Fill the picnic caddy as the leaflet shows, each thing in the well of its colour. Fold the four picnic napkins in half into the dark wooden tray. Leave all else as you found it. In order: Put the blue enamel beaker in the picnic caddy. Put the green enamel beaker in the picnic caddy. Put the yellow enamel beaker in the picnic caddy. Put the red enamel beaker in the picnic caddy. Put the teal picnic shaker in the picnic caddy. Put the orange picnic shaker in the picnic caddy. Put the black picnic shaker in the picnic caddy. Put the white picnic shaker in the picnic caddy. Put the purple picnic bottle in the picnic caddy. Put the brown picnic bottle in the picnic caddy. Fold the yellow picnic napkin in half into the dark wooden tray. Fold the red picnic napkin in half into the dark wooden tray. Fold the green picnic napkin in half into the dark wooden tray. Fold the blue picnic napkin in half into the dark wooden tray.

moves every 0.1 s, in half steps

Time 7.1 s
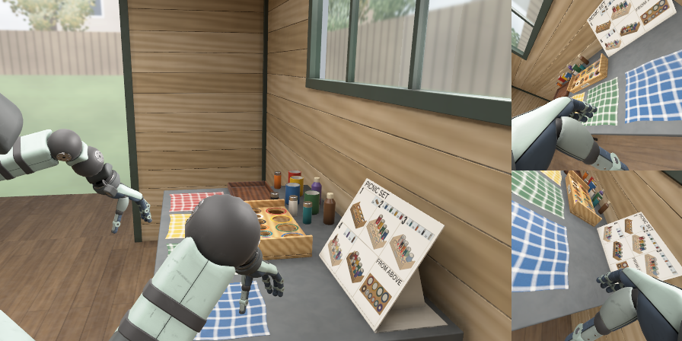C514 R503624453500600500564500577081t513490603i518589604m503590605r489590602e491552368 L423600500500600500437500422081t513510603i518411604m503411605r489410602e346558458

R501498497 L501498497
B500503497
B500510489
B500520478
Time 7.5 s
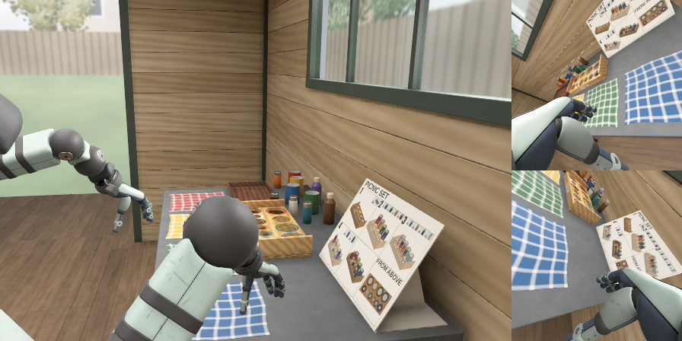C514 R503624452500600500565500576081t513490603i518589604m503590605r489590602e490552368 L425600500499600500436500424081t513510603i518411604m503411605r489410602e346558460

B501530468
B502539458
B502547449
R497500502 B503553441
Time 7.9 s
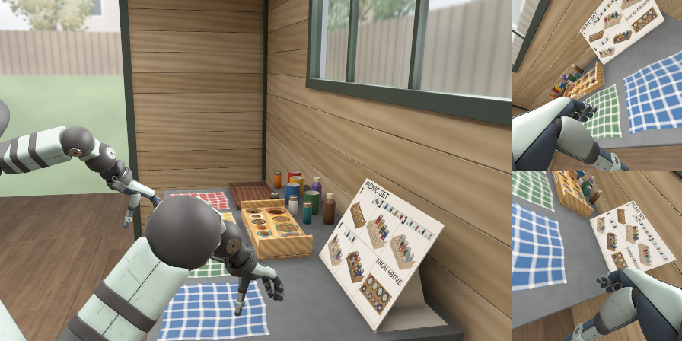C514 R501624449500600500575500566081t513490603i518589604m503590605r489590602e479552368 L430600508500600500426500433081t513510603i518411604m503411605r489410602e347558476

B503558436
B504562432
B504564429
L497500500 B505565428
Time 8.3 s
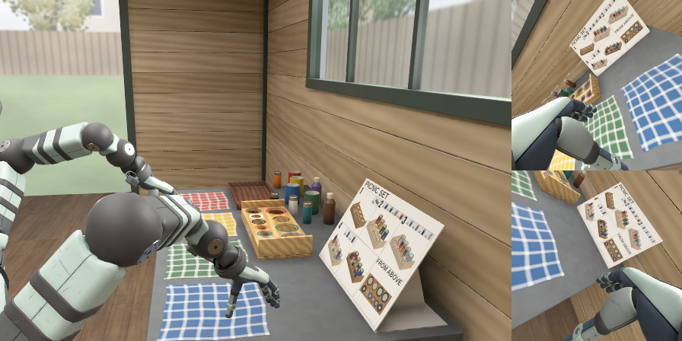C514 R499624446500600500587500550081t513490603i518589604m503590605r489590602e461552370 L440600517500600500414500449081t513510603i518411604m503411605r489410602e353558502

B504564430
B504562433
B503557438
B503551444
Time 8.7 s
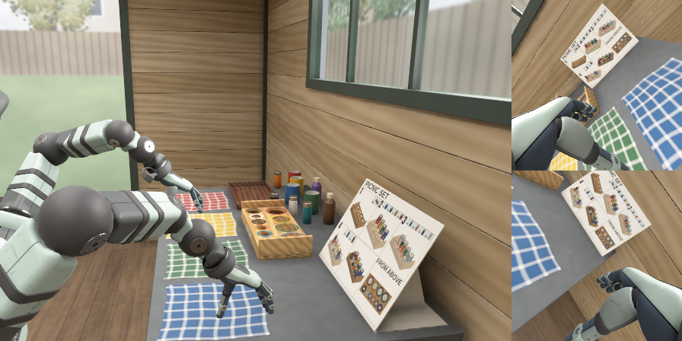C514 R495624443500600500595500532081t513490603i518589604m503590605r489590602e443552376 L452600525500600500406500467081t513510603i518411604m503411605r489410602e364558527

B502544451
B502536460
B501527470
B500517481
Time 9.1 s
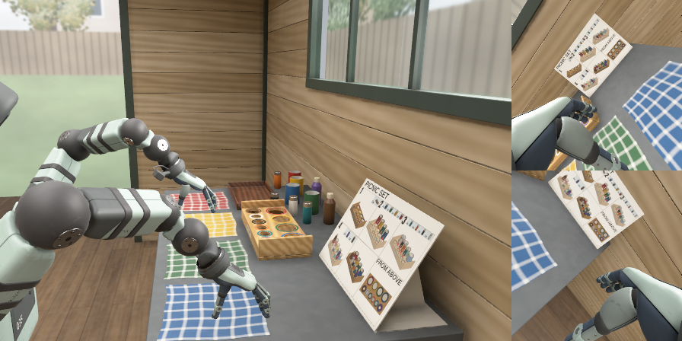C514 R494624441500600500598500521081t513490603i518589604m503590605r489590602e433552381 L460600527500600500403500477081t513510603i518411604m503411605r489410602e373558541

B500508491
B500504498
B500506501
B500511500
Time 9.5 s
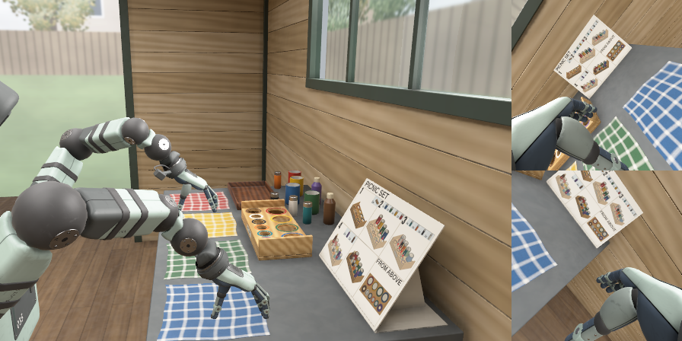C514 R493624442500600501598500521081t513490603i518589604m503590605r489590602e432552383 L460600528500600501402500478081t513510603i518411604m503411605r489410602e374558543

B500517500
B500523500
B500528500
B500532500
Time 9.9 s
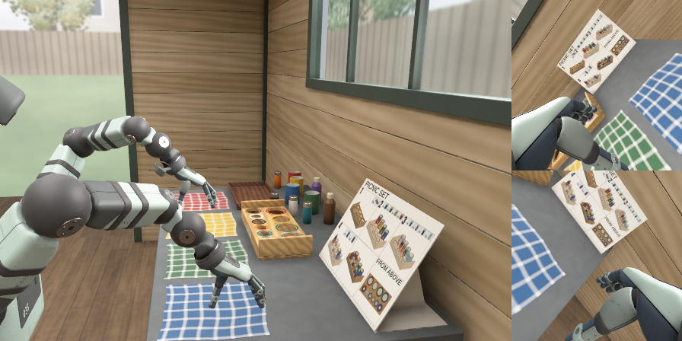C514 R491624452500600500598500521081t513490603i518589604m503590605r489590602e430552392 L458600538500600500402500478081t513510603i518411604m503411605r489410602e372558552

B500536500
B500540500
B500545499
B500549500
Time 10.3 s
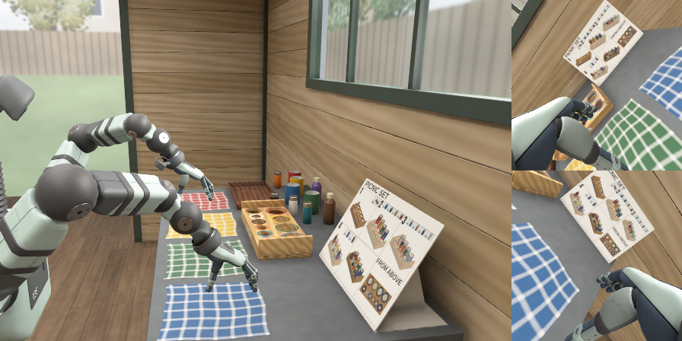C514 R487624469500600500598500520081t513490603i518589604m503590605r489590602e426552409 L454600556500600500402500478081t513510603i518411604m503411605r489410602e369558569

B500553500
B500556500
B500559499
B500562500
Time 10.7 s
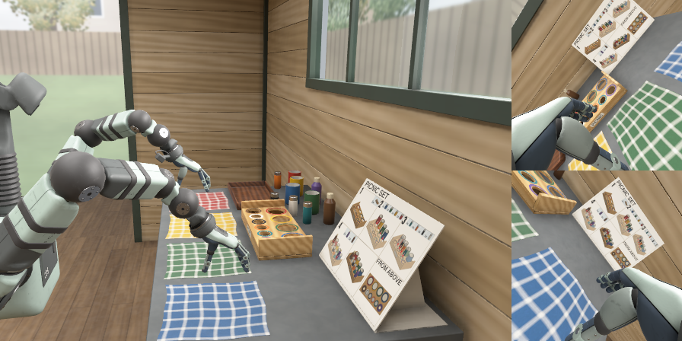C514 R482624493500600500598500520081t513490603i518589604m503590605r489590602e421552432 L449600580500600500402500478081t513510603i518411604m503411605r489410602e364558592

B500564500
B500566500
B500568500
B500569500
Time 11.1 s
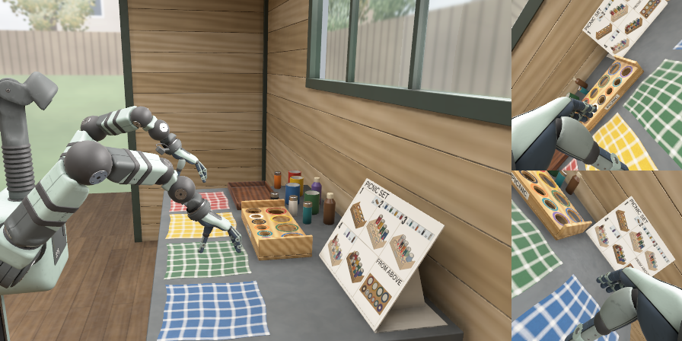C514 R476624521500600500598500520081t513490603i518589604m503590605r489590602e415552459 L443600608500600500402500478081t513510603i518411604m503411605r489410602e358558619

B500570500
B500571499
B500571499
B500571500
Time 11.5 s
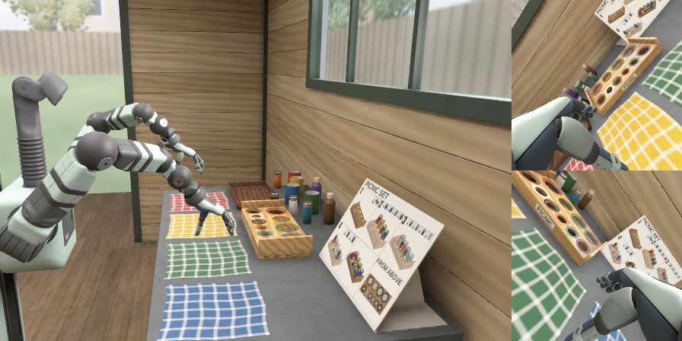C514 R470624551500600500598500520081t513490603i518589604m503590605r489590602e408552488 L437600637500600500402500478081t513510603i518411604m503411605r489410602e352558649

B500570500
B500569500
B500568500
B500567500
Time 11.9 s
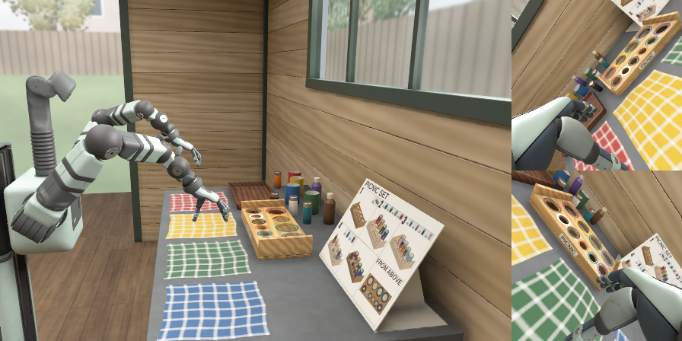C514 R463624580500600500598500520081t513490603i518589604m503590605r489590602e402552518 L430600666500600500402500478081t513510603i518411604m503411605r489410602e345558678

B500565500
B500562500
B500559500
B500556499
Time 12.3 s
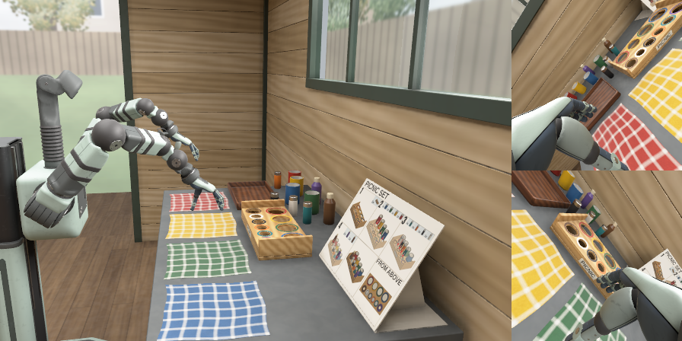C514 R458624605500600500598500520081t513490603i518589604m503590605r489590602e397552544 L425600692500600500402500478081t513510603i518411604m503411605r489410602e340558704

B500553499
B500550500
B500546500
B500541500
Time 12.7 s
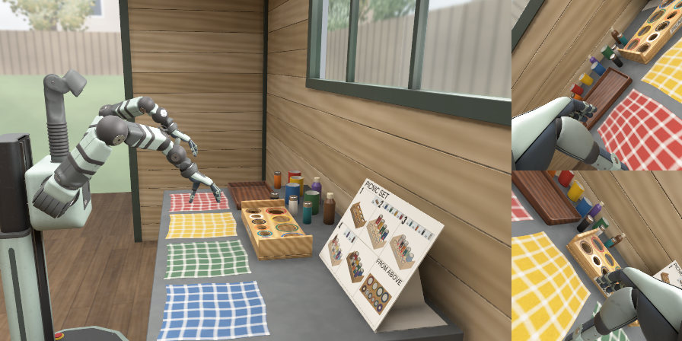C514 R453624626500600500598500520081t513490603i518589604m503590605r489590602e392552565 L421600712500600500402500479081t513510603i518411604m503411605r489410602e335558725

B500536500
B500532500
B500528500
B500523500
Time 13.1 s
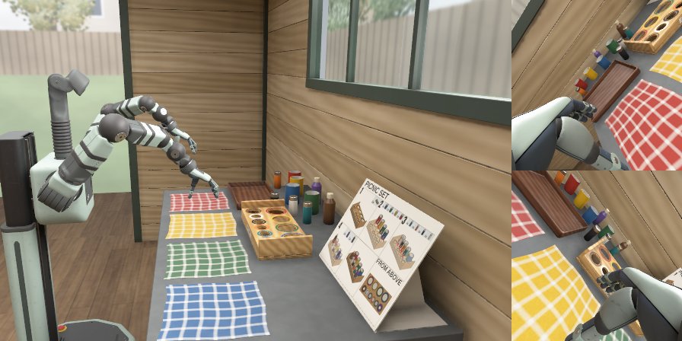C514 R451624638500600500598500520081t513490603i518589604m503590605r489590602e389552578 L418600725500600500402500479081t513510603i518411604m503411605r489410602e332558739

B500518500
B500512500
B500507500
hold
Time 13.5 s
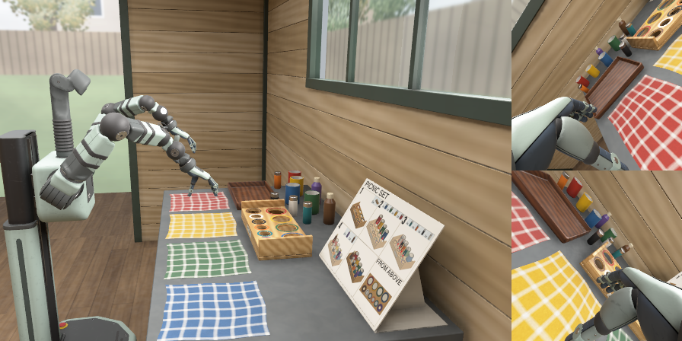C514 R450624643500600500598500520081t513490603i518589604m503590605r489590602e388552584 L417600729500600500402500479081t513510603i518411604m503411605r489410602e331558745

hold
hold
hold
hold
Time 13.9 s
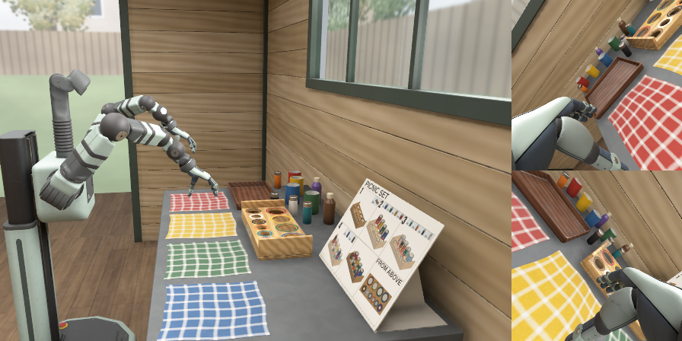C514 R450624643500600500598500520081t513490603i518589604m503590605r489590602e388552584 L417600729500600500402500479081t513510603i518411604m503411605r489410602e331558745

E496500
E479500
E457500
E442500
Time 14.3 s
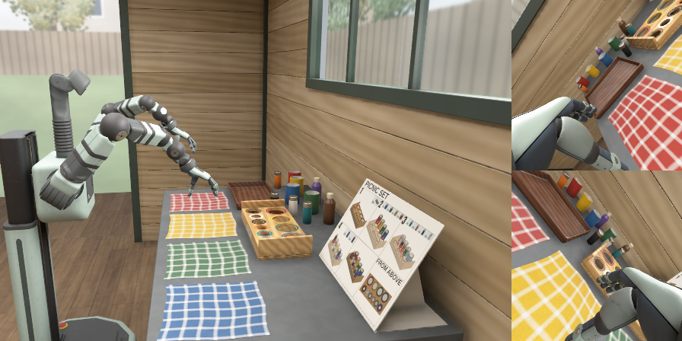C514 R450624643500600500598500520081t513490603i518589604m503590605r489590602e388552584 L417600729500600500402500479081t513510603i518411604m503411605r489410602e331558745

E449500
hold
hold
hold
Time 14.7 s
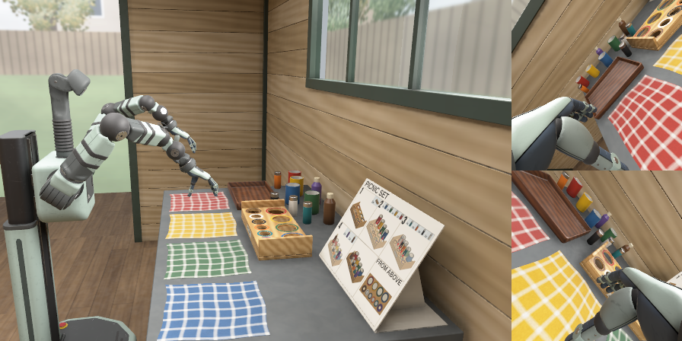C514 R450624643500600500598500520081t513490603i518589604m503590605r489590602e388552584 L417600729500600500402500479081t513510603i518411604m503411605r489410602e331558745

hold
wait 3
E500509
E500532
E500561
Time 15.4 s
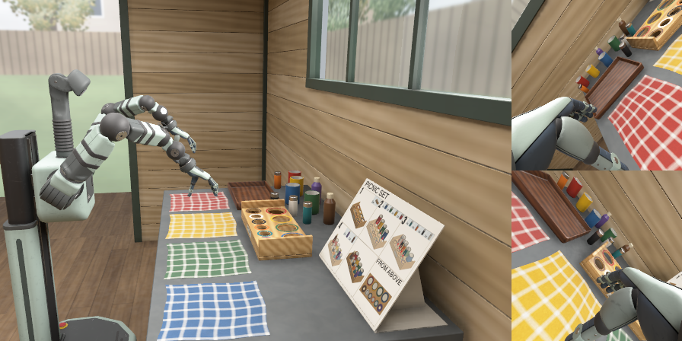C514 R450624643500600500598500520081t513490603i518589604m503590605r489590602e388552584 L417600729500600500402500479081t513510603i518411604m503411605r489410602e331558745

E500582
E500582
E500559
hold
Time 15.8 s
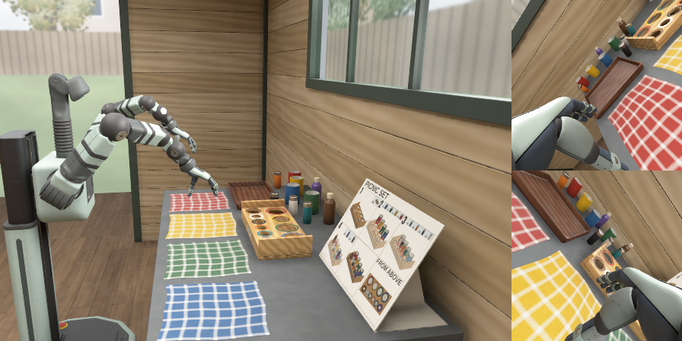C514 R450624643500600500598500520081t513490603i518589604m503590605r489590602e388552584 L417600729500600500402500479081t513510603i518411604m503411605r489410602e331558745

hold
hold
hold
hold
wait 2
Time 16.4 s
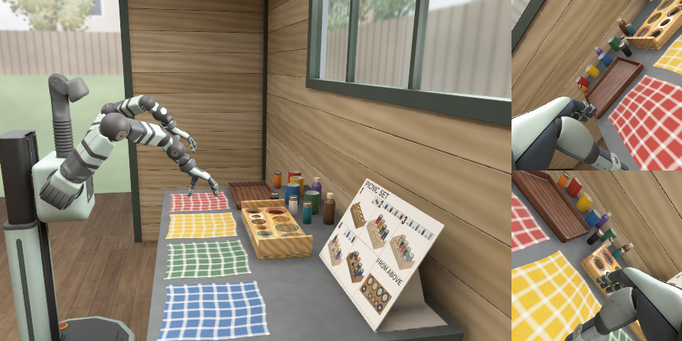C514 R450624643500600500598500520081t513490603i518589604m503590605r489590602e388552584 L417600729500600500402500479081t513510603i518411604m503411605r489410602e331558745

R498492498e502494500 L498492498e504492499
R498478498e502480500 L498478498e504478499
R498460498e502466502 L498460498e502464498
R498450498e500458502 L497448497e503456497
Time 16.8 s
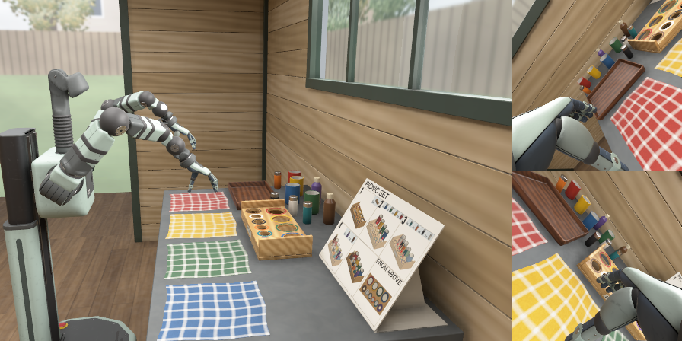C514 R450618643500600500598500520081t513490603i518589604m503590605r489590602e388547584 L417594729500600500402500479081t513510603i518411604m503411605r489410602e331554745

R498446498e498456502 L497444497e503452495
R498450498e500458502 L498450498e503454497
R498458498e503460503 L498458498e504458499
R498460498e503460503 L498458498e504458501
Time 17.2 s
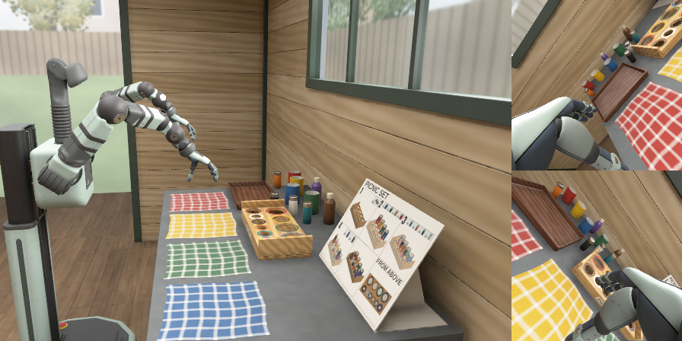C514 R450608643500600500598500520081t513490603i518589604m503590605r489590602e387538584 L417584729500600500402500479081t513510603i518411604m503411605r489410602e331544744

R498464498e506462501 L498462498e503460503
R497474497e508470502 L498474498e503470505
hold
hold
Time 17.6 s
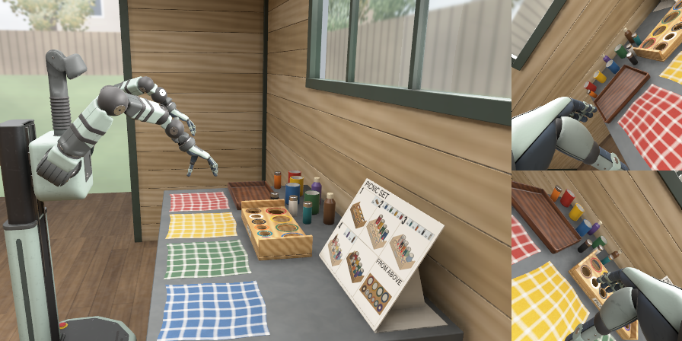C514 R450604643500600500598500520081t513490603i518589604m503590605r489590602e388531584 L417580729500600500402500479081t513510603i518411604m503411605r489410602e331538745

hold
hold
hold
B501500500
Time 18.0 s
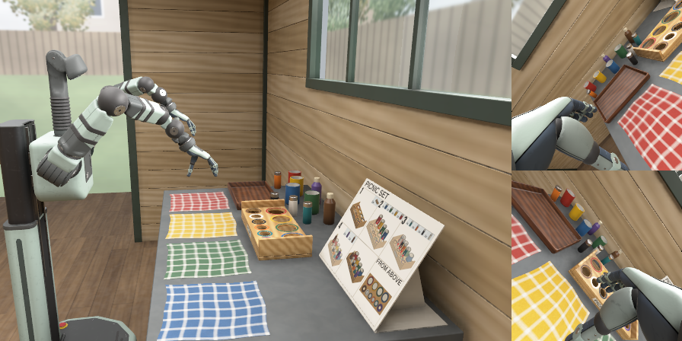C514 R450604643500600500598500520081t513490603i518589604m503590605r489590602e388532584 L417580729500600500402500479081t513510603i518411604m503411605r489410602e331538745

B506499500
B513499500
B521498500
B529497500
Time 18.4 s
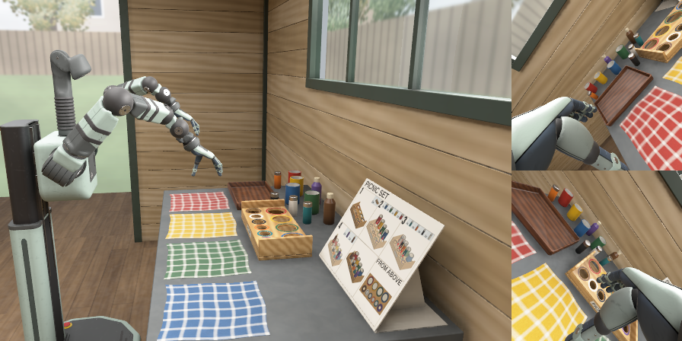C514 R456604643500600500598500520081t513490603i518589604m503590605r489590602e393532585 L423580730500600500402500479081t513510603i518411604m503411605r489410602e336538745

B536497500
R500500498 B541497500
B545496500
B549495500
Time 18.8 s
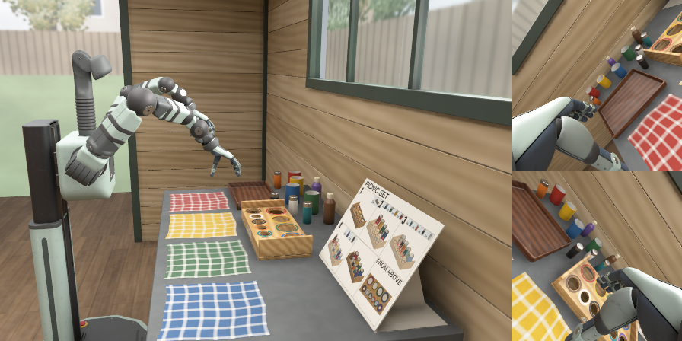C514 R474604646500600500598500520081t513490603i518589604m503590605r489590602e410532587 L441580732500600500402500479081t513510603i518411604m503411605r489410602e353538747

L497498497 B553495500
B556495499
B558495499
B558495500
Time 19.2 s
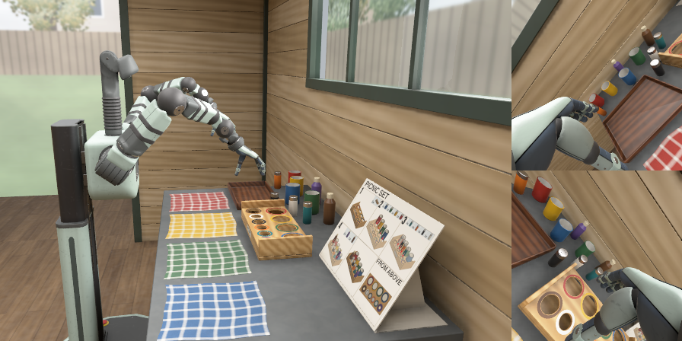C514 R498604648500600500598500520081t513490603i518589604m503590605r489590602e433532590 L466580735500600500402500479081t513510603i518411604m503411605r489410602e377538750

B557495500
B555495500
B552495500
B549496500
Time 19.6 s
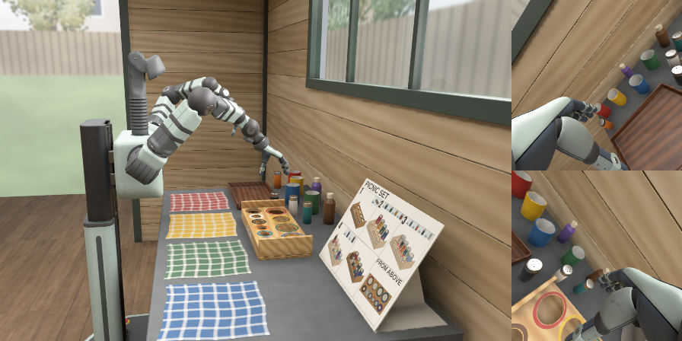C514 R521604651500600500598500520081t513490603i518589604m503590605r489590602e457532592 L488580737500600500402500479081t513510603i518411604m503411605r489410602e400538753

B544496500
B539496500
B533497500
B526498500
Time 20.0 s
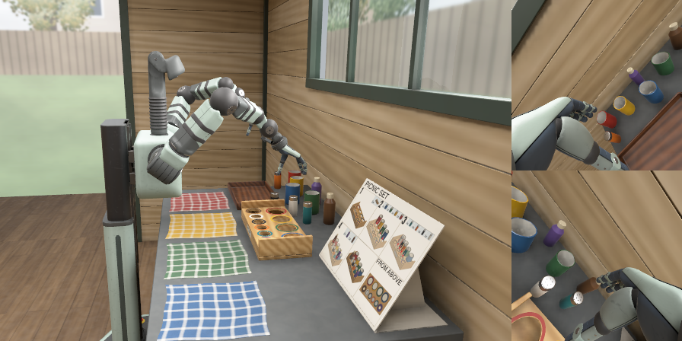C514 R537604653500600500598500520081t513490603i518589604m503590605r489590602e473531594 L505580739500600500402500479081t513510603i518411604m503411605r489410602e417538755

B519498500
B511499500
B505500500
hold
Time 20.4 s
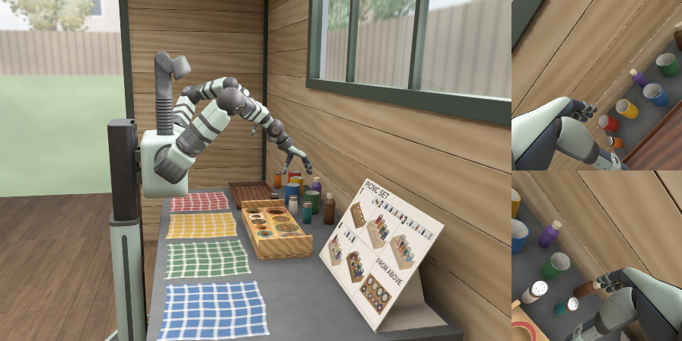C514 R541604654500600500598500520081t513490603i518589604m503590605r489590602e479531595 L508580740500600500402500479081t513510603i518411604m503411605r489410602e422538756

hold
R500500498
hold
hold
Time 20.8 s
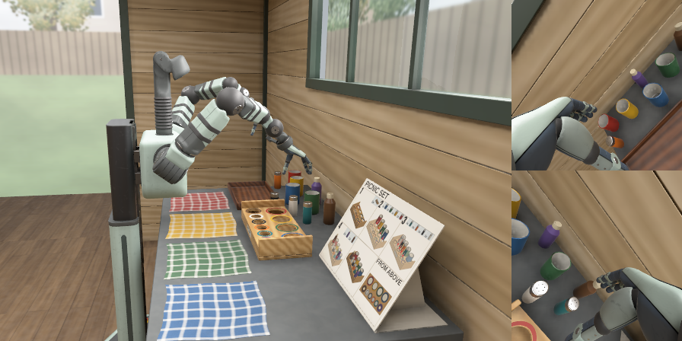C514 R541604654500600500598500520081t513490603i518589604m503590605r489590602e479532595 L508580740500600500402500479081t513510603i518411604m503411605r489410602e423538756

hold
hold
hold
hold
Ri501500500r500491501
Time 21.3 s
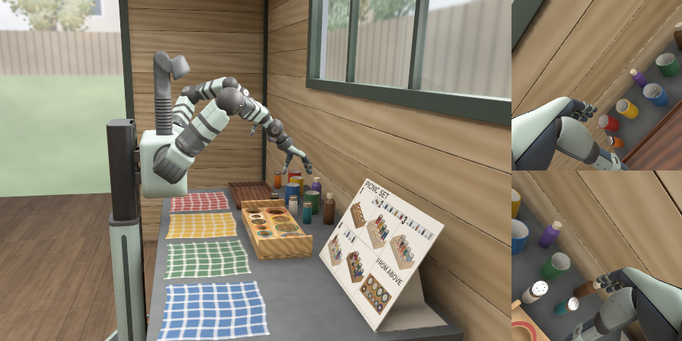C514 R541604654500600500598500520081t513490603i518589604m503590605r489590602e479532595 L508580740500600500402500479081t513510603i518411604m503411605r489410602e423538756

Rm501500500r500464495
R498500498i502500500m502500500r502447473
Rr502457456
Rr502481464
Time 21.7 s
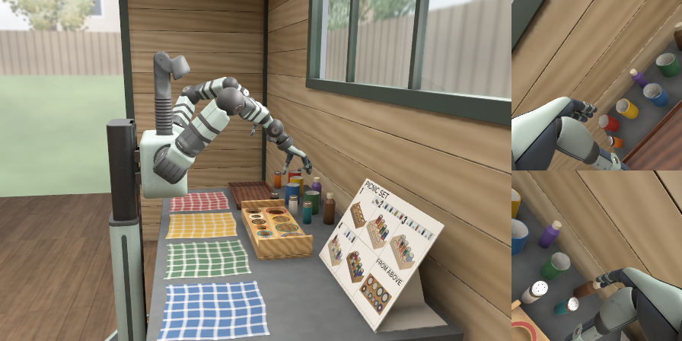C514 R541604654500600500598500520081t513490603i519589604m505590605r490543587e479532595 L508580740500600500402500479081t513510603i518411604m503411605r489410602e423538756

Rr501496482
Rr500499494
Rr500500495
R499500504500498500500
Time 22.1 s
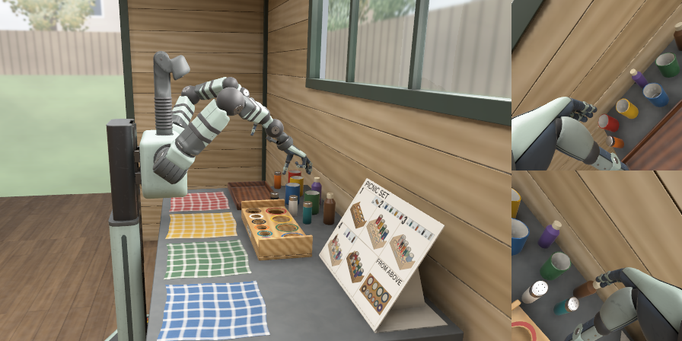C514 R541604654500600500598500520081t513489603i520589604m505590605r492533558e479532595 L508580740500600500402500479081t513510603i518411604m503411605r489410602e423538756

R499502514500494500500r500501498
R499504533500490500500
R500508549500484500500
R499512563500480500500
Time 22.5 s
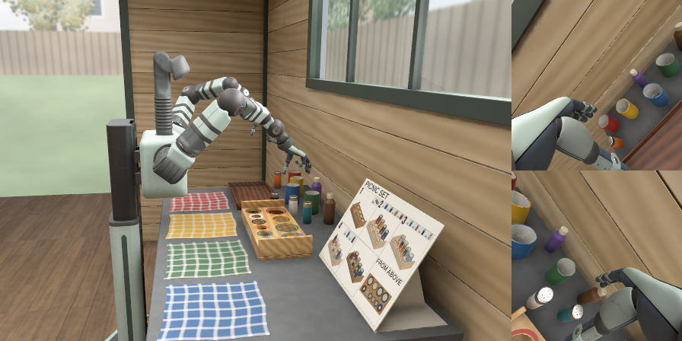C514 R542606660500600500596500527081t513489603i520589604m505590605r491534556e481533599 L508580740500600500402500479081t513510603i518411604m503411605r489410602e423538756

R501514572500478500500
R500514576502476498500
R500514576502474498500
R501512574500476500500
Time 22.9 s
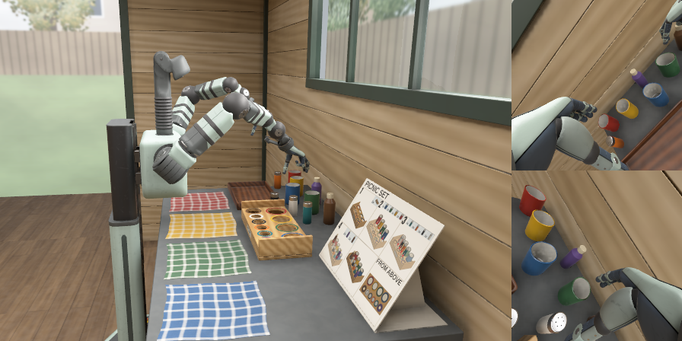C514 R542609677500600500590500544081t513489603i520589604m505590605r491534556e483537609 L508580740500600500402500479081t513510603i518411604m503411605r489410602e423538756

R501512574500476500500
R503514574500476498500
R503514574502476498500
R501514574502476500500
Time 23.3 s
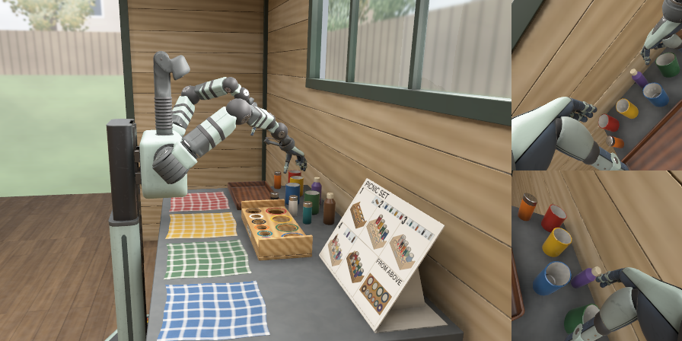C514 R543612693500600500581500559081t513489603i520589604m505590605r491534556e485543621 L508580740500600500402500479081t513510603i518411604m503411605r489410602e423538756

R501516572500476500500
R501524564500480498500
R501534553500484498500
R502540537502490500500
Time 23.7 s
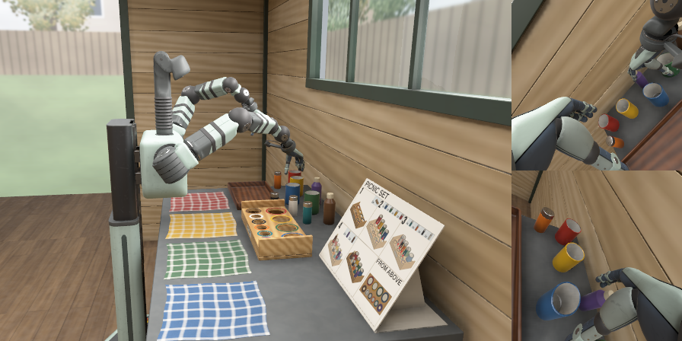C514 R543616706500600500572500569081t513489603i520589604m505590605r491534556e485553633 L508580740500600500402500479081t513510603i518411604m503411605r489410602e423538756

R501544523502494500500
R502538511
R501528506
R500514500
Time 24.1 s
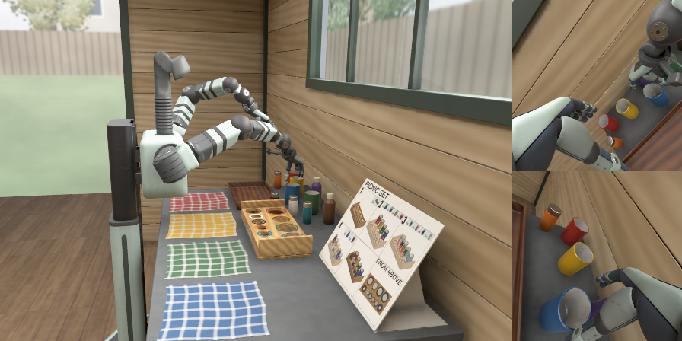C514 R544626712500600500569500572081t513489603i520589604m505590605r491534556e486560637 L508580740500600500402500479081t513510603i518411604m503411605r489410602e423538756

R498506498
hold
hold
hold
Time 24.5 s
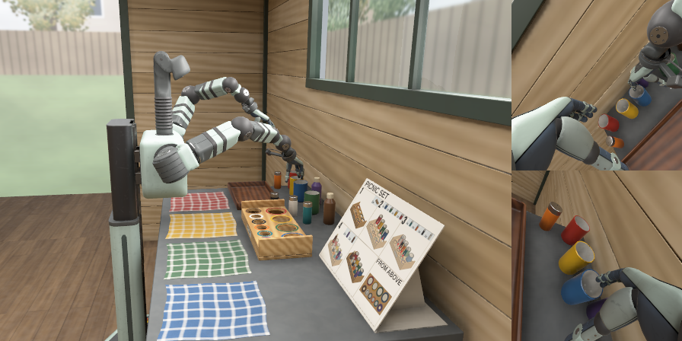C514 R544627712500600500569500572081t513489603i520589604m505590605r491534556e486560637 L508580740500600500402500479081t513510603i518411604m503411605r489410602e423538756

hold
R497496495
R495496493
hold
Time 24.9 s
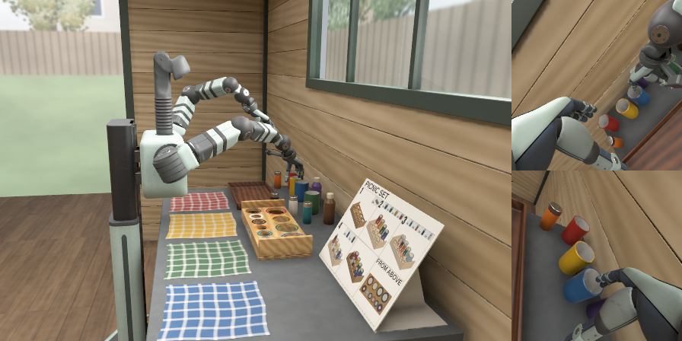C514 R544626711500600500569500572081t513489603i520589604m505590605r491534556e486560636 L508580740500600500402500479081t513510603i518411604m503411605r489410602e423538756

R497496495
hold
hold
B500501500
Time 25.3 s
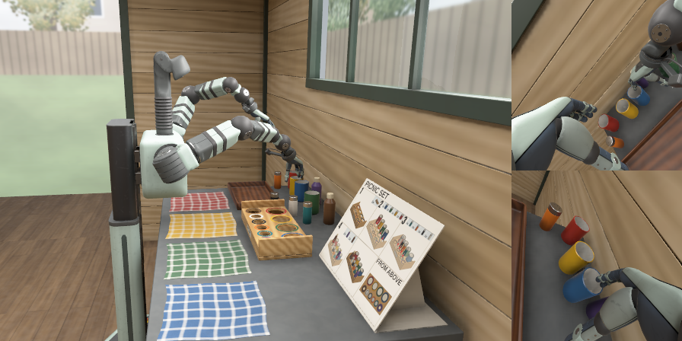C514 R543626711500600500569500572081t513489603i520589604m505590605r491534556e486559636 L508580740500600500402500479081t513510603i518411604m503411605r489410602e423538756

B500509500
B500522500
R497500503 B500533500
B500537500
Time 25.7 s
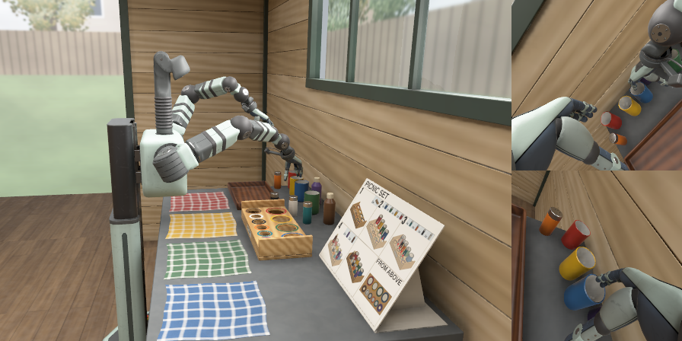C514 R542626718500600501569499572081t513489603i520589604m505590605r491534556e485559644 L507580746500600501402500479081t513510603i518411604m503411605r489410602e421538764

B500532501
B500519500
hold
hold
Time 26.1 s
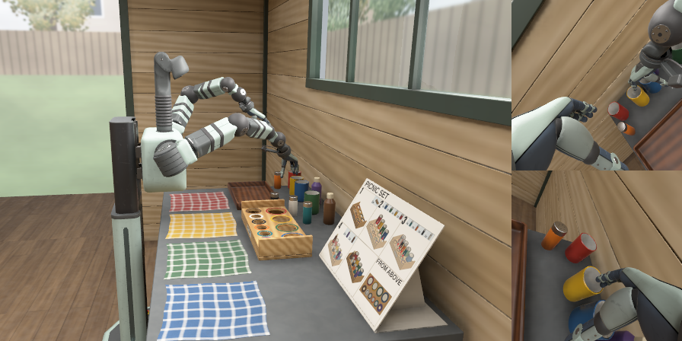C514 R540626729500600500569500572081t513489603i520589604m505590605r491534556e483559652 L505580758500600500402500479081t513510603i518411604m503411605r489410602e419538772

hold
hold
hold
hold
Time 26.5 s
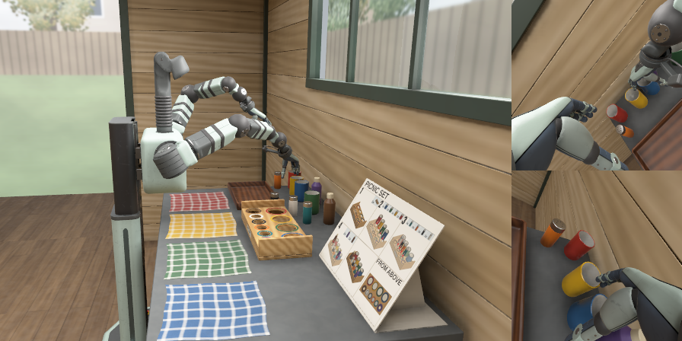C514 R540626727500600500569500572081t513489603i520589604m505590605r491534556e483560652 L505580756500600500402500479081t513510603i518411604m503411605r489410602e419539772

hold
hold
hold
hold
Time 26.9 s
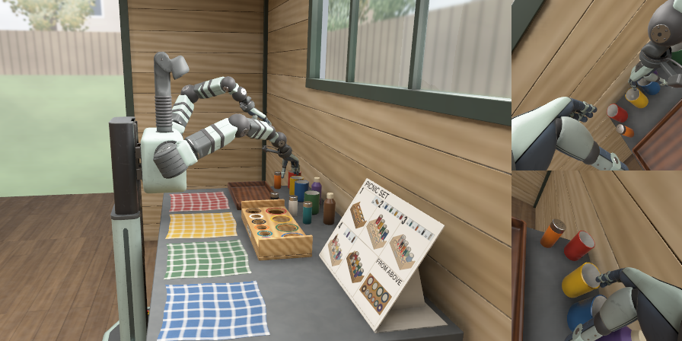C514 R540626727500600501569500572081t513489603i520589604m505590605r491534556e483559652 L505580756500600500402500479081t513510603i518411604m503411605r489410602e419538772

R505498497500502498500
R511498494502504498500
R525498489505506497500
R535498487506508493500
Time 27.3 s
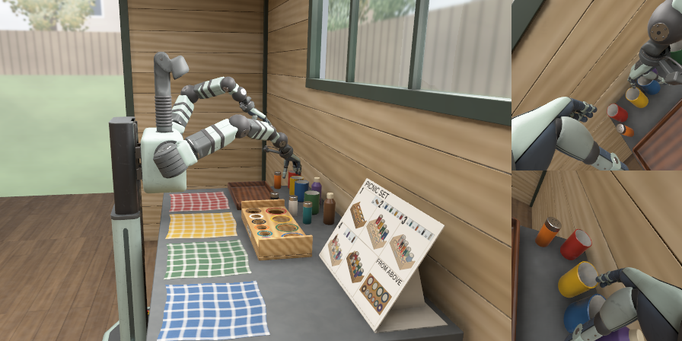C514 R543626727501600502571498570081t513489603i520589604m505590605r491534556e483560652 L505580756500600500402500479081t513510603i518411604m503411605r489410602e419538772

R540502486506508493500
R537504488506508493500
R533506489505508495500
R524506491505506495500
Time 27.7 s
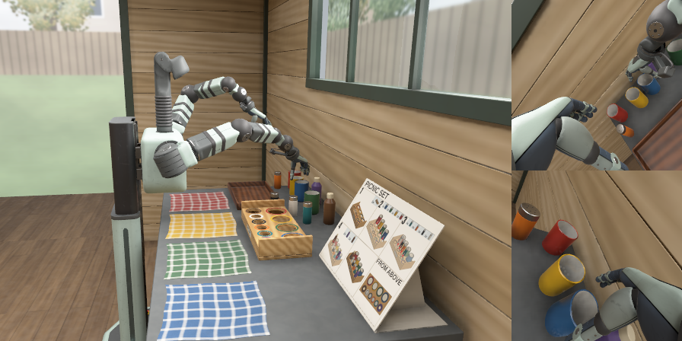C514 R552627725506600506575492566081t513489603i520589604m505590605r491534556e485565652 L505580756500600500402500479081t513510603i518411604m503411605r489410602e419538772

R516504493
R510502492500502498500
hold
R498500498
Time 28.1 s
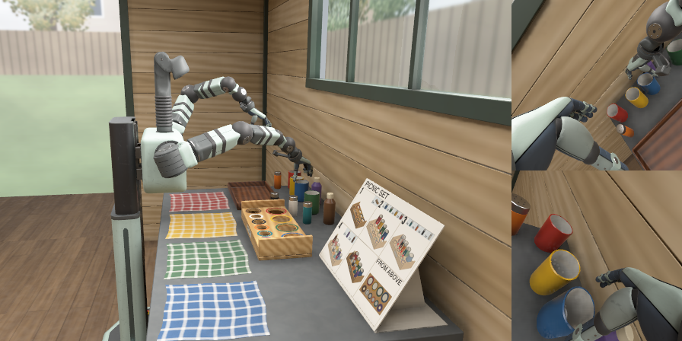C514 R555628724508600506576490564081t513489603i520589604m505590605r491534556e486566652 L505580756500600500402500479081t513510603i518411604m503411605r489410602e419538772

hold
hold
R497502495
R497510495502500498500
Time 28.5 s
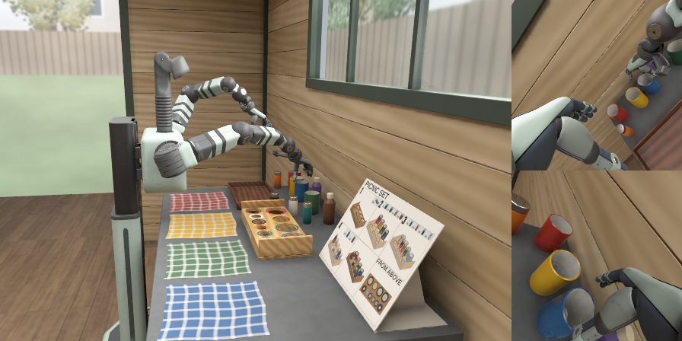C514 R555628724508599506576490564081t513489603i520589604m505590605r491534556e486567652 L505580756500600500402500479081t513510603i518411604m503411605r489410602e419538772

R497522495
R497530495
R497530497
R497526497
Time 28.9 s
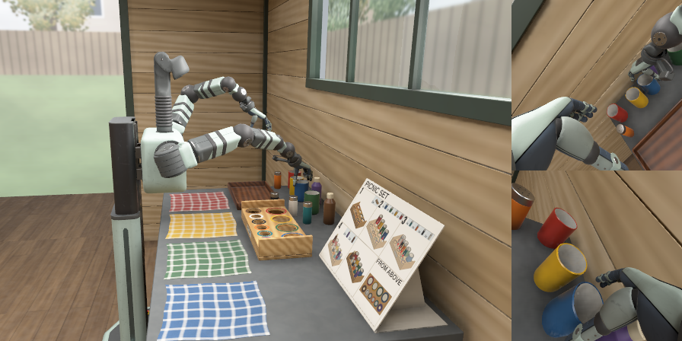C514 R555634724508599507576489564081t513489603i520589604m505590605r491534556e487569652 L505580756500600500402500479081t513510603i518411604m503411605r489410602e419538772

R497520497502500500500
R497514495
hold
hold
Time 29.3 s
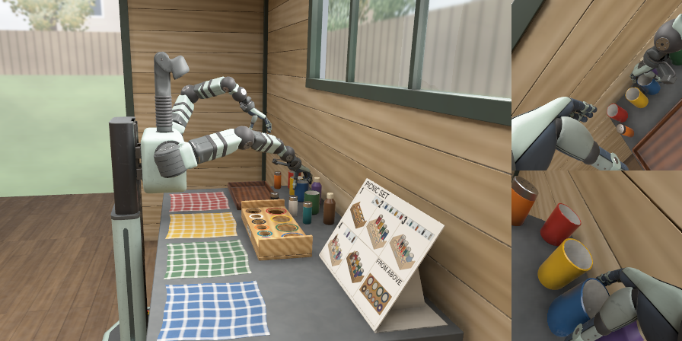C514 R555637724508599508576489564081t513489603i520589604m505590605r491534556e487571652 L505580756500600500402500479081t513510603i518411604m503411605r489410602e419538772

Rt500502501i500496501m500498500
R497498497t500505501i500492501m500495500
Rt500504501m500495500
Rt500504501i500495500m500495500
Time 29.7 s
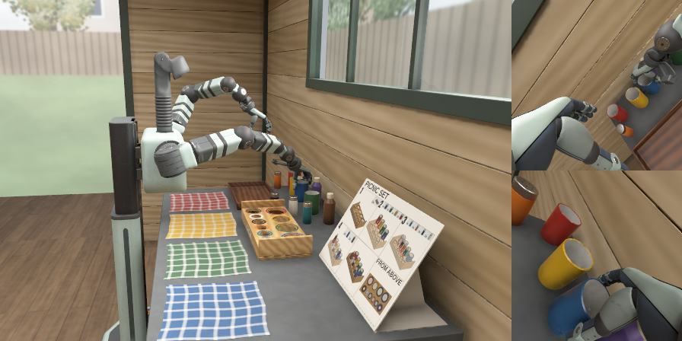C514 R554638724508599508576489564077t513494604i520581605m505585605r491534556e487571652 L505580756500600500402500479081t513510603i518411604m503411605r489410602e419538772

Rt500506500i500495500m500495500
Ri500495500m500495500
Rt500504500i500495500m500495500
Rt500505500i500495500m500495500
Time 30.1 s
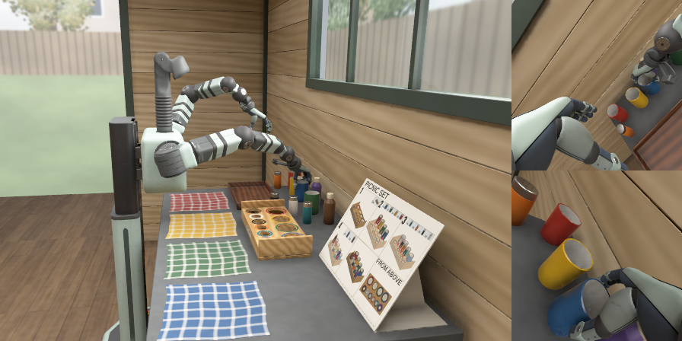C514 R554637724508599508576489564065t513500605i520575605m505579605r491534556e487571652 L505580756500600500402500479081t513510603i518411604m503411605r489410602e419538772

Rt500505500i500495500m500495500
Rt499500500i500501500m500495500
Rt500499500i500501500m500495500
Rt500501500i500499500m501500500
Rt501508501i500496500m500499500r500500499
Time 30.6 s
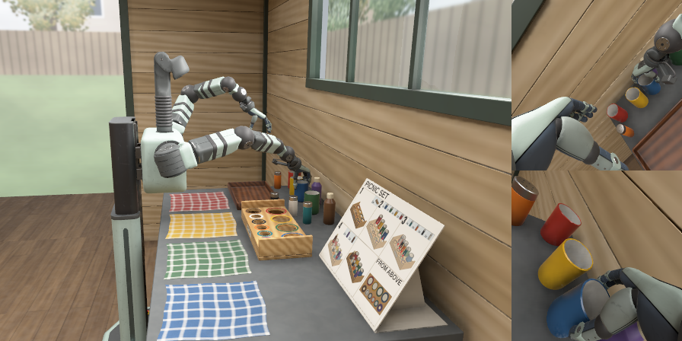C514 R554637724508599508576489564063t513499604i520575605m505574605r491534556e487571652 L505580756500600500402500479081t513510603i518411604m503411605r489410602e419538772

Rt501515500i500494500m500496499r500500497
Rt501517500i499492500m500493499
hold
Rt500515500i499491500m500492499r500500498
Rr500500498
Rr500500498
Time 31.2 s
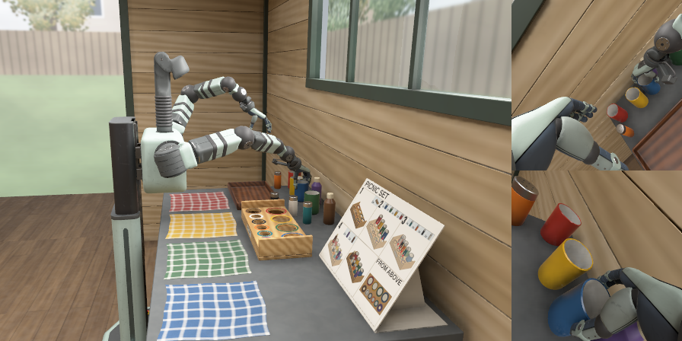C514 R554637724508599508576489564060t513502605i520574605m505574605r492534551e487571652 L505580756500600500402500479081t513510603i518411604m503411605r489410602e419538772

R497496497
R497486497r500500498
R495472495
R490452490
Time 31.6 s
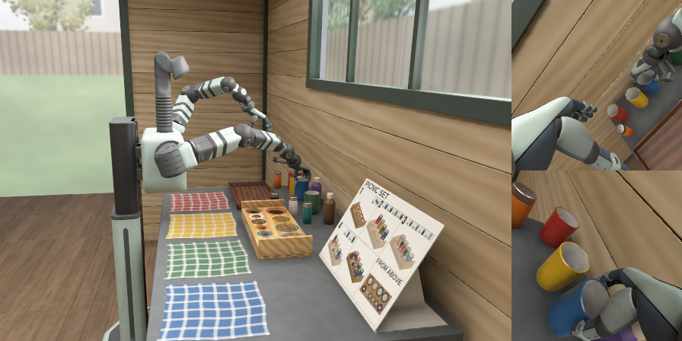C514 R554635724508599508576489564060t513502605i520574605m505574605r492534549e487569651 L505580756500600500402500479081t513510603i518411604m503411605r489410602e419538772

R483438484r500501498
R473428474500502500500
R465428464500504500500
R460432457498504500500
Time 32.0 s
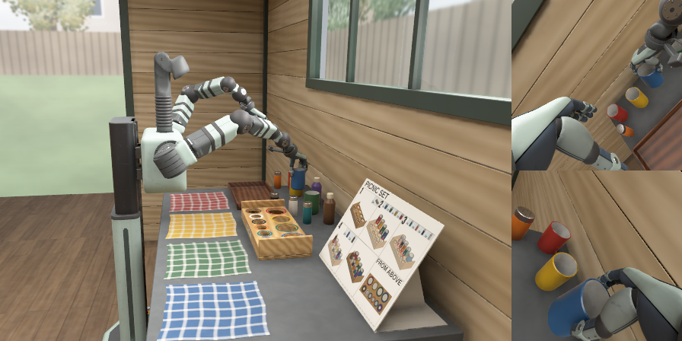C514 R549620718509599508577489563060t513502605i520574605m505574605r492535548e485555644 L505580756500600500402500479081t513510603i518411604m503411605r489410602e419538772

R459438450498504500500r500501499
R466452440500504500500e492448441
R472468429500506500500e496460434
R476484419500508502500
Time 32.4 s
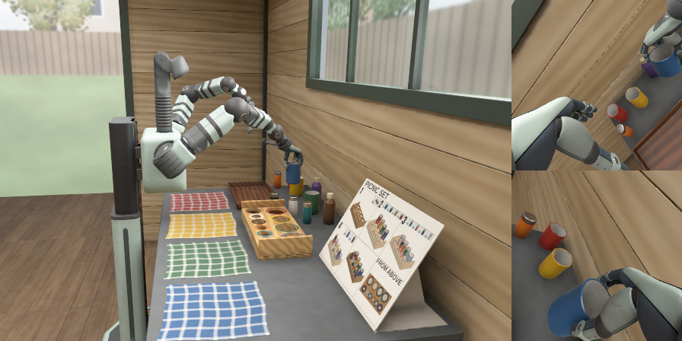C514 R542611705509599506579489560060t513502605i520574605m505574605r491536547e483542631 L505580756500600500402500479081t513510603i518411604m503411605r489410602e419538772

R480492414500508502500
R480496412500510500500
R480496412500510500500
R480494412500508500500
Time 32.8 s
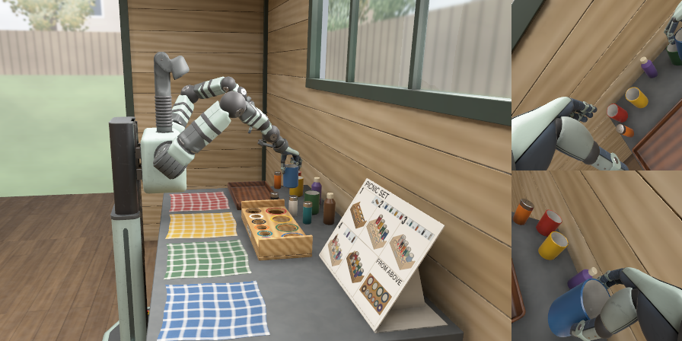C514 R538610686509599506583489554060t513502605i520574605m505574605r491536547e480536616 L505580756500600500402500479081t513510603i518411604m503411605r489410602e419539772

R480494412500508500500
R480496412500508502500
R482496412500508502500
R482494412500508500500e479498428
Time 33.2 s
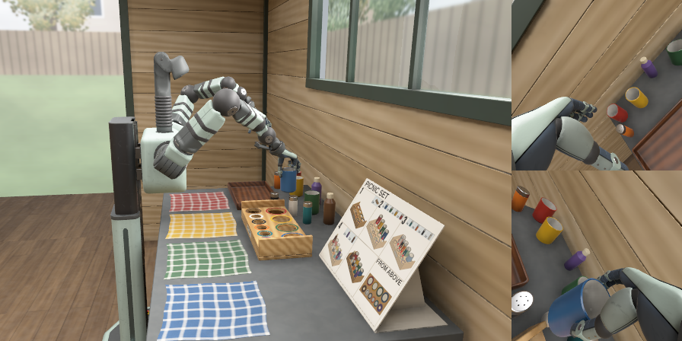C514 R535610668509599505587489549060t513502605i520574605m505574605r491536547e476533601 L505580756500600500402500479081t513510603i518411604m503411605r489410602e419539772

R480494412500510500500e477502428
R480496412500510500500
R484496413500508500500
R490498414498508500500
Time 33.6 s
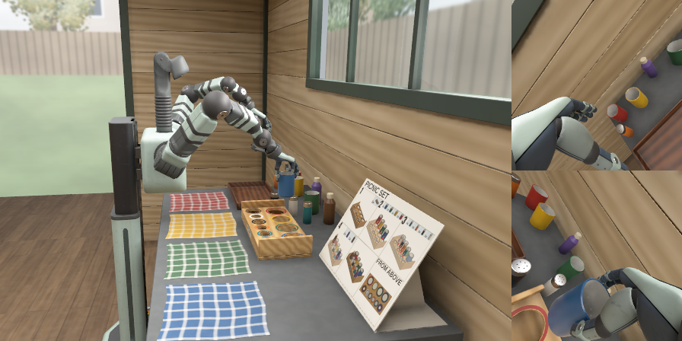C514 R531609649510599505590489543060t513502605i520574605m505574605r491536547e469534585 L505580756500600500402500479081t513510603i518411604m503411605r489410602e419538772

R496500413498510502500
R500500414500510502500
R502500413500508500500
R502500413500508500500
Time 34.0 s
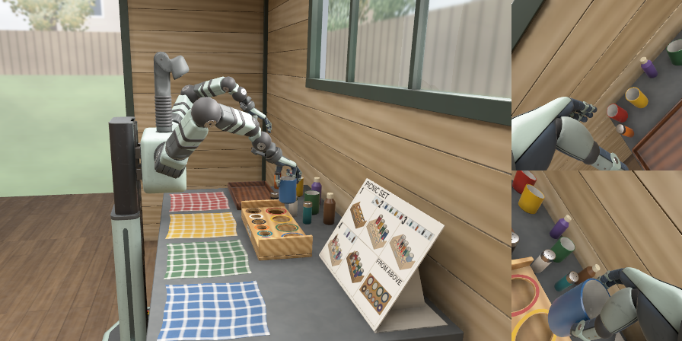C514 R532609630510599504592489537060t513502605i520574605m505574605r491536547e462538571 L505580756500600500402500479081t513510603i518411604m503411605r489410602e419538772

R502500413500508500500e470540438
R502500413500510500500t502515500e476560431
R504500413498510500500e481580428
R504500413498508500500e483588437
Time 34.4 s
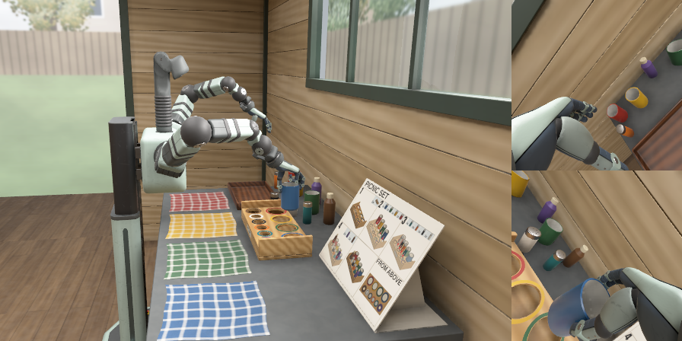C514 R533609611510599503595489531060t514502605i520574605m505574605r491536547e456551556 L505580756500600500402500479081t513510603i518411604m503411605r489410602e419538772

R505502411498508500500e483590447
R504500413498510500500e483584457
R504502415500510500500e484578468
R501516427500508500500e485570476
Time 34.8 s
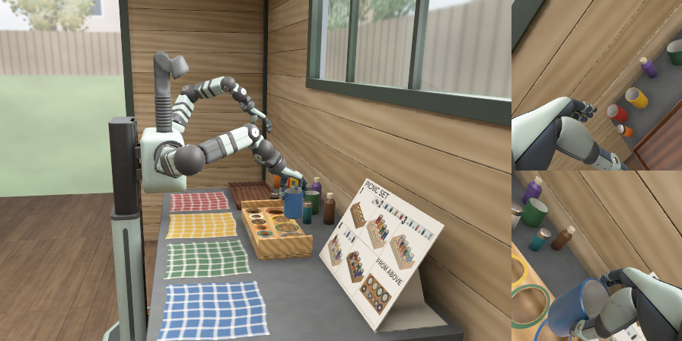C514 R534611593510599503596489524060t514502605i520574605m505574605r491536547e453570546 L505580756500600500402500479081t513510603i518411604m503411605r489410602e419538772

R500532443498506500500e489558485
R502542464t500515500
R502546480
R500538492
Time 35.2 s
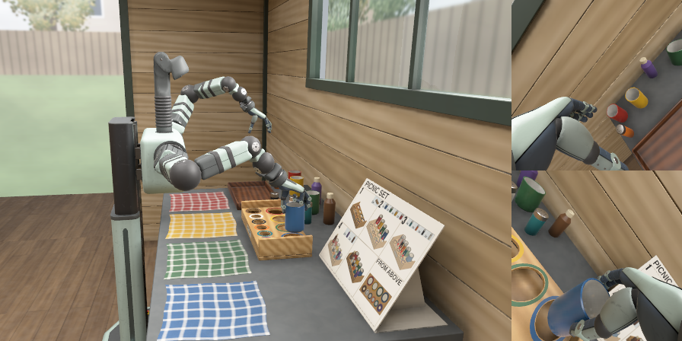C514 R535620585510599502597490523060t514502605i520574605m505574605r491536547e450580544 L505580756500600500402500479081t513510603i518411604m503411605r489410602e419539772

R497526497
R498510500
hold
hold
hold
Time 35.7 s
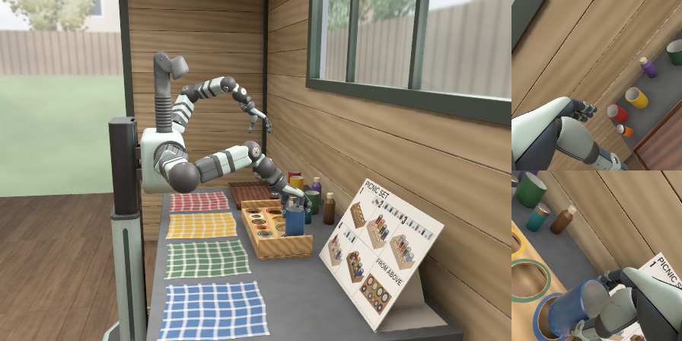C514 R535623585510599502597490523060t513502605i520574605m505574605r491536547e449582543 L505580756500600500402500479081t513510603i518411604m503411605r489410602e419539772

Rt499515500m500493500
hold
R497498505
hold
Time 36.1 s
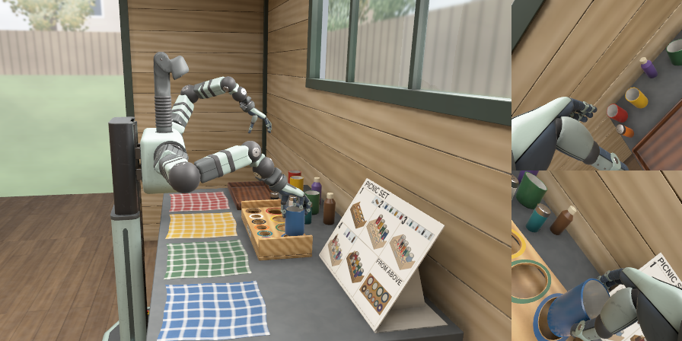C514 R535623586510599502597489523060t512502605i520574605m505574605r491536547e449582543 L505580756500600500402500479081t513510603i518411604m503411605r489410602e419539772

R497498503
hold
hold
R498498502502500500500
R496502501503500505500
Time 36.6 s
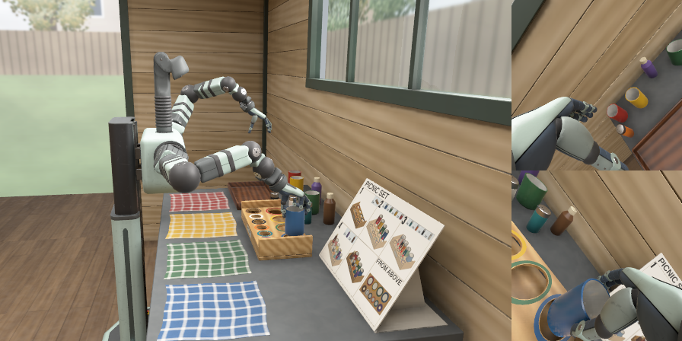C514 R535623586510599503597490523060t512502605i520574605m505574605r491536547e449581544 L505580756500600500402500479081t513510603i518411604m503411605r489410602e419539772

R496506499505500507500
R496508499
R498510502
R498510502
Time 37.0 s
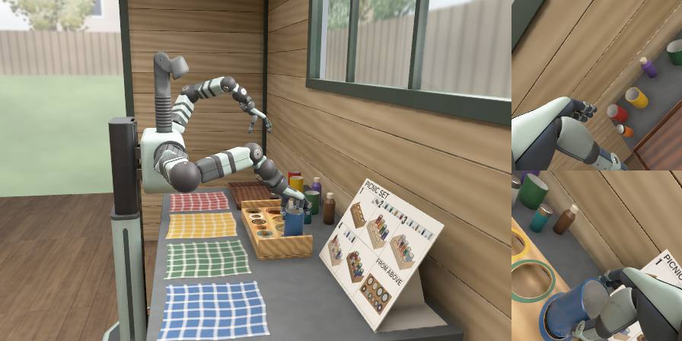C514 R535625586507600505597492523060t512502605i520574605m505574605r491536547e450581544 L505580756500600500402500479081t513510603i518411604m503411605r489410602e419539772

R498508502t502515500i500492500
R498506502
R498508502
R496508499
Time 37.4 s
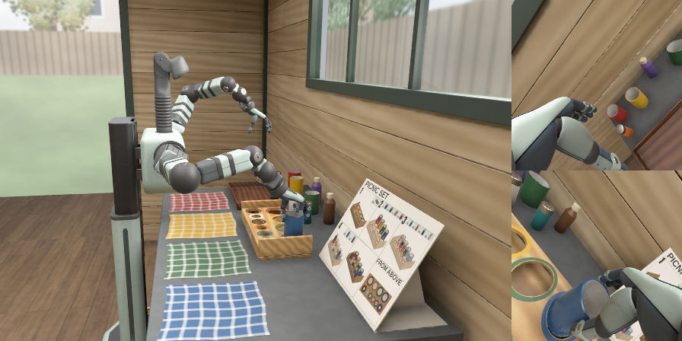C514 R534627586507600504597492523060t513502605i521574605m505574605r491536547e450582544 L505580756500600500402500479081t513510603i518411604m503411605r489410602e419539772

R496508499
R498510500
R498510502
R498510502
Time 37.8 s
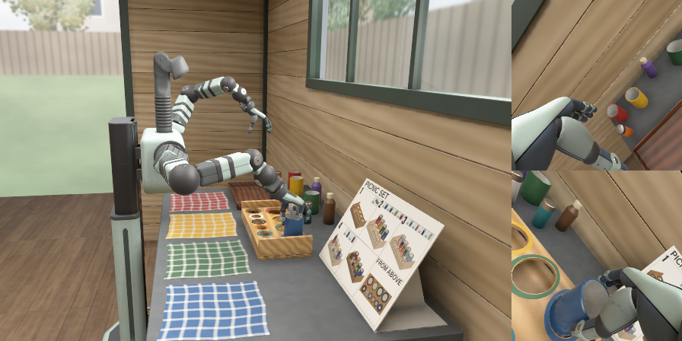C514 R534630586507600504597492523060t513502605i521574605m505574605r491536547e449583543 L505580756500600500402500479081t513510603i518411604m503411605r489410602e419539772

R498508502
R498508502
R498508502
R498510500502500500500
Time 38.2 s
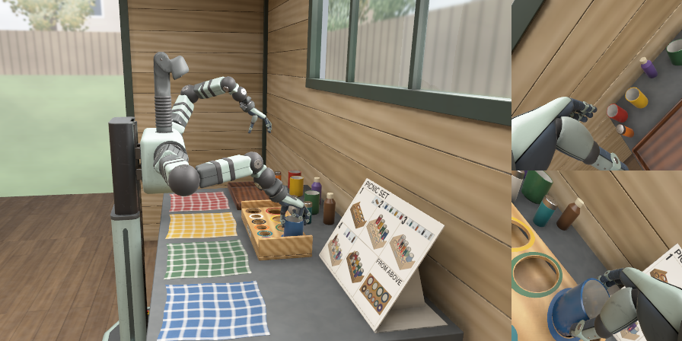C514 R534632586507600505597492523060t513502605i521574605m505574605r491536547e449584543 L505580756500600500402500479081t513510603i518411604m503411605r489410602e419539772

R498510500
R498508502
R498506502
hold
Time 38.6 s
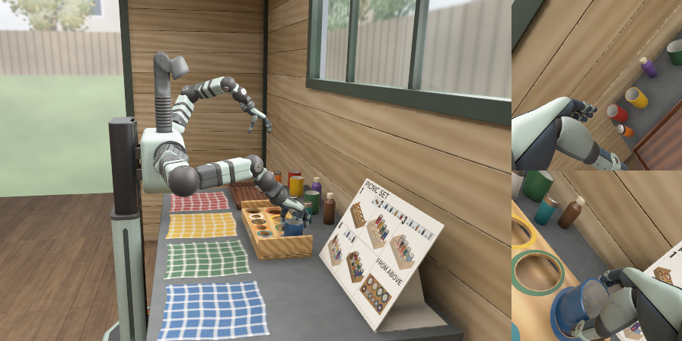C514 R535634586507600505597492523060t513502605i521574605m505574605r491536547e449584543 L505580756500600500402500479081t513510603i518411604m503411605r489410602e419539772

R496502499
R498502500
R498504500
R498506500
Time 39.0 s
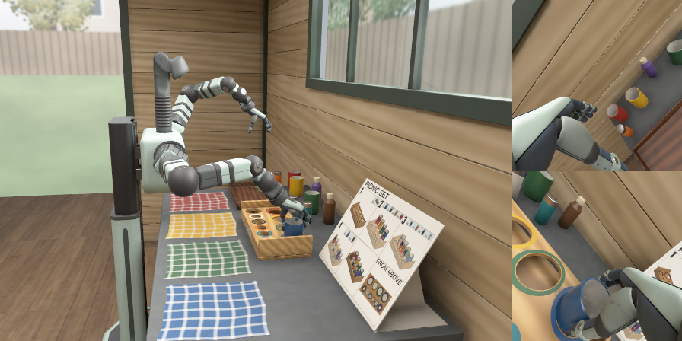C514 R534635586507600505597492523059t514502605i521574605m505574605r491536547e449584543 L505580756500600500402500479081t513510603i518411604m503411605r489410602e419539772

R498498500
hold
hold
hold
hold
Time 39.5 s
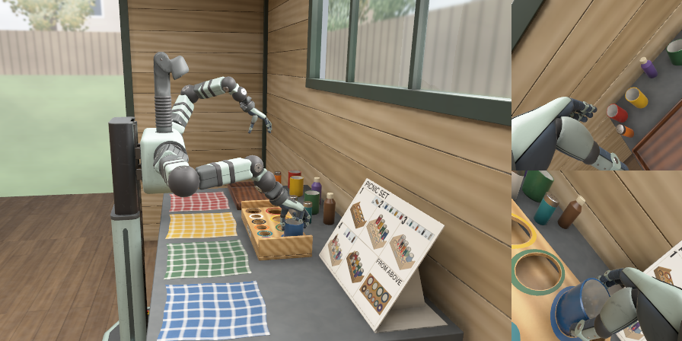C514 R535635586507600505597492523059t514502605i521574605m505574606r491536547e449584543 L505580756500600500402500479081t513510603i518411604m503411605r489410602e420539772

hold
Rt500511500i499495500m500496499
Rt500503500i500498500m500499500
Rt500499500i500501500m500501500
hold
Ri500501500m500501500
Rt500499500i500501500m500501500
Rt500497500i500504500m500503500
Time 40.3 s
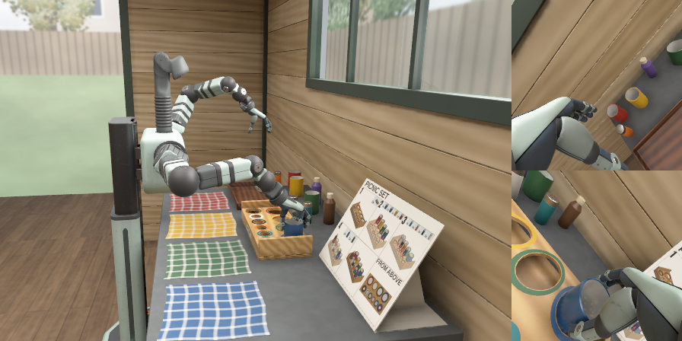C514 R534634586507600505597492523064t514499604i521576605m505576605r491536547e449584543 L505580756500600500402500479081t513510603i518411604m503411605r489410602e419539772

Rt500493500i500508500m500509500r500499503
Rt500491499i499508500m500511500r500498505
Rt499493499i499510499m500511500r500498505
Rr500499505
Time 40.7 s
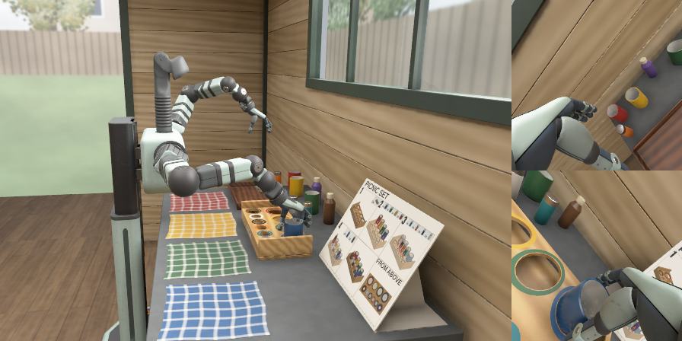C514 R535634586507600505597492523081t513491604i520586605m505587606r492534551e449584543 L505580756500600500402500479081t513510603i518411604m503411605r489410602e419539772

Rr500500504
hold
hold
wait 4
R498486502
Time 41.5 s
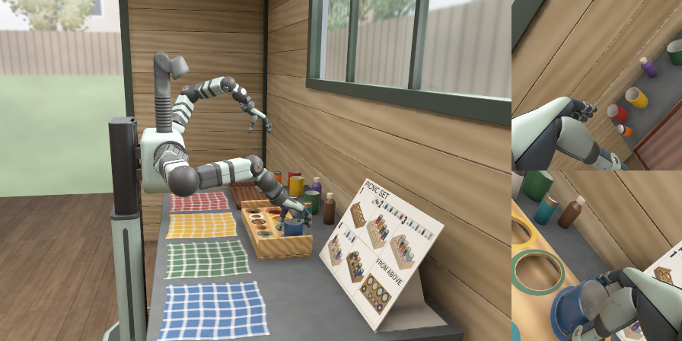C514 R534634586507600505597492523081t513489603i520589604m506590606r492534555e449584543 L505580756500600500402500479081t513510603i518411604m503411605r489410602e419539772

R498472502
R498452502
R498438508
R502440527498500502500
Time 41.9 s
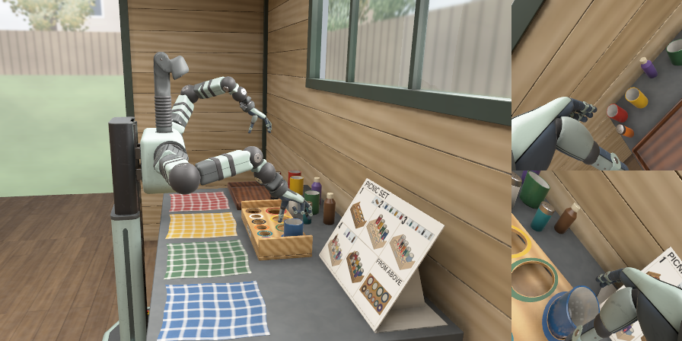C514 R535626586507600505597492523081t513489603i520589604m506590606r492534555e450581544 L505580756500600500402500479081t513510603i518411604m503411605r489410602e419539772

R506452548498498502500
R510466570497494503500
R509476582497494503500
R510482586497494503500
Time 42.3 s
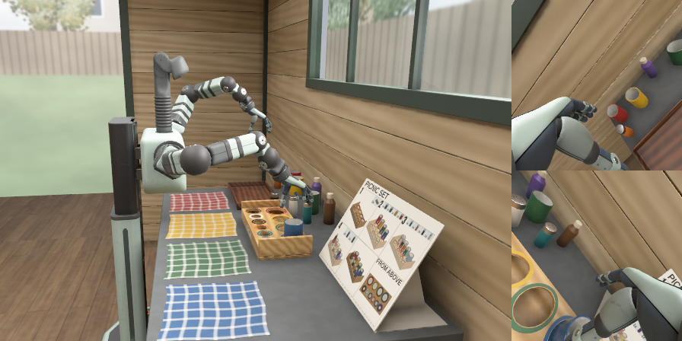C514 R537618600505600503597495525081t513489603i520589604m506590606r492534555e458568549 L505580756500600501402500479081t513510603i518411604m503411605r489410602e420539772

R510482588497494503500
R510482586497494503500
R512480586498494502500
R512482586498494502500
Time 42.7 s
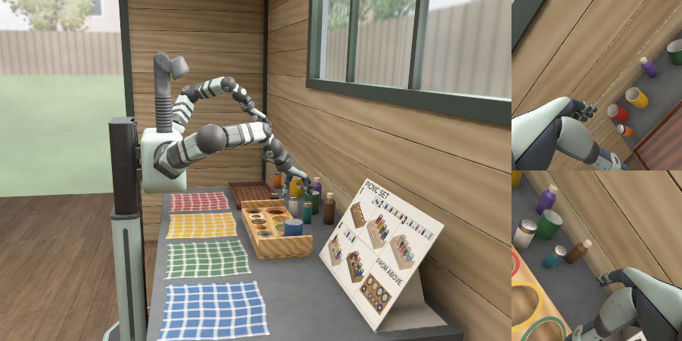C514 R539614618502600501595498530081t513489603i520589604m506590606r492534555e468555561 L505580756500600500402500479081t513510603i518411604m503411605r489410602e419539772

R512482586498494502500e547466569
R517488585498494502500e546474571
R521494582500494502500e544480573
R528500582500494502500e543488575
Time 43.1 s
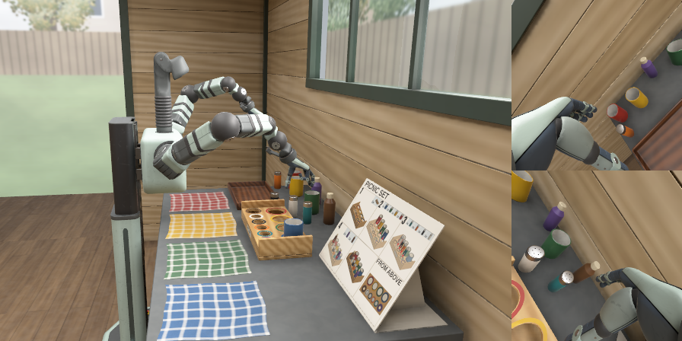C514 R543612637500600499594500534081t513489603i520589604m506590606r492534555e478549576 L505580756500600500402500479081t513510603i518411604m503411605r489410602e419539772

R530506580500494500500
R532508580500494498500
R532508578500494498500
R532506580500494498500
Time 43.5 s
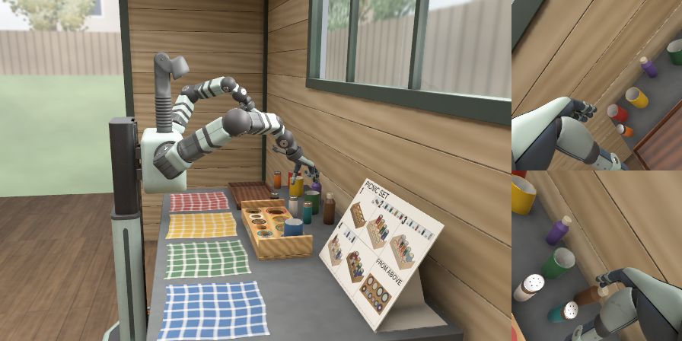C514 R550614654500600499592500538081t513489603i520589604m506590606r492534555e486548593 L505580756500600500402500479081t513510603i518411604m503411605r489410602e419539772

R532506580500494500500
R532508580500494500500
R532510578502494498500
R528518569502496498500
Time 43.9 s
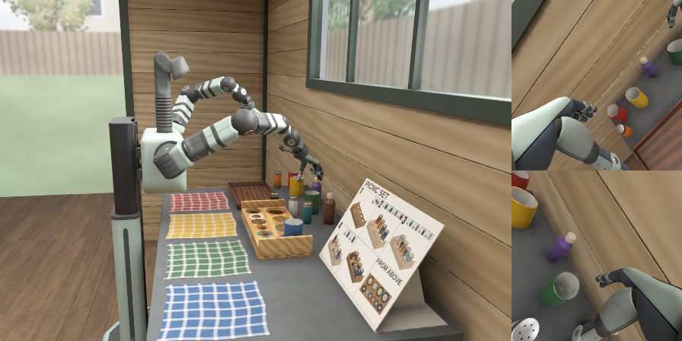C514 R558616672500600500591500542081t513489603i520589604m506590606r492534555e491551610 L505580756500600500402500479081t513510603i518411604m503411605r489410602e419539772

R523530554500496498500
R513542535
R505546515
R501538504
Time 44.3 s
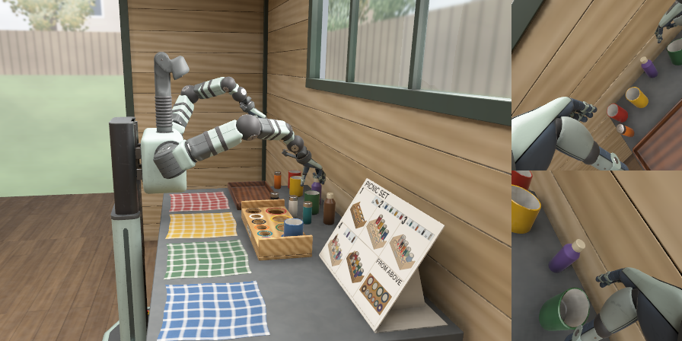C514 R561624681500600500590500544081t513489603i520589604m506590606r492534555e493557620 L505580756500600500402500479081t513510603i518411604m503411605r489410602e419539772

R500526500
R498512500
hold
hold
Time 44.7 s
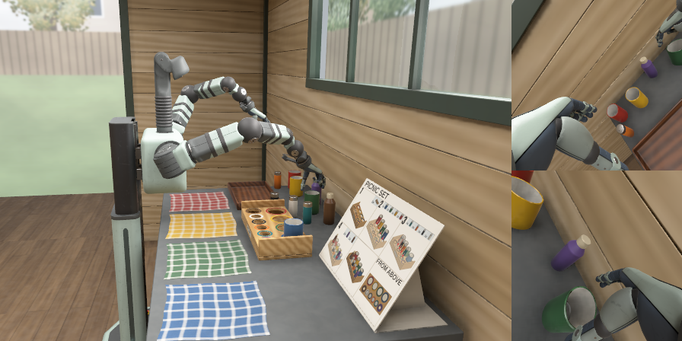C514 R561628682501600500590499544081t513489603i520589604m506590606r492534555e494559620 L505580756500600500402500479081t513510603i518411604m503411605r489410602e419539772

hold
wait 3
R497500493
hold
hold
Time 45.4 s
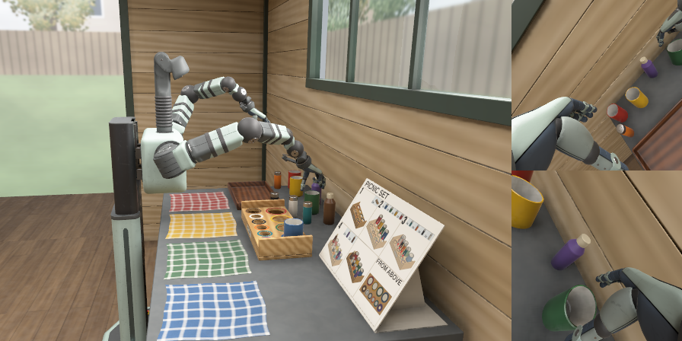C514 R561628681501600500590499544081t513489603i520589604m506590606r492534555e494559620 L505580756500600500402500479081t513510603i518411604m503411605r489410602e419539772

hold
R498504500
R498512500
R500524498
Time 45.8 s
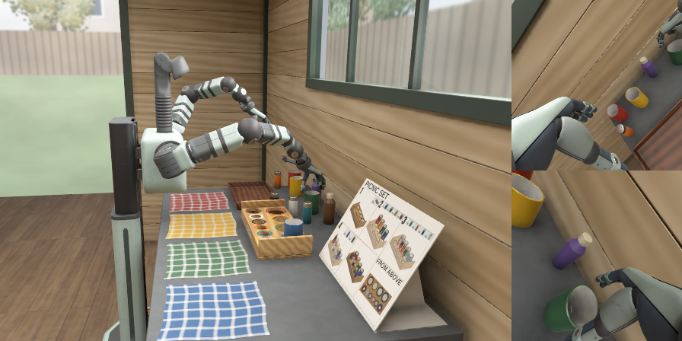C514 R561630681501600500590499544081t513489603i520589604m506590606r492534555e494560620 L505580756500600500402500479081t513510603i518411604m503411605r489410602e419539772

R500532498502500502500
R498534498
R498530498
R498520498e507522497
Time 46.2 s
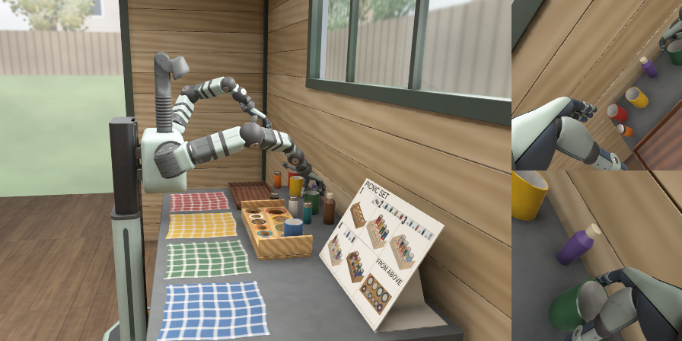C514 R562637681500600500590500544081t513489603i520589604m506590606r492534555e496563620 L505580756500600500402500479081t513510603i518411604m503411605r489410602e419539772

R498514498
hold
hold
hold
Rt500508502i500497501m500497500
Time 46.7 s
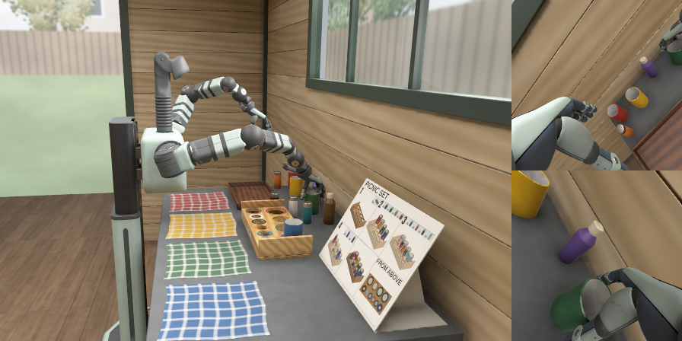C514 R562638681500600500590500544081t513490603i520589604m506589606r492534555e496565620 L505580756500600500402500479081t513510603i518411604m503411605r489410602e419539772

Rt500510501i500495501m500495499
Rm500496500
Rt500505500i500495500m500495500
Rt500505500i500495500m500495500
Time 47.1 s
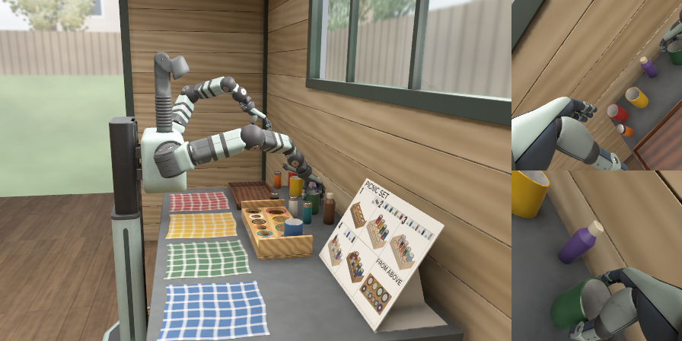C514 R562638681500600500590500544071t513500604i520582605m505583605r492534555e496565620 L505580756500600500402500479081t513510603i518411604m503411605r489410602e419539772

Rt500506500i500495500m500495500
Rt500506500i500495500m500495500
Rt500506500i500495500m500495500
Rt500501500i499500500m500495500
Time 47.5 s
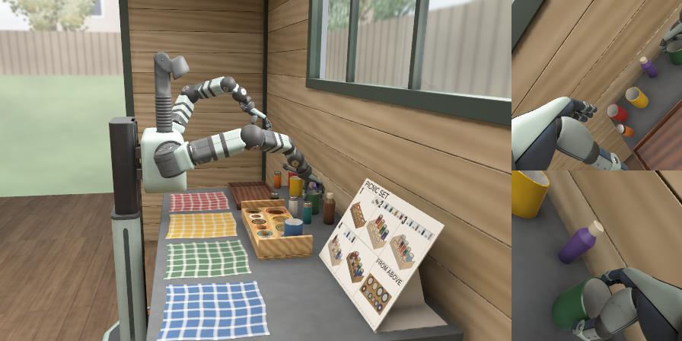C514 R562638681500600500590500544061t513504604i520577605m505578605r492534555e496565620 L505580756500600500402500479081t513510603i518411604m503411605r489410602e419539772

Ri500501500m500495500
Rt500506500i500497500m500498500
Rt500513500i500494501m500497500r500500498
Rt500518499i500492500m500494499
Rr500500497
Rt501516499i499492500m500493499
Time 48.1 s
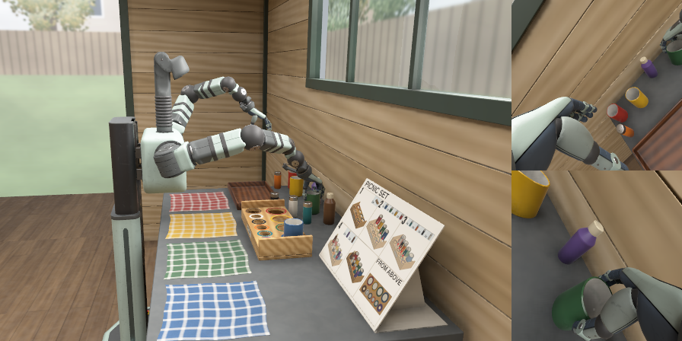C514 R562638681500600500590500544059t512506604i520577605m505577605r492534552e496565620 L505580756500600500402500479081t513510603i518411604m503411605r489410602e419539772

Rr500500498
Rr500500498
hold
Rr500500498
R497492497
R497480497r500501498
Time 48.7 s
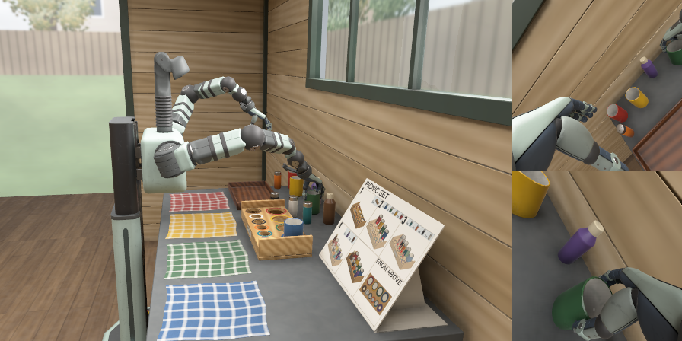C514 R562638681500600500590500544059t512506604i520577605m505577605r492534549e496565620 L505580756500600500402500479081t513510603i518411604m503411605r489410602e419539772

R498462498
R498442500
R498426500
R498416498m500493500r500501499
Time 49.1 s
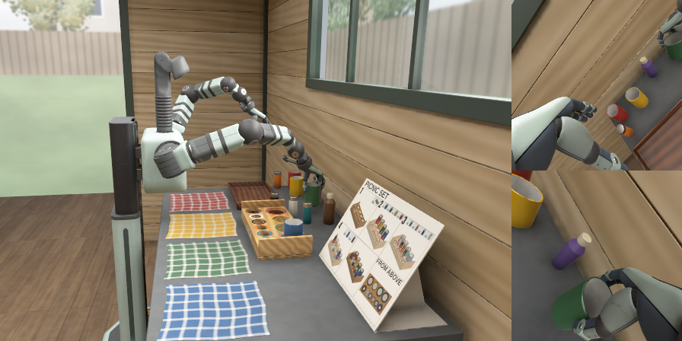C514 R562627681500600500590500544059t512506604i520577605m505577605r492535548e494559620 L505580756500600500402500479081t513510603i518411604m503411605r489410602e419538772

R495416493
R491424486
R482442468500502500500
R473466445500506500500
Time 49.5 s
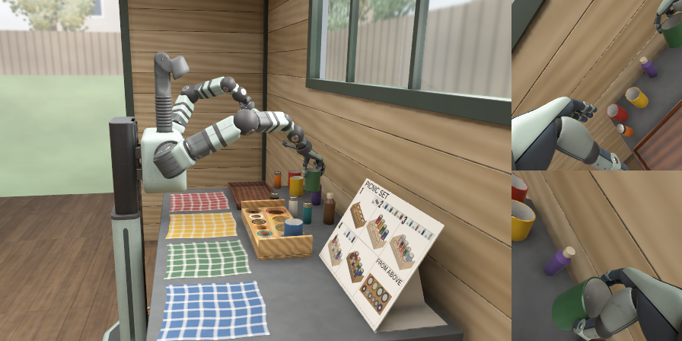C514 R560612678500600500590500544059t512506604i520577605m505577605r491536547e491551617 L505580756500600500402500479081t513510603i518411604m503411605r489410602e419539772

R466482427500508500500
R462490420500506500500
R460492420500506500500e483494417
R460494420500508500500
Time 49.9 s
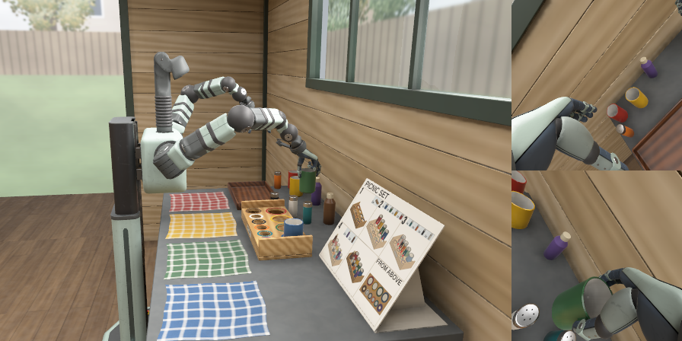C514 R553609662500600500592500539059t512506604i520577605m505577605r491536547e487547600 L505580756500600500402500479081t513510603i518411604m503411605r489410602e419539772

R462492420500508500500
R461492422500508500500
R462494420500508500500
R462496420500508500500
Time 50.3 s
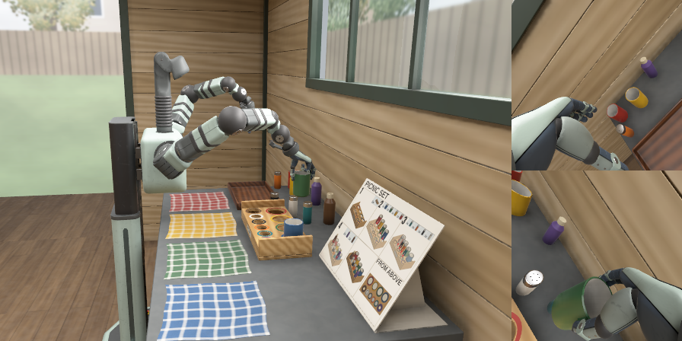C514 R545608646501600501594499533059t512506604i520577605m505577605r491536547e480546584 L505580756500600500402500479081t513510603i518411604m503411605r489410602e419539772

R464498421500508500500
R464502421500508502500
R466504419500508502500
R468504420500508500500
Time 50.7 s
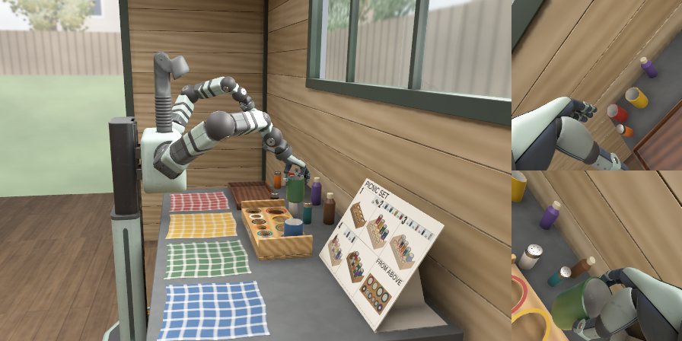C514 R538609628500600501596500527059t512506604i520577605m505577605r491536547e472549569 L505580756500600500402500479081t513510603i518411604m503411605r489410602e419539772

R468506420500508500500
R466506421500510500500
R469514432500508500500
R478532448498506500500e479546463
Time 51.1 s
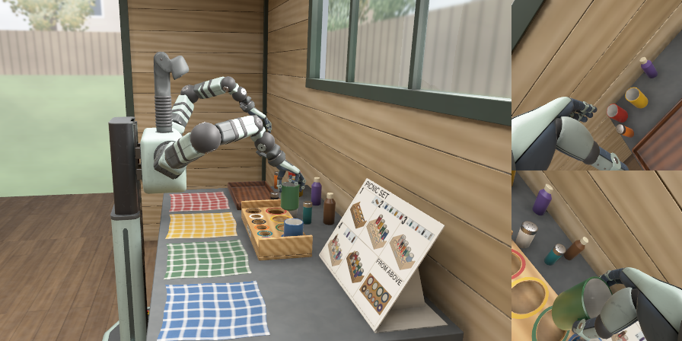C514 R531611612501600501598499521059t512506604i520577605m505577605r491536547e462556556 L505580756500600500402500479081t513510603i518411604m503411605r489410602e419539772

R488546471
R494552489
R497546497t502516499
R496534501
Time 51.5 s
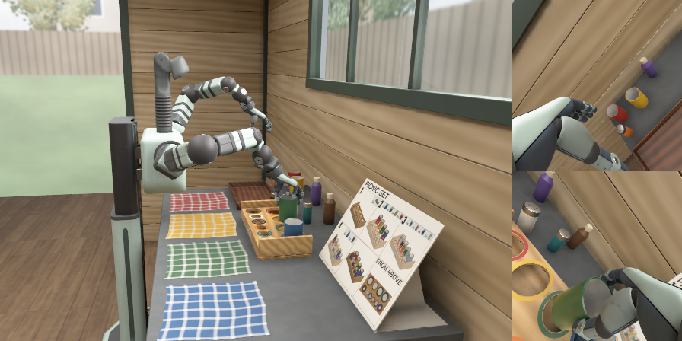C514 R530621608500600500598500520059t513506604i520577605m505577605r491536547e461564553 L505580756500600500402500479081t513510603i518411604m503411605r489410602e419539772

R498518502
hold
R498500500
hold
hold
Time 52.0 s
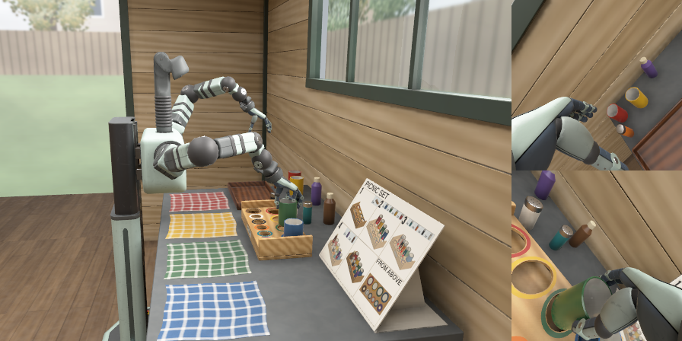C514 R530624608501600500598499520059t513506604i520577605m505577605r491536547e462565553 L505580756500600500402500479081t513510603i518411604m503411605r489410602e419539772

hold
R498496502
R497496503
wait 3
R498502500
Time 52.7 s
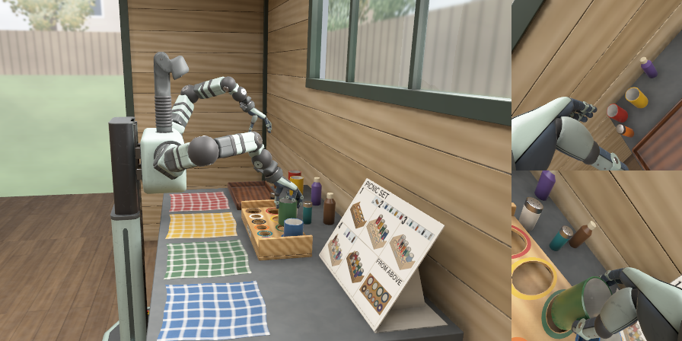C514 R530624608501600500598499520059t513506604i520577605m505577605r491536547e462564553 L505580756500600500402500479081t513510603i518411604m503411605r489410602e419539772

R496506499500500498500
R494508499
R496508499
R498508500
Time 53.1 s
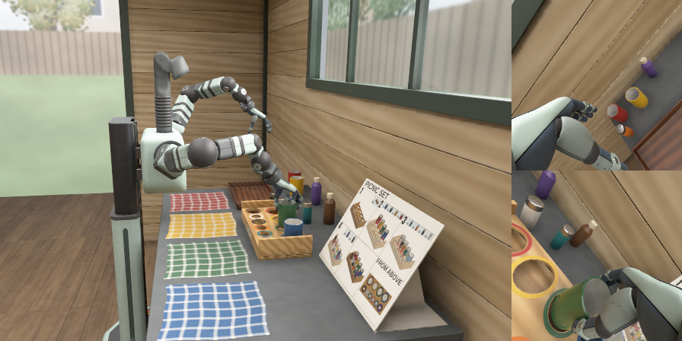C514 R530626608501600500598499520059t513506604i520577605m505577605r491536547e462565552 L505580756500600500402500479081t513510603i518411604m503411605r489410602e419539772

R498508502t500515499
R498508502
R498508500
R498508500
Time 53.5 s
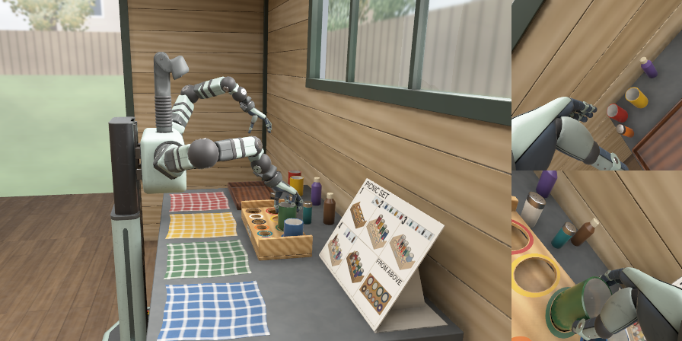C514 R530628608501600500598499520059t513506604i520577605m505577605r491536547e462566552 L505580756500600500402500479081t513510603i518411604m503411605r489410602e419539772

R498508500
R498510502
R498510502
R496510499
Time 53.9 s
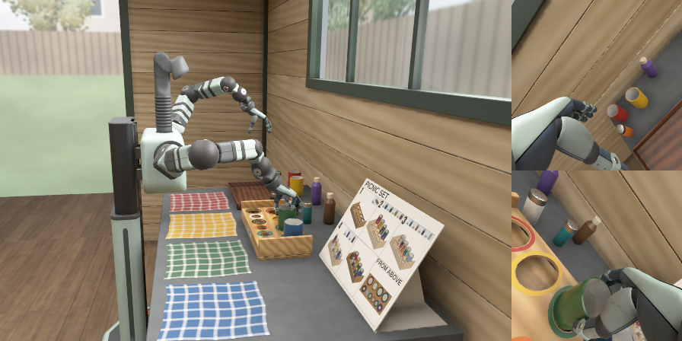C514 R530630608501600500598499520059t513506604i520577605m505577605r491536547e462567552 L505580756500600500402500479081t513510603i518411604m503411605r489410602e419539772

R498510500
R498510500
R498510500
R498508500
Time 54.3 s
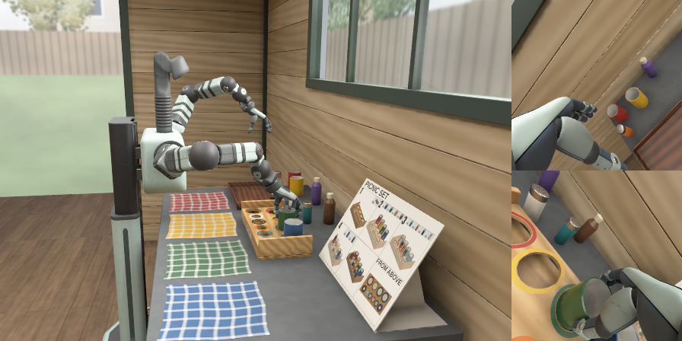C514 R530633608501600500598499520059t513506604i520577605m505577605r491536547e463568552 L505580756500600500402500479081t513510603i518411604m503411605r489410602e419539772

R498508502
R498508502
R498508502
R498504500
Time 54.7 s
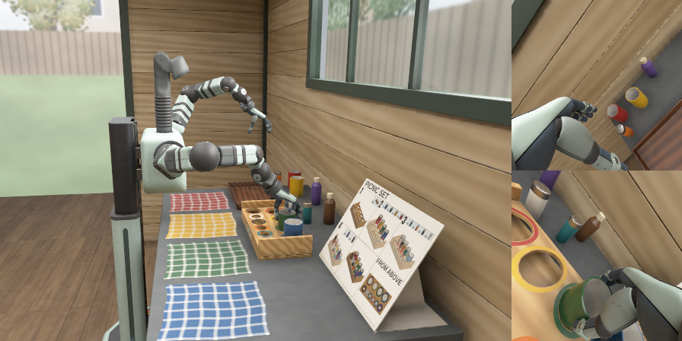C514 R530635608501600500598499520059t513506604i520577605m505577605r491536547e463568552 L505580756500600500402500479081t513510603i518411604m503411605r489410602e419539772

R498502500
R496502499
R496504499
hold
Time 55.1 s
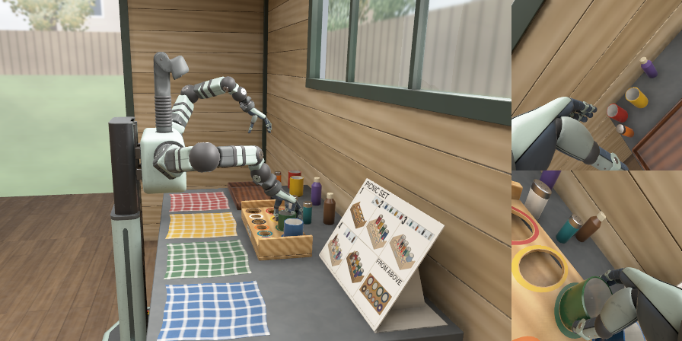C514 R530635608502600500598498520059t513506604i520577605m505577605r491536547e463569552 L505580756500600500402500479081t513510603i518411604m503411605r489410602e419539772

R498498500
hold
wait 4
Rt500508500i499496501m500496500
Rt501500500i500499500m500499500
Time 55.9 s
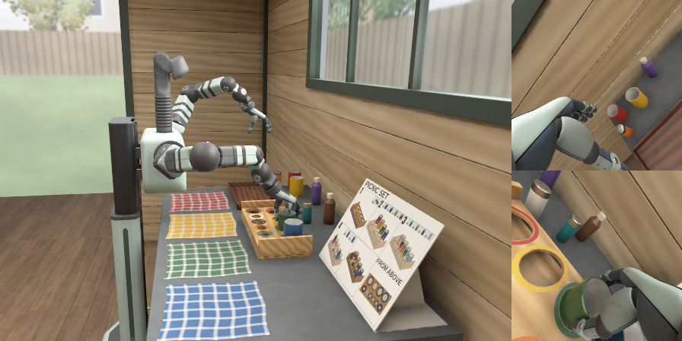C514 R530635608501600500598499520060t513505604i520578605m505577605r491536547e463569552 L505580756500600500402500479081t513510603i518411604m503411605r489410602e419539772

Rt500499500i500501500m500501500
hold
Rt500499500i500501500m500501500
Ri500501500m500501500
Rt500495500i500505500m500505500
Rt500491500i500507500m500508500r500499504
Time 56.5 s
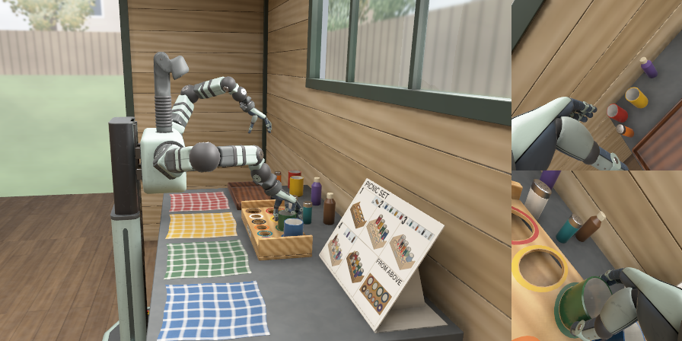C514 R530635608501600500598499520066t513502604i520581605m505580605r491536547e463569552 L505580756500600500402500479081t513510603i518411604m503411605r489410602e419539772

Rt500489499i500506500m500510500
Rt500490499i500504500r500499505
Ri500503499r500499504
Rr500499504
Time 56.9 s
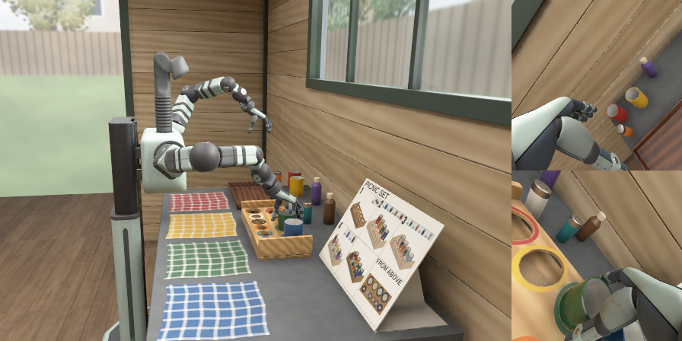C514 R530635608501600500598499520081t513490603i520587605m505589605r492534553e463569552 L505580756500600500402500479081t513510603i518411604m503411605r489410602e419539772

hold
Ri500503499
hold
hold
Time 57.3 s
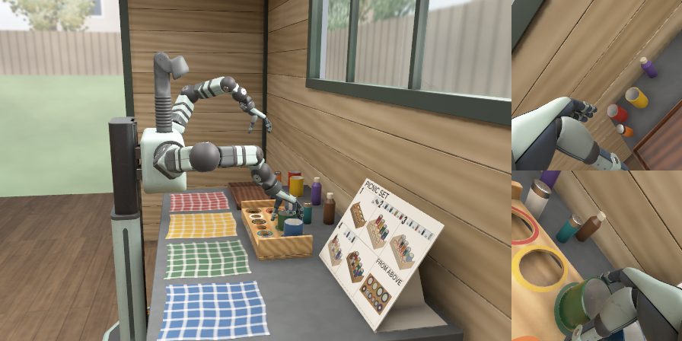C514 R530635608501600500598499520081t513489603i520590604m505590605r492534555e463569552 L505580756500600500402500479081t513510603i518411604m503411605r489410602e419539772

Ri499500500
Ri500499500
hold
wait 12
Li501500500r500506501
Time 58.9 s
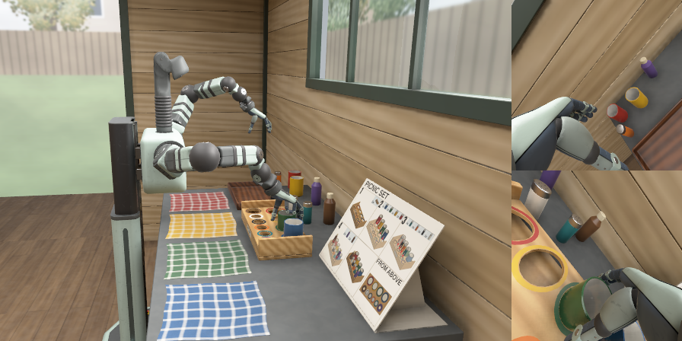C514 R530635608501600500598499520081t513489603i520589604m505590605r492534555e463569552 L505580756500600500402500479081t513510603i518411604m503411605r489410602e419539772

Lm501500500r500528499
Li502500500r501552479
Lm502500500r502547457
Lr500526460
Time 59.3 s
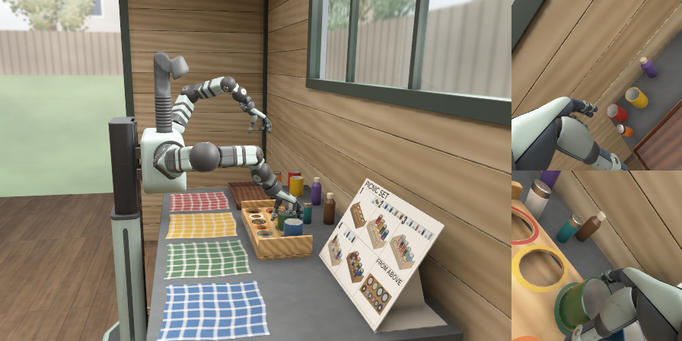C514 R530635608501600500598499520081t513489603i520589604m505590605r492534555e463569552 L505580756500600500402500479081t513510603i520411604m505411605r491461582e419539772

Lr500504476
Lr501501493
Lr501500495
hold
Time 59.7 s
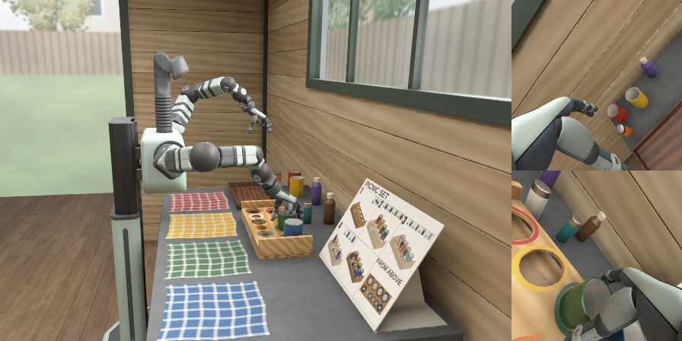C514 R530635608501600500598499520081t513489603i520589604m505590605r492534555e463569552 L505580756500600500402500479081t513511603i520411604m505411605r491467558e419539772

hold
hold
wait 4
R498496500 L498500500
R498488500 L507506497
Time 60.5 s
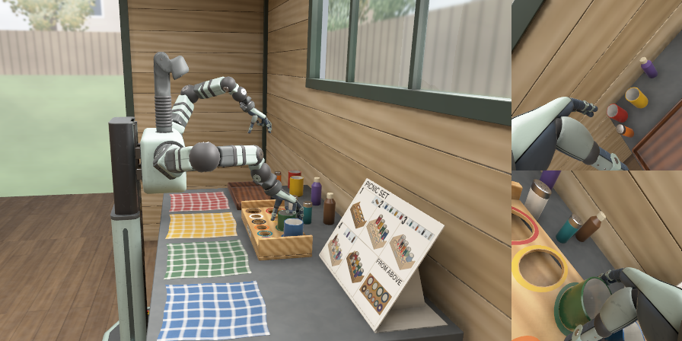C514 R530635608501600500598499520081t513489603i520589604m505590605r492534555e463569552 L505580756500600500402500479081t513511603i520411604m505411605r492467555e419539772

R498476500 L515514495
R498456500 L531526490500502500500
R498440498 L544536487500504500500
R503436488500502500500 L552544485500504500500
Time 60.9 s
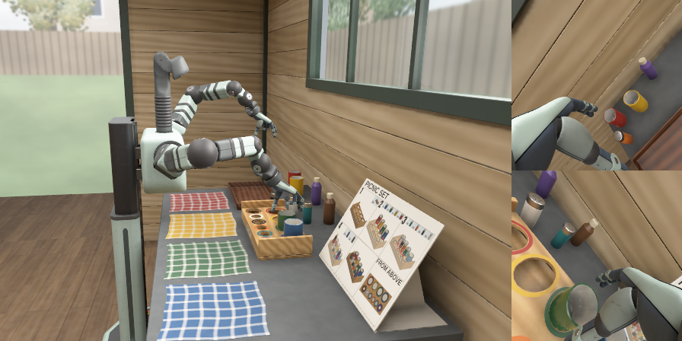C514 R530625607501600500598498520081t513489603i520589604m505590605r492534555e462566552 L513586754499600501402499481081t513511603i520411604m506411605r492467555e425539771

R506442473500504500500 L557548483498504498500
R510452453500506500500 L559548482498504498500
R514462435500508502500 L557550482
R515470428500508502500 L559548482500504500500
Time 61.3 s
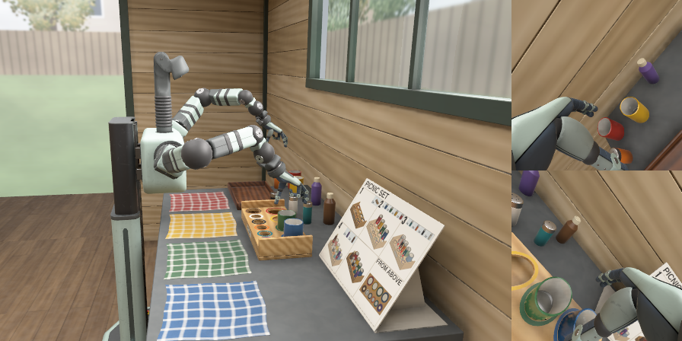C514 R532616597501600501599499515081t513489603i520589604m505590605r492534555e458566550 L526597750500600500401500483081t513511603i520411604m506411605r492467555e436542767

R516470426500508500500 L559550482500506500500
R517470428498510500500 L559550482
R517470428498510500500 L559550484500504498500
R515470430500508502500 L559548484498504498500
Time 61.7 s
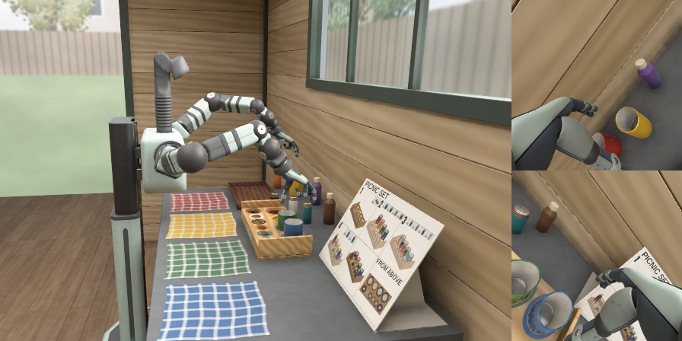C514 R537610581501600500600499508081t513489603i520589604m505590605r492534555e454568548 L540608746499600500401499487081t513511603i520411604m506411605r492467555e448547761

R515472432500508502500 L554550485498504498500
R513474439498508500500 L546556487
R511478449498508500500 L535560491500502498500
R506482464 L522558494
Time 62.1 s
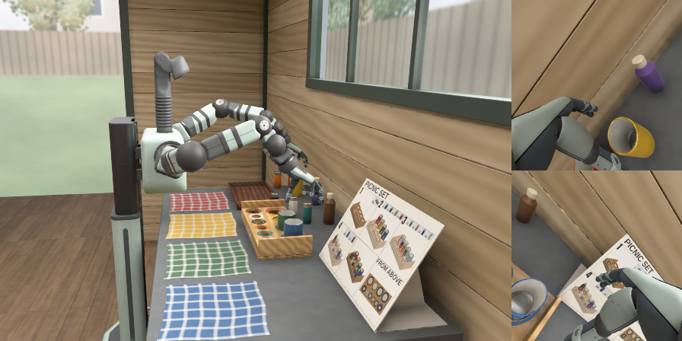C514 R540605568500600500600500503081t513489603i520589604m505590605r492534555e454567548 L549620743500600500401500489081t513511603i520411604m506411605r492467555e458554756

R502488480 L509552498e521536498
R500492492500502500500 L502538500e514530503
L500524502
L500510502
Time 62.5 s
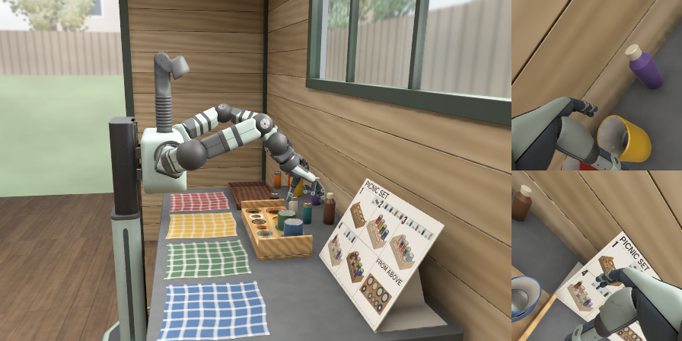C514 R540604566500600500600500502081t513489603i520589604m505590605r492534555e454566548 L551628743500600500401500489081t513511603i520411604m506411605r492467555e461559756

L498504502
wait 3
R498498502
L495496503
hold
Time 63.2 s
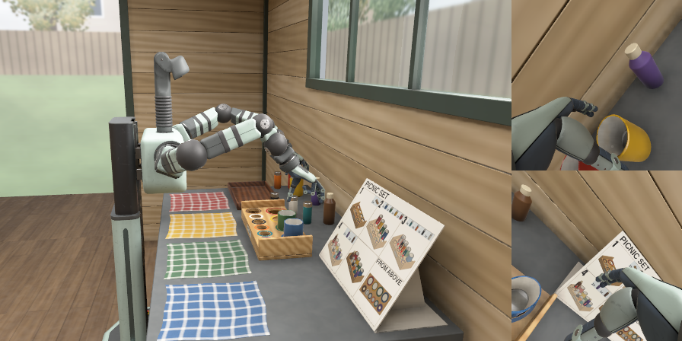C514 R540604566500600500600500502081t513489603i520589604m505590605r492534555e454566548 L550628743500600500401500489081t513511603i520411604m506411605r492467555e461560756

hold
L496498501
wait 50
L498506502
L498514502
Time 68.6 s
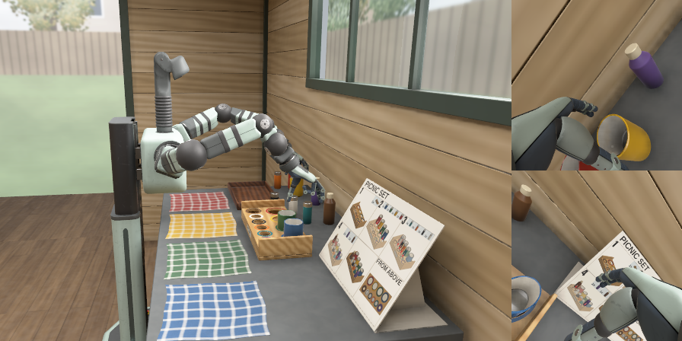C514 R540604566500600500600500502081t513489603i520589604m505590605r492534555e454566548 L550628743500600500401500489081t513511603i520411604m506411605r492467555e461560757

L498526502
L500534500
L500536502
L500530502
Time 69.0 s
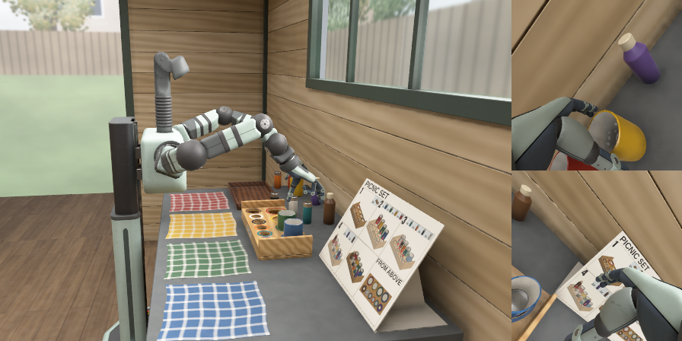C514 R540604566500600500600500502081t513489603i520589604m505590605r492534555e454566548 L551635743500600500401500489081t513511603i520411604m506411605r492467555e462563757

L498524502
L498514502
L498506502
hold
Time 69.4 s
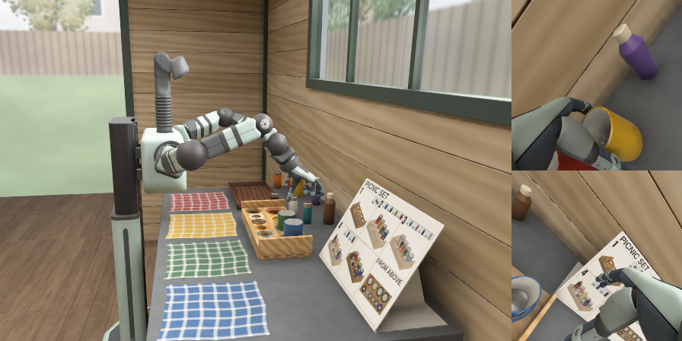C514 R540604566500600500600500502081t513489603i520589604m505590605r492534555e454566548 L551638743500600500401500489081t513511603i520411604m506411605r492467555e463565757

hold
Lt500498501i500504501m500502500
Lt500495501i500508501m500505500
L498500502500500502500t500496501m500505500
Lt500496501i500505500m500505500
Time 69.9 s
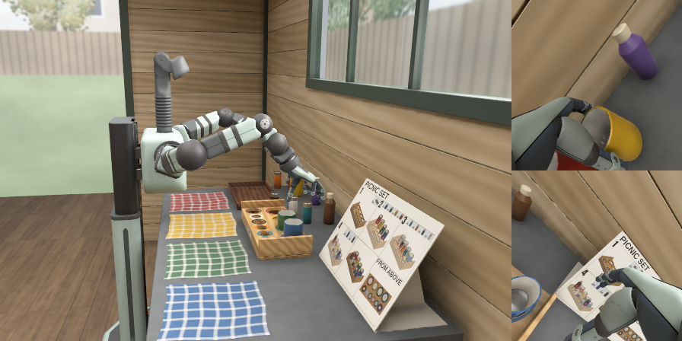C514 R540604566500600500600500502081t513489603i520589604m505590605r492534555e454566548 L551639743500600500401500489077t513506604i520419605m505415605r492467555e463565757

Lt500494500i500505500m500505500
L496498501i500505500m500505500
Lt500496500i500505500m500505500
L498498502t500495500i500505500m500505500
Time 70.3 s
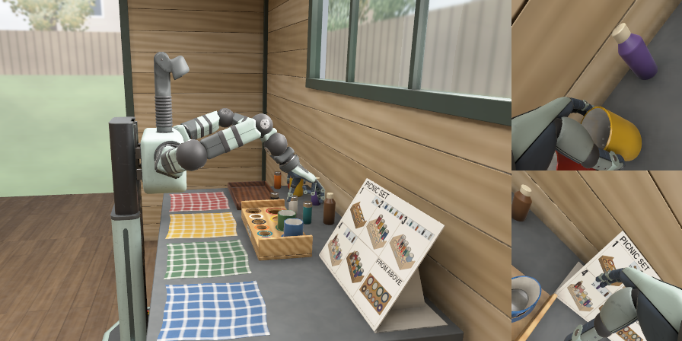C514 R540604566500600500600500502081t513489603i520589604m505590605r492534555e454566548 L551639743499600500401499489065t513501605i520424605m505421605r492467555e463565757

Lt500495500i500505500m500505500
Lt499500500i500499500m500505500
Lt500501500i500499500m500505500
Lt500498500i500501500m500501500
Lt500491501i500504500m500502500
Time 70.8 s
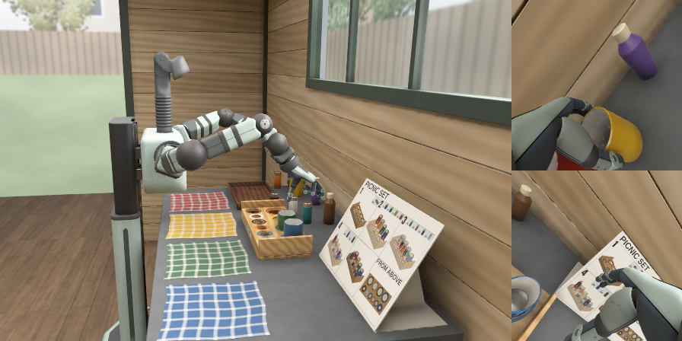C514 R540604566500600500600500502081t513489603i520589604m505590605r492534555e454566548 L551639743500600500401500489061t513500604i520425605m505426605r492467555e463565756

Lt501485500i500507500m500504499r500500498
Lt501483500i499508500m500507499
Lr500500497
Li499509500m500508499
Lr500500498
Lr500500498
hold
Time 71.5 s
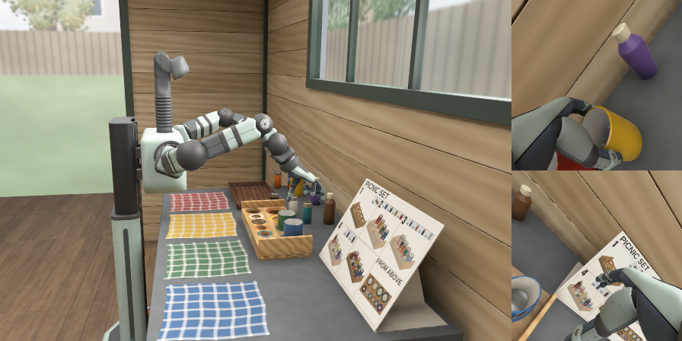C514 R540604566500600500600500502081t513489603i520589604m505590605r492534555e454566548 L551639743500600500401499489058t513497605i520426605m505426605r492466551e463565756

Lr500500498
hold
Lr500499498
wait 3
Lt500485500r500499499
hold
L498494502
L498482502
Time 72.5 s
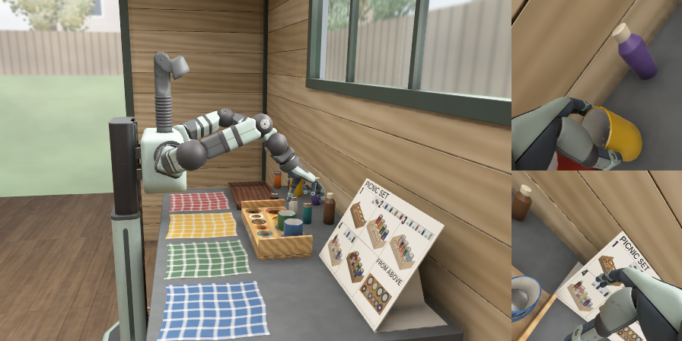C514 R540604566500600500600500502081t513489603i520589604m505590605r492534555e454566548 L551638743499600500401499489058t512497605i520426605m505426605r492465547e463565756

L496466499
L493448492500502500500
L488438479500506498500
L480438459500510498500
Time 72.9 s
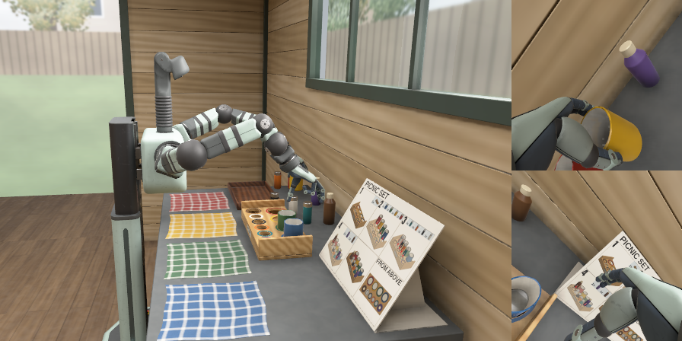C514 R540604566500600500600500502081t513489603i520589604m505590605r492534555e454566548 L550629741500600500400500491058t512497605i520426605m505426605r492465547e461559756

L475442444498512500500
L471446435498514500500
L469448432500514500500e490472488
L470448430500516500500e493474486
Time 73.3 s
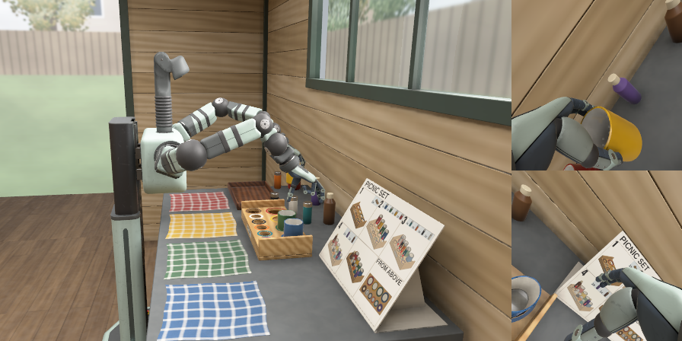C514 R540604566500600500600500502081t513489603i520589604m505590605r492534555e454566548 L545618728500600500400500500058t512497605i520426605m505426605r492465547e458552754

L470454428500516500500
L473464425500516500500
L476478421500518500500
L479488416500518500500
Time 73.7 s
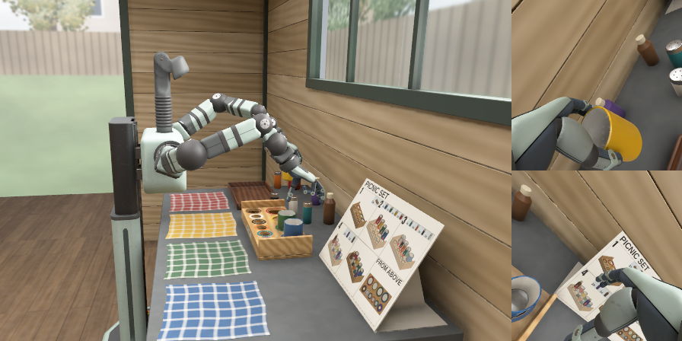C514 R540604566500600500600500502081t513489603i520589604m505590605r492534555e454566548 L539610711500600500401500512058t512497605i520426605m505426605r492465547e457546750

L480492414500518500500
L480494412498520500500
L480494412498520500500
L481496414500518500500e519502459
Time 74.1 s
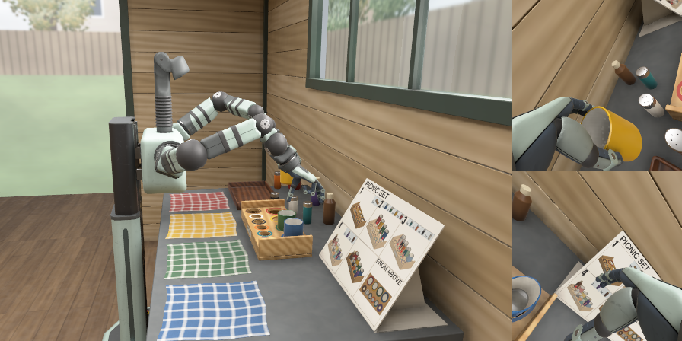C514 R540604566500600500600500502081t513489603i520589604m505590605r492534555e454566548 L536609692500600500404500526058t512497605i520426605m505426605r492465547e460544742

L481494414500518500500
L481496414500518500500
L480494412498520500500t502485500r500499499
L480494412498520500500
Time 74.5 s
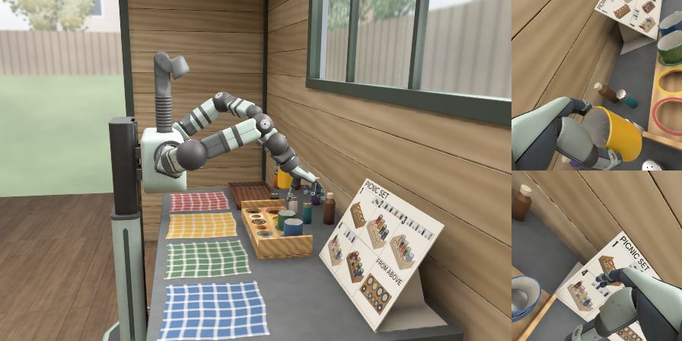C514 R540604566500600500600500502081t513489603i520589604m505590605r492534555e454566548 L532609673500600500408500539058t512497605i520426605m505426605r492464547e463544732

L481494414500518500500
L481496414500518500500
L481496414500518500500
L481500414498518500500
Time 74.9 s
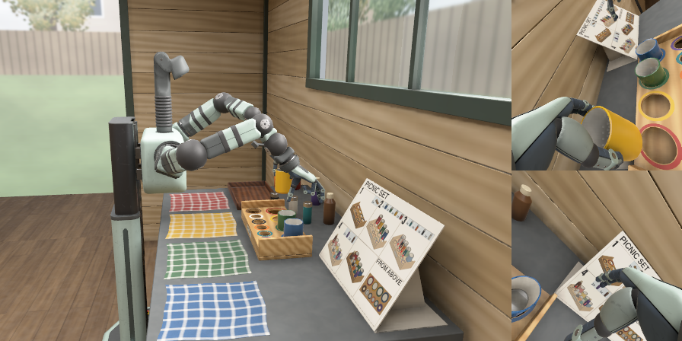C514 R540604566500600500600500502081t513489603i520589604m505590605r492534555e454566548 L529608654500600500414500551058t513497605i520426605m505426605r492464546e464544720

L484502413498516500500
L484506413500514500500e509524430
L486516421500512500500
L488532440498508498500
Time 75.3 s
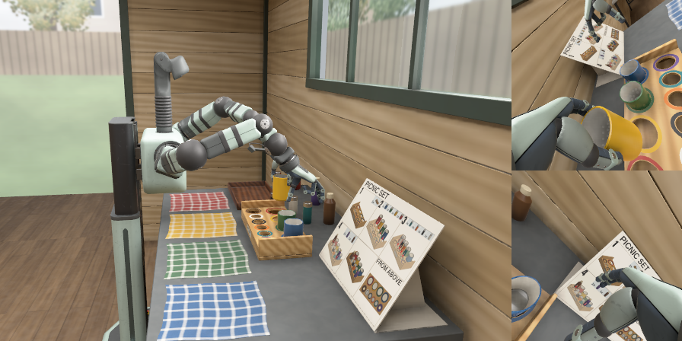C514 R540604566500600500600500502081t513489603i520589604m505590605r492534555e454566548 L526610636499600500420500560058t513497605i520426605m505426605r492464546e466548706

L492544461498506498500t500485500
L496552483
L497550497
L495538503
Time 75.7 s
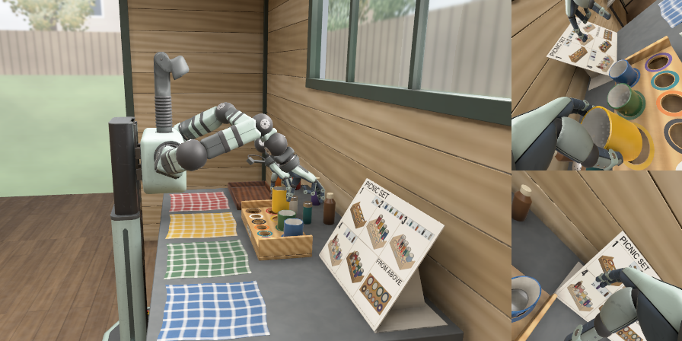C514 R540604566500600500600500502081t513489603i520589604m505590605r492534555e454566548 L526621630500600499422501563058t513497605i520426605m505426605r492464546e468554702

L495524503
hold
L498500502
hold
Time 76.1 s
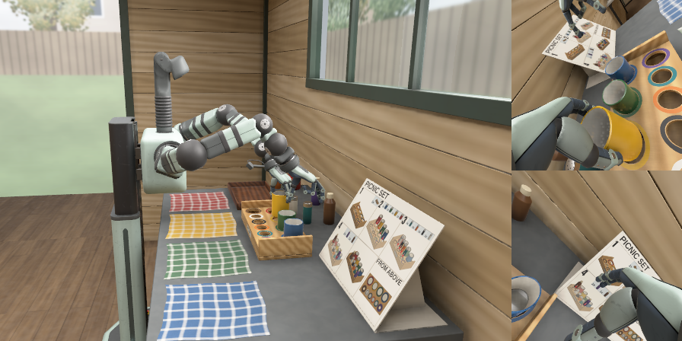C514 R540604566500600500600500502081t513489603i520589604m505590605r492534555e454566548 L525624630500600499422501563058t513497605i520426605m505426605r492464546e469555703

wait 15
Lt499486500
hold
hold
hold
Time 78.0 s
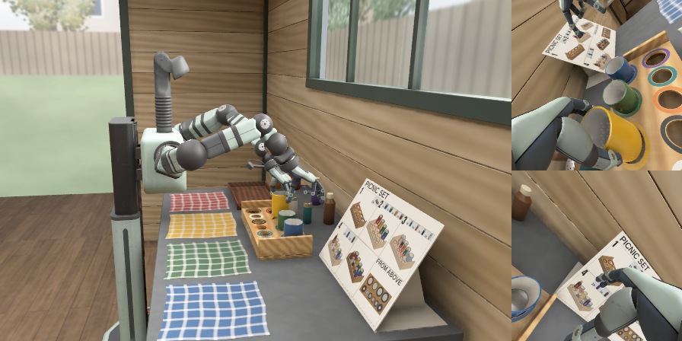C514 R540604566500600500600500502081t513489603i520589604m505590605r492534555e454566548 L525624630500600499422501563058t512497605i520426605m505426605r492464546e469555703

hold
hold
Lt502486500
hold
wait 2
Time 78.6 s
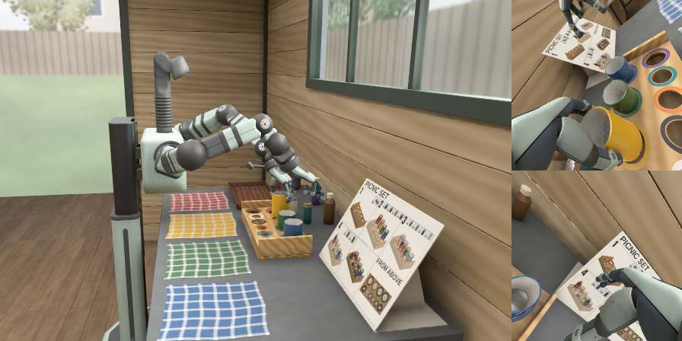C514 R540604566500600500600500502081t513489603i520589604m505590605r492534555e454566548 L525624630500600499422501563058t513497605i520426605m505426605r492464546e469555703

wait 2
L497500503
L499504504500500498500
L501506506501500496500
L499508504
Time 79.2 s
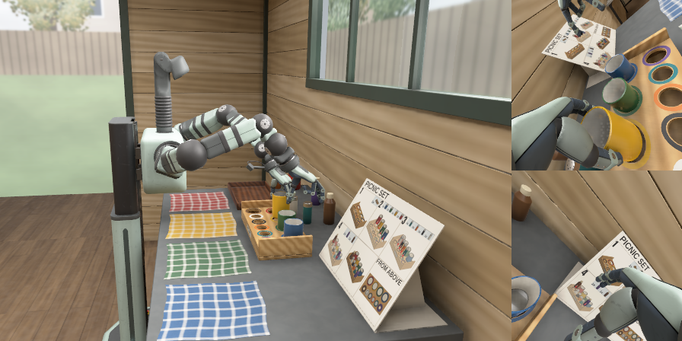C514 R540604566500600500600500502081t513489603i520589604m505590605r492534555e454566548 L526625631502600500422502563058t513497605i520426605m505426605r492464546e469555703

L499510504
L498508502
L498506502
L498508502
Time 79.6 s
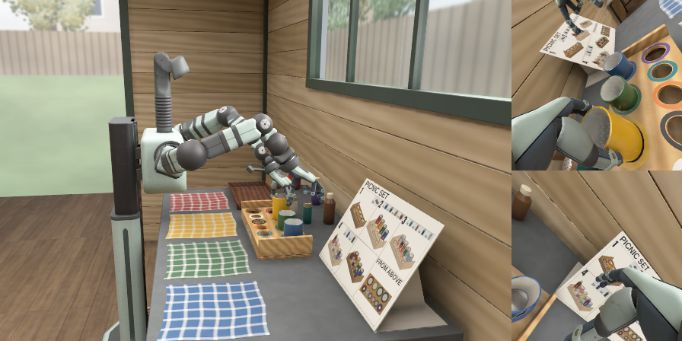C514 R540604566500600500600500502081t513489603i520589604m505590605r492534555e454566548 L526627631502600500422502563058t513497605i520426605m505426605r492464546e470556703

L498510502
L498510502
L498508502
L495508503
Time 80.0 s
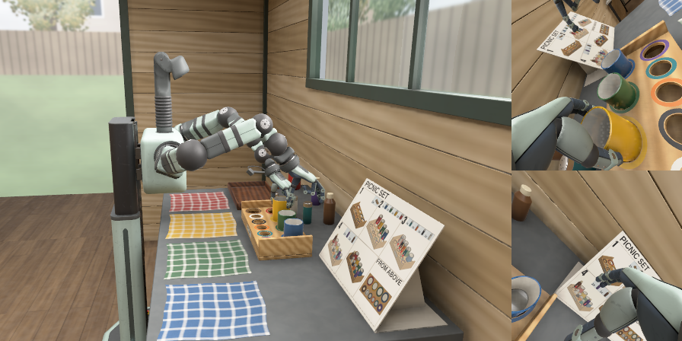C514 R540604566500600500600500502081t513489603i520589604m505590605r492534555e454566548 L526630631502600500422502563058t513497605i520426605m505426605r492464546e470558702

L496510501
L498510502
L498508502
L498508502
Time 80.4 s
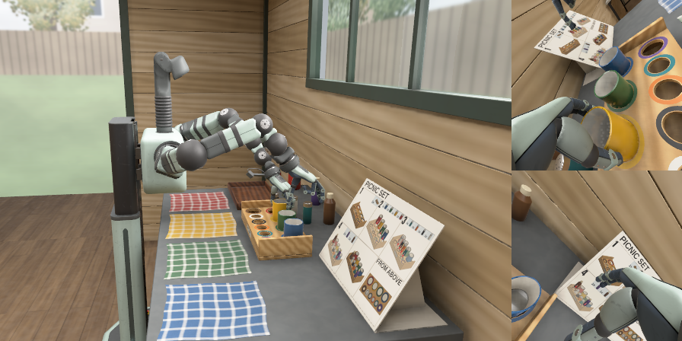C514 R540604566500600500600500502081t513489603i520589604m505590605r492534555e454566548 L526632631502600500422502563058t513497605i520426605m505426605r492464546e471559702

L498510502
L498510502
L497510503
L497506503
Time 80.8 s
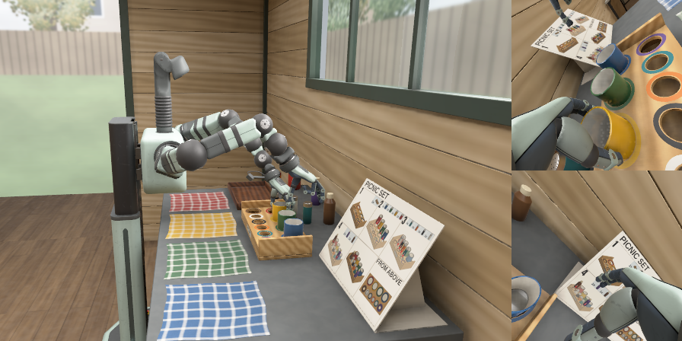C514 R540604566500600500600500502081t513489603i520589604m505590605r492534555e454566548 L526635631502600500422502563058t513497605i520426605m505426605r492464546e471560702

L498502502
L498502502
hold
L498502502
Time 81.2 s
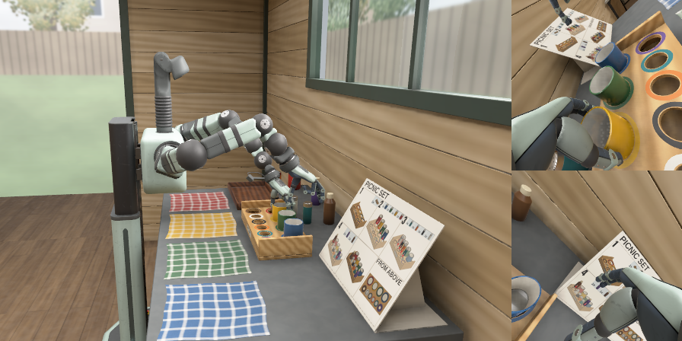C514 R540604566500600500600500502081t513489603i520589604m505590605r492534555e454566548 L526636631502600500422502563058t513497605i520426605m505426605r492464546e471561702

L498502502
L496502501
L496504501
L498498502
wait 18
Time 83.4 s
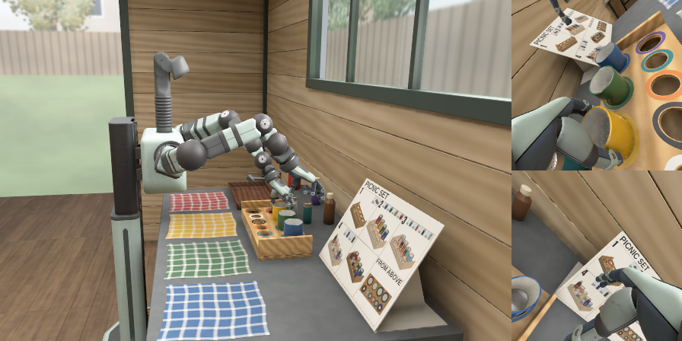C514 R540604566500600500600500502081t513489603i520589604m505590605r492534555e454566548 L526636631502600500422502563060t513498604i520425605m505425605r492464546e471561702

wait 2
Lt500490500i499506500m500505500
Lt500497500i500502500m500501500
Lt500501500i500499500m500499500
hold
Lt500501500i500499500m500499500
Li500499500m500499500
Lt500503500i500497500m500497500
Lt500507500i500492500m500493500r500501503
Lt500509499m500490500r500501504
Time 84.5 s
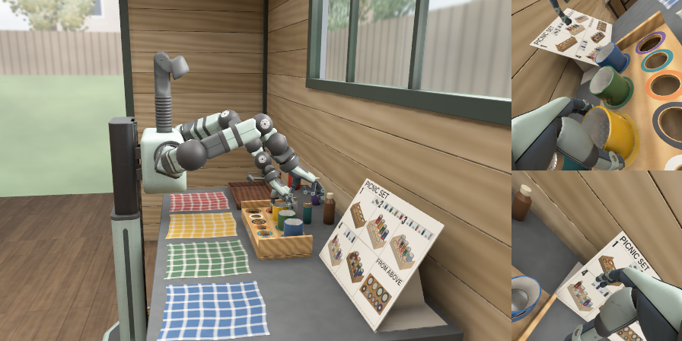C514 R540604566500600500600500502081t513489603i520589604m505590605r492534555e454566548 L526636631502600500422502563066t512501605i520422605m505422605r492464547e471561702

Lt500508499i500491499m500490500r500501504
Li500494499m500493500r500501505
Lr500501504
Lr500501504
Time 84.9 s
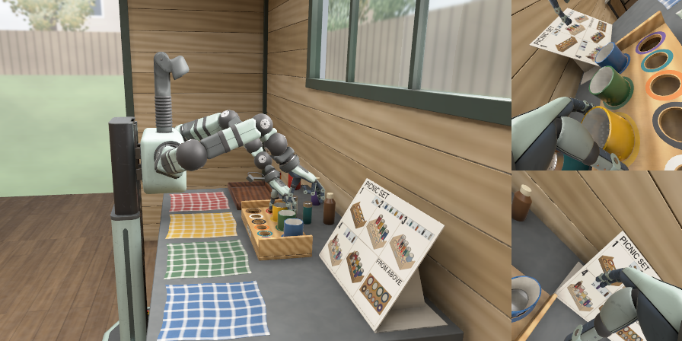C514 R540604566500600500600500502081t513489603i520589604m505590605r492534555e454566548 L526636631502600500422502563081t512510603i520411604m505411605r492465552e471561702

hold
hold
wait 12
L496486501
L495470503
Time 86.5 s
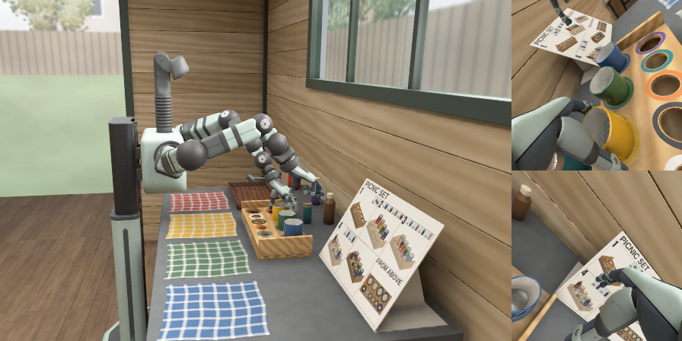C514 R540604566500600500600500502081t513489603i520589604m505590605r492534555e454566548 L526635631502600500422502563081t512510603i520411604m505410605r492466555e471560702

L497450503
L498436508500498500500
L501438525500494500500
L502450547500490500500
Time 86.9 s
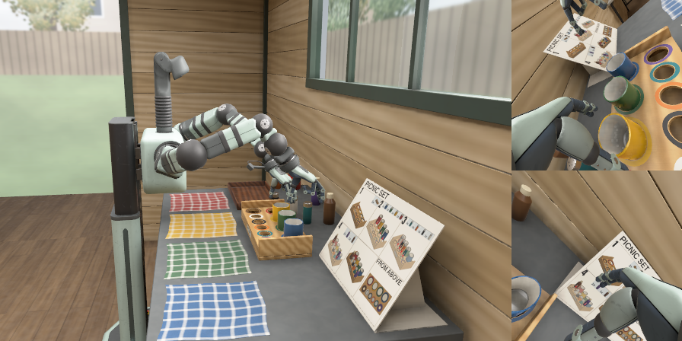C514 R540604566500600500600500502081t513489603i520589604m505590605r492534555e454566548 L526623633502600500421502561081t512510603i520411604m505410605r492466555e469554704

L505466571500484500500
L506480585500480500500
L507488591500480502500
L507488593502480502500e495490560
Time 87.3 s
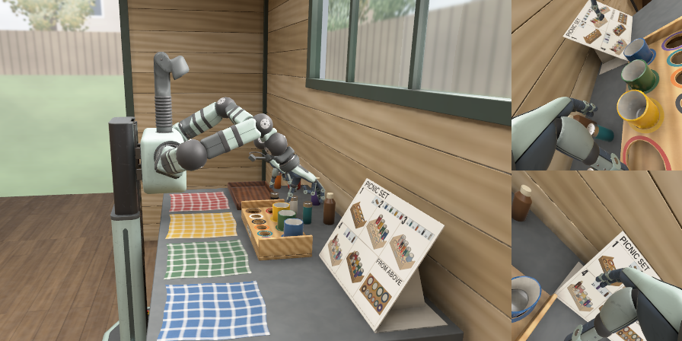C514 R540604566500600500600500502081t513489603i520589604m505590605r492534555e454566548 L528618650502600500414502550081t512510603i520411604m505410605r492466555e467548716

L507486593502480500500
L507486591500480500500
L507488591500478502500
L507488591500478502500
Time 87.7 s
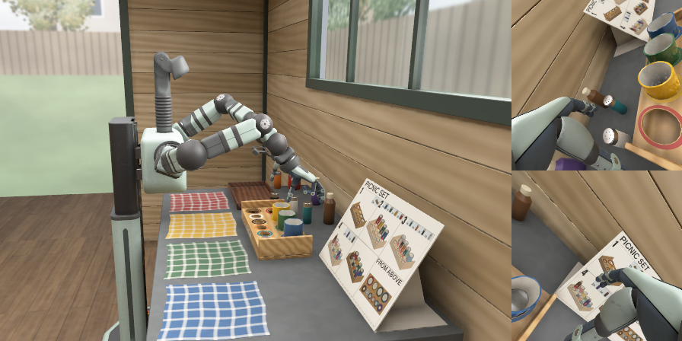C514 R540604566500600500600500502081t513489603i520589604m505590605r492534555e454566548 L530616669501600500407501536081t512510603i520411604m505410605r492466555e464545729

L507486591502480500500
L509486592502480500500
L509490592500480502500
L511492592500478502500e486506546
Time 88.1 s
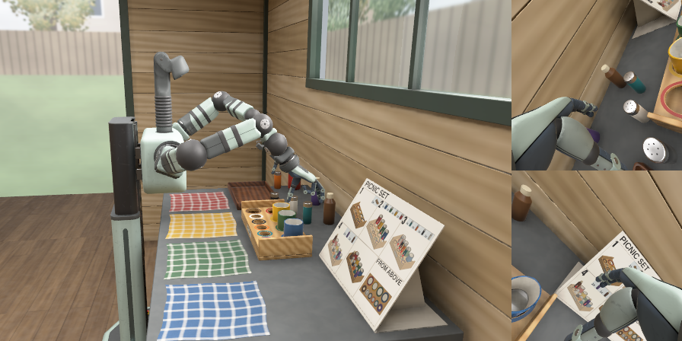C514 R540604566500600500600500502081t513489603i520589604m505590605r492534555e454566548 L532613689500600500402500522081t512510603i520411604m505410605r492466555e460544739

L513496591500480500500
L515500591500480500500
L517502592500480500500
L518502590500480498500
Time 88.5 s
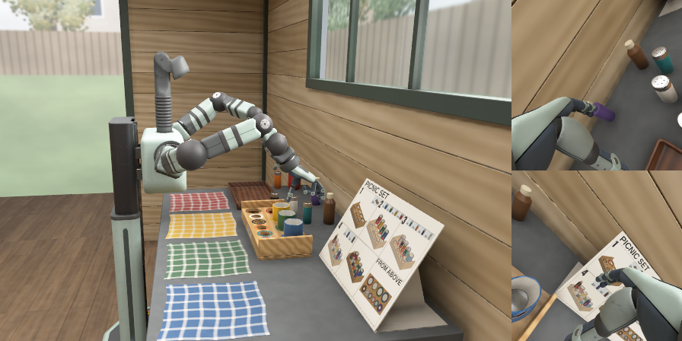C514 R540604566500600500600500502081t513489603i520589604m505590605r492534555e454566548 L536613708500600500400500507081t512510603i520411604m505410605r492466555e457545748

L518504590500480498500
L517504592502480500500
L517504592502480500500
L518504590500480500500
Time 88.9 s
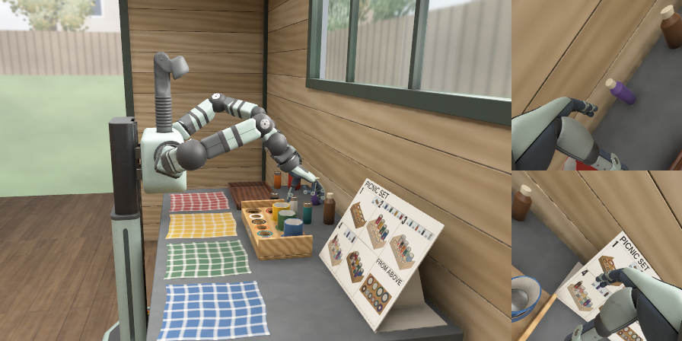C514 R540604566500600500600500502081t513489603i520589604m505590605r492534555e454566548 L540614727500600501400500492081t512510603i520411604m505410605r492466555e455547753

L518504590500480500500e500520518
L517502592500480500500e503522517
L517502592500480498500
L517504592500480498500
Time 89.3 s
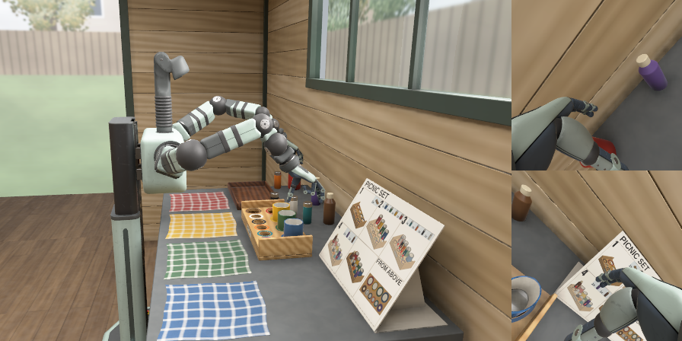C514 R540604566500600500600500502081t513489603i520589604m505590605r492534555e454566548 L544615746500600500403500477081t512510603i520411604m505410605r492466555e455551757

L517504592500478500500
L516506589500480500500
L516514579502484500500
L514526568502486500500
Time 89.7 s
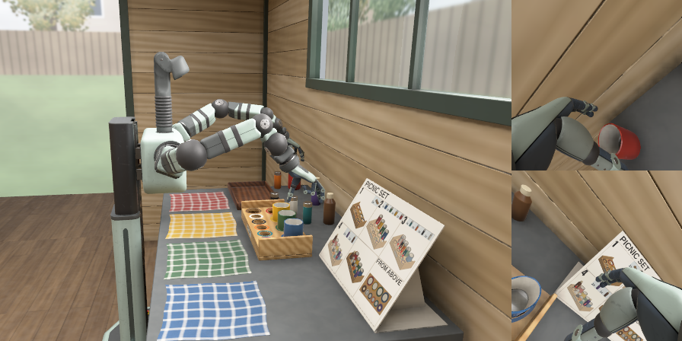C514 R540604566500600500600500502081t513489603i520589604m505590605r492534555e454566548 L548617764499600500407500464081t512510603i520411604m505410605r492466555e457555758

L508540547500492498500
L504546528500496498500
L501540516
L500526508
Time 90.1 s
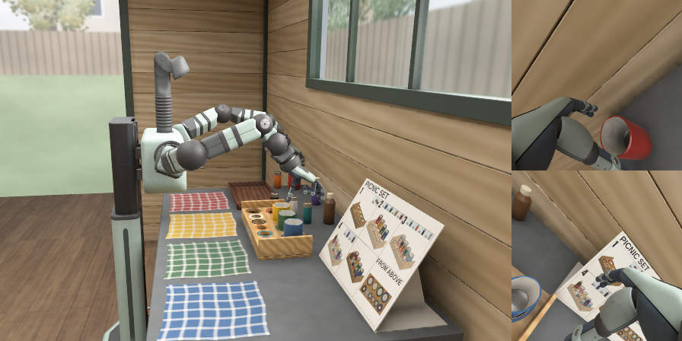C514 R540604566500600500600500502081t513489603i520589604m505590605r492534555e454566548 L550626772500600501408500460081t512510603i520411604m505410605r492466555e460561758

L499512504
hold
hold
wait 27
L496500501
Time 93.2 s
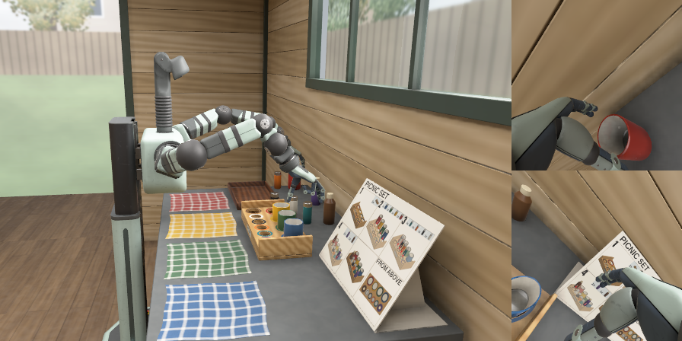C514 R540604566500600500600500502081t513489603i520589604m505590605r492534555e454566548 L550627772500600501408500460081t512510603i520411604m505410605r492466555e460562759

L498506502t500499500i500501500m500501500
L498514502t500494502i500503501m500503500r500500499
L498526500t500498501i500502501m500501500r499500500
L498532502498500500500t500501500i500501500m500501500
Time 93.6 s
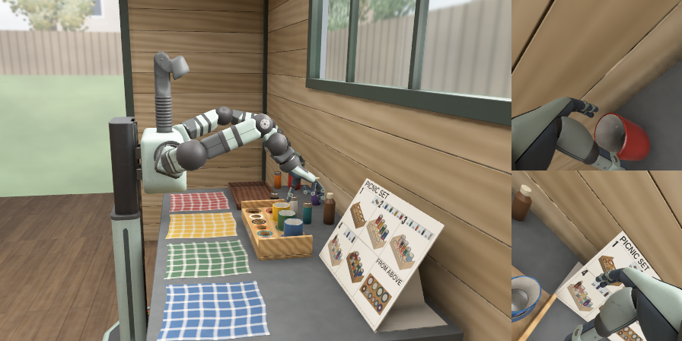C514 R540604566500600500600500502081t513489603i520589604m505590605r492534555e454566548 L550631772500600501408500460081t513507604i520413605m505412605r492466555e461563759

L498534502r500500501
L500532502i500499500
L498524500
L498516500
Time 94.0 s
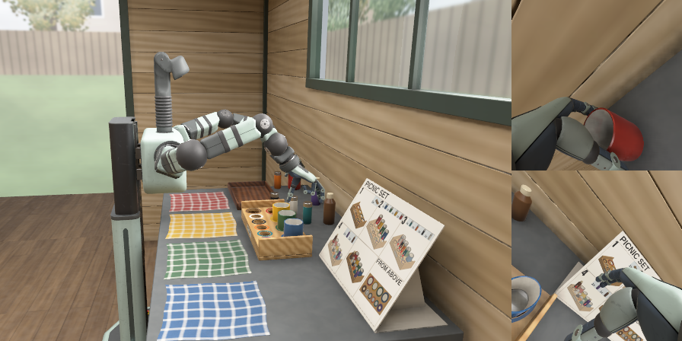C514 R540604566500600500600500502081t513489603i520589604m505590605r492534555e454566548 L551637772500600500408500460081t512509604i520414605m505412605r492466556e462567759

hold
hold
Lt500499500i500501500m500501500
Lt500496501i500504500m500505500
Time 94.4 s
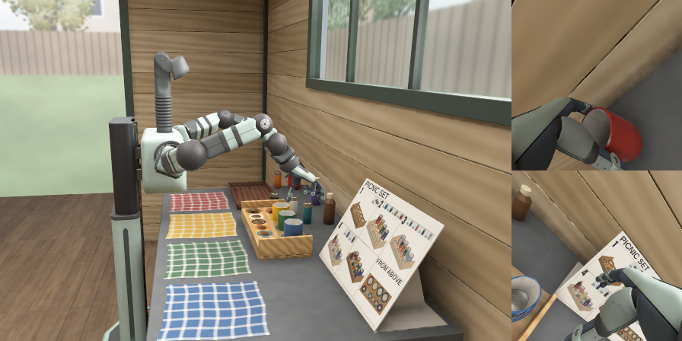C514 R540604566500600500600500502081t513489603i520589604m505590605r492534555e454566548 L551638772500600500408500460081t512509604i520414605m505412605r492466556e462567759

Lt500495501i500502500
Lt500493501i500496499m500505500
Lt500499500m500505500
Lm500505500
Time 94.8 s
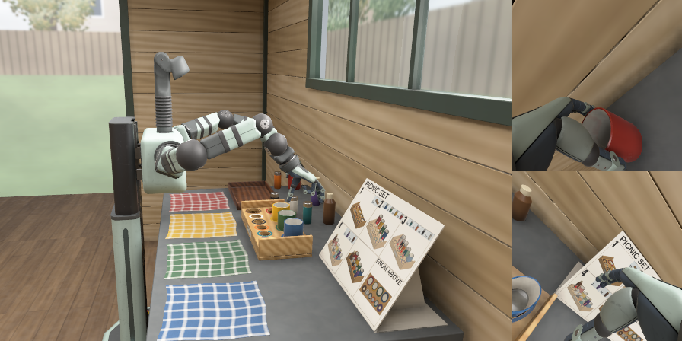C514 R540604566500600500600500502081t513489603i520589604m505590605r492534555e454566548 L551638772500600500408500460074t513503605i520415606m505419605r492466556e462567759

Lm500505500
Lm500505500
Lm500505500
Lm500505500
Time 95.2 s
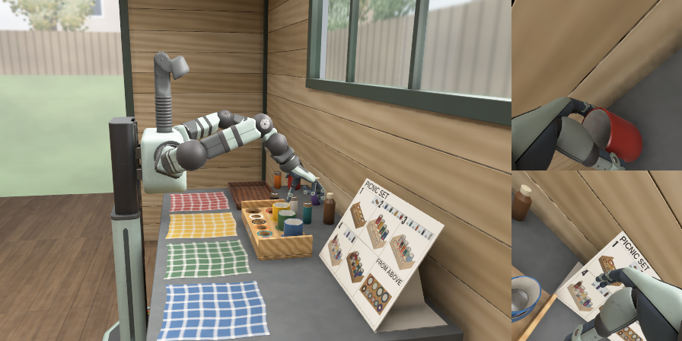C514 R540604566500600500600500502081t513489603i520589604m505590605r492534555e454566548 L551638772500600500408500460074t513505604i520413605m505425605r492466556e462567759

Lt500498500m500501500
Lt500492502i500503501m500502500r500500499
Lt500487502i500506502m500504500r500500497
Lt500485502i500507502m500507499
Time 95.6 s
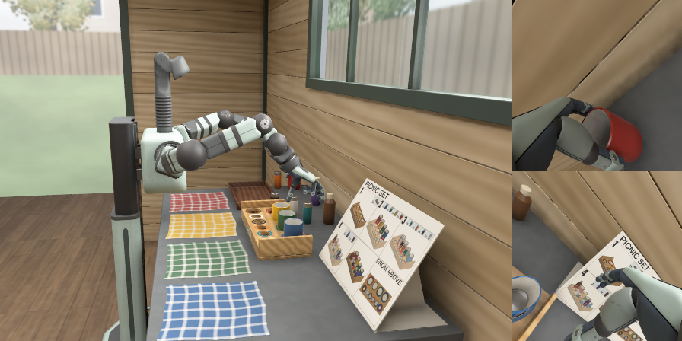C514 R540604566500600500600500502081t513489603i520589604m505590605r492534555e454566548 L551638772500600500408500460068t513501605i520416606m505425606r492466555e462567759

Lt500488501m500508499
Lm500509499r500500498
Li499504501r500500498
Lr500500498
Lr500500498
hold
Lr500500498
hold
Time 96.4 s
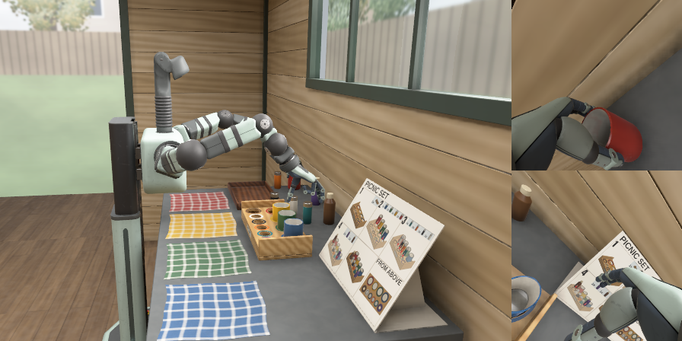C514 R540604566500600500600500502081t513489603i520589604m505590605r492534555e454566548 L551638772500600500408500460064t513498606i520417606m505426606r492466549e462567759

L496502501
Lr500499498
hold
hold
hold
Lt499491501r500499500
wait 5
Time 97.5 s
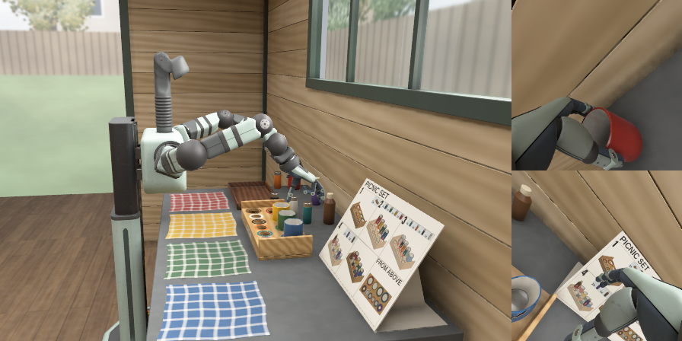C514 R540604566500600500600500502081t513489603i520589604m505590605r492534555e454566548 L551638772500600500408500460065t512499606i520417606m505426606r492464547e462567759

L498490502
L498476502
L497454495498502498500
L493442484500504498500
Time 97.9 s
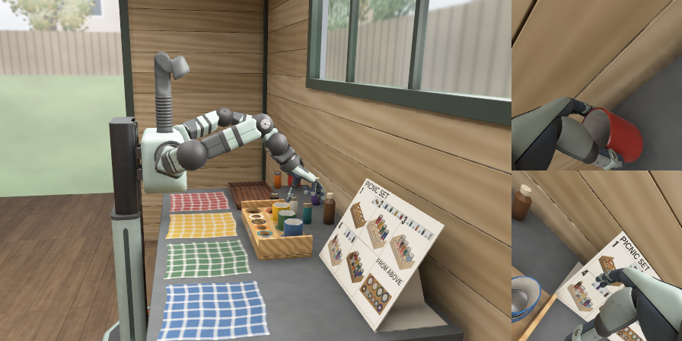C514 R540604566500600500600500502081t513489603i520589604m505590605r492534555e454566548 L551634772500600500408500460065t512499606i520418606m505426606r492464547e461564759

L484442462500508500500e488468499
L480450442500512500500e485470501
L476458431500514500500
L473464425500516500500
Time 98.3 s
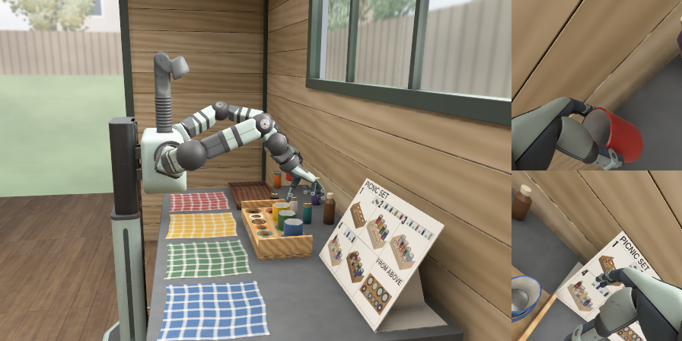C514 R540604566500600500600500502081t513489603i520589604m505590605r492534555e454566548 L547622759500600500405501469065t512499606i520418606m505426606r492464547e457557760

L474464423498516500500
L473464425498516502500
L473464425500516502500
L474466423500516500500
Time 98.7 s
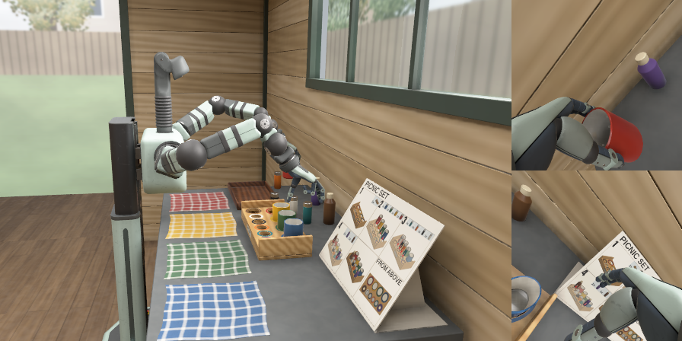C514 R540604566500600500600500502081t513489603i520589604m505590605r492534555e454566548 L541615742500600500402500480065t512499606i520418606m505426606r492464547e454550758

L474470421500516500500
L476476421498516500500
L476486419498516500500e508490483
L479490418500518500500e510494480
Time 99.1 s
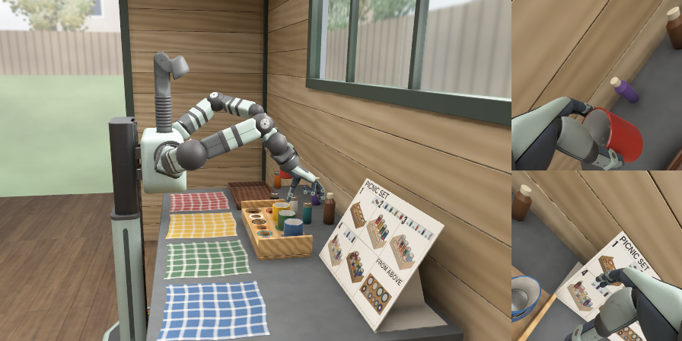C514 R540604566500600500600500502081t513489603i520589604m505590605r492534555e454566548 L537611725500600500400500492065t512499606i520418606m505426606r492464547e453546755

L479494416500518500500
L479492416500518500500
L477492415498518500500
L477492417498518500500
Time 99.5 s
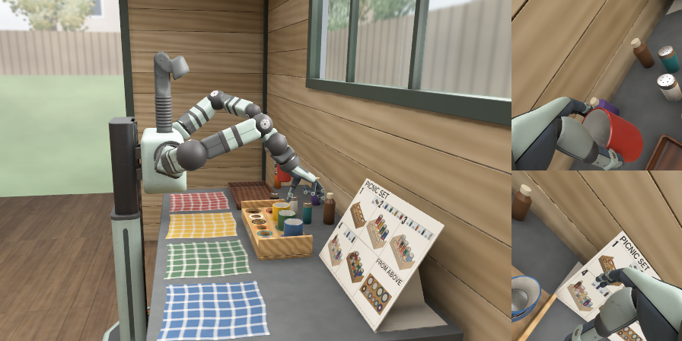C514 R540604566500600500600500502081t513489603i520589604m505590605r492534555e454566548 L533610709500600500400500504065t512499606i520418606m505426606r492464547e455543749

L479492418500516500500
L479492416500516500500
L479494416500518502500
L477492417500518502500
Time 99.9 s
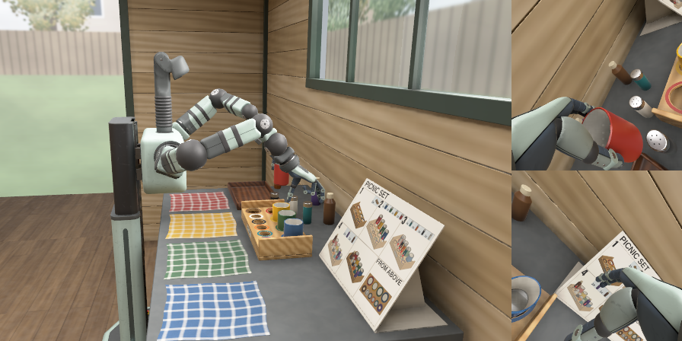C514 R540604566500600500600500502081t513489603i520589604m505590605r492534555e454566548 L529609688499600500402499518065t512499606i520418606m505426606r492464547e457541741

L479492418498518500500e515500458
L479492418498518498500e517502457
L479494418500516500500e516502452
L479496416500516500500
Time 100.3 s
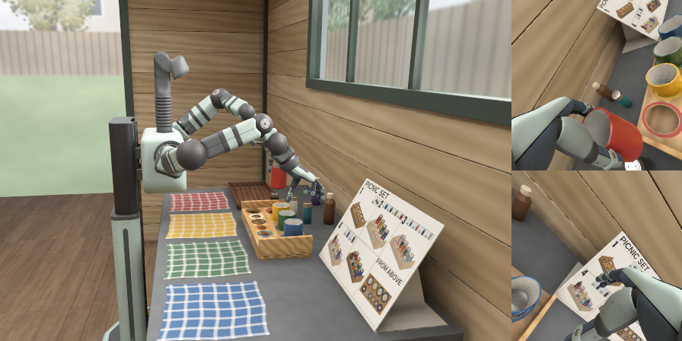C514 R540604566500600500600500502081t513489603i520589604m505590605r492534555e454566548 L525608670500600500405500530065t512499606i520418606m505426606r492464547e460540731

L479506416500516500500
L482514422500514500500
L486530440498510500500
L490546459498506498500
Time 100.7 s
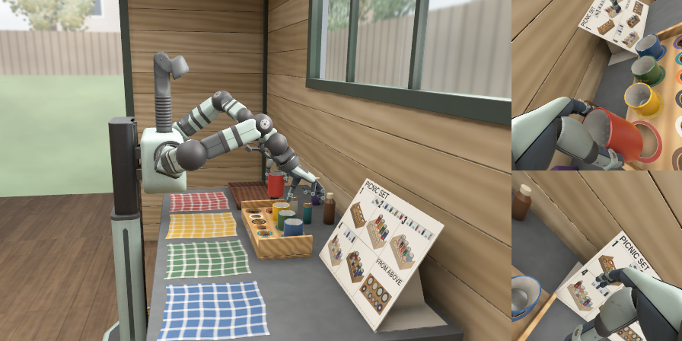C514 R540604566500600500600500502081t513489603i520589604m505590605r492534555e454566548 L522613655500600500408500539065t512499606i520418606m505426606r492464547e463542721

L494554480
L495554495500502500500
L496542501
L497526503
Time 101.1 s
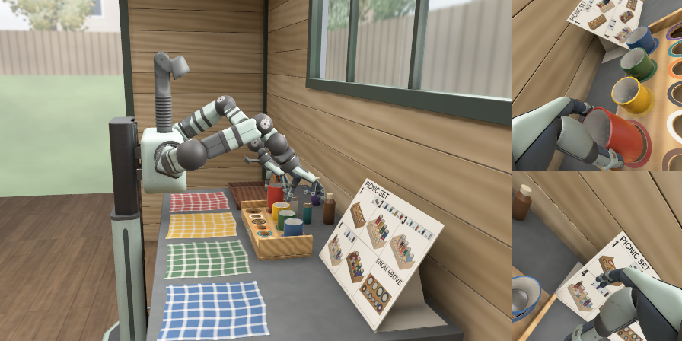C514 R540604566500600500600500502081t513489603i520589604m505590605r492534555e454566548 L522623653500600500408500540065t512499606i520418606m505426606r492464547e466547718

L498510502
Li501503501
hold
hold
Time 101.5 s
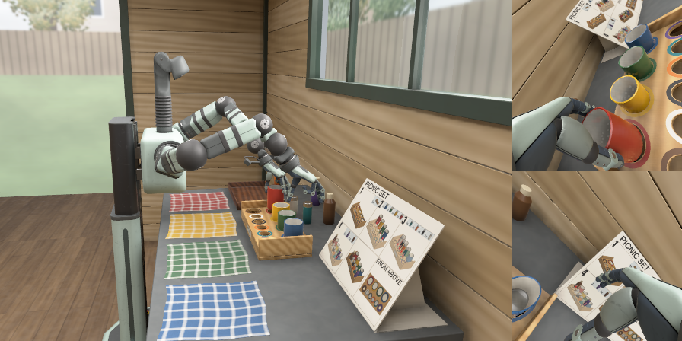C514 R540604566500600500600500502081t513489603i520589604m505590605r492534555e454566548 L522624653500600500408500540064t512499606i521418606m505426606r492464547e467548718

hold
hold
L497496503
Lt501491501i499503501
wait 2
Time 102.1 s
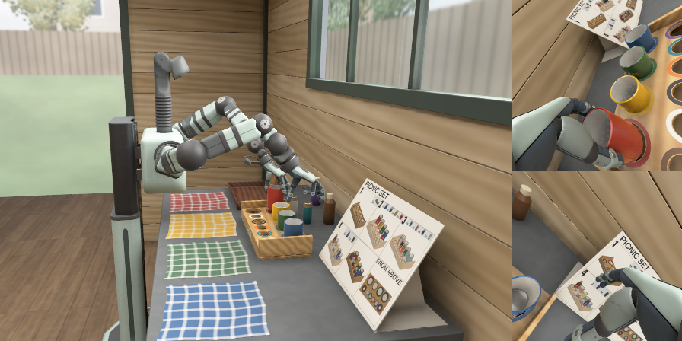C514 R540604566500600500600500502081t513489603i520589604m505590605r492534555e454566548 L522624653500600500408500540064t513499606i520418607m505426606r492464547e467548718

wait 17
Lt499491500
hold
hold
hold
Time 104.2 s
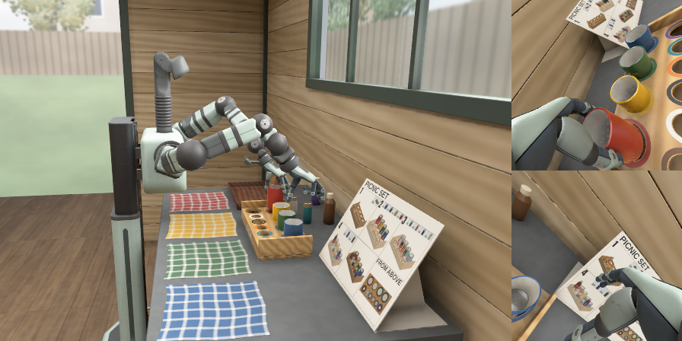C514 R540604566500600500600500502081t513489603i520589604m505590605r492534555e454566548 L522624653500600500408500540063t513498605i520418607m505426606r492464547e467548718

Lt500490500i500504500m500510499
hold
hold
Lt500489500m500512499
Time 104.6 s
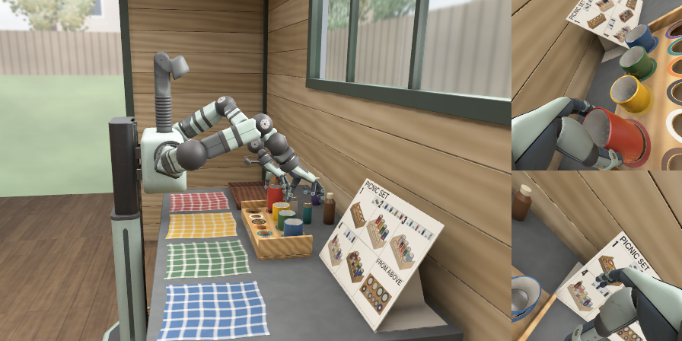C514 R540604566500600500600500502081t513489603i520589604m505590605r492534555e454566548 L522624653500600500408500540061t513498605i520422607m505426606r492464547e467548718

hold
L498500502i499502500
L500504502501500496500
L500506500501500494500
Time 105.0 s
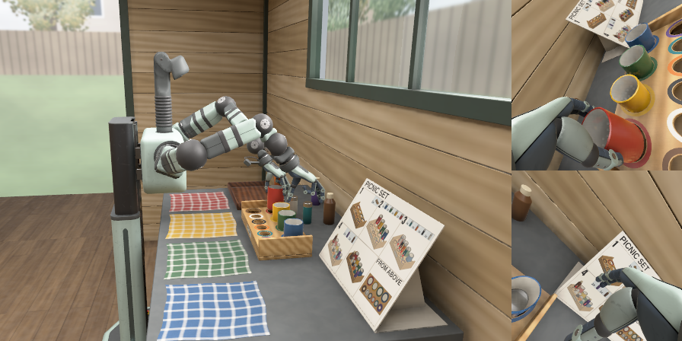C514 R540604566500600500600500502081t513489603i520589604m505590605r492534555e454566548 L522625653502600500408501540060t513498605i519424607m505426606r492464547e467548718

L500508500
L498510502498500498500
L498508502
L498506502
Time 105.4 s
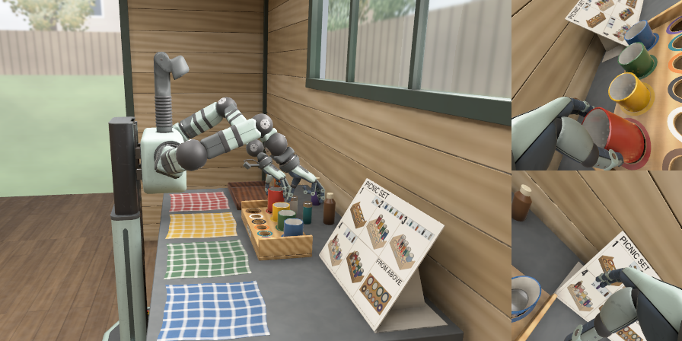C514 R540604566500600500600500502081t513489603i520589604m505590605r492534555e454566548 L522627653503600500408503540060t513498605i519424607m505427606r492464547e468549718

L498508502
L496510501
L498510502
L498510502
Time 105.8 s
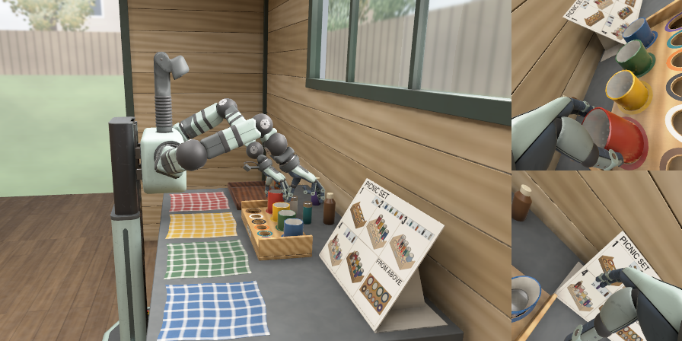C514 R540604566500600500600500502081t513489603i520589604m505590605r492534555e454566548 L522629653503600500408503540060t513498605i519424607m505427606r492464547e468550718

L498508502
L498508502t498489500i501501500
L498510502
L498510502
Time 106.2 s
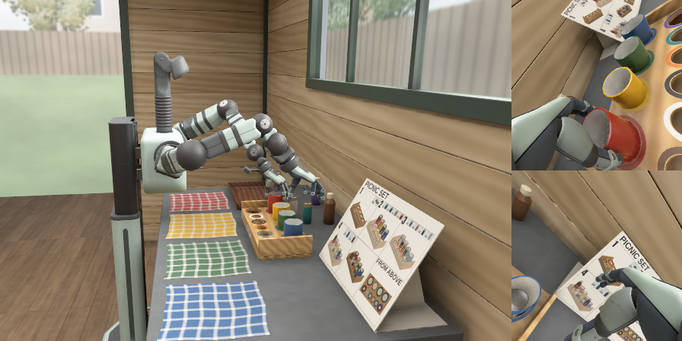C514 R540604566500600500600500502081t513489603i520589604m505590605r492534555e454566548 L522632653503600500408503540060t512498605i520424607m505427606r492464547e469551717

L498510502
L498510502
L498508502
L498508502
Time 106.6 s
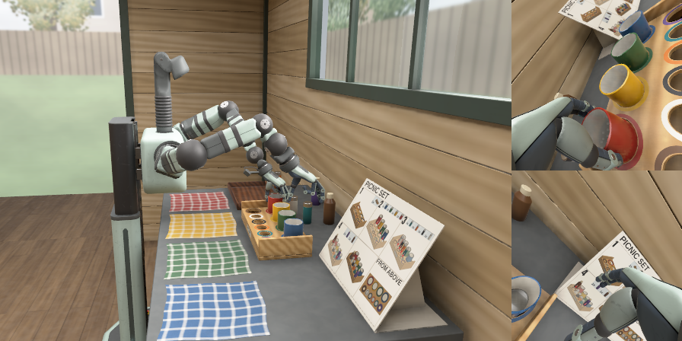C514 R540604566500600500600500502081t513489603i520589604m505590605r492534555e454566548 L523634653503600500408503540060t512498605i520424607m505427606r492464547e470553717

L498506502
hold
L498502502t500488500m500512498
hold
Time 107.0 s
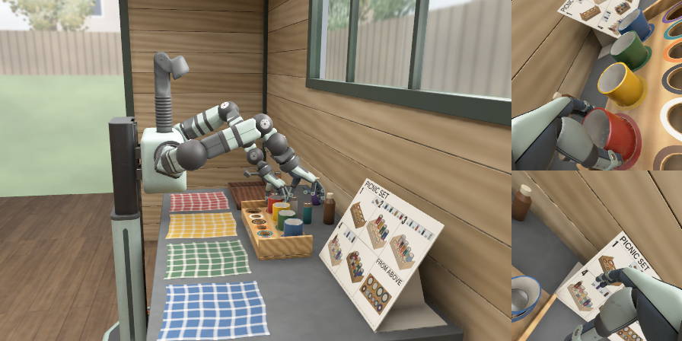C514 R540604566500600500600500502081t513489603i520589604m505590605r492534555e454566548 L523635653503600500408503540060t512498605i520424607m505427606r492464547e470553717

L498502502
L498502502
L496502501
L495504503
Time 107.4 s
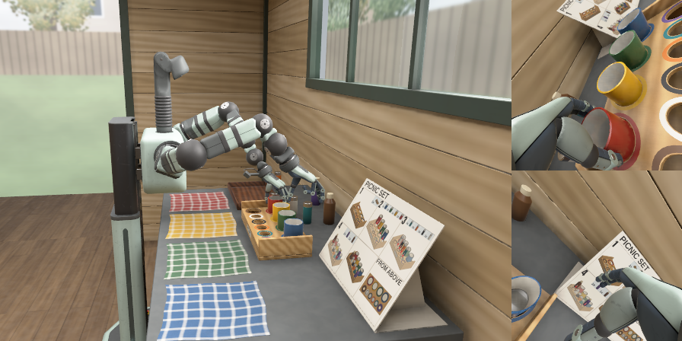C514 R540604566500600500600500502081t513489603i520589604m505590605r492534555e454566548 L522636653503600500408503540060t512498605i520424607m505427606r492464547e470554717

L497504503
L498498502
hold
Lt501489500i499500500
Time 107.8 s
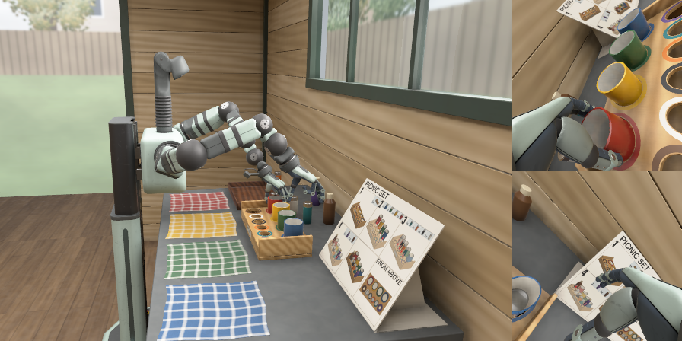C514 R540604566500600500600500502081t513489603i520589604m505590605r492534555e454566548 L522636653503600500408503540060t512498605i520424607m505427606r492464547e470553717

hold
hold
hold
hold
hold
hold
hold
hold
hold
hold
hold
Lt499488500
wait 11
Lt498488500i501500500
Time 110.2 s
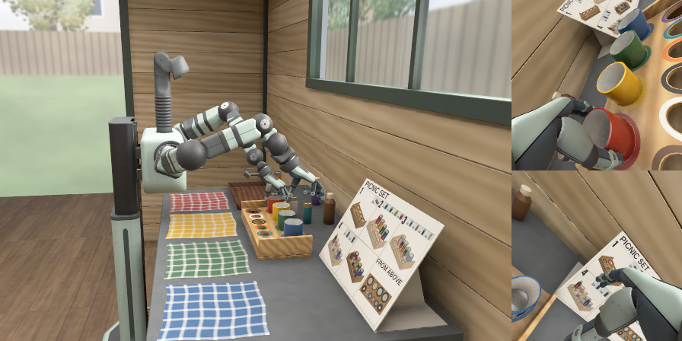C514 R540604566500600500600500502081t513489603i520589604m505590605r492534555e454566548 L522636653503600500408503540060t513498605i520424606m505427606r492464547e470553717

hold
hold
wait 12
Lt500489500i499500500m499511498
hold
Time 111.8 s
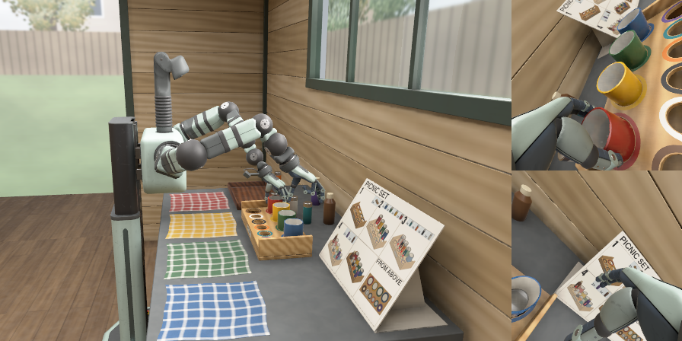C514 R540604566500600500600500502081t513489603i520589604m505590605r492534555e454566548 L522636653503600500408503540060t512498604i520424606m505427606r492464547e470553717

hold
hold
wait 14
Lt498489500m501511498
hold
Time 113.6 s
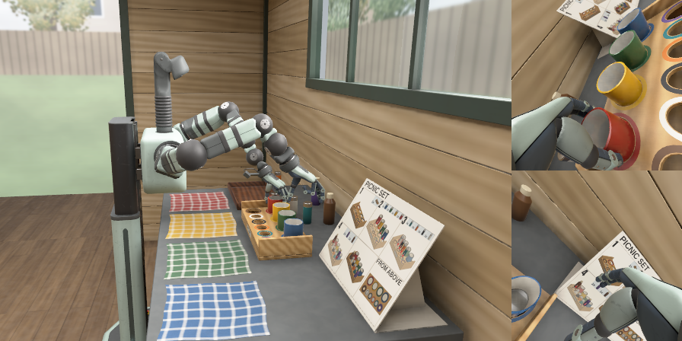C514 R540604566500600500600500502081t513489603i520589604m505590605r492534555e454566548 L522636653503600500409503540060t512498604i519424606m504427606r492464547e470553717

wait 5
Lt500488501
hold
hold
hold
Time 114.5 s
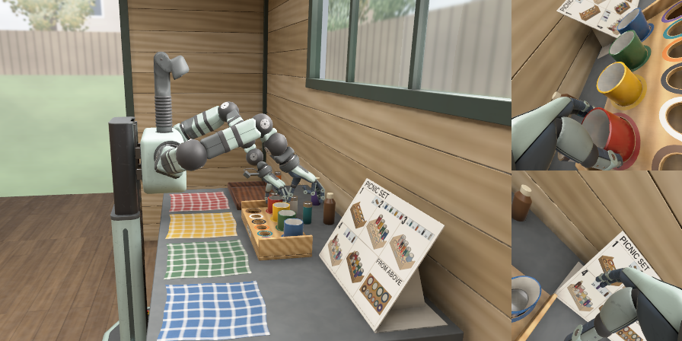C514 R540604566500600500600500502081t513489603i520589604m505590605r492534555e454566548 L522636653503600500408503540060t512498605i519424606m505427606r492464547e470553717

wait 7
Lt501488500
hold
hold
hold
hold
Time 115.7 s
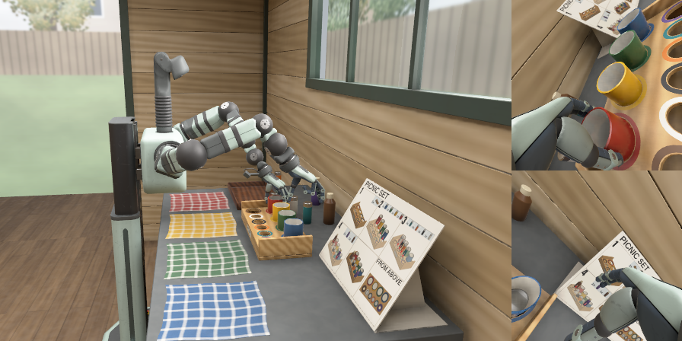C514 R540604566500600500600500502081t513489603i520589604m505590605r492534555e454566548 L522636653503600500408503540060t513498605i520424606m505427606r492464547e470553717

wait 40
Lt498488500i500501500
hold
hold
hold
Lt500492500m500508498
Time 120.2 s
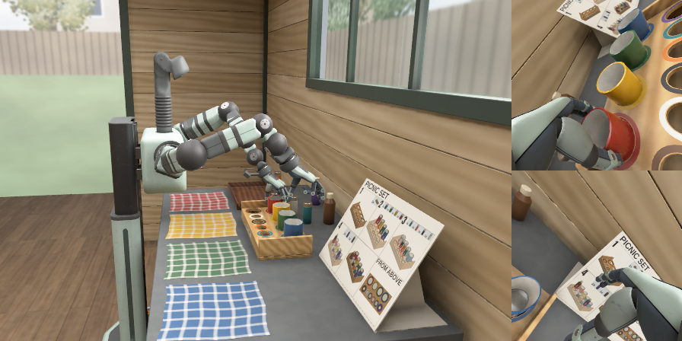C514 R540604566500600500600500502081t513489603i520589604m505590605r492534555e454566548 L522636653503600500408503540061t512499604i520424606m505426606r492464547e470553717

Lt500498500m500502500
Lt500501500i500499500m500499500
hold
Li500498500m500499500
Lt500501500i500498500m500499500
Lt500503500i500496500m500497500
Lt500507500i500493499m500491500r500501503
Lt501507500i500492499m500489500r500502505
Li500493498r500502505
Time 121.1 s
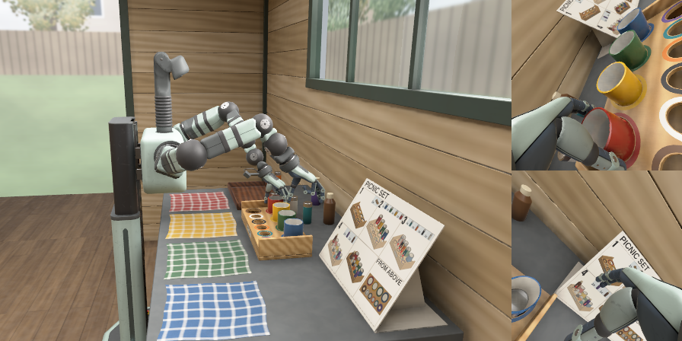C514 R540604566500600500600500502081t513489603i520589604m505590605r492534555e454566548 L522636653503600500408503540077t512506604i520416606m505417606r492465550e470553717

Li500496499r500501505
Lt500501500i500499500
L498496502
L498486502r500500501
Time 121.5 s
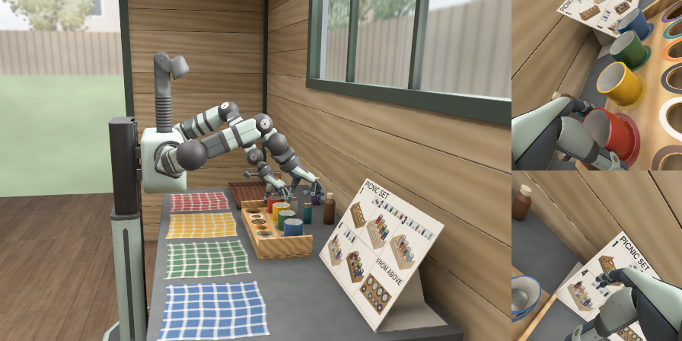C514 R540604566500600500600500502081t513489603i520589604m505590605r492534555e454566548 L522636653503600500409503540081t512508604i520412605m505413606r492466555e470553717

L497474503
L497456503
L504440501500498500500t500498500i500502500m500501499
L516436499500492502500t500495500i500505500m500504499
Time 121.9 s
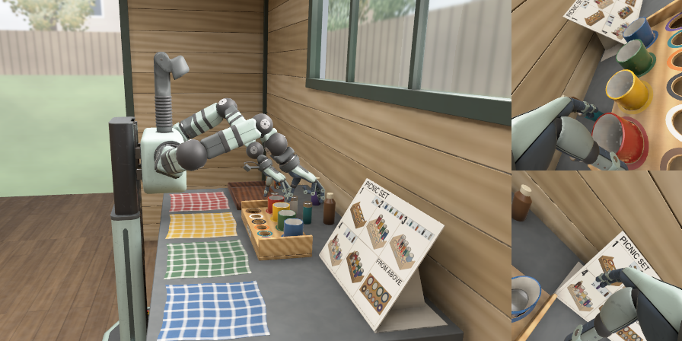C514 R540604566500600500600500502081t513489603i520589604m505590605r492534555e454566548 L523627653503600500408503540081t512508604i520414605m505413605r492466555e467549717

L531440500502488502500t500494500i500508500m500508500
L537450500502488502500t500494500i500505500m500506500
L537462500500488502500t500494500i500505500m500506500
L529474500500490502500t500498500i500501500m500501500
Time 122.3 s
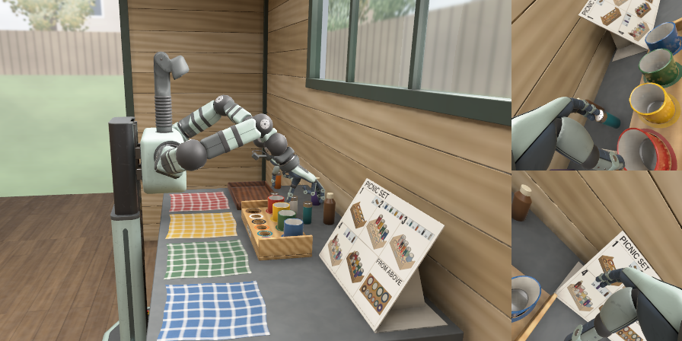C514 R540604566500600500600500502081t513489603i520589604m505590605r492534555e454566548 L530617653501600500405501531066t513500604i520421605m505421605r492466555e466546712

L516482501500492502500t500493500i500504500m500503500
L506490501t500498500i500502500
Lt500495500i500502500
Lt500501500
hold
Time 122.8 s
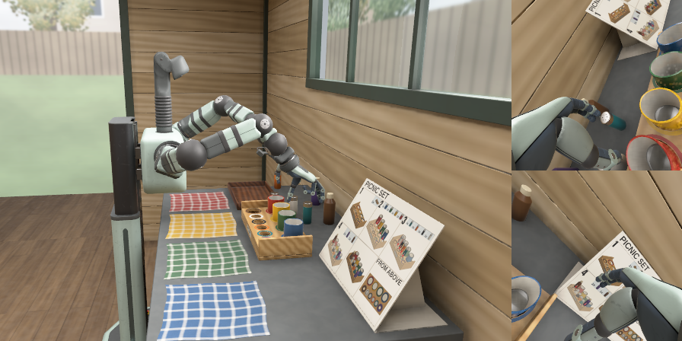C514 R540604566500600500600500502081t513489603i520589604m505590605r492534555e454566548 L533614653500600500404500528059t513496604i519424605m505424605r492466555e465546710

hold
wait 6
L497498503 B500499500
L496498507 B500498500
L496498509 B500496500
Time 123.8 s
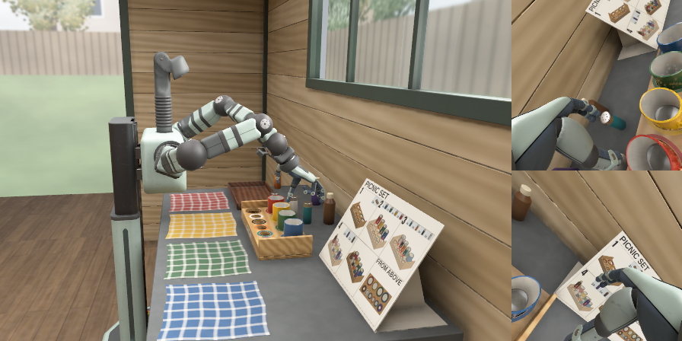C514 R540604566500600500600500502081t513489603i520589604m505590605r492534555e454566548 L533614653500600500404500528060t513497604i519424605m505424605r492466555e466546710

L496500509 B500495500
L497500512 B499494500
L497498516 B499494500
L494498519 B499492500
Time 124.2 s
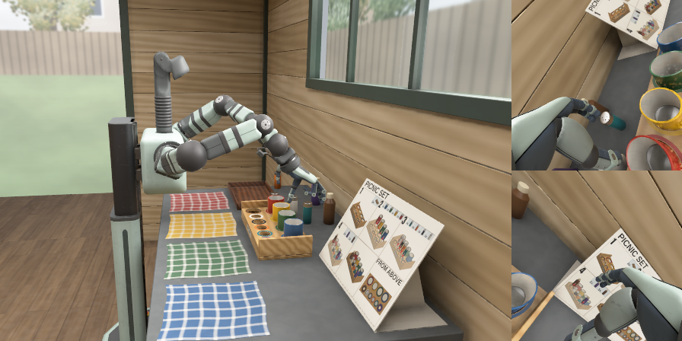C514 R541604563500600500600500502081t513489603i520589604m505590605r492534555e454566545 L533614653500600500404500528060t513497604i519424605m505424605r492466555e466546710

L494498519 B500491500
L495498522 B499490500
L495498522 B499489500
L495498525 B499488500
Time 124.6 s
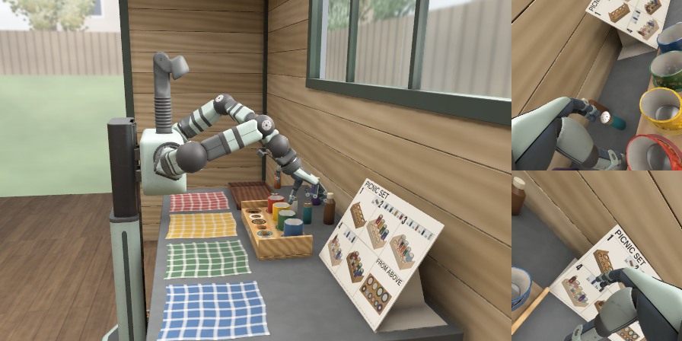C514 R541604559500600500600500502081t513489603i520589604m505590605r492534555e455566541 L533615653500600500404500528060t513497604i519424605m505424605r492466555e466545710

L495498525 B499487500
L494500527 B499487500
L494498529 B499486500
L493498531e500502529 B499485500
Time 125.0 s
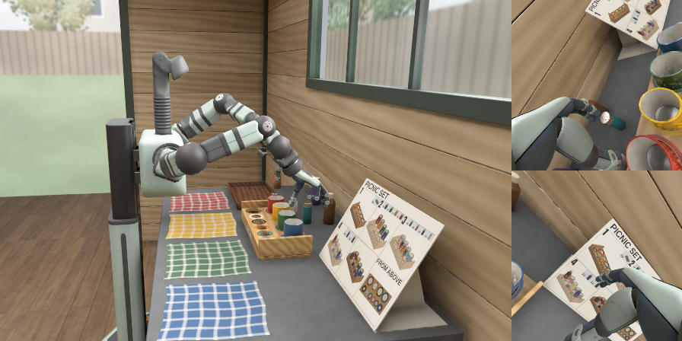C514 R542604554500600500600500502081t513489603i520589604m505590605r492534555e456566536 L533614652500600500404500528060t513497604i519424605m505424605r492466555e466544709

L493498533e500504529 B499484500
L493498531 B499484500
L493498533 B499484500
L492498535 B499483500
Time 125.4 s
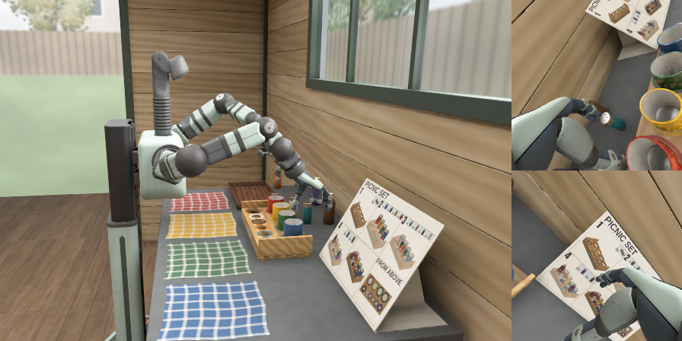C514 R543604547500600500600500502081t513489603i520589604m505590605r492534555e457566529 L533614652500600500404500528060t513497604i519424605m505424605r492466555e466544709

L492498535 B499483500
L493498533 B499483500
L492500535 B498483500
L494500538 B498482500
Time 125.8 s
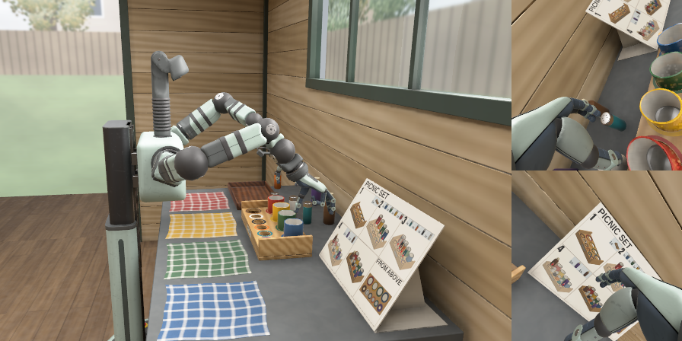C514 R544604540500600500600500502081t513489603i520589604m505590605r492534555e458566522 L533614652500600500404500528060t513497604i519424605m505424605r492466555e465543708

L492498535 B499482500
L493498533 B499483500
L495500534 B499483500
L494498536 B499483500
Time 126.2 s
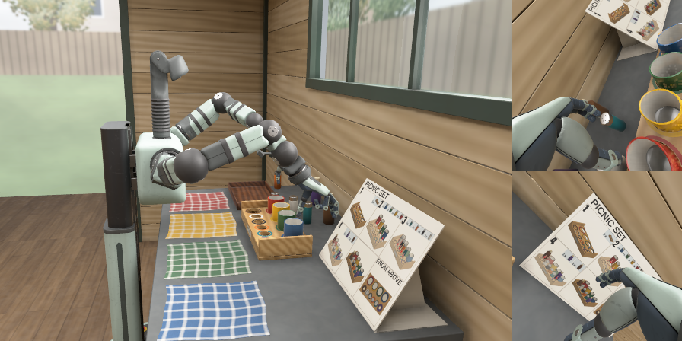C514 R545604532500600500600500502081t513489603i520589604m505590605r492534555e459566514 L533615652500600500404500528060t513497604i519424605m505424605r492466555e464543706

L493498533 B499484500
L493498531 B499485500
L493498531 B499485500
L493498531 B499485500
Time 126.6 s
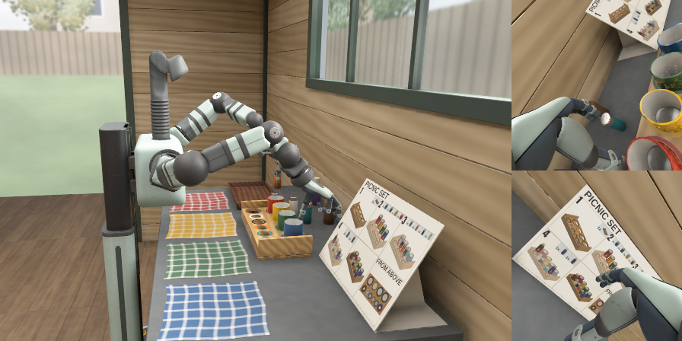C514 R546604526500600500600500502081t513489603i520589604m505590605r492534555e460566508 L533614652500600500404500528060t513497604i519424605m505424605r492466555e462542705

L494500529 B498486500
L495500525 B499487500
L493498525e496508520 B499487500
L495498523 B499488500
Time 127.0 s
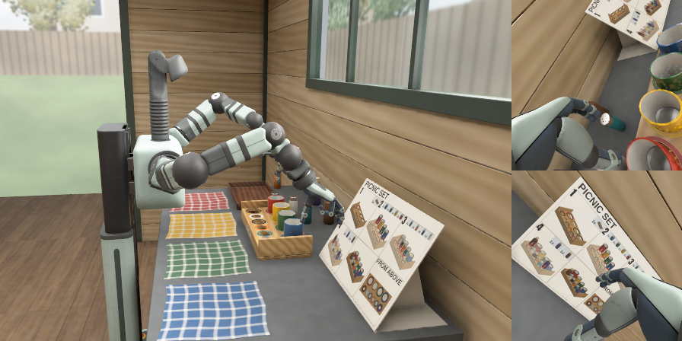C514 R546604520500600500600500502081t513489603i520589604m505590605r492534555e460566502 L533614652500600500404500528060t513497604i519424605m505424605r492466555e461543703

L495500522 B499489500
L494500519 B500491500
L496498520 B500492500
L496498518 B499493500
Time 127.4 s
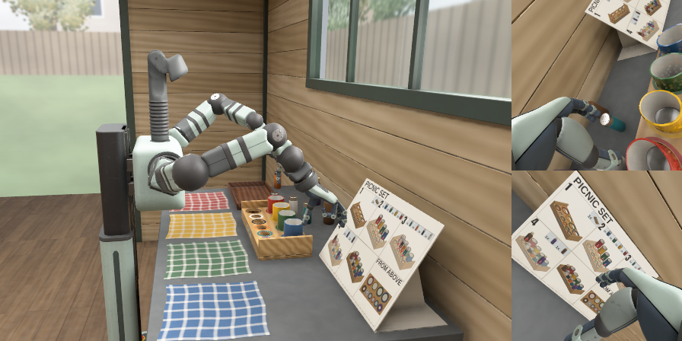C514 R547604516500600500600500502081t513489603i520589604m505590605r492534555e461566498 L533614652500600500404500528060t513497604i519424605m505424605r492466555e460544702

L495498515 B499493500
L494498511 B500494500
L496498507 B500496500
L499500506 B500497500
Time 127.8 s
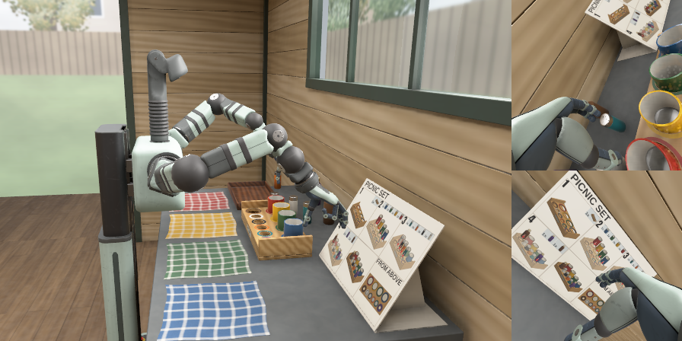C514 R547604513500600500600500502081t513489603i520589604m505590605r492534555e461566495 L533614651500600500404500528060t513497604i519424605m505424605r492466555e459544702

L498500508
hold
hold
hold
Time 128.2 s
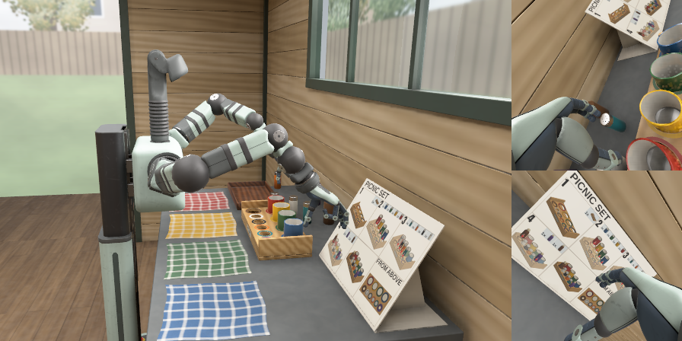C514 R547604513500600500600500502081t513489603i520589604m505590605r492534555e461566495 L533614652500600500404500528060t513497604i519424605m505424605r492466555e459544702

hold
hold
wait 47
L506502501500498500500
L516506501500494500500
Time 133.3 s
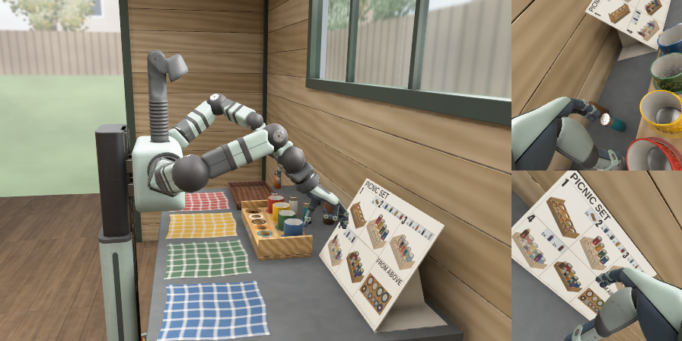C514 R547604513500600500600500502081t513489603i520589604m505590605r492534555e461566495 L534615652500600500404500528060t513497604i519424605m505424605r492466555e460544701

L529510500500490500500
L541514501500488498500
L551518499500486498500
L554520497500484498500
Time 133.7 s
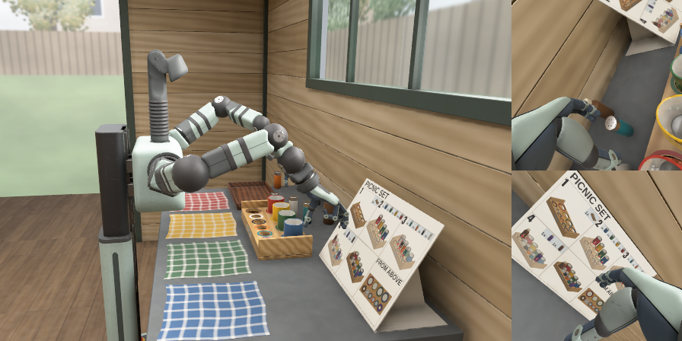C514 R547604513500600500600500502081t513489603i520589604m505590605r492534555e461566495 L542618651500600501402500519060t513497604i519424605m505424605r492466555e465546695

L547526498500486500500
L539534500500490500500
L526538502
L516534501500498498500
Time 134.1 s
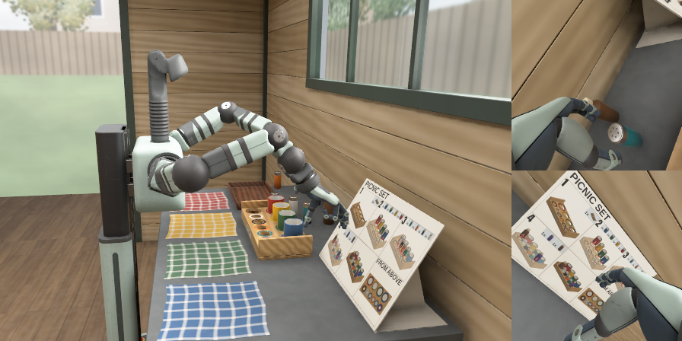C514 R548604513500600500600500502081t513489603i520589604m505590605r492534555e461566495 L551625651499600501401499512060t513497604i519424605m505424605r492466555e472552689

L508526502
L504518501
L500508500
hold
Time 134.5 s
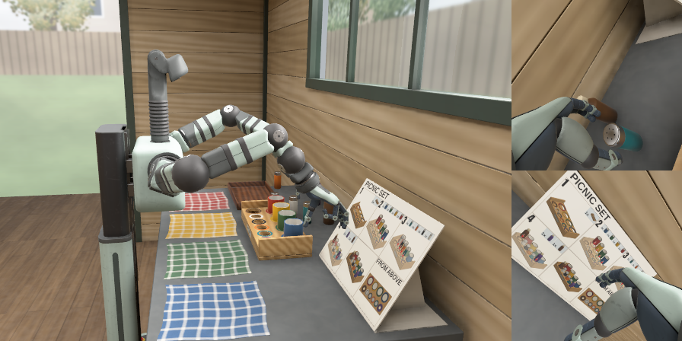C514 R547604513500600500600500502081t513489603i520589604m505590605r492534555e461566495 L553629651500600501401500512060t513497604i519424605m505424605r492466555e474554688

hold
L498498502
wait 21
L498504502
L498512502
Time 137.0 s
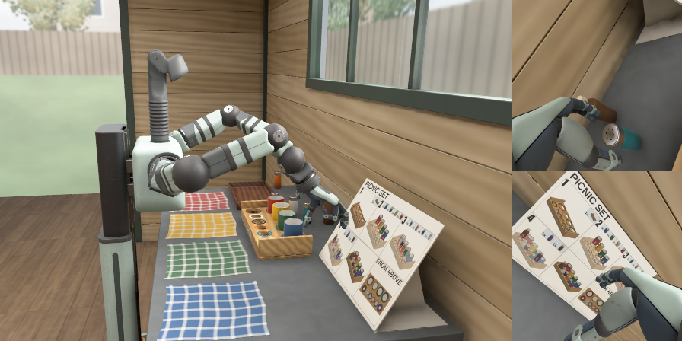C514 R547604513500600500600500502081t513489603i520589604m505590605r492534555e461566495 L553629651500600501401500512060t513497604i519424605m505424605r492466555e474554688

L500524502
L500534502498500500500
L499536504
L497532503
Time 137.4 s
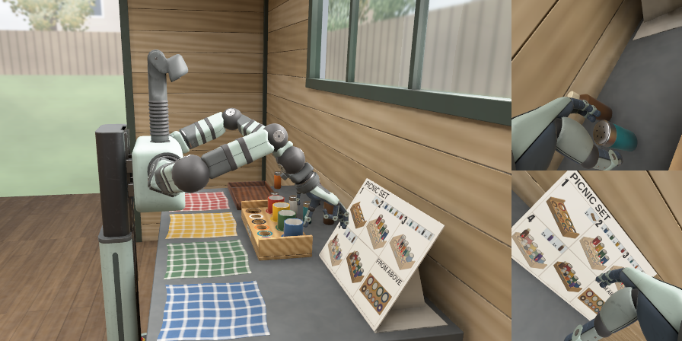C514 R548604513500600500600500502081t513489603i520589604m505590605r492534555e461566495 L554636651500600500401500512060t513497604i519424605m505424605r492466555e475558688

L498522502
L498514502
L498504502
hold
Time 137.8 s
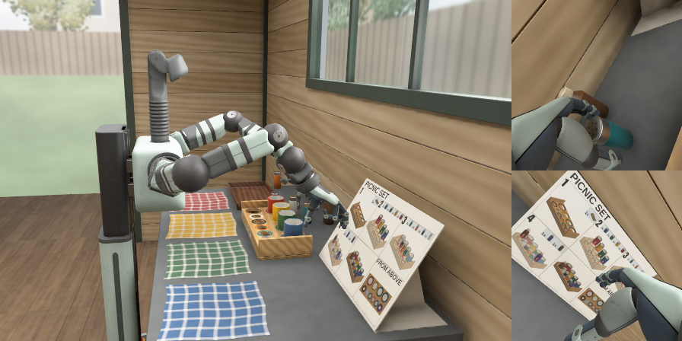C514 R547604513500600500600500502081t513489603i520589604m505590605r492534555e461566495 L554639651500600500401500512060t513497604i519424605m505424605r492466555e476560688

hold
Lt500497500i500502500m500502500
Lt500494500i500505500m500505500
Li500505500m500505500
Lt500495500i500505500m500505500
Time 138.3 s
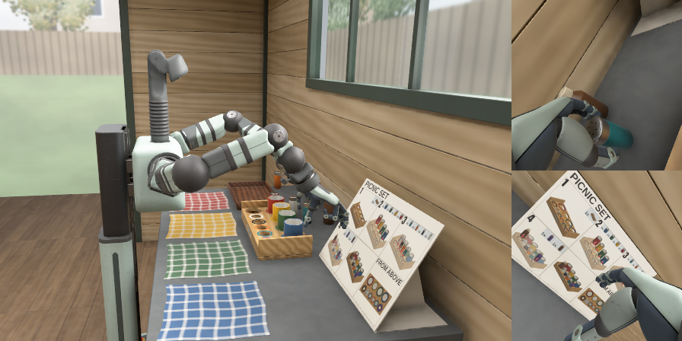C514 R547604513500600500600500502081t513489603i520589604m505590605r492534555e461566495 L554639651500600500401500512050t513492604i519429605m505428605r492466555e476560688

Lt500495500i500505500m500505500
Lt500495500i500505500m500505500
Lt500496500i500505500m500505500
Lt500496500i501505500m500505500
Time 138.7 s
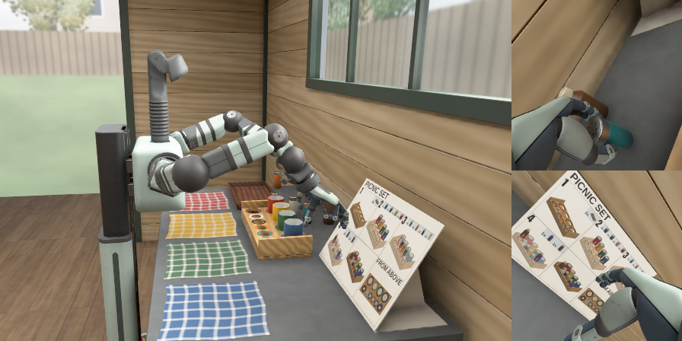C514 R547604513500600500600500502081t513489603i520589604m505590605r492534555e461566495 L554639651500600500401500512039t513486604i519435605m505434605r492466555e476560688

Lt500496500i501505500m500505500
Lt500496500i500505500m500505500
Lt500496500i500505500m500505500
Lt500501500i499500500m500505500
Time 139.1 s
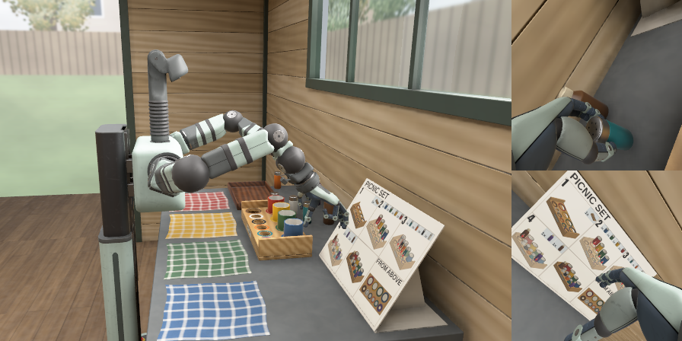C514 R547604513500600500600500502081t513489603i520589604m505590605r492534555e461566495 L554639651500600500401500512032t513484605i520440606m505440605r492466555e476560688

L498500502t500499500i500501500m501500500
Lt500494499i500503499m500501499
Lt501488498i500506499m500503499r500500498
Lt501486497i499507498m500505498
Lr500500497
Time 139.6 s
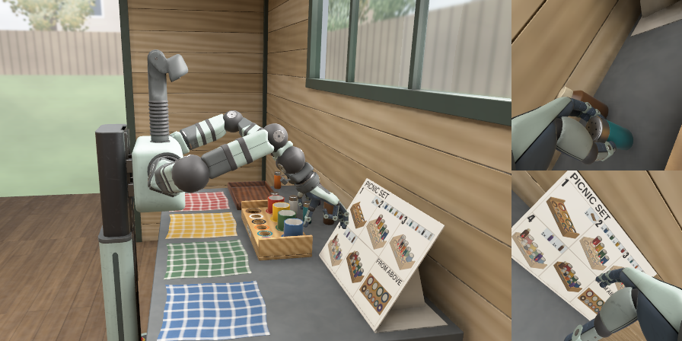C514 R547604513500600500600500502081t513489603i520589604m505590605r492534555e461566495 L554639651500600500401500512030t513483604i520440605m505440605r492466554e476560688

Li499507499m500506499
Lm500506499r500500498
Lr500500498
Lr500500498
hold
Li499508498r500499498
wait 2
Lt501487498i499507499r500499499
hold
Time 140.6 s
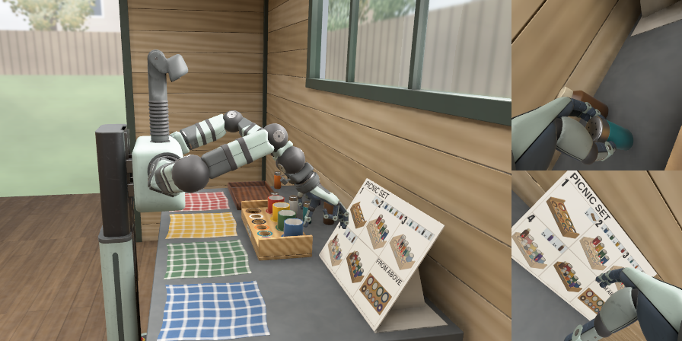C514 R547604513500600500600500502081t513489603i520589604m505590605r492534555e461566495 L554639651500600500401500512030t513483604i520440606m505441605r492465548e476560688

hold
Lt502487497r500499499
L498500500
hold
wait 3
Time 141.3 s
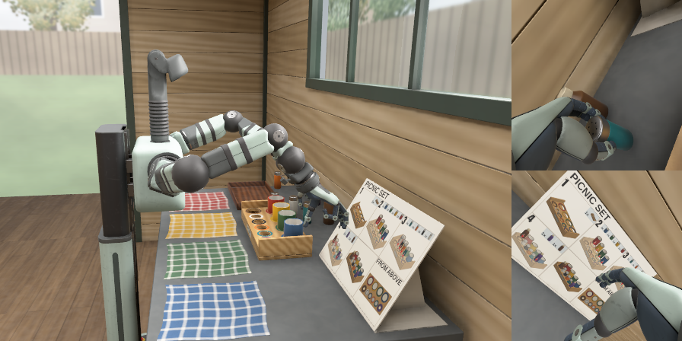C514 R547604513500600500600500502081t513489603i520589604m505590605r492534555e461566495 L554639651500600500401500512029t513483604i520440606m505441605r492464547e476560688

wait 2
L498498502
L498488502
L498474502e497496503
L498452502
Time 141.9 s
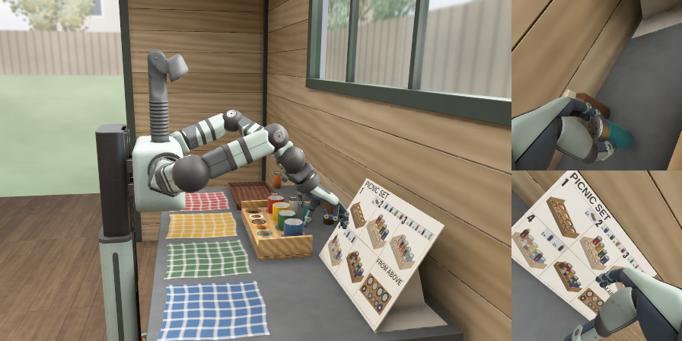C514 R548604513500600500600500502081t513489603i520589604m505590605r492534555e461566495 L554636651500600500401500512029t513483604i520440606m505441605r492464547e476559689

L497434503
L498420502
L498414502
L496414499
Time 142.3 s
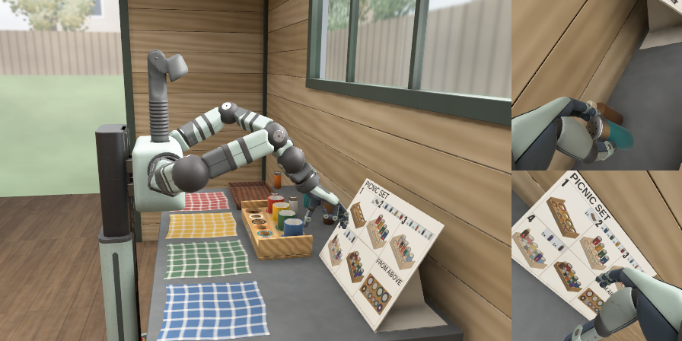C514 R547604513500600500600500502081t513489603i520589604m505590605r492534555e461566495 L553620651500600500401500512029t513483604i520440606m505441605r492464547e472551688

L493420494
L482440480500502500500
L469462463500506500500
L456482448500510500500
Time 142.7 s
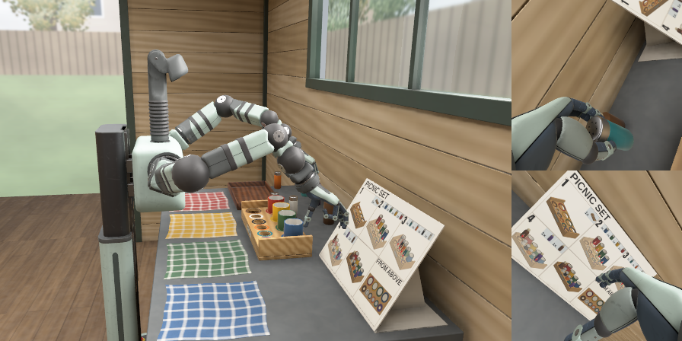C514 R547604513500600500600500502081t513489603i520589604m505590605r492534555e461566495 L549609645500600500401500514029t513483604i520440606m505441605r492464547e468544686

L448492438500512500500
L444498435500512500500
L444498435500512500500e499492487
L442500435500512500500
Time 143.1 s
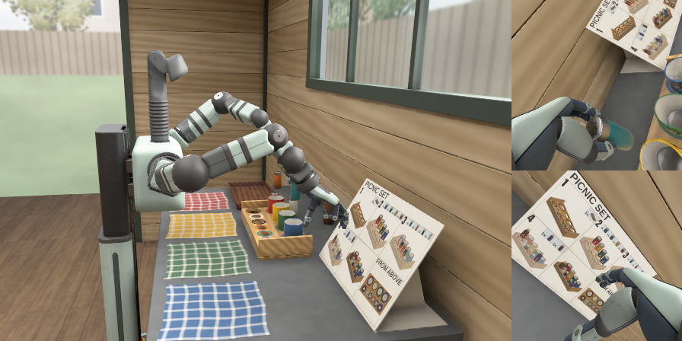C514 R547604513500600500600500502081t513489603i520589604m505590605r492534555e461566495 L538608631501600500403501523029t513483604i520440606m505441605r492464547e466541684

L445500433500512500500
L445498433500512500500
L445498433500512500500
L444498435500512502500
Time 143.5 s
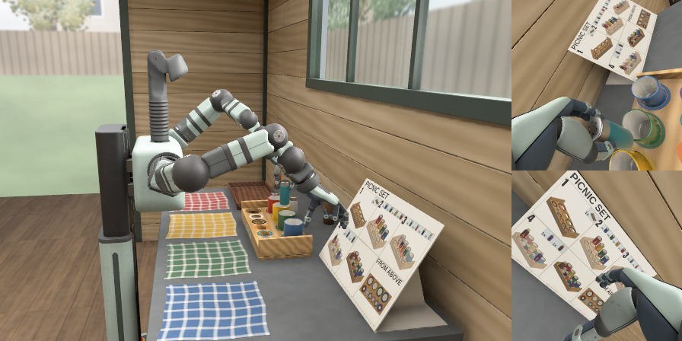C514 R547604513500600500600500502081t513489603i520589604m505590605r492534555e461566495 L527609616501600501405500532029t513483604i520440606m505441605r492464547e466538678

L444498435500512502500
L444498435498512500500
L444500435498512500500
L448502438500512500500
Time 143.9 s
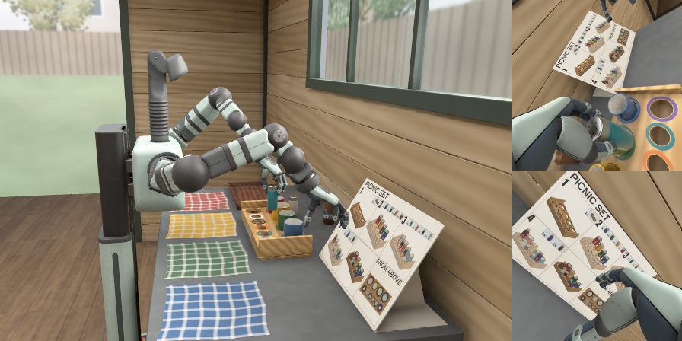C514 R547604513500600500600500502081t513489603i520589604m505590605r492534555e461566495 L516609602500600500408500540029t513483604i520440606m505441605r492464547e465535671

L455510443500510500500e504504460
L466532460500508500500e515516468
L479554481e523526478
L491560496
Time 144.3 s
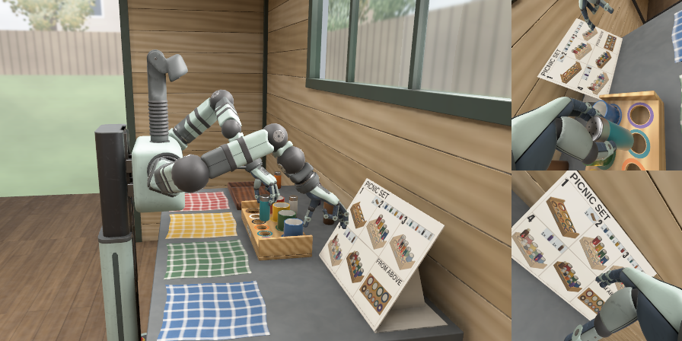C514 R547604513500600500600500502081t513489603i520589604m505590605r492534555e461566495 L510617594500600501410500544029t513483604i520440606m505441605r492464547e467538664

L496556501
L498540502
L498526502
L498512502
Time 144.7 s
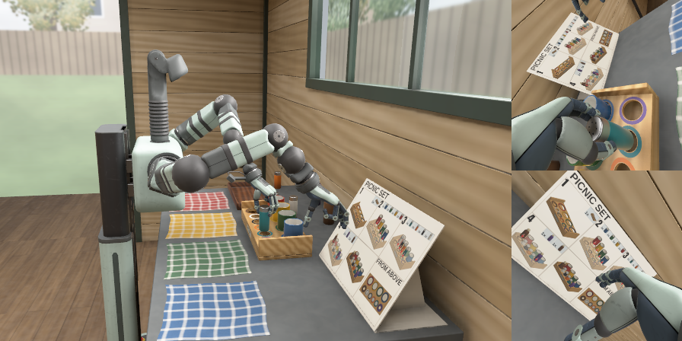C514 R547604513500600500600500502081t513489603i520589604m505590605r492534555e461566495 L510625594500600501410500544029t513483604i520440606m505441605r492464547e470542662

hold
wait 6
Lt500487498i499508498m500506498
hold
hold
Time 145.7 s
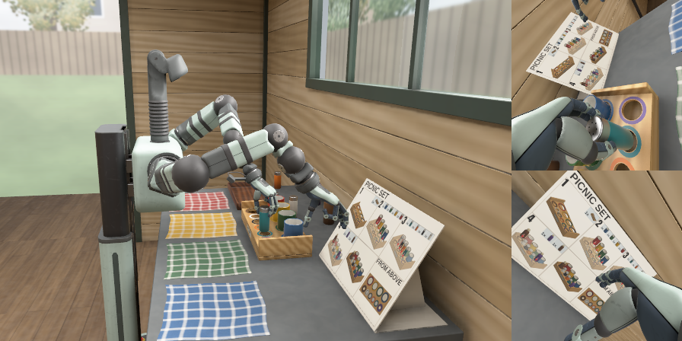C514 R547604513500600500600500502081t513489603i520589604m505590605r492534555e461566495 L510625594500600501410500544029t513483605i520441605m505441605r492464547e471542662

hold
hold
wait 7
Lt502487497i499507498
hold
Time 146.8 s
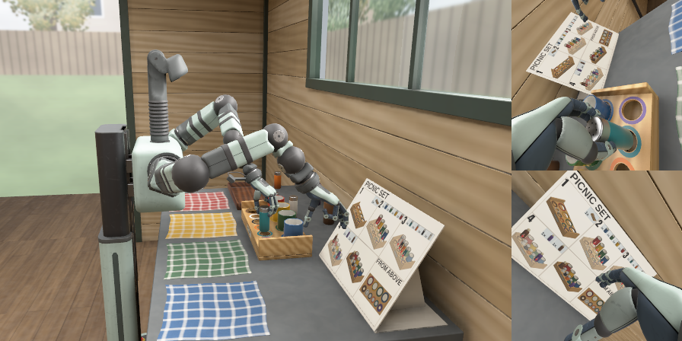C514 R547604513500600500600500502081t513489603i520589604m505590605r492534555e461566495 L510625594500600501410500544029t513483605i520441605m505441605r492464547e471542662

hold
hold
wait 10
L500498502
L501502504498500502500
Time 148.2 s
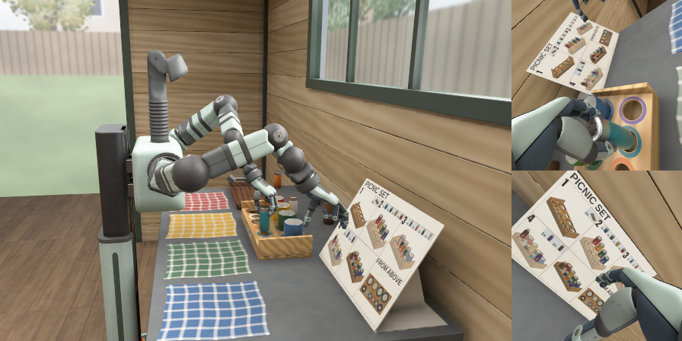C514 R547604513500600500600500502081t513489603i520589604m505590605r492534555e461566495 L510625594500600500410500544029t513483604i521441605m505441605r492464547e471542662

L501506504
L501508504
L500508502
L498508502
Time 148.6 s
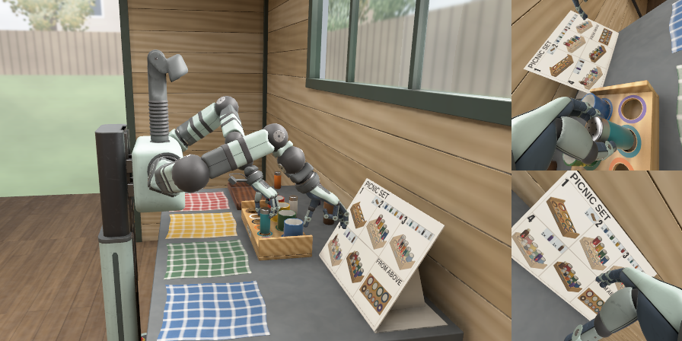C514 R548604513500600500600500502081t513489603i520589604m505590605r492534555e461566495 L511627595499600500410500544029t513483604i521441605m505441605r492464547e472543663

L498508502
L498508502
L498508502
L498510502
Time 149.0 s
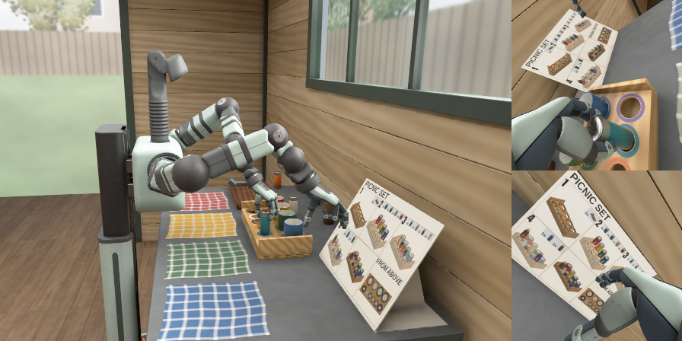C514 R547604513500600500600500502081t513489603i520589604m505590605r492534555e461566495 L511629595500600500410500544029t513483604i521441605m505441605r492464547e472545662

L496510501
L496510501
L498510502
L498510502
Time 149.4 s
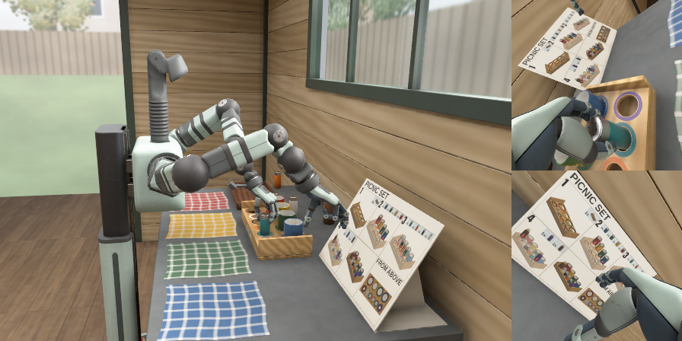C514 R547604513500600500600500502081t513489603i520589604m505590605r492534555e461566495 L511632595500600500410500544029t513483604i521441605m505441605r492464547e473546662

L498510502
L498510502
L498510502
L498510502
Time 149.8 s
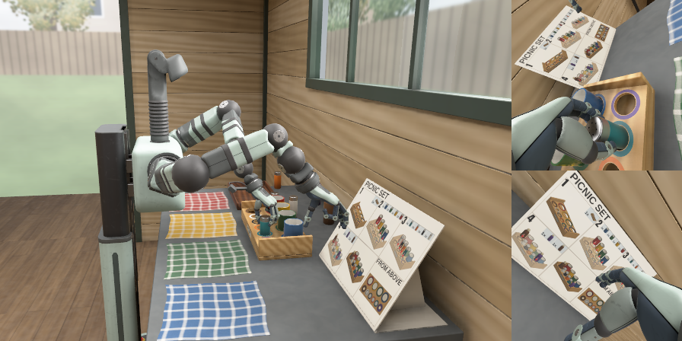C514 R547604513500600500600500502081t513489603i520589604m505590605r492534555e461566495 L511635595500600500410500544029t513483604i521441605m505441605r492464547e474547661

L498508502
L498506502
L498504502
L498502502
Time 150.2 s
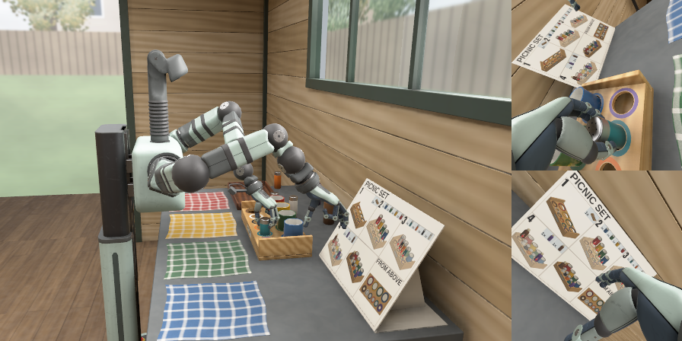C514 R547604513500600500600500502081t513489603i520589604m505590605r492534555e461566495 L511636595500600500410500544029t513483604i521441605m505441605r492464547e475548661

L498502502
L498502502
L498502502
L498502502
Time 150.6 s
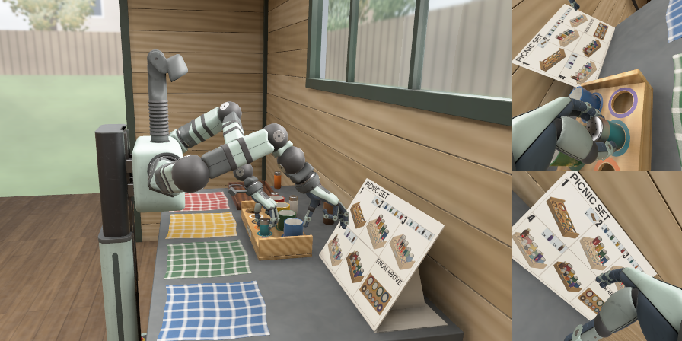C514 R547604513500600500600500502081t513489603i520589604m505590605r492534555e461566495 L511637595500600500410500544029t513483604i521441605m505441605r492464547e475549661

hold
L498504502
hold
L498498502
hold
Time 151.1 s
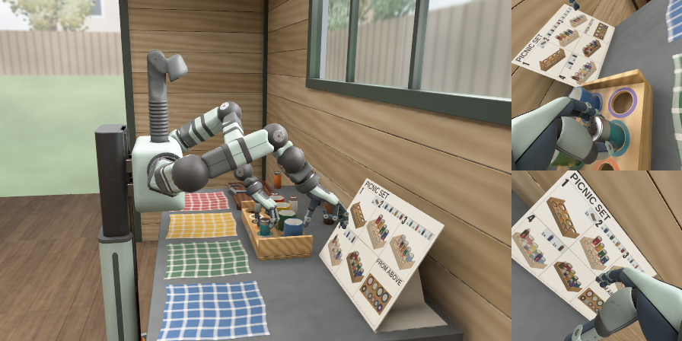C514 R547604513500600500600500502081t513489603i520589604m505590605r492534555e461566495 L511637594500600500410500544029t513483604i521441605m505441605r492464547e475549660

hold
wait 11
Lt502488498i499506499m499505499
Lt501494499i499503499m500502499
Lt500501500i500500499m501500500
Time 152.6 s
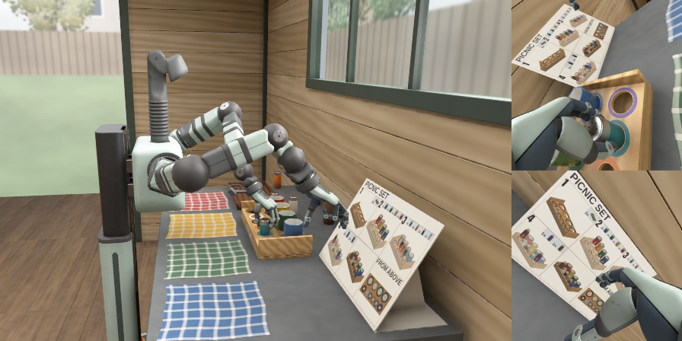C514 R547604513500600500600500502081t513489603i520589604m505590605r492534555e461566495 L511637594500600500410500544030t514483604i520440605m505441605r492464547e475549660

L499500504i500499500m500499500
Lt500501500m500499500
Li500499500m500499500
Lt500502500i500498500m500498500
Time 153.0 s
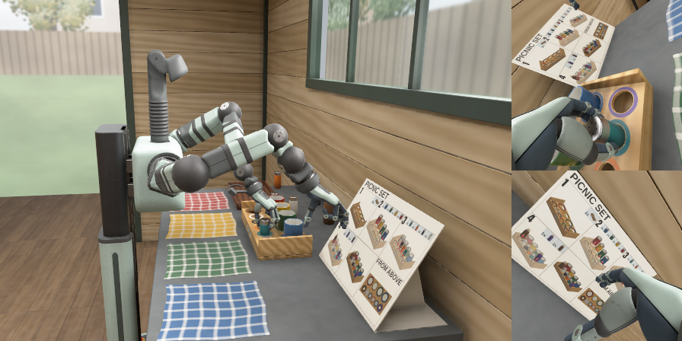C514 R547604513500600500600500502081t513489603i520589604m505590605r492534555e461566495 L511637595500600500410500544033t514485604i521439605m505440605r492464547e475549661

Lt500506500i500494500m500494500r500501501
Lt499508500i500491500m500490500r500501504
Lt499509500i500490500m500489500r500502505
Lt499505500r500502505
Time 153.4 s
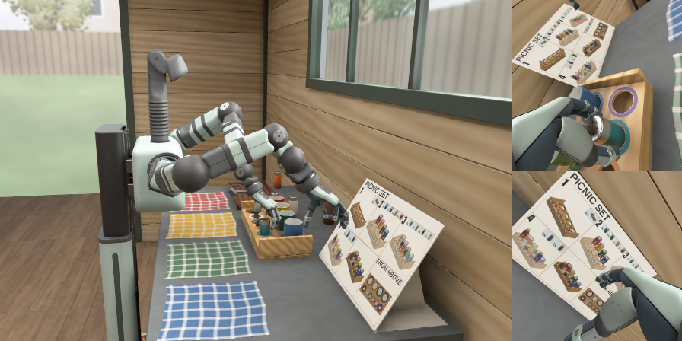C514 R547604513500600500600500502081t513489603i520589604m505590605r492534555e461566495 L511637595500600500410500544050t513493605i521430605m506430605r492465550e475549661

Li499496500r500501504
Lr500500503
hold
hold
Lr500500501
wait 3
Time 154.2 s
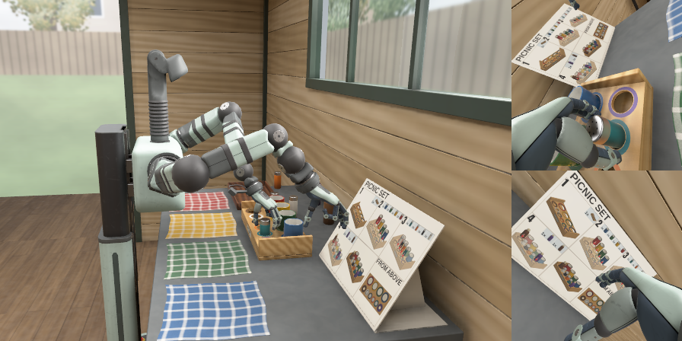C514 R547604513500600500600500502081t513489603i520589604m505590605r492534555e461566495 L511637595500600500410500544056t512495605i520426605m506427605r492466555e475549661

hold
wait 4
L496486501
L496472499
L498450500
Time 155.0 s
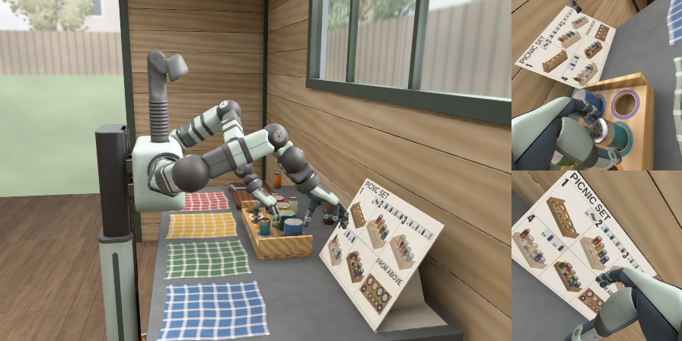C514 R548604513500600500600500502081t513489603i520589604m505590605r492534555e461566495 L510633594500600500410500544056t512495605i520426605m506427605r492466555e474547661

L497436503
L499432514500498500500
L498440528500494502500
L501458551500490500500
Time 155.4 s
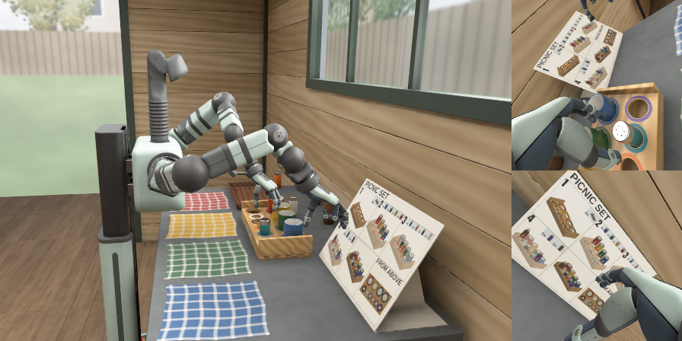C514 R547604513500600500600500502081t513489603i520589604m505590605r492534555e461566495 L511620598499600499409499541056t512495605i520426605m506427605r492466556e469540665

L503478574500486500500
L504490587500484500500
L504494589500484500500e486500565
L504494589500484500500e487502563
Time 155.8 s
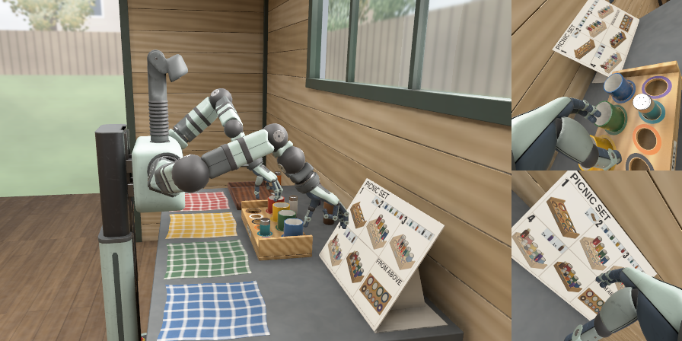C514 R547604513500600500600500502081t513489603i520589604m505590605r492534555e461566495 L512618616499600499405500531056t512495605i520426605m506427605r492466556e465537678

L504494589500482500500e481500559
L504494589502482500500e477500559
L504494589502484500500
L504494589500484500500
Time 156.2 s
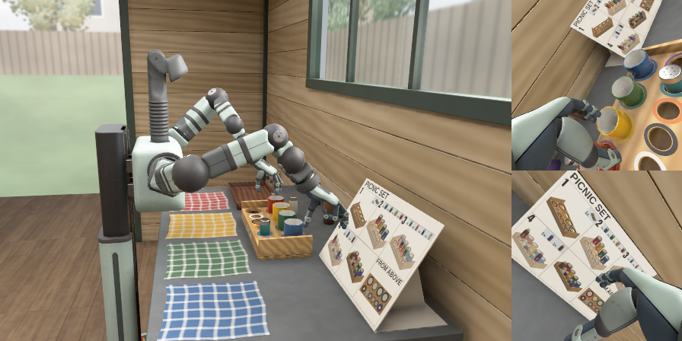C514 R547604513500600500600500502081t513489603i520589604m505590605r492534555e461566495 L513617635499600499402500518056t512495605i520426605m506427605r492466556e460537691

L503494591500482500500
L503494591500482500500
L504494589502484500500
L504494587502484498500
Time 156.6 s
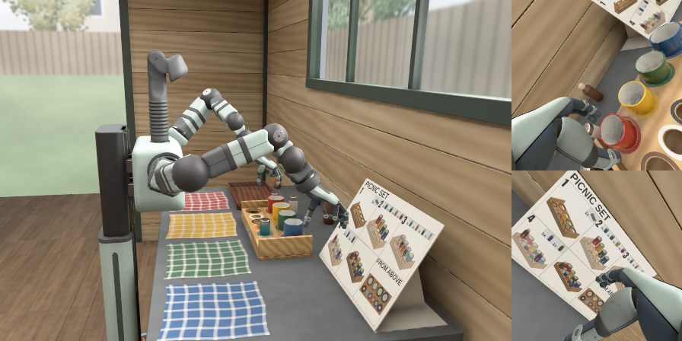C514 R547604513500600500600500502081t513489603i520589604m505590605r492534555e461566495 L514616652499600499400499507056t512495605i520426605m506427605r492466556e452539703

L504494589500482498500
L504494589500482500500e467520548
L506494589500482500500e470522545
L506494589500484500500e469520540
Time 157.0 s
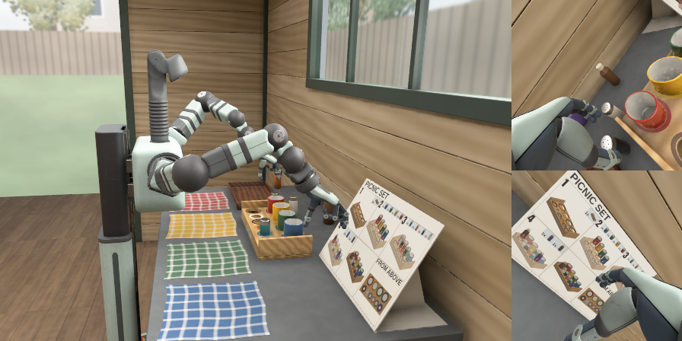C514 R547604513500600500600500502081t513489603i520589604m505590605r492534555e461566495 L516615673500600499400500493056t512495605i520426605m506427605r492466556e445542713

L505494591500484500500e468518536
L506496589502484500500e473520531
L508500588502484498500
L510502588500484498500
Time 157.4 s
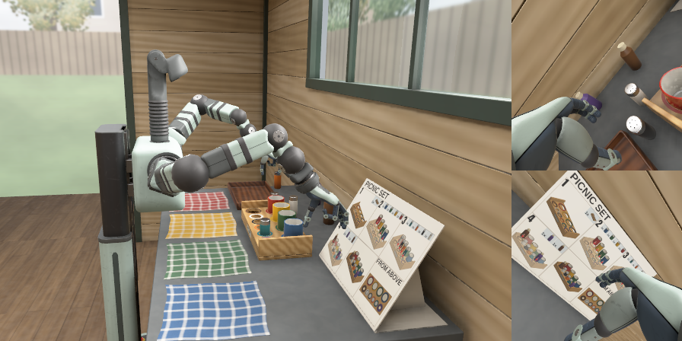C514 R547604513500600500600500502081t513489603i520589604m505590605r492534555e461566495 L517614691500600500402500481056t512495605i520426605m506427605r492466556e438546721

L509502590500484500500
L509504590500484500500
L510504588500486500500
L512504586500486498500
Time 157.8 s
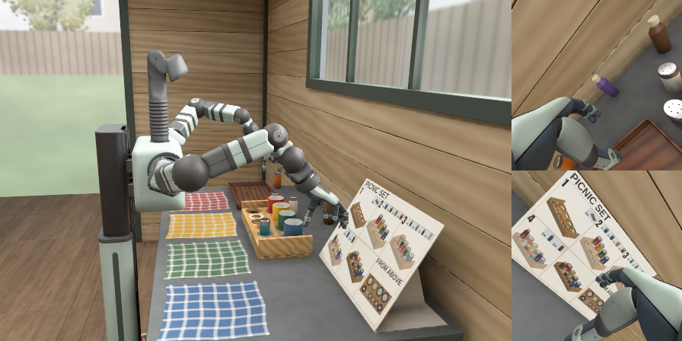C514 R547604513500600500600500502081t513489603i520589604m505590605r492534555e461566495 L520615710500600499404499471056t512495605i520426605m506427605r492466556e434551725

L512504586502484498500
L510504588502484500500
L510504588500486500500
L510504588500486500500
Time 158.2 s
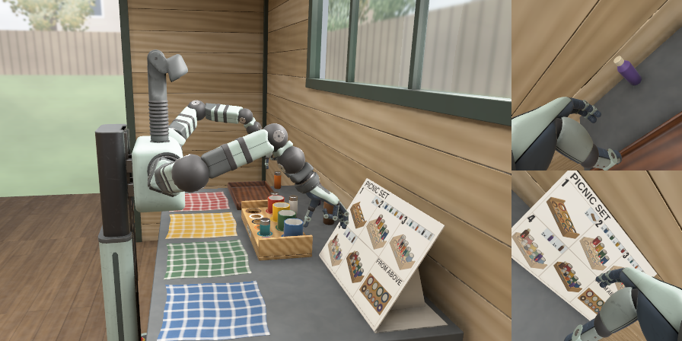C514 R547604513500600500600500502081t513489603i520589604m505590605r492534555e461566495 L523616729500600499408500460056t512495605i520426605m506427605r492466556e433553727

L510504588500484500500e511518504
L512504588500484498500
L512504588500486498500
L510502588502486500500
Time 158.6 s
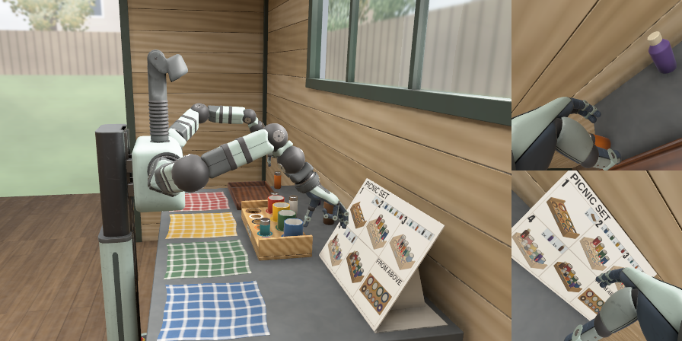C514 R547604513500600500600500502081t513489603i520589604m505590605r492534555e461566495 L525617748500600499413500450056t512495605i520426605m506427605r492466556e436556727

L510502586502486500500
L510504586502484500500
L510506586500484498500
L508512577500488498500
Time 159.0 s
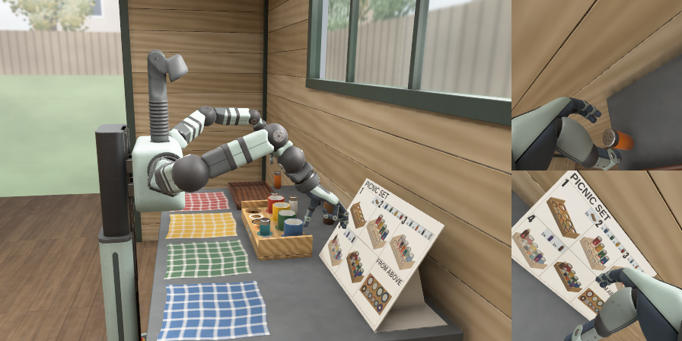C514 R547604513500600500600500502081t513489603i520589604m505590605r492534555e461566495 L528619766500600499419500441056t512495605i520426605m506427605r492466556e444559725

L506522567500490500500
L503534542500492500500
L500542518
L499536506
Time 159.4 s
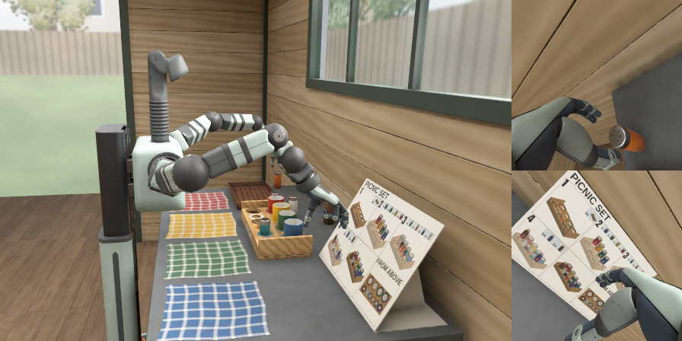C514 R548604513500600500600500502081t513489603i520589604m505590605r492534555e461566495 L529625774500600499422499438056t512495605i520426605m506427605r492466556e451565723

L498524502
L496512499
hold
hold
hold
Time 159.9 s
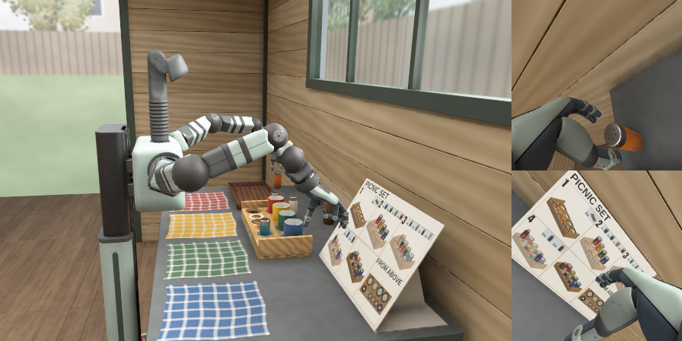C514 R547604513500600500600500502081t513489603i520589604m505590605r492534555e461566495 L529629774500600499422500438056t512495605i520426605m506427605r492466556e450567724

hold
hold
hold
L497500497
hold
hold
L498498500
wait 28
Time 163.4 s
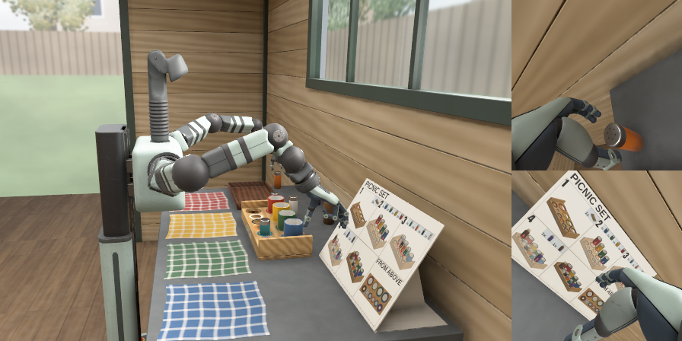C514 R547604513500600500600500502081t513489603i520589604m505590605r492534555e461566495 L529629774500600499422500438056t512495605i520426605m506427605r492466556e450567724

L496506499
L498514498
L498524498502500500500
L498532498
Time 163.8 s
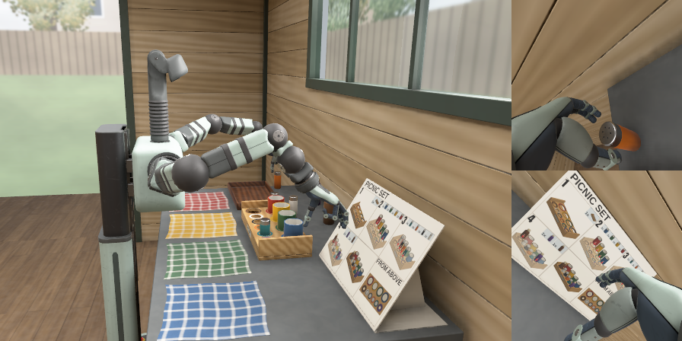C514 R547604513500600500600500502081t513489603i520589604m505590605r492534555e461566495 L529633773500600500422500438056t512495605i520426605m506427605r492466556e450568724

L498536500
L498532500
L498522498500500498500
L498514498
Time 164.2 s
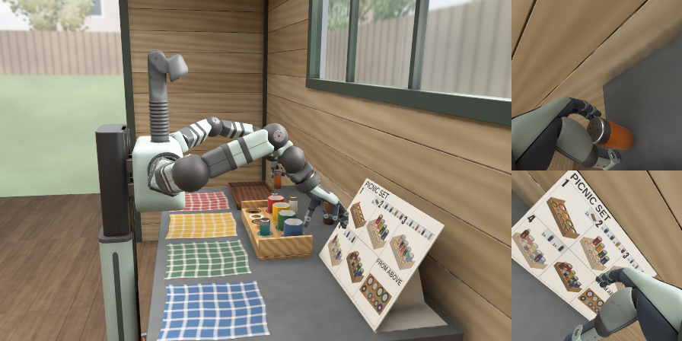C514 R547604513500600500600500502081t513489603i520589604m505590605r492534555e461566495 L529639773500600500422500438056t512495605i520426605m506427605r492466556e451571725

hold
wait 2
Lt500497500i500504500m500503500
L496500499t500495500i500506500m500505500
Li500506500m500505500
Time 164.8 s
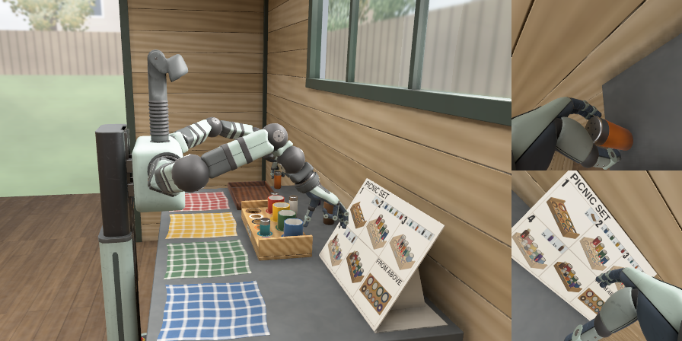C514 R547604513500600500600500502081t513489603i520589604m505590605r492534555e461566495 L529640773500600500422500438051t512493605i520430605m506429605r492466556e451572725

Lt500496500i500505500m500505500
L498498500t500496500i500505500m500505500
Lt500496500i500505500m500505500
Lt500496500i500505500m500505500
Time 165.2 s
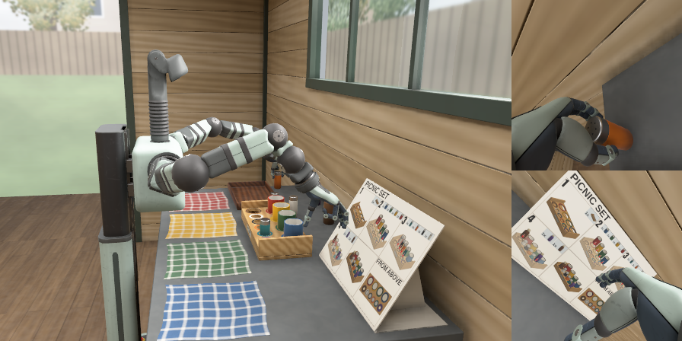C514 R547604513500600500600500502081t513489603i520589604m505590605r492534555e461566495 L529640773500600500422500438040t512488605i520436605m505435605r492466556e451572725

Lt500496500i500504500m500505500
Lt500496500i500504500m500505500
Lt500496500i500504500m500505500
Lt500501500i500499500m500502500
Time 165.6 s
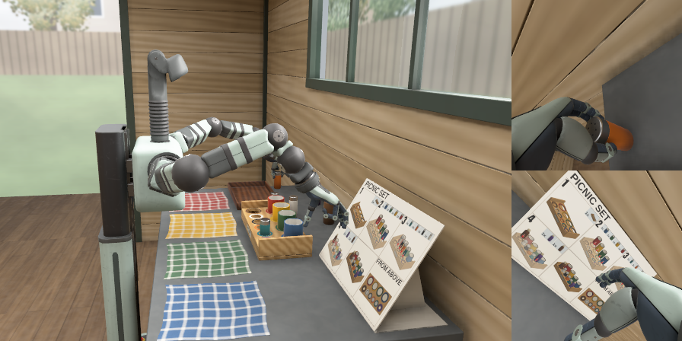C514 R547604513500600500600500502081t513489603i520589604m505590605r492534555e461566495 L529640773500600500422500438032t512485605i520440605m505441605r492466556e451572725

Lt501495499i500501499
Lt501489498i500503499m500503498r500500498
Lt501485497i500506499m500505498
Lt501487498r500500497
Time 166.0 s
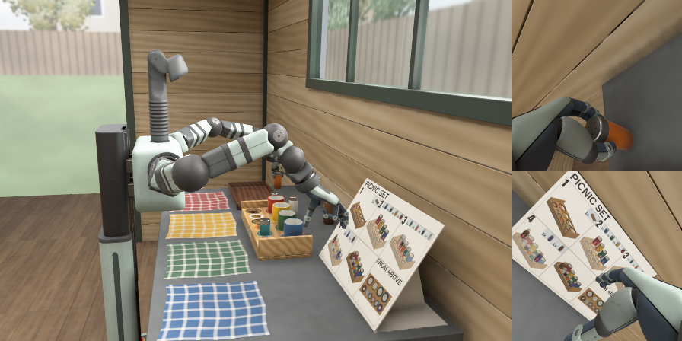C514 R547604513500600500600500502081t513489603i520589604m505590605r492534555e461566495 L529640773500600500422500438030t513483604i520440605m506441605r492466554e451572725

Li499507499m499507498
Lr500500498
Lr500500498
Lr500500498
hold
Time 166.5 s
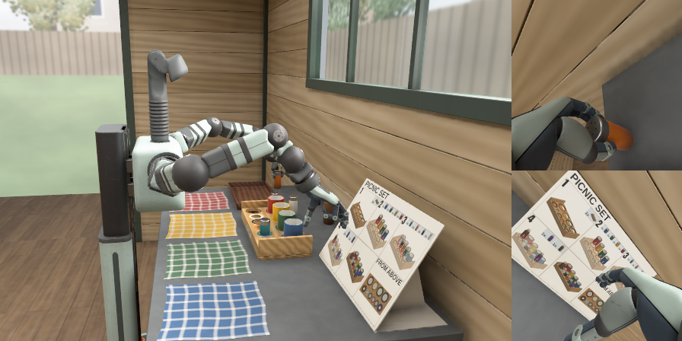C514 R547604513500600500600500502081t513489603i520589604m505590605r492534555e461566495 L529640773500600500422500438030t513483604i520440605m505441605r492466550e451572725

Lr500500498
hold
hold
Lm501505499r500499498
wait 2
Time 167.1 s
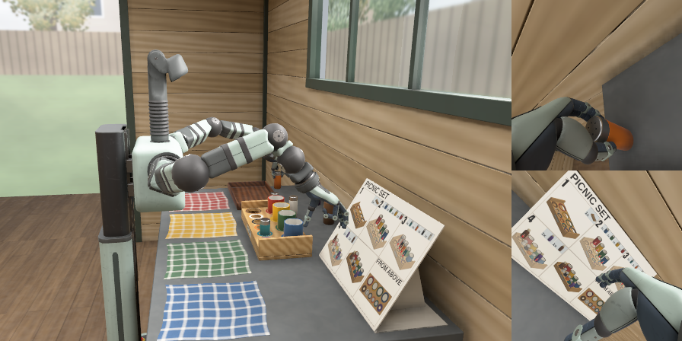C514 R547604513500600500600500502081t513489603i520589604m505590605r492534555e461566495 L529640773500600500422500438030t513483604i520440605m506441605r492465547e451572725

L498496500
L498486500t500487497r500499499
L498472500
L498452500
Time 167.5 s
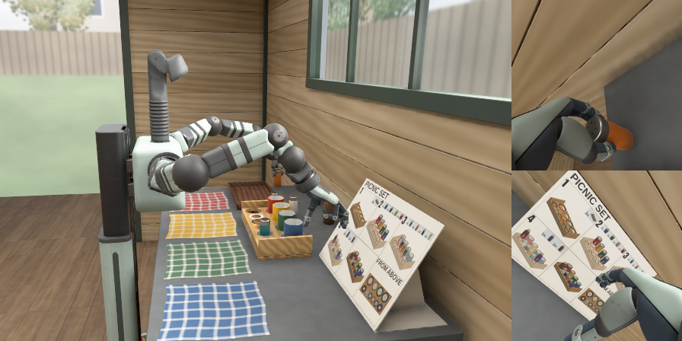C514 R547604513500600500600500502081t513489603i520589604m505590605r492534555e461566495 L529636773500600500422500438030t512483604i520440605m506441605r492464547e450570725

L497434495
L494432482500502500500
L487442466500506500500
L481462445500510500500e460472514
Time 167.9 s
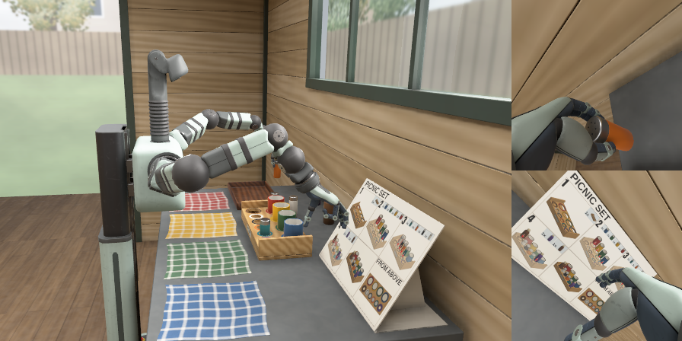C514 R547604513500600500600500502081t513489603i520589604m505590605r492534555e461566495 L528623768501600500420501440030t512483604i520440605m506441605r492464546e447563725

L477476426500512500500e451480518
L472486418500512500500t502488498m499507498
L473488415500514500500
L475488415500514502500
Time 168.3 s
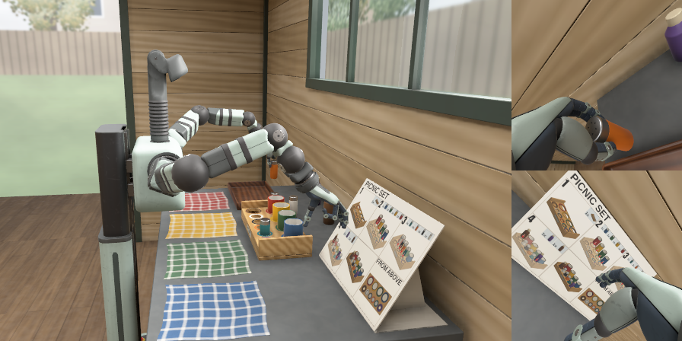C514 R547604513500600500600500502081t513489603i520589604m505590605r492534555e461566495 L523621751500600501414501448030t513483604i520440605m505441605r492464546e436559729

L475488415500514502500
L473488415498514500500
L473486415498514500500
L473488416500514500500
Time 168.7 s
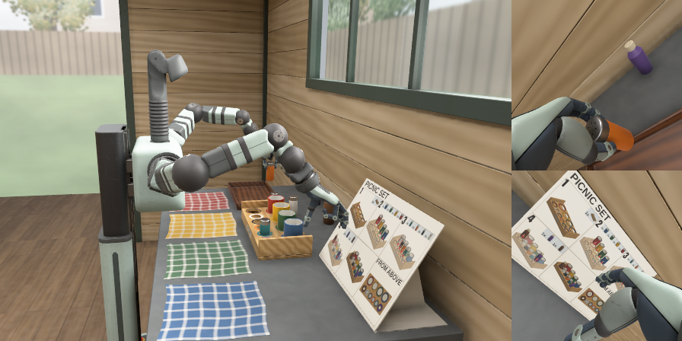C514 R547604513500600500600500502081t513489603i520589604m505590605r492534555e461566495 L518618733500600501410501457030t513483604i520440605m505441605r492464546e429557730

L473488415500514500500
L473488415498514502500
L475488417498514502500e499490496
L475488417500514500500e503490495
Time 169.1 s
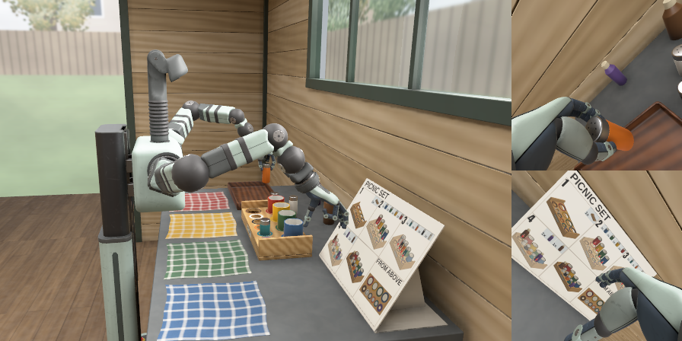C514 R547604513500600500600500502081t513489603i520589604m505590605r492534555e461566495 L513616715500600500406500467030t513483604i520440605m505441605r492464546e427554729

L473488416500514500500
L473488415500514502500
L473488415498514502500
L473488415498514500500
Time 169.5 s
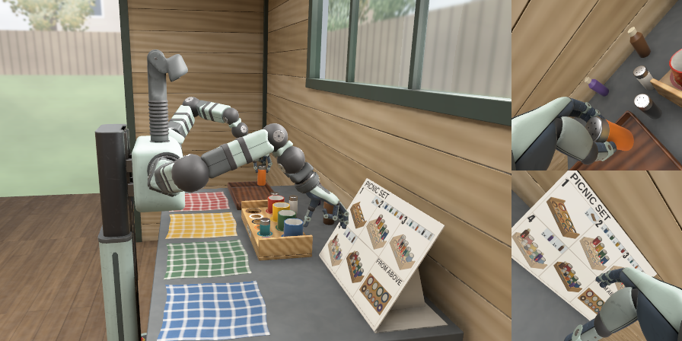C514 R547604513500600500600500502081t513489603i520589604m505590605r492534555e461566495 L507614697500600500403500476030t513483604i520440605m505441605r492464546e429550726

L475488417500514500500
L479490418500514500500t500487498m500506498
L485492415498514500500
L494496413498514502500
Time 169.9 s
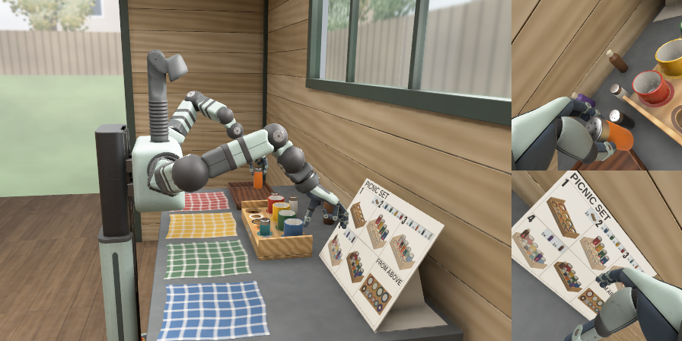C514 R547604513500600500600500502081t513489603i520589604m505590605r492534555e461566495 L504612679500600500401500486030t512483605i520440605m505441605r492464546e433542720

L500498414500514502500e546474455
L502500413500516500500e549478451
L500500412500516500500e546476448
L500498414500514500500e545476444
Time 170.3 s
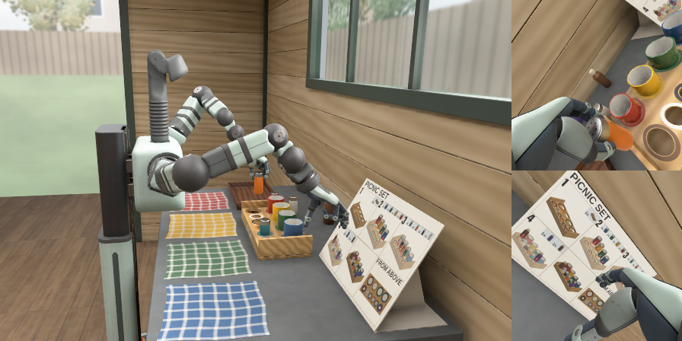C514 R548604513500600500600500502081t513489603i520589604m505590605r492534555e461566495 L505612660500600501400500497030t512483605i520441605m505441605r492464546e443537709

L500498414498514500500
L502498413498514500500
L502500415500514500500
L502500415500516500500
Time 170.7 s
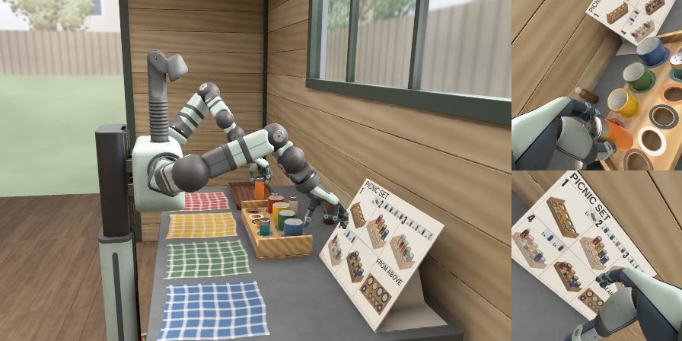C514 R547604513500600500600500502081t513489603i520589604m505590605r492534555e461566495 L506612641500600501400499508030t512483605i520441605m505441605r492464546e451532696

L502498415498516498500
L502498415498514498500
L502498415500514500500e530502435
L502498415500514500500e530506437
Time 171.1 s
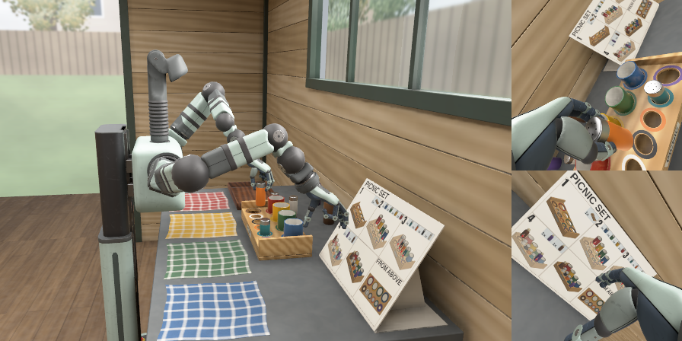C514 R547604513500600500600500502081t513489603i520589604m505590605r492534555e461566495 L507612622500600501402500519030t512483605i520441605m505441605r492464546e457531682

L501502416500514500500
L500516433500512500500
L498532453498508500500
L499546475498504500500
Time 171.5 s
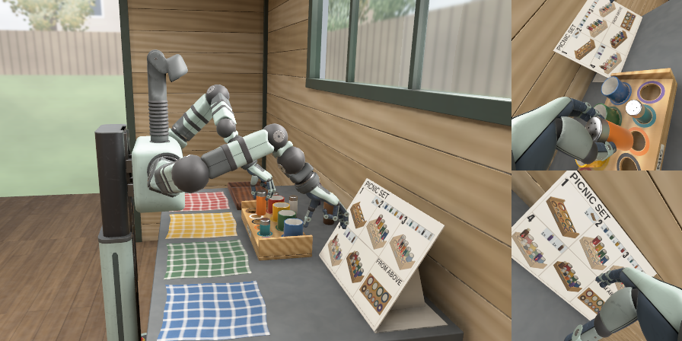C514 R547604513500600500600500502081t513489603i520589604m505590605r492534555e461566495 L507617609500600501403500526030t512483605i520441605m505441605r492464546e462533671

L497550493
L498540502
L498526502
L498512502
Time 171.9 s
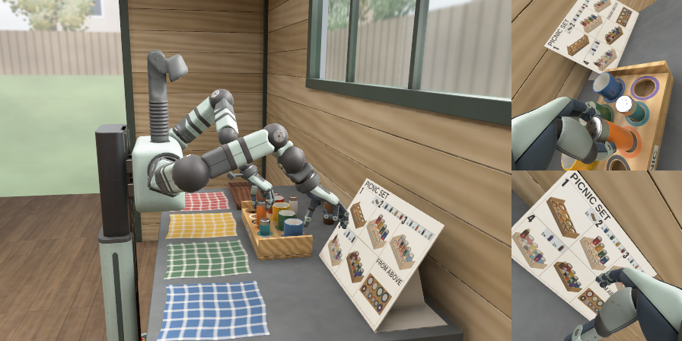C514 R548604513500600500600500502081t513489603i520589604m505590605r492534555e461566495 L508625608500600501404500526030t512483605i520441605m505441605r492464546e466537667

hold
hold
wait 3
L497498503
hold
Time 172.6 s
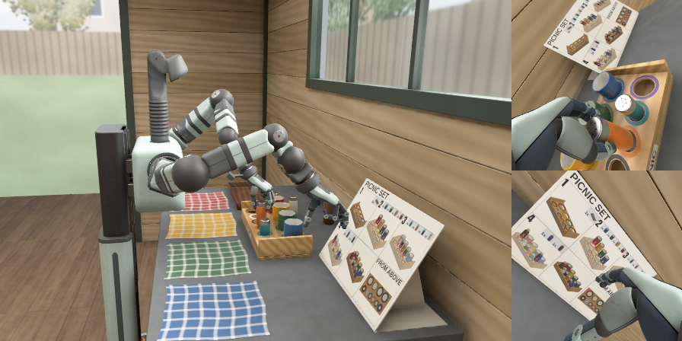C514 R547604513500600500600500502081t513489603i520589604m505590605r492534555e461566495 L507625609500600501404500526030t512483605i520441605m505441605r492464546e467537667

hold
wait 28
L498502502501500496500
L498506502501500494500
L498508502
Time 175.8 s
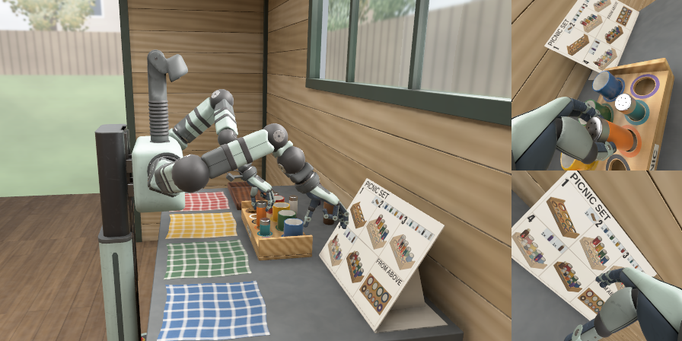C514 R547604513500600500600500502081t513489603i520589604m505590605r492534555e461566495 L508626609502600501404502526030t512483605i520441605m505441605r492464546e467537667

L498510502
L498508502
L498506502
L498508502
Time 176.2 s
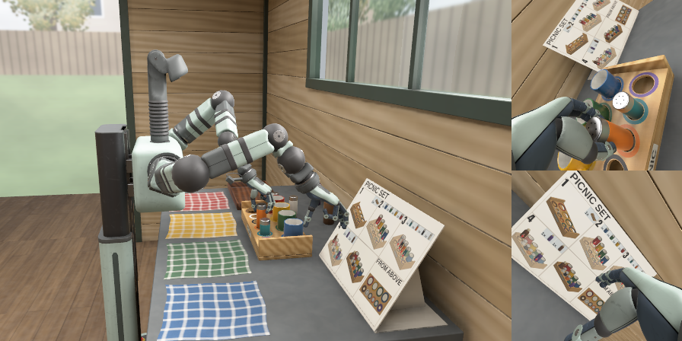C514 R548604513500600500600500502081t513489603i520589604m505590605r492534555e461566495 L508628609502600501404502526030t512483605i520441605m505441605r492464546e468538666

L498510502
L498510502
L498510502
L498510502
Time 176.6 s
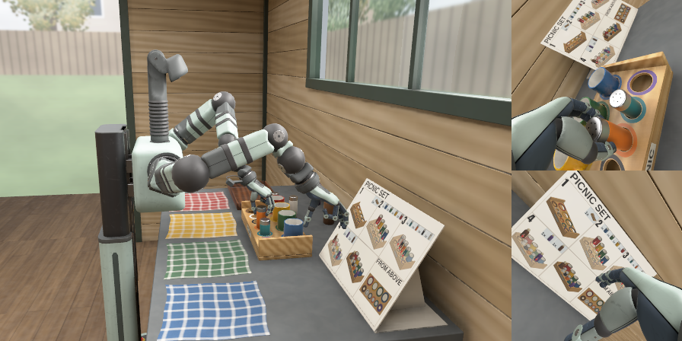C514 R547604513500600500600500502081t513489603i520589604m505590605r492534555e461566495 L508631609503600502404502526030t512483605i520441605m505441605r492464546e469540665

L498510502
L498510502
L498510502
L498510502
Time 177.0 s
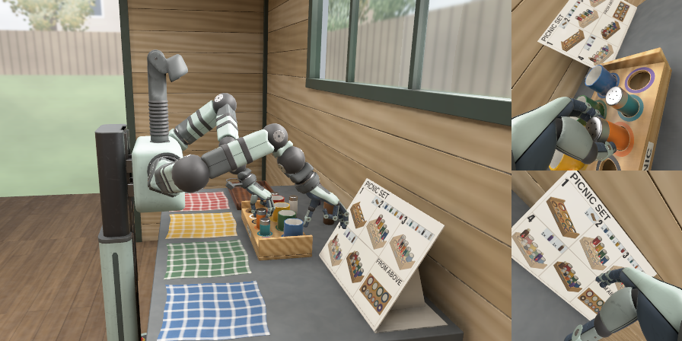C514 R547604513500600500600500502081t513489603i520589604m505590605r492534555e461566495 L508633609502600502404502526030t512483605i520441605m505441605r492464546e470541664

L498510502
L498510502
L498508502
L498506502
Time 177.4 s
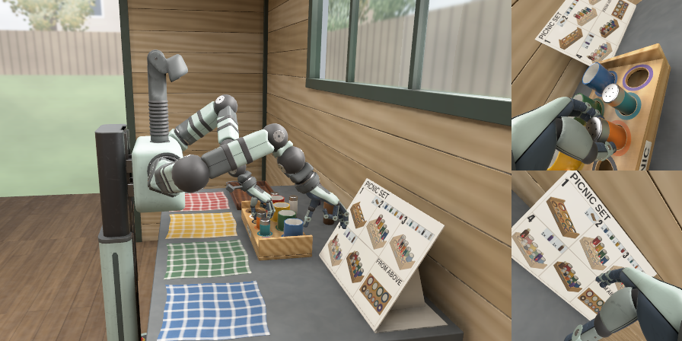C514 R547604513500600500600500502081t513489603i520589604m505590605r492534555e461566495 L508636609502600502404502526030t512483605i520441605m505441605r492464546e471542664

L498504502
L498502502
L498502502
L498502502
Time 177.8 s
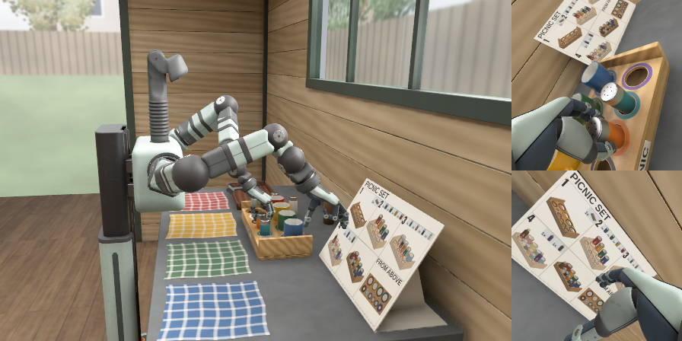C514 R547604513500600500600500502081t513489603i520589604m505590605r492534555e461566495 L508637609503600502404502526030t512483605i520441605m505441605r492464546e471543664

L498502502
L498502502
L496504501
L496506501
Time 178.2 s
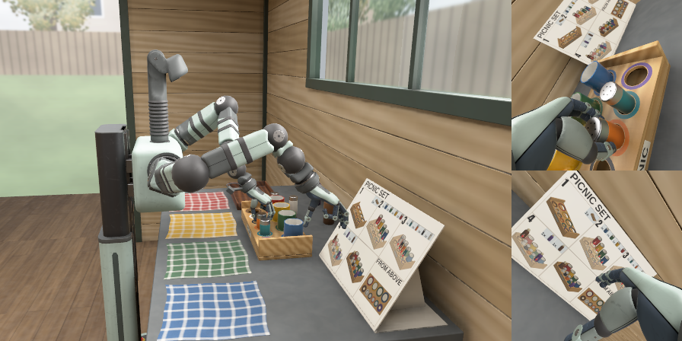C514 R547604513500600500600500502081t513489603i520589604m505590605r492534555e461566495 L508637609503600501404502526030t512483605i520441605m505441605r492464546e471543663

L498498502
Li498507498m501506497
hold
hold
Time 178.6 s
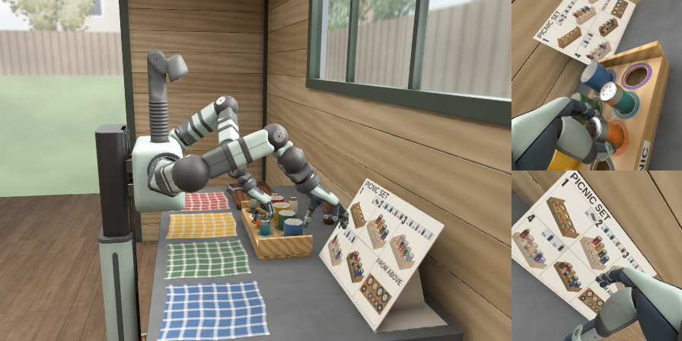C514 R548604513500600500600500502081t513489603i520589604m505590605r492534555e461566495 L508637609502600502404502526030t512484605i519441605m506441605r492464546e471543663

hold
hold
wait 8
Lt502488498i500505500m500505499
Lt501495499i500502499m500502499
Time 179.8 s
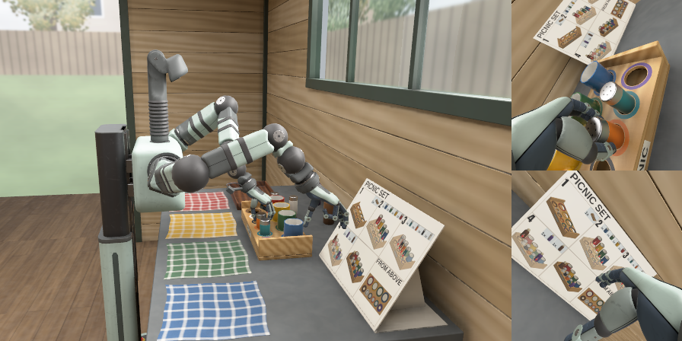C514 R547604513500600500600500502081t513489603i520589604m505590605r492534555e461566495 L508637609502600502404502526030t512484605i519441605m506441605r492464546e471543663

Lt500501500i500500499m500500499
Li499500500m500499500
Li499499500
Lt500501500i500499500m500499500
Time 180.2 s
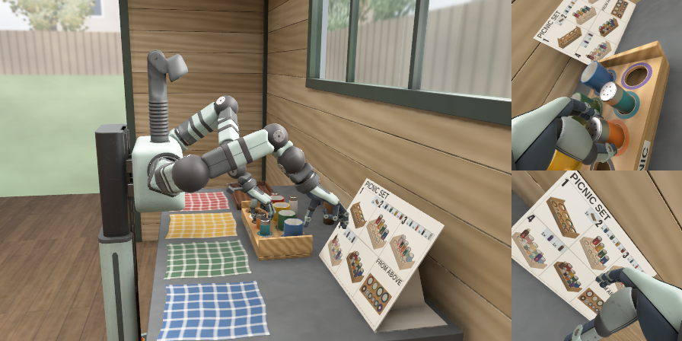C514 R547604513500600500600500502081t513489603i520589604m505590605r492534555e461566495 L508637609503600502404502526033t512486605i519439605m506440605r492464546e471543663

Lt500502500i500498500m500498500
Lt500506500i500494500m500493500r500501501
Lt500507500i501491501m500490501r500501504
Lt501508500i501489501m499489501r500501504
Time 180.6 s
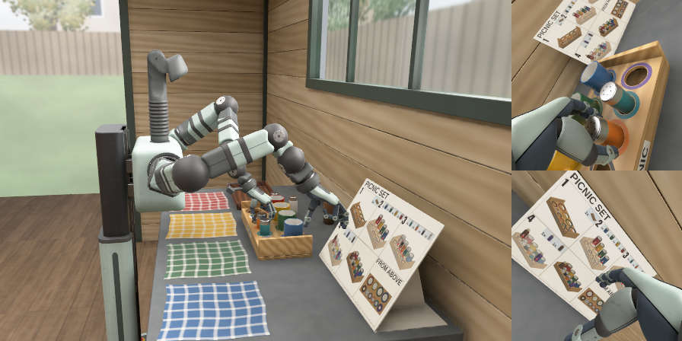C514 R547604513500600500600500502081t513489603i520589604m505590605r492534555e461566495 L508637609503600502404502526044t512490605i519433605m506433605r492465548e471543663

Li501493500m499493500r500501505
Lt501503500r500501505
hold
Lr500500503
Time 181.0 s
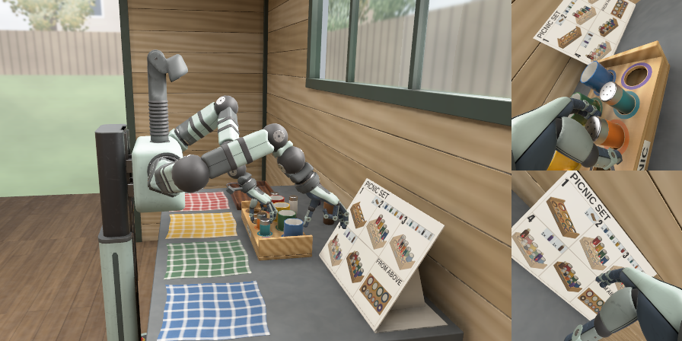C514 R547604513500600500600500502081t513489603i520589604m505590605r492534555e461566495 L508637609503600502404502526056t513495605i520427605m505427605r492466554e471543663

hold
hold
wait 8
L498488502
L498472502
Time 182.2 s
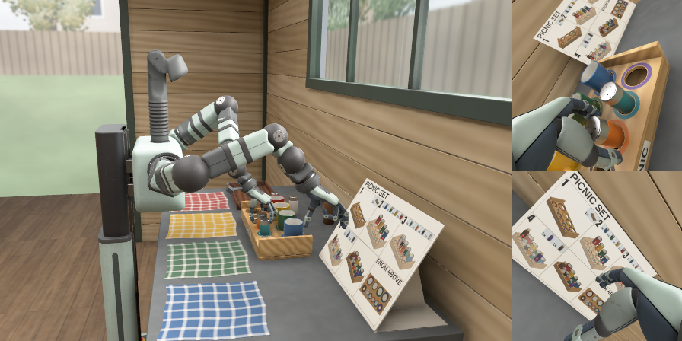C514 R548604513500600500600500502081t513489603i520589604m505590605r492534555e461566495 L508636609502600502404502526056t513496605i520427605m505427605r492466555e471543664

L498452502
L497438503
L499432512500498500500
L502440527500496500500
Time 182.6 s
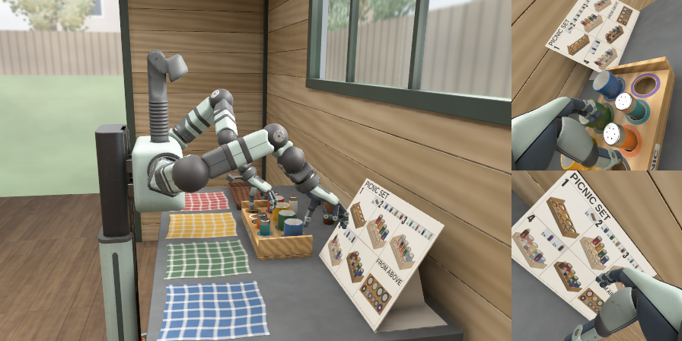C514 R547604513500600500600500502081t513489603i520589604m505590605r492534555e461566495 L508624610502600501403502526056t513496605i520427605m505427605r492466555e465536667

L508462551500492500500
L512482570500488500500
L515494583500484500500
L514498587500484500500e491508561
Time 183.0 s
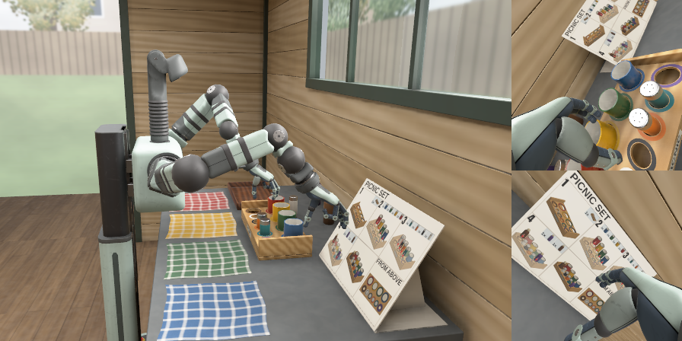C514 R548604513500600500600500502081t513489603i520589604m505590605r492534555e461566495 L510619623502600501402502518056t513496605i520427605m505427605r492466555e461533678

L514500587500484500500
L515500585500484502500
L515498585500484502500
L515498585500484500500
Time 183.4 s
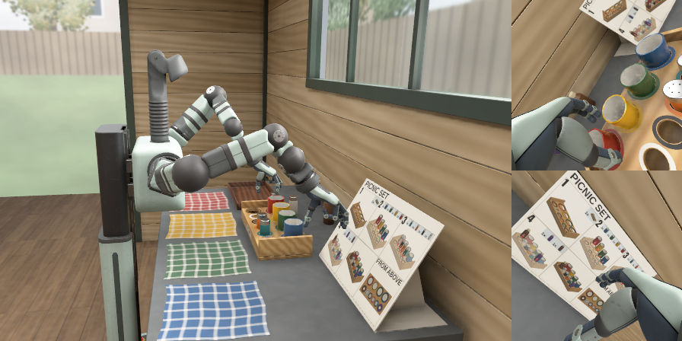C514 R547604513500600500600500502081t513489603i520589604m505590605r492534555e461566495 L514619641501600501400501506056t513496605i520427605m505427605r492466555e458535691

L514498587500484500500
L516498587500484500500
L516498587500484500500
L515498585500486500500e479522551
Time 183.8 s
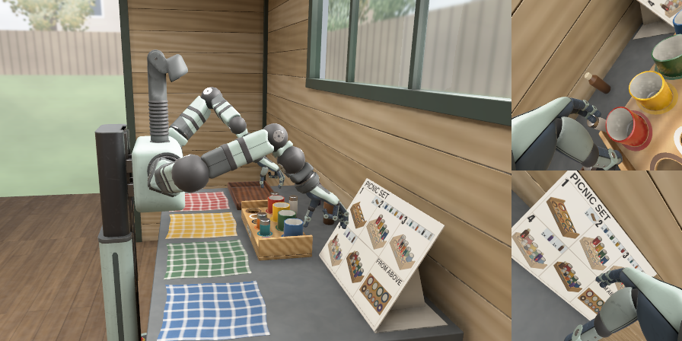C514 R547604513500600500600500502081t513489603i520589604m505590605r492534555e461566495 L517619659501600501400501494056t513496605i520427605m505427605r492466555e453538702

L515498585498486500500
L515502585500484500500
L512508576500486500500
L511518564500488500500
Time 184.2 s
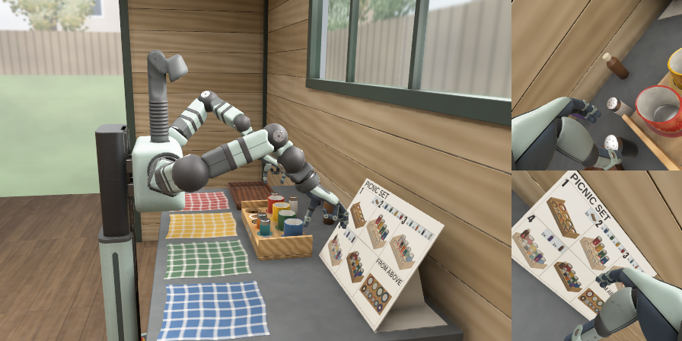C514 R547604513500600500600500502081t513489603i520589604m505590605r492534555e461566495 L521620677500600500401500484056t513496605i520427605m505427605r492466555e448542711

L506532540500492500500
L502540519
L499536506
L498526502
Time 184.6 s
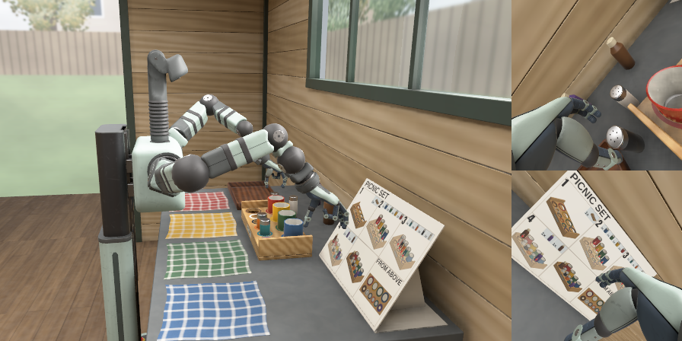C514 R548604513500600500600500502081t513489603i520589604m505590605r492534555e461566495 L522627682500600500402500480056t513496605i520427605m505427605r492466555e449546713

hold
hold
hold
L498500502
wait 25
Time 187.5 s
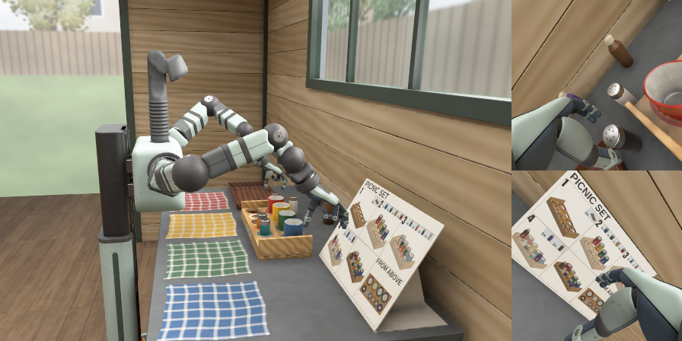C514 R547604513500600500600500502081t513489603i520589604m505590605r492534555e461566495 L522629682500600500402500480056t513496605i520427605m505427605r492466555e450547713

L498506502
L498514502
L496526501500498500500
L496532501
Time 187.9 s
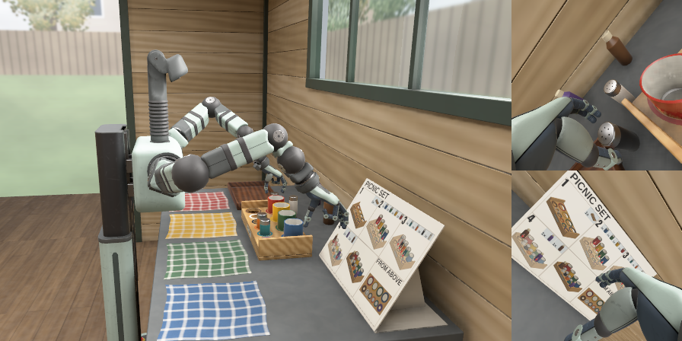C514 R547604513500600500600500502081t513489603i520589604m505590605r492534555e461566495 L522633682500600500402500480056t513496605i520427605m505427605r492466555e451548713

L498534502
L498532502
L497524503
L498516502
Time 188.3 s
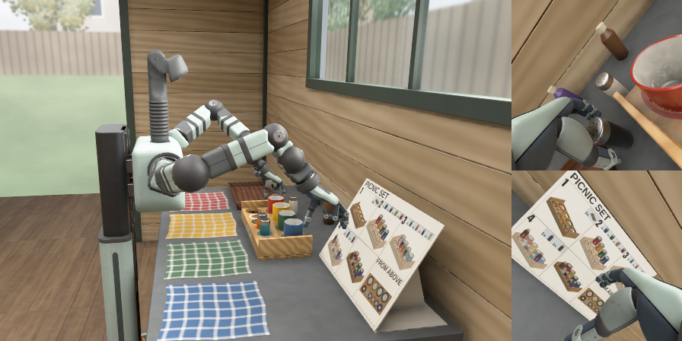C514 R548604513500600500600500502081t513489603i520589604m505590605r492534555e461566495 L522639682500600501402500480056t513496605i520427605m505427605r492466555e454551714

L498506502
hold
hold
Li500502500m500502500
Lt500496500i500506500m500505500
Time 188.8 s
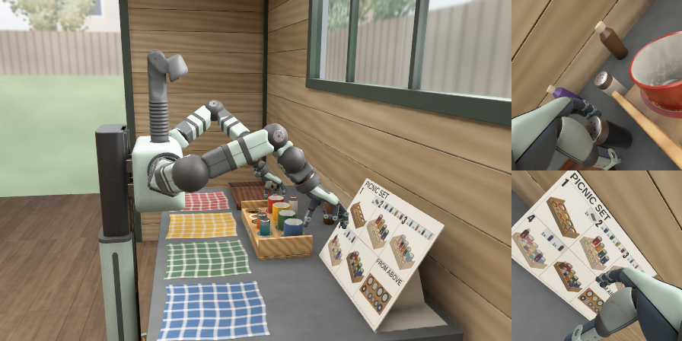C514 R547604513500600500600500502081t513489603i520589604m505590605r492534555e461566495 L522640682500600500402500480055t513495605i520428605m505427605r492466555e454552714

hold
Li500505500m500505500
Lt500496500i500505500m500505500
Li500505500m500505500
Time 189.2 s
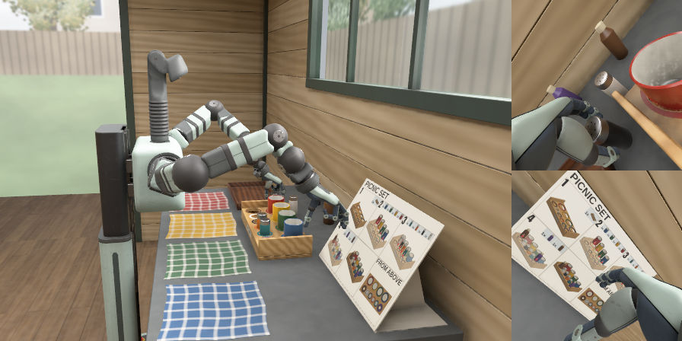C514 R547604513500600500600500502081t513489603i520589604m505590605r492534555e461566495 L522640682500600500402500480044t513491605i520435605m505434605r492466555e454552714

Lt500496500i500505500m500505500
Lt500496500i500504500m500505500
Lt500496500i500504500m500505500
Lt500495500i500504500m500505500
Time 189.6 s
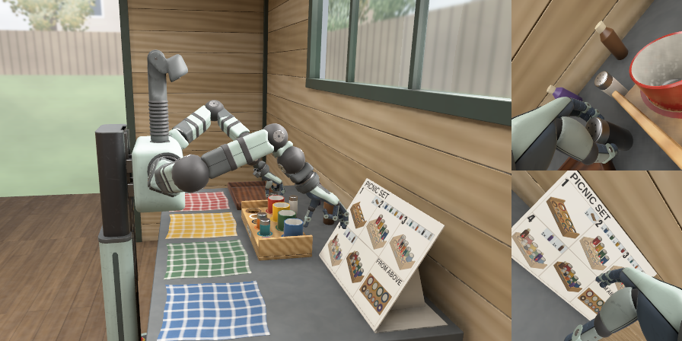C514 R547604513500600500600500502081t513489603i520589604m505590605r492534555e461566495 L522640682500600500402500480034t513486605i520440605m505440605r492466555e454552714

Lt500495500i500504500m500505500
Lt499500500i500502500m501500500
Lt500495499m500502499
Lt500489498i500503499m500504498r500500498
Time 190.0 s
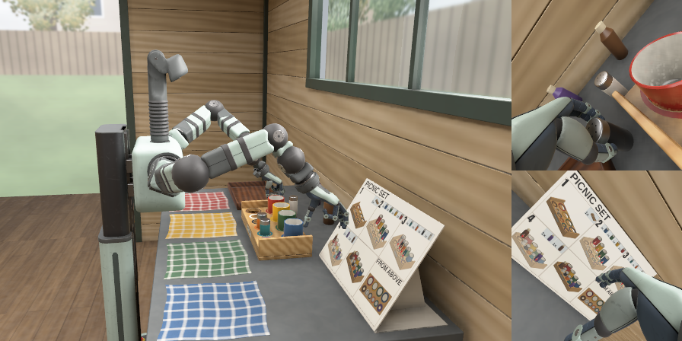C514 R547604513500600500600500502081t513489603i520589604m505590605r492534555e461566495 L522640682500600500402500480032t513486605i520441605m506441605r492466555e454552714

L498500502t501485497i499505499m499506498
Lr500500497
Li499507498m500507498
Lr500500498
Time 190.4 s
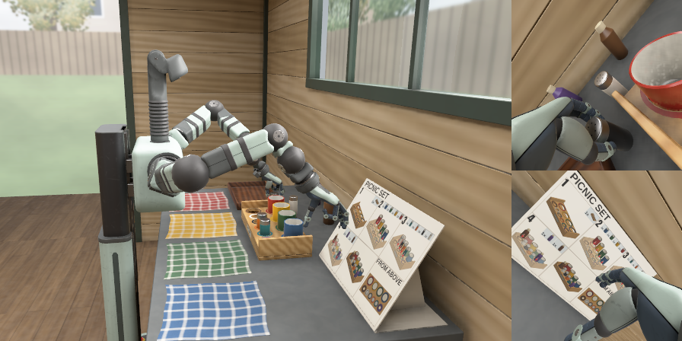C514 R547604513500600500600500502081t513489603i520589604m505590605r492534555e461566495 L522640682500600500402500480030t513484604i520441605m505441605r492466552e454552714

Lr500500498
hold
Li499507499r500500498
hold
Lr500500498
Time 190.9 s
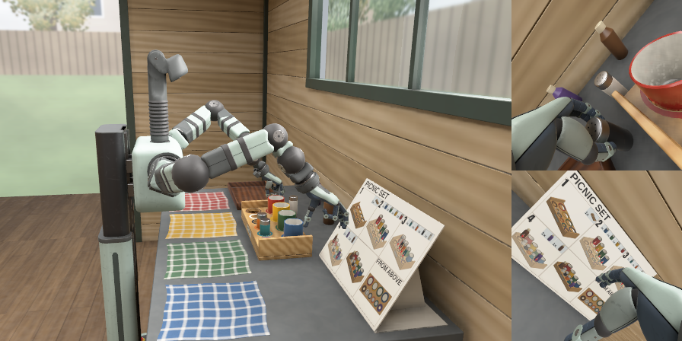C514 R547604513500600500600500502081t513489603i520589604m505590605r492534555e461566495 L522640682500600500402500480030t513484604i520442605m505442605r492466550e454552714

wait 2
Lr500499499
hold
L498496502
L498484502
L498468502r500499499
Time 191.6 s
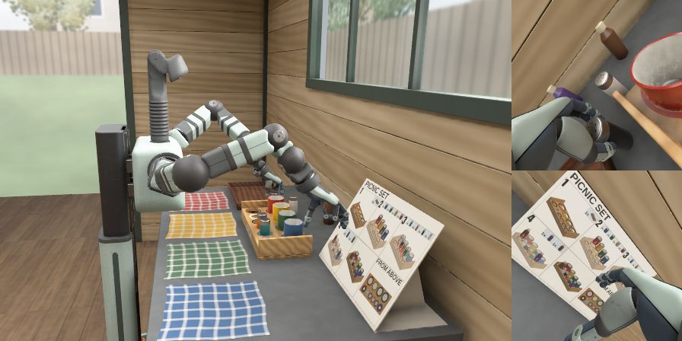C514 R548604513500600500600500502081t513489603i520589604m505590605r492534555e461566495 L522639682500600500402500480030t513484604i520442605m505442605r492465548e454551714

L498446500e481480502
L498428500
L498416502
L498412500
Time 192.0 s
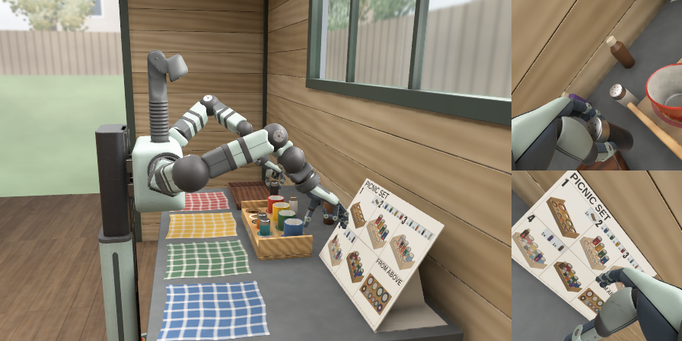C514 R547604513500600500600500502081t513489603i520589604m505590605r492534555e461566495 L522625682500600500402500480030t513484604i520442605m505442605r492464547e448545713

L495416493500502498500
L492430482500504500500
L484456458500508500500
L479478434500510500500
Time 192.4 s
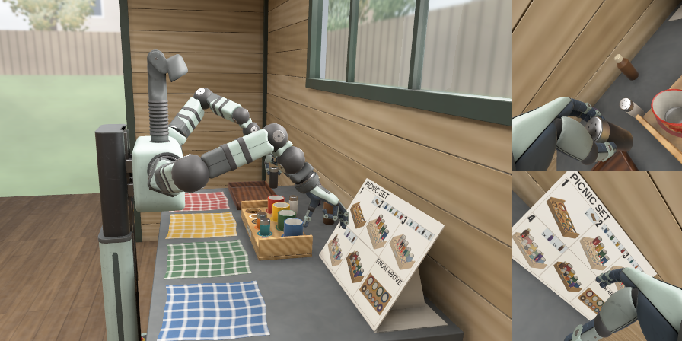C514 R547604513500600500600500502081t513489603i520589604m505590605r492534555e461566495 L520611677500600500402500483030t513484604i520442605m505442605r492464547e444538710

L474494419500514500500e519484469
L473498415500514500500e522486466
L471500414500514500500
L471500416500516500500
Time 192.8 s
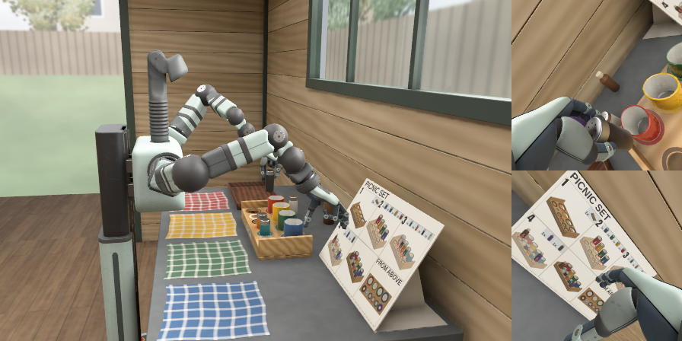C514 R548604513500600500600500502081t513489603i520589604m505590605r492534555e461566495 L515610660501600501400501492030t513484604i520442605m505442605r492464547e447534702

L471500416498516500500
L473500415498514500500
L473498415500514500500
L471498416500516500500t502487498
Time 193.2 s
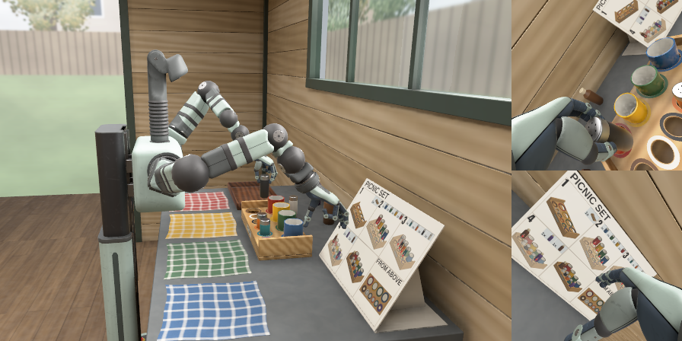C514 R547604513500600500600500502081t513489603i520589604m505590605r492534555e461566495 L510610641501600501400501503030t513484604i520442605m505442605r492464547e451530691

L471500416500516500500
L475510425498514500500e523498448
L481528445498510500500e532510456
L487546466e536518465
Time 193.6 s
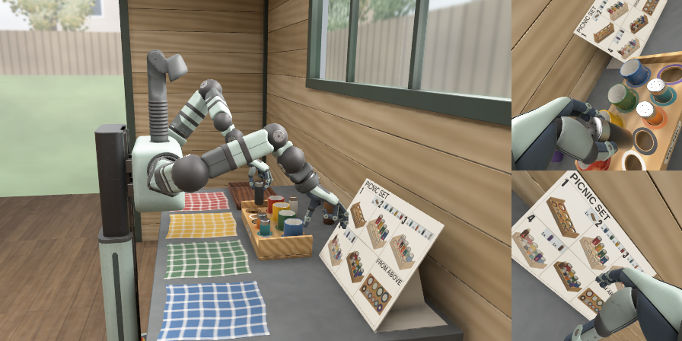C514 R547604513500600500600500502081t513489603i520589604m505590605r492534555e461566495 L505613625501600500401501513030t514484605i520442605m505442605r492464547e455529681

L493554484500502500500e534524473
L497552497
L498540502
L495526503
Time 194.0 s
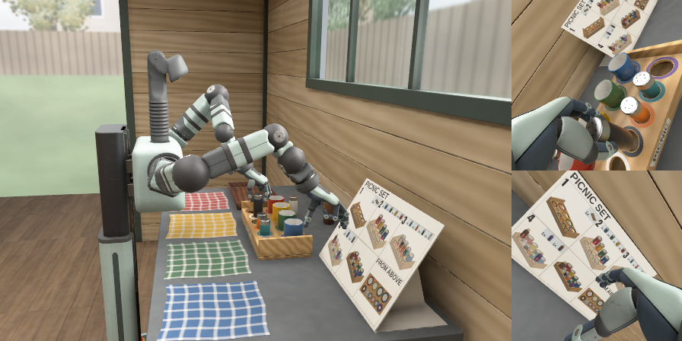C514 R548604513500600500600500502081t513489603i520589604m505590605r492534555e461566495 L505624623501600501401501514030t514484605i520442605m505442605r492464547e462533676

hold
L498502502
Lt500486497
hold
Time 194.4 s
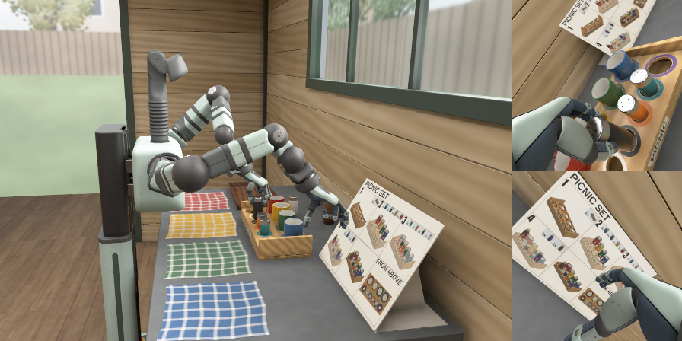C514 R547604513500600500600500502081t513489603i520589604m505590605r492534555e461566495 L505625623501600501401501514030t514484605i520442605m505442605r492464547e462534676

hold
hold
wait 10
Lt499487497
hold
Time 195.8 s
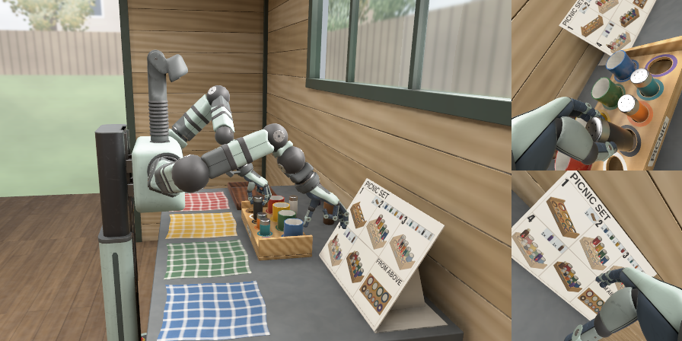C514 R547604513500600500600500502081t513489603i520589604m505590605r492534555e461566495 L505625623501600501401501514030t513484604i520442605m505442605r492464547e462534676

hold
hold
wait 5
Lt502486498
hold
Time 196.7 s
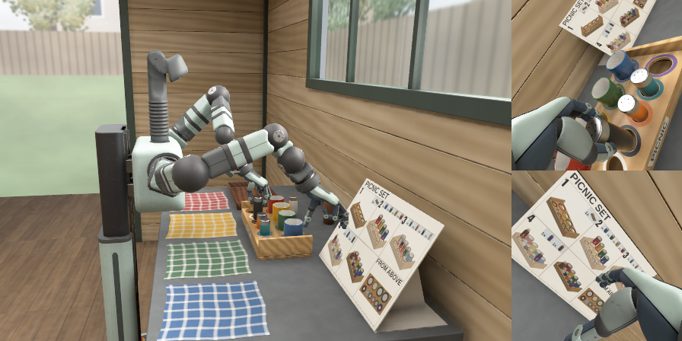C514 R547604513500600500600500502081t513489603i520589604m505590605r492534555e461566495 L505625623501600501401501514030t512484604i520442605m505442605r492464547e462534676

hold
hold
hold
hold
L500502502
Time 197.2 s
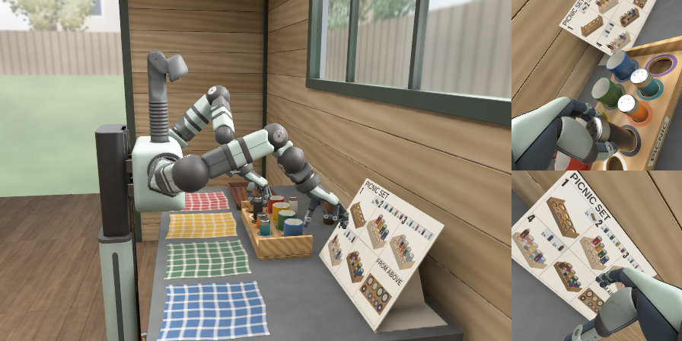C514 R547604513500600500600500502081t513489603i520589604m505590605r492534555e461566495 L505625623501600501401501514030t513484605i520442605m505442605r492464547e462534676

L501506504498500502500
L499510504
L498508502
L498508500
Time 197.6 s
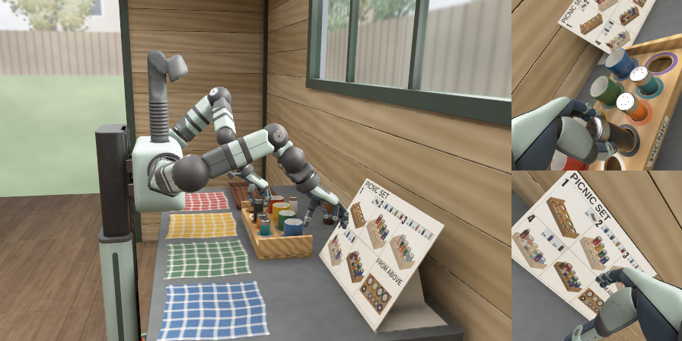C514 R548604513500600500600500502081t513489603i520589604m505590605r492534555e461566495 L505627623500600500401500514030t513484605i520442605m505442605r492464547e464535676

L498508500
L498508502
L498510502
L498510502
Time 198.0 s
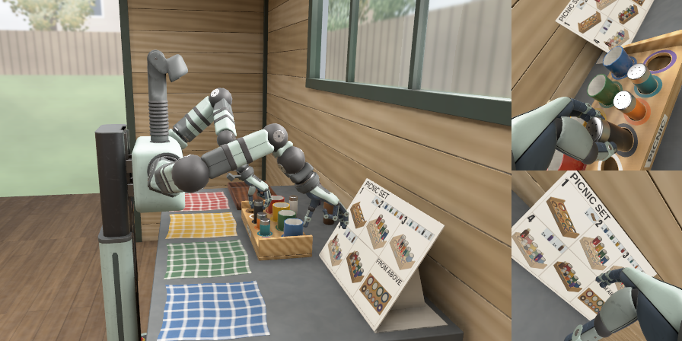C514 R547604513500600500600500502081t513489603i520589604m505590605r492534555e461566495 L505630623500600500401500514030t513484605i520442605m505442605r492464547e465537675

L498510502
L496510501
L496510501
L498510502
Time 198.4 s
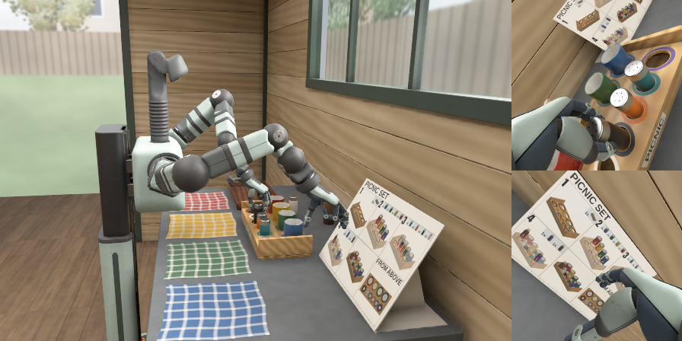C514 R547604513500600500600500502081t513489603i520589604m505590605r492534555e461566495 L505632623500600500401500514030t513484605i520442605m505442605r492464547e466538675

L498510502
L498510502
L498510502
L498510502
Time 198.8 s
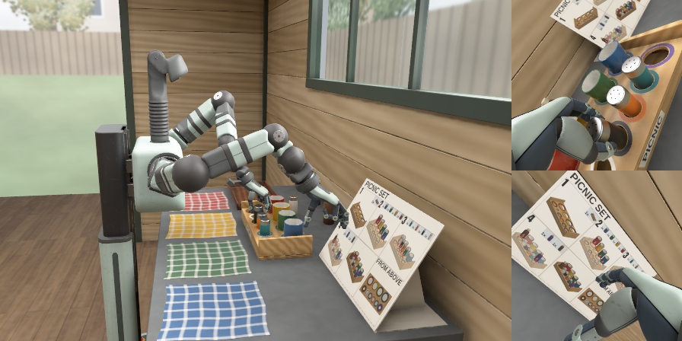C514 R548604513500600500600500502081t513489603i520589604m505590605r492534555e461566495 L505634623500600500401500514030t513484605i520442605m505442605r492464547e467539674

L498510502
L496508501500500502500
L496504501
L498502502
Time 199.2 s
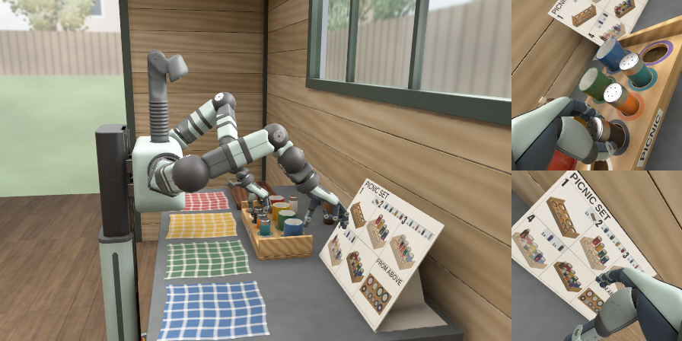C514 R548604513500600500600500502081t513489603i520589604m505590605r492534555e461566495 L505636623499600500401499514030t513484605i520442605m505442605r492464547e468540674

L498502502
L496502501
L496502501
L498504502
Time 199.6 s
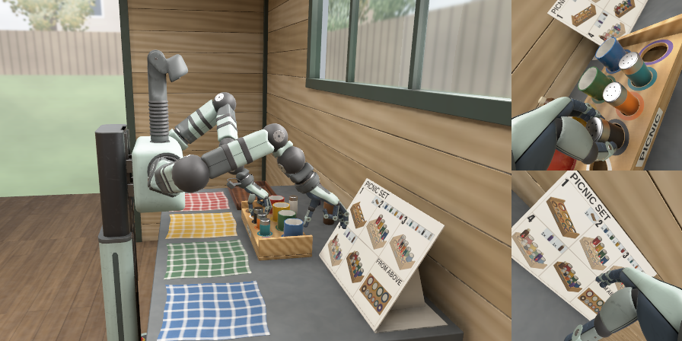C514 R547604513500600500600500502081t513489603i520589604m505590605r492534555e461566495 L505637623500600500401500514030t513484605i520442605m505442605r492464547e469541673

hold
L498498502
hold
hold
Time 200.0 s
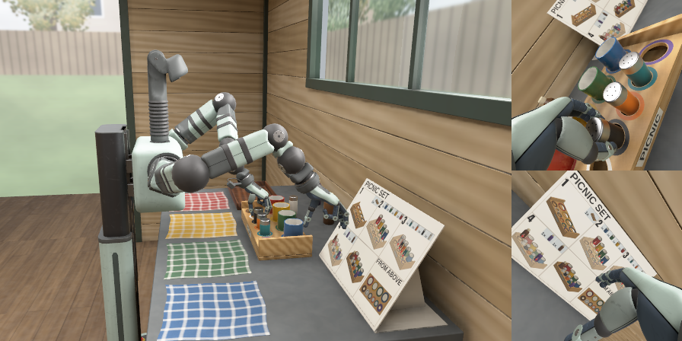C514 R548604513500600500600500502081t513489603i520589604m505590605r492534555e461566495 L505637623499600500401499514030t513484605i520442605m505442605r492464547e469541674

hold
hold
hold
hold
Lt500487498i499508498
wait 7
Lt500491498i500505499m500504499
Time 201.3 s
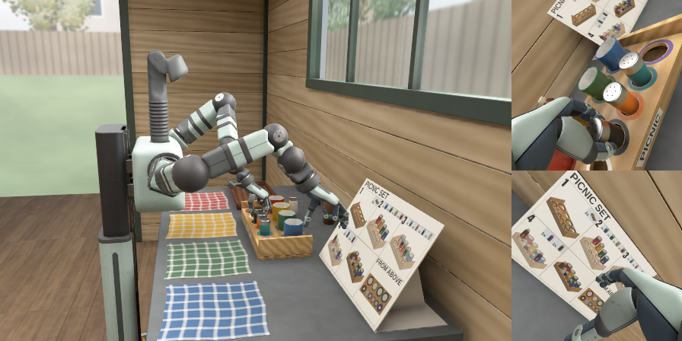C514 R547604513500600500600500502081t513489603i520589604m505590605r492534555e461566495 L505637623499600500401499514030t513484605i520442605m505442605r492464547e469541674

Lt500498500i500501500m500501500
Lt500501500i500499500m500499500
hold
Lt500501500i500499500m500499500
Li500499500m500499500
Lt500504500i500496500m500496500
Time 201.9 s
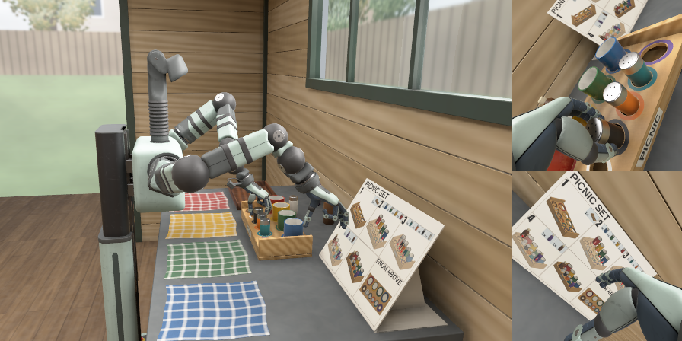C514 R547604513500600500600500502081t513489603i520589604m505590605r492534555e461566495 L505637623499600500401499514034t513487605i520440605m505440605r492464547e469541674

Lt500506500i500492500m500491500r500501503
Lt500508500i500489500m500489500r500501504
Lt500505500r500501504
Lr500501505
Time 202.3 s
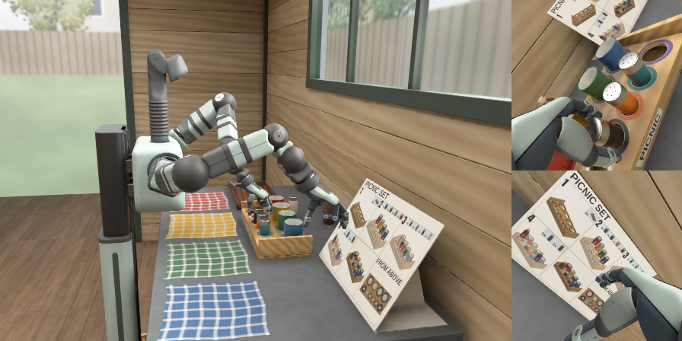C514 R547604513500600500600500502081t513489603i520589604m505590605r492534555e461566495 L505637623499600500401499514052t512494605i520429606m505429605r492465551e469541674

Lr500501504
Lt500500499r500501503
Lr500500502
hold
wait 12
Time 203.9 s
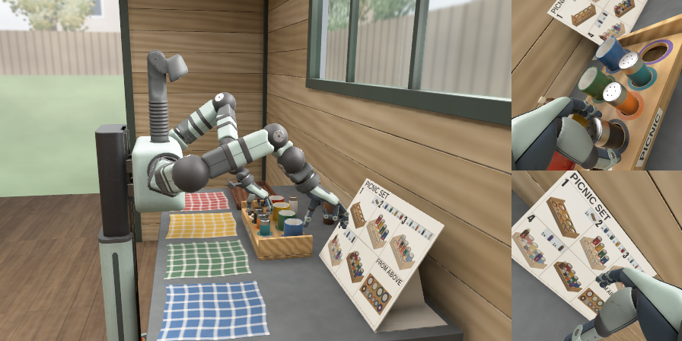C514 R547604513500600500600500502081t513489603i520589604m505590605r492534555e461566495 L505637623499600500401499514053t513494604i520428605m505428605r492466556e469541674

L496486501
L496472501
L498450502
L499436504
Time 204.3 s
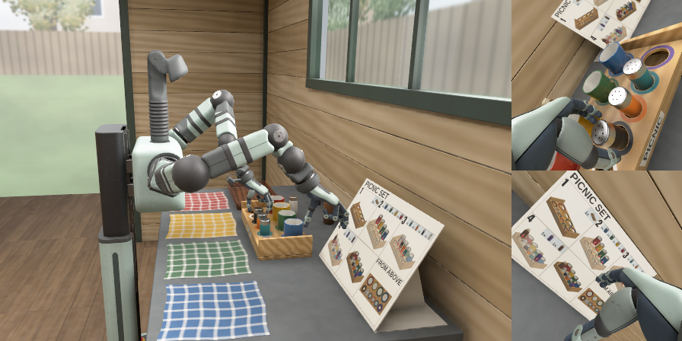C514 R548604513500600500600500502081t513489603i520589604m505590605r492534555e461566495 L505631623499600500401499514053t513494604i520428605m505428605r492466556e466537675

L506432511500504498500
L515442524500508498500
L531464546500512500500
L544484563500518500500
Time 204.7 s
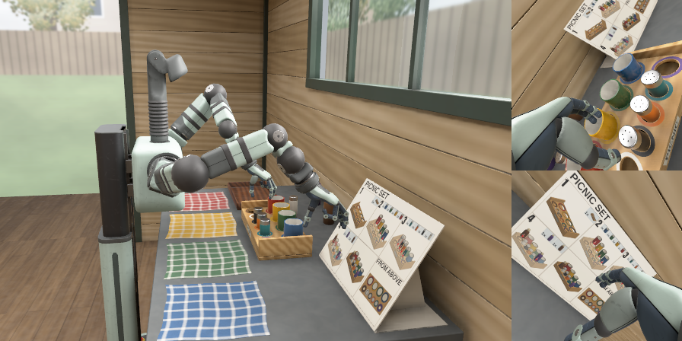C514 R547604513500600500600500502081t513489603i520589604m505590605r492534555e461566495 L509619628500600500402500519053t513494604i520428605m505428605r492466556e459533684

L552496572500520500500
L554498573500522498500
L552498572500522498500e494540568
L550498572500522498500
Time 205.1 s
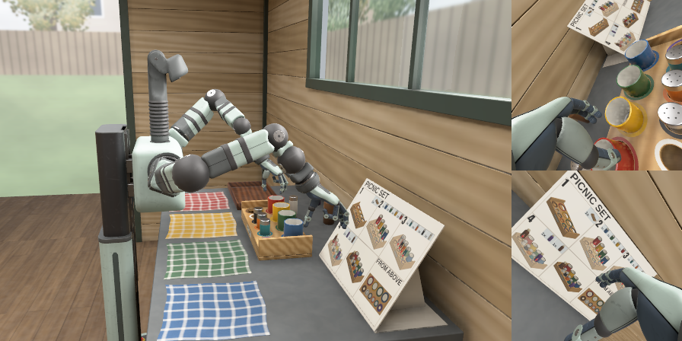C514 R548604513500600500600500502081t513489603i520589604m505590605r492534555e461566495 L520619643500600500406500534053t513494604i520428605m505428605r492466556e457540700

L550500574500522498500
L552498572500522498500
L552498572500522498500
L552500572500520498500
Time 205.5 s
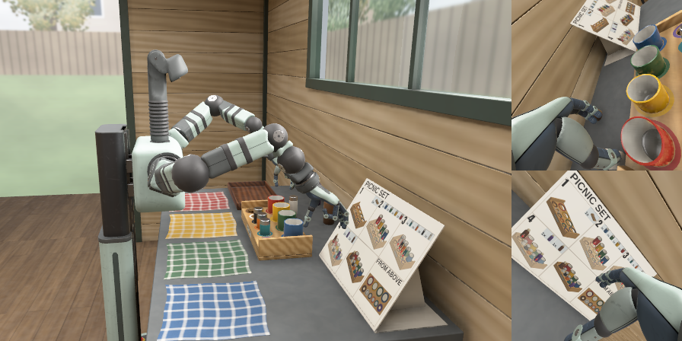C514 R547604513500600500600500502081t513489603i520589604m505590605r492534555e461566495 L532619658500600500413500549053t513494604i520428605m505428605r492466556e456547708

L545508565500518498500
L537518555500516500500
L523530536500510500500
L510540519500506500500
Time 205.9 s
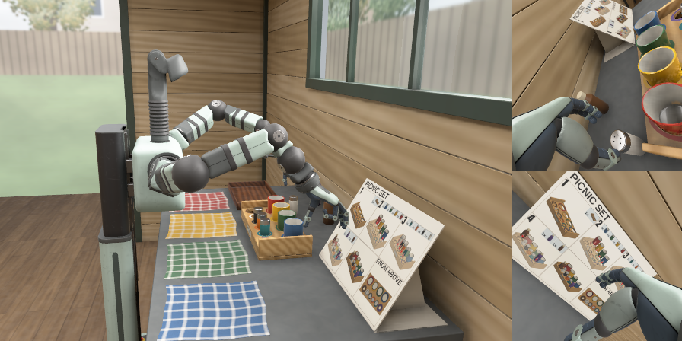C514 R548604513500600500600500502081t513489603i520589604m505590605r492534555e461566495 L540622669500600500419500558053t513494604i520428605m505428605r492466556e458552710

L501538506
L498526502
hold
L498502502
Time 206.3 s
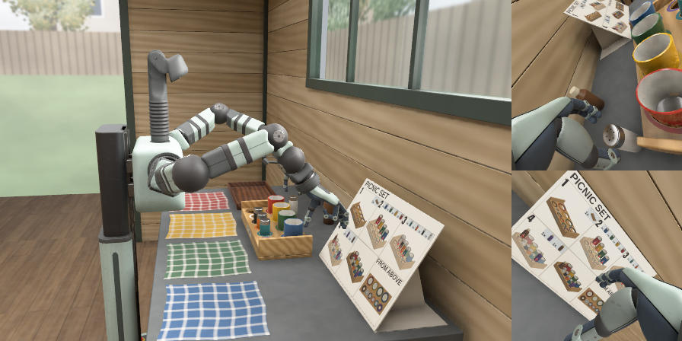C514 R547604513500600500600500502081t513489603i520589604m505590605r492534555e461566495 L540629670500600500420500560053t513494604i520428605m505428605r492466556e460555710

hold
L498500502
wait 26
L498506502
L498514502
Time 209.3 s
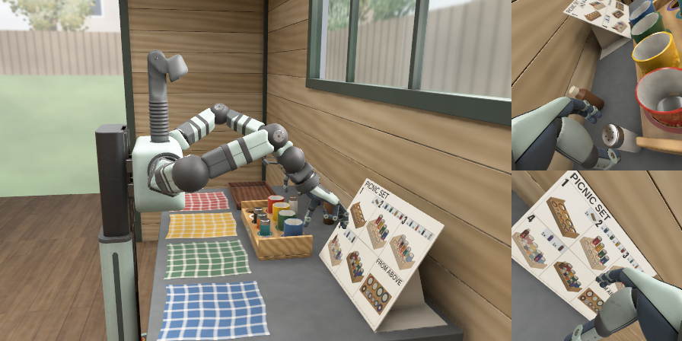C514 R547604513500600500600500502081t513489603i520589604m505590605r492534555e461566495 L540630670500600500420500560053t513494604i520428605m505428605r492466556e460555710

L498526502
L498534502
L500536502
L498532502500500498500
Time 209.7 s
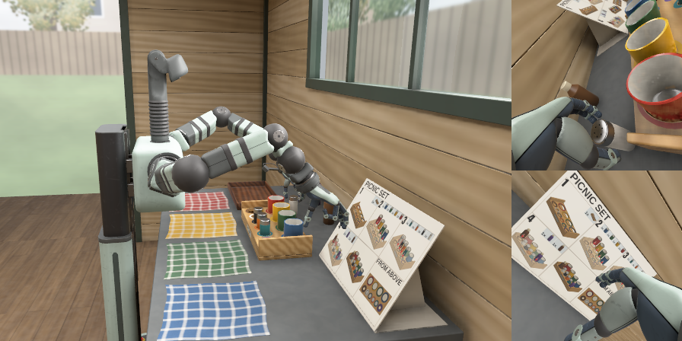C514 R547604513500600500600500502081t513489603i520589604m505590605r492534555e461566495 L541636670500600500420500560053t513494604i520428605m505428605r492466556e462558710

L498522502
L498514502
L498506502
hold
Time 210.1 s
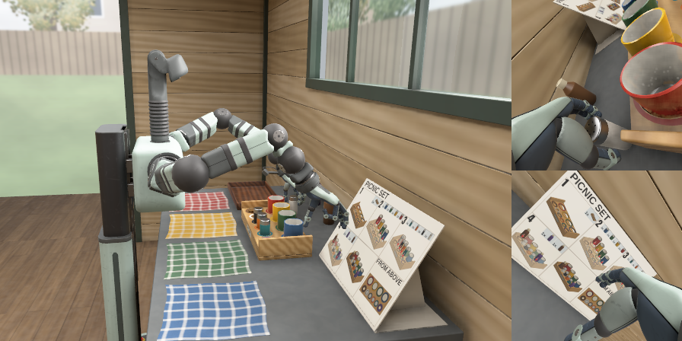C514 R547604513500600500600500502081t513489603i520589604m505590605r492534555e461566495 L541640670501600500420500560053t513494604i520428605m505428605r492466556e463560710

hold
Lt500497501i500501500m500502500
Lt500494501i500505500m500505500
Lt500494500
Li500505500m500505500
Lt500496500i500505500m500505500
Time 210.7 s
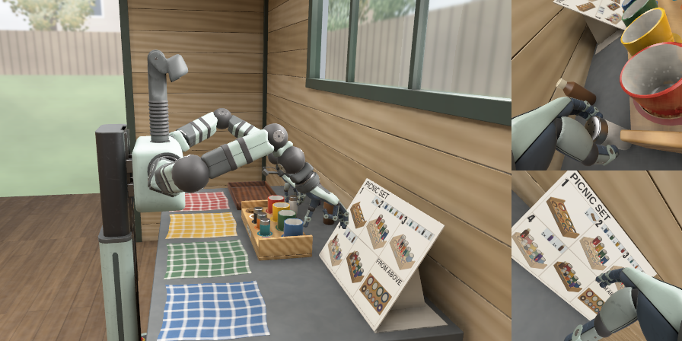C514 R547604513500600500600500502081t513489603i520589604m505590605r492534555e461566495 L541640671501600500420500560042t513488604i520433605m505433605r492466556e463560710

Lt500496500i500505500m500505500
Lt500496500i500506500m500505500
Lt500496500i500506500m500505500
Lt500496500i500506500m500505500
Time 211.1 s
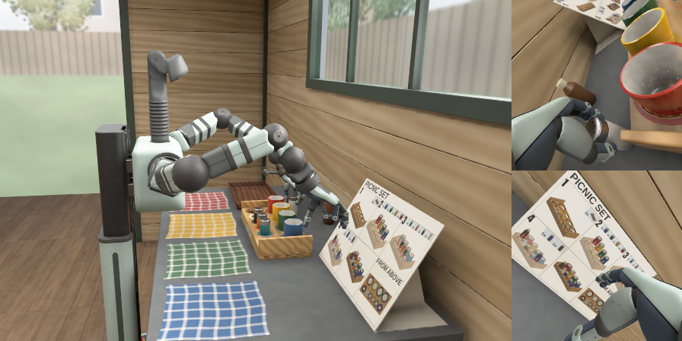C514 R547604513500600500600500502081t513489603i520589604m505590605r492534555e461566495 L541640671501600500420500560033t513485605i520439606m505439605r492466556e463560710

Lt500499500i500501500m500501500
Lt500494499i499502499m500502499r500500499
Lt501489498i499504499m500504499r500500497
Lt501486497i499507498m500506498
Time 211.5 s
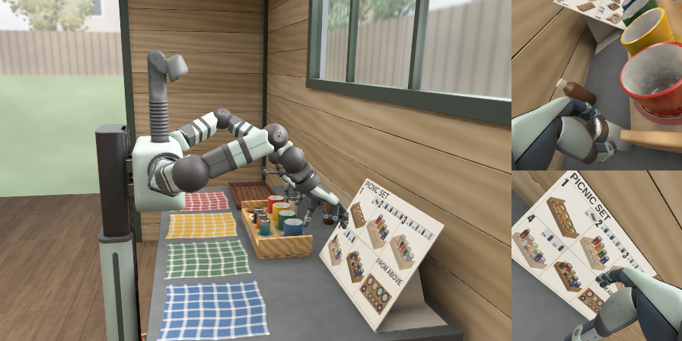C514 R547604513500600500600500502081t513489603i520589604m505590605r492534555e461566495 L541640671501600500420500560031t513483604i520440605m505440605r492466554e463560710

hold
Lt501487498i499508499m500507498r500500498
Lr500500498
Lt501487497r500500498
hold
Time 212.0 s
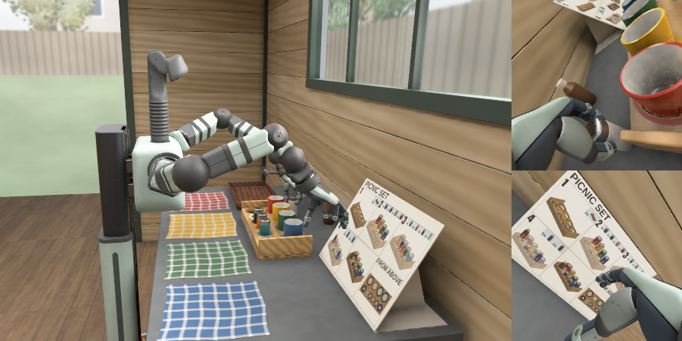C514 R547604513500600500600500502081t513489603i520589604m505590605r492534555e461566495 L541640671501600500420500560030t513483604i520441606m505441605r492466551e463560710

Lt501486497i499507498r500500498
hold
hold
Lr500499498
hold
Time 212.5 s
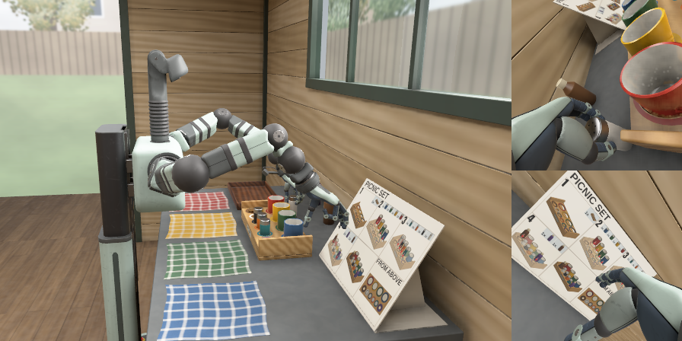C514 R547604513500600500600500502081t513489603i520589604m505590605r492534555e461566495 L541640671501600500420500560030t513483604i520441605m505441605r492465548e463560710

hold
hold
Lr499499499
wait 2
L498488502e500502500
L498476502e498494500
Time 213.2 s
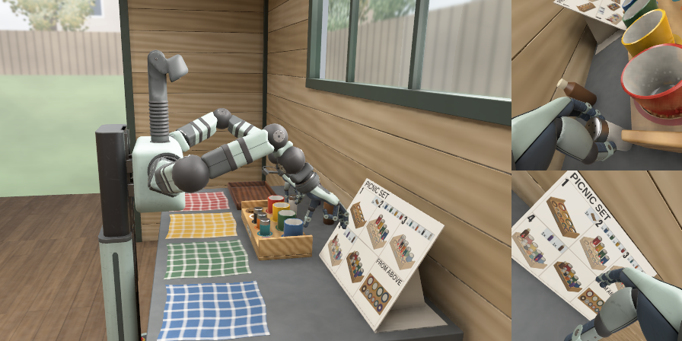C514 R548604513500600500600500502081t513489603i520589604m505590605r492534555e461566495 L541639671501600500420500560030t513483604i520441605m505441605r491464547e463560711

L498454500500500500500e492482498
L498436500
L498424502
L498416502
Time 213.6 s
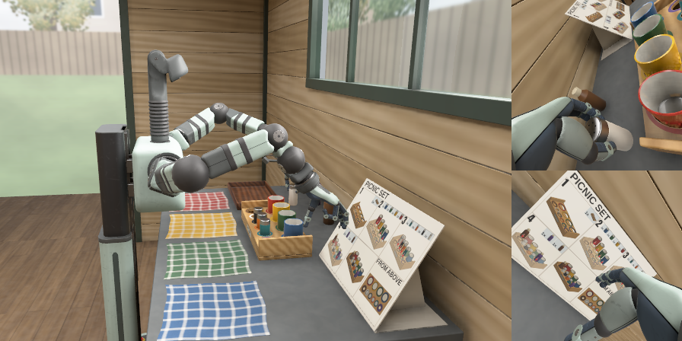C514 R547604513500600500600500502081t513489603i520589604m505590605r492534555e461566495 L541625671501600500420500559030t513483604i520441605m505441605r491464547e460554710

L498412502
L496414499
L484432488502494500500
L469454475502488500500
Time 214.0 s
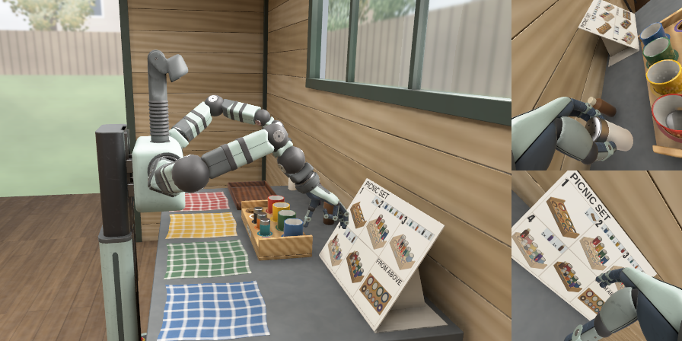C514 R548604513500600500600500502081t513489603i520589604m505590605r492534555e461566495 L539609669500600501418500557030t513483604i520441605m505441605r491464547e455546708

L451476461500484500500
L437490450498482500500e476484507
L432498447500478500500
L432500447500478500500
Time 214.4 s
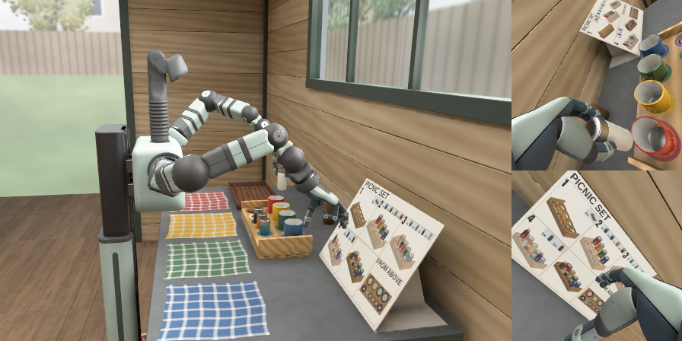C514 R547604513500600500600500502081t513489603i520589604m505590605r492534555e461566495 L526607658501600501410500544030t513483604i520441605m505441605r491464547e450541708

L432500445500478502500
L432500443500478502500
L434500445500478502500
L434500447500478500500
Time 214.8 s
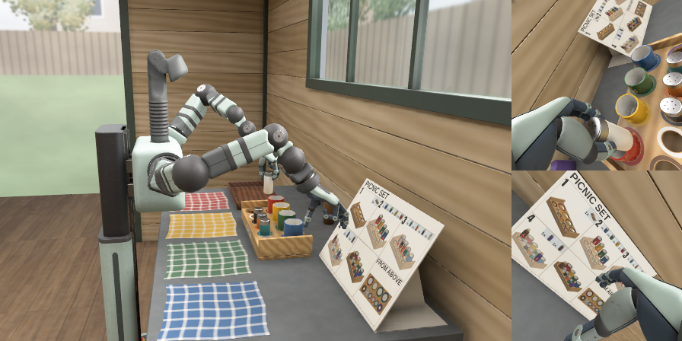C514 R547604513500600500600500502081t513489603i520589604m505590605r492534555e461566495 L513608646500600501404500529030t513483604i520441605m505441605r491464547e447534703

L435504449500480500500
L440512455500482502500e507476450
L460534469500486502500e523494460
L479558485
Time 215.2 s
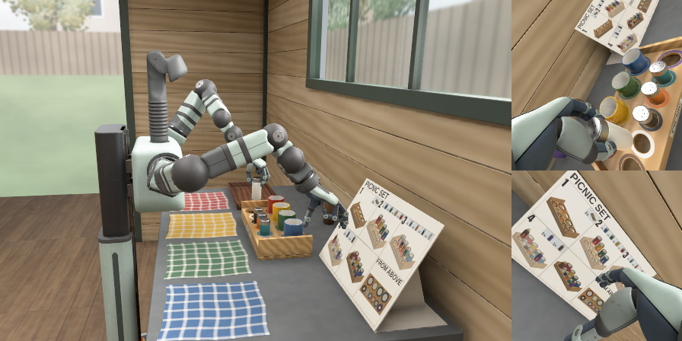C514 R547604513500600500600500502081t513489603i520589604m505590605r492534555e461566495 L503611638500600502402500519030t513483604i520441605m505441605r491464547e448529693

L493566496
L496558501
L498542502
L496528501
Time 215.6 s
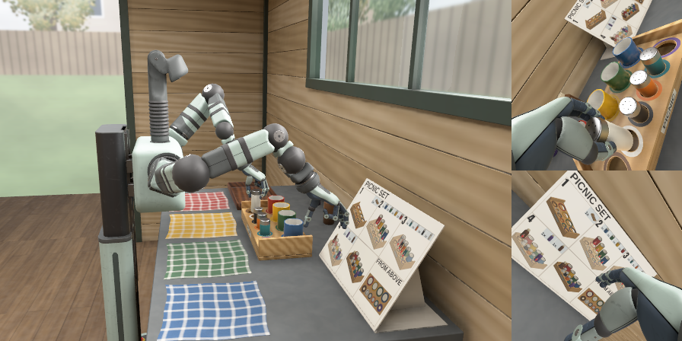C514 R548604513500600500600500502081t513489603i520589604m505590605r492534555e461566495 L502624637500600501402499518030t513483604i520441605m505441605r491464547e456533690

L496514501
hold
hold
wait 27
Lt500486497
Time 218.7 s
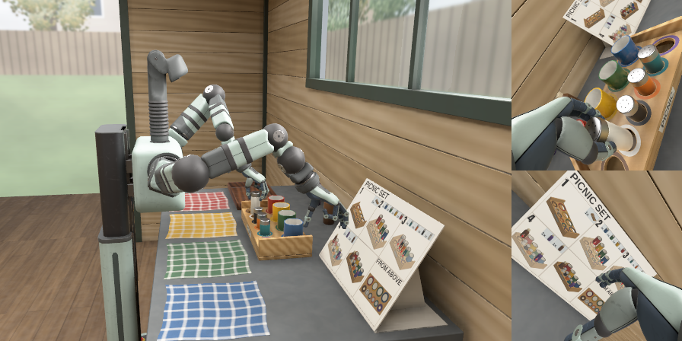C514 R547604513500600500600500502081t513489603i520589604m505590605r492534555e461566495 L502626637500600501402499518030t513483604i520441605m505441605r491464547e457534690

L498498502498498500500
L502502502
L503506505496500499500
L501508504
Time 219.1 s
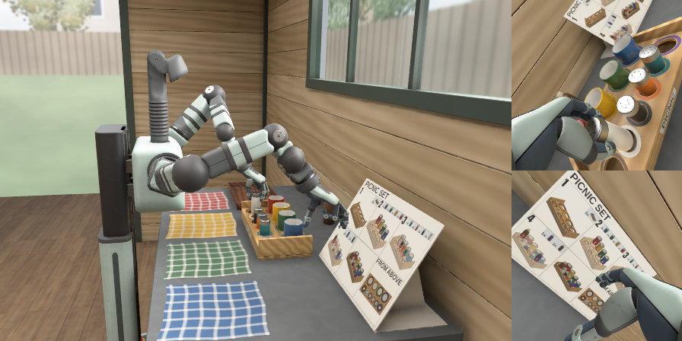C514 R547604513500600500600500502081t513489603i520589604m505590605r492534555e461566495 L503626637500600500402500518030t512483604i520441605m505441605r491464547e457535691

L499508504
L498508502
L498508500
L498508500
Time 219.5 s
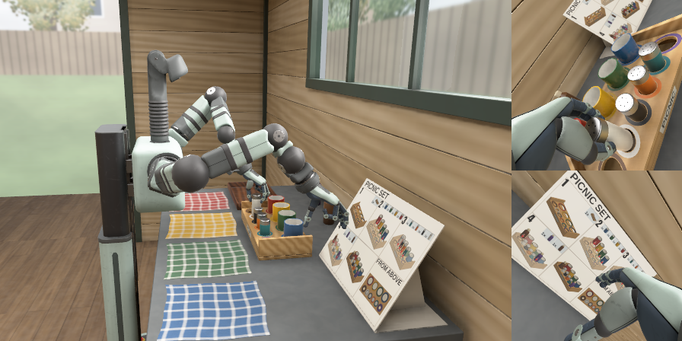C514 R547604513500600500600500502081t513489603i520589604m505590605r492534555e461566495 L503628638500600499402500518030t512483604i520441605m505441605r491464547e459536691

L498510502
L496510501
L496510501
L498510502
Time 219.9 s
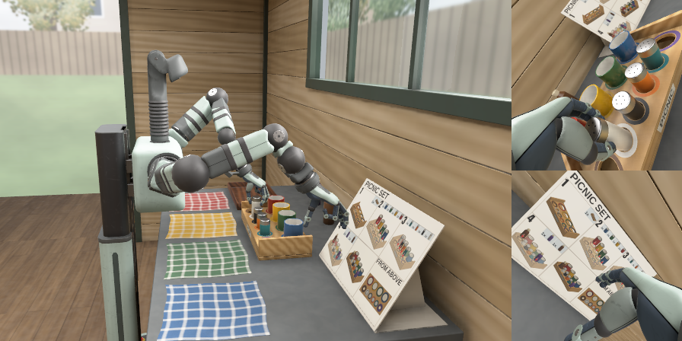C514 R547604513500600500600500502081t513489603i520589604m505590605r492534555e461566495 L503631637500600499402500518030t512483604i520441605m505441605r491464547e460537690

L498510502
L498510502
L498510502
L498510502
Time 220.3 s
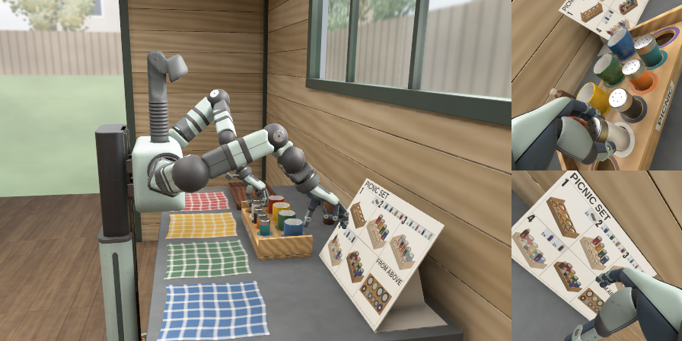C514 R547604513500600500600500502081t513489603i520589604m505590605r492534555e461566495 L503633637500600499402500518030t512483604i520441605m505441605r491464547e462539690

L498510502
L498510502
L498510502
L498508502
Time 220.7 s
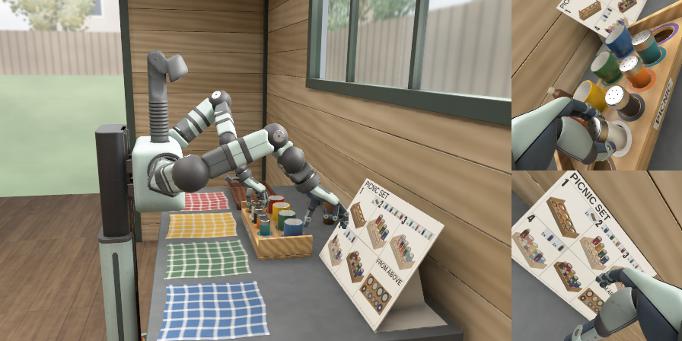C514 R547604513500600500600500502081t513489603i520589604m505590605r492534555e461566495 L503636638500600499402500518030t512483604i520441605m505441605r491464547e463540689

L498504502t502487498
L498502502
L498502502
L498502502
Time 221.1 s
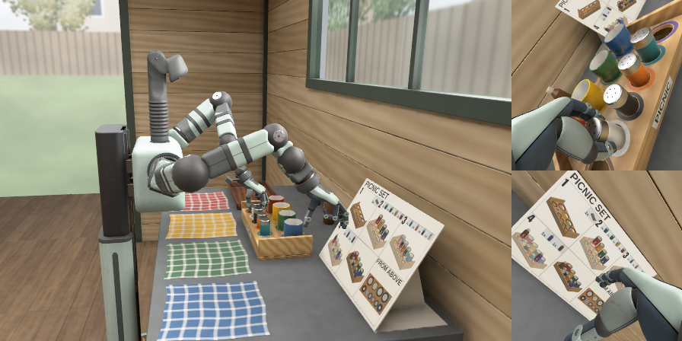C514 R547604513500600500600500502081t513489603i520589604m505590605r492534555e461566495 L503637638500600499402500518030t513483605i520441605m505441605r491464547e464541689

L498502502
L498504502
L498504502
L498498502
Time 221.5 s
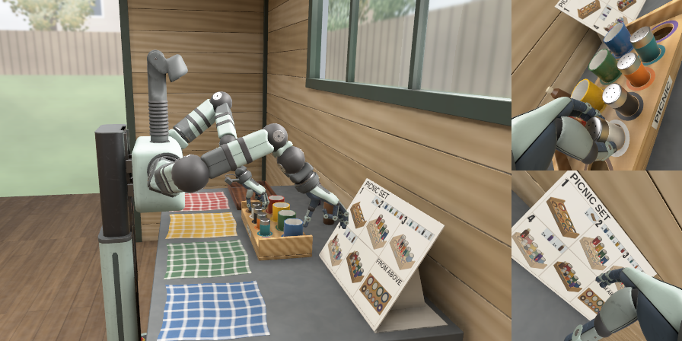C514 R547604513500600500600500502081t513489603i520589604m505590605r492534555e461566495 L503637637500600499402500518030t513484605i520441605m505441605r491464547e464541689

hold
hold
hold
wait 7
Lt500486497
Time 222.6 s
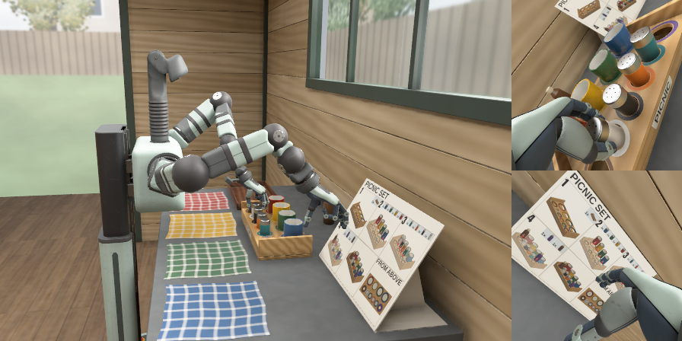C514 R547604513500600500600500502081t513489603i520589604m505590605r492534555e461566495 L503637637500600499402500518030t513484605i520441605m505441605r491464547e464541689

hold
hold
hold
Lt501490498i500505499m500504499
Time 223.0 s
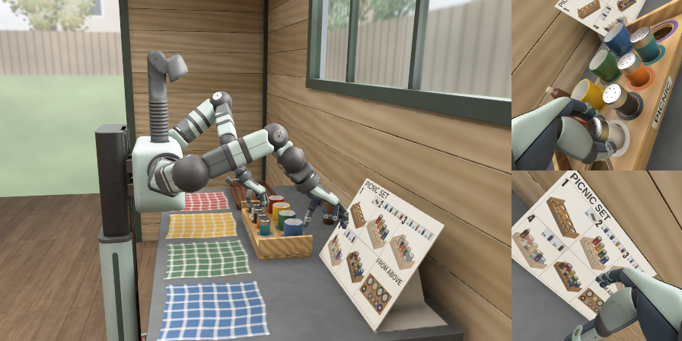C514 R547604513500600500600500502081t513489603i520589604m505590605r492534555e461566495 L503637637500600499402500518030t512484605i520441605m505441605r491464547e464541689

Lt500497500i500501500m500501500
Lt500501500i500499500m500499500
hold
L498500502i500499500m500499500
Lt500501500i500499500m500499500
Lt500503500i500496500m500496500
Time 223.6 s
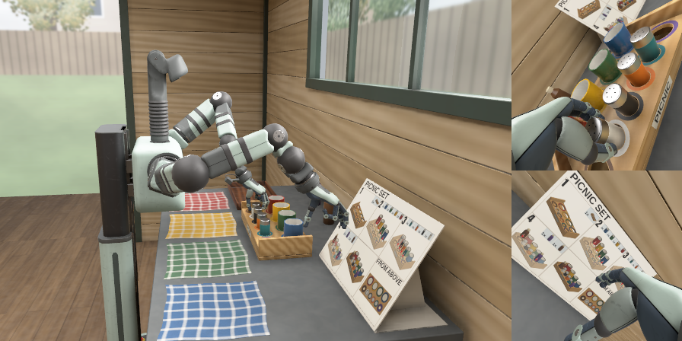C514 R547604513500600500600500502081t513489603i520589604m505590605r492534555e461566495 L503637637500600499402500518034t512486605i521440606m505439605r491464547e464541689

Lt500507500i500492500m500493500r500501503
Lt500508500i499490500m500490500r501502505
Li499492500r501502506
Lt500502500r500501505
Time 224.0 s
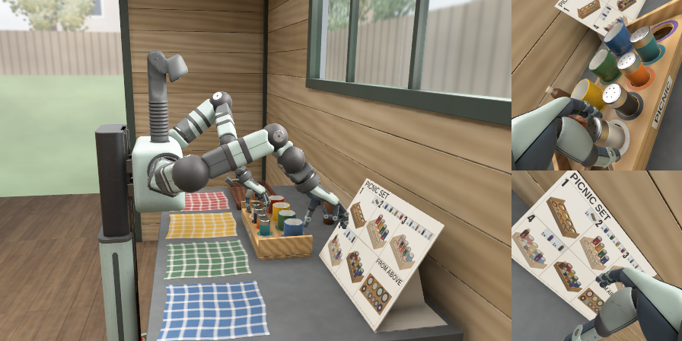C514 R547604513500600500600500502081t513489603i520589604m505590605r492534555e461566495 L503637637500600499402500518051t512493605i520430606m505430605r492466551e464541689

Lr500500504
hold
hold
hold
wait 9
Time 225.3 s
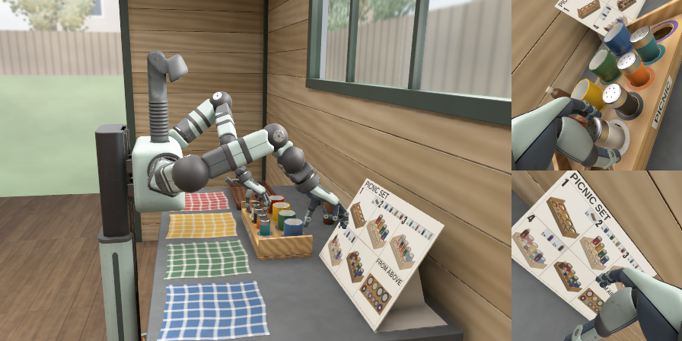C514 R547604513500600500600500502081t513489603i520589604m505590605r492534555e461566495 L503637637500600499402500518052t512493605i520428606m505428605r492466555e464541689

L498486502
L498472502
L498450502
L499434504t501502500i500498500m500497500
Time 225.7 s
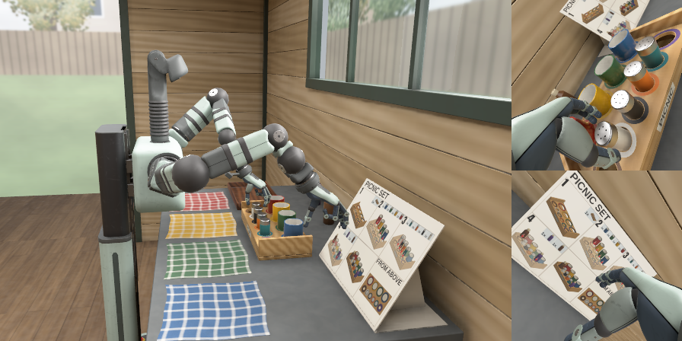C514 R548604513500600500600500502081t513489603i520589604m505590605r492534555e461566495 L503629638500600499402500518053t512493605i520428606m505428605r492466555e460537690

L508430512500498500500t501506500i500494500m500494500
L517438524500496500500t500507500i500493500m500493500
L534456542500492500500
L549476559500490500500
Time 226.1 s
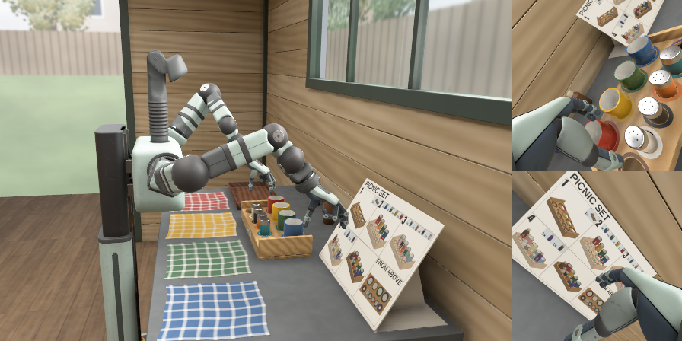C514 R547604513500600500600500502081t513489603i520589604m505590605r492534555e461566495 L508618644500600499401500514066t512500605i520421606m505421605r492466555e452533695

L557486567500490500500
L559488570500488500500e501524535
L557488569500488500500
L557488569500488500500
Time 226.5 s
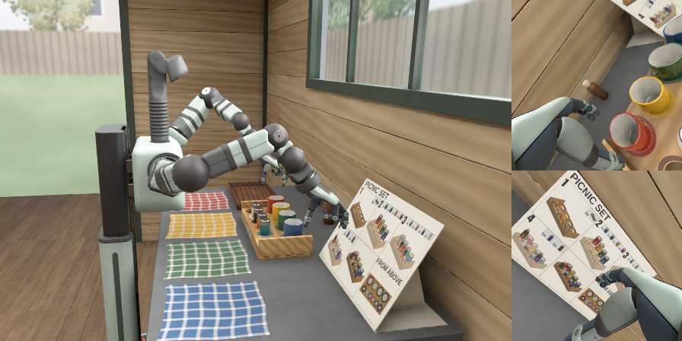C514 R548604513500600500600500502081t513489603i520589604m505590605r492534555e461566495 L521616659499600499400499505067t512501605i520421606m505421605r492466555e451537703

L557488569500488498500
L557488569500488498500
L556490571500488498500
L556490571500488500500
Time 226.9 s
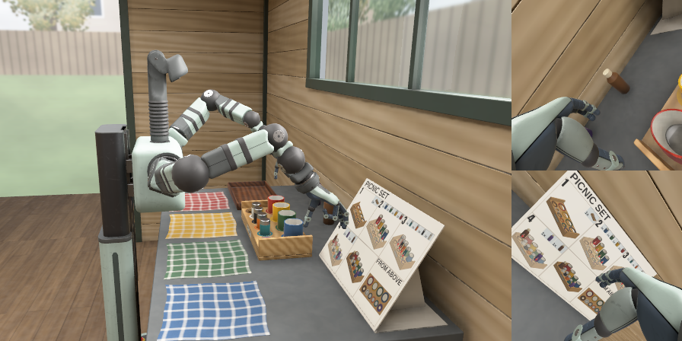C514 R547604513500600500600500502081t513489603i520589604m505590605r492534555e461566495 L534614673500600499400500496067t512501605i520421606m505421605r492466555e452540705

L559490568500490500500
L562492566502490498500
L562492566502490498500
L562492564500490498500
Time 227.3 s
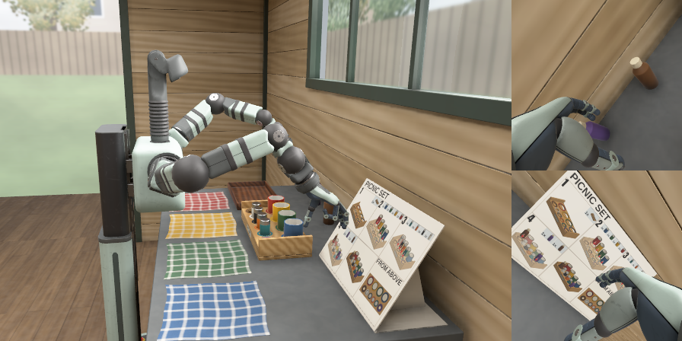C514 R548604513500600500600500502081t513489603i520589604m505590605r492534555e461566495 L547612687500600499401499489067t512501605i520421606m505421605r492466555e457543703

L562494564500490498500
L562494564500488500500
L562494564500488500500
L562494564500490498500
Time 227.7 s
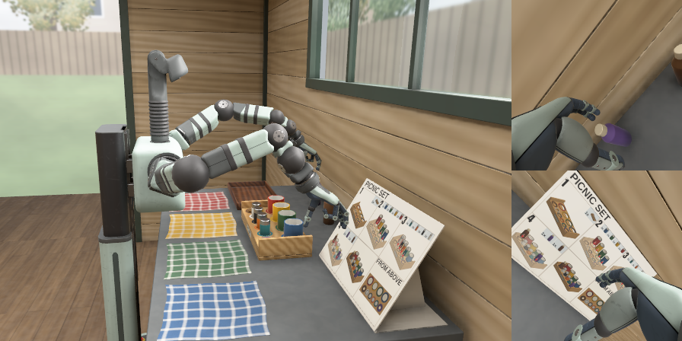C514 R547604513500600500600500502081t513489603i520589604m505590605r492534555e461566495 L559611699499600499402499482067t512501605i520421606m505421605r492466555e466550698

L556502561502490498500
L548512551500492498500
L530526533500494498500
L511538517
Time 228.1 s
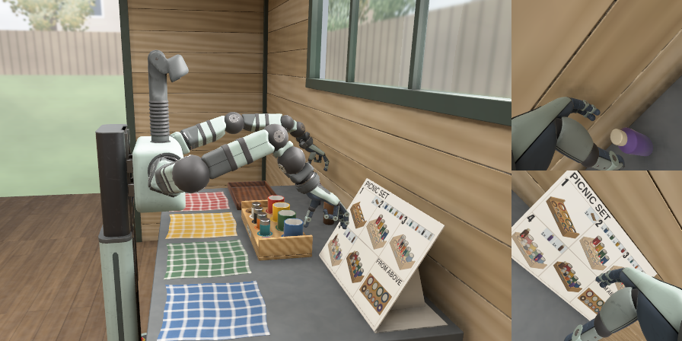C514 R548604513500600500600500502081t513489603i520589604m505590605r492534555e461566495 L570615709499600499403499476067t512501605i520421606m505421605r492466555e476562690

L501534506
L495526503
L496512501
hold
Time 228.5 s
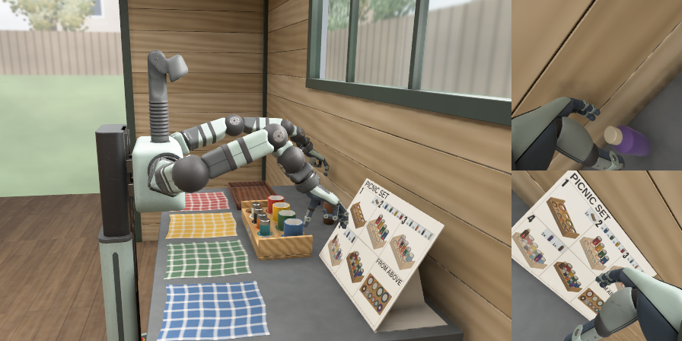C514 R547604513500600500600500502081t513489603i520589604m505590605r492534555e461566495 L570620710500600500403500476067t512501605i520421606m505421605r492466555e476565691

hold
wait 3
L494500501
hold
hold
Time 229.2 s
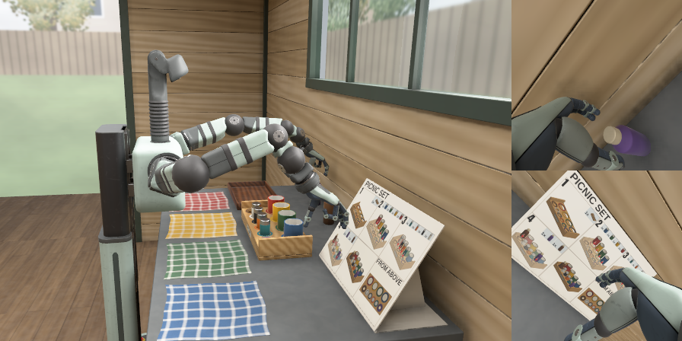C514 R547604513500600500600500502081t513489603i520589604m505590605r492534555e461566495 L570620709500600500403500476067t512501605i520421606m505421605r492466555e476564691

hold
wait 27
L496504501
L496512501
L496524501
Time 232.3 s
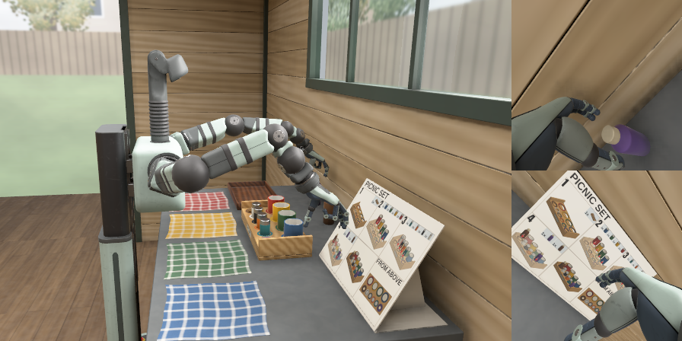C514 R547604513500600500600500502081t513489603i520589604m505590605r492534555e461566495 L570622710500600500403500476067t512501605i520421606m505421605r492466555e476565692

L495532503
L496540501
L496540501
L496538501
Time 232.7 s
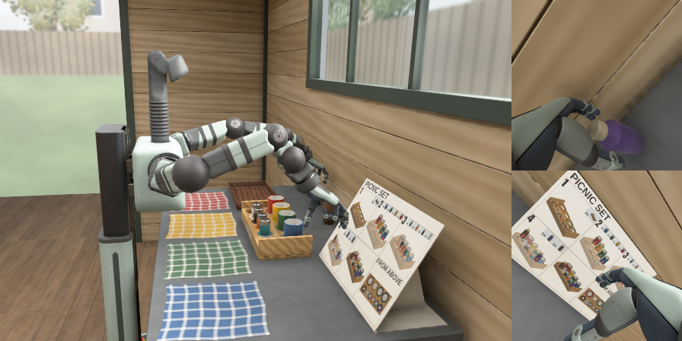C514 R548604513500600500600500502081t513489603i520589604m505590605r492534555e461566495 L570630710500600500403500476067t512501605i520421606m505421605r492466555e477568693

L496530501500500498500
L496522499
L496512501
L498504502
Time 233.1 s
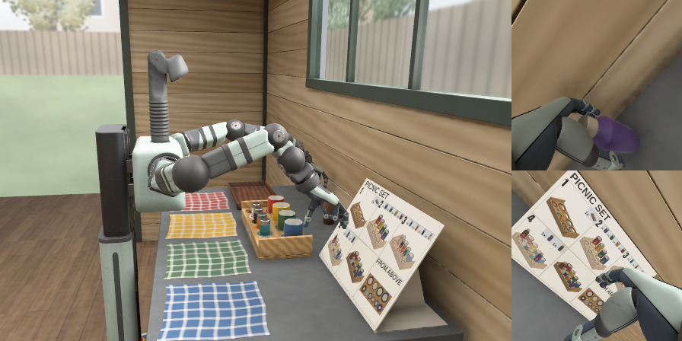C514 R547604513500600500600500502081t513489603i520589604m505590605r492534555e461566495 L570634710500600500403500476067t512501605i520421606m505421605r492466555e477570694

hold
hold
Li500501500m500502500
Lt500496500i500504500m500505500
hold
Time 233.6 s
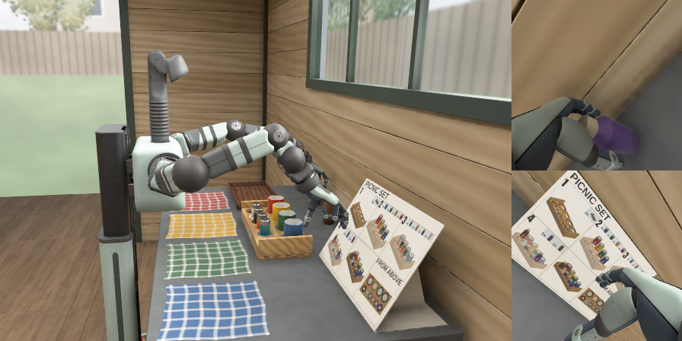C514 R547604513500600500600500502081t513489603i520589604m505590605r492534555e461566495 L570634710500600500403500476062t512499605i520423606m505424605r492466555e477571694

Li500504500m500505500
Lt500497500i500504500m500505500
Lt500497500i500504500m500505500
Lt500497500i500504500m500505500
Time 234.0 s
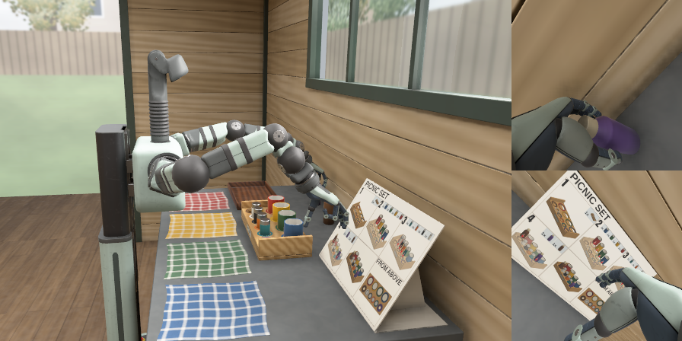C514 R547604513500600500600500502081t513489603i520589604m505590605r492534555e461566495 L570634710500600500403500476053t512495605i520428606m505430605r492466555e477571694

Lt500497500i500504500m500505500
L496500501t500497500i500504500m500505500
Lt500497500i500504500m500505500
Lt500496500i500505500m500505500
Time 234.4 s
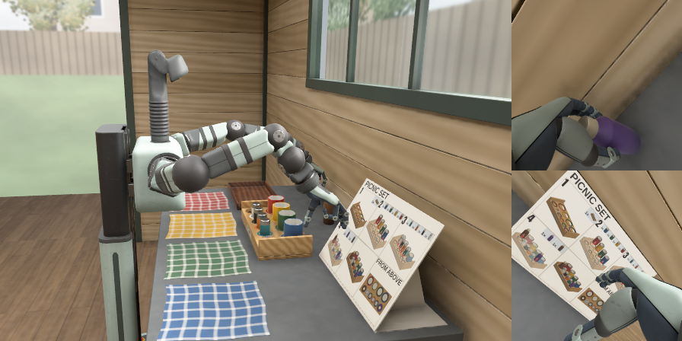C514 R548604513500600500600500502081t513489603i520589604m505590605r492534555e461566495 L570635710501600500403501476045t512492605i520433606m505435606r492466555e477571694

Lt500496500i500505500m500499500
Lt500496500i500505500m500498500
Lt500501500i500501500m500501500
L496498501t501495499i500503499m500505499
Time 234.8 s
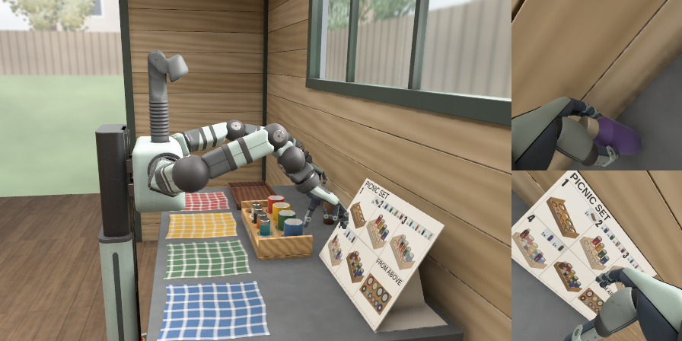C514 R547604513500600500600500502081t513489603i520589604m505590605r492534555e461566495 L570635710500600500403500476043t512491605i520436606m505436606r492466555e477571694

Lt501489499i500505499m500508498r500500498
Lt501485498i500507499m500508498
Lr500500497
Lt501485498i499508499m500508498
Lr500500498
Lr500500498
Lt501485498r500500498
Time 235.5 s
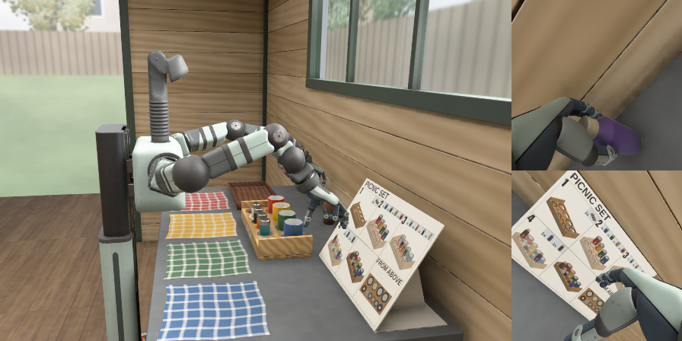C514 R548604513500600500600500502081t513489603i520589604m505590605r492534555e461566495 L570635710500600500403500476039t513489604i520437605m505438605r492466550e477570694

hold
Lr500500498
hold
hold
Lr500499499
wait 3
L496486501r500499499
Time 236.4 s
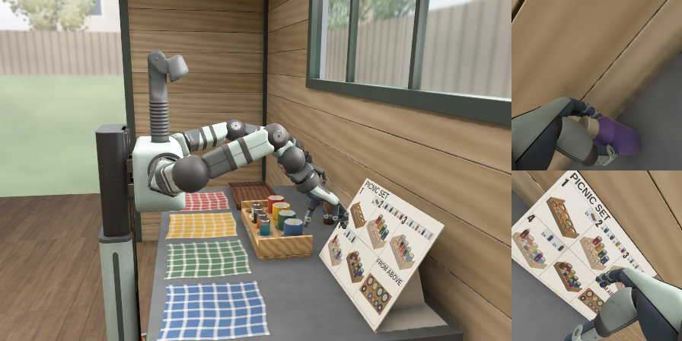C514 R548604513500600500600500502081t513489603i520589604m505590605r492534555e461566495 L570634710500600500403500476039t513489604i520437605m505438605r492465548e477570694

L496472499
L491452494500502500500
L483442484500504500500
L468440467500508500500e476450515
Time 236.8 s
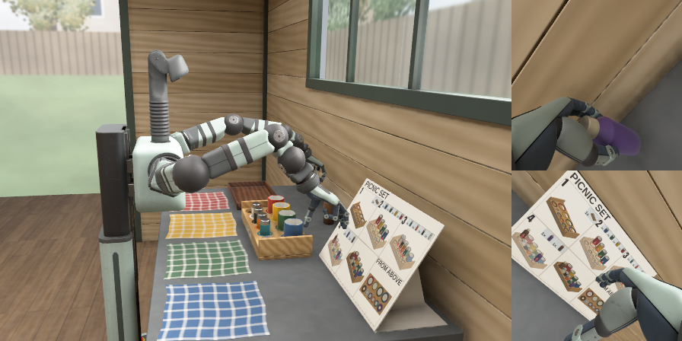C514 R548604513500600500600500502081t513489603i520589604m505590605r492534555e461566495 L568625707500600500402501478039t513489604i520437605m505438605r492464547e475564694

L456444450500510500500
L451448442500512500500
L449450440500512500500
L450450438500512502500
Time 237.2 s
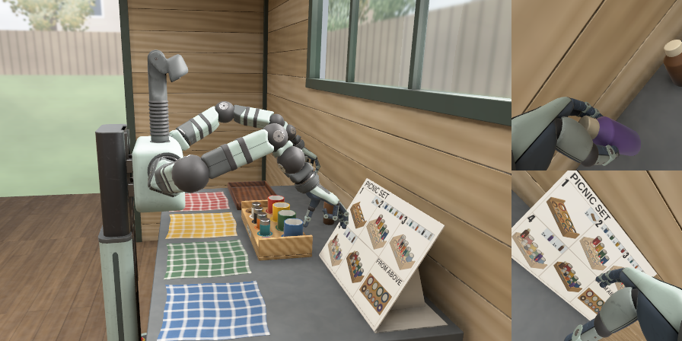C514 R547604513500600500600500502081t513489603i520589604m505590605r492534555e461566495 L558614695501600501401501487039t513489604i520437605m505438605r492464547e466552699

L452452439500512502500
L452456437500512500500
L455462435500514500500
L458476428498514502500
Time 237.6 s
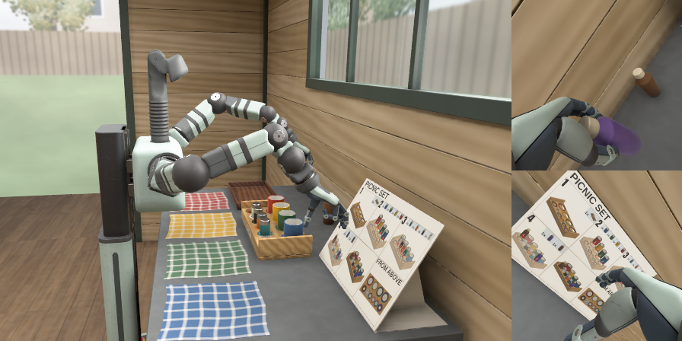C514 R547604513500600500600500502081t513489603i520589604m505590605r492534555e461566495 L549606681500600501400500496039t513489604i520437605m505438605r492464547e459542700

L464488419498516502500
L467496415500516500500
L467496415500516500500
L465498415500516500500e504494482
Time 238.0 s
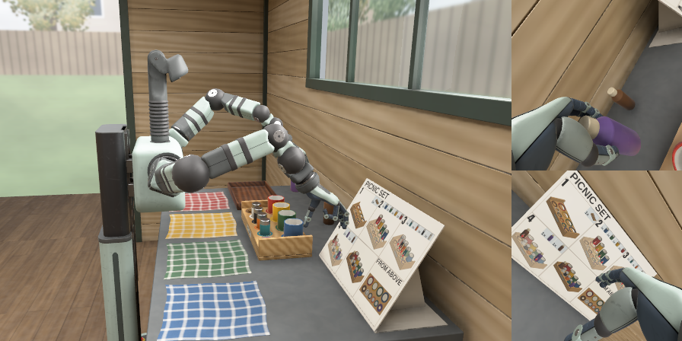C514 R548604513500600500600500502081t513489603i520589604m505590605r492534555e461566495 L542605662500600501400500508039t513489604i520437605m505438605r492464547e458538696

L467496417500518500500e506494481
L467496417500518500500
L467496415498516500500
L467496417498516500500
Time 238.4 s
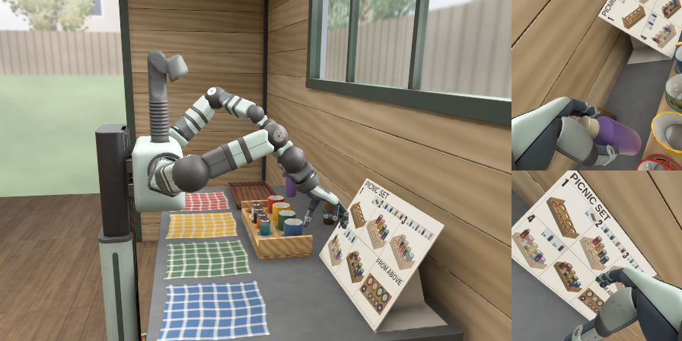C514 R548604513500600500600500502081t513489603i520589604m505590605r492534555e461566495 L536605644500600500402500520039t513489604i520437605m505438605r492464547e459536691

L467496417500516500500
L467496417500516500500
L467496415500516500500
L467496417500516500500
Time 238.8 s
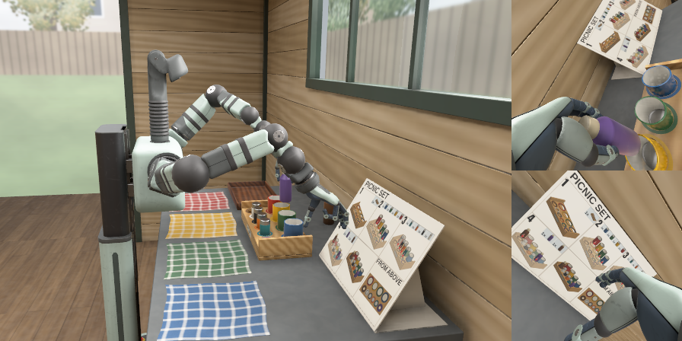C514 R547604513500600500600500502081t513489603i520589604m505590605r492534555e461566495 L529605626500600501405500532039t513489604i520437605m505438605r492464547e460534683

L467496417500516500500
L467496417498518500500
L467496417498518500500e514504454
L467498417500516500500
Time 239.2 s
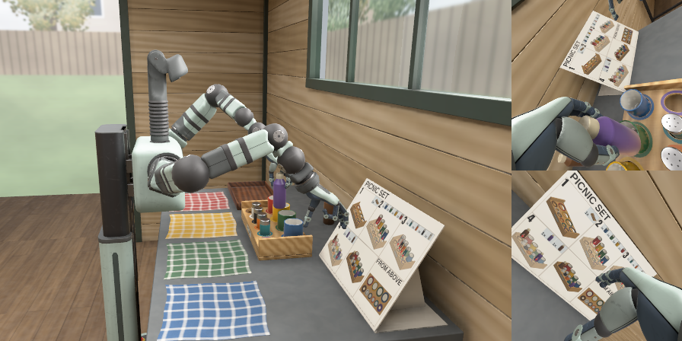C514 R547604513500600500600500502081t513489603i520589604m505590605r492534555e461566495 L523605608501600501410500543039t513489604i520437605m505438605r492464547e462533674

L469498418500516500500
L467496415500516500500
L467496417500516500500
L466498419498516500500
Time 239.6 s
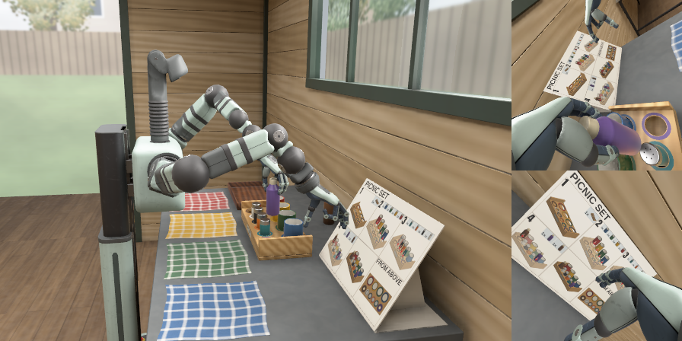C514 R547604513500600500600500502081t513489603i520589604m505590605r492534555e461566495 L516604590500600501416500554039t513489604i520437605m505438605r492464547e462533662

L469504424498516500500
L477526446500510500500
L486548470500506500500
L494558489
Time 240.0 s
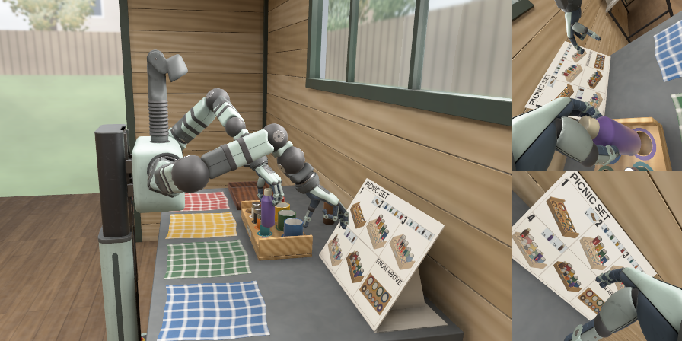C514 R547604513500600500600500502081t513489603i520589604m505590605r492534555e461566495 L513612579500600501420500560039t513489604i520437605m505438605r492464547e464536653

L496556499
L495544503
L496526501e515520497
L498510502
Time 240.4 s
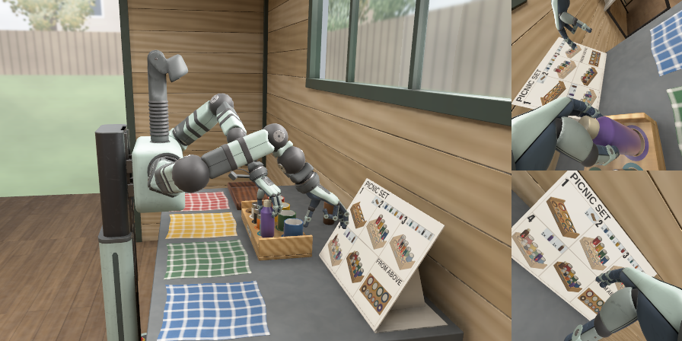C514 R547604513500600500600500502081t513489603i520589604m505590605r492534555e461566495 L512620579500600501420500560039t513489605i520437605m505438605r492464547e467540651

L498502502
hold
hold
hold
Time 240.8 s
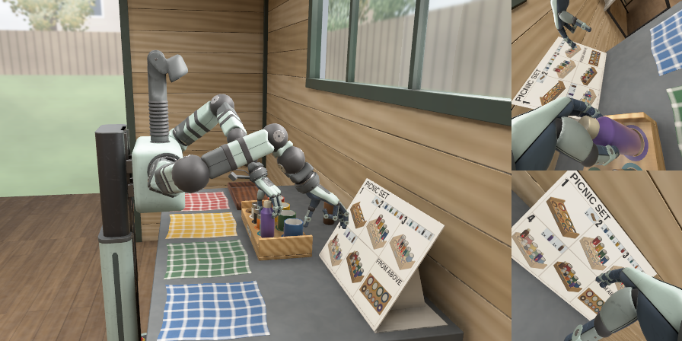C514 R547604513500600500600500502081t513489603i520589604m505590605r492534555e461566495 L513621579500600501420500560039t513489604i520437605m505438605r492464547e468541651

hold
L500496502
hold
hold
hold
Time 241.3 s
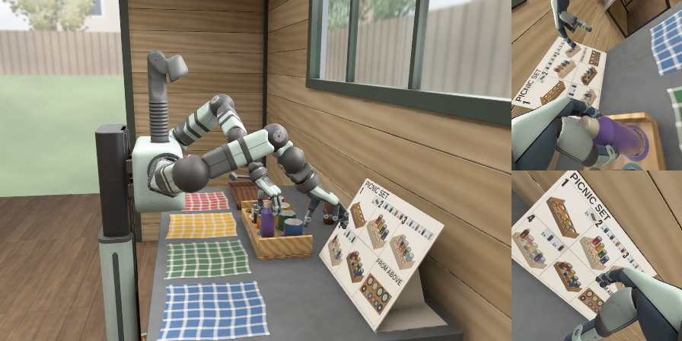C514 R548604513500600500600500502081t513489603i520589604m505590605r492534555e461566495 L513620579500600501420500560039t513489605i520437605m505438605r492464547e468541651

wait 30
L499500504
L499504504497500497500
L497508503
L497510503
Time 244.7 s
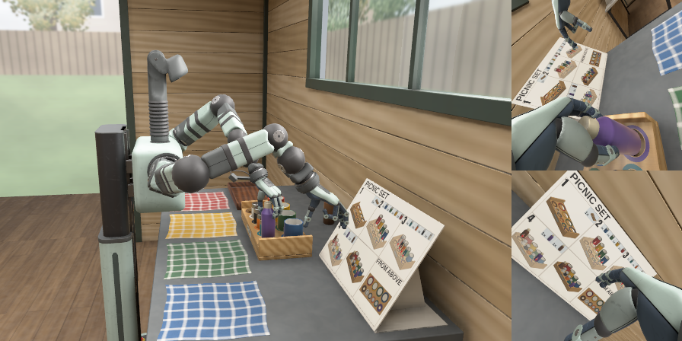C514 R548604513500600500600500502081t513489603i520589604m505590605r492534555e461566495 L513622579502600499420502560039t513489605i520437605m505438605r492464547e469541652

L498510502
L498508502
L496506501
L496508501
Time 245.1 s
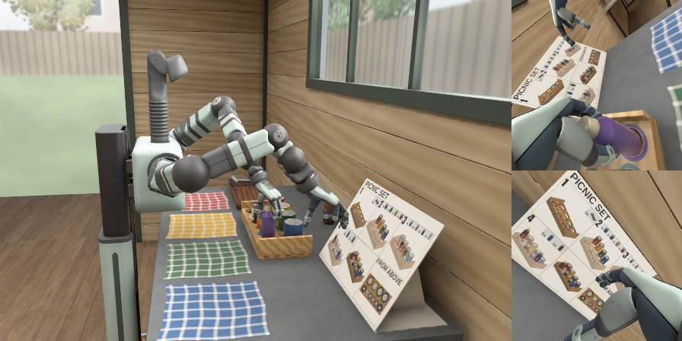C514 R548604513500600500600500502081t513489603i520589604m505590605r492534555e461566495 L513624579502600499420502560039t513489604i520437605m505438605r492464547e469542652

L498508502
L498508502
L498510502
L498510502
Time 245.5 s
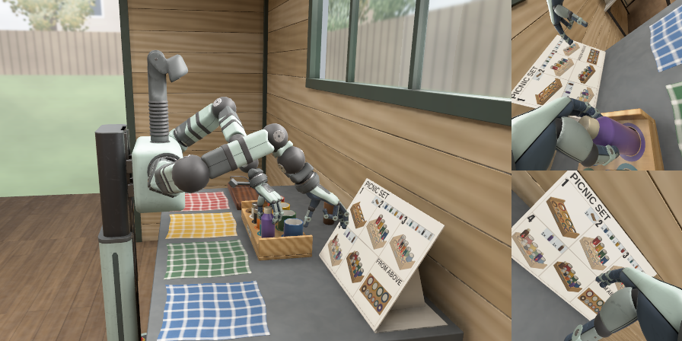C514 R548604513500600500600500502081t513489603i520589604m505590605r492534555e461566495 L513626579502600499420502560039t513489605i520437605m505438605r492464547e470544651

L498510502
L498508502
L498508502
L498508502
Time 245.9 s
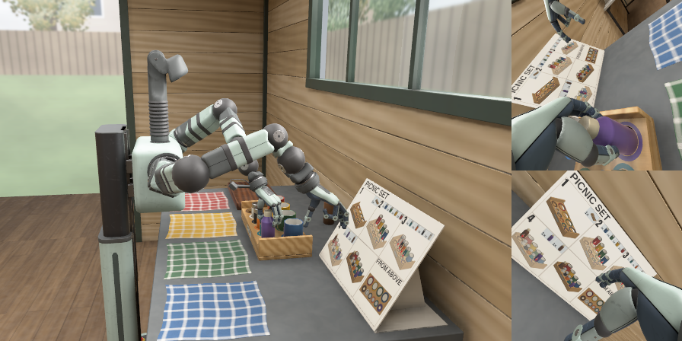C514 R547604513500600500600500502081t513489603i520589604m505590605r492534555e461566495 L513629579502600499420502560039t513489605i520437605m505438605r492464547e471545651

L498510502
L498510502
L498508502
L498504502
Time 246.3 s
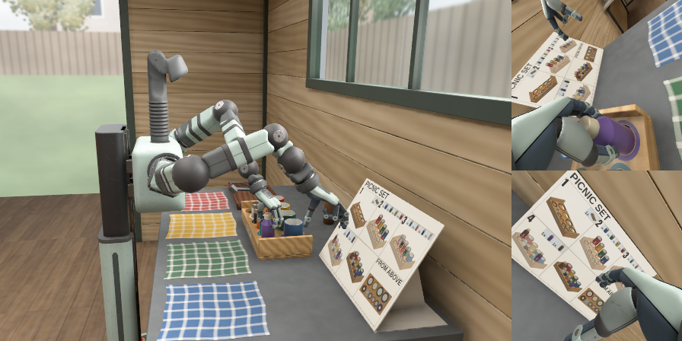C514 R548604513500600500600500502081t513489603i520589604m505590605r492534555e461566495 L513631579502600499420502560039t513489604i520437605m505438605r492464547e472546650

L496502501
L496502501
L498502502i499508498m500507499
hold
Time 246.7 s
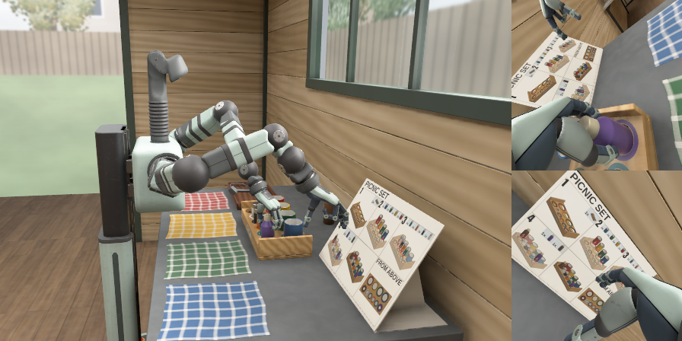C514 R547604513500600500600500502081t513489603i520589604m505590605r492534555e461566495 L513632579502600499420502560039t513489604i520437605m505438605r492464547e472547650

L497502503
hold
L498498502
hold
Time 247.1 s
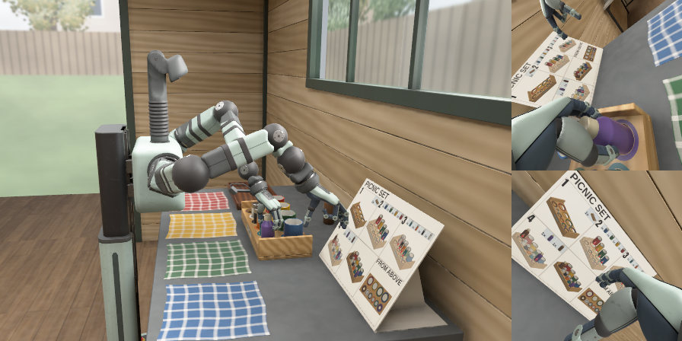C514 R547604513500600500600500502081t513489603i520589604m505590605r492534555e461566495 L513632579502600499420502560039t513489604i520437605m506438606r492464547e472547650

L498498502
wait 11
Lt500486498i499507499m500506498
Lt500494499i499503499m500503499
Lt500501500i500499500m500500501
Lm500499500
hold
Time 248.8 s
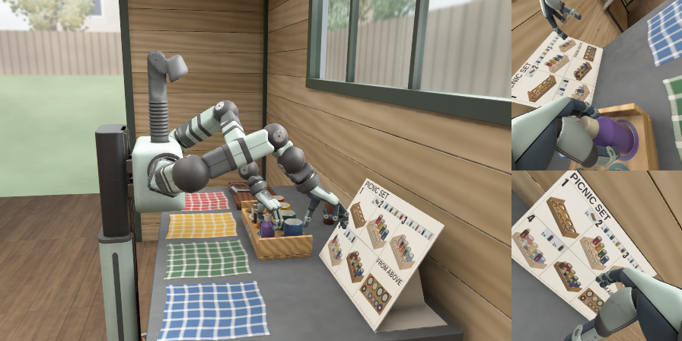C514 R547604513500600500600500502081t513489603i520589604m505590605r492534555e461566495 L513632579502600499420502560042t513491604i520436605m506437606r492464547e472547650

Lt500501500i500499500m500499499
Lt500502500i500498500m500498500
Lt500505500i500493500m500493500r500501501
Lt500507500i500491500m500489500r500501504
Lt500509500i500489500m500488499r500502505
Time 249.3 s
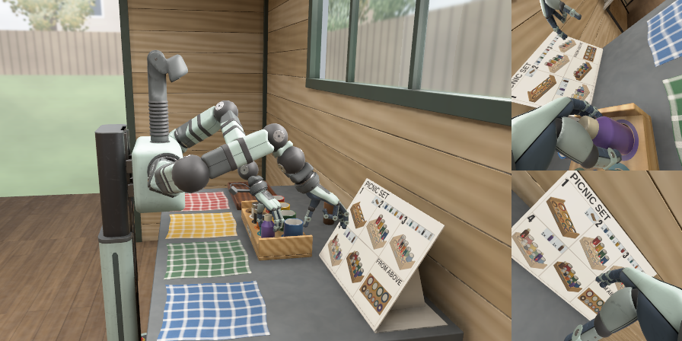C514 R547604513500600500600500502081t513489603i520589604m505590605r492534555e461566495 L513632579502600499420502560050t513494604i520431605m506432606r492465548e472547650

Lt500505500r500501505
Lt500502500m500496500r500501504
Lt500499500r500500503
Lr500500502
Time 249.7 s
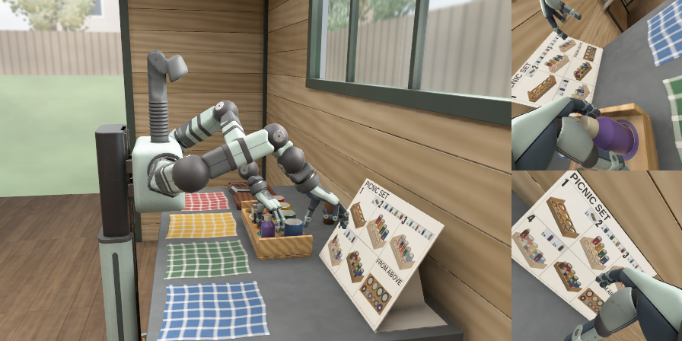C514 R547604513500600500600500502081t513489603i520589604m505590605r492534555e461566495 L513632579502600499420502560066t512500604i520422605m506422605r492466554e472547650

hold
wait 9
L498488502
L498472502
L498450502
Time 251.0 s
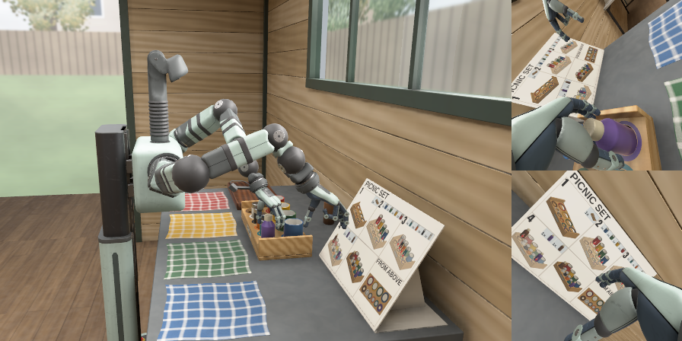C514 R548604513500600500600500502081t513489603i520589604m505590605r492534555e461566495 L513629579502600500420502560065t512500604i520422605m506422605r492466555e471545651

L497432503
L501422506
L506424511500498500500
L522446529500492500500
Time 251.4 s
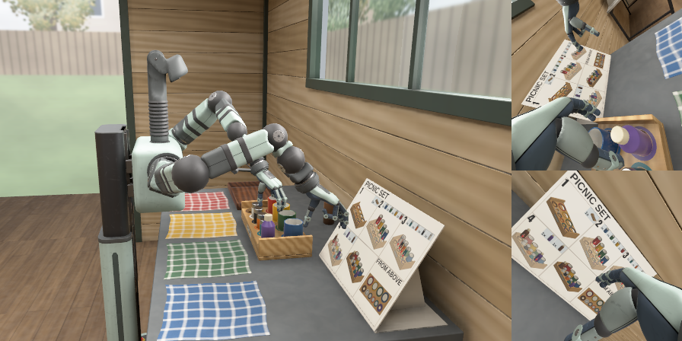C514 R547604513500600500600500502081t513489603i520589604m505590605r492534555e461566495 L514613581502600499419502559065t512500604i520422605m506422605r492466555e466538654

L539470547500488500500
L552488562500486500500
L555496567500484500500
L557498569500484500500
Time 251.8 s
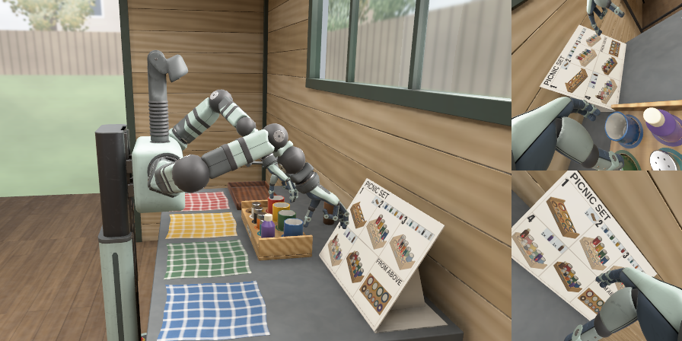C514 R548604513500600500600500502081t513489603i520589604m505590605r492534555e462566495 L526611593501600499413502549065t512500604i520422605m506422605r492466555e466537660

L557498569500484500500
L557498569500484500500
L557498569500484500500e515518524
L557498569500484500500e516520522
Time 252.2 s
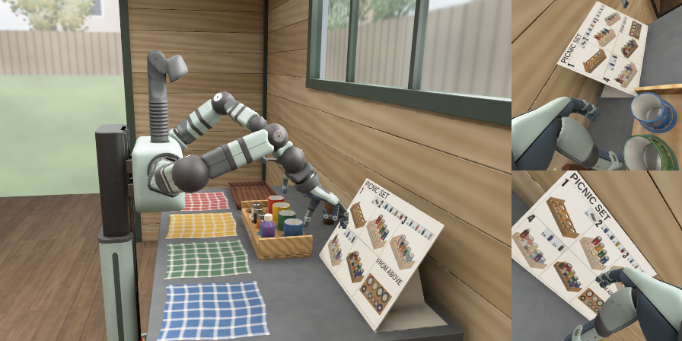C514 R547604513500600500600500502081t513489603i520589604m505590605r492534555e461566495 L538610608501600499408501539065t512500604i520422605m506422605r492466555e468540666

L557498569500482500500
L557498569500482500500
L555498569500484500500
L555498569500484500500
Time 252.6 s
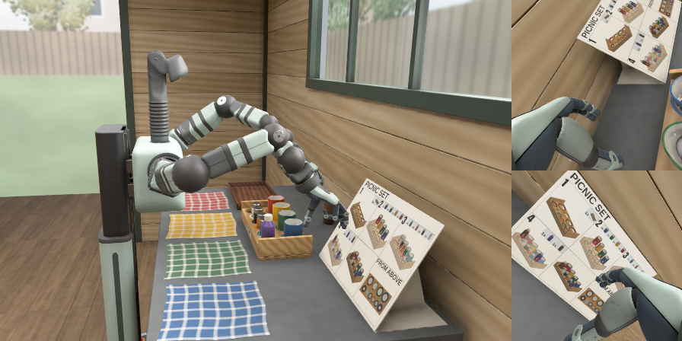C514 R547604513500600500600500502081t513489603i520589604m505590605r492534555e461566495 L551610623500600499404501527065t512500604i520422605m506422605r492466555e471543669

L557498569500484500500
L557498569502484500500
L557498569502484498500
L555498569500484498500
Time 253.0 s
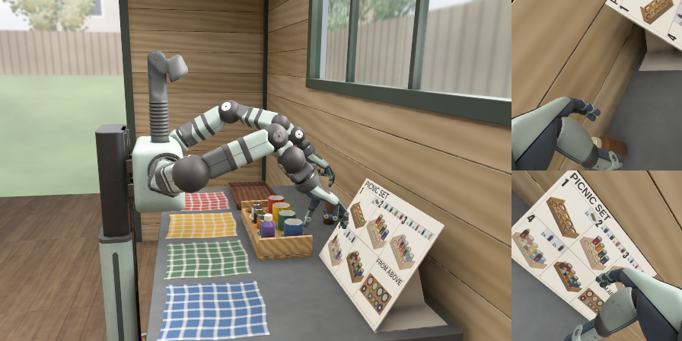C514 R548604513500600500600500502081t513489603i520589604m505590605r492534555e461566495 L563610637501600500401501515065t512500604i520422605m506422605r492466555e474548669

L555500567500484500500
L550508562500484500500
L542518552500486500500
L525530534
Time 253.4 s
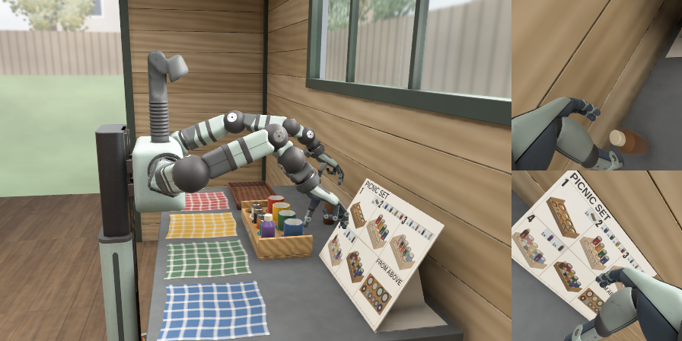C514 R548604513500600500600500502081t513489603i520589604m505590605r492534555e461566495 L574613649500600500400500505065t512500604i520422605m506422605r492466555e479558665

L509540516500496498500
L499536506
L495526503
L496512501
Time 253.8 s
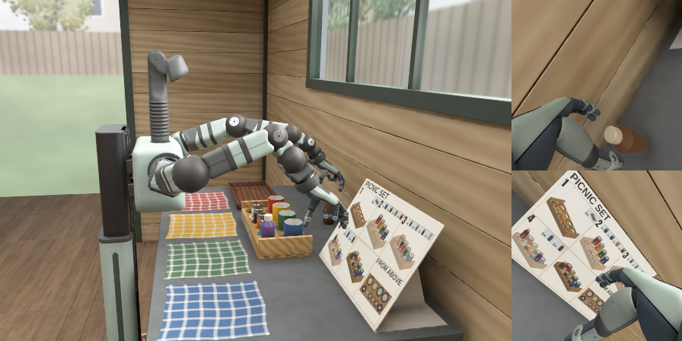C514 R547604513500600500600500502081t513489603i520589604m505590605r492534555e461566495 L575620650500600500400500504065t512500604i520422605m506422605r492466555e481562666

hold
hold
hold
hold
hold
hold
L495498503
hold
hold
hold
L496500501
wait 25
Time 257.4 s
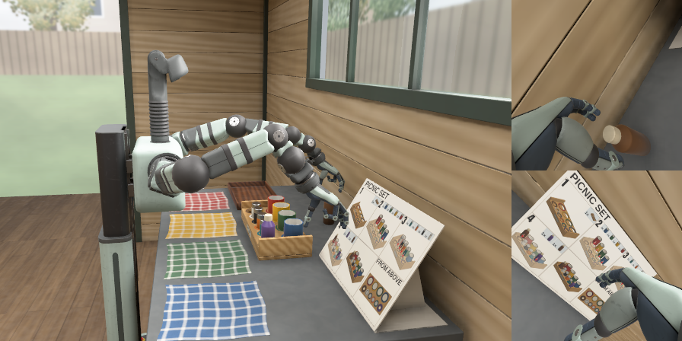C514 R547604513500600500600500502081t513489603i520589604m505590605r492534555e461566495 L575620650500600500400500504065t512500604i520422605m506422605r492466555e481562666

L496504501
L496512501
L495524503
L497532503
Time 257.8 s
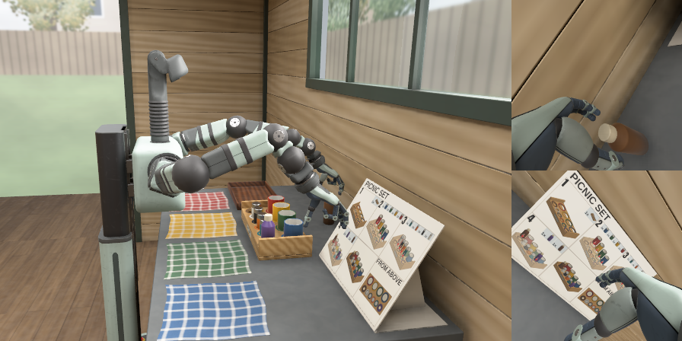C514 R547604513500600500600500502081t513489603i520589604m505590605r492534555e461566495 L575624650500600500400500504065t512500604i520422605m506422605r492466555e481563667

L498538502
L498540502
L496536501
L496528501
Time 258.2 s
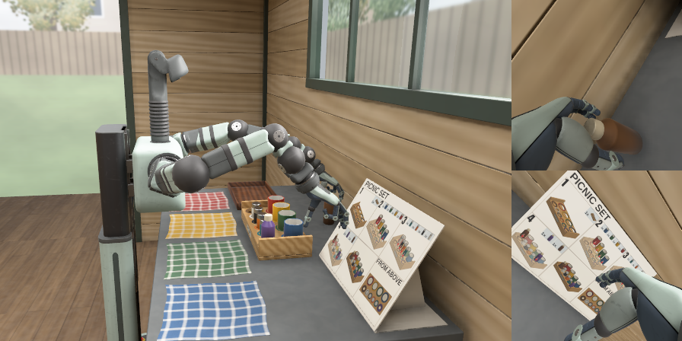C514 R548604513500600500600500502081t513489603i520589604m505590605r492534555e461566495 L575632650500600500400500504065t512500604i520422605m506422605r492466555e482567667

L496522501
L496514501
hold
hold
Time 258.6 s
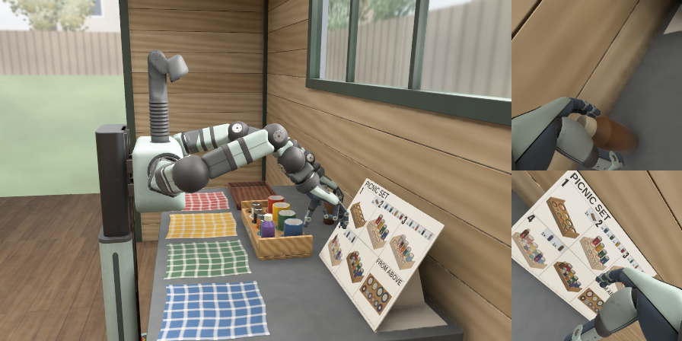C514 R547604513500600500600500502081t513489603i520589604m505590605r492534555e461566495 L575635650500600500400500504065t512500604i520422605m506422605r492466555e483569668

Lt500498500i500502500m500501500
Lt500495500i500506500m500505500
hold
Lt500495500i500506500m500505500
Lt500495500i500505500m500505500
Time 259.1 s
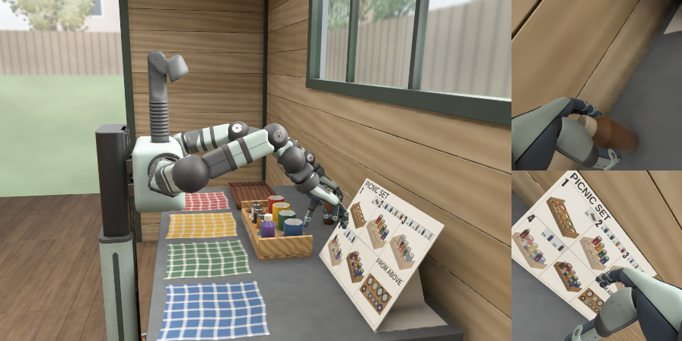C514 R547604513500600500600500502081t513489603i520589604m505590605r492534555e461566495 L575635650500600500400500504053t513494604i520429605m506427606r492466555e483569668

Lt500495500i500505500m500505500
Lt500496500i500505500m500505500
Lt500496500i500505500m500505500
Lt500496500i499500500m500505500
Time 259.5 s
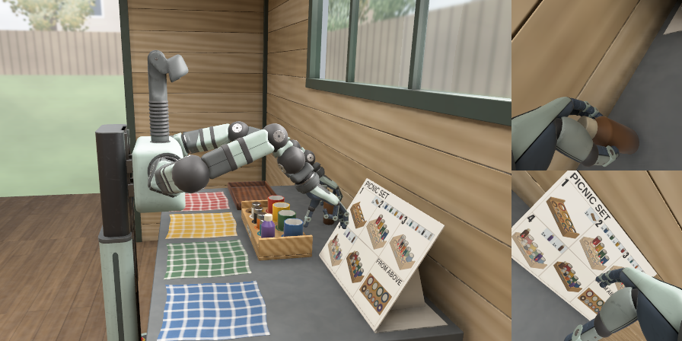C514 R548604513500600500600500502081t513489603i520589604m505590605r492534555e461566495 L575635650501600500400501504043t513489605i520434605m506433606r492466555e483569668

Lt500496500i500499500m500506500
Lt500499500i500501500m500501500
Lt500494500i500504500m500503499
Lt501488498i500507499m500506498r500500498
Lt501485498i499507499m499507498
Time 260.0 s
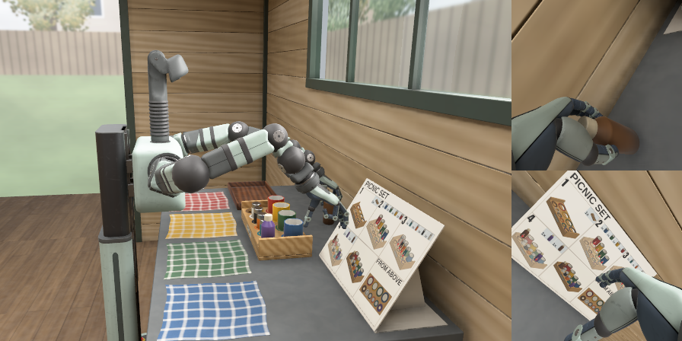C514 R547604513500600500600500502081t513489603i520589604m505590605r492534555e461566495 L575635650500600500400500504040t513488605i520435605m506435606r492466555e483569668

Lr500500497
Lt501485498i499508499m500509498
Lr500500498
Lt500486498r500500498
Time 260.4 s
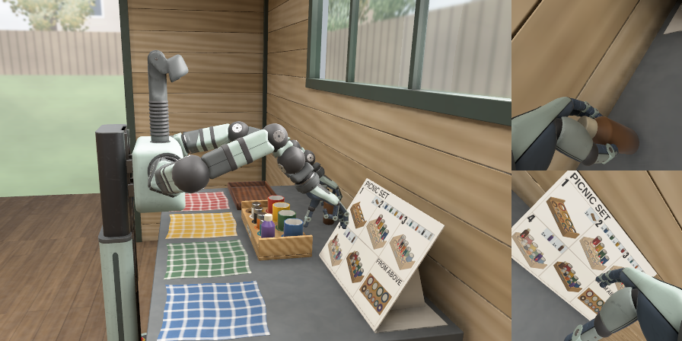C514 R547604513500600500600500502081t513489603i520589604m505590605r492534555e461566495 L575635650500600500400500504039t513487605i520436605m505436605r492466552e483569668

hold
Lr500500498
hold
Lr500499498
hold
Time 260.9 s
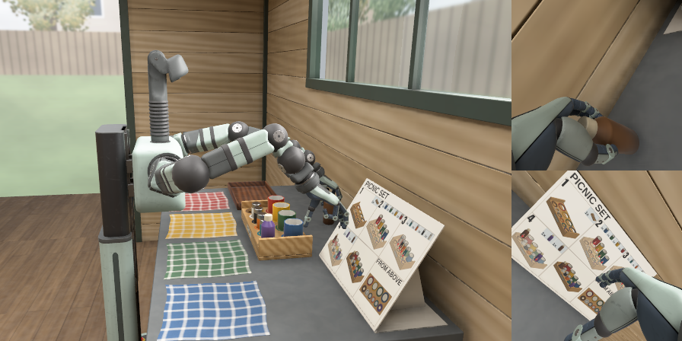C514 R547604513500600500600500502081t513489603i520589604m505590605r492534555e461566495 L575635650500600500400500504039t512487605i520436605m506436605r492465548e483569668

hold
hold
Lr500499499
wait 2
L498488502
L496474501
L491452502500502500500
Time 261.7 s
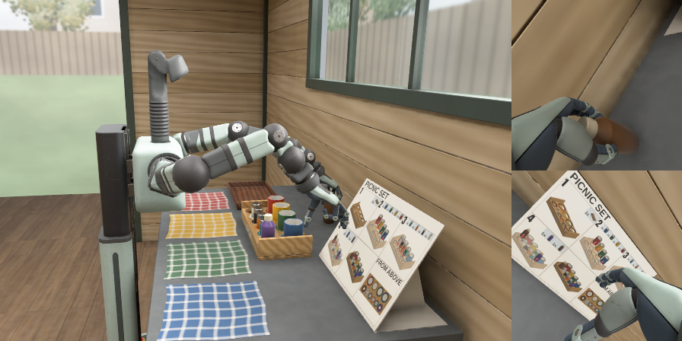C514 R548604513500600500600500502081t513489603i520589604m505590605r492534555e461566495 L575633650500600500400500504039t512487605i520436605m506436605r492464547e483567667

L483436503
L467428503500504500500e480450524
L449430501500508500500
L440430504500508500500
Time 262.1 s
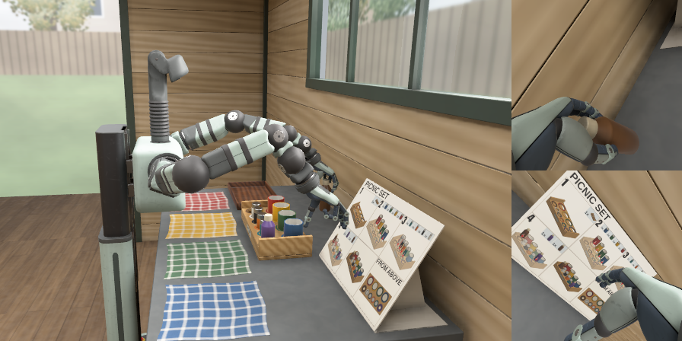C514 R548604513500600500600500502081t513489603i520589604m505590605r492534555e461566495 L569619650500600500400500507039t512487605i520436605m506436605r492464547e478556673

L438432503500508500500
L436438503500508502500
L434448502500510502500
L426466503500510500500
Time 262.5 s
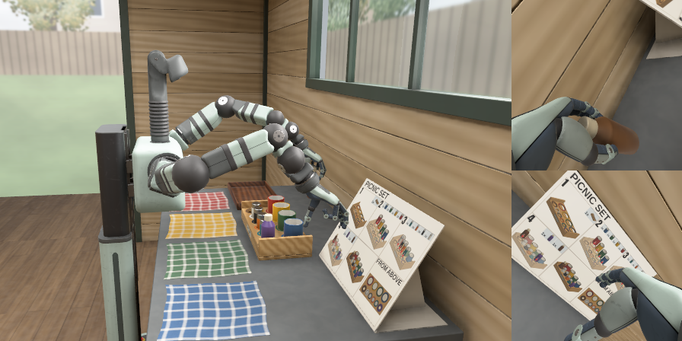C514 R547604513500600500600500502081t513489603i520589604m505590605r492534555e461566495 L556607650500600500401500514039t512487605i520436605m506436605r492464547e468543682

L417484505500510500500
L411492506500510500500
L411494506500510500500
L411496506500510502500
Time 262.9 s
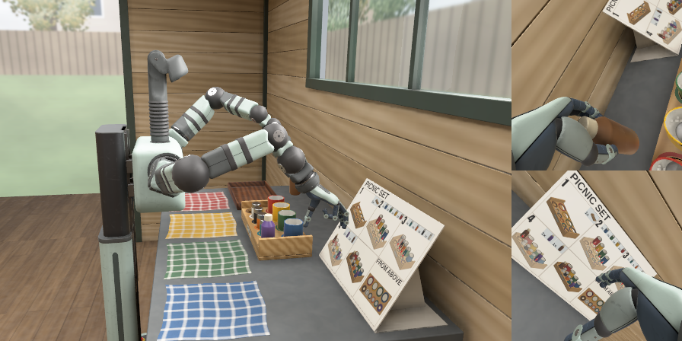C514 R547604513500600500600500502081t513489603i520589604m505590605r492534555e461566495 L540605651501600501402500520039t512487605i520436605m506436605r492464547e457536693

L411496504500512502500
L411496504500512500500e454492545
L411496506500510500500
L413496506500510500500t501485497m500507498
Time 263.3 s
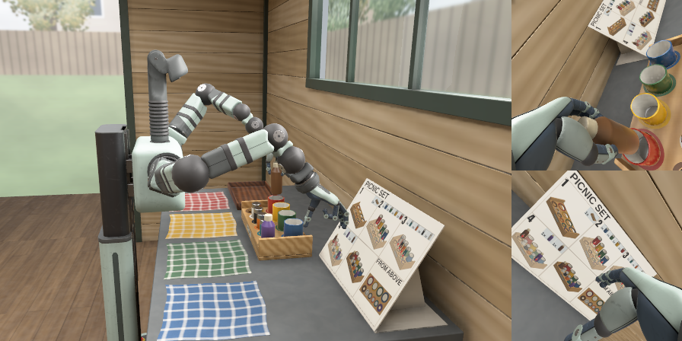C514 R547604513500600500600500502081t513489603i520589604m505590605r492534555e461566495 L520604652501600501404500529039t512487605i520436605m506436605r492464547e446533703

L413496506500510502500
L415498504500510502500
L421506504500510500500
L446530503
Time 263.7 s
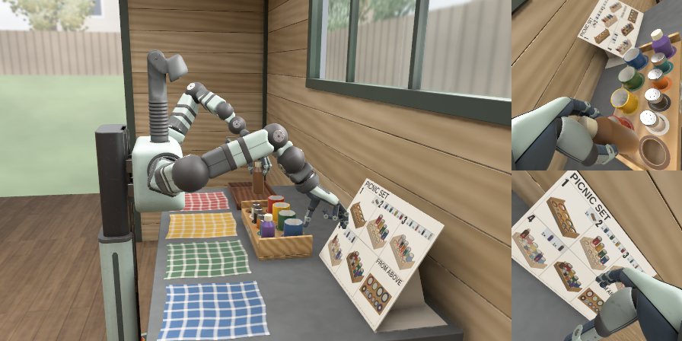C514 R547604513500600500600500502081t513489603i520589604m505590605r492534555e461566495 L502605653501600501407500536039t512487604i520436605m506436605r492464547e435533710

L473554502
L491564502
L498558502e536526506
L498542502
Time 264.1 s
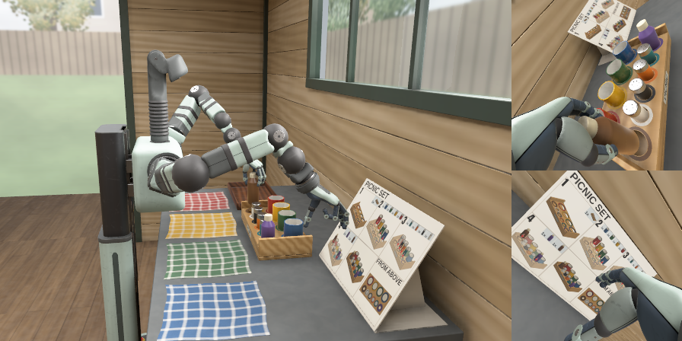C514 R548604513499600500600501502081t513489603i520589604m505590605r492534555e462566495 L499617653500600501407500536039t512487604i520436605m506436605r492464547e439537712

L496526501
L496510501
hold
hold
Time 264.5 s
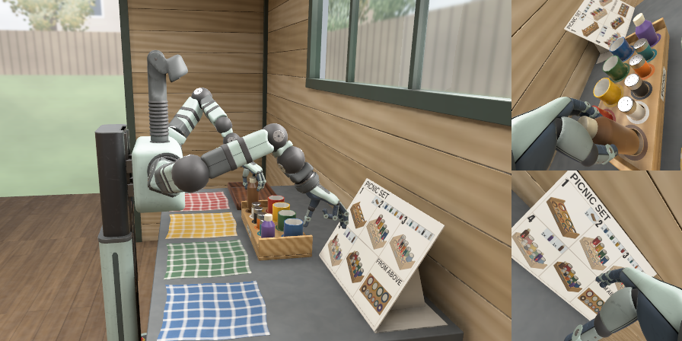C514 R547604513500600500600500502081t513489603i520589604m505590605r492534555e461566495 L499621653501600501407500537039t512487604i520436605m506436605r492464547e441539712

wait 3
L498498502
L500500502
hold
L498498502
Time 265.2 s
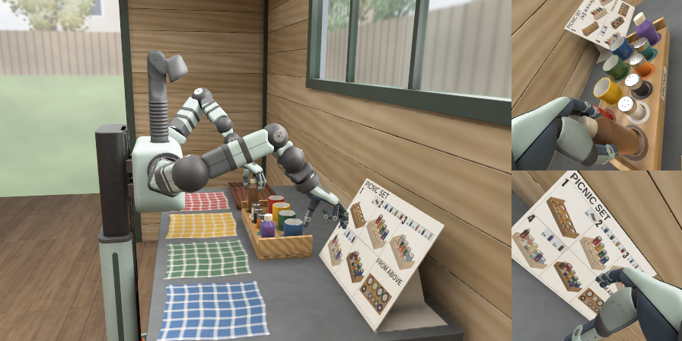C514 R547604513500600500600500502081t513489603i520589604m505590605r492534555e461566495 L499621653500600501407500536039t512487604i520436605m506436605r492464547e442539712

hold
hold
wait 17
Lt502485498
hold
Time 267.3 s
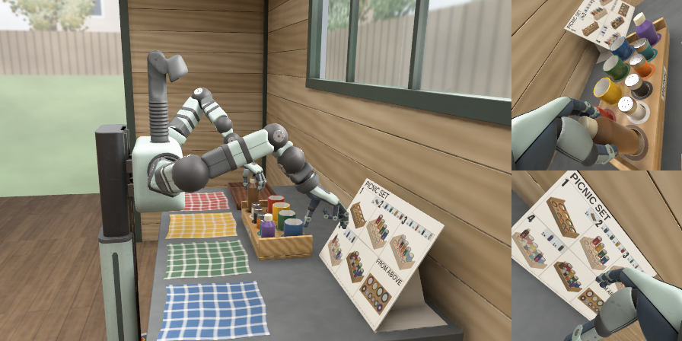C514 R547604513500600500600500502081t513489603i520589604m505590605r492534555e461566495 L499621653500600501407500537039t513487604i520436605m506436605r492464547e442539712

hold
hold
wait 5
L498500502
L494504501498500498500
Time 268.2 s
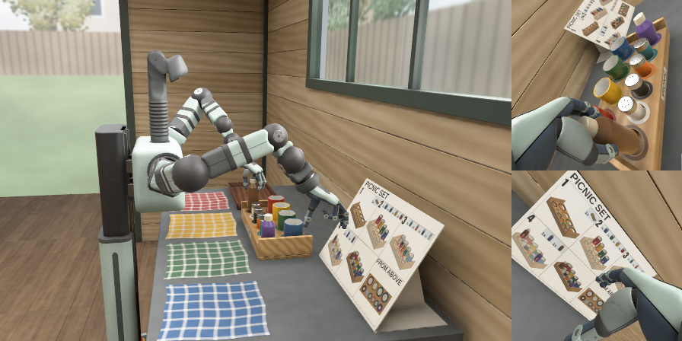C514 R547604513500600500600500502081t513489603i520589604m505590605r492534555e461566495 L499621653501600501407500537039t513487604i520436605m506436605r492464547e442539712

L492508500497500495500
L494508501
L498506502
L498506502
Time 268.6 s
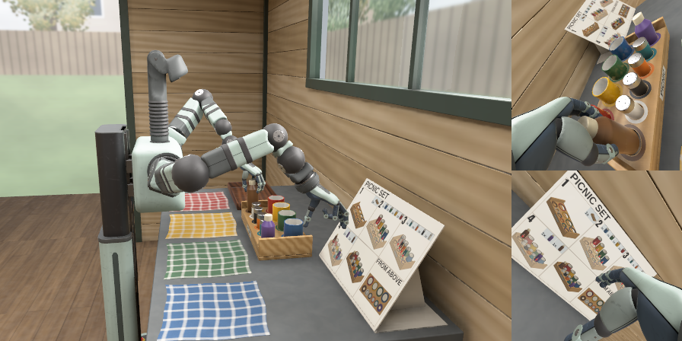C514 R547604513500600500600500502081t513489603i520589604m505590605r492534555e461566495 L499623653502600500407502536039t513487605i520436605m506436605r492464547e442540713

L498506500
L498508500
L498510502
L498510502
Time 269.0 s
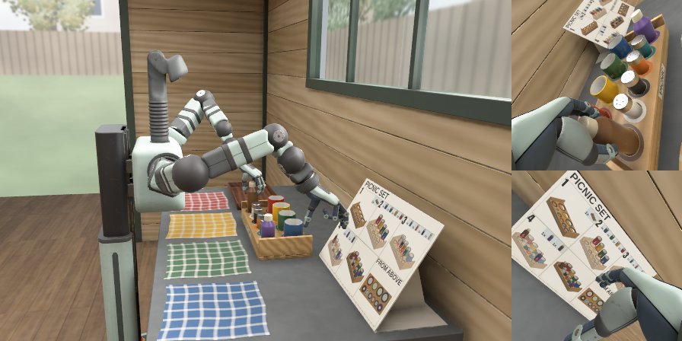C514 R547604513500600500600500502081t513489603i520589604m505590605r492534555e461566495 L499625653502600500407502537039t513487605i520436605m506436605r492464547e443541713

L498510502t500485497
L498510502
L498510502
L498510502
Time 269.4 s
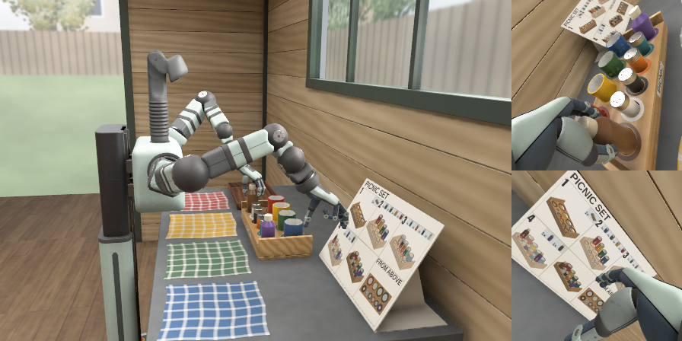C514 R547604513500600500600500502081t513489603i520589604m505590605r492534555e461566495 L499628653502600500407502537039t513487604i520436605m506436605r492464547e445542713

L498510502
L498508502
L496508501
L496510501
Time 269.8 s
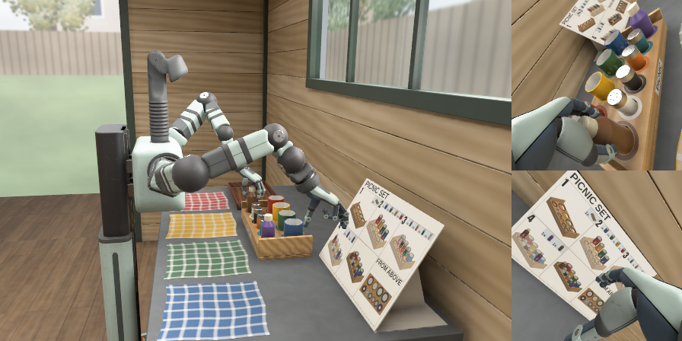C514 R547604513500600500600500502081t513489603i520589604m505590605r492534555e461566495 L499630653502600500407502537039t513487604i520436605m506436605r492464547e446543713

L498508502
L498504502
L498502502
L498502502
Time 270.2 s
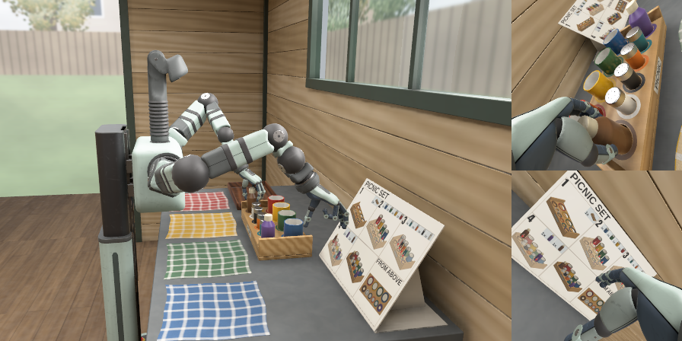C514 R547604513500600500600500502081t513489603i520589604m505590605r492534555e461566495 L499631653502600500407502537039t512487604i520436605m506436605r492464547e447544713

L498502502
L498504502
hold
L498502502
L498502502
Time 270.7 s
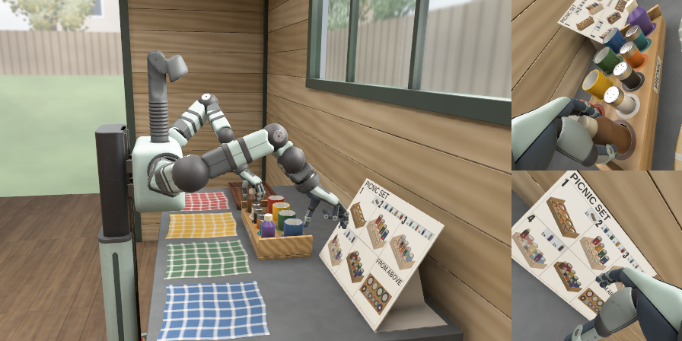C514 R547604513500600500600500502081t513489603i520589604m505590605r492534555e461566495 L499632653503600500407502537039t512487604i520436605m506436605r492464547e448545713

L498504502
L498498502
hold
hold
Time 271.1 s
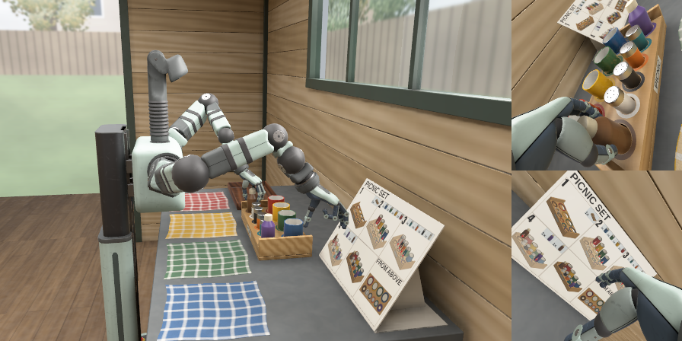C514 R548604513500600500600500502081t513489603i520589604m505590605r492534555e461566495 L499632653502600500407502537039t512487604i520436605m506435605r492464547e448545713

hold
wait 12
Lt502485498
hold
hold
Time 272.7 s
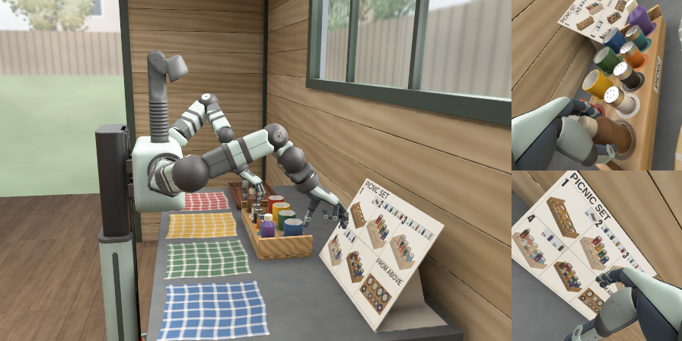C514 R547604513500600500600500502081t513489603i520589604m505590605r492534555e461566495 L499632653502600500407502537039t513487604i520436605m506436605r492464547e448544713

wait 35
Lt501490499i500505499m500505499
Lt500498500i500501500m500501500
Lt500501500i500499500m500499500
L496500501
Li500499500m500499500
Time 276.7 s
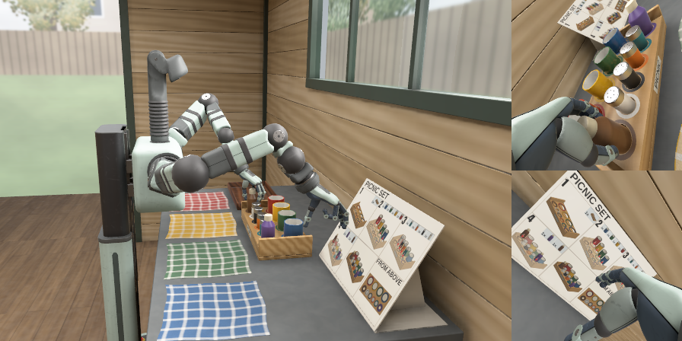C514 R547604513500600500600500502081t513489603i520589604m505590605r492534555e461566495 L499632653502600500407502537042t512489604i520434605m506434606r492464547e448544713

Lt500501500i500499500m500499500
Lt500504500i500496500m500497500
Lt500507500i499492500m500492500r500501503
Lt500509500i500490500m500488499r500502505
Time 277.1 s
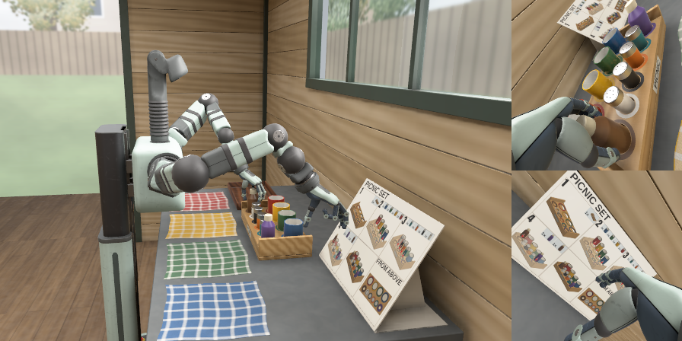C514 R547604513500600500600500502081t513489603i520589604m505590605r492534555e461566495 L499632653502600500407502537053t512494604i520428605m506428606r492465549e448545713

Li500493500m500492499r500502505
Lm500497500r500501505
hold
hold
hold
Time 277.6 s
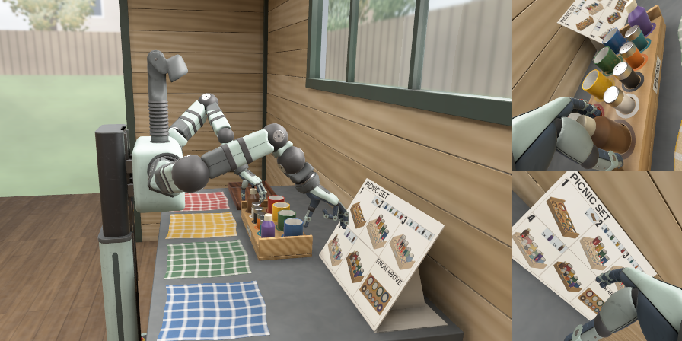C514 R547604513500600500600500502081t513489603i520589604m505590605r492534555e461566495 L499632653502600500407502537063t512499604i520423605m506422605r492467555e448545713

Lr500500501
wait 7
R493498513t499505501i500498501m500499500 L498492502
R486498528t499509502i500492502m500496500 L500482502
R478500546500498500500t500511501i500488501m500492500 L498470502
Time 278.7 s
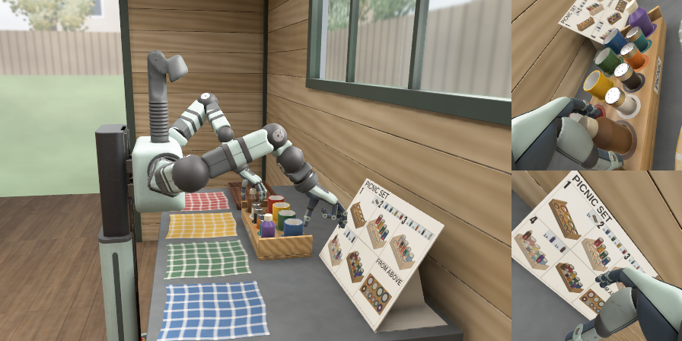C514 R547604516500600500600500502081t513493604i520586605m505588605r492534555e461566495 L499631653502600500407502537064t512499604i520423605m506422605r492467556e447544713

R473500562t500512500i500487500m500490500 L498460502
R468502575500496500500t500511500i500490500m500489500 L498450502
R464502582t500504500i500497500m500489500 L500448502t500498500i500502500m500502500
R464502584500496500500t500504500i500497500m500495500 L500454502500498500500t500494500i500505500m500505500
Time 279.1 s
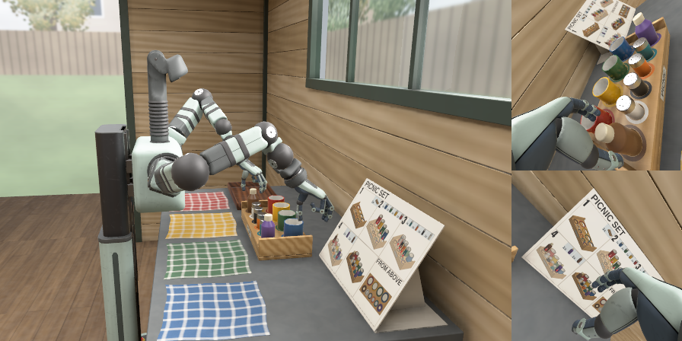C514 R540605530500600500600500504056t513506605i520572606m505575605r492534555e461565495 L499621653502600500407502536063t512499604i520423605m506423605r492467556e441539713

R463502586500496500500t500502500m500496500 L502462502500494500500
R464502584500496500500t500506500m500500499 L503472503500488500500t500495500i500504500m500505500
R464502584t500501500m500499500 L503482505500484502500t500496500m500502500
R464502584502496500500m500498500 L503488505500482502500t500499500
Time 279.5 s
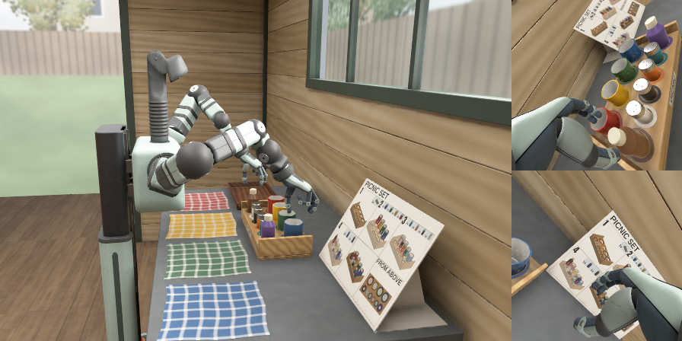C514 R533606548500600500600500506050t513510605i520571605m505572605r492534555e464558499 L500615653502600499404502529051t512492604i520429605m506428605r492467556e438535710

R464504584502496500500m500498500 L503490505500480500500m500501500
R462504584500496500500m500499500 L503490505500480500500
R462502584500496500500e529456547 L503490505500482502500
R464502584 L505490505500482502500
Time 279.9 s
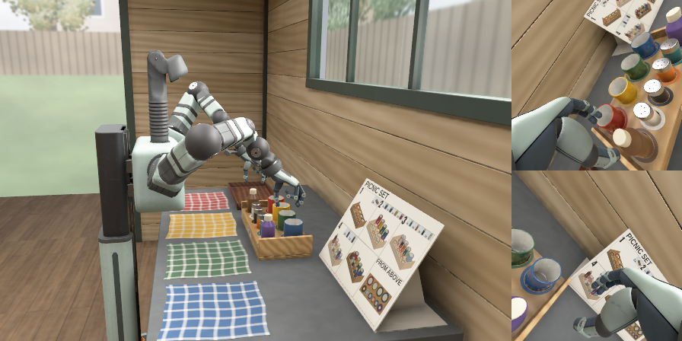C514 R527607564500600499600500509050t513509605i520571605m505571605r492534555e469548508 L501613654501600500401501517051t512492604i520429605m506429605r492467556e438531706

R466502583502496500500 L505490505500480500500
R464502582 L503490505502480500500
R464502582500496500500 L502490502502480500500
R464502582 L503490505500480500500
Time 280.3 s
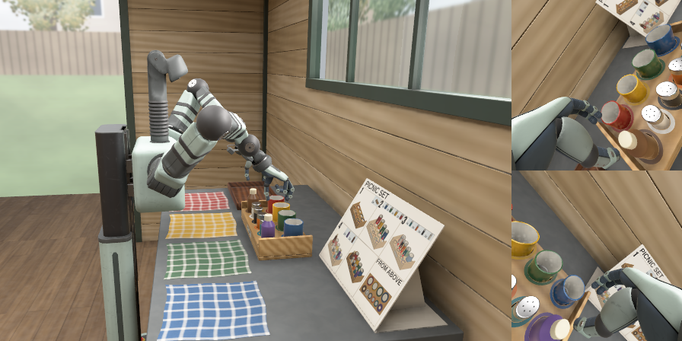C514 R519608584500600500599500512050t513509605i520571605m505571605r492534555e474538522 L502611655501600500400501501051t512492604i520429605m506429605r492467556e439528700

R466502581500496500500e522466580 L505490505500482500500
R470502571e518476569 L503492505500484502500
R475502558 L502494502500486502500
R481502539 L500494500500490500500
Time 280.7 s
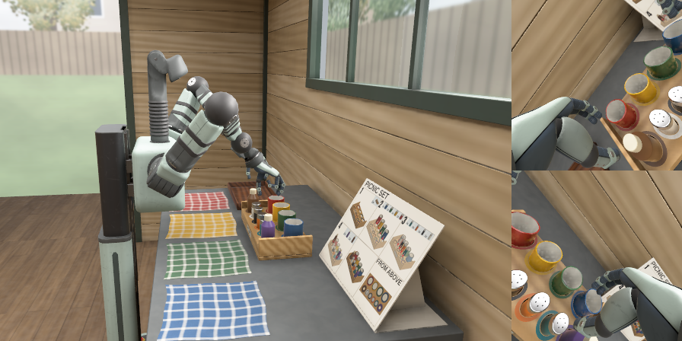C514 R512609599500600500599500514050t513509605i520571605m505571605r492534555e477531538 L503610656500600500401500488051t512492604i520429605m506429605r492467556e439526696

R486500526500498500500 L500494500500494500500
hold
hold
R498500500
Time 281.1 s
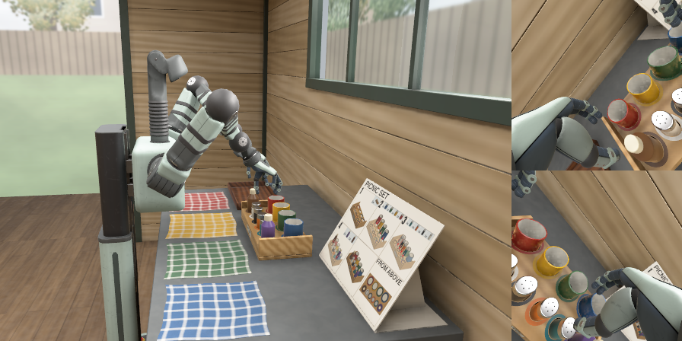C514 R511609603500600500599500515050t513509605i520571605m505571605r492534555e477530542 L503609656500600500401500486051t512492604i520429605m506429605r492467556e439525695

hold
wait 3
L498500498
hold
hold
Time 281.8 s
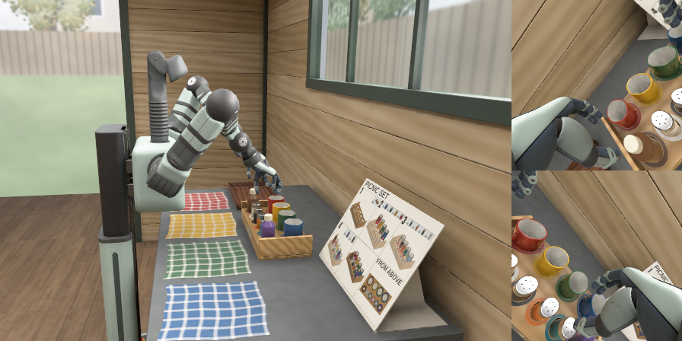C514 R511609603500600499599500515050t513509605i520571605m505571605r492534555e477530542 L503609656500600500401500486051t512492604i520429605m506429605r492467556e440525695

hold
hold
B494503500
B483508500
B470514500
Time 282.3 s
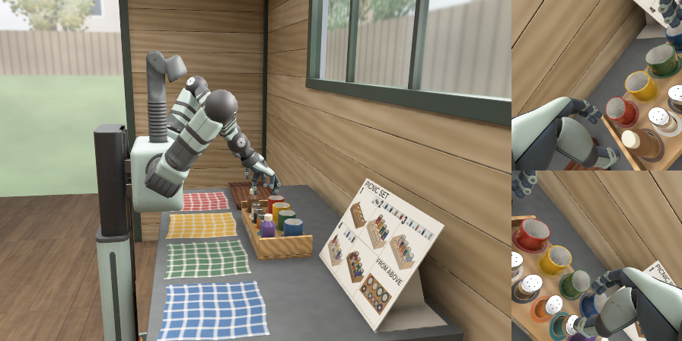C514 R508610603499600500599501515050t513509605i520571605m505571605r492534555e474530543 L500610657499600500401499486051t512492604i520429605m506429605r492467556e436525696

R487492503500500498500 B459519500
R487494503 B451523500
B445526500
B442527500
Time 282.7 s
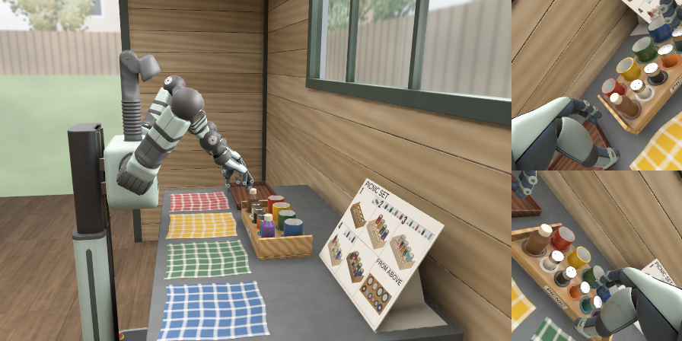C514 R483609609500600500599500515050t513509605i520571605m505571605r492534555e453530547 L475609662500600500401500486051t512492604i520429605m506429605r492467556e415525701

B443527500
B446525500
B452523500
L500500498 B460519501
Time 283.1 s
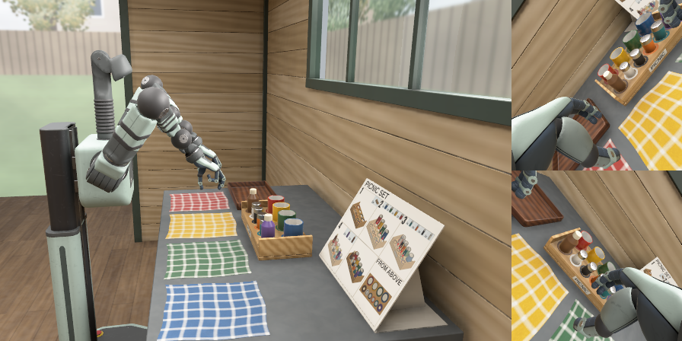C514 R458609615500600500599500515050t513509605i520571605m505571605r492534555e428530553 L451609668500600500401500486051t512492604i520429605m506429605r492467556e390525707

Le505504505 B470514501
B482508500
hold
hold
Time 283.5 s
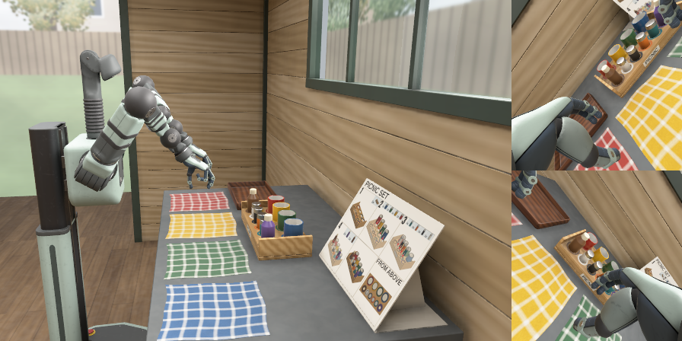C514 R451609617500600500599500515050t513508605i520571605m505571605r492534555e419530556 L444609670500600500401500486051t512492604i520429605m506429605r492467556e381526710

hold
hold
hold
hold
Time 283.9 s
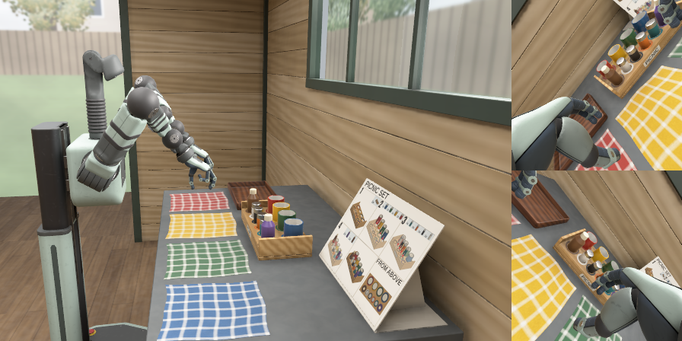C514 R452609616500600500599500515050t513508605i520571605m505571605r492534555e419530555 L445609670500600500401500486051t512492604i520429605m506429605r492467556e382526710

hold
hold
R500510500 L500510500
R498524500 L498524500
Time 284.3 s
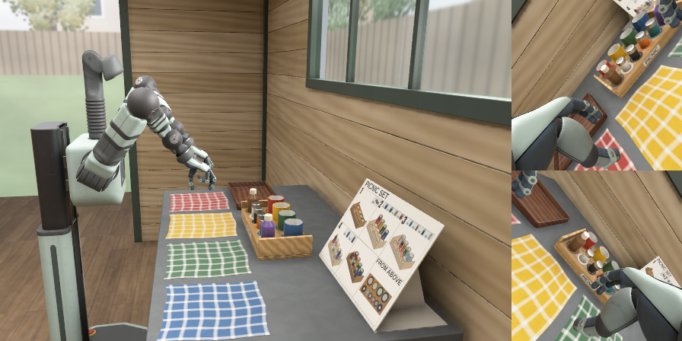C514 R452610616500600500599500515050t513509605i520571605m505571605r492534555e419530556 L445610670500600500401500486051t512492604i520429605m506429605r492467556e382526710

R496542499 L496542499
R496558499 L498558500
R498570498500502500500 L498570500
R498578498 L500576500
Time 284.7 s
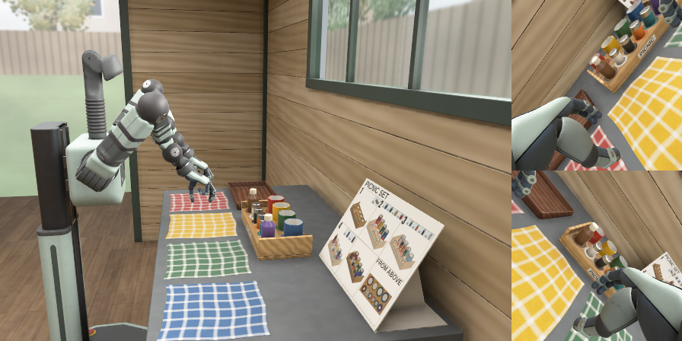C514 R452623616500600500599500514050t513508605i520571605m505571605r492534555e425534561 L445623670500600500401500486051t512492604i520429605m506429605r492467556e390530708

R497580497 L498580502
R496580499e547550537 L498580502
R498578500502502498500e547556537 L496578499500502498500
R498576498e543556538 L498574500
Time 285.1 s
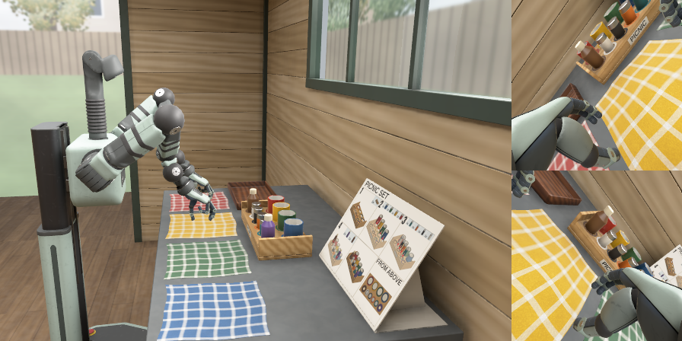C514 R452641616500600500599500513050t513508605i520571605m505571605r492534555e435543569 L445641670500600500401500487051t512492604i520429605m506429605r492467556e402538705

R497566497e534550532 L498566500
R496556499 L498556500
R498538500 L498538500
R498524500 L498524500
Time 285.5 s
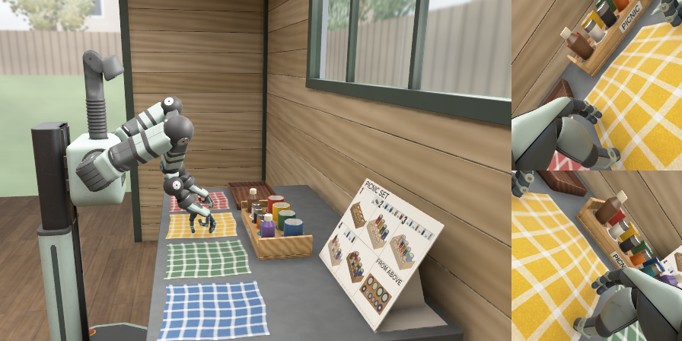C514 R452652616500600501599499513050t513508605i520571605m505571605r492534555e440552575 L445651670500600500401500487051t512492604i520429605m506429605r492467556e410547703

L498510500502500500500
R496502499
L498498500
R498500500
hold
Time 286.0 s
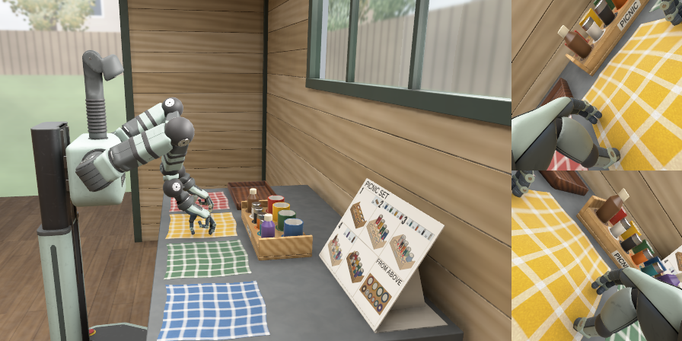C514 R452653616501600501599499513050t513508605i520571605m505571605r492534555e441553576 L445652670500600501401500487051t512492604i520429605m506429605r492467556e411548702

R498502500 L498500500
R498502500 L498502500
R498504500 L498504500
R498504500 L498506500
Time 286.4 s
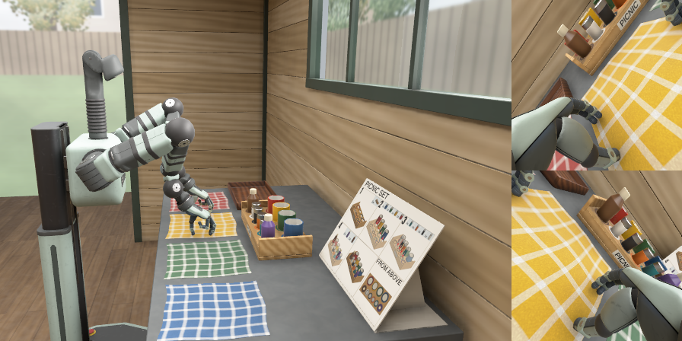C514 R452653616500600501599499513050t513508605i520571605m505571605r492534555e441554576 L445653670500600501401500487051t512492604i520429605m506429605r492467556e411549702

R498506500 L498506500
R498506500 L498506500
R498506500
hold
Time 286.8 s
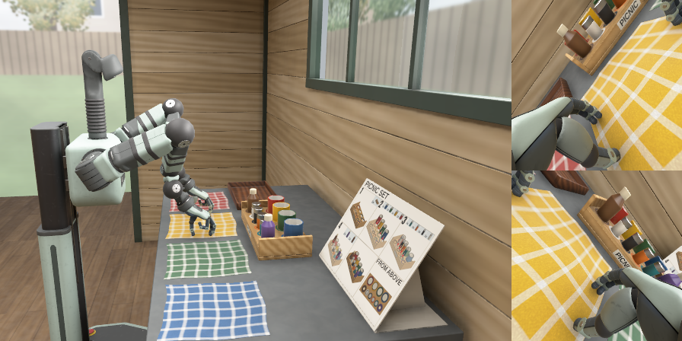C514 R452654616501600501599499513050t512508604i520571605m505571605r492534555e441555576 L445653670501600501401501487050t512493604i520429605m506430605r492467556e412549702

Lt500499500
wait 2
Lm499499501
Lt501499500
Rm501501501
hold
Lm500498501
Rt500502500i500498500m500499501 Lt500497500i500502500m500501501
Rt500505500m500498500 Lt500494500m500502500
R498504500t501514499i499494500m500494499r500501498 Lt501486499i500506500m500506499r500500498
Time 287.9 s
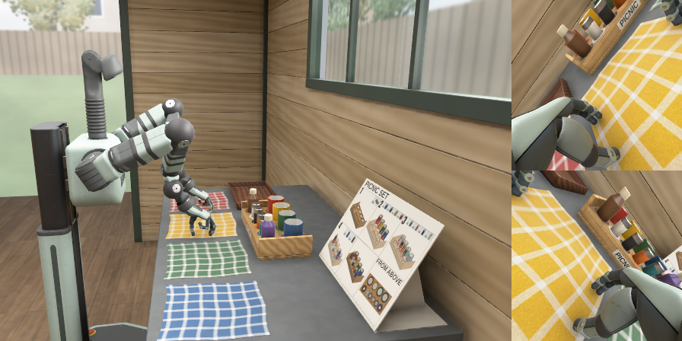C514 R452654616501600501599499513050t513508604i520569605m505570605r492534555e441555576 L445653670501600501401501487047t513491604i520430605m505430605r492467556e412549702

Rt501522497i499490499m500490498r500500497 Lt501480497i499510499m500510498
Rt501523496i499490499m500489498 L496506499t501480497i499511499m500510498r500500497
Rt501519496i500490498m500491498r500500498 Lt501486497i499512499m500508499
Rt500507499i500492499m500495500r500500498 L492504500500500502500t499512502i500501500m500496502r500500502
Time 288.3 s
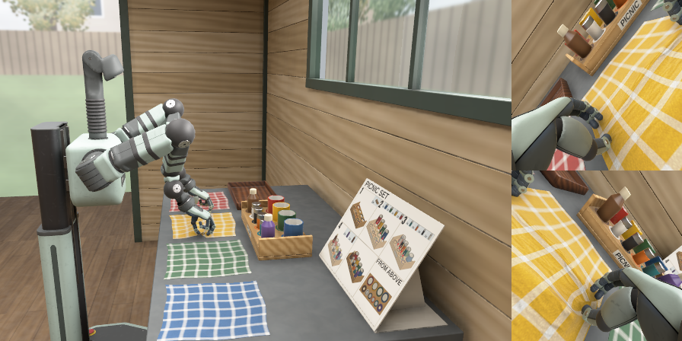C514 R453654616501600501599499513019t514529601i519562605m505559603r492534552e441555576 L446653670501600501401501487021t514471602i520435605m505441603r492467553e412549702

R492504498t500499501r500500498 Lt499517503i500499500m500492502
R496498499500500500500t500496502i500495500m500499501r500500498 L498498500500500500500i500499500
Rt500498501i500495500m500498501r500500498 Lt500509501
Ri500496500r500501498 Lt500507500
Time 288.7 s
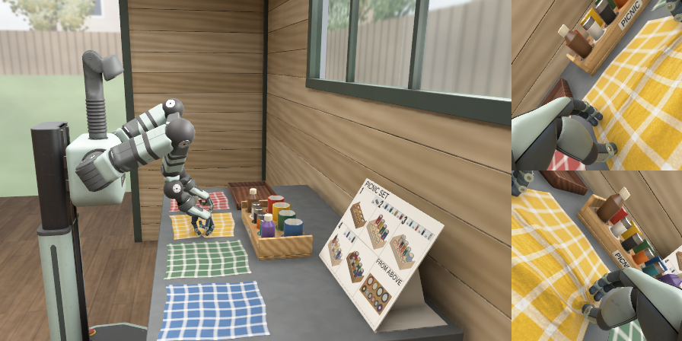C514 R453654616501600501599499513016t514528603i520557605m505556604r492534550e441555576 L446653670501600501401502487040t513486605i520433605m505433605r492467555e412549702

R498500500t500502500i500496500m500497500r500501498 Lt500503500
hold
Rt499500500m500499500r500501499
R496502499t499499501r500501500 L498502500
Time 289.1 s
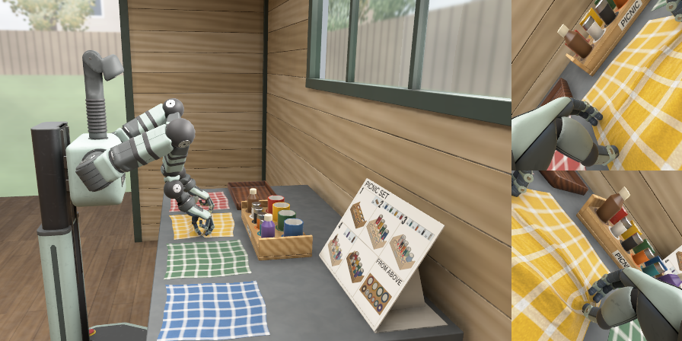C514 R453654616501600501599499513013t513529603i520555605m505553604r492535548e441554576 L446653670501600501401501487043t513489605i520433605m505433605r492467555e412549702

R498504500t499497501i500499500r500500502 L498504500t500499500
Rm500501501r500499503 L498506500
R496504499r500499503
R496506499t500497501r500499503
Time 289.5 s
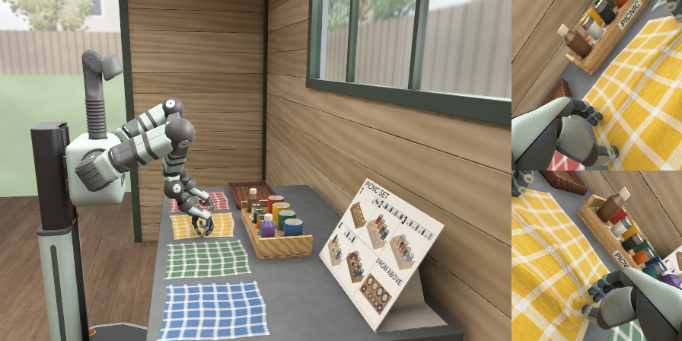C514 R453654616501600501599499513014t513528603i520555605m505554605r492535550e441555576 L446653670501600501401501487043t512489604i520433605m505433605r492467555e412549702

Lt500498500m501501500
Rr500500502
L498504500
Rr500500502 Lm500500501
Rt500499500i500498500m500499500 Lt500497500i500502500m500502501
Rt500505499i499495499m500496499r500499500 Lt500495500i500505500m500505500
Rt501512496i499491498m500493498r500500498
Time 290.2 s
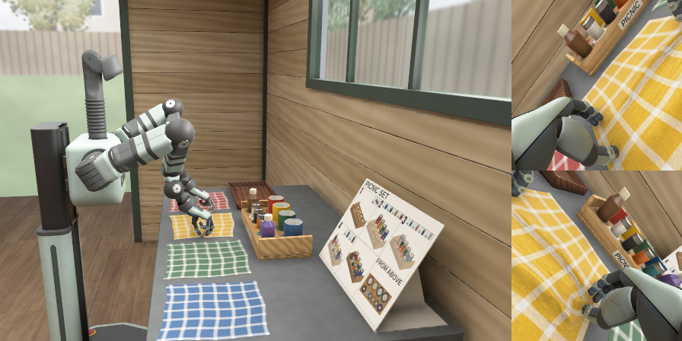C514 R453654616501600501599498513013t513528603i520555605m505553605r492534554e441555576 L446653670501600501401501487041t512489605i520435605m506434605r492467555e412549702

Rt502517494i498489497m500492497 Lt500495500i500505500m500505500
Rt502515494i499489497m500493497r500500498 Li500505500m500505500
R496504499r500500498 Lt500494500i500505500m500505500
Ri499490497r500500498 L496504499i500505500m500506500
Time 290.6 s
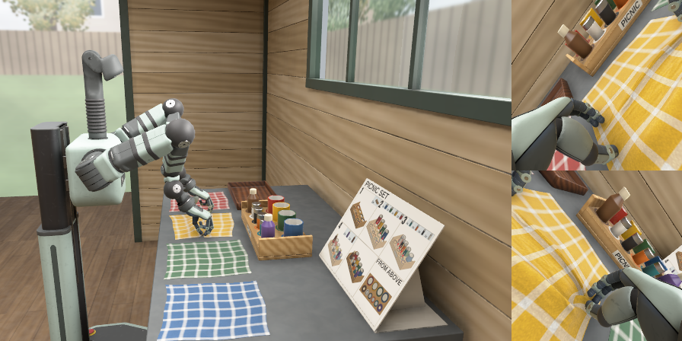C514 R453654616501600501599498513003t513535602i520552605m506549603r492534551e441555576 L446653670501600501401502487036t512488605i520442605m506436606r492467555e412549702

Rt502512495m499493497r500500498 Li500505500m500501500
R496506499i498490497r500500498 Lt500494500i500505500
Rt502513495r500501498 Lt500494500i500505500
Rr500501498 Lt500493500i500505500
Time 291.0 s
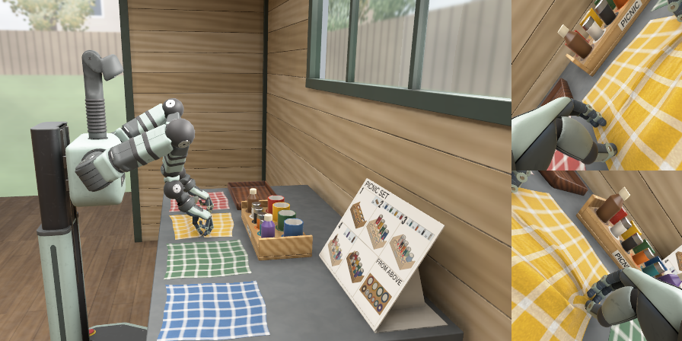C514 R453654616502600501599498513003t513535602i520551605m505548603r492534549e441555576 L446653670501600501401501487031t512485605i520448605m506436606r492467555e412549702

Ri499490497 Lt500492500i500505500
Ri499489496m499492497r500501499 Lt500497500i500505500
Rt502513494 Lt501497499i500505500
R498504500r500501499 Li500506500
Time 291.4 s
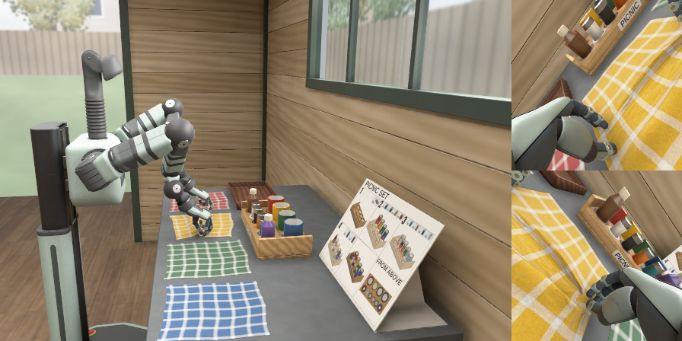C514 R453654616502600501599498513000t513538601i520550605m504544602r492536547e441555576 L446653670501600501401501487027t512484605i520454606m506437606r492467555e412549702

R498504500t502511495i498490497 Li500506499
Li500507499
R496506499 Lt500493499i499504498m500503499
Rt502511496 Lt501485497i498505498m499507498r500500498
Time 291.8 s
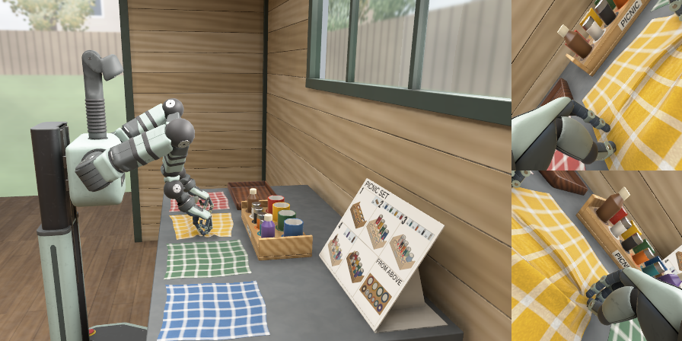C514 R453654616501600501599498513000t513538601i520549605m504542601r492536547e441555576 L446653670501600501401501487021t512483604i520461605m506438605r492467555e412549702

R496506499 Lt502477494i497507497m499511497
Ri498490496m500497499 Lt502477493i498506497m499510497r500500497
Rt502511495i497489496 L500502500t502484495i498505497m500507498
R498504500m500496499 L500502500i498507496m500505499r500500498
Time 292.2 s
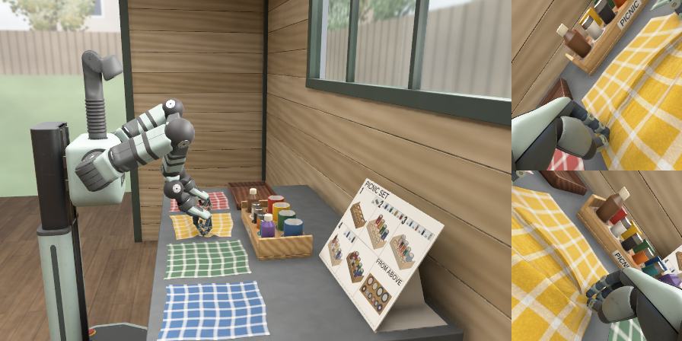C514 R453654616501600501599499513000t513539601i520549605m504542602r492536547e441555576 L446654670501600501401501487000t511469602i518465603m505449602r492466552e412550702

L500502500t503487496m500504500r500500498
Ri498488496 Lt503486495i497505498m500503500r500500498
R498506500t502512495 Lt504485495m500503500r500500498
L500504502r500500498
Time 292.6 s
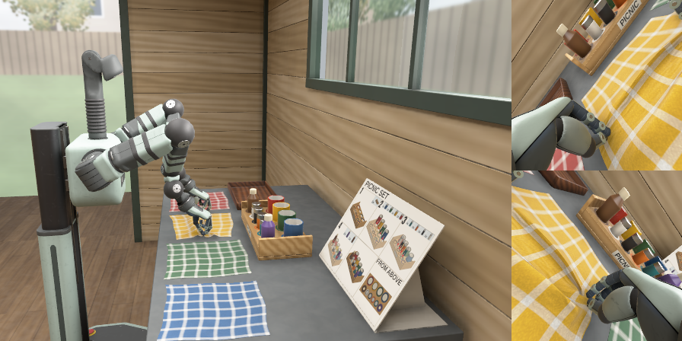C514 R453654616501600501599499513000t513539601i520549605m504541602r492536547e441555576 L446654670501600501401501487000t511463601i519466603m505454602r492466550e412550702

Lt504489496m500503500r500499498
Rm500496498 L498504500m500503499
R498504500 Lr500499499
Rt502513494 Lm500503499r500499499
Ri498488495 Lt504491496
Lr500499499
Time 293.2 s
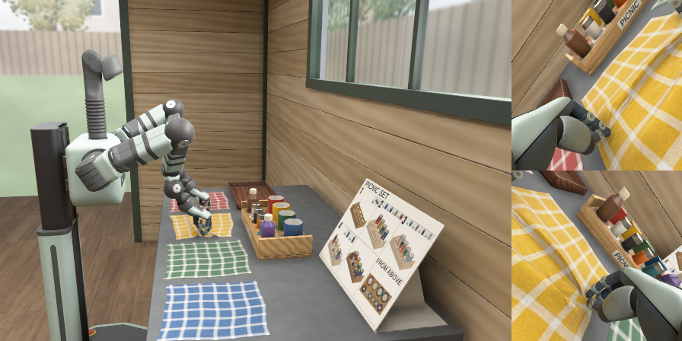C514 R453654616501600501599499513000t513539602i521549605m504541602r492536547e441554576 L446654670501600501401502487000t511461601i519466602m505454602r492465547e412550702

R498506502
hold
R498504502i497488496
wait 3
R496502499m500496498 L498498502
R496500499 L498490502
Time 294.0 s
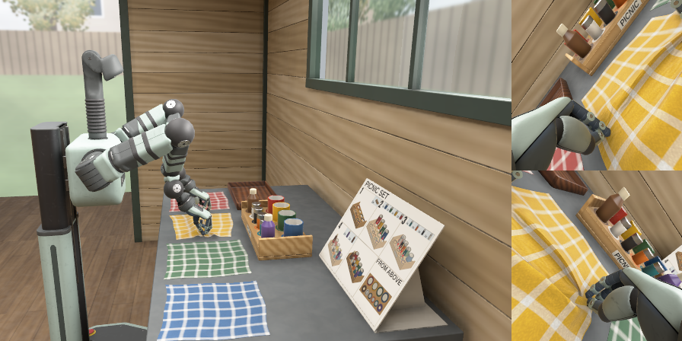C514 R453654616501600501599499513000t513540602i521548606m504541602r492536547e441554576 L446654670501600501401501487000t511461601i519466602m505454603r492464547e412550702

Ri497488495 L498484500
L497480497t504491496
L498482500
L498488500
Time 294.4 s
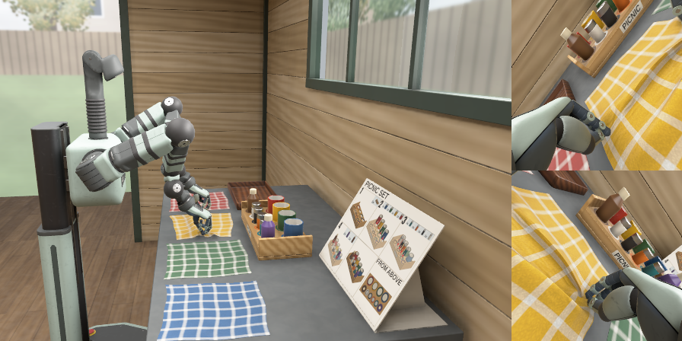C514 R453653616501600501599499513000t513541601i521548606m504541602r492536547e441554576 L446651670501600501401501487000t511461601i519466603m505454603r492464547e410547702

R498500502 L498494500i498502499
hold
R498498500
Lt504491496i498504497
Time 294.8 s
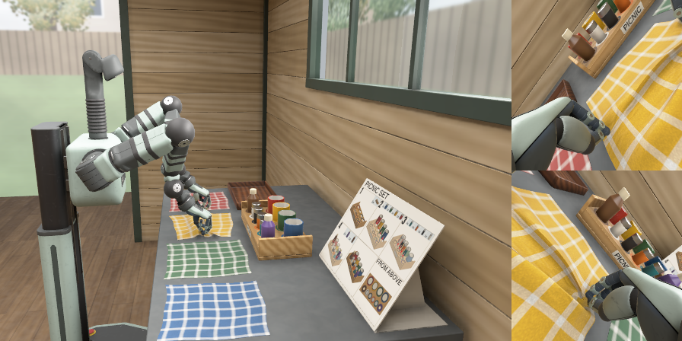C514 R453653616501600501599499513000t513542601i520546605m504541602r492536547e441554576 L446650670501600501401501487000t511460600i518464603m505454603r492464547e410546702

Lt503491496i499504498
Ri498493497
R498500500 Lt503492496
Lt503494497i500503499m500502499r500499499
Lt502501499i501500500m500499500
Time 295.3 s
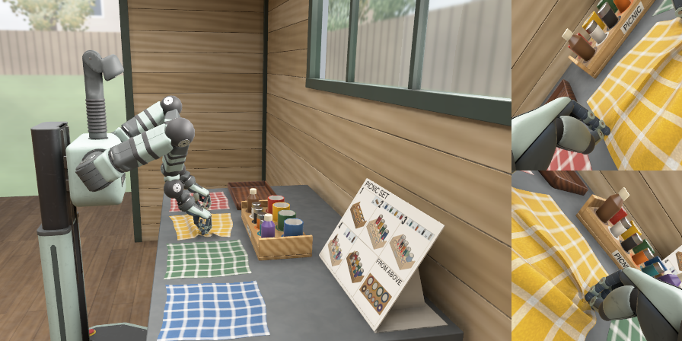C514 R453653616501600501599499513000t513543600i520544604m504541602r492536547e441554576 L446650670501600501401501487000t511460600i519464603m505453603r492464547e410546702

Lt501503501i502496502m500498501
Lt501511504i503482505m500492503r500504505
Lt500532505i502462504m500480504r499505527
Lt498540503i499456500m499469503r498480552
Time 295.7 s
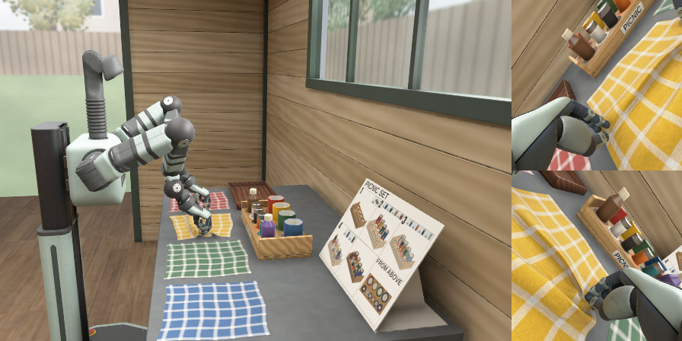C514 R453653616501600501599499513000t513543600i520544604m504541602r492536547e441554576 L446650670501600501401501487015t511473604i523446608m505444606r492469554e410546702

Lt501538499i497466497m498470501r498449549
Li497481496m498480499r499447528
Li497492498m499488498
Lm500494498r500487499
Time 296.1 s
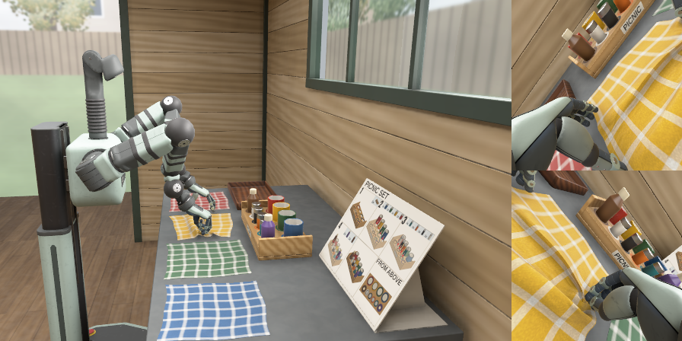C514 R453653616501600501599499513000t513543600i520544604m504541602r492536547e441554576 L446650670501600501401501487081t512509603i519412605m503414607r490418604e410546702

Lt501501500r500492498
hold
Lt500495501r500499499
L498500498t500491501i500504501m500504500r500504500
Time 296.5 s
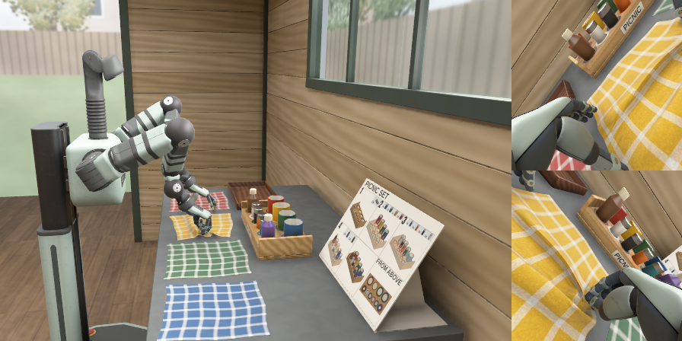C514 R453653616501600501599499513000t513543600i520544604m504541602r492536547e441554576 L446650670501600501401501487081t513509604i518411604m503410606r490411602e410546702

L497500495t500489501i500507501m500508500r500508500
L496502491t500489500i500509501m500510500r500510500
L494504489500498500500t500495500i500510500m500511500r500510500
L495506487t500496500i500504500m500504500r500505500
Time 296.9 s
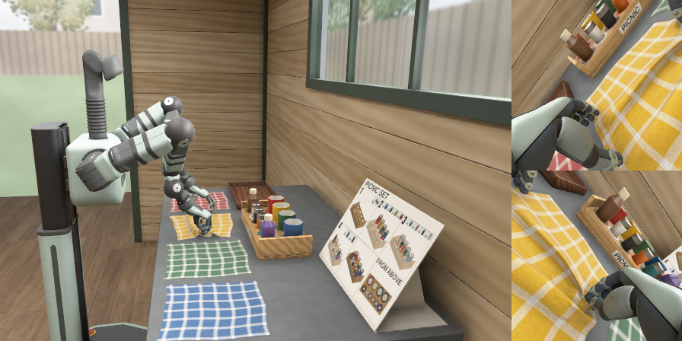C514 R453653616501600501599499513000t513543600i520544604m504541602r492536547e441554576 L445651668501600501401501486062t513496605i518422606m503421605r490422602e411547700

L497504487i500504500m500505500r500504500
L498502491t500496500i499500500m500500499
L497502493t500491500i500503500m500502500
Lt500500499i500501500m500502500
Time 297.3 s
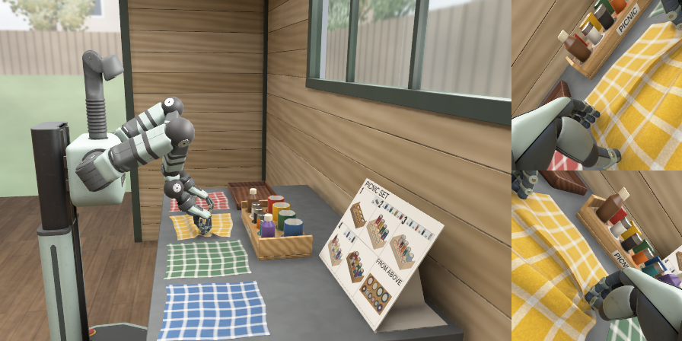C514 R453653616501600501599499513000t513543600i520544604m504541602r492536547e441554576 L445652666501600501401501486055t513492605i517425606m503424605r490426602e412547697

Lt500503500i500502500
Lt500504500
Lm500501500
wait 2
L496502499500498500500
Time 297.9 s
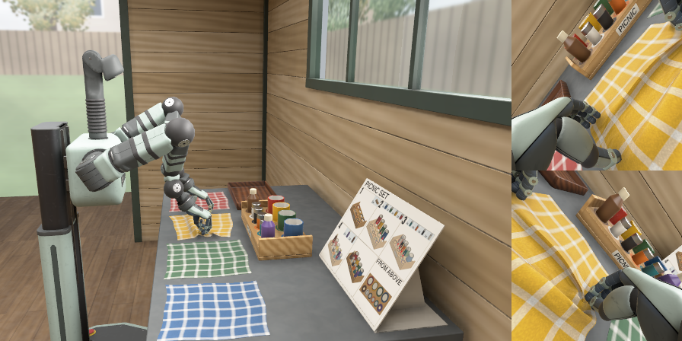C514 R453653616501600501599499513000t513543600i520544604m504541602r492536547e441554576 L445652666501600501401501486055t513494604i518426606m504427605r490426602e412547697

L496508499
L498512500500500498500
L498510500
L498508500
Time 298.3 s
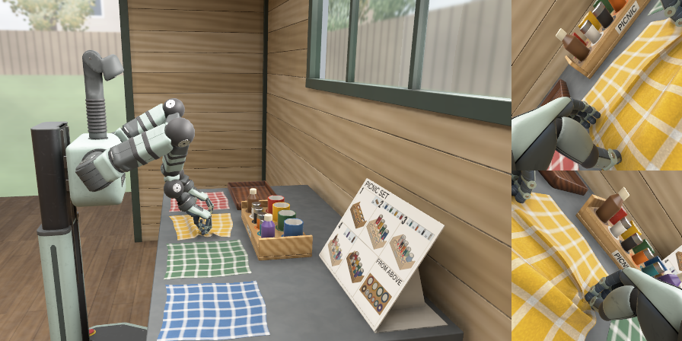C514 R453653616501600501599499513000t513543600i520544604m504541602r492536547e441554576 L445653666502600501401502485055t512495604i518426606m503427605r490426602e414549696

L496508499
hold
L496506499
hold
hold
hold
L496504499m500499501
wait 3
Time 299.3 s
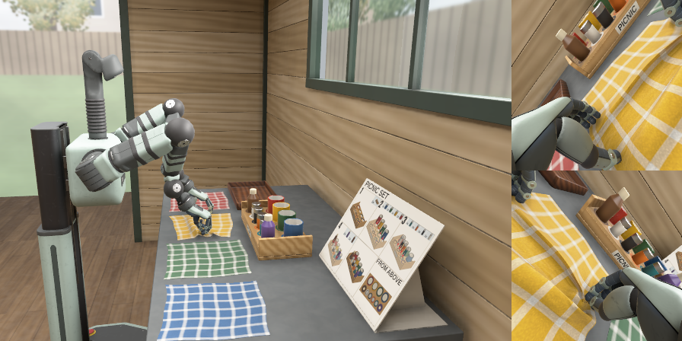C514 R453653616501600501599499513000t513544600i520544604m504541602r492536547e441554576 L445653666502600501401502485055t512495604i518426606m503427605r490426602e414549696

hold
L496506499t501497500i500501500m500502500r499503500
Lt500494500i500504500m500505500r499505500
Lr500505500
Li500504500r500505500
Li500504500m500501500r500505500
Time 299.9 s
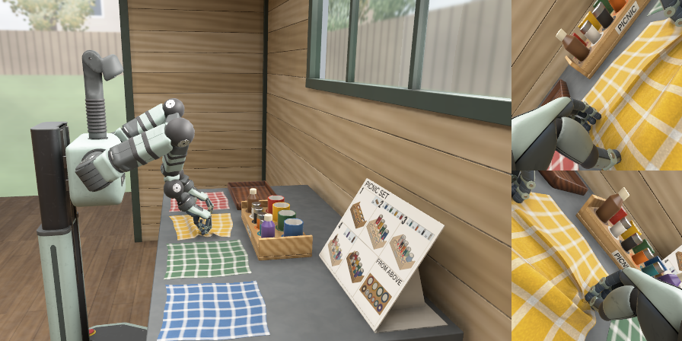C514 R453653616501600501599499513000t513544600i520544604m504541602r492536547e441554576 L445653666502600501401502485053t512494604i517430606m503427605r489432602e414549696

Lt500499500i500504500r500505500
Li500505500r500505500
L498504500i500505500m500501500r500505500
Li500505500r500505500
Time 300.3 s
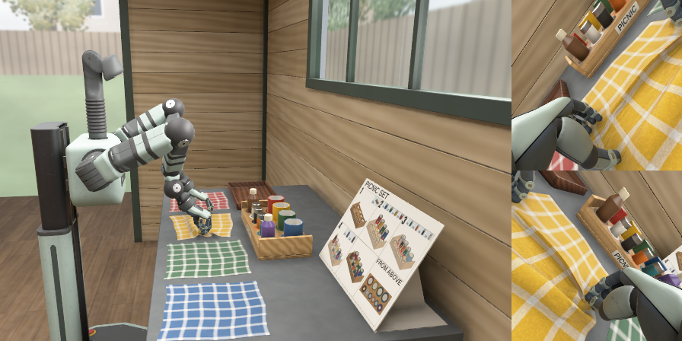C514 R453653616501600501599499513000t513544600i520543604m504541602r492536547e441554576 L445653666502600501401502485051t512495604i517434606m503428605r489438602e414549696

L496506501i500506499r500505500
Lm500499500r500505500
Lr500505500
Li500504500r500505500
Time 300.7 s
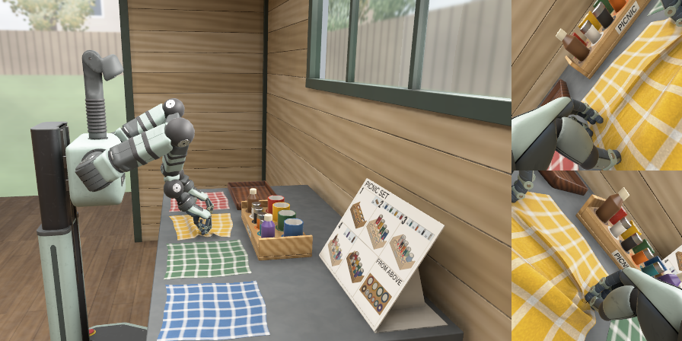C514 R453653616501600501599499513000t513544600i520543604m504541602r492536547e441554576 L445653666502600501401502485049t512495604i517439605m503427605r489444602e414549696

Lr500505500
Li500503500r500505500
Li500504500r500505500
L496504499r500505500
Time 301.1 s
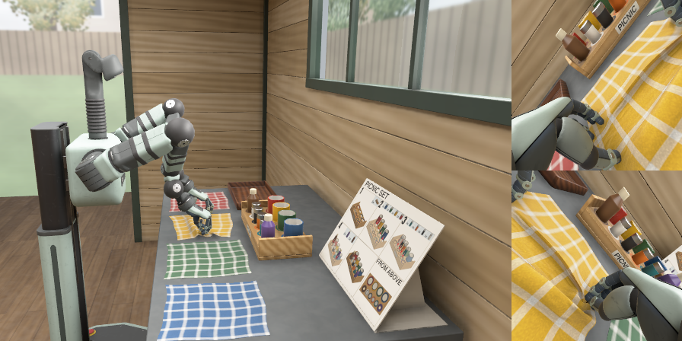C514 R453653616501600501599499513000t513544600i520543604m504541602r492536547e441554576 L445653666502600501401502485047t512495604i517443605m503427605r489450602e414549696

Li500504500r500505500
Li500505500r500505500
L496506499i500505500r500505500
Li500506500r500505500
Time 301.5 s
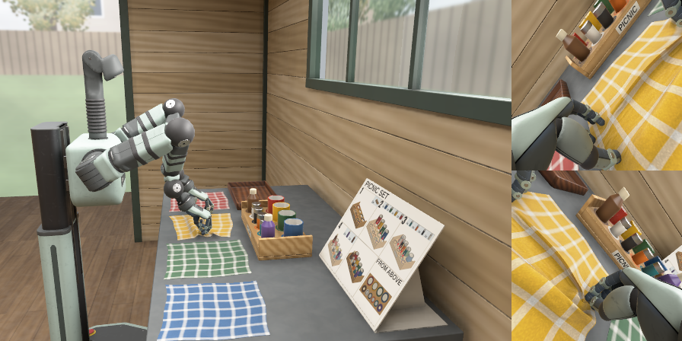C514 R453653616501600501599499513000t513544600i520543604m504541602r492536547e441554576 L445653666503600501401503485046t512495604i517444606m503427605r489456602e414549696

Lt501492500i500504499m500502500r500486500
Lt501485499i500507497m500505499
Lt501479497i500512496m500507499r500488500
Lm500506500
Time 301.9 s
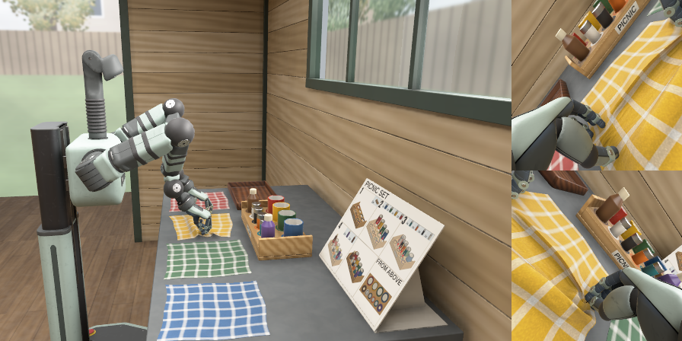C514 R453653616501600501599499513000t513544600i520543604m504541602r492536547e441554576 L445653666502600501401502485034t512488604i517451604m503432604r489444602e414549696

L500504502t502482497i500507498m500505500r500501500
Lt502486498i500505499m500505500r500504500
Lt501492499i500505500m500505500r500505500
L494504501i499506499r500505500
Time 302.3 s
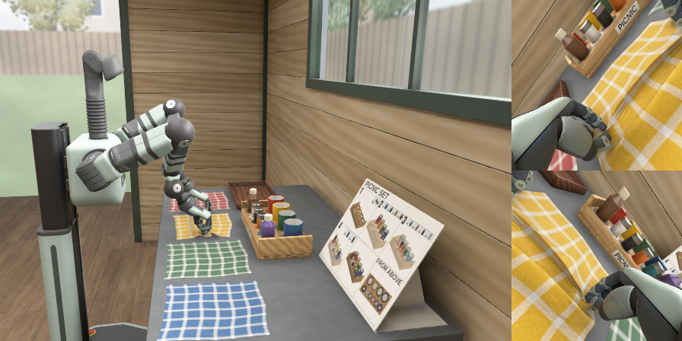C514 R453653616501600501599499513000t513544600i520543604m504541602r492536547e441554576 L446654666502600501401502485011t514471602i518457603m503437604r489447603e414549696

L494506501t500494499i499507499m500505500r500505500
Lt500492498i499508498m500505500r500505500
Lt500491498i500509498m500505500
Lt501490497i500509498r500503500
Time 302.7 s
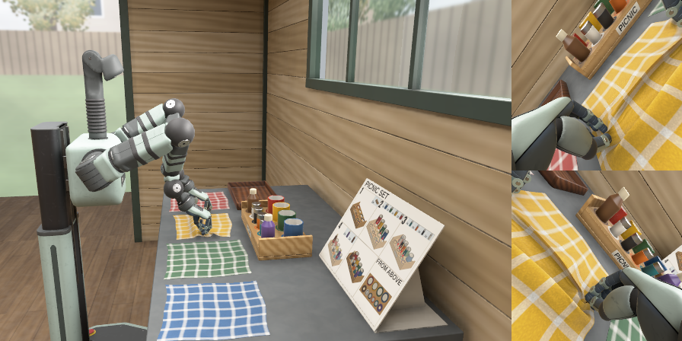C514 R453653616501600501599499513000t513544600i520543604m504541602r492536547e441554576 L446653666503600501401503485007t514471603i517459604m503444604r489453603e414549696

Lt501489496i499510496m500504499r500503500
L492506500t501488496i498510495r500504500
Lm500503500
Lt502488496i501511495
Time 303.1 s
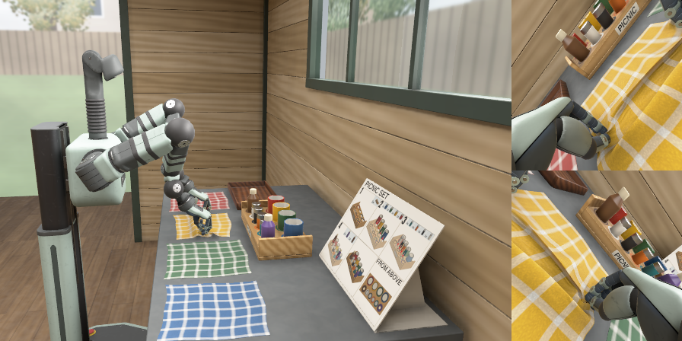C514 R453653616501600501599499513000t513544600i520543604m504541602r492536547e441554576 L446653666503600501401503485004t512471603i514459604m503448604r489457603e414549696

hold
L496506501t502488496m500501500r500501499
L496506499t501488496i497511495r500502499
Lt501486495m500502499
Lr500502500
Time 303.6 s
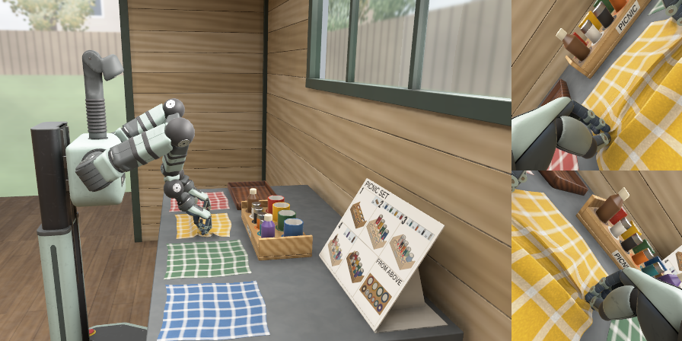C514 R453653616501600501599499513000t513544600i520543604m504541602r492536547e441554576 L445654666502600501401503485002t513470603i520461605m503450603r489459602e414549696

Lt501486496m500502500
hold
Lr501501500
Lt501486495m500501500r501502500
Lm500501500
Lt502486495r500501500
Lm500501500
L496504499
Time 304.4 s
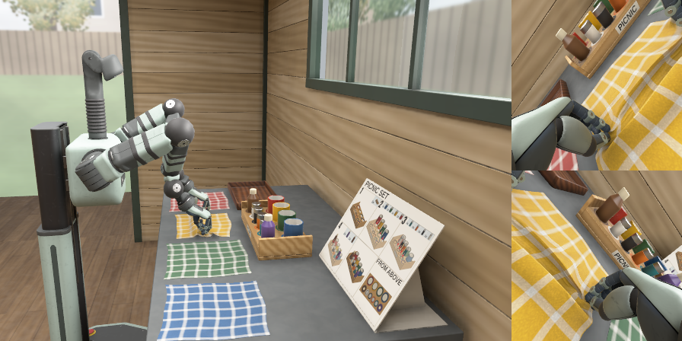C514 R453653616501600501599499513000t513544600i520543604m504541602r492536547e441554576 L445654666502600501401502485000t513469603i520460605m503452604r490462602e414549696

R498496500 L496502499
R498490500 L496496499
R498484500 L496488499t502486495
R498478502 L496480499
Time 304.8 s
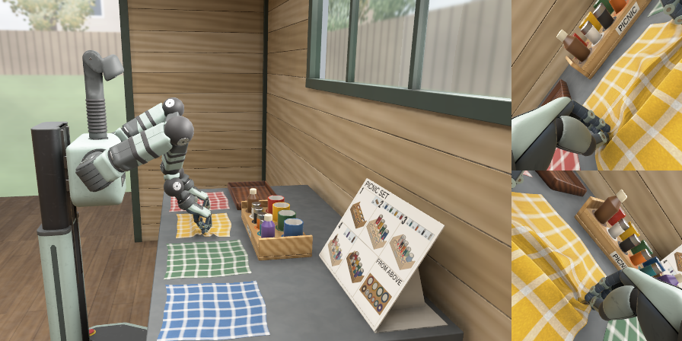C514 R453651616501600501599499513000t513544600i520543604m504541602r492536547e440553575 L445652666502600501401502485000t511466603i520460605m503452604r490462602e413548696

R498474502 L498476500t503487495
R498474500 L498474500m500501500
R496474499 L498472500
R498474500 L498474500
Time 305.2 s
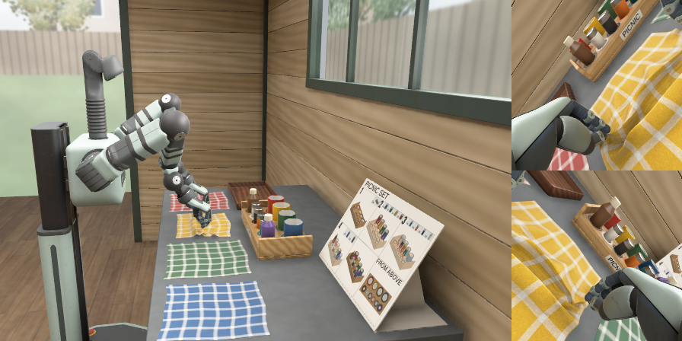C514 R453646616501600501599499513000t513544600i520543604m504541602r492536547e438548573 L445647666502600501401502485000t509463602i520461604m503452604r490462602e410543697

R498478500t502508496 L498478500
R498484502t500499500i500498500m501500501r500501498 L498482500
R498488502t499492502i501502501m501504502r500501499 L498486500
R498492500t499492502m501503502r500500501 L498492500
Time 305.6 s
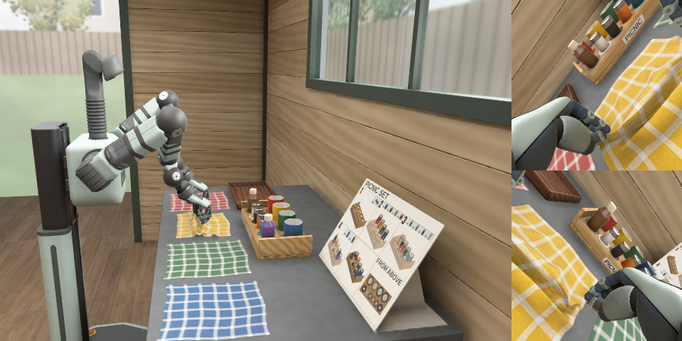C514 R453642616501600501599499513000t513542601i521545605m505541603r492537546e436545572 L445643666502600501401502485000t509463602i520462604m503452604r490462602e407540697

R498496500m500503502r500499503
R498498500r500498504
Rt498489503i500501501m500504502r500498505
Rt498492502i500497500m500501502r500498507
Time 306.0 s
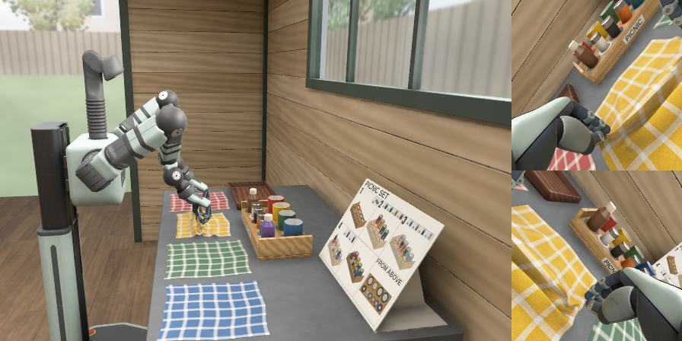C514 R453642616501600501599499513000t513535602i521546606m505544605r492534551e436545571 L445643666502600501401502485000t509463602i520462604m503452604r490462602e407540697

Rt498495502i500497500
hold
Rt500494502i501508502m501503501r500500503
Rt500480503i503523503m501514503r500499515
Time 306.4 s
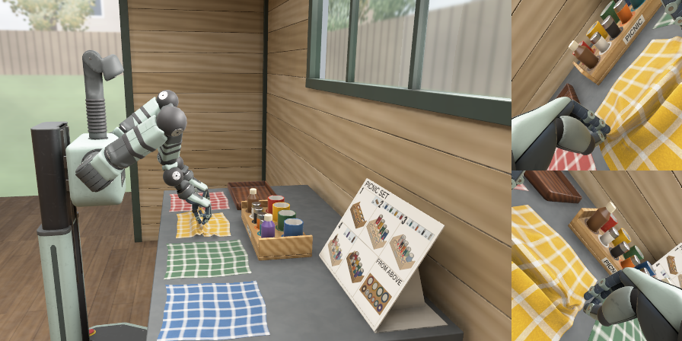C514 R453642616501600501599499513005t512529604i522548607m505545606r492533557e436545571 L445643666502600501401502485000t509463602i520462604m503452604r490462602e407540697

Rt501469502i499535501m500531503r498515538
Rt501466499i496535497m498538500r497543544
Rr497554529
Rt501486497i497512497r500537510
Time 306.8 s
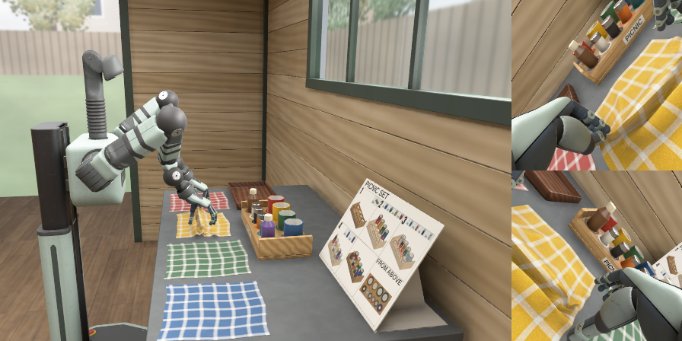C514 R453642616501600501599499513078t513494605i519586605m504583607r489577604e436545571 L445643666502600501401502485000t509463602i520462604m503452604r490462602e407540697

Rm499509497r501516499
Rr501509498
Rt500505501i499498501m500501499r500501499
R498500500t500509501i499494501m500495500r500496499
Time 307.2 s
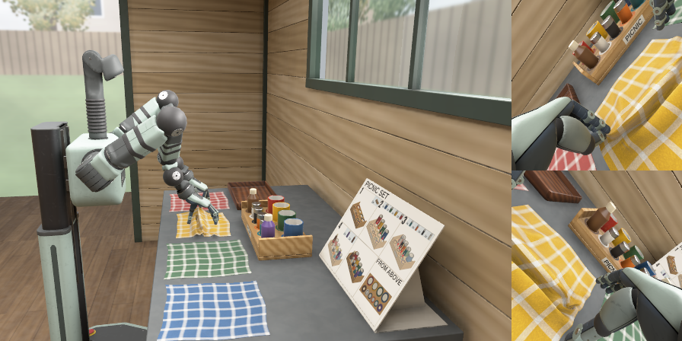C514 R453642616501600501599499513081t513493604i518586605m503588605r490586602e436545571 L445643666502600501401502485000t509463602i520462604m503452604r490462602e407540697

R498502502t499512501i500491500m500491500r500491500
R497504503t499511500i500490500m500490500r500490500
R497506503t500511500i500491500m500489500r500489500
R497508503t500511500i500490500m500489500r500489500
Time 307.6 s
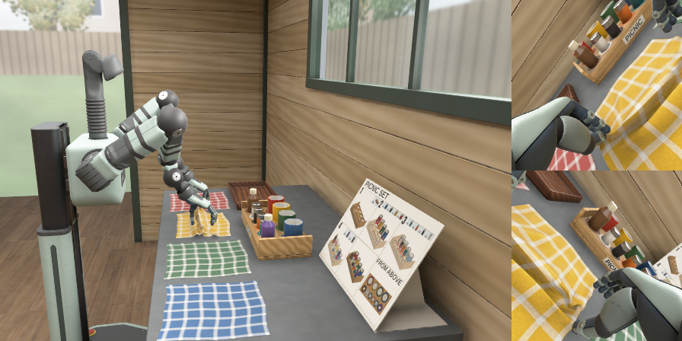C514 R453643617501600501599499513055t513507605i517574606m503575605r490573602e436546572 L445643666502600501401502485000t509463602i520462604m503452604r490462602e407540697

R497508503t500506500i500490500m500489500r500489500
R499506504t500505500i500491500m500489500r500495500
R499506504500498500500t500503500i500496500m500495500r500495500
R497508503t500503500i500497500m500496500
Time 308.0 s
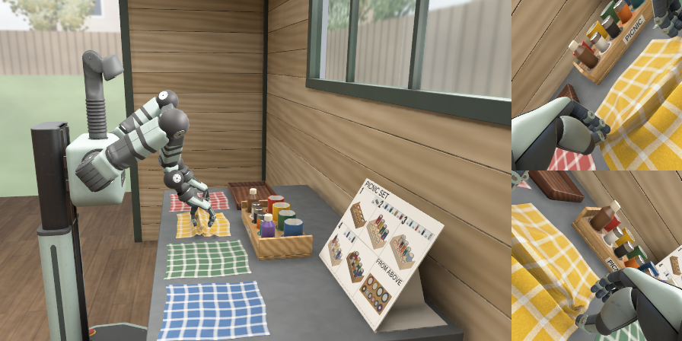C514 R453645617501600501599499514039t513514605i517564606m503565605r490565602e437547574 L445643666502600501401502485000t509463602i520462604m503452604r490462602e407540697

R495508503t500499500m500499500
R495508503t500506499i500495499m500497499
R497508503t500502500i500499500m500499500
R499508504
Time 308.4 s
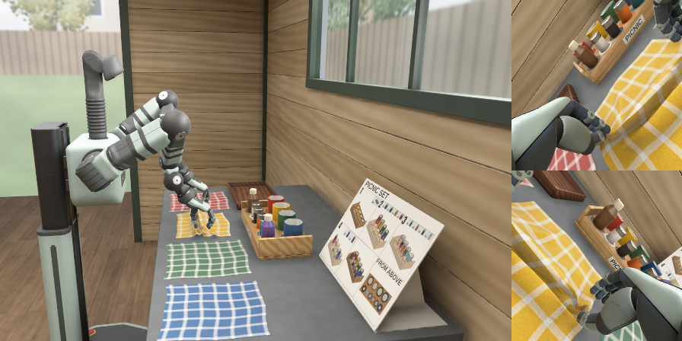C514 R452647618501600501599499514033t513517604i517561605m503562605r490563602e438548576 L445643666502600501401502485000t509463602i520462604m503452604r490462602e407540697

R497508503i500502500
R497508503
R497506503
R497506503
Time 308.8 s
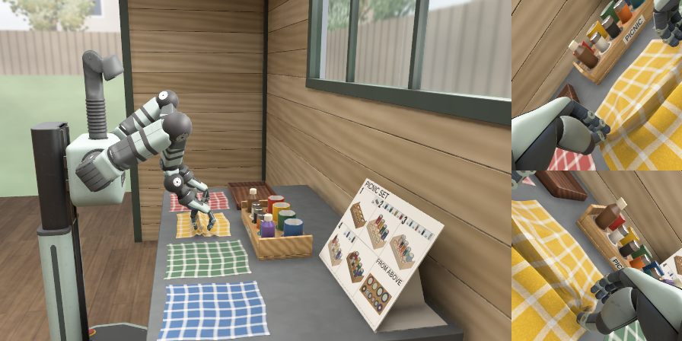C514 R452649619501600501599499514034t513516605i517563605m503563605r490563602e439550577 L445643666502600501401502485000t509463602i520462604m503452604r490462602e407540697

R497504503498500500500
R498502502
R498502502
hold
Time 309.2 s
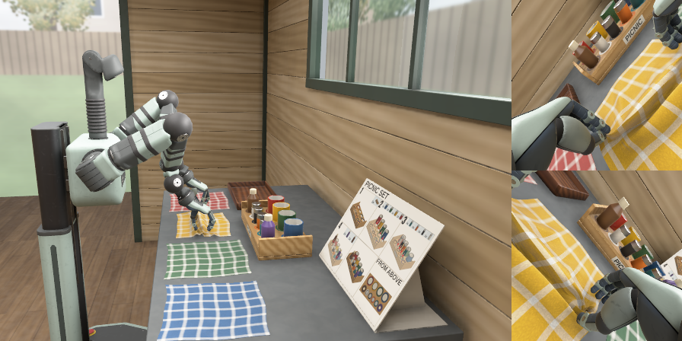C514 R452650619501600500599499514035t513516605i517563605m503563605r490563602e439550579 L445643666502600501401502485000t509463602i520462604m503452604r490462602e407540697

hold
hold
R498506500
R497516497502498500500
R497520497
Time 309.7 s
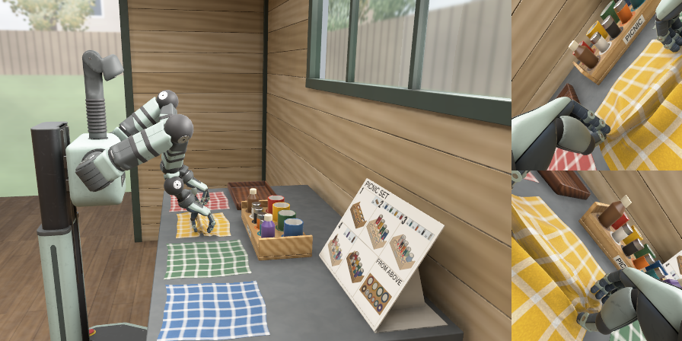C514 R452652619500600501599500515035t512516605i517563605m503563605r490563602e440552579 L445643666502600501401502485000t509463602i520462604m503452604r490462602e407540697

R498516500
R500512502
hold
R498506500
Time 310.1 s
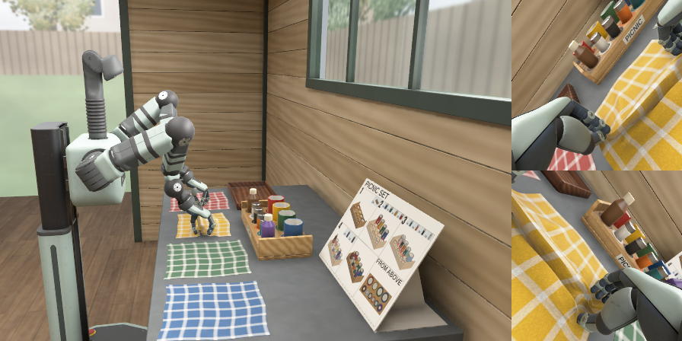C514 R452654619500600501599499515035t512515605i517563605m503562605r490563602e441554579 L445643666502600501401502485000t509463602i520462604m503452604r490462602e407540697

hold
R498504498
Rt501501500
R498504500
hold
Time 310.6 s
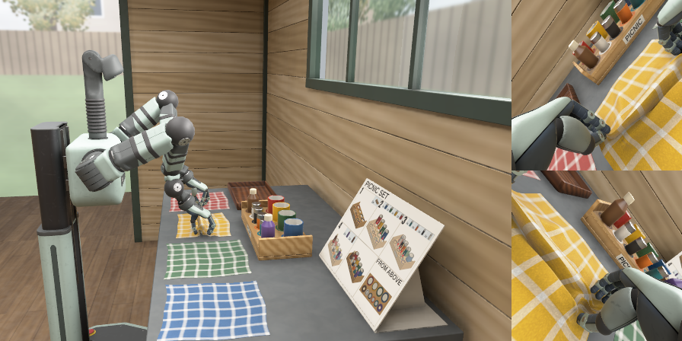C514 R452654619500600501599500515035t512516605i517563605m504563605r490563602e441554579 L445643666502600501401502485000t509463602i520462604m503452604r490462602e407540697

hold
Rt502502500
Rm501501500
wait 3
R498504500500500502500
hold
Rm499500500
hold
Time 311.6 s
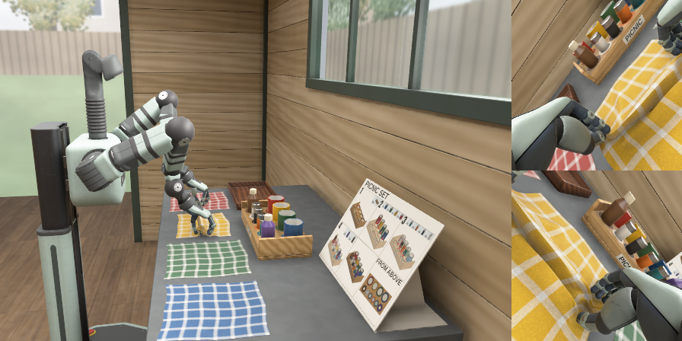C514 R452654619500600501599500515034t513516605i517563605m503563605r490563602e441554579 L445643666502600501401502485000t509463602i520462604m503452604r490462602e407540698

Rm499500501
Rt501501499
hold
Rm500501501
Rt499499501
Rt499499501
Ri501500501
hold
Rt499502500i500498500m500498500r500497500
R498506500t499505500i500495500m500495500r500495500
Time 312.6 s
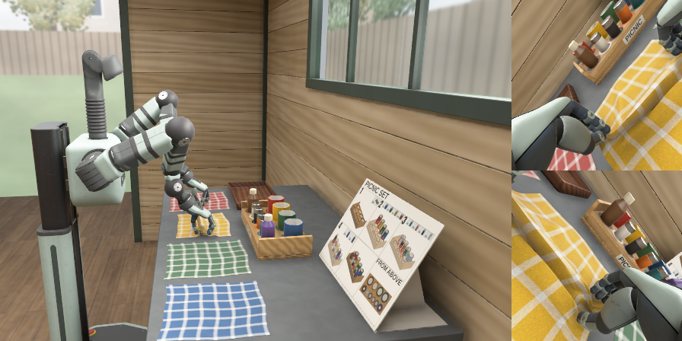C514 R452654619500600501599500515032t513517605i517562606m503562605r490562602e441554579 L445643666502600501401502485000t509463602i520462604m503452604r490462602e407540697

Rt500505500i500493500r500495500
Rt500506500m500495500r500495500
R494506499t500506500i500498500m500495500r500495500
Rt500505500i500498499m500495500r500495500
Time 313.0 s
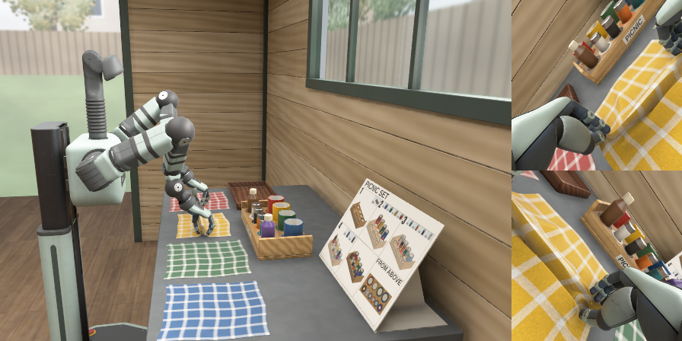C514 R453654619500600501599499515023t513522605i517560606m503555605r490556602e441554579 L445643666502600501401502485000t509463602i520462604m503452604r490462602e407540697

Rt500505500m500495500r500495500
R494504499t500506499m500494499r500494500
Rt500506500m500494500r500494500
Rt500506500r500494500
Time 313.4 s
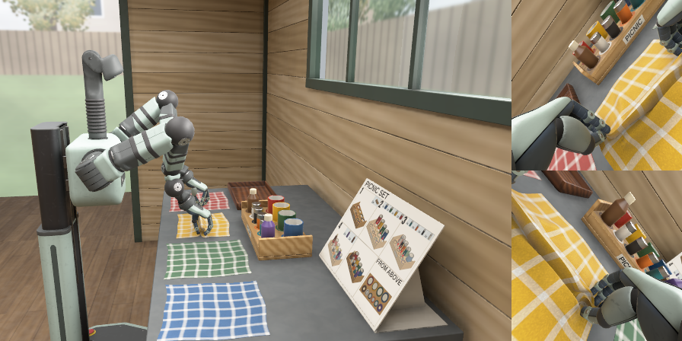C514 R452654619499600501599501515016t512526605i517558605m503549605r490549603e441553579 L445643666502600501401502485000t509463602i520462604m503452604r490462602e407540697

Rt500501499m500495500r500494500
R500506498m500494499r500494500
R498506498m500494499r500494500
Rt501507499i500498500m500499500r500503499
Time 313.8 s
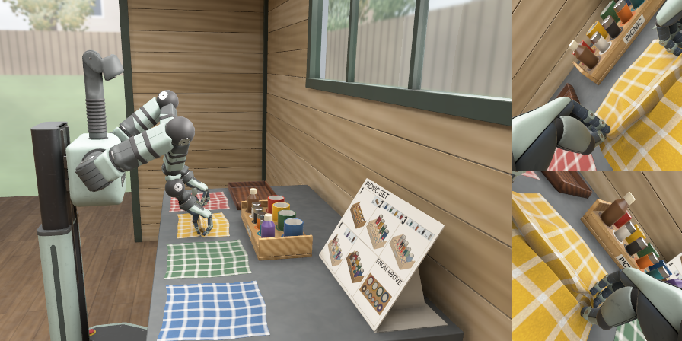C514 R453654620500600501599500515014t512525604i517558605m503546605r490542603e441554579 L445643666502600501401502485000t509463602i520462604m503452604r490462602e407540698

Rt501514497i500495499m500498499 L498498500
Rt502519494i500492498m501496498
Rt501516494i500492498r500501500
Rm500495498
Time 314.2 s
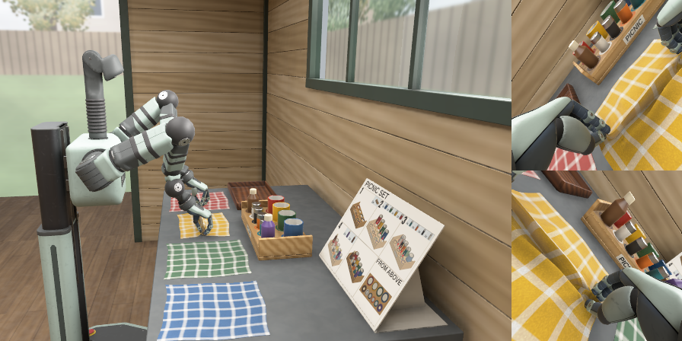C514 R453654619500600501599500515001t514536602i517552604m504547605r490547602e441554579 L445643666502600501401502485000t509463602i520462604m503452604r490462602e407540698

hold
R496506499m500494498
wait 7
R495504497
hold
hold
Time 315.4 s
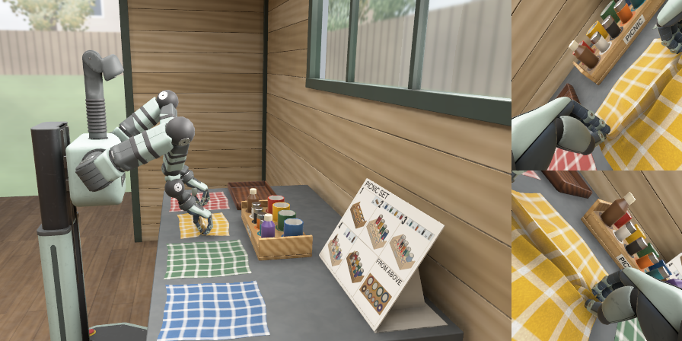C514 R453654619500600501599500515000t514536602i517552604m503547605r490546602e441554579 L445643666502600501401502485000t509463602i520462604m503452604r490462602e407540698

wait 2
R497498497
hold
R497492497i500496499r500499500
R497484497
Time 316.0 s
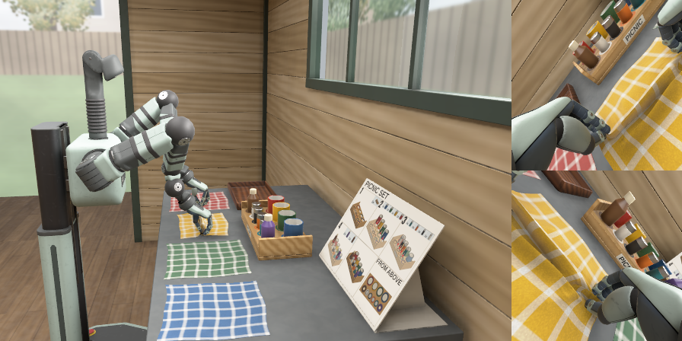C514 R452653619499600501599501515000t514536602i517551604m503547605r490546602e440553578 L445643666502600501401502485000t509463602i520462604m503452604r490462602e407540698

R499478496
R499476496
R498474498t501511496
R498476498
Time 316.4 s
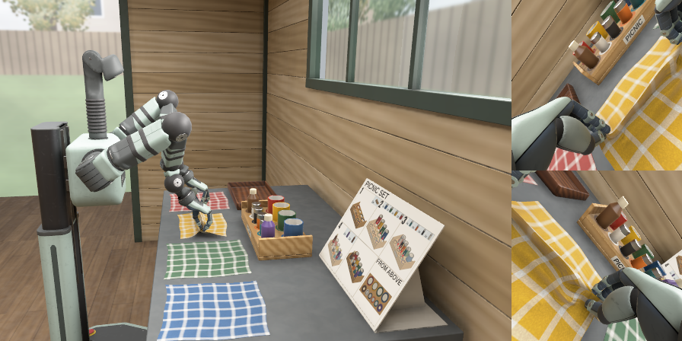C514 R452649618499600501599501515000t514537602i518551604m503547605r490546602e438549576 L445643666502600501401502485000t509463602i520462604m503452604r490462602e407540698

R499478496m501493498
R499482496i500495498m501493497r500499500
R498488498
R498492500
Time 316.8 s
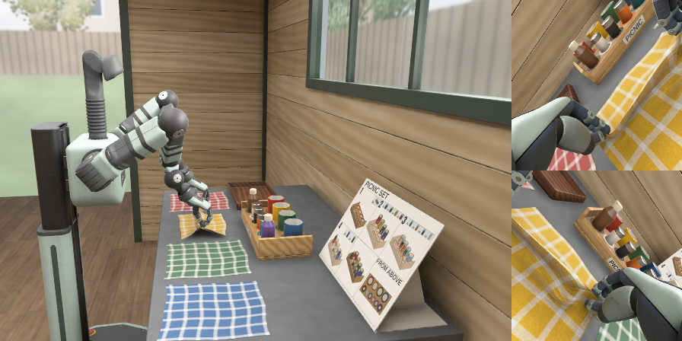C514 R452645618499600501599501515000t514537603i518551604m504547606r490545602e437546573 L445643666502600501401502485000t509463602i520462604m503452604r490462602e407540698

Rm500492497
hold
hold
Rt500512495
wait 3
R498494498 L498492500
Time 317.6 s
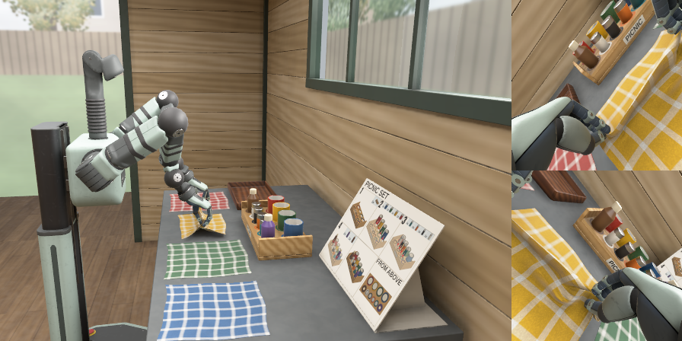C514 R453644618499600501599501515000t514537603i518551604m504547606r490545602e437546573 L445643666502600501401502485000t509463602i520462604m503452604r490462602e407540698

R498486498 L498486500
R498472500 L496474499500498500500
R498462500 L496466499
R498456500500498500500 L496458499
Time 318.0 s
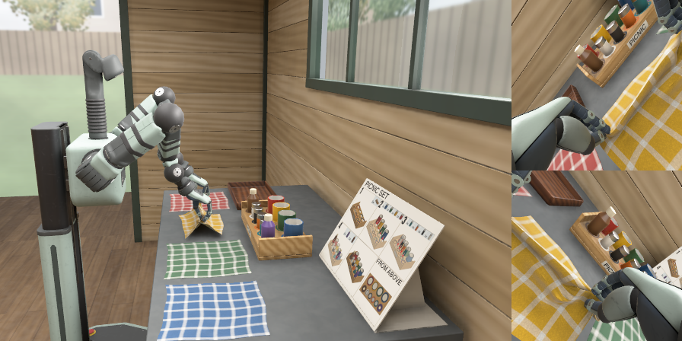C514 R453638617499600501599501515000t514537603i518551604m504547606r490545602e434542571 L445637666502600501401502484000t509463602i520462604m503452604r490462602e404537698

R498454500e482480472 L496454501502498500500
R500452500e479480473 L498452502
R500452500498498500500e477478475 L498454500
R500452500e476478477 L498454500
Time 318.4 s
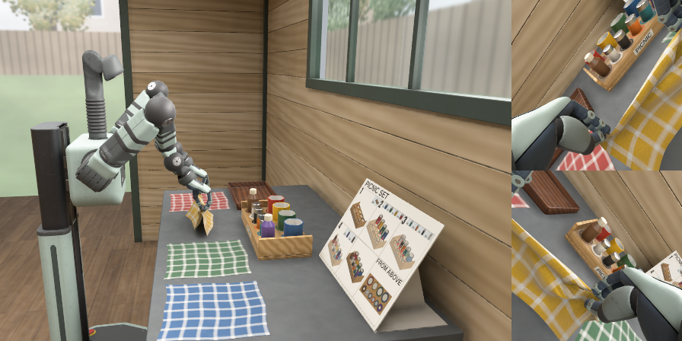C514 R453630617499600500599501516000t514537603i518551604m504547606r490545602e429537565 L445629666502600501401502483000t509463602i520462604m503452604r490462602e396531700

R500450500e477480475 L498452502500498502500
R500450500 L498454502
R500454500500498498500 L498456500500498500500
R500460500 L498460500
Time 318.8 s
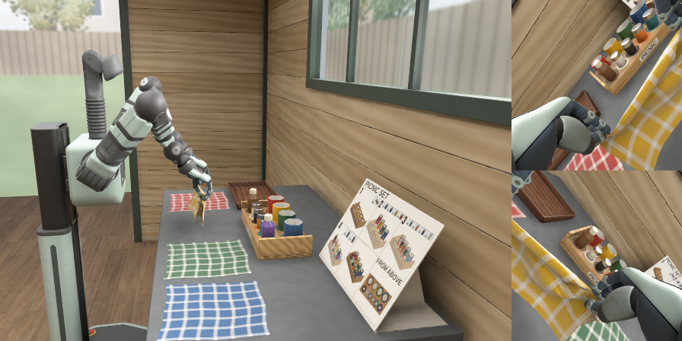C514 R453618618500600500598500517000t514537603i518551604m504547606r490545602e424533560 L444618666501600501402501482000t509463602i520462604m503452604r490462602e389526702

R498466500 L498466500
R498474500 L498476500
R500484500 L498484500
R500492500
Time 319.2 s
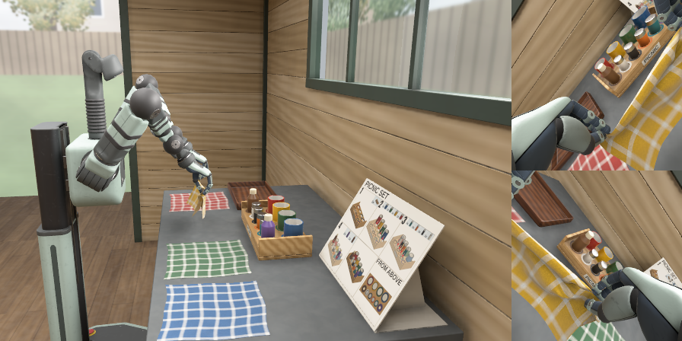C514 R453614618500600500598500517000t514537603i518551604m504547606r490545602e421531558 L444613666501600501402501481000t509463602i520462604m503452604r490462602e385525702

hold
hold
hold
hold
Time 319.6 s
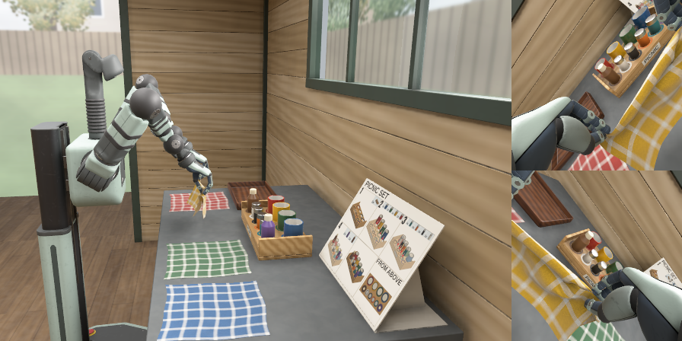C514 R453614618500600500598500517000t514537603i518551604m504547606r490545602e420531558 L444613666501600501402501481000t509463602i520462604m503452604r490462602e385524702

L498498502
hold
hold
hold
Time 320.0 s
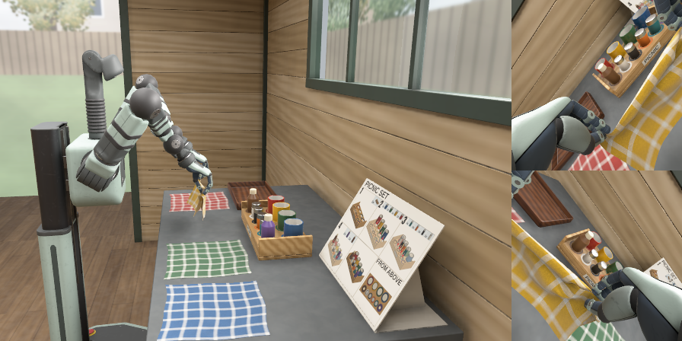C514 R453614618500600500598500517000t514537603i518551604m504547606r490545602e420531558 L444613666501600501402501482000t509463602i520462604m503452604r490462602e385524703

hold
hold
hold
hold
B500502500
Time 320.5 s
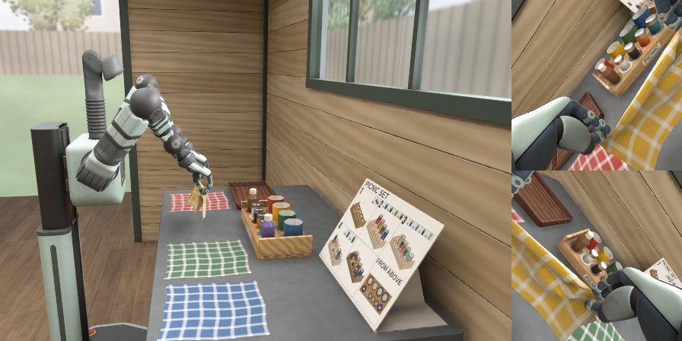C514 R453614618500600500598500517000t514537603i518551604m504547606r490545602e420531558 L444613666501600501402501481000t509463602i520462604m503452604r490462602e385524703

B500510500
B501521500
B501533500
B501543500
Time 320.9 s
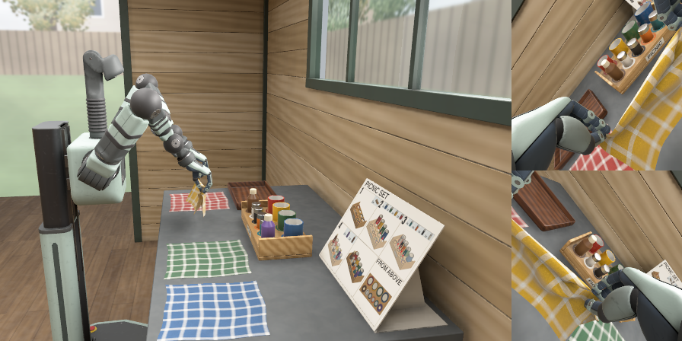C514 R452614624500600501598500517000t514537603i518551604m504547606r490545602e419530566 L443613673501600502402501482000t509463602i520462604m503452604r490462602e384525711

B502552500
B502559500
B502563499
B502565499
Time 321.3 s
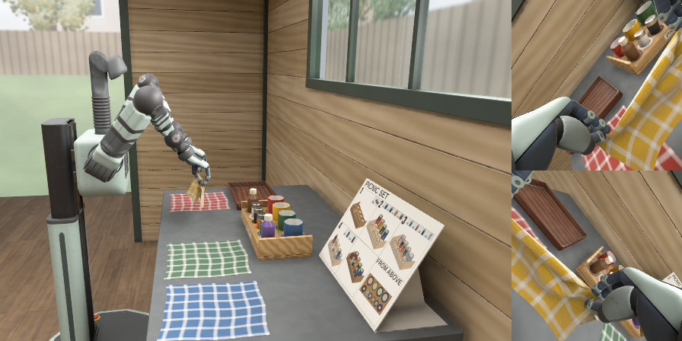C514 R448614646500600500598500517000t514537603i518551604m504547606r490545602e415531589 L439613694501600501402501481000t509463602i520462604m503452604r490462602e379525734

B502565500
B502563500
B502558500
B501551500
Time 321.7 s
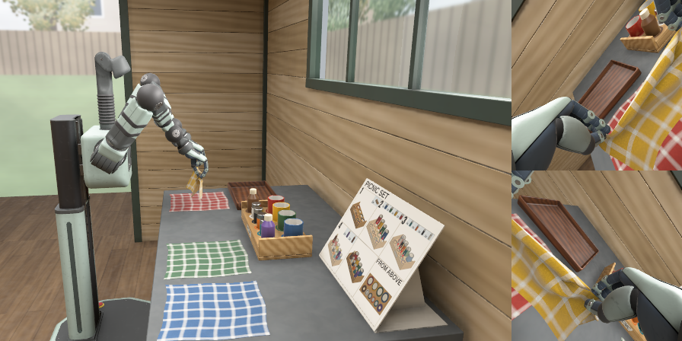C514 R443614676500600500599500517000t514537603i518551604m504547606r490545602e410531616 L434613725501600501402501482000t509463602i520462604m503452604r490462602e375524760

B501543500
B501533499
B501522500
B500510500
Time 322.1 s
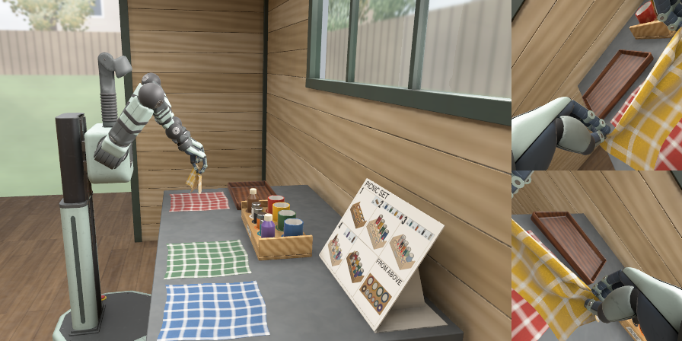C514 R440614691500600500599500517000t514537603i518551604m504547606r490545602e407531630 L431613740501600501402501482000t509463602i520462604m503452604r490462602e372524775

hold
hold
B500500500
hold
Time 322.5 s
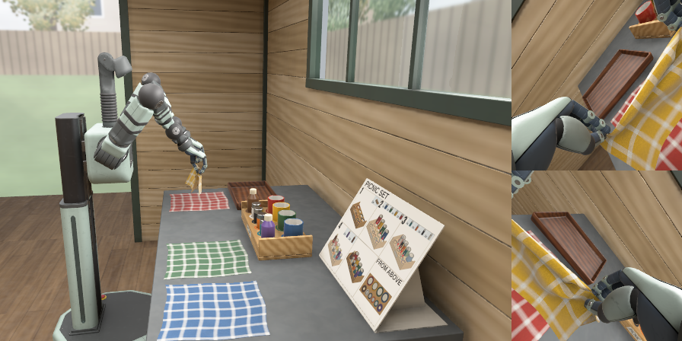C514 R440614690500600500599500517000t514537603i518551604m504547606r490545602e407531631 L431613739501600501402501482000t509463602i520462604m503452604r490462602e372524776

hold
hold
hold
hold
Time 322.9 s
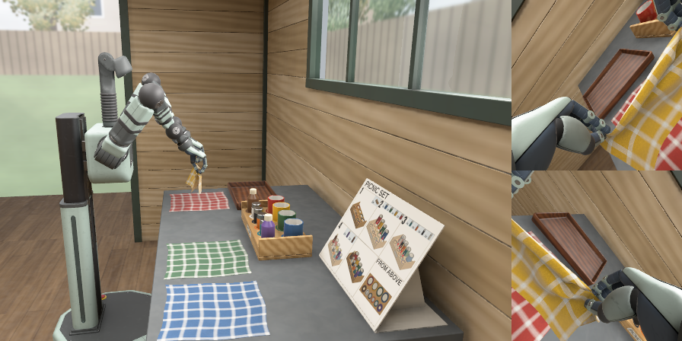C514 R440614691500600500599500517000t514537603i518551604m504547606r490545602e407531631 L431613740501600501402501482000t509463602i520462604m503452604r490462602e372524776

hold
hold
hold
hold
R506498501500500498500 L506498501500500498500
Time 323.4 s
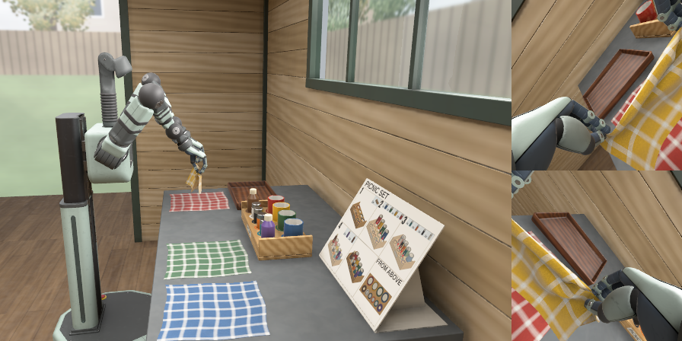C514 R440614691500600500599500517000t514537603i518551604m504547606r490545602e407531631 L431613740501600501402501482000t509463602i520462604m503452604r490462602e372524776

R518498504501500496500 L517498506501500496500
R533498509502500492500 L533498509502500492500
R546498514502500490500 L546498514502500490500
R556496516502500488500 L554498516502500488500
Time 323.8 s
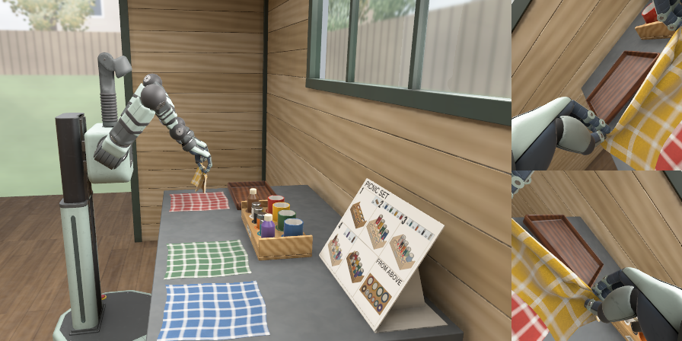C514 R447613693505600501598495517000t514537603i518551604m504547606r490545602e409532633 L438613741506600502402506482000t509463602i520462604m503452604r490462602e374526776

R560496517503500486500 L560496517503500486500
R560496517503500486500 L562496517503500486500
R560496517503500486500 L562496517503500486500
R562496517503500486500 L560496515501500486500
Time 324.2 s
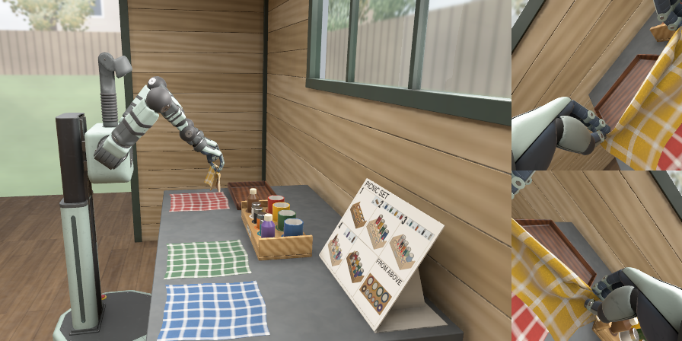C514 R461613696514599503598486517000t514537603i518551604m504547606r490545602e413535636 L452612745515599504403515482000t509463602i520462604m503452604r490462602e379529776

R562496517503500486500 L562496517501500486500
R562496517503500484500e524524511 L562496517503500486500
R562496517503500484500 L562498517503498486500
R562498515503500486500 L560496515503500486500
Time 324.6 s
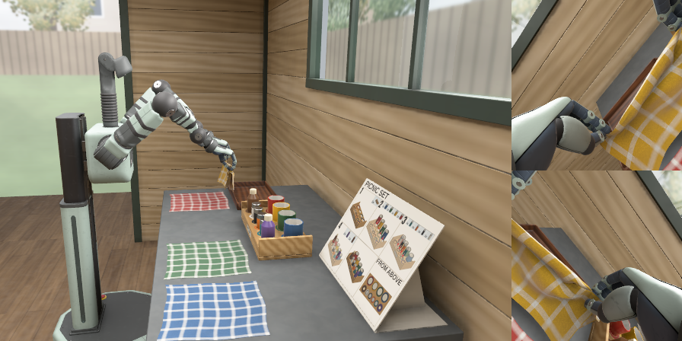C514 R475612700524597505595475517000t514537603i518551604m504547606r490545602e417539639 L466612749524597506405525482000t509463602i520462604m503452604r490462602e385533776

R562498515503498486500 L560496517503500486500
R560496517503498486500 L560496517503500484500e530530502
R560496517503500486500 L562496517501500484500
R562496517503500486500 L562496517501500486500
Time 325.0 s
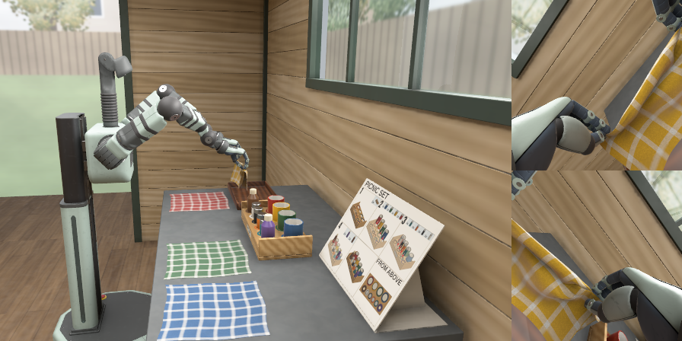C514 R489612704533594507593466517000t514537603i518551604m504547607r490545602e421543643 L480611752534594508408535483000t509463602i520462604m503452604r490462602e390538776

R562496517503500484500 L562498517503500486500
R562498515503500486500 L560498517503500486500
R560498515503500486500 L560498515503500486500
R560502515503500486500 L560502515503500486500
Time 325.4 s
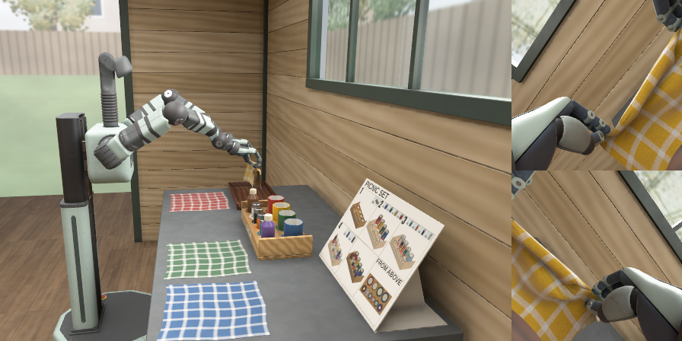C514 R503612708542590508589457516000t514537603i518551604m504547607r490545602e424548648 L494611756543590509412544483000t509463602i520462604m503452604r490462602e396544774

R560508515503500486500 L560508515502500488500
R561514513502500488500 L561514513501500488500
R559518510502500488500 L559518512501500488500
R549522510502500488500 L547522510502500488500
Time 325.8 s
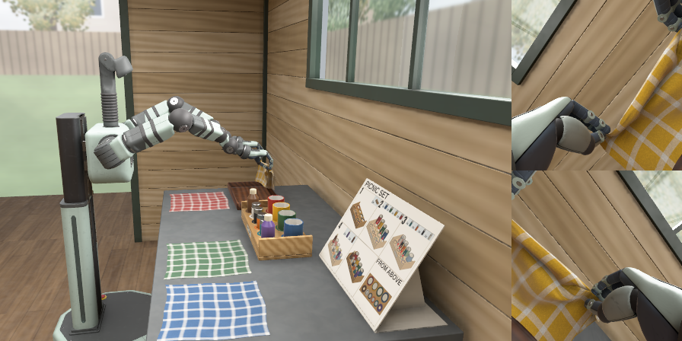C514 R516614711550586510585449516000t514537603i518551604m504547607r490545602e428556654 L507614759550586510415551484000t509463602i520462604m503452604r490462602e402553771

R535528507502500490500 L533528507502500490500
R506538501 L506538501
R481546494e511528494 L480546496
R467540493502500498500 L466542495
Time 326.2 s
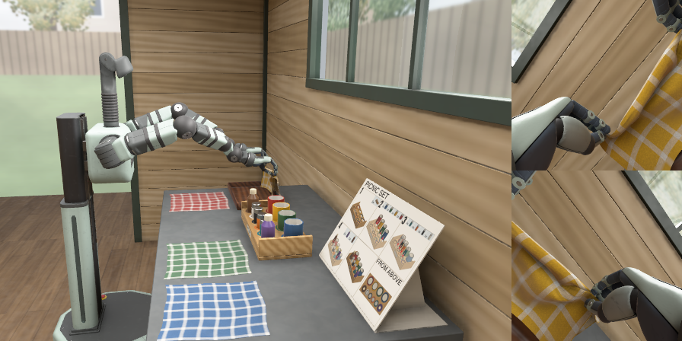C514 R520623712553584511583446515000t514537603i518551604m504547607r490545602e431562656 L511622759553584511418555485000t509463602i520462604m503452604r490462602e406559770

R467532493 L466532495
R473522494 L473520494
R480514496 L480512496
L490506498
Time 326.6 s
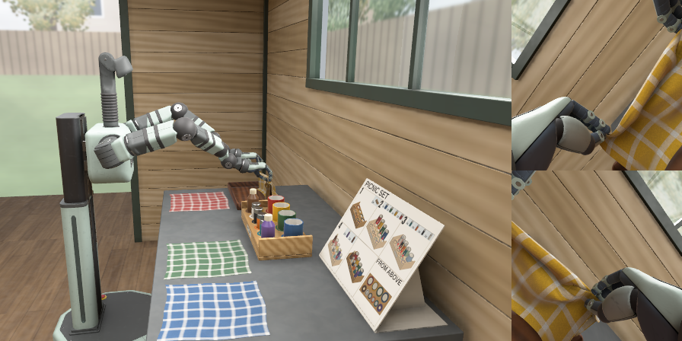C514 R514628711554584511582445515000t514537603i518551604m504547607r490545602e431563654 L505627758554584511418555485000t509463602i520462604m503452604r490462602e405559772

R497500497
hold
hold
hold
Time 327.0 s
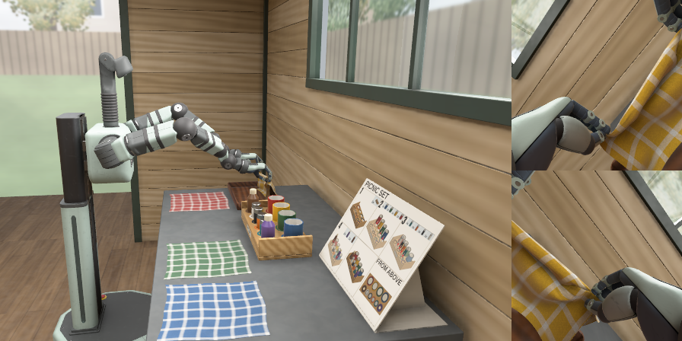C514 R514628711554584511582445515000t514537603i518551604m504547607r490545602e431563653 L505628758554584511418555485000t509463602i520462604m503452604r490462602e405560772

hold
hold
hold
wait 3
R496496499 L496496499
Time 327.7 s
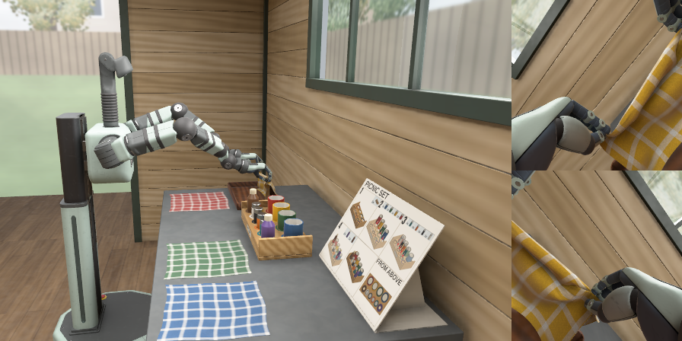C514 R514628711554584511582445515000t514537603i518551604m504547607r490545602e431563653 L505628758554584511418555485000t509463602i520462604m503452604r490462602e405560772

R494488501499500504500 L494488501500498502500
R492478500498500508500 L494476501499498506500
R487464501495500513500 L490460500498500510500
R480454500494500517500 L485448501497500514500
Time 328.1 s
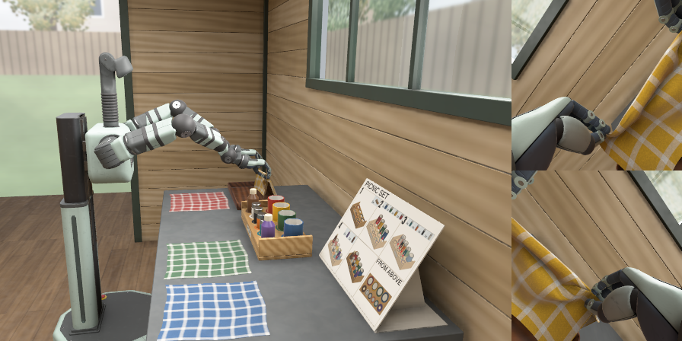C514 R512623711547588509586452516000t514537603i518551604m504547607r490545602e430560653 L504622758549587510415550484000t509463602i520462604m503452604r490462602e404556772

R466456497496500520500 L476444499496500518500
R451472492496500520500 L466452497496500520500
R441486490496500518500 L451470492498500518500
R435494488496500518500 L437488487498500518500e476472515
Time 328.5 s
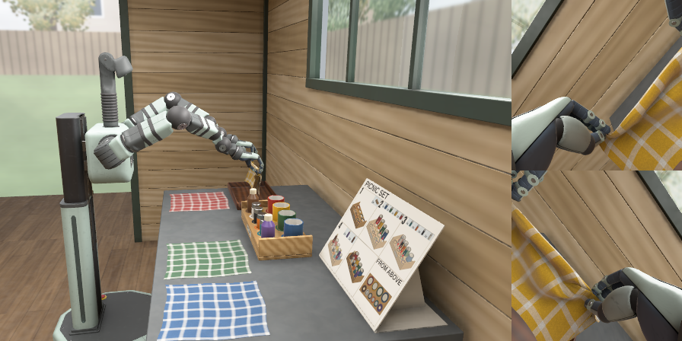C514 R502618709535593507592464517000t514537603i518551604m504547607r490545602e427552650 L495614757537593508409538482000t509463601i520462604m503452604r490462602e398547773

R433498486497500516500 L432496485496500518500
R433498486497500516500e490484479 L432498485497500516500
R433498486497500516500 L432498486497500516500
R433498486496500518500 L430498485496500518500
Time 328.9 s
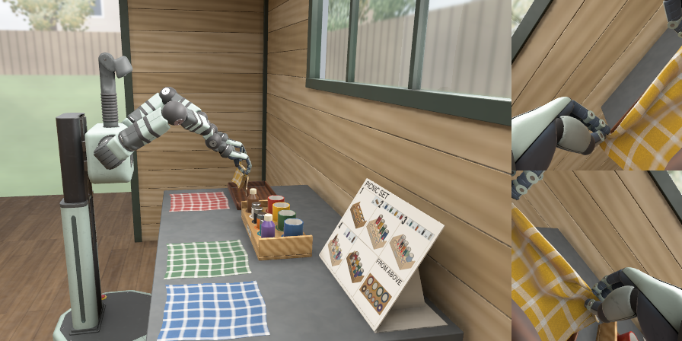C514 R487618706524597504595476518000t514537603i518551604m504547607r490545602e424547645 L480614754526597506405526481000t509463601i520462604m503452604r490462602e392541776

R433498486496500518500 L430498485496500518500
R433498488497500516500 L431498487498500518500
R433500488497500516500 L431498487498500518500
R435504486497500516500 L432502486497500516500
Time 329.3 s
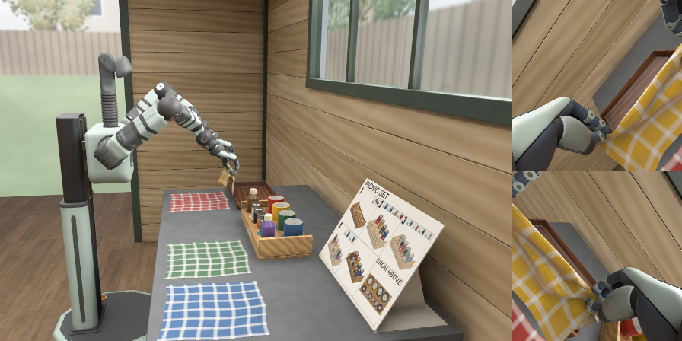C514 R473619703512599502597487518000t514537603i518551604m504547607r490545602e420542642 L465614751513599504403514481000t509463601i520462604m503452604r490462602e386536778

R439514487497500514500 L433512486497500516500
R443528488497500514500 L437522487497500516500
R449536489499500514500e509512496 L445532488497500514500
R459538491499500512500e513518499 L455538490498500512500
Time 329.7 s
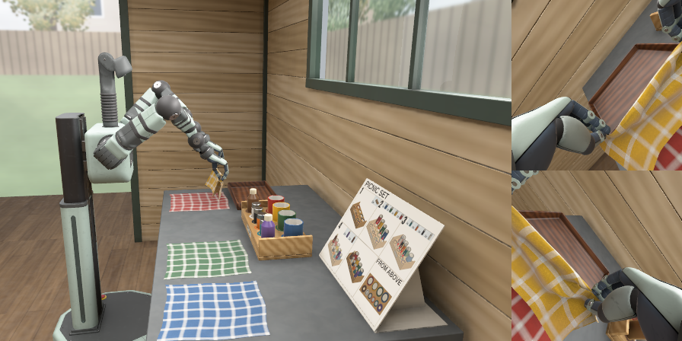C514 R462625701503600501598497519000t514537603i518551604m504547607r490545602e420542641 L453620749503600501402503481000t509463601i520462604m503452604r490462602e383533779

R480538496e515520505 L478538495
R500534500499500504500e516522512 L500534500501500504500
R510526502e514520509 L510526502
R510518502 L508518502
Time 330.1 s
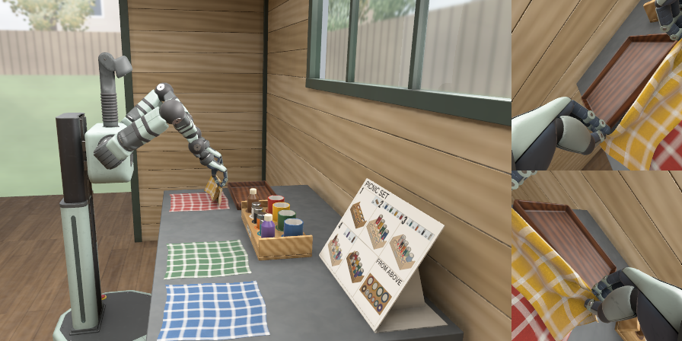C514 R462632701500600500598500519000t514537603i518551604m504547607r490545602e423545642 L453627749500600501402500481000t509463601i520462604m503452604r490462602e387536779

L504508501
hold
hold
hold
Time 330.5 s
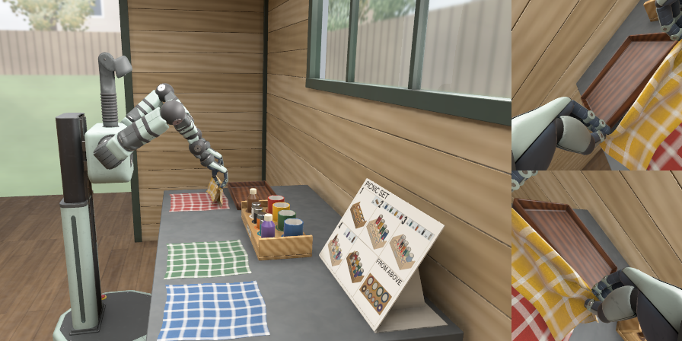C514 R462632701500600500598500519000t514537603i518551604m504547607r490545602e423546642 L453627749500600501402501481000t509463601i520462604m503452604r490462602e387537779

hold
hold
R500498500
hold
hold
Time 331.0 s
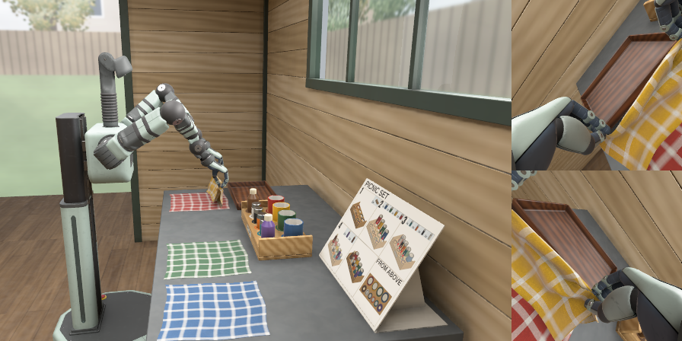C514 R462632701500600500598500519000t514537603i518551604m504547607r490545602e423546642 L453627749500600501402501481000t509463601i520462604m503452604r490462602e387537779

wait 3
R504500501 L504498501
R512500502500500498500 L510500502
R520502504 L520504504498500498500
R527504506500502498500 L529504506
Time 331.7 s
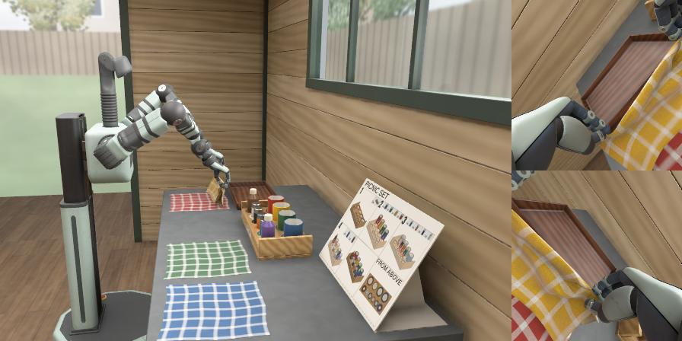C514 R464632701501600500598499519000t514537603i518551604m504547607r490545602e424547643 L455628749500600501402501481000t509463601i520462604m503452604r490462602e388538779

R535504507500500498500 L537504508500500498500
R540504506501500496500 L541504509501500496500
R540504506 L541504509
R538504506501500496500 L541506509499500496500
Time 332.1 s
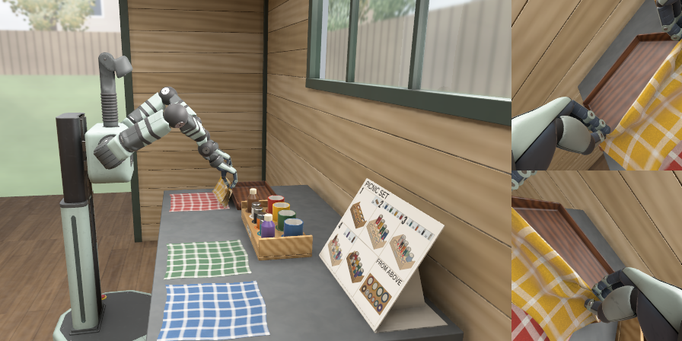C514 R473634703502600501598498518000t514537603i518551604m504547607r490545602e425550645 L464629751503600501402503481000t509463601i520462604m503452604r490462602e392541778

R537506508501500496500 L541508509
R539506508501500496500 L539508508501500496500
R540508506501500496500 L539510508501500494500
R538508506501500494500 L537514508501500494500e523530497
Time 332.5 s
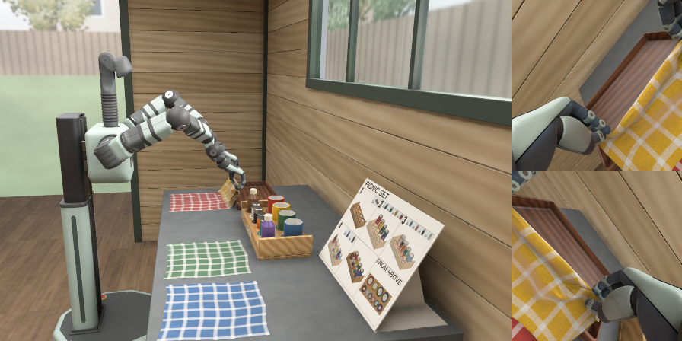C514 R482635705505600501598495518000t514537603i518551604m504547607r490545602e427553647 L473631753505600501402505481000t509463601i520462604m503452604r490462602e396545776

R535510507502500492500 L537514508501500494500e523532497
R535512507 L535514507501500494500
R531510507501500494500 L531512507501500494500
R526506503 L525510505501500494500
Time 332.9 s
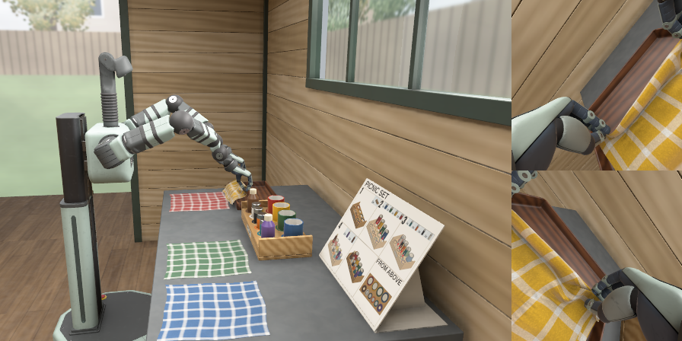C514 R490638707509600502598491518000t514537603i518551604m504547607r490545602e429557650 L482635755509600502402509481000t509462601i520462604m503452604r490462602e400551775

R516504503501500496500 L518506504
R510502502 L510504502
R504500501 L504500501
hold
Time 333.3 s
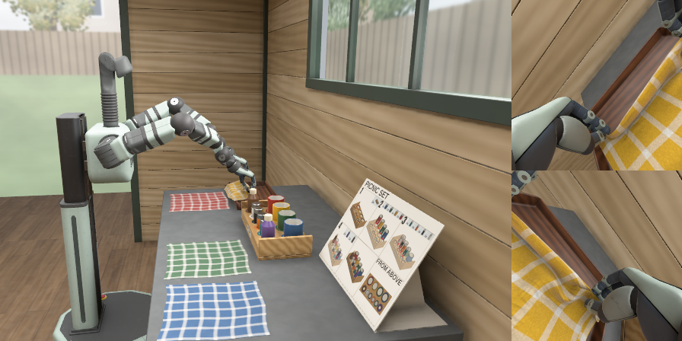C514 R493639707511599502598489518000t514537603i518551604m504547607r490545602e430558652 L485636755510599502402511481000t509462601i520462604m503452604r490462602e401553774

hold
hold
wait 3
R502500498 L502500500
R506502499500502498500 L508502502500500498500
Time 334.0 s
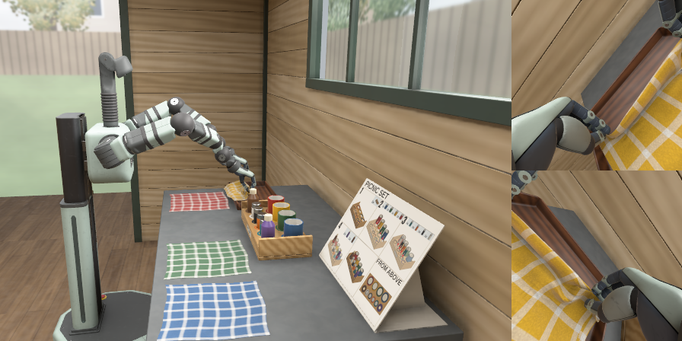C514 R493639707511599502598489518000t514537603i518551604m504547607r490545602e430558652 L485636755511599502402511481000t509462601i520462604m503452604r490462602e401553774

R514506503 L516508503
R520510504501500496500 L522512505501500496500
R523512505 L527514506
R526512503501500496500 L529514506501500496500
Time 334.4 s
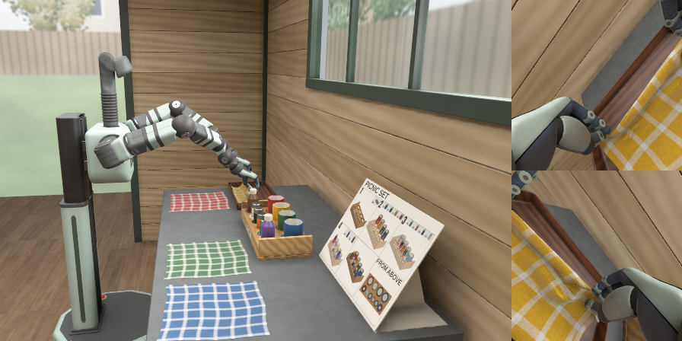C514 R498641708512599502598487518000t514537603i518551604m504547607r490545602e431561654 L490638756512599503403513481000t509462601i520462604m503452604r490462602e404557773

R528512504501500496500 L531514507501500496500
R528512504501500494500 L529516506501500496500
R527512506 L529516506501500496500
R525514505501500496500 L530516504501500496500
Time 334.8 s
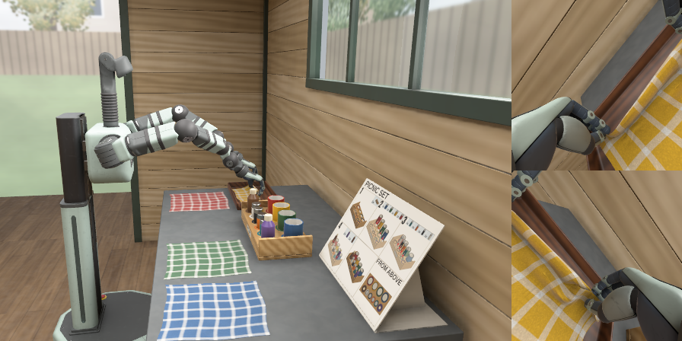C514 R504644709515599503597484518000t514537603i518551604m504547607r490545602e432566657 L497642758515599503403515481000t509462601i520462604m503452604r490462602e407563770

R525514505 L529518506501500496500
R526514503500500498500 L529518506
R526514503 L527518506500500498500
R524514503500500498500 L527518506
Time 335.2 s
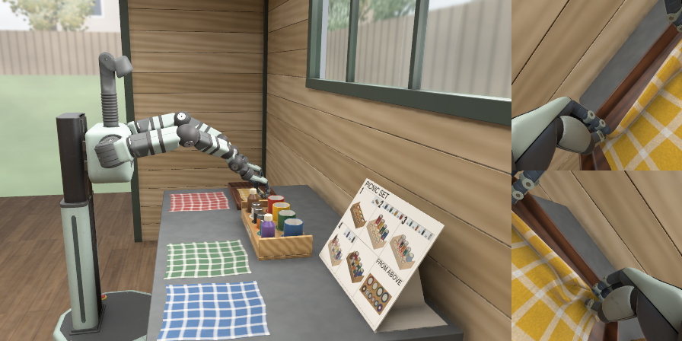C514 R510647710516599503597483518000t514537603i518551604m504547607r490545602e432571661 L504646759516599503403517481000t509462601i520462604m503452604r490462602e410570767

R520512504500500498500 L523516505500500498500
R518508504 L520512504
R512506502 L512508502
R506504499500500498500 L505506503
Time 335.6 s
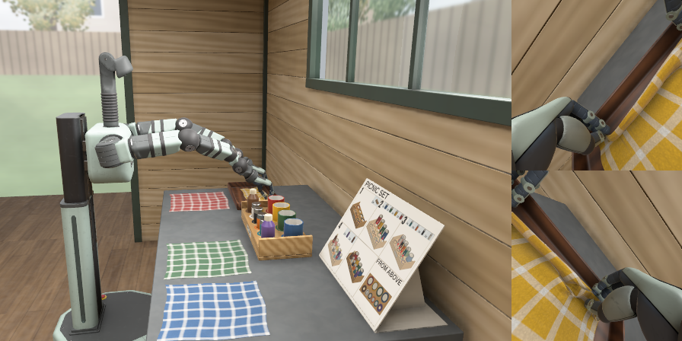C514 R514650712517598504597483518000t514537603i518551604m504547607r490545602e432576664 L509649760517599503403517481000t509462601i520462604m503452604r490462602e412577763

R500502498 L502502502502500498500
R498500498
hold
hold
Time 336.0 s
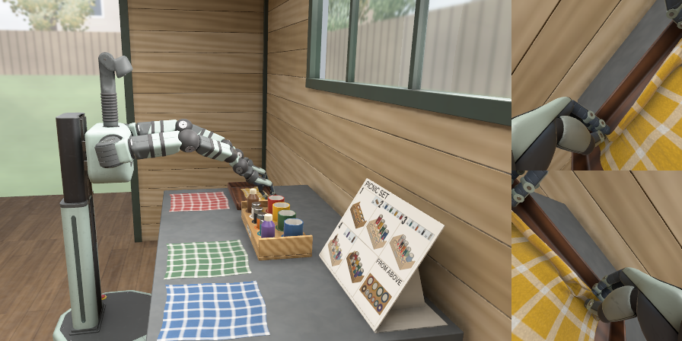C514 R515650712518598504597482518000t514537603i518551604m504547607r490545602e433577664 L509649760517598504403518481000t509462601i520462604m503452604r490462602e412578763

L492498498
R496498499 L486498497t505492497
Rt500505497i500497499m500497497r500503501 L484498499t504498499i498502498m500499499r499495501
Rt499493501i500502501m500505499r500508501 L486498499t504508502i498491501m500494500r499489501
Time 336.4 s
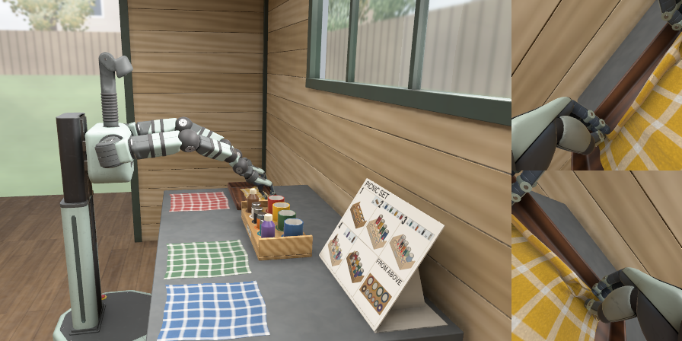C514 R515650712518598504597482518000t514536603i518551604m504547606r490546602e433576664 L507649760517598504403518481000t509462601i519461604m503451604r489459603e412576764

R497496497t498485501i500506501m500510499r500509500 L490496500t504516503i499484501m500491501r499483500
Rt498484502i500507501m500511500r500507499 L492496498t504518503i499482501r500488500
R496494499t499489501i500504501m500507500r500507500 Lt502512502i499487501r501493499
Rt500496501 L494496499t500505501r501495500
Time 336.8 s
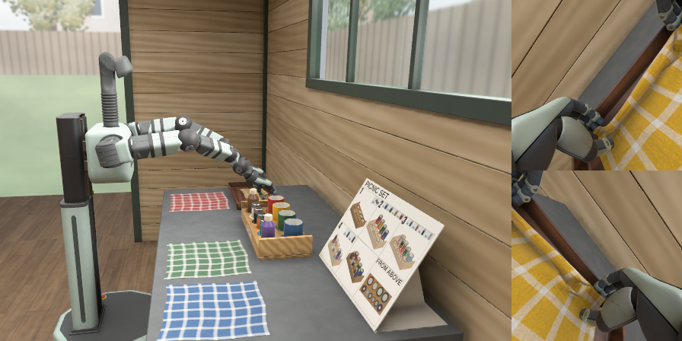C514 R515649711518598504597482518024t512521604i518558605m504558605r490556602e433576664 L507649760517598504403518481024t513479604i518443605m503443605r489445602e411575765

R496494499 L496494499i500498500
R496494499t500499500i500501500r500502500 L498492500r500497500
R496490499t500497500i500503500m500503500r500503500 L498488500t500502500i500497500m500497500r500496500
R496484499r500503500 L496482499
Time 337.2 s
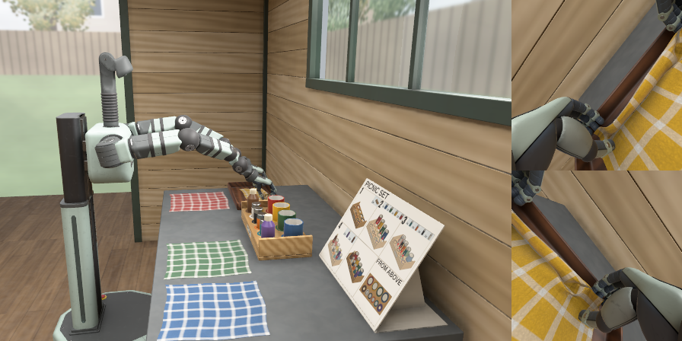C514 R514648712518598504597482518028t512519605i518559606m504559605r490560602e432575664 L507647760517598504403518481027t513480605i518441605m503441605r490440602e411574765

R496474499 L496472499i500498500
R497464497 L494466499
R491458496e498482489 L488460498
R482458496 L482458496
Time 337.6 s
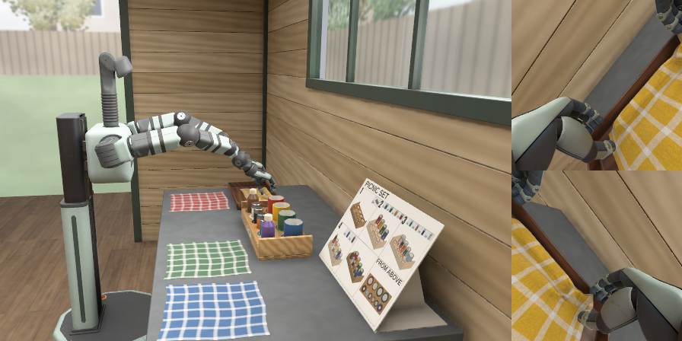C514 R513641711518598504597482518030t512518605i518560606m504561605r490561602e432571662 L505640759518598504403518481029t512482605i518440605m503440605r490439602e410569766

R476458497 L478458495
R472460496 L475460495
R475468495 L474466497
R478474495 L478472497
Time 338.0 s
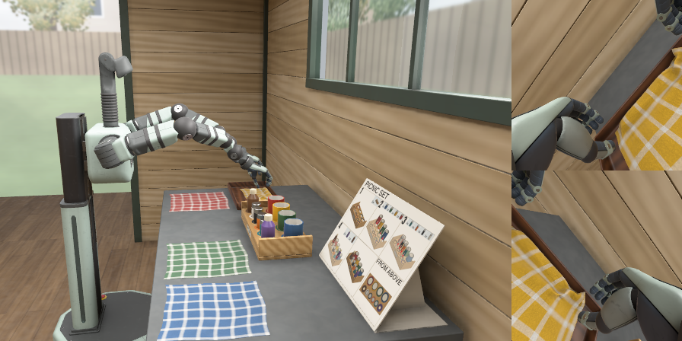C514 R509633710518598504597482518030t512518605i518560606m504561605r490561602e431563658 L501633758518598504403518481029t512482605i518440605m503440605r490439602e407560768

R484480497 L484482497
R490486498 L488488498
R494494499
hold
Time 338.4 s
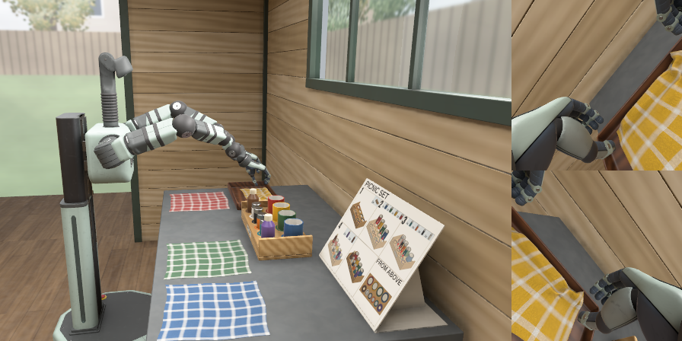C514 R507631710518598504597482518030t512518605i518560606m504561605r490561602e430561657 L499631758518598504403518481029t512482605i518440605m503440605r490439602e405557769

hold
R498504498500500502500
R499512496499500504500
R502524492499500506500
R504532491498500508500
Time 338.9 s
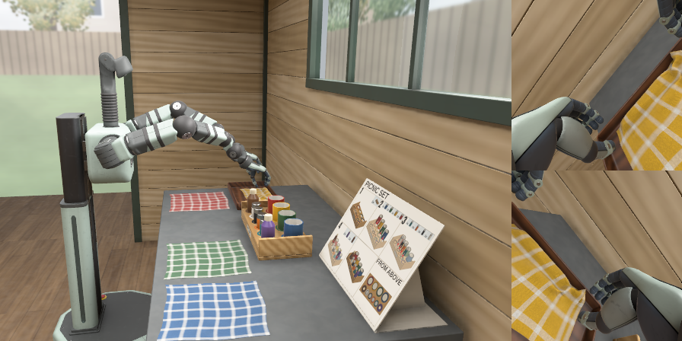C514 R507634709515599503597485518030t512518605i518560606m504561605r490561602e430562657 L499631758517598504403518481029t512482605i518440605m503440605r490439602e405557769

R506538489498498510500
R506542489498498512500
R506544489498500512500
R506542489498500512500
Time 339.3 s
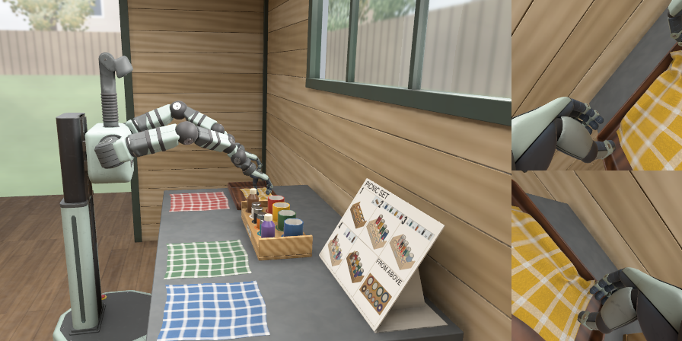C514 R509643707507600502598493519030t512518605i518560606m504561605r490561602e432569659 L499631758517598504403518481029t512482605i518440605m503440605r490439602e405557769

R506536489498498510500
R504528491498498508500
R501520494499500506500
R499514496
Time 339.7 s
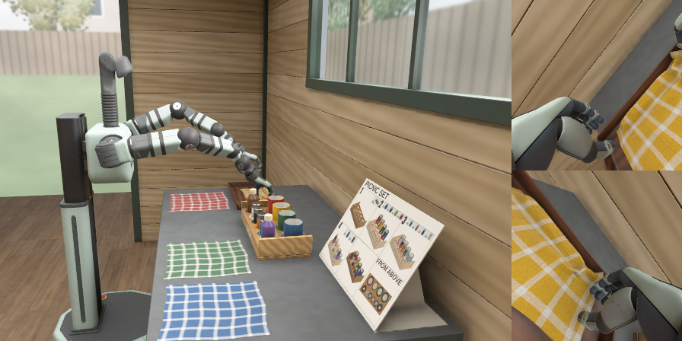C514 R510650706500600500598500519030t512518605i518560606m504561605r490561602e433574662 L499631758517598504403518481029t512482605i518440605m503440605r490439602e405557769

hold
R497500497500500500500
hold
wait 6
R496500499
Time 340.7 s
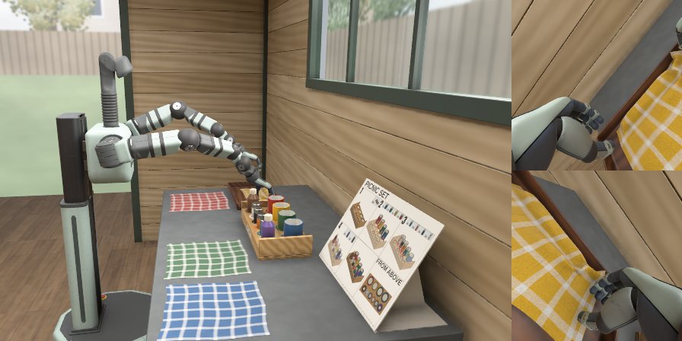C514 R511651705500600500598500519030t512518605i518560606m504561605r490561602e433575662 L499631758517598504403518481029t512482605i518440605m503440605r490439602e405557769

R496504499
R496506499
R497504497
hold
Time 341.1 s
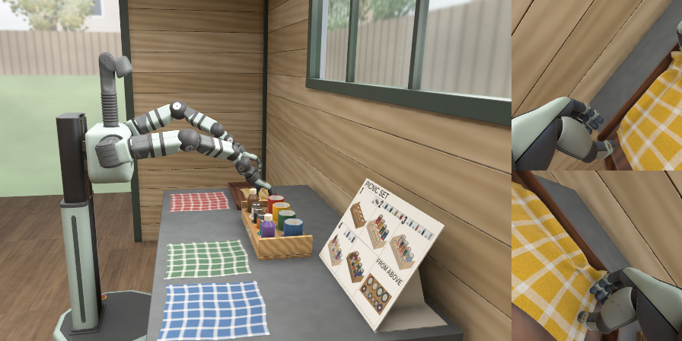C514 R510652705500600500598500519030t512518605i518561606m504561605r490561602e433576662 L499631758517598504403518481029t512482605i518440605m503440605r490439602e405557769

R496502499
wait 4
R494502499
R492502498
R491500496i499500499
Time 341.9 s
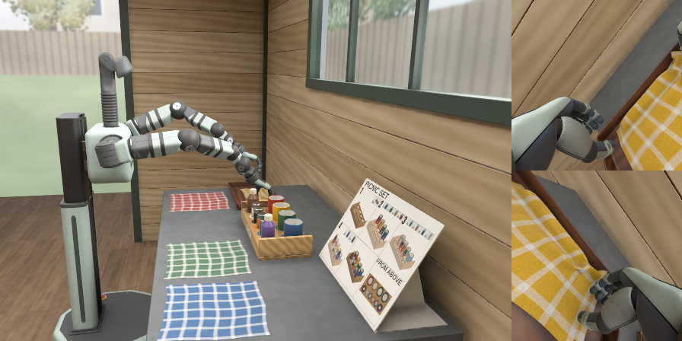C514 R510652705500600500598500519030t512518605i518561606m504561605r490561602e433575662 L499631758517598504403518481029t512482605i518440605m503440605r490439602e405557769

R489500496t501500499
R488502498
R488500498
R488500498t500498500i501500500
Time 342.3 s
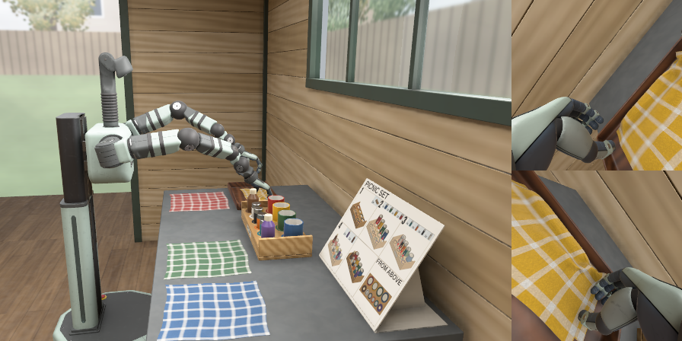C514 R508652705500600500598500519030t513519604i517561605m504561605r490561602e433574660 L499631758517598504403518481029t512482605i518440605m503440605r490439602e405557769

R490500498t500502500m500499499r500497500 L498498500
R490500498t500507499i500497500m500497499r500495500
R490500498t501513498i500494499m500496499
R490500498t501512497i500493499
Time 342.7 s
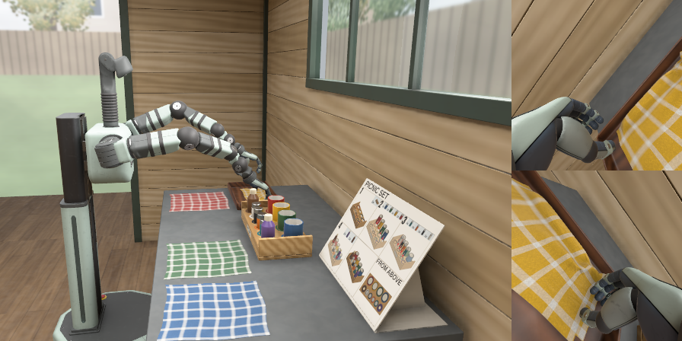C514 R507652704500600500598500519022t513525603i517559605m504558604r490557602e433573659 L499631758517598504403518481029t512482605i518440605m503440605r490439602e405557769

R490500498t500506499i500496500m500497500r500498500
R490500498t499500500r500497500
R488500498t499496502i500500501r500497500
R488500498t499495502r500497500
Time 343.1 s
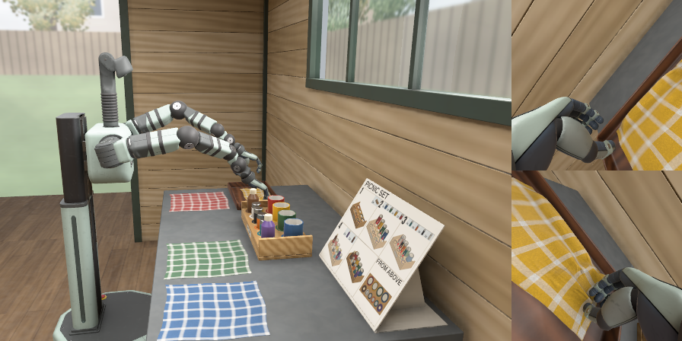C514 R506652704500600500598500519014t513530602i517556605m504556604r490554602e433572658 L499631758517598504403518481029t512482605i518440605m503440605r490439602e405557769

R490502498
R492502498m500499501r500498500
Rt500498501
hold
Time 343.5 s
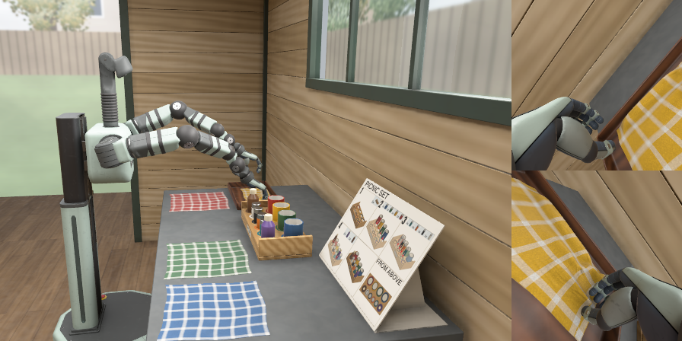C514 R504652704500600500598500519018t513526604i518556605m504554605r490551602e433571657 L499631758517598504403518481029t512482605i518440605m503440605r490439602e405557769

Rr500499500
Rr500499500
R496496499 L492498498t500503500i500497500m500497500r500497500
R496486499r500499500 L482500496498500502500t500507500i500494500m500494500r500494500
R492470498t500497500i500501500m500501500r500502500 L467502493t500510500i500491500m500491500r500491500e492494517
R482454496t500490501i500509501m500509501r500510501 L448504487499500504500t500511500i500490500m500490500r500490500e488486520
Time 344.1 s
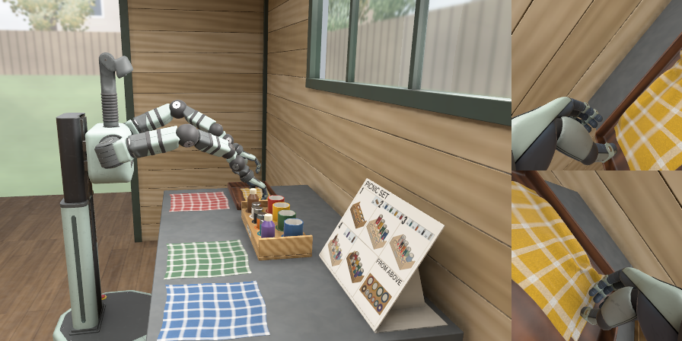C514 R504649704500600500598500519019t512524604i518556605m504555605r490550602e433569656 L496631757517599503403517481041t512487605i518434605m503434605r490433602e404556771

R463448492t500482500i500517500m500517500r500521501 L434506484499500506500t500510500i500490500m500490500r500491500
R441456488t500481500i500517500r500518500 L426506482499500506500i500494500m500494500
R427464487m500513499 L422510481499500506500
R421470485r500508499 L423510480499500506500
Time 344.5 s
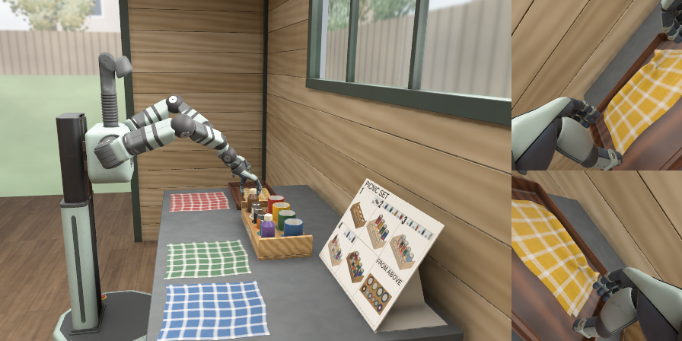C514 R493640702500600500598500519055t512505605i518574606m504572605r490570603e430558649 L481633754513599503403513481059t512497605i518425605m503425605r489425602e399550775

R419478485r500506499 L422510481499500506500
R419490485 L422510481498502508500
R417498485 L422510481498500508500
R417504485e491488476 L422510481499500506500
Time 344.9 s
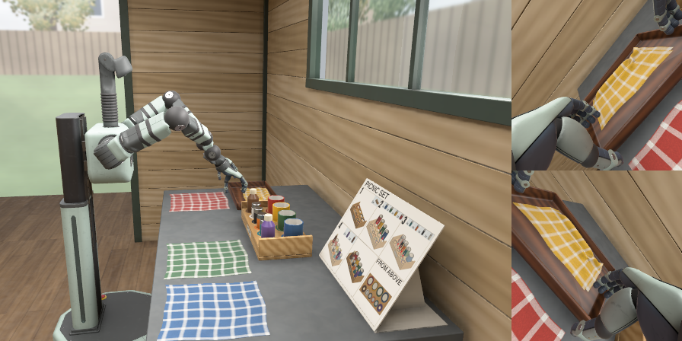C514 R476638698500600500598500519060t512503605i518575606m503576605r489576602e426551642 L465636750508600502402508481060t512497605i518425605m503425605r489424602e395545777

R415506484e494492480 L423510480501500506500
R415506486502502502500 L422510481500500508500
R417506485 L422510481498500508500
R417508485 L422510481499500506500e494494499
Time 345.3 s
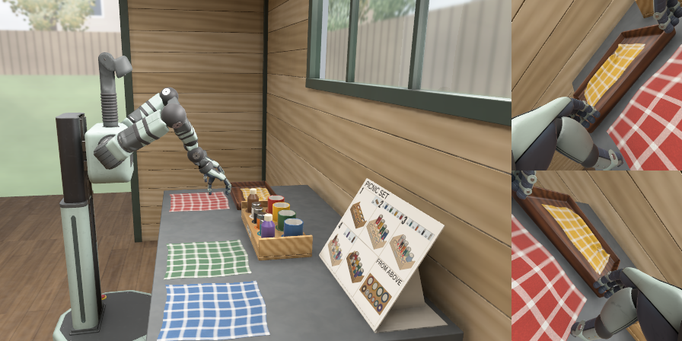C514 R461639696500600501598500518061t512503605i518575606m503576605r489576602e424548639 L450638746504600501402504481060t512497605i518425605m503425605r489424602e392541777

R421516487 L428518483499500506500e503500495
R431530489 L438532485
R445540490 L450542487
R459546491 L463546492500500502500
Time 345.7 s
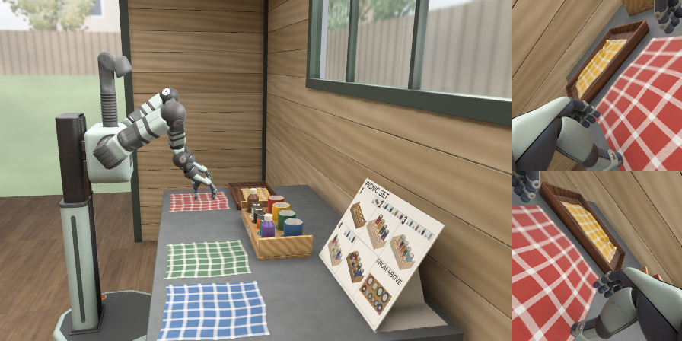C514 R444645693500600501598500518061t512503605i518575606m503576605r489576602e424548643 L435644743501600501402501481060t512497605i518425605m503425605r489424602e395542774

R471540494 L473538494
R478528495 L480526498
R486514499 L486514497
hold
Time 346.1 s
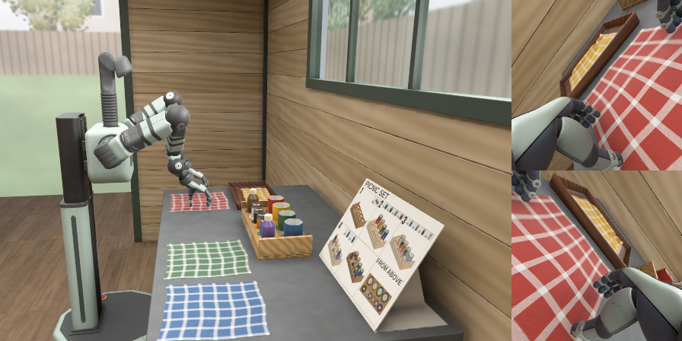C514 R440651692500600501598500518061t512503605i518575606m503576605r489576602e427551648 L431651742501600500402501481060t512497605i518425605m503425605r489424602e398546771

hold
hold
hold
hold
R500500500 L500500502
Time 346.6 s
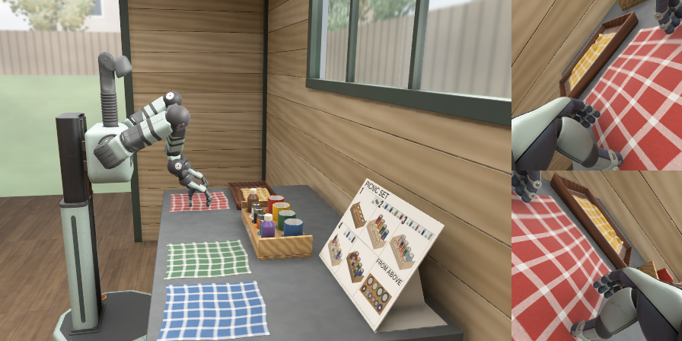C514 R440652692499600501598500518061t512503605i518575606m503576605r489576602e427552648 L431651742500600500402501481060t512497605i518425605m503425605r489424602e398546771

hold
hold
hold
R498502500498500498500 L498504498
R498510500499502494500 L497512497502500498500
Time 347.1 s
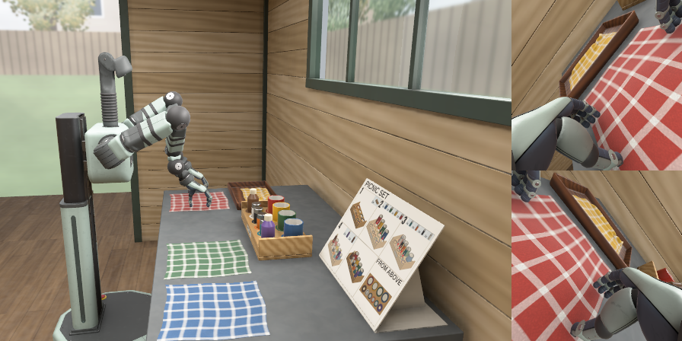C514 R440652692500600500598500518061t512503605i518575606m503576605r489576602e427552649 L431651742501600500402501481060t512497605i518425605m503425605r489424602e399546771

R498514500 L496516499
R498510500 L498512500
R498506500500500498500 L498506500
R498506500 L498506500
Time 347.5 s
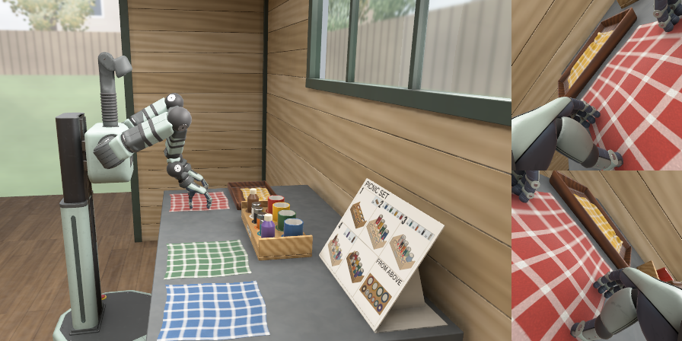C514 R440654692503600501598497518061t512502604i518575606m503576605r489576602e427553652 L431653742502600501402502481060t512497605i518425605m503425605r489424602e400548769

Lm501499500
Rt501501500 Lt501499500
hold
Lm500498501
hold
Rt502501501
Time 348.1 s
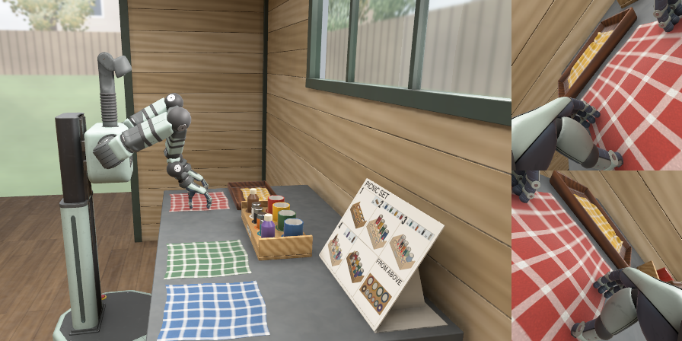C514 R440654692502600501598498518061t512502604i518575606m503576605r489576602e427554651 L431653742502600501402502481060t512498605i518425605m503425605r489424602e400548769

Rt502502501
R498504498 Lt501498500m501497501
Rt501505500i500498500m500496500r500496500 L498504500t500496500i500503500m500503500r500503500
Rt501504500i500496500m500495500r500495500 Lt500495500i500505500m500505500r500504500
Rm500495500r500495500 Lt500495500r500504500
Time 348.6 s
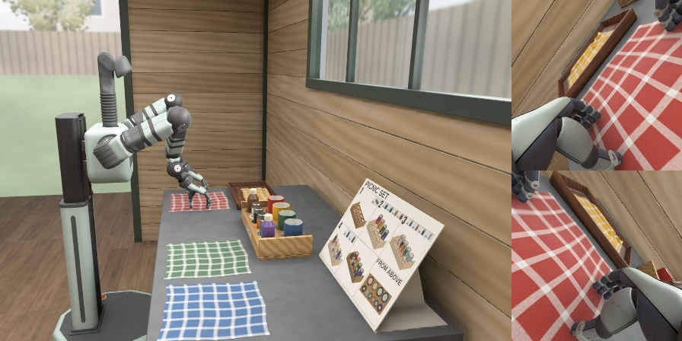C514 R440654692502600501598498517057t512503604i518573606m504572605r489572602e427553651 L431653742502600501402502481057t512497604i518428605m503426605r490427602e400548769

Rt500505500i500496500m500495500r500495500 L498506500t500494500i500505500r500505500
Ri500496500m500495500r500495500 Li500505500m500505500r500505500
Ri500496500m500495500r500495500 Lt500499500i500505500r500505500
Rt500506500i500495500m500495500r500495500 Li500505500r500505500
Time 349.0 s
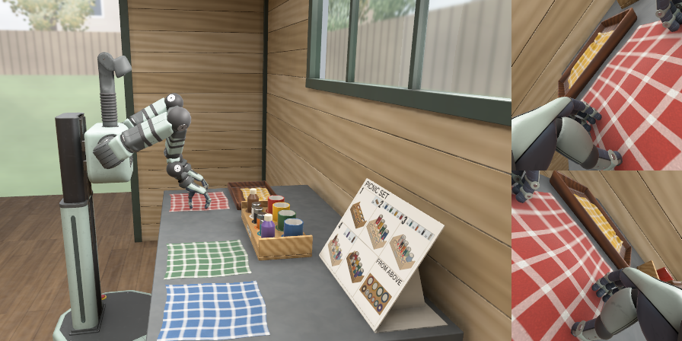C514 R440654692502600501598498517052t512503604i518568606m504566605r490566602e427553651 L431653742502600501402502481055t512497604i518432605m503427605r490433602e400548769

Ri500495500m500495500r500495500 Li500505500m501505500r500505500
Ri500495500m500495500r500495500 Lr500505500
Rt501502500i500494500m500495500r500495500 Li500505500m500505500r500506500
R498506500m500495500r500495500 Lm500505500r500506500
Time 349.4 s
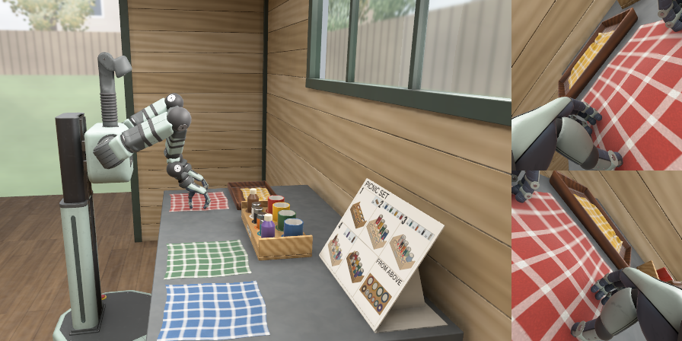C514 R440654692503600501598497517048t512502604i518564606m504560605r490560602e427553651 L432653742502600501402502481054t512498604i518433606m503429605r490440602e401548769

Ri500494499m500495500r500495500 Lr500506500
Ri500493499m500495500r500495500 Li500505499m500505500r500506500
R498504500m500495500r500495500 Lm500505500r500506500
Ri500496500m500495500r500495500 Li500505500m500501500r500506500
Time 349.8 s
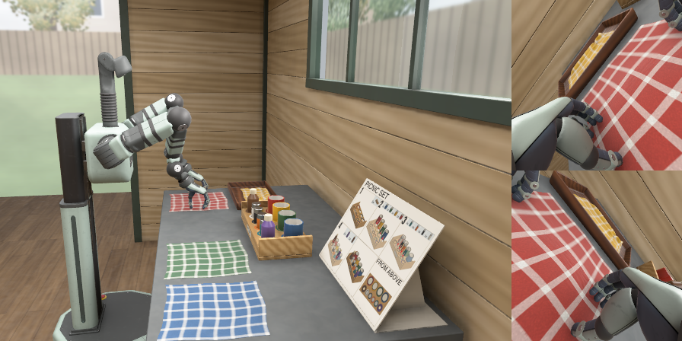C514 R440654692503600501598497518042t512503604i518557605m504556605r490554602e427553652 L432653742502600501402502481051t512497604i518437605m503430605r490447603e401548769

Ri500496501m500495500r500495500 Li500504500r500506500
R496506499m500499500r500495500 Li500504500m500501500r500506500
Ri500495500r500495500 Li500505500m501500500r500506500
Ri500493499r500495500 Lr500506499
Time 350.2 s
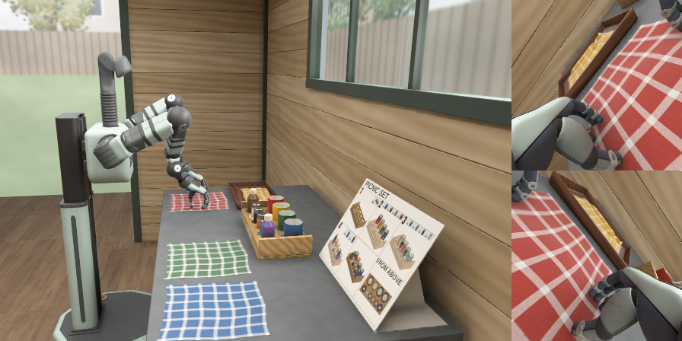C514 R440654692503600501598497518040t512503604i518555606m504555606r490548602e427553652 L431653742502600501402502481050t512497604i518438606m503430605r489455603e401548769

Ri500492499r500495500 Lt500497500i500501500r500502500
R496506499t500510500i500494498m500497499r500501500 Lt501490500i500505499m500502500r500484500
Rt501517500i500490497m500495499r500502500 Lt501483499i500508498m500505499
Rt501523498i499487496m500494498r500501500 L494504499t501479498i500511497m500506499r500488499
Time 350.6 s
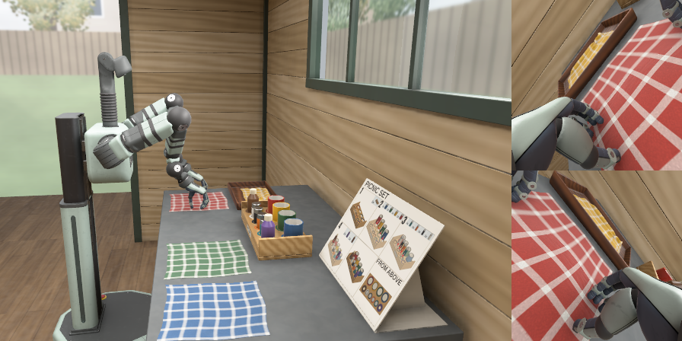C514 R440654692503600501598497518029t512508604i518547604m504552605r490547602e427553652 L431653741501600501402502481042t512492604i518443604m504432605r489442603e400548769

Rt501522497i499491497m500494498r500498500 Lt501480498i500510498m500507499r500497499
Rt501521497i500493498m500494499r500496500 Lt501483498i500508499m500507500r500503500
R502500500500500500500t500498501i501505503m500500502r500497500 L502500500t501488498i500506500m500507500r500505500
Rt500494501i501504503m500499502r500495500 Lt501492498i499506499m500507500r500506500
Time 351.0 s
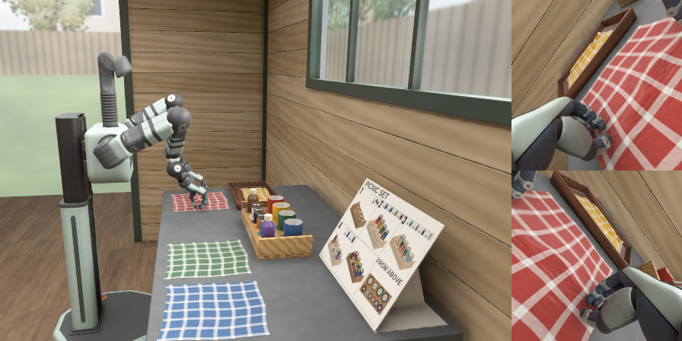C514 R440654692502600500598498518012t513521604i518543604m504547605r489544602e427553652 L431654742501600501402501481012t514471602i518453603m504440604r489445602e400548769

R496500499i500501502m500497501r500495500 Lt500494498i499506499m500507499r500506500
Ri500497500m500495500r500495500 Lt500495499i500506499m500507499r500506500
Ri500496500m500495500
Ri500496499m500494499 Lt500496499i500504499m500504500r500504500
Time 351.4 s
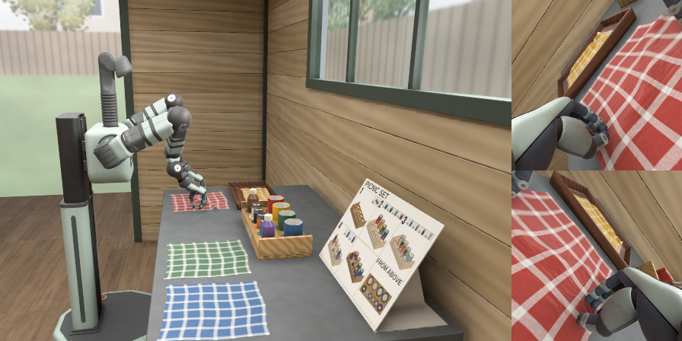C514 R440654692503600501598497518016t512515604i518542605m503544606r489538602e427553652 L431654741501600501402501481002t514467601i518458603m504447603r489451602e401548769

Ri500496499m500494500 Lt499508504i500494503m499498502r500502500
Rt501509499i500499499m500499499 Lt499504504i500497503m499501502r500504500
Rt501517498i499496499m500498498 Lt499502502i500499502m500502501r500505500
Rt502523495i499491496m501495497 Lt500497501i500503501m500504501r500505500
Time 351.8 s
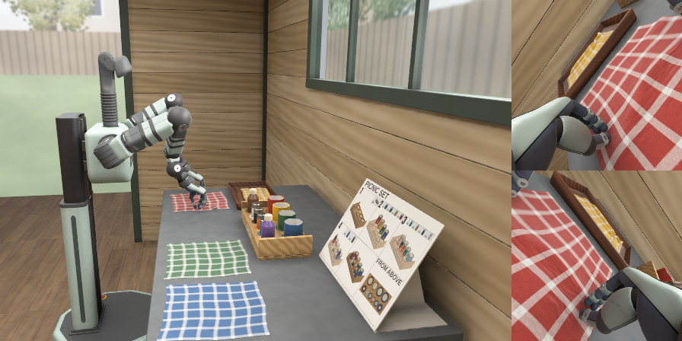C514 R440654692502600500598498518003t513523604i517537603m503541604r489538602e427553652 L431653741501600501402502481005t513470604i517456605m503448605r489456602e400548769

Rt501519495i499492496m501494497 Lt500496500i500504499m500505500r500505500
Rm500495499 Li500505499m500505500r500505500
Rt502511497m500496500 Lt500495500i500505499m500506500
Rt502511497 Lt500494500m500506500
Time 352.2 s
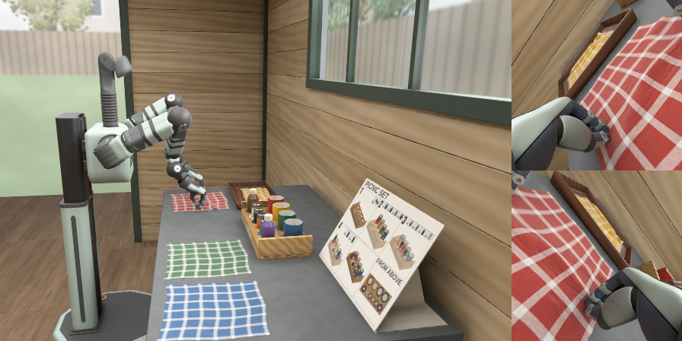C514 R440654692502600500598498518000t512531603i517537603m504536604r489538602e427553652 L431653741501600501402502481000t512468605i518459605m503453606r489461602e400548769

Ri499492496 Lt500493500m500506500
Rt502511496m500497498 Lt500492499m500506499
Rt502513495i499491495 Lm500507499
R500492500500500502500t504522490i499485492m501494496 L494496501t501487496i499505498m500504498
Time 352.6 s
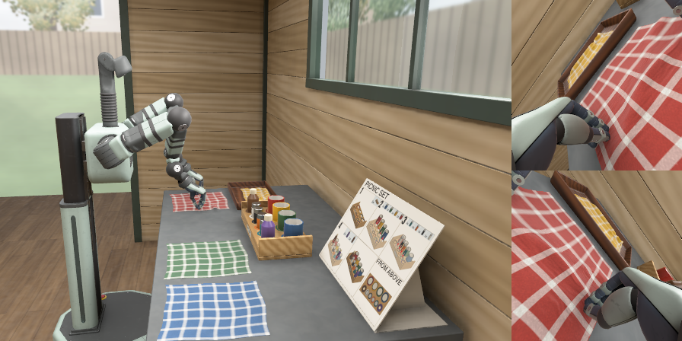C514 R440654692502600500598498518000t512531603i517537603m504535604r489538602e427553652 L431653741501600501402501481000t512465606i518458605m503460606r489462602e400548769

R504484501499500504500t504523489i499485491m501494496 L492488500t502480493i499509496m501504498
R502484500t503514494i499493496m500502499r499507501 L492486500500502500500t501490497i500503499m500497500r499494501
Rt502492502i501515503m499518503r498523503 L494492499t501513501i501483502m499483502r497477503
Rt501474503i502534503m498535503r499533501 Lt501527501i500471501m499471502r499466501
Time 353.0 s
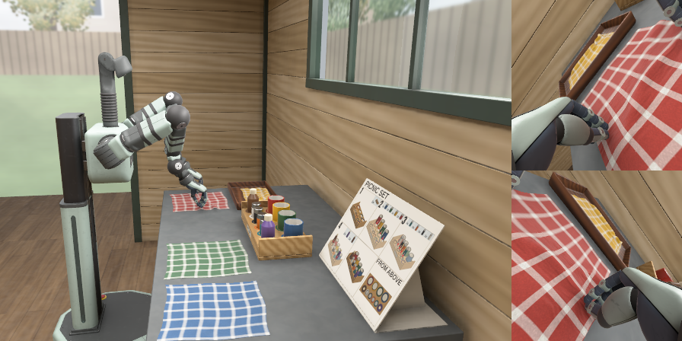C514 R440652692500600500598500518000t512534602i519540604m503541604r488546604e426551650 L430651741501600501402501482000t512463605i519454606m503455606r488454604e399546769

Rt501472503i499536502m500534502r501527499 Lt501529500i500472500m500473500r501474499
Rt500477501i499520500m501522499r502514498 Lt500525498i498484498m501484498r502484497
Ri498510498m502510498r501508498 Li499491498m501490498r502492498
hold
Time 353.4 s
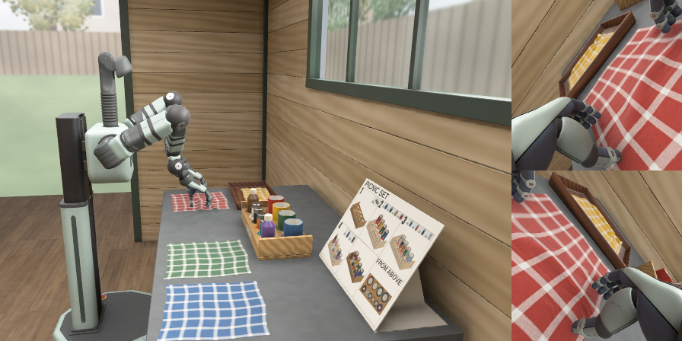C514 R440652692500600500598500518057t513504605i518573606m503575606r489574603e426551650 L430651741501600501402501482057t513496605i518426606m503426606r489425602e399546769

hold
Lt500501500
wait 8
R496500499
hold
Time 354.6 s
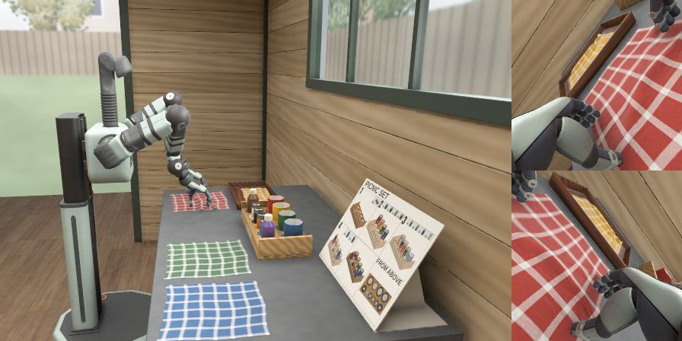C514 R440652692500600500598500518060t513503605i518575605m504576605r489576602e426551650 L430651741501600501402501482060t513497604i518424605m503424605r490424602e399546769

L497498497
hold
hold
L498500500
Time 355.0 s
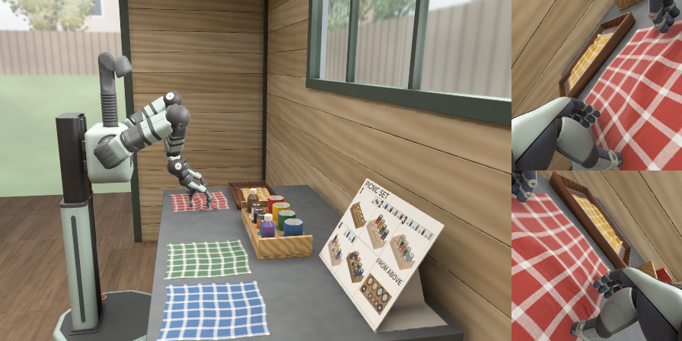C514 R440652692500600500598500518060t513503605i518575605m504576605r489576602e426551650 L430651741501600501402501482060t513497604i518424605m503424605r490424602e399546769

R500506500 L500508502498498502500
R504512501 L502516502
R504514501 L502516502
R500510500 L500510500
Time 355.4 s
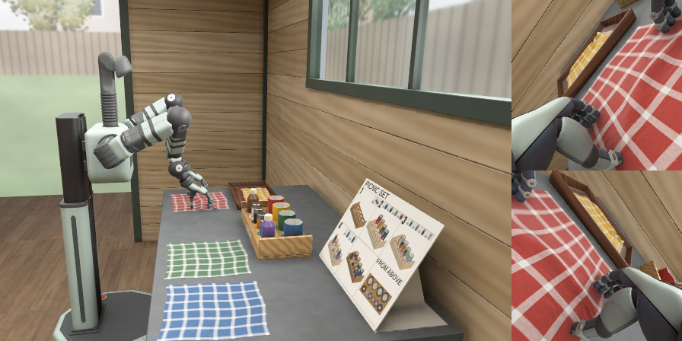C514 R441654692501600500598499518060t513503605i518575605m504575605r489576602e427553650 L430653741501600500402501481060t513497604i518424605m503426605r490424602e400548770

R496508499
R498508500
hold
R498506500 Lm500498501
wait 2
Lm501497501
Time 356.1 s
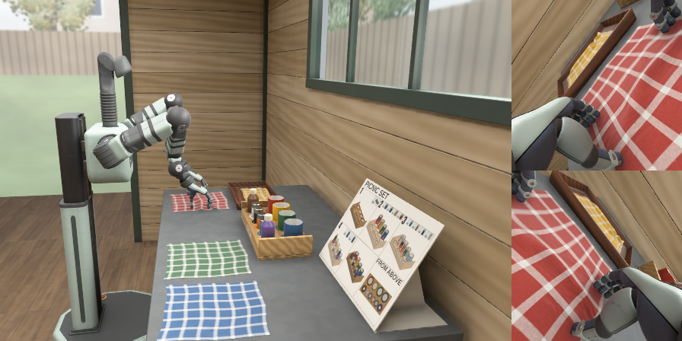C514 R441654692501600500598499518060t512503605i518575605m503575605r489576602e427553650 L430653741501600501402501481060t513497604i518424605m503426605r490424602e400548769

Rm500501501 Lm501497502
Lt500499500
R496504499 Lm501496502
Rm500501501
L496506499
Rt501500499 Lm500495501
L498506500
Lm500495501
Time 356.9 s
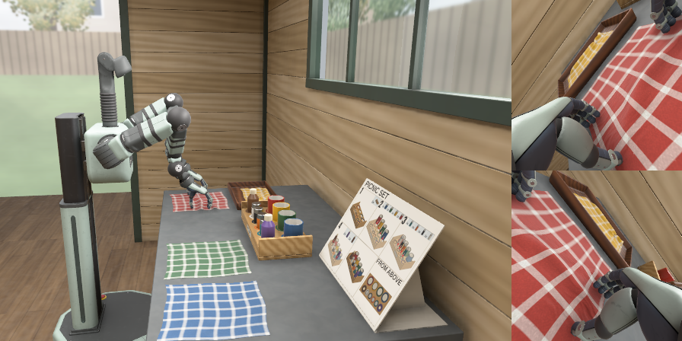C514 R441654692501600500598499518060t513503604i518575605m503576605r489576602e427553650 L430653741501600501402501481059t513497604i518424605m503425605r490424602e400548769

hold
R498506498501500496500t500500501 L496506499500500498500m500494501
R498506498502500492500 L496506499502500492500
R497506497501500494500 L496504499501502494500t500501500
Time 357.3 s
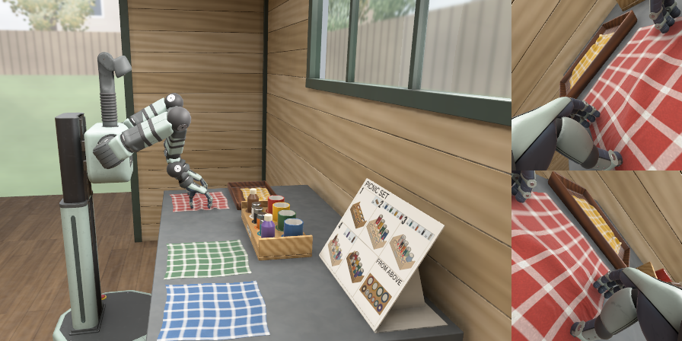C514 R441654692504600501598496518061t513502604i518575605m503576606r489576602e427553652 L430653741504600501402505481061t512497604i518424605m503422606r490424602e401548767

Rm500499500 Lm500500499
R497508497500500498500 Lm500503499
R497506497t499501500 Lm500504499
hold
hold
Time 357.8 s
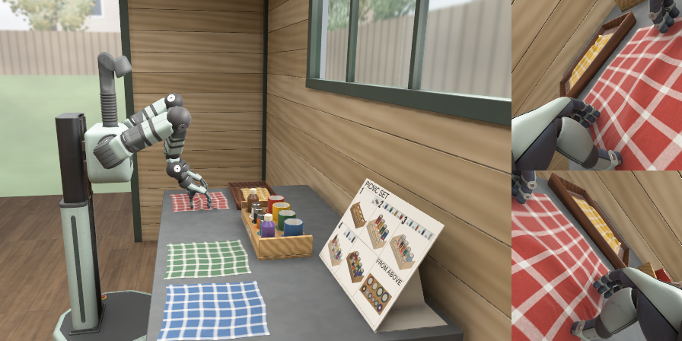C514 R441653692505600502598495518060t513503604i518575605m503576606r489576602e427553652 L430653741504600501402505482060t512497604i518424605m503424605r490424602e401548767

hold
R498504498
Rt499500500 Lt501501500
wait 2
R498506498
R498506498498500502500 L498504500502498500500
L498506500
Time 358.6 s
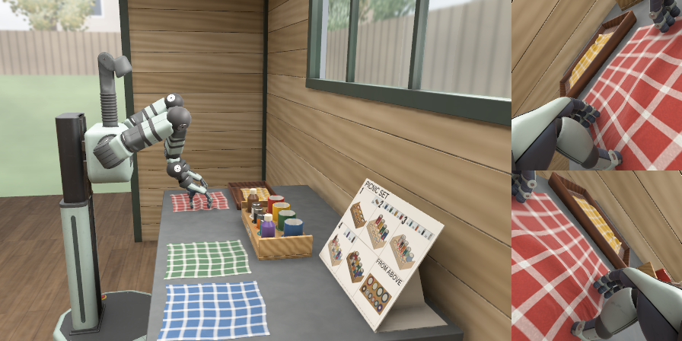C514 R441654692504600501598496518060t513503604i518575605m503576606r489576602e427553652 L430653741504600502402504481060t513497604i518424605m503424605r490424602e401548767

R498506498
R498506498 Lt501501501
R498508498
L496508501
hold
L496508499
Rt499500501
hold
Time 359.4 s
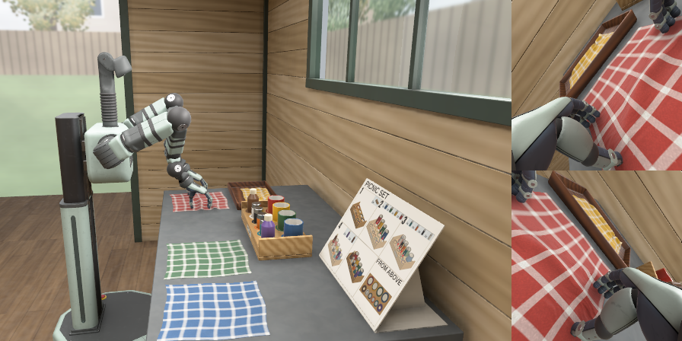C514 R441654692504600501598496518060t512503604i518575605m503576606r489576602e427553652 L430653741504600502402504481060t512497605i518424605m503424605r490424602e401548767

Lt502501499
hold
R497508495500498500500 L496506501
R497508495500498502500 L496506501500500502500
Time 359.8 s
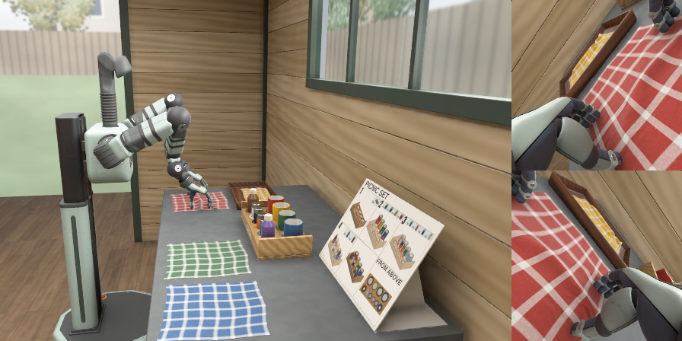C514 R441654692503600501598497518060t512503605i518575605m503576606r489576602e427553651 L430653741504600502402504481060t513497604i518424605m503424605r490424602e401548767

L496506501
R497506495498500500500t499500499 L496506501500500502500t501502500
Rt500501500i500497500m500499499r500498500
R497506497t500509500i500493500m500496499r500495500
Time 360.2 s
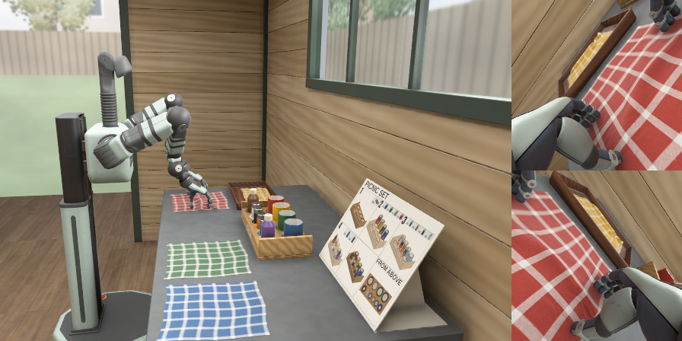C514 R441654692502600501598498518060t513503605i518575605m503576605r489575602e427553650 L430653742502600501402502482060t513497604i518424605m504424605r490424602e400548768

Rt500514500i500490500m500494500r500493500 Lt501502501
R497508497t499499499i500504500m500502500r500502500 L496506499
Ri500507500 Lm500501501
Rm500504500
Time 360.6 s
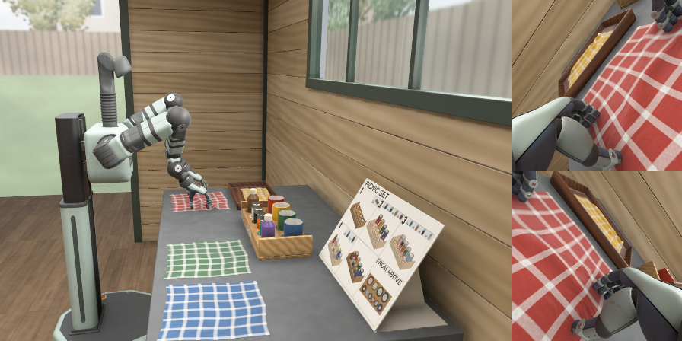C514 R441654692502600501598498518057t513504604i518573605m503574605r489574602e427553651 L430653741502600501402502482059t513496605i518424605m503424605r490424602e400548768

Rt499497500 Lt501503500
hold
Rt499502500i500497500m500499500r500498500 Lt500501500i500503500m500502500r500503500
Rt500508500m500498500r500494500 Lt500498500
Rt500514500i500493500m500496500
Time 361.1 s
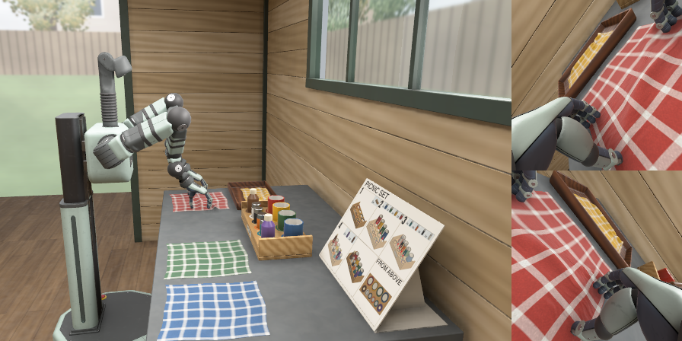C514 R441654692502600501598498518058t513504604i518573605m503574605r489573602e427553651 L430653741502600501402502481058t513496605i518426605m503425605r490426602e400548768

Rt500519499i500492500m500494500r500495500 Lt500500499i500502500m500501500
Rt500515500i500495500m500495500r500497500 Lt501487500i500509500m500505500r500504500
Rt500512500r500496500 Lt501475497i499516499m500510499r500506500
Rt500510500m500497500r500496500 Lt502469495i499517498m500513499r500506500
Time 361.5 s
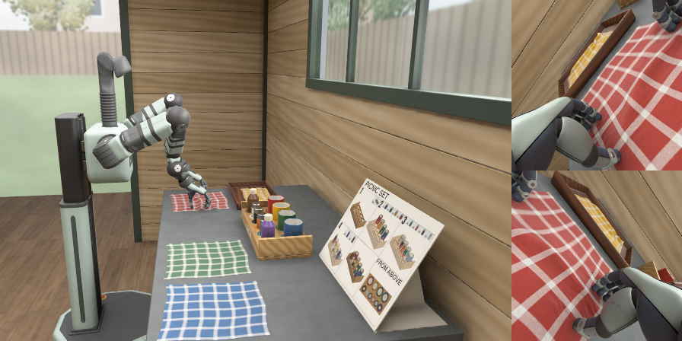C514 R440654692501600500598499518048t513508604i518567605m503570605r489568602e427553651 L429653741502600501402502482049t512493605i518435605m503427605r490430602e400548768

Rt500508500m500498500r500498500 Lt502470494i500513497m500512498r500506500
Rt499500500m500499500r500501500 L503508503500500498500i500509498m500510499r500507500
Rt500504500i500498500r501500500 Lt500496499i500502500m500505500r500504500
R501506496t500517499i500492499m500497500r500496500 Lt499512503i500493502m500500501r500499500
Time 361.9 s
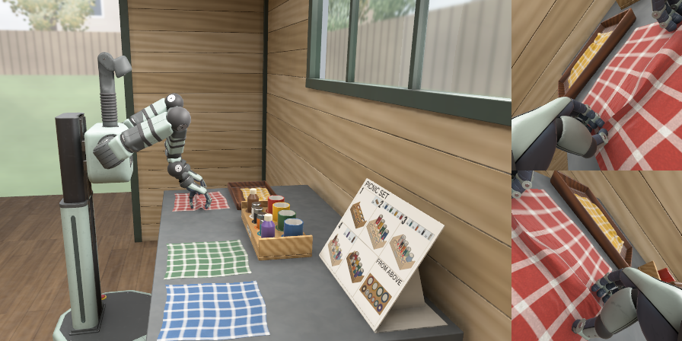C514 R441654692501600500598499518049t513505604i518566605m503567605r489566602e427553650 L430654742503600501402503482009t514465600i517449603m503438604r490438602e401548768

Rt501530495i499487498m500494499 Lt498521505i500486503m500496502r500496500
Rt502535492i499485496m500492498 Lt499520504i500487502m500495502r500496500
Rt502530493i500489498m500492499r500496500 Lt499516502i500487501m500495501
Rt500508498m500493500r500494500 Lt499516501i501489500
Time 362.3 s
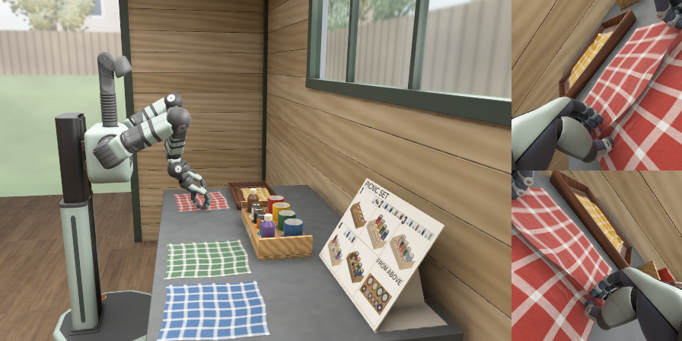C514 R441654692502600500598498518008t515535599i517551602m503560603r489561602e428554651 L430653741503600502402503482029t513478603i517436605m503435605r490434602e401548768

Rt499495503i500499501r500491500 Lt499517501m500496501
Rt499493503i500501501r500492500 Lt499517501m500496501
Rt499493503r500494500 Lt499517501i500502500
Rt499495502i500501501m500497501r500496500 Lt500517501i500504501
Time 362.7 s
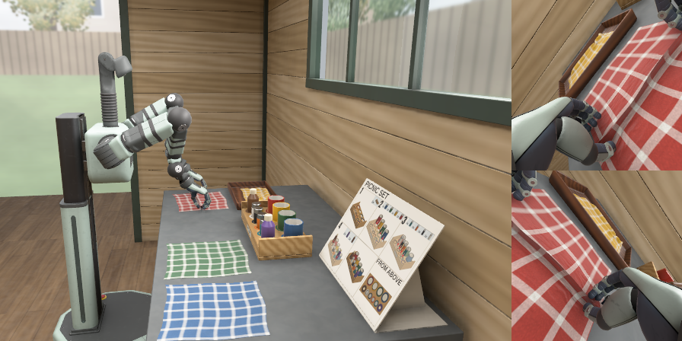C514 R441654692503600500598497518013t513530602i517551604m503558604r489552602e427553651 L431653742503600501402503482039t513484604i518429605m503433605r490433602e401548768

Rt500496501i500501501r500498500 Lt500506501i500503500m500502500r500503500
Rt500493501i500505501m500501500r500504500 Lt500502501i500505500m500503500
Rt499489502i500510501m500504501r500510500 Lt500493499r500504500
Rt499488502i500511501m500506501r501509500 Lt501482496i499510498m500506498r500503500
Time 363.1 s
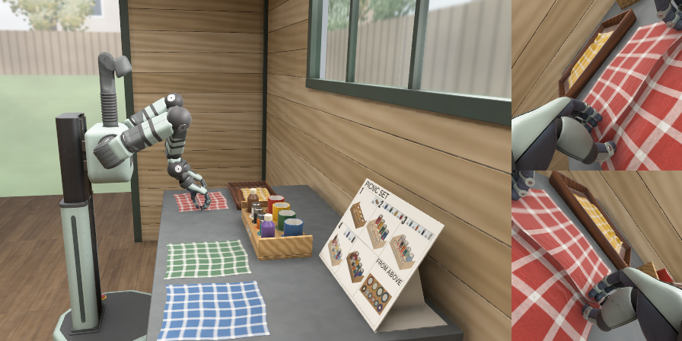C514 R441654692503600500598497518018t513526603i517554605m503559605r489555603e427553651 L430653741502600501402503482036t513483604i518435605m503433605r490436602e400548768

Rt499487502i500511501m500506501r500509500 Lt502476493i499513497m500509498r500503500
Rt499486501i500508500m500506500 Lt501482495i500509498r500503500
Rt500485501i500506500 Lt500497500i500503500r500505500
Rt500484501m500504500 Lt499507503i500498501m500506500r500505500
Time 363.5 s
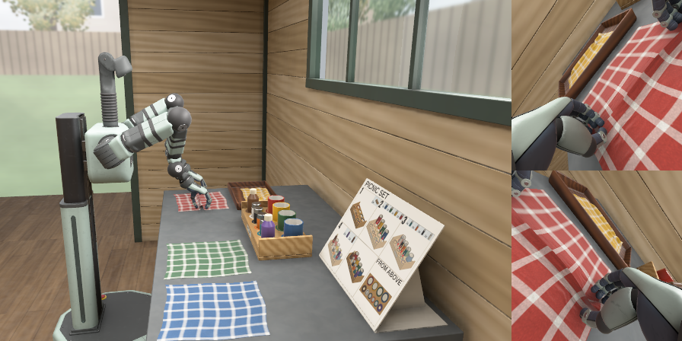C514 R441654692503600500598497518030t513522603i517565605m503564605r489564603e427553651 L431654742503600502402503482009t514463599i517446603m503437604r490440602e401548768

Rt500484501i501503500 Lt499509504i500497502r500504500
Rt500484501i501501500 Lt499508503i500497501m500505501r500503500
Rt499485501i500498500m500499500 Lt500506502
Rt500496501i500498500m500499500r500498500 Lt500504501i500498500
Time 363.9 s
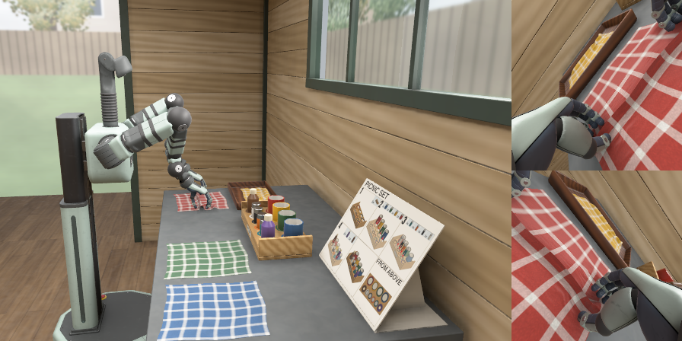C514 R442654692503600501598497518037t513517603i518566605m503566605r489564603e427553651 L431653742504600502402504482019t513472603i517443605m503437605r490445602e401548767

Rt500507500i499495500m500498500r500497500 Lt500504501r500501500
Rt501515498i499492499m500496500 Lt500504501i500498501
Rt501513498r500498500
Rt501516496i500491498m500494499r500497500 Lt500501500i500501500
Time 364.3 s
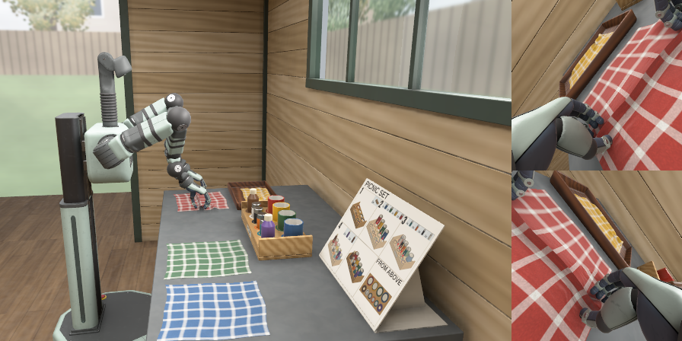C514 R441654691502600500598498518023t513526603i517559604m503563605r489561603e427553651 L430653742504600502402504482022t513474604i517441605m503437606r490446602e401548767

Rt502519493i500490497m500492498r500496500 Lt500497499i500504499m500507499
Ri500490498m500492499r500496500 Li500503499
Rt501507497i500494499r500496500 Lt500495499i500502499
Rt500503499m500494499r500496500 Lt500495499i500502500m500507499
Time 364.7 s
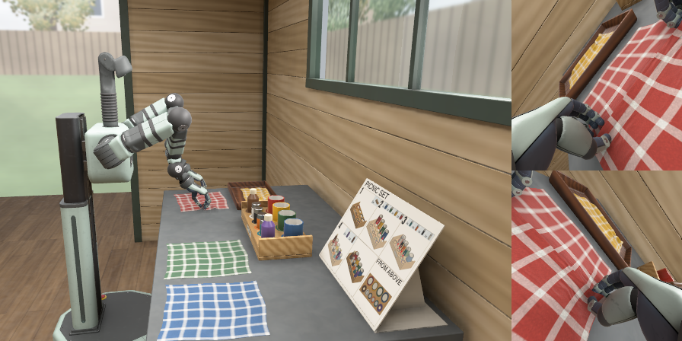C514 R441654692503600500598497518001t515540598i517552603m503556604r489557603e427553651 L431653742504600502402504482018t513471603i517444604m503438605r490446602e401548768

Rt500506498i500493498m500494499r500496500 Lt501489497i500506499m500509499
Rt500507498i500492498 Lt502483493i500510497m500511497
Ri500491498m500495499r500498500 Li500509497m500512497r500502500
Rt501508497m500494499r500498500 Lt501490496i500507498m501510498r500503500
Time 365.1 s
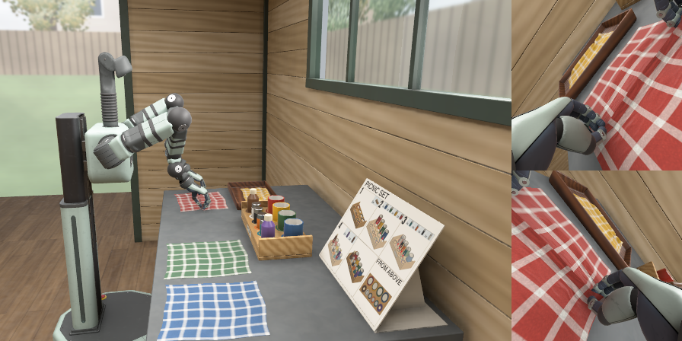C514 R441654692503600500598497518000t515541599i517552604m503554604r489553603e427553651 L431654742503600502402504482001t514459599i518449603m503443604r490446602e401548767

Rt501509496i500490497r500497500
Ri500489497m501493498 Lt501494498i499507498m500507499r500503500
Rt500510496 Lt501494498i499508498m500506499
Ri499489496r500498499 Lt499515506i500495502m500496502r500501500
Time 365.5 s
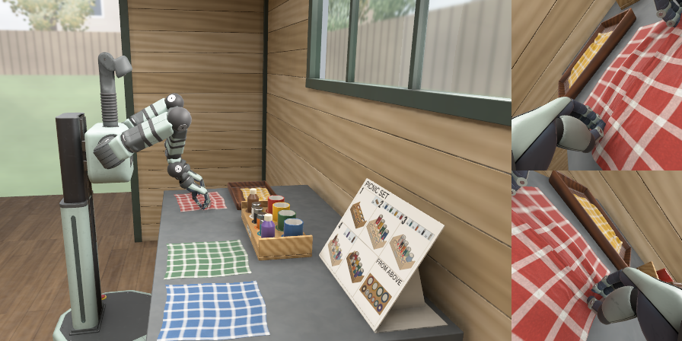C514 R441654691503600500598497518000t515541600i518552605m504553605r489550603e427553651 L430654742503600502402503482000t513456598i517451604m503451603r490450602e401548768

Rt500511495i499488496m500493498 Lt499511506i501498502m500494502r500503500
Rr500498500 Lt500508505i501501502r500505500
Lt500502502r500505500
R498500500500500500500m500492497 L498500500500500500500t500500502i500504501r500505500
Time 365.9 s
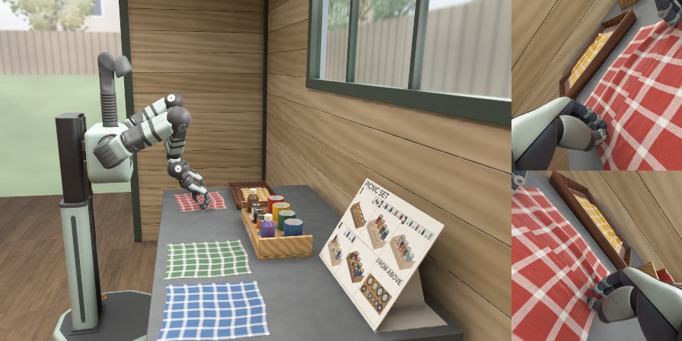C514 R441654692503600500598497518000t515541600i517552605m503553605r489548602e427553651 L430653742503600502402503482002t513463603i518452605m504445605r490454602e401548768

Rt501511494i500487495 Lt500499501i500505500r500505500
Rt501512494r500499500 Lt500498500i500507499r500505500
Lt500496500i500507498r500505500
Li500507498
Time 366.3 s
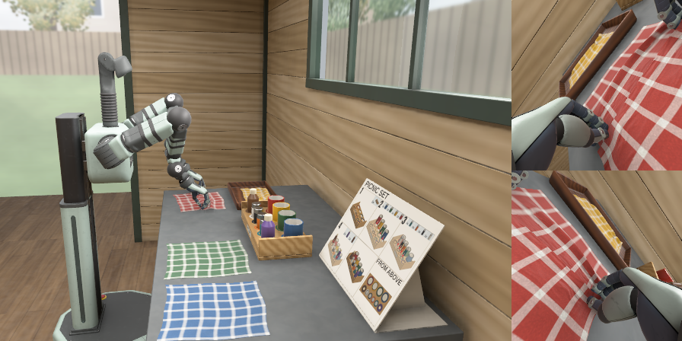C514 R441654692503600500598497518000t515541600i518551605m503551605r489547602e427553651 L430653742503600501402503482000t512462605i518455606m504445605r490460603e400548768

Lt501494498i499505498m500501500r500496500
Lt502484493i498512495m500506498r500497500
Rt500511495m501494498 Lt503475488i497517492m500508497
R500498500t500510495i498489496 L498500500t504477489i498516493
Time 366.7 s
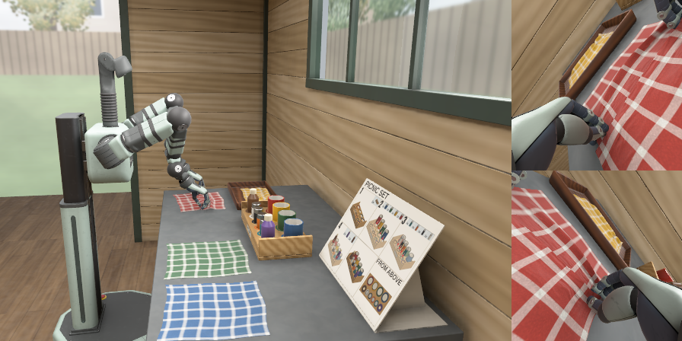C514 R441654692503600500598497518000t515541600i519551605m503551605r489547602e427553651 L430653742503600501402503482000t510455602i518459605m503449604r490458603e401548768

R498494500t500509496 L498494498t505487494i498510496m500502500r500498500
R498492500i499489496r500499500 L498488498t503508502i500493501m500494501r499490501
R498490500 L498484498t502527504i501479502m500488501r499476501
R498488502500500502500 L498482498500500502500t502534503i501471501m500484501r500474499
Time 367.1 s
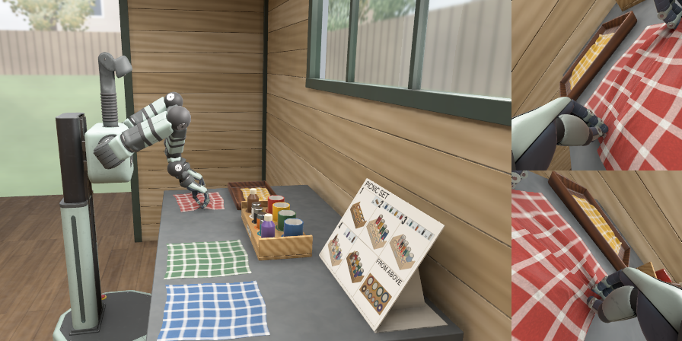C514 R441653691503600500598497518000t514541600i518551605m503549605r489546602e427552650 L430652741503600502402503482000t509460603i518455605m503443605r489448604e400546768

R498486502m500496498 L498484498t503528502m500486500
R498486500t500508496 L498486498t502518499i500487499m500492500
R498488500 L498488500t501509499
R498488500500500502500 L498492500
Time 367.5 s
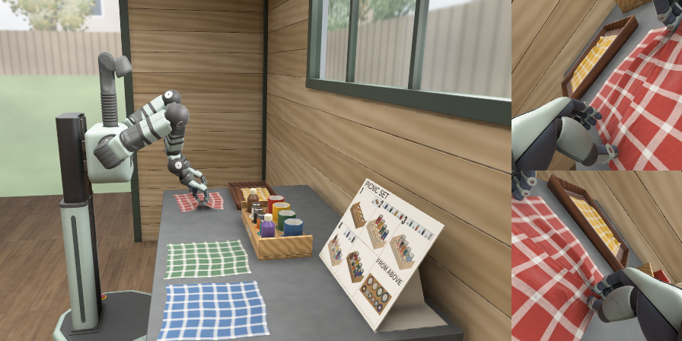C514 R441650692502600500598498518000t514541600i518551605m503549604r489546602e426550649 L430649741502600501402502482047t512490605i518430606m503430605r489429602e398544769

R498486500 L498496500
R498486500
R498488500500502500500 L498498500
R498490500
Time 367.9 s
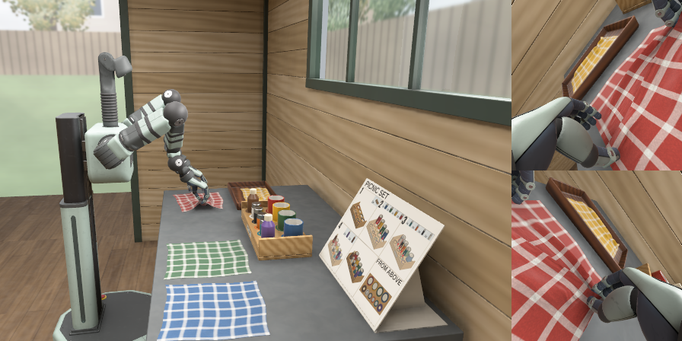C514 R441647691501600500598499518000t514541600i518551605m503549604r489546602e424548648 L430648741502600501402502482050t512492604i518430606m503429605r489429602e397543769

R496492501500500502500
Rt500508497
R498496500
hold
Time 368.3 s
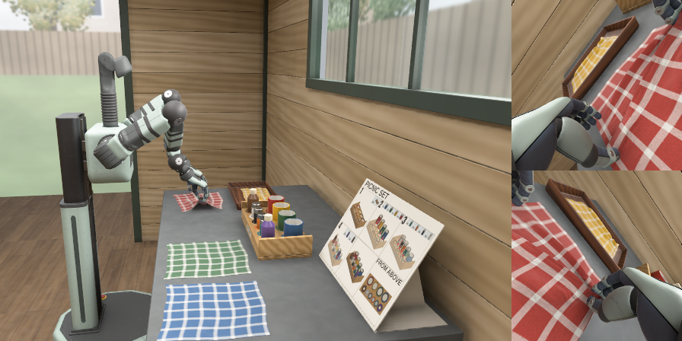C514 R441646692500600500598500518000t514542601i518551605m503549604r489546602e424547647 L430648741502600501402502482050t512492604i518430606m503429605r489429602e397543769

Ri499489496
Rt500508496
hold
L498502498
L498506498
L499510496
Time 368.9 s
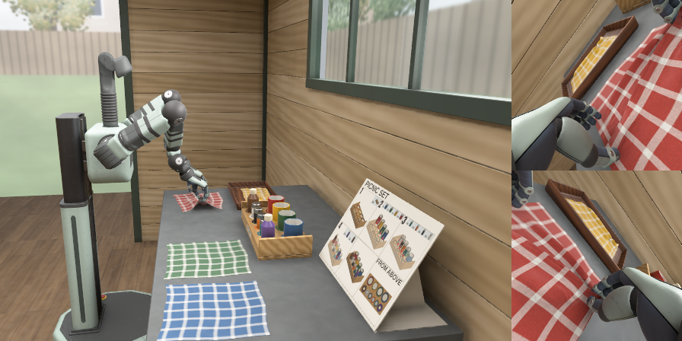C514 R441646692500600500598500518000t514542601i517552605m503549604r489546602e424547647 L430649741502600501402502482050t512492604i518430606m503429605r489429602e398544768

L499514496
L497516495
L497512495
L498506498
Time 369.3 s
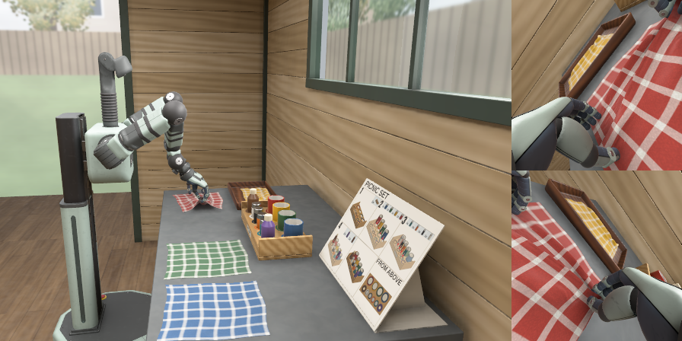C514 R441646692500600500598500518000t514542601i517552605m503549604r489546602e424547647 L430652740502600501402502482050t512492604i518430606m503429605r489429602e400546766

hold
hold
hold
L498502500
L496508499
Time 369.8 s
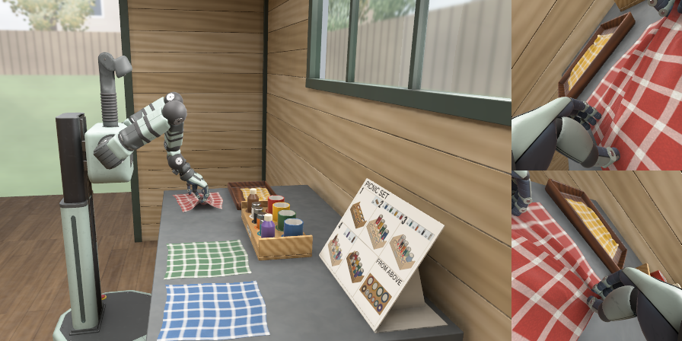C514 R441646692500600500598500518000t514542601i517552605m503549604r489546602e424547647 L430652740502600501402502482050t512492604i518430606m503429605r489429602e400547766

L496510499
L498508502
L498508502
hold
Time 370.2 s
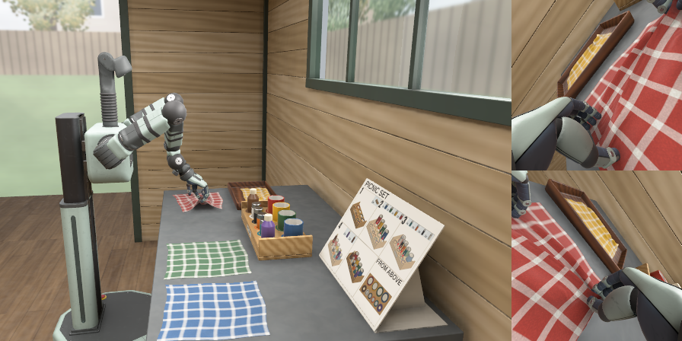C514 R441646691500600500598500518000t514542601i517552605m503549604r489546602e424547647 L430653740502600501402502482050t512492604i518430606m503430605r489429602e401548766

Lt501500500
L498506502500502500500
hold
L498504502500500500500m501499501
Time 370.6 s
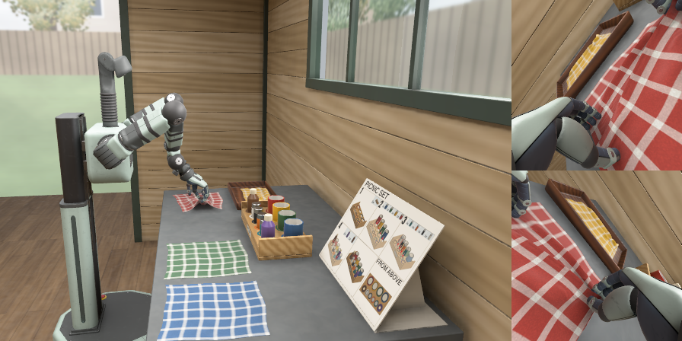C514 R441646691500600500598500518000t514542601i517552605m503549604r489546602e424547647 L430653740502600501402502482050t513493604i518430605m503430605r489429602e401548767

hold
hold
L496506499t500499501
hold
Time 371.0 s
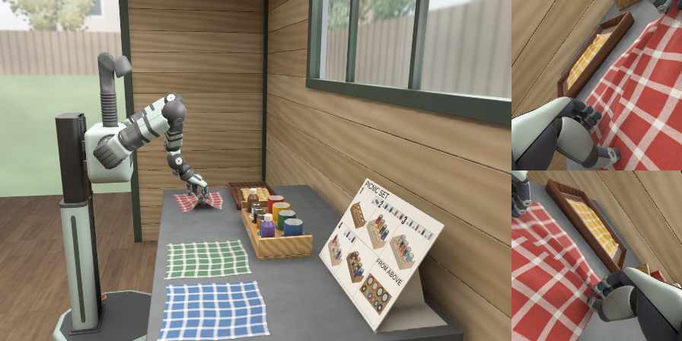C514 R441646692500600500598500518000t514542601i517552605m503549604r489546602e424547647 L430653740502600501402502482050t513492605i518430605m504430605r489429602e401548766

Lm500498501
Lm500498500
hold
Lt500498500i500503500m500502500r500503500
Li500502500m500501500r500504500
Lt501487498i499507499m500504499r500505500
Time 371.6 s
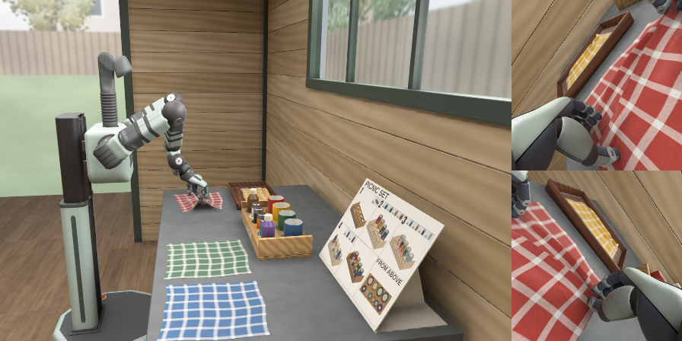C514 R441646691500600500598500518000t514542601i517552605m503549604r489546602e424547647 L430653740501600501402502482048t512492605i518432605m503430605r489432602e401548767

Lt502477496i499512498m500508499r500504500
Lt502473495i499514498m500510499r500504500
Lt502474494i500512498m500510499r500505500
Lt502482495i500511498m500511499r500508500
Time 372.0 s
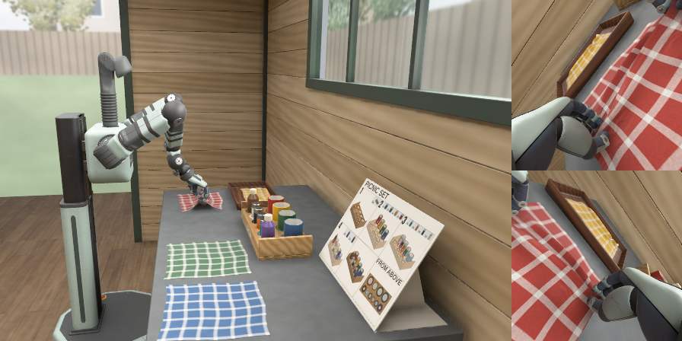C514 R441646692500600500598500518000t514542601i517552605m503549604r489546602e424547647 L431654740502600501402502482011t514467600i517447603m503438604r489438602e401548767

Lt500495499i500505500r500509500
Lt499503502i500501501r500508500
Lt499506503m500506500r500506500
L494504501t499506502i500499500r500504500
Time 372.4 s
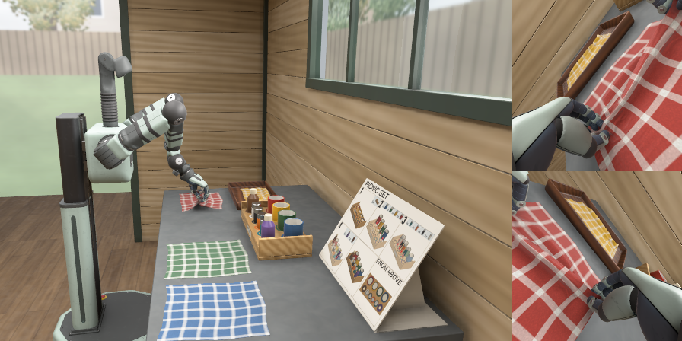C514 R441646691500600500598500518000t514542601i517552605m503549604r489546602e424547647 L431654740503600501402503482010t514468602i517449604m503441605r489447602e401548766

Lt499506502i500498501m500504500r500501500
Lt499509502i500494501m500501500r500495500
Lt499510502i501493501m500499500r500492500
Li501492501
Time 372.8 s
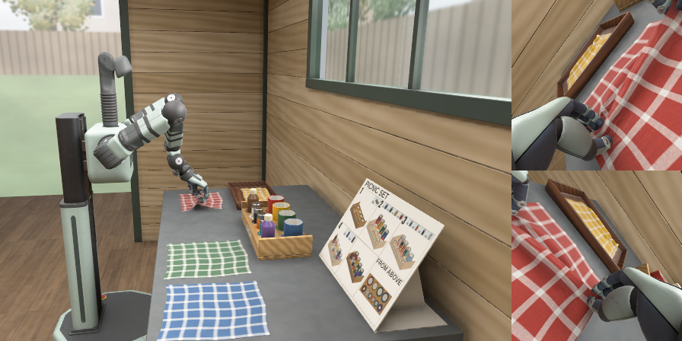C514 R441646691500600500598500518000t514542601i517552605m503549604r489546602e424547647 L431653740502600501402503482019t513475603i517446604m503440605r489442602e401548766

Lt500507501i501492501
Lt500508501i500493501
Lt500509501i500493501m501501501
Lt499509501
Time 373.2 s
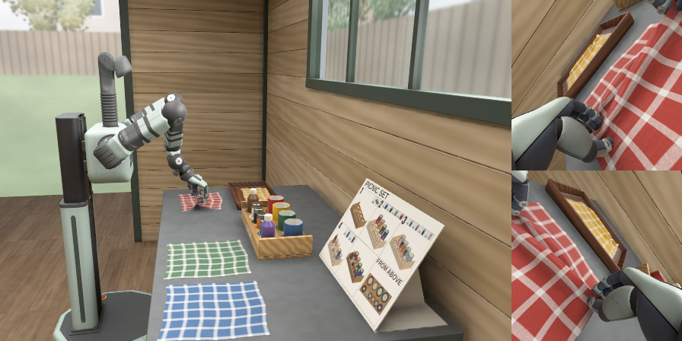C514 R441646691500600500598500518000t514542601i517552605m503549604r489546602e424547647 L431653740502600501402502482025t513478604i518442605m503440605r489440602e401548766

Lt499509502
Li500495502
Lt500503501i500497501r500501500
Lt500495499i500503499m500502499r500505500
Lt501491498i500507498m500503499r500506500
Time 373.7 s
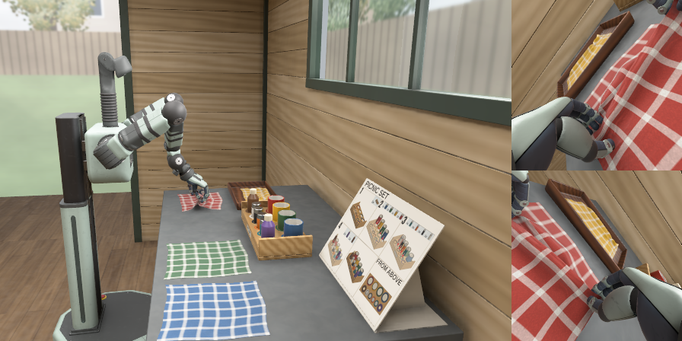C514 R441646691500600500598500518000t514542601i517552605m503549604r489546602e424547647 L430653740502600501402502482025t513479604i518441605m504441605r489443602e401548766

Lt500494499i500505499
Lt500496500m500501500
Lt500498500i500499501
Lr500501500
Lt501492499i500503500m500503500
Lt501485496i500507498m500505499r500501500
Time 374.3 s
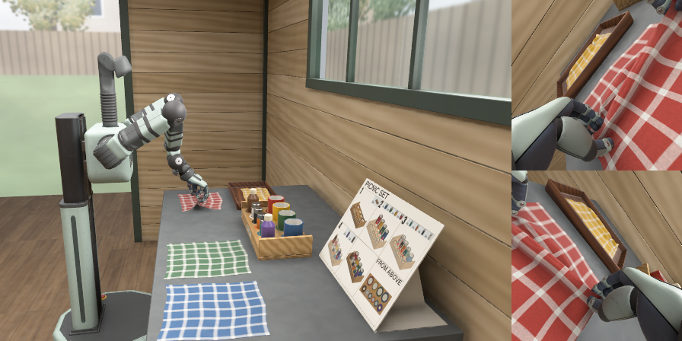C514 R441646691500600500598500518000t514542601i517552605m503549604r489546602e424547647 L430653740501600501402502482021t513477604i518445605m504443605r489447602e401548767

Lt502482495i500508498m500506499r500501500
Lt501484495m500505499r500502500
Lt501490496i499505498m500505499r500502500
Li499505498r500503500
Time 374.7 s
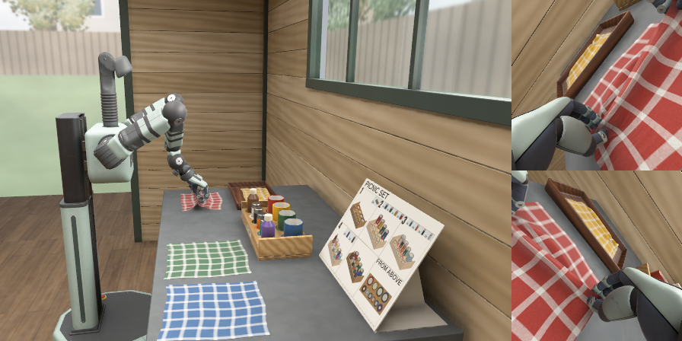C514 R441646691500600500598500518000t514542601i517552605m503549604r489546602e424547647 L431654740502600501402502482002t514463600i517451603m504448604r489449602e401548766

Lt501494498i500505499
Lt501494498i500505499
Lt501493498i500506499m500504500r500501500
Lt500492497i500507498m500504499r500502500
hold
Lt501491497i500507498m500505499r500502500
hold
Li499508497
Lt500490496i499509497m500505499r500501500
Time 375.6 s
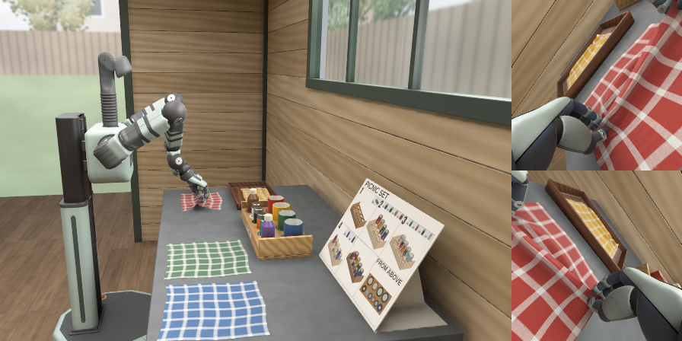C514 R441646691500600500598500518000t514542601i517552605m503549604r489546602e424547647 L431654740502600501402502482000t514463602i517451604m503450604r489453602e401548766

hold
Lr500501500
Lr500501500
Lm501506499
R498496502 L496500501r500501500
R498490502 L496492501m500506498
R498480502 L496480501t501489496i500510497r500501500
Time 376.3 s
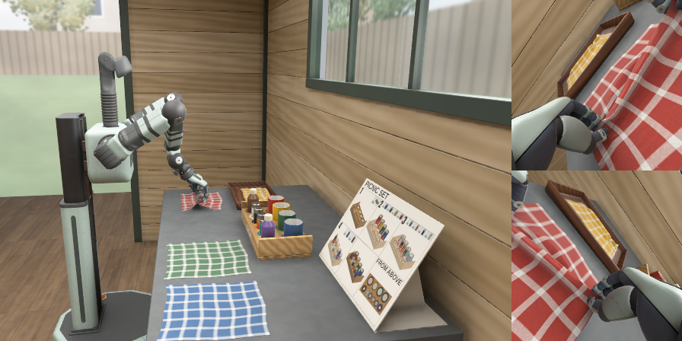C514 R441645692500600500598500518000t514542601i517552605m503549604r489546602e423546647 L430653740502600501402502482000t514463602i517451605m503452605r489455602e400547767

R500470502502498498500 L498466500500498502500
R500464502 L500456500t501488495r500501500
R502460502500498500500 L502450500500498502500i499511496m501505498r500501500
R505460505 L503448503r500501500
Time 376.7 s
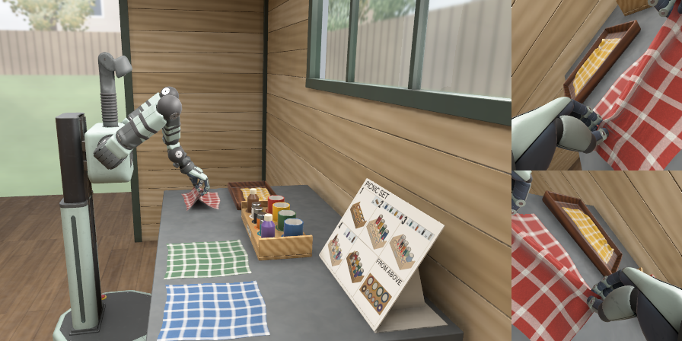C514 R442637692500600501598500519000t514542601i517552605m503549604r489546602e420541643 L431643740500600501402500481000t514463602i518451605m503452605r489456602e395540769

R507460506 L503450503
R509460506e488488479 L505452503m500506498r500501500
R511460506 L509452504500498500500
R511462506 L513452507
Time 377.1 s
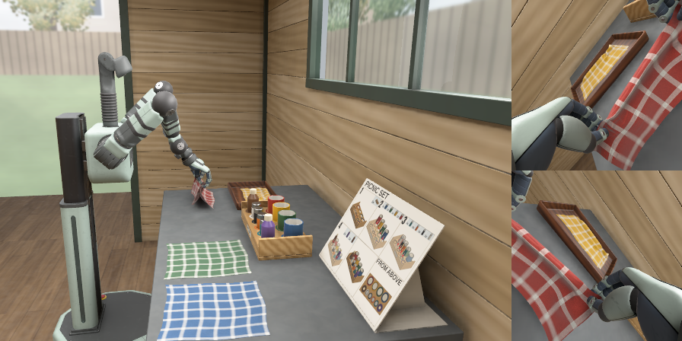C514 R444629694500600500598500519000t514542601i517552605m503549604r489546602e417538639 L433633741500600501402500480000t514463602i518451605m503452605r489457602e387534772

R513462507 L513452507t501487495
R517466508 L516454510
R521470508 L520460510t501487494
R525476509 L527466510i499512495m501506497r500501500
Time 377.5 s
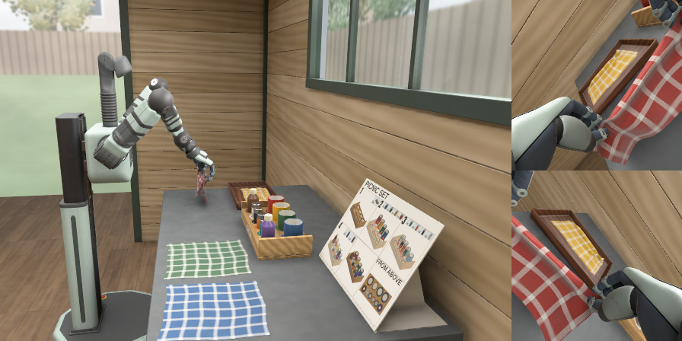C514 R448622695500600501598500519000t514542601i517552605m503549604r489546602e414535637 L437624743500600501402500480000t514463602i518451605m503452605r489457602e381530776

R529482510 L530472511e496504518
R529486510500500498500 L532480511
R525490509 L530486511
R519492506 L523490509
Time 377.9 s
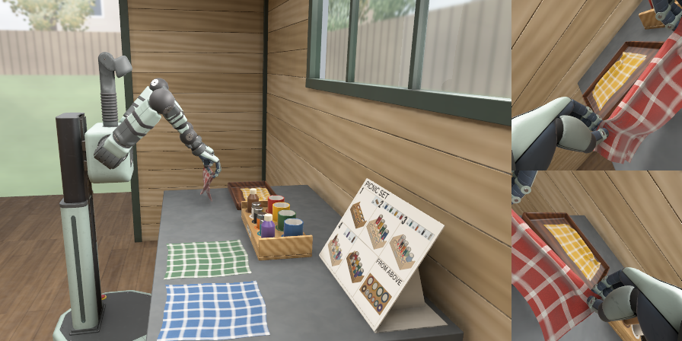C514 R454620697500600501598499519000t514542601i517552605m503549604r489546602e414536637 L444620745500600500402500479000t514463602i517451605m504452605r489458602e381531778

R512494502 L513494505
R504496501 L505496503
hold
hold
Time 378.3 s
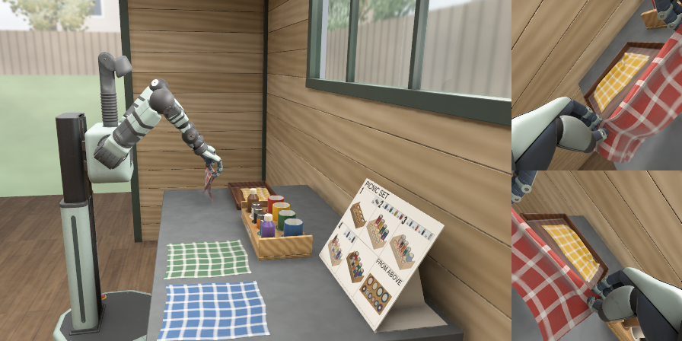C514 R455619698501600501598499519000t514542601i517552605m503549604r489546602e415536637 L445619746500600500402500480000t514463602i517451605m504452605r489458602e381531779

hold
hold
hold
hold
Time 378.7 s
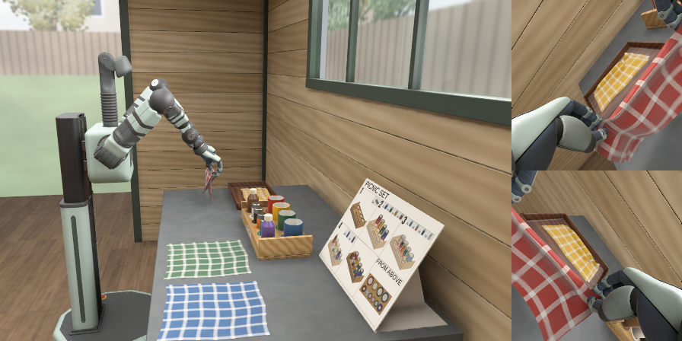C514 R455619698501600501598499519000t514542601i517552605m503549604r489546602e415536637 L445619746500600501402500479000t514463602i517451605m504452605r489458602e381531779

hold
hold
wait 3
R502504500 L502504498
R506510501 L508510500
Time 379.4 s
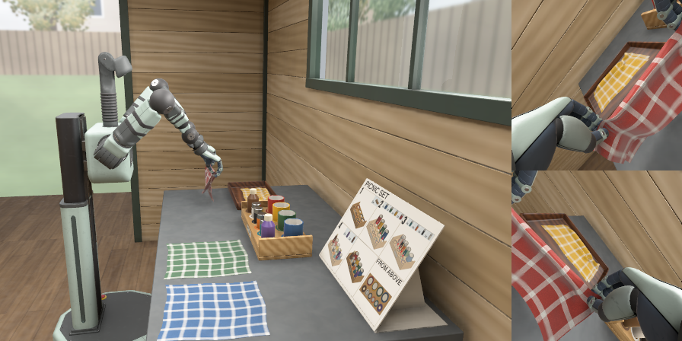C514 R455619698501600501598499519000t514542601i517552605m503549604r489546602e415536638 L445620746500600501402500479000t514463602i517451605m504452605r489458602e381531779

R512520502 L514518503500502500500
R516528503 L520524504
R520532504500502500500 L523528505
R523530505500502500500 L528530504500500498500
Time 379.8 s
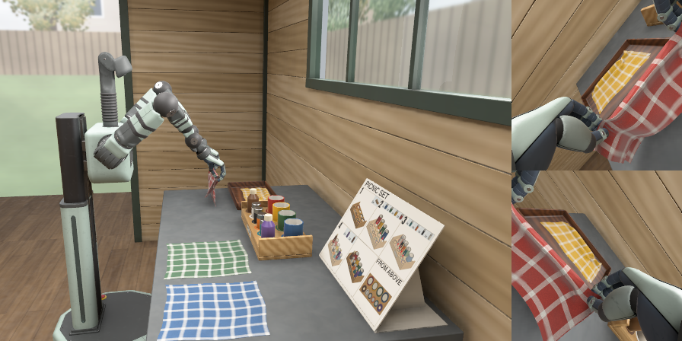C514 R459625699501600501598499519000t514542601i517552605m503549604r489546602e418539640 L450625747500600501402500481000t514463602i517451605m504452605r489458602e385535778

R527526506 L531526507
R534520505 L534520505500502498500
R538514506500500498500 L538512506501502496500
R539510508501500496500 L539510508
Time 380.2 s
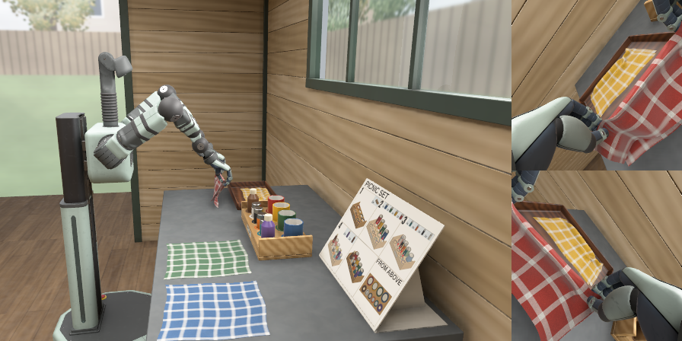C514 R467630700501600501598499518000t514542601i517552605m503549604r489546602e422543642 L458630748501600501402501481000t514463602i517451605m504452605r489458602e390539777

R539508508 L541508509501500496500
R539508508e516524512 L541508509
R541510509501500496500e516526512 L541508509501500496500
R541510509e515524515 L539510508
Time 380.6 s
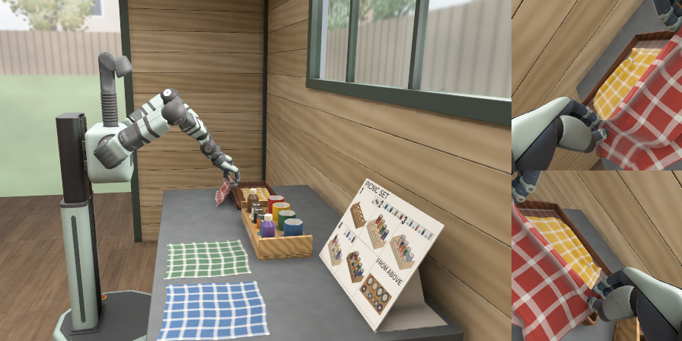C514 R476632702503600501598497519000t514542601i517552605m503549604r489546602e424548645 L467632750503600502402503481000t514463602i517451605m504452605r489458602e394543776

R540510506501500496500e513522517 L539510508501500496500
R539508508501500494500e513522517 L539510508501500494500
R539510508501500494500 L539510508501500494500
R539510508501500494500 L539510508501500494500
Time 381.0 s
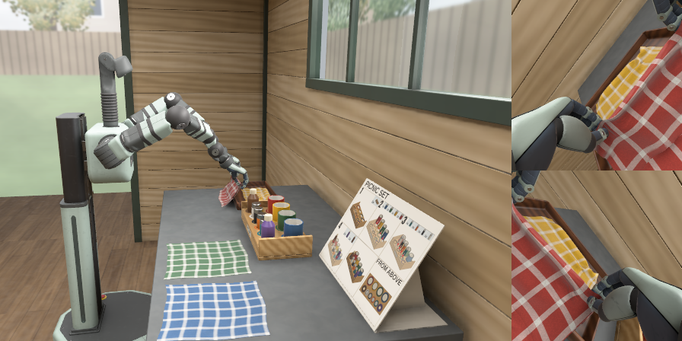C514 R485634704506600502598494518000t514542601i517552605m503549604r489546602e427552648 L476634752506600502402507481000t514463602i517451605m504452605r489458602e398548774

R540512506501500494500 L539512508501500494500
R539512508502500492500 L539512508499500494500
R540514506 L539512508499500494500
R537514508501500494500 L539514508501500494500
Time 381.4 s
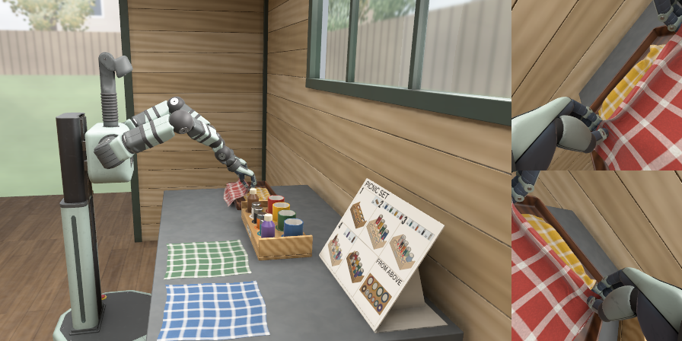C514 R494638706510599502598490519000t514542601i517552605m503549604r489546602e429557651 L485637754510599502402510481000t514463602i517451605m504452605r489458602e402553773

R539514508501502494500 L539514508501500494500
R537516508501500494500 L537516508501500494500
R537516508501500494500 L537516508501500494500
R536518505501500494500 L536518505501500494500
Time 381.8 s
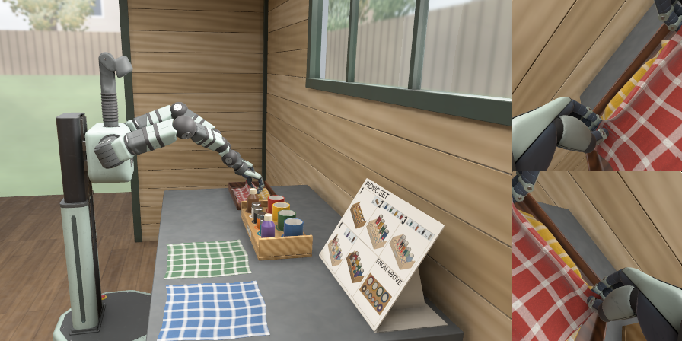C514 R503641708514599503597486518000t514542601i517552605m503549604r489546602e431562655 L494641756514599503403514482000t514463602i517451605m504452605r489458602e406560770

R533520507501500494500 L533522507501500494500
R530524504 L529524506
R525524505 L523522505501500496500
R520520504500500498500 L520520504
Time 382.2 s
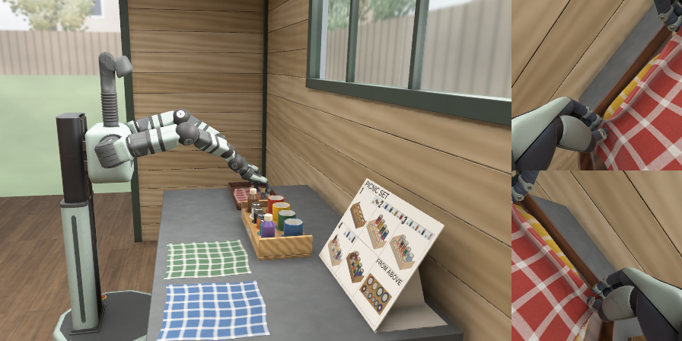C514 R510646709516599504597484518000t514542601i517552605m503549604r489546602e432569660 L501646757516599504403517482000t514463602i517451605m504452605r489458602e409567767

R512514502 L512514502
R506508501500500498500 L506508501
hold
R498500498 L498500502
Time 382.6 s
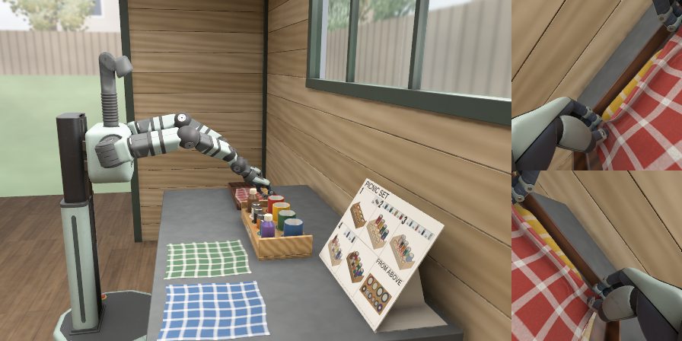C514 R512648710517598504597483518000t514542601i517552605m503549604r489546602e432572661 L503648757517598504403517482000t514463602i517451605m504452605r489458602e410571766

hold
hold
L498500500
R500504498 L500504500
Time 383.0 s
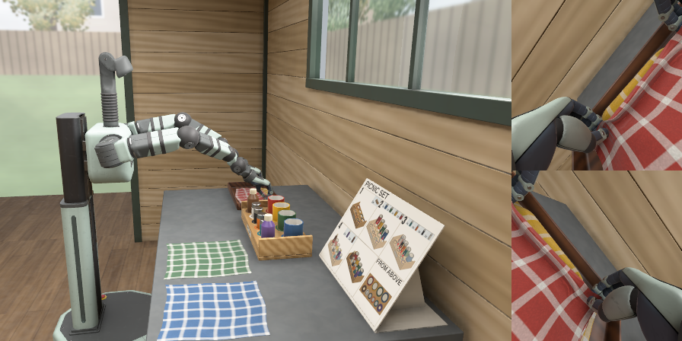C514 R512649710517598504597483518000t514542601i517552605m503549604r489546602e433572661 L503648758517598504403518482000t514463602i517451605m504452605r489458602e410571766

R504508499 L504510501500498500500
R504510501 L504508501
R502508500 L502504500
R500504500 L500502500
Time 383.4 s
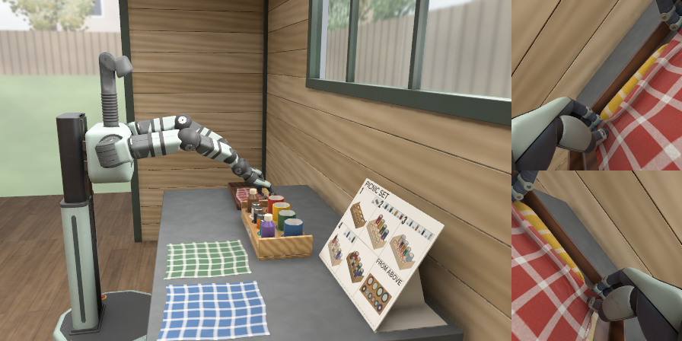C514 R513651710517598504597483518000t514542601i517552605m503549604r489546602e433575662 L504650758517598504403517481000t514463602i517451605m504452605r489458602e411573765

R498502500
L498500500
hold
R498502500 L498502500
hold
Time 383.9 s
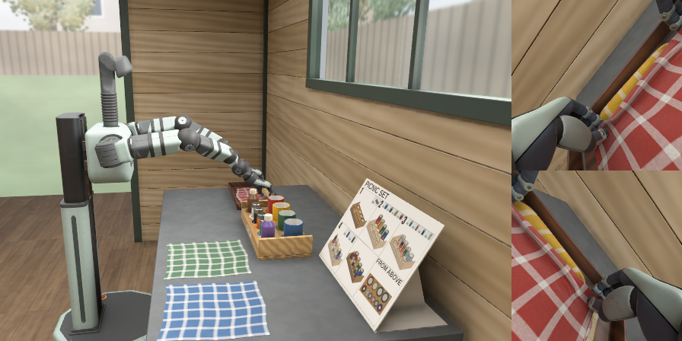C514 R513651710517598504597483518000t514542601i517552605m503549604r489546602e433575663 L505651758517598504403517481000t514463602i517451605m504452605r489458602e411574764

hold
hold
Rt500505498i500490497m500498499r500501500 L496500499t500489496i500510497m500504498r500498500
R497502497t499494501i500497499m500503500r500506500 L496500501498502500500t499500499i500502498m500498499r500493500
R495502497t498482504i500505500m500509501r500510500 L494498501t499513502i500493500m500491500r500486501
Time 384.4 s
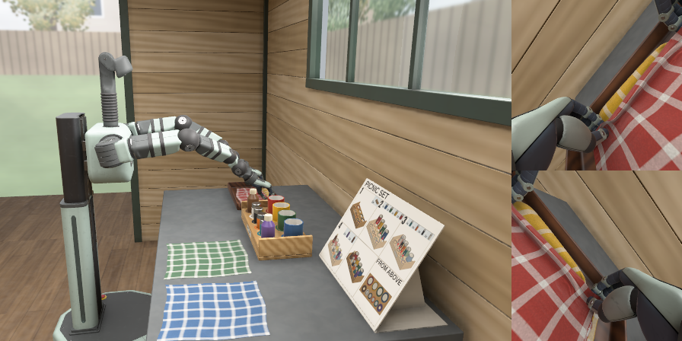C514 R513651710517598504597483518000t514539601i518551605m503550604r489549602e433575663 L504651758517598503403517482000t514464602i517451605m504450605r489453602e411574765

R492500498t498478504i500508500m500510501r500512500 Lt498518502i500490500m500489500r500484500
R492498498t499480503i500509501m500508501 L492498498t499517502i500489501r500490500
R490500498t499483501i500508500 L490500498t499513501i500495500r500495499
R488502498500500500500t500486501i500505500 L488502498t500510500
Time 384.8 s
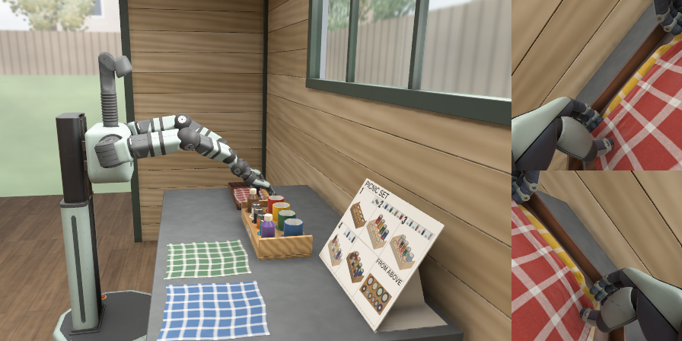C514 R512651709517598504597482518025t513523604i518560605m503559605r489559602e433574662 L503650758517598503403518482025t513478604i517440605m503441605r489441602e411573766

R490502498t500488501 L490502498t500509500
R490504498t500490501i500499500 L490502498
R490504498i500498500 L490502500t500506501
R488504498i500497500 L490502500
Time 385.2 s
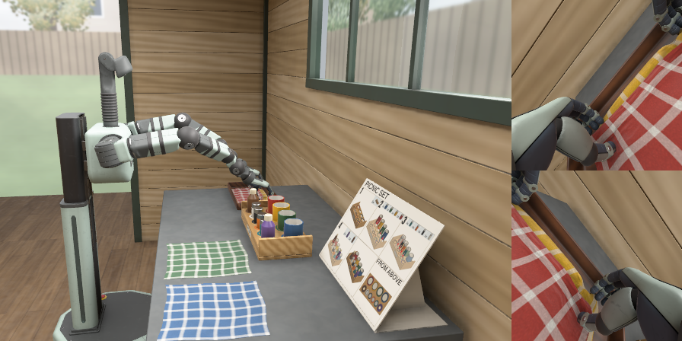C514 R511650709518598504597482518032t512516604i518561605m503560605r489560602e433573661 L502650757517598503403518482031t513484604i517441605m503440605r489440602e410571766

R489502496 L490502498t500503501
R489502496t500495501 L490502498
Rt500496501 L490502498t500502501
R492504498t500498501 Lt500501501
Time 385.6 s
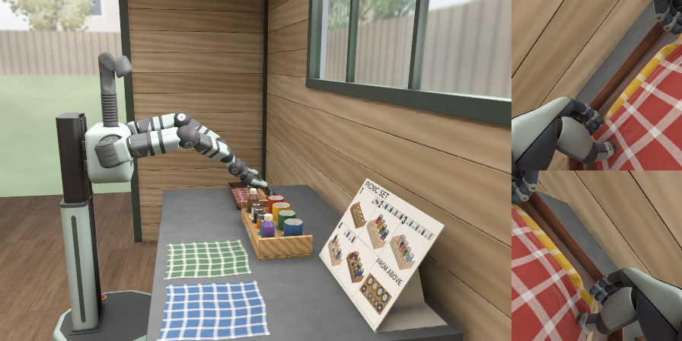C514 R510650709517598504597482518032t513516605i518559605m503560605r489560602e433572660 L500650757517598503403517482030t513483604i517441605m503440605r489440602e410570767

Rt500498500
Rt500498500
Lt500501500
Rt500498500
R498502500t500503500i500497500m500496500r500496500
R500502500t500505500i500496500 L502502500
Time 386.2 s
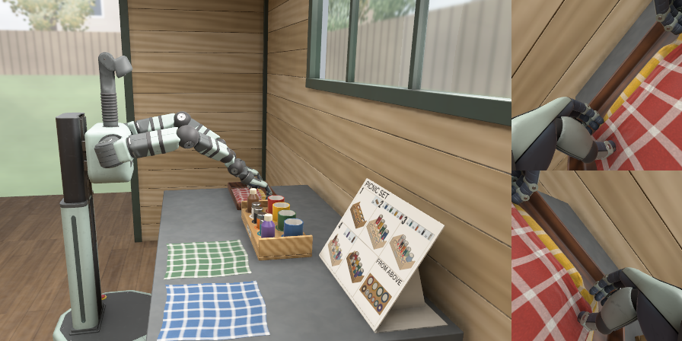C514 R509651709517598504597482518028t512518604i518558605m503558606r489558602e433572660 L500650757517598503403517482029t513482605i517441605m503440605r489440602e410570767

R502502502r500497500 L506502501502500498500t499501500
R506500501t500502500i500499500r500498500 L508502502t499500500
R510500502t501508498i500496499m500497499r500495500 L508502502
R512502502t500501500i500501500m500499500r501500500 L510502502t500498500
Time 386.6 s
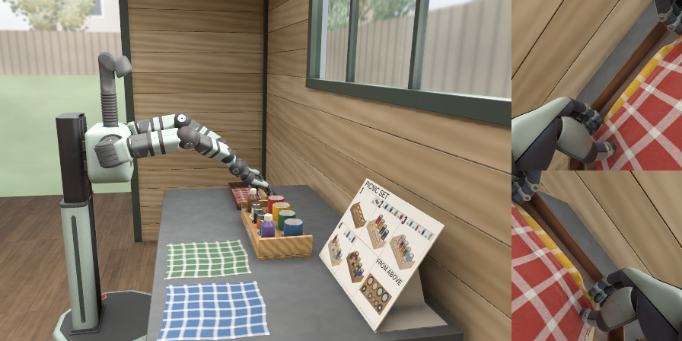C514 R511651709517598504597482518018t513524604i518554605m503555605r489553602e433573661 L502650757517598504403518482030t512483605i517441605m503440605r489440602e410571766

R512500502t501506499i500497500m500498500r500498500 L510502502
R512498502t500498501i500501501m500501500r500503500 L508502502
R512500502 L508500502t501498500
R512500502t499497501 L508500502
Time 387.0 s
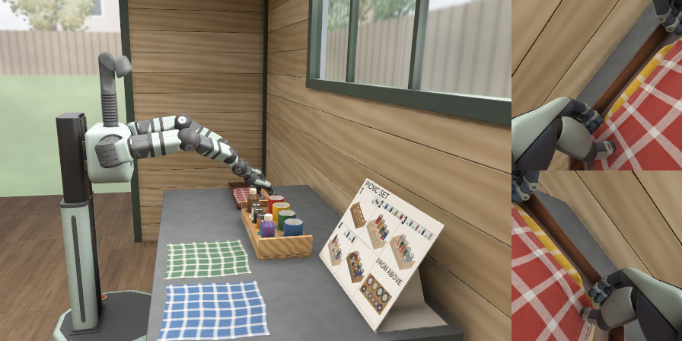C514 R514651710517598504597482518019t513524604i518555605m503555605r489555602e433575663 L504650758517598504403518482029t512482605i517441605m503440605r489440602e411573765

R508502502t499498501i500501500 L508502502
R506502501 L506500501
Rt500499500
R500504498 Lt500499500
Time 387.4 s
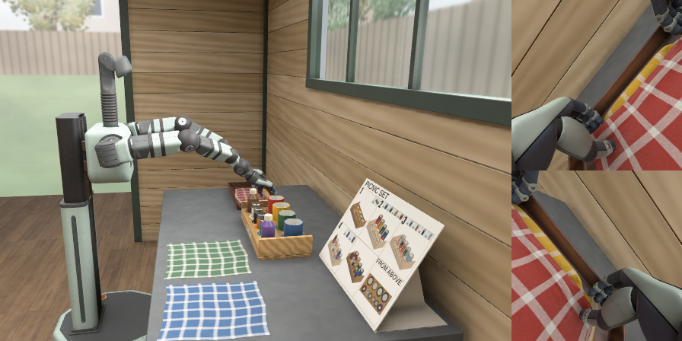C514 R515651710517598504597482518022t512522605i518555606m503555605r489556602e433577664 L506650758517598504403518482028t513481605i517441605m503440605r489440602e411575764

hold
Rt501501500
hold
R498498500 L498494500
R496488499 L498486500
R492470498t500501500 L496468499498498502500
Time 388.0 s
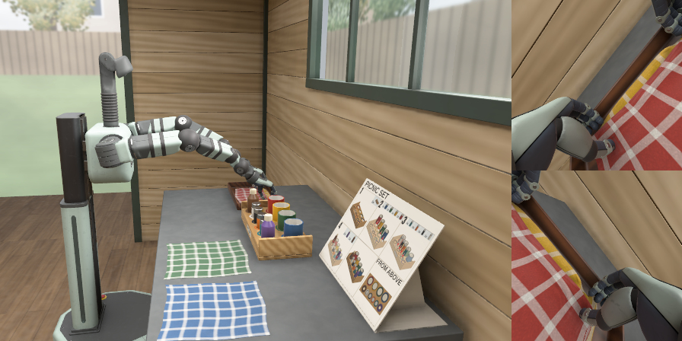C514 R515649710517598504597483518021t513523605i518556606m503555605r489556602e432576664 L506649758517598504403518482027t513480605i517441605m503440605r489440602e411574764

R489448496 L492448500t500501500
R481436494500500502500 L482436496500500502500
R475430495499500504500 L475432495499500504500
R469430493499500504500 L469430493499500506500
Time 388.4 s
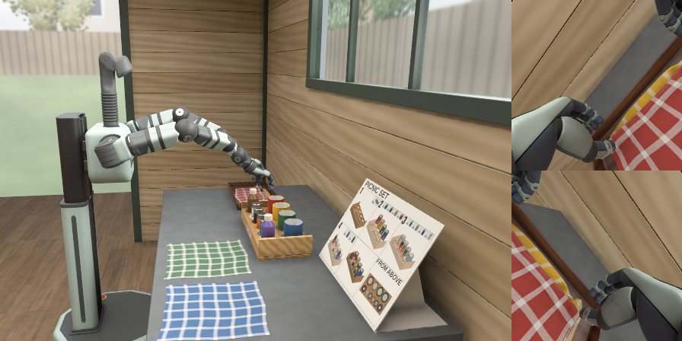C514 R512636709516599503597484518020t513523605i518556606m503555605r489556602e431566661 L502635757515599503403515481028t513481605i517441605m503440605r489440602e408564766

R465430493499500506500 L466430495499500506500
R461432492498500508500 L463432492499500506500
R459434491498500508500 L459436491498500508500
R453440490498500508500 L453440490498500508500
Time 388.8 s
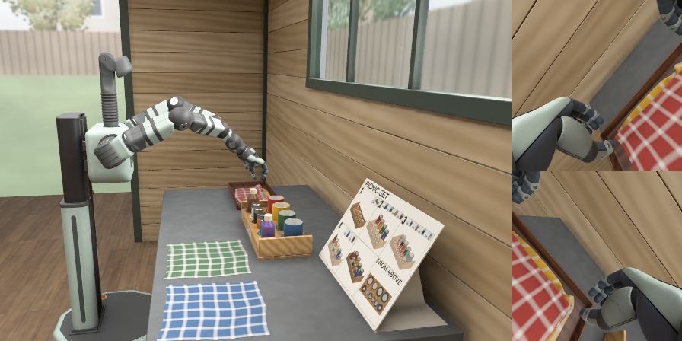C514 R503622708511599502598489518020t513523605i518556606m503555605r489556602e427553656 L494622756510599502402510480028t513481605i517441605m503440605r489440602e403551768

R447446489498500508500 L447446489498500508500
R443450488498500510500 L443450488500500510500
R441452490498500510500e480466477 L441454490500500510500
R445458488498500508500 L443458488498500508500
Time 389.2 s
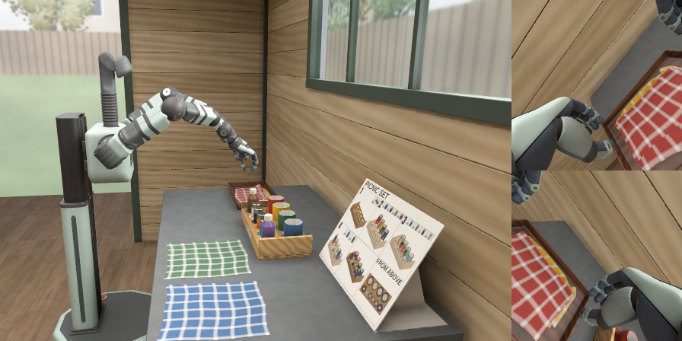C514 R491612705504600501598495518020t513523605i518556606m503555605r489556602e422544651 L482611753504600501402504480028t513481605i517441605m503440605r489440602e395541769

R453464490498500508500 L451464490498500508500
R463472492499500506500 L463472492
R474480497499500504500 L477480495499500504500
R486490497 L486488497e496500507
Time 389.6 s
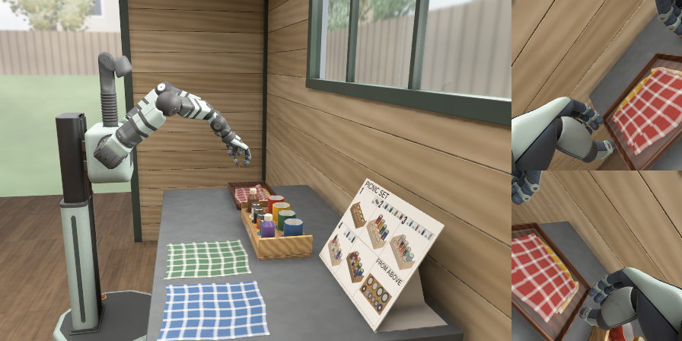C514 R485607704501600500598499518020t513523605i518556606m503555605r489556602e418539647 L475606752500600500402501480028t513481605i517441605m503440605r489440602e389535771

R494496499 L494494499
hold
hold
hold
B500498500
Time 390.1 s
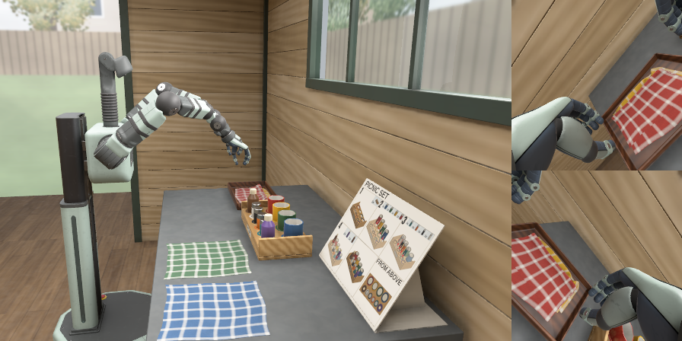C514 R484607704501600500598499518020t513523605i518556606m503555605r489556602e418538647 L475606752500600500402500480028t513481605i517441605m503440605r489440602e389535772

B500494500
B500486500
B499479500
B499471500
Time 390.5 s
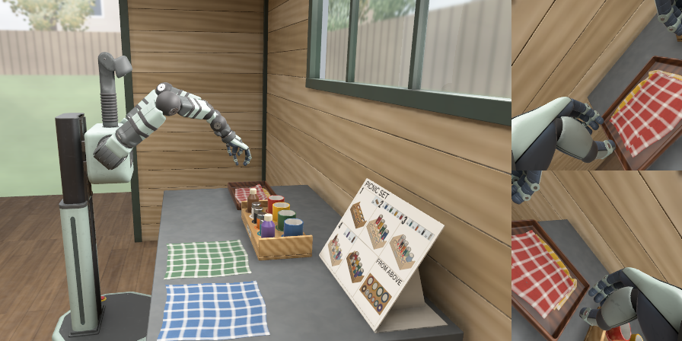C514 R485607700501600500598499518020t513523605i518556606m503555605r489556602e419538642 L476606748500600500402500480028t513481605i517441605m503440605r489440602e390535766

B499465500
B499458500
B499452500
B499447500
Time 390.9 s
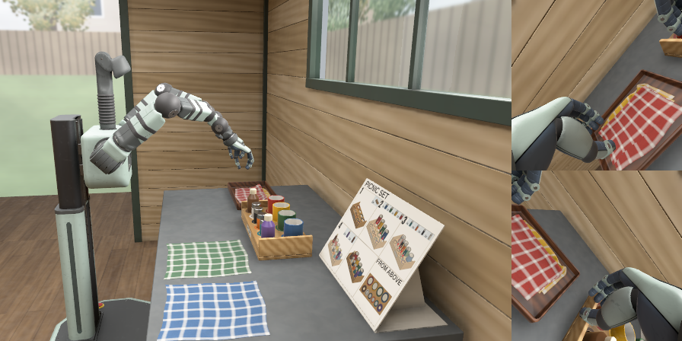C514 R488607682501600500598499518020t513523605i518556606m503555605r489556602e422538625 L479606730500600500402500480028t513481605i517441605m503440605r489440602e393535749

B499443500
B499439500
B499435500
B499432500
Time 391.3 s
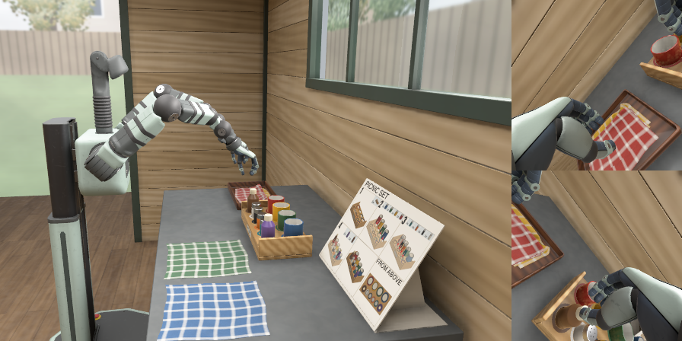C514 R493607657501600500598499518020t513523605i518556606m503555605r489556602e427538600 L484606705500600500402500480028t513481605i517441605m503440605r489440602e398535724

B498430500
B498429499
L496498499 B498428499
B499429500
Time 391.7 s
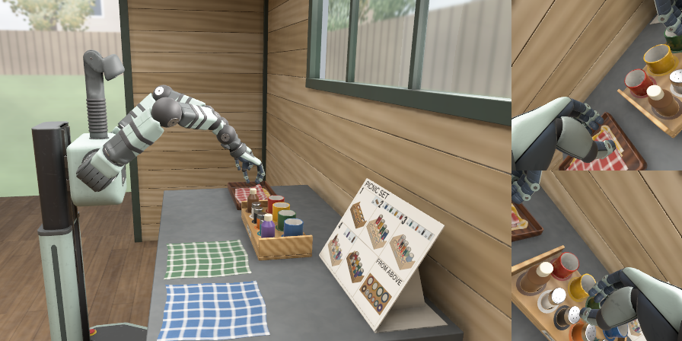C514 R499607626501600500598499518020t513523605i518556606m503555605r489556602e432538570 L490606674500600500402500480028t513481605i517441605m503440605r489440602e404535694

B499430500
B499432500
B498435500
B498438500
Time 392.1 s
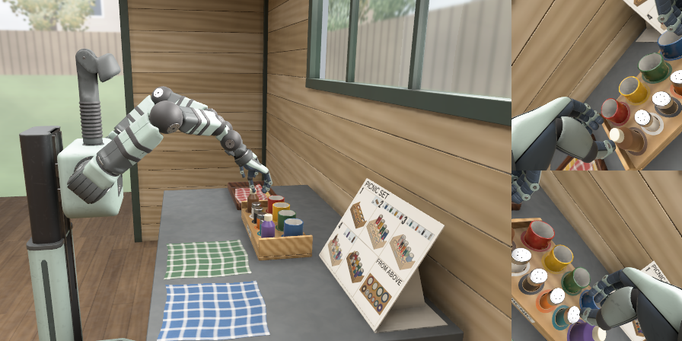C514 R505607597501600500598499518020t513523605i518556606m503555605r489556602e438538541 L495606646500600501402500480028t513481605i517441605m503440605r489440602e409535666

B499442500
B499446500
B499452500
B499458500
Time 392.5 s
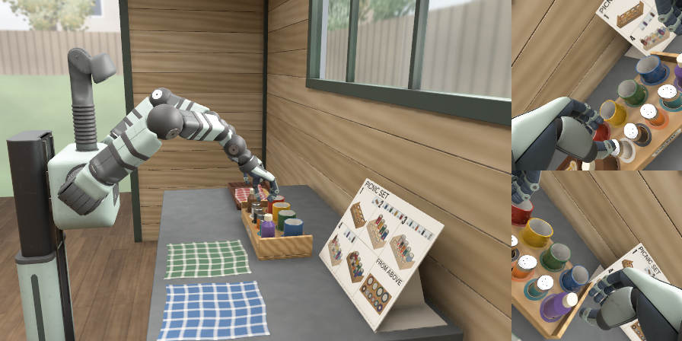C514 R509607574501600501598499518020t513523605i518556606m503555605r489556602e442538518 L499606622500600501402500480028t513481605i517441605m503440605r489440602e413535643

B499465500
B499471500
B500478500
B500485500
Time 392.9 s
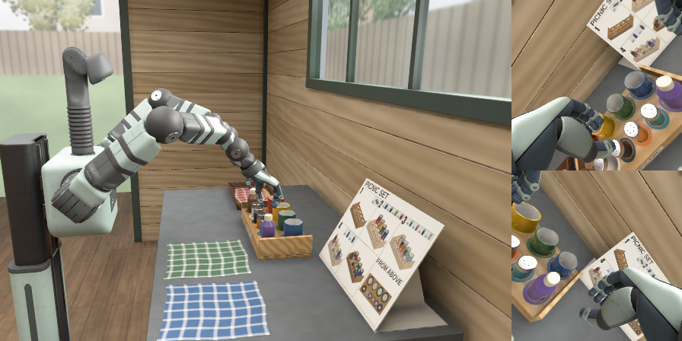C514 R511607562501600501598499518020t513523605i518556606m503555605r489556602e444538506 L502606610500600501402500480028t513481605i517441605m503440605r489440602e416535630

B500492500
hold
hold
hold
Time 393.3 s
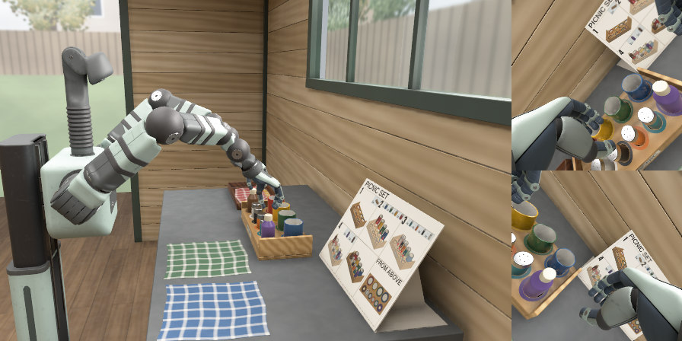C514 R511607560501600500598499518020t513523605i518556606m503555605r489556602e445538504 L502606608500600500402500480028t513481605i517441605m503440605r489440602e416535628

hold
hold
hold
hold
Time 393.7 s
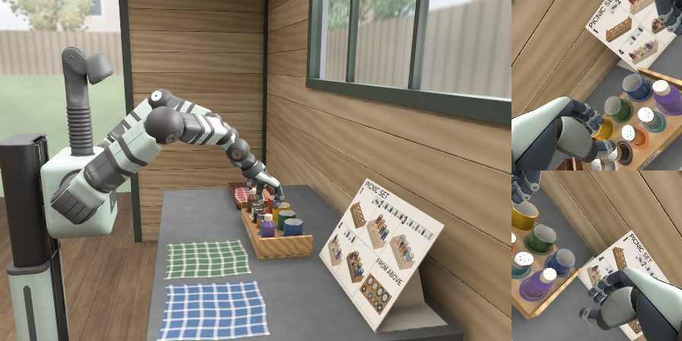C514 R511607560501600500598499518020t513523605i518556606m503555605r489556602e445538504 L502606608500600500402500480028t513481605i517441605m503440605r489440602e416535628

hold
R489500496t500498500i500502500m500502500r500501500 L489500496t500502500i500498500m500498500r500498500
R479500492t500495500i500505500m500505500r500505500 L479502492t500505500i500494500m500494500r500494500
R464502484t500491500i500508500m500508500r500508500 L464502484t500509500i500491500m500491500r500491500
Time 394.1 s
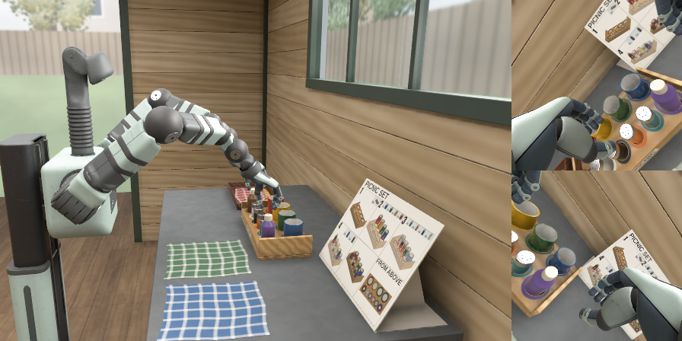C514 R510607559501600500598499518024t513521605i518558606m503557605r489558602e444538502 L500606607500600500402500480032t512483605i517438605m503438605r489438602e415534628

R451504479500500498500t500490500i500510500m500510500r500510500 L451504479500502498500t500511500i500489500m500490500r500489500
R440506473500502498500t500489500i500511500m500511500r500510500 L441506477t500512500i500489500m500489500r500489500
R436506472t500488500i500511500m500511500r500511500 L436508474500502498500t500511500i500489500m500489500r500489500
R438508473t500488500i500511500m500511500r500512500 L436508472t500511500i500489500m500489500r500490500
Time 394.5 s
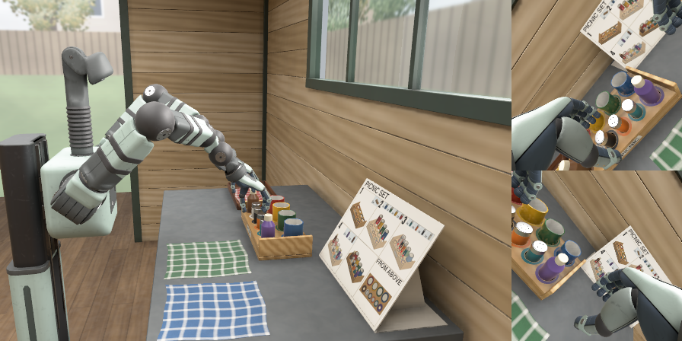C514 R498608554502600501599498517050t513509605i518571606m503570605r489570603e440535495 L489608603502600501402502482059t512496605i517425605m503425605r489424602e410531630

R440512473t500488499i500511499m500511500r500512500 L438512475t500511500m500489500r500491500
R442520475500502500500t500489500i500510500m500511500r500511499 L441520477500502500500t500511499i500492500m500489500r500492500
R447528481t500489499i500508500m500511500r500511499 L444528482r500494500
R450538487500500500500t500492499i500506500m500509500r500508500 L450538485i500495499r500495500
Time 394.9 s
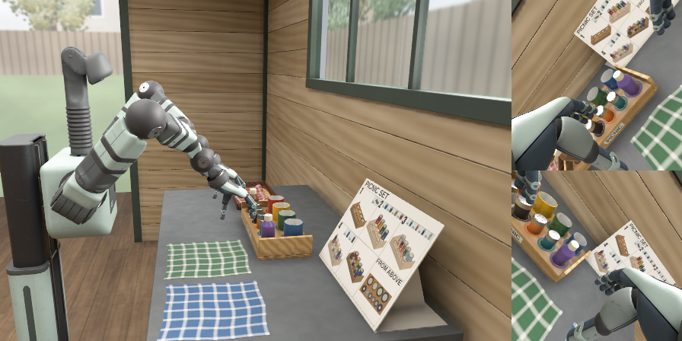C514 R487613549502600501599498516079t512494604i518585606m503584605r489585602e438533489 L477612598502600501402503483081t512510603i518413605m503411605r489413602e407528630

R453546490i500505499e513512499 L455546489
R457552491e518516504 L457550491500500500500
R459554491e518516512 L457552491
R460554494e519516518 L459554491
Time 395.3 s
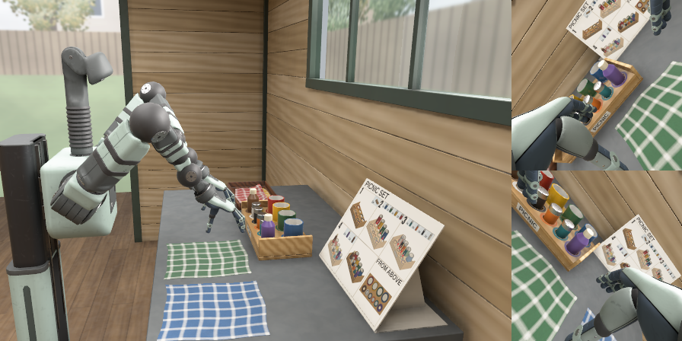C514 R478623547502600501599498517081t513490603i518589604m503590605r489590602e440535490 L468623596503600501402503483081t512511603i518411604m503410605r489410602e409529629

R462554494e523518525 L462556494
R466558495 L470560496
R473560494 L477562495e545534483
R478560495 L482562496
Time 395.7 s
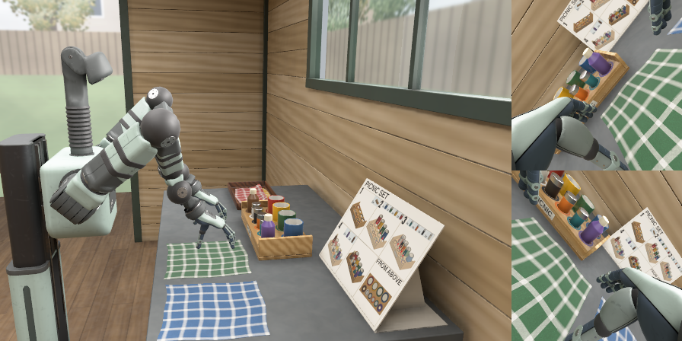C514 R471636546502600501599498517081t513490603i518589604m503590605r489590602e445540496 L462635594503600501402503483081t512511603i518411604m503410605r489410602e417534625

R484558497 L488558498
R488552499 L492552498
R492544500 L494546501
R494536499 L496536499
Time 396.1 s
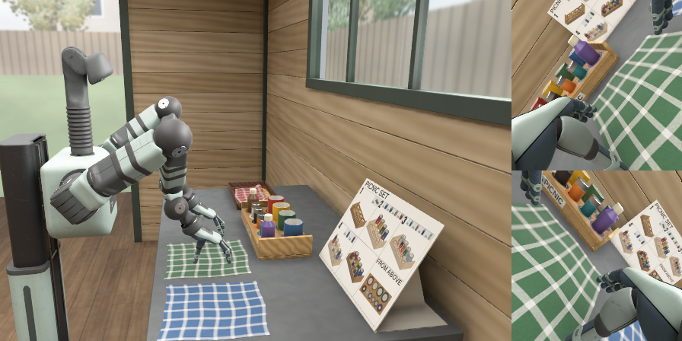C514 R469647545502600501599498517081t513490603i518589604m503590605r489590602e451547503 L460647594503600501401503483081t512511603i518411604m503410605r489410602e424542621

R496528499 L496528499
R498520500 L496520499
R498512500 L498512500
hold
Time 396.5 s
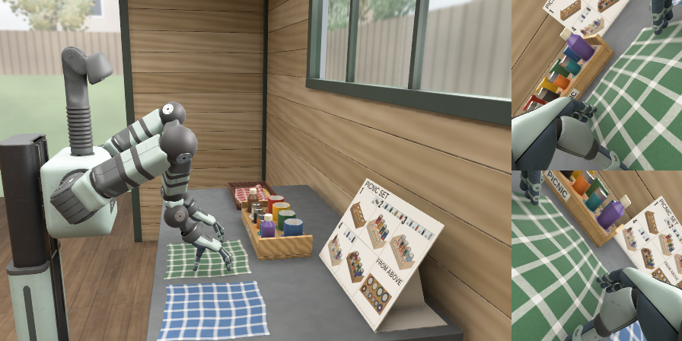C514 R469652545502600501599498517081t513490603i518589604m503590605r489590603e453550505 L460652594503600501401503483081t512511603i518411604m503410605r489410602e427546620

R498500500 L498500502
hold
hold
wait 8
L498500500
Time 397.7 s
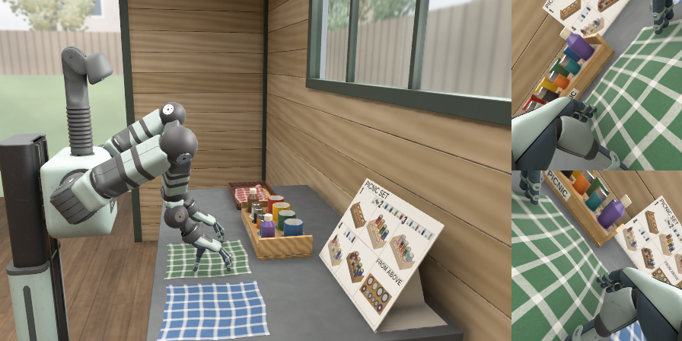C514 R469652545502600501599498517081t513490603i518589604m503590605r489590603e453550505 L460652594503600501401503483081t512511603i518411604m503410605r489410602e427546620

R498504502 L498504500
R498510502 L498510498
R498512500 L498510498
R498508500 L500508500
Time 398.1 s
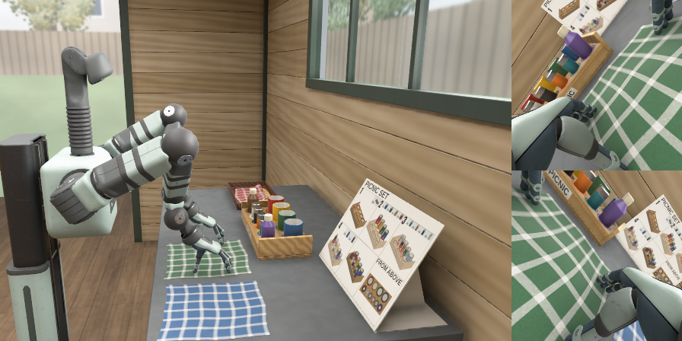C514 R469654545502600501599497517081t513489603i518589604m503590605r489590603e454552506 L460654594503600501402503483081t512511603i518411604m503411605r489410602e428547619

R498508500 L498508500
Rm501500500 L498506500
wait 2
Lt501499500
Rm501500501
hold
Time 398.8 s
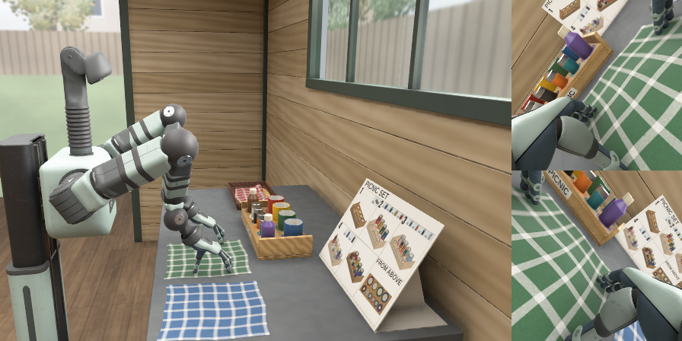C514 R469654545503600501599497517081t513489603i518589604m503589605r489590603e454552506 L460654594503600501402504483081t512511602i518411604m503411605r489410602e429548619

Lm500499500
L498506500
Rt500501500 Lt501501499
Lt501503499m501498501
Rm501501501 Lt501504498
Rt500502500
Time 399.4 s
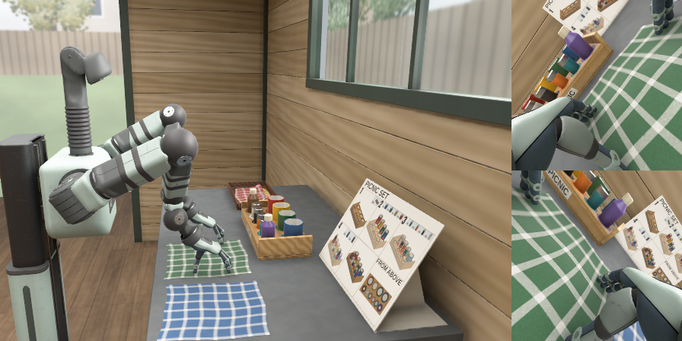C514 R469654545504600501599496517081t513489603i518589604m503590605r489590603e454552506 L460654594504600501402504483081t513514601i518411604m503411605r489410602e429548619

Lt500500501
Rt501503500 Lt499498502
Rt501503501m501500500 Lt499497502
Rt501504501 Lt500496501m500498500
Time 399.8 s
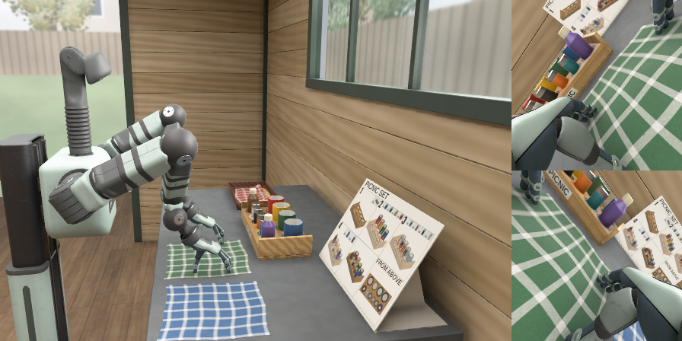C514 R469654545504600501599496517081t513490602i518589604m503590605r489590603e454552506 L460654594504600502402504483081t513514602i518411604m503410606r489410602e429548619

Rt501505501 Lt500496502
Rt501506501 Lt500495502
Rt501507502 L500508500500500502500
Rt501505501 Lt500495502
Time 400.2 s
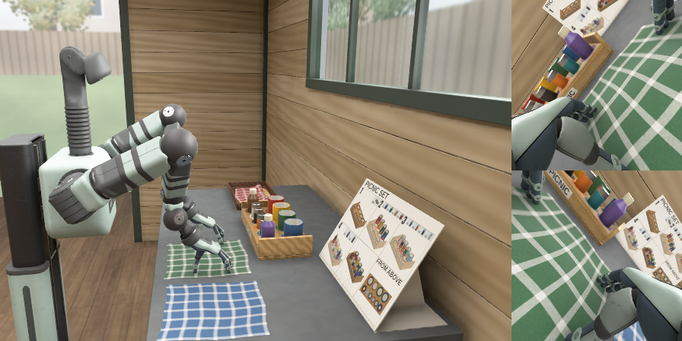C514 R468654545503600500599497517081t513491603i518589604m503591605r489590603e454552506 L460654594504600502402504483081t513513602i518411604m503410605r489410602e429548619

hold
Rt500504501m501499501 Lt500494502
Rt500503501
Rm501498501
R500506502 Lt500494502
Rt500504501 Lt500493502
hold
hold
Lt500493502m501499500
Lt500492502
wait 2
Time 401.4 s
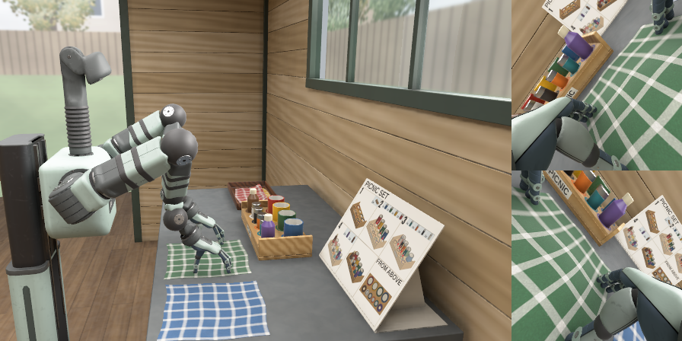C514 R468654545503600500599497517081t513491603i518589604m503590605r489590603e454552506 L460654594503600502402503482081t512511603i518411604m503410605r489410602e429548619

hold
Rm501498500
Lt501492502
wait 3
Rm501497501 Lt501492502
hold
Rt501503500 Lm501500501
Lt501492502
Lt501491502
Rt501504501m501497502
Lt500493501
Lt500494501
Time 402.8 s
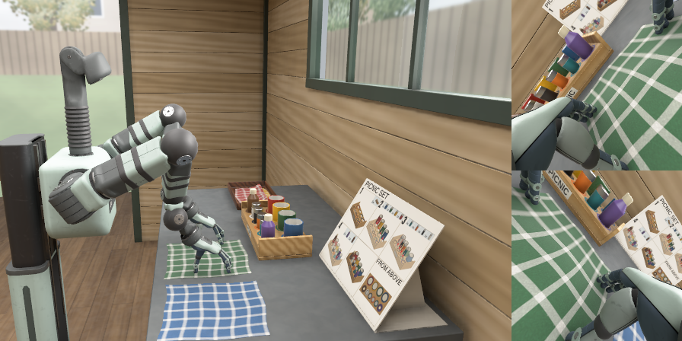C514 R469654545503600501599497517081t513492603i518589604m503590606r489590603e454552506 L460654594503600502402504482081t513509603i518411604m503410605r489410602e429548619

Rm501497501 Lt500496500m501500500
Lt500498500
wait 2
Rt500503501 Lt500496501
Lt500497501
Rm501498500 Lt500496501
hold
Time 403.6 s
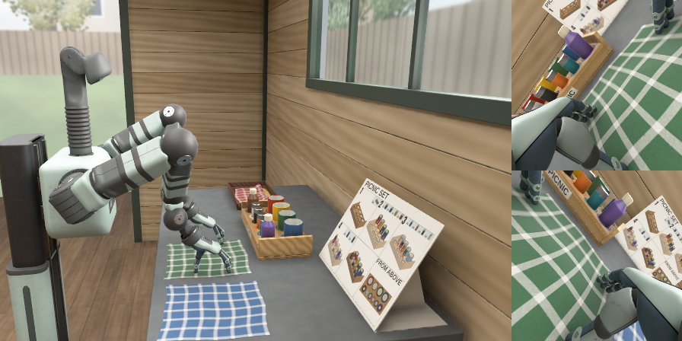C514 R469654545503600501599497517081t513492603i518589604m503589606r489590603e454552506 L460654594504600502402504482081t513510603i518411604m504411605r489410602e429548619

Rt500502500
hold
hold
Rt500506502i500496501m501492500r500496500 Lt499493502i500504501m500505501r500504500
hold
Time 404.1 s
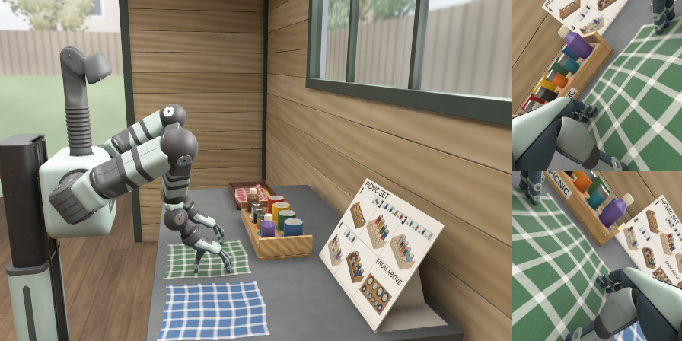C514 R469654545503600501599497517081t513491603i518588604m503589605r489589603e454552506 L460654594503600502402504482081t513509603i518412605m503411605r489411602e429548619

Rt500507503i500495501m501496501r500499500 Lt499492503i500501501m500503501r500501500
Rt500506502i500496501m500496501r500498500 Lt500493502i500502500m500506500r500503500
Rt500507502i500498501m500498501r500494500 Li500505500r500504500
Rt500517502i499494501m500495500r500493500 Lt500494501i500503500
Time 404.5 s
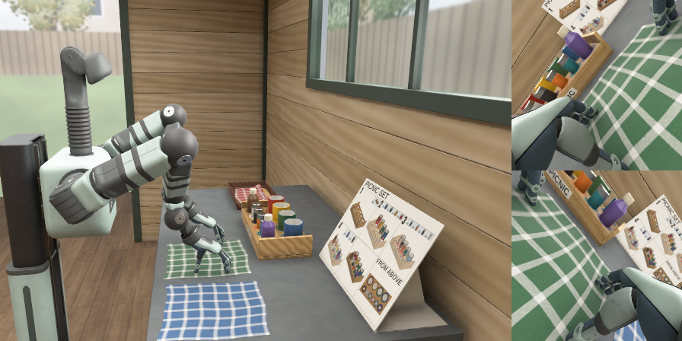C514 R469654545502600500599498517080t513493604i518583606m504587605r489583603e454552506 L461654594503600501402503483081t513510603i517417606m503414605r489417602e429548619

Rt501527501i499488501m500491500 Lm500505501
Rt501532500i499486501m500490500 Li500501499
Ri500489501 Li500501499
Rt501524499i500492500m500496500r500497500 L498508502i500499499m500501500
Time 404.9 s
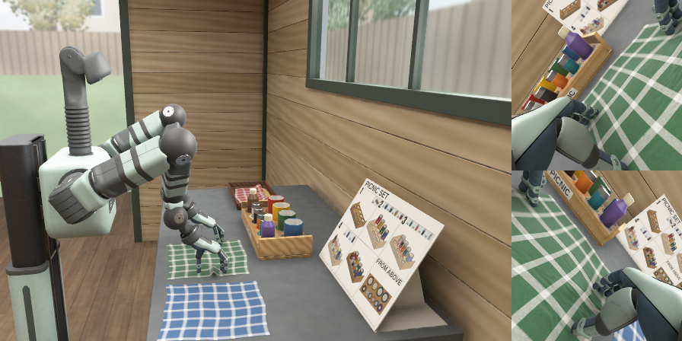C514 R468654545502600500599498517058t512505606i517573607m504577605r489580603e454552505 L461654594504600501402504483081t513509603i517417606m503414605r489418602e429548619

R504510499t501515499i500497499m500499500r500496500 Lt500484503i500501501m500504501r500502500
Rt501508499i500500499 Lt500474503i500507502m500507501
Rt501507499r500496500 Lt501467502i500512502m500510501
Rt501506500m500499500r500495500
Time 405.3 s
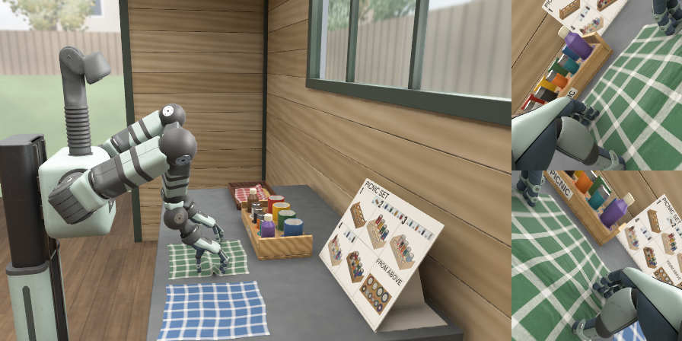C514 R468654545502600501599498517057t512505605i517572606m504576605r489575603e454552505 L460653594503600501402503483067t512500605i518421607m503420606r489419602e428547620

Rt501510500i500498500m500497500r500495500 Lt501472500i500510501
Rt501509500i500499500 Lt501474499i500508501m500505500r500502500
Rt501513500i500497500m500497500 Lt501475498
Rt502522497i500491499m500495499r500499500 Li499506500r500502500
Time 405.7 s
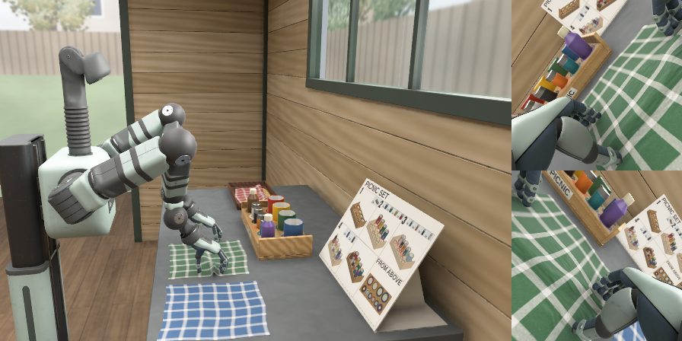C514 R468654545502600501599498517055t512505605i517571606m504573605r489571603e454552505 L460653594502600501402502483056t512494606i518426608m503425606r489421602e428547620

Rt502529496i500488499m500494500 Lt502477497i499507499m500503499r500502500
Rt502528495i500488498m500494499r500497500 Lt502478497i500507499m500503499r500503500
Rt502522496i500491499m500493500r500494500 Lt502478496i500507499m500504499r500504500
Rt501510498i500494499m500493499r500491500 Lt502477495i500509498m500505499r500506500
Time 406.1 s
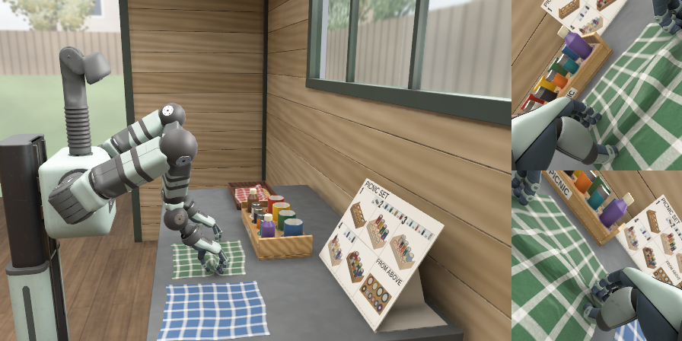C514 R469654545503600501599497517019t514531601i517559604m504565604r489566603e454552505 L460653594502600501402502483042t512485605i517431607m503429605r489425602e428547620

Rt499484503i501506501m500500501r500498500 Lt502477495i500511498m500507500r500507500
Rt499478504i501513502m500506502r500505500 Li500512497m500511499r500509500
Rt499478503i501519502m499510502r500508499 Lt500499500i500507499m500509500r500510500
Rt499478502i501519500m499511501 Lt500505502i500506499r500511500
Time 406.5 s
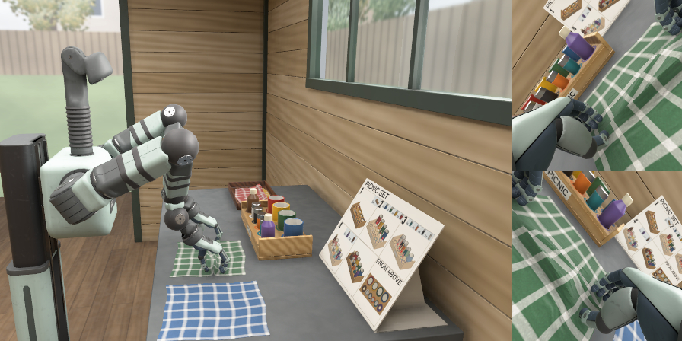C514 R469654545503600501599497517036t513521603i518570606m503569605r489570602e454552506 L462654594504600501402505483018t514468601i518436605m503440604r489436602e429548619

Rt499478501i500515499m499509501r500503500 Lt499507503i500505500r500509500
Rt499476500i500501499m500506500 Lt499506502i500504500r500506500
Rt499475499i499495500 Lt499506502
Rt499474499i500493501m500500499 Lt499507502i500503500r500502500
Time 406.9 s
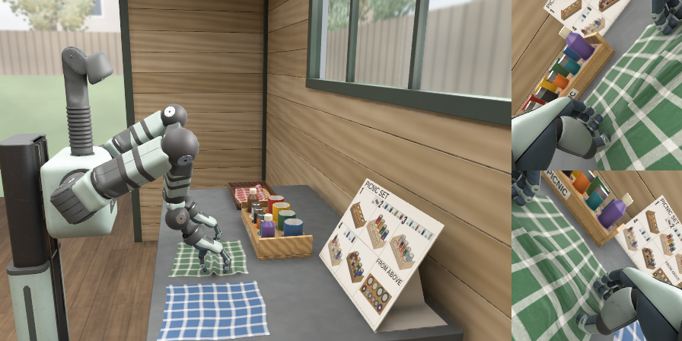C514 R470654546503600501599497517050t513513604i518574605m503576606r489572602e454552505 L462654594504600501402505482019t513470602i518436605m503441604r489443602e429548619

Rt499476498m500496499 Lm500500501
Rt499477498i500498500 Lt499507502
R490510498500500500500m500497500
hold
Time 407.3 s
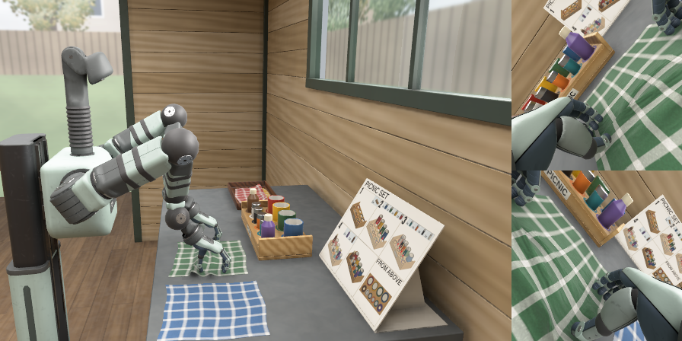C514 R470654546503600501599497516057t512502604i518571605m503572605r489572602e454552505 L461654594504600501402504482021t513471603i518436605m503441605r489444602e428547619

hold
Rt500489497 Lt499507501
Rt500492498
Rt500495498
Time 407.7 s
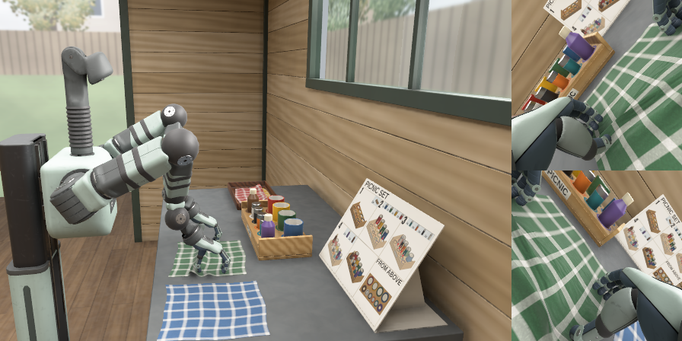C514 R469654546502600501599497517060t512499603i518571605m503572605r489572602e454552505 L461654594504600501402504483022t513473603i518436605m503441605r489444602e428547619

Rt500498498
Rt501500499 L490508500
R494504499t501501499m500498501 L490506500
R494498499 L492502500
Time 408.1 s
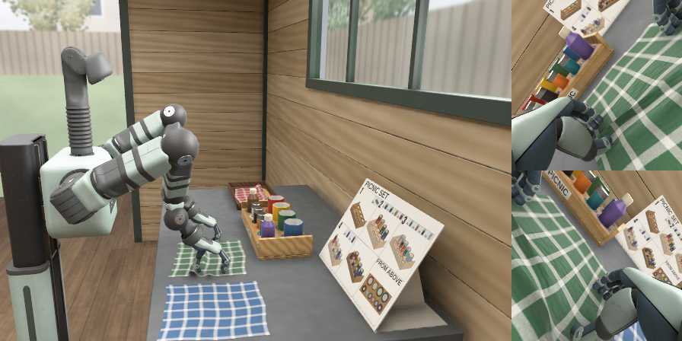C514 R469654545503600501599497517060t513500602i518572605m503573605r489572602e454552506 L461653594504600501402504483024t513475603i518438605m503439605r489444602e428547619

R496490499500500502500t500502500 L494498499i500501500
R494484499t500506502m500497500 L494494499t500504501i500499500m500501500r500499500
R492482500500500502500t500507502m500499500 L496488499t500507501i500496500m500497500r500494500
R489482502t500506502 L498486500t500512501i500492500m500491500r500490500
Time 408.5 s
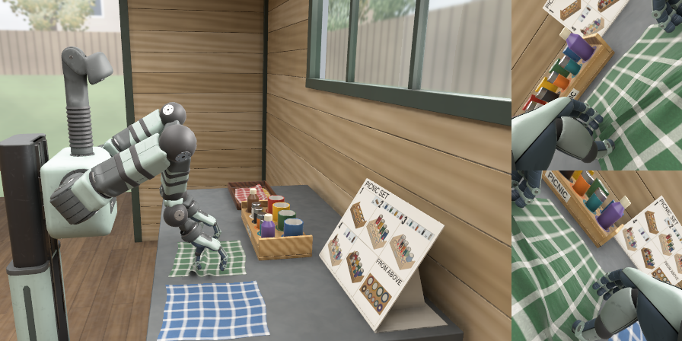C514 R468651545502600501599498517053t513506604i518571605m503570606r489572602e452549505 L461652594503600501402503483032t512482604i518436605m503438605r489441602e427546619

R493488503t499503501m500501500 L498490500t500513500i500491500m500489500r500489500
Lr500489500
hold
hold
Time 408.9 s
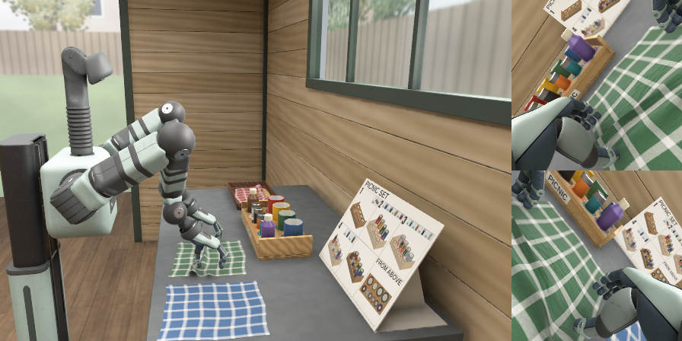C514 R467650546501600501599499517052t512508604i518571605m503571606r489572602e452548505 L461651594503600501402503483051t512492604i518429605m503429605r489429602e427545620

L498504500
L496512499500500502500
L496514499
L498510500
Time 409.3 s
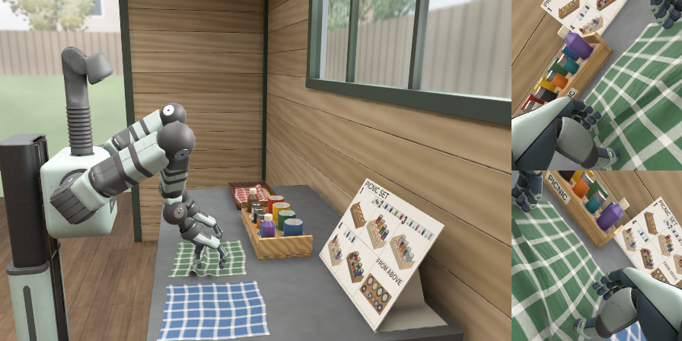C514 R467650546501600501599498517052t512508604i518571605m503571606r489572602e452548505 L460653594502600501402502483052t512493604i518429605m503428605r489428602e428546619

L498506500
hold
L496504499
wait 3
R498498500 Lm500499500
L496502499t501500501
hold
hold
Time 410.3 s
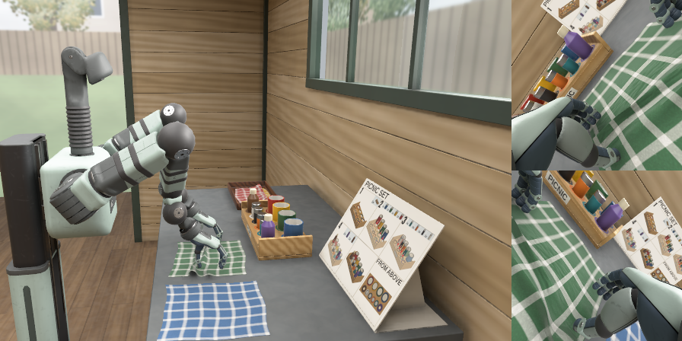C514 R467650545501600501599498517052t512508604i518571605m503571606r489572602e452548505 L460653594502600501402502483052t512493605i518429605m503428605r489428602e428547619

hold
Lt501502500
Lt501498500i500504500m500504500r500504500
Lt500497499i500505500m500505500r500505500
Li500505500m500505500r500505500
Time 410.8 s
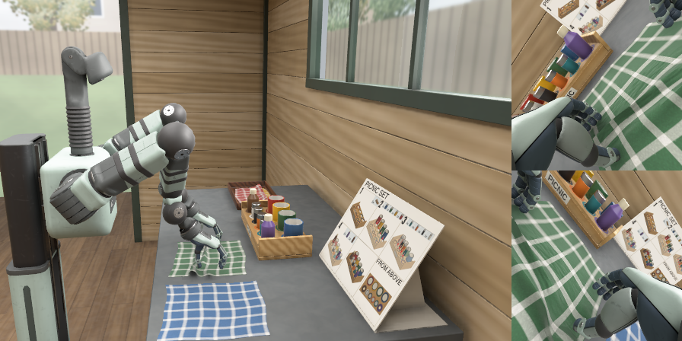C514 R467650545501600501599498517052t512508604i518571605m503571606r489572602e452548505 L460653594502600501402502483048t512492604i518432605m503431605r489432602e428547619

Lt500496500i500505500m500505500r500505500
Lt500495500i500505500r500505500
Li500505500m500505500r500505500
Li500505500m500505500r500505500
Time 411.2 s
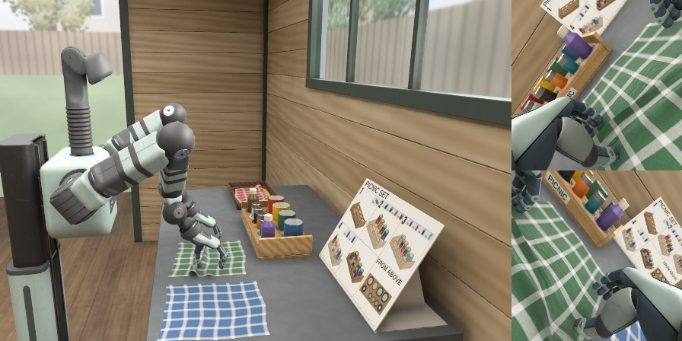C514 R467650545501600501599498517052t512508604i518571605m503571606r489572602e452548505 L460653594502600501402502483041t512490604i518438605m503435605r489438602e428547619

Lt501495500i500505500m500505500r500505500
Lt501495500i500505500m500505500r500505500
Lt501494500i500505500m500505500r500505500
Li500505500m500506500r500506500
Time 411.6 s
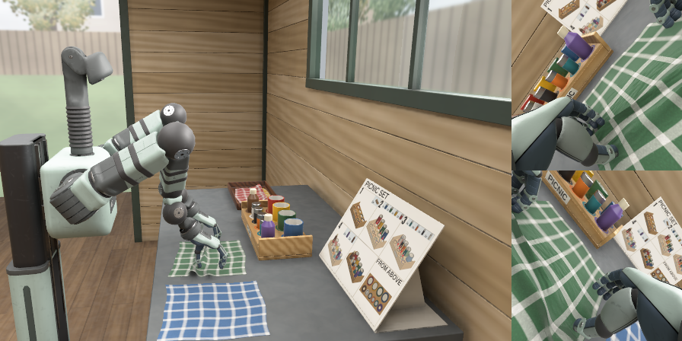C514 R467650545501600501599498517052t512508604i518571605m503571606r489572602e452548505 L460653594502600501402502483034t512487605i518444605m503437606r489444602e428547619

L496504499t500494500i500505500r500506500
L496504499t500494500i500505500m500501499r500506500
Lt500494500i500506500r500506500
Lt500494500i500506500r500506500
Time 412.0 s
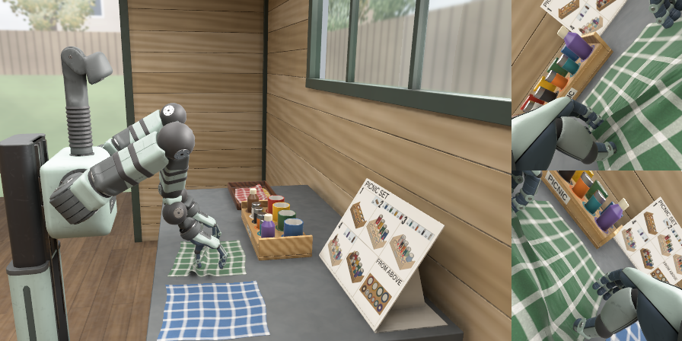C514 R467650545502600501599498517052t512508604i518571605m503571606r489572602e452548505 L460653594502600501402502483027t512484605i518450606m503439605r489451602e428547619

Lt500493500i500506500r500506500
Lt500493500i500507500r500506500
Lt500497500i500508499r500506500
Lt500497499i500508498r500506499
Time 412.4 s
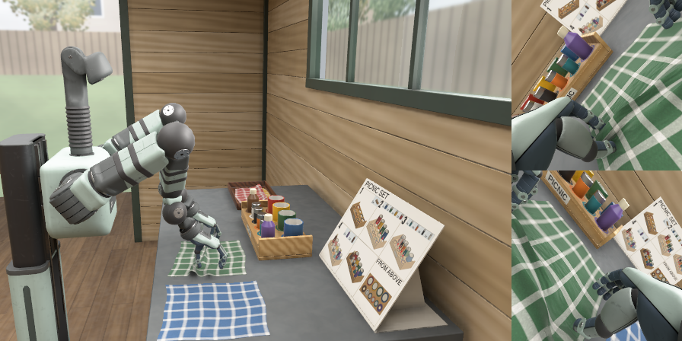C514 R467650545501600501599498517052t512508604i518571605m503571606r489572602e452548505 L460653594502600501402502483022t512482605i518458606m503438605r489459603e428547619

Lt500492499i500503499r500495499
Lt501488498i499503499m500502500r500494500
Lt501483497i499503499m500503500
Li499503499
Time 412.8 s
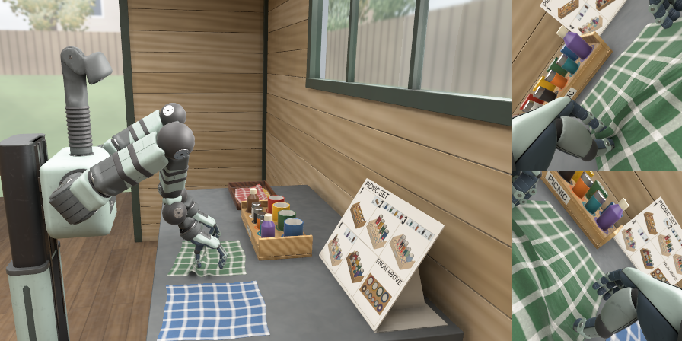C514 R467650545502600501599498517052t512508604i518571605m503571606r489572602e452548505 L460653594501600501402502483014t512477605i517461604m503440605r489454602e428547619

Lt501486497i500503499m500503500r500501500
Lt501487497i500504498
Li500505498
Lm500501500
hold
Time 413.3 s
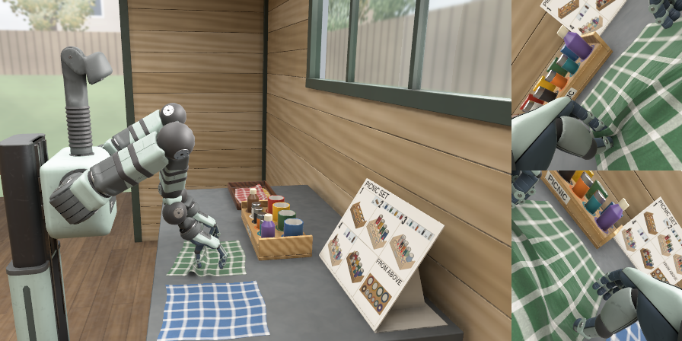C514 R467650545501600501599498517052t512508604i518571605m503571606r489572602e452548505 L460653594502600501402502483011t512476605i518462604m503443605r489455602e428547619

Lt501487497m500502500r500502500
Li499505498
Lt501487497
Li499505498m500501500r500501500
hold
L500502502501500496500
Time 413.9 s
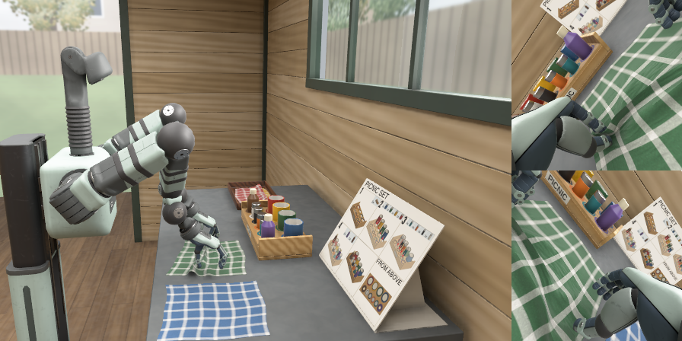C514 R467650545502600501599498517052t512508604i518571605m503571606r489572602e452548505 L460653593502600501402502483008t512474605i517462604m503445605r489457602e428547619

L498502502502500492500r500501500
L498500502502500488500m500501500
L498500502502500488500t502488497
L496502501502500490500t502491498i500502499m500499500r500498500
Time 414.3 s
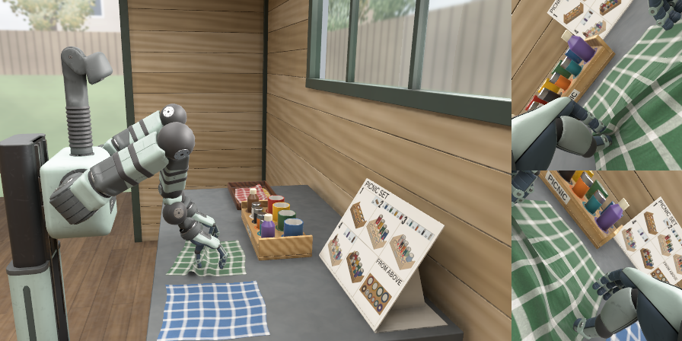C514 R467650545501600501599498517052t512508604i518571605m503571606r489572602e452548505 L460653594508600502402508483007t512473605i517462604m503446605r489458602e429547616

Lt501502499i501489502m500493500r500490501
L496502499501500496500t501513500i501475502m500488501r500481501
L496502499t501516500i500474501m500489500r500481500
Lt501518500i500481499m500493500r501487499
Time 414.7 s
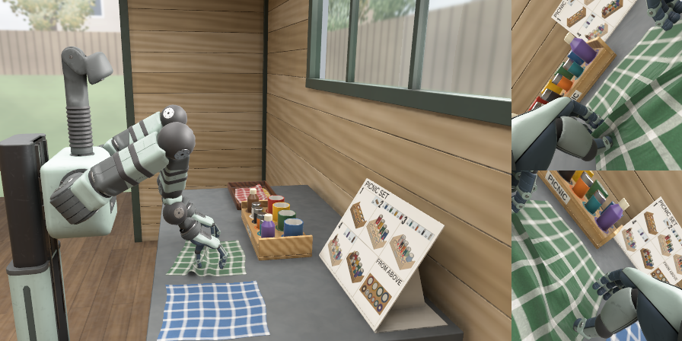C514 R467650545501600501599499517052t512508604i518571605m503571606r489572602e452548505 L460653594511599503402512483021t512475604i518447607m503437605r489445603e429548613

L492500498t501518500i500490498r501492499
L490500498t501517500r500494499
L490502498t500514500
L492502498t500511500i500499500r500498500
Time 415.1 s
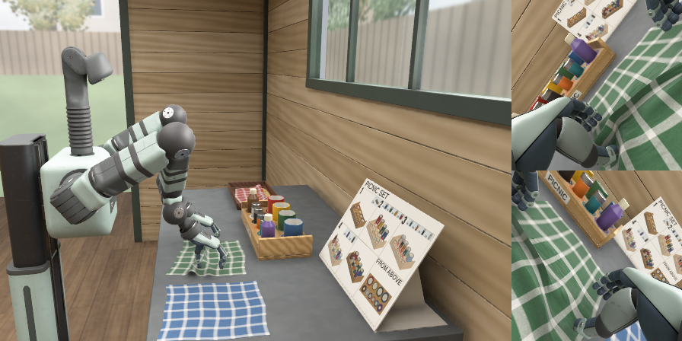C514 R467650545501600501599498517052t512508604i518571605m503571606r489572602e452548505 L460653593512599503402512483044t513490604i518433605m503433605r489433602e429547612

L492502498
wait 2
Lt500506500
Lt500505501
Lt500504501
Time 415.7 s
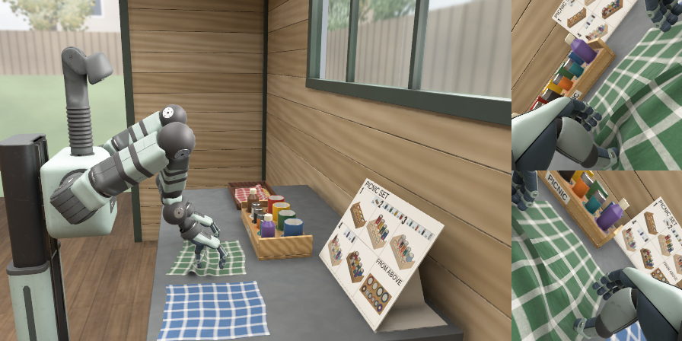C514 R467650545501600501599498517052t512508604i518571605m503571606r489572602e452548505 L459652593512599503402512483047t513492604i518432605m503433605r490432602e429547612

L494502501
L498498500t500504500
L498498500500500502500t499504500
L496498499498500508500t499505500
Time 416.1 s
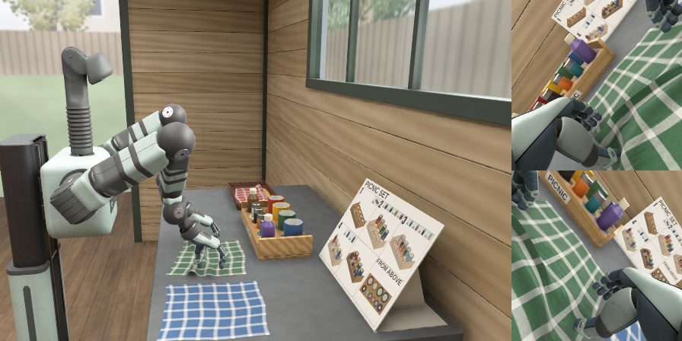C514 R467650545501600501599499517052t512508604i518571605m503571606r489572602e452548505 L459652593511599503402511483049t513494605i518432605m503433605r490432602e429547613

L494498501498500510500t500497500i500504500m500504500r500504500
L494498499498500510500i500505500m500505500r500505500
L495500497498500508500t500497500i500505500m500505500r500505500
L496500497498500508500t500496500i500505500m500505500r500505500
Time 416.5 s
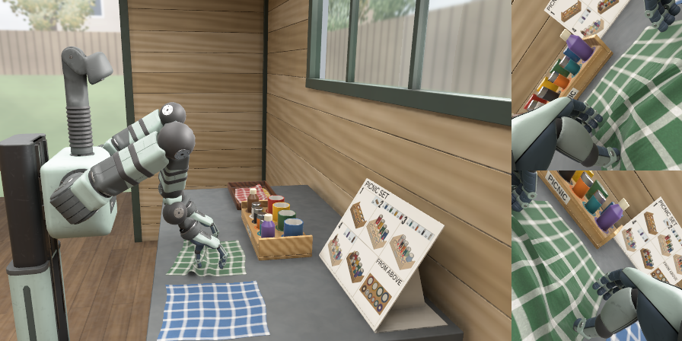C514 R467650545501600501599498517052t512508604i518571605m503571606r489572602e451548505 L458652593504600501402504483043t513492605i518437605m503437605r490436602e428546617

L495502497t500496500i500505500m500505500r500505500
L494500499t500496500i500504500m500505500r500505500
L492500498t500495500i500504500m500505500r500505500
L493498496t500494500i500504500m500505500r500505500
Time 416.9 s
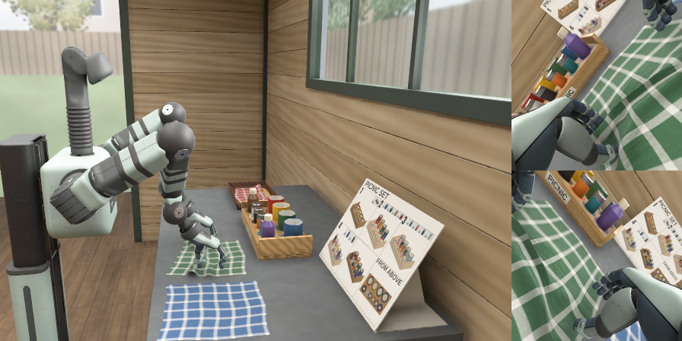C514 R467650545501600501599498517052t512508604i518571605m503571606r489572602e452548505 L457653593501600501402501483033t513488605i518442605m503443605r490442602e428546617

Lt500494500i500504500m500505500r500505500
Lt500494500i500504500m500505500r500505500
Lt500494500i500505500m500505500r500505500
Lt500494500i500505500m500505500r500505500
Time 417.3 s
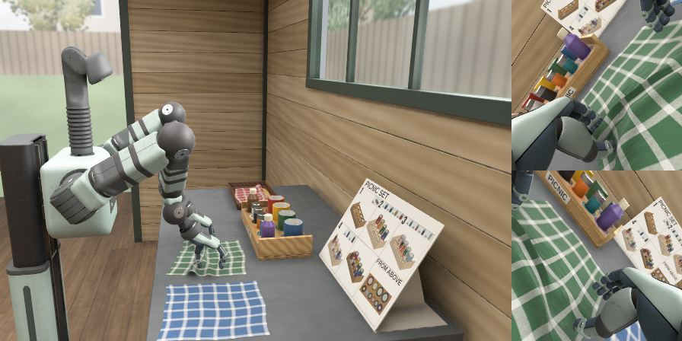C514 R467650545501600501599498517052t512508604i518571605m503571606r489572602e452548505 L457653592501600501402502483020t513481605i518447605m503449605r490449602e428546617

Lt500493500i500505500m500505500r500506500
Lt500493500i500505500m500505500r500506500
Lt500493500i500505500m500505500r500506500
Lt500493500i500505500m500505500r500506500
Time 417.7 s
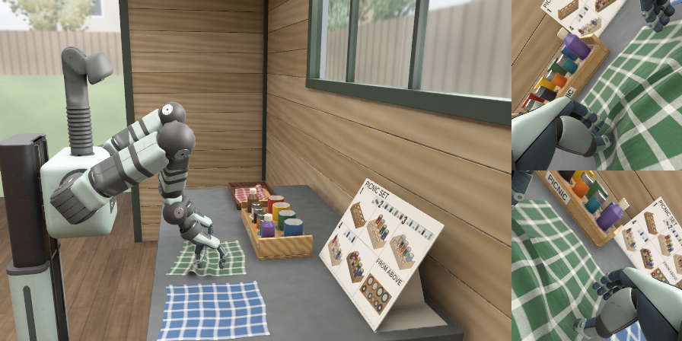C514 R467650545501600501599498517052t512508604i518571605m503571606r489572602e452548505 L457653592501600501402502483006t513473605i518453606m503455605r490456603e428546617

Lt500493500i500506500m500505500r500506500
Lt499493499i500506499m500506499
Lt499492499i500506498m500505499
Lt499492499
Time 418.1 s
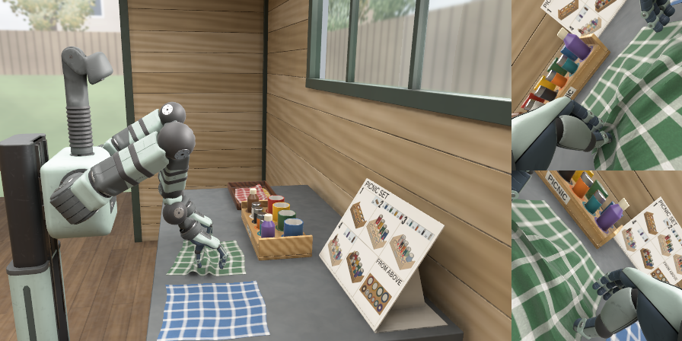C514 R467650545501600501599498517052t512508604i518571605m503571606r489572602e452548505 L457653592501600501402502483000t513470606i518457606m503459606r490461603e428546617

Lt500488496i499505498m501504498
Lt501481493i499509496m501507496
Lt501477491i498513495m501508496
hold
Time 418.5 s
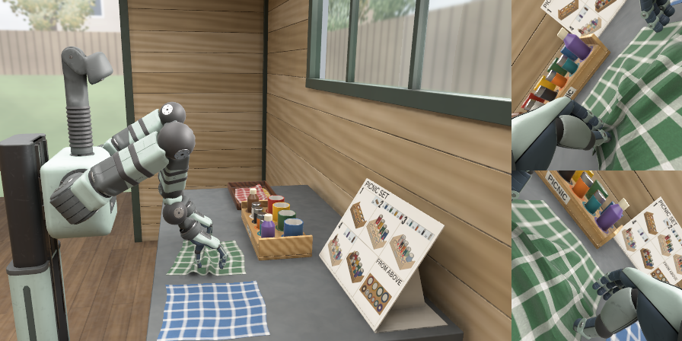C514 R467650545501600501599498517052t512508604i518571605m503571606r489572602e452548505 L457653592501600501402502483000t513468606i515457606m502460606r490462603e428546617

hold
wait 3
L498498502
R496496501 L498494502
R496494501 L498490502
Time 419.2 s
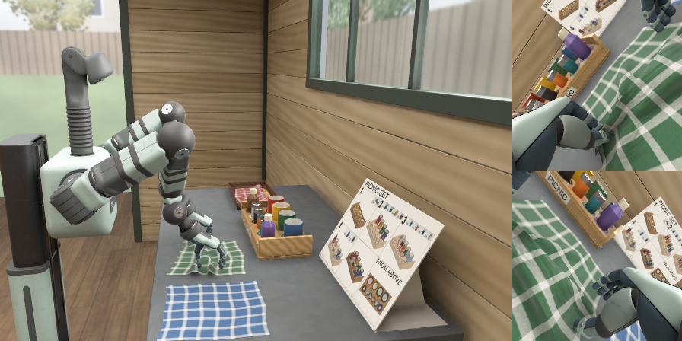C514 R467650545501600501599499517052t512508604i518571605m503571606r489572602e451548505 L457652593501600501402502483000t512468606i514457605m502460606r490462603e427545617

R494492501 L498484502
R494492501 L498482502
R494492501 L498480502
R494492501 L500480502
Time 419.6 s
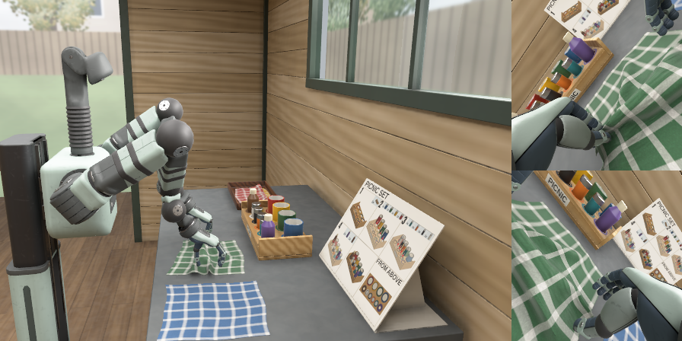C514 R467648546501600501599498517052t512508604i518571605m503571606r489572602e451546505 L457648593501600501402502483000t512468606i514457605m502460606r490462603e425542618

R493490503 L500480502500500502500
R493490503 L500480502
R494490501 L497480504
R494492501 L498482502
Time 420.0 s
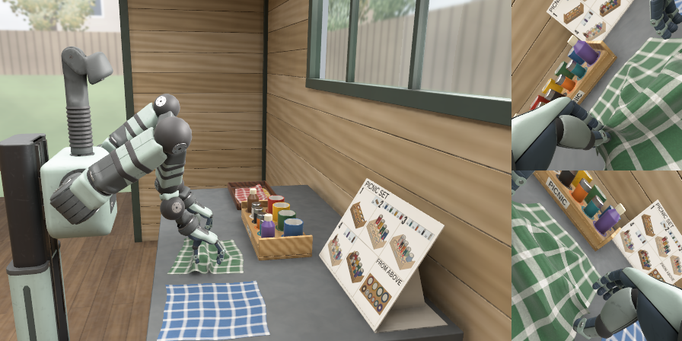C514 R466646546501600501599498517052t512508604i518571605m503571606r489572602e449545506 L457644594500600501402501483000t512468606i514457605m502460606r490462603e422539620

R496494501 L498484502
R496496499 L498490502
R496496499 L500492502
L498496500502502500500
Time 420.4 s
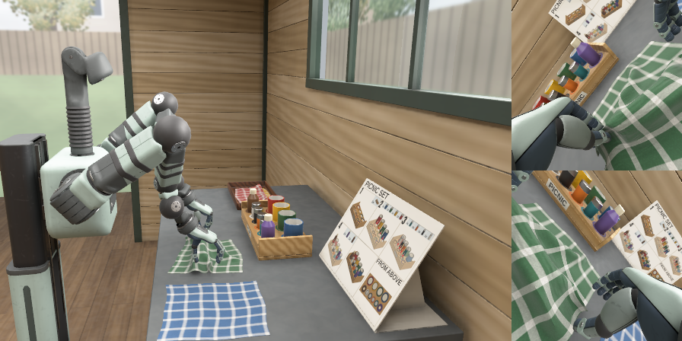C514 R465646546501600501599498517052t512508604i518571605m503571606r489572602e449544506 L457642594500600501402501483000t512468606i514457605m502460606r490462603e420537622

L498498500
L498500500500500500500
hold
Rt500498500i500501500m500502500r500502500
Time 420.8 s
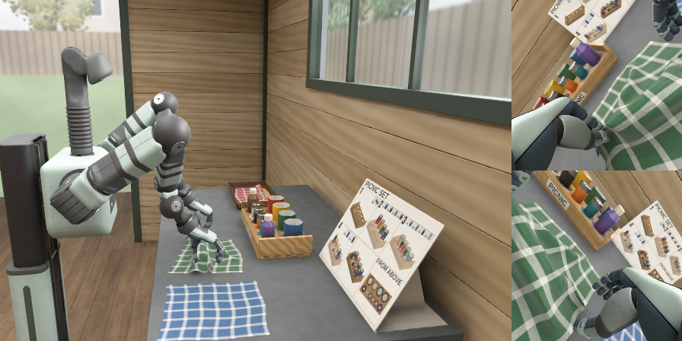C514 R465646546501600501599498517052t512508604i518572605m503571606r489572602e449544506 L457642594500600501401500483000t512468606i514457605m502460606r490462603e420537621

R497498504t500495500i500505500m500505500r500505500
R495498505t500491500i500508500m500508500r500508500
R492498509500502502500t500489500i500510500m500510500r500510500
R491500512500504502500t500489500i500510500m500511500r500511500
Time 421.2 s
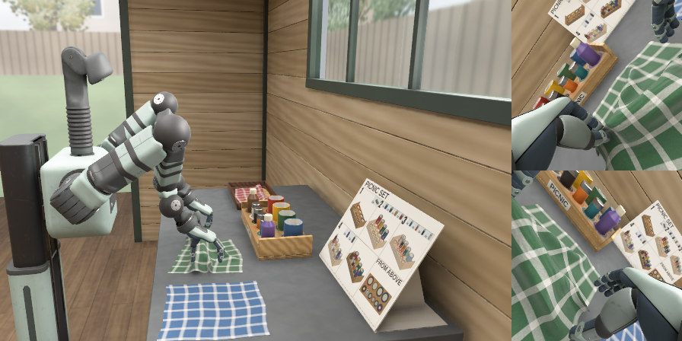C514 R464646547500600500599499516072t512497605i518581605m503581606r489582603e449544507 L457642594500600501401500483000t512468606i514457605m502460606r490462603e420537621

R490498516500504502500i500506500
R488500516500504502500i500503500
R488500516500504502500
R487502514499504504500
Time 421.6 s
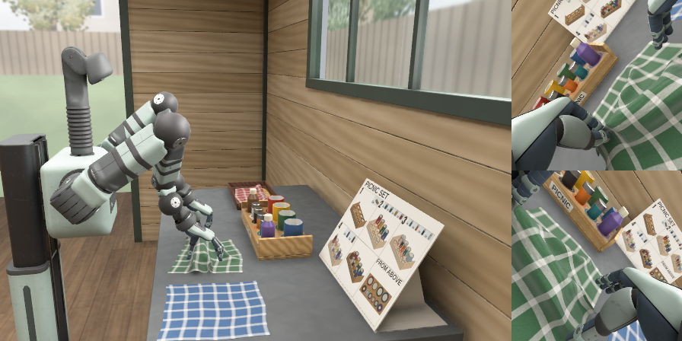C514 R462646551499600500599501513081t512492604i518586605m503587606r489587603e448543513 L457642594500600501401500483000t512468606i514457605m502460606r490462603e420537622

R489504512499504504500
R490508510499504504500
R492510509499504504500
R494512507
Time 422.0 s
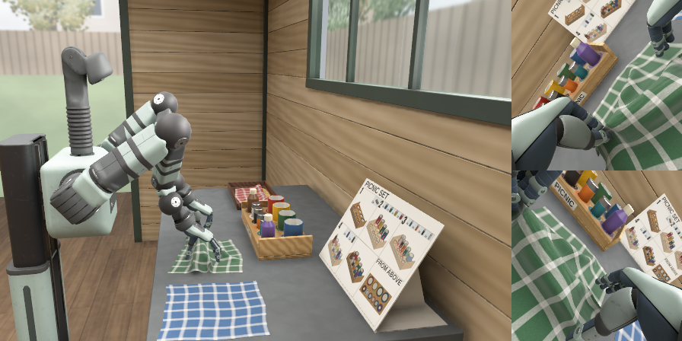C514 R461648553496600500599504510081t512492604i518586605m503587606r489587603e448544516 L457642594500600501401500483000t512468606i514457605m502460606r490462603e420537621

R495516503
R496518501
R498516500
R498512500
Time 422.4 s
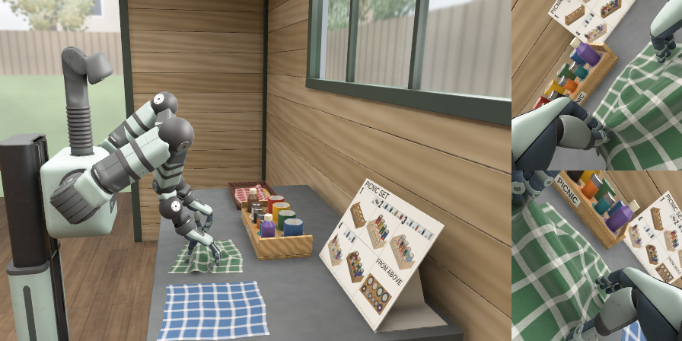C514 R460651553496600499599504510081t512492604i518585605m503587606r489587603e449547519 L457642594500600501401500483000t512468606i514457605m502460606r490462603e420537621

R498508500
R498504500500502500500
R498502500500502502500
R498502500499500504500
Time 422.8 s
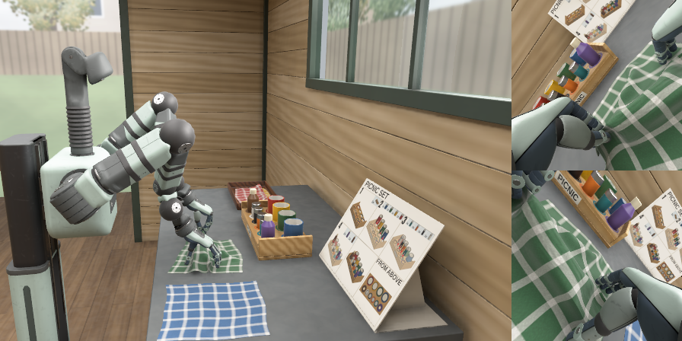C514 R460653553495600499599505509081t512492604i518585605m503587606r489587603e449548520 L457642594500600501401500483000t512468606i514457605m502460606r490462603e420537621

hold
hold
R498498500
Rt501505501i500499500m500498500r500498500
Rt501509501i500495500m500494500r500494500
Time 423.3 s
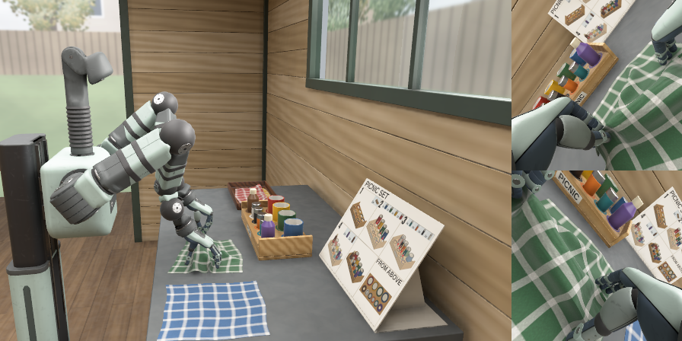C514 R460653553494600499599506509080t512493604i518585606m503586606r489587603e450548519 L457642594500600501401500483000t512468606i514457605m502460606r490462603e420537621

Rt500511501i500492500m500491500r500491500
Rt500510500i500494499m500489500r500490500
Rt500509499m500489499r500490500
Rt500508500i500496499m500489500r500489500
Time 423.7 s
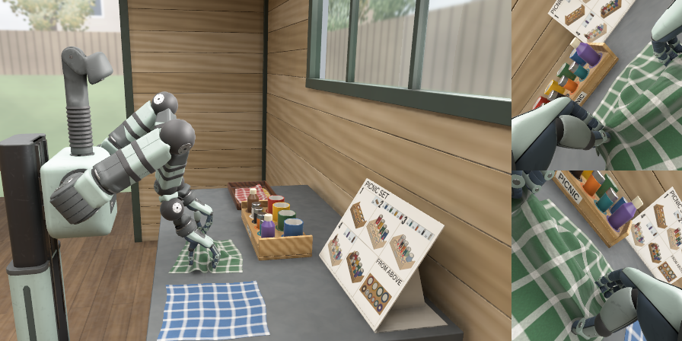C514 R460653553494600499599506509056t513506605i518575606m503574605r489575603e450548519 L457642594500600501401500483000t512468606i514457605m502460606r490462603e420537621

Rt500509500i500493500m500489500r500489500
Rt500509500i500490500m500490500r500489500
Rt500502500i500489500m500495500r500495500
Rt500502500i500496500m500497500r500496499
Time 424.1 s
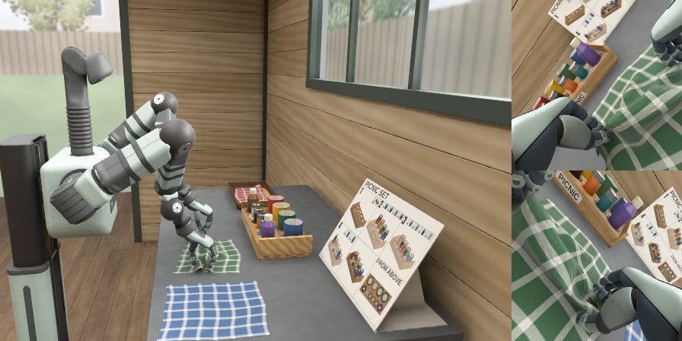C514 R460653553494600499599506509036t513515605i518565606m503562605r489563603e450548519 L457642594500600501401500483000t512468606i514457605m502460606r490462603e420537621

Rt500503500i500496500
Rt500504499i500497499r500496500
Rt500510498i500492499m500496499r500494500
Rt501515496i500490498m500494498r500494500
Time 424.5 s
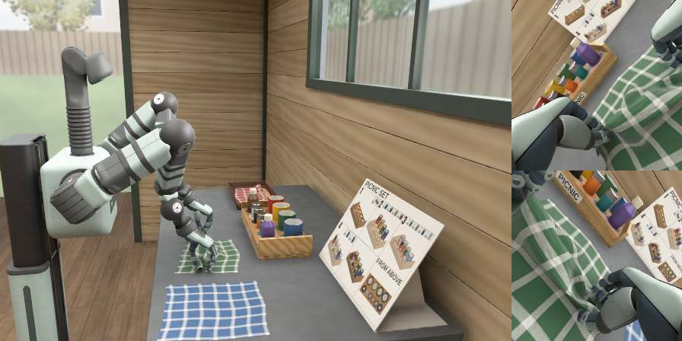C514 R460653553494600499599506509028t513520604i518560605m503560605r489558602e450548519 L457642594500600501401500483000t512468606i514457605m502460606r490462603e420537621

Rt501511498i500493499m500495499
Rt500504500m500497500r500496500
Rt499498501r500496500
Rt499496501m500499500
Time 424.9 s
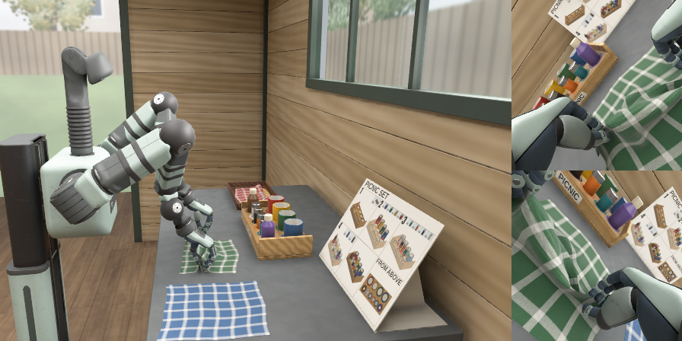C514 R460653553494600499599506509013t513529603i518553604m503555604r489553602e450548519 L457642594500600501401500483000t512468606i514457605m502460606r490462603e420537621

Ri500500501m500498501r500497500
Rt500497501i500501501m500499501
Rr500498500
Rm500499500r500498500
hold
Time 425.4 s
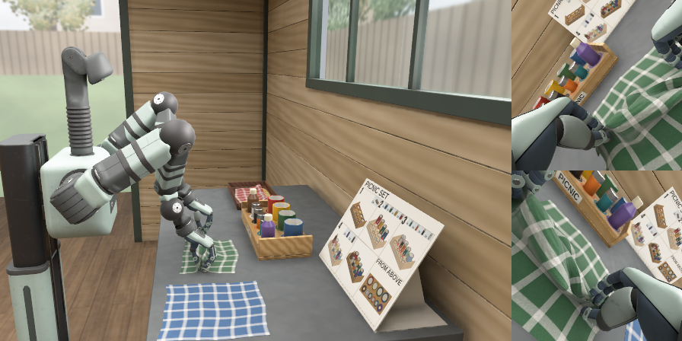C514 R460653553494600499599506509017t513524604i518554605m503553605r489549602e450548519 L457642594500600501401500483000t512468606i514457605m502460606r490462603e420537621

hold
Rt500499500
R498498500t500498500i500501500m500501500r500501500
R498494500t500492501i500508501m500508501r500510501
R498488500t500487501i500514501m500513501r500517501
R498484500500500498500t500486500i500515500m500515500r500519500
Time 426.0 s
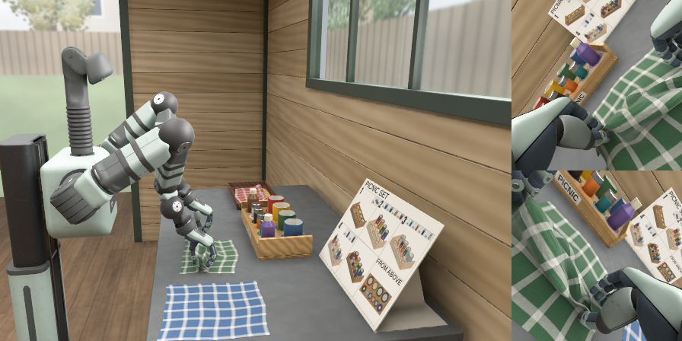C514 R460651553494600499599506509036t513515605i518564606m503563606r489561603e449547518 L457642594500600501401500483000t512468606i514457605m502460606r490462603e420537621

R498480500501498496500
R498478500501498496500r500507499
R498476498501500496500e495488485 L498496500
R498474498501500496500e495488485 L498494502
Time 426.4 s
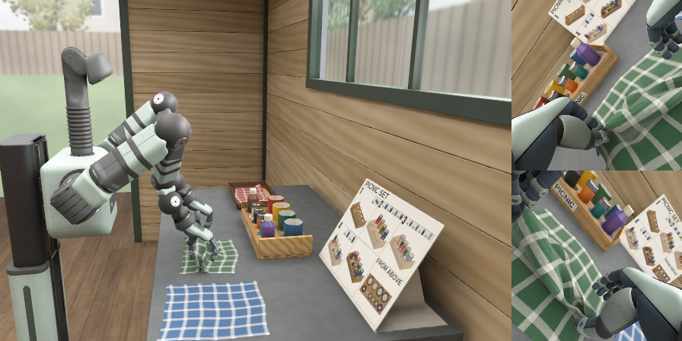C514 R460647553497600500599503510050t513508604i518571605m503570606r489571602e447544517 L457642594500600501401500483000t512468606i514457605m502460606r490462603e420537622

R498474500501498496500e493486486 L497490505
R500474502e490482488 L496486509500498498500
R500476502500498498500 L495484513
R500476502500496498500 L495482515500498500500
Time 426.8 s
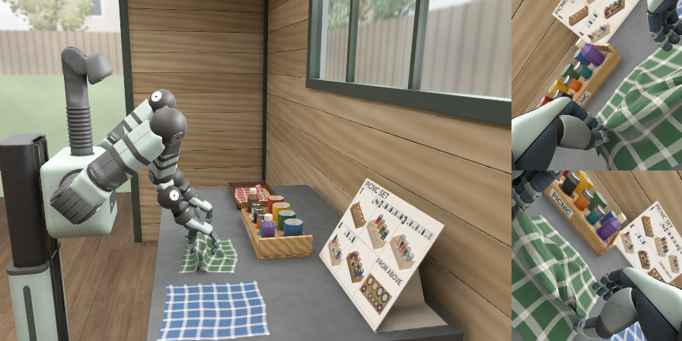C514 R461641553499600500599501512051t513508604i518571605m503570606r489571602e445540514 L457639596501600501402501482000t512468606i514457605m502460606r490462603e418535624

R500478502500496498500 L494484519500498500500
R501480504 L494484521500498500500
R500482508500498498500 L493486523
R499486512500496498500 L493486523500498500500
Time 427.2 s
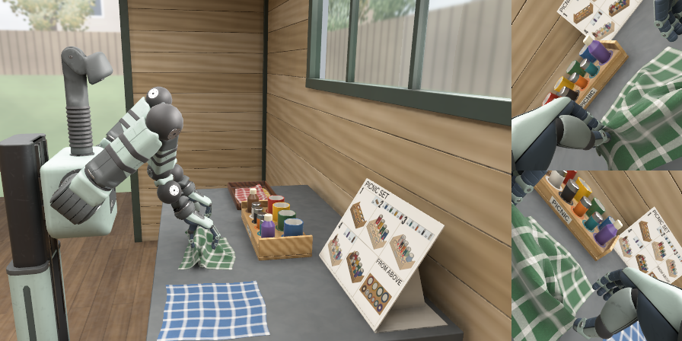C514 R461638554500600500599500513051t513508604i518571605m503570606r489571602e443537512 L456637600501600501402501481000t512468606i514457605m502460606r490462603e414533629

R499490514 L495486523
R498492518500498500500 L493488523
R498496520500496500500 L493490523
R497498522 L493492523
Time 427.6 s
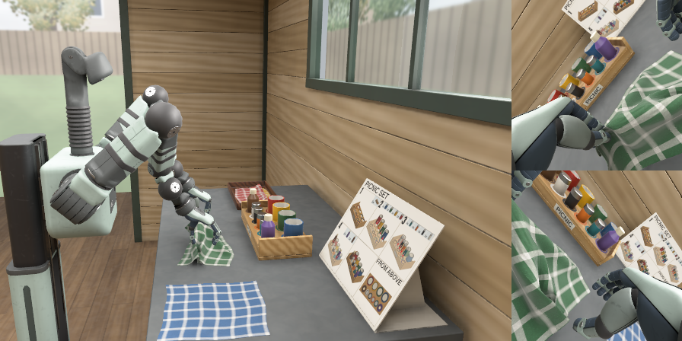C514 R461636559500600500599500516051t513508604i518571605m503570606r489571602e442537514 L454634606501600501402501480000t512468606i514457605m502460606r490462603e410532635

R496500520 L493494525
R496498518500498500500 L493494525e484508536
R497498514 L493492525e482508535
R498500508 L493492523e481506531
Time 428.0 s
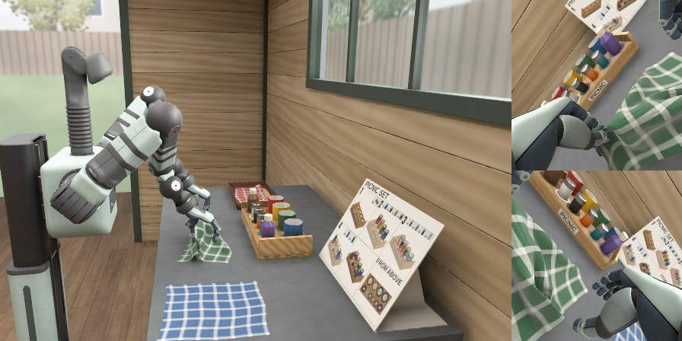C514 R461636562500600500598500517051t513508604i518571605m503570606r489571602e442537517 L453633612500600501402501480000t512468606i514457605m502460606r490462603e406533642

L494494521e482506527
R498498500 L494496517e485506523
L495496513e488506518
L496496509
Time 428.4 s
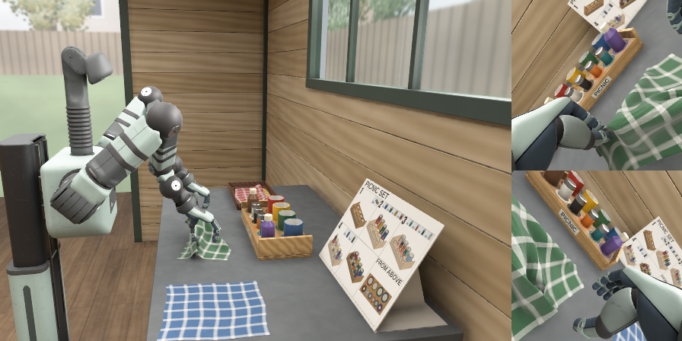C514 R461636563500600500598500517051t513508604i518571605m503570606r489571602e442537518 L452632615500600501402500480000t512468606i514457605m502460606r490462603e402534647

L497496505
hold
hold
hold
hold
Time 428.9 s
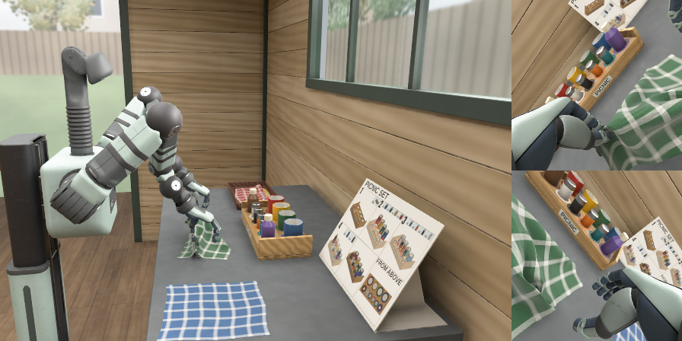C514 R461636563500600500598500517051t513508604i518571605m503570606r489571602e442537518 L452632616500600501402500480000t512468606i514457605m502460606r490462603e401534648

hold
R498500498
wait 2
R498498498
hold
Rt500503500i500498500m500498500r500498500
R502500502t500506500i500495500m500495500r500495500 L498502500
R505502505i500495500m500495500 L500506502
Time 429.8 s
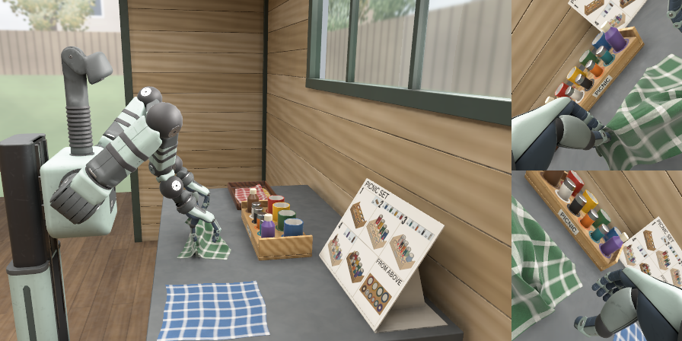C514 R461636563500600500598500517044t513511604i518568605m503567606r489568602e442537517 L452633616500600501402500480000t512468606i514457605m502460606r490462603e401534648

R508504510t500505500i500495500m500495500r500495500 L499510506
R511506515t500504500i500495500m500494500r500495500 L496514507
R512506519500498498500t500504500i500495500m500494500r500495500 L496516507
R514506521t500503500i500495500m500494500r500495500 L496518509
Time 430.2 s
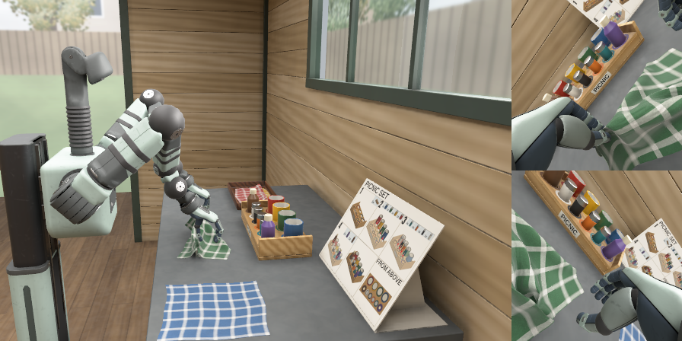C514 R464638567501600500598499518033t513516604i518562605m503560606r489562602e443539519 L452636618500600501402500480000t512468606i514457605m502460606r490462603e402536650

R516506522t500504500i500495500m500494500r500495500 L496520509
R516506522i500495500m500494500r500495500 L496520509
R514508521t500504500i500495500m500494500r500495500 L498520508
R512510519t500504500i500495500m500494500r500495500 L498520508
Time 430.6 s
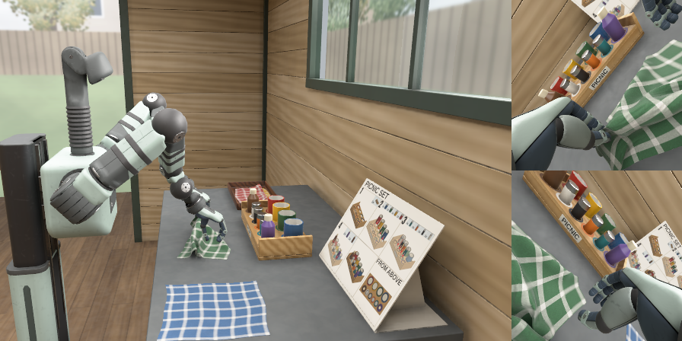C514 R468640572501600500598499518022t513520604i518556605m503553606r489556602e444541523 L452641620500600501402500480000t512468606i514457605m502460606r490462603e404540652

R511514517t500504500i500495500m500494500r500495500 L496520507500498500500
R509518516t500504500i500495500m500494500r500495500 L498520508
R505520513t500504500i500495500m500494499r500495500 L499520506
R501522513t500504500i500494500m500494499r500494500 L499520506
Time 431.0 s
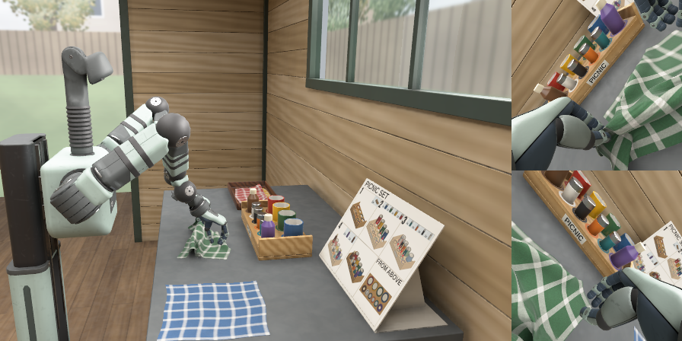C514 R470644575500600500598499518011t513525604i518550606m503546605r489550602e445545526 L452645622500600501402500480000t512468606i514457605m502460606r490462603e406544654

R500520510t499504500i500494500m500495500r500494500 L497518504
R500516508t499505500i500494500m500497500r500494500 L497514504
R501510504t500505500i500495500r500495500 L498510502
R500506502t500505500 L500504500
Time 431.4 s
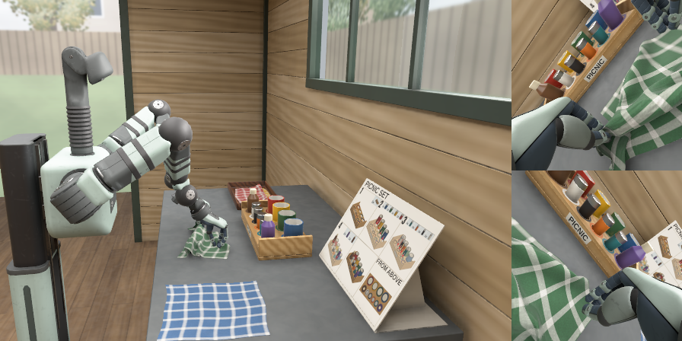C514 R470647577501600500598499518000t513530604i518543606m503542605r489543603e446548529 L451648623500600501402500480000t512468606i514457605m502460606r490462603e407547656

R498504500t500505500
Rt500505500 L498500498
hold
Rt501506498i500497499m500498499
Rt501504498i500498499m500499499
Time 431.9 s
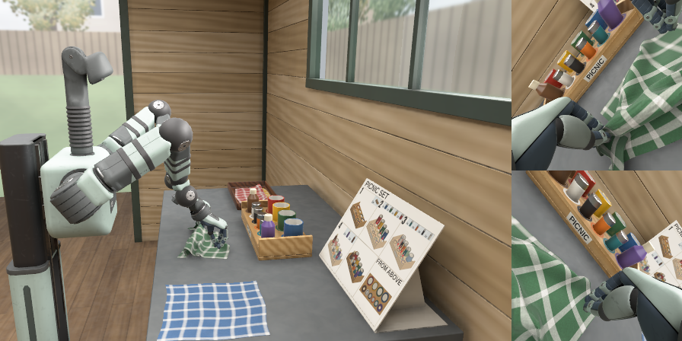C514 R470648577501600501598499518000t512534605i518542605m503542605r489542602e446549530 L452649623500600501402500480000t512468606i514457605m502460606r490462603e407547656

hold
Rt501504499i500498499
L499498496
hold
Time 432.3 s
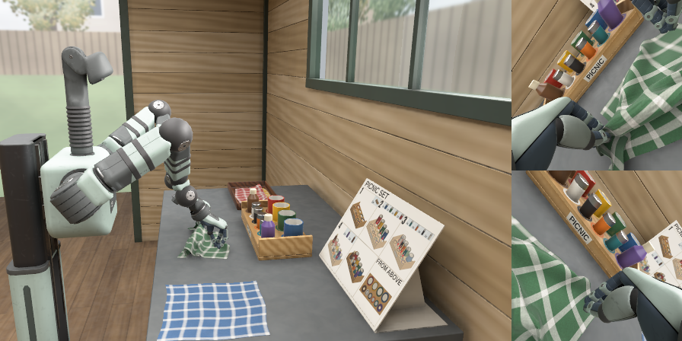C514 R470647577501600501598499518000t512533605i518540605m503541604r489542602e446549530 L452649623500600501402500480000t512468606i514457605m502460606r490462603e407547656

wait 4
Rt501504498
hold
hold
R498504498
R498510498t500504499
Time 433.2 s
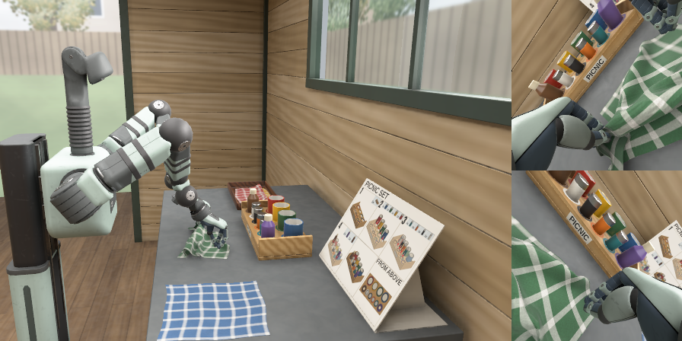C514 R470648577501600501598499518000t512533604i518540605m503541604r489542602e446549530 L452649623500600501402500480000t512468606i514457605m502460606r490462603e407547656

R498518498
R500524498500502500500
R500522498
R498518500
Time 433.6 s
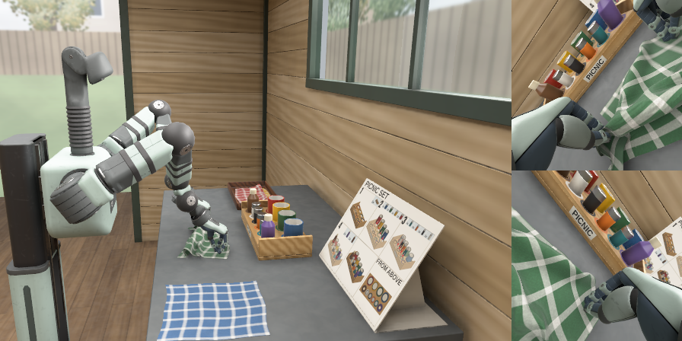C514 R470652577500600500598500517000t512533604i518540605m503541604r489542602e447552532 L452649623500600501402500480000t512468606i514457605m502460606r490462603e407547656

R496510499
Ri500501500
R498502498t501505498i500497498m500498500r500496500
R498504498t502511496i499493497m500496499
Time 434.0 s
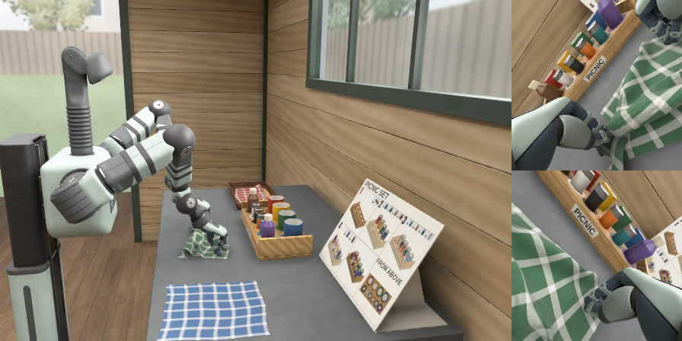C514 R470654578501600500598499517000t511533604i518539605m503541604r489541603e448553533 L452649623500600501402500480000t512468606i514457605m502460606r490462603e407547656

Rt503518493i499490495m501495498
hold
hold
Rm500496498
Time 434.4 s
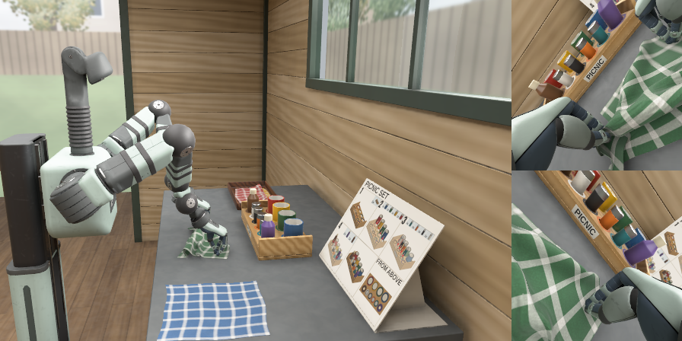C514 R470654578501600501598499517000t510533604i515537603m504539604r489538602e448553533 L452649623500600501402500480000t512468606i514457605m502460606r490462603e407547656

hold
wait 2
R503502495
R507502495
R511502498
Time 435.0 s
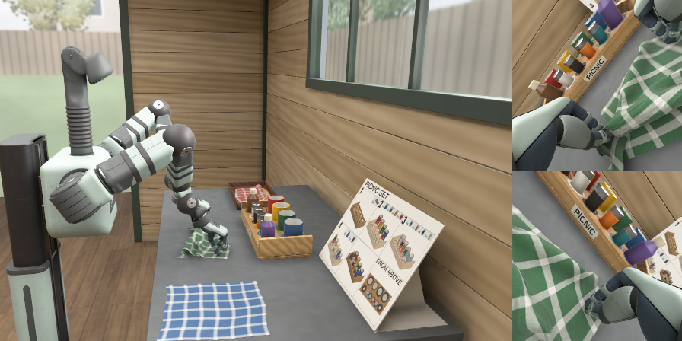C514 R471654578500600501598500517000t509532604i515536603m503539604r489538602e448553532 L452649623500600501402500480000t512468606i514457605m502460606r490462603e407547656

R515502499
R518502500
R520502502
R520502502
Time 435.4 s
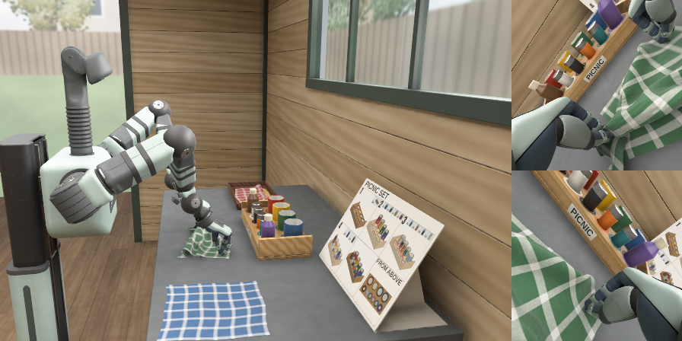C514 R474654579500600500598500518000t509532604i515536603m503539604r489538602e448554532 L452649623500600501402500480000t512468606i514457605m502460606r490462603e407547656

R520500502
R520500502
R520502504
R520502504
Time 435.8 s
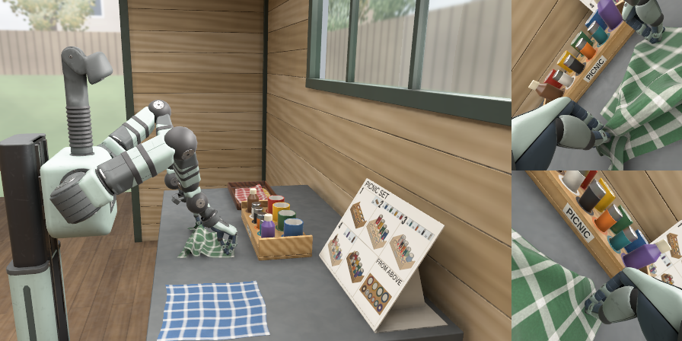C514 R478654580500600500598500517000t509532604i515536603m503539604r489538602e449555531 L452649623500600501402500480000t512468606i514457605m502460606r490462603e407547656

R518500504
R518502504
R518502504
R517502506
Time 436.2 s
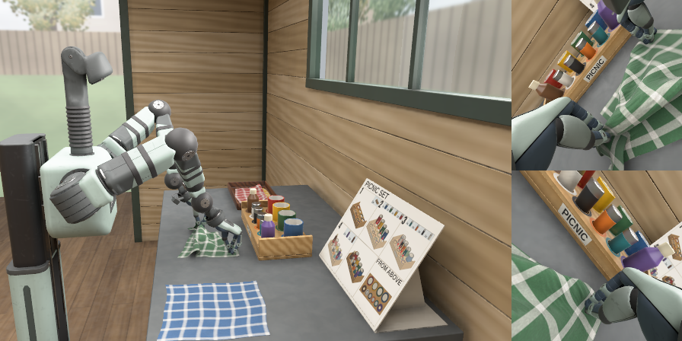C514 R482654581500600500598500517000t509533604i515536603m503539604r489538602e450555531 L452648623500600501402500480000t512468606i514457605m502460606r490462603e407547656

R519502508
R519502508
R519502508
R517500506
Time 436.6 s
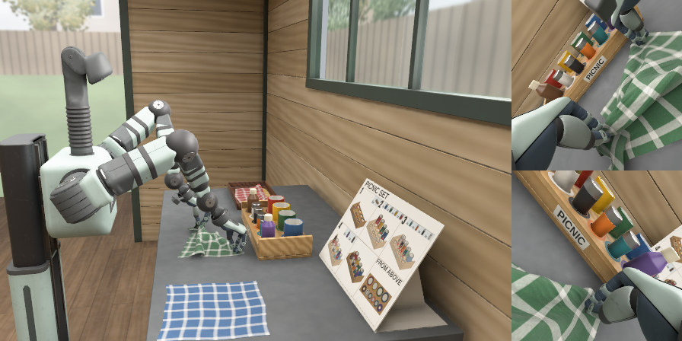C514 R486654583500600500598500517000t509533604i515536603m503539604r489538602e450557532 L452649623500600501402500480000t512468606i514457605m502460606r490462603e407547656

R515502505
R513502505
R509502504
R507500504
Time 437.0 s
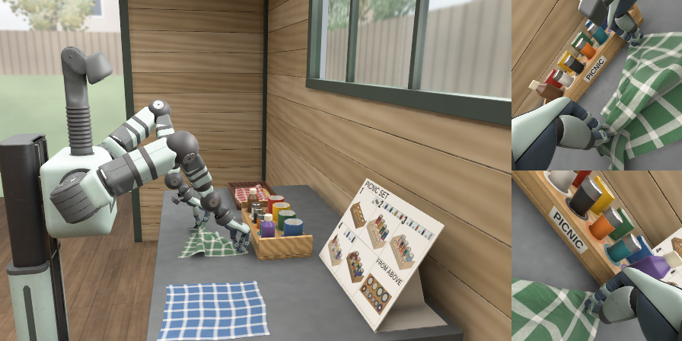C514 R489654584500600500598500517000t509533604i515536603m503539604r489538602e450558533 L452648623500600501402500480000t512468606i514457605m502460606r490462603e407547656

R506500501
hold
hold
R498492498
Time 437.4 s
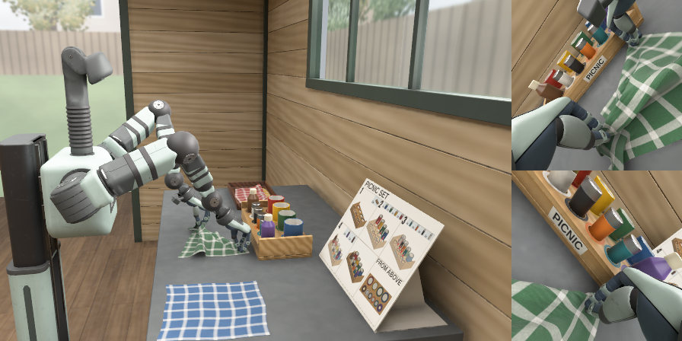C514 R489654585500600500598500518000t509533604i515536603m503539605r489538602e450558533 L452649623500600501402500480000t512468606i514457605m502460606r490462603e407547656

R498486498
R496474497
R491466496r500501500
R481464494t505507497i501501500m500505500r499507501
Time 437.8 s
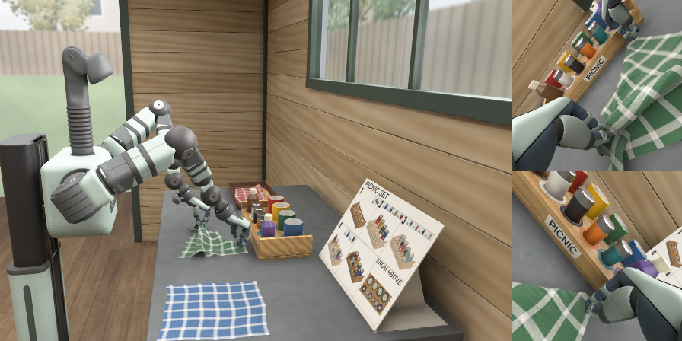C514 R488648584500600500598499517000t509533604i515536603m503540605r489539602e449554532 L452649623500600501402500480000t512468606i514457605m502460606r490462603e407547656

R469470493500500498500t504488501i501517504m500521502r499521502
R459476491501500496500t504475501i502533502m499528502r498531500
R453482490501502494500t503474501i501530501m500525500r500526499
R449488489501502494500i501519499r502514498
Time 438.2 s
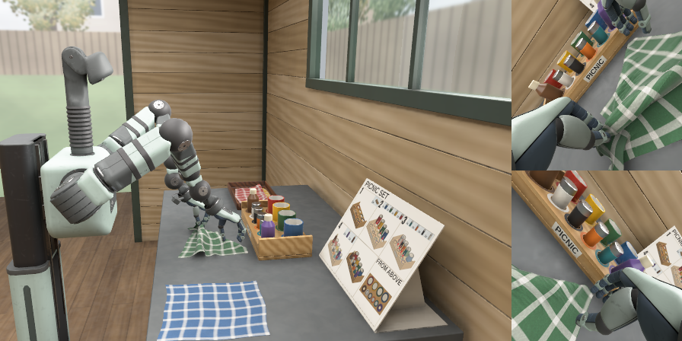C514 R480644583504600501599496517044t513511605i517567606m503568606r488569603e446549531 L452649623500600501402500480000t512468606i514457605m502460606r490462603e407547656

R449492489501502494500i501508499m501507499r502506499
R449498489501502494500
R451504488501502494500
R457508491501502494500i500501500
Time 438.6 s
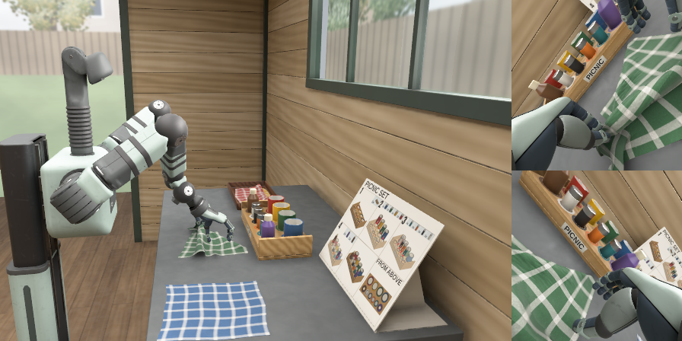C514 R470644581508600502598492515053t513506605i518571605m503572605r489572602e442546535 L452649623500600501402500480000t512468606i514457605m502460606r490462603e407547656

R465506491
R475504493501500496500
R483502494 L498498498
hold
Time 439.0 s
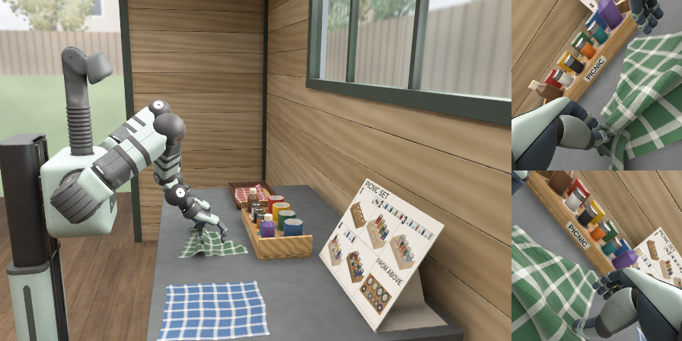C514 R465645580510599502598489515054t513506605i518572605m503572605r489572602e440546538 L452649623500600501402500480000t512468606i514457605m502460606r490462603e407547656

R496500497500502500500
hold
hold
R498498500
Rt500498500i500503500m500496499r500499500
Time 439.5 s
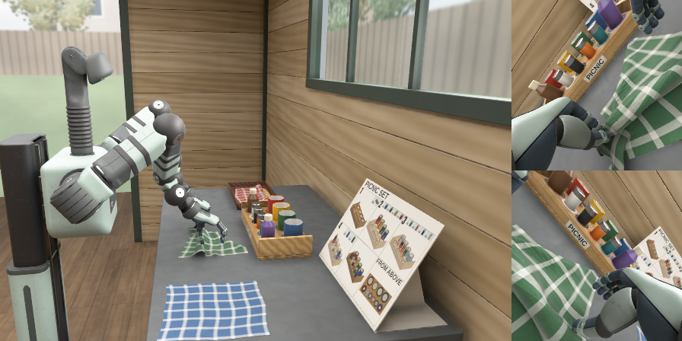C514 R465645580510599502598489514054t513506605i518572605m503572605r489572602e440546539 L452649623500600501402500480000t512468606i514457605m502460606r490462603e407547656

Rt500493500i498508500m500482491r500487496
Rt500487500i496513500m501470476r501467481
Rt500486499i496511499m501471466r502466465
Rt500490498i497508498m503483468r503477462
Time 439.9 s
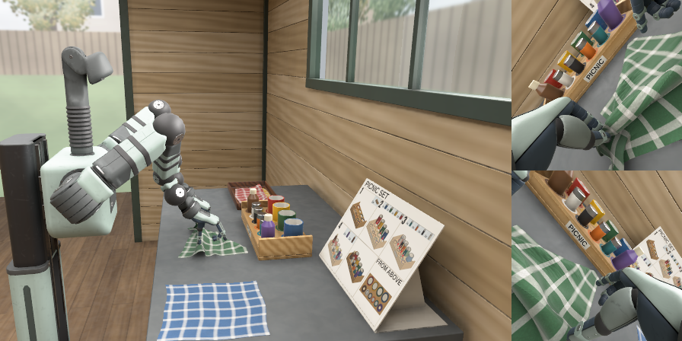C514 R465645580510599502598489514058t513494605i514585605m504542582r490541583e440546539 L452648623500600501402500480000t512468606i514457605m502460606r490462603e407547656

Rm501494481
hold
Rm500500497r500500495
Rr500501496
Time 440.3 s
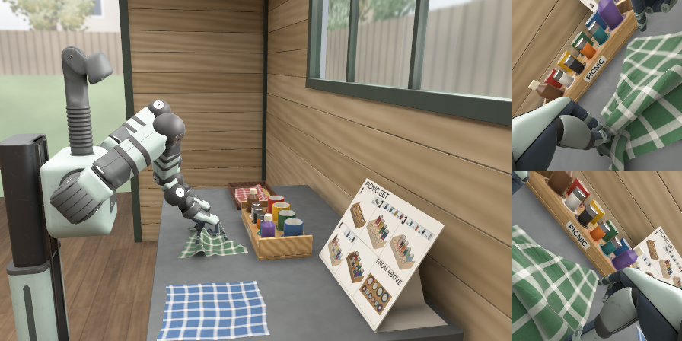C514 R465645580510599502598489514060t513490603i513587605m505536563r492533558e440546539 L452648623500600501402500480000t512468606i514457605m502460606r490462603e407547656

hold
hold
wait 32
R496498497500498500500t500507502i500498501
R495498497t500510502i500495501
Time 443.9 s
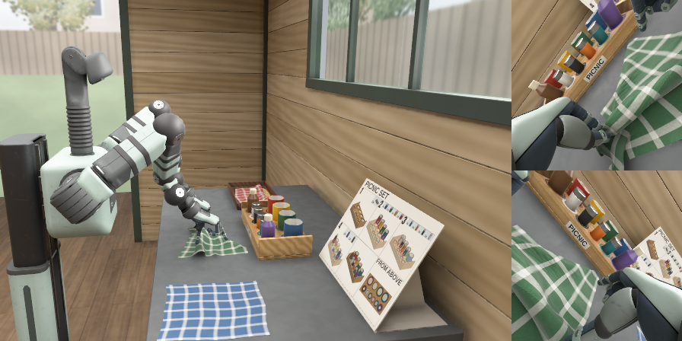C514 R465645580510599502598490515059t513491603i513587605m505537562r492534555e440546539 L452649623500600501402500480000t512468606i514457605m502460606r490462603e407547656

R494496499t500513501i500492501
R494496499t500512500i500490500
R494498501i500490500
R494500501t500503500i500496500
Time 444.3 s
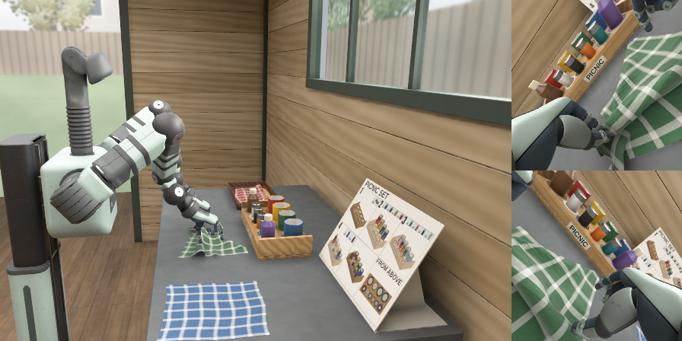C514 R464645580510599502598489515038t513505605i513575605m505537562r492534555e439546539 L452648623500600501402500480000t512468606i514457605m502460606r490462603e407547656

R494500499t500502500i499500500
R494500499t500501500i500498500
R496502499t500506500i500495500
R496504499t501512499i501488499m500500497r500500498
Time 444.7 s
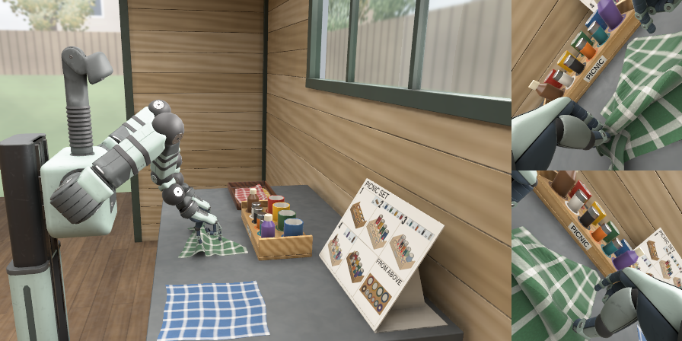C514 R463645580510599502598489515034t513508605i513572606m505537562r492534555e439546540 L452648623500600501402500480000t512468606i514457605m502460606r490462603e407547656

R498506498t500499500i500500499m500500501r499500500
R498508498i500504500m500500501
R498510498r500500501
R498512498i500502500
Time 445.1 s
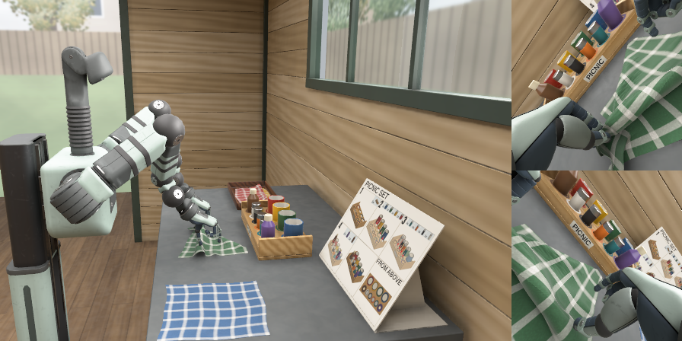C514 R463647580510599502598490515034t513508605i513571605m505537562r491534555e439548541 L452649623500600501402500480000t512468606i514457605m502460606r490462603e407547656

R498512498500500502500
R498512498
R500512498499500504500
R500512498499500506500e517514489
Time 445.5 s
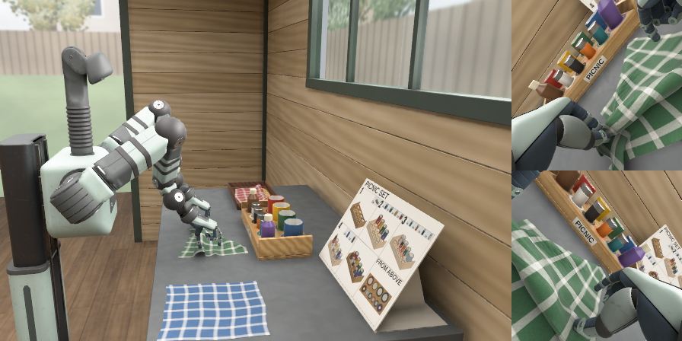C514 R463650581508600502598491515035t513507605i513572605m505537562r492534555e440550541 L452648623500600501402500480000t512468606i514457605m502460606r490462603e407547656

R498510498498500508500e517512487
R498510498500500508500
R500508498
R498506498499500504500
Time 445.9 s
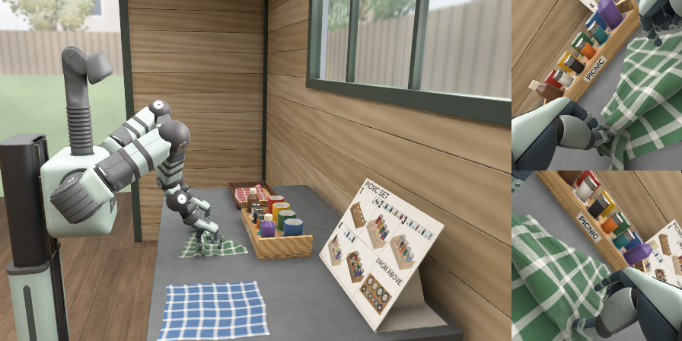C514 R463652580503600501599496515035t513507605i513572605m505537562r492534555e443551539 L452648623500600501402500480000t512468606i514457605m502460606r490462603e407547656

hold
hold
hold
R498502498
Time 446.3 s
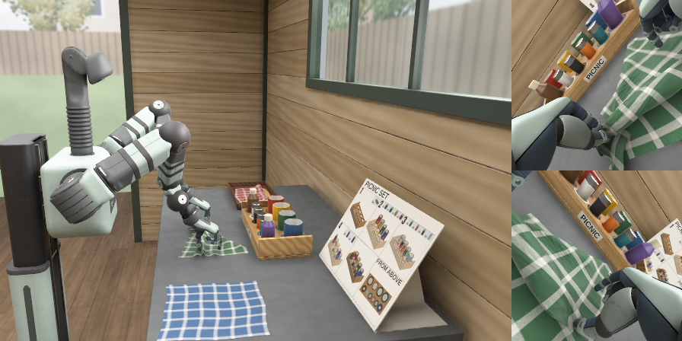C514 R463653580502600501599498515035t513507605i513572605m505537562r492534555e443552539 L452649623500600501402500480000t512468606i514457605m502460606r490462603e407547656

R500506498
R500506500
R498506500
hold
hold
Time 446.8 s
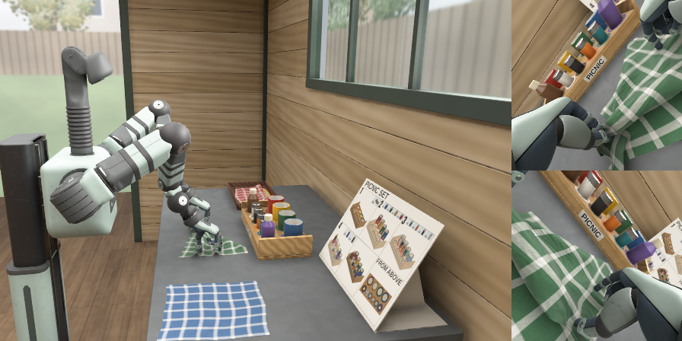C514 R463654581502600501599498515034t512508605i513572605m505537562r492534555e444553539 L452648623500600501402500480000t512468606i514457605m502460606r490462603e407547656

hold
hold
R498504498
hold
R498502498
Rt501499500
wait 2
R496502497500500500500t500499500
R496502497501500504500
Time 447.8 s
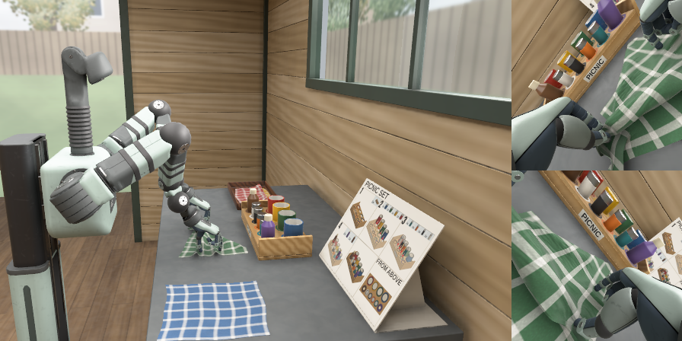C514 R463654580501600500599499515034t513508604i513572605m505537562r492534555e444553539 L452649623500600501402500480000t512468606i514457605m502460606r490462603e407547656

R496504499
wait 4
Rt501498500
Ri500500501
Rt501497500
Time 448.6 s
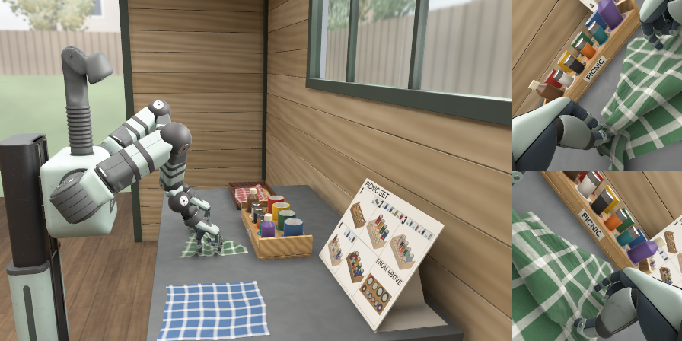C514 R463654581500600501599500515034t512508604i513572605m505537562r492534555e444553538 L452648623500600501402500480000t512468606i514457605m502460606r490462603e407547656

hold
Rt500499500
R498504498500500502500t500503500
Rt500510500i501493500m500500499r500500499
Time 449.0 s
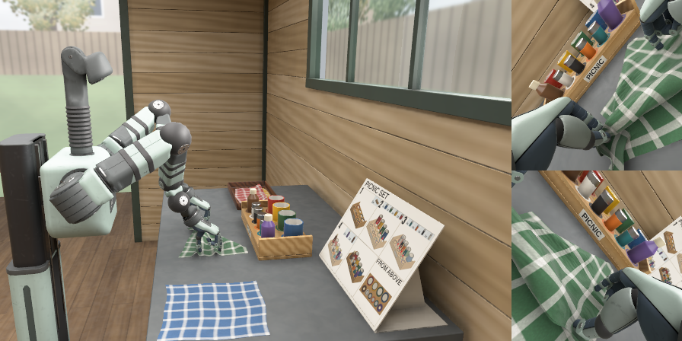C514 R463654581500600501599500515035t513507604i512572606m505537562r492534555e444553539 L452648623500600501402500480000t512468606i514457605m502460606r490462603e407547656

Rt500516499i501487499m500500497r500500497
Rt501517498i502483498
Rt500511499i501487499m500500497
Ri501490499m500500497r500500498
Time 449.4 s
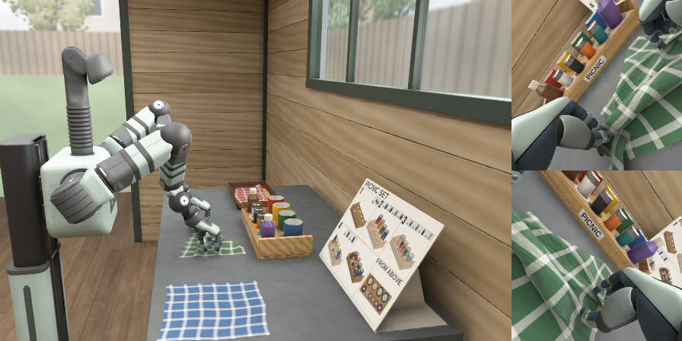C514 R464654581500600501599499515015t513523603i513564605m505537559r492534552e444553538 L452649623500600501402500480000t512468606i514457605m502460606r490462603e407547656

Rr500500498
Rt499499500i500495499m500500497r500500498
Ri500496500r500501498
Rt500498501i500497500m500501500r500501500
Rt500498501i500498500m500500502r500500501
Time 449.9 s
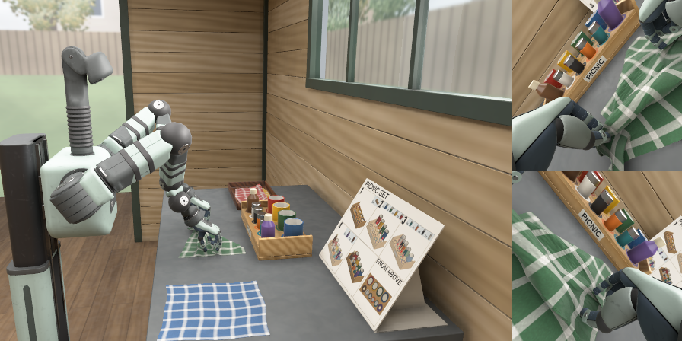C514 R464654581500600501599500515015t513522604i513563605m505537556r492535550e444553538 L452648623500600501402500480000t512468606i514457605m502460606r490462603e407547656

Rt500498501m500500503r500500502
Rr500500502
Rt500502500i500494500m500500502r500500502
Rt501506499i501490499m500500499r500500499
Rt501508498i502488498m500500497r500500498
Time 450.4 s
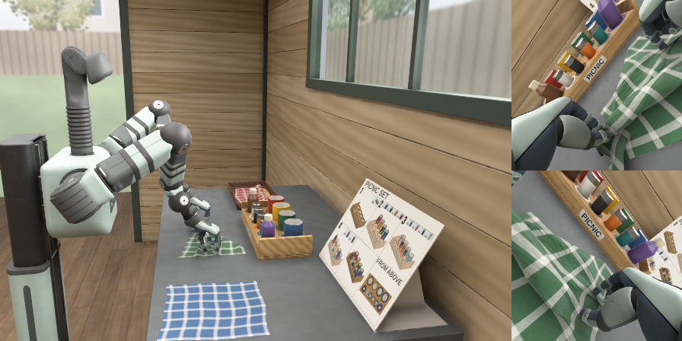C514 R464654581500600501599500515014t513523604i512562605m505537559r492535552e444553538 L452648623500600501402500480000t512468606i514457605m502460606r490462603e407547656

Rt501507498i502488498
Rt500505499i501490498m500500497r500500498
Rr500500498
Rt500503500i501493499m500500498
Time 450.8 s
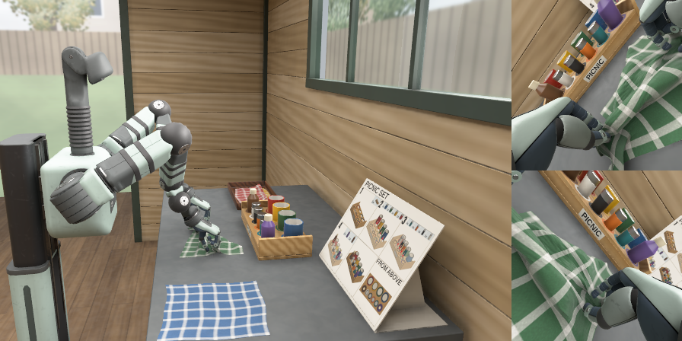C514 R463654581500600501599500515003t513530603i513554604m505537555r492535549e444553538 L452649623500600501402500480000t512468606i514457605m502460606r490462603e407547656

Rm500501498r500501498
Rt500503499i500494499
Rt500503499i500493498
Rt500503499r500501499
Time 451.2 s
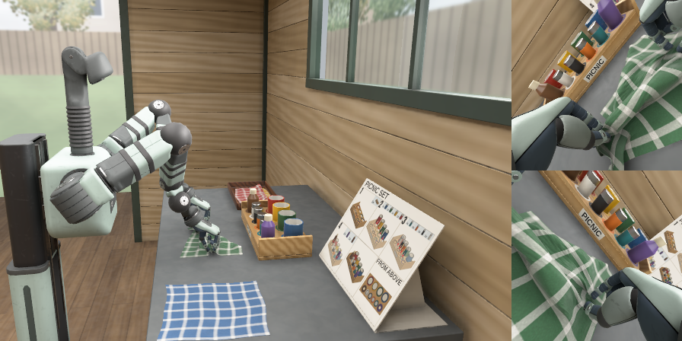C514 R463654581500600501599500515000t513533602i513551604m505538553r492536548e444553538 L452648623500600501402500480000t512468606i514457605m502460606r490462603e407547656

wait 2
Rt500504499i501493498
Rt501509497i502488496
hold
Rt501508497i502488496
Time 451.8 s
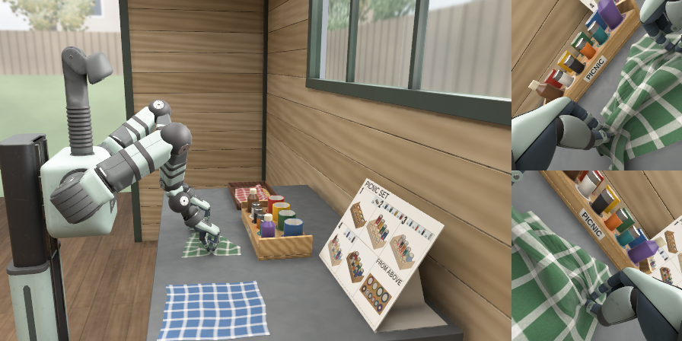C514 R463654581500600501599500515000t514535602i514549603m505538553r492536547e444553538 L452648623500600501402500480000t512468606i514457605m502460606r490462603e407547656

hold
Rt501508497
hold
Ri502488496
hold
Rt501509497
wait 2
R495500497i502487495 L498496498
R495496497 L498494498
R496490497500498500500 L498490498
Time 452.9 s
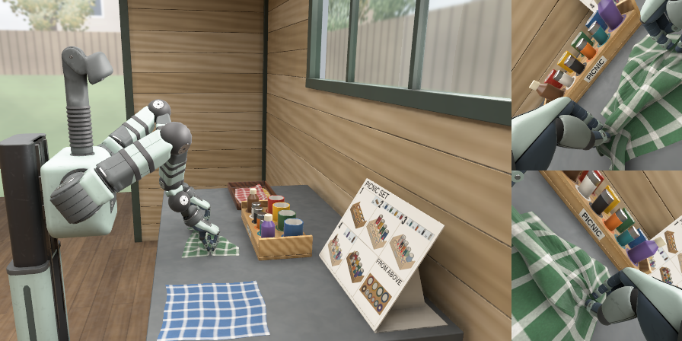C514 R463654581499600501599501515000t514536602i513548604m505538553r492536547e444552538 L452648623500600501402500480000t512468606i514457605m502460606r490462603e407546656

R496482497t500509496 L500486500
R496476497 L500482500
R496476497498498500500 L498482500
R496476497 L498482498
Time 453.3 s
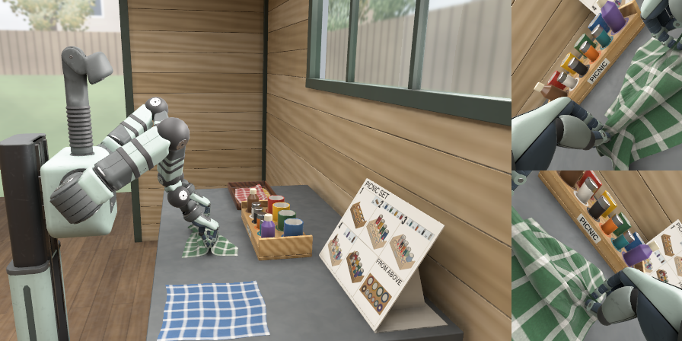C514 R463649580500600500599500517000t514536602i513548604m505538553r492536547e443549537 L452645624500600501402500480000t512468606i514457605m502460606r490462603e405544656

R496474497500498500500 L500482498
R497474495 L500482498
R495476495500498500500 L498482500
R495476497 L498482500
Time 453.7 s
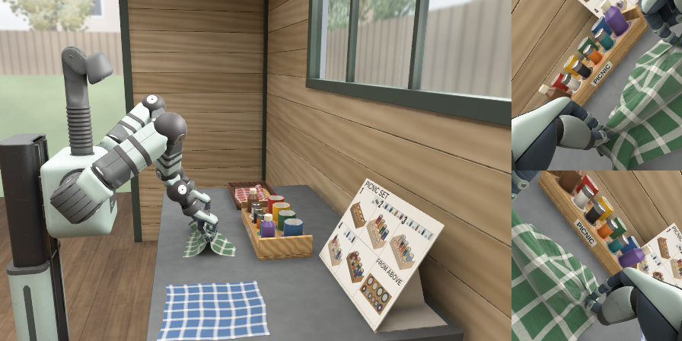C514 R462644580500600500598500518000t514536602i513548604m505538553r492536547e442545534 L452641624500600501402500480000t512468606i514457605m502460606r490462603e402542656

R495476497500498500500 L498482500
R495476495 L498482498
R495476495 L498482498
R495480497500498500500 L500484498
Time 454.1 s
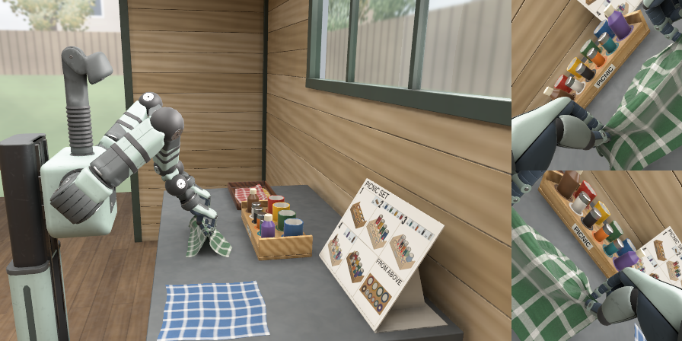C514 R461639579500600500598500519000t514536602i513548604m505538553r492536547e440542532 L452638624500600501402500480000t512468606i514457605m502460606r490462603e399540655

R495482497 L500488500
R496486497 L500492500500502498500
R498492498 L498494500
R498496498
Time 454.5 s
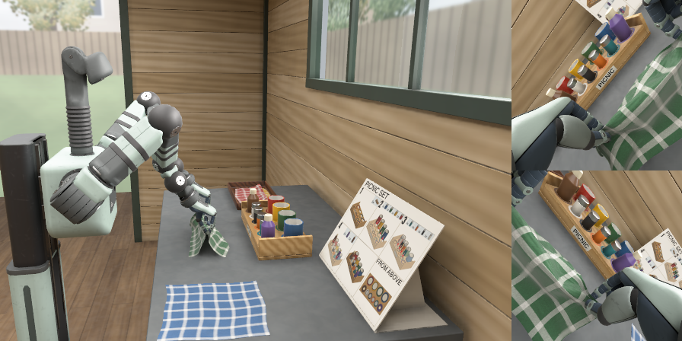C514 R461637579500600500598500519000t514536602i513548604m505538553r492536547e440540530 L452636624501600501402501481000t512468606i514457605m502460606r490462603e397539656

hold
hold
hold
hold
R500494498 L501492496
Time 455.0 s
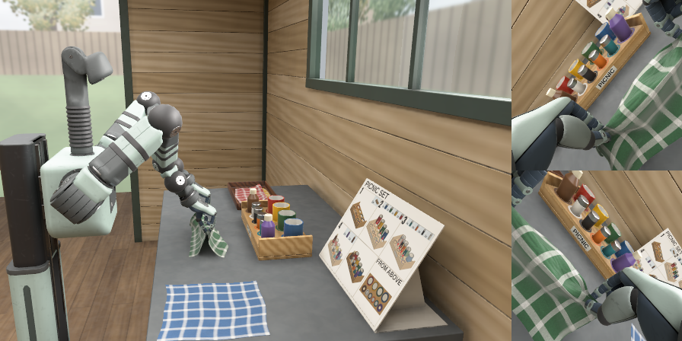C514 R461637579500600500598500519000t514536602i513548604m505538553r492536547e439540530 L452636624501600501402501480000t512468606i514457605m502460606r490462603e397539656

R501486494 L501486496
R504474493502500498500 L503476495
R506468491 L506468493502500502500
R508462489 L510460492
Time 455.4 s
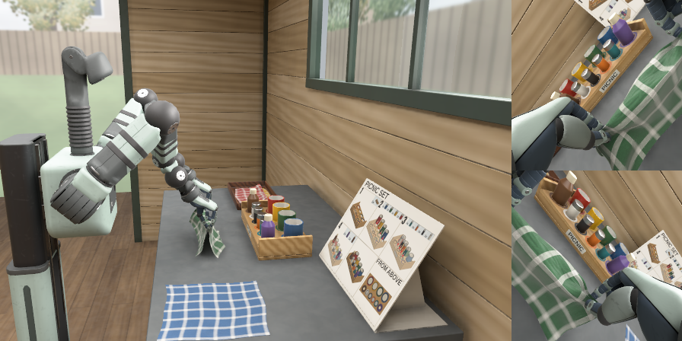C514 R462631578500600501598500519000t514536602i513548604m505538553r492536547e439537527 L453631623500600501402500480000t512468606i514457605m502460606r490462603e395536655

R511458488 L512458492
R515458489 L514460493500498500500
R519462488 L518462492
R525466487e505494466 L522466490
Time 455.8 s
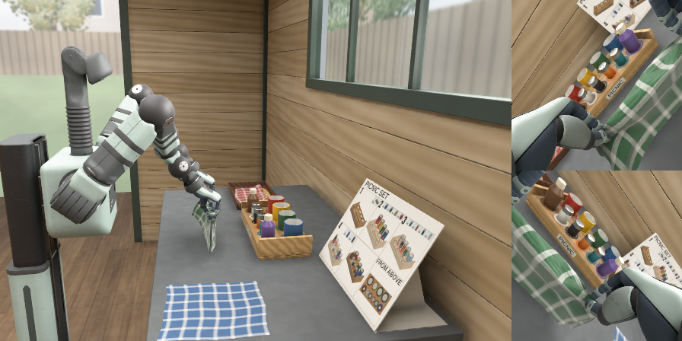C514 R466623576500600500598500519000t514536602i513548604m505538553r492536547e437533520 L457622622500600501402500479000t512468606i514457605m502460606r490462603e392532652

R527470487 L527470489
R527476489 L526476491
R522480490 L522480492
R515486495 L513486495
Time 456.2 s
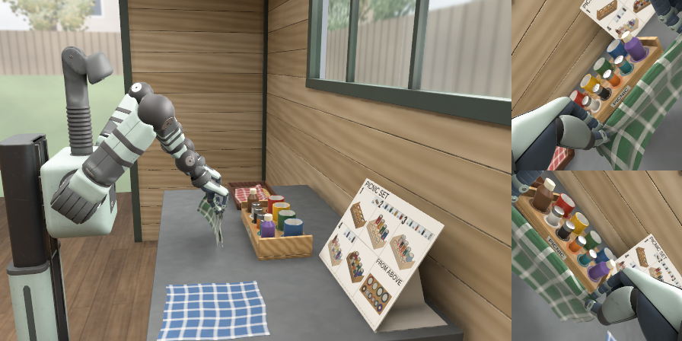C514 R472618574500600501598500519000t514536602i513548604m505538553r492536547e438532515 L462618621500600501402500479000t512468606i514457605m502460606r490462603e393530649

R509490496 L507490495
L503494496
hold
hold
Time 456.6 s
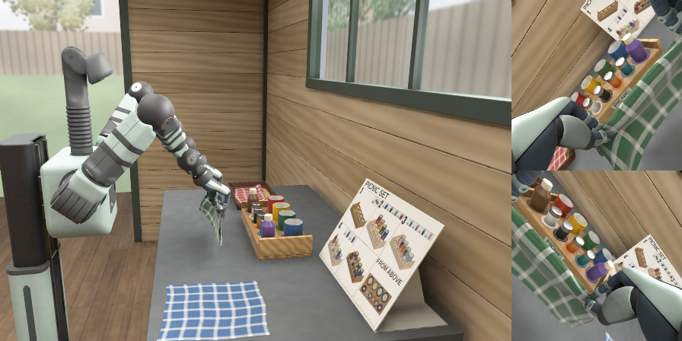C514 R473617574500600501598500519000t514536602i513548604m505538553r492536547e438532514 L463617620500600501402500479000t512468606i514457605m502460606r490462603e393530648

hold
hold
hold
hold
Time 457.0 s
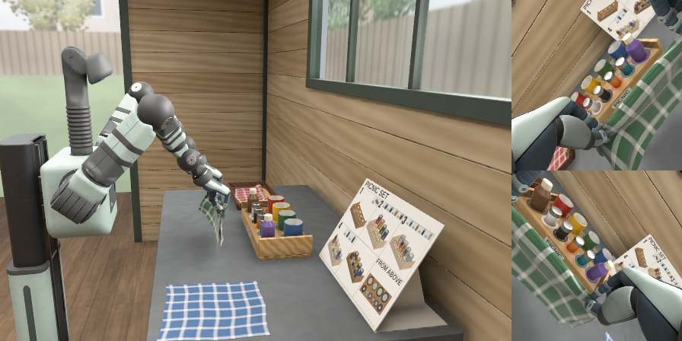C514 R473617574500600501598500519000t514536602i513548604m505538553r492536547e438532514 L463617620500600501402500479000t512468606i514457605m502460606r490462603e393530648

hold
R498498498
hold
hold
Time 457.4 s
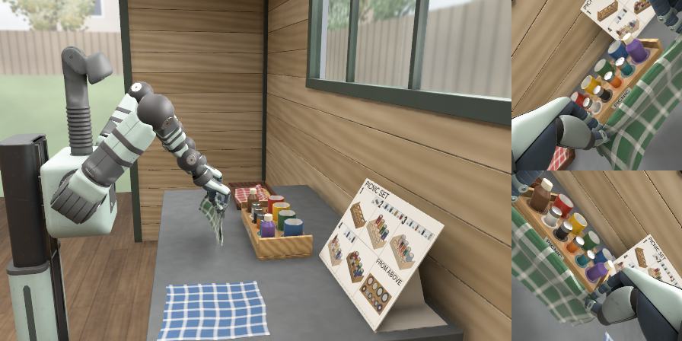C514 R473617574500600500598500519000t514536602i513548604m505538553r492536547e438532514 L463617620500600501402500479000t512468606i514457605m502460606r490462603e393530648

hold
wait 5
B500503500
B500510500
B500518500
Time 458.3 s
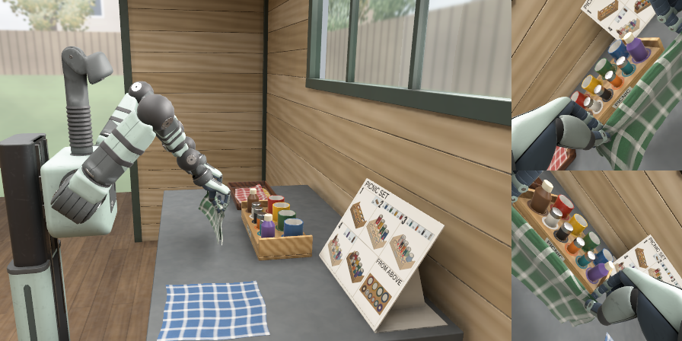C514 R472617576500600501598500519000t514536602i513548604m505538553r492536547e437532516 L463617622500600501402500479000t512468606i514457605m502460606r490462603e393530650

B501525500
B501532500
B501539500
B501545500
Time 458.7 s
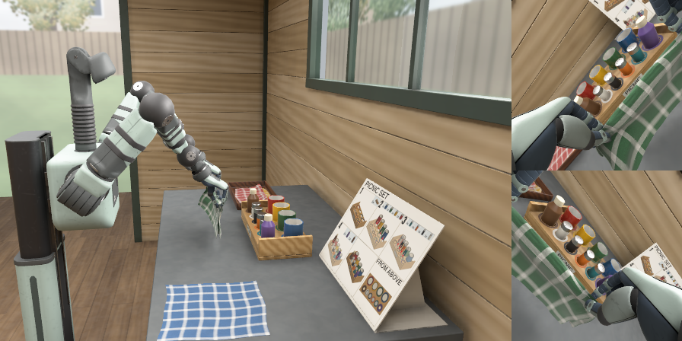C514 R470617590500600501598500519000t514536602i513548604m505538553r492536547e435532528 L460617637500600501402500479000t512468606i514457605m502460606r490462603e391530663

B501551500
B501555500
B501559500
B501563500
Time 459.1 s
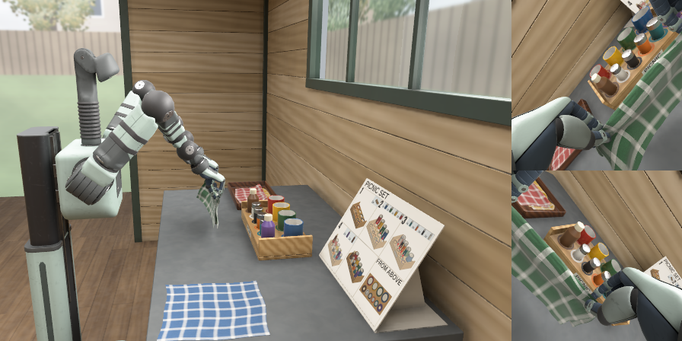C514 R465617614500600501598500519000t514536602i513548604m505538553r492536547e431532551 L456617660500600501402500479000t512468606i514457605m502460606r490462603e386530685

B501566500
B501567500
B501567500
B501567500
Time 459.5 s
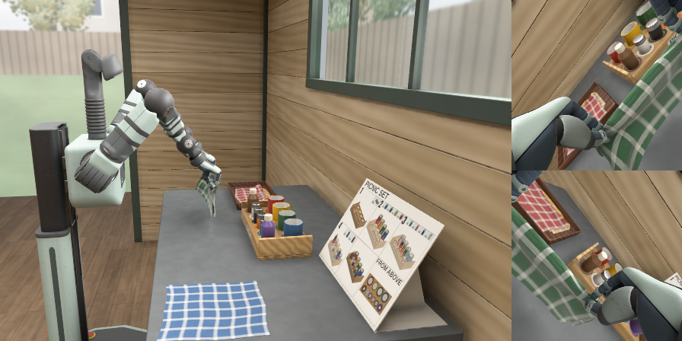C514 R460617643500600500598500519000t514536602i513548604m505538553r492536547e425532579 L450617689500600501402500479000t512468606i514457605m502460606r490462603e381530713

B501566500
B501564500
B501561500
B501558500
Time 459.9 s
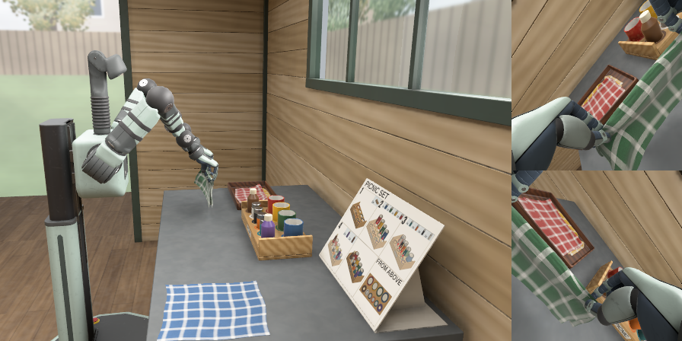C514 R454617669500600500598500519000t514536602i513548604m505538553r492536547e420532606 L445617716500600501402500479000t512468606i514457605m502460606r490462603e376530740

B501554500
B501549500
B501542500
B501536500
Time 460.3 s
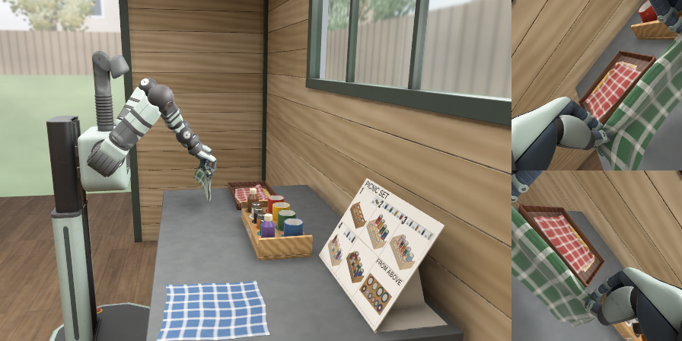C514 R451617689500600500598500519000t514536602i513548604m505538553r492536547e416532627 L441617735500600501402500479000t512468606i514457605m502460606r490462603e372530761

B501529500
B500522500
B500515500
B500508500
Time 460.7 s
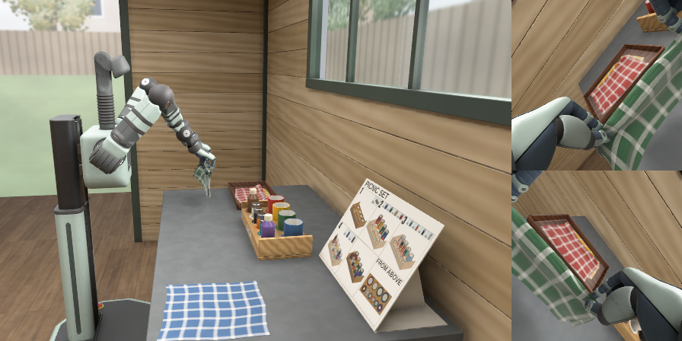C514 R449617697500600500598500519000t514536602i513548604m505538553r492536547e414532636 L440617744500600501402500479000t512468606i514457605m502460606r490462603e370530771

hold
hold
hold
hold
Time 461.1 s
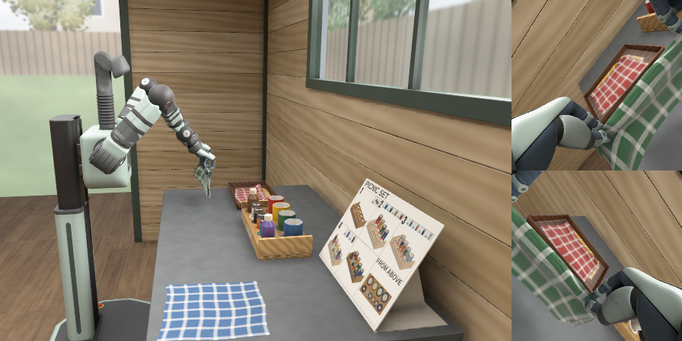C514 R449617697500600501598500519000t514536602i513548604m505538553r492536547e414532637 L440617743500600501402500479000t512468606i514457605m502460606r490462603e370530771

hold
hold
hold
hold
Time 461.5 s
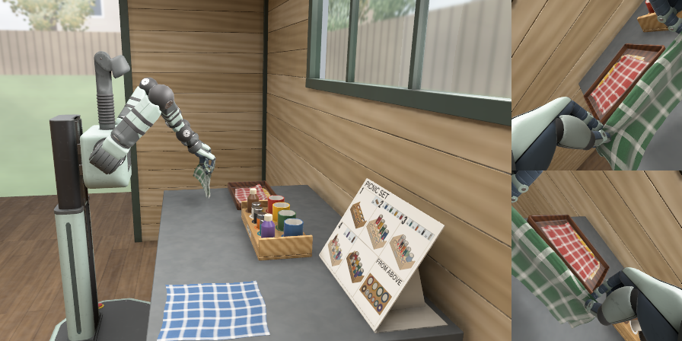C514 R449617697500600500598500519000t514536602i513548604m505538553r492536547e414532637 L440617744500600501402500479000t512468606i514457605m502460606r490462603e370530772

hold
hold
hold
hold
R502504498 L502504498
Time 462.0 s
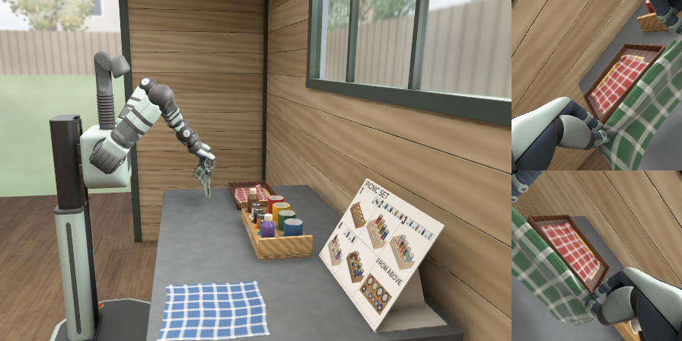C514 R449617697500600500598500519000t514536602i513548604m505538553r492536547e414532637 L440617744500600501402500479000t512468606i514457605m502460606r490462603e370530772

R506510501 L506508501
R511518504 L511516504
R515524507 L517524508
R519528508500502500500 L520530510500502500500
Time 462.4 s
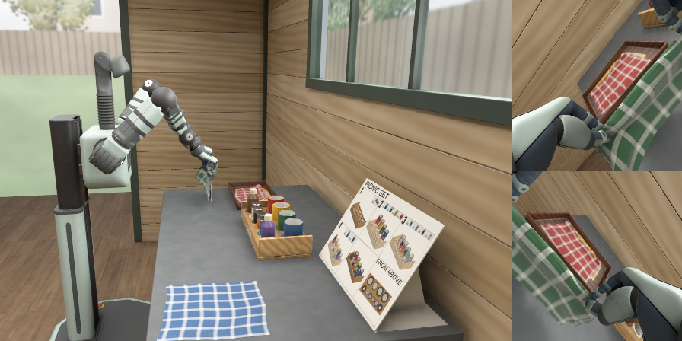C514 R452622699500600500598500519000t514536602i513548604m505538553r492536547e416534639 L443621745500600501402500480000t512468606i514457605m502460606r490462603e373532772

R521532508 L523530509
R523532509 L525530509498502498500
R525528507 L527528510
R529524506500500498500 L529524510
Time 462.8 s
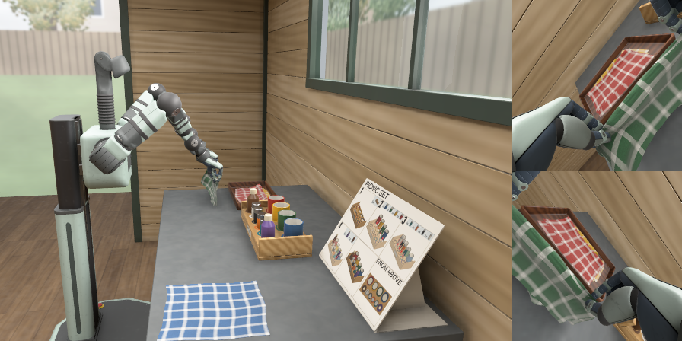C514 R457628701500600500598500518000t514536602i513548604m505538553r492536547e420539643 L448627747500600500402500481000t512468606i514457605m502460606r490462603e378537774

R533520507 L531520507
R536516505 L534518505
R538512506500500498500 L538514506500500498500
R538510506 L540508506
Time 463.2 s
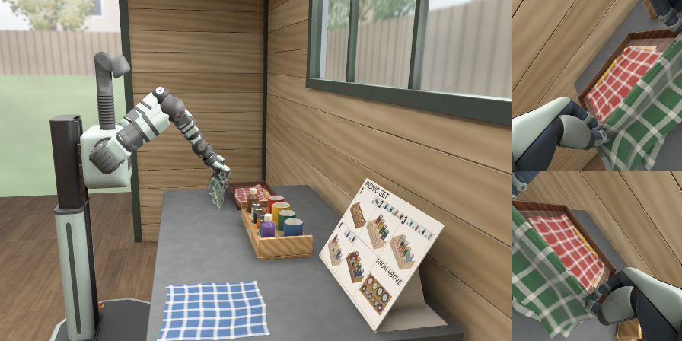C514 R466632703501600500598499518000t514536602i513548604m505538553r492536547e422543645 L457632749501600500402501481000t512468606i514457605m502460606r490462603e384540773

R539506508501500496500 L540506506501500496500
R540506506 L540504506
R540504506 L540504506501500496500
R540506506501500496500 L540506506
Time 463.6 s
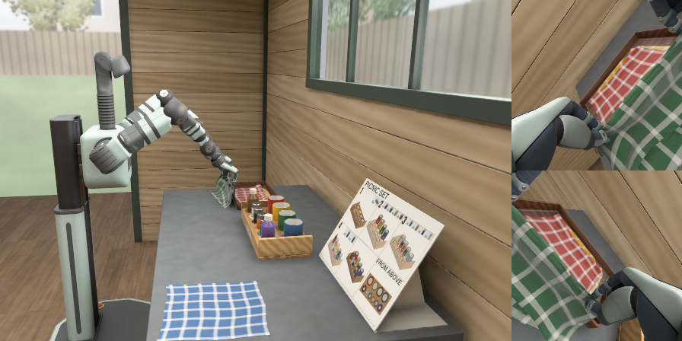C514 R475633705503600500598497518000t514536602i513548604m505538553r492536547e424547648 L466633751503600501402503481000t512468606i514457605m502460606r490462603e389543771

R540506506 L540506506501500496500
R538506506503500496500 L540506506501500494500
R538506504503500495500 L540506506501500494500
R538508504501500494500 L540506506501500494500
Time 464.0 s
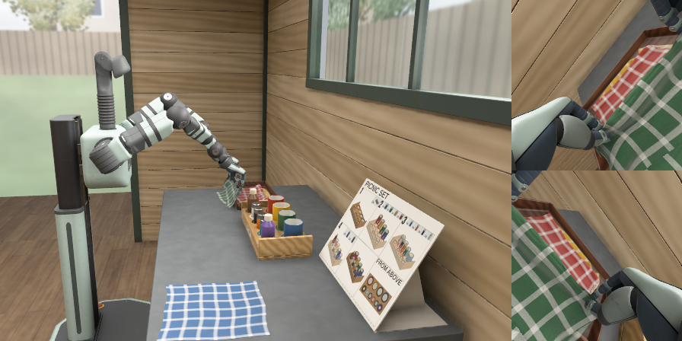C514 R484635706506600502598494519000t514536602i513548604m505538553r492536547e426551650 L475635753506600501402506481000t512468606i514457605m502460606r490462603e393547769

R540510506501500494500 L538508506501500494500
R540510506501500494500 L537510508501500494500
R538508506501500494500 L539508508501500494500
R538510506501500494500 L538510506501500494500
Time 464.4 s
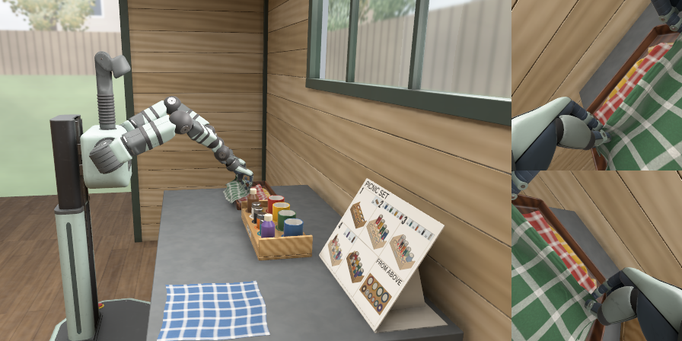C514 R492637708510600502598490518000t514536602i513548604m505538553r492536547e428557653 L484637755510600502402510481000t512468606i514457605m502460606r490462603e398551767

R537512508502500492500 L538510504501500494500
R538514504 L538512506501500494500
R536512505501500494500 L538512506501500494500e522536492
R536514505501500494500 L535514507501500494500
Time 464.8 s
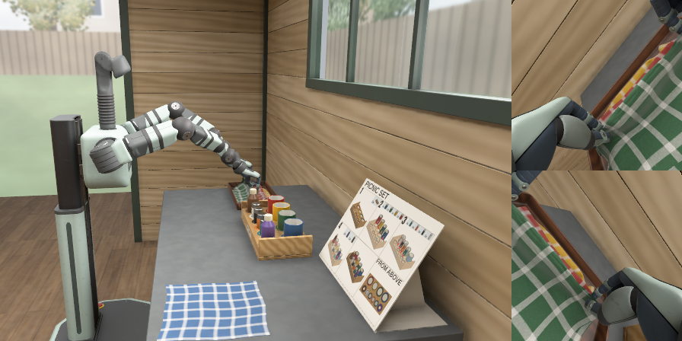C514 R501641710514599503597486518000t514536602i513548604m505538553r492536547e429563656 L492640756513599503403514481000t512468606i514457605m502460606r490462603e402557765

R536516505501500494500 L535516507501500494500
R534520505 L534520505
R530522504501500496500 L530522504501500496500
R524520503 L526520503
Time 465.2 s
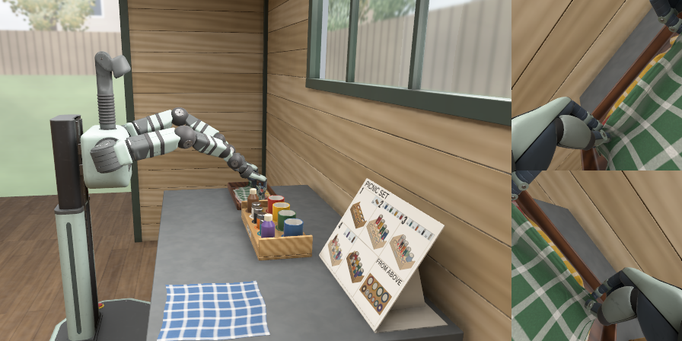C514 R508645712516599503597484519000t514536602i513548604m505538553r492536547e429572660 L500645758516599503403516481000t512468606i514457605m502460606r490462603e407564762

R518518500503502496500 L520516502501500496500
R513512499 L512512501
R506508499500500498500 L506508501
hold
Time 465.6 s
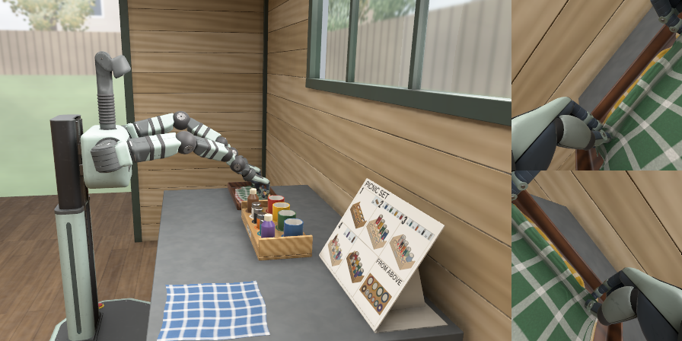C514 R511648712518598504597482518000t514536602i513548604m505538553r492536547e429578662 L503647759517598503403518482000t512468606i514457605m502460606r490462603e409569760

L498500498
L498498498
R499498496
hold
hold
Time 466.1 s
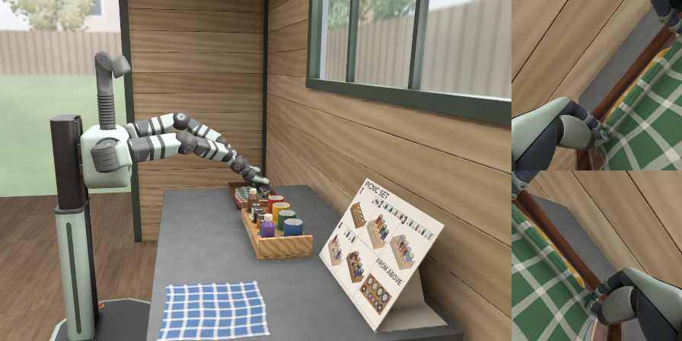C514 R511648712518598504597482518000t514536602i513548604m505538553r492536547e429578663 L503647759517598503403518481000t512468606i514457605m502460606r490462603e409569760

hold
hold
R495498495
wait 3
L496498497
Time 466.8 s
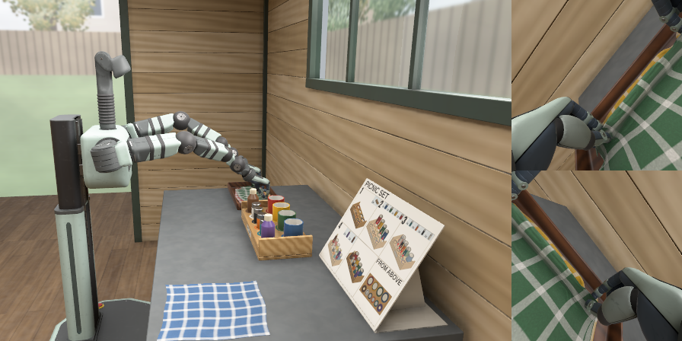C514 R511648712518598504597482518000t514536602i513548604m505538553r492536547e429578662 L503647759517598503403518481000t512468606i514457605m502460606r490462603e409569760

L493498496
L491500496
L487500493
L485500493
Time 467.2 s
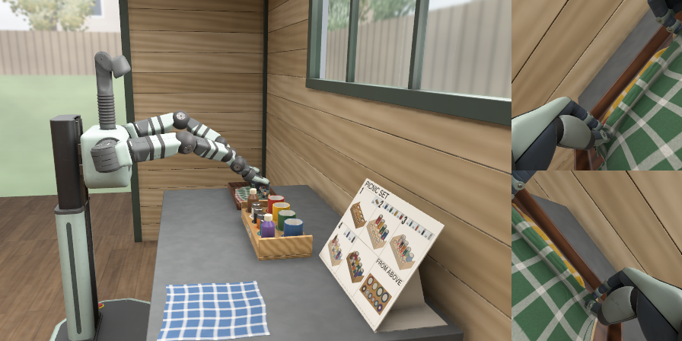C514 R511648712518598504597482518000t514536602i513548604m505538553r492536547e429578662 L501648758517598503403518481000t512468606i514457605m502460606r490462603e408568761

L485498493502500500500
L485500493
L483500492
L485500495
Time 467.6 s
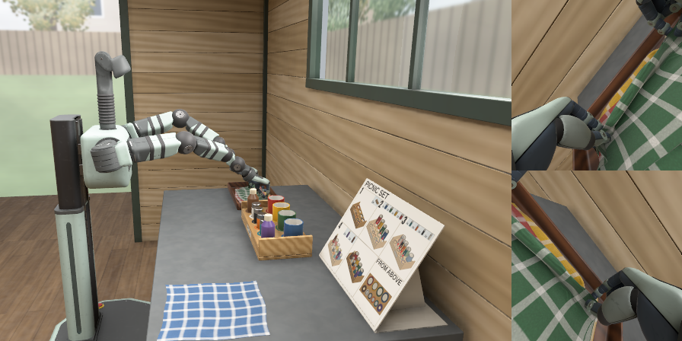C514 R511648712518598504597482518000t514536602i513548604m505538553r492536547e429578662 L499648757517598504403518482000t512468606i514457605m502460606r490462603e407566762

L489498494
L491498494
hold
L496500497
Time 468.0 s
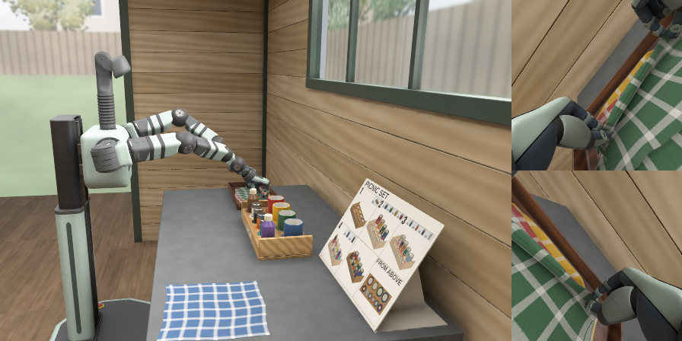C514 R511648712518598504597482518000t514536602i513548604m505538553r492536547e429578662 L497648756517598504403518482000t512468606i514457605m502460606r490462603e407565762

hold
hold
hold
L502498500
R499498496500500502500 L507498504
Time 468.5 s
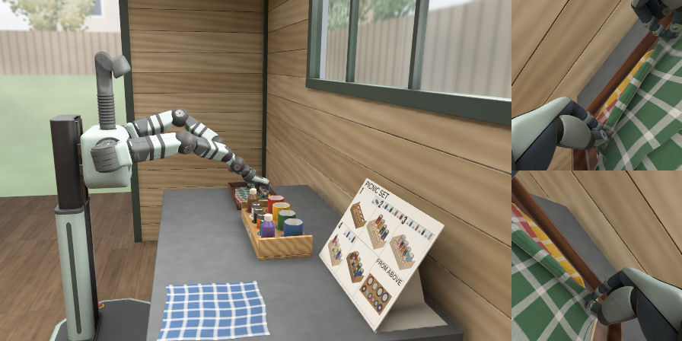C514 R511648712518598504597482518000t514536602i513548604m505538553r492536547e429578662 L497648756517598504403518482000t512468606i514457605m502460606r490462603e407565762

R499500496 L512500502
R498502498 L512500501
R498502498 L512500501
R498502498 L510500502t502478491i502512495
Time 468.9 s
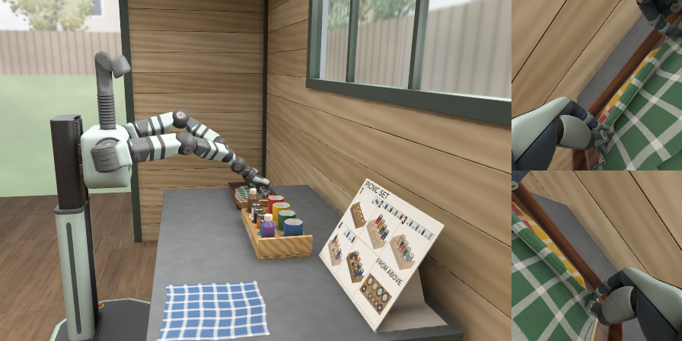C514 R512648712517599503597483518000t514536602i513548604m505538553r492536547e429579663 L500648757517598504403517482000t512468606i514457605m502461606r490462603e408567761

R498500498t500503499i501493498m500500502r500499502 Lt502486494i503506498m501501498r499495500
Rt499493501i500502500m500499506r500499504 L502496498t501500498i503495500m501490500r499487500
Rt499485502i499509501m500499505r500497506 Lt500510499i502485501m501485500r499480501
Rt499484502i499511501m500499506r500498506 L498498498t499512499i501484500m501485500r500486500
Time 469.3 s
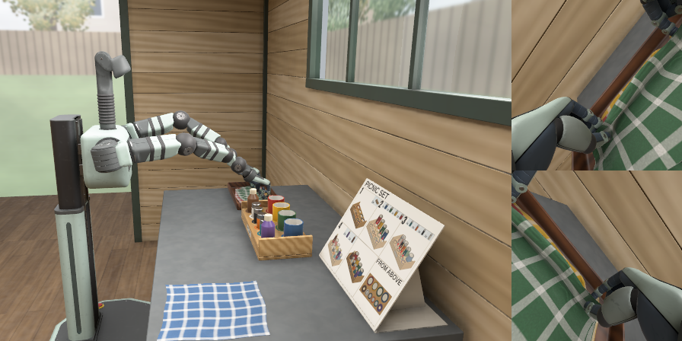C514 R512649712517599503597483518001t513530603i513551604m505537558r492535551e429580663 L501648757517598504403517482004t513470604i517453606m502453606r488450603e409568760

Rt499489502m500500505 Lt499511500i501487499m501489499r501493499
Rt500496501m500499503r500500503 Lt500505500i500495500r501497499
Rm500500502 Li500499500m500497500
Lr500498500
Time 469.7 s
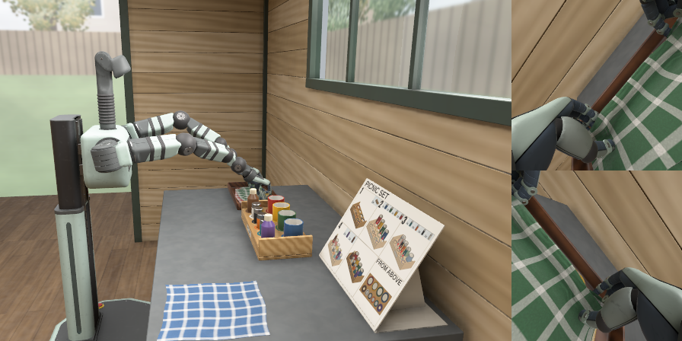C514 R512649712517599503597483518015t513520605i513559605m506536562r492533556e429580663 L501649757517598504403518482026t513480604i518442606m503442605r489441602e409568760

hold
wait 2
R499490496 L500490500
R501480496502500498500 L504480503
R503464496 L507464504
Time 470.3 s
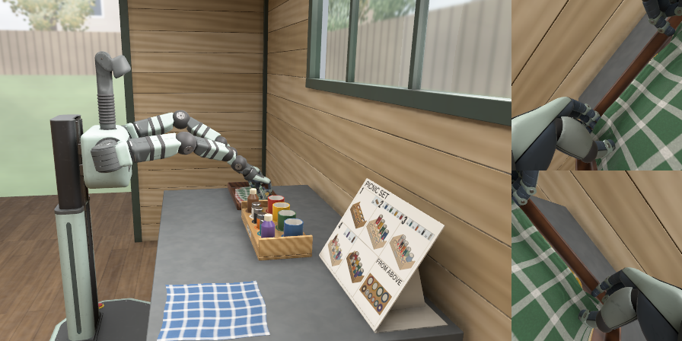C514 R512646712517598504597482518015t513520605i513559605m506536563r492533556e429579663 L502646758517598504403517482026t513481604i518442606m503441605r489441602e409568760

R503452496 L509452504498500500500
R495442495500500502500 L502442500
R483440494 L492440498500498502500
R473440492499500504500 L479440494501500506500
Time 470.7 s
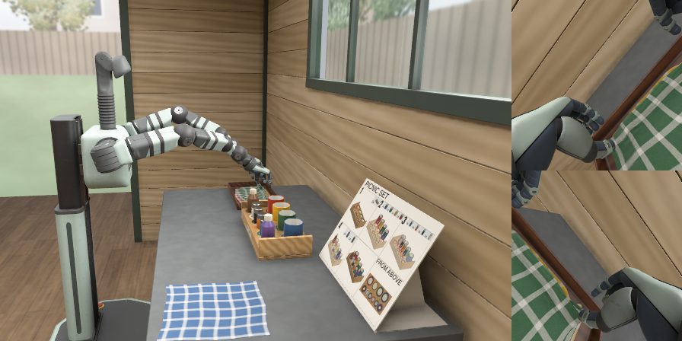C514 R511635712516599504597483518015t513520605i513559605m506536563r492533556e428570661 L502634758516599503403516481026t513480604i518442606m503441605r489441602e407561760

R467442491499500506500 L471440492499500506500
R465442491499500506500 L467440493499500506500
R463444490498500508500e492458480 L467442493498500508500
R459448489498500508500 L461446490498500508500e476466507
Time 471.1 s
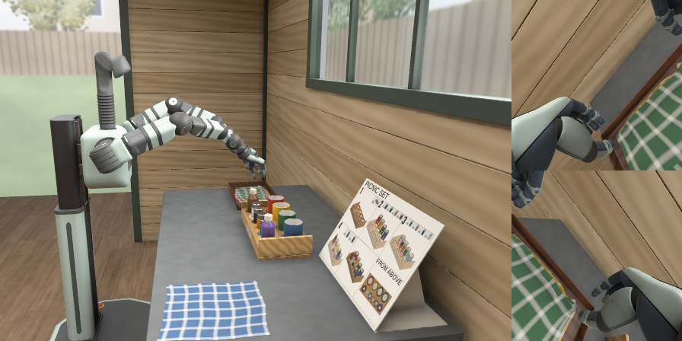C514 R504623710511599503598488518015t513520605i513559605m506536563r492533556e427558657 L495622757511599502403511481026t513480604i518442606m503441605r489441602e401551761

R455452489498500508500 L457452489498500508500
R451456488498500508500 L451456490498500508500
R449456489500500508500 L449458489498500508500
R448460487500500508500 L448458487500500508500
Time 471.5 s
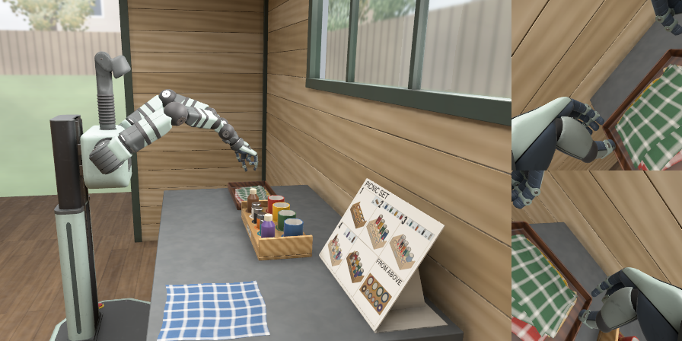C514 R494614708506600502598494518015t513520605i513559605m506536563r492533556e423548652 L485613755506600501402506481026t513480604i518442606m503441605r489441602e394543763

R450462487498500508500 L450460487500500508500
R455466489498500508500 L457466489499500506500
R463472490499500506500 L465472491499500506500
R475480495 L473480494
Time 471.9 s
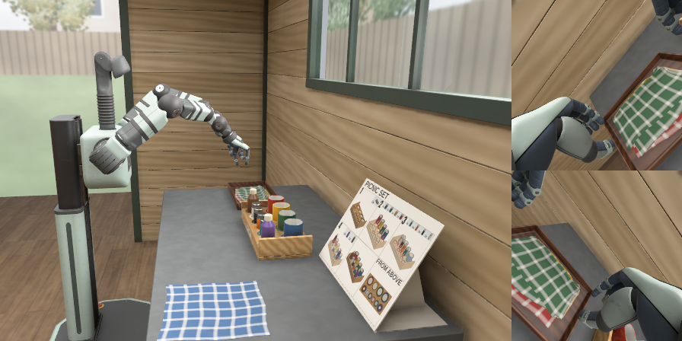C514 R485607706501600501598498518015t513520605i513559605m506536563r492533556e420541648 L476607753501600500402501481026t513480604i518442606m503441605r489441602e387537764

R485486495500500502500 L483486494500500502500
R491492496 L491492496500500502500
hold
hold
hold
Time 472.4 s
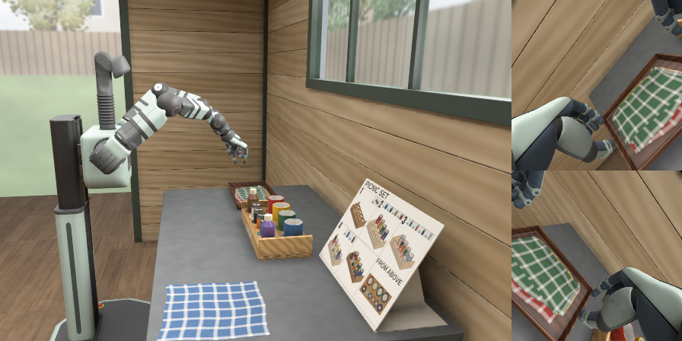C514 R484606706501600501598499518015t513520605i513559605m506536563r492533556e419539647 L475606753500600500402500481026t513480604i518442606m503441605r489441602e386535764

hold
hold
R498500500
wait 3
B500499500
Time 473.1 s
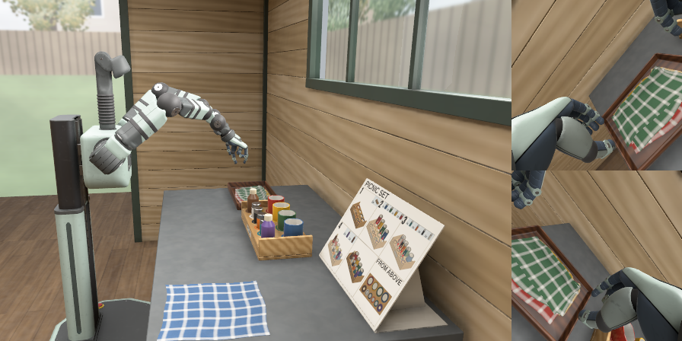C514 R484606706501600501598499518015t513520605i513559605m506536563r492533556e419540647 L475606753500600500402500481026t513480604i518442606m503441605r489441602e386535764

B500495500
B500488500
B500482500
B499476500
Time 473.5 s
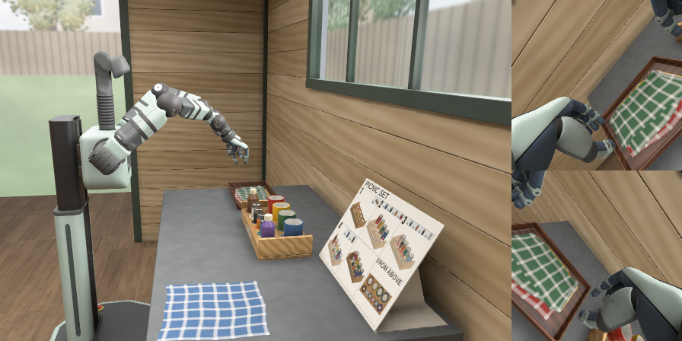C514 R485606701501600501598499518015t513520605i513559605m506536563r492533556e420539643 L476606747500600500402500481026t513480604i518442606m503441605r489441602e387535760

B499471500
B499465500
B500460500
B499455500
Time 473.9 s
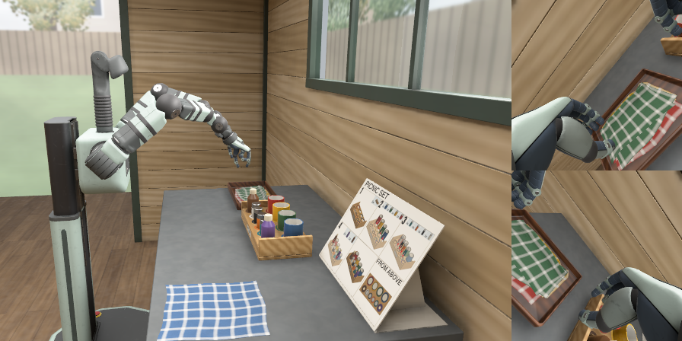C514 R487606686501600501598499518015t513520605i513559605m506536563r492533556e422539629 L479606732500600500402500481026t513480604i518442606m503441605r489441602e389535746

B499450500
B499446500
B499442501
B499438501
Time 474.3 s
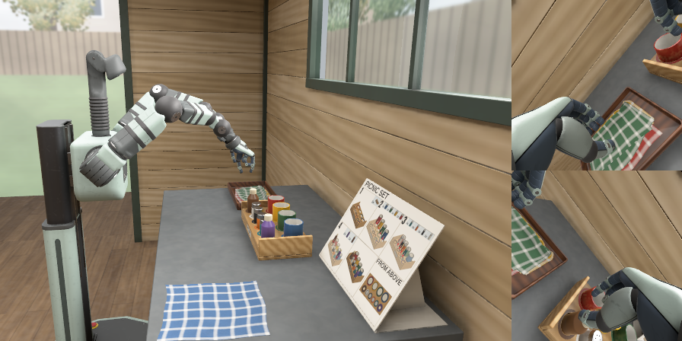C514 R492606662501600501598499518015t513520605i513559605m506536563r492533556e426539606 L483606709500600500402500480026t513480604i518442606m503441605r489441602e393535723

B499435500
B499432500
B499429500
B499427500
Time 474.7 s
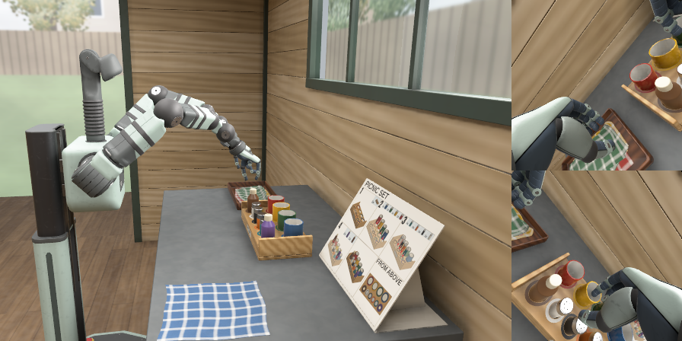C514 R498606634501600501598499518015t513520605i513559605m506536563r492533556e432540578 L489606680500600500402500480026t513480604i518442606m503441605r489441602e399535695

B498426500
B498426501
B499425501
B499425500
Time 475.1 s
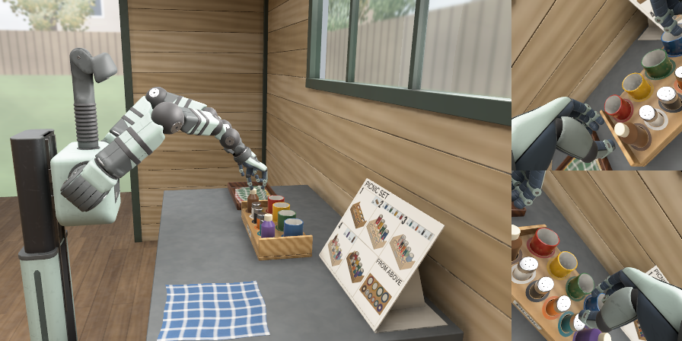C514 R503606602501600501598499519015t513520605i513559605m506536563r492533556e438540547 L494605649500600500402500480026t513480604i518442606m503441605r489441602e404535664

B499425500
B499426500
B499428500
B498430500
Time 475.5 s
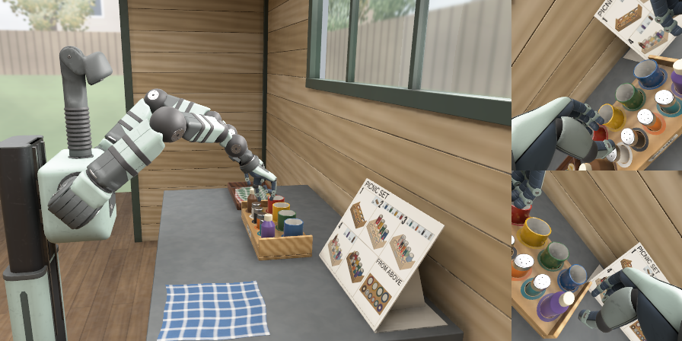C514 R510606571501600501598499519015t513520605i513559605m506536563r492533556e444540516 L501606618500600500402500480026t513480604i518442606m503441605r489441602e411535633

B499433501
B499436501
B499439500
B499442500
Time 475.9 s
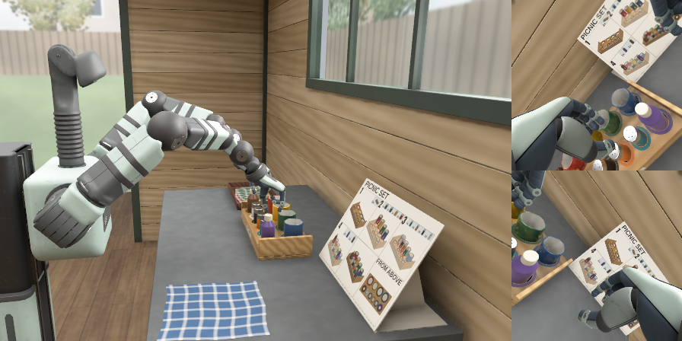C514 R515606545501600501598499519015t513520605i513559605m506536563r492533556e449540489 L506606592500600500402500480026t513480604i518442606m503441605r489441602e416535606

B499446500
B499451500
B499456500
B499461500
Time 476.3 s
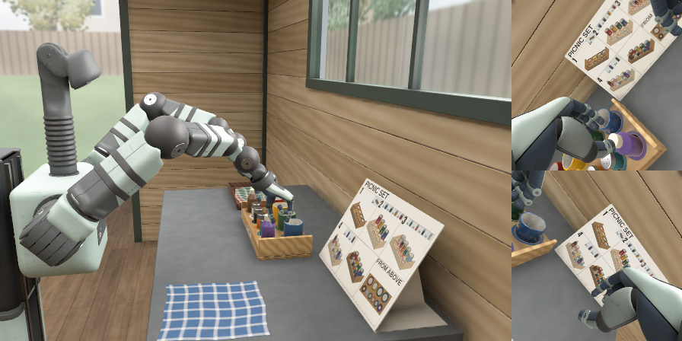C514 R519606525501600501598499519015t513520605i513559605m506536563r492533556e453540468 L510605571500600500402500480026t513480604i518442606m503441605r489441602e420535585

B499466500
B500472500
B500477500
B500483500
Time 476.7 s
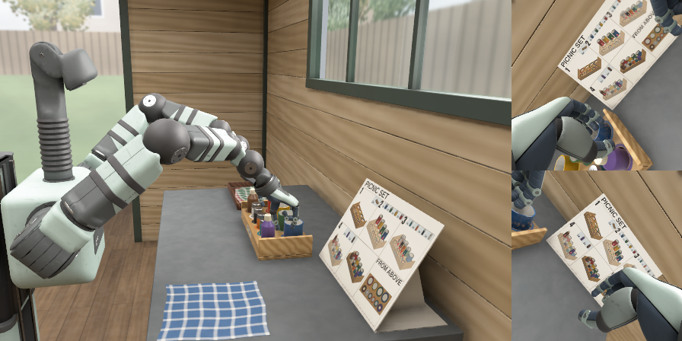C514 R521606514501600501598499519015t513520605i513559605m506536563r492533556e456540456 L512606560500600500402500480026t513480604i518442606m503441605r489441602e422535572

B500489501
hold
hold
hold
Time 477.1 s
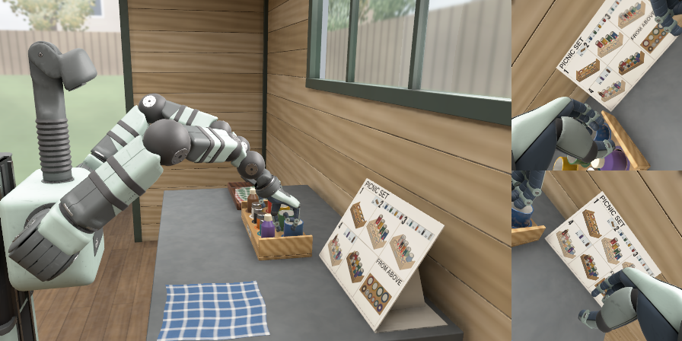C514 R521606512501600501598499519015t513520605i513559605m506536563r492533556e456540453 L512606559500600500402500480026t513480604i518442606m503441605r489441602e423535570

hold
hold
hold
Li500499500
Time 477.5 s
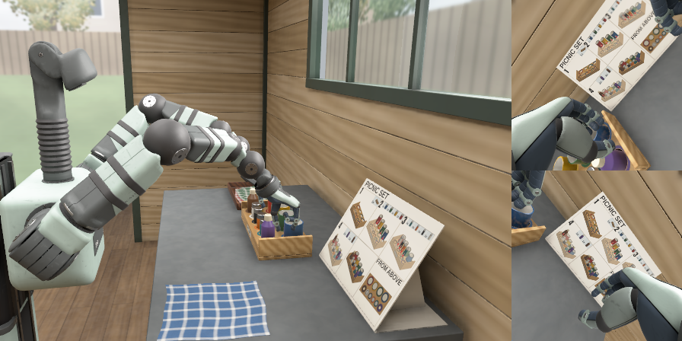C514 R521606512501600501598499519015t513520605i513559605m506536563r492533556e456540453 L512606559500600500402500480026t513480604i518442606m503441605r489441602e423535570

Lt500506501i499492501m500507496r500503499
Lt500516501i498481501m501516483r501517489
Lt500524500i496477500m502521468r502523474
Lt500523498i496478497m502514468r502521462
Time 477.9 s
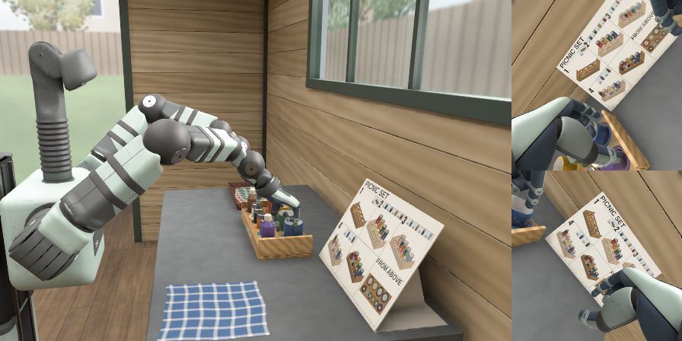C514 R521606513501600501598499519015t513520605i513559605m506536563r492533556e456540453 L512606559500600500402500480046t512499606i515420607m504462580r491462583e423535570

Lt500516497m501505476r501508467
Lm500501490r501502483
Lm500500495r500499492
hold
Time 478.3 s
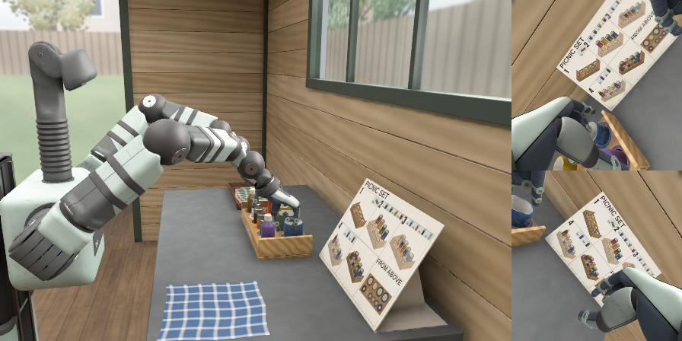C514 R521606512501600501598499519015t513520605i513559605m506536563r492533556e456540453 L512606559500600500402500480060t512510603i513411604m505464564r492466557e423535570

R495500495t500497500i500503500 L495500495t500492501i500503501m500500498
R490502490t500493500i500506500 L490502490t500490502i500506502
R481504482t500490500i500509500 L481502482500502500500t500491501i500509501
R472506469500502500500t500489500i500510500 L471506473t500494500i500506500
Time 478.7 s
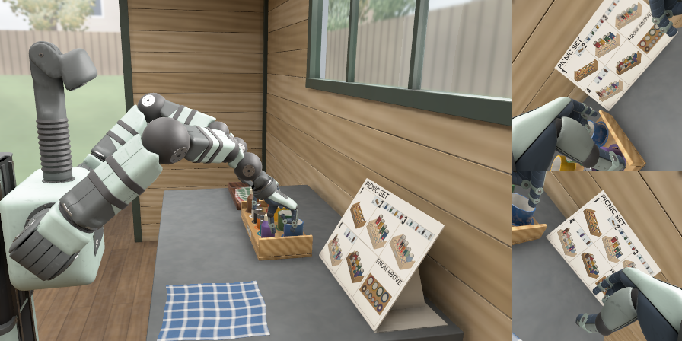C514 R519607510501600501598499519027t512513605i513566605m506536563r492533556e456538451 L510607557500600500402500481047t513501605i513419606m505464562r492466556e422535570

R464510459500504500500t500489500i500511500 L464510466500502500500i500504500
R458512456500504500500t500491500i500509500 L459512460500504500500t500498500
R457514454 L458512458i500503500
R457514454500502502500 L456512458500504500500i500502500
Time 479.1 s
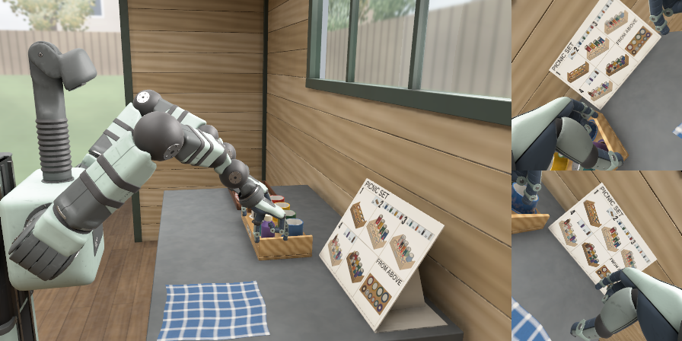C514 R510610501501600501599499516042t512503605i513577605m506536563r492533556e455535442 L501609549500600500401500483042t513498604i513423605m505464562r492466556e419533570

R457516454500504502500 L456516458
R456518456 L458518458500502500500
R458522456500502500500 L462522459502502500500
R460526457500502500500 L463526461502504500500
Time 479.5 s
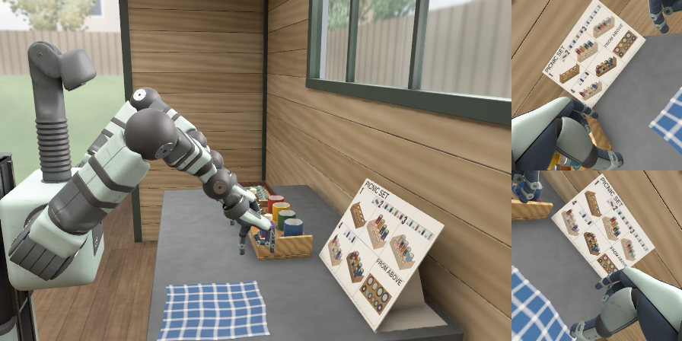C514 R502614492500600501599499514043t512502605i513577605m506536563r492533556e454533434 L493614540500600501401500485042t513498604i513423605m505464562r492466556e418531568

R460528459500504500500 L463528461
R459530460 L463532461
R459532460e505508477 L465534462498502500500
R459532460e507508477 L465534462
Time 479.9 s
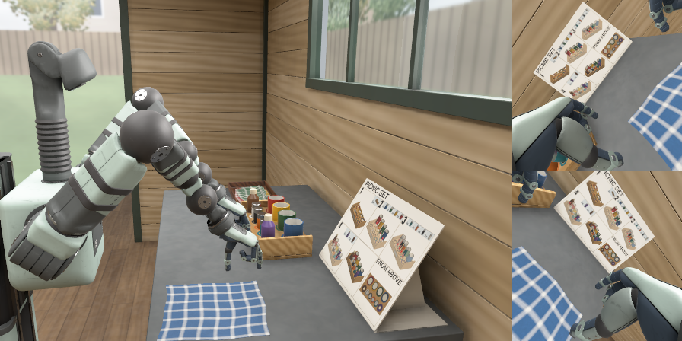C514 R494621483501600501599499513043t512502605i513577605m506536563r492533556e454533428 L486621532501600500401501487042t513498604i513423605m505464562r492466556e420530565

R461532461500502500500e506506483 L465532462500502500500
R462530459e503506486 L465532462
R461532461498502500500e505508489 L467534464
R461534465 L468536468500502498500
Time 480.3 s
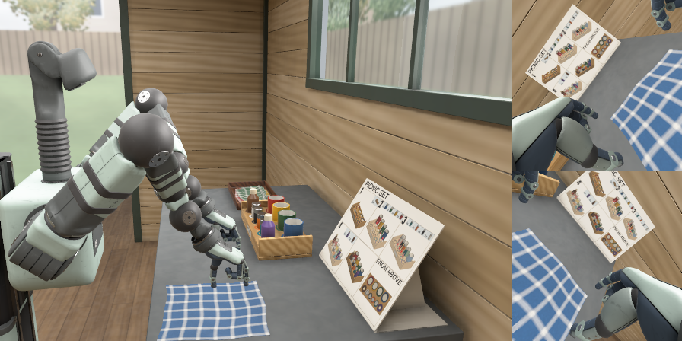C514 R486628475501600500599499512043t512502605i513577605m506536563r492533556e454534425 L479628524501600501401501487042t513498604i513423605m505464562r492466556e424531558

R463538472500502500500 L469540475
R468544479 L469544481
R470548485 L474548488
R475550491 L479550493e538532486
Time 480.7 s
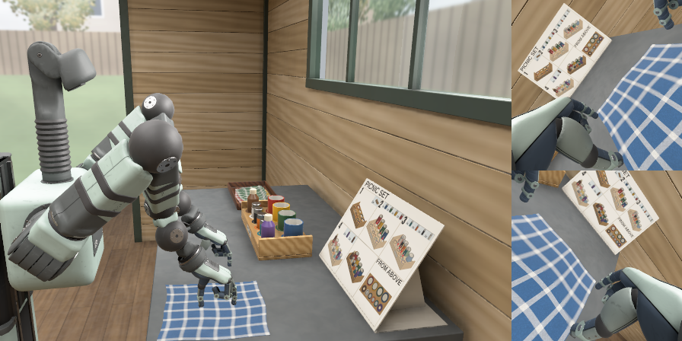C514 R480638470501600500599499511043t512502605i513577605m506536563r492533556e457537428 L474638521502600501401502488042t513498604i513423605m505464562r492466556e430534552

R482548496 L484548497e537534490
R488544499 L488544499
R492538500 L492536500
R494530499 L494528499
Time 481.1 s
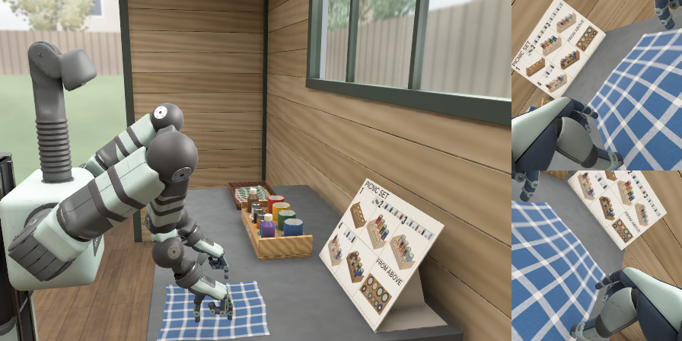C514 R478647470501600500599499511043t512502605i513577605m506536563r492533556e463543435 L472647520502600501401502488042t513498604i513423605m505464562r492466556e437540549

R496524499 L496522499
R496516499 L498514500
R498508502 L498508500
R498502500
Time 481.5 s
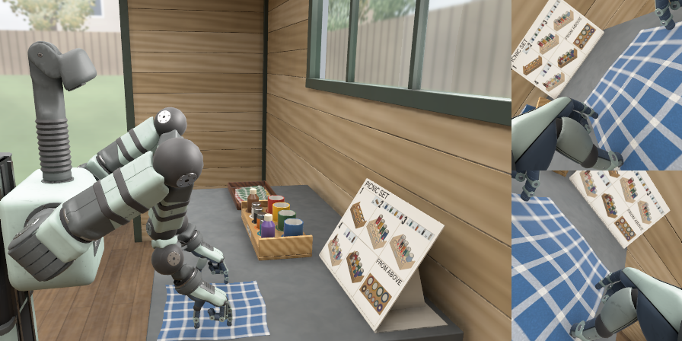C514 R477650470501600500599499511043t512502605i513577605m506536563r492533556e465546438 L472650520501600501401502488042t513498604i513423605m505464562r492466556e440543548

R498500500
hold
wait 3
R499498504 L498498502
hold
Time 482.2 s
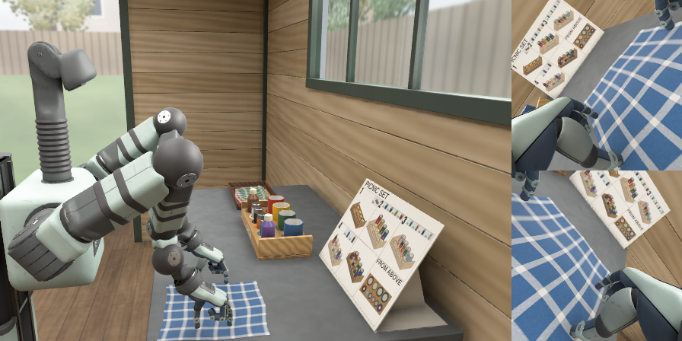C514 R478650470501600500599499511043t512502605i513577605m506536563r492533556e465546438 L472650520502600501401502488042t513498604i513423605m505464562r492466556e440543548

L498500502
hold
hold
R498500500
R496510499 L498508500
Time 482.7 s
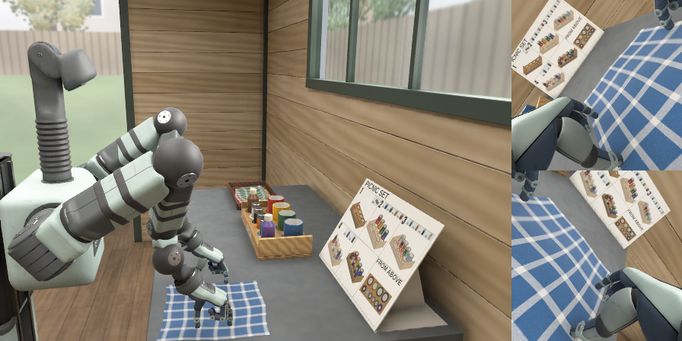C514 R478651470501600500599499511043t512502605i513577605m506536563r492533556e465546438 L472650521502600501401502488042t513498604i513423605m505464562r492466556e440543548

R496518499 L500518500
R498518500 L500518500500502502500
R498510500 L498510500
R498506500 L498504500500500500500
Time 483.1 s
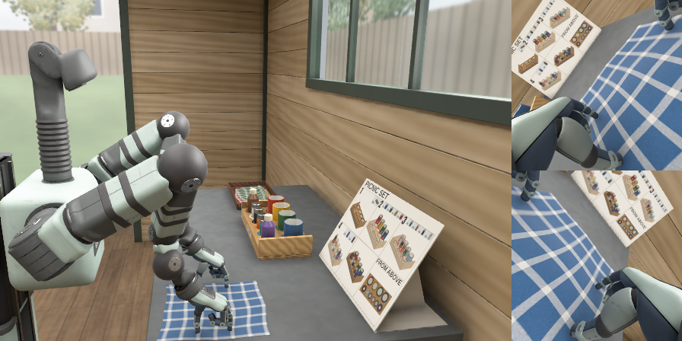C514 R478654470501600500599499511043t512502605i513577605m506536563r492533556e466549440 L472653521501600501401501489042t513498604i513423605m505464562r492466556e441546548

R496504499 L496504499
L496506499t500501500
hold
Rt501499500
R498506500 L498504502i500501500
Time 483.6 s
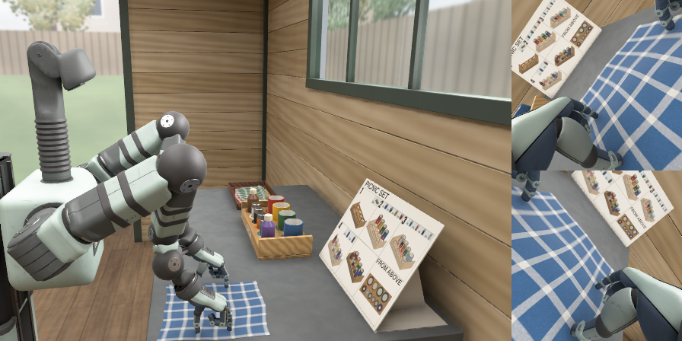C514 R477654470501600500599499511042t512502605i513577605m506536563r492533556e466549439 L472654520501600501401501489042t512498604i513422605m505464562r492466556e442546548

R498504500 Lt501501500
hold
Rt501499499
L496504499
Lt501501500
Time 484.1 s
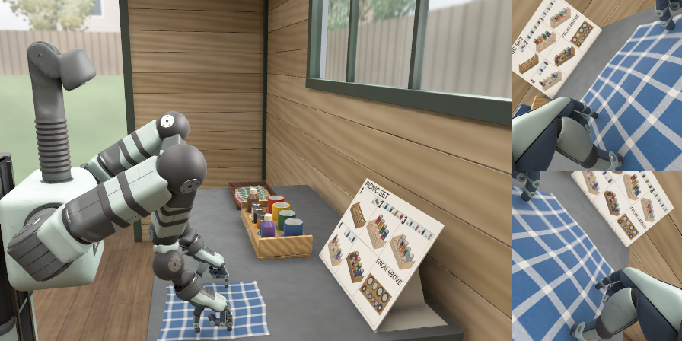C514 R478654470501600500599499511043t512502604i513577605m506536563r492533556e466549439 L472654520501600501401501489042t512498604i513423605m505464562r492466556e442546548

Rt501499500 Li499501500
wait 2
Rt501504501i500496500 Lt501498500i500503500
Rt500506501i500494500 Lt500495500i500505500
hold
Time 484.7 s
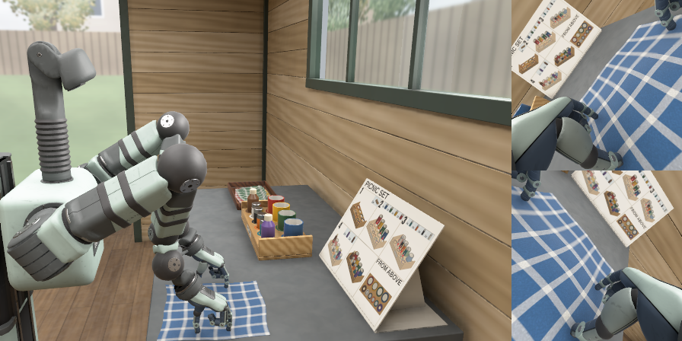C514 R477654470501600500599499511040t512502604i513574605m506536563r492533556e466549440 L472654520501600501401501489041t512498604i512424605m505464562r492466556e442546548

Ri500494500 Li500506500
Ri500494500 Lt501495500i501506500
Ri500494500 Li501506500
Rt500499500 Li501506500
Ri500494500 Lt500494500i500507500
Rt501500500
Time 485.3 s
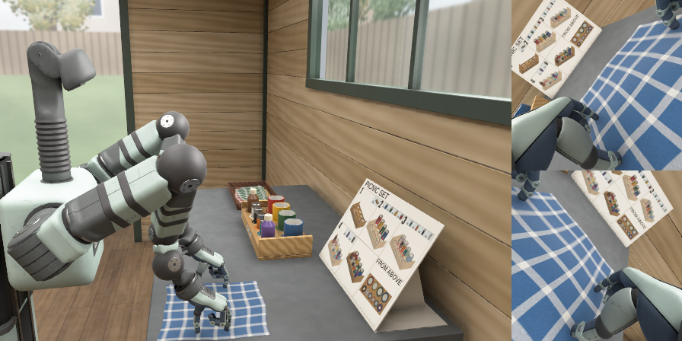C514 R478654470501600501599499511039t512501604i512569605m506536563r492533556e466549440 L472654520501600501401501489038t512496604i512428605m505464562r492466556e442546548

Rt501500500
Ri501495500 Lt500494501i500506501
hold
Ri500495500
Lt501496500i501504500
Ri500495500 Li501503500
hold
Li500504500
Lt500495500
Ri500495500
hold
Ri500499500
Rt501506500i501495499m500500499r500500499
Rt501511501i501490499m500500497r500500498 Lt501495500i501499500
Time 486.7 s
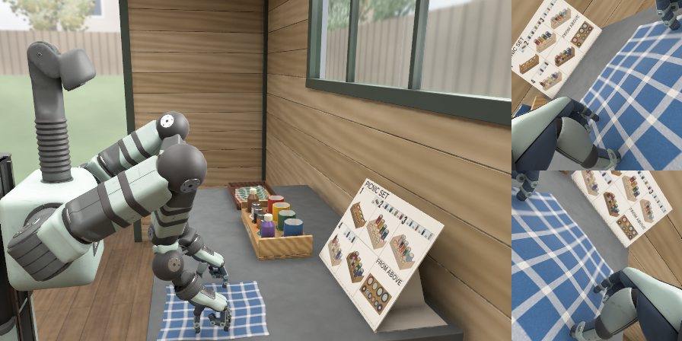C514 R478654470502600501599498511038t512501604i512568605m506536562r492533556e466549440 L472653520501600501401501489036t512495604i512429606m505464562r492466556e442546548

Rt501513500i502488498r500500497 Lt501497500i501502500
Rt501513500i501489499m500500497 Lt501492500i501507500m500500498r500500498
Rt501513500i501493499m500500497r500500498 Lt501488499i501512499m500500497
Rt501513499i500495499r500500498 Lr500500497
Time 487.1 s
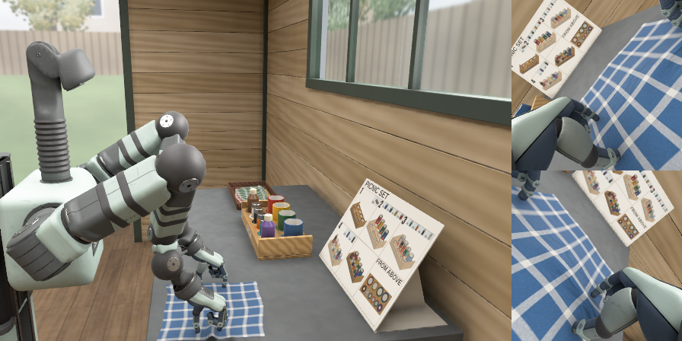C514 R477654470500600500599500511028t512505605i514555604m506536559r492534553e466549439 L472653520501600501401501489032t512492604i513431605m505464561r492466554e442546548

Rt501514499i500496499m500500497r500500498 Lt501488499i501512499m500500497
Rt501500500i499503502m500500505r500500504 Lt501488499i501510499r500500498
Rt500498500i499502502r500500504 Li501510499m500500497r500500498
Ri499500501 Lt501491499i501509499r500500498
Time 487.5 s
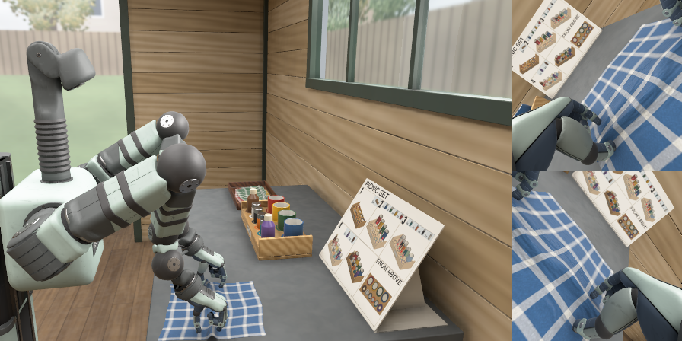C514 R477654470500600500599500511026t512506604i513553604m506536561r492533554e466549439 L472653520501600501401501489017t513482604i513440605m505464558r492466552e442546548

Ri499498501 Lt500492499i500509499m500500497r500500498
Ri500498501 Lt500492499i500508499r500500498
Ri500498501 Lt500494499i501508498m500500498r500499498
Ri500496500 Lt500495499i501509498m500499498r500499498
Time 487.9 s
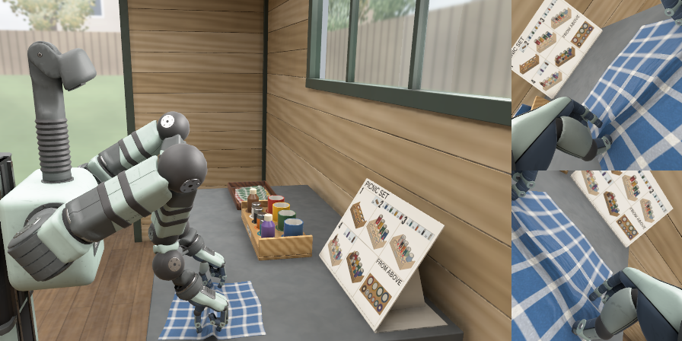C514 R478654470501600501599499511026t512505604i513550605m506536563r492534555e466549440 L473654520502600501401502489006t513473603i513445604m505464555r492466549e442546548

R498500500i500496500 L498498500500500500500t500496499i501508498r500499498
Ri501495500
Ri501494500 Lt500497500i500504500r500499499
Ri501494499 Lt500497500i500503500
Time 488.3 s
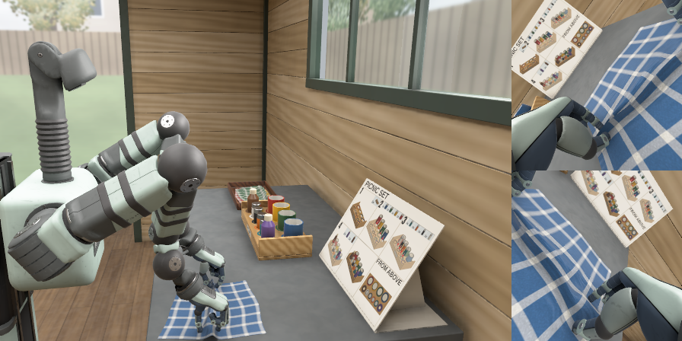C514 R478654470501600500599499511024t512505604i514547606m506536563r492534555e466549440 L473653520502600501401502489000t514469602i514452603m505463553r492464547e442546548

Ri501493498
R496500501i501493498 Lt500496499i501504499
Li501505499
hold
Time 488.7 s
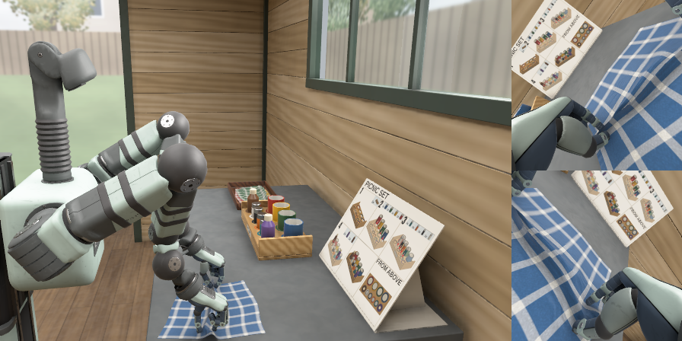C514 R478654470501600500599499511020t512506604i515540604m506536563r492534555e466549440 L473653520501600501401502489000t514468602i514454603m505463553r492464547e441546548

Rt500507500i500499500 Lt500496499
Rt501513500i501495498m500500498r500500499 Li500504499
Rt501517498i502490495m500500497r500500497
Rt501515498i502491495 Lt500495499
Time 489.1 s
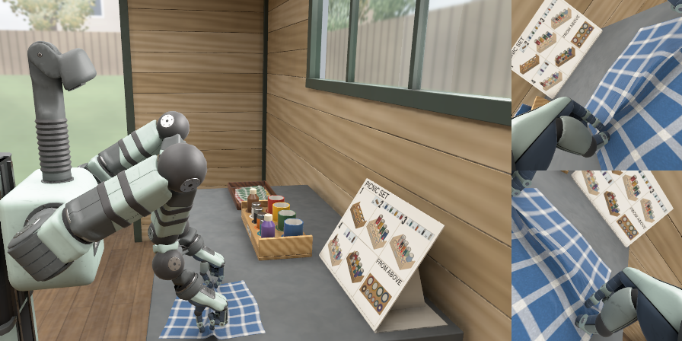C514 R478654470501600500599499511007t513516604i516532602m506536561r492534554e466549440 L473653520502600501401502489000t513468602i514455604m505463553r492464547e441546548

Rt501511498m500500497 Li501505498
Ri500498499m500500497r500500498
Rt500508499r500500498
Rm500500497r500500498
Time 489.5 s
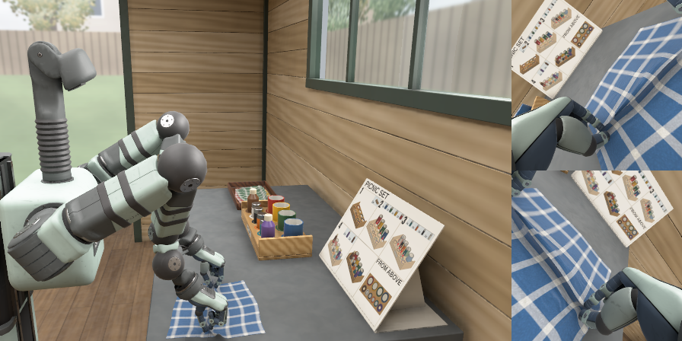C514 R478654470501600500599499511002t513520604i516532601m506537557r492534551e466549440 L473653520502600501401502489000t513467603i514454604m505463553r492464547e441546548

Rt501509499r500500498
Rt501510498i500495497m500500497r500500498 Lt500494498i501506498
Rt501515496i501491495r500501498 Lt501489496i502511496
Rt502515496m500501498
Ri502490494 Lt501489496i502512495
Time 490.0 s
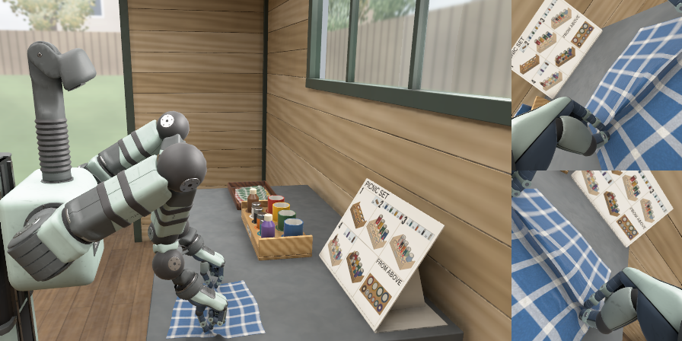C514 R478654470501600500599499511002t513521604i516532602m506537553r492535548e466549440 L473653520502600501401502489000t514467603i515455604m505463553r492464547e441546548

Rr500501499 Lt501488496
Rt501515496
Li501512495
R500498500r499501499 L498500500t500488495
R500496500 L498498500
R498492500 L498492500
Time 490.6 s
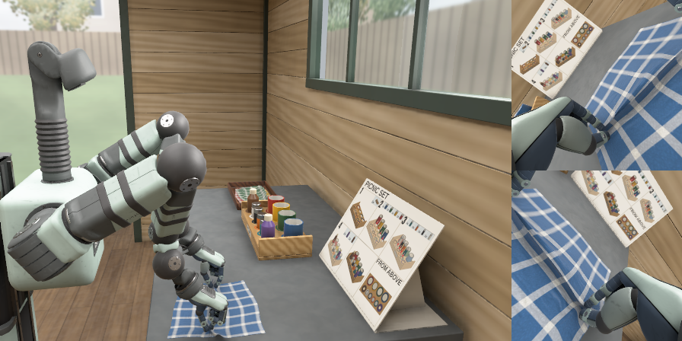C514 R478653470501600500599499511002t513521604i516533602m506538553r491536547e466549439 L473653520502600501401502489000t513467603i514454604m505463553r492464547e441546548

R496488499t501515496 L498488500
R496484499 L498484500t501487495
R498482502 L498482500i502513494
R498482502 L498480500
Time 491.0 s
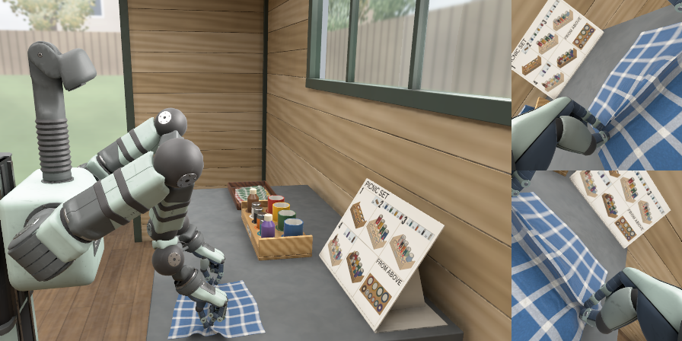C514 R478650470501600500599499511002t513521604i516533602m506538553r491536547e465546438 L473650520501600501401502489000t513467603i514454604m505463553r492464547e440543548

R498482500 L498482500
R498484500 L498484500
R498486500 L500486500
R498490500 L498490500
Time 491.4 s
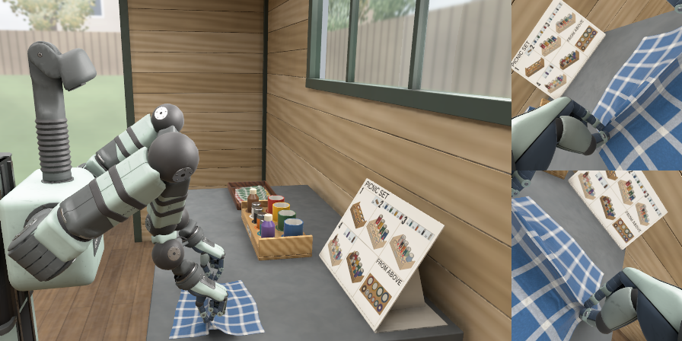C514 R478647470501600500599499511002t513521604i516533602m506538553r491536547e463543437 L473647520502600501401502489000t513467603i514454604m505463553r492464547e437541549

R498492500 L498494500
L498496502
hold
hold
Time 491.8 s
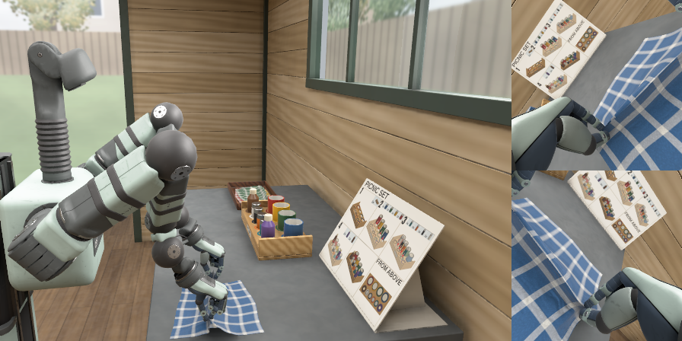C514 R478646470501600500599499511002t513521604i516533602m506538553r491536547e462542436 L473646520501600501401502489000t513467603i514454604m505463553r492464547e437540549

hold
R498492502 L498492500
R499484504 L498484502
R501472506 L497472503
R503462507500498500500 L499464504500498500500
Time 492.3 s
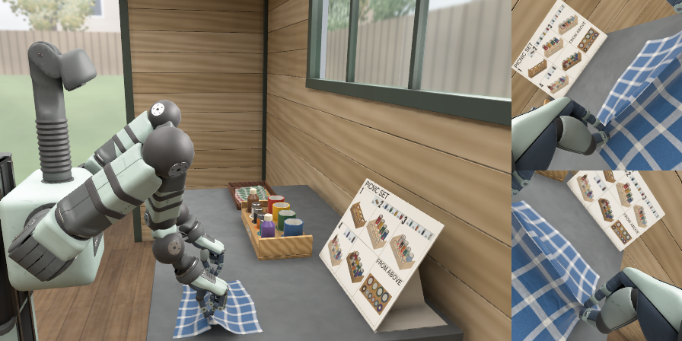C514 R478643471501600500599499511002t513521604i516533602m506538553r491536547e460540435 L473643521501600501401502489000t513467603i514454604m505463553r492464547e435538550

R504454509 L499456504
R506450510500498500500 L499452506
R507450514 L500452510500498502500
R508452518500498500500e481484475 L501454513
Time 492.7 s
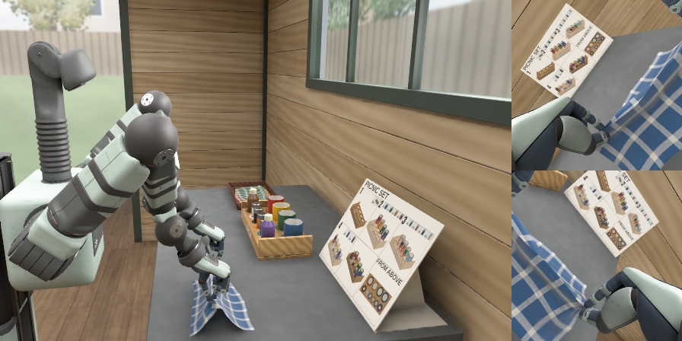C514 R480633473501600500599499512002t513521604i516533602m506538553r491536547e455533429 L473633522501600501401501487000t513467603i514454604m505463553r492464547e427531554

R511456523500498500500e486488481 L502456517500498500500
R513458525500496500500e486488489 L504456521500496500500
R514458528 L505458526
R514462530500496500500 L504462528500496500500
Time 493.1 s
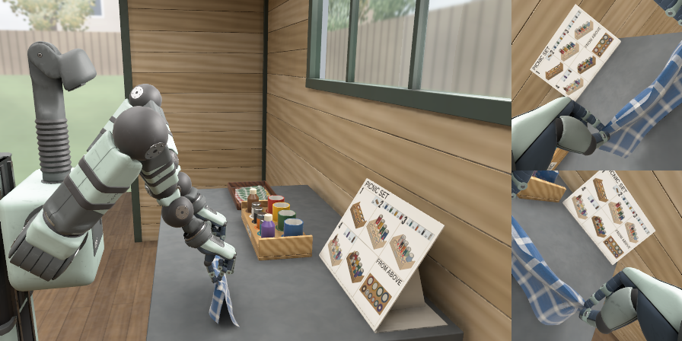C514 R483624478501600500599499514002t513521604i516533602m506538553r491536547e451531427 L474624527500600501401500485000t513467603i514454604m505463553r492464547e419528560

R513466534 L505466532
R515472536500498500500 L507470534
R516478540500498500500 L508476539500496500500
R517482545500496500500 L507482542
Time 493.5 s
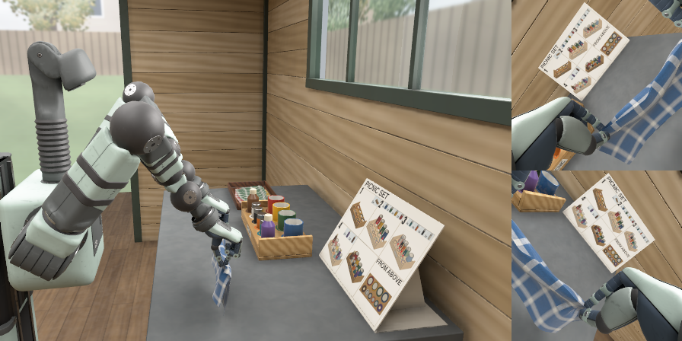C514 R486618486500600500599500516002t513521604i516533602m506538553r491536547e450529430 L475618534500600500401500483000t513467603i514454604m505463553r492464547e413527566

R517486545 L507486544e484512537
R515490544500498498500 L509488543500498498500e486512536
R514490540502498498500 L508488539502496498500e488510528
R512492531 L505490532e489510520
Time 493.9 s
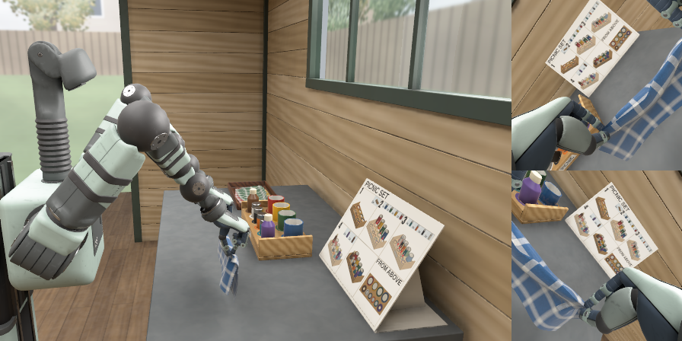C514 R490616496501600501598499518002t513521604i516533602m506538553r491536547e450530437 L477616543501600501402501481000t513467603i514454604m505463553r492464547e409529574

R508494520500498500500 L504492521500498500500e493506515
R503496513 L501496513
R501496506
L498498500
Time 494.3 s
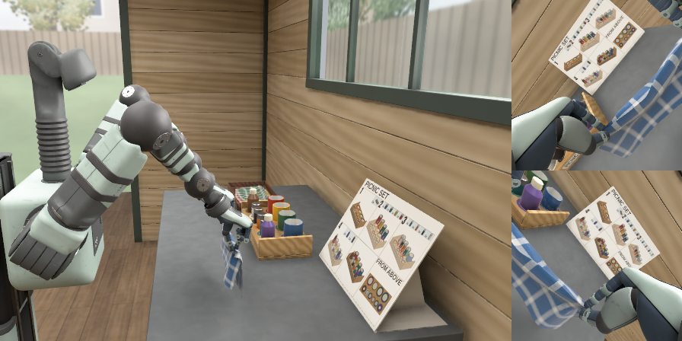C514 R491615500501600500598499519002t513521604i516533602m506538553r491536547e451530440 L478615547501600501402501480000t513467603i514454604m505463553r492464547e407529576

hold
hold
hold
hold
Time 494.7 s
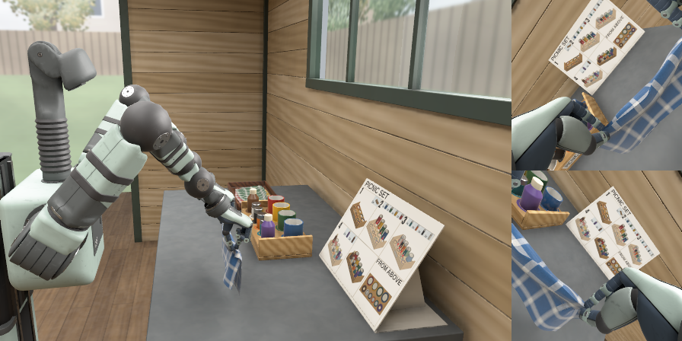C514 R491615499501600500598499519002t513521604i516533602m506538553r491536547e451530440 L478615547501600501402501480000t513467603i514454604m505463553r492464547e407529576

R499500496
L499500496
hold
hold
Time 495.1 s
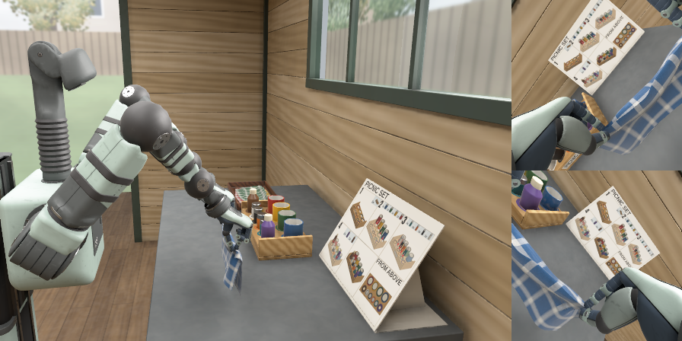C514 R491615499501600500598499519002t513521604i516533602m506538553r491536547e451530439 L478615547501600501402501480000t513467603i514454604m505463553r492464547e408529576

hold
hold
hold
hold
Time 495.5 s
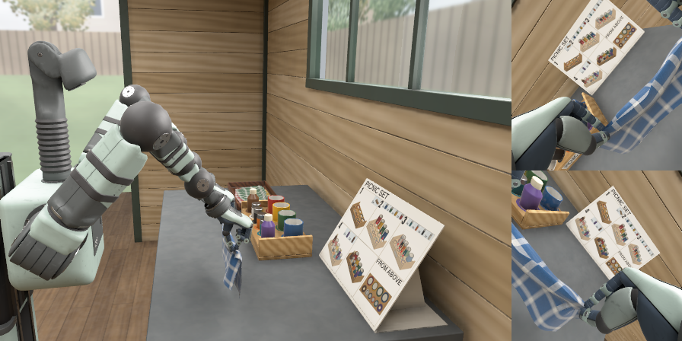C514 R491615499501600500598499519002t513521604i516533602m506538553r491536547e451530439 L478615547501600501402501480000t513467603i514454604m505463553r492464547e408529576

hold
B500503500
B500507500
B500513500
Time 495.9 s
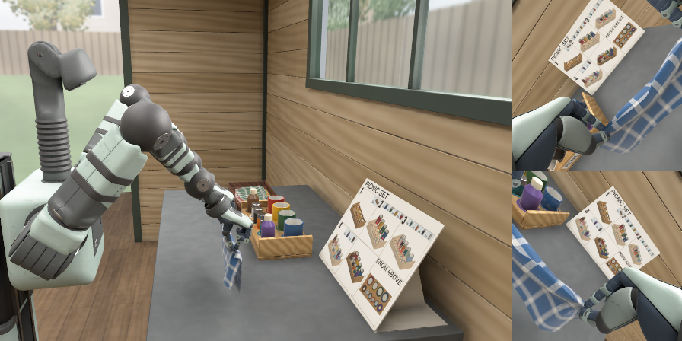C514 R491615500501600501598499519002t513521604i516533602m506538553r491536547e450530441 L478615547501600501402501480000t513467603i514454604m505463553r492464547e407529577

B501518500
B501523500
B501528500
B500533500
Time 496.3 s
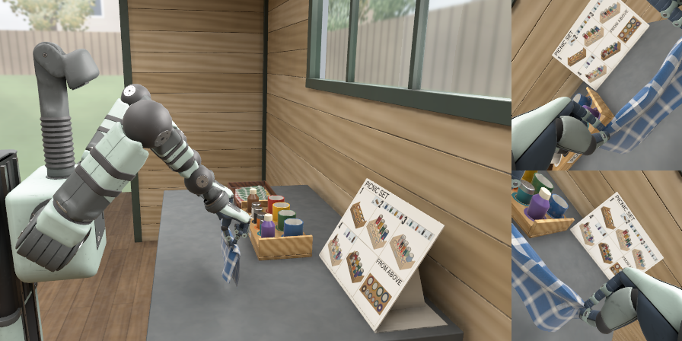C514 R489615509501600501598499519002t513521604i516533602m506538553r491536547e449530450 L476615557501600501402501480000t513467603i514454604m505463553r492464547e406529586

R496498499 B501538500
L496498501 B501542501
B501546501
B501550500
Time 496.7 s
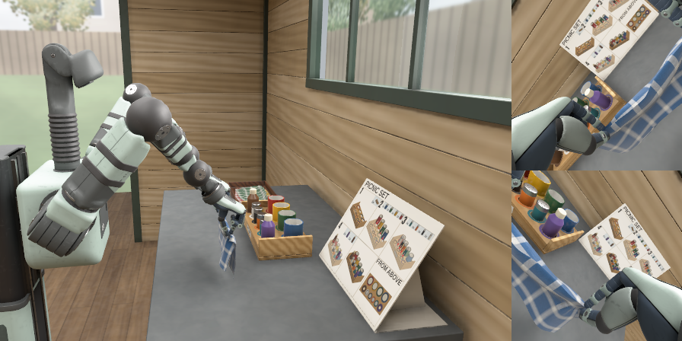C514 R486615526501600501598499519002t513521604i516533602m506538553r491536547e445530467 L473615574501600501402501480000t513467603i514454604m505463553r492464547e402529603

B501554500
B501557500
B501560501
B501563500
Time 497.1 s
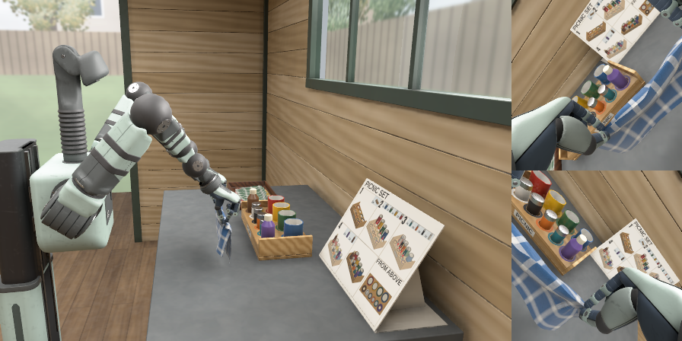C514 R482615547501600501598499519002t513521604i516533602m506538553r491536547e441530491 L469615595501600501402501480000t513467603i514454604m505463553r492464547e397529627

B502565500
B502567500
B502569501
B501570501
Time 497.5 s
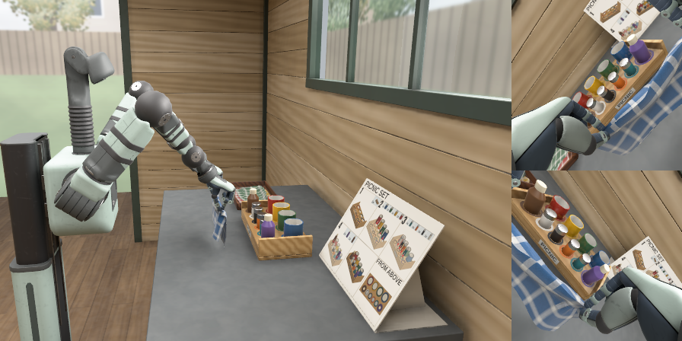C514 R476615578501600501598499519002t513521604i516533602m506538553r491536547e435530519 L463615626501600501402501480000t513467603i514454604m505463553r492464547e392529655

B501571501
B501571500
B502571500
B502570500
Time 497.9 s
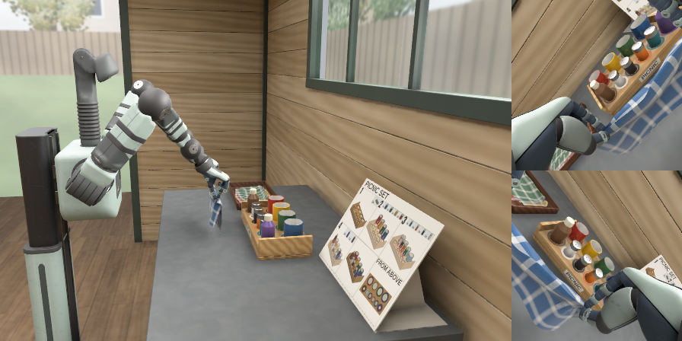C514 R470615608501600500598499519002t513521604i516533602m506538553r491536547e429530549 L456615656501600501402501479000t513467603i514454604m505463553r492464547e386529685

B501569501
B501568501
B501566500
B502564500
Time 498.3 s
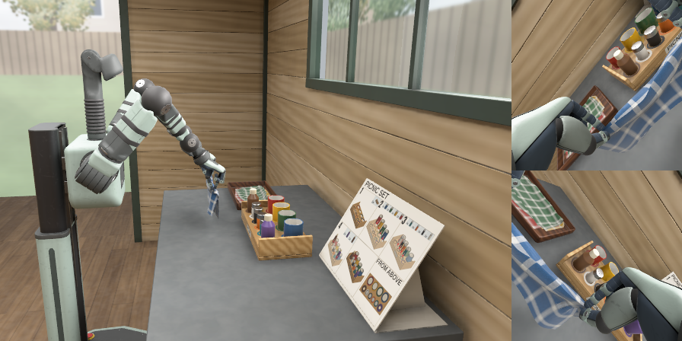C514 R464615637501600500598499520002t513521604i516533602m506538553r491536547e424530577 L451615685501600501402501479000t513467603i514454604m505463553r492464547e380529714

B502562500
B501560501
B501556500
B501553500
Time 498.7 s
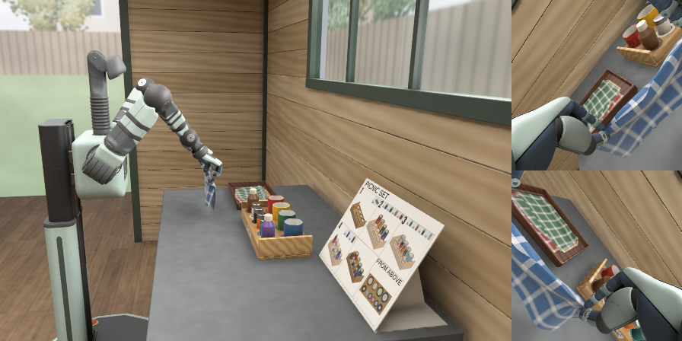C514 R459615663501600500598499520002t513521604i516533602m506538553r491536547e419530602 L446615710501600500402501479000t513467603i514454604m505463553r492464547e375529739

B501549500
B501545501
B501541500
B501537500
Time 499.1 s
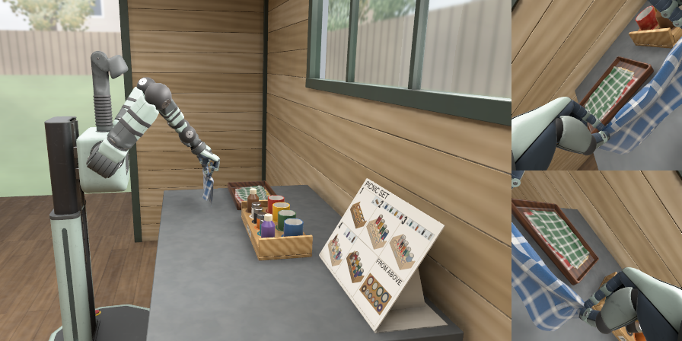C514 R455615682501600500598499520002t513521604i516533602m506538553r491536547e415530622 L442615730501600501402501479000t513467603i514454604m505463553r492464547e371529758

B501532500
B500526501
B500521500
B500517500
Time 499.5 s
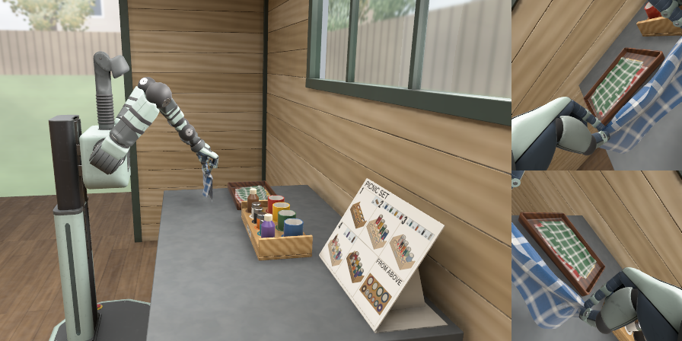C514 R453615694501600500598499520002t513521604i516533602m506538553r491536547e413530633 L439615741501600500402501479000t513467603i514454604m505463553r492464547e369529770

B501512500
B500506500
hold
hold
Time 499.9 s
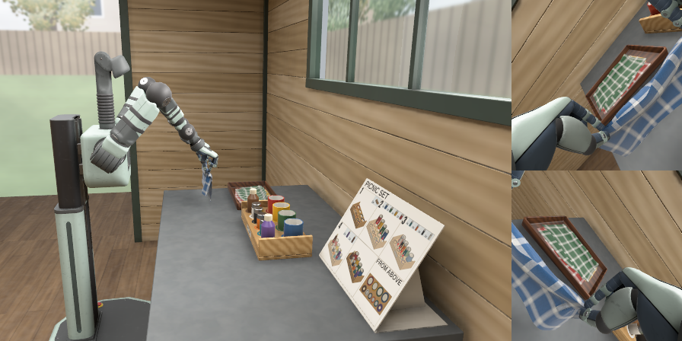C514 R452615697501600500598499520002t513521604i516533602m506538553r491536547e412530636 L439615745501600500402501479000t513467603i514454604m505463553r492464547e368529773

hold
hold
hold
hold
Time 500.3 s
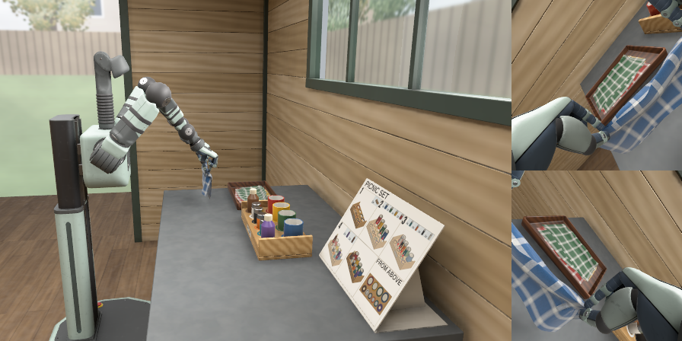C514 R452615697501600500598499520002t513521604i516533602m506538553r491536547e412530636 L439615744501600501402501479000t513467603i514454604m505463553r492464547e368529773

hold
hold
hold
hold
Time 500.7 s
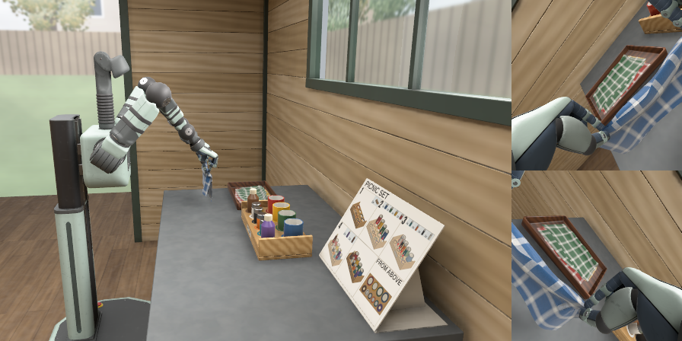C514 R452615697501600500598499520002t513521604i516533602m506538553r491536547e412530637 L439615744501600501402501479000t513467603i514454604m505463553r492464547e368529773

hold
hold
hold
hold
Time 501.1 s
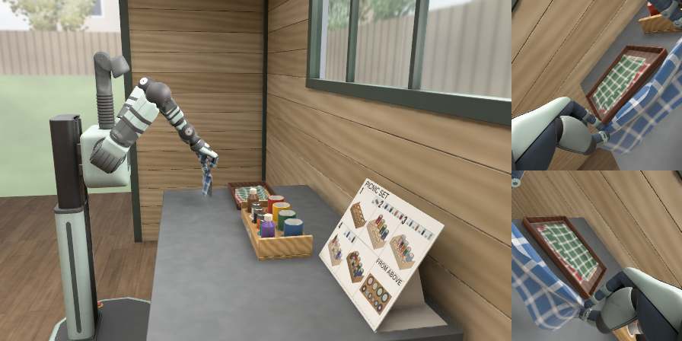C514 R452615697501600500598499520002t513521604i516533602m506538553r491536547e412530637 L439615744501600501402501479000t513467603i514454604m505463553r492464547e368529773

hold
hold
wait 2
R502504498 L502504500
R506510501 L506510501
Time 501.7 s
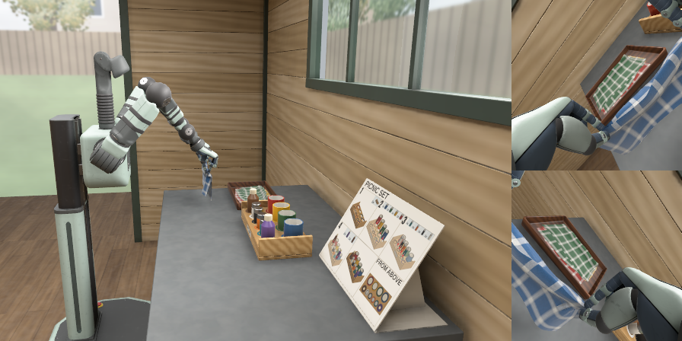C514 R452615697501600500598499520002t513521604i516533602m506538553r491536547e412530637 L439615744501600501402501479000t513467603i514454604m505463553r492464547e368529773

R511518505500502500500 L511518505
R515524505 L517524508500502500500
R519530506 L518530510
R523534507500502500500 L520534513500502500500
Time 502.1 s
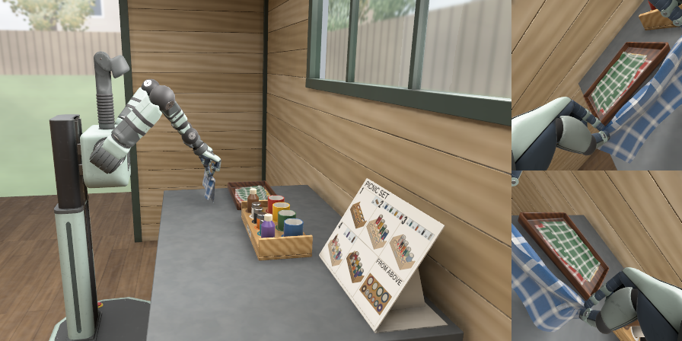C514 R456620698501600500598499519002t513521604i516533602m506538553r491536547e415533640 L442620746500600501402500480000t513467603i514454604m505463553r492464547e372532774

R523532509 L522532511
R525530508500502500500 L524532512500502500500
R529526507 L526528510
R534522506 L531524509
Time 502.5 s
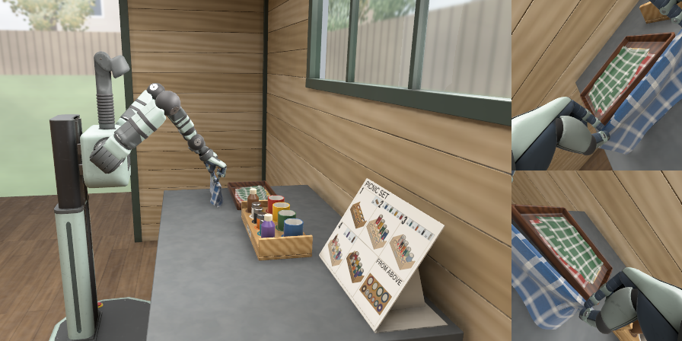C514 R462627700500600500598500518002t513521604i516533602m506538553r491536547e419538644 L448627749500600500402500481000t513467603i514454604m505463553r492464547e378537775

R536516506 L536520506500500498500
R538512506500500498500 L538516506
R538512504 L538510506500500498500
R540508505501500496500 L539508507500500498500
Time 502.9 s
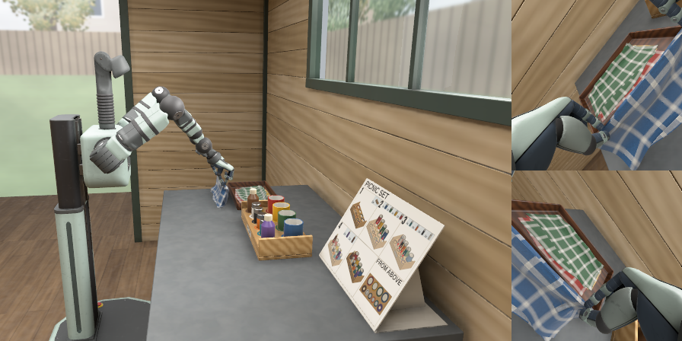C514 R469630702501600500598499518002t513521604i516533602m506538553r491536547e422543646 L455631750501600501402501481000t513467603i514454604m505463553r492464547e384541774

R539508507 L541508507501500496500
R539506507 L541506507
R540508505501500496500 L539504507501500496500
R542506505 L539504507
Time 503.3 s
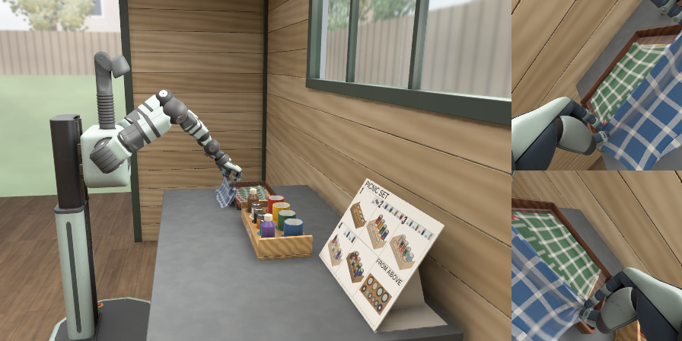C514 R479632704503600500598497518002t513521604i516533602m506538553r491536547e424547648 L465633752503600501402503481000t513467603i514454604m505463553r492464547e388544772

R539508507501500496500 L541506507501500496500
R539508507501500494500 L541508507501500496500
R540510505501500494500 L539508507501500494500
R538510504501500494500 L539508507502500492500
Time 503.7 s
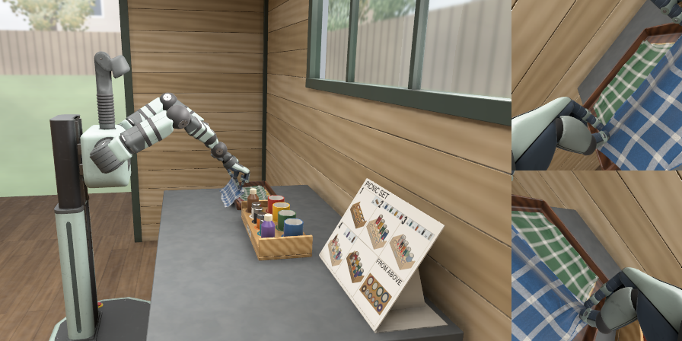C514 R488635706506600501598494518002t513521604i516533602m506538553r491536547e426552651 L475635754505600501402505481000t513467603i514454604m505463553r492464547e393548770

R538510506501500494500 L539508507
R538510506501500494500 L539508507501500494500
R540510505501500494500 L539510507502500492500e524534493
R538512504501500494500 L539512507501500494500
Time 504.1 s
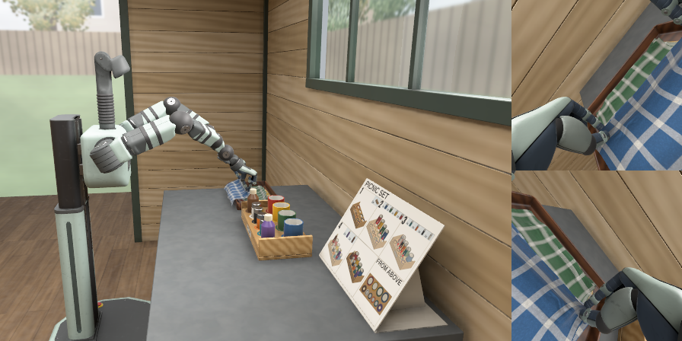C514 R497637707510600502598490518002t513521604i516533602m506538553r491536547e428558655 L484637756510599502402510482000t513467603i514454604m505463553r492464547e398553768

R538514506501500494500 L539512507501500494500
R538514506501500494500 L538512506501500494500
R536516504501500494500 L538514506501500494500
R536518504501500494500 L536516506501500494500
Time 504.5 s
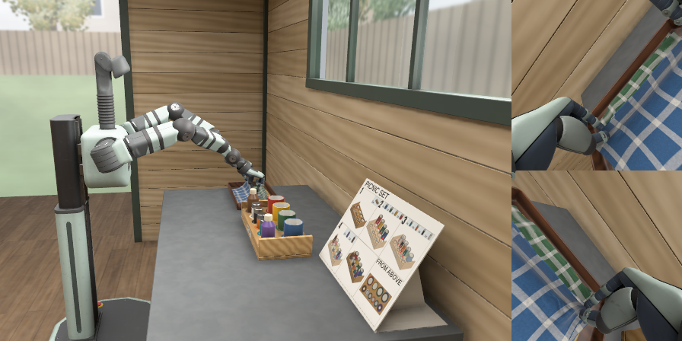C514 R506640709514599502597486518002t513521604i516533602m506538553r491536547e429565658 L493640758513599503403514482000t513467603i514454604m505463553r492464547e402559765

R534522506501500494500 L534520506501500494500
R530522505 L532522505
R524522501501500496500 L526522504501500496500
R518518500 L520518502
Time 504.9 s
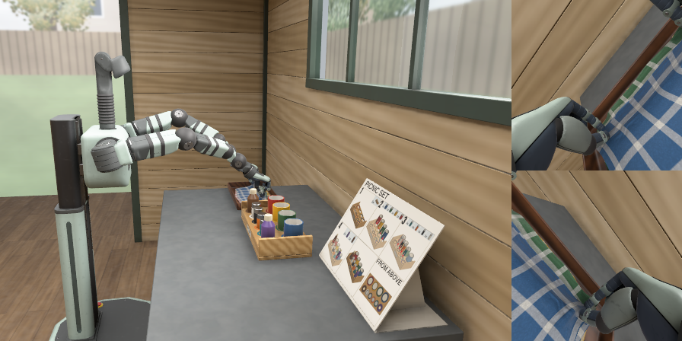C514 R513645711516599503597483518002t513521604i516533602m506538553r491536547e430575663 L500645759516599503403516482000t513467603i514454604m505463553r492464547e406567762

R512512501 L512512503
R506508499500500498500 L506506501500500498500
L502504498
hold
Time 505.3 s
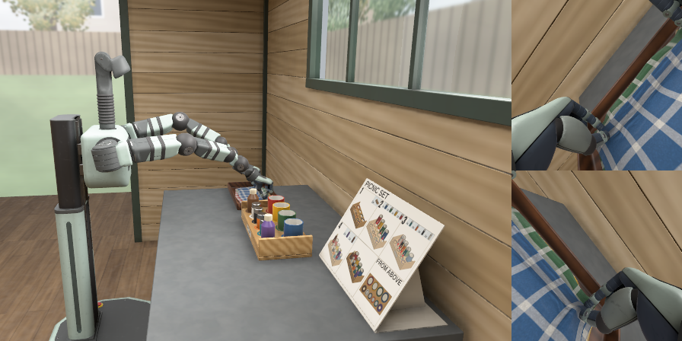C514 R515648711517598503597482518002t513521604i516533602m506538553r491536547e429580664 L502647760517598504403518482000t513467603i514454604m505463553r492464547e408570761

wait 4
R497498495
hold
R495498495
hold
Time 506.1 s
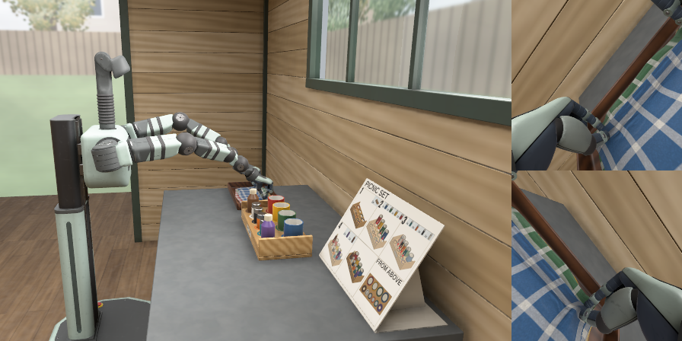C514 R515647711517598503597482518002t513521604i516533602m506538553r491536547e429580664 L502647760517598504403518482000t513467603i514454604m505463553r492464547e408570761

hold
R497502497502500500500 L498498498
R498504498i502490494 L499500496
R498504498t501511497i501497498m500500502r501499502 L499502496t500493497i501507497m500500502r500501502
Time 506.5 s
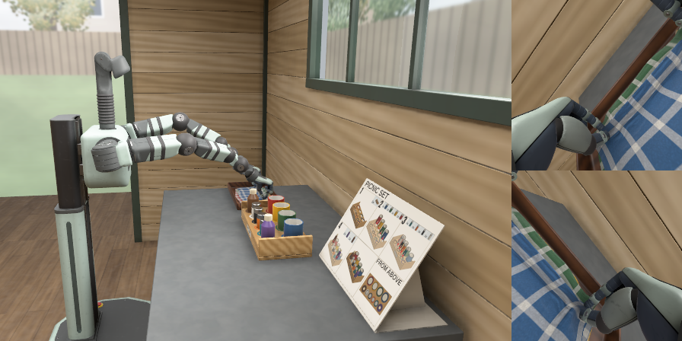C514 R515648711517598504597482517002t512522604i516533602m506538553r491536547e430580664 L503648759517598504403518482000t513467603i514454604m505463553r492464547e408570761

R497502497t500505500i498513503m500499506r501498505 L498502498t500504500i500496500m500500504r500501504
Rt500500501i497519503m500499507r500499506 L498502500t500511501i499489501m500500506r500502507
Rt500497501i497523503m500500505r500500506 Lt500513502i499488502r500502506
Rm500500502r500499505 Li499491501m500500502r500501504
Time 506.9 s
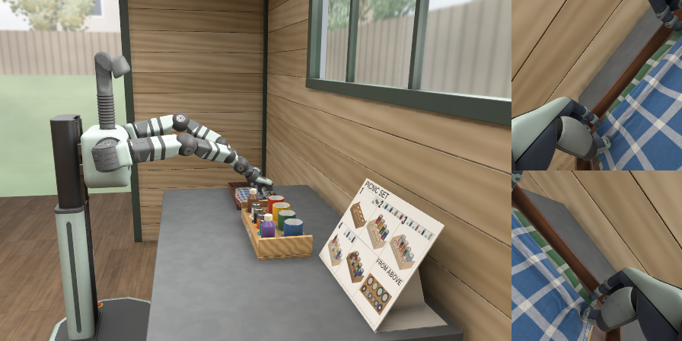C514 R515648711517598504597482518011t512522605i513554605m506537560r492535554e430580664 L503648759517598504403518482011t513477604i513444605m505463559r492466554e408571761

Rt500498500i499508500m500500502r500499503 Lt499504500i499497500m500500502r500500502
Ri500502500
Lm500500502
L498496498
R497490497 L500488498m500500501
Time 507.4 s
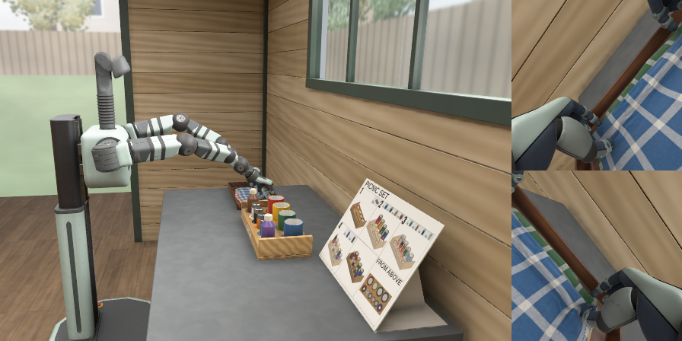C514 R515648711517598504597482518014t512521604i513558605m506537562r491534556e430580664 L503648759517598504403518482014t512479604i512442605m505463561r492466555e408571761

R497480495 L504480499m500500501
R497464495 L506464499
R497450495500502500500 L508450500m500500501
R491442494 L500442500500500502500
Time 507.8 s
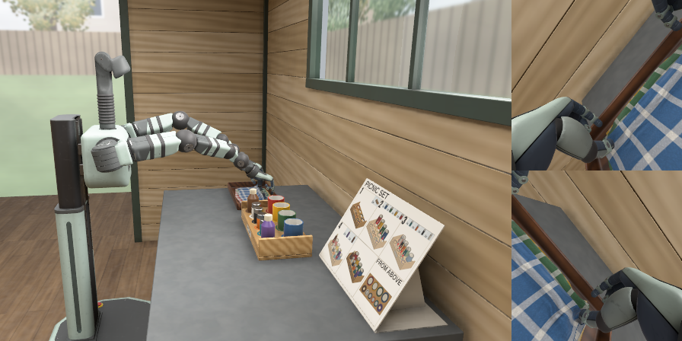C514 R515642711517598504597482517014t512521604i513558605m506537562r491534556e429575663 L505642760517598504403518482013t512479604i512442605m505463562r492466555e408568760

R481440494499500504500 L488440497501500504500
R469440493499500506500 L477440495501500504500
R463444490499500506500 L467442493499500506500
R461444489499500506500 L463442492499500506500
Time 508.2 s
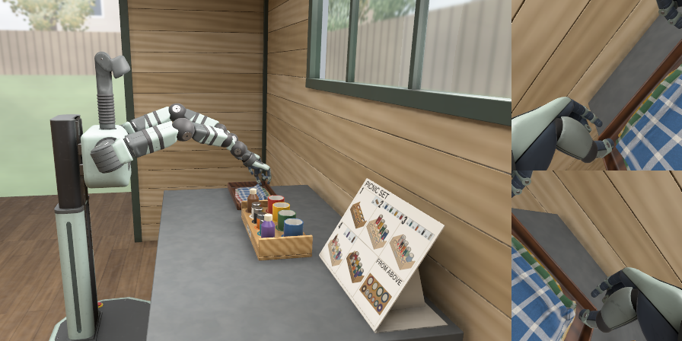C514 R510630710514599503597485517014t512521604i513558605m506537562r491534556e428563660 L501629759514599503403514482013t512479604i512442605m505463562r492466555e404558760

R459446491499500506500e492456480 L463444490499500506500
R457450490499500506500 L461448491498500508500
R453454489498500508500 L457452490498500508500e475466511
R451456489498500508500 L451456489498500508500
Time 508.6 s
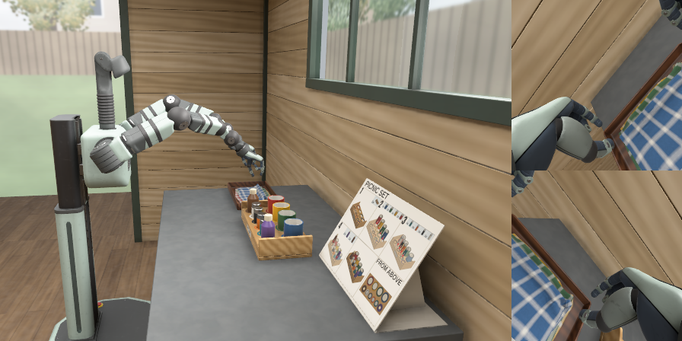C514 R501619708510600502598490517014t512521604i513558605m506537562r491534556e425552655 L492619757509600502402509482013t512479604i512442605m505463562r492466555e398548763

R447458488500500508500 L447458490500500508500
R447460488498500508500 L447460488500500508500
R449460489498500508500 L451460489498500508500
R457466490498500508500 L457466490498500508500
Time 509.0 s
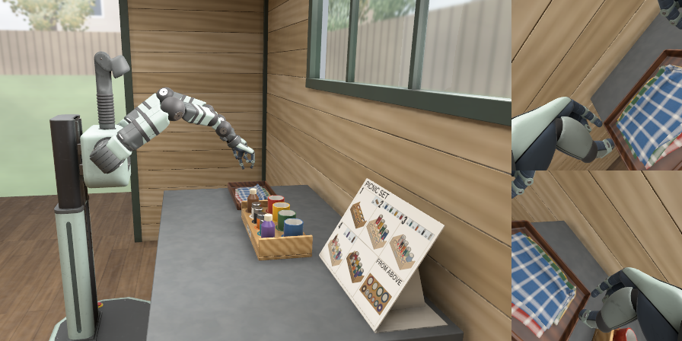C514 R492612706505600501598495517014t512521604i513558605m506537562r491534556e421543650 L483611755504600502402505482013t512479604i512442605m505463562r492466555e390540765

R463472492499500506500 L463472492499500506500
R473480492499500504500 L473480494499500504500
R483486494499500504500 L483486494499500504500
R490492498 L491492496
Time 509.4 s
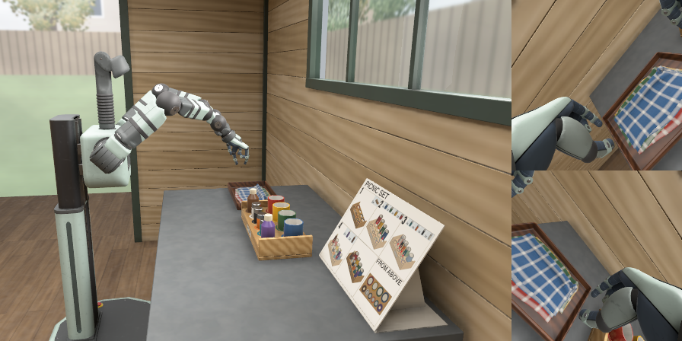C514 R484606704501600500599499517014t512521604i513558605m506537562r491534556e418538648 L475606754500600500402500481013t512479604i512442605m505463562r492466555e386536765

hold
hold
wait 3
R500500498
hold
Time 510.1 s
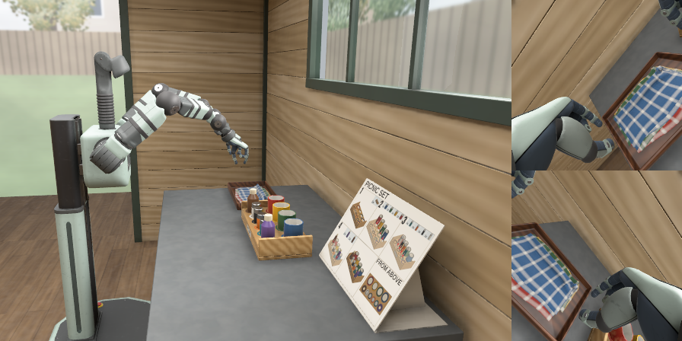C514 R484606704500600500599500517014t512521604i513558605m506537562r491534556e418538648 L475606754500600500402500481013t512479604i512442605m505463562r492466555e386536765

hold
hold
R489496493t500496500i500503500 L489496495t500504500i500496500
R478492487t500493500i500507500 L477494493t500508500i500492500
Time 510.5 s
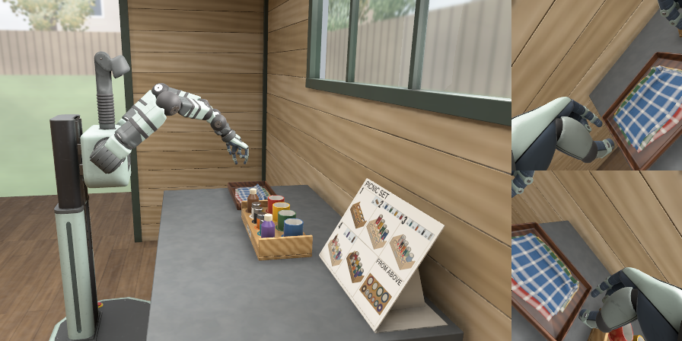C514 R484606704500600500599500517015t512520604i513559605m506537562r491534556e418538647 L475606754500600500402500481015t512480604i512442605m505463562r492466555e385536765

R463488475t500490500i500510500 L462490487t500511500i500489500
R450486466t500489500i500511500 L448486484t500512500i500489500
R441484462502498500500t500489500i500511500 L436484482t500512500i500489500
R437484459t500488500i500511500 L431482480500498500500t500512500i500489500
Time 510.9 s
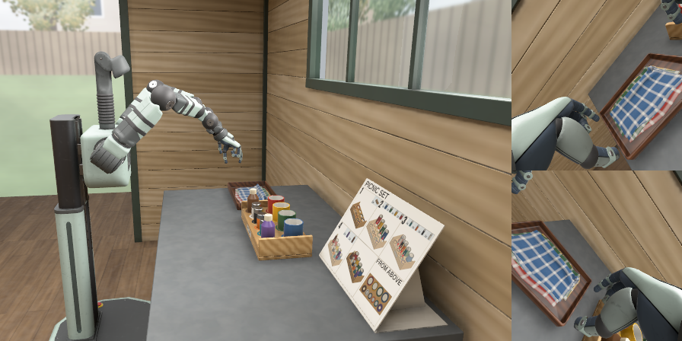C514 R475604698500600500598500518034t512508605i513572605m506537562r491534556e414532639 L465603751500600500402500481035t512493604i512428605m505463562r492466555e378532768

R436484457t500488500i500511500 L431482478t500511500i500489500e458484515
R436482457t500488500i500509500 L431484478t500511500i500489499
R435482459t500489498i500510498 L433484481t501510499i501491498
R435484459500498500500 L431484480
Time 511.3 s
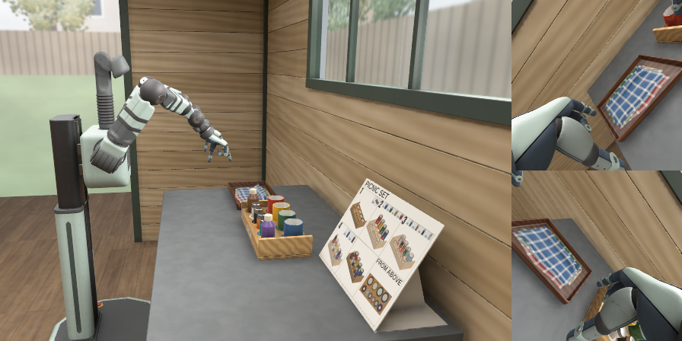C514 R461600689500600501598500518056t512493604i512586605m506537562r491534556e408526628 L450600747500600500402501481056t512507604i513414605m505463562r492466555e368528771

R438484457e475486449 L431484480i500497499
R439484460 L433484481e462494514
R446486465 L442486483e473504521
R455488471 L452488487e483510521
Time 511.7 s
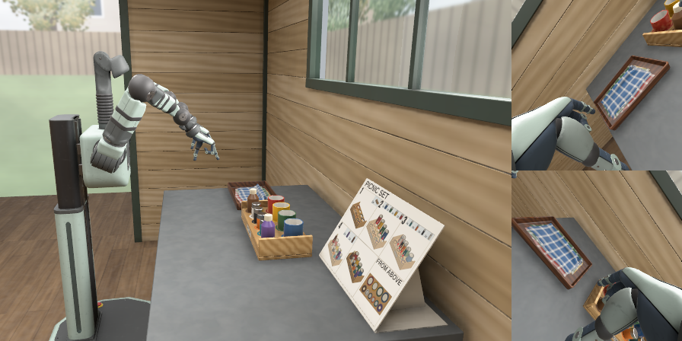C514 R450597682501600501598499519059t512490603i512586605m506537562r491534556e402523617 L438597743500600500402501481060t513510603i513411603m505463562r492466555e359526774

R468492478 L465492490e492510517
R478494487 L477494493500498500500e497508512
R489498493
hold
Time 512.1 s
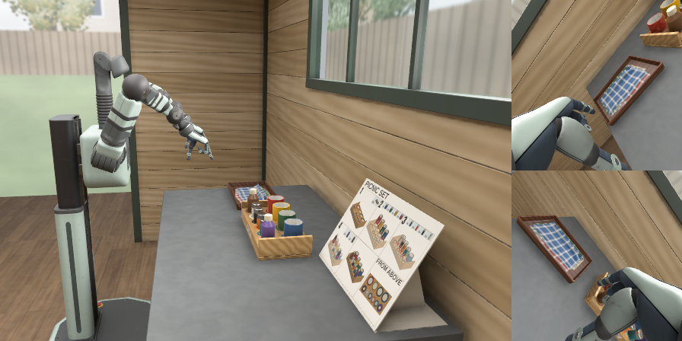C514 R444596678500600501598499519060t512489603i512586605m506537562r491534556e399522614 L432596742501600500402501480061t513510603i513411603m505463562r492466555e357528777

hold
hold
hold
hold
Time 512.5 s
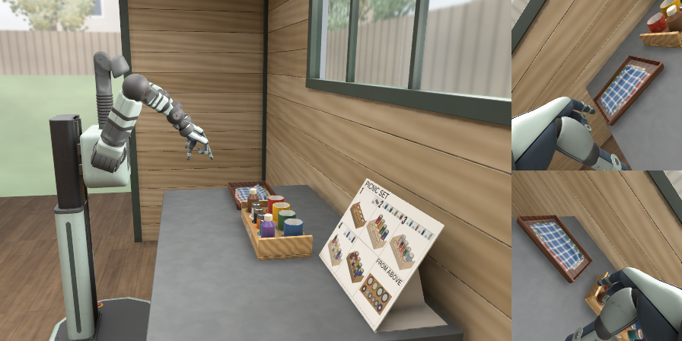C514 R444596678500600501598500519060t512489603i512586605m506537562r491534556e399522614 L432596742500600500402500480061t513510603i513411603m505463562r492466555e357528777

hold
hold
hold
hold
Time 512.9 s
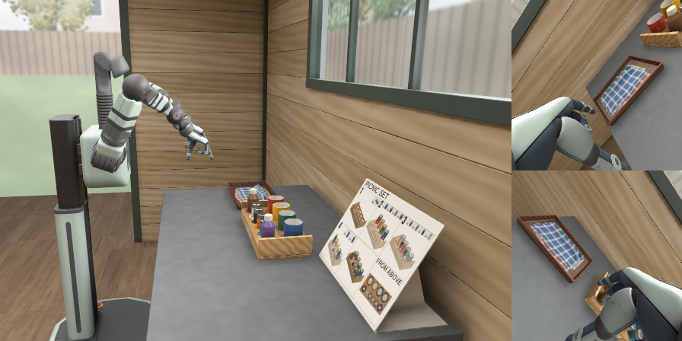C514 R444596678500600501598500519060t512489603i512586605m506537562r491534556e399522614 L432596742500600500402500480061t513510603i513411603m505463562r492466555e357528777

hold
hold
hold
hold
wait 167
done
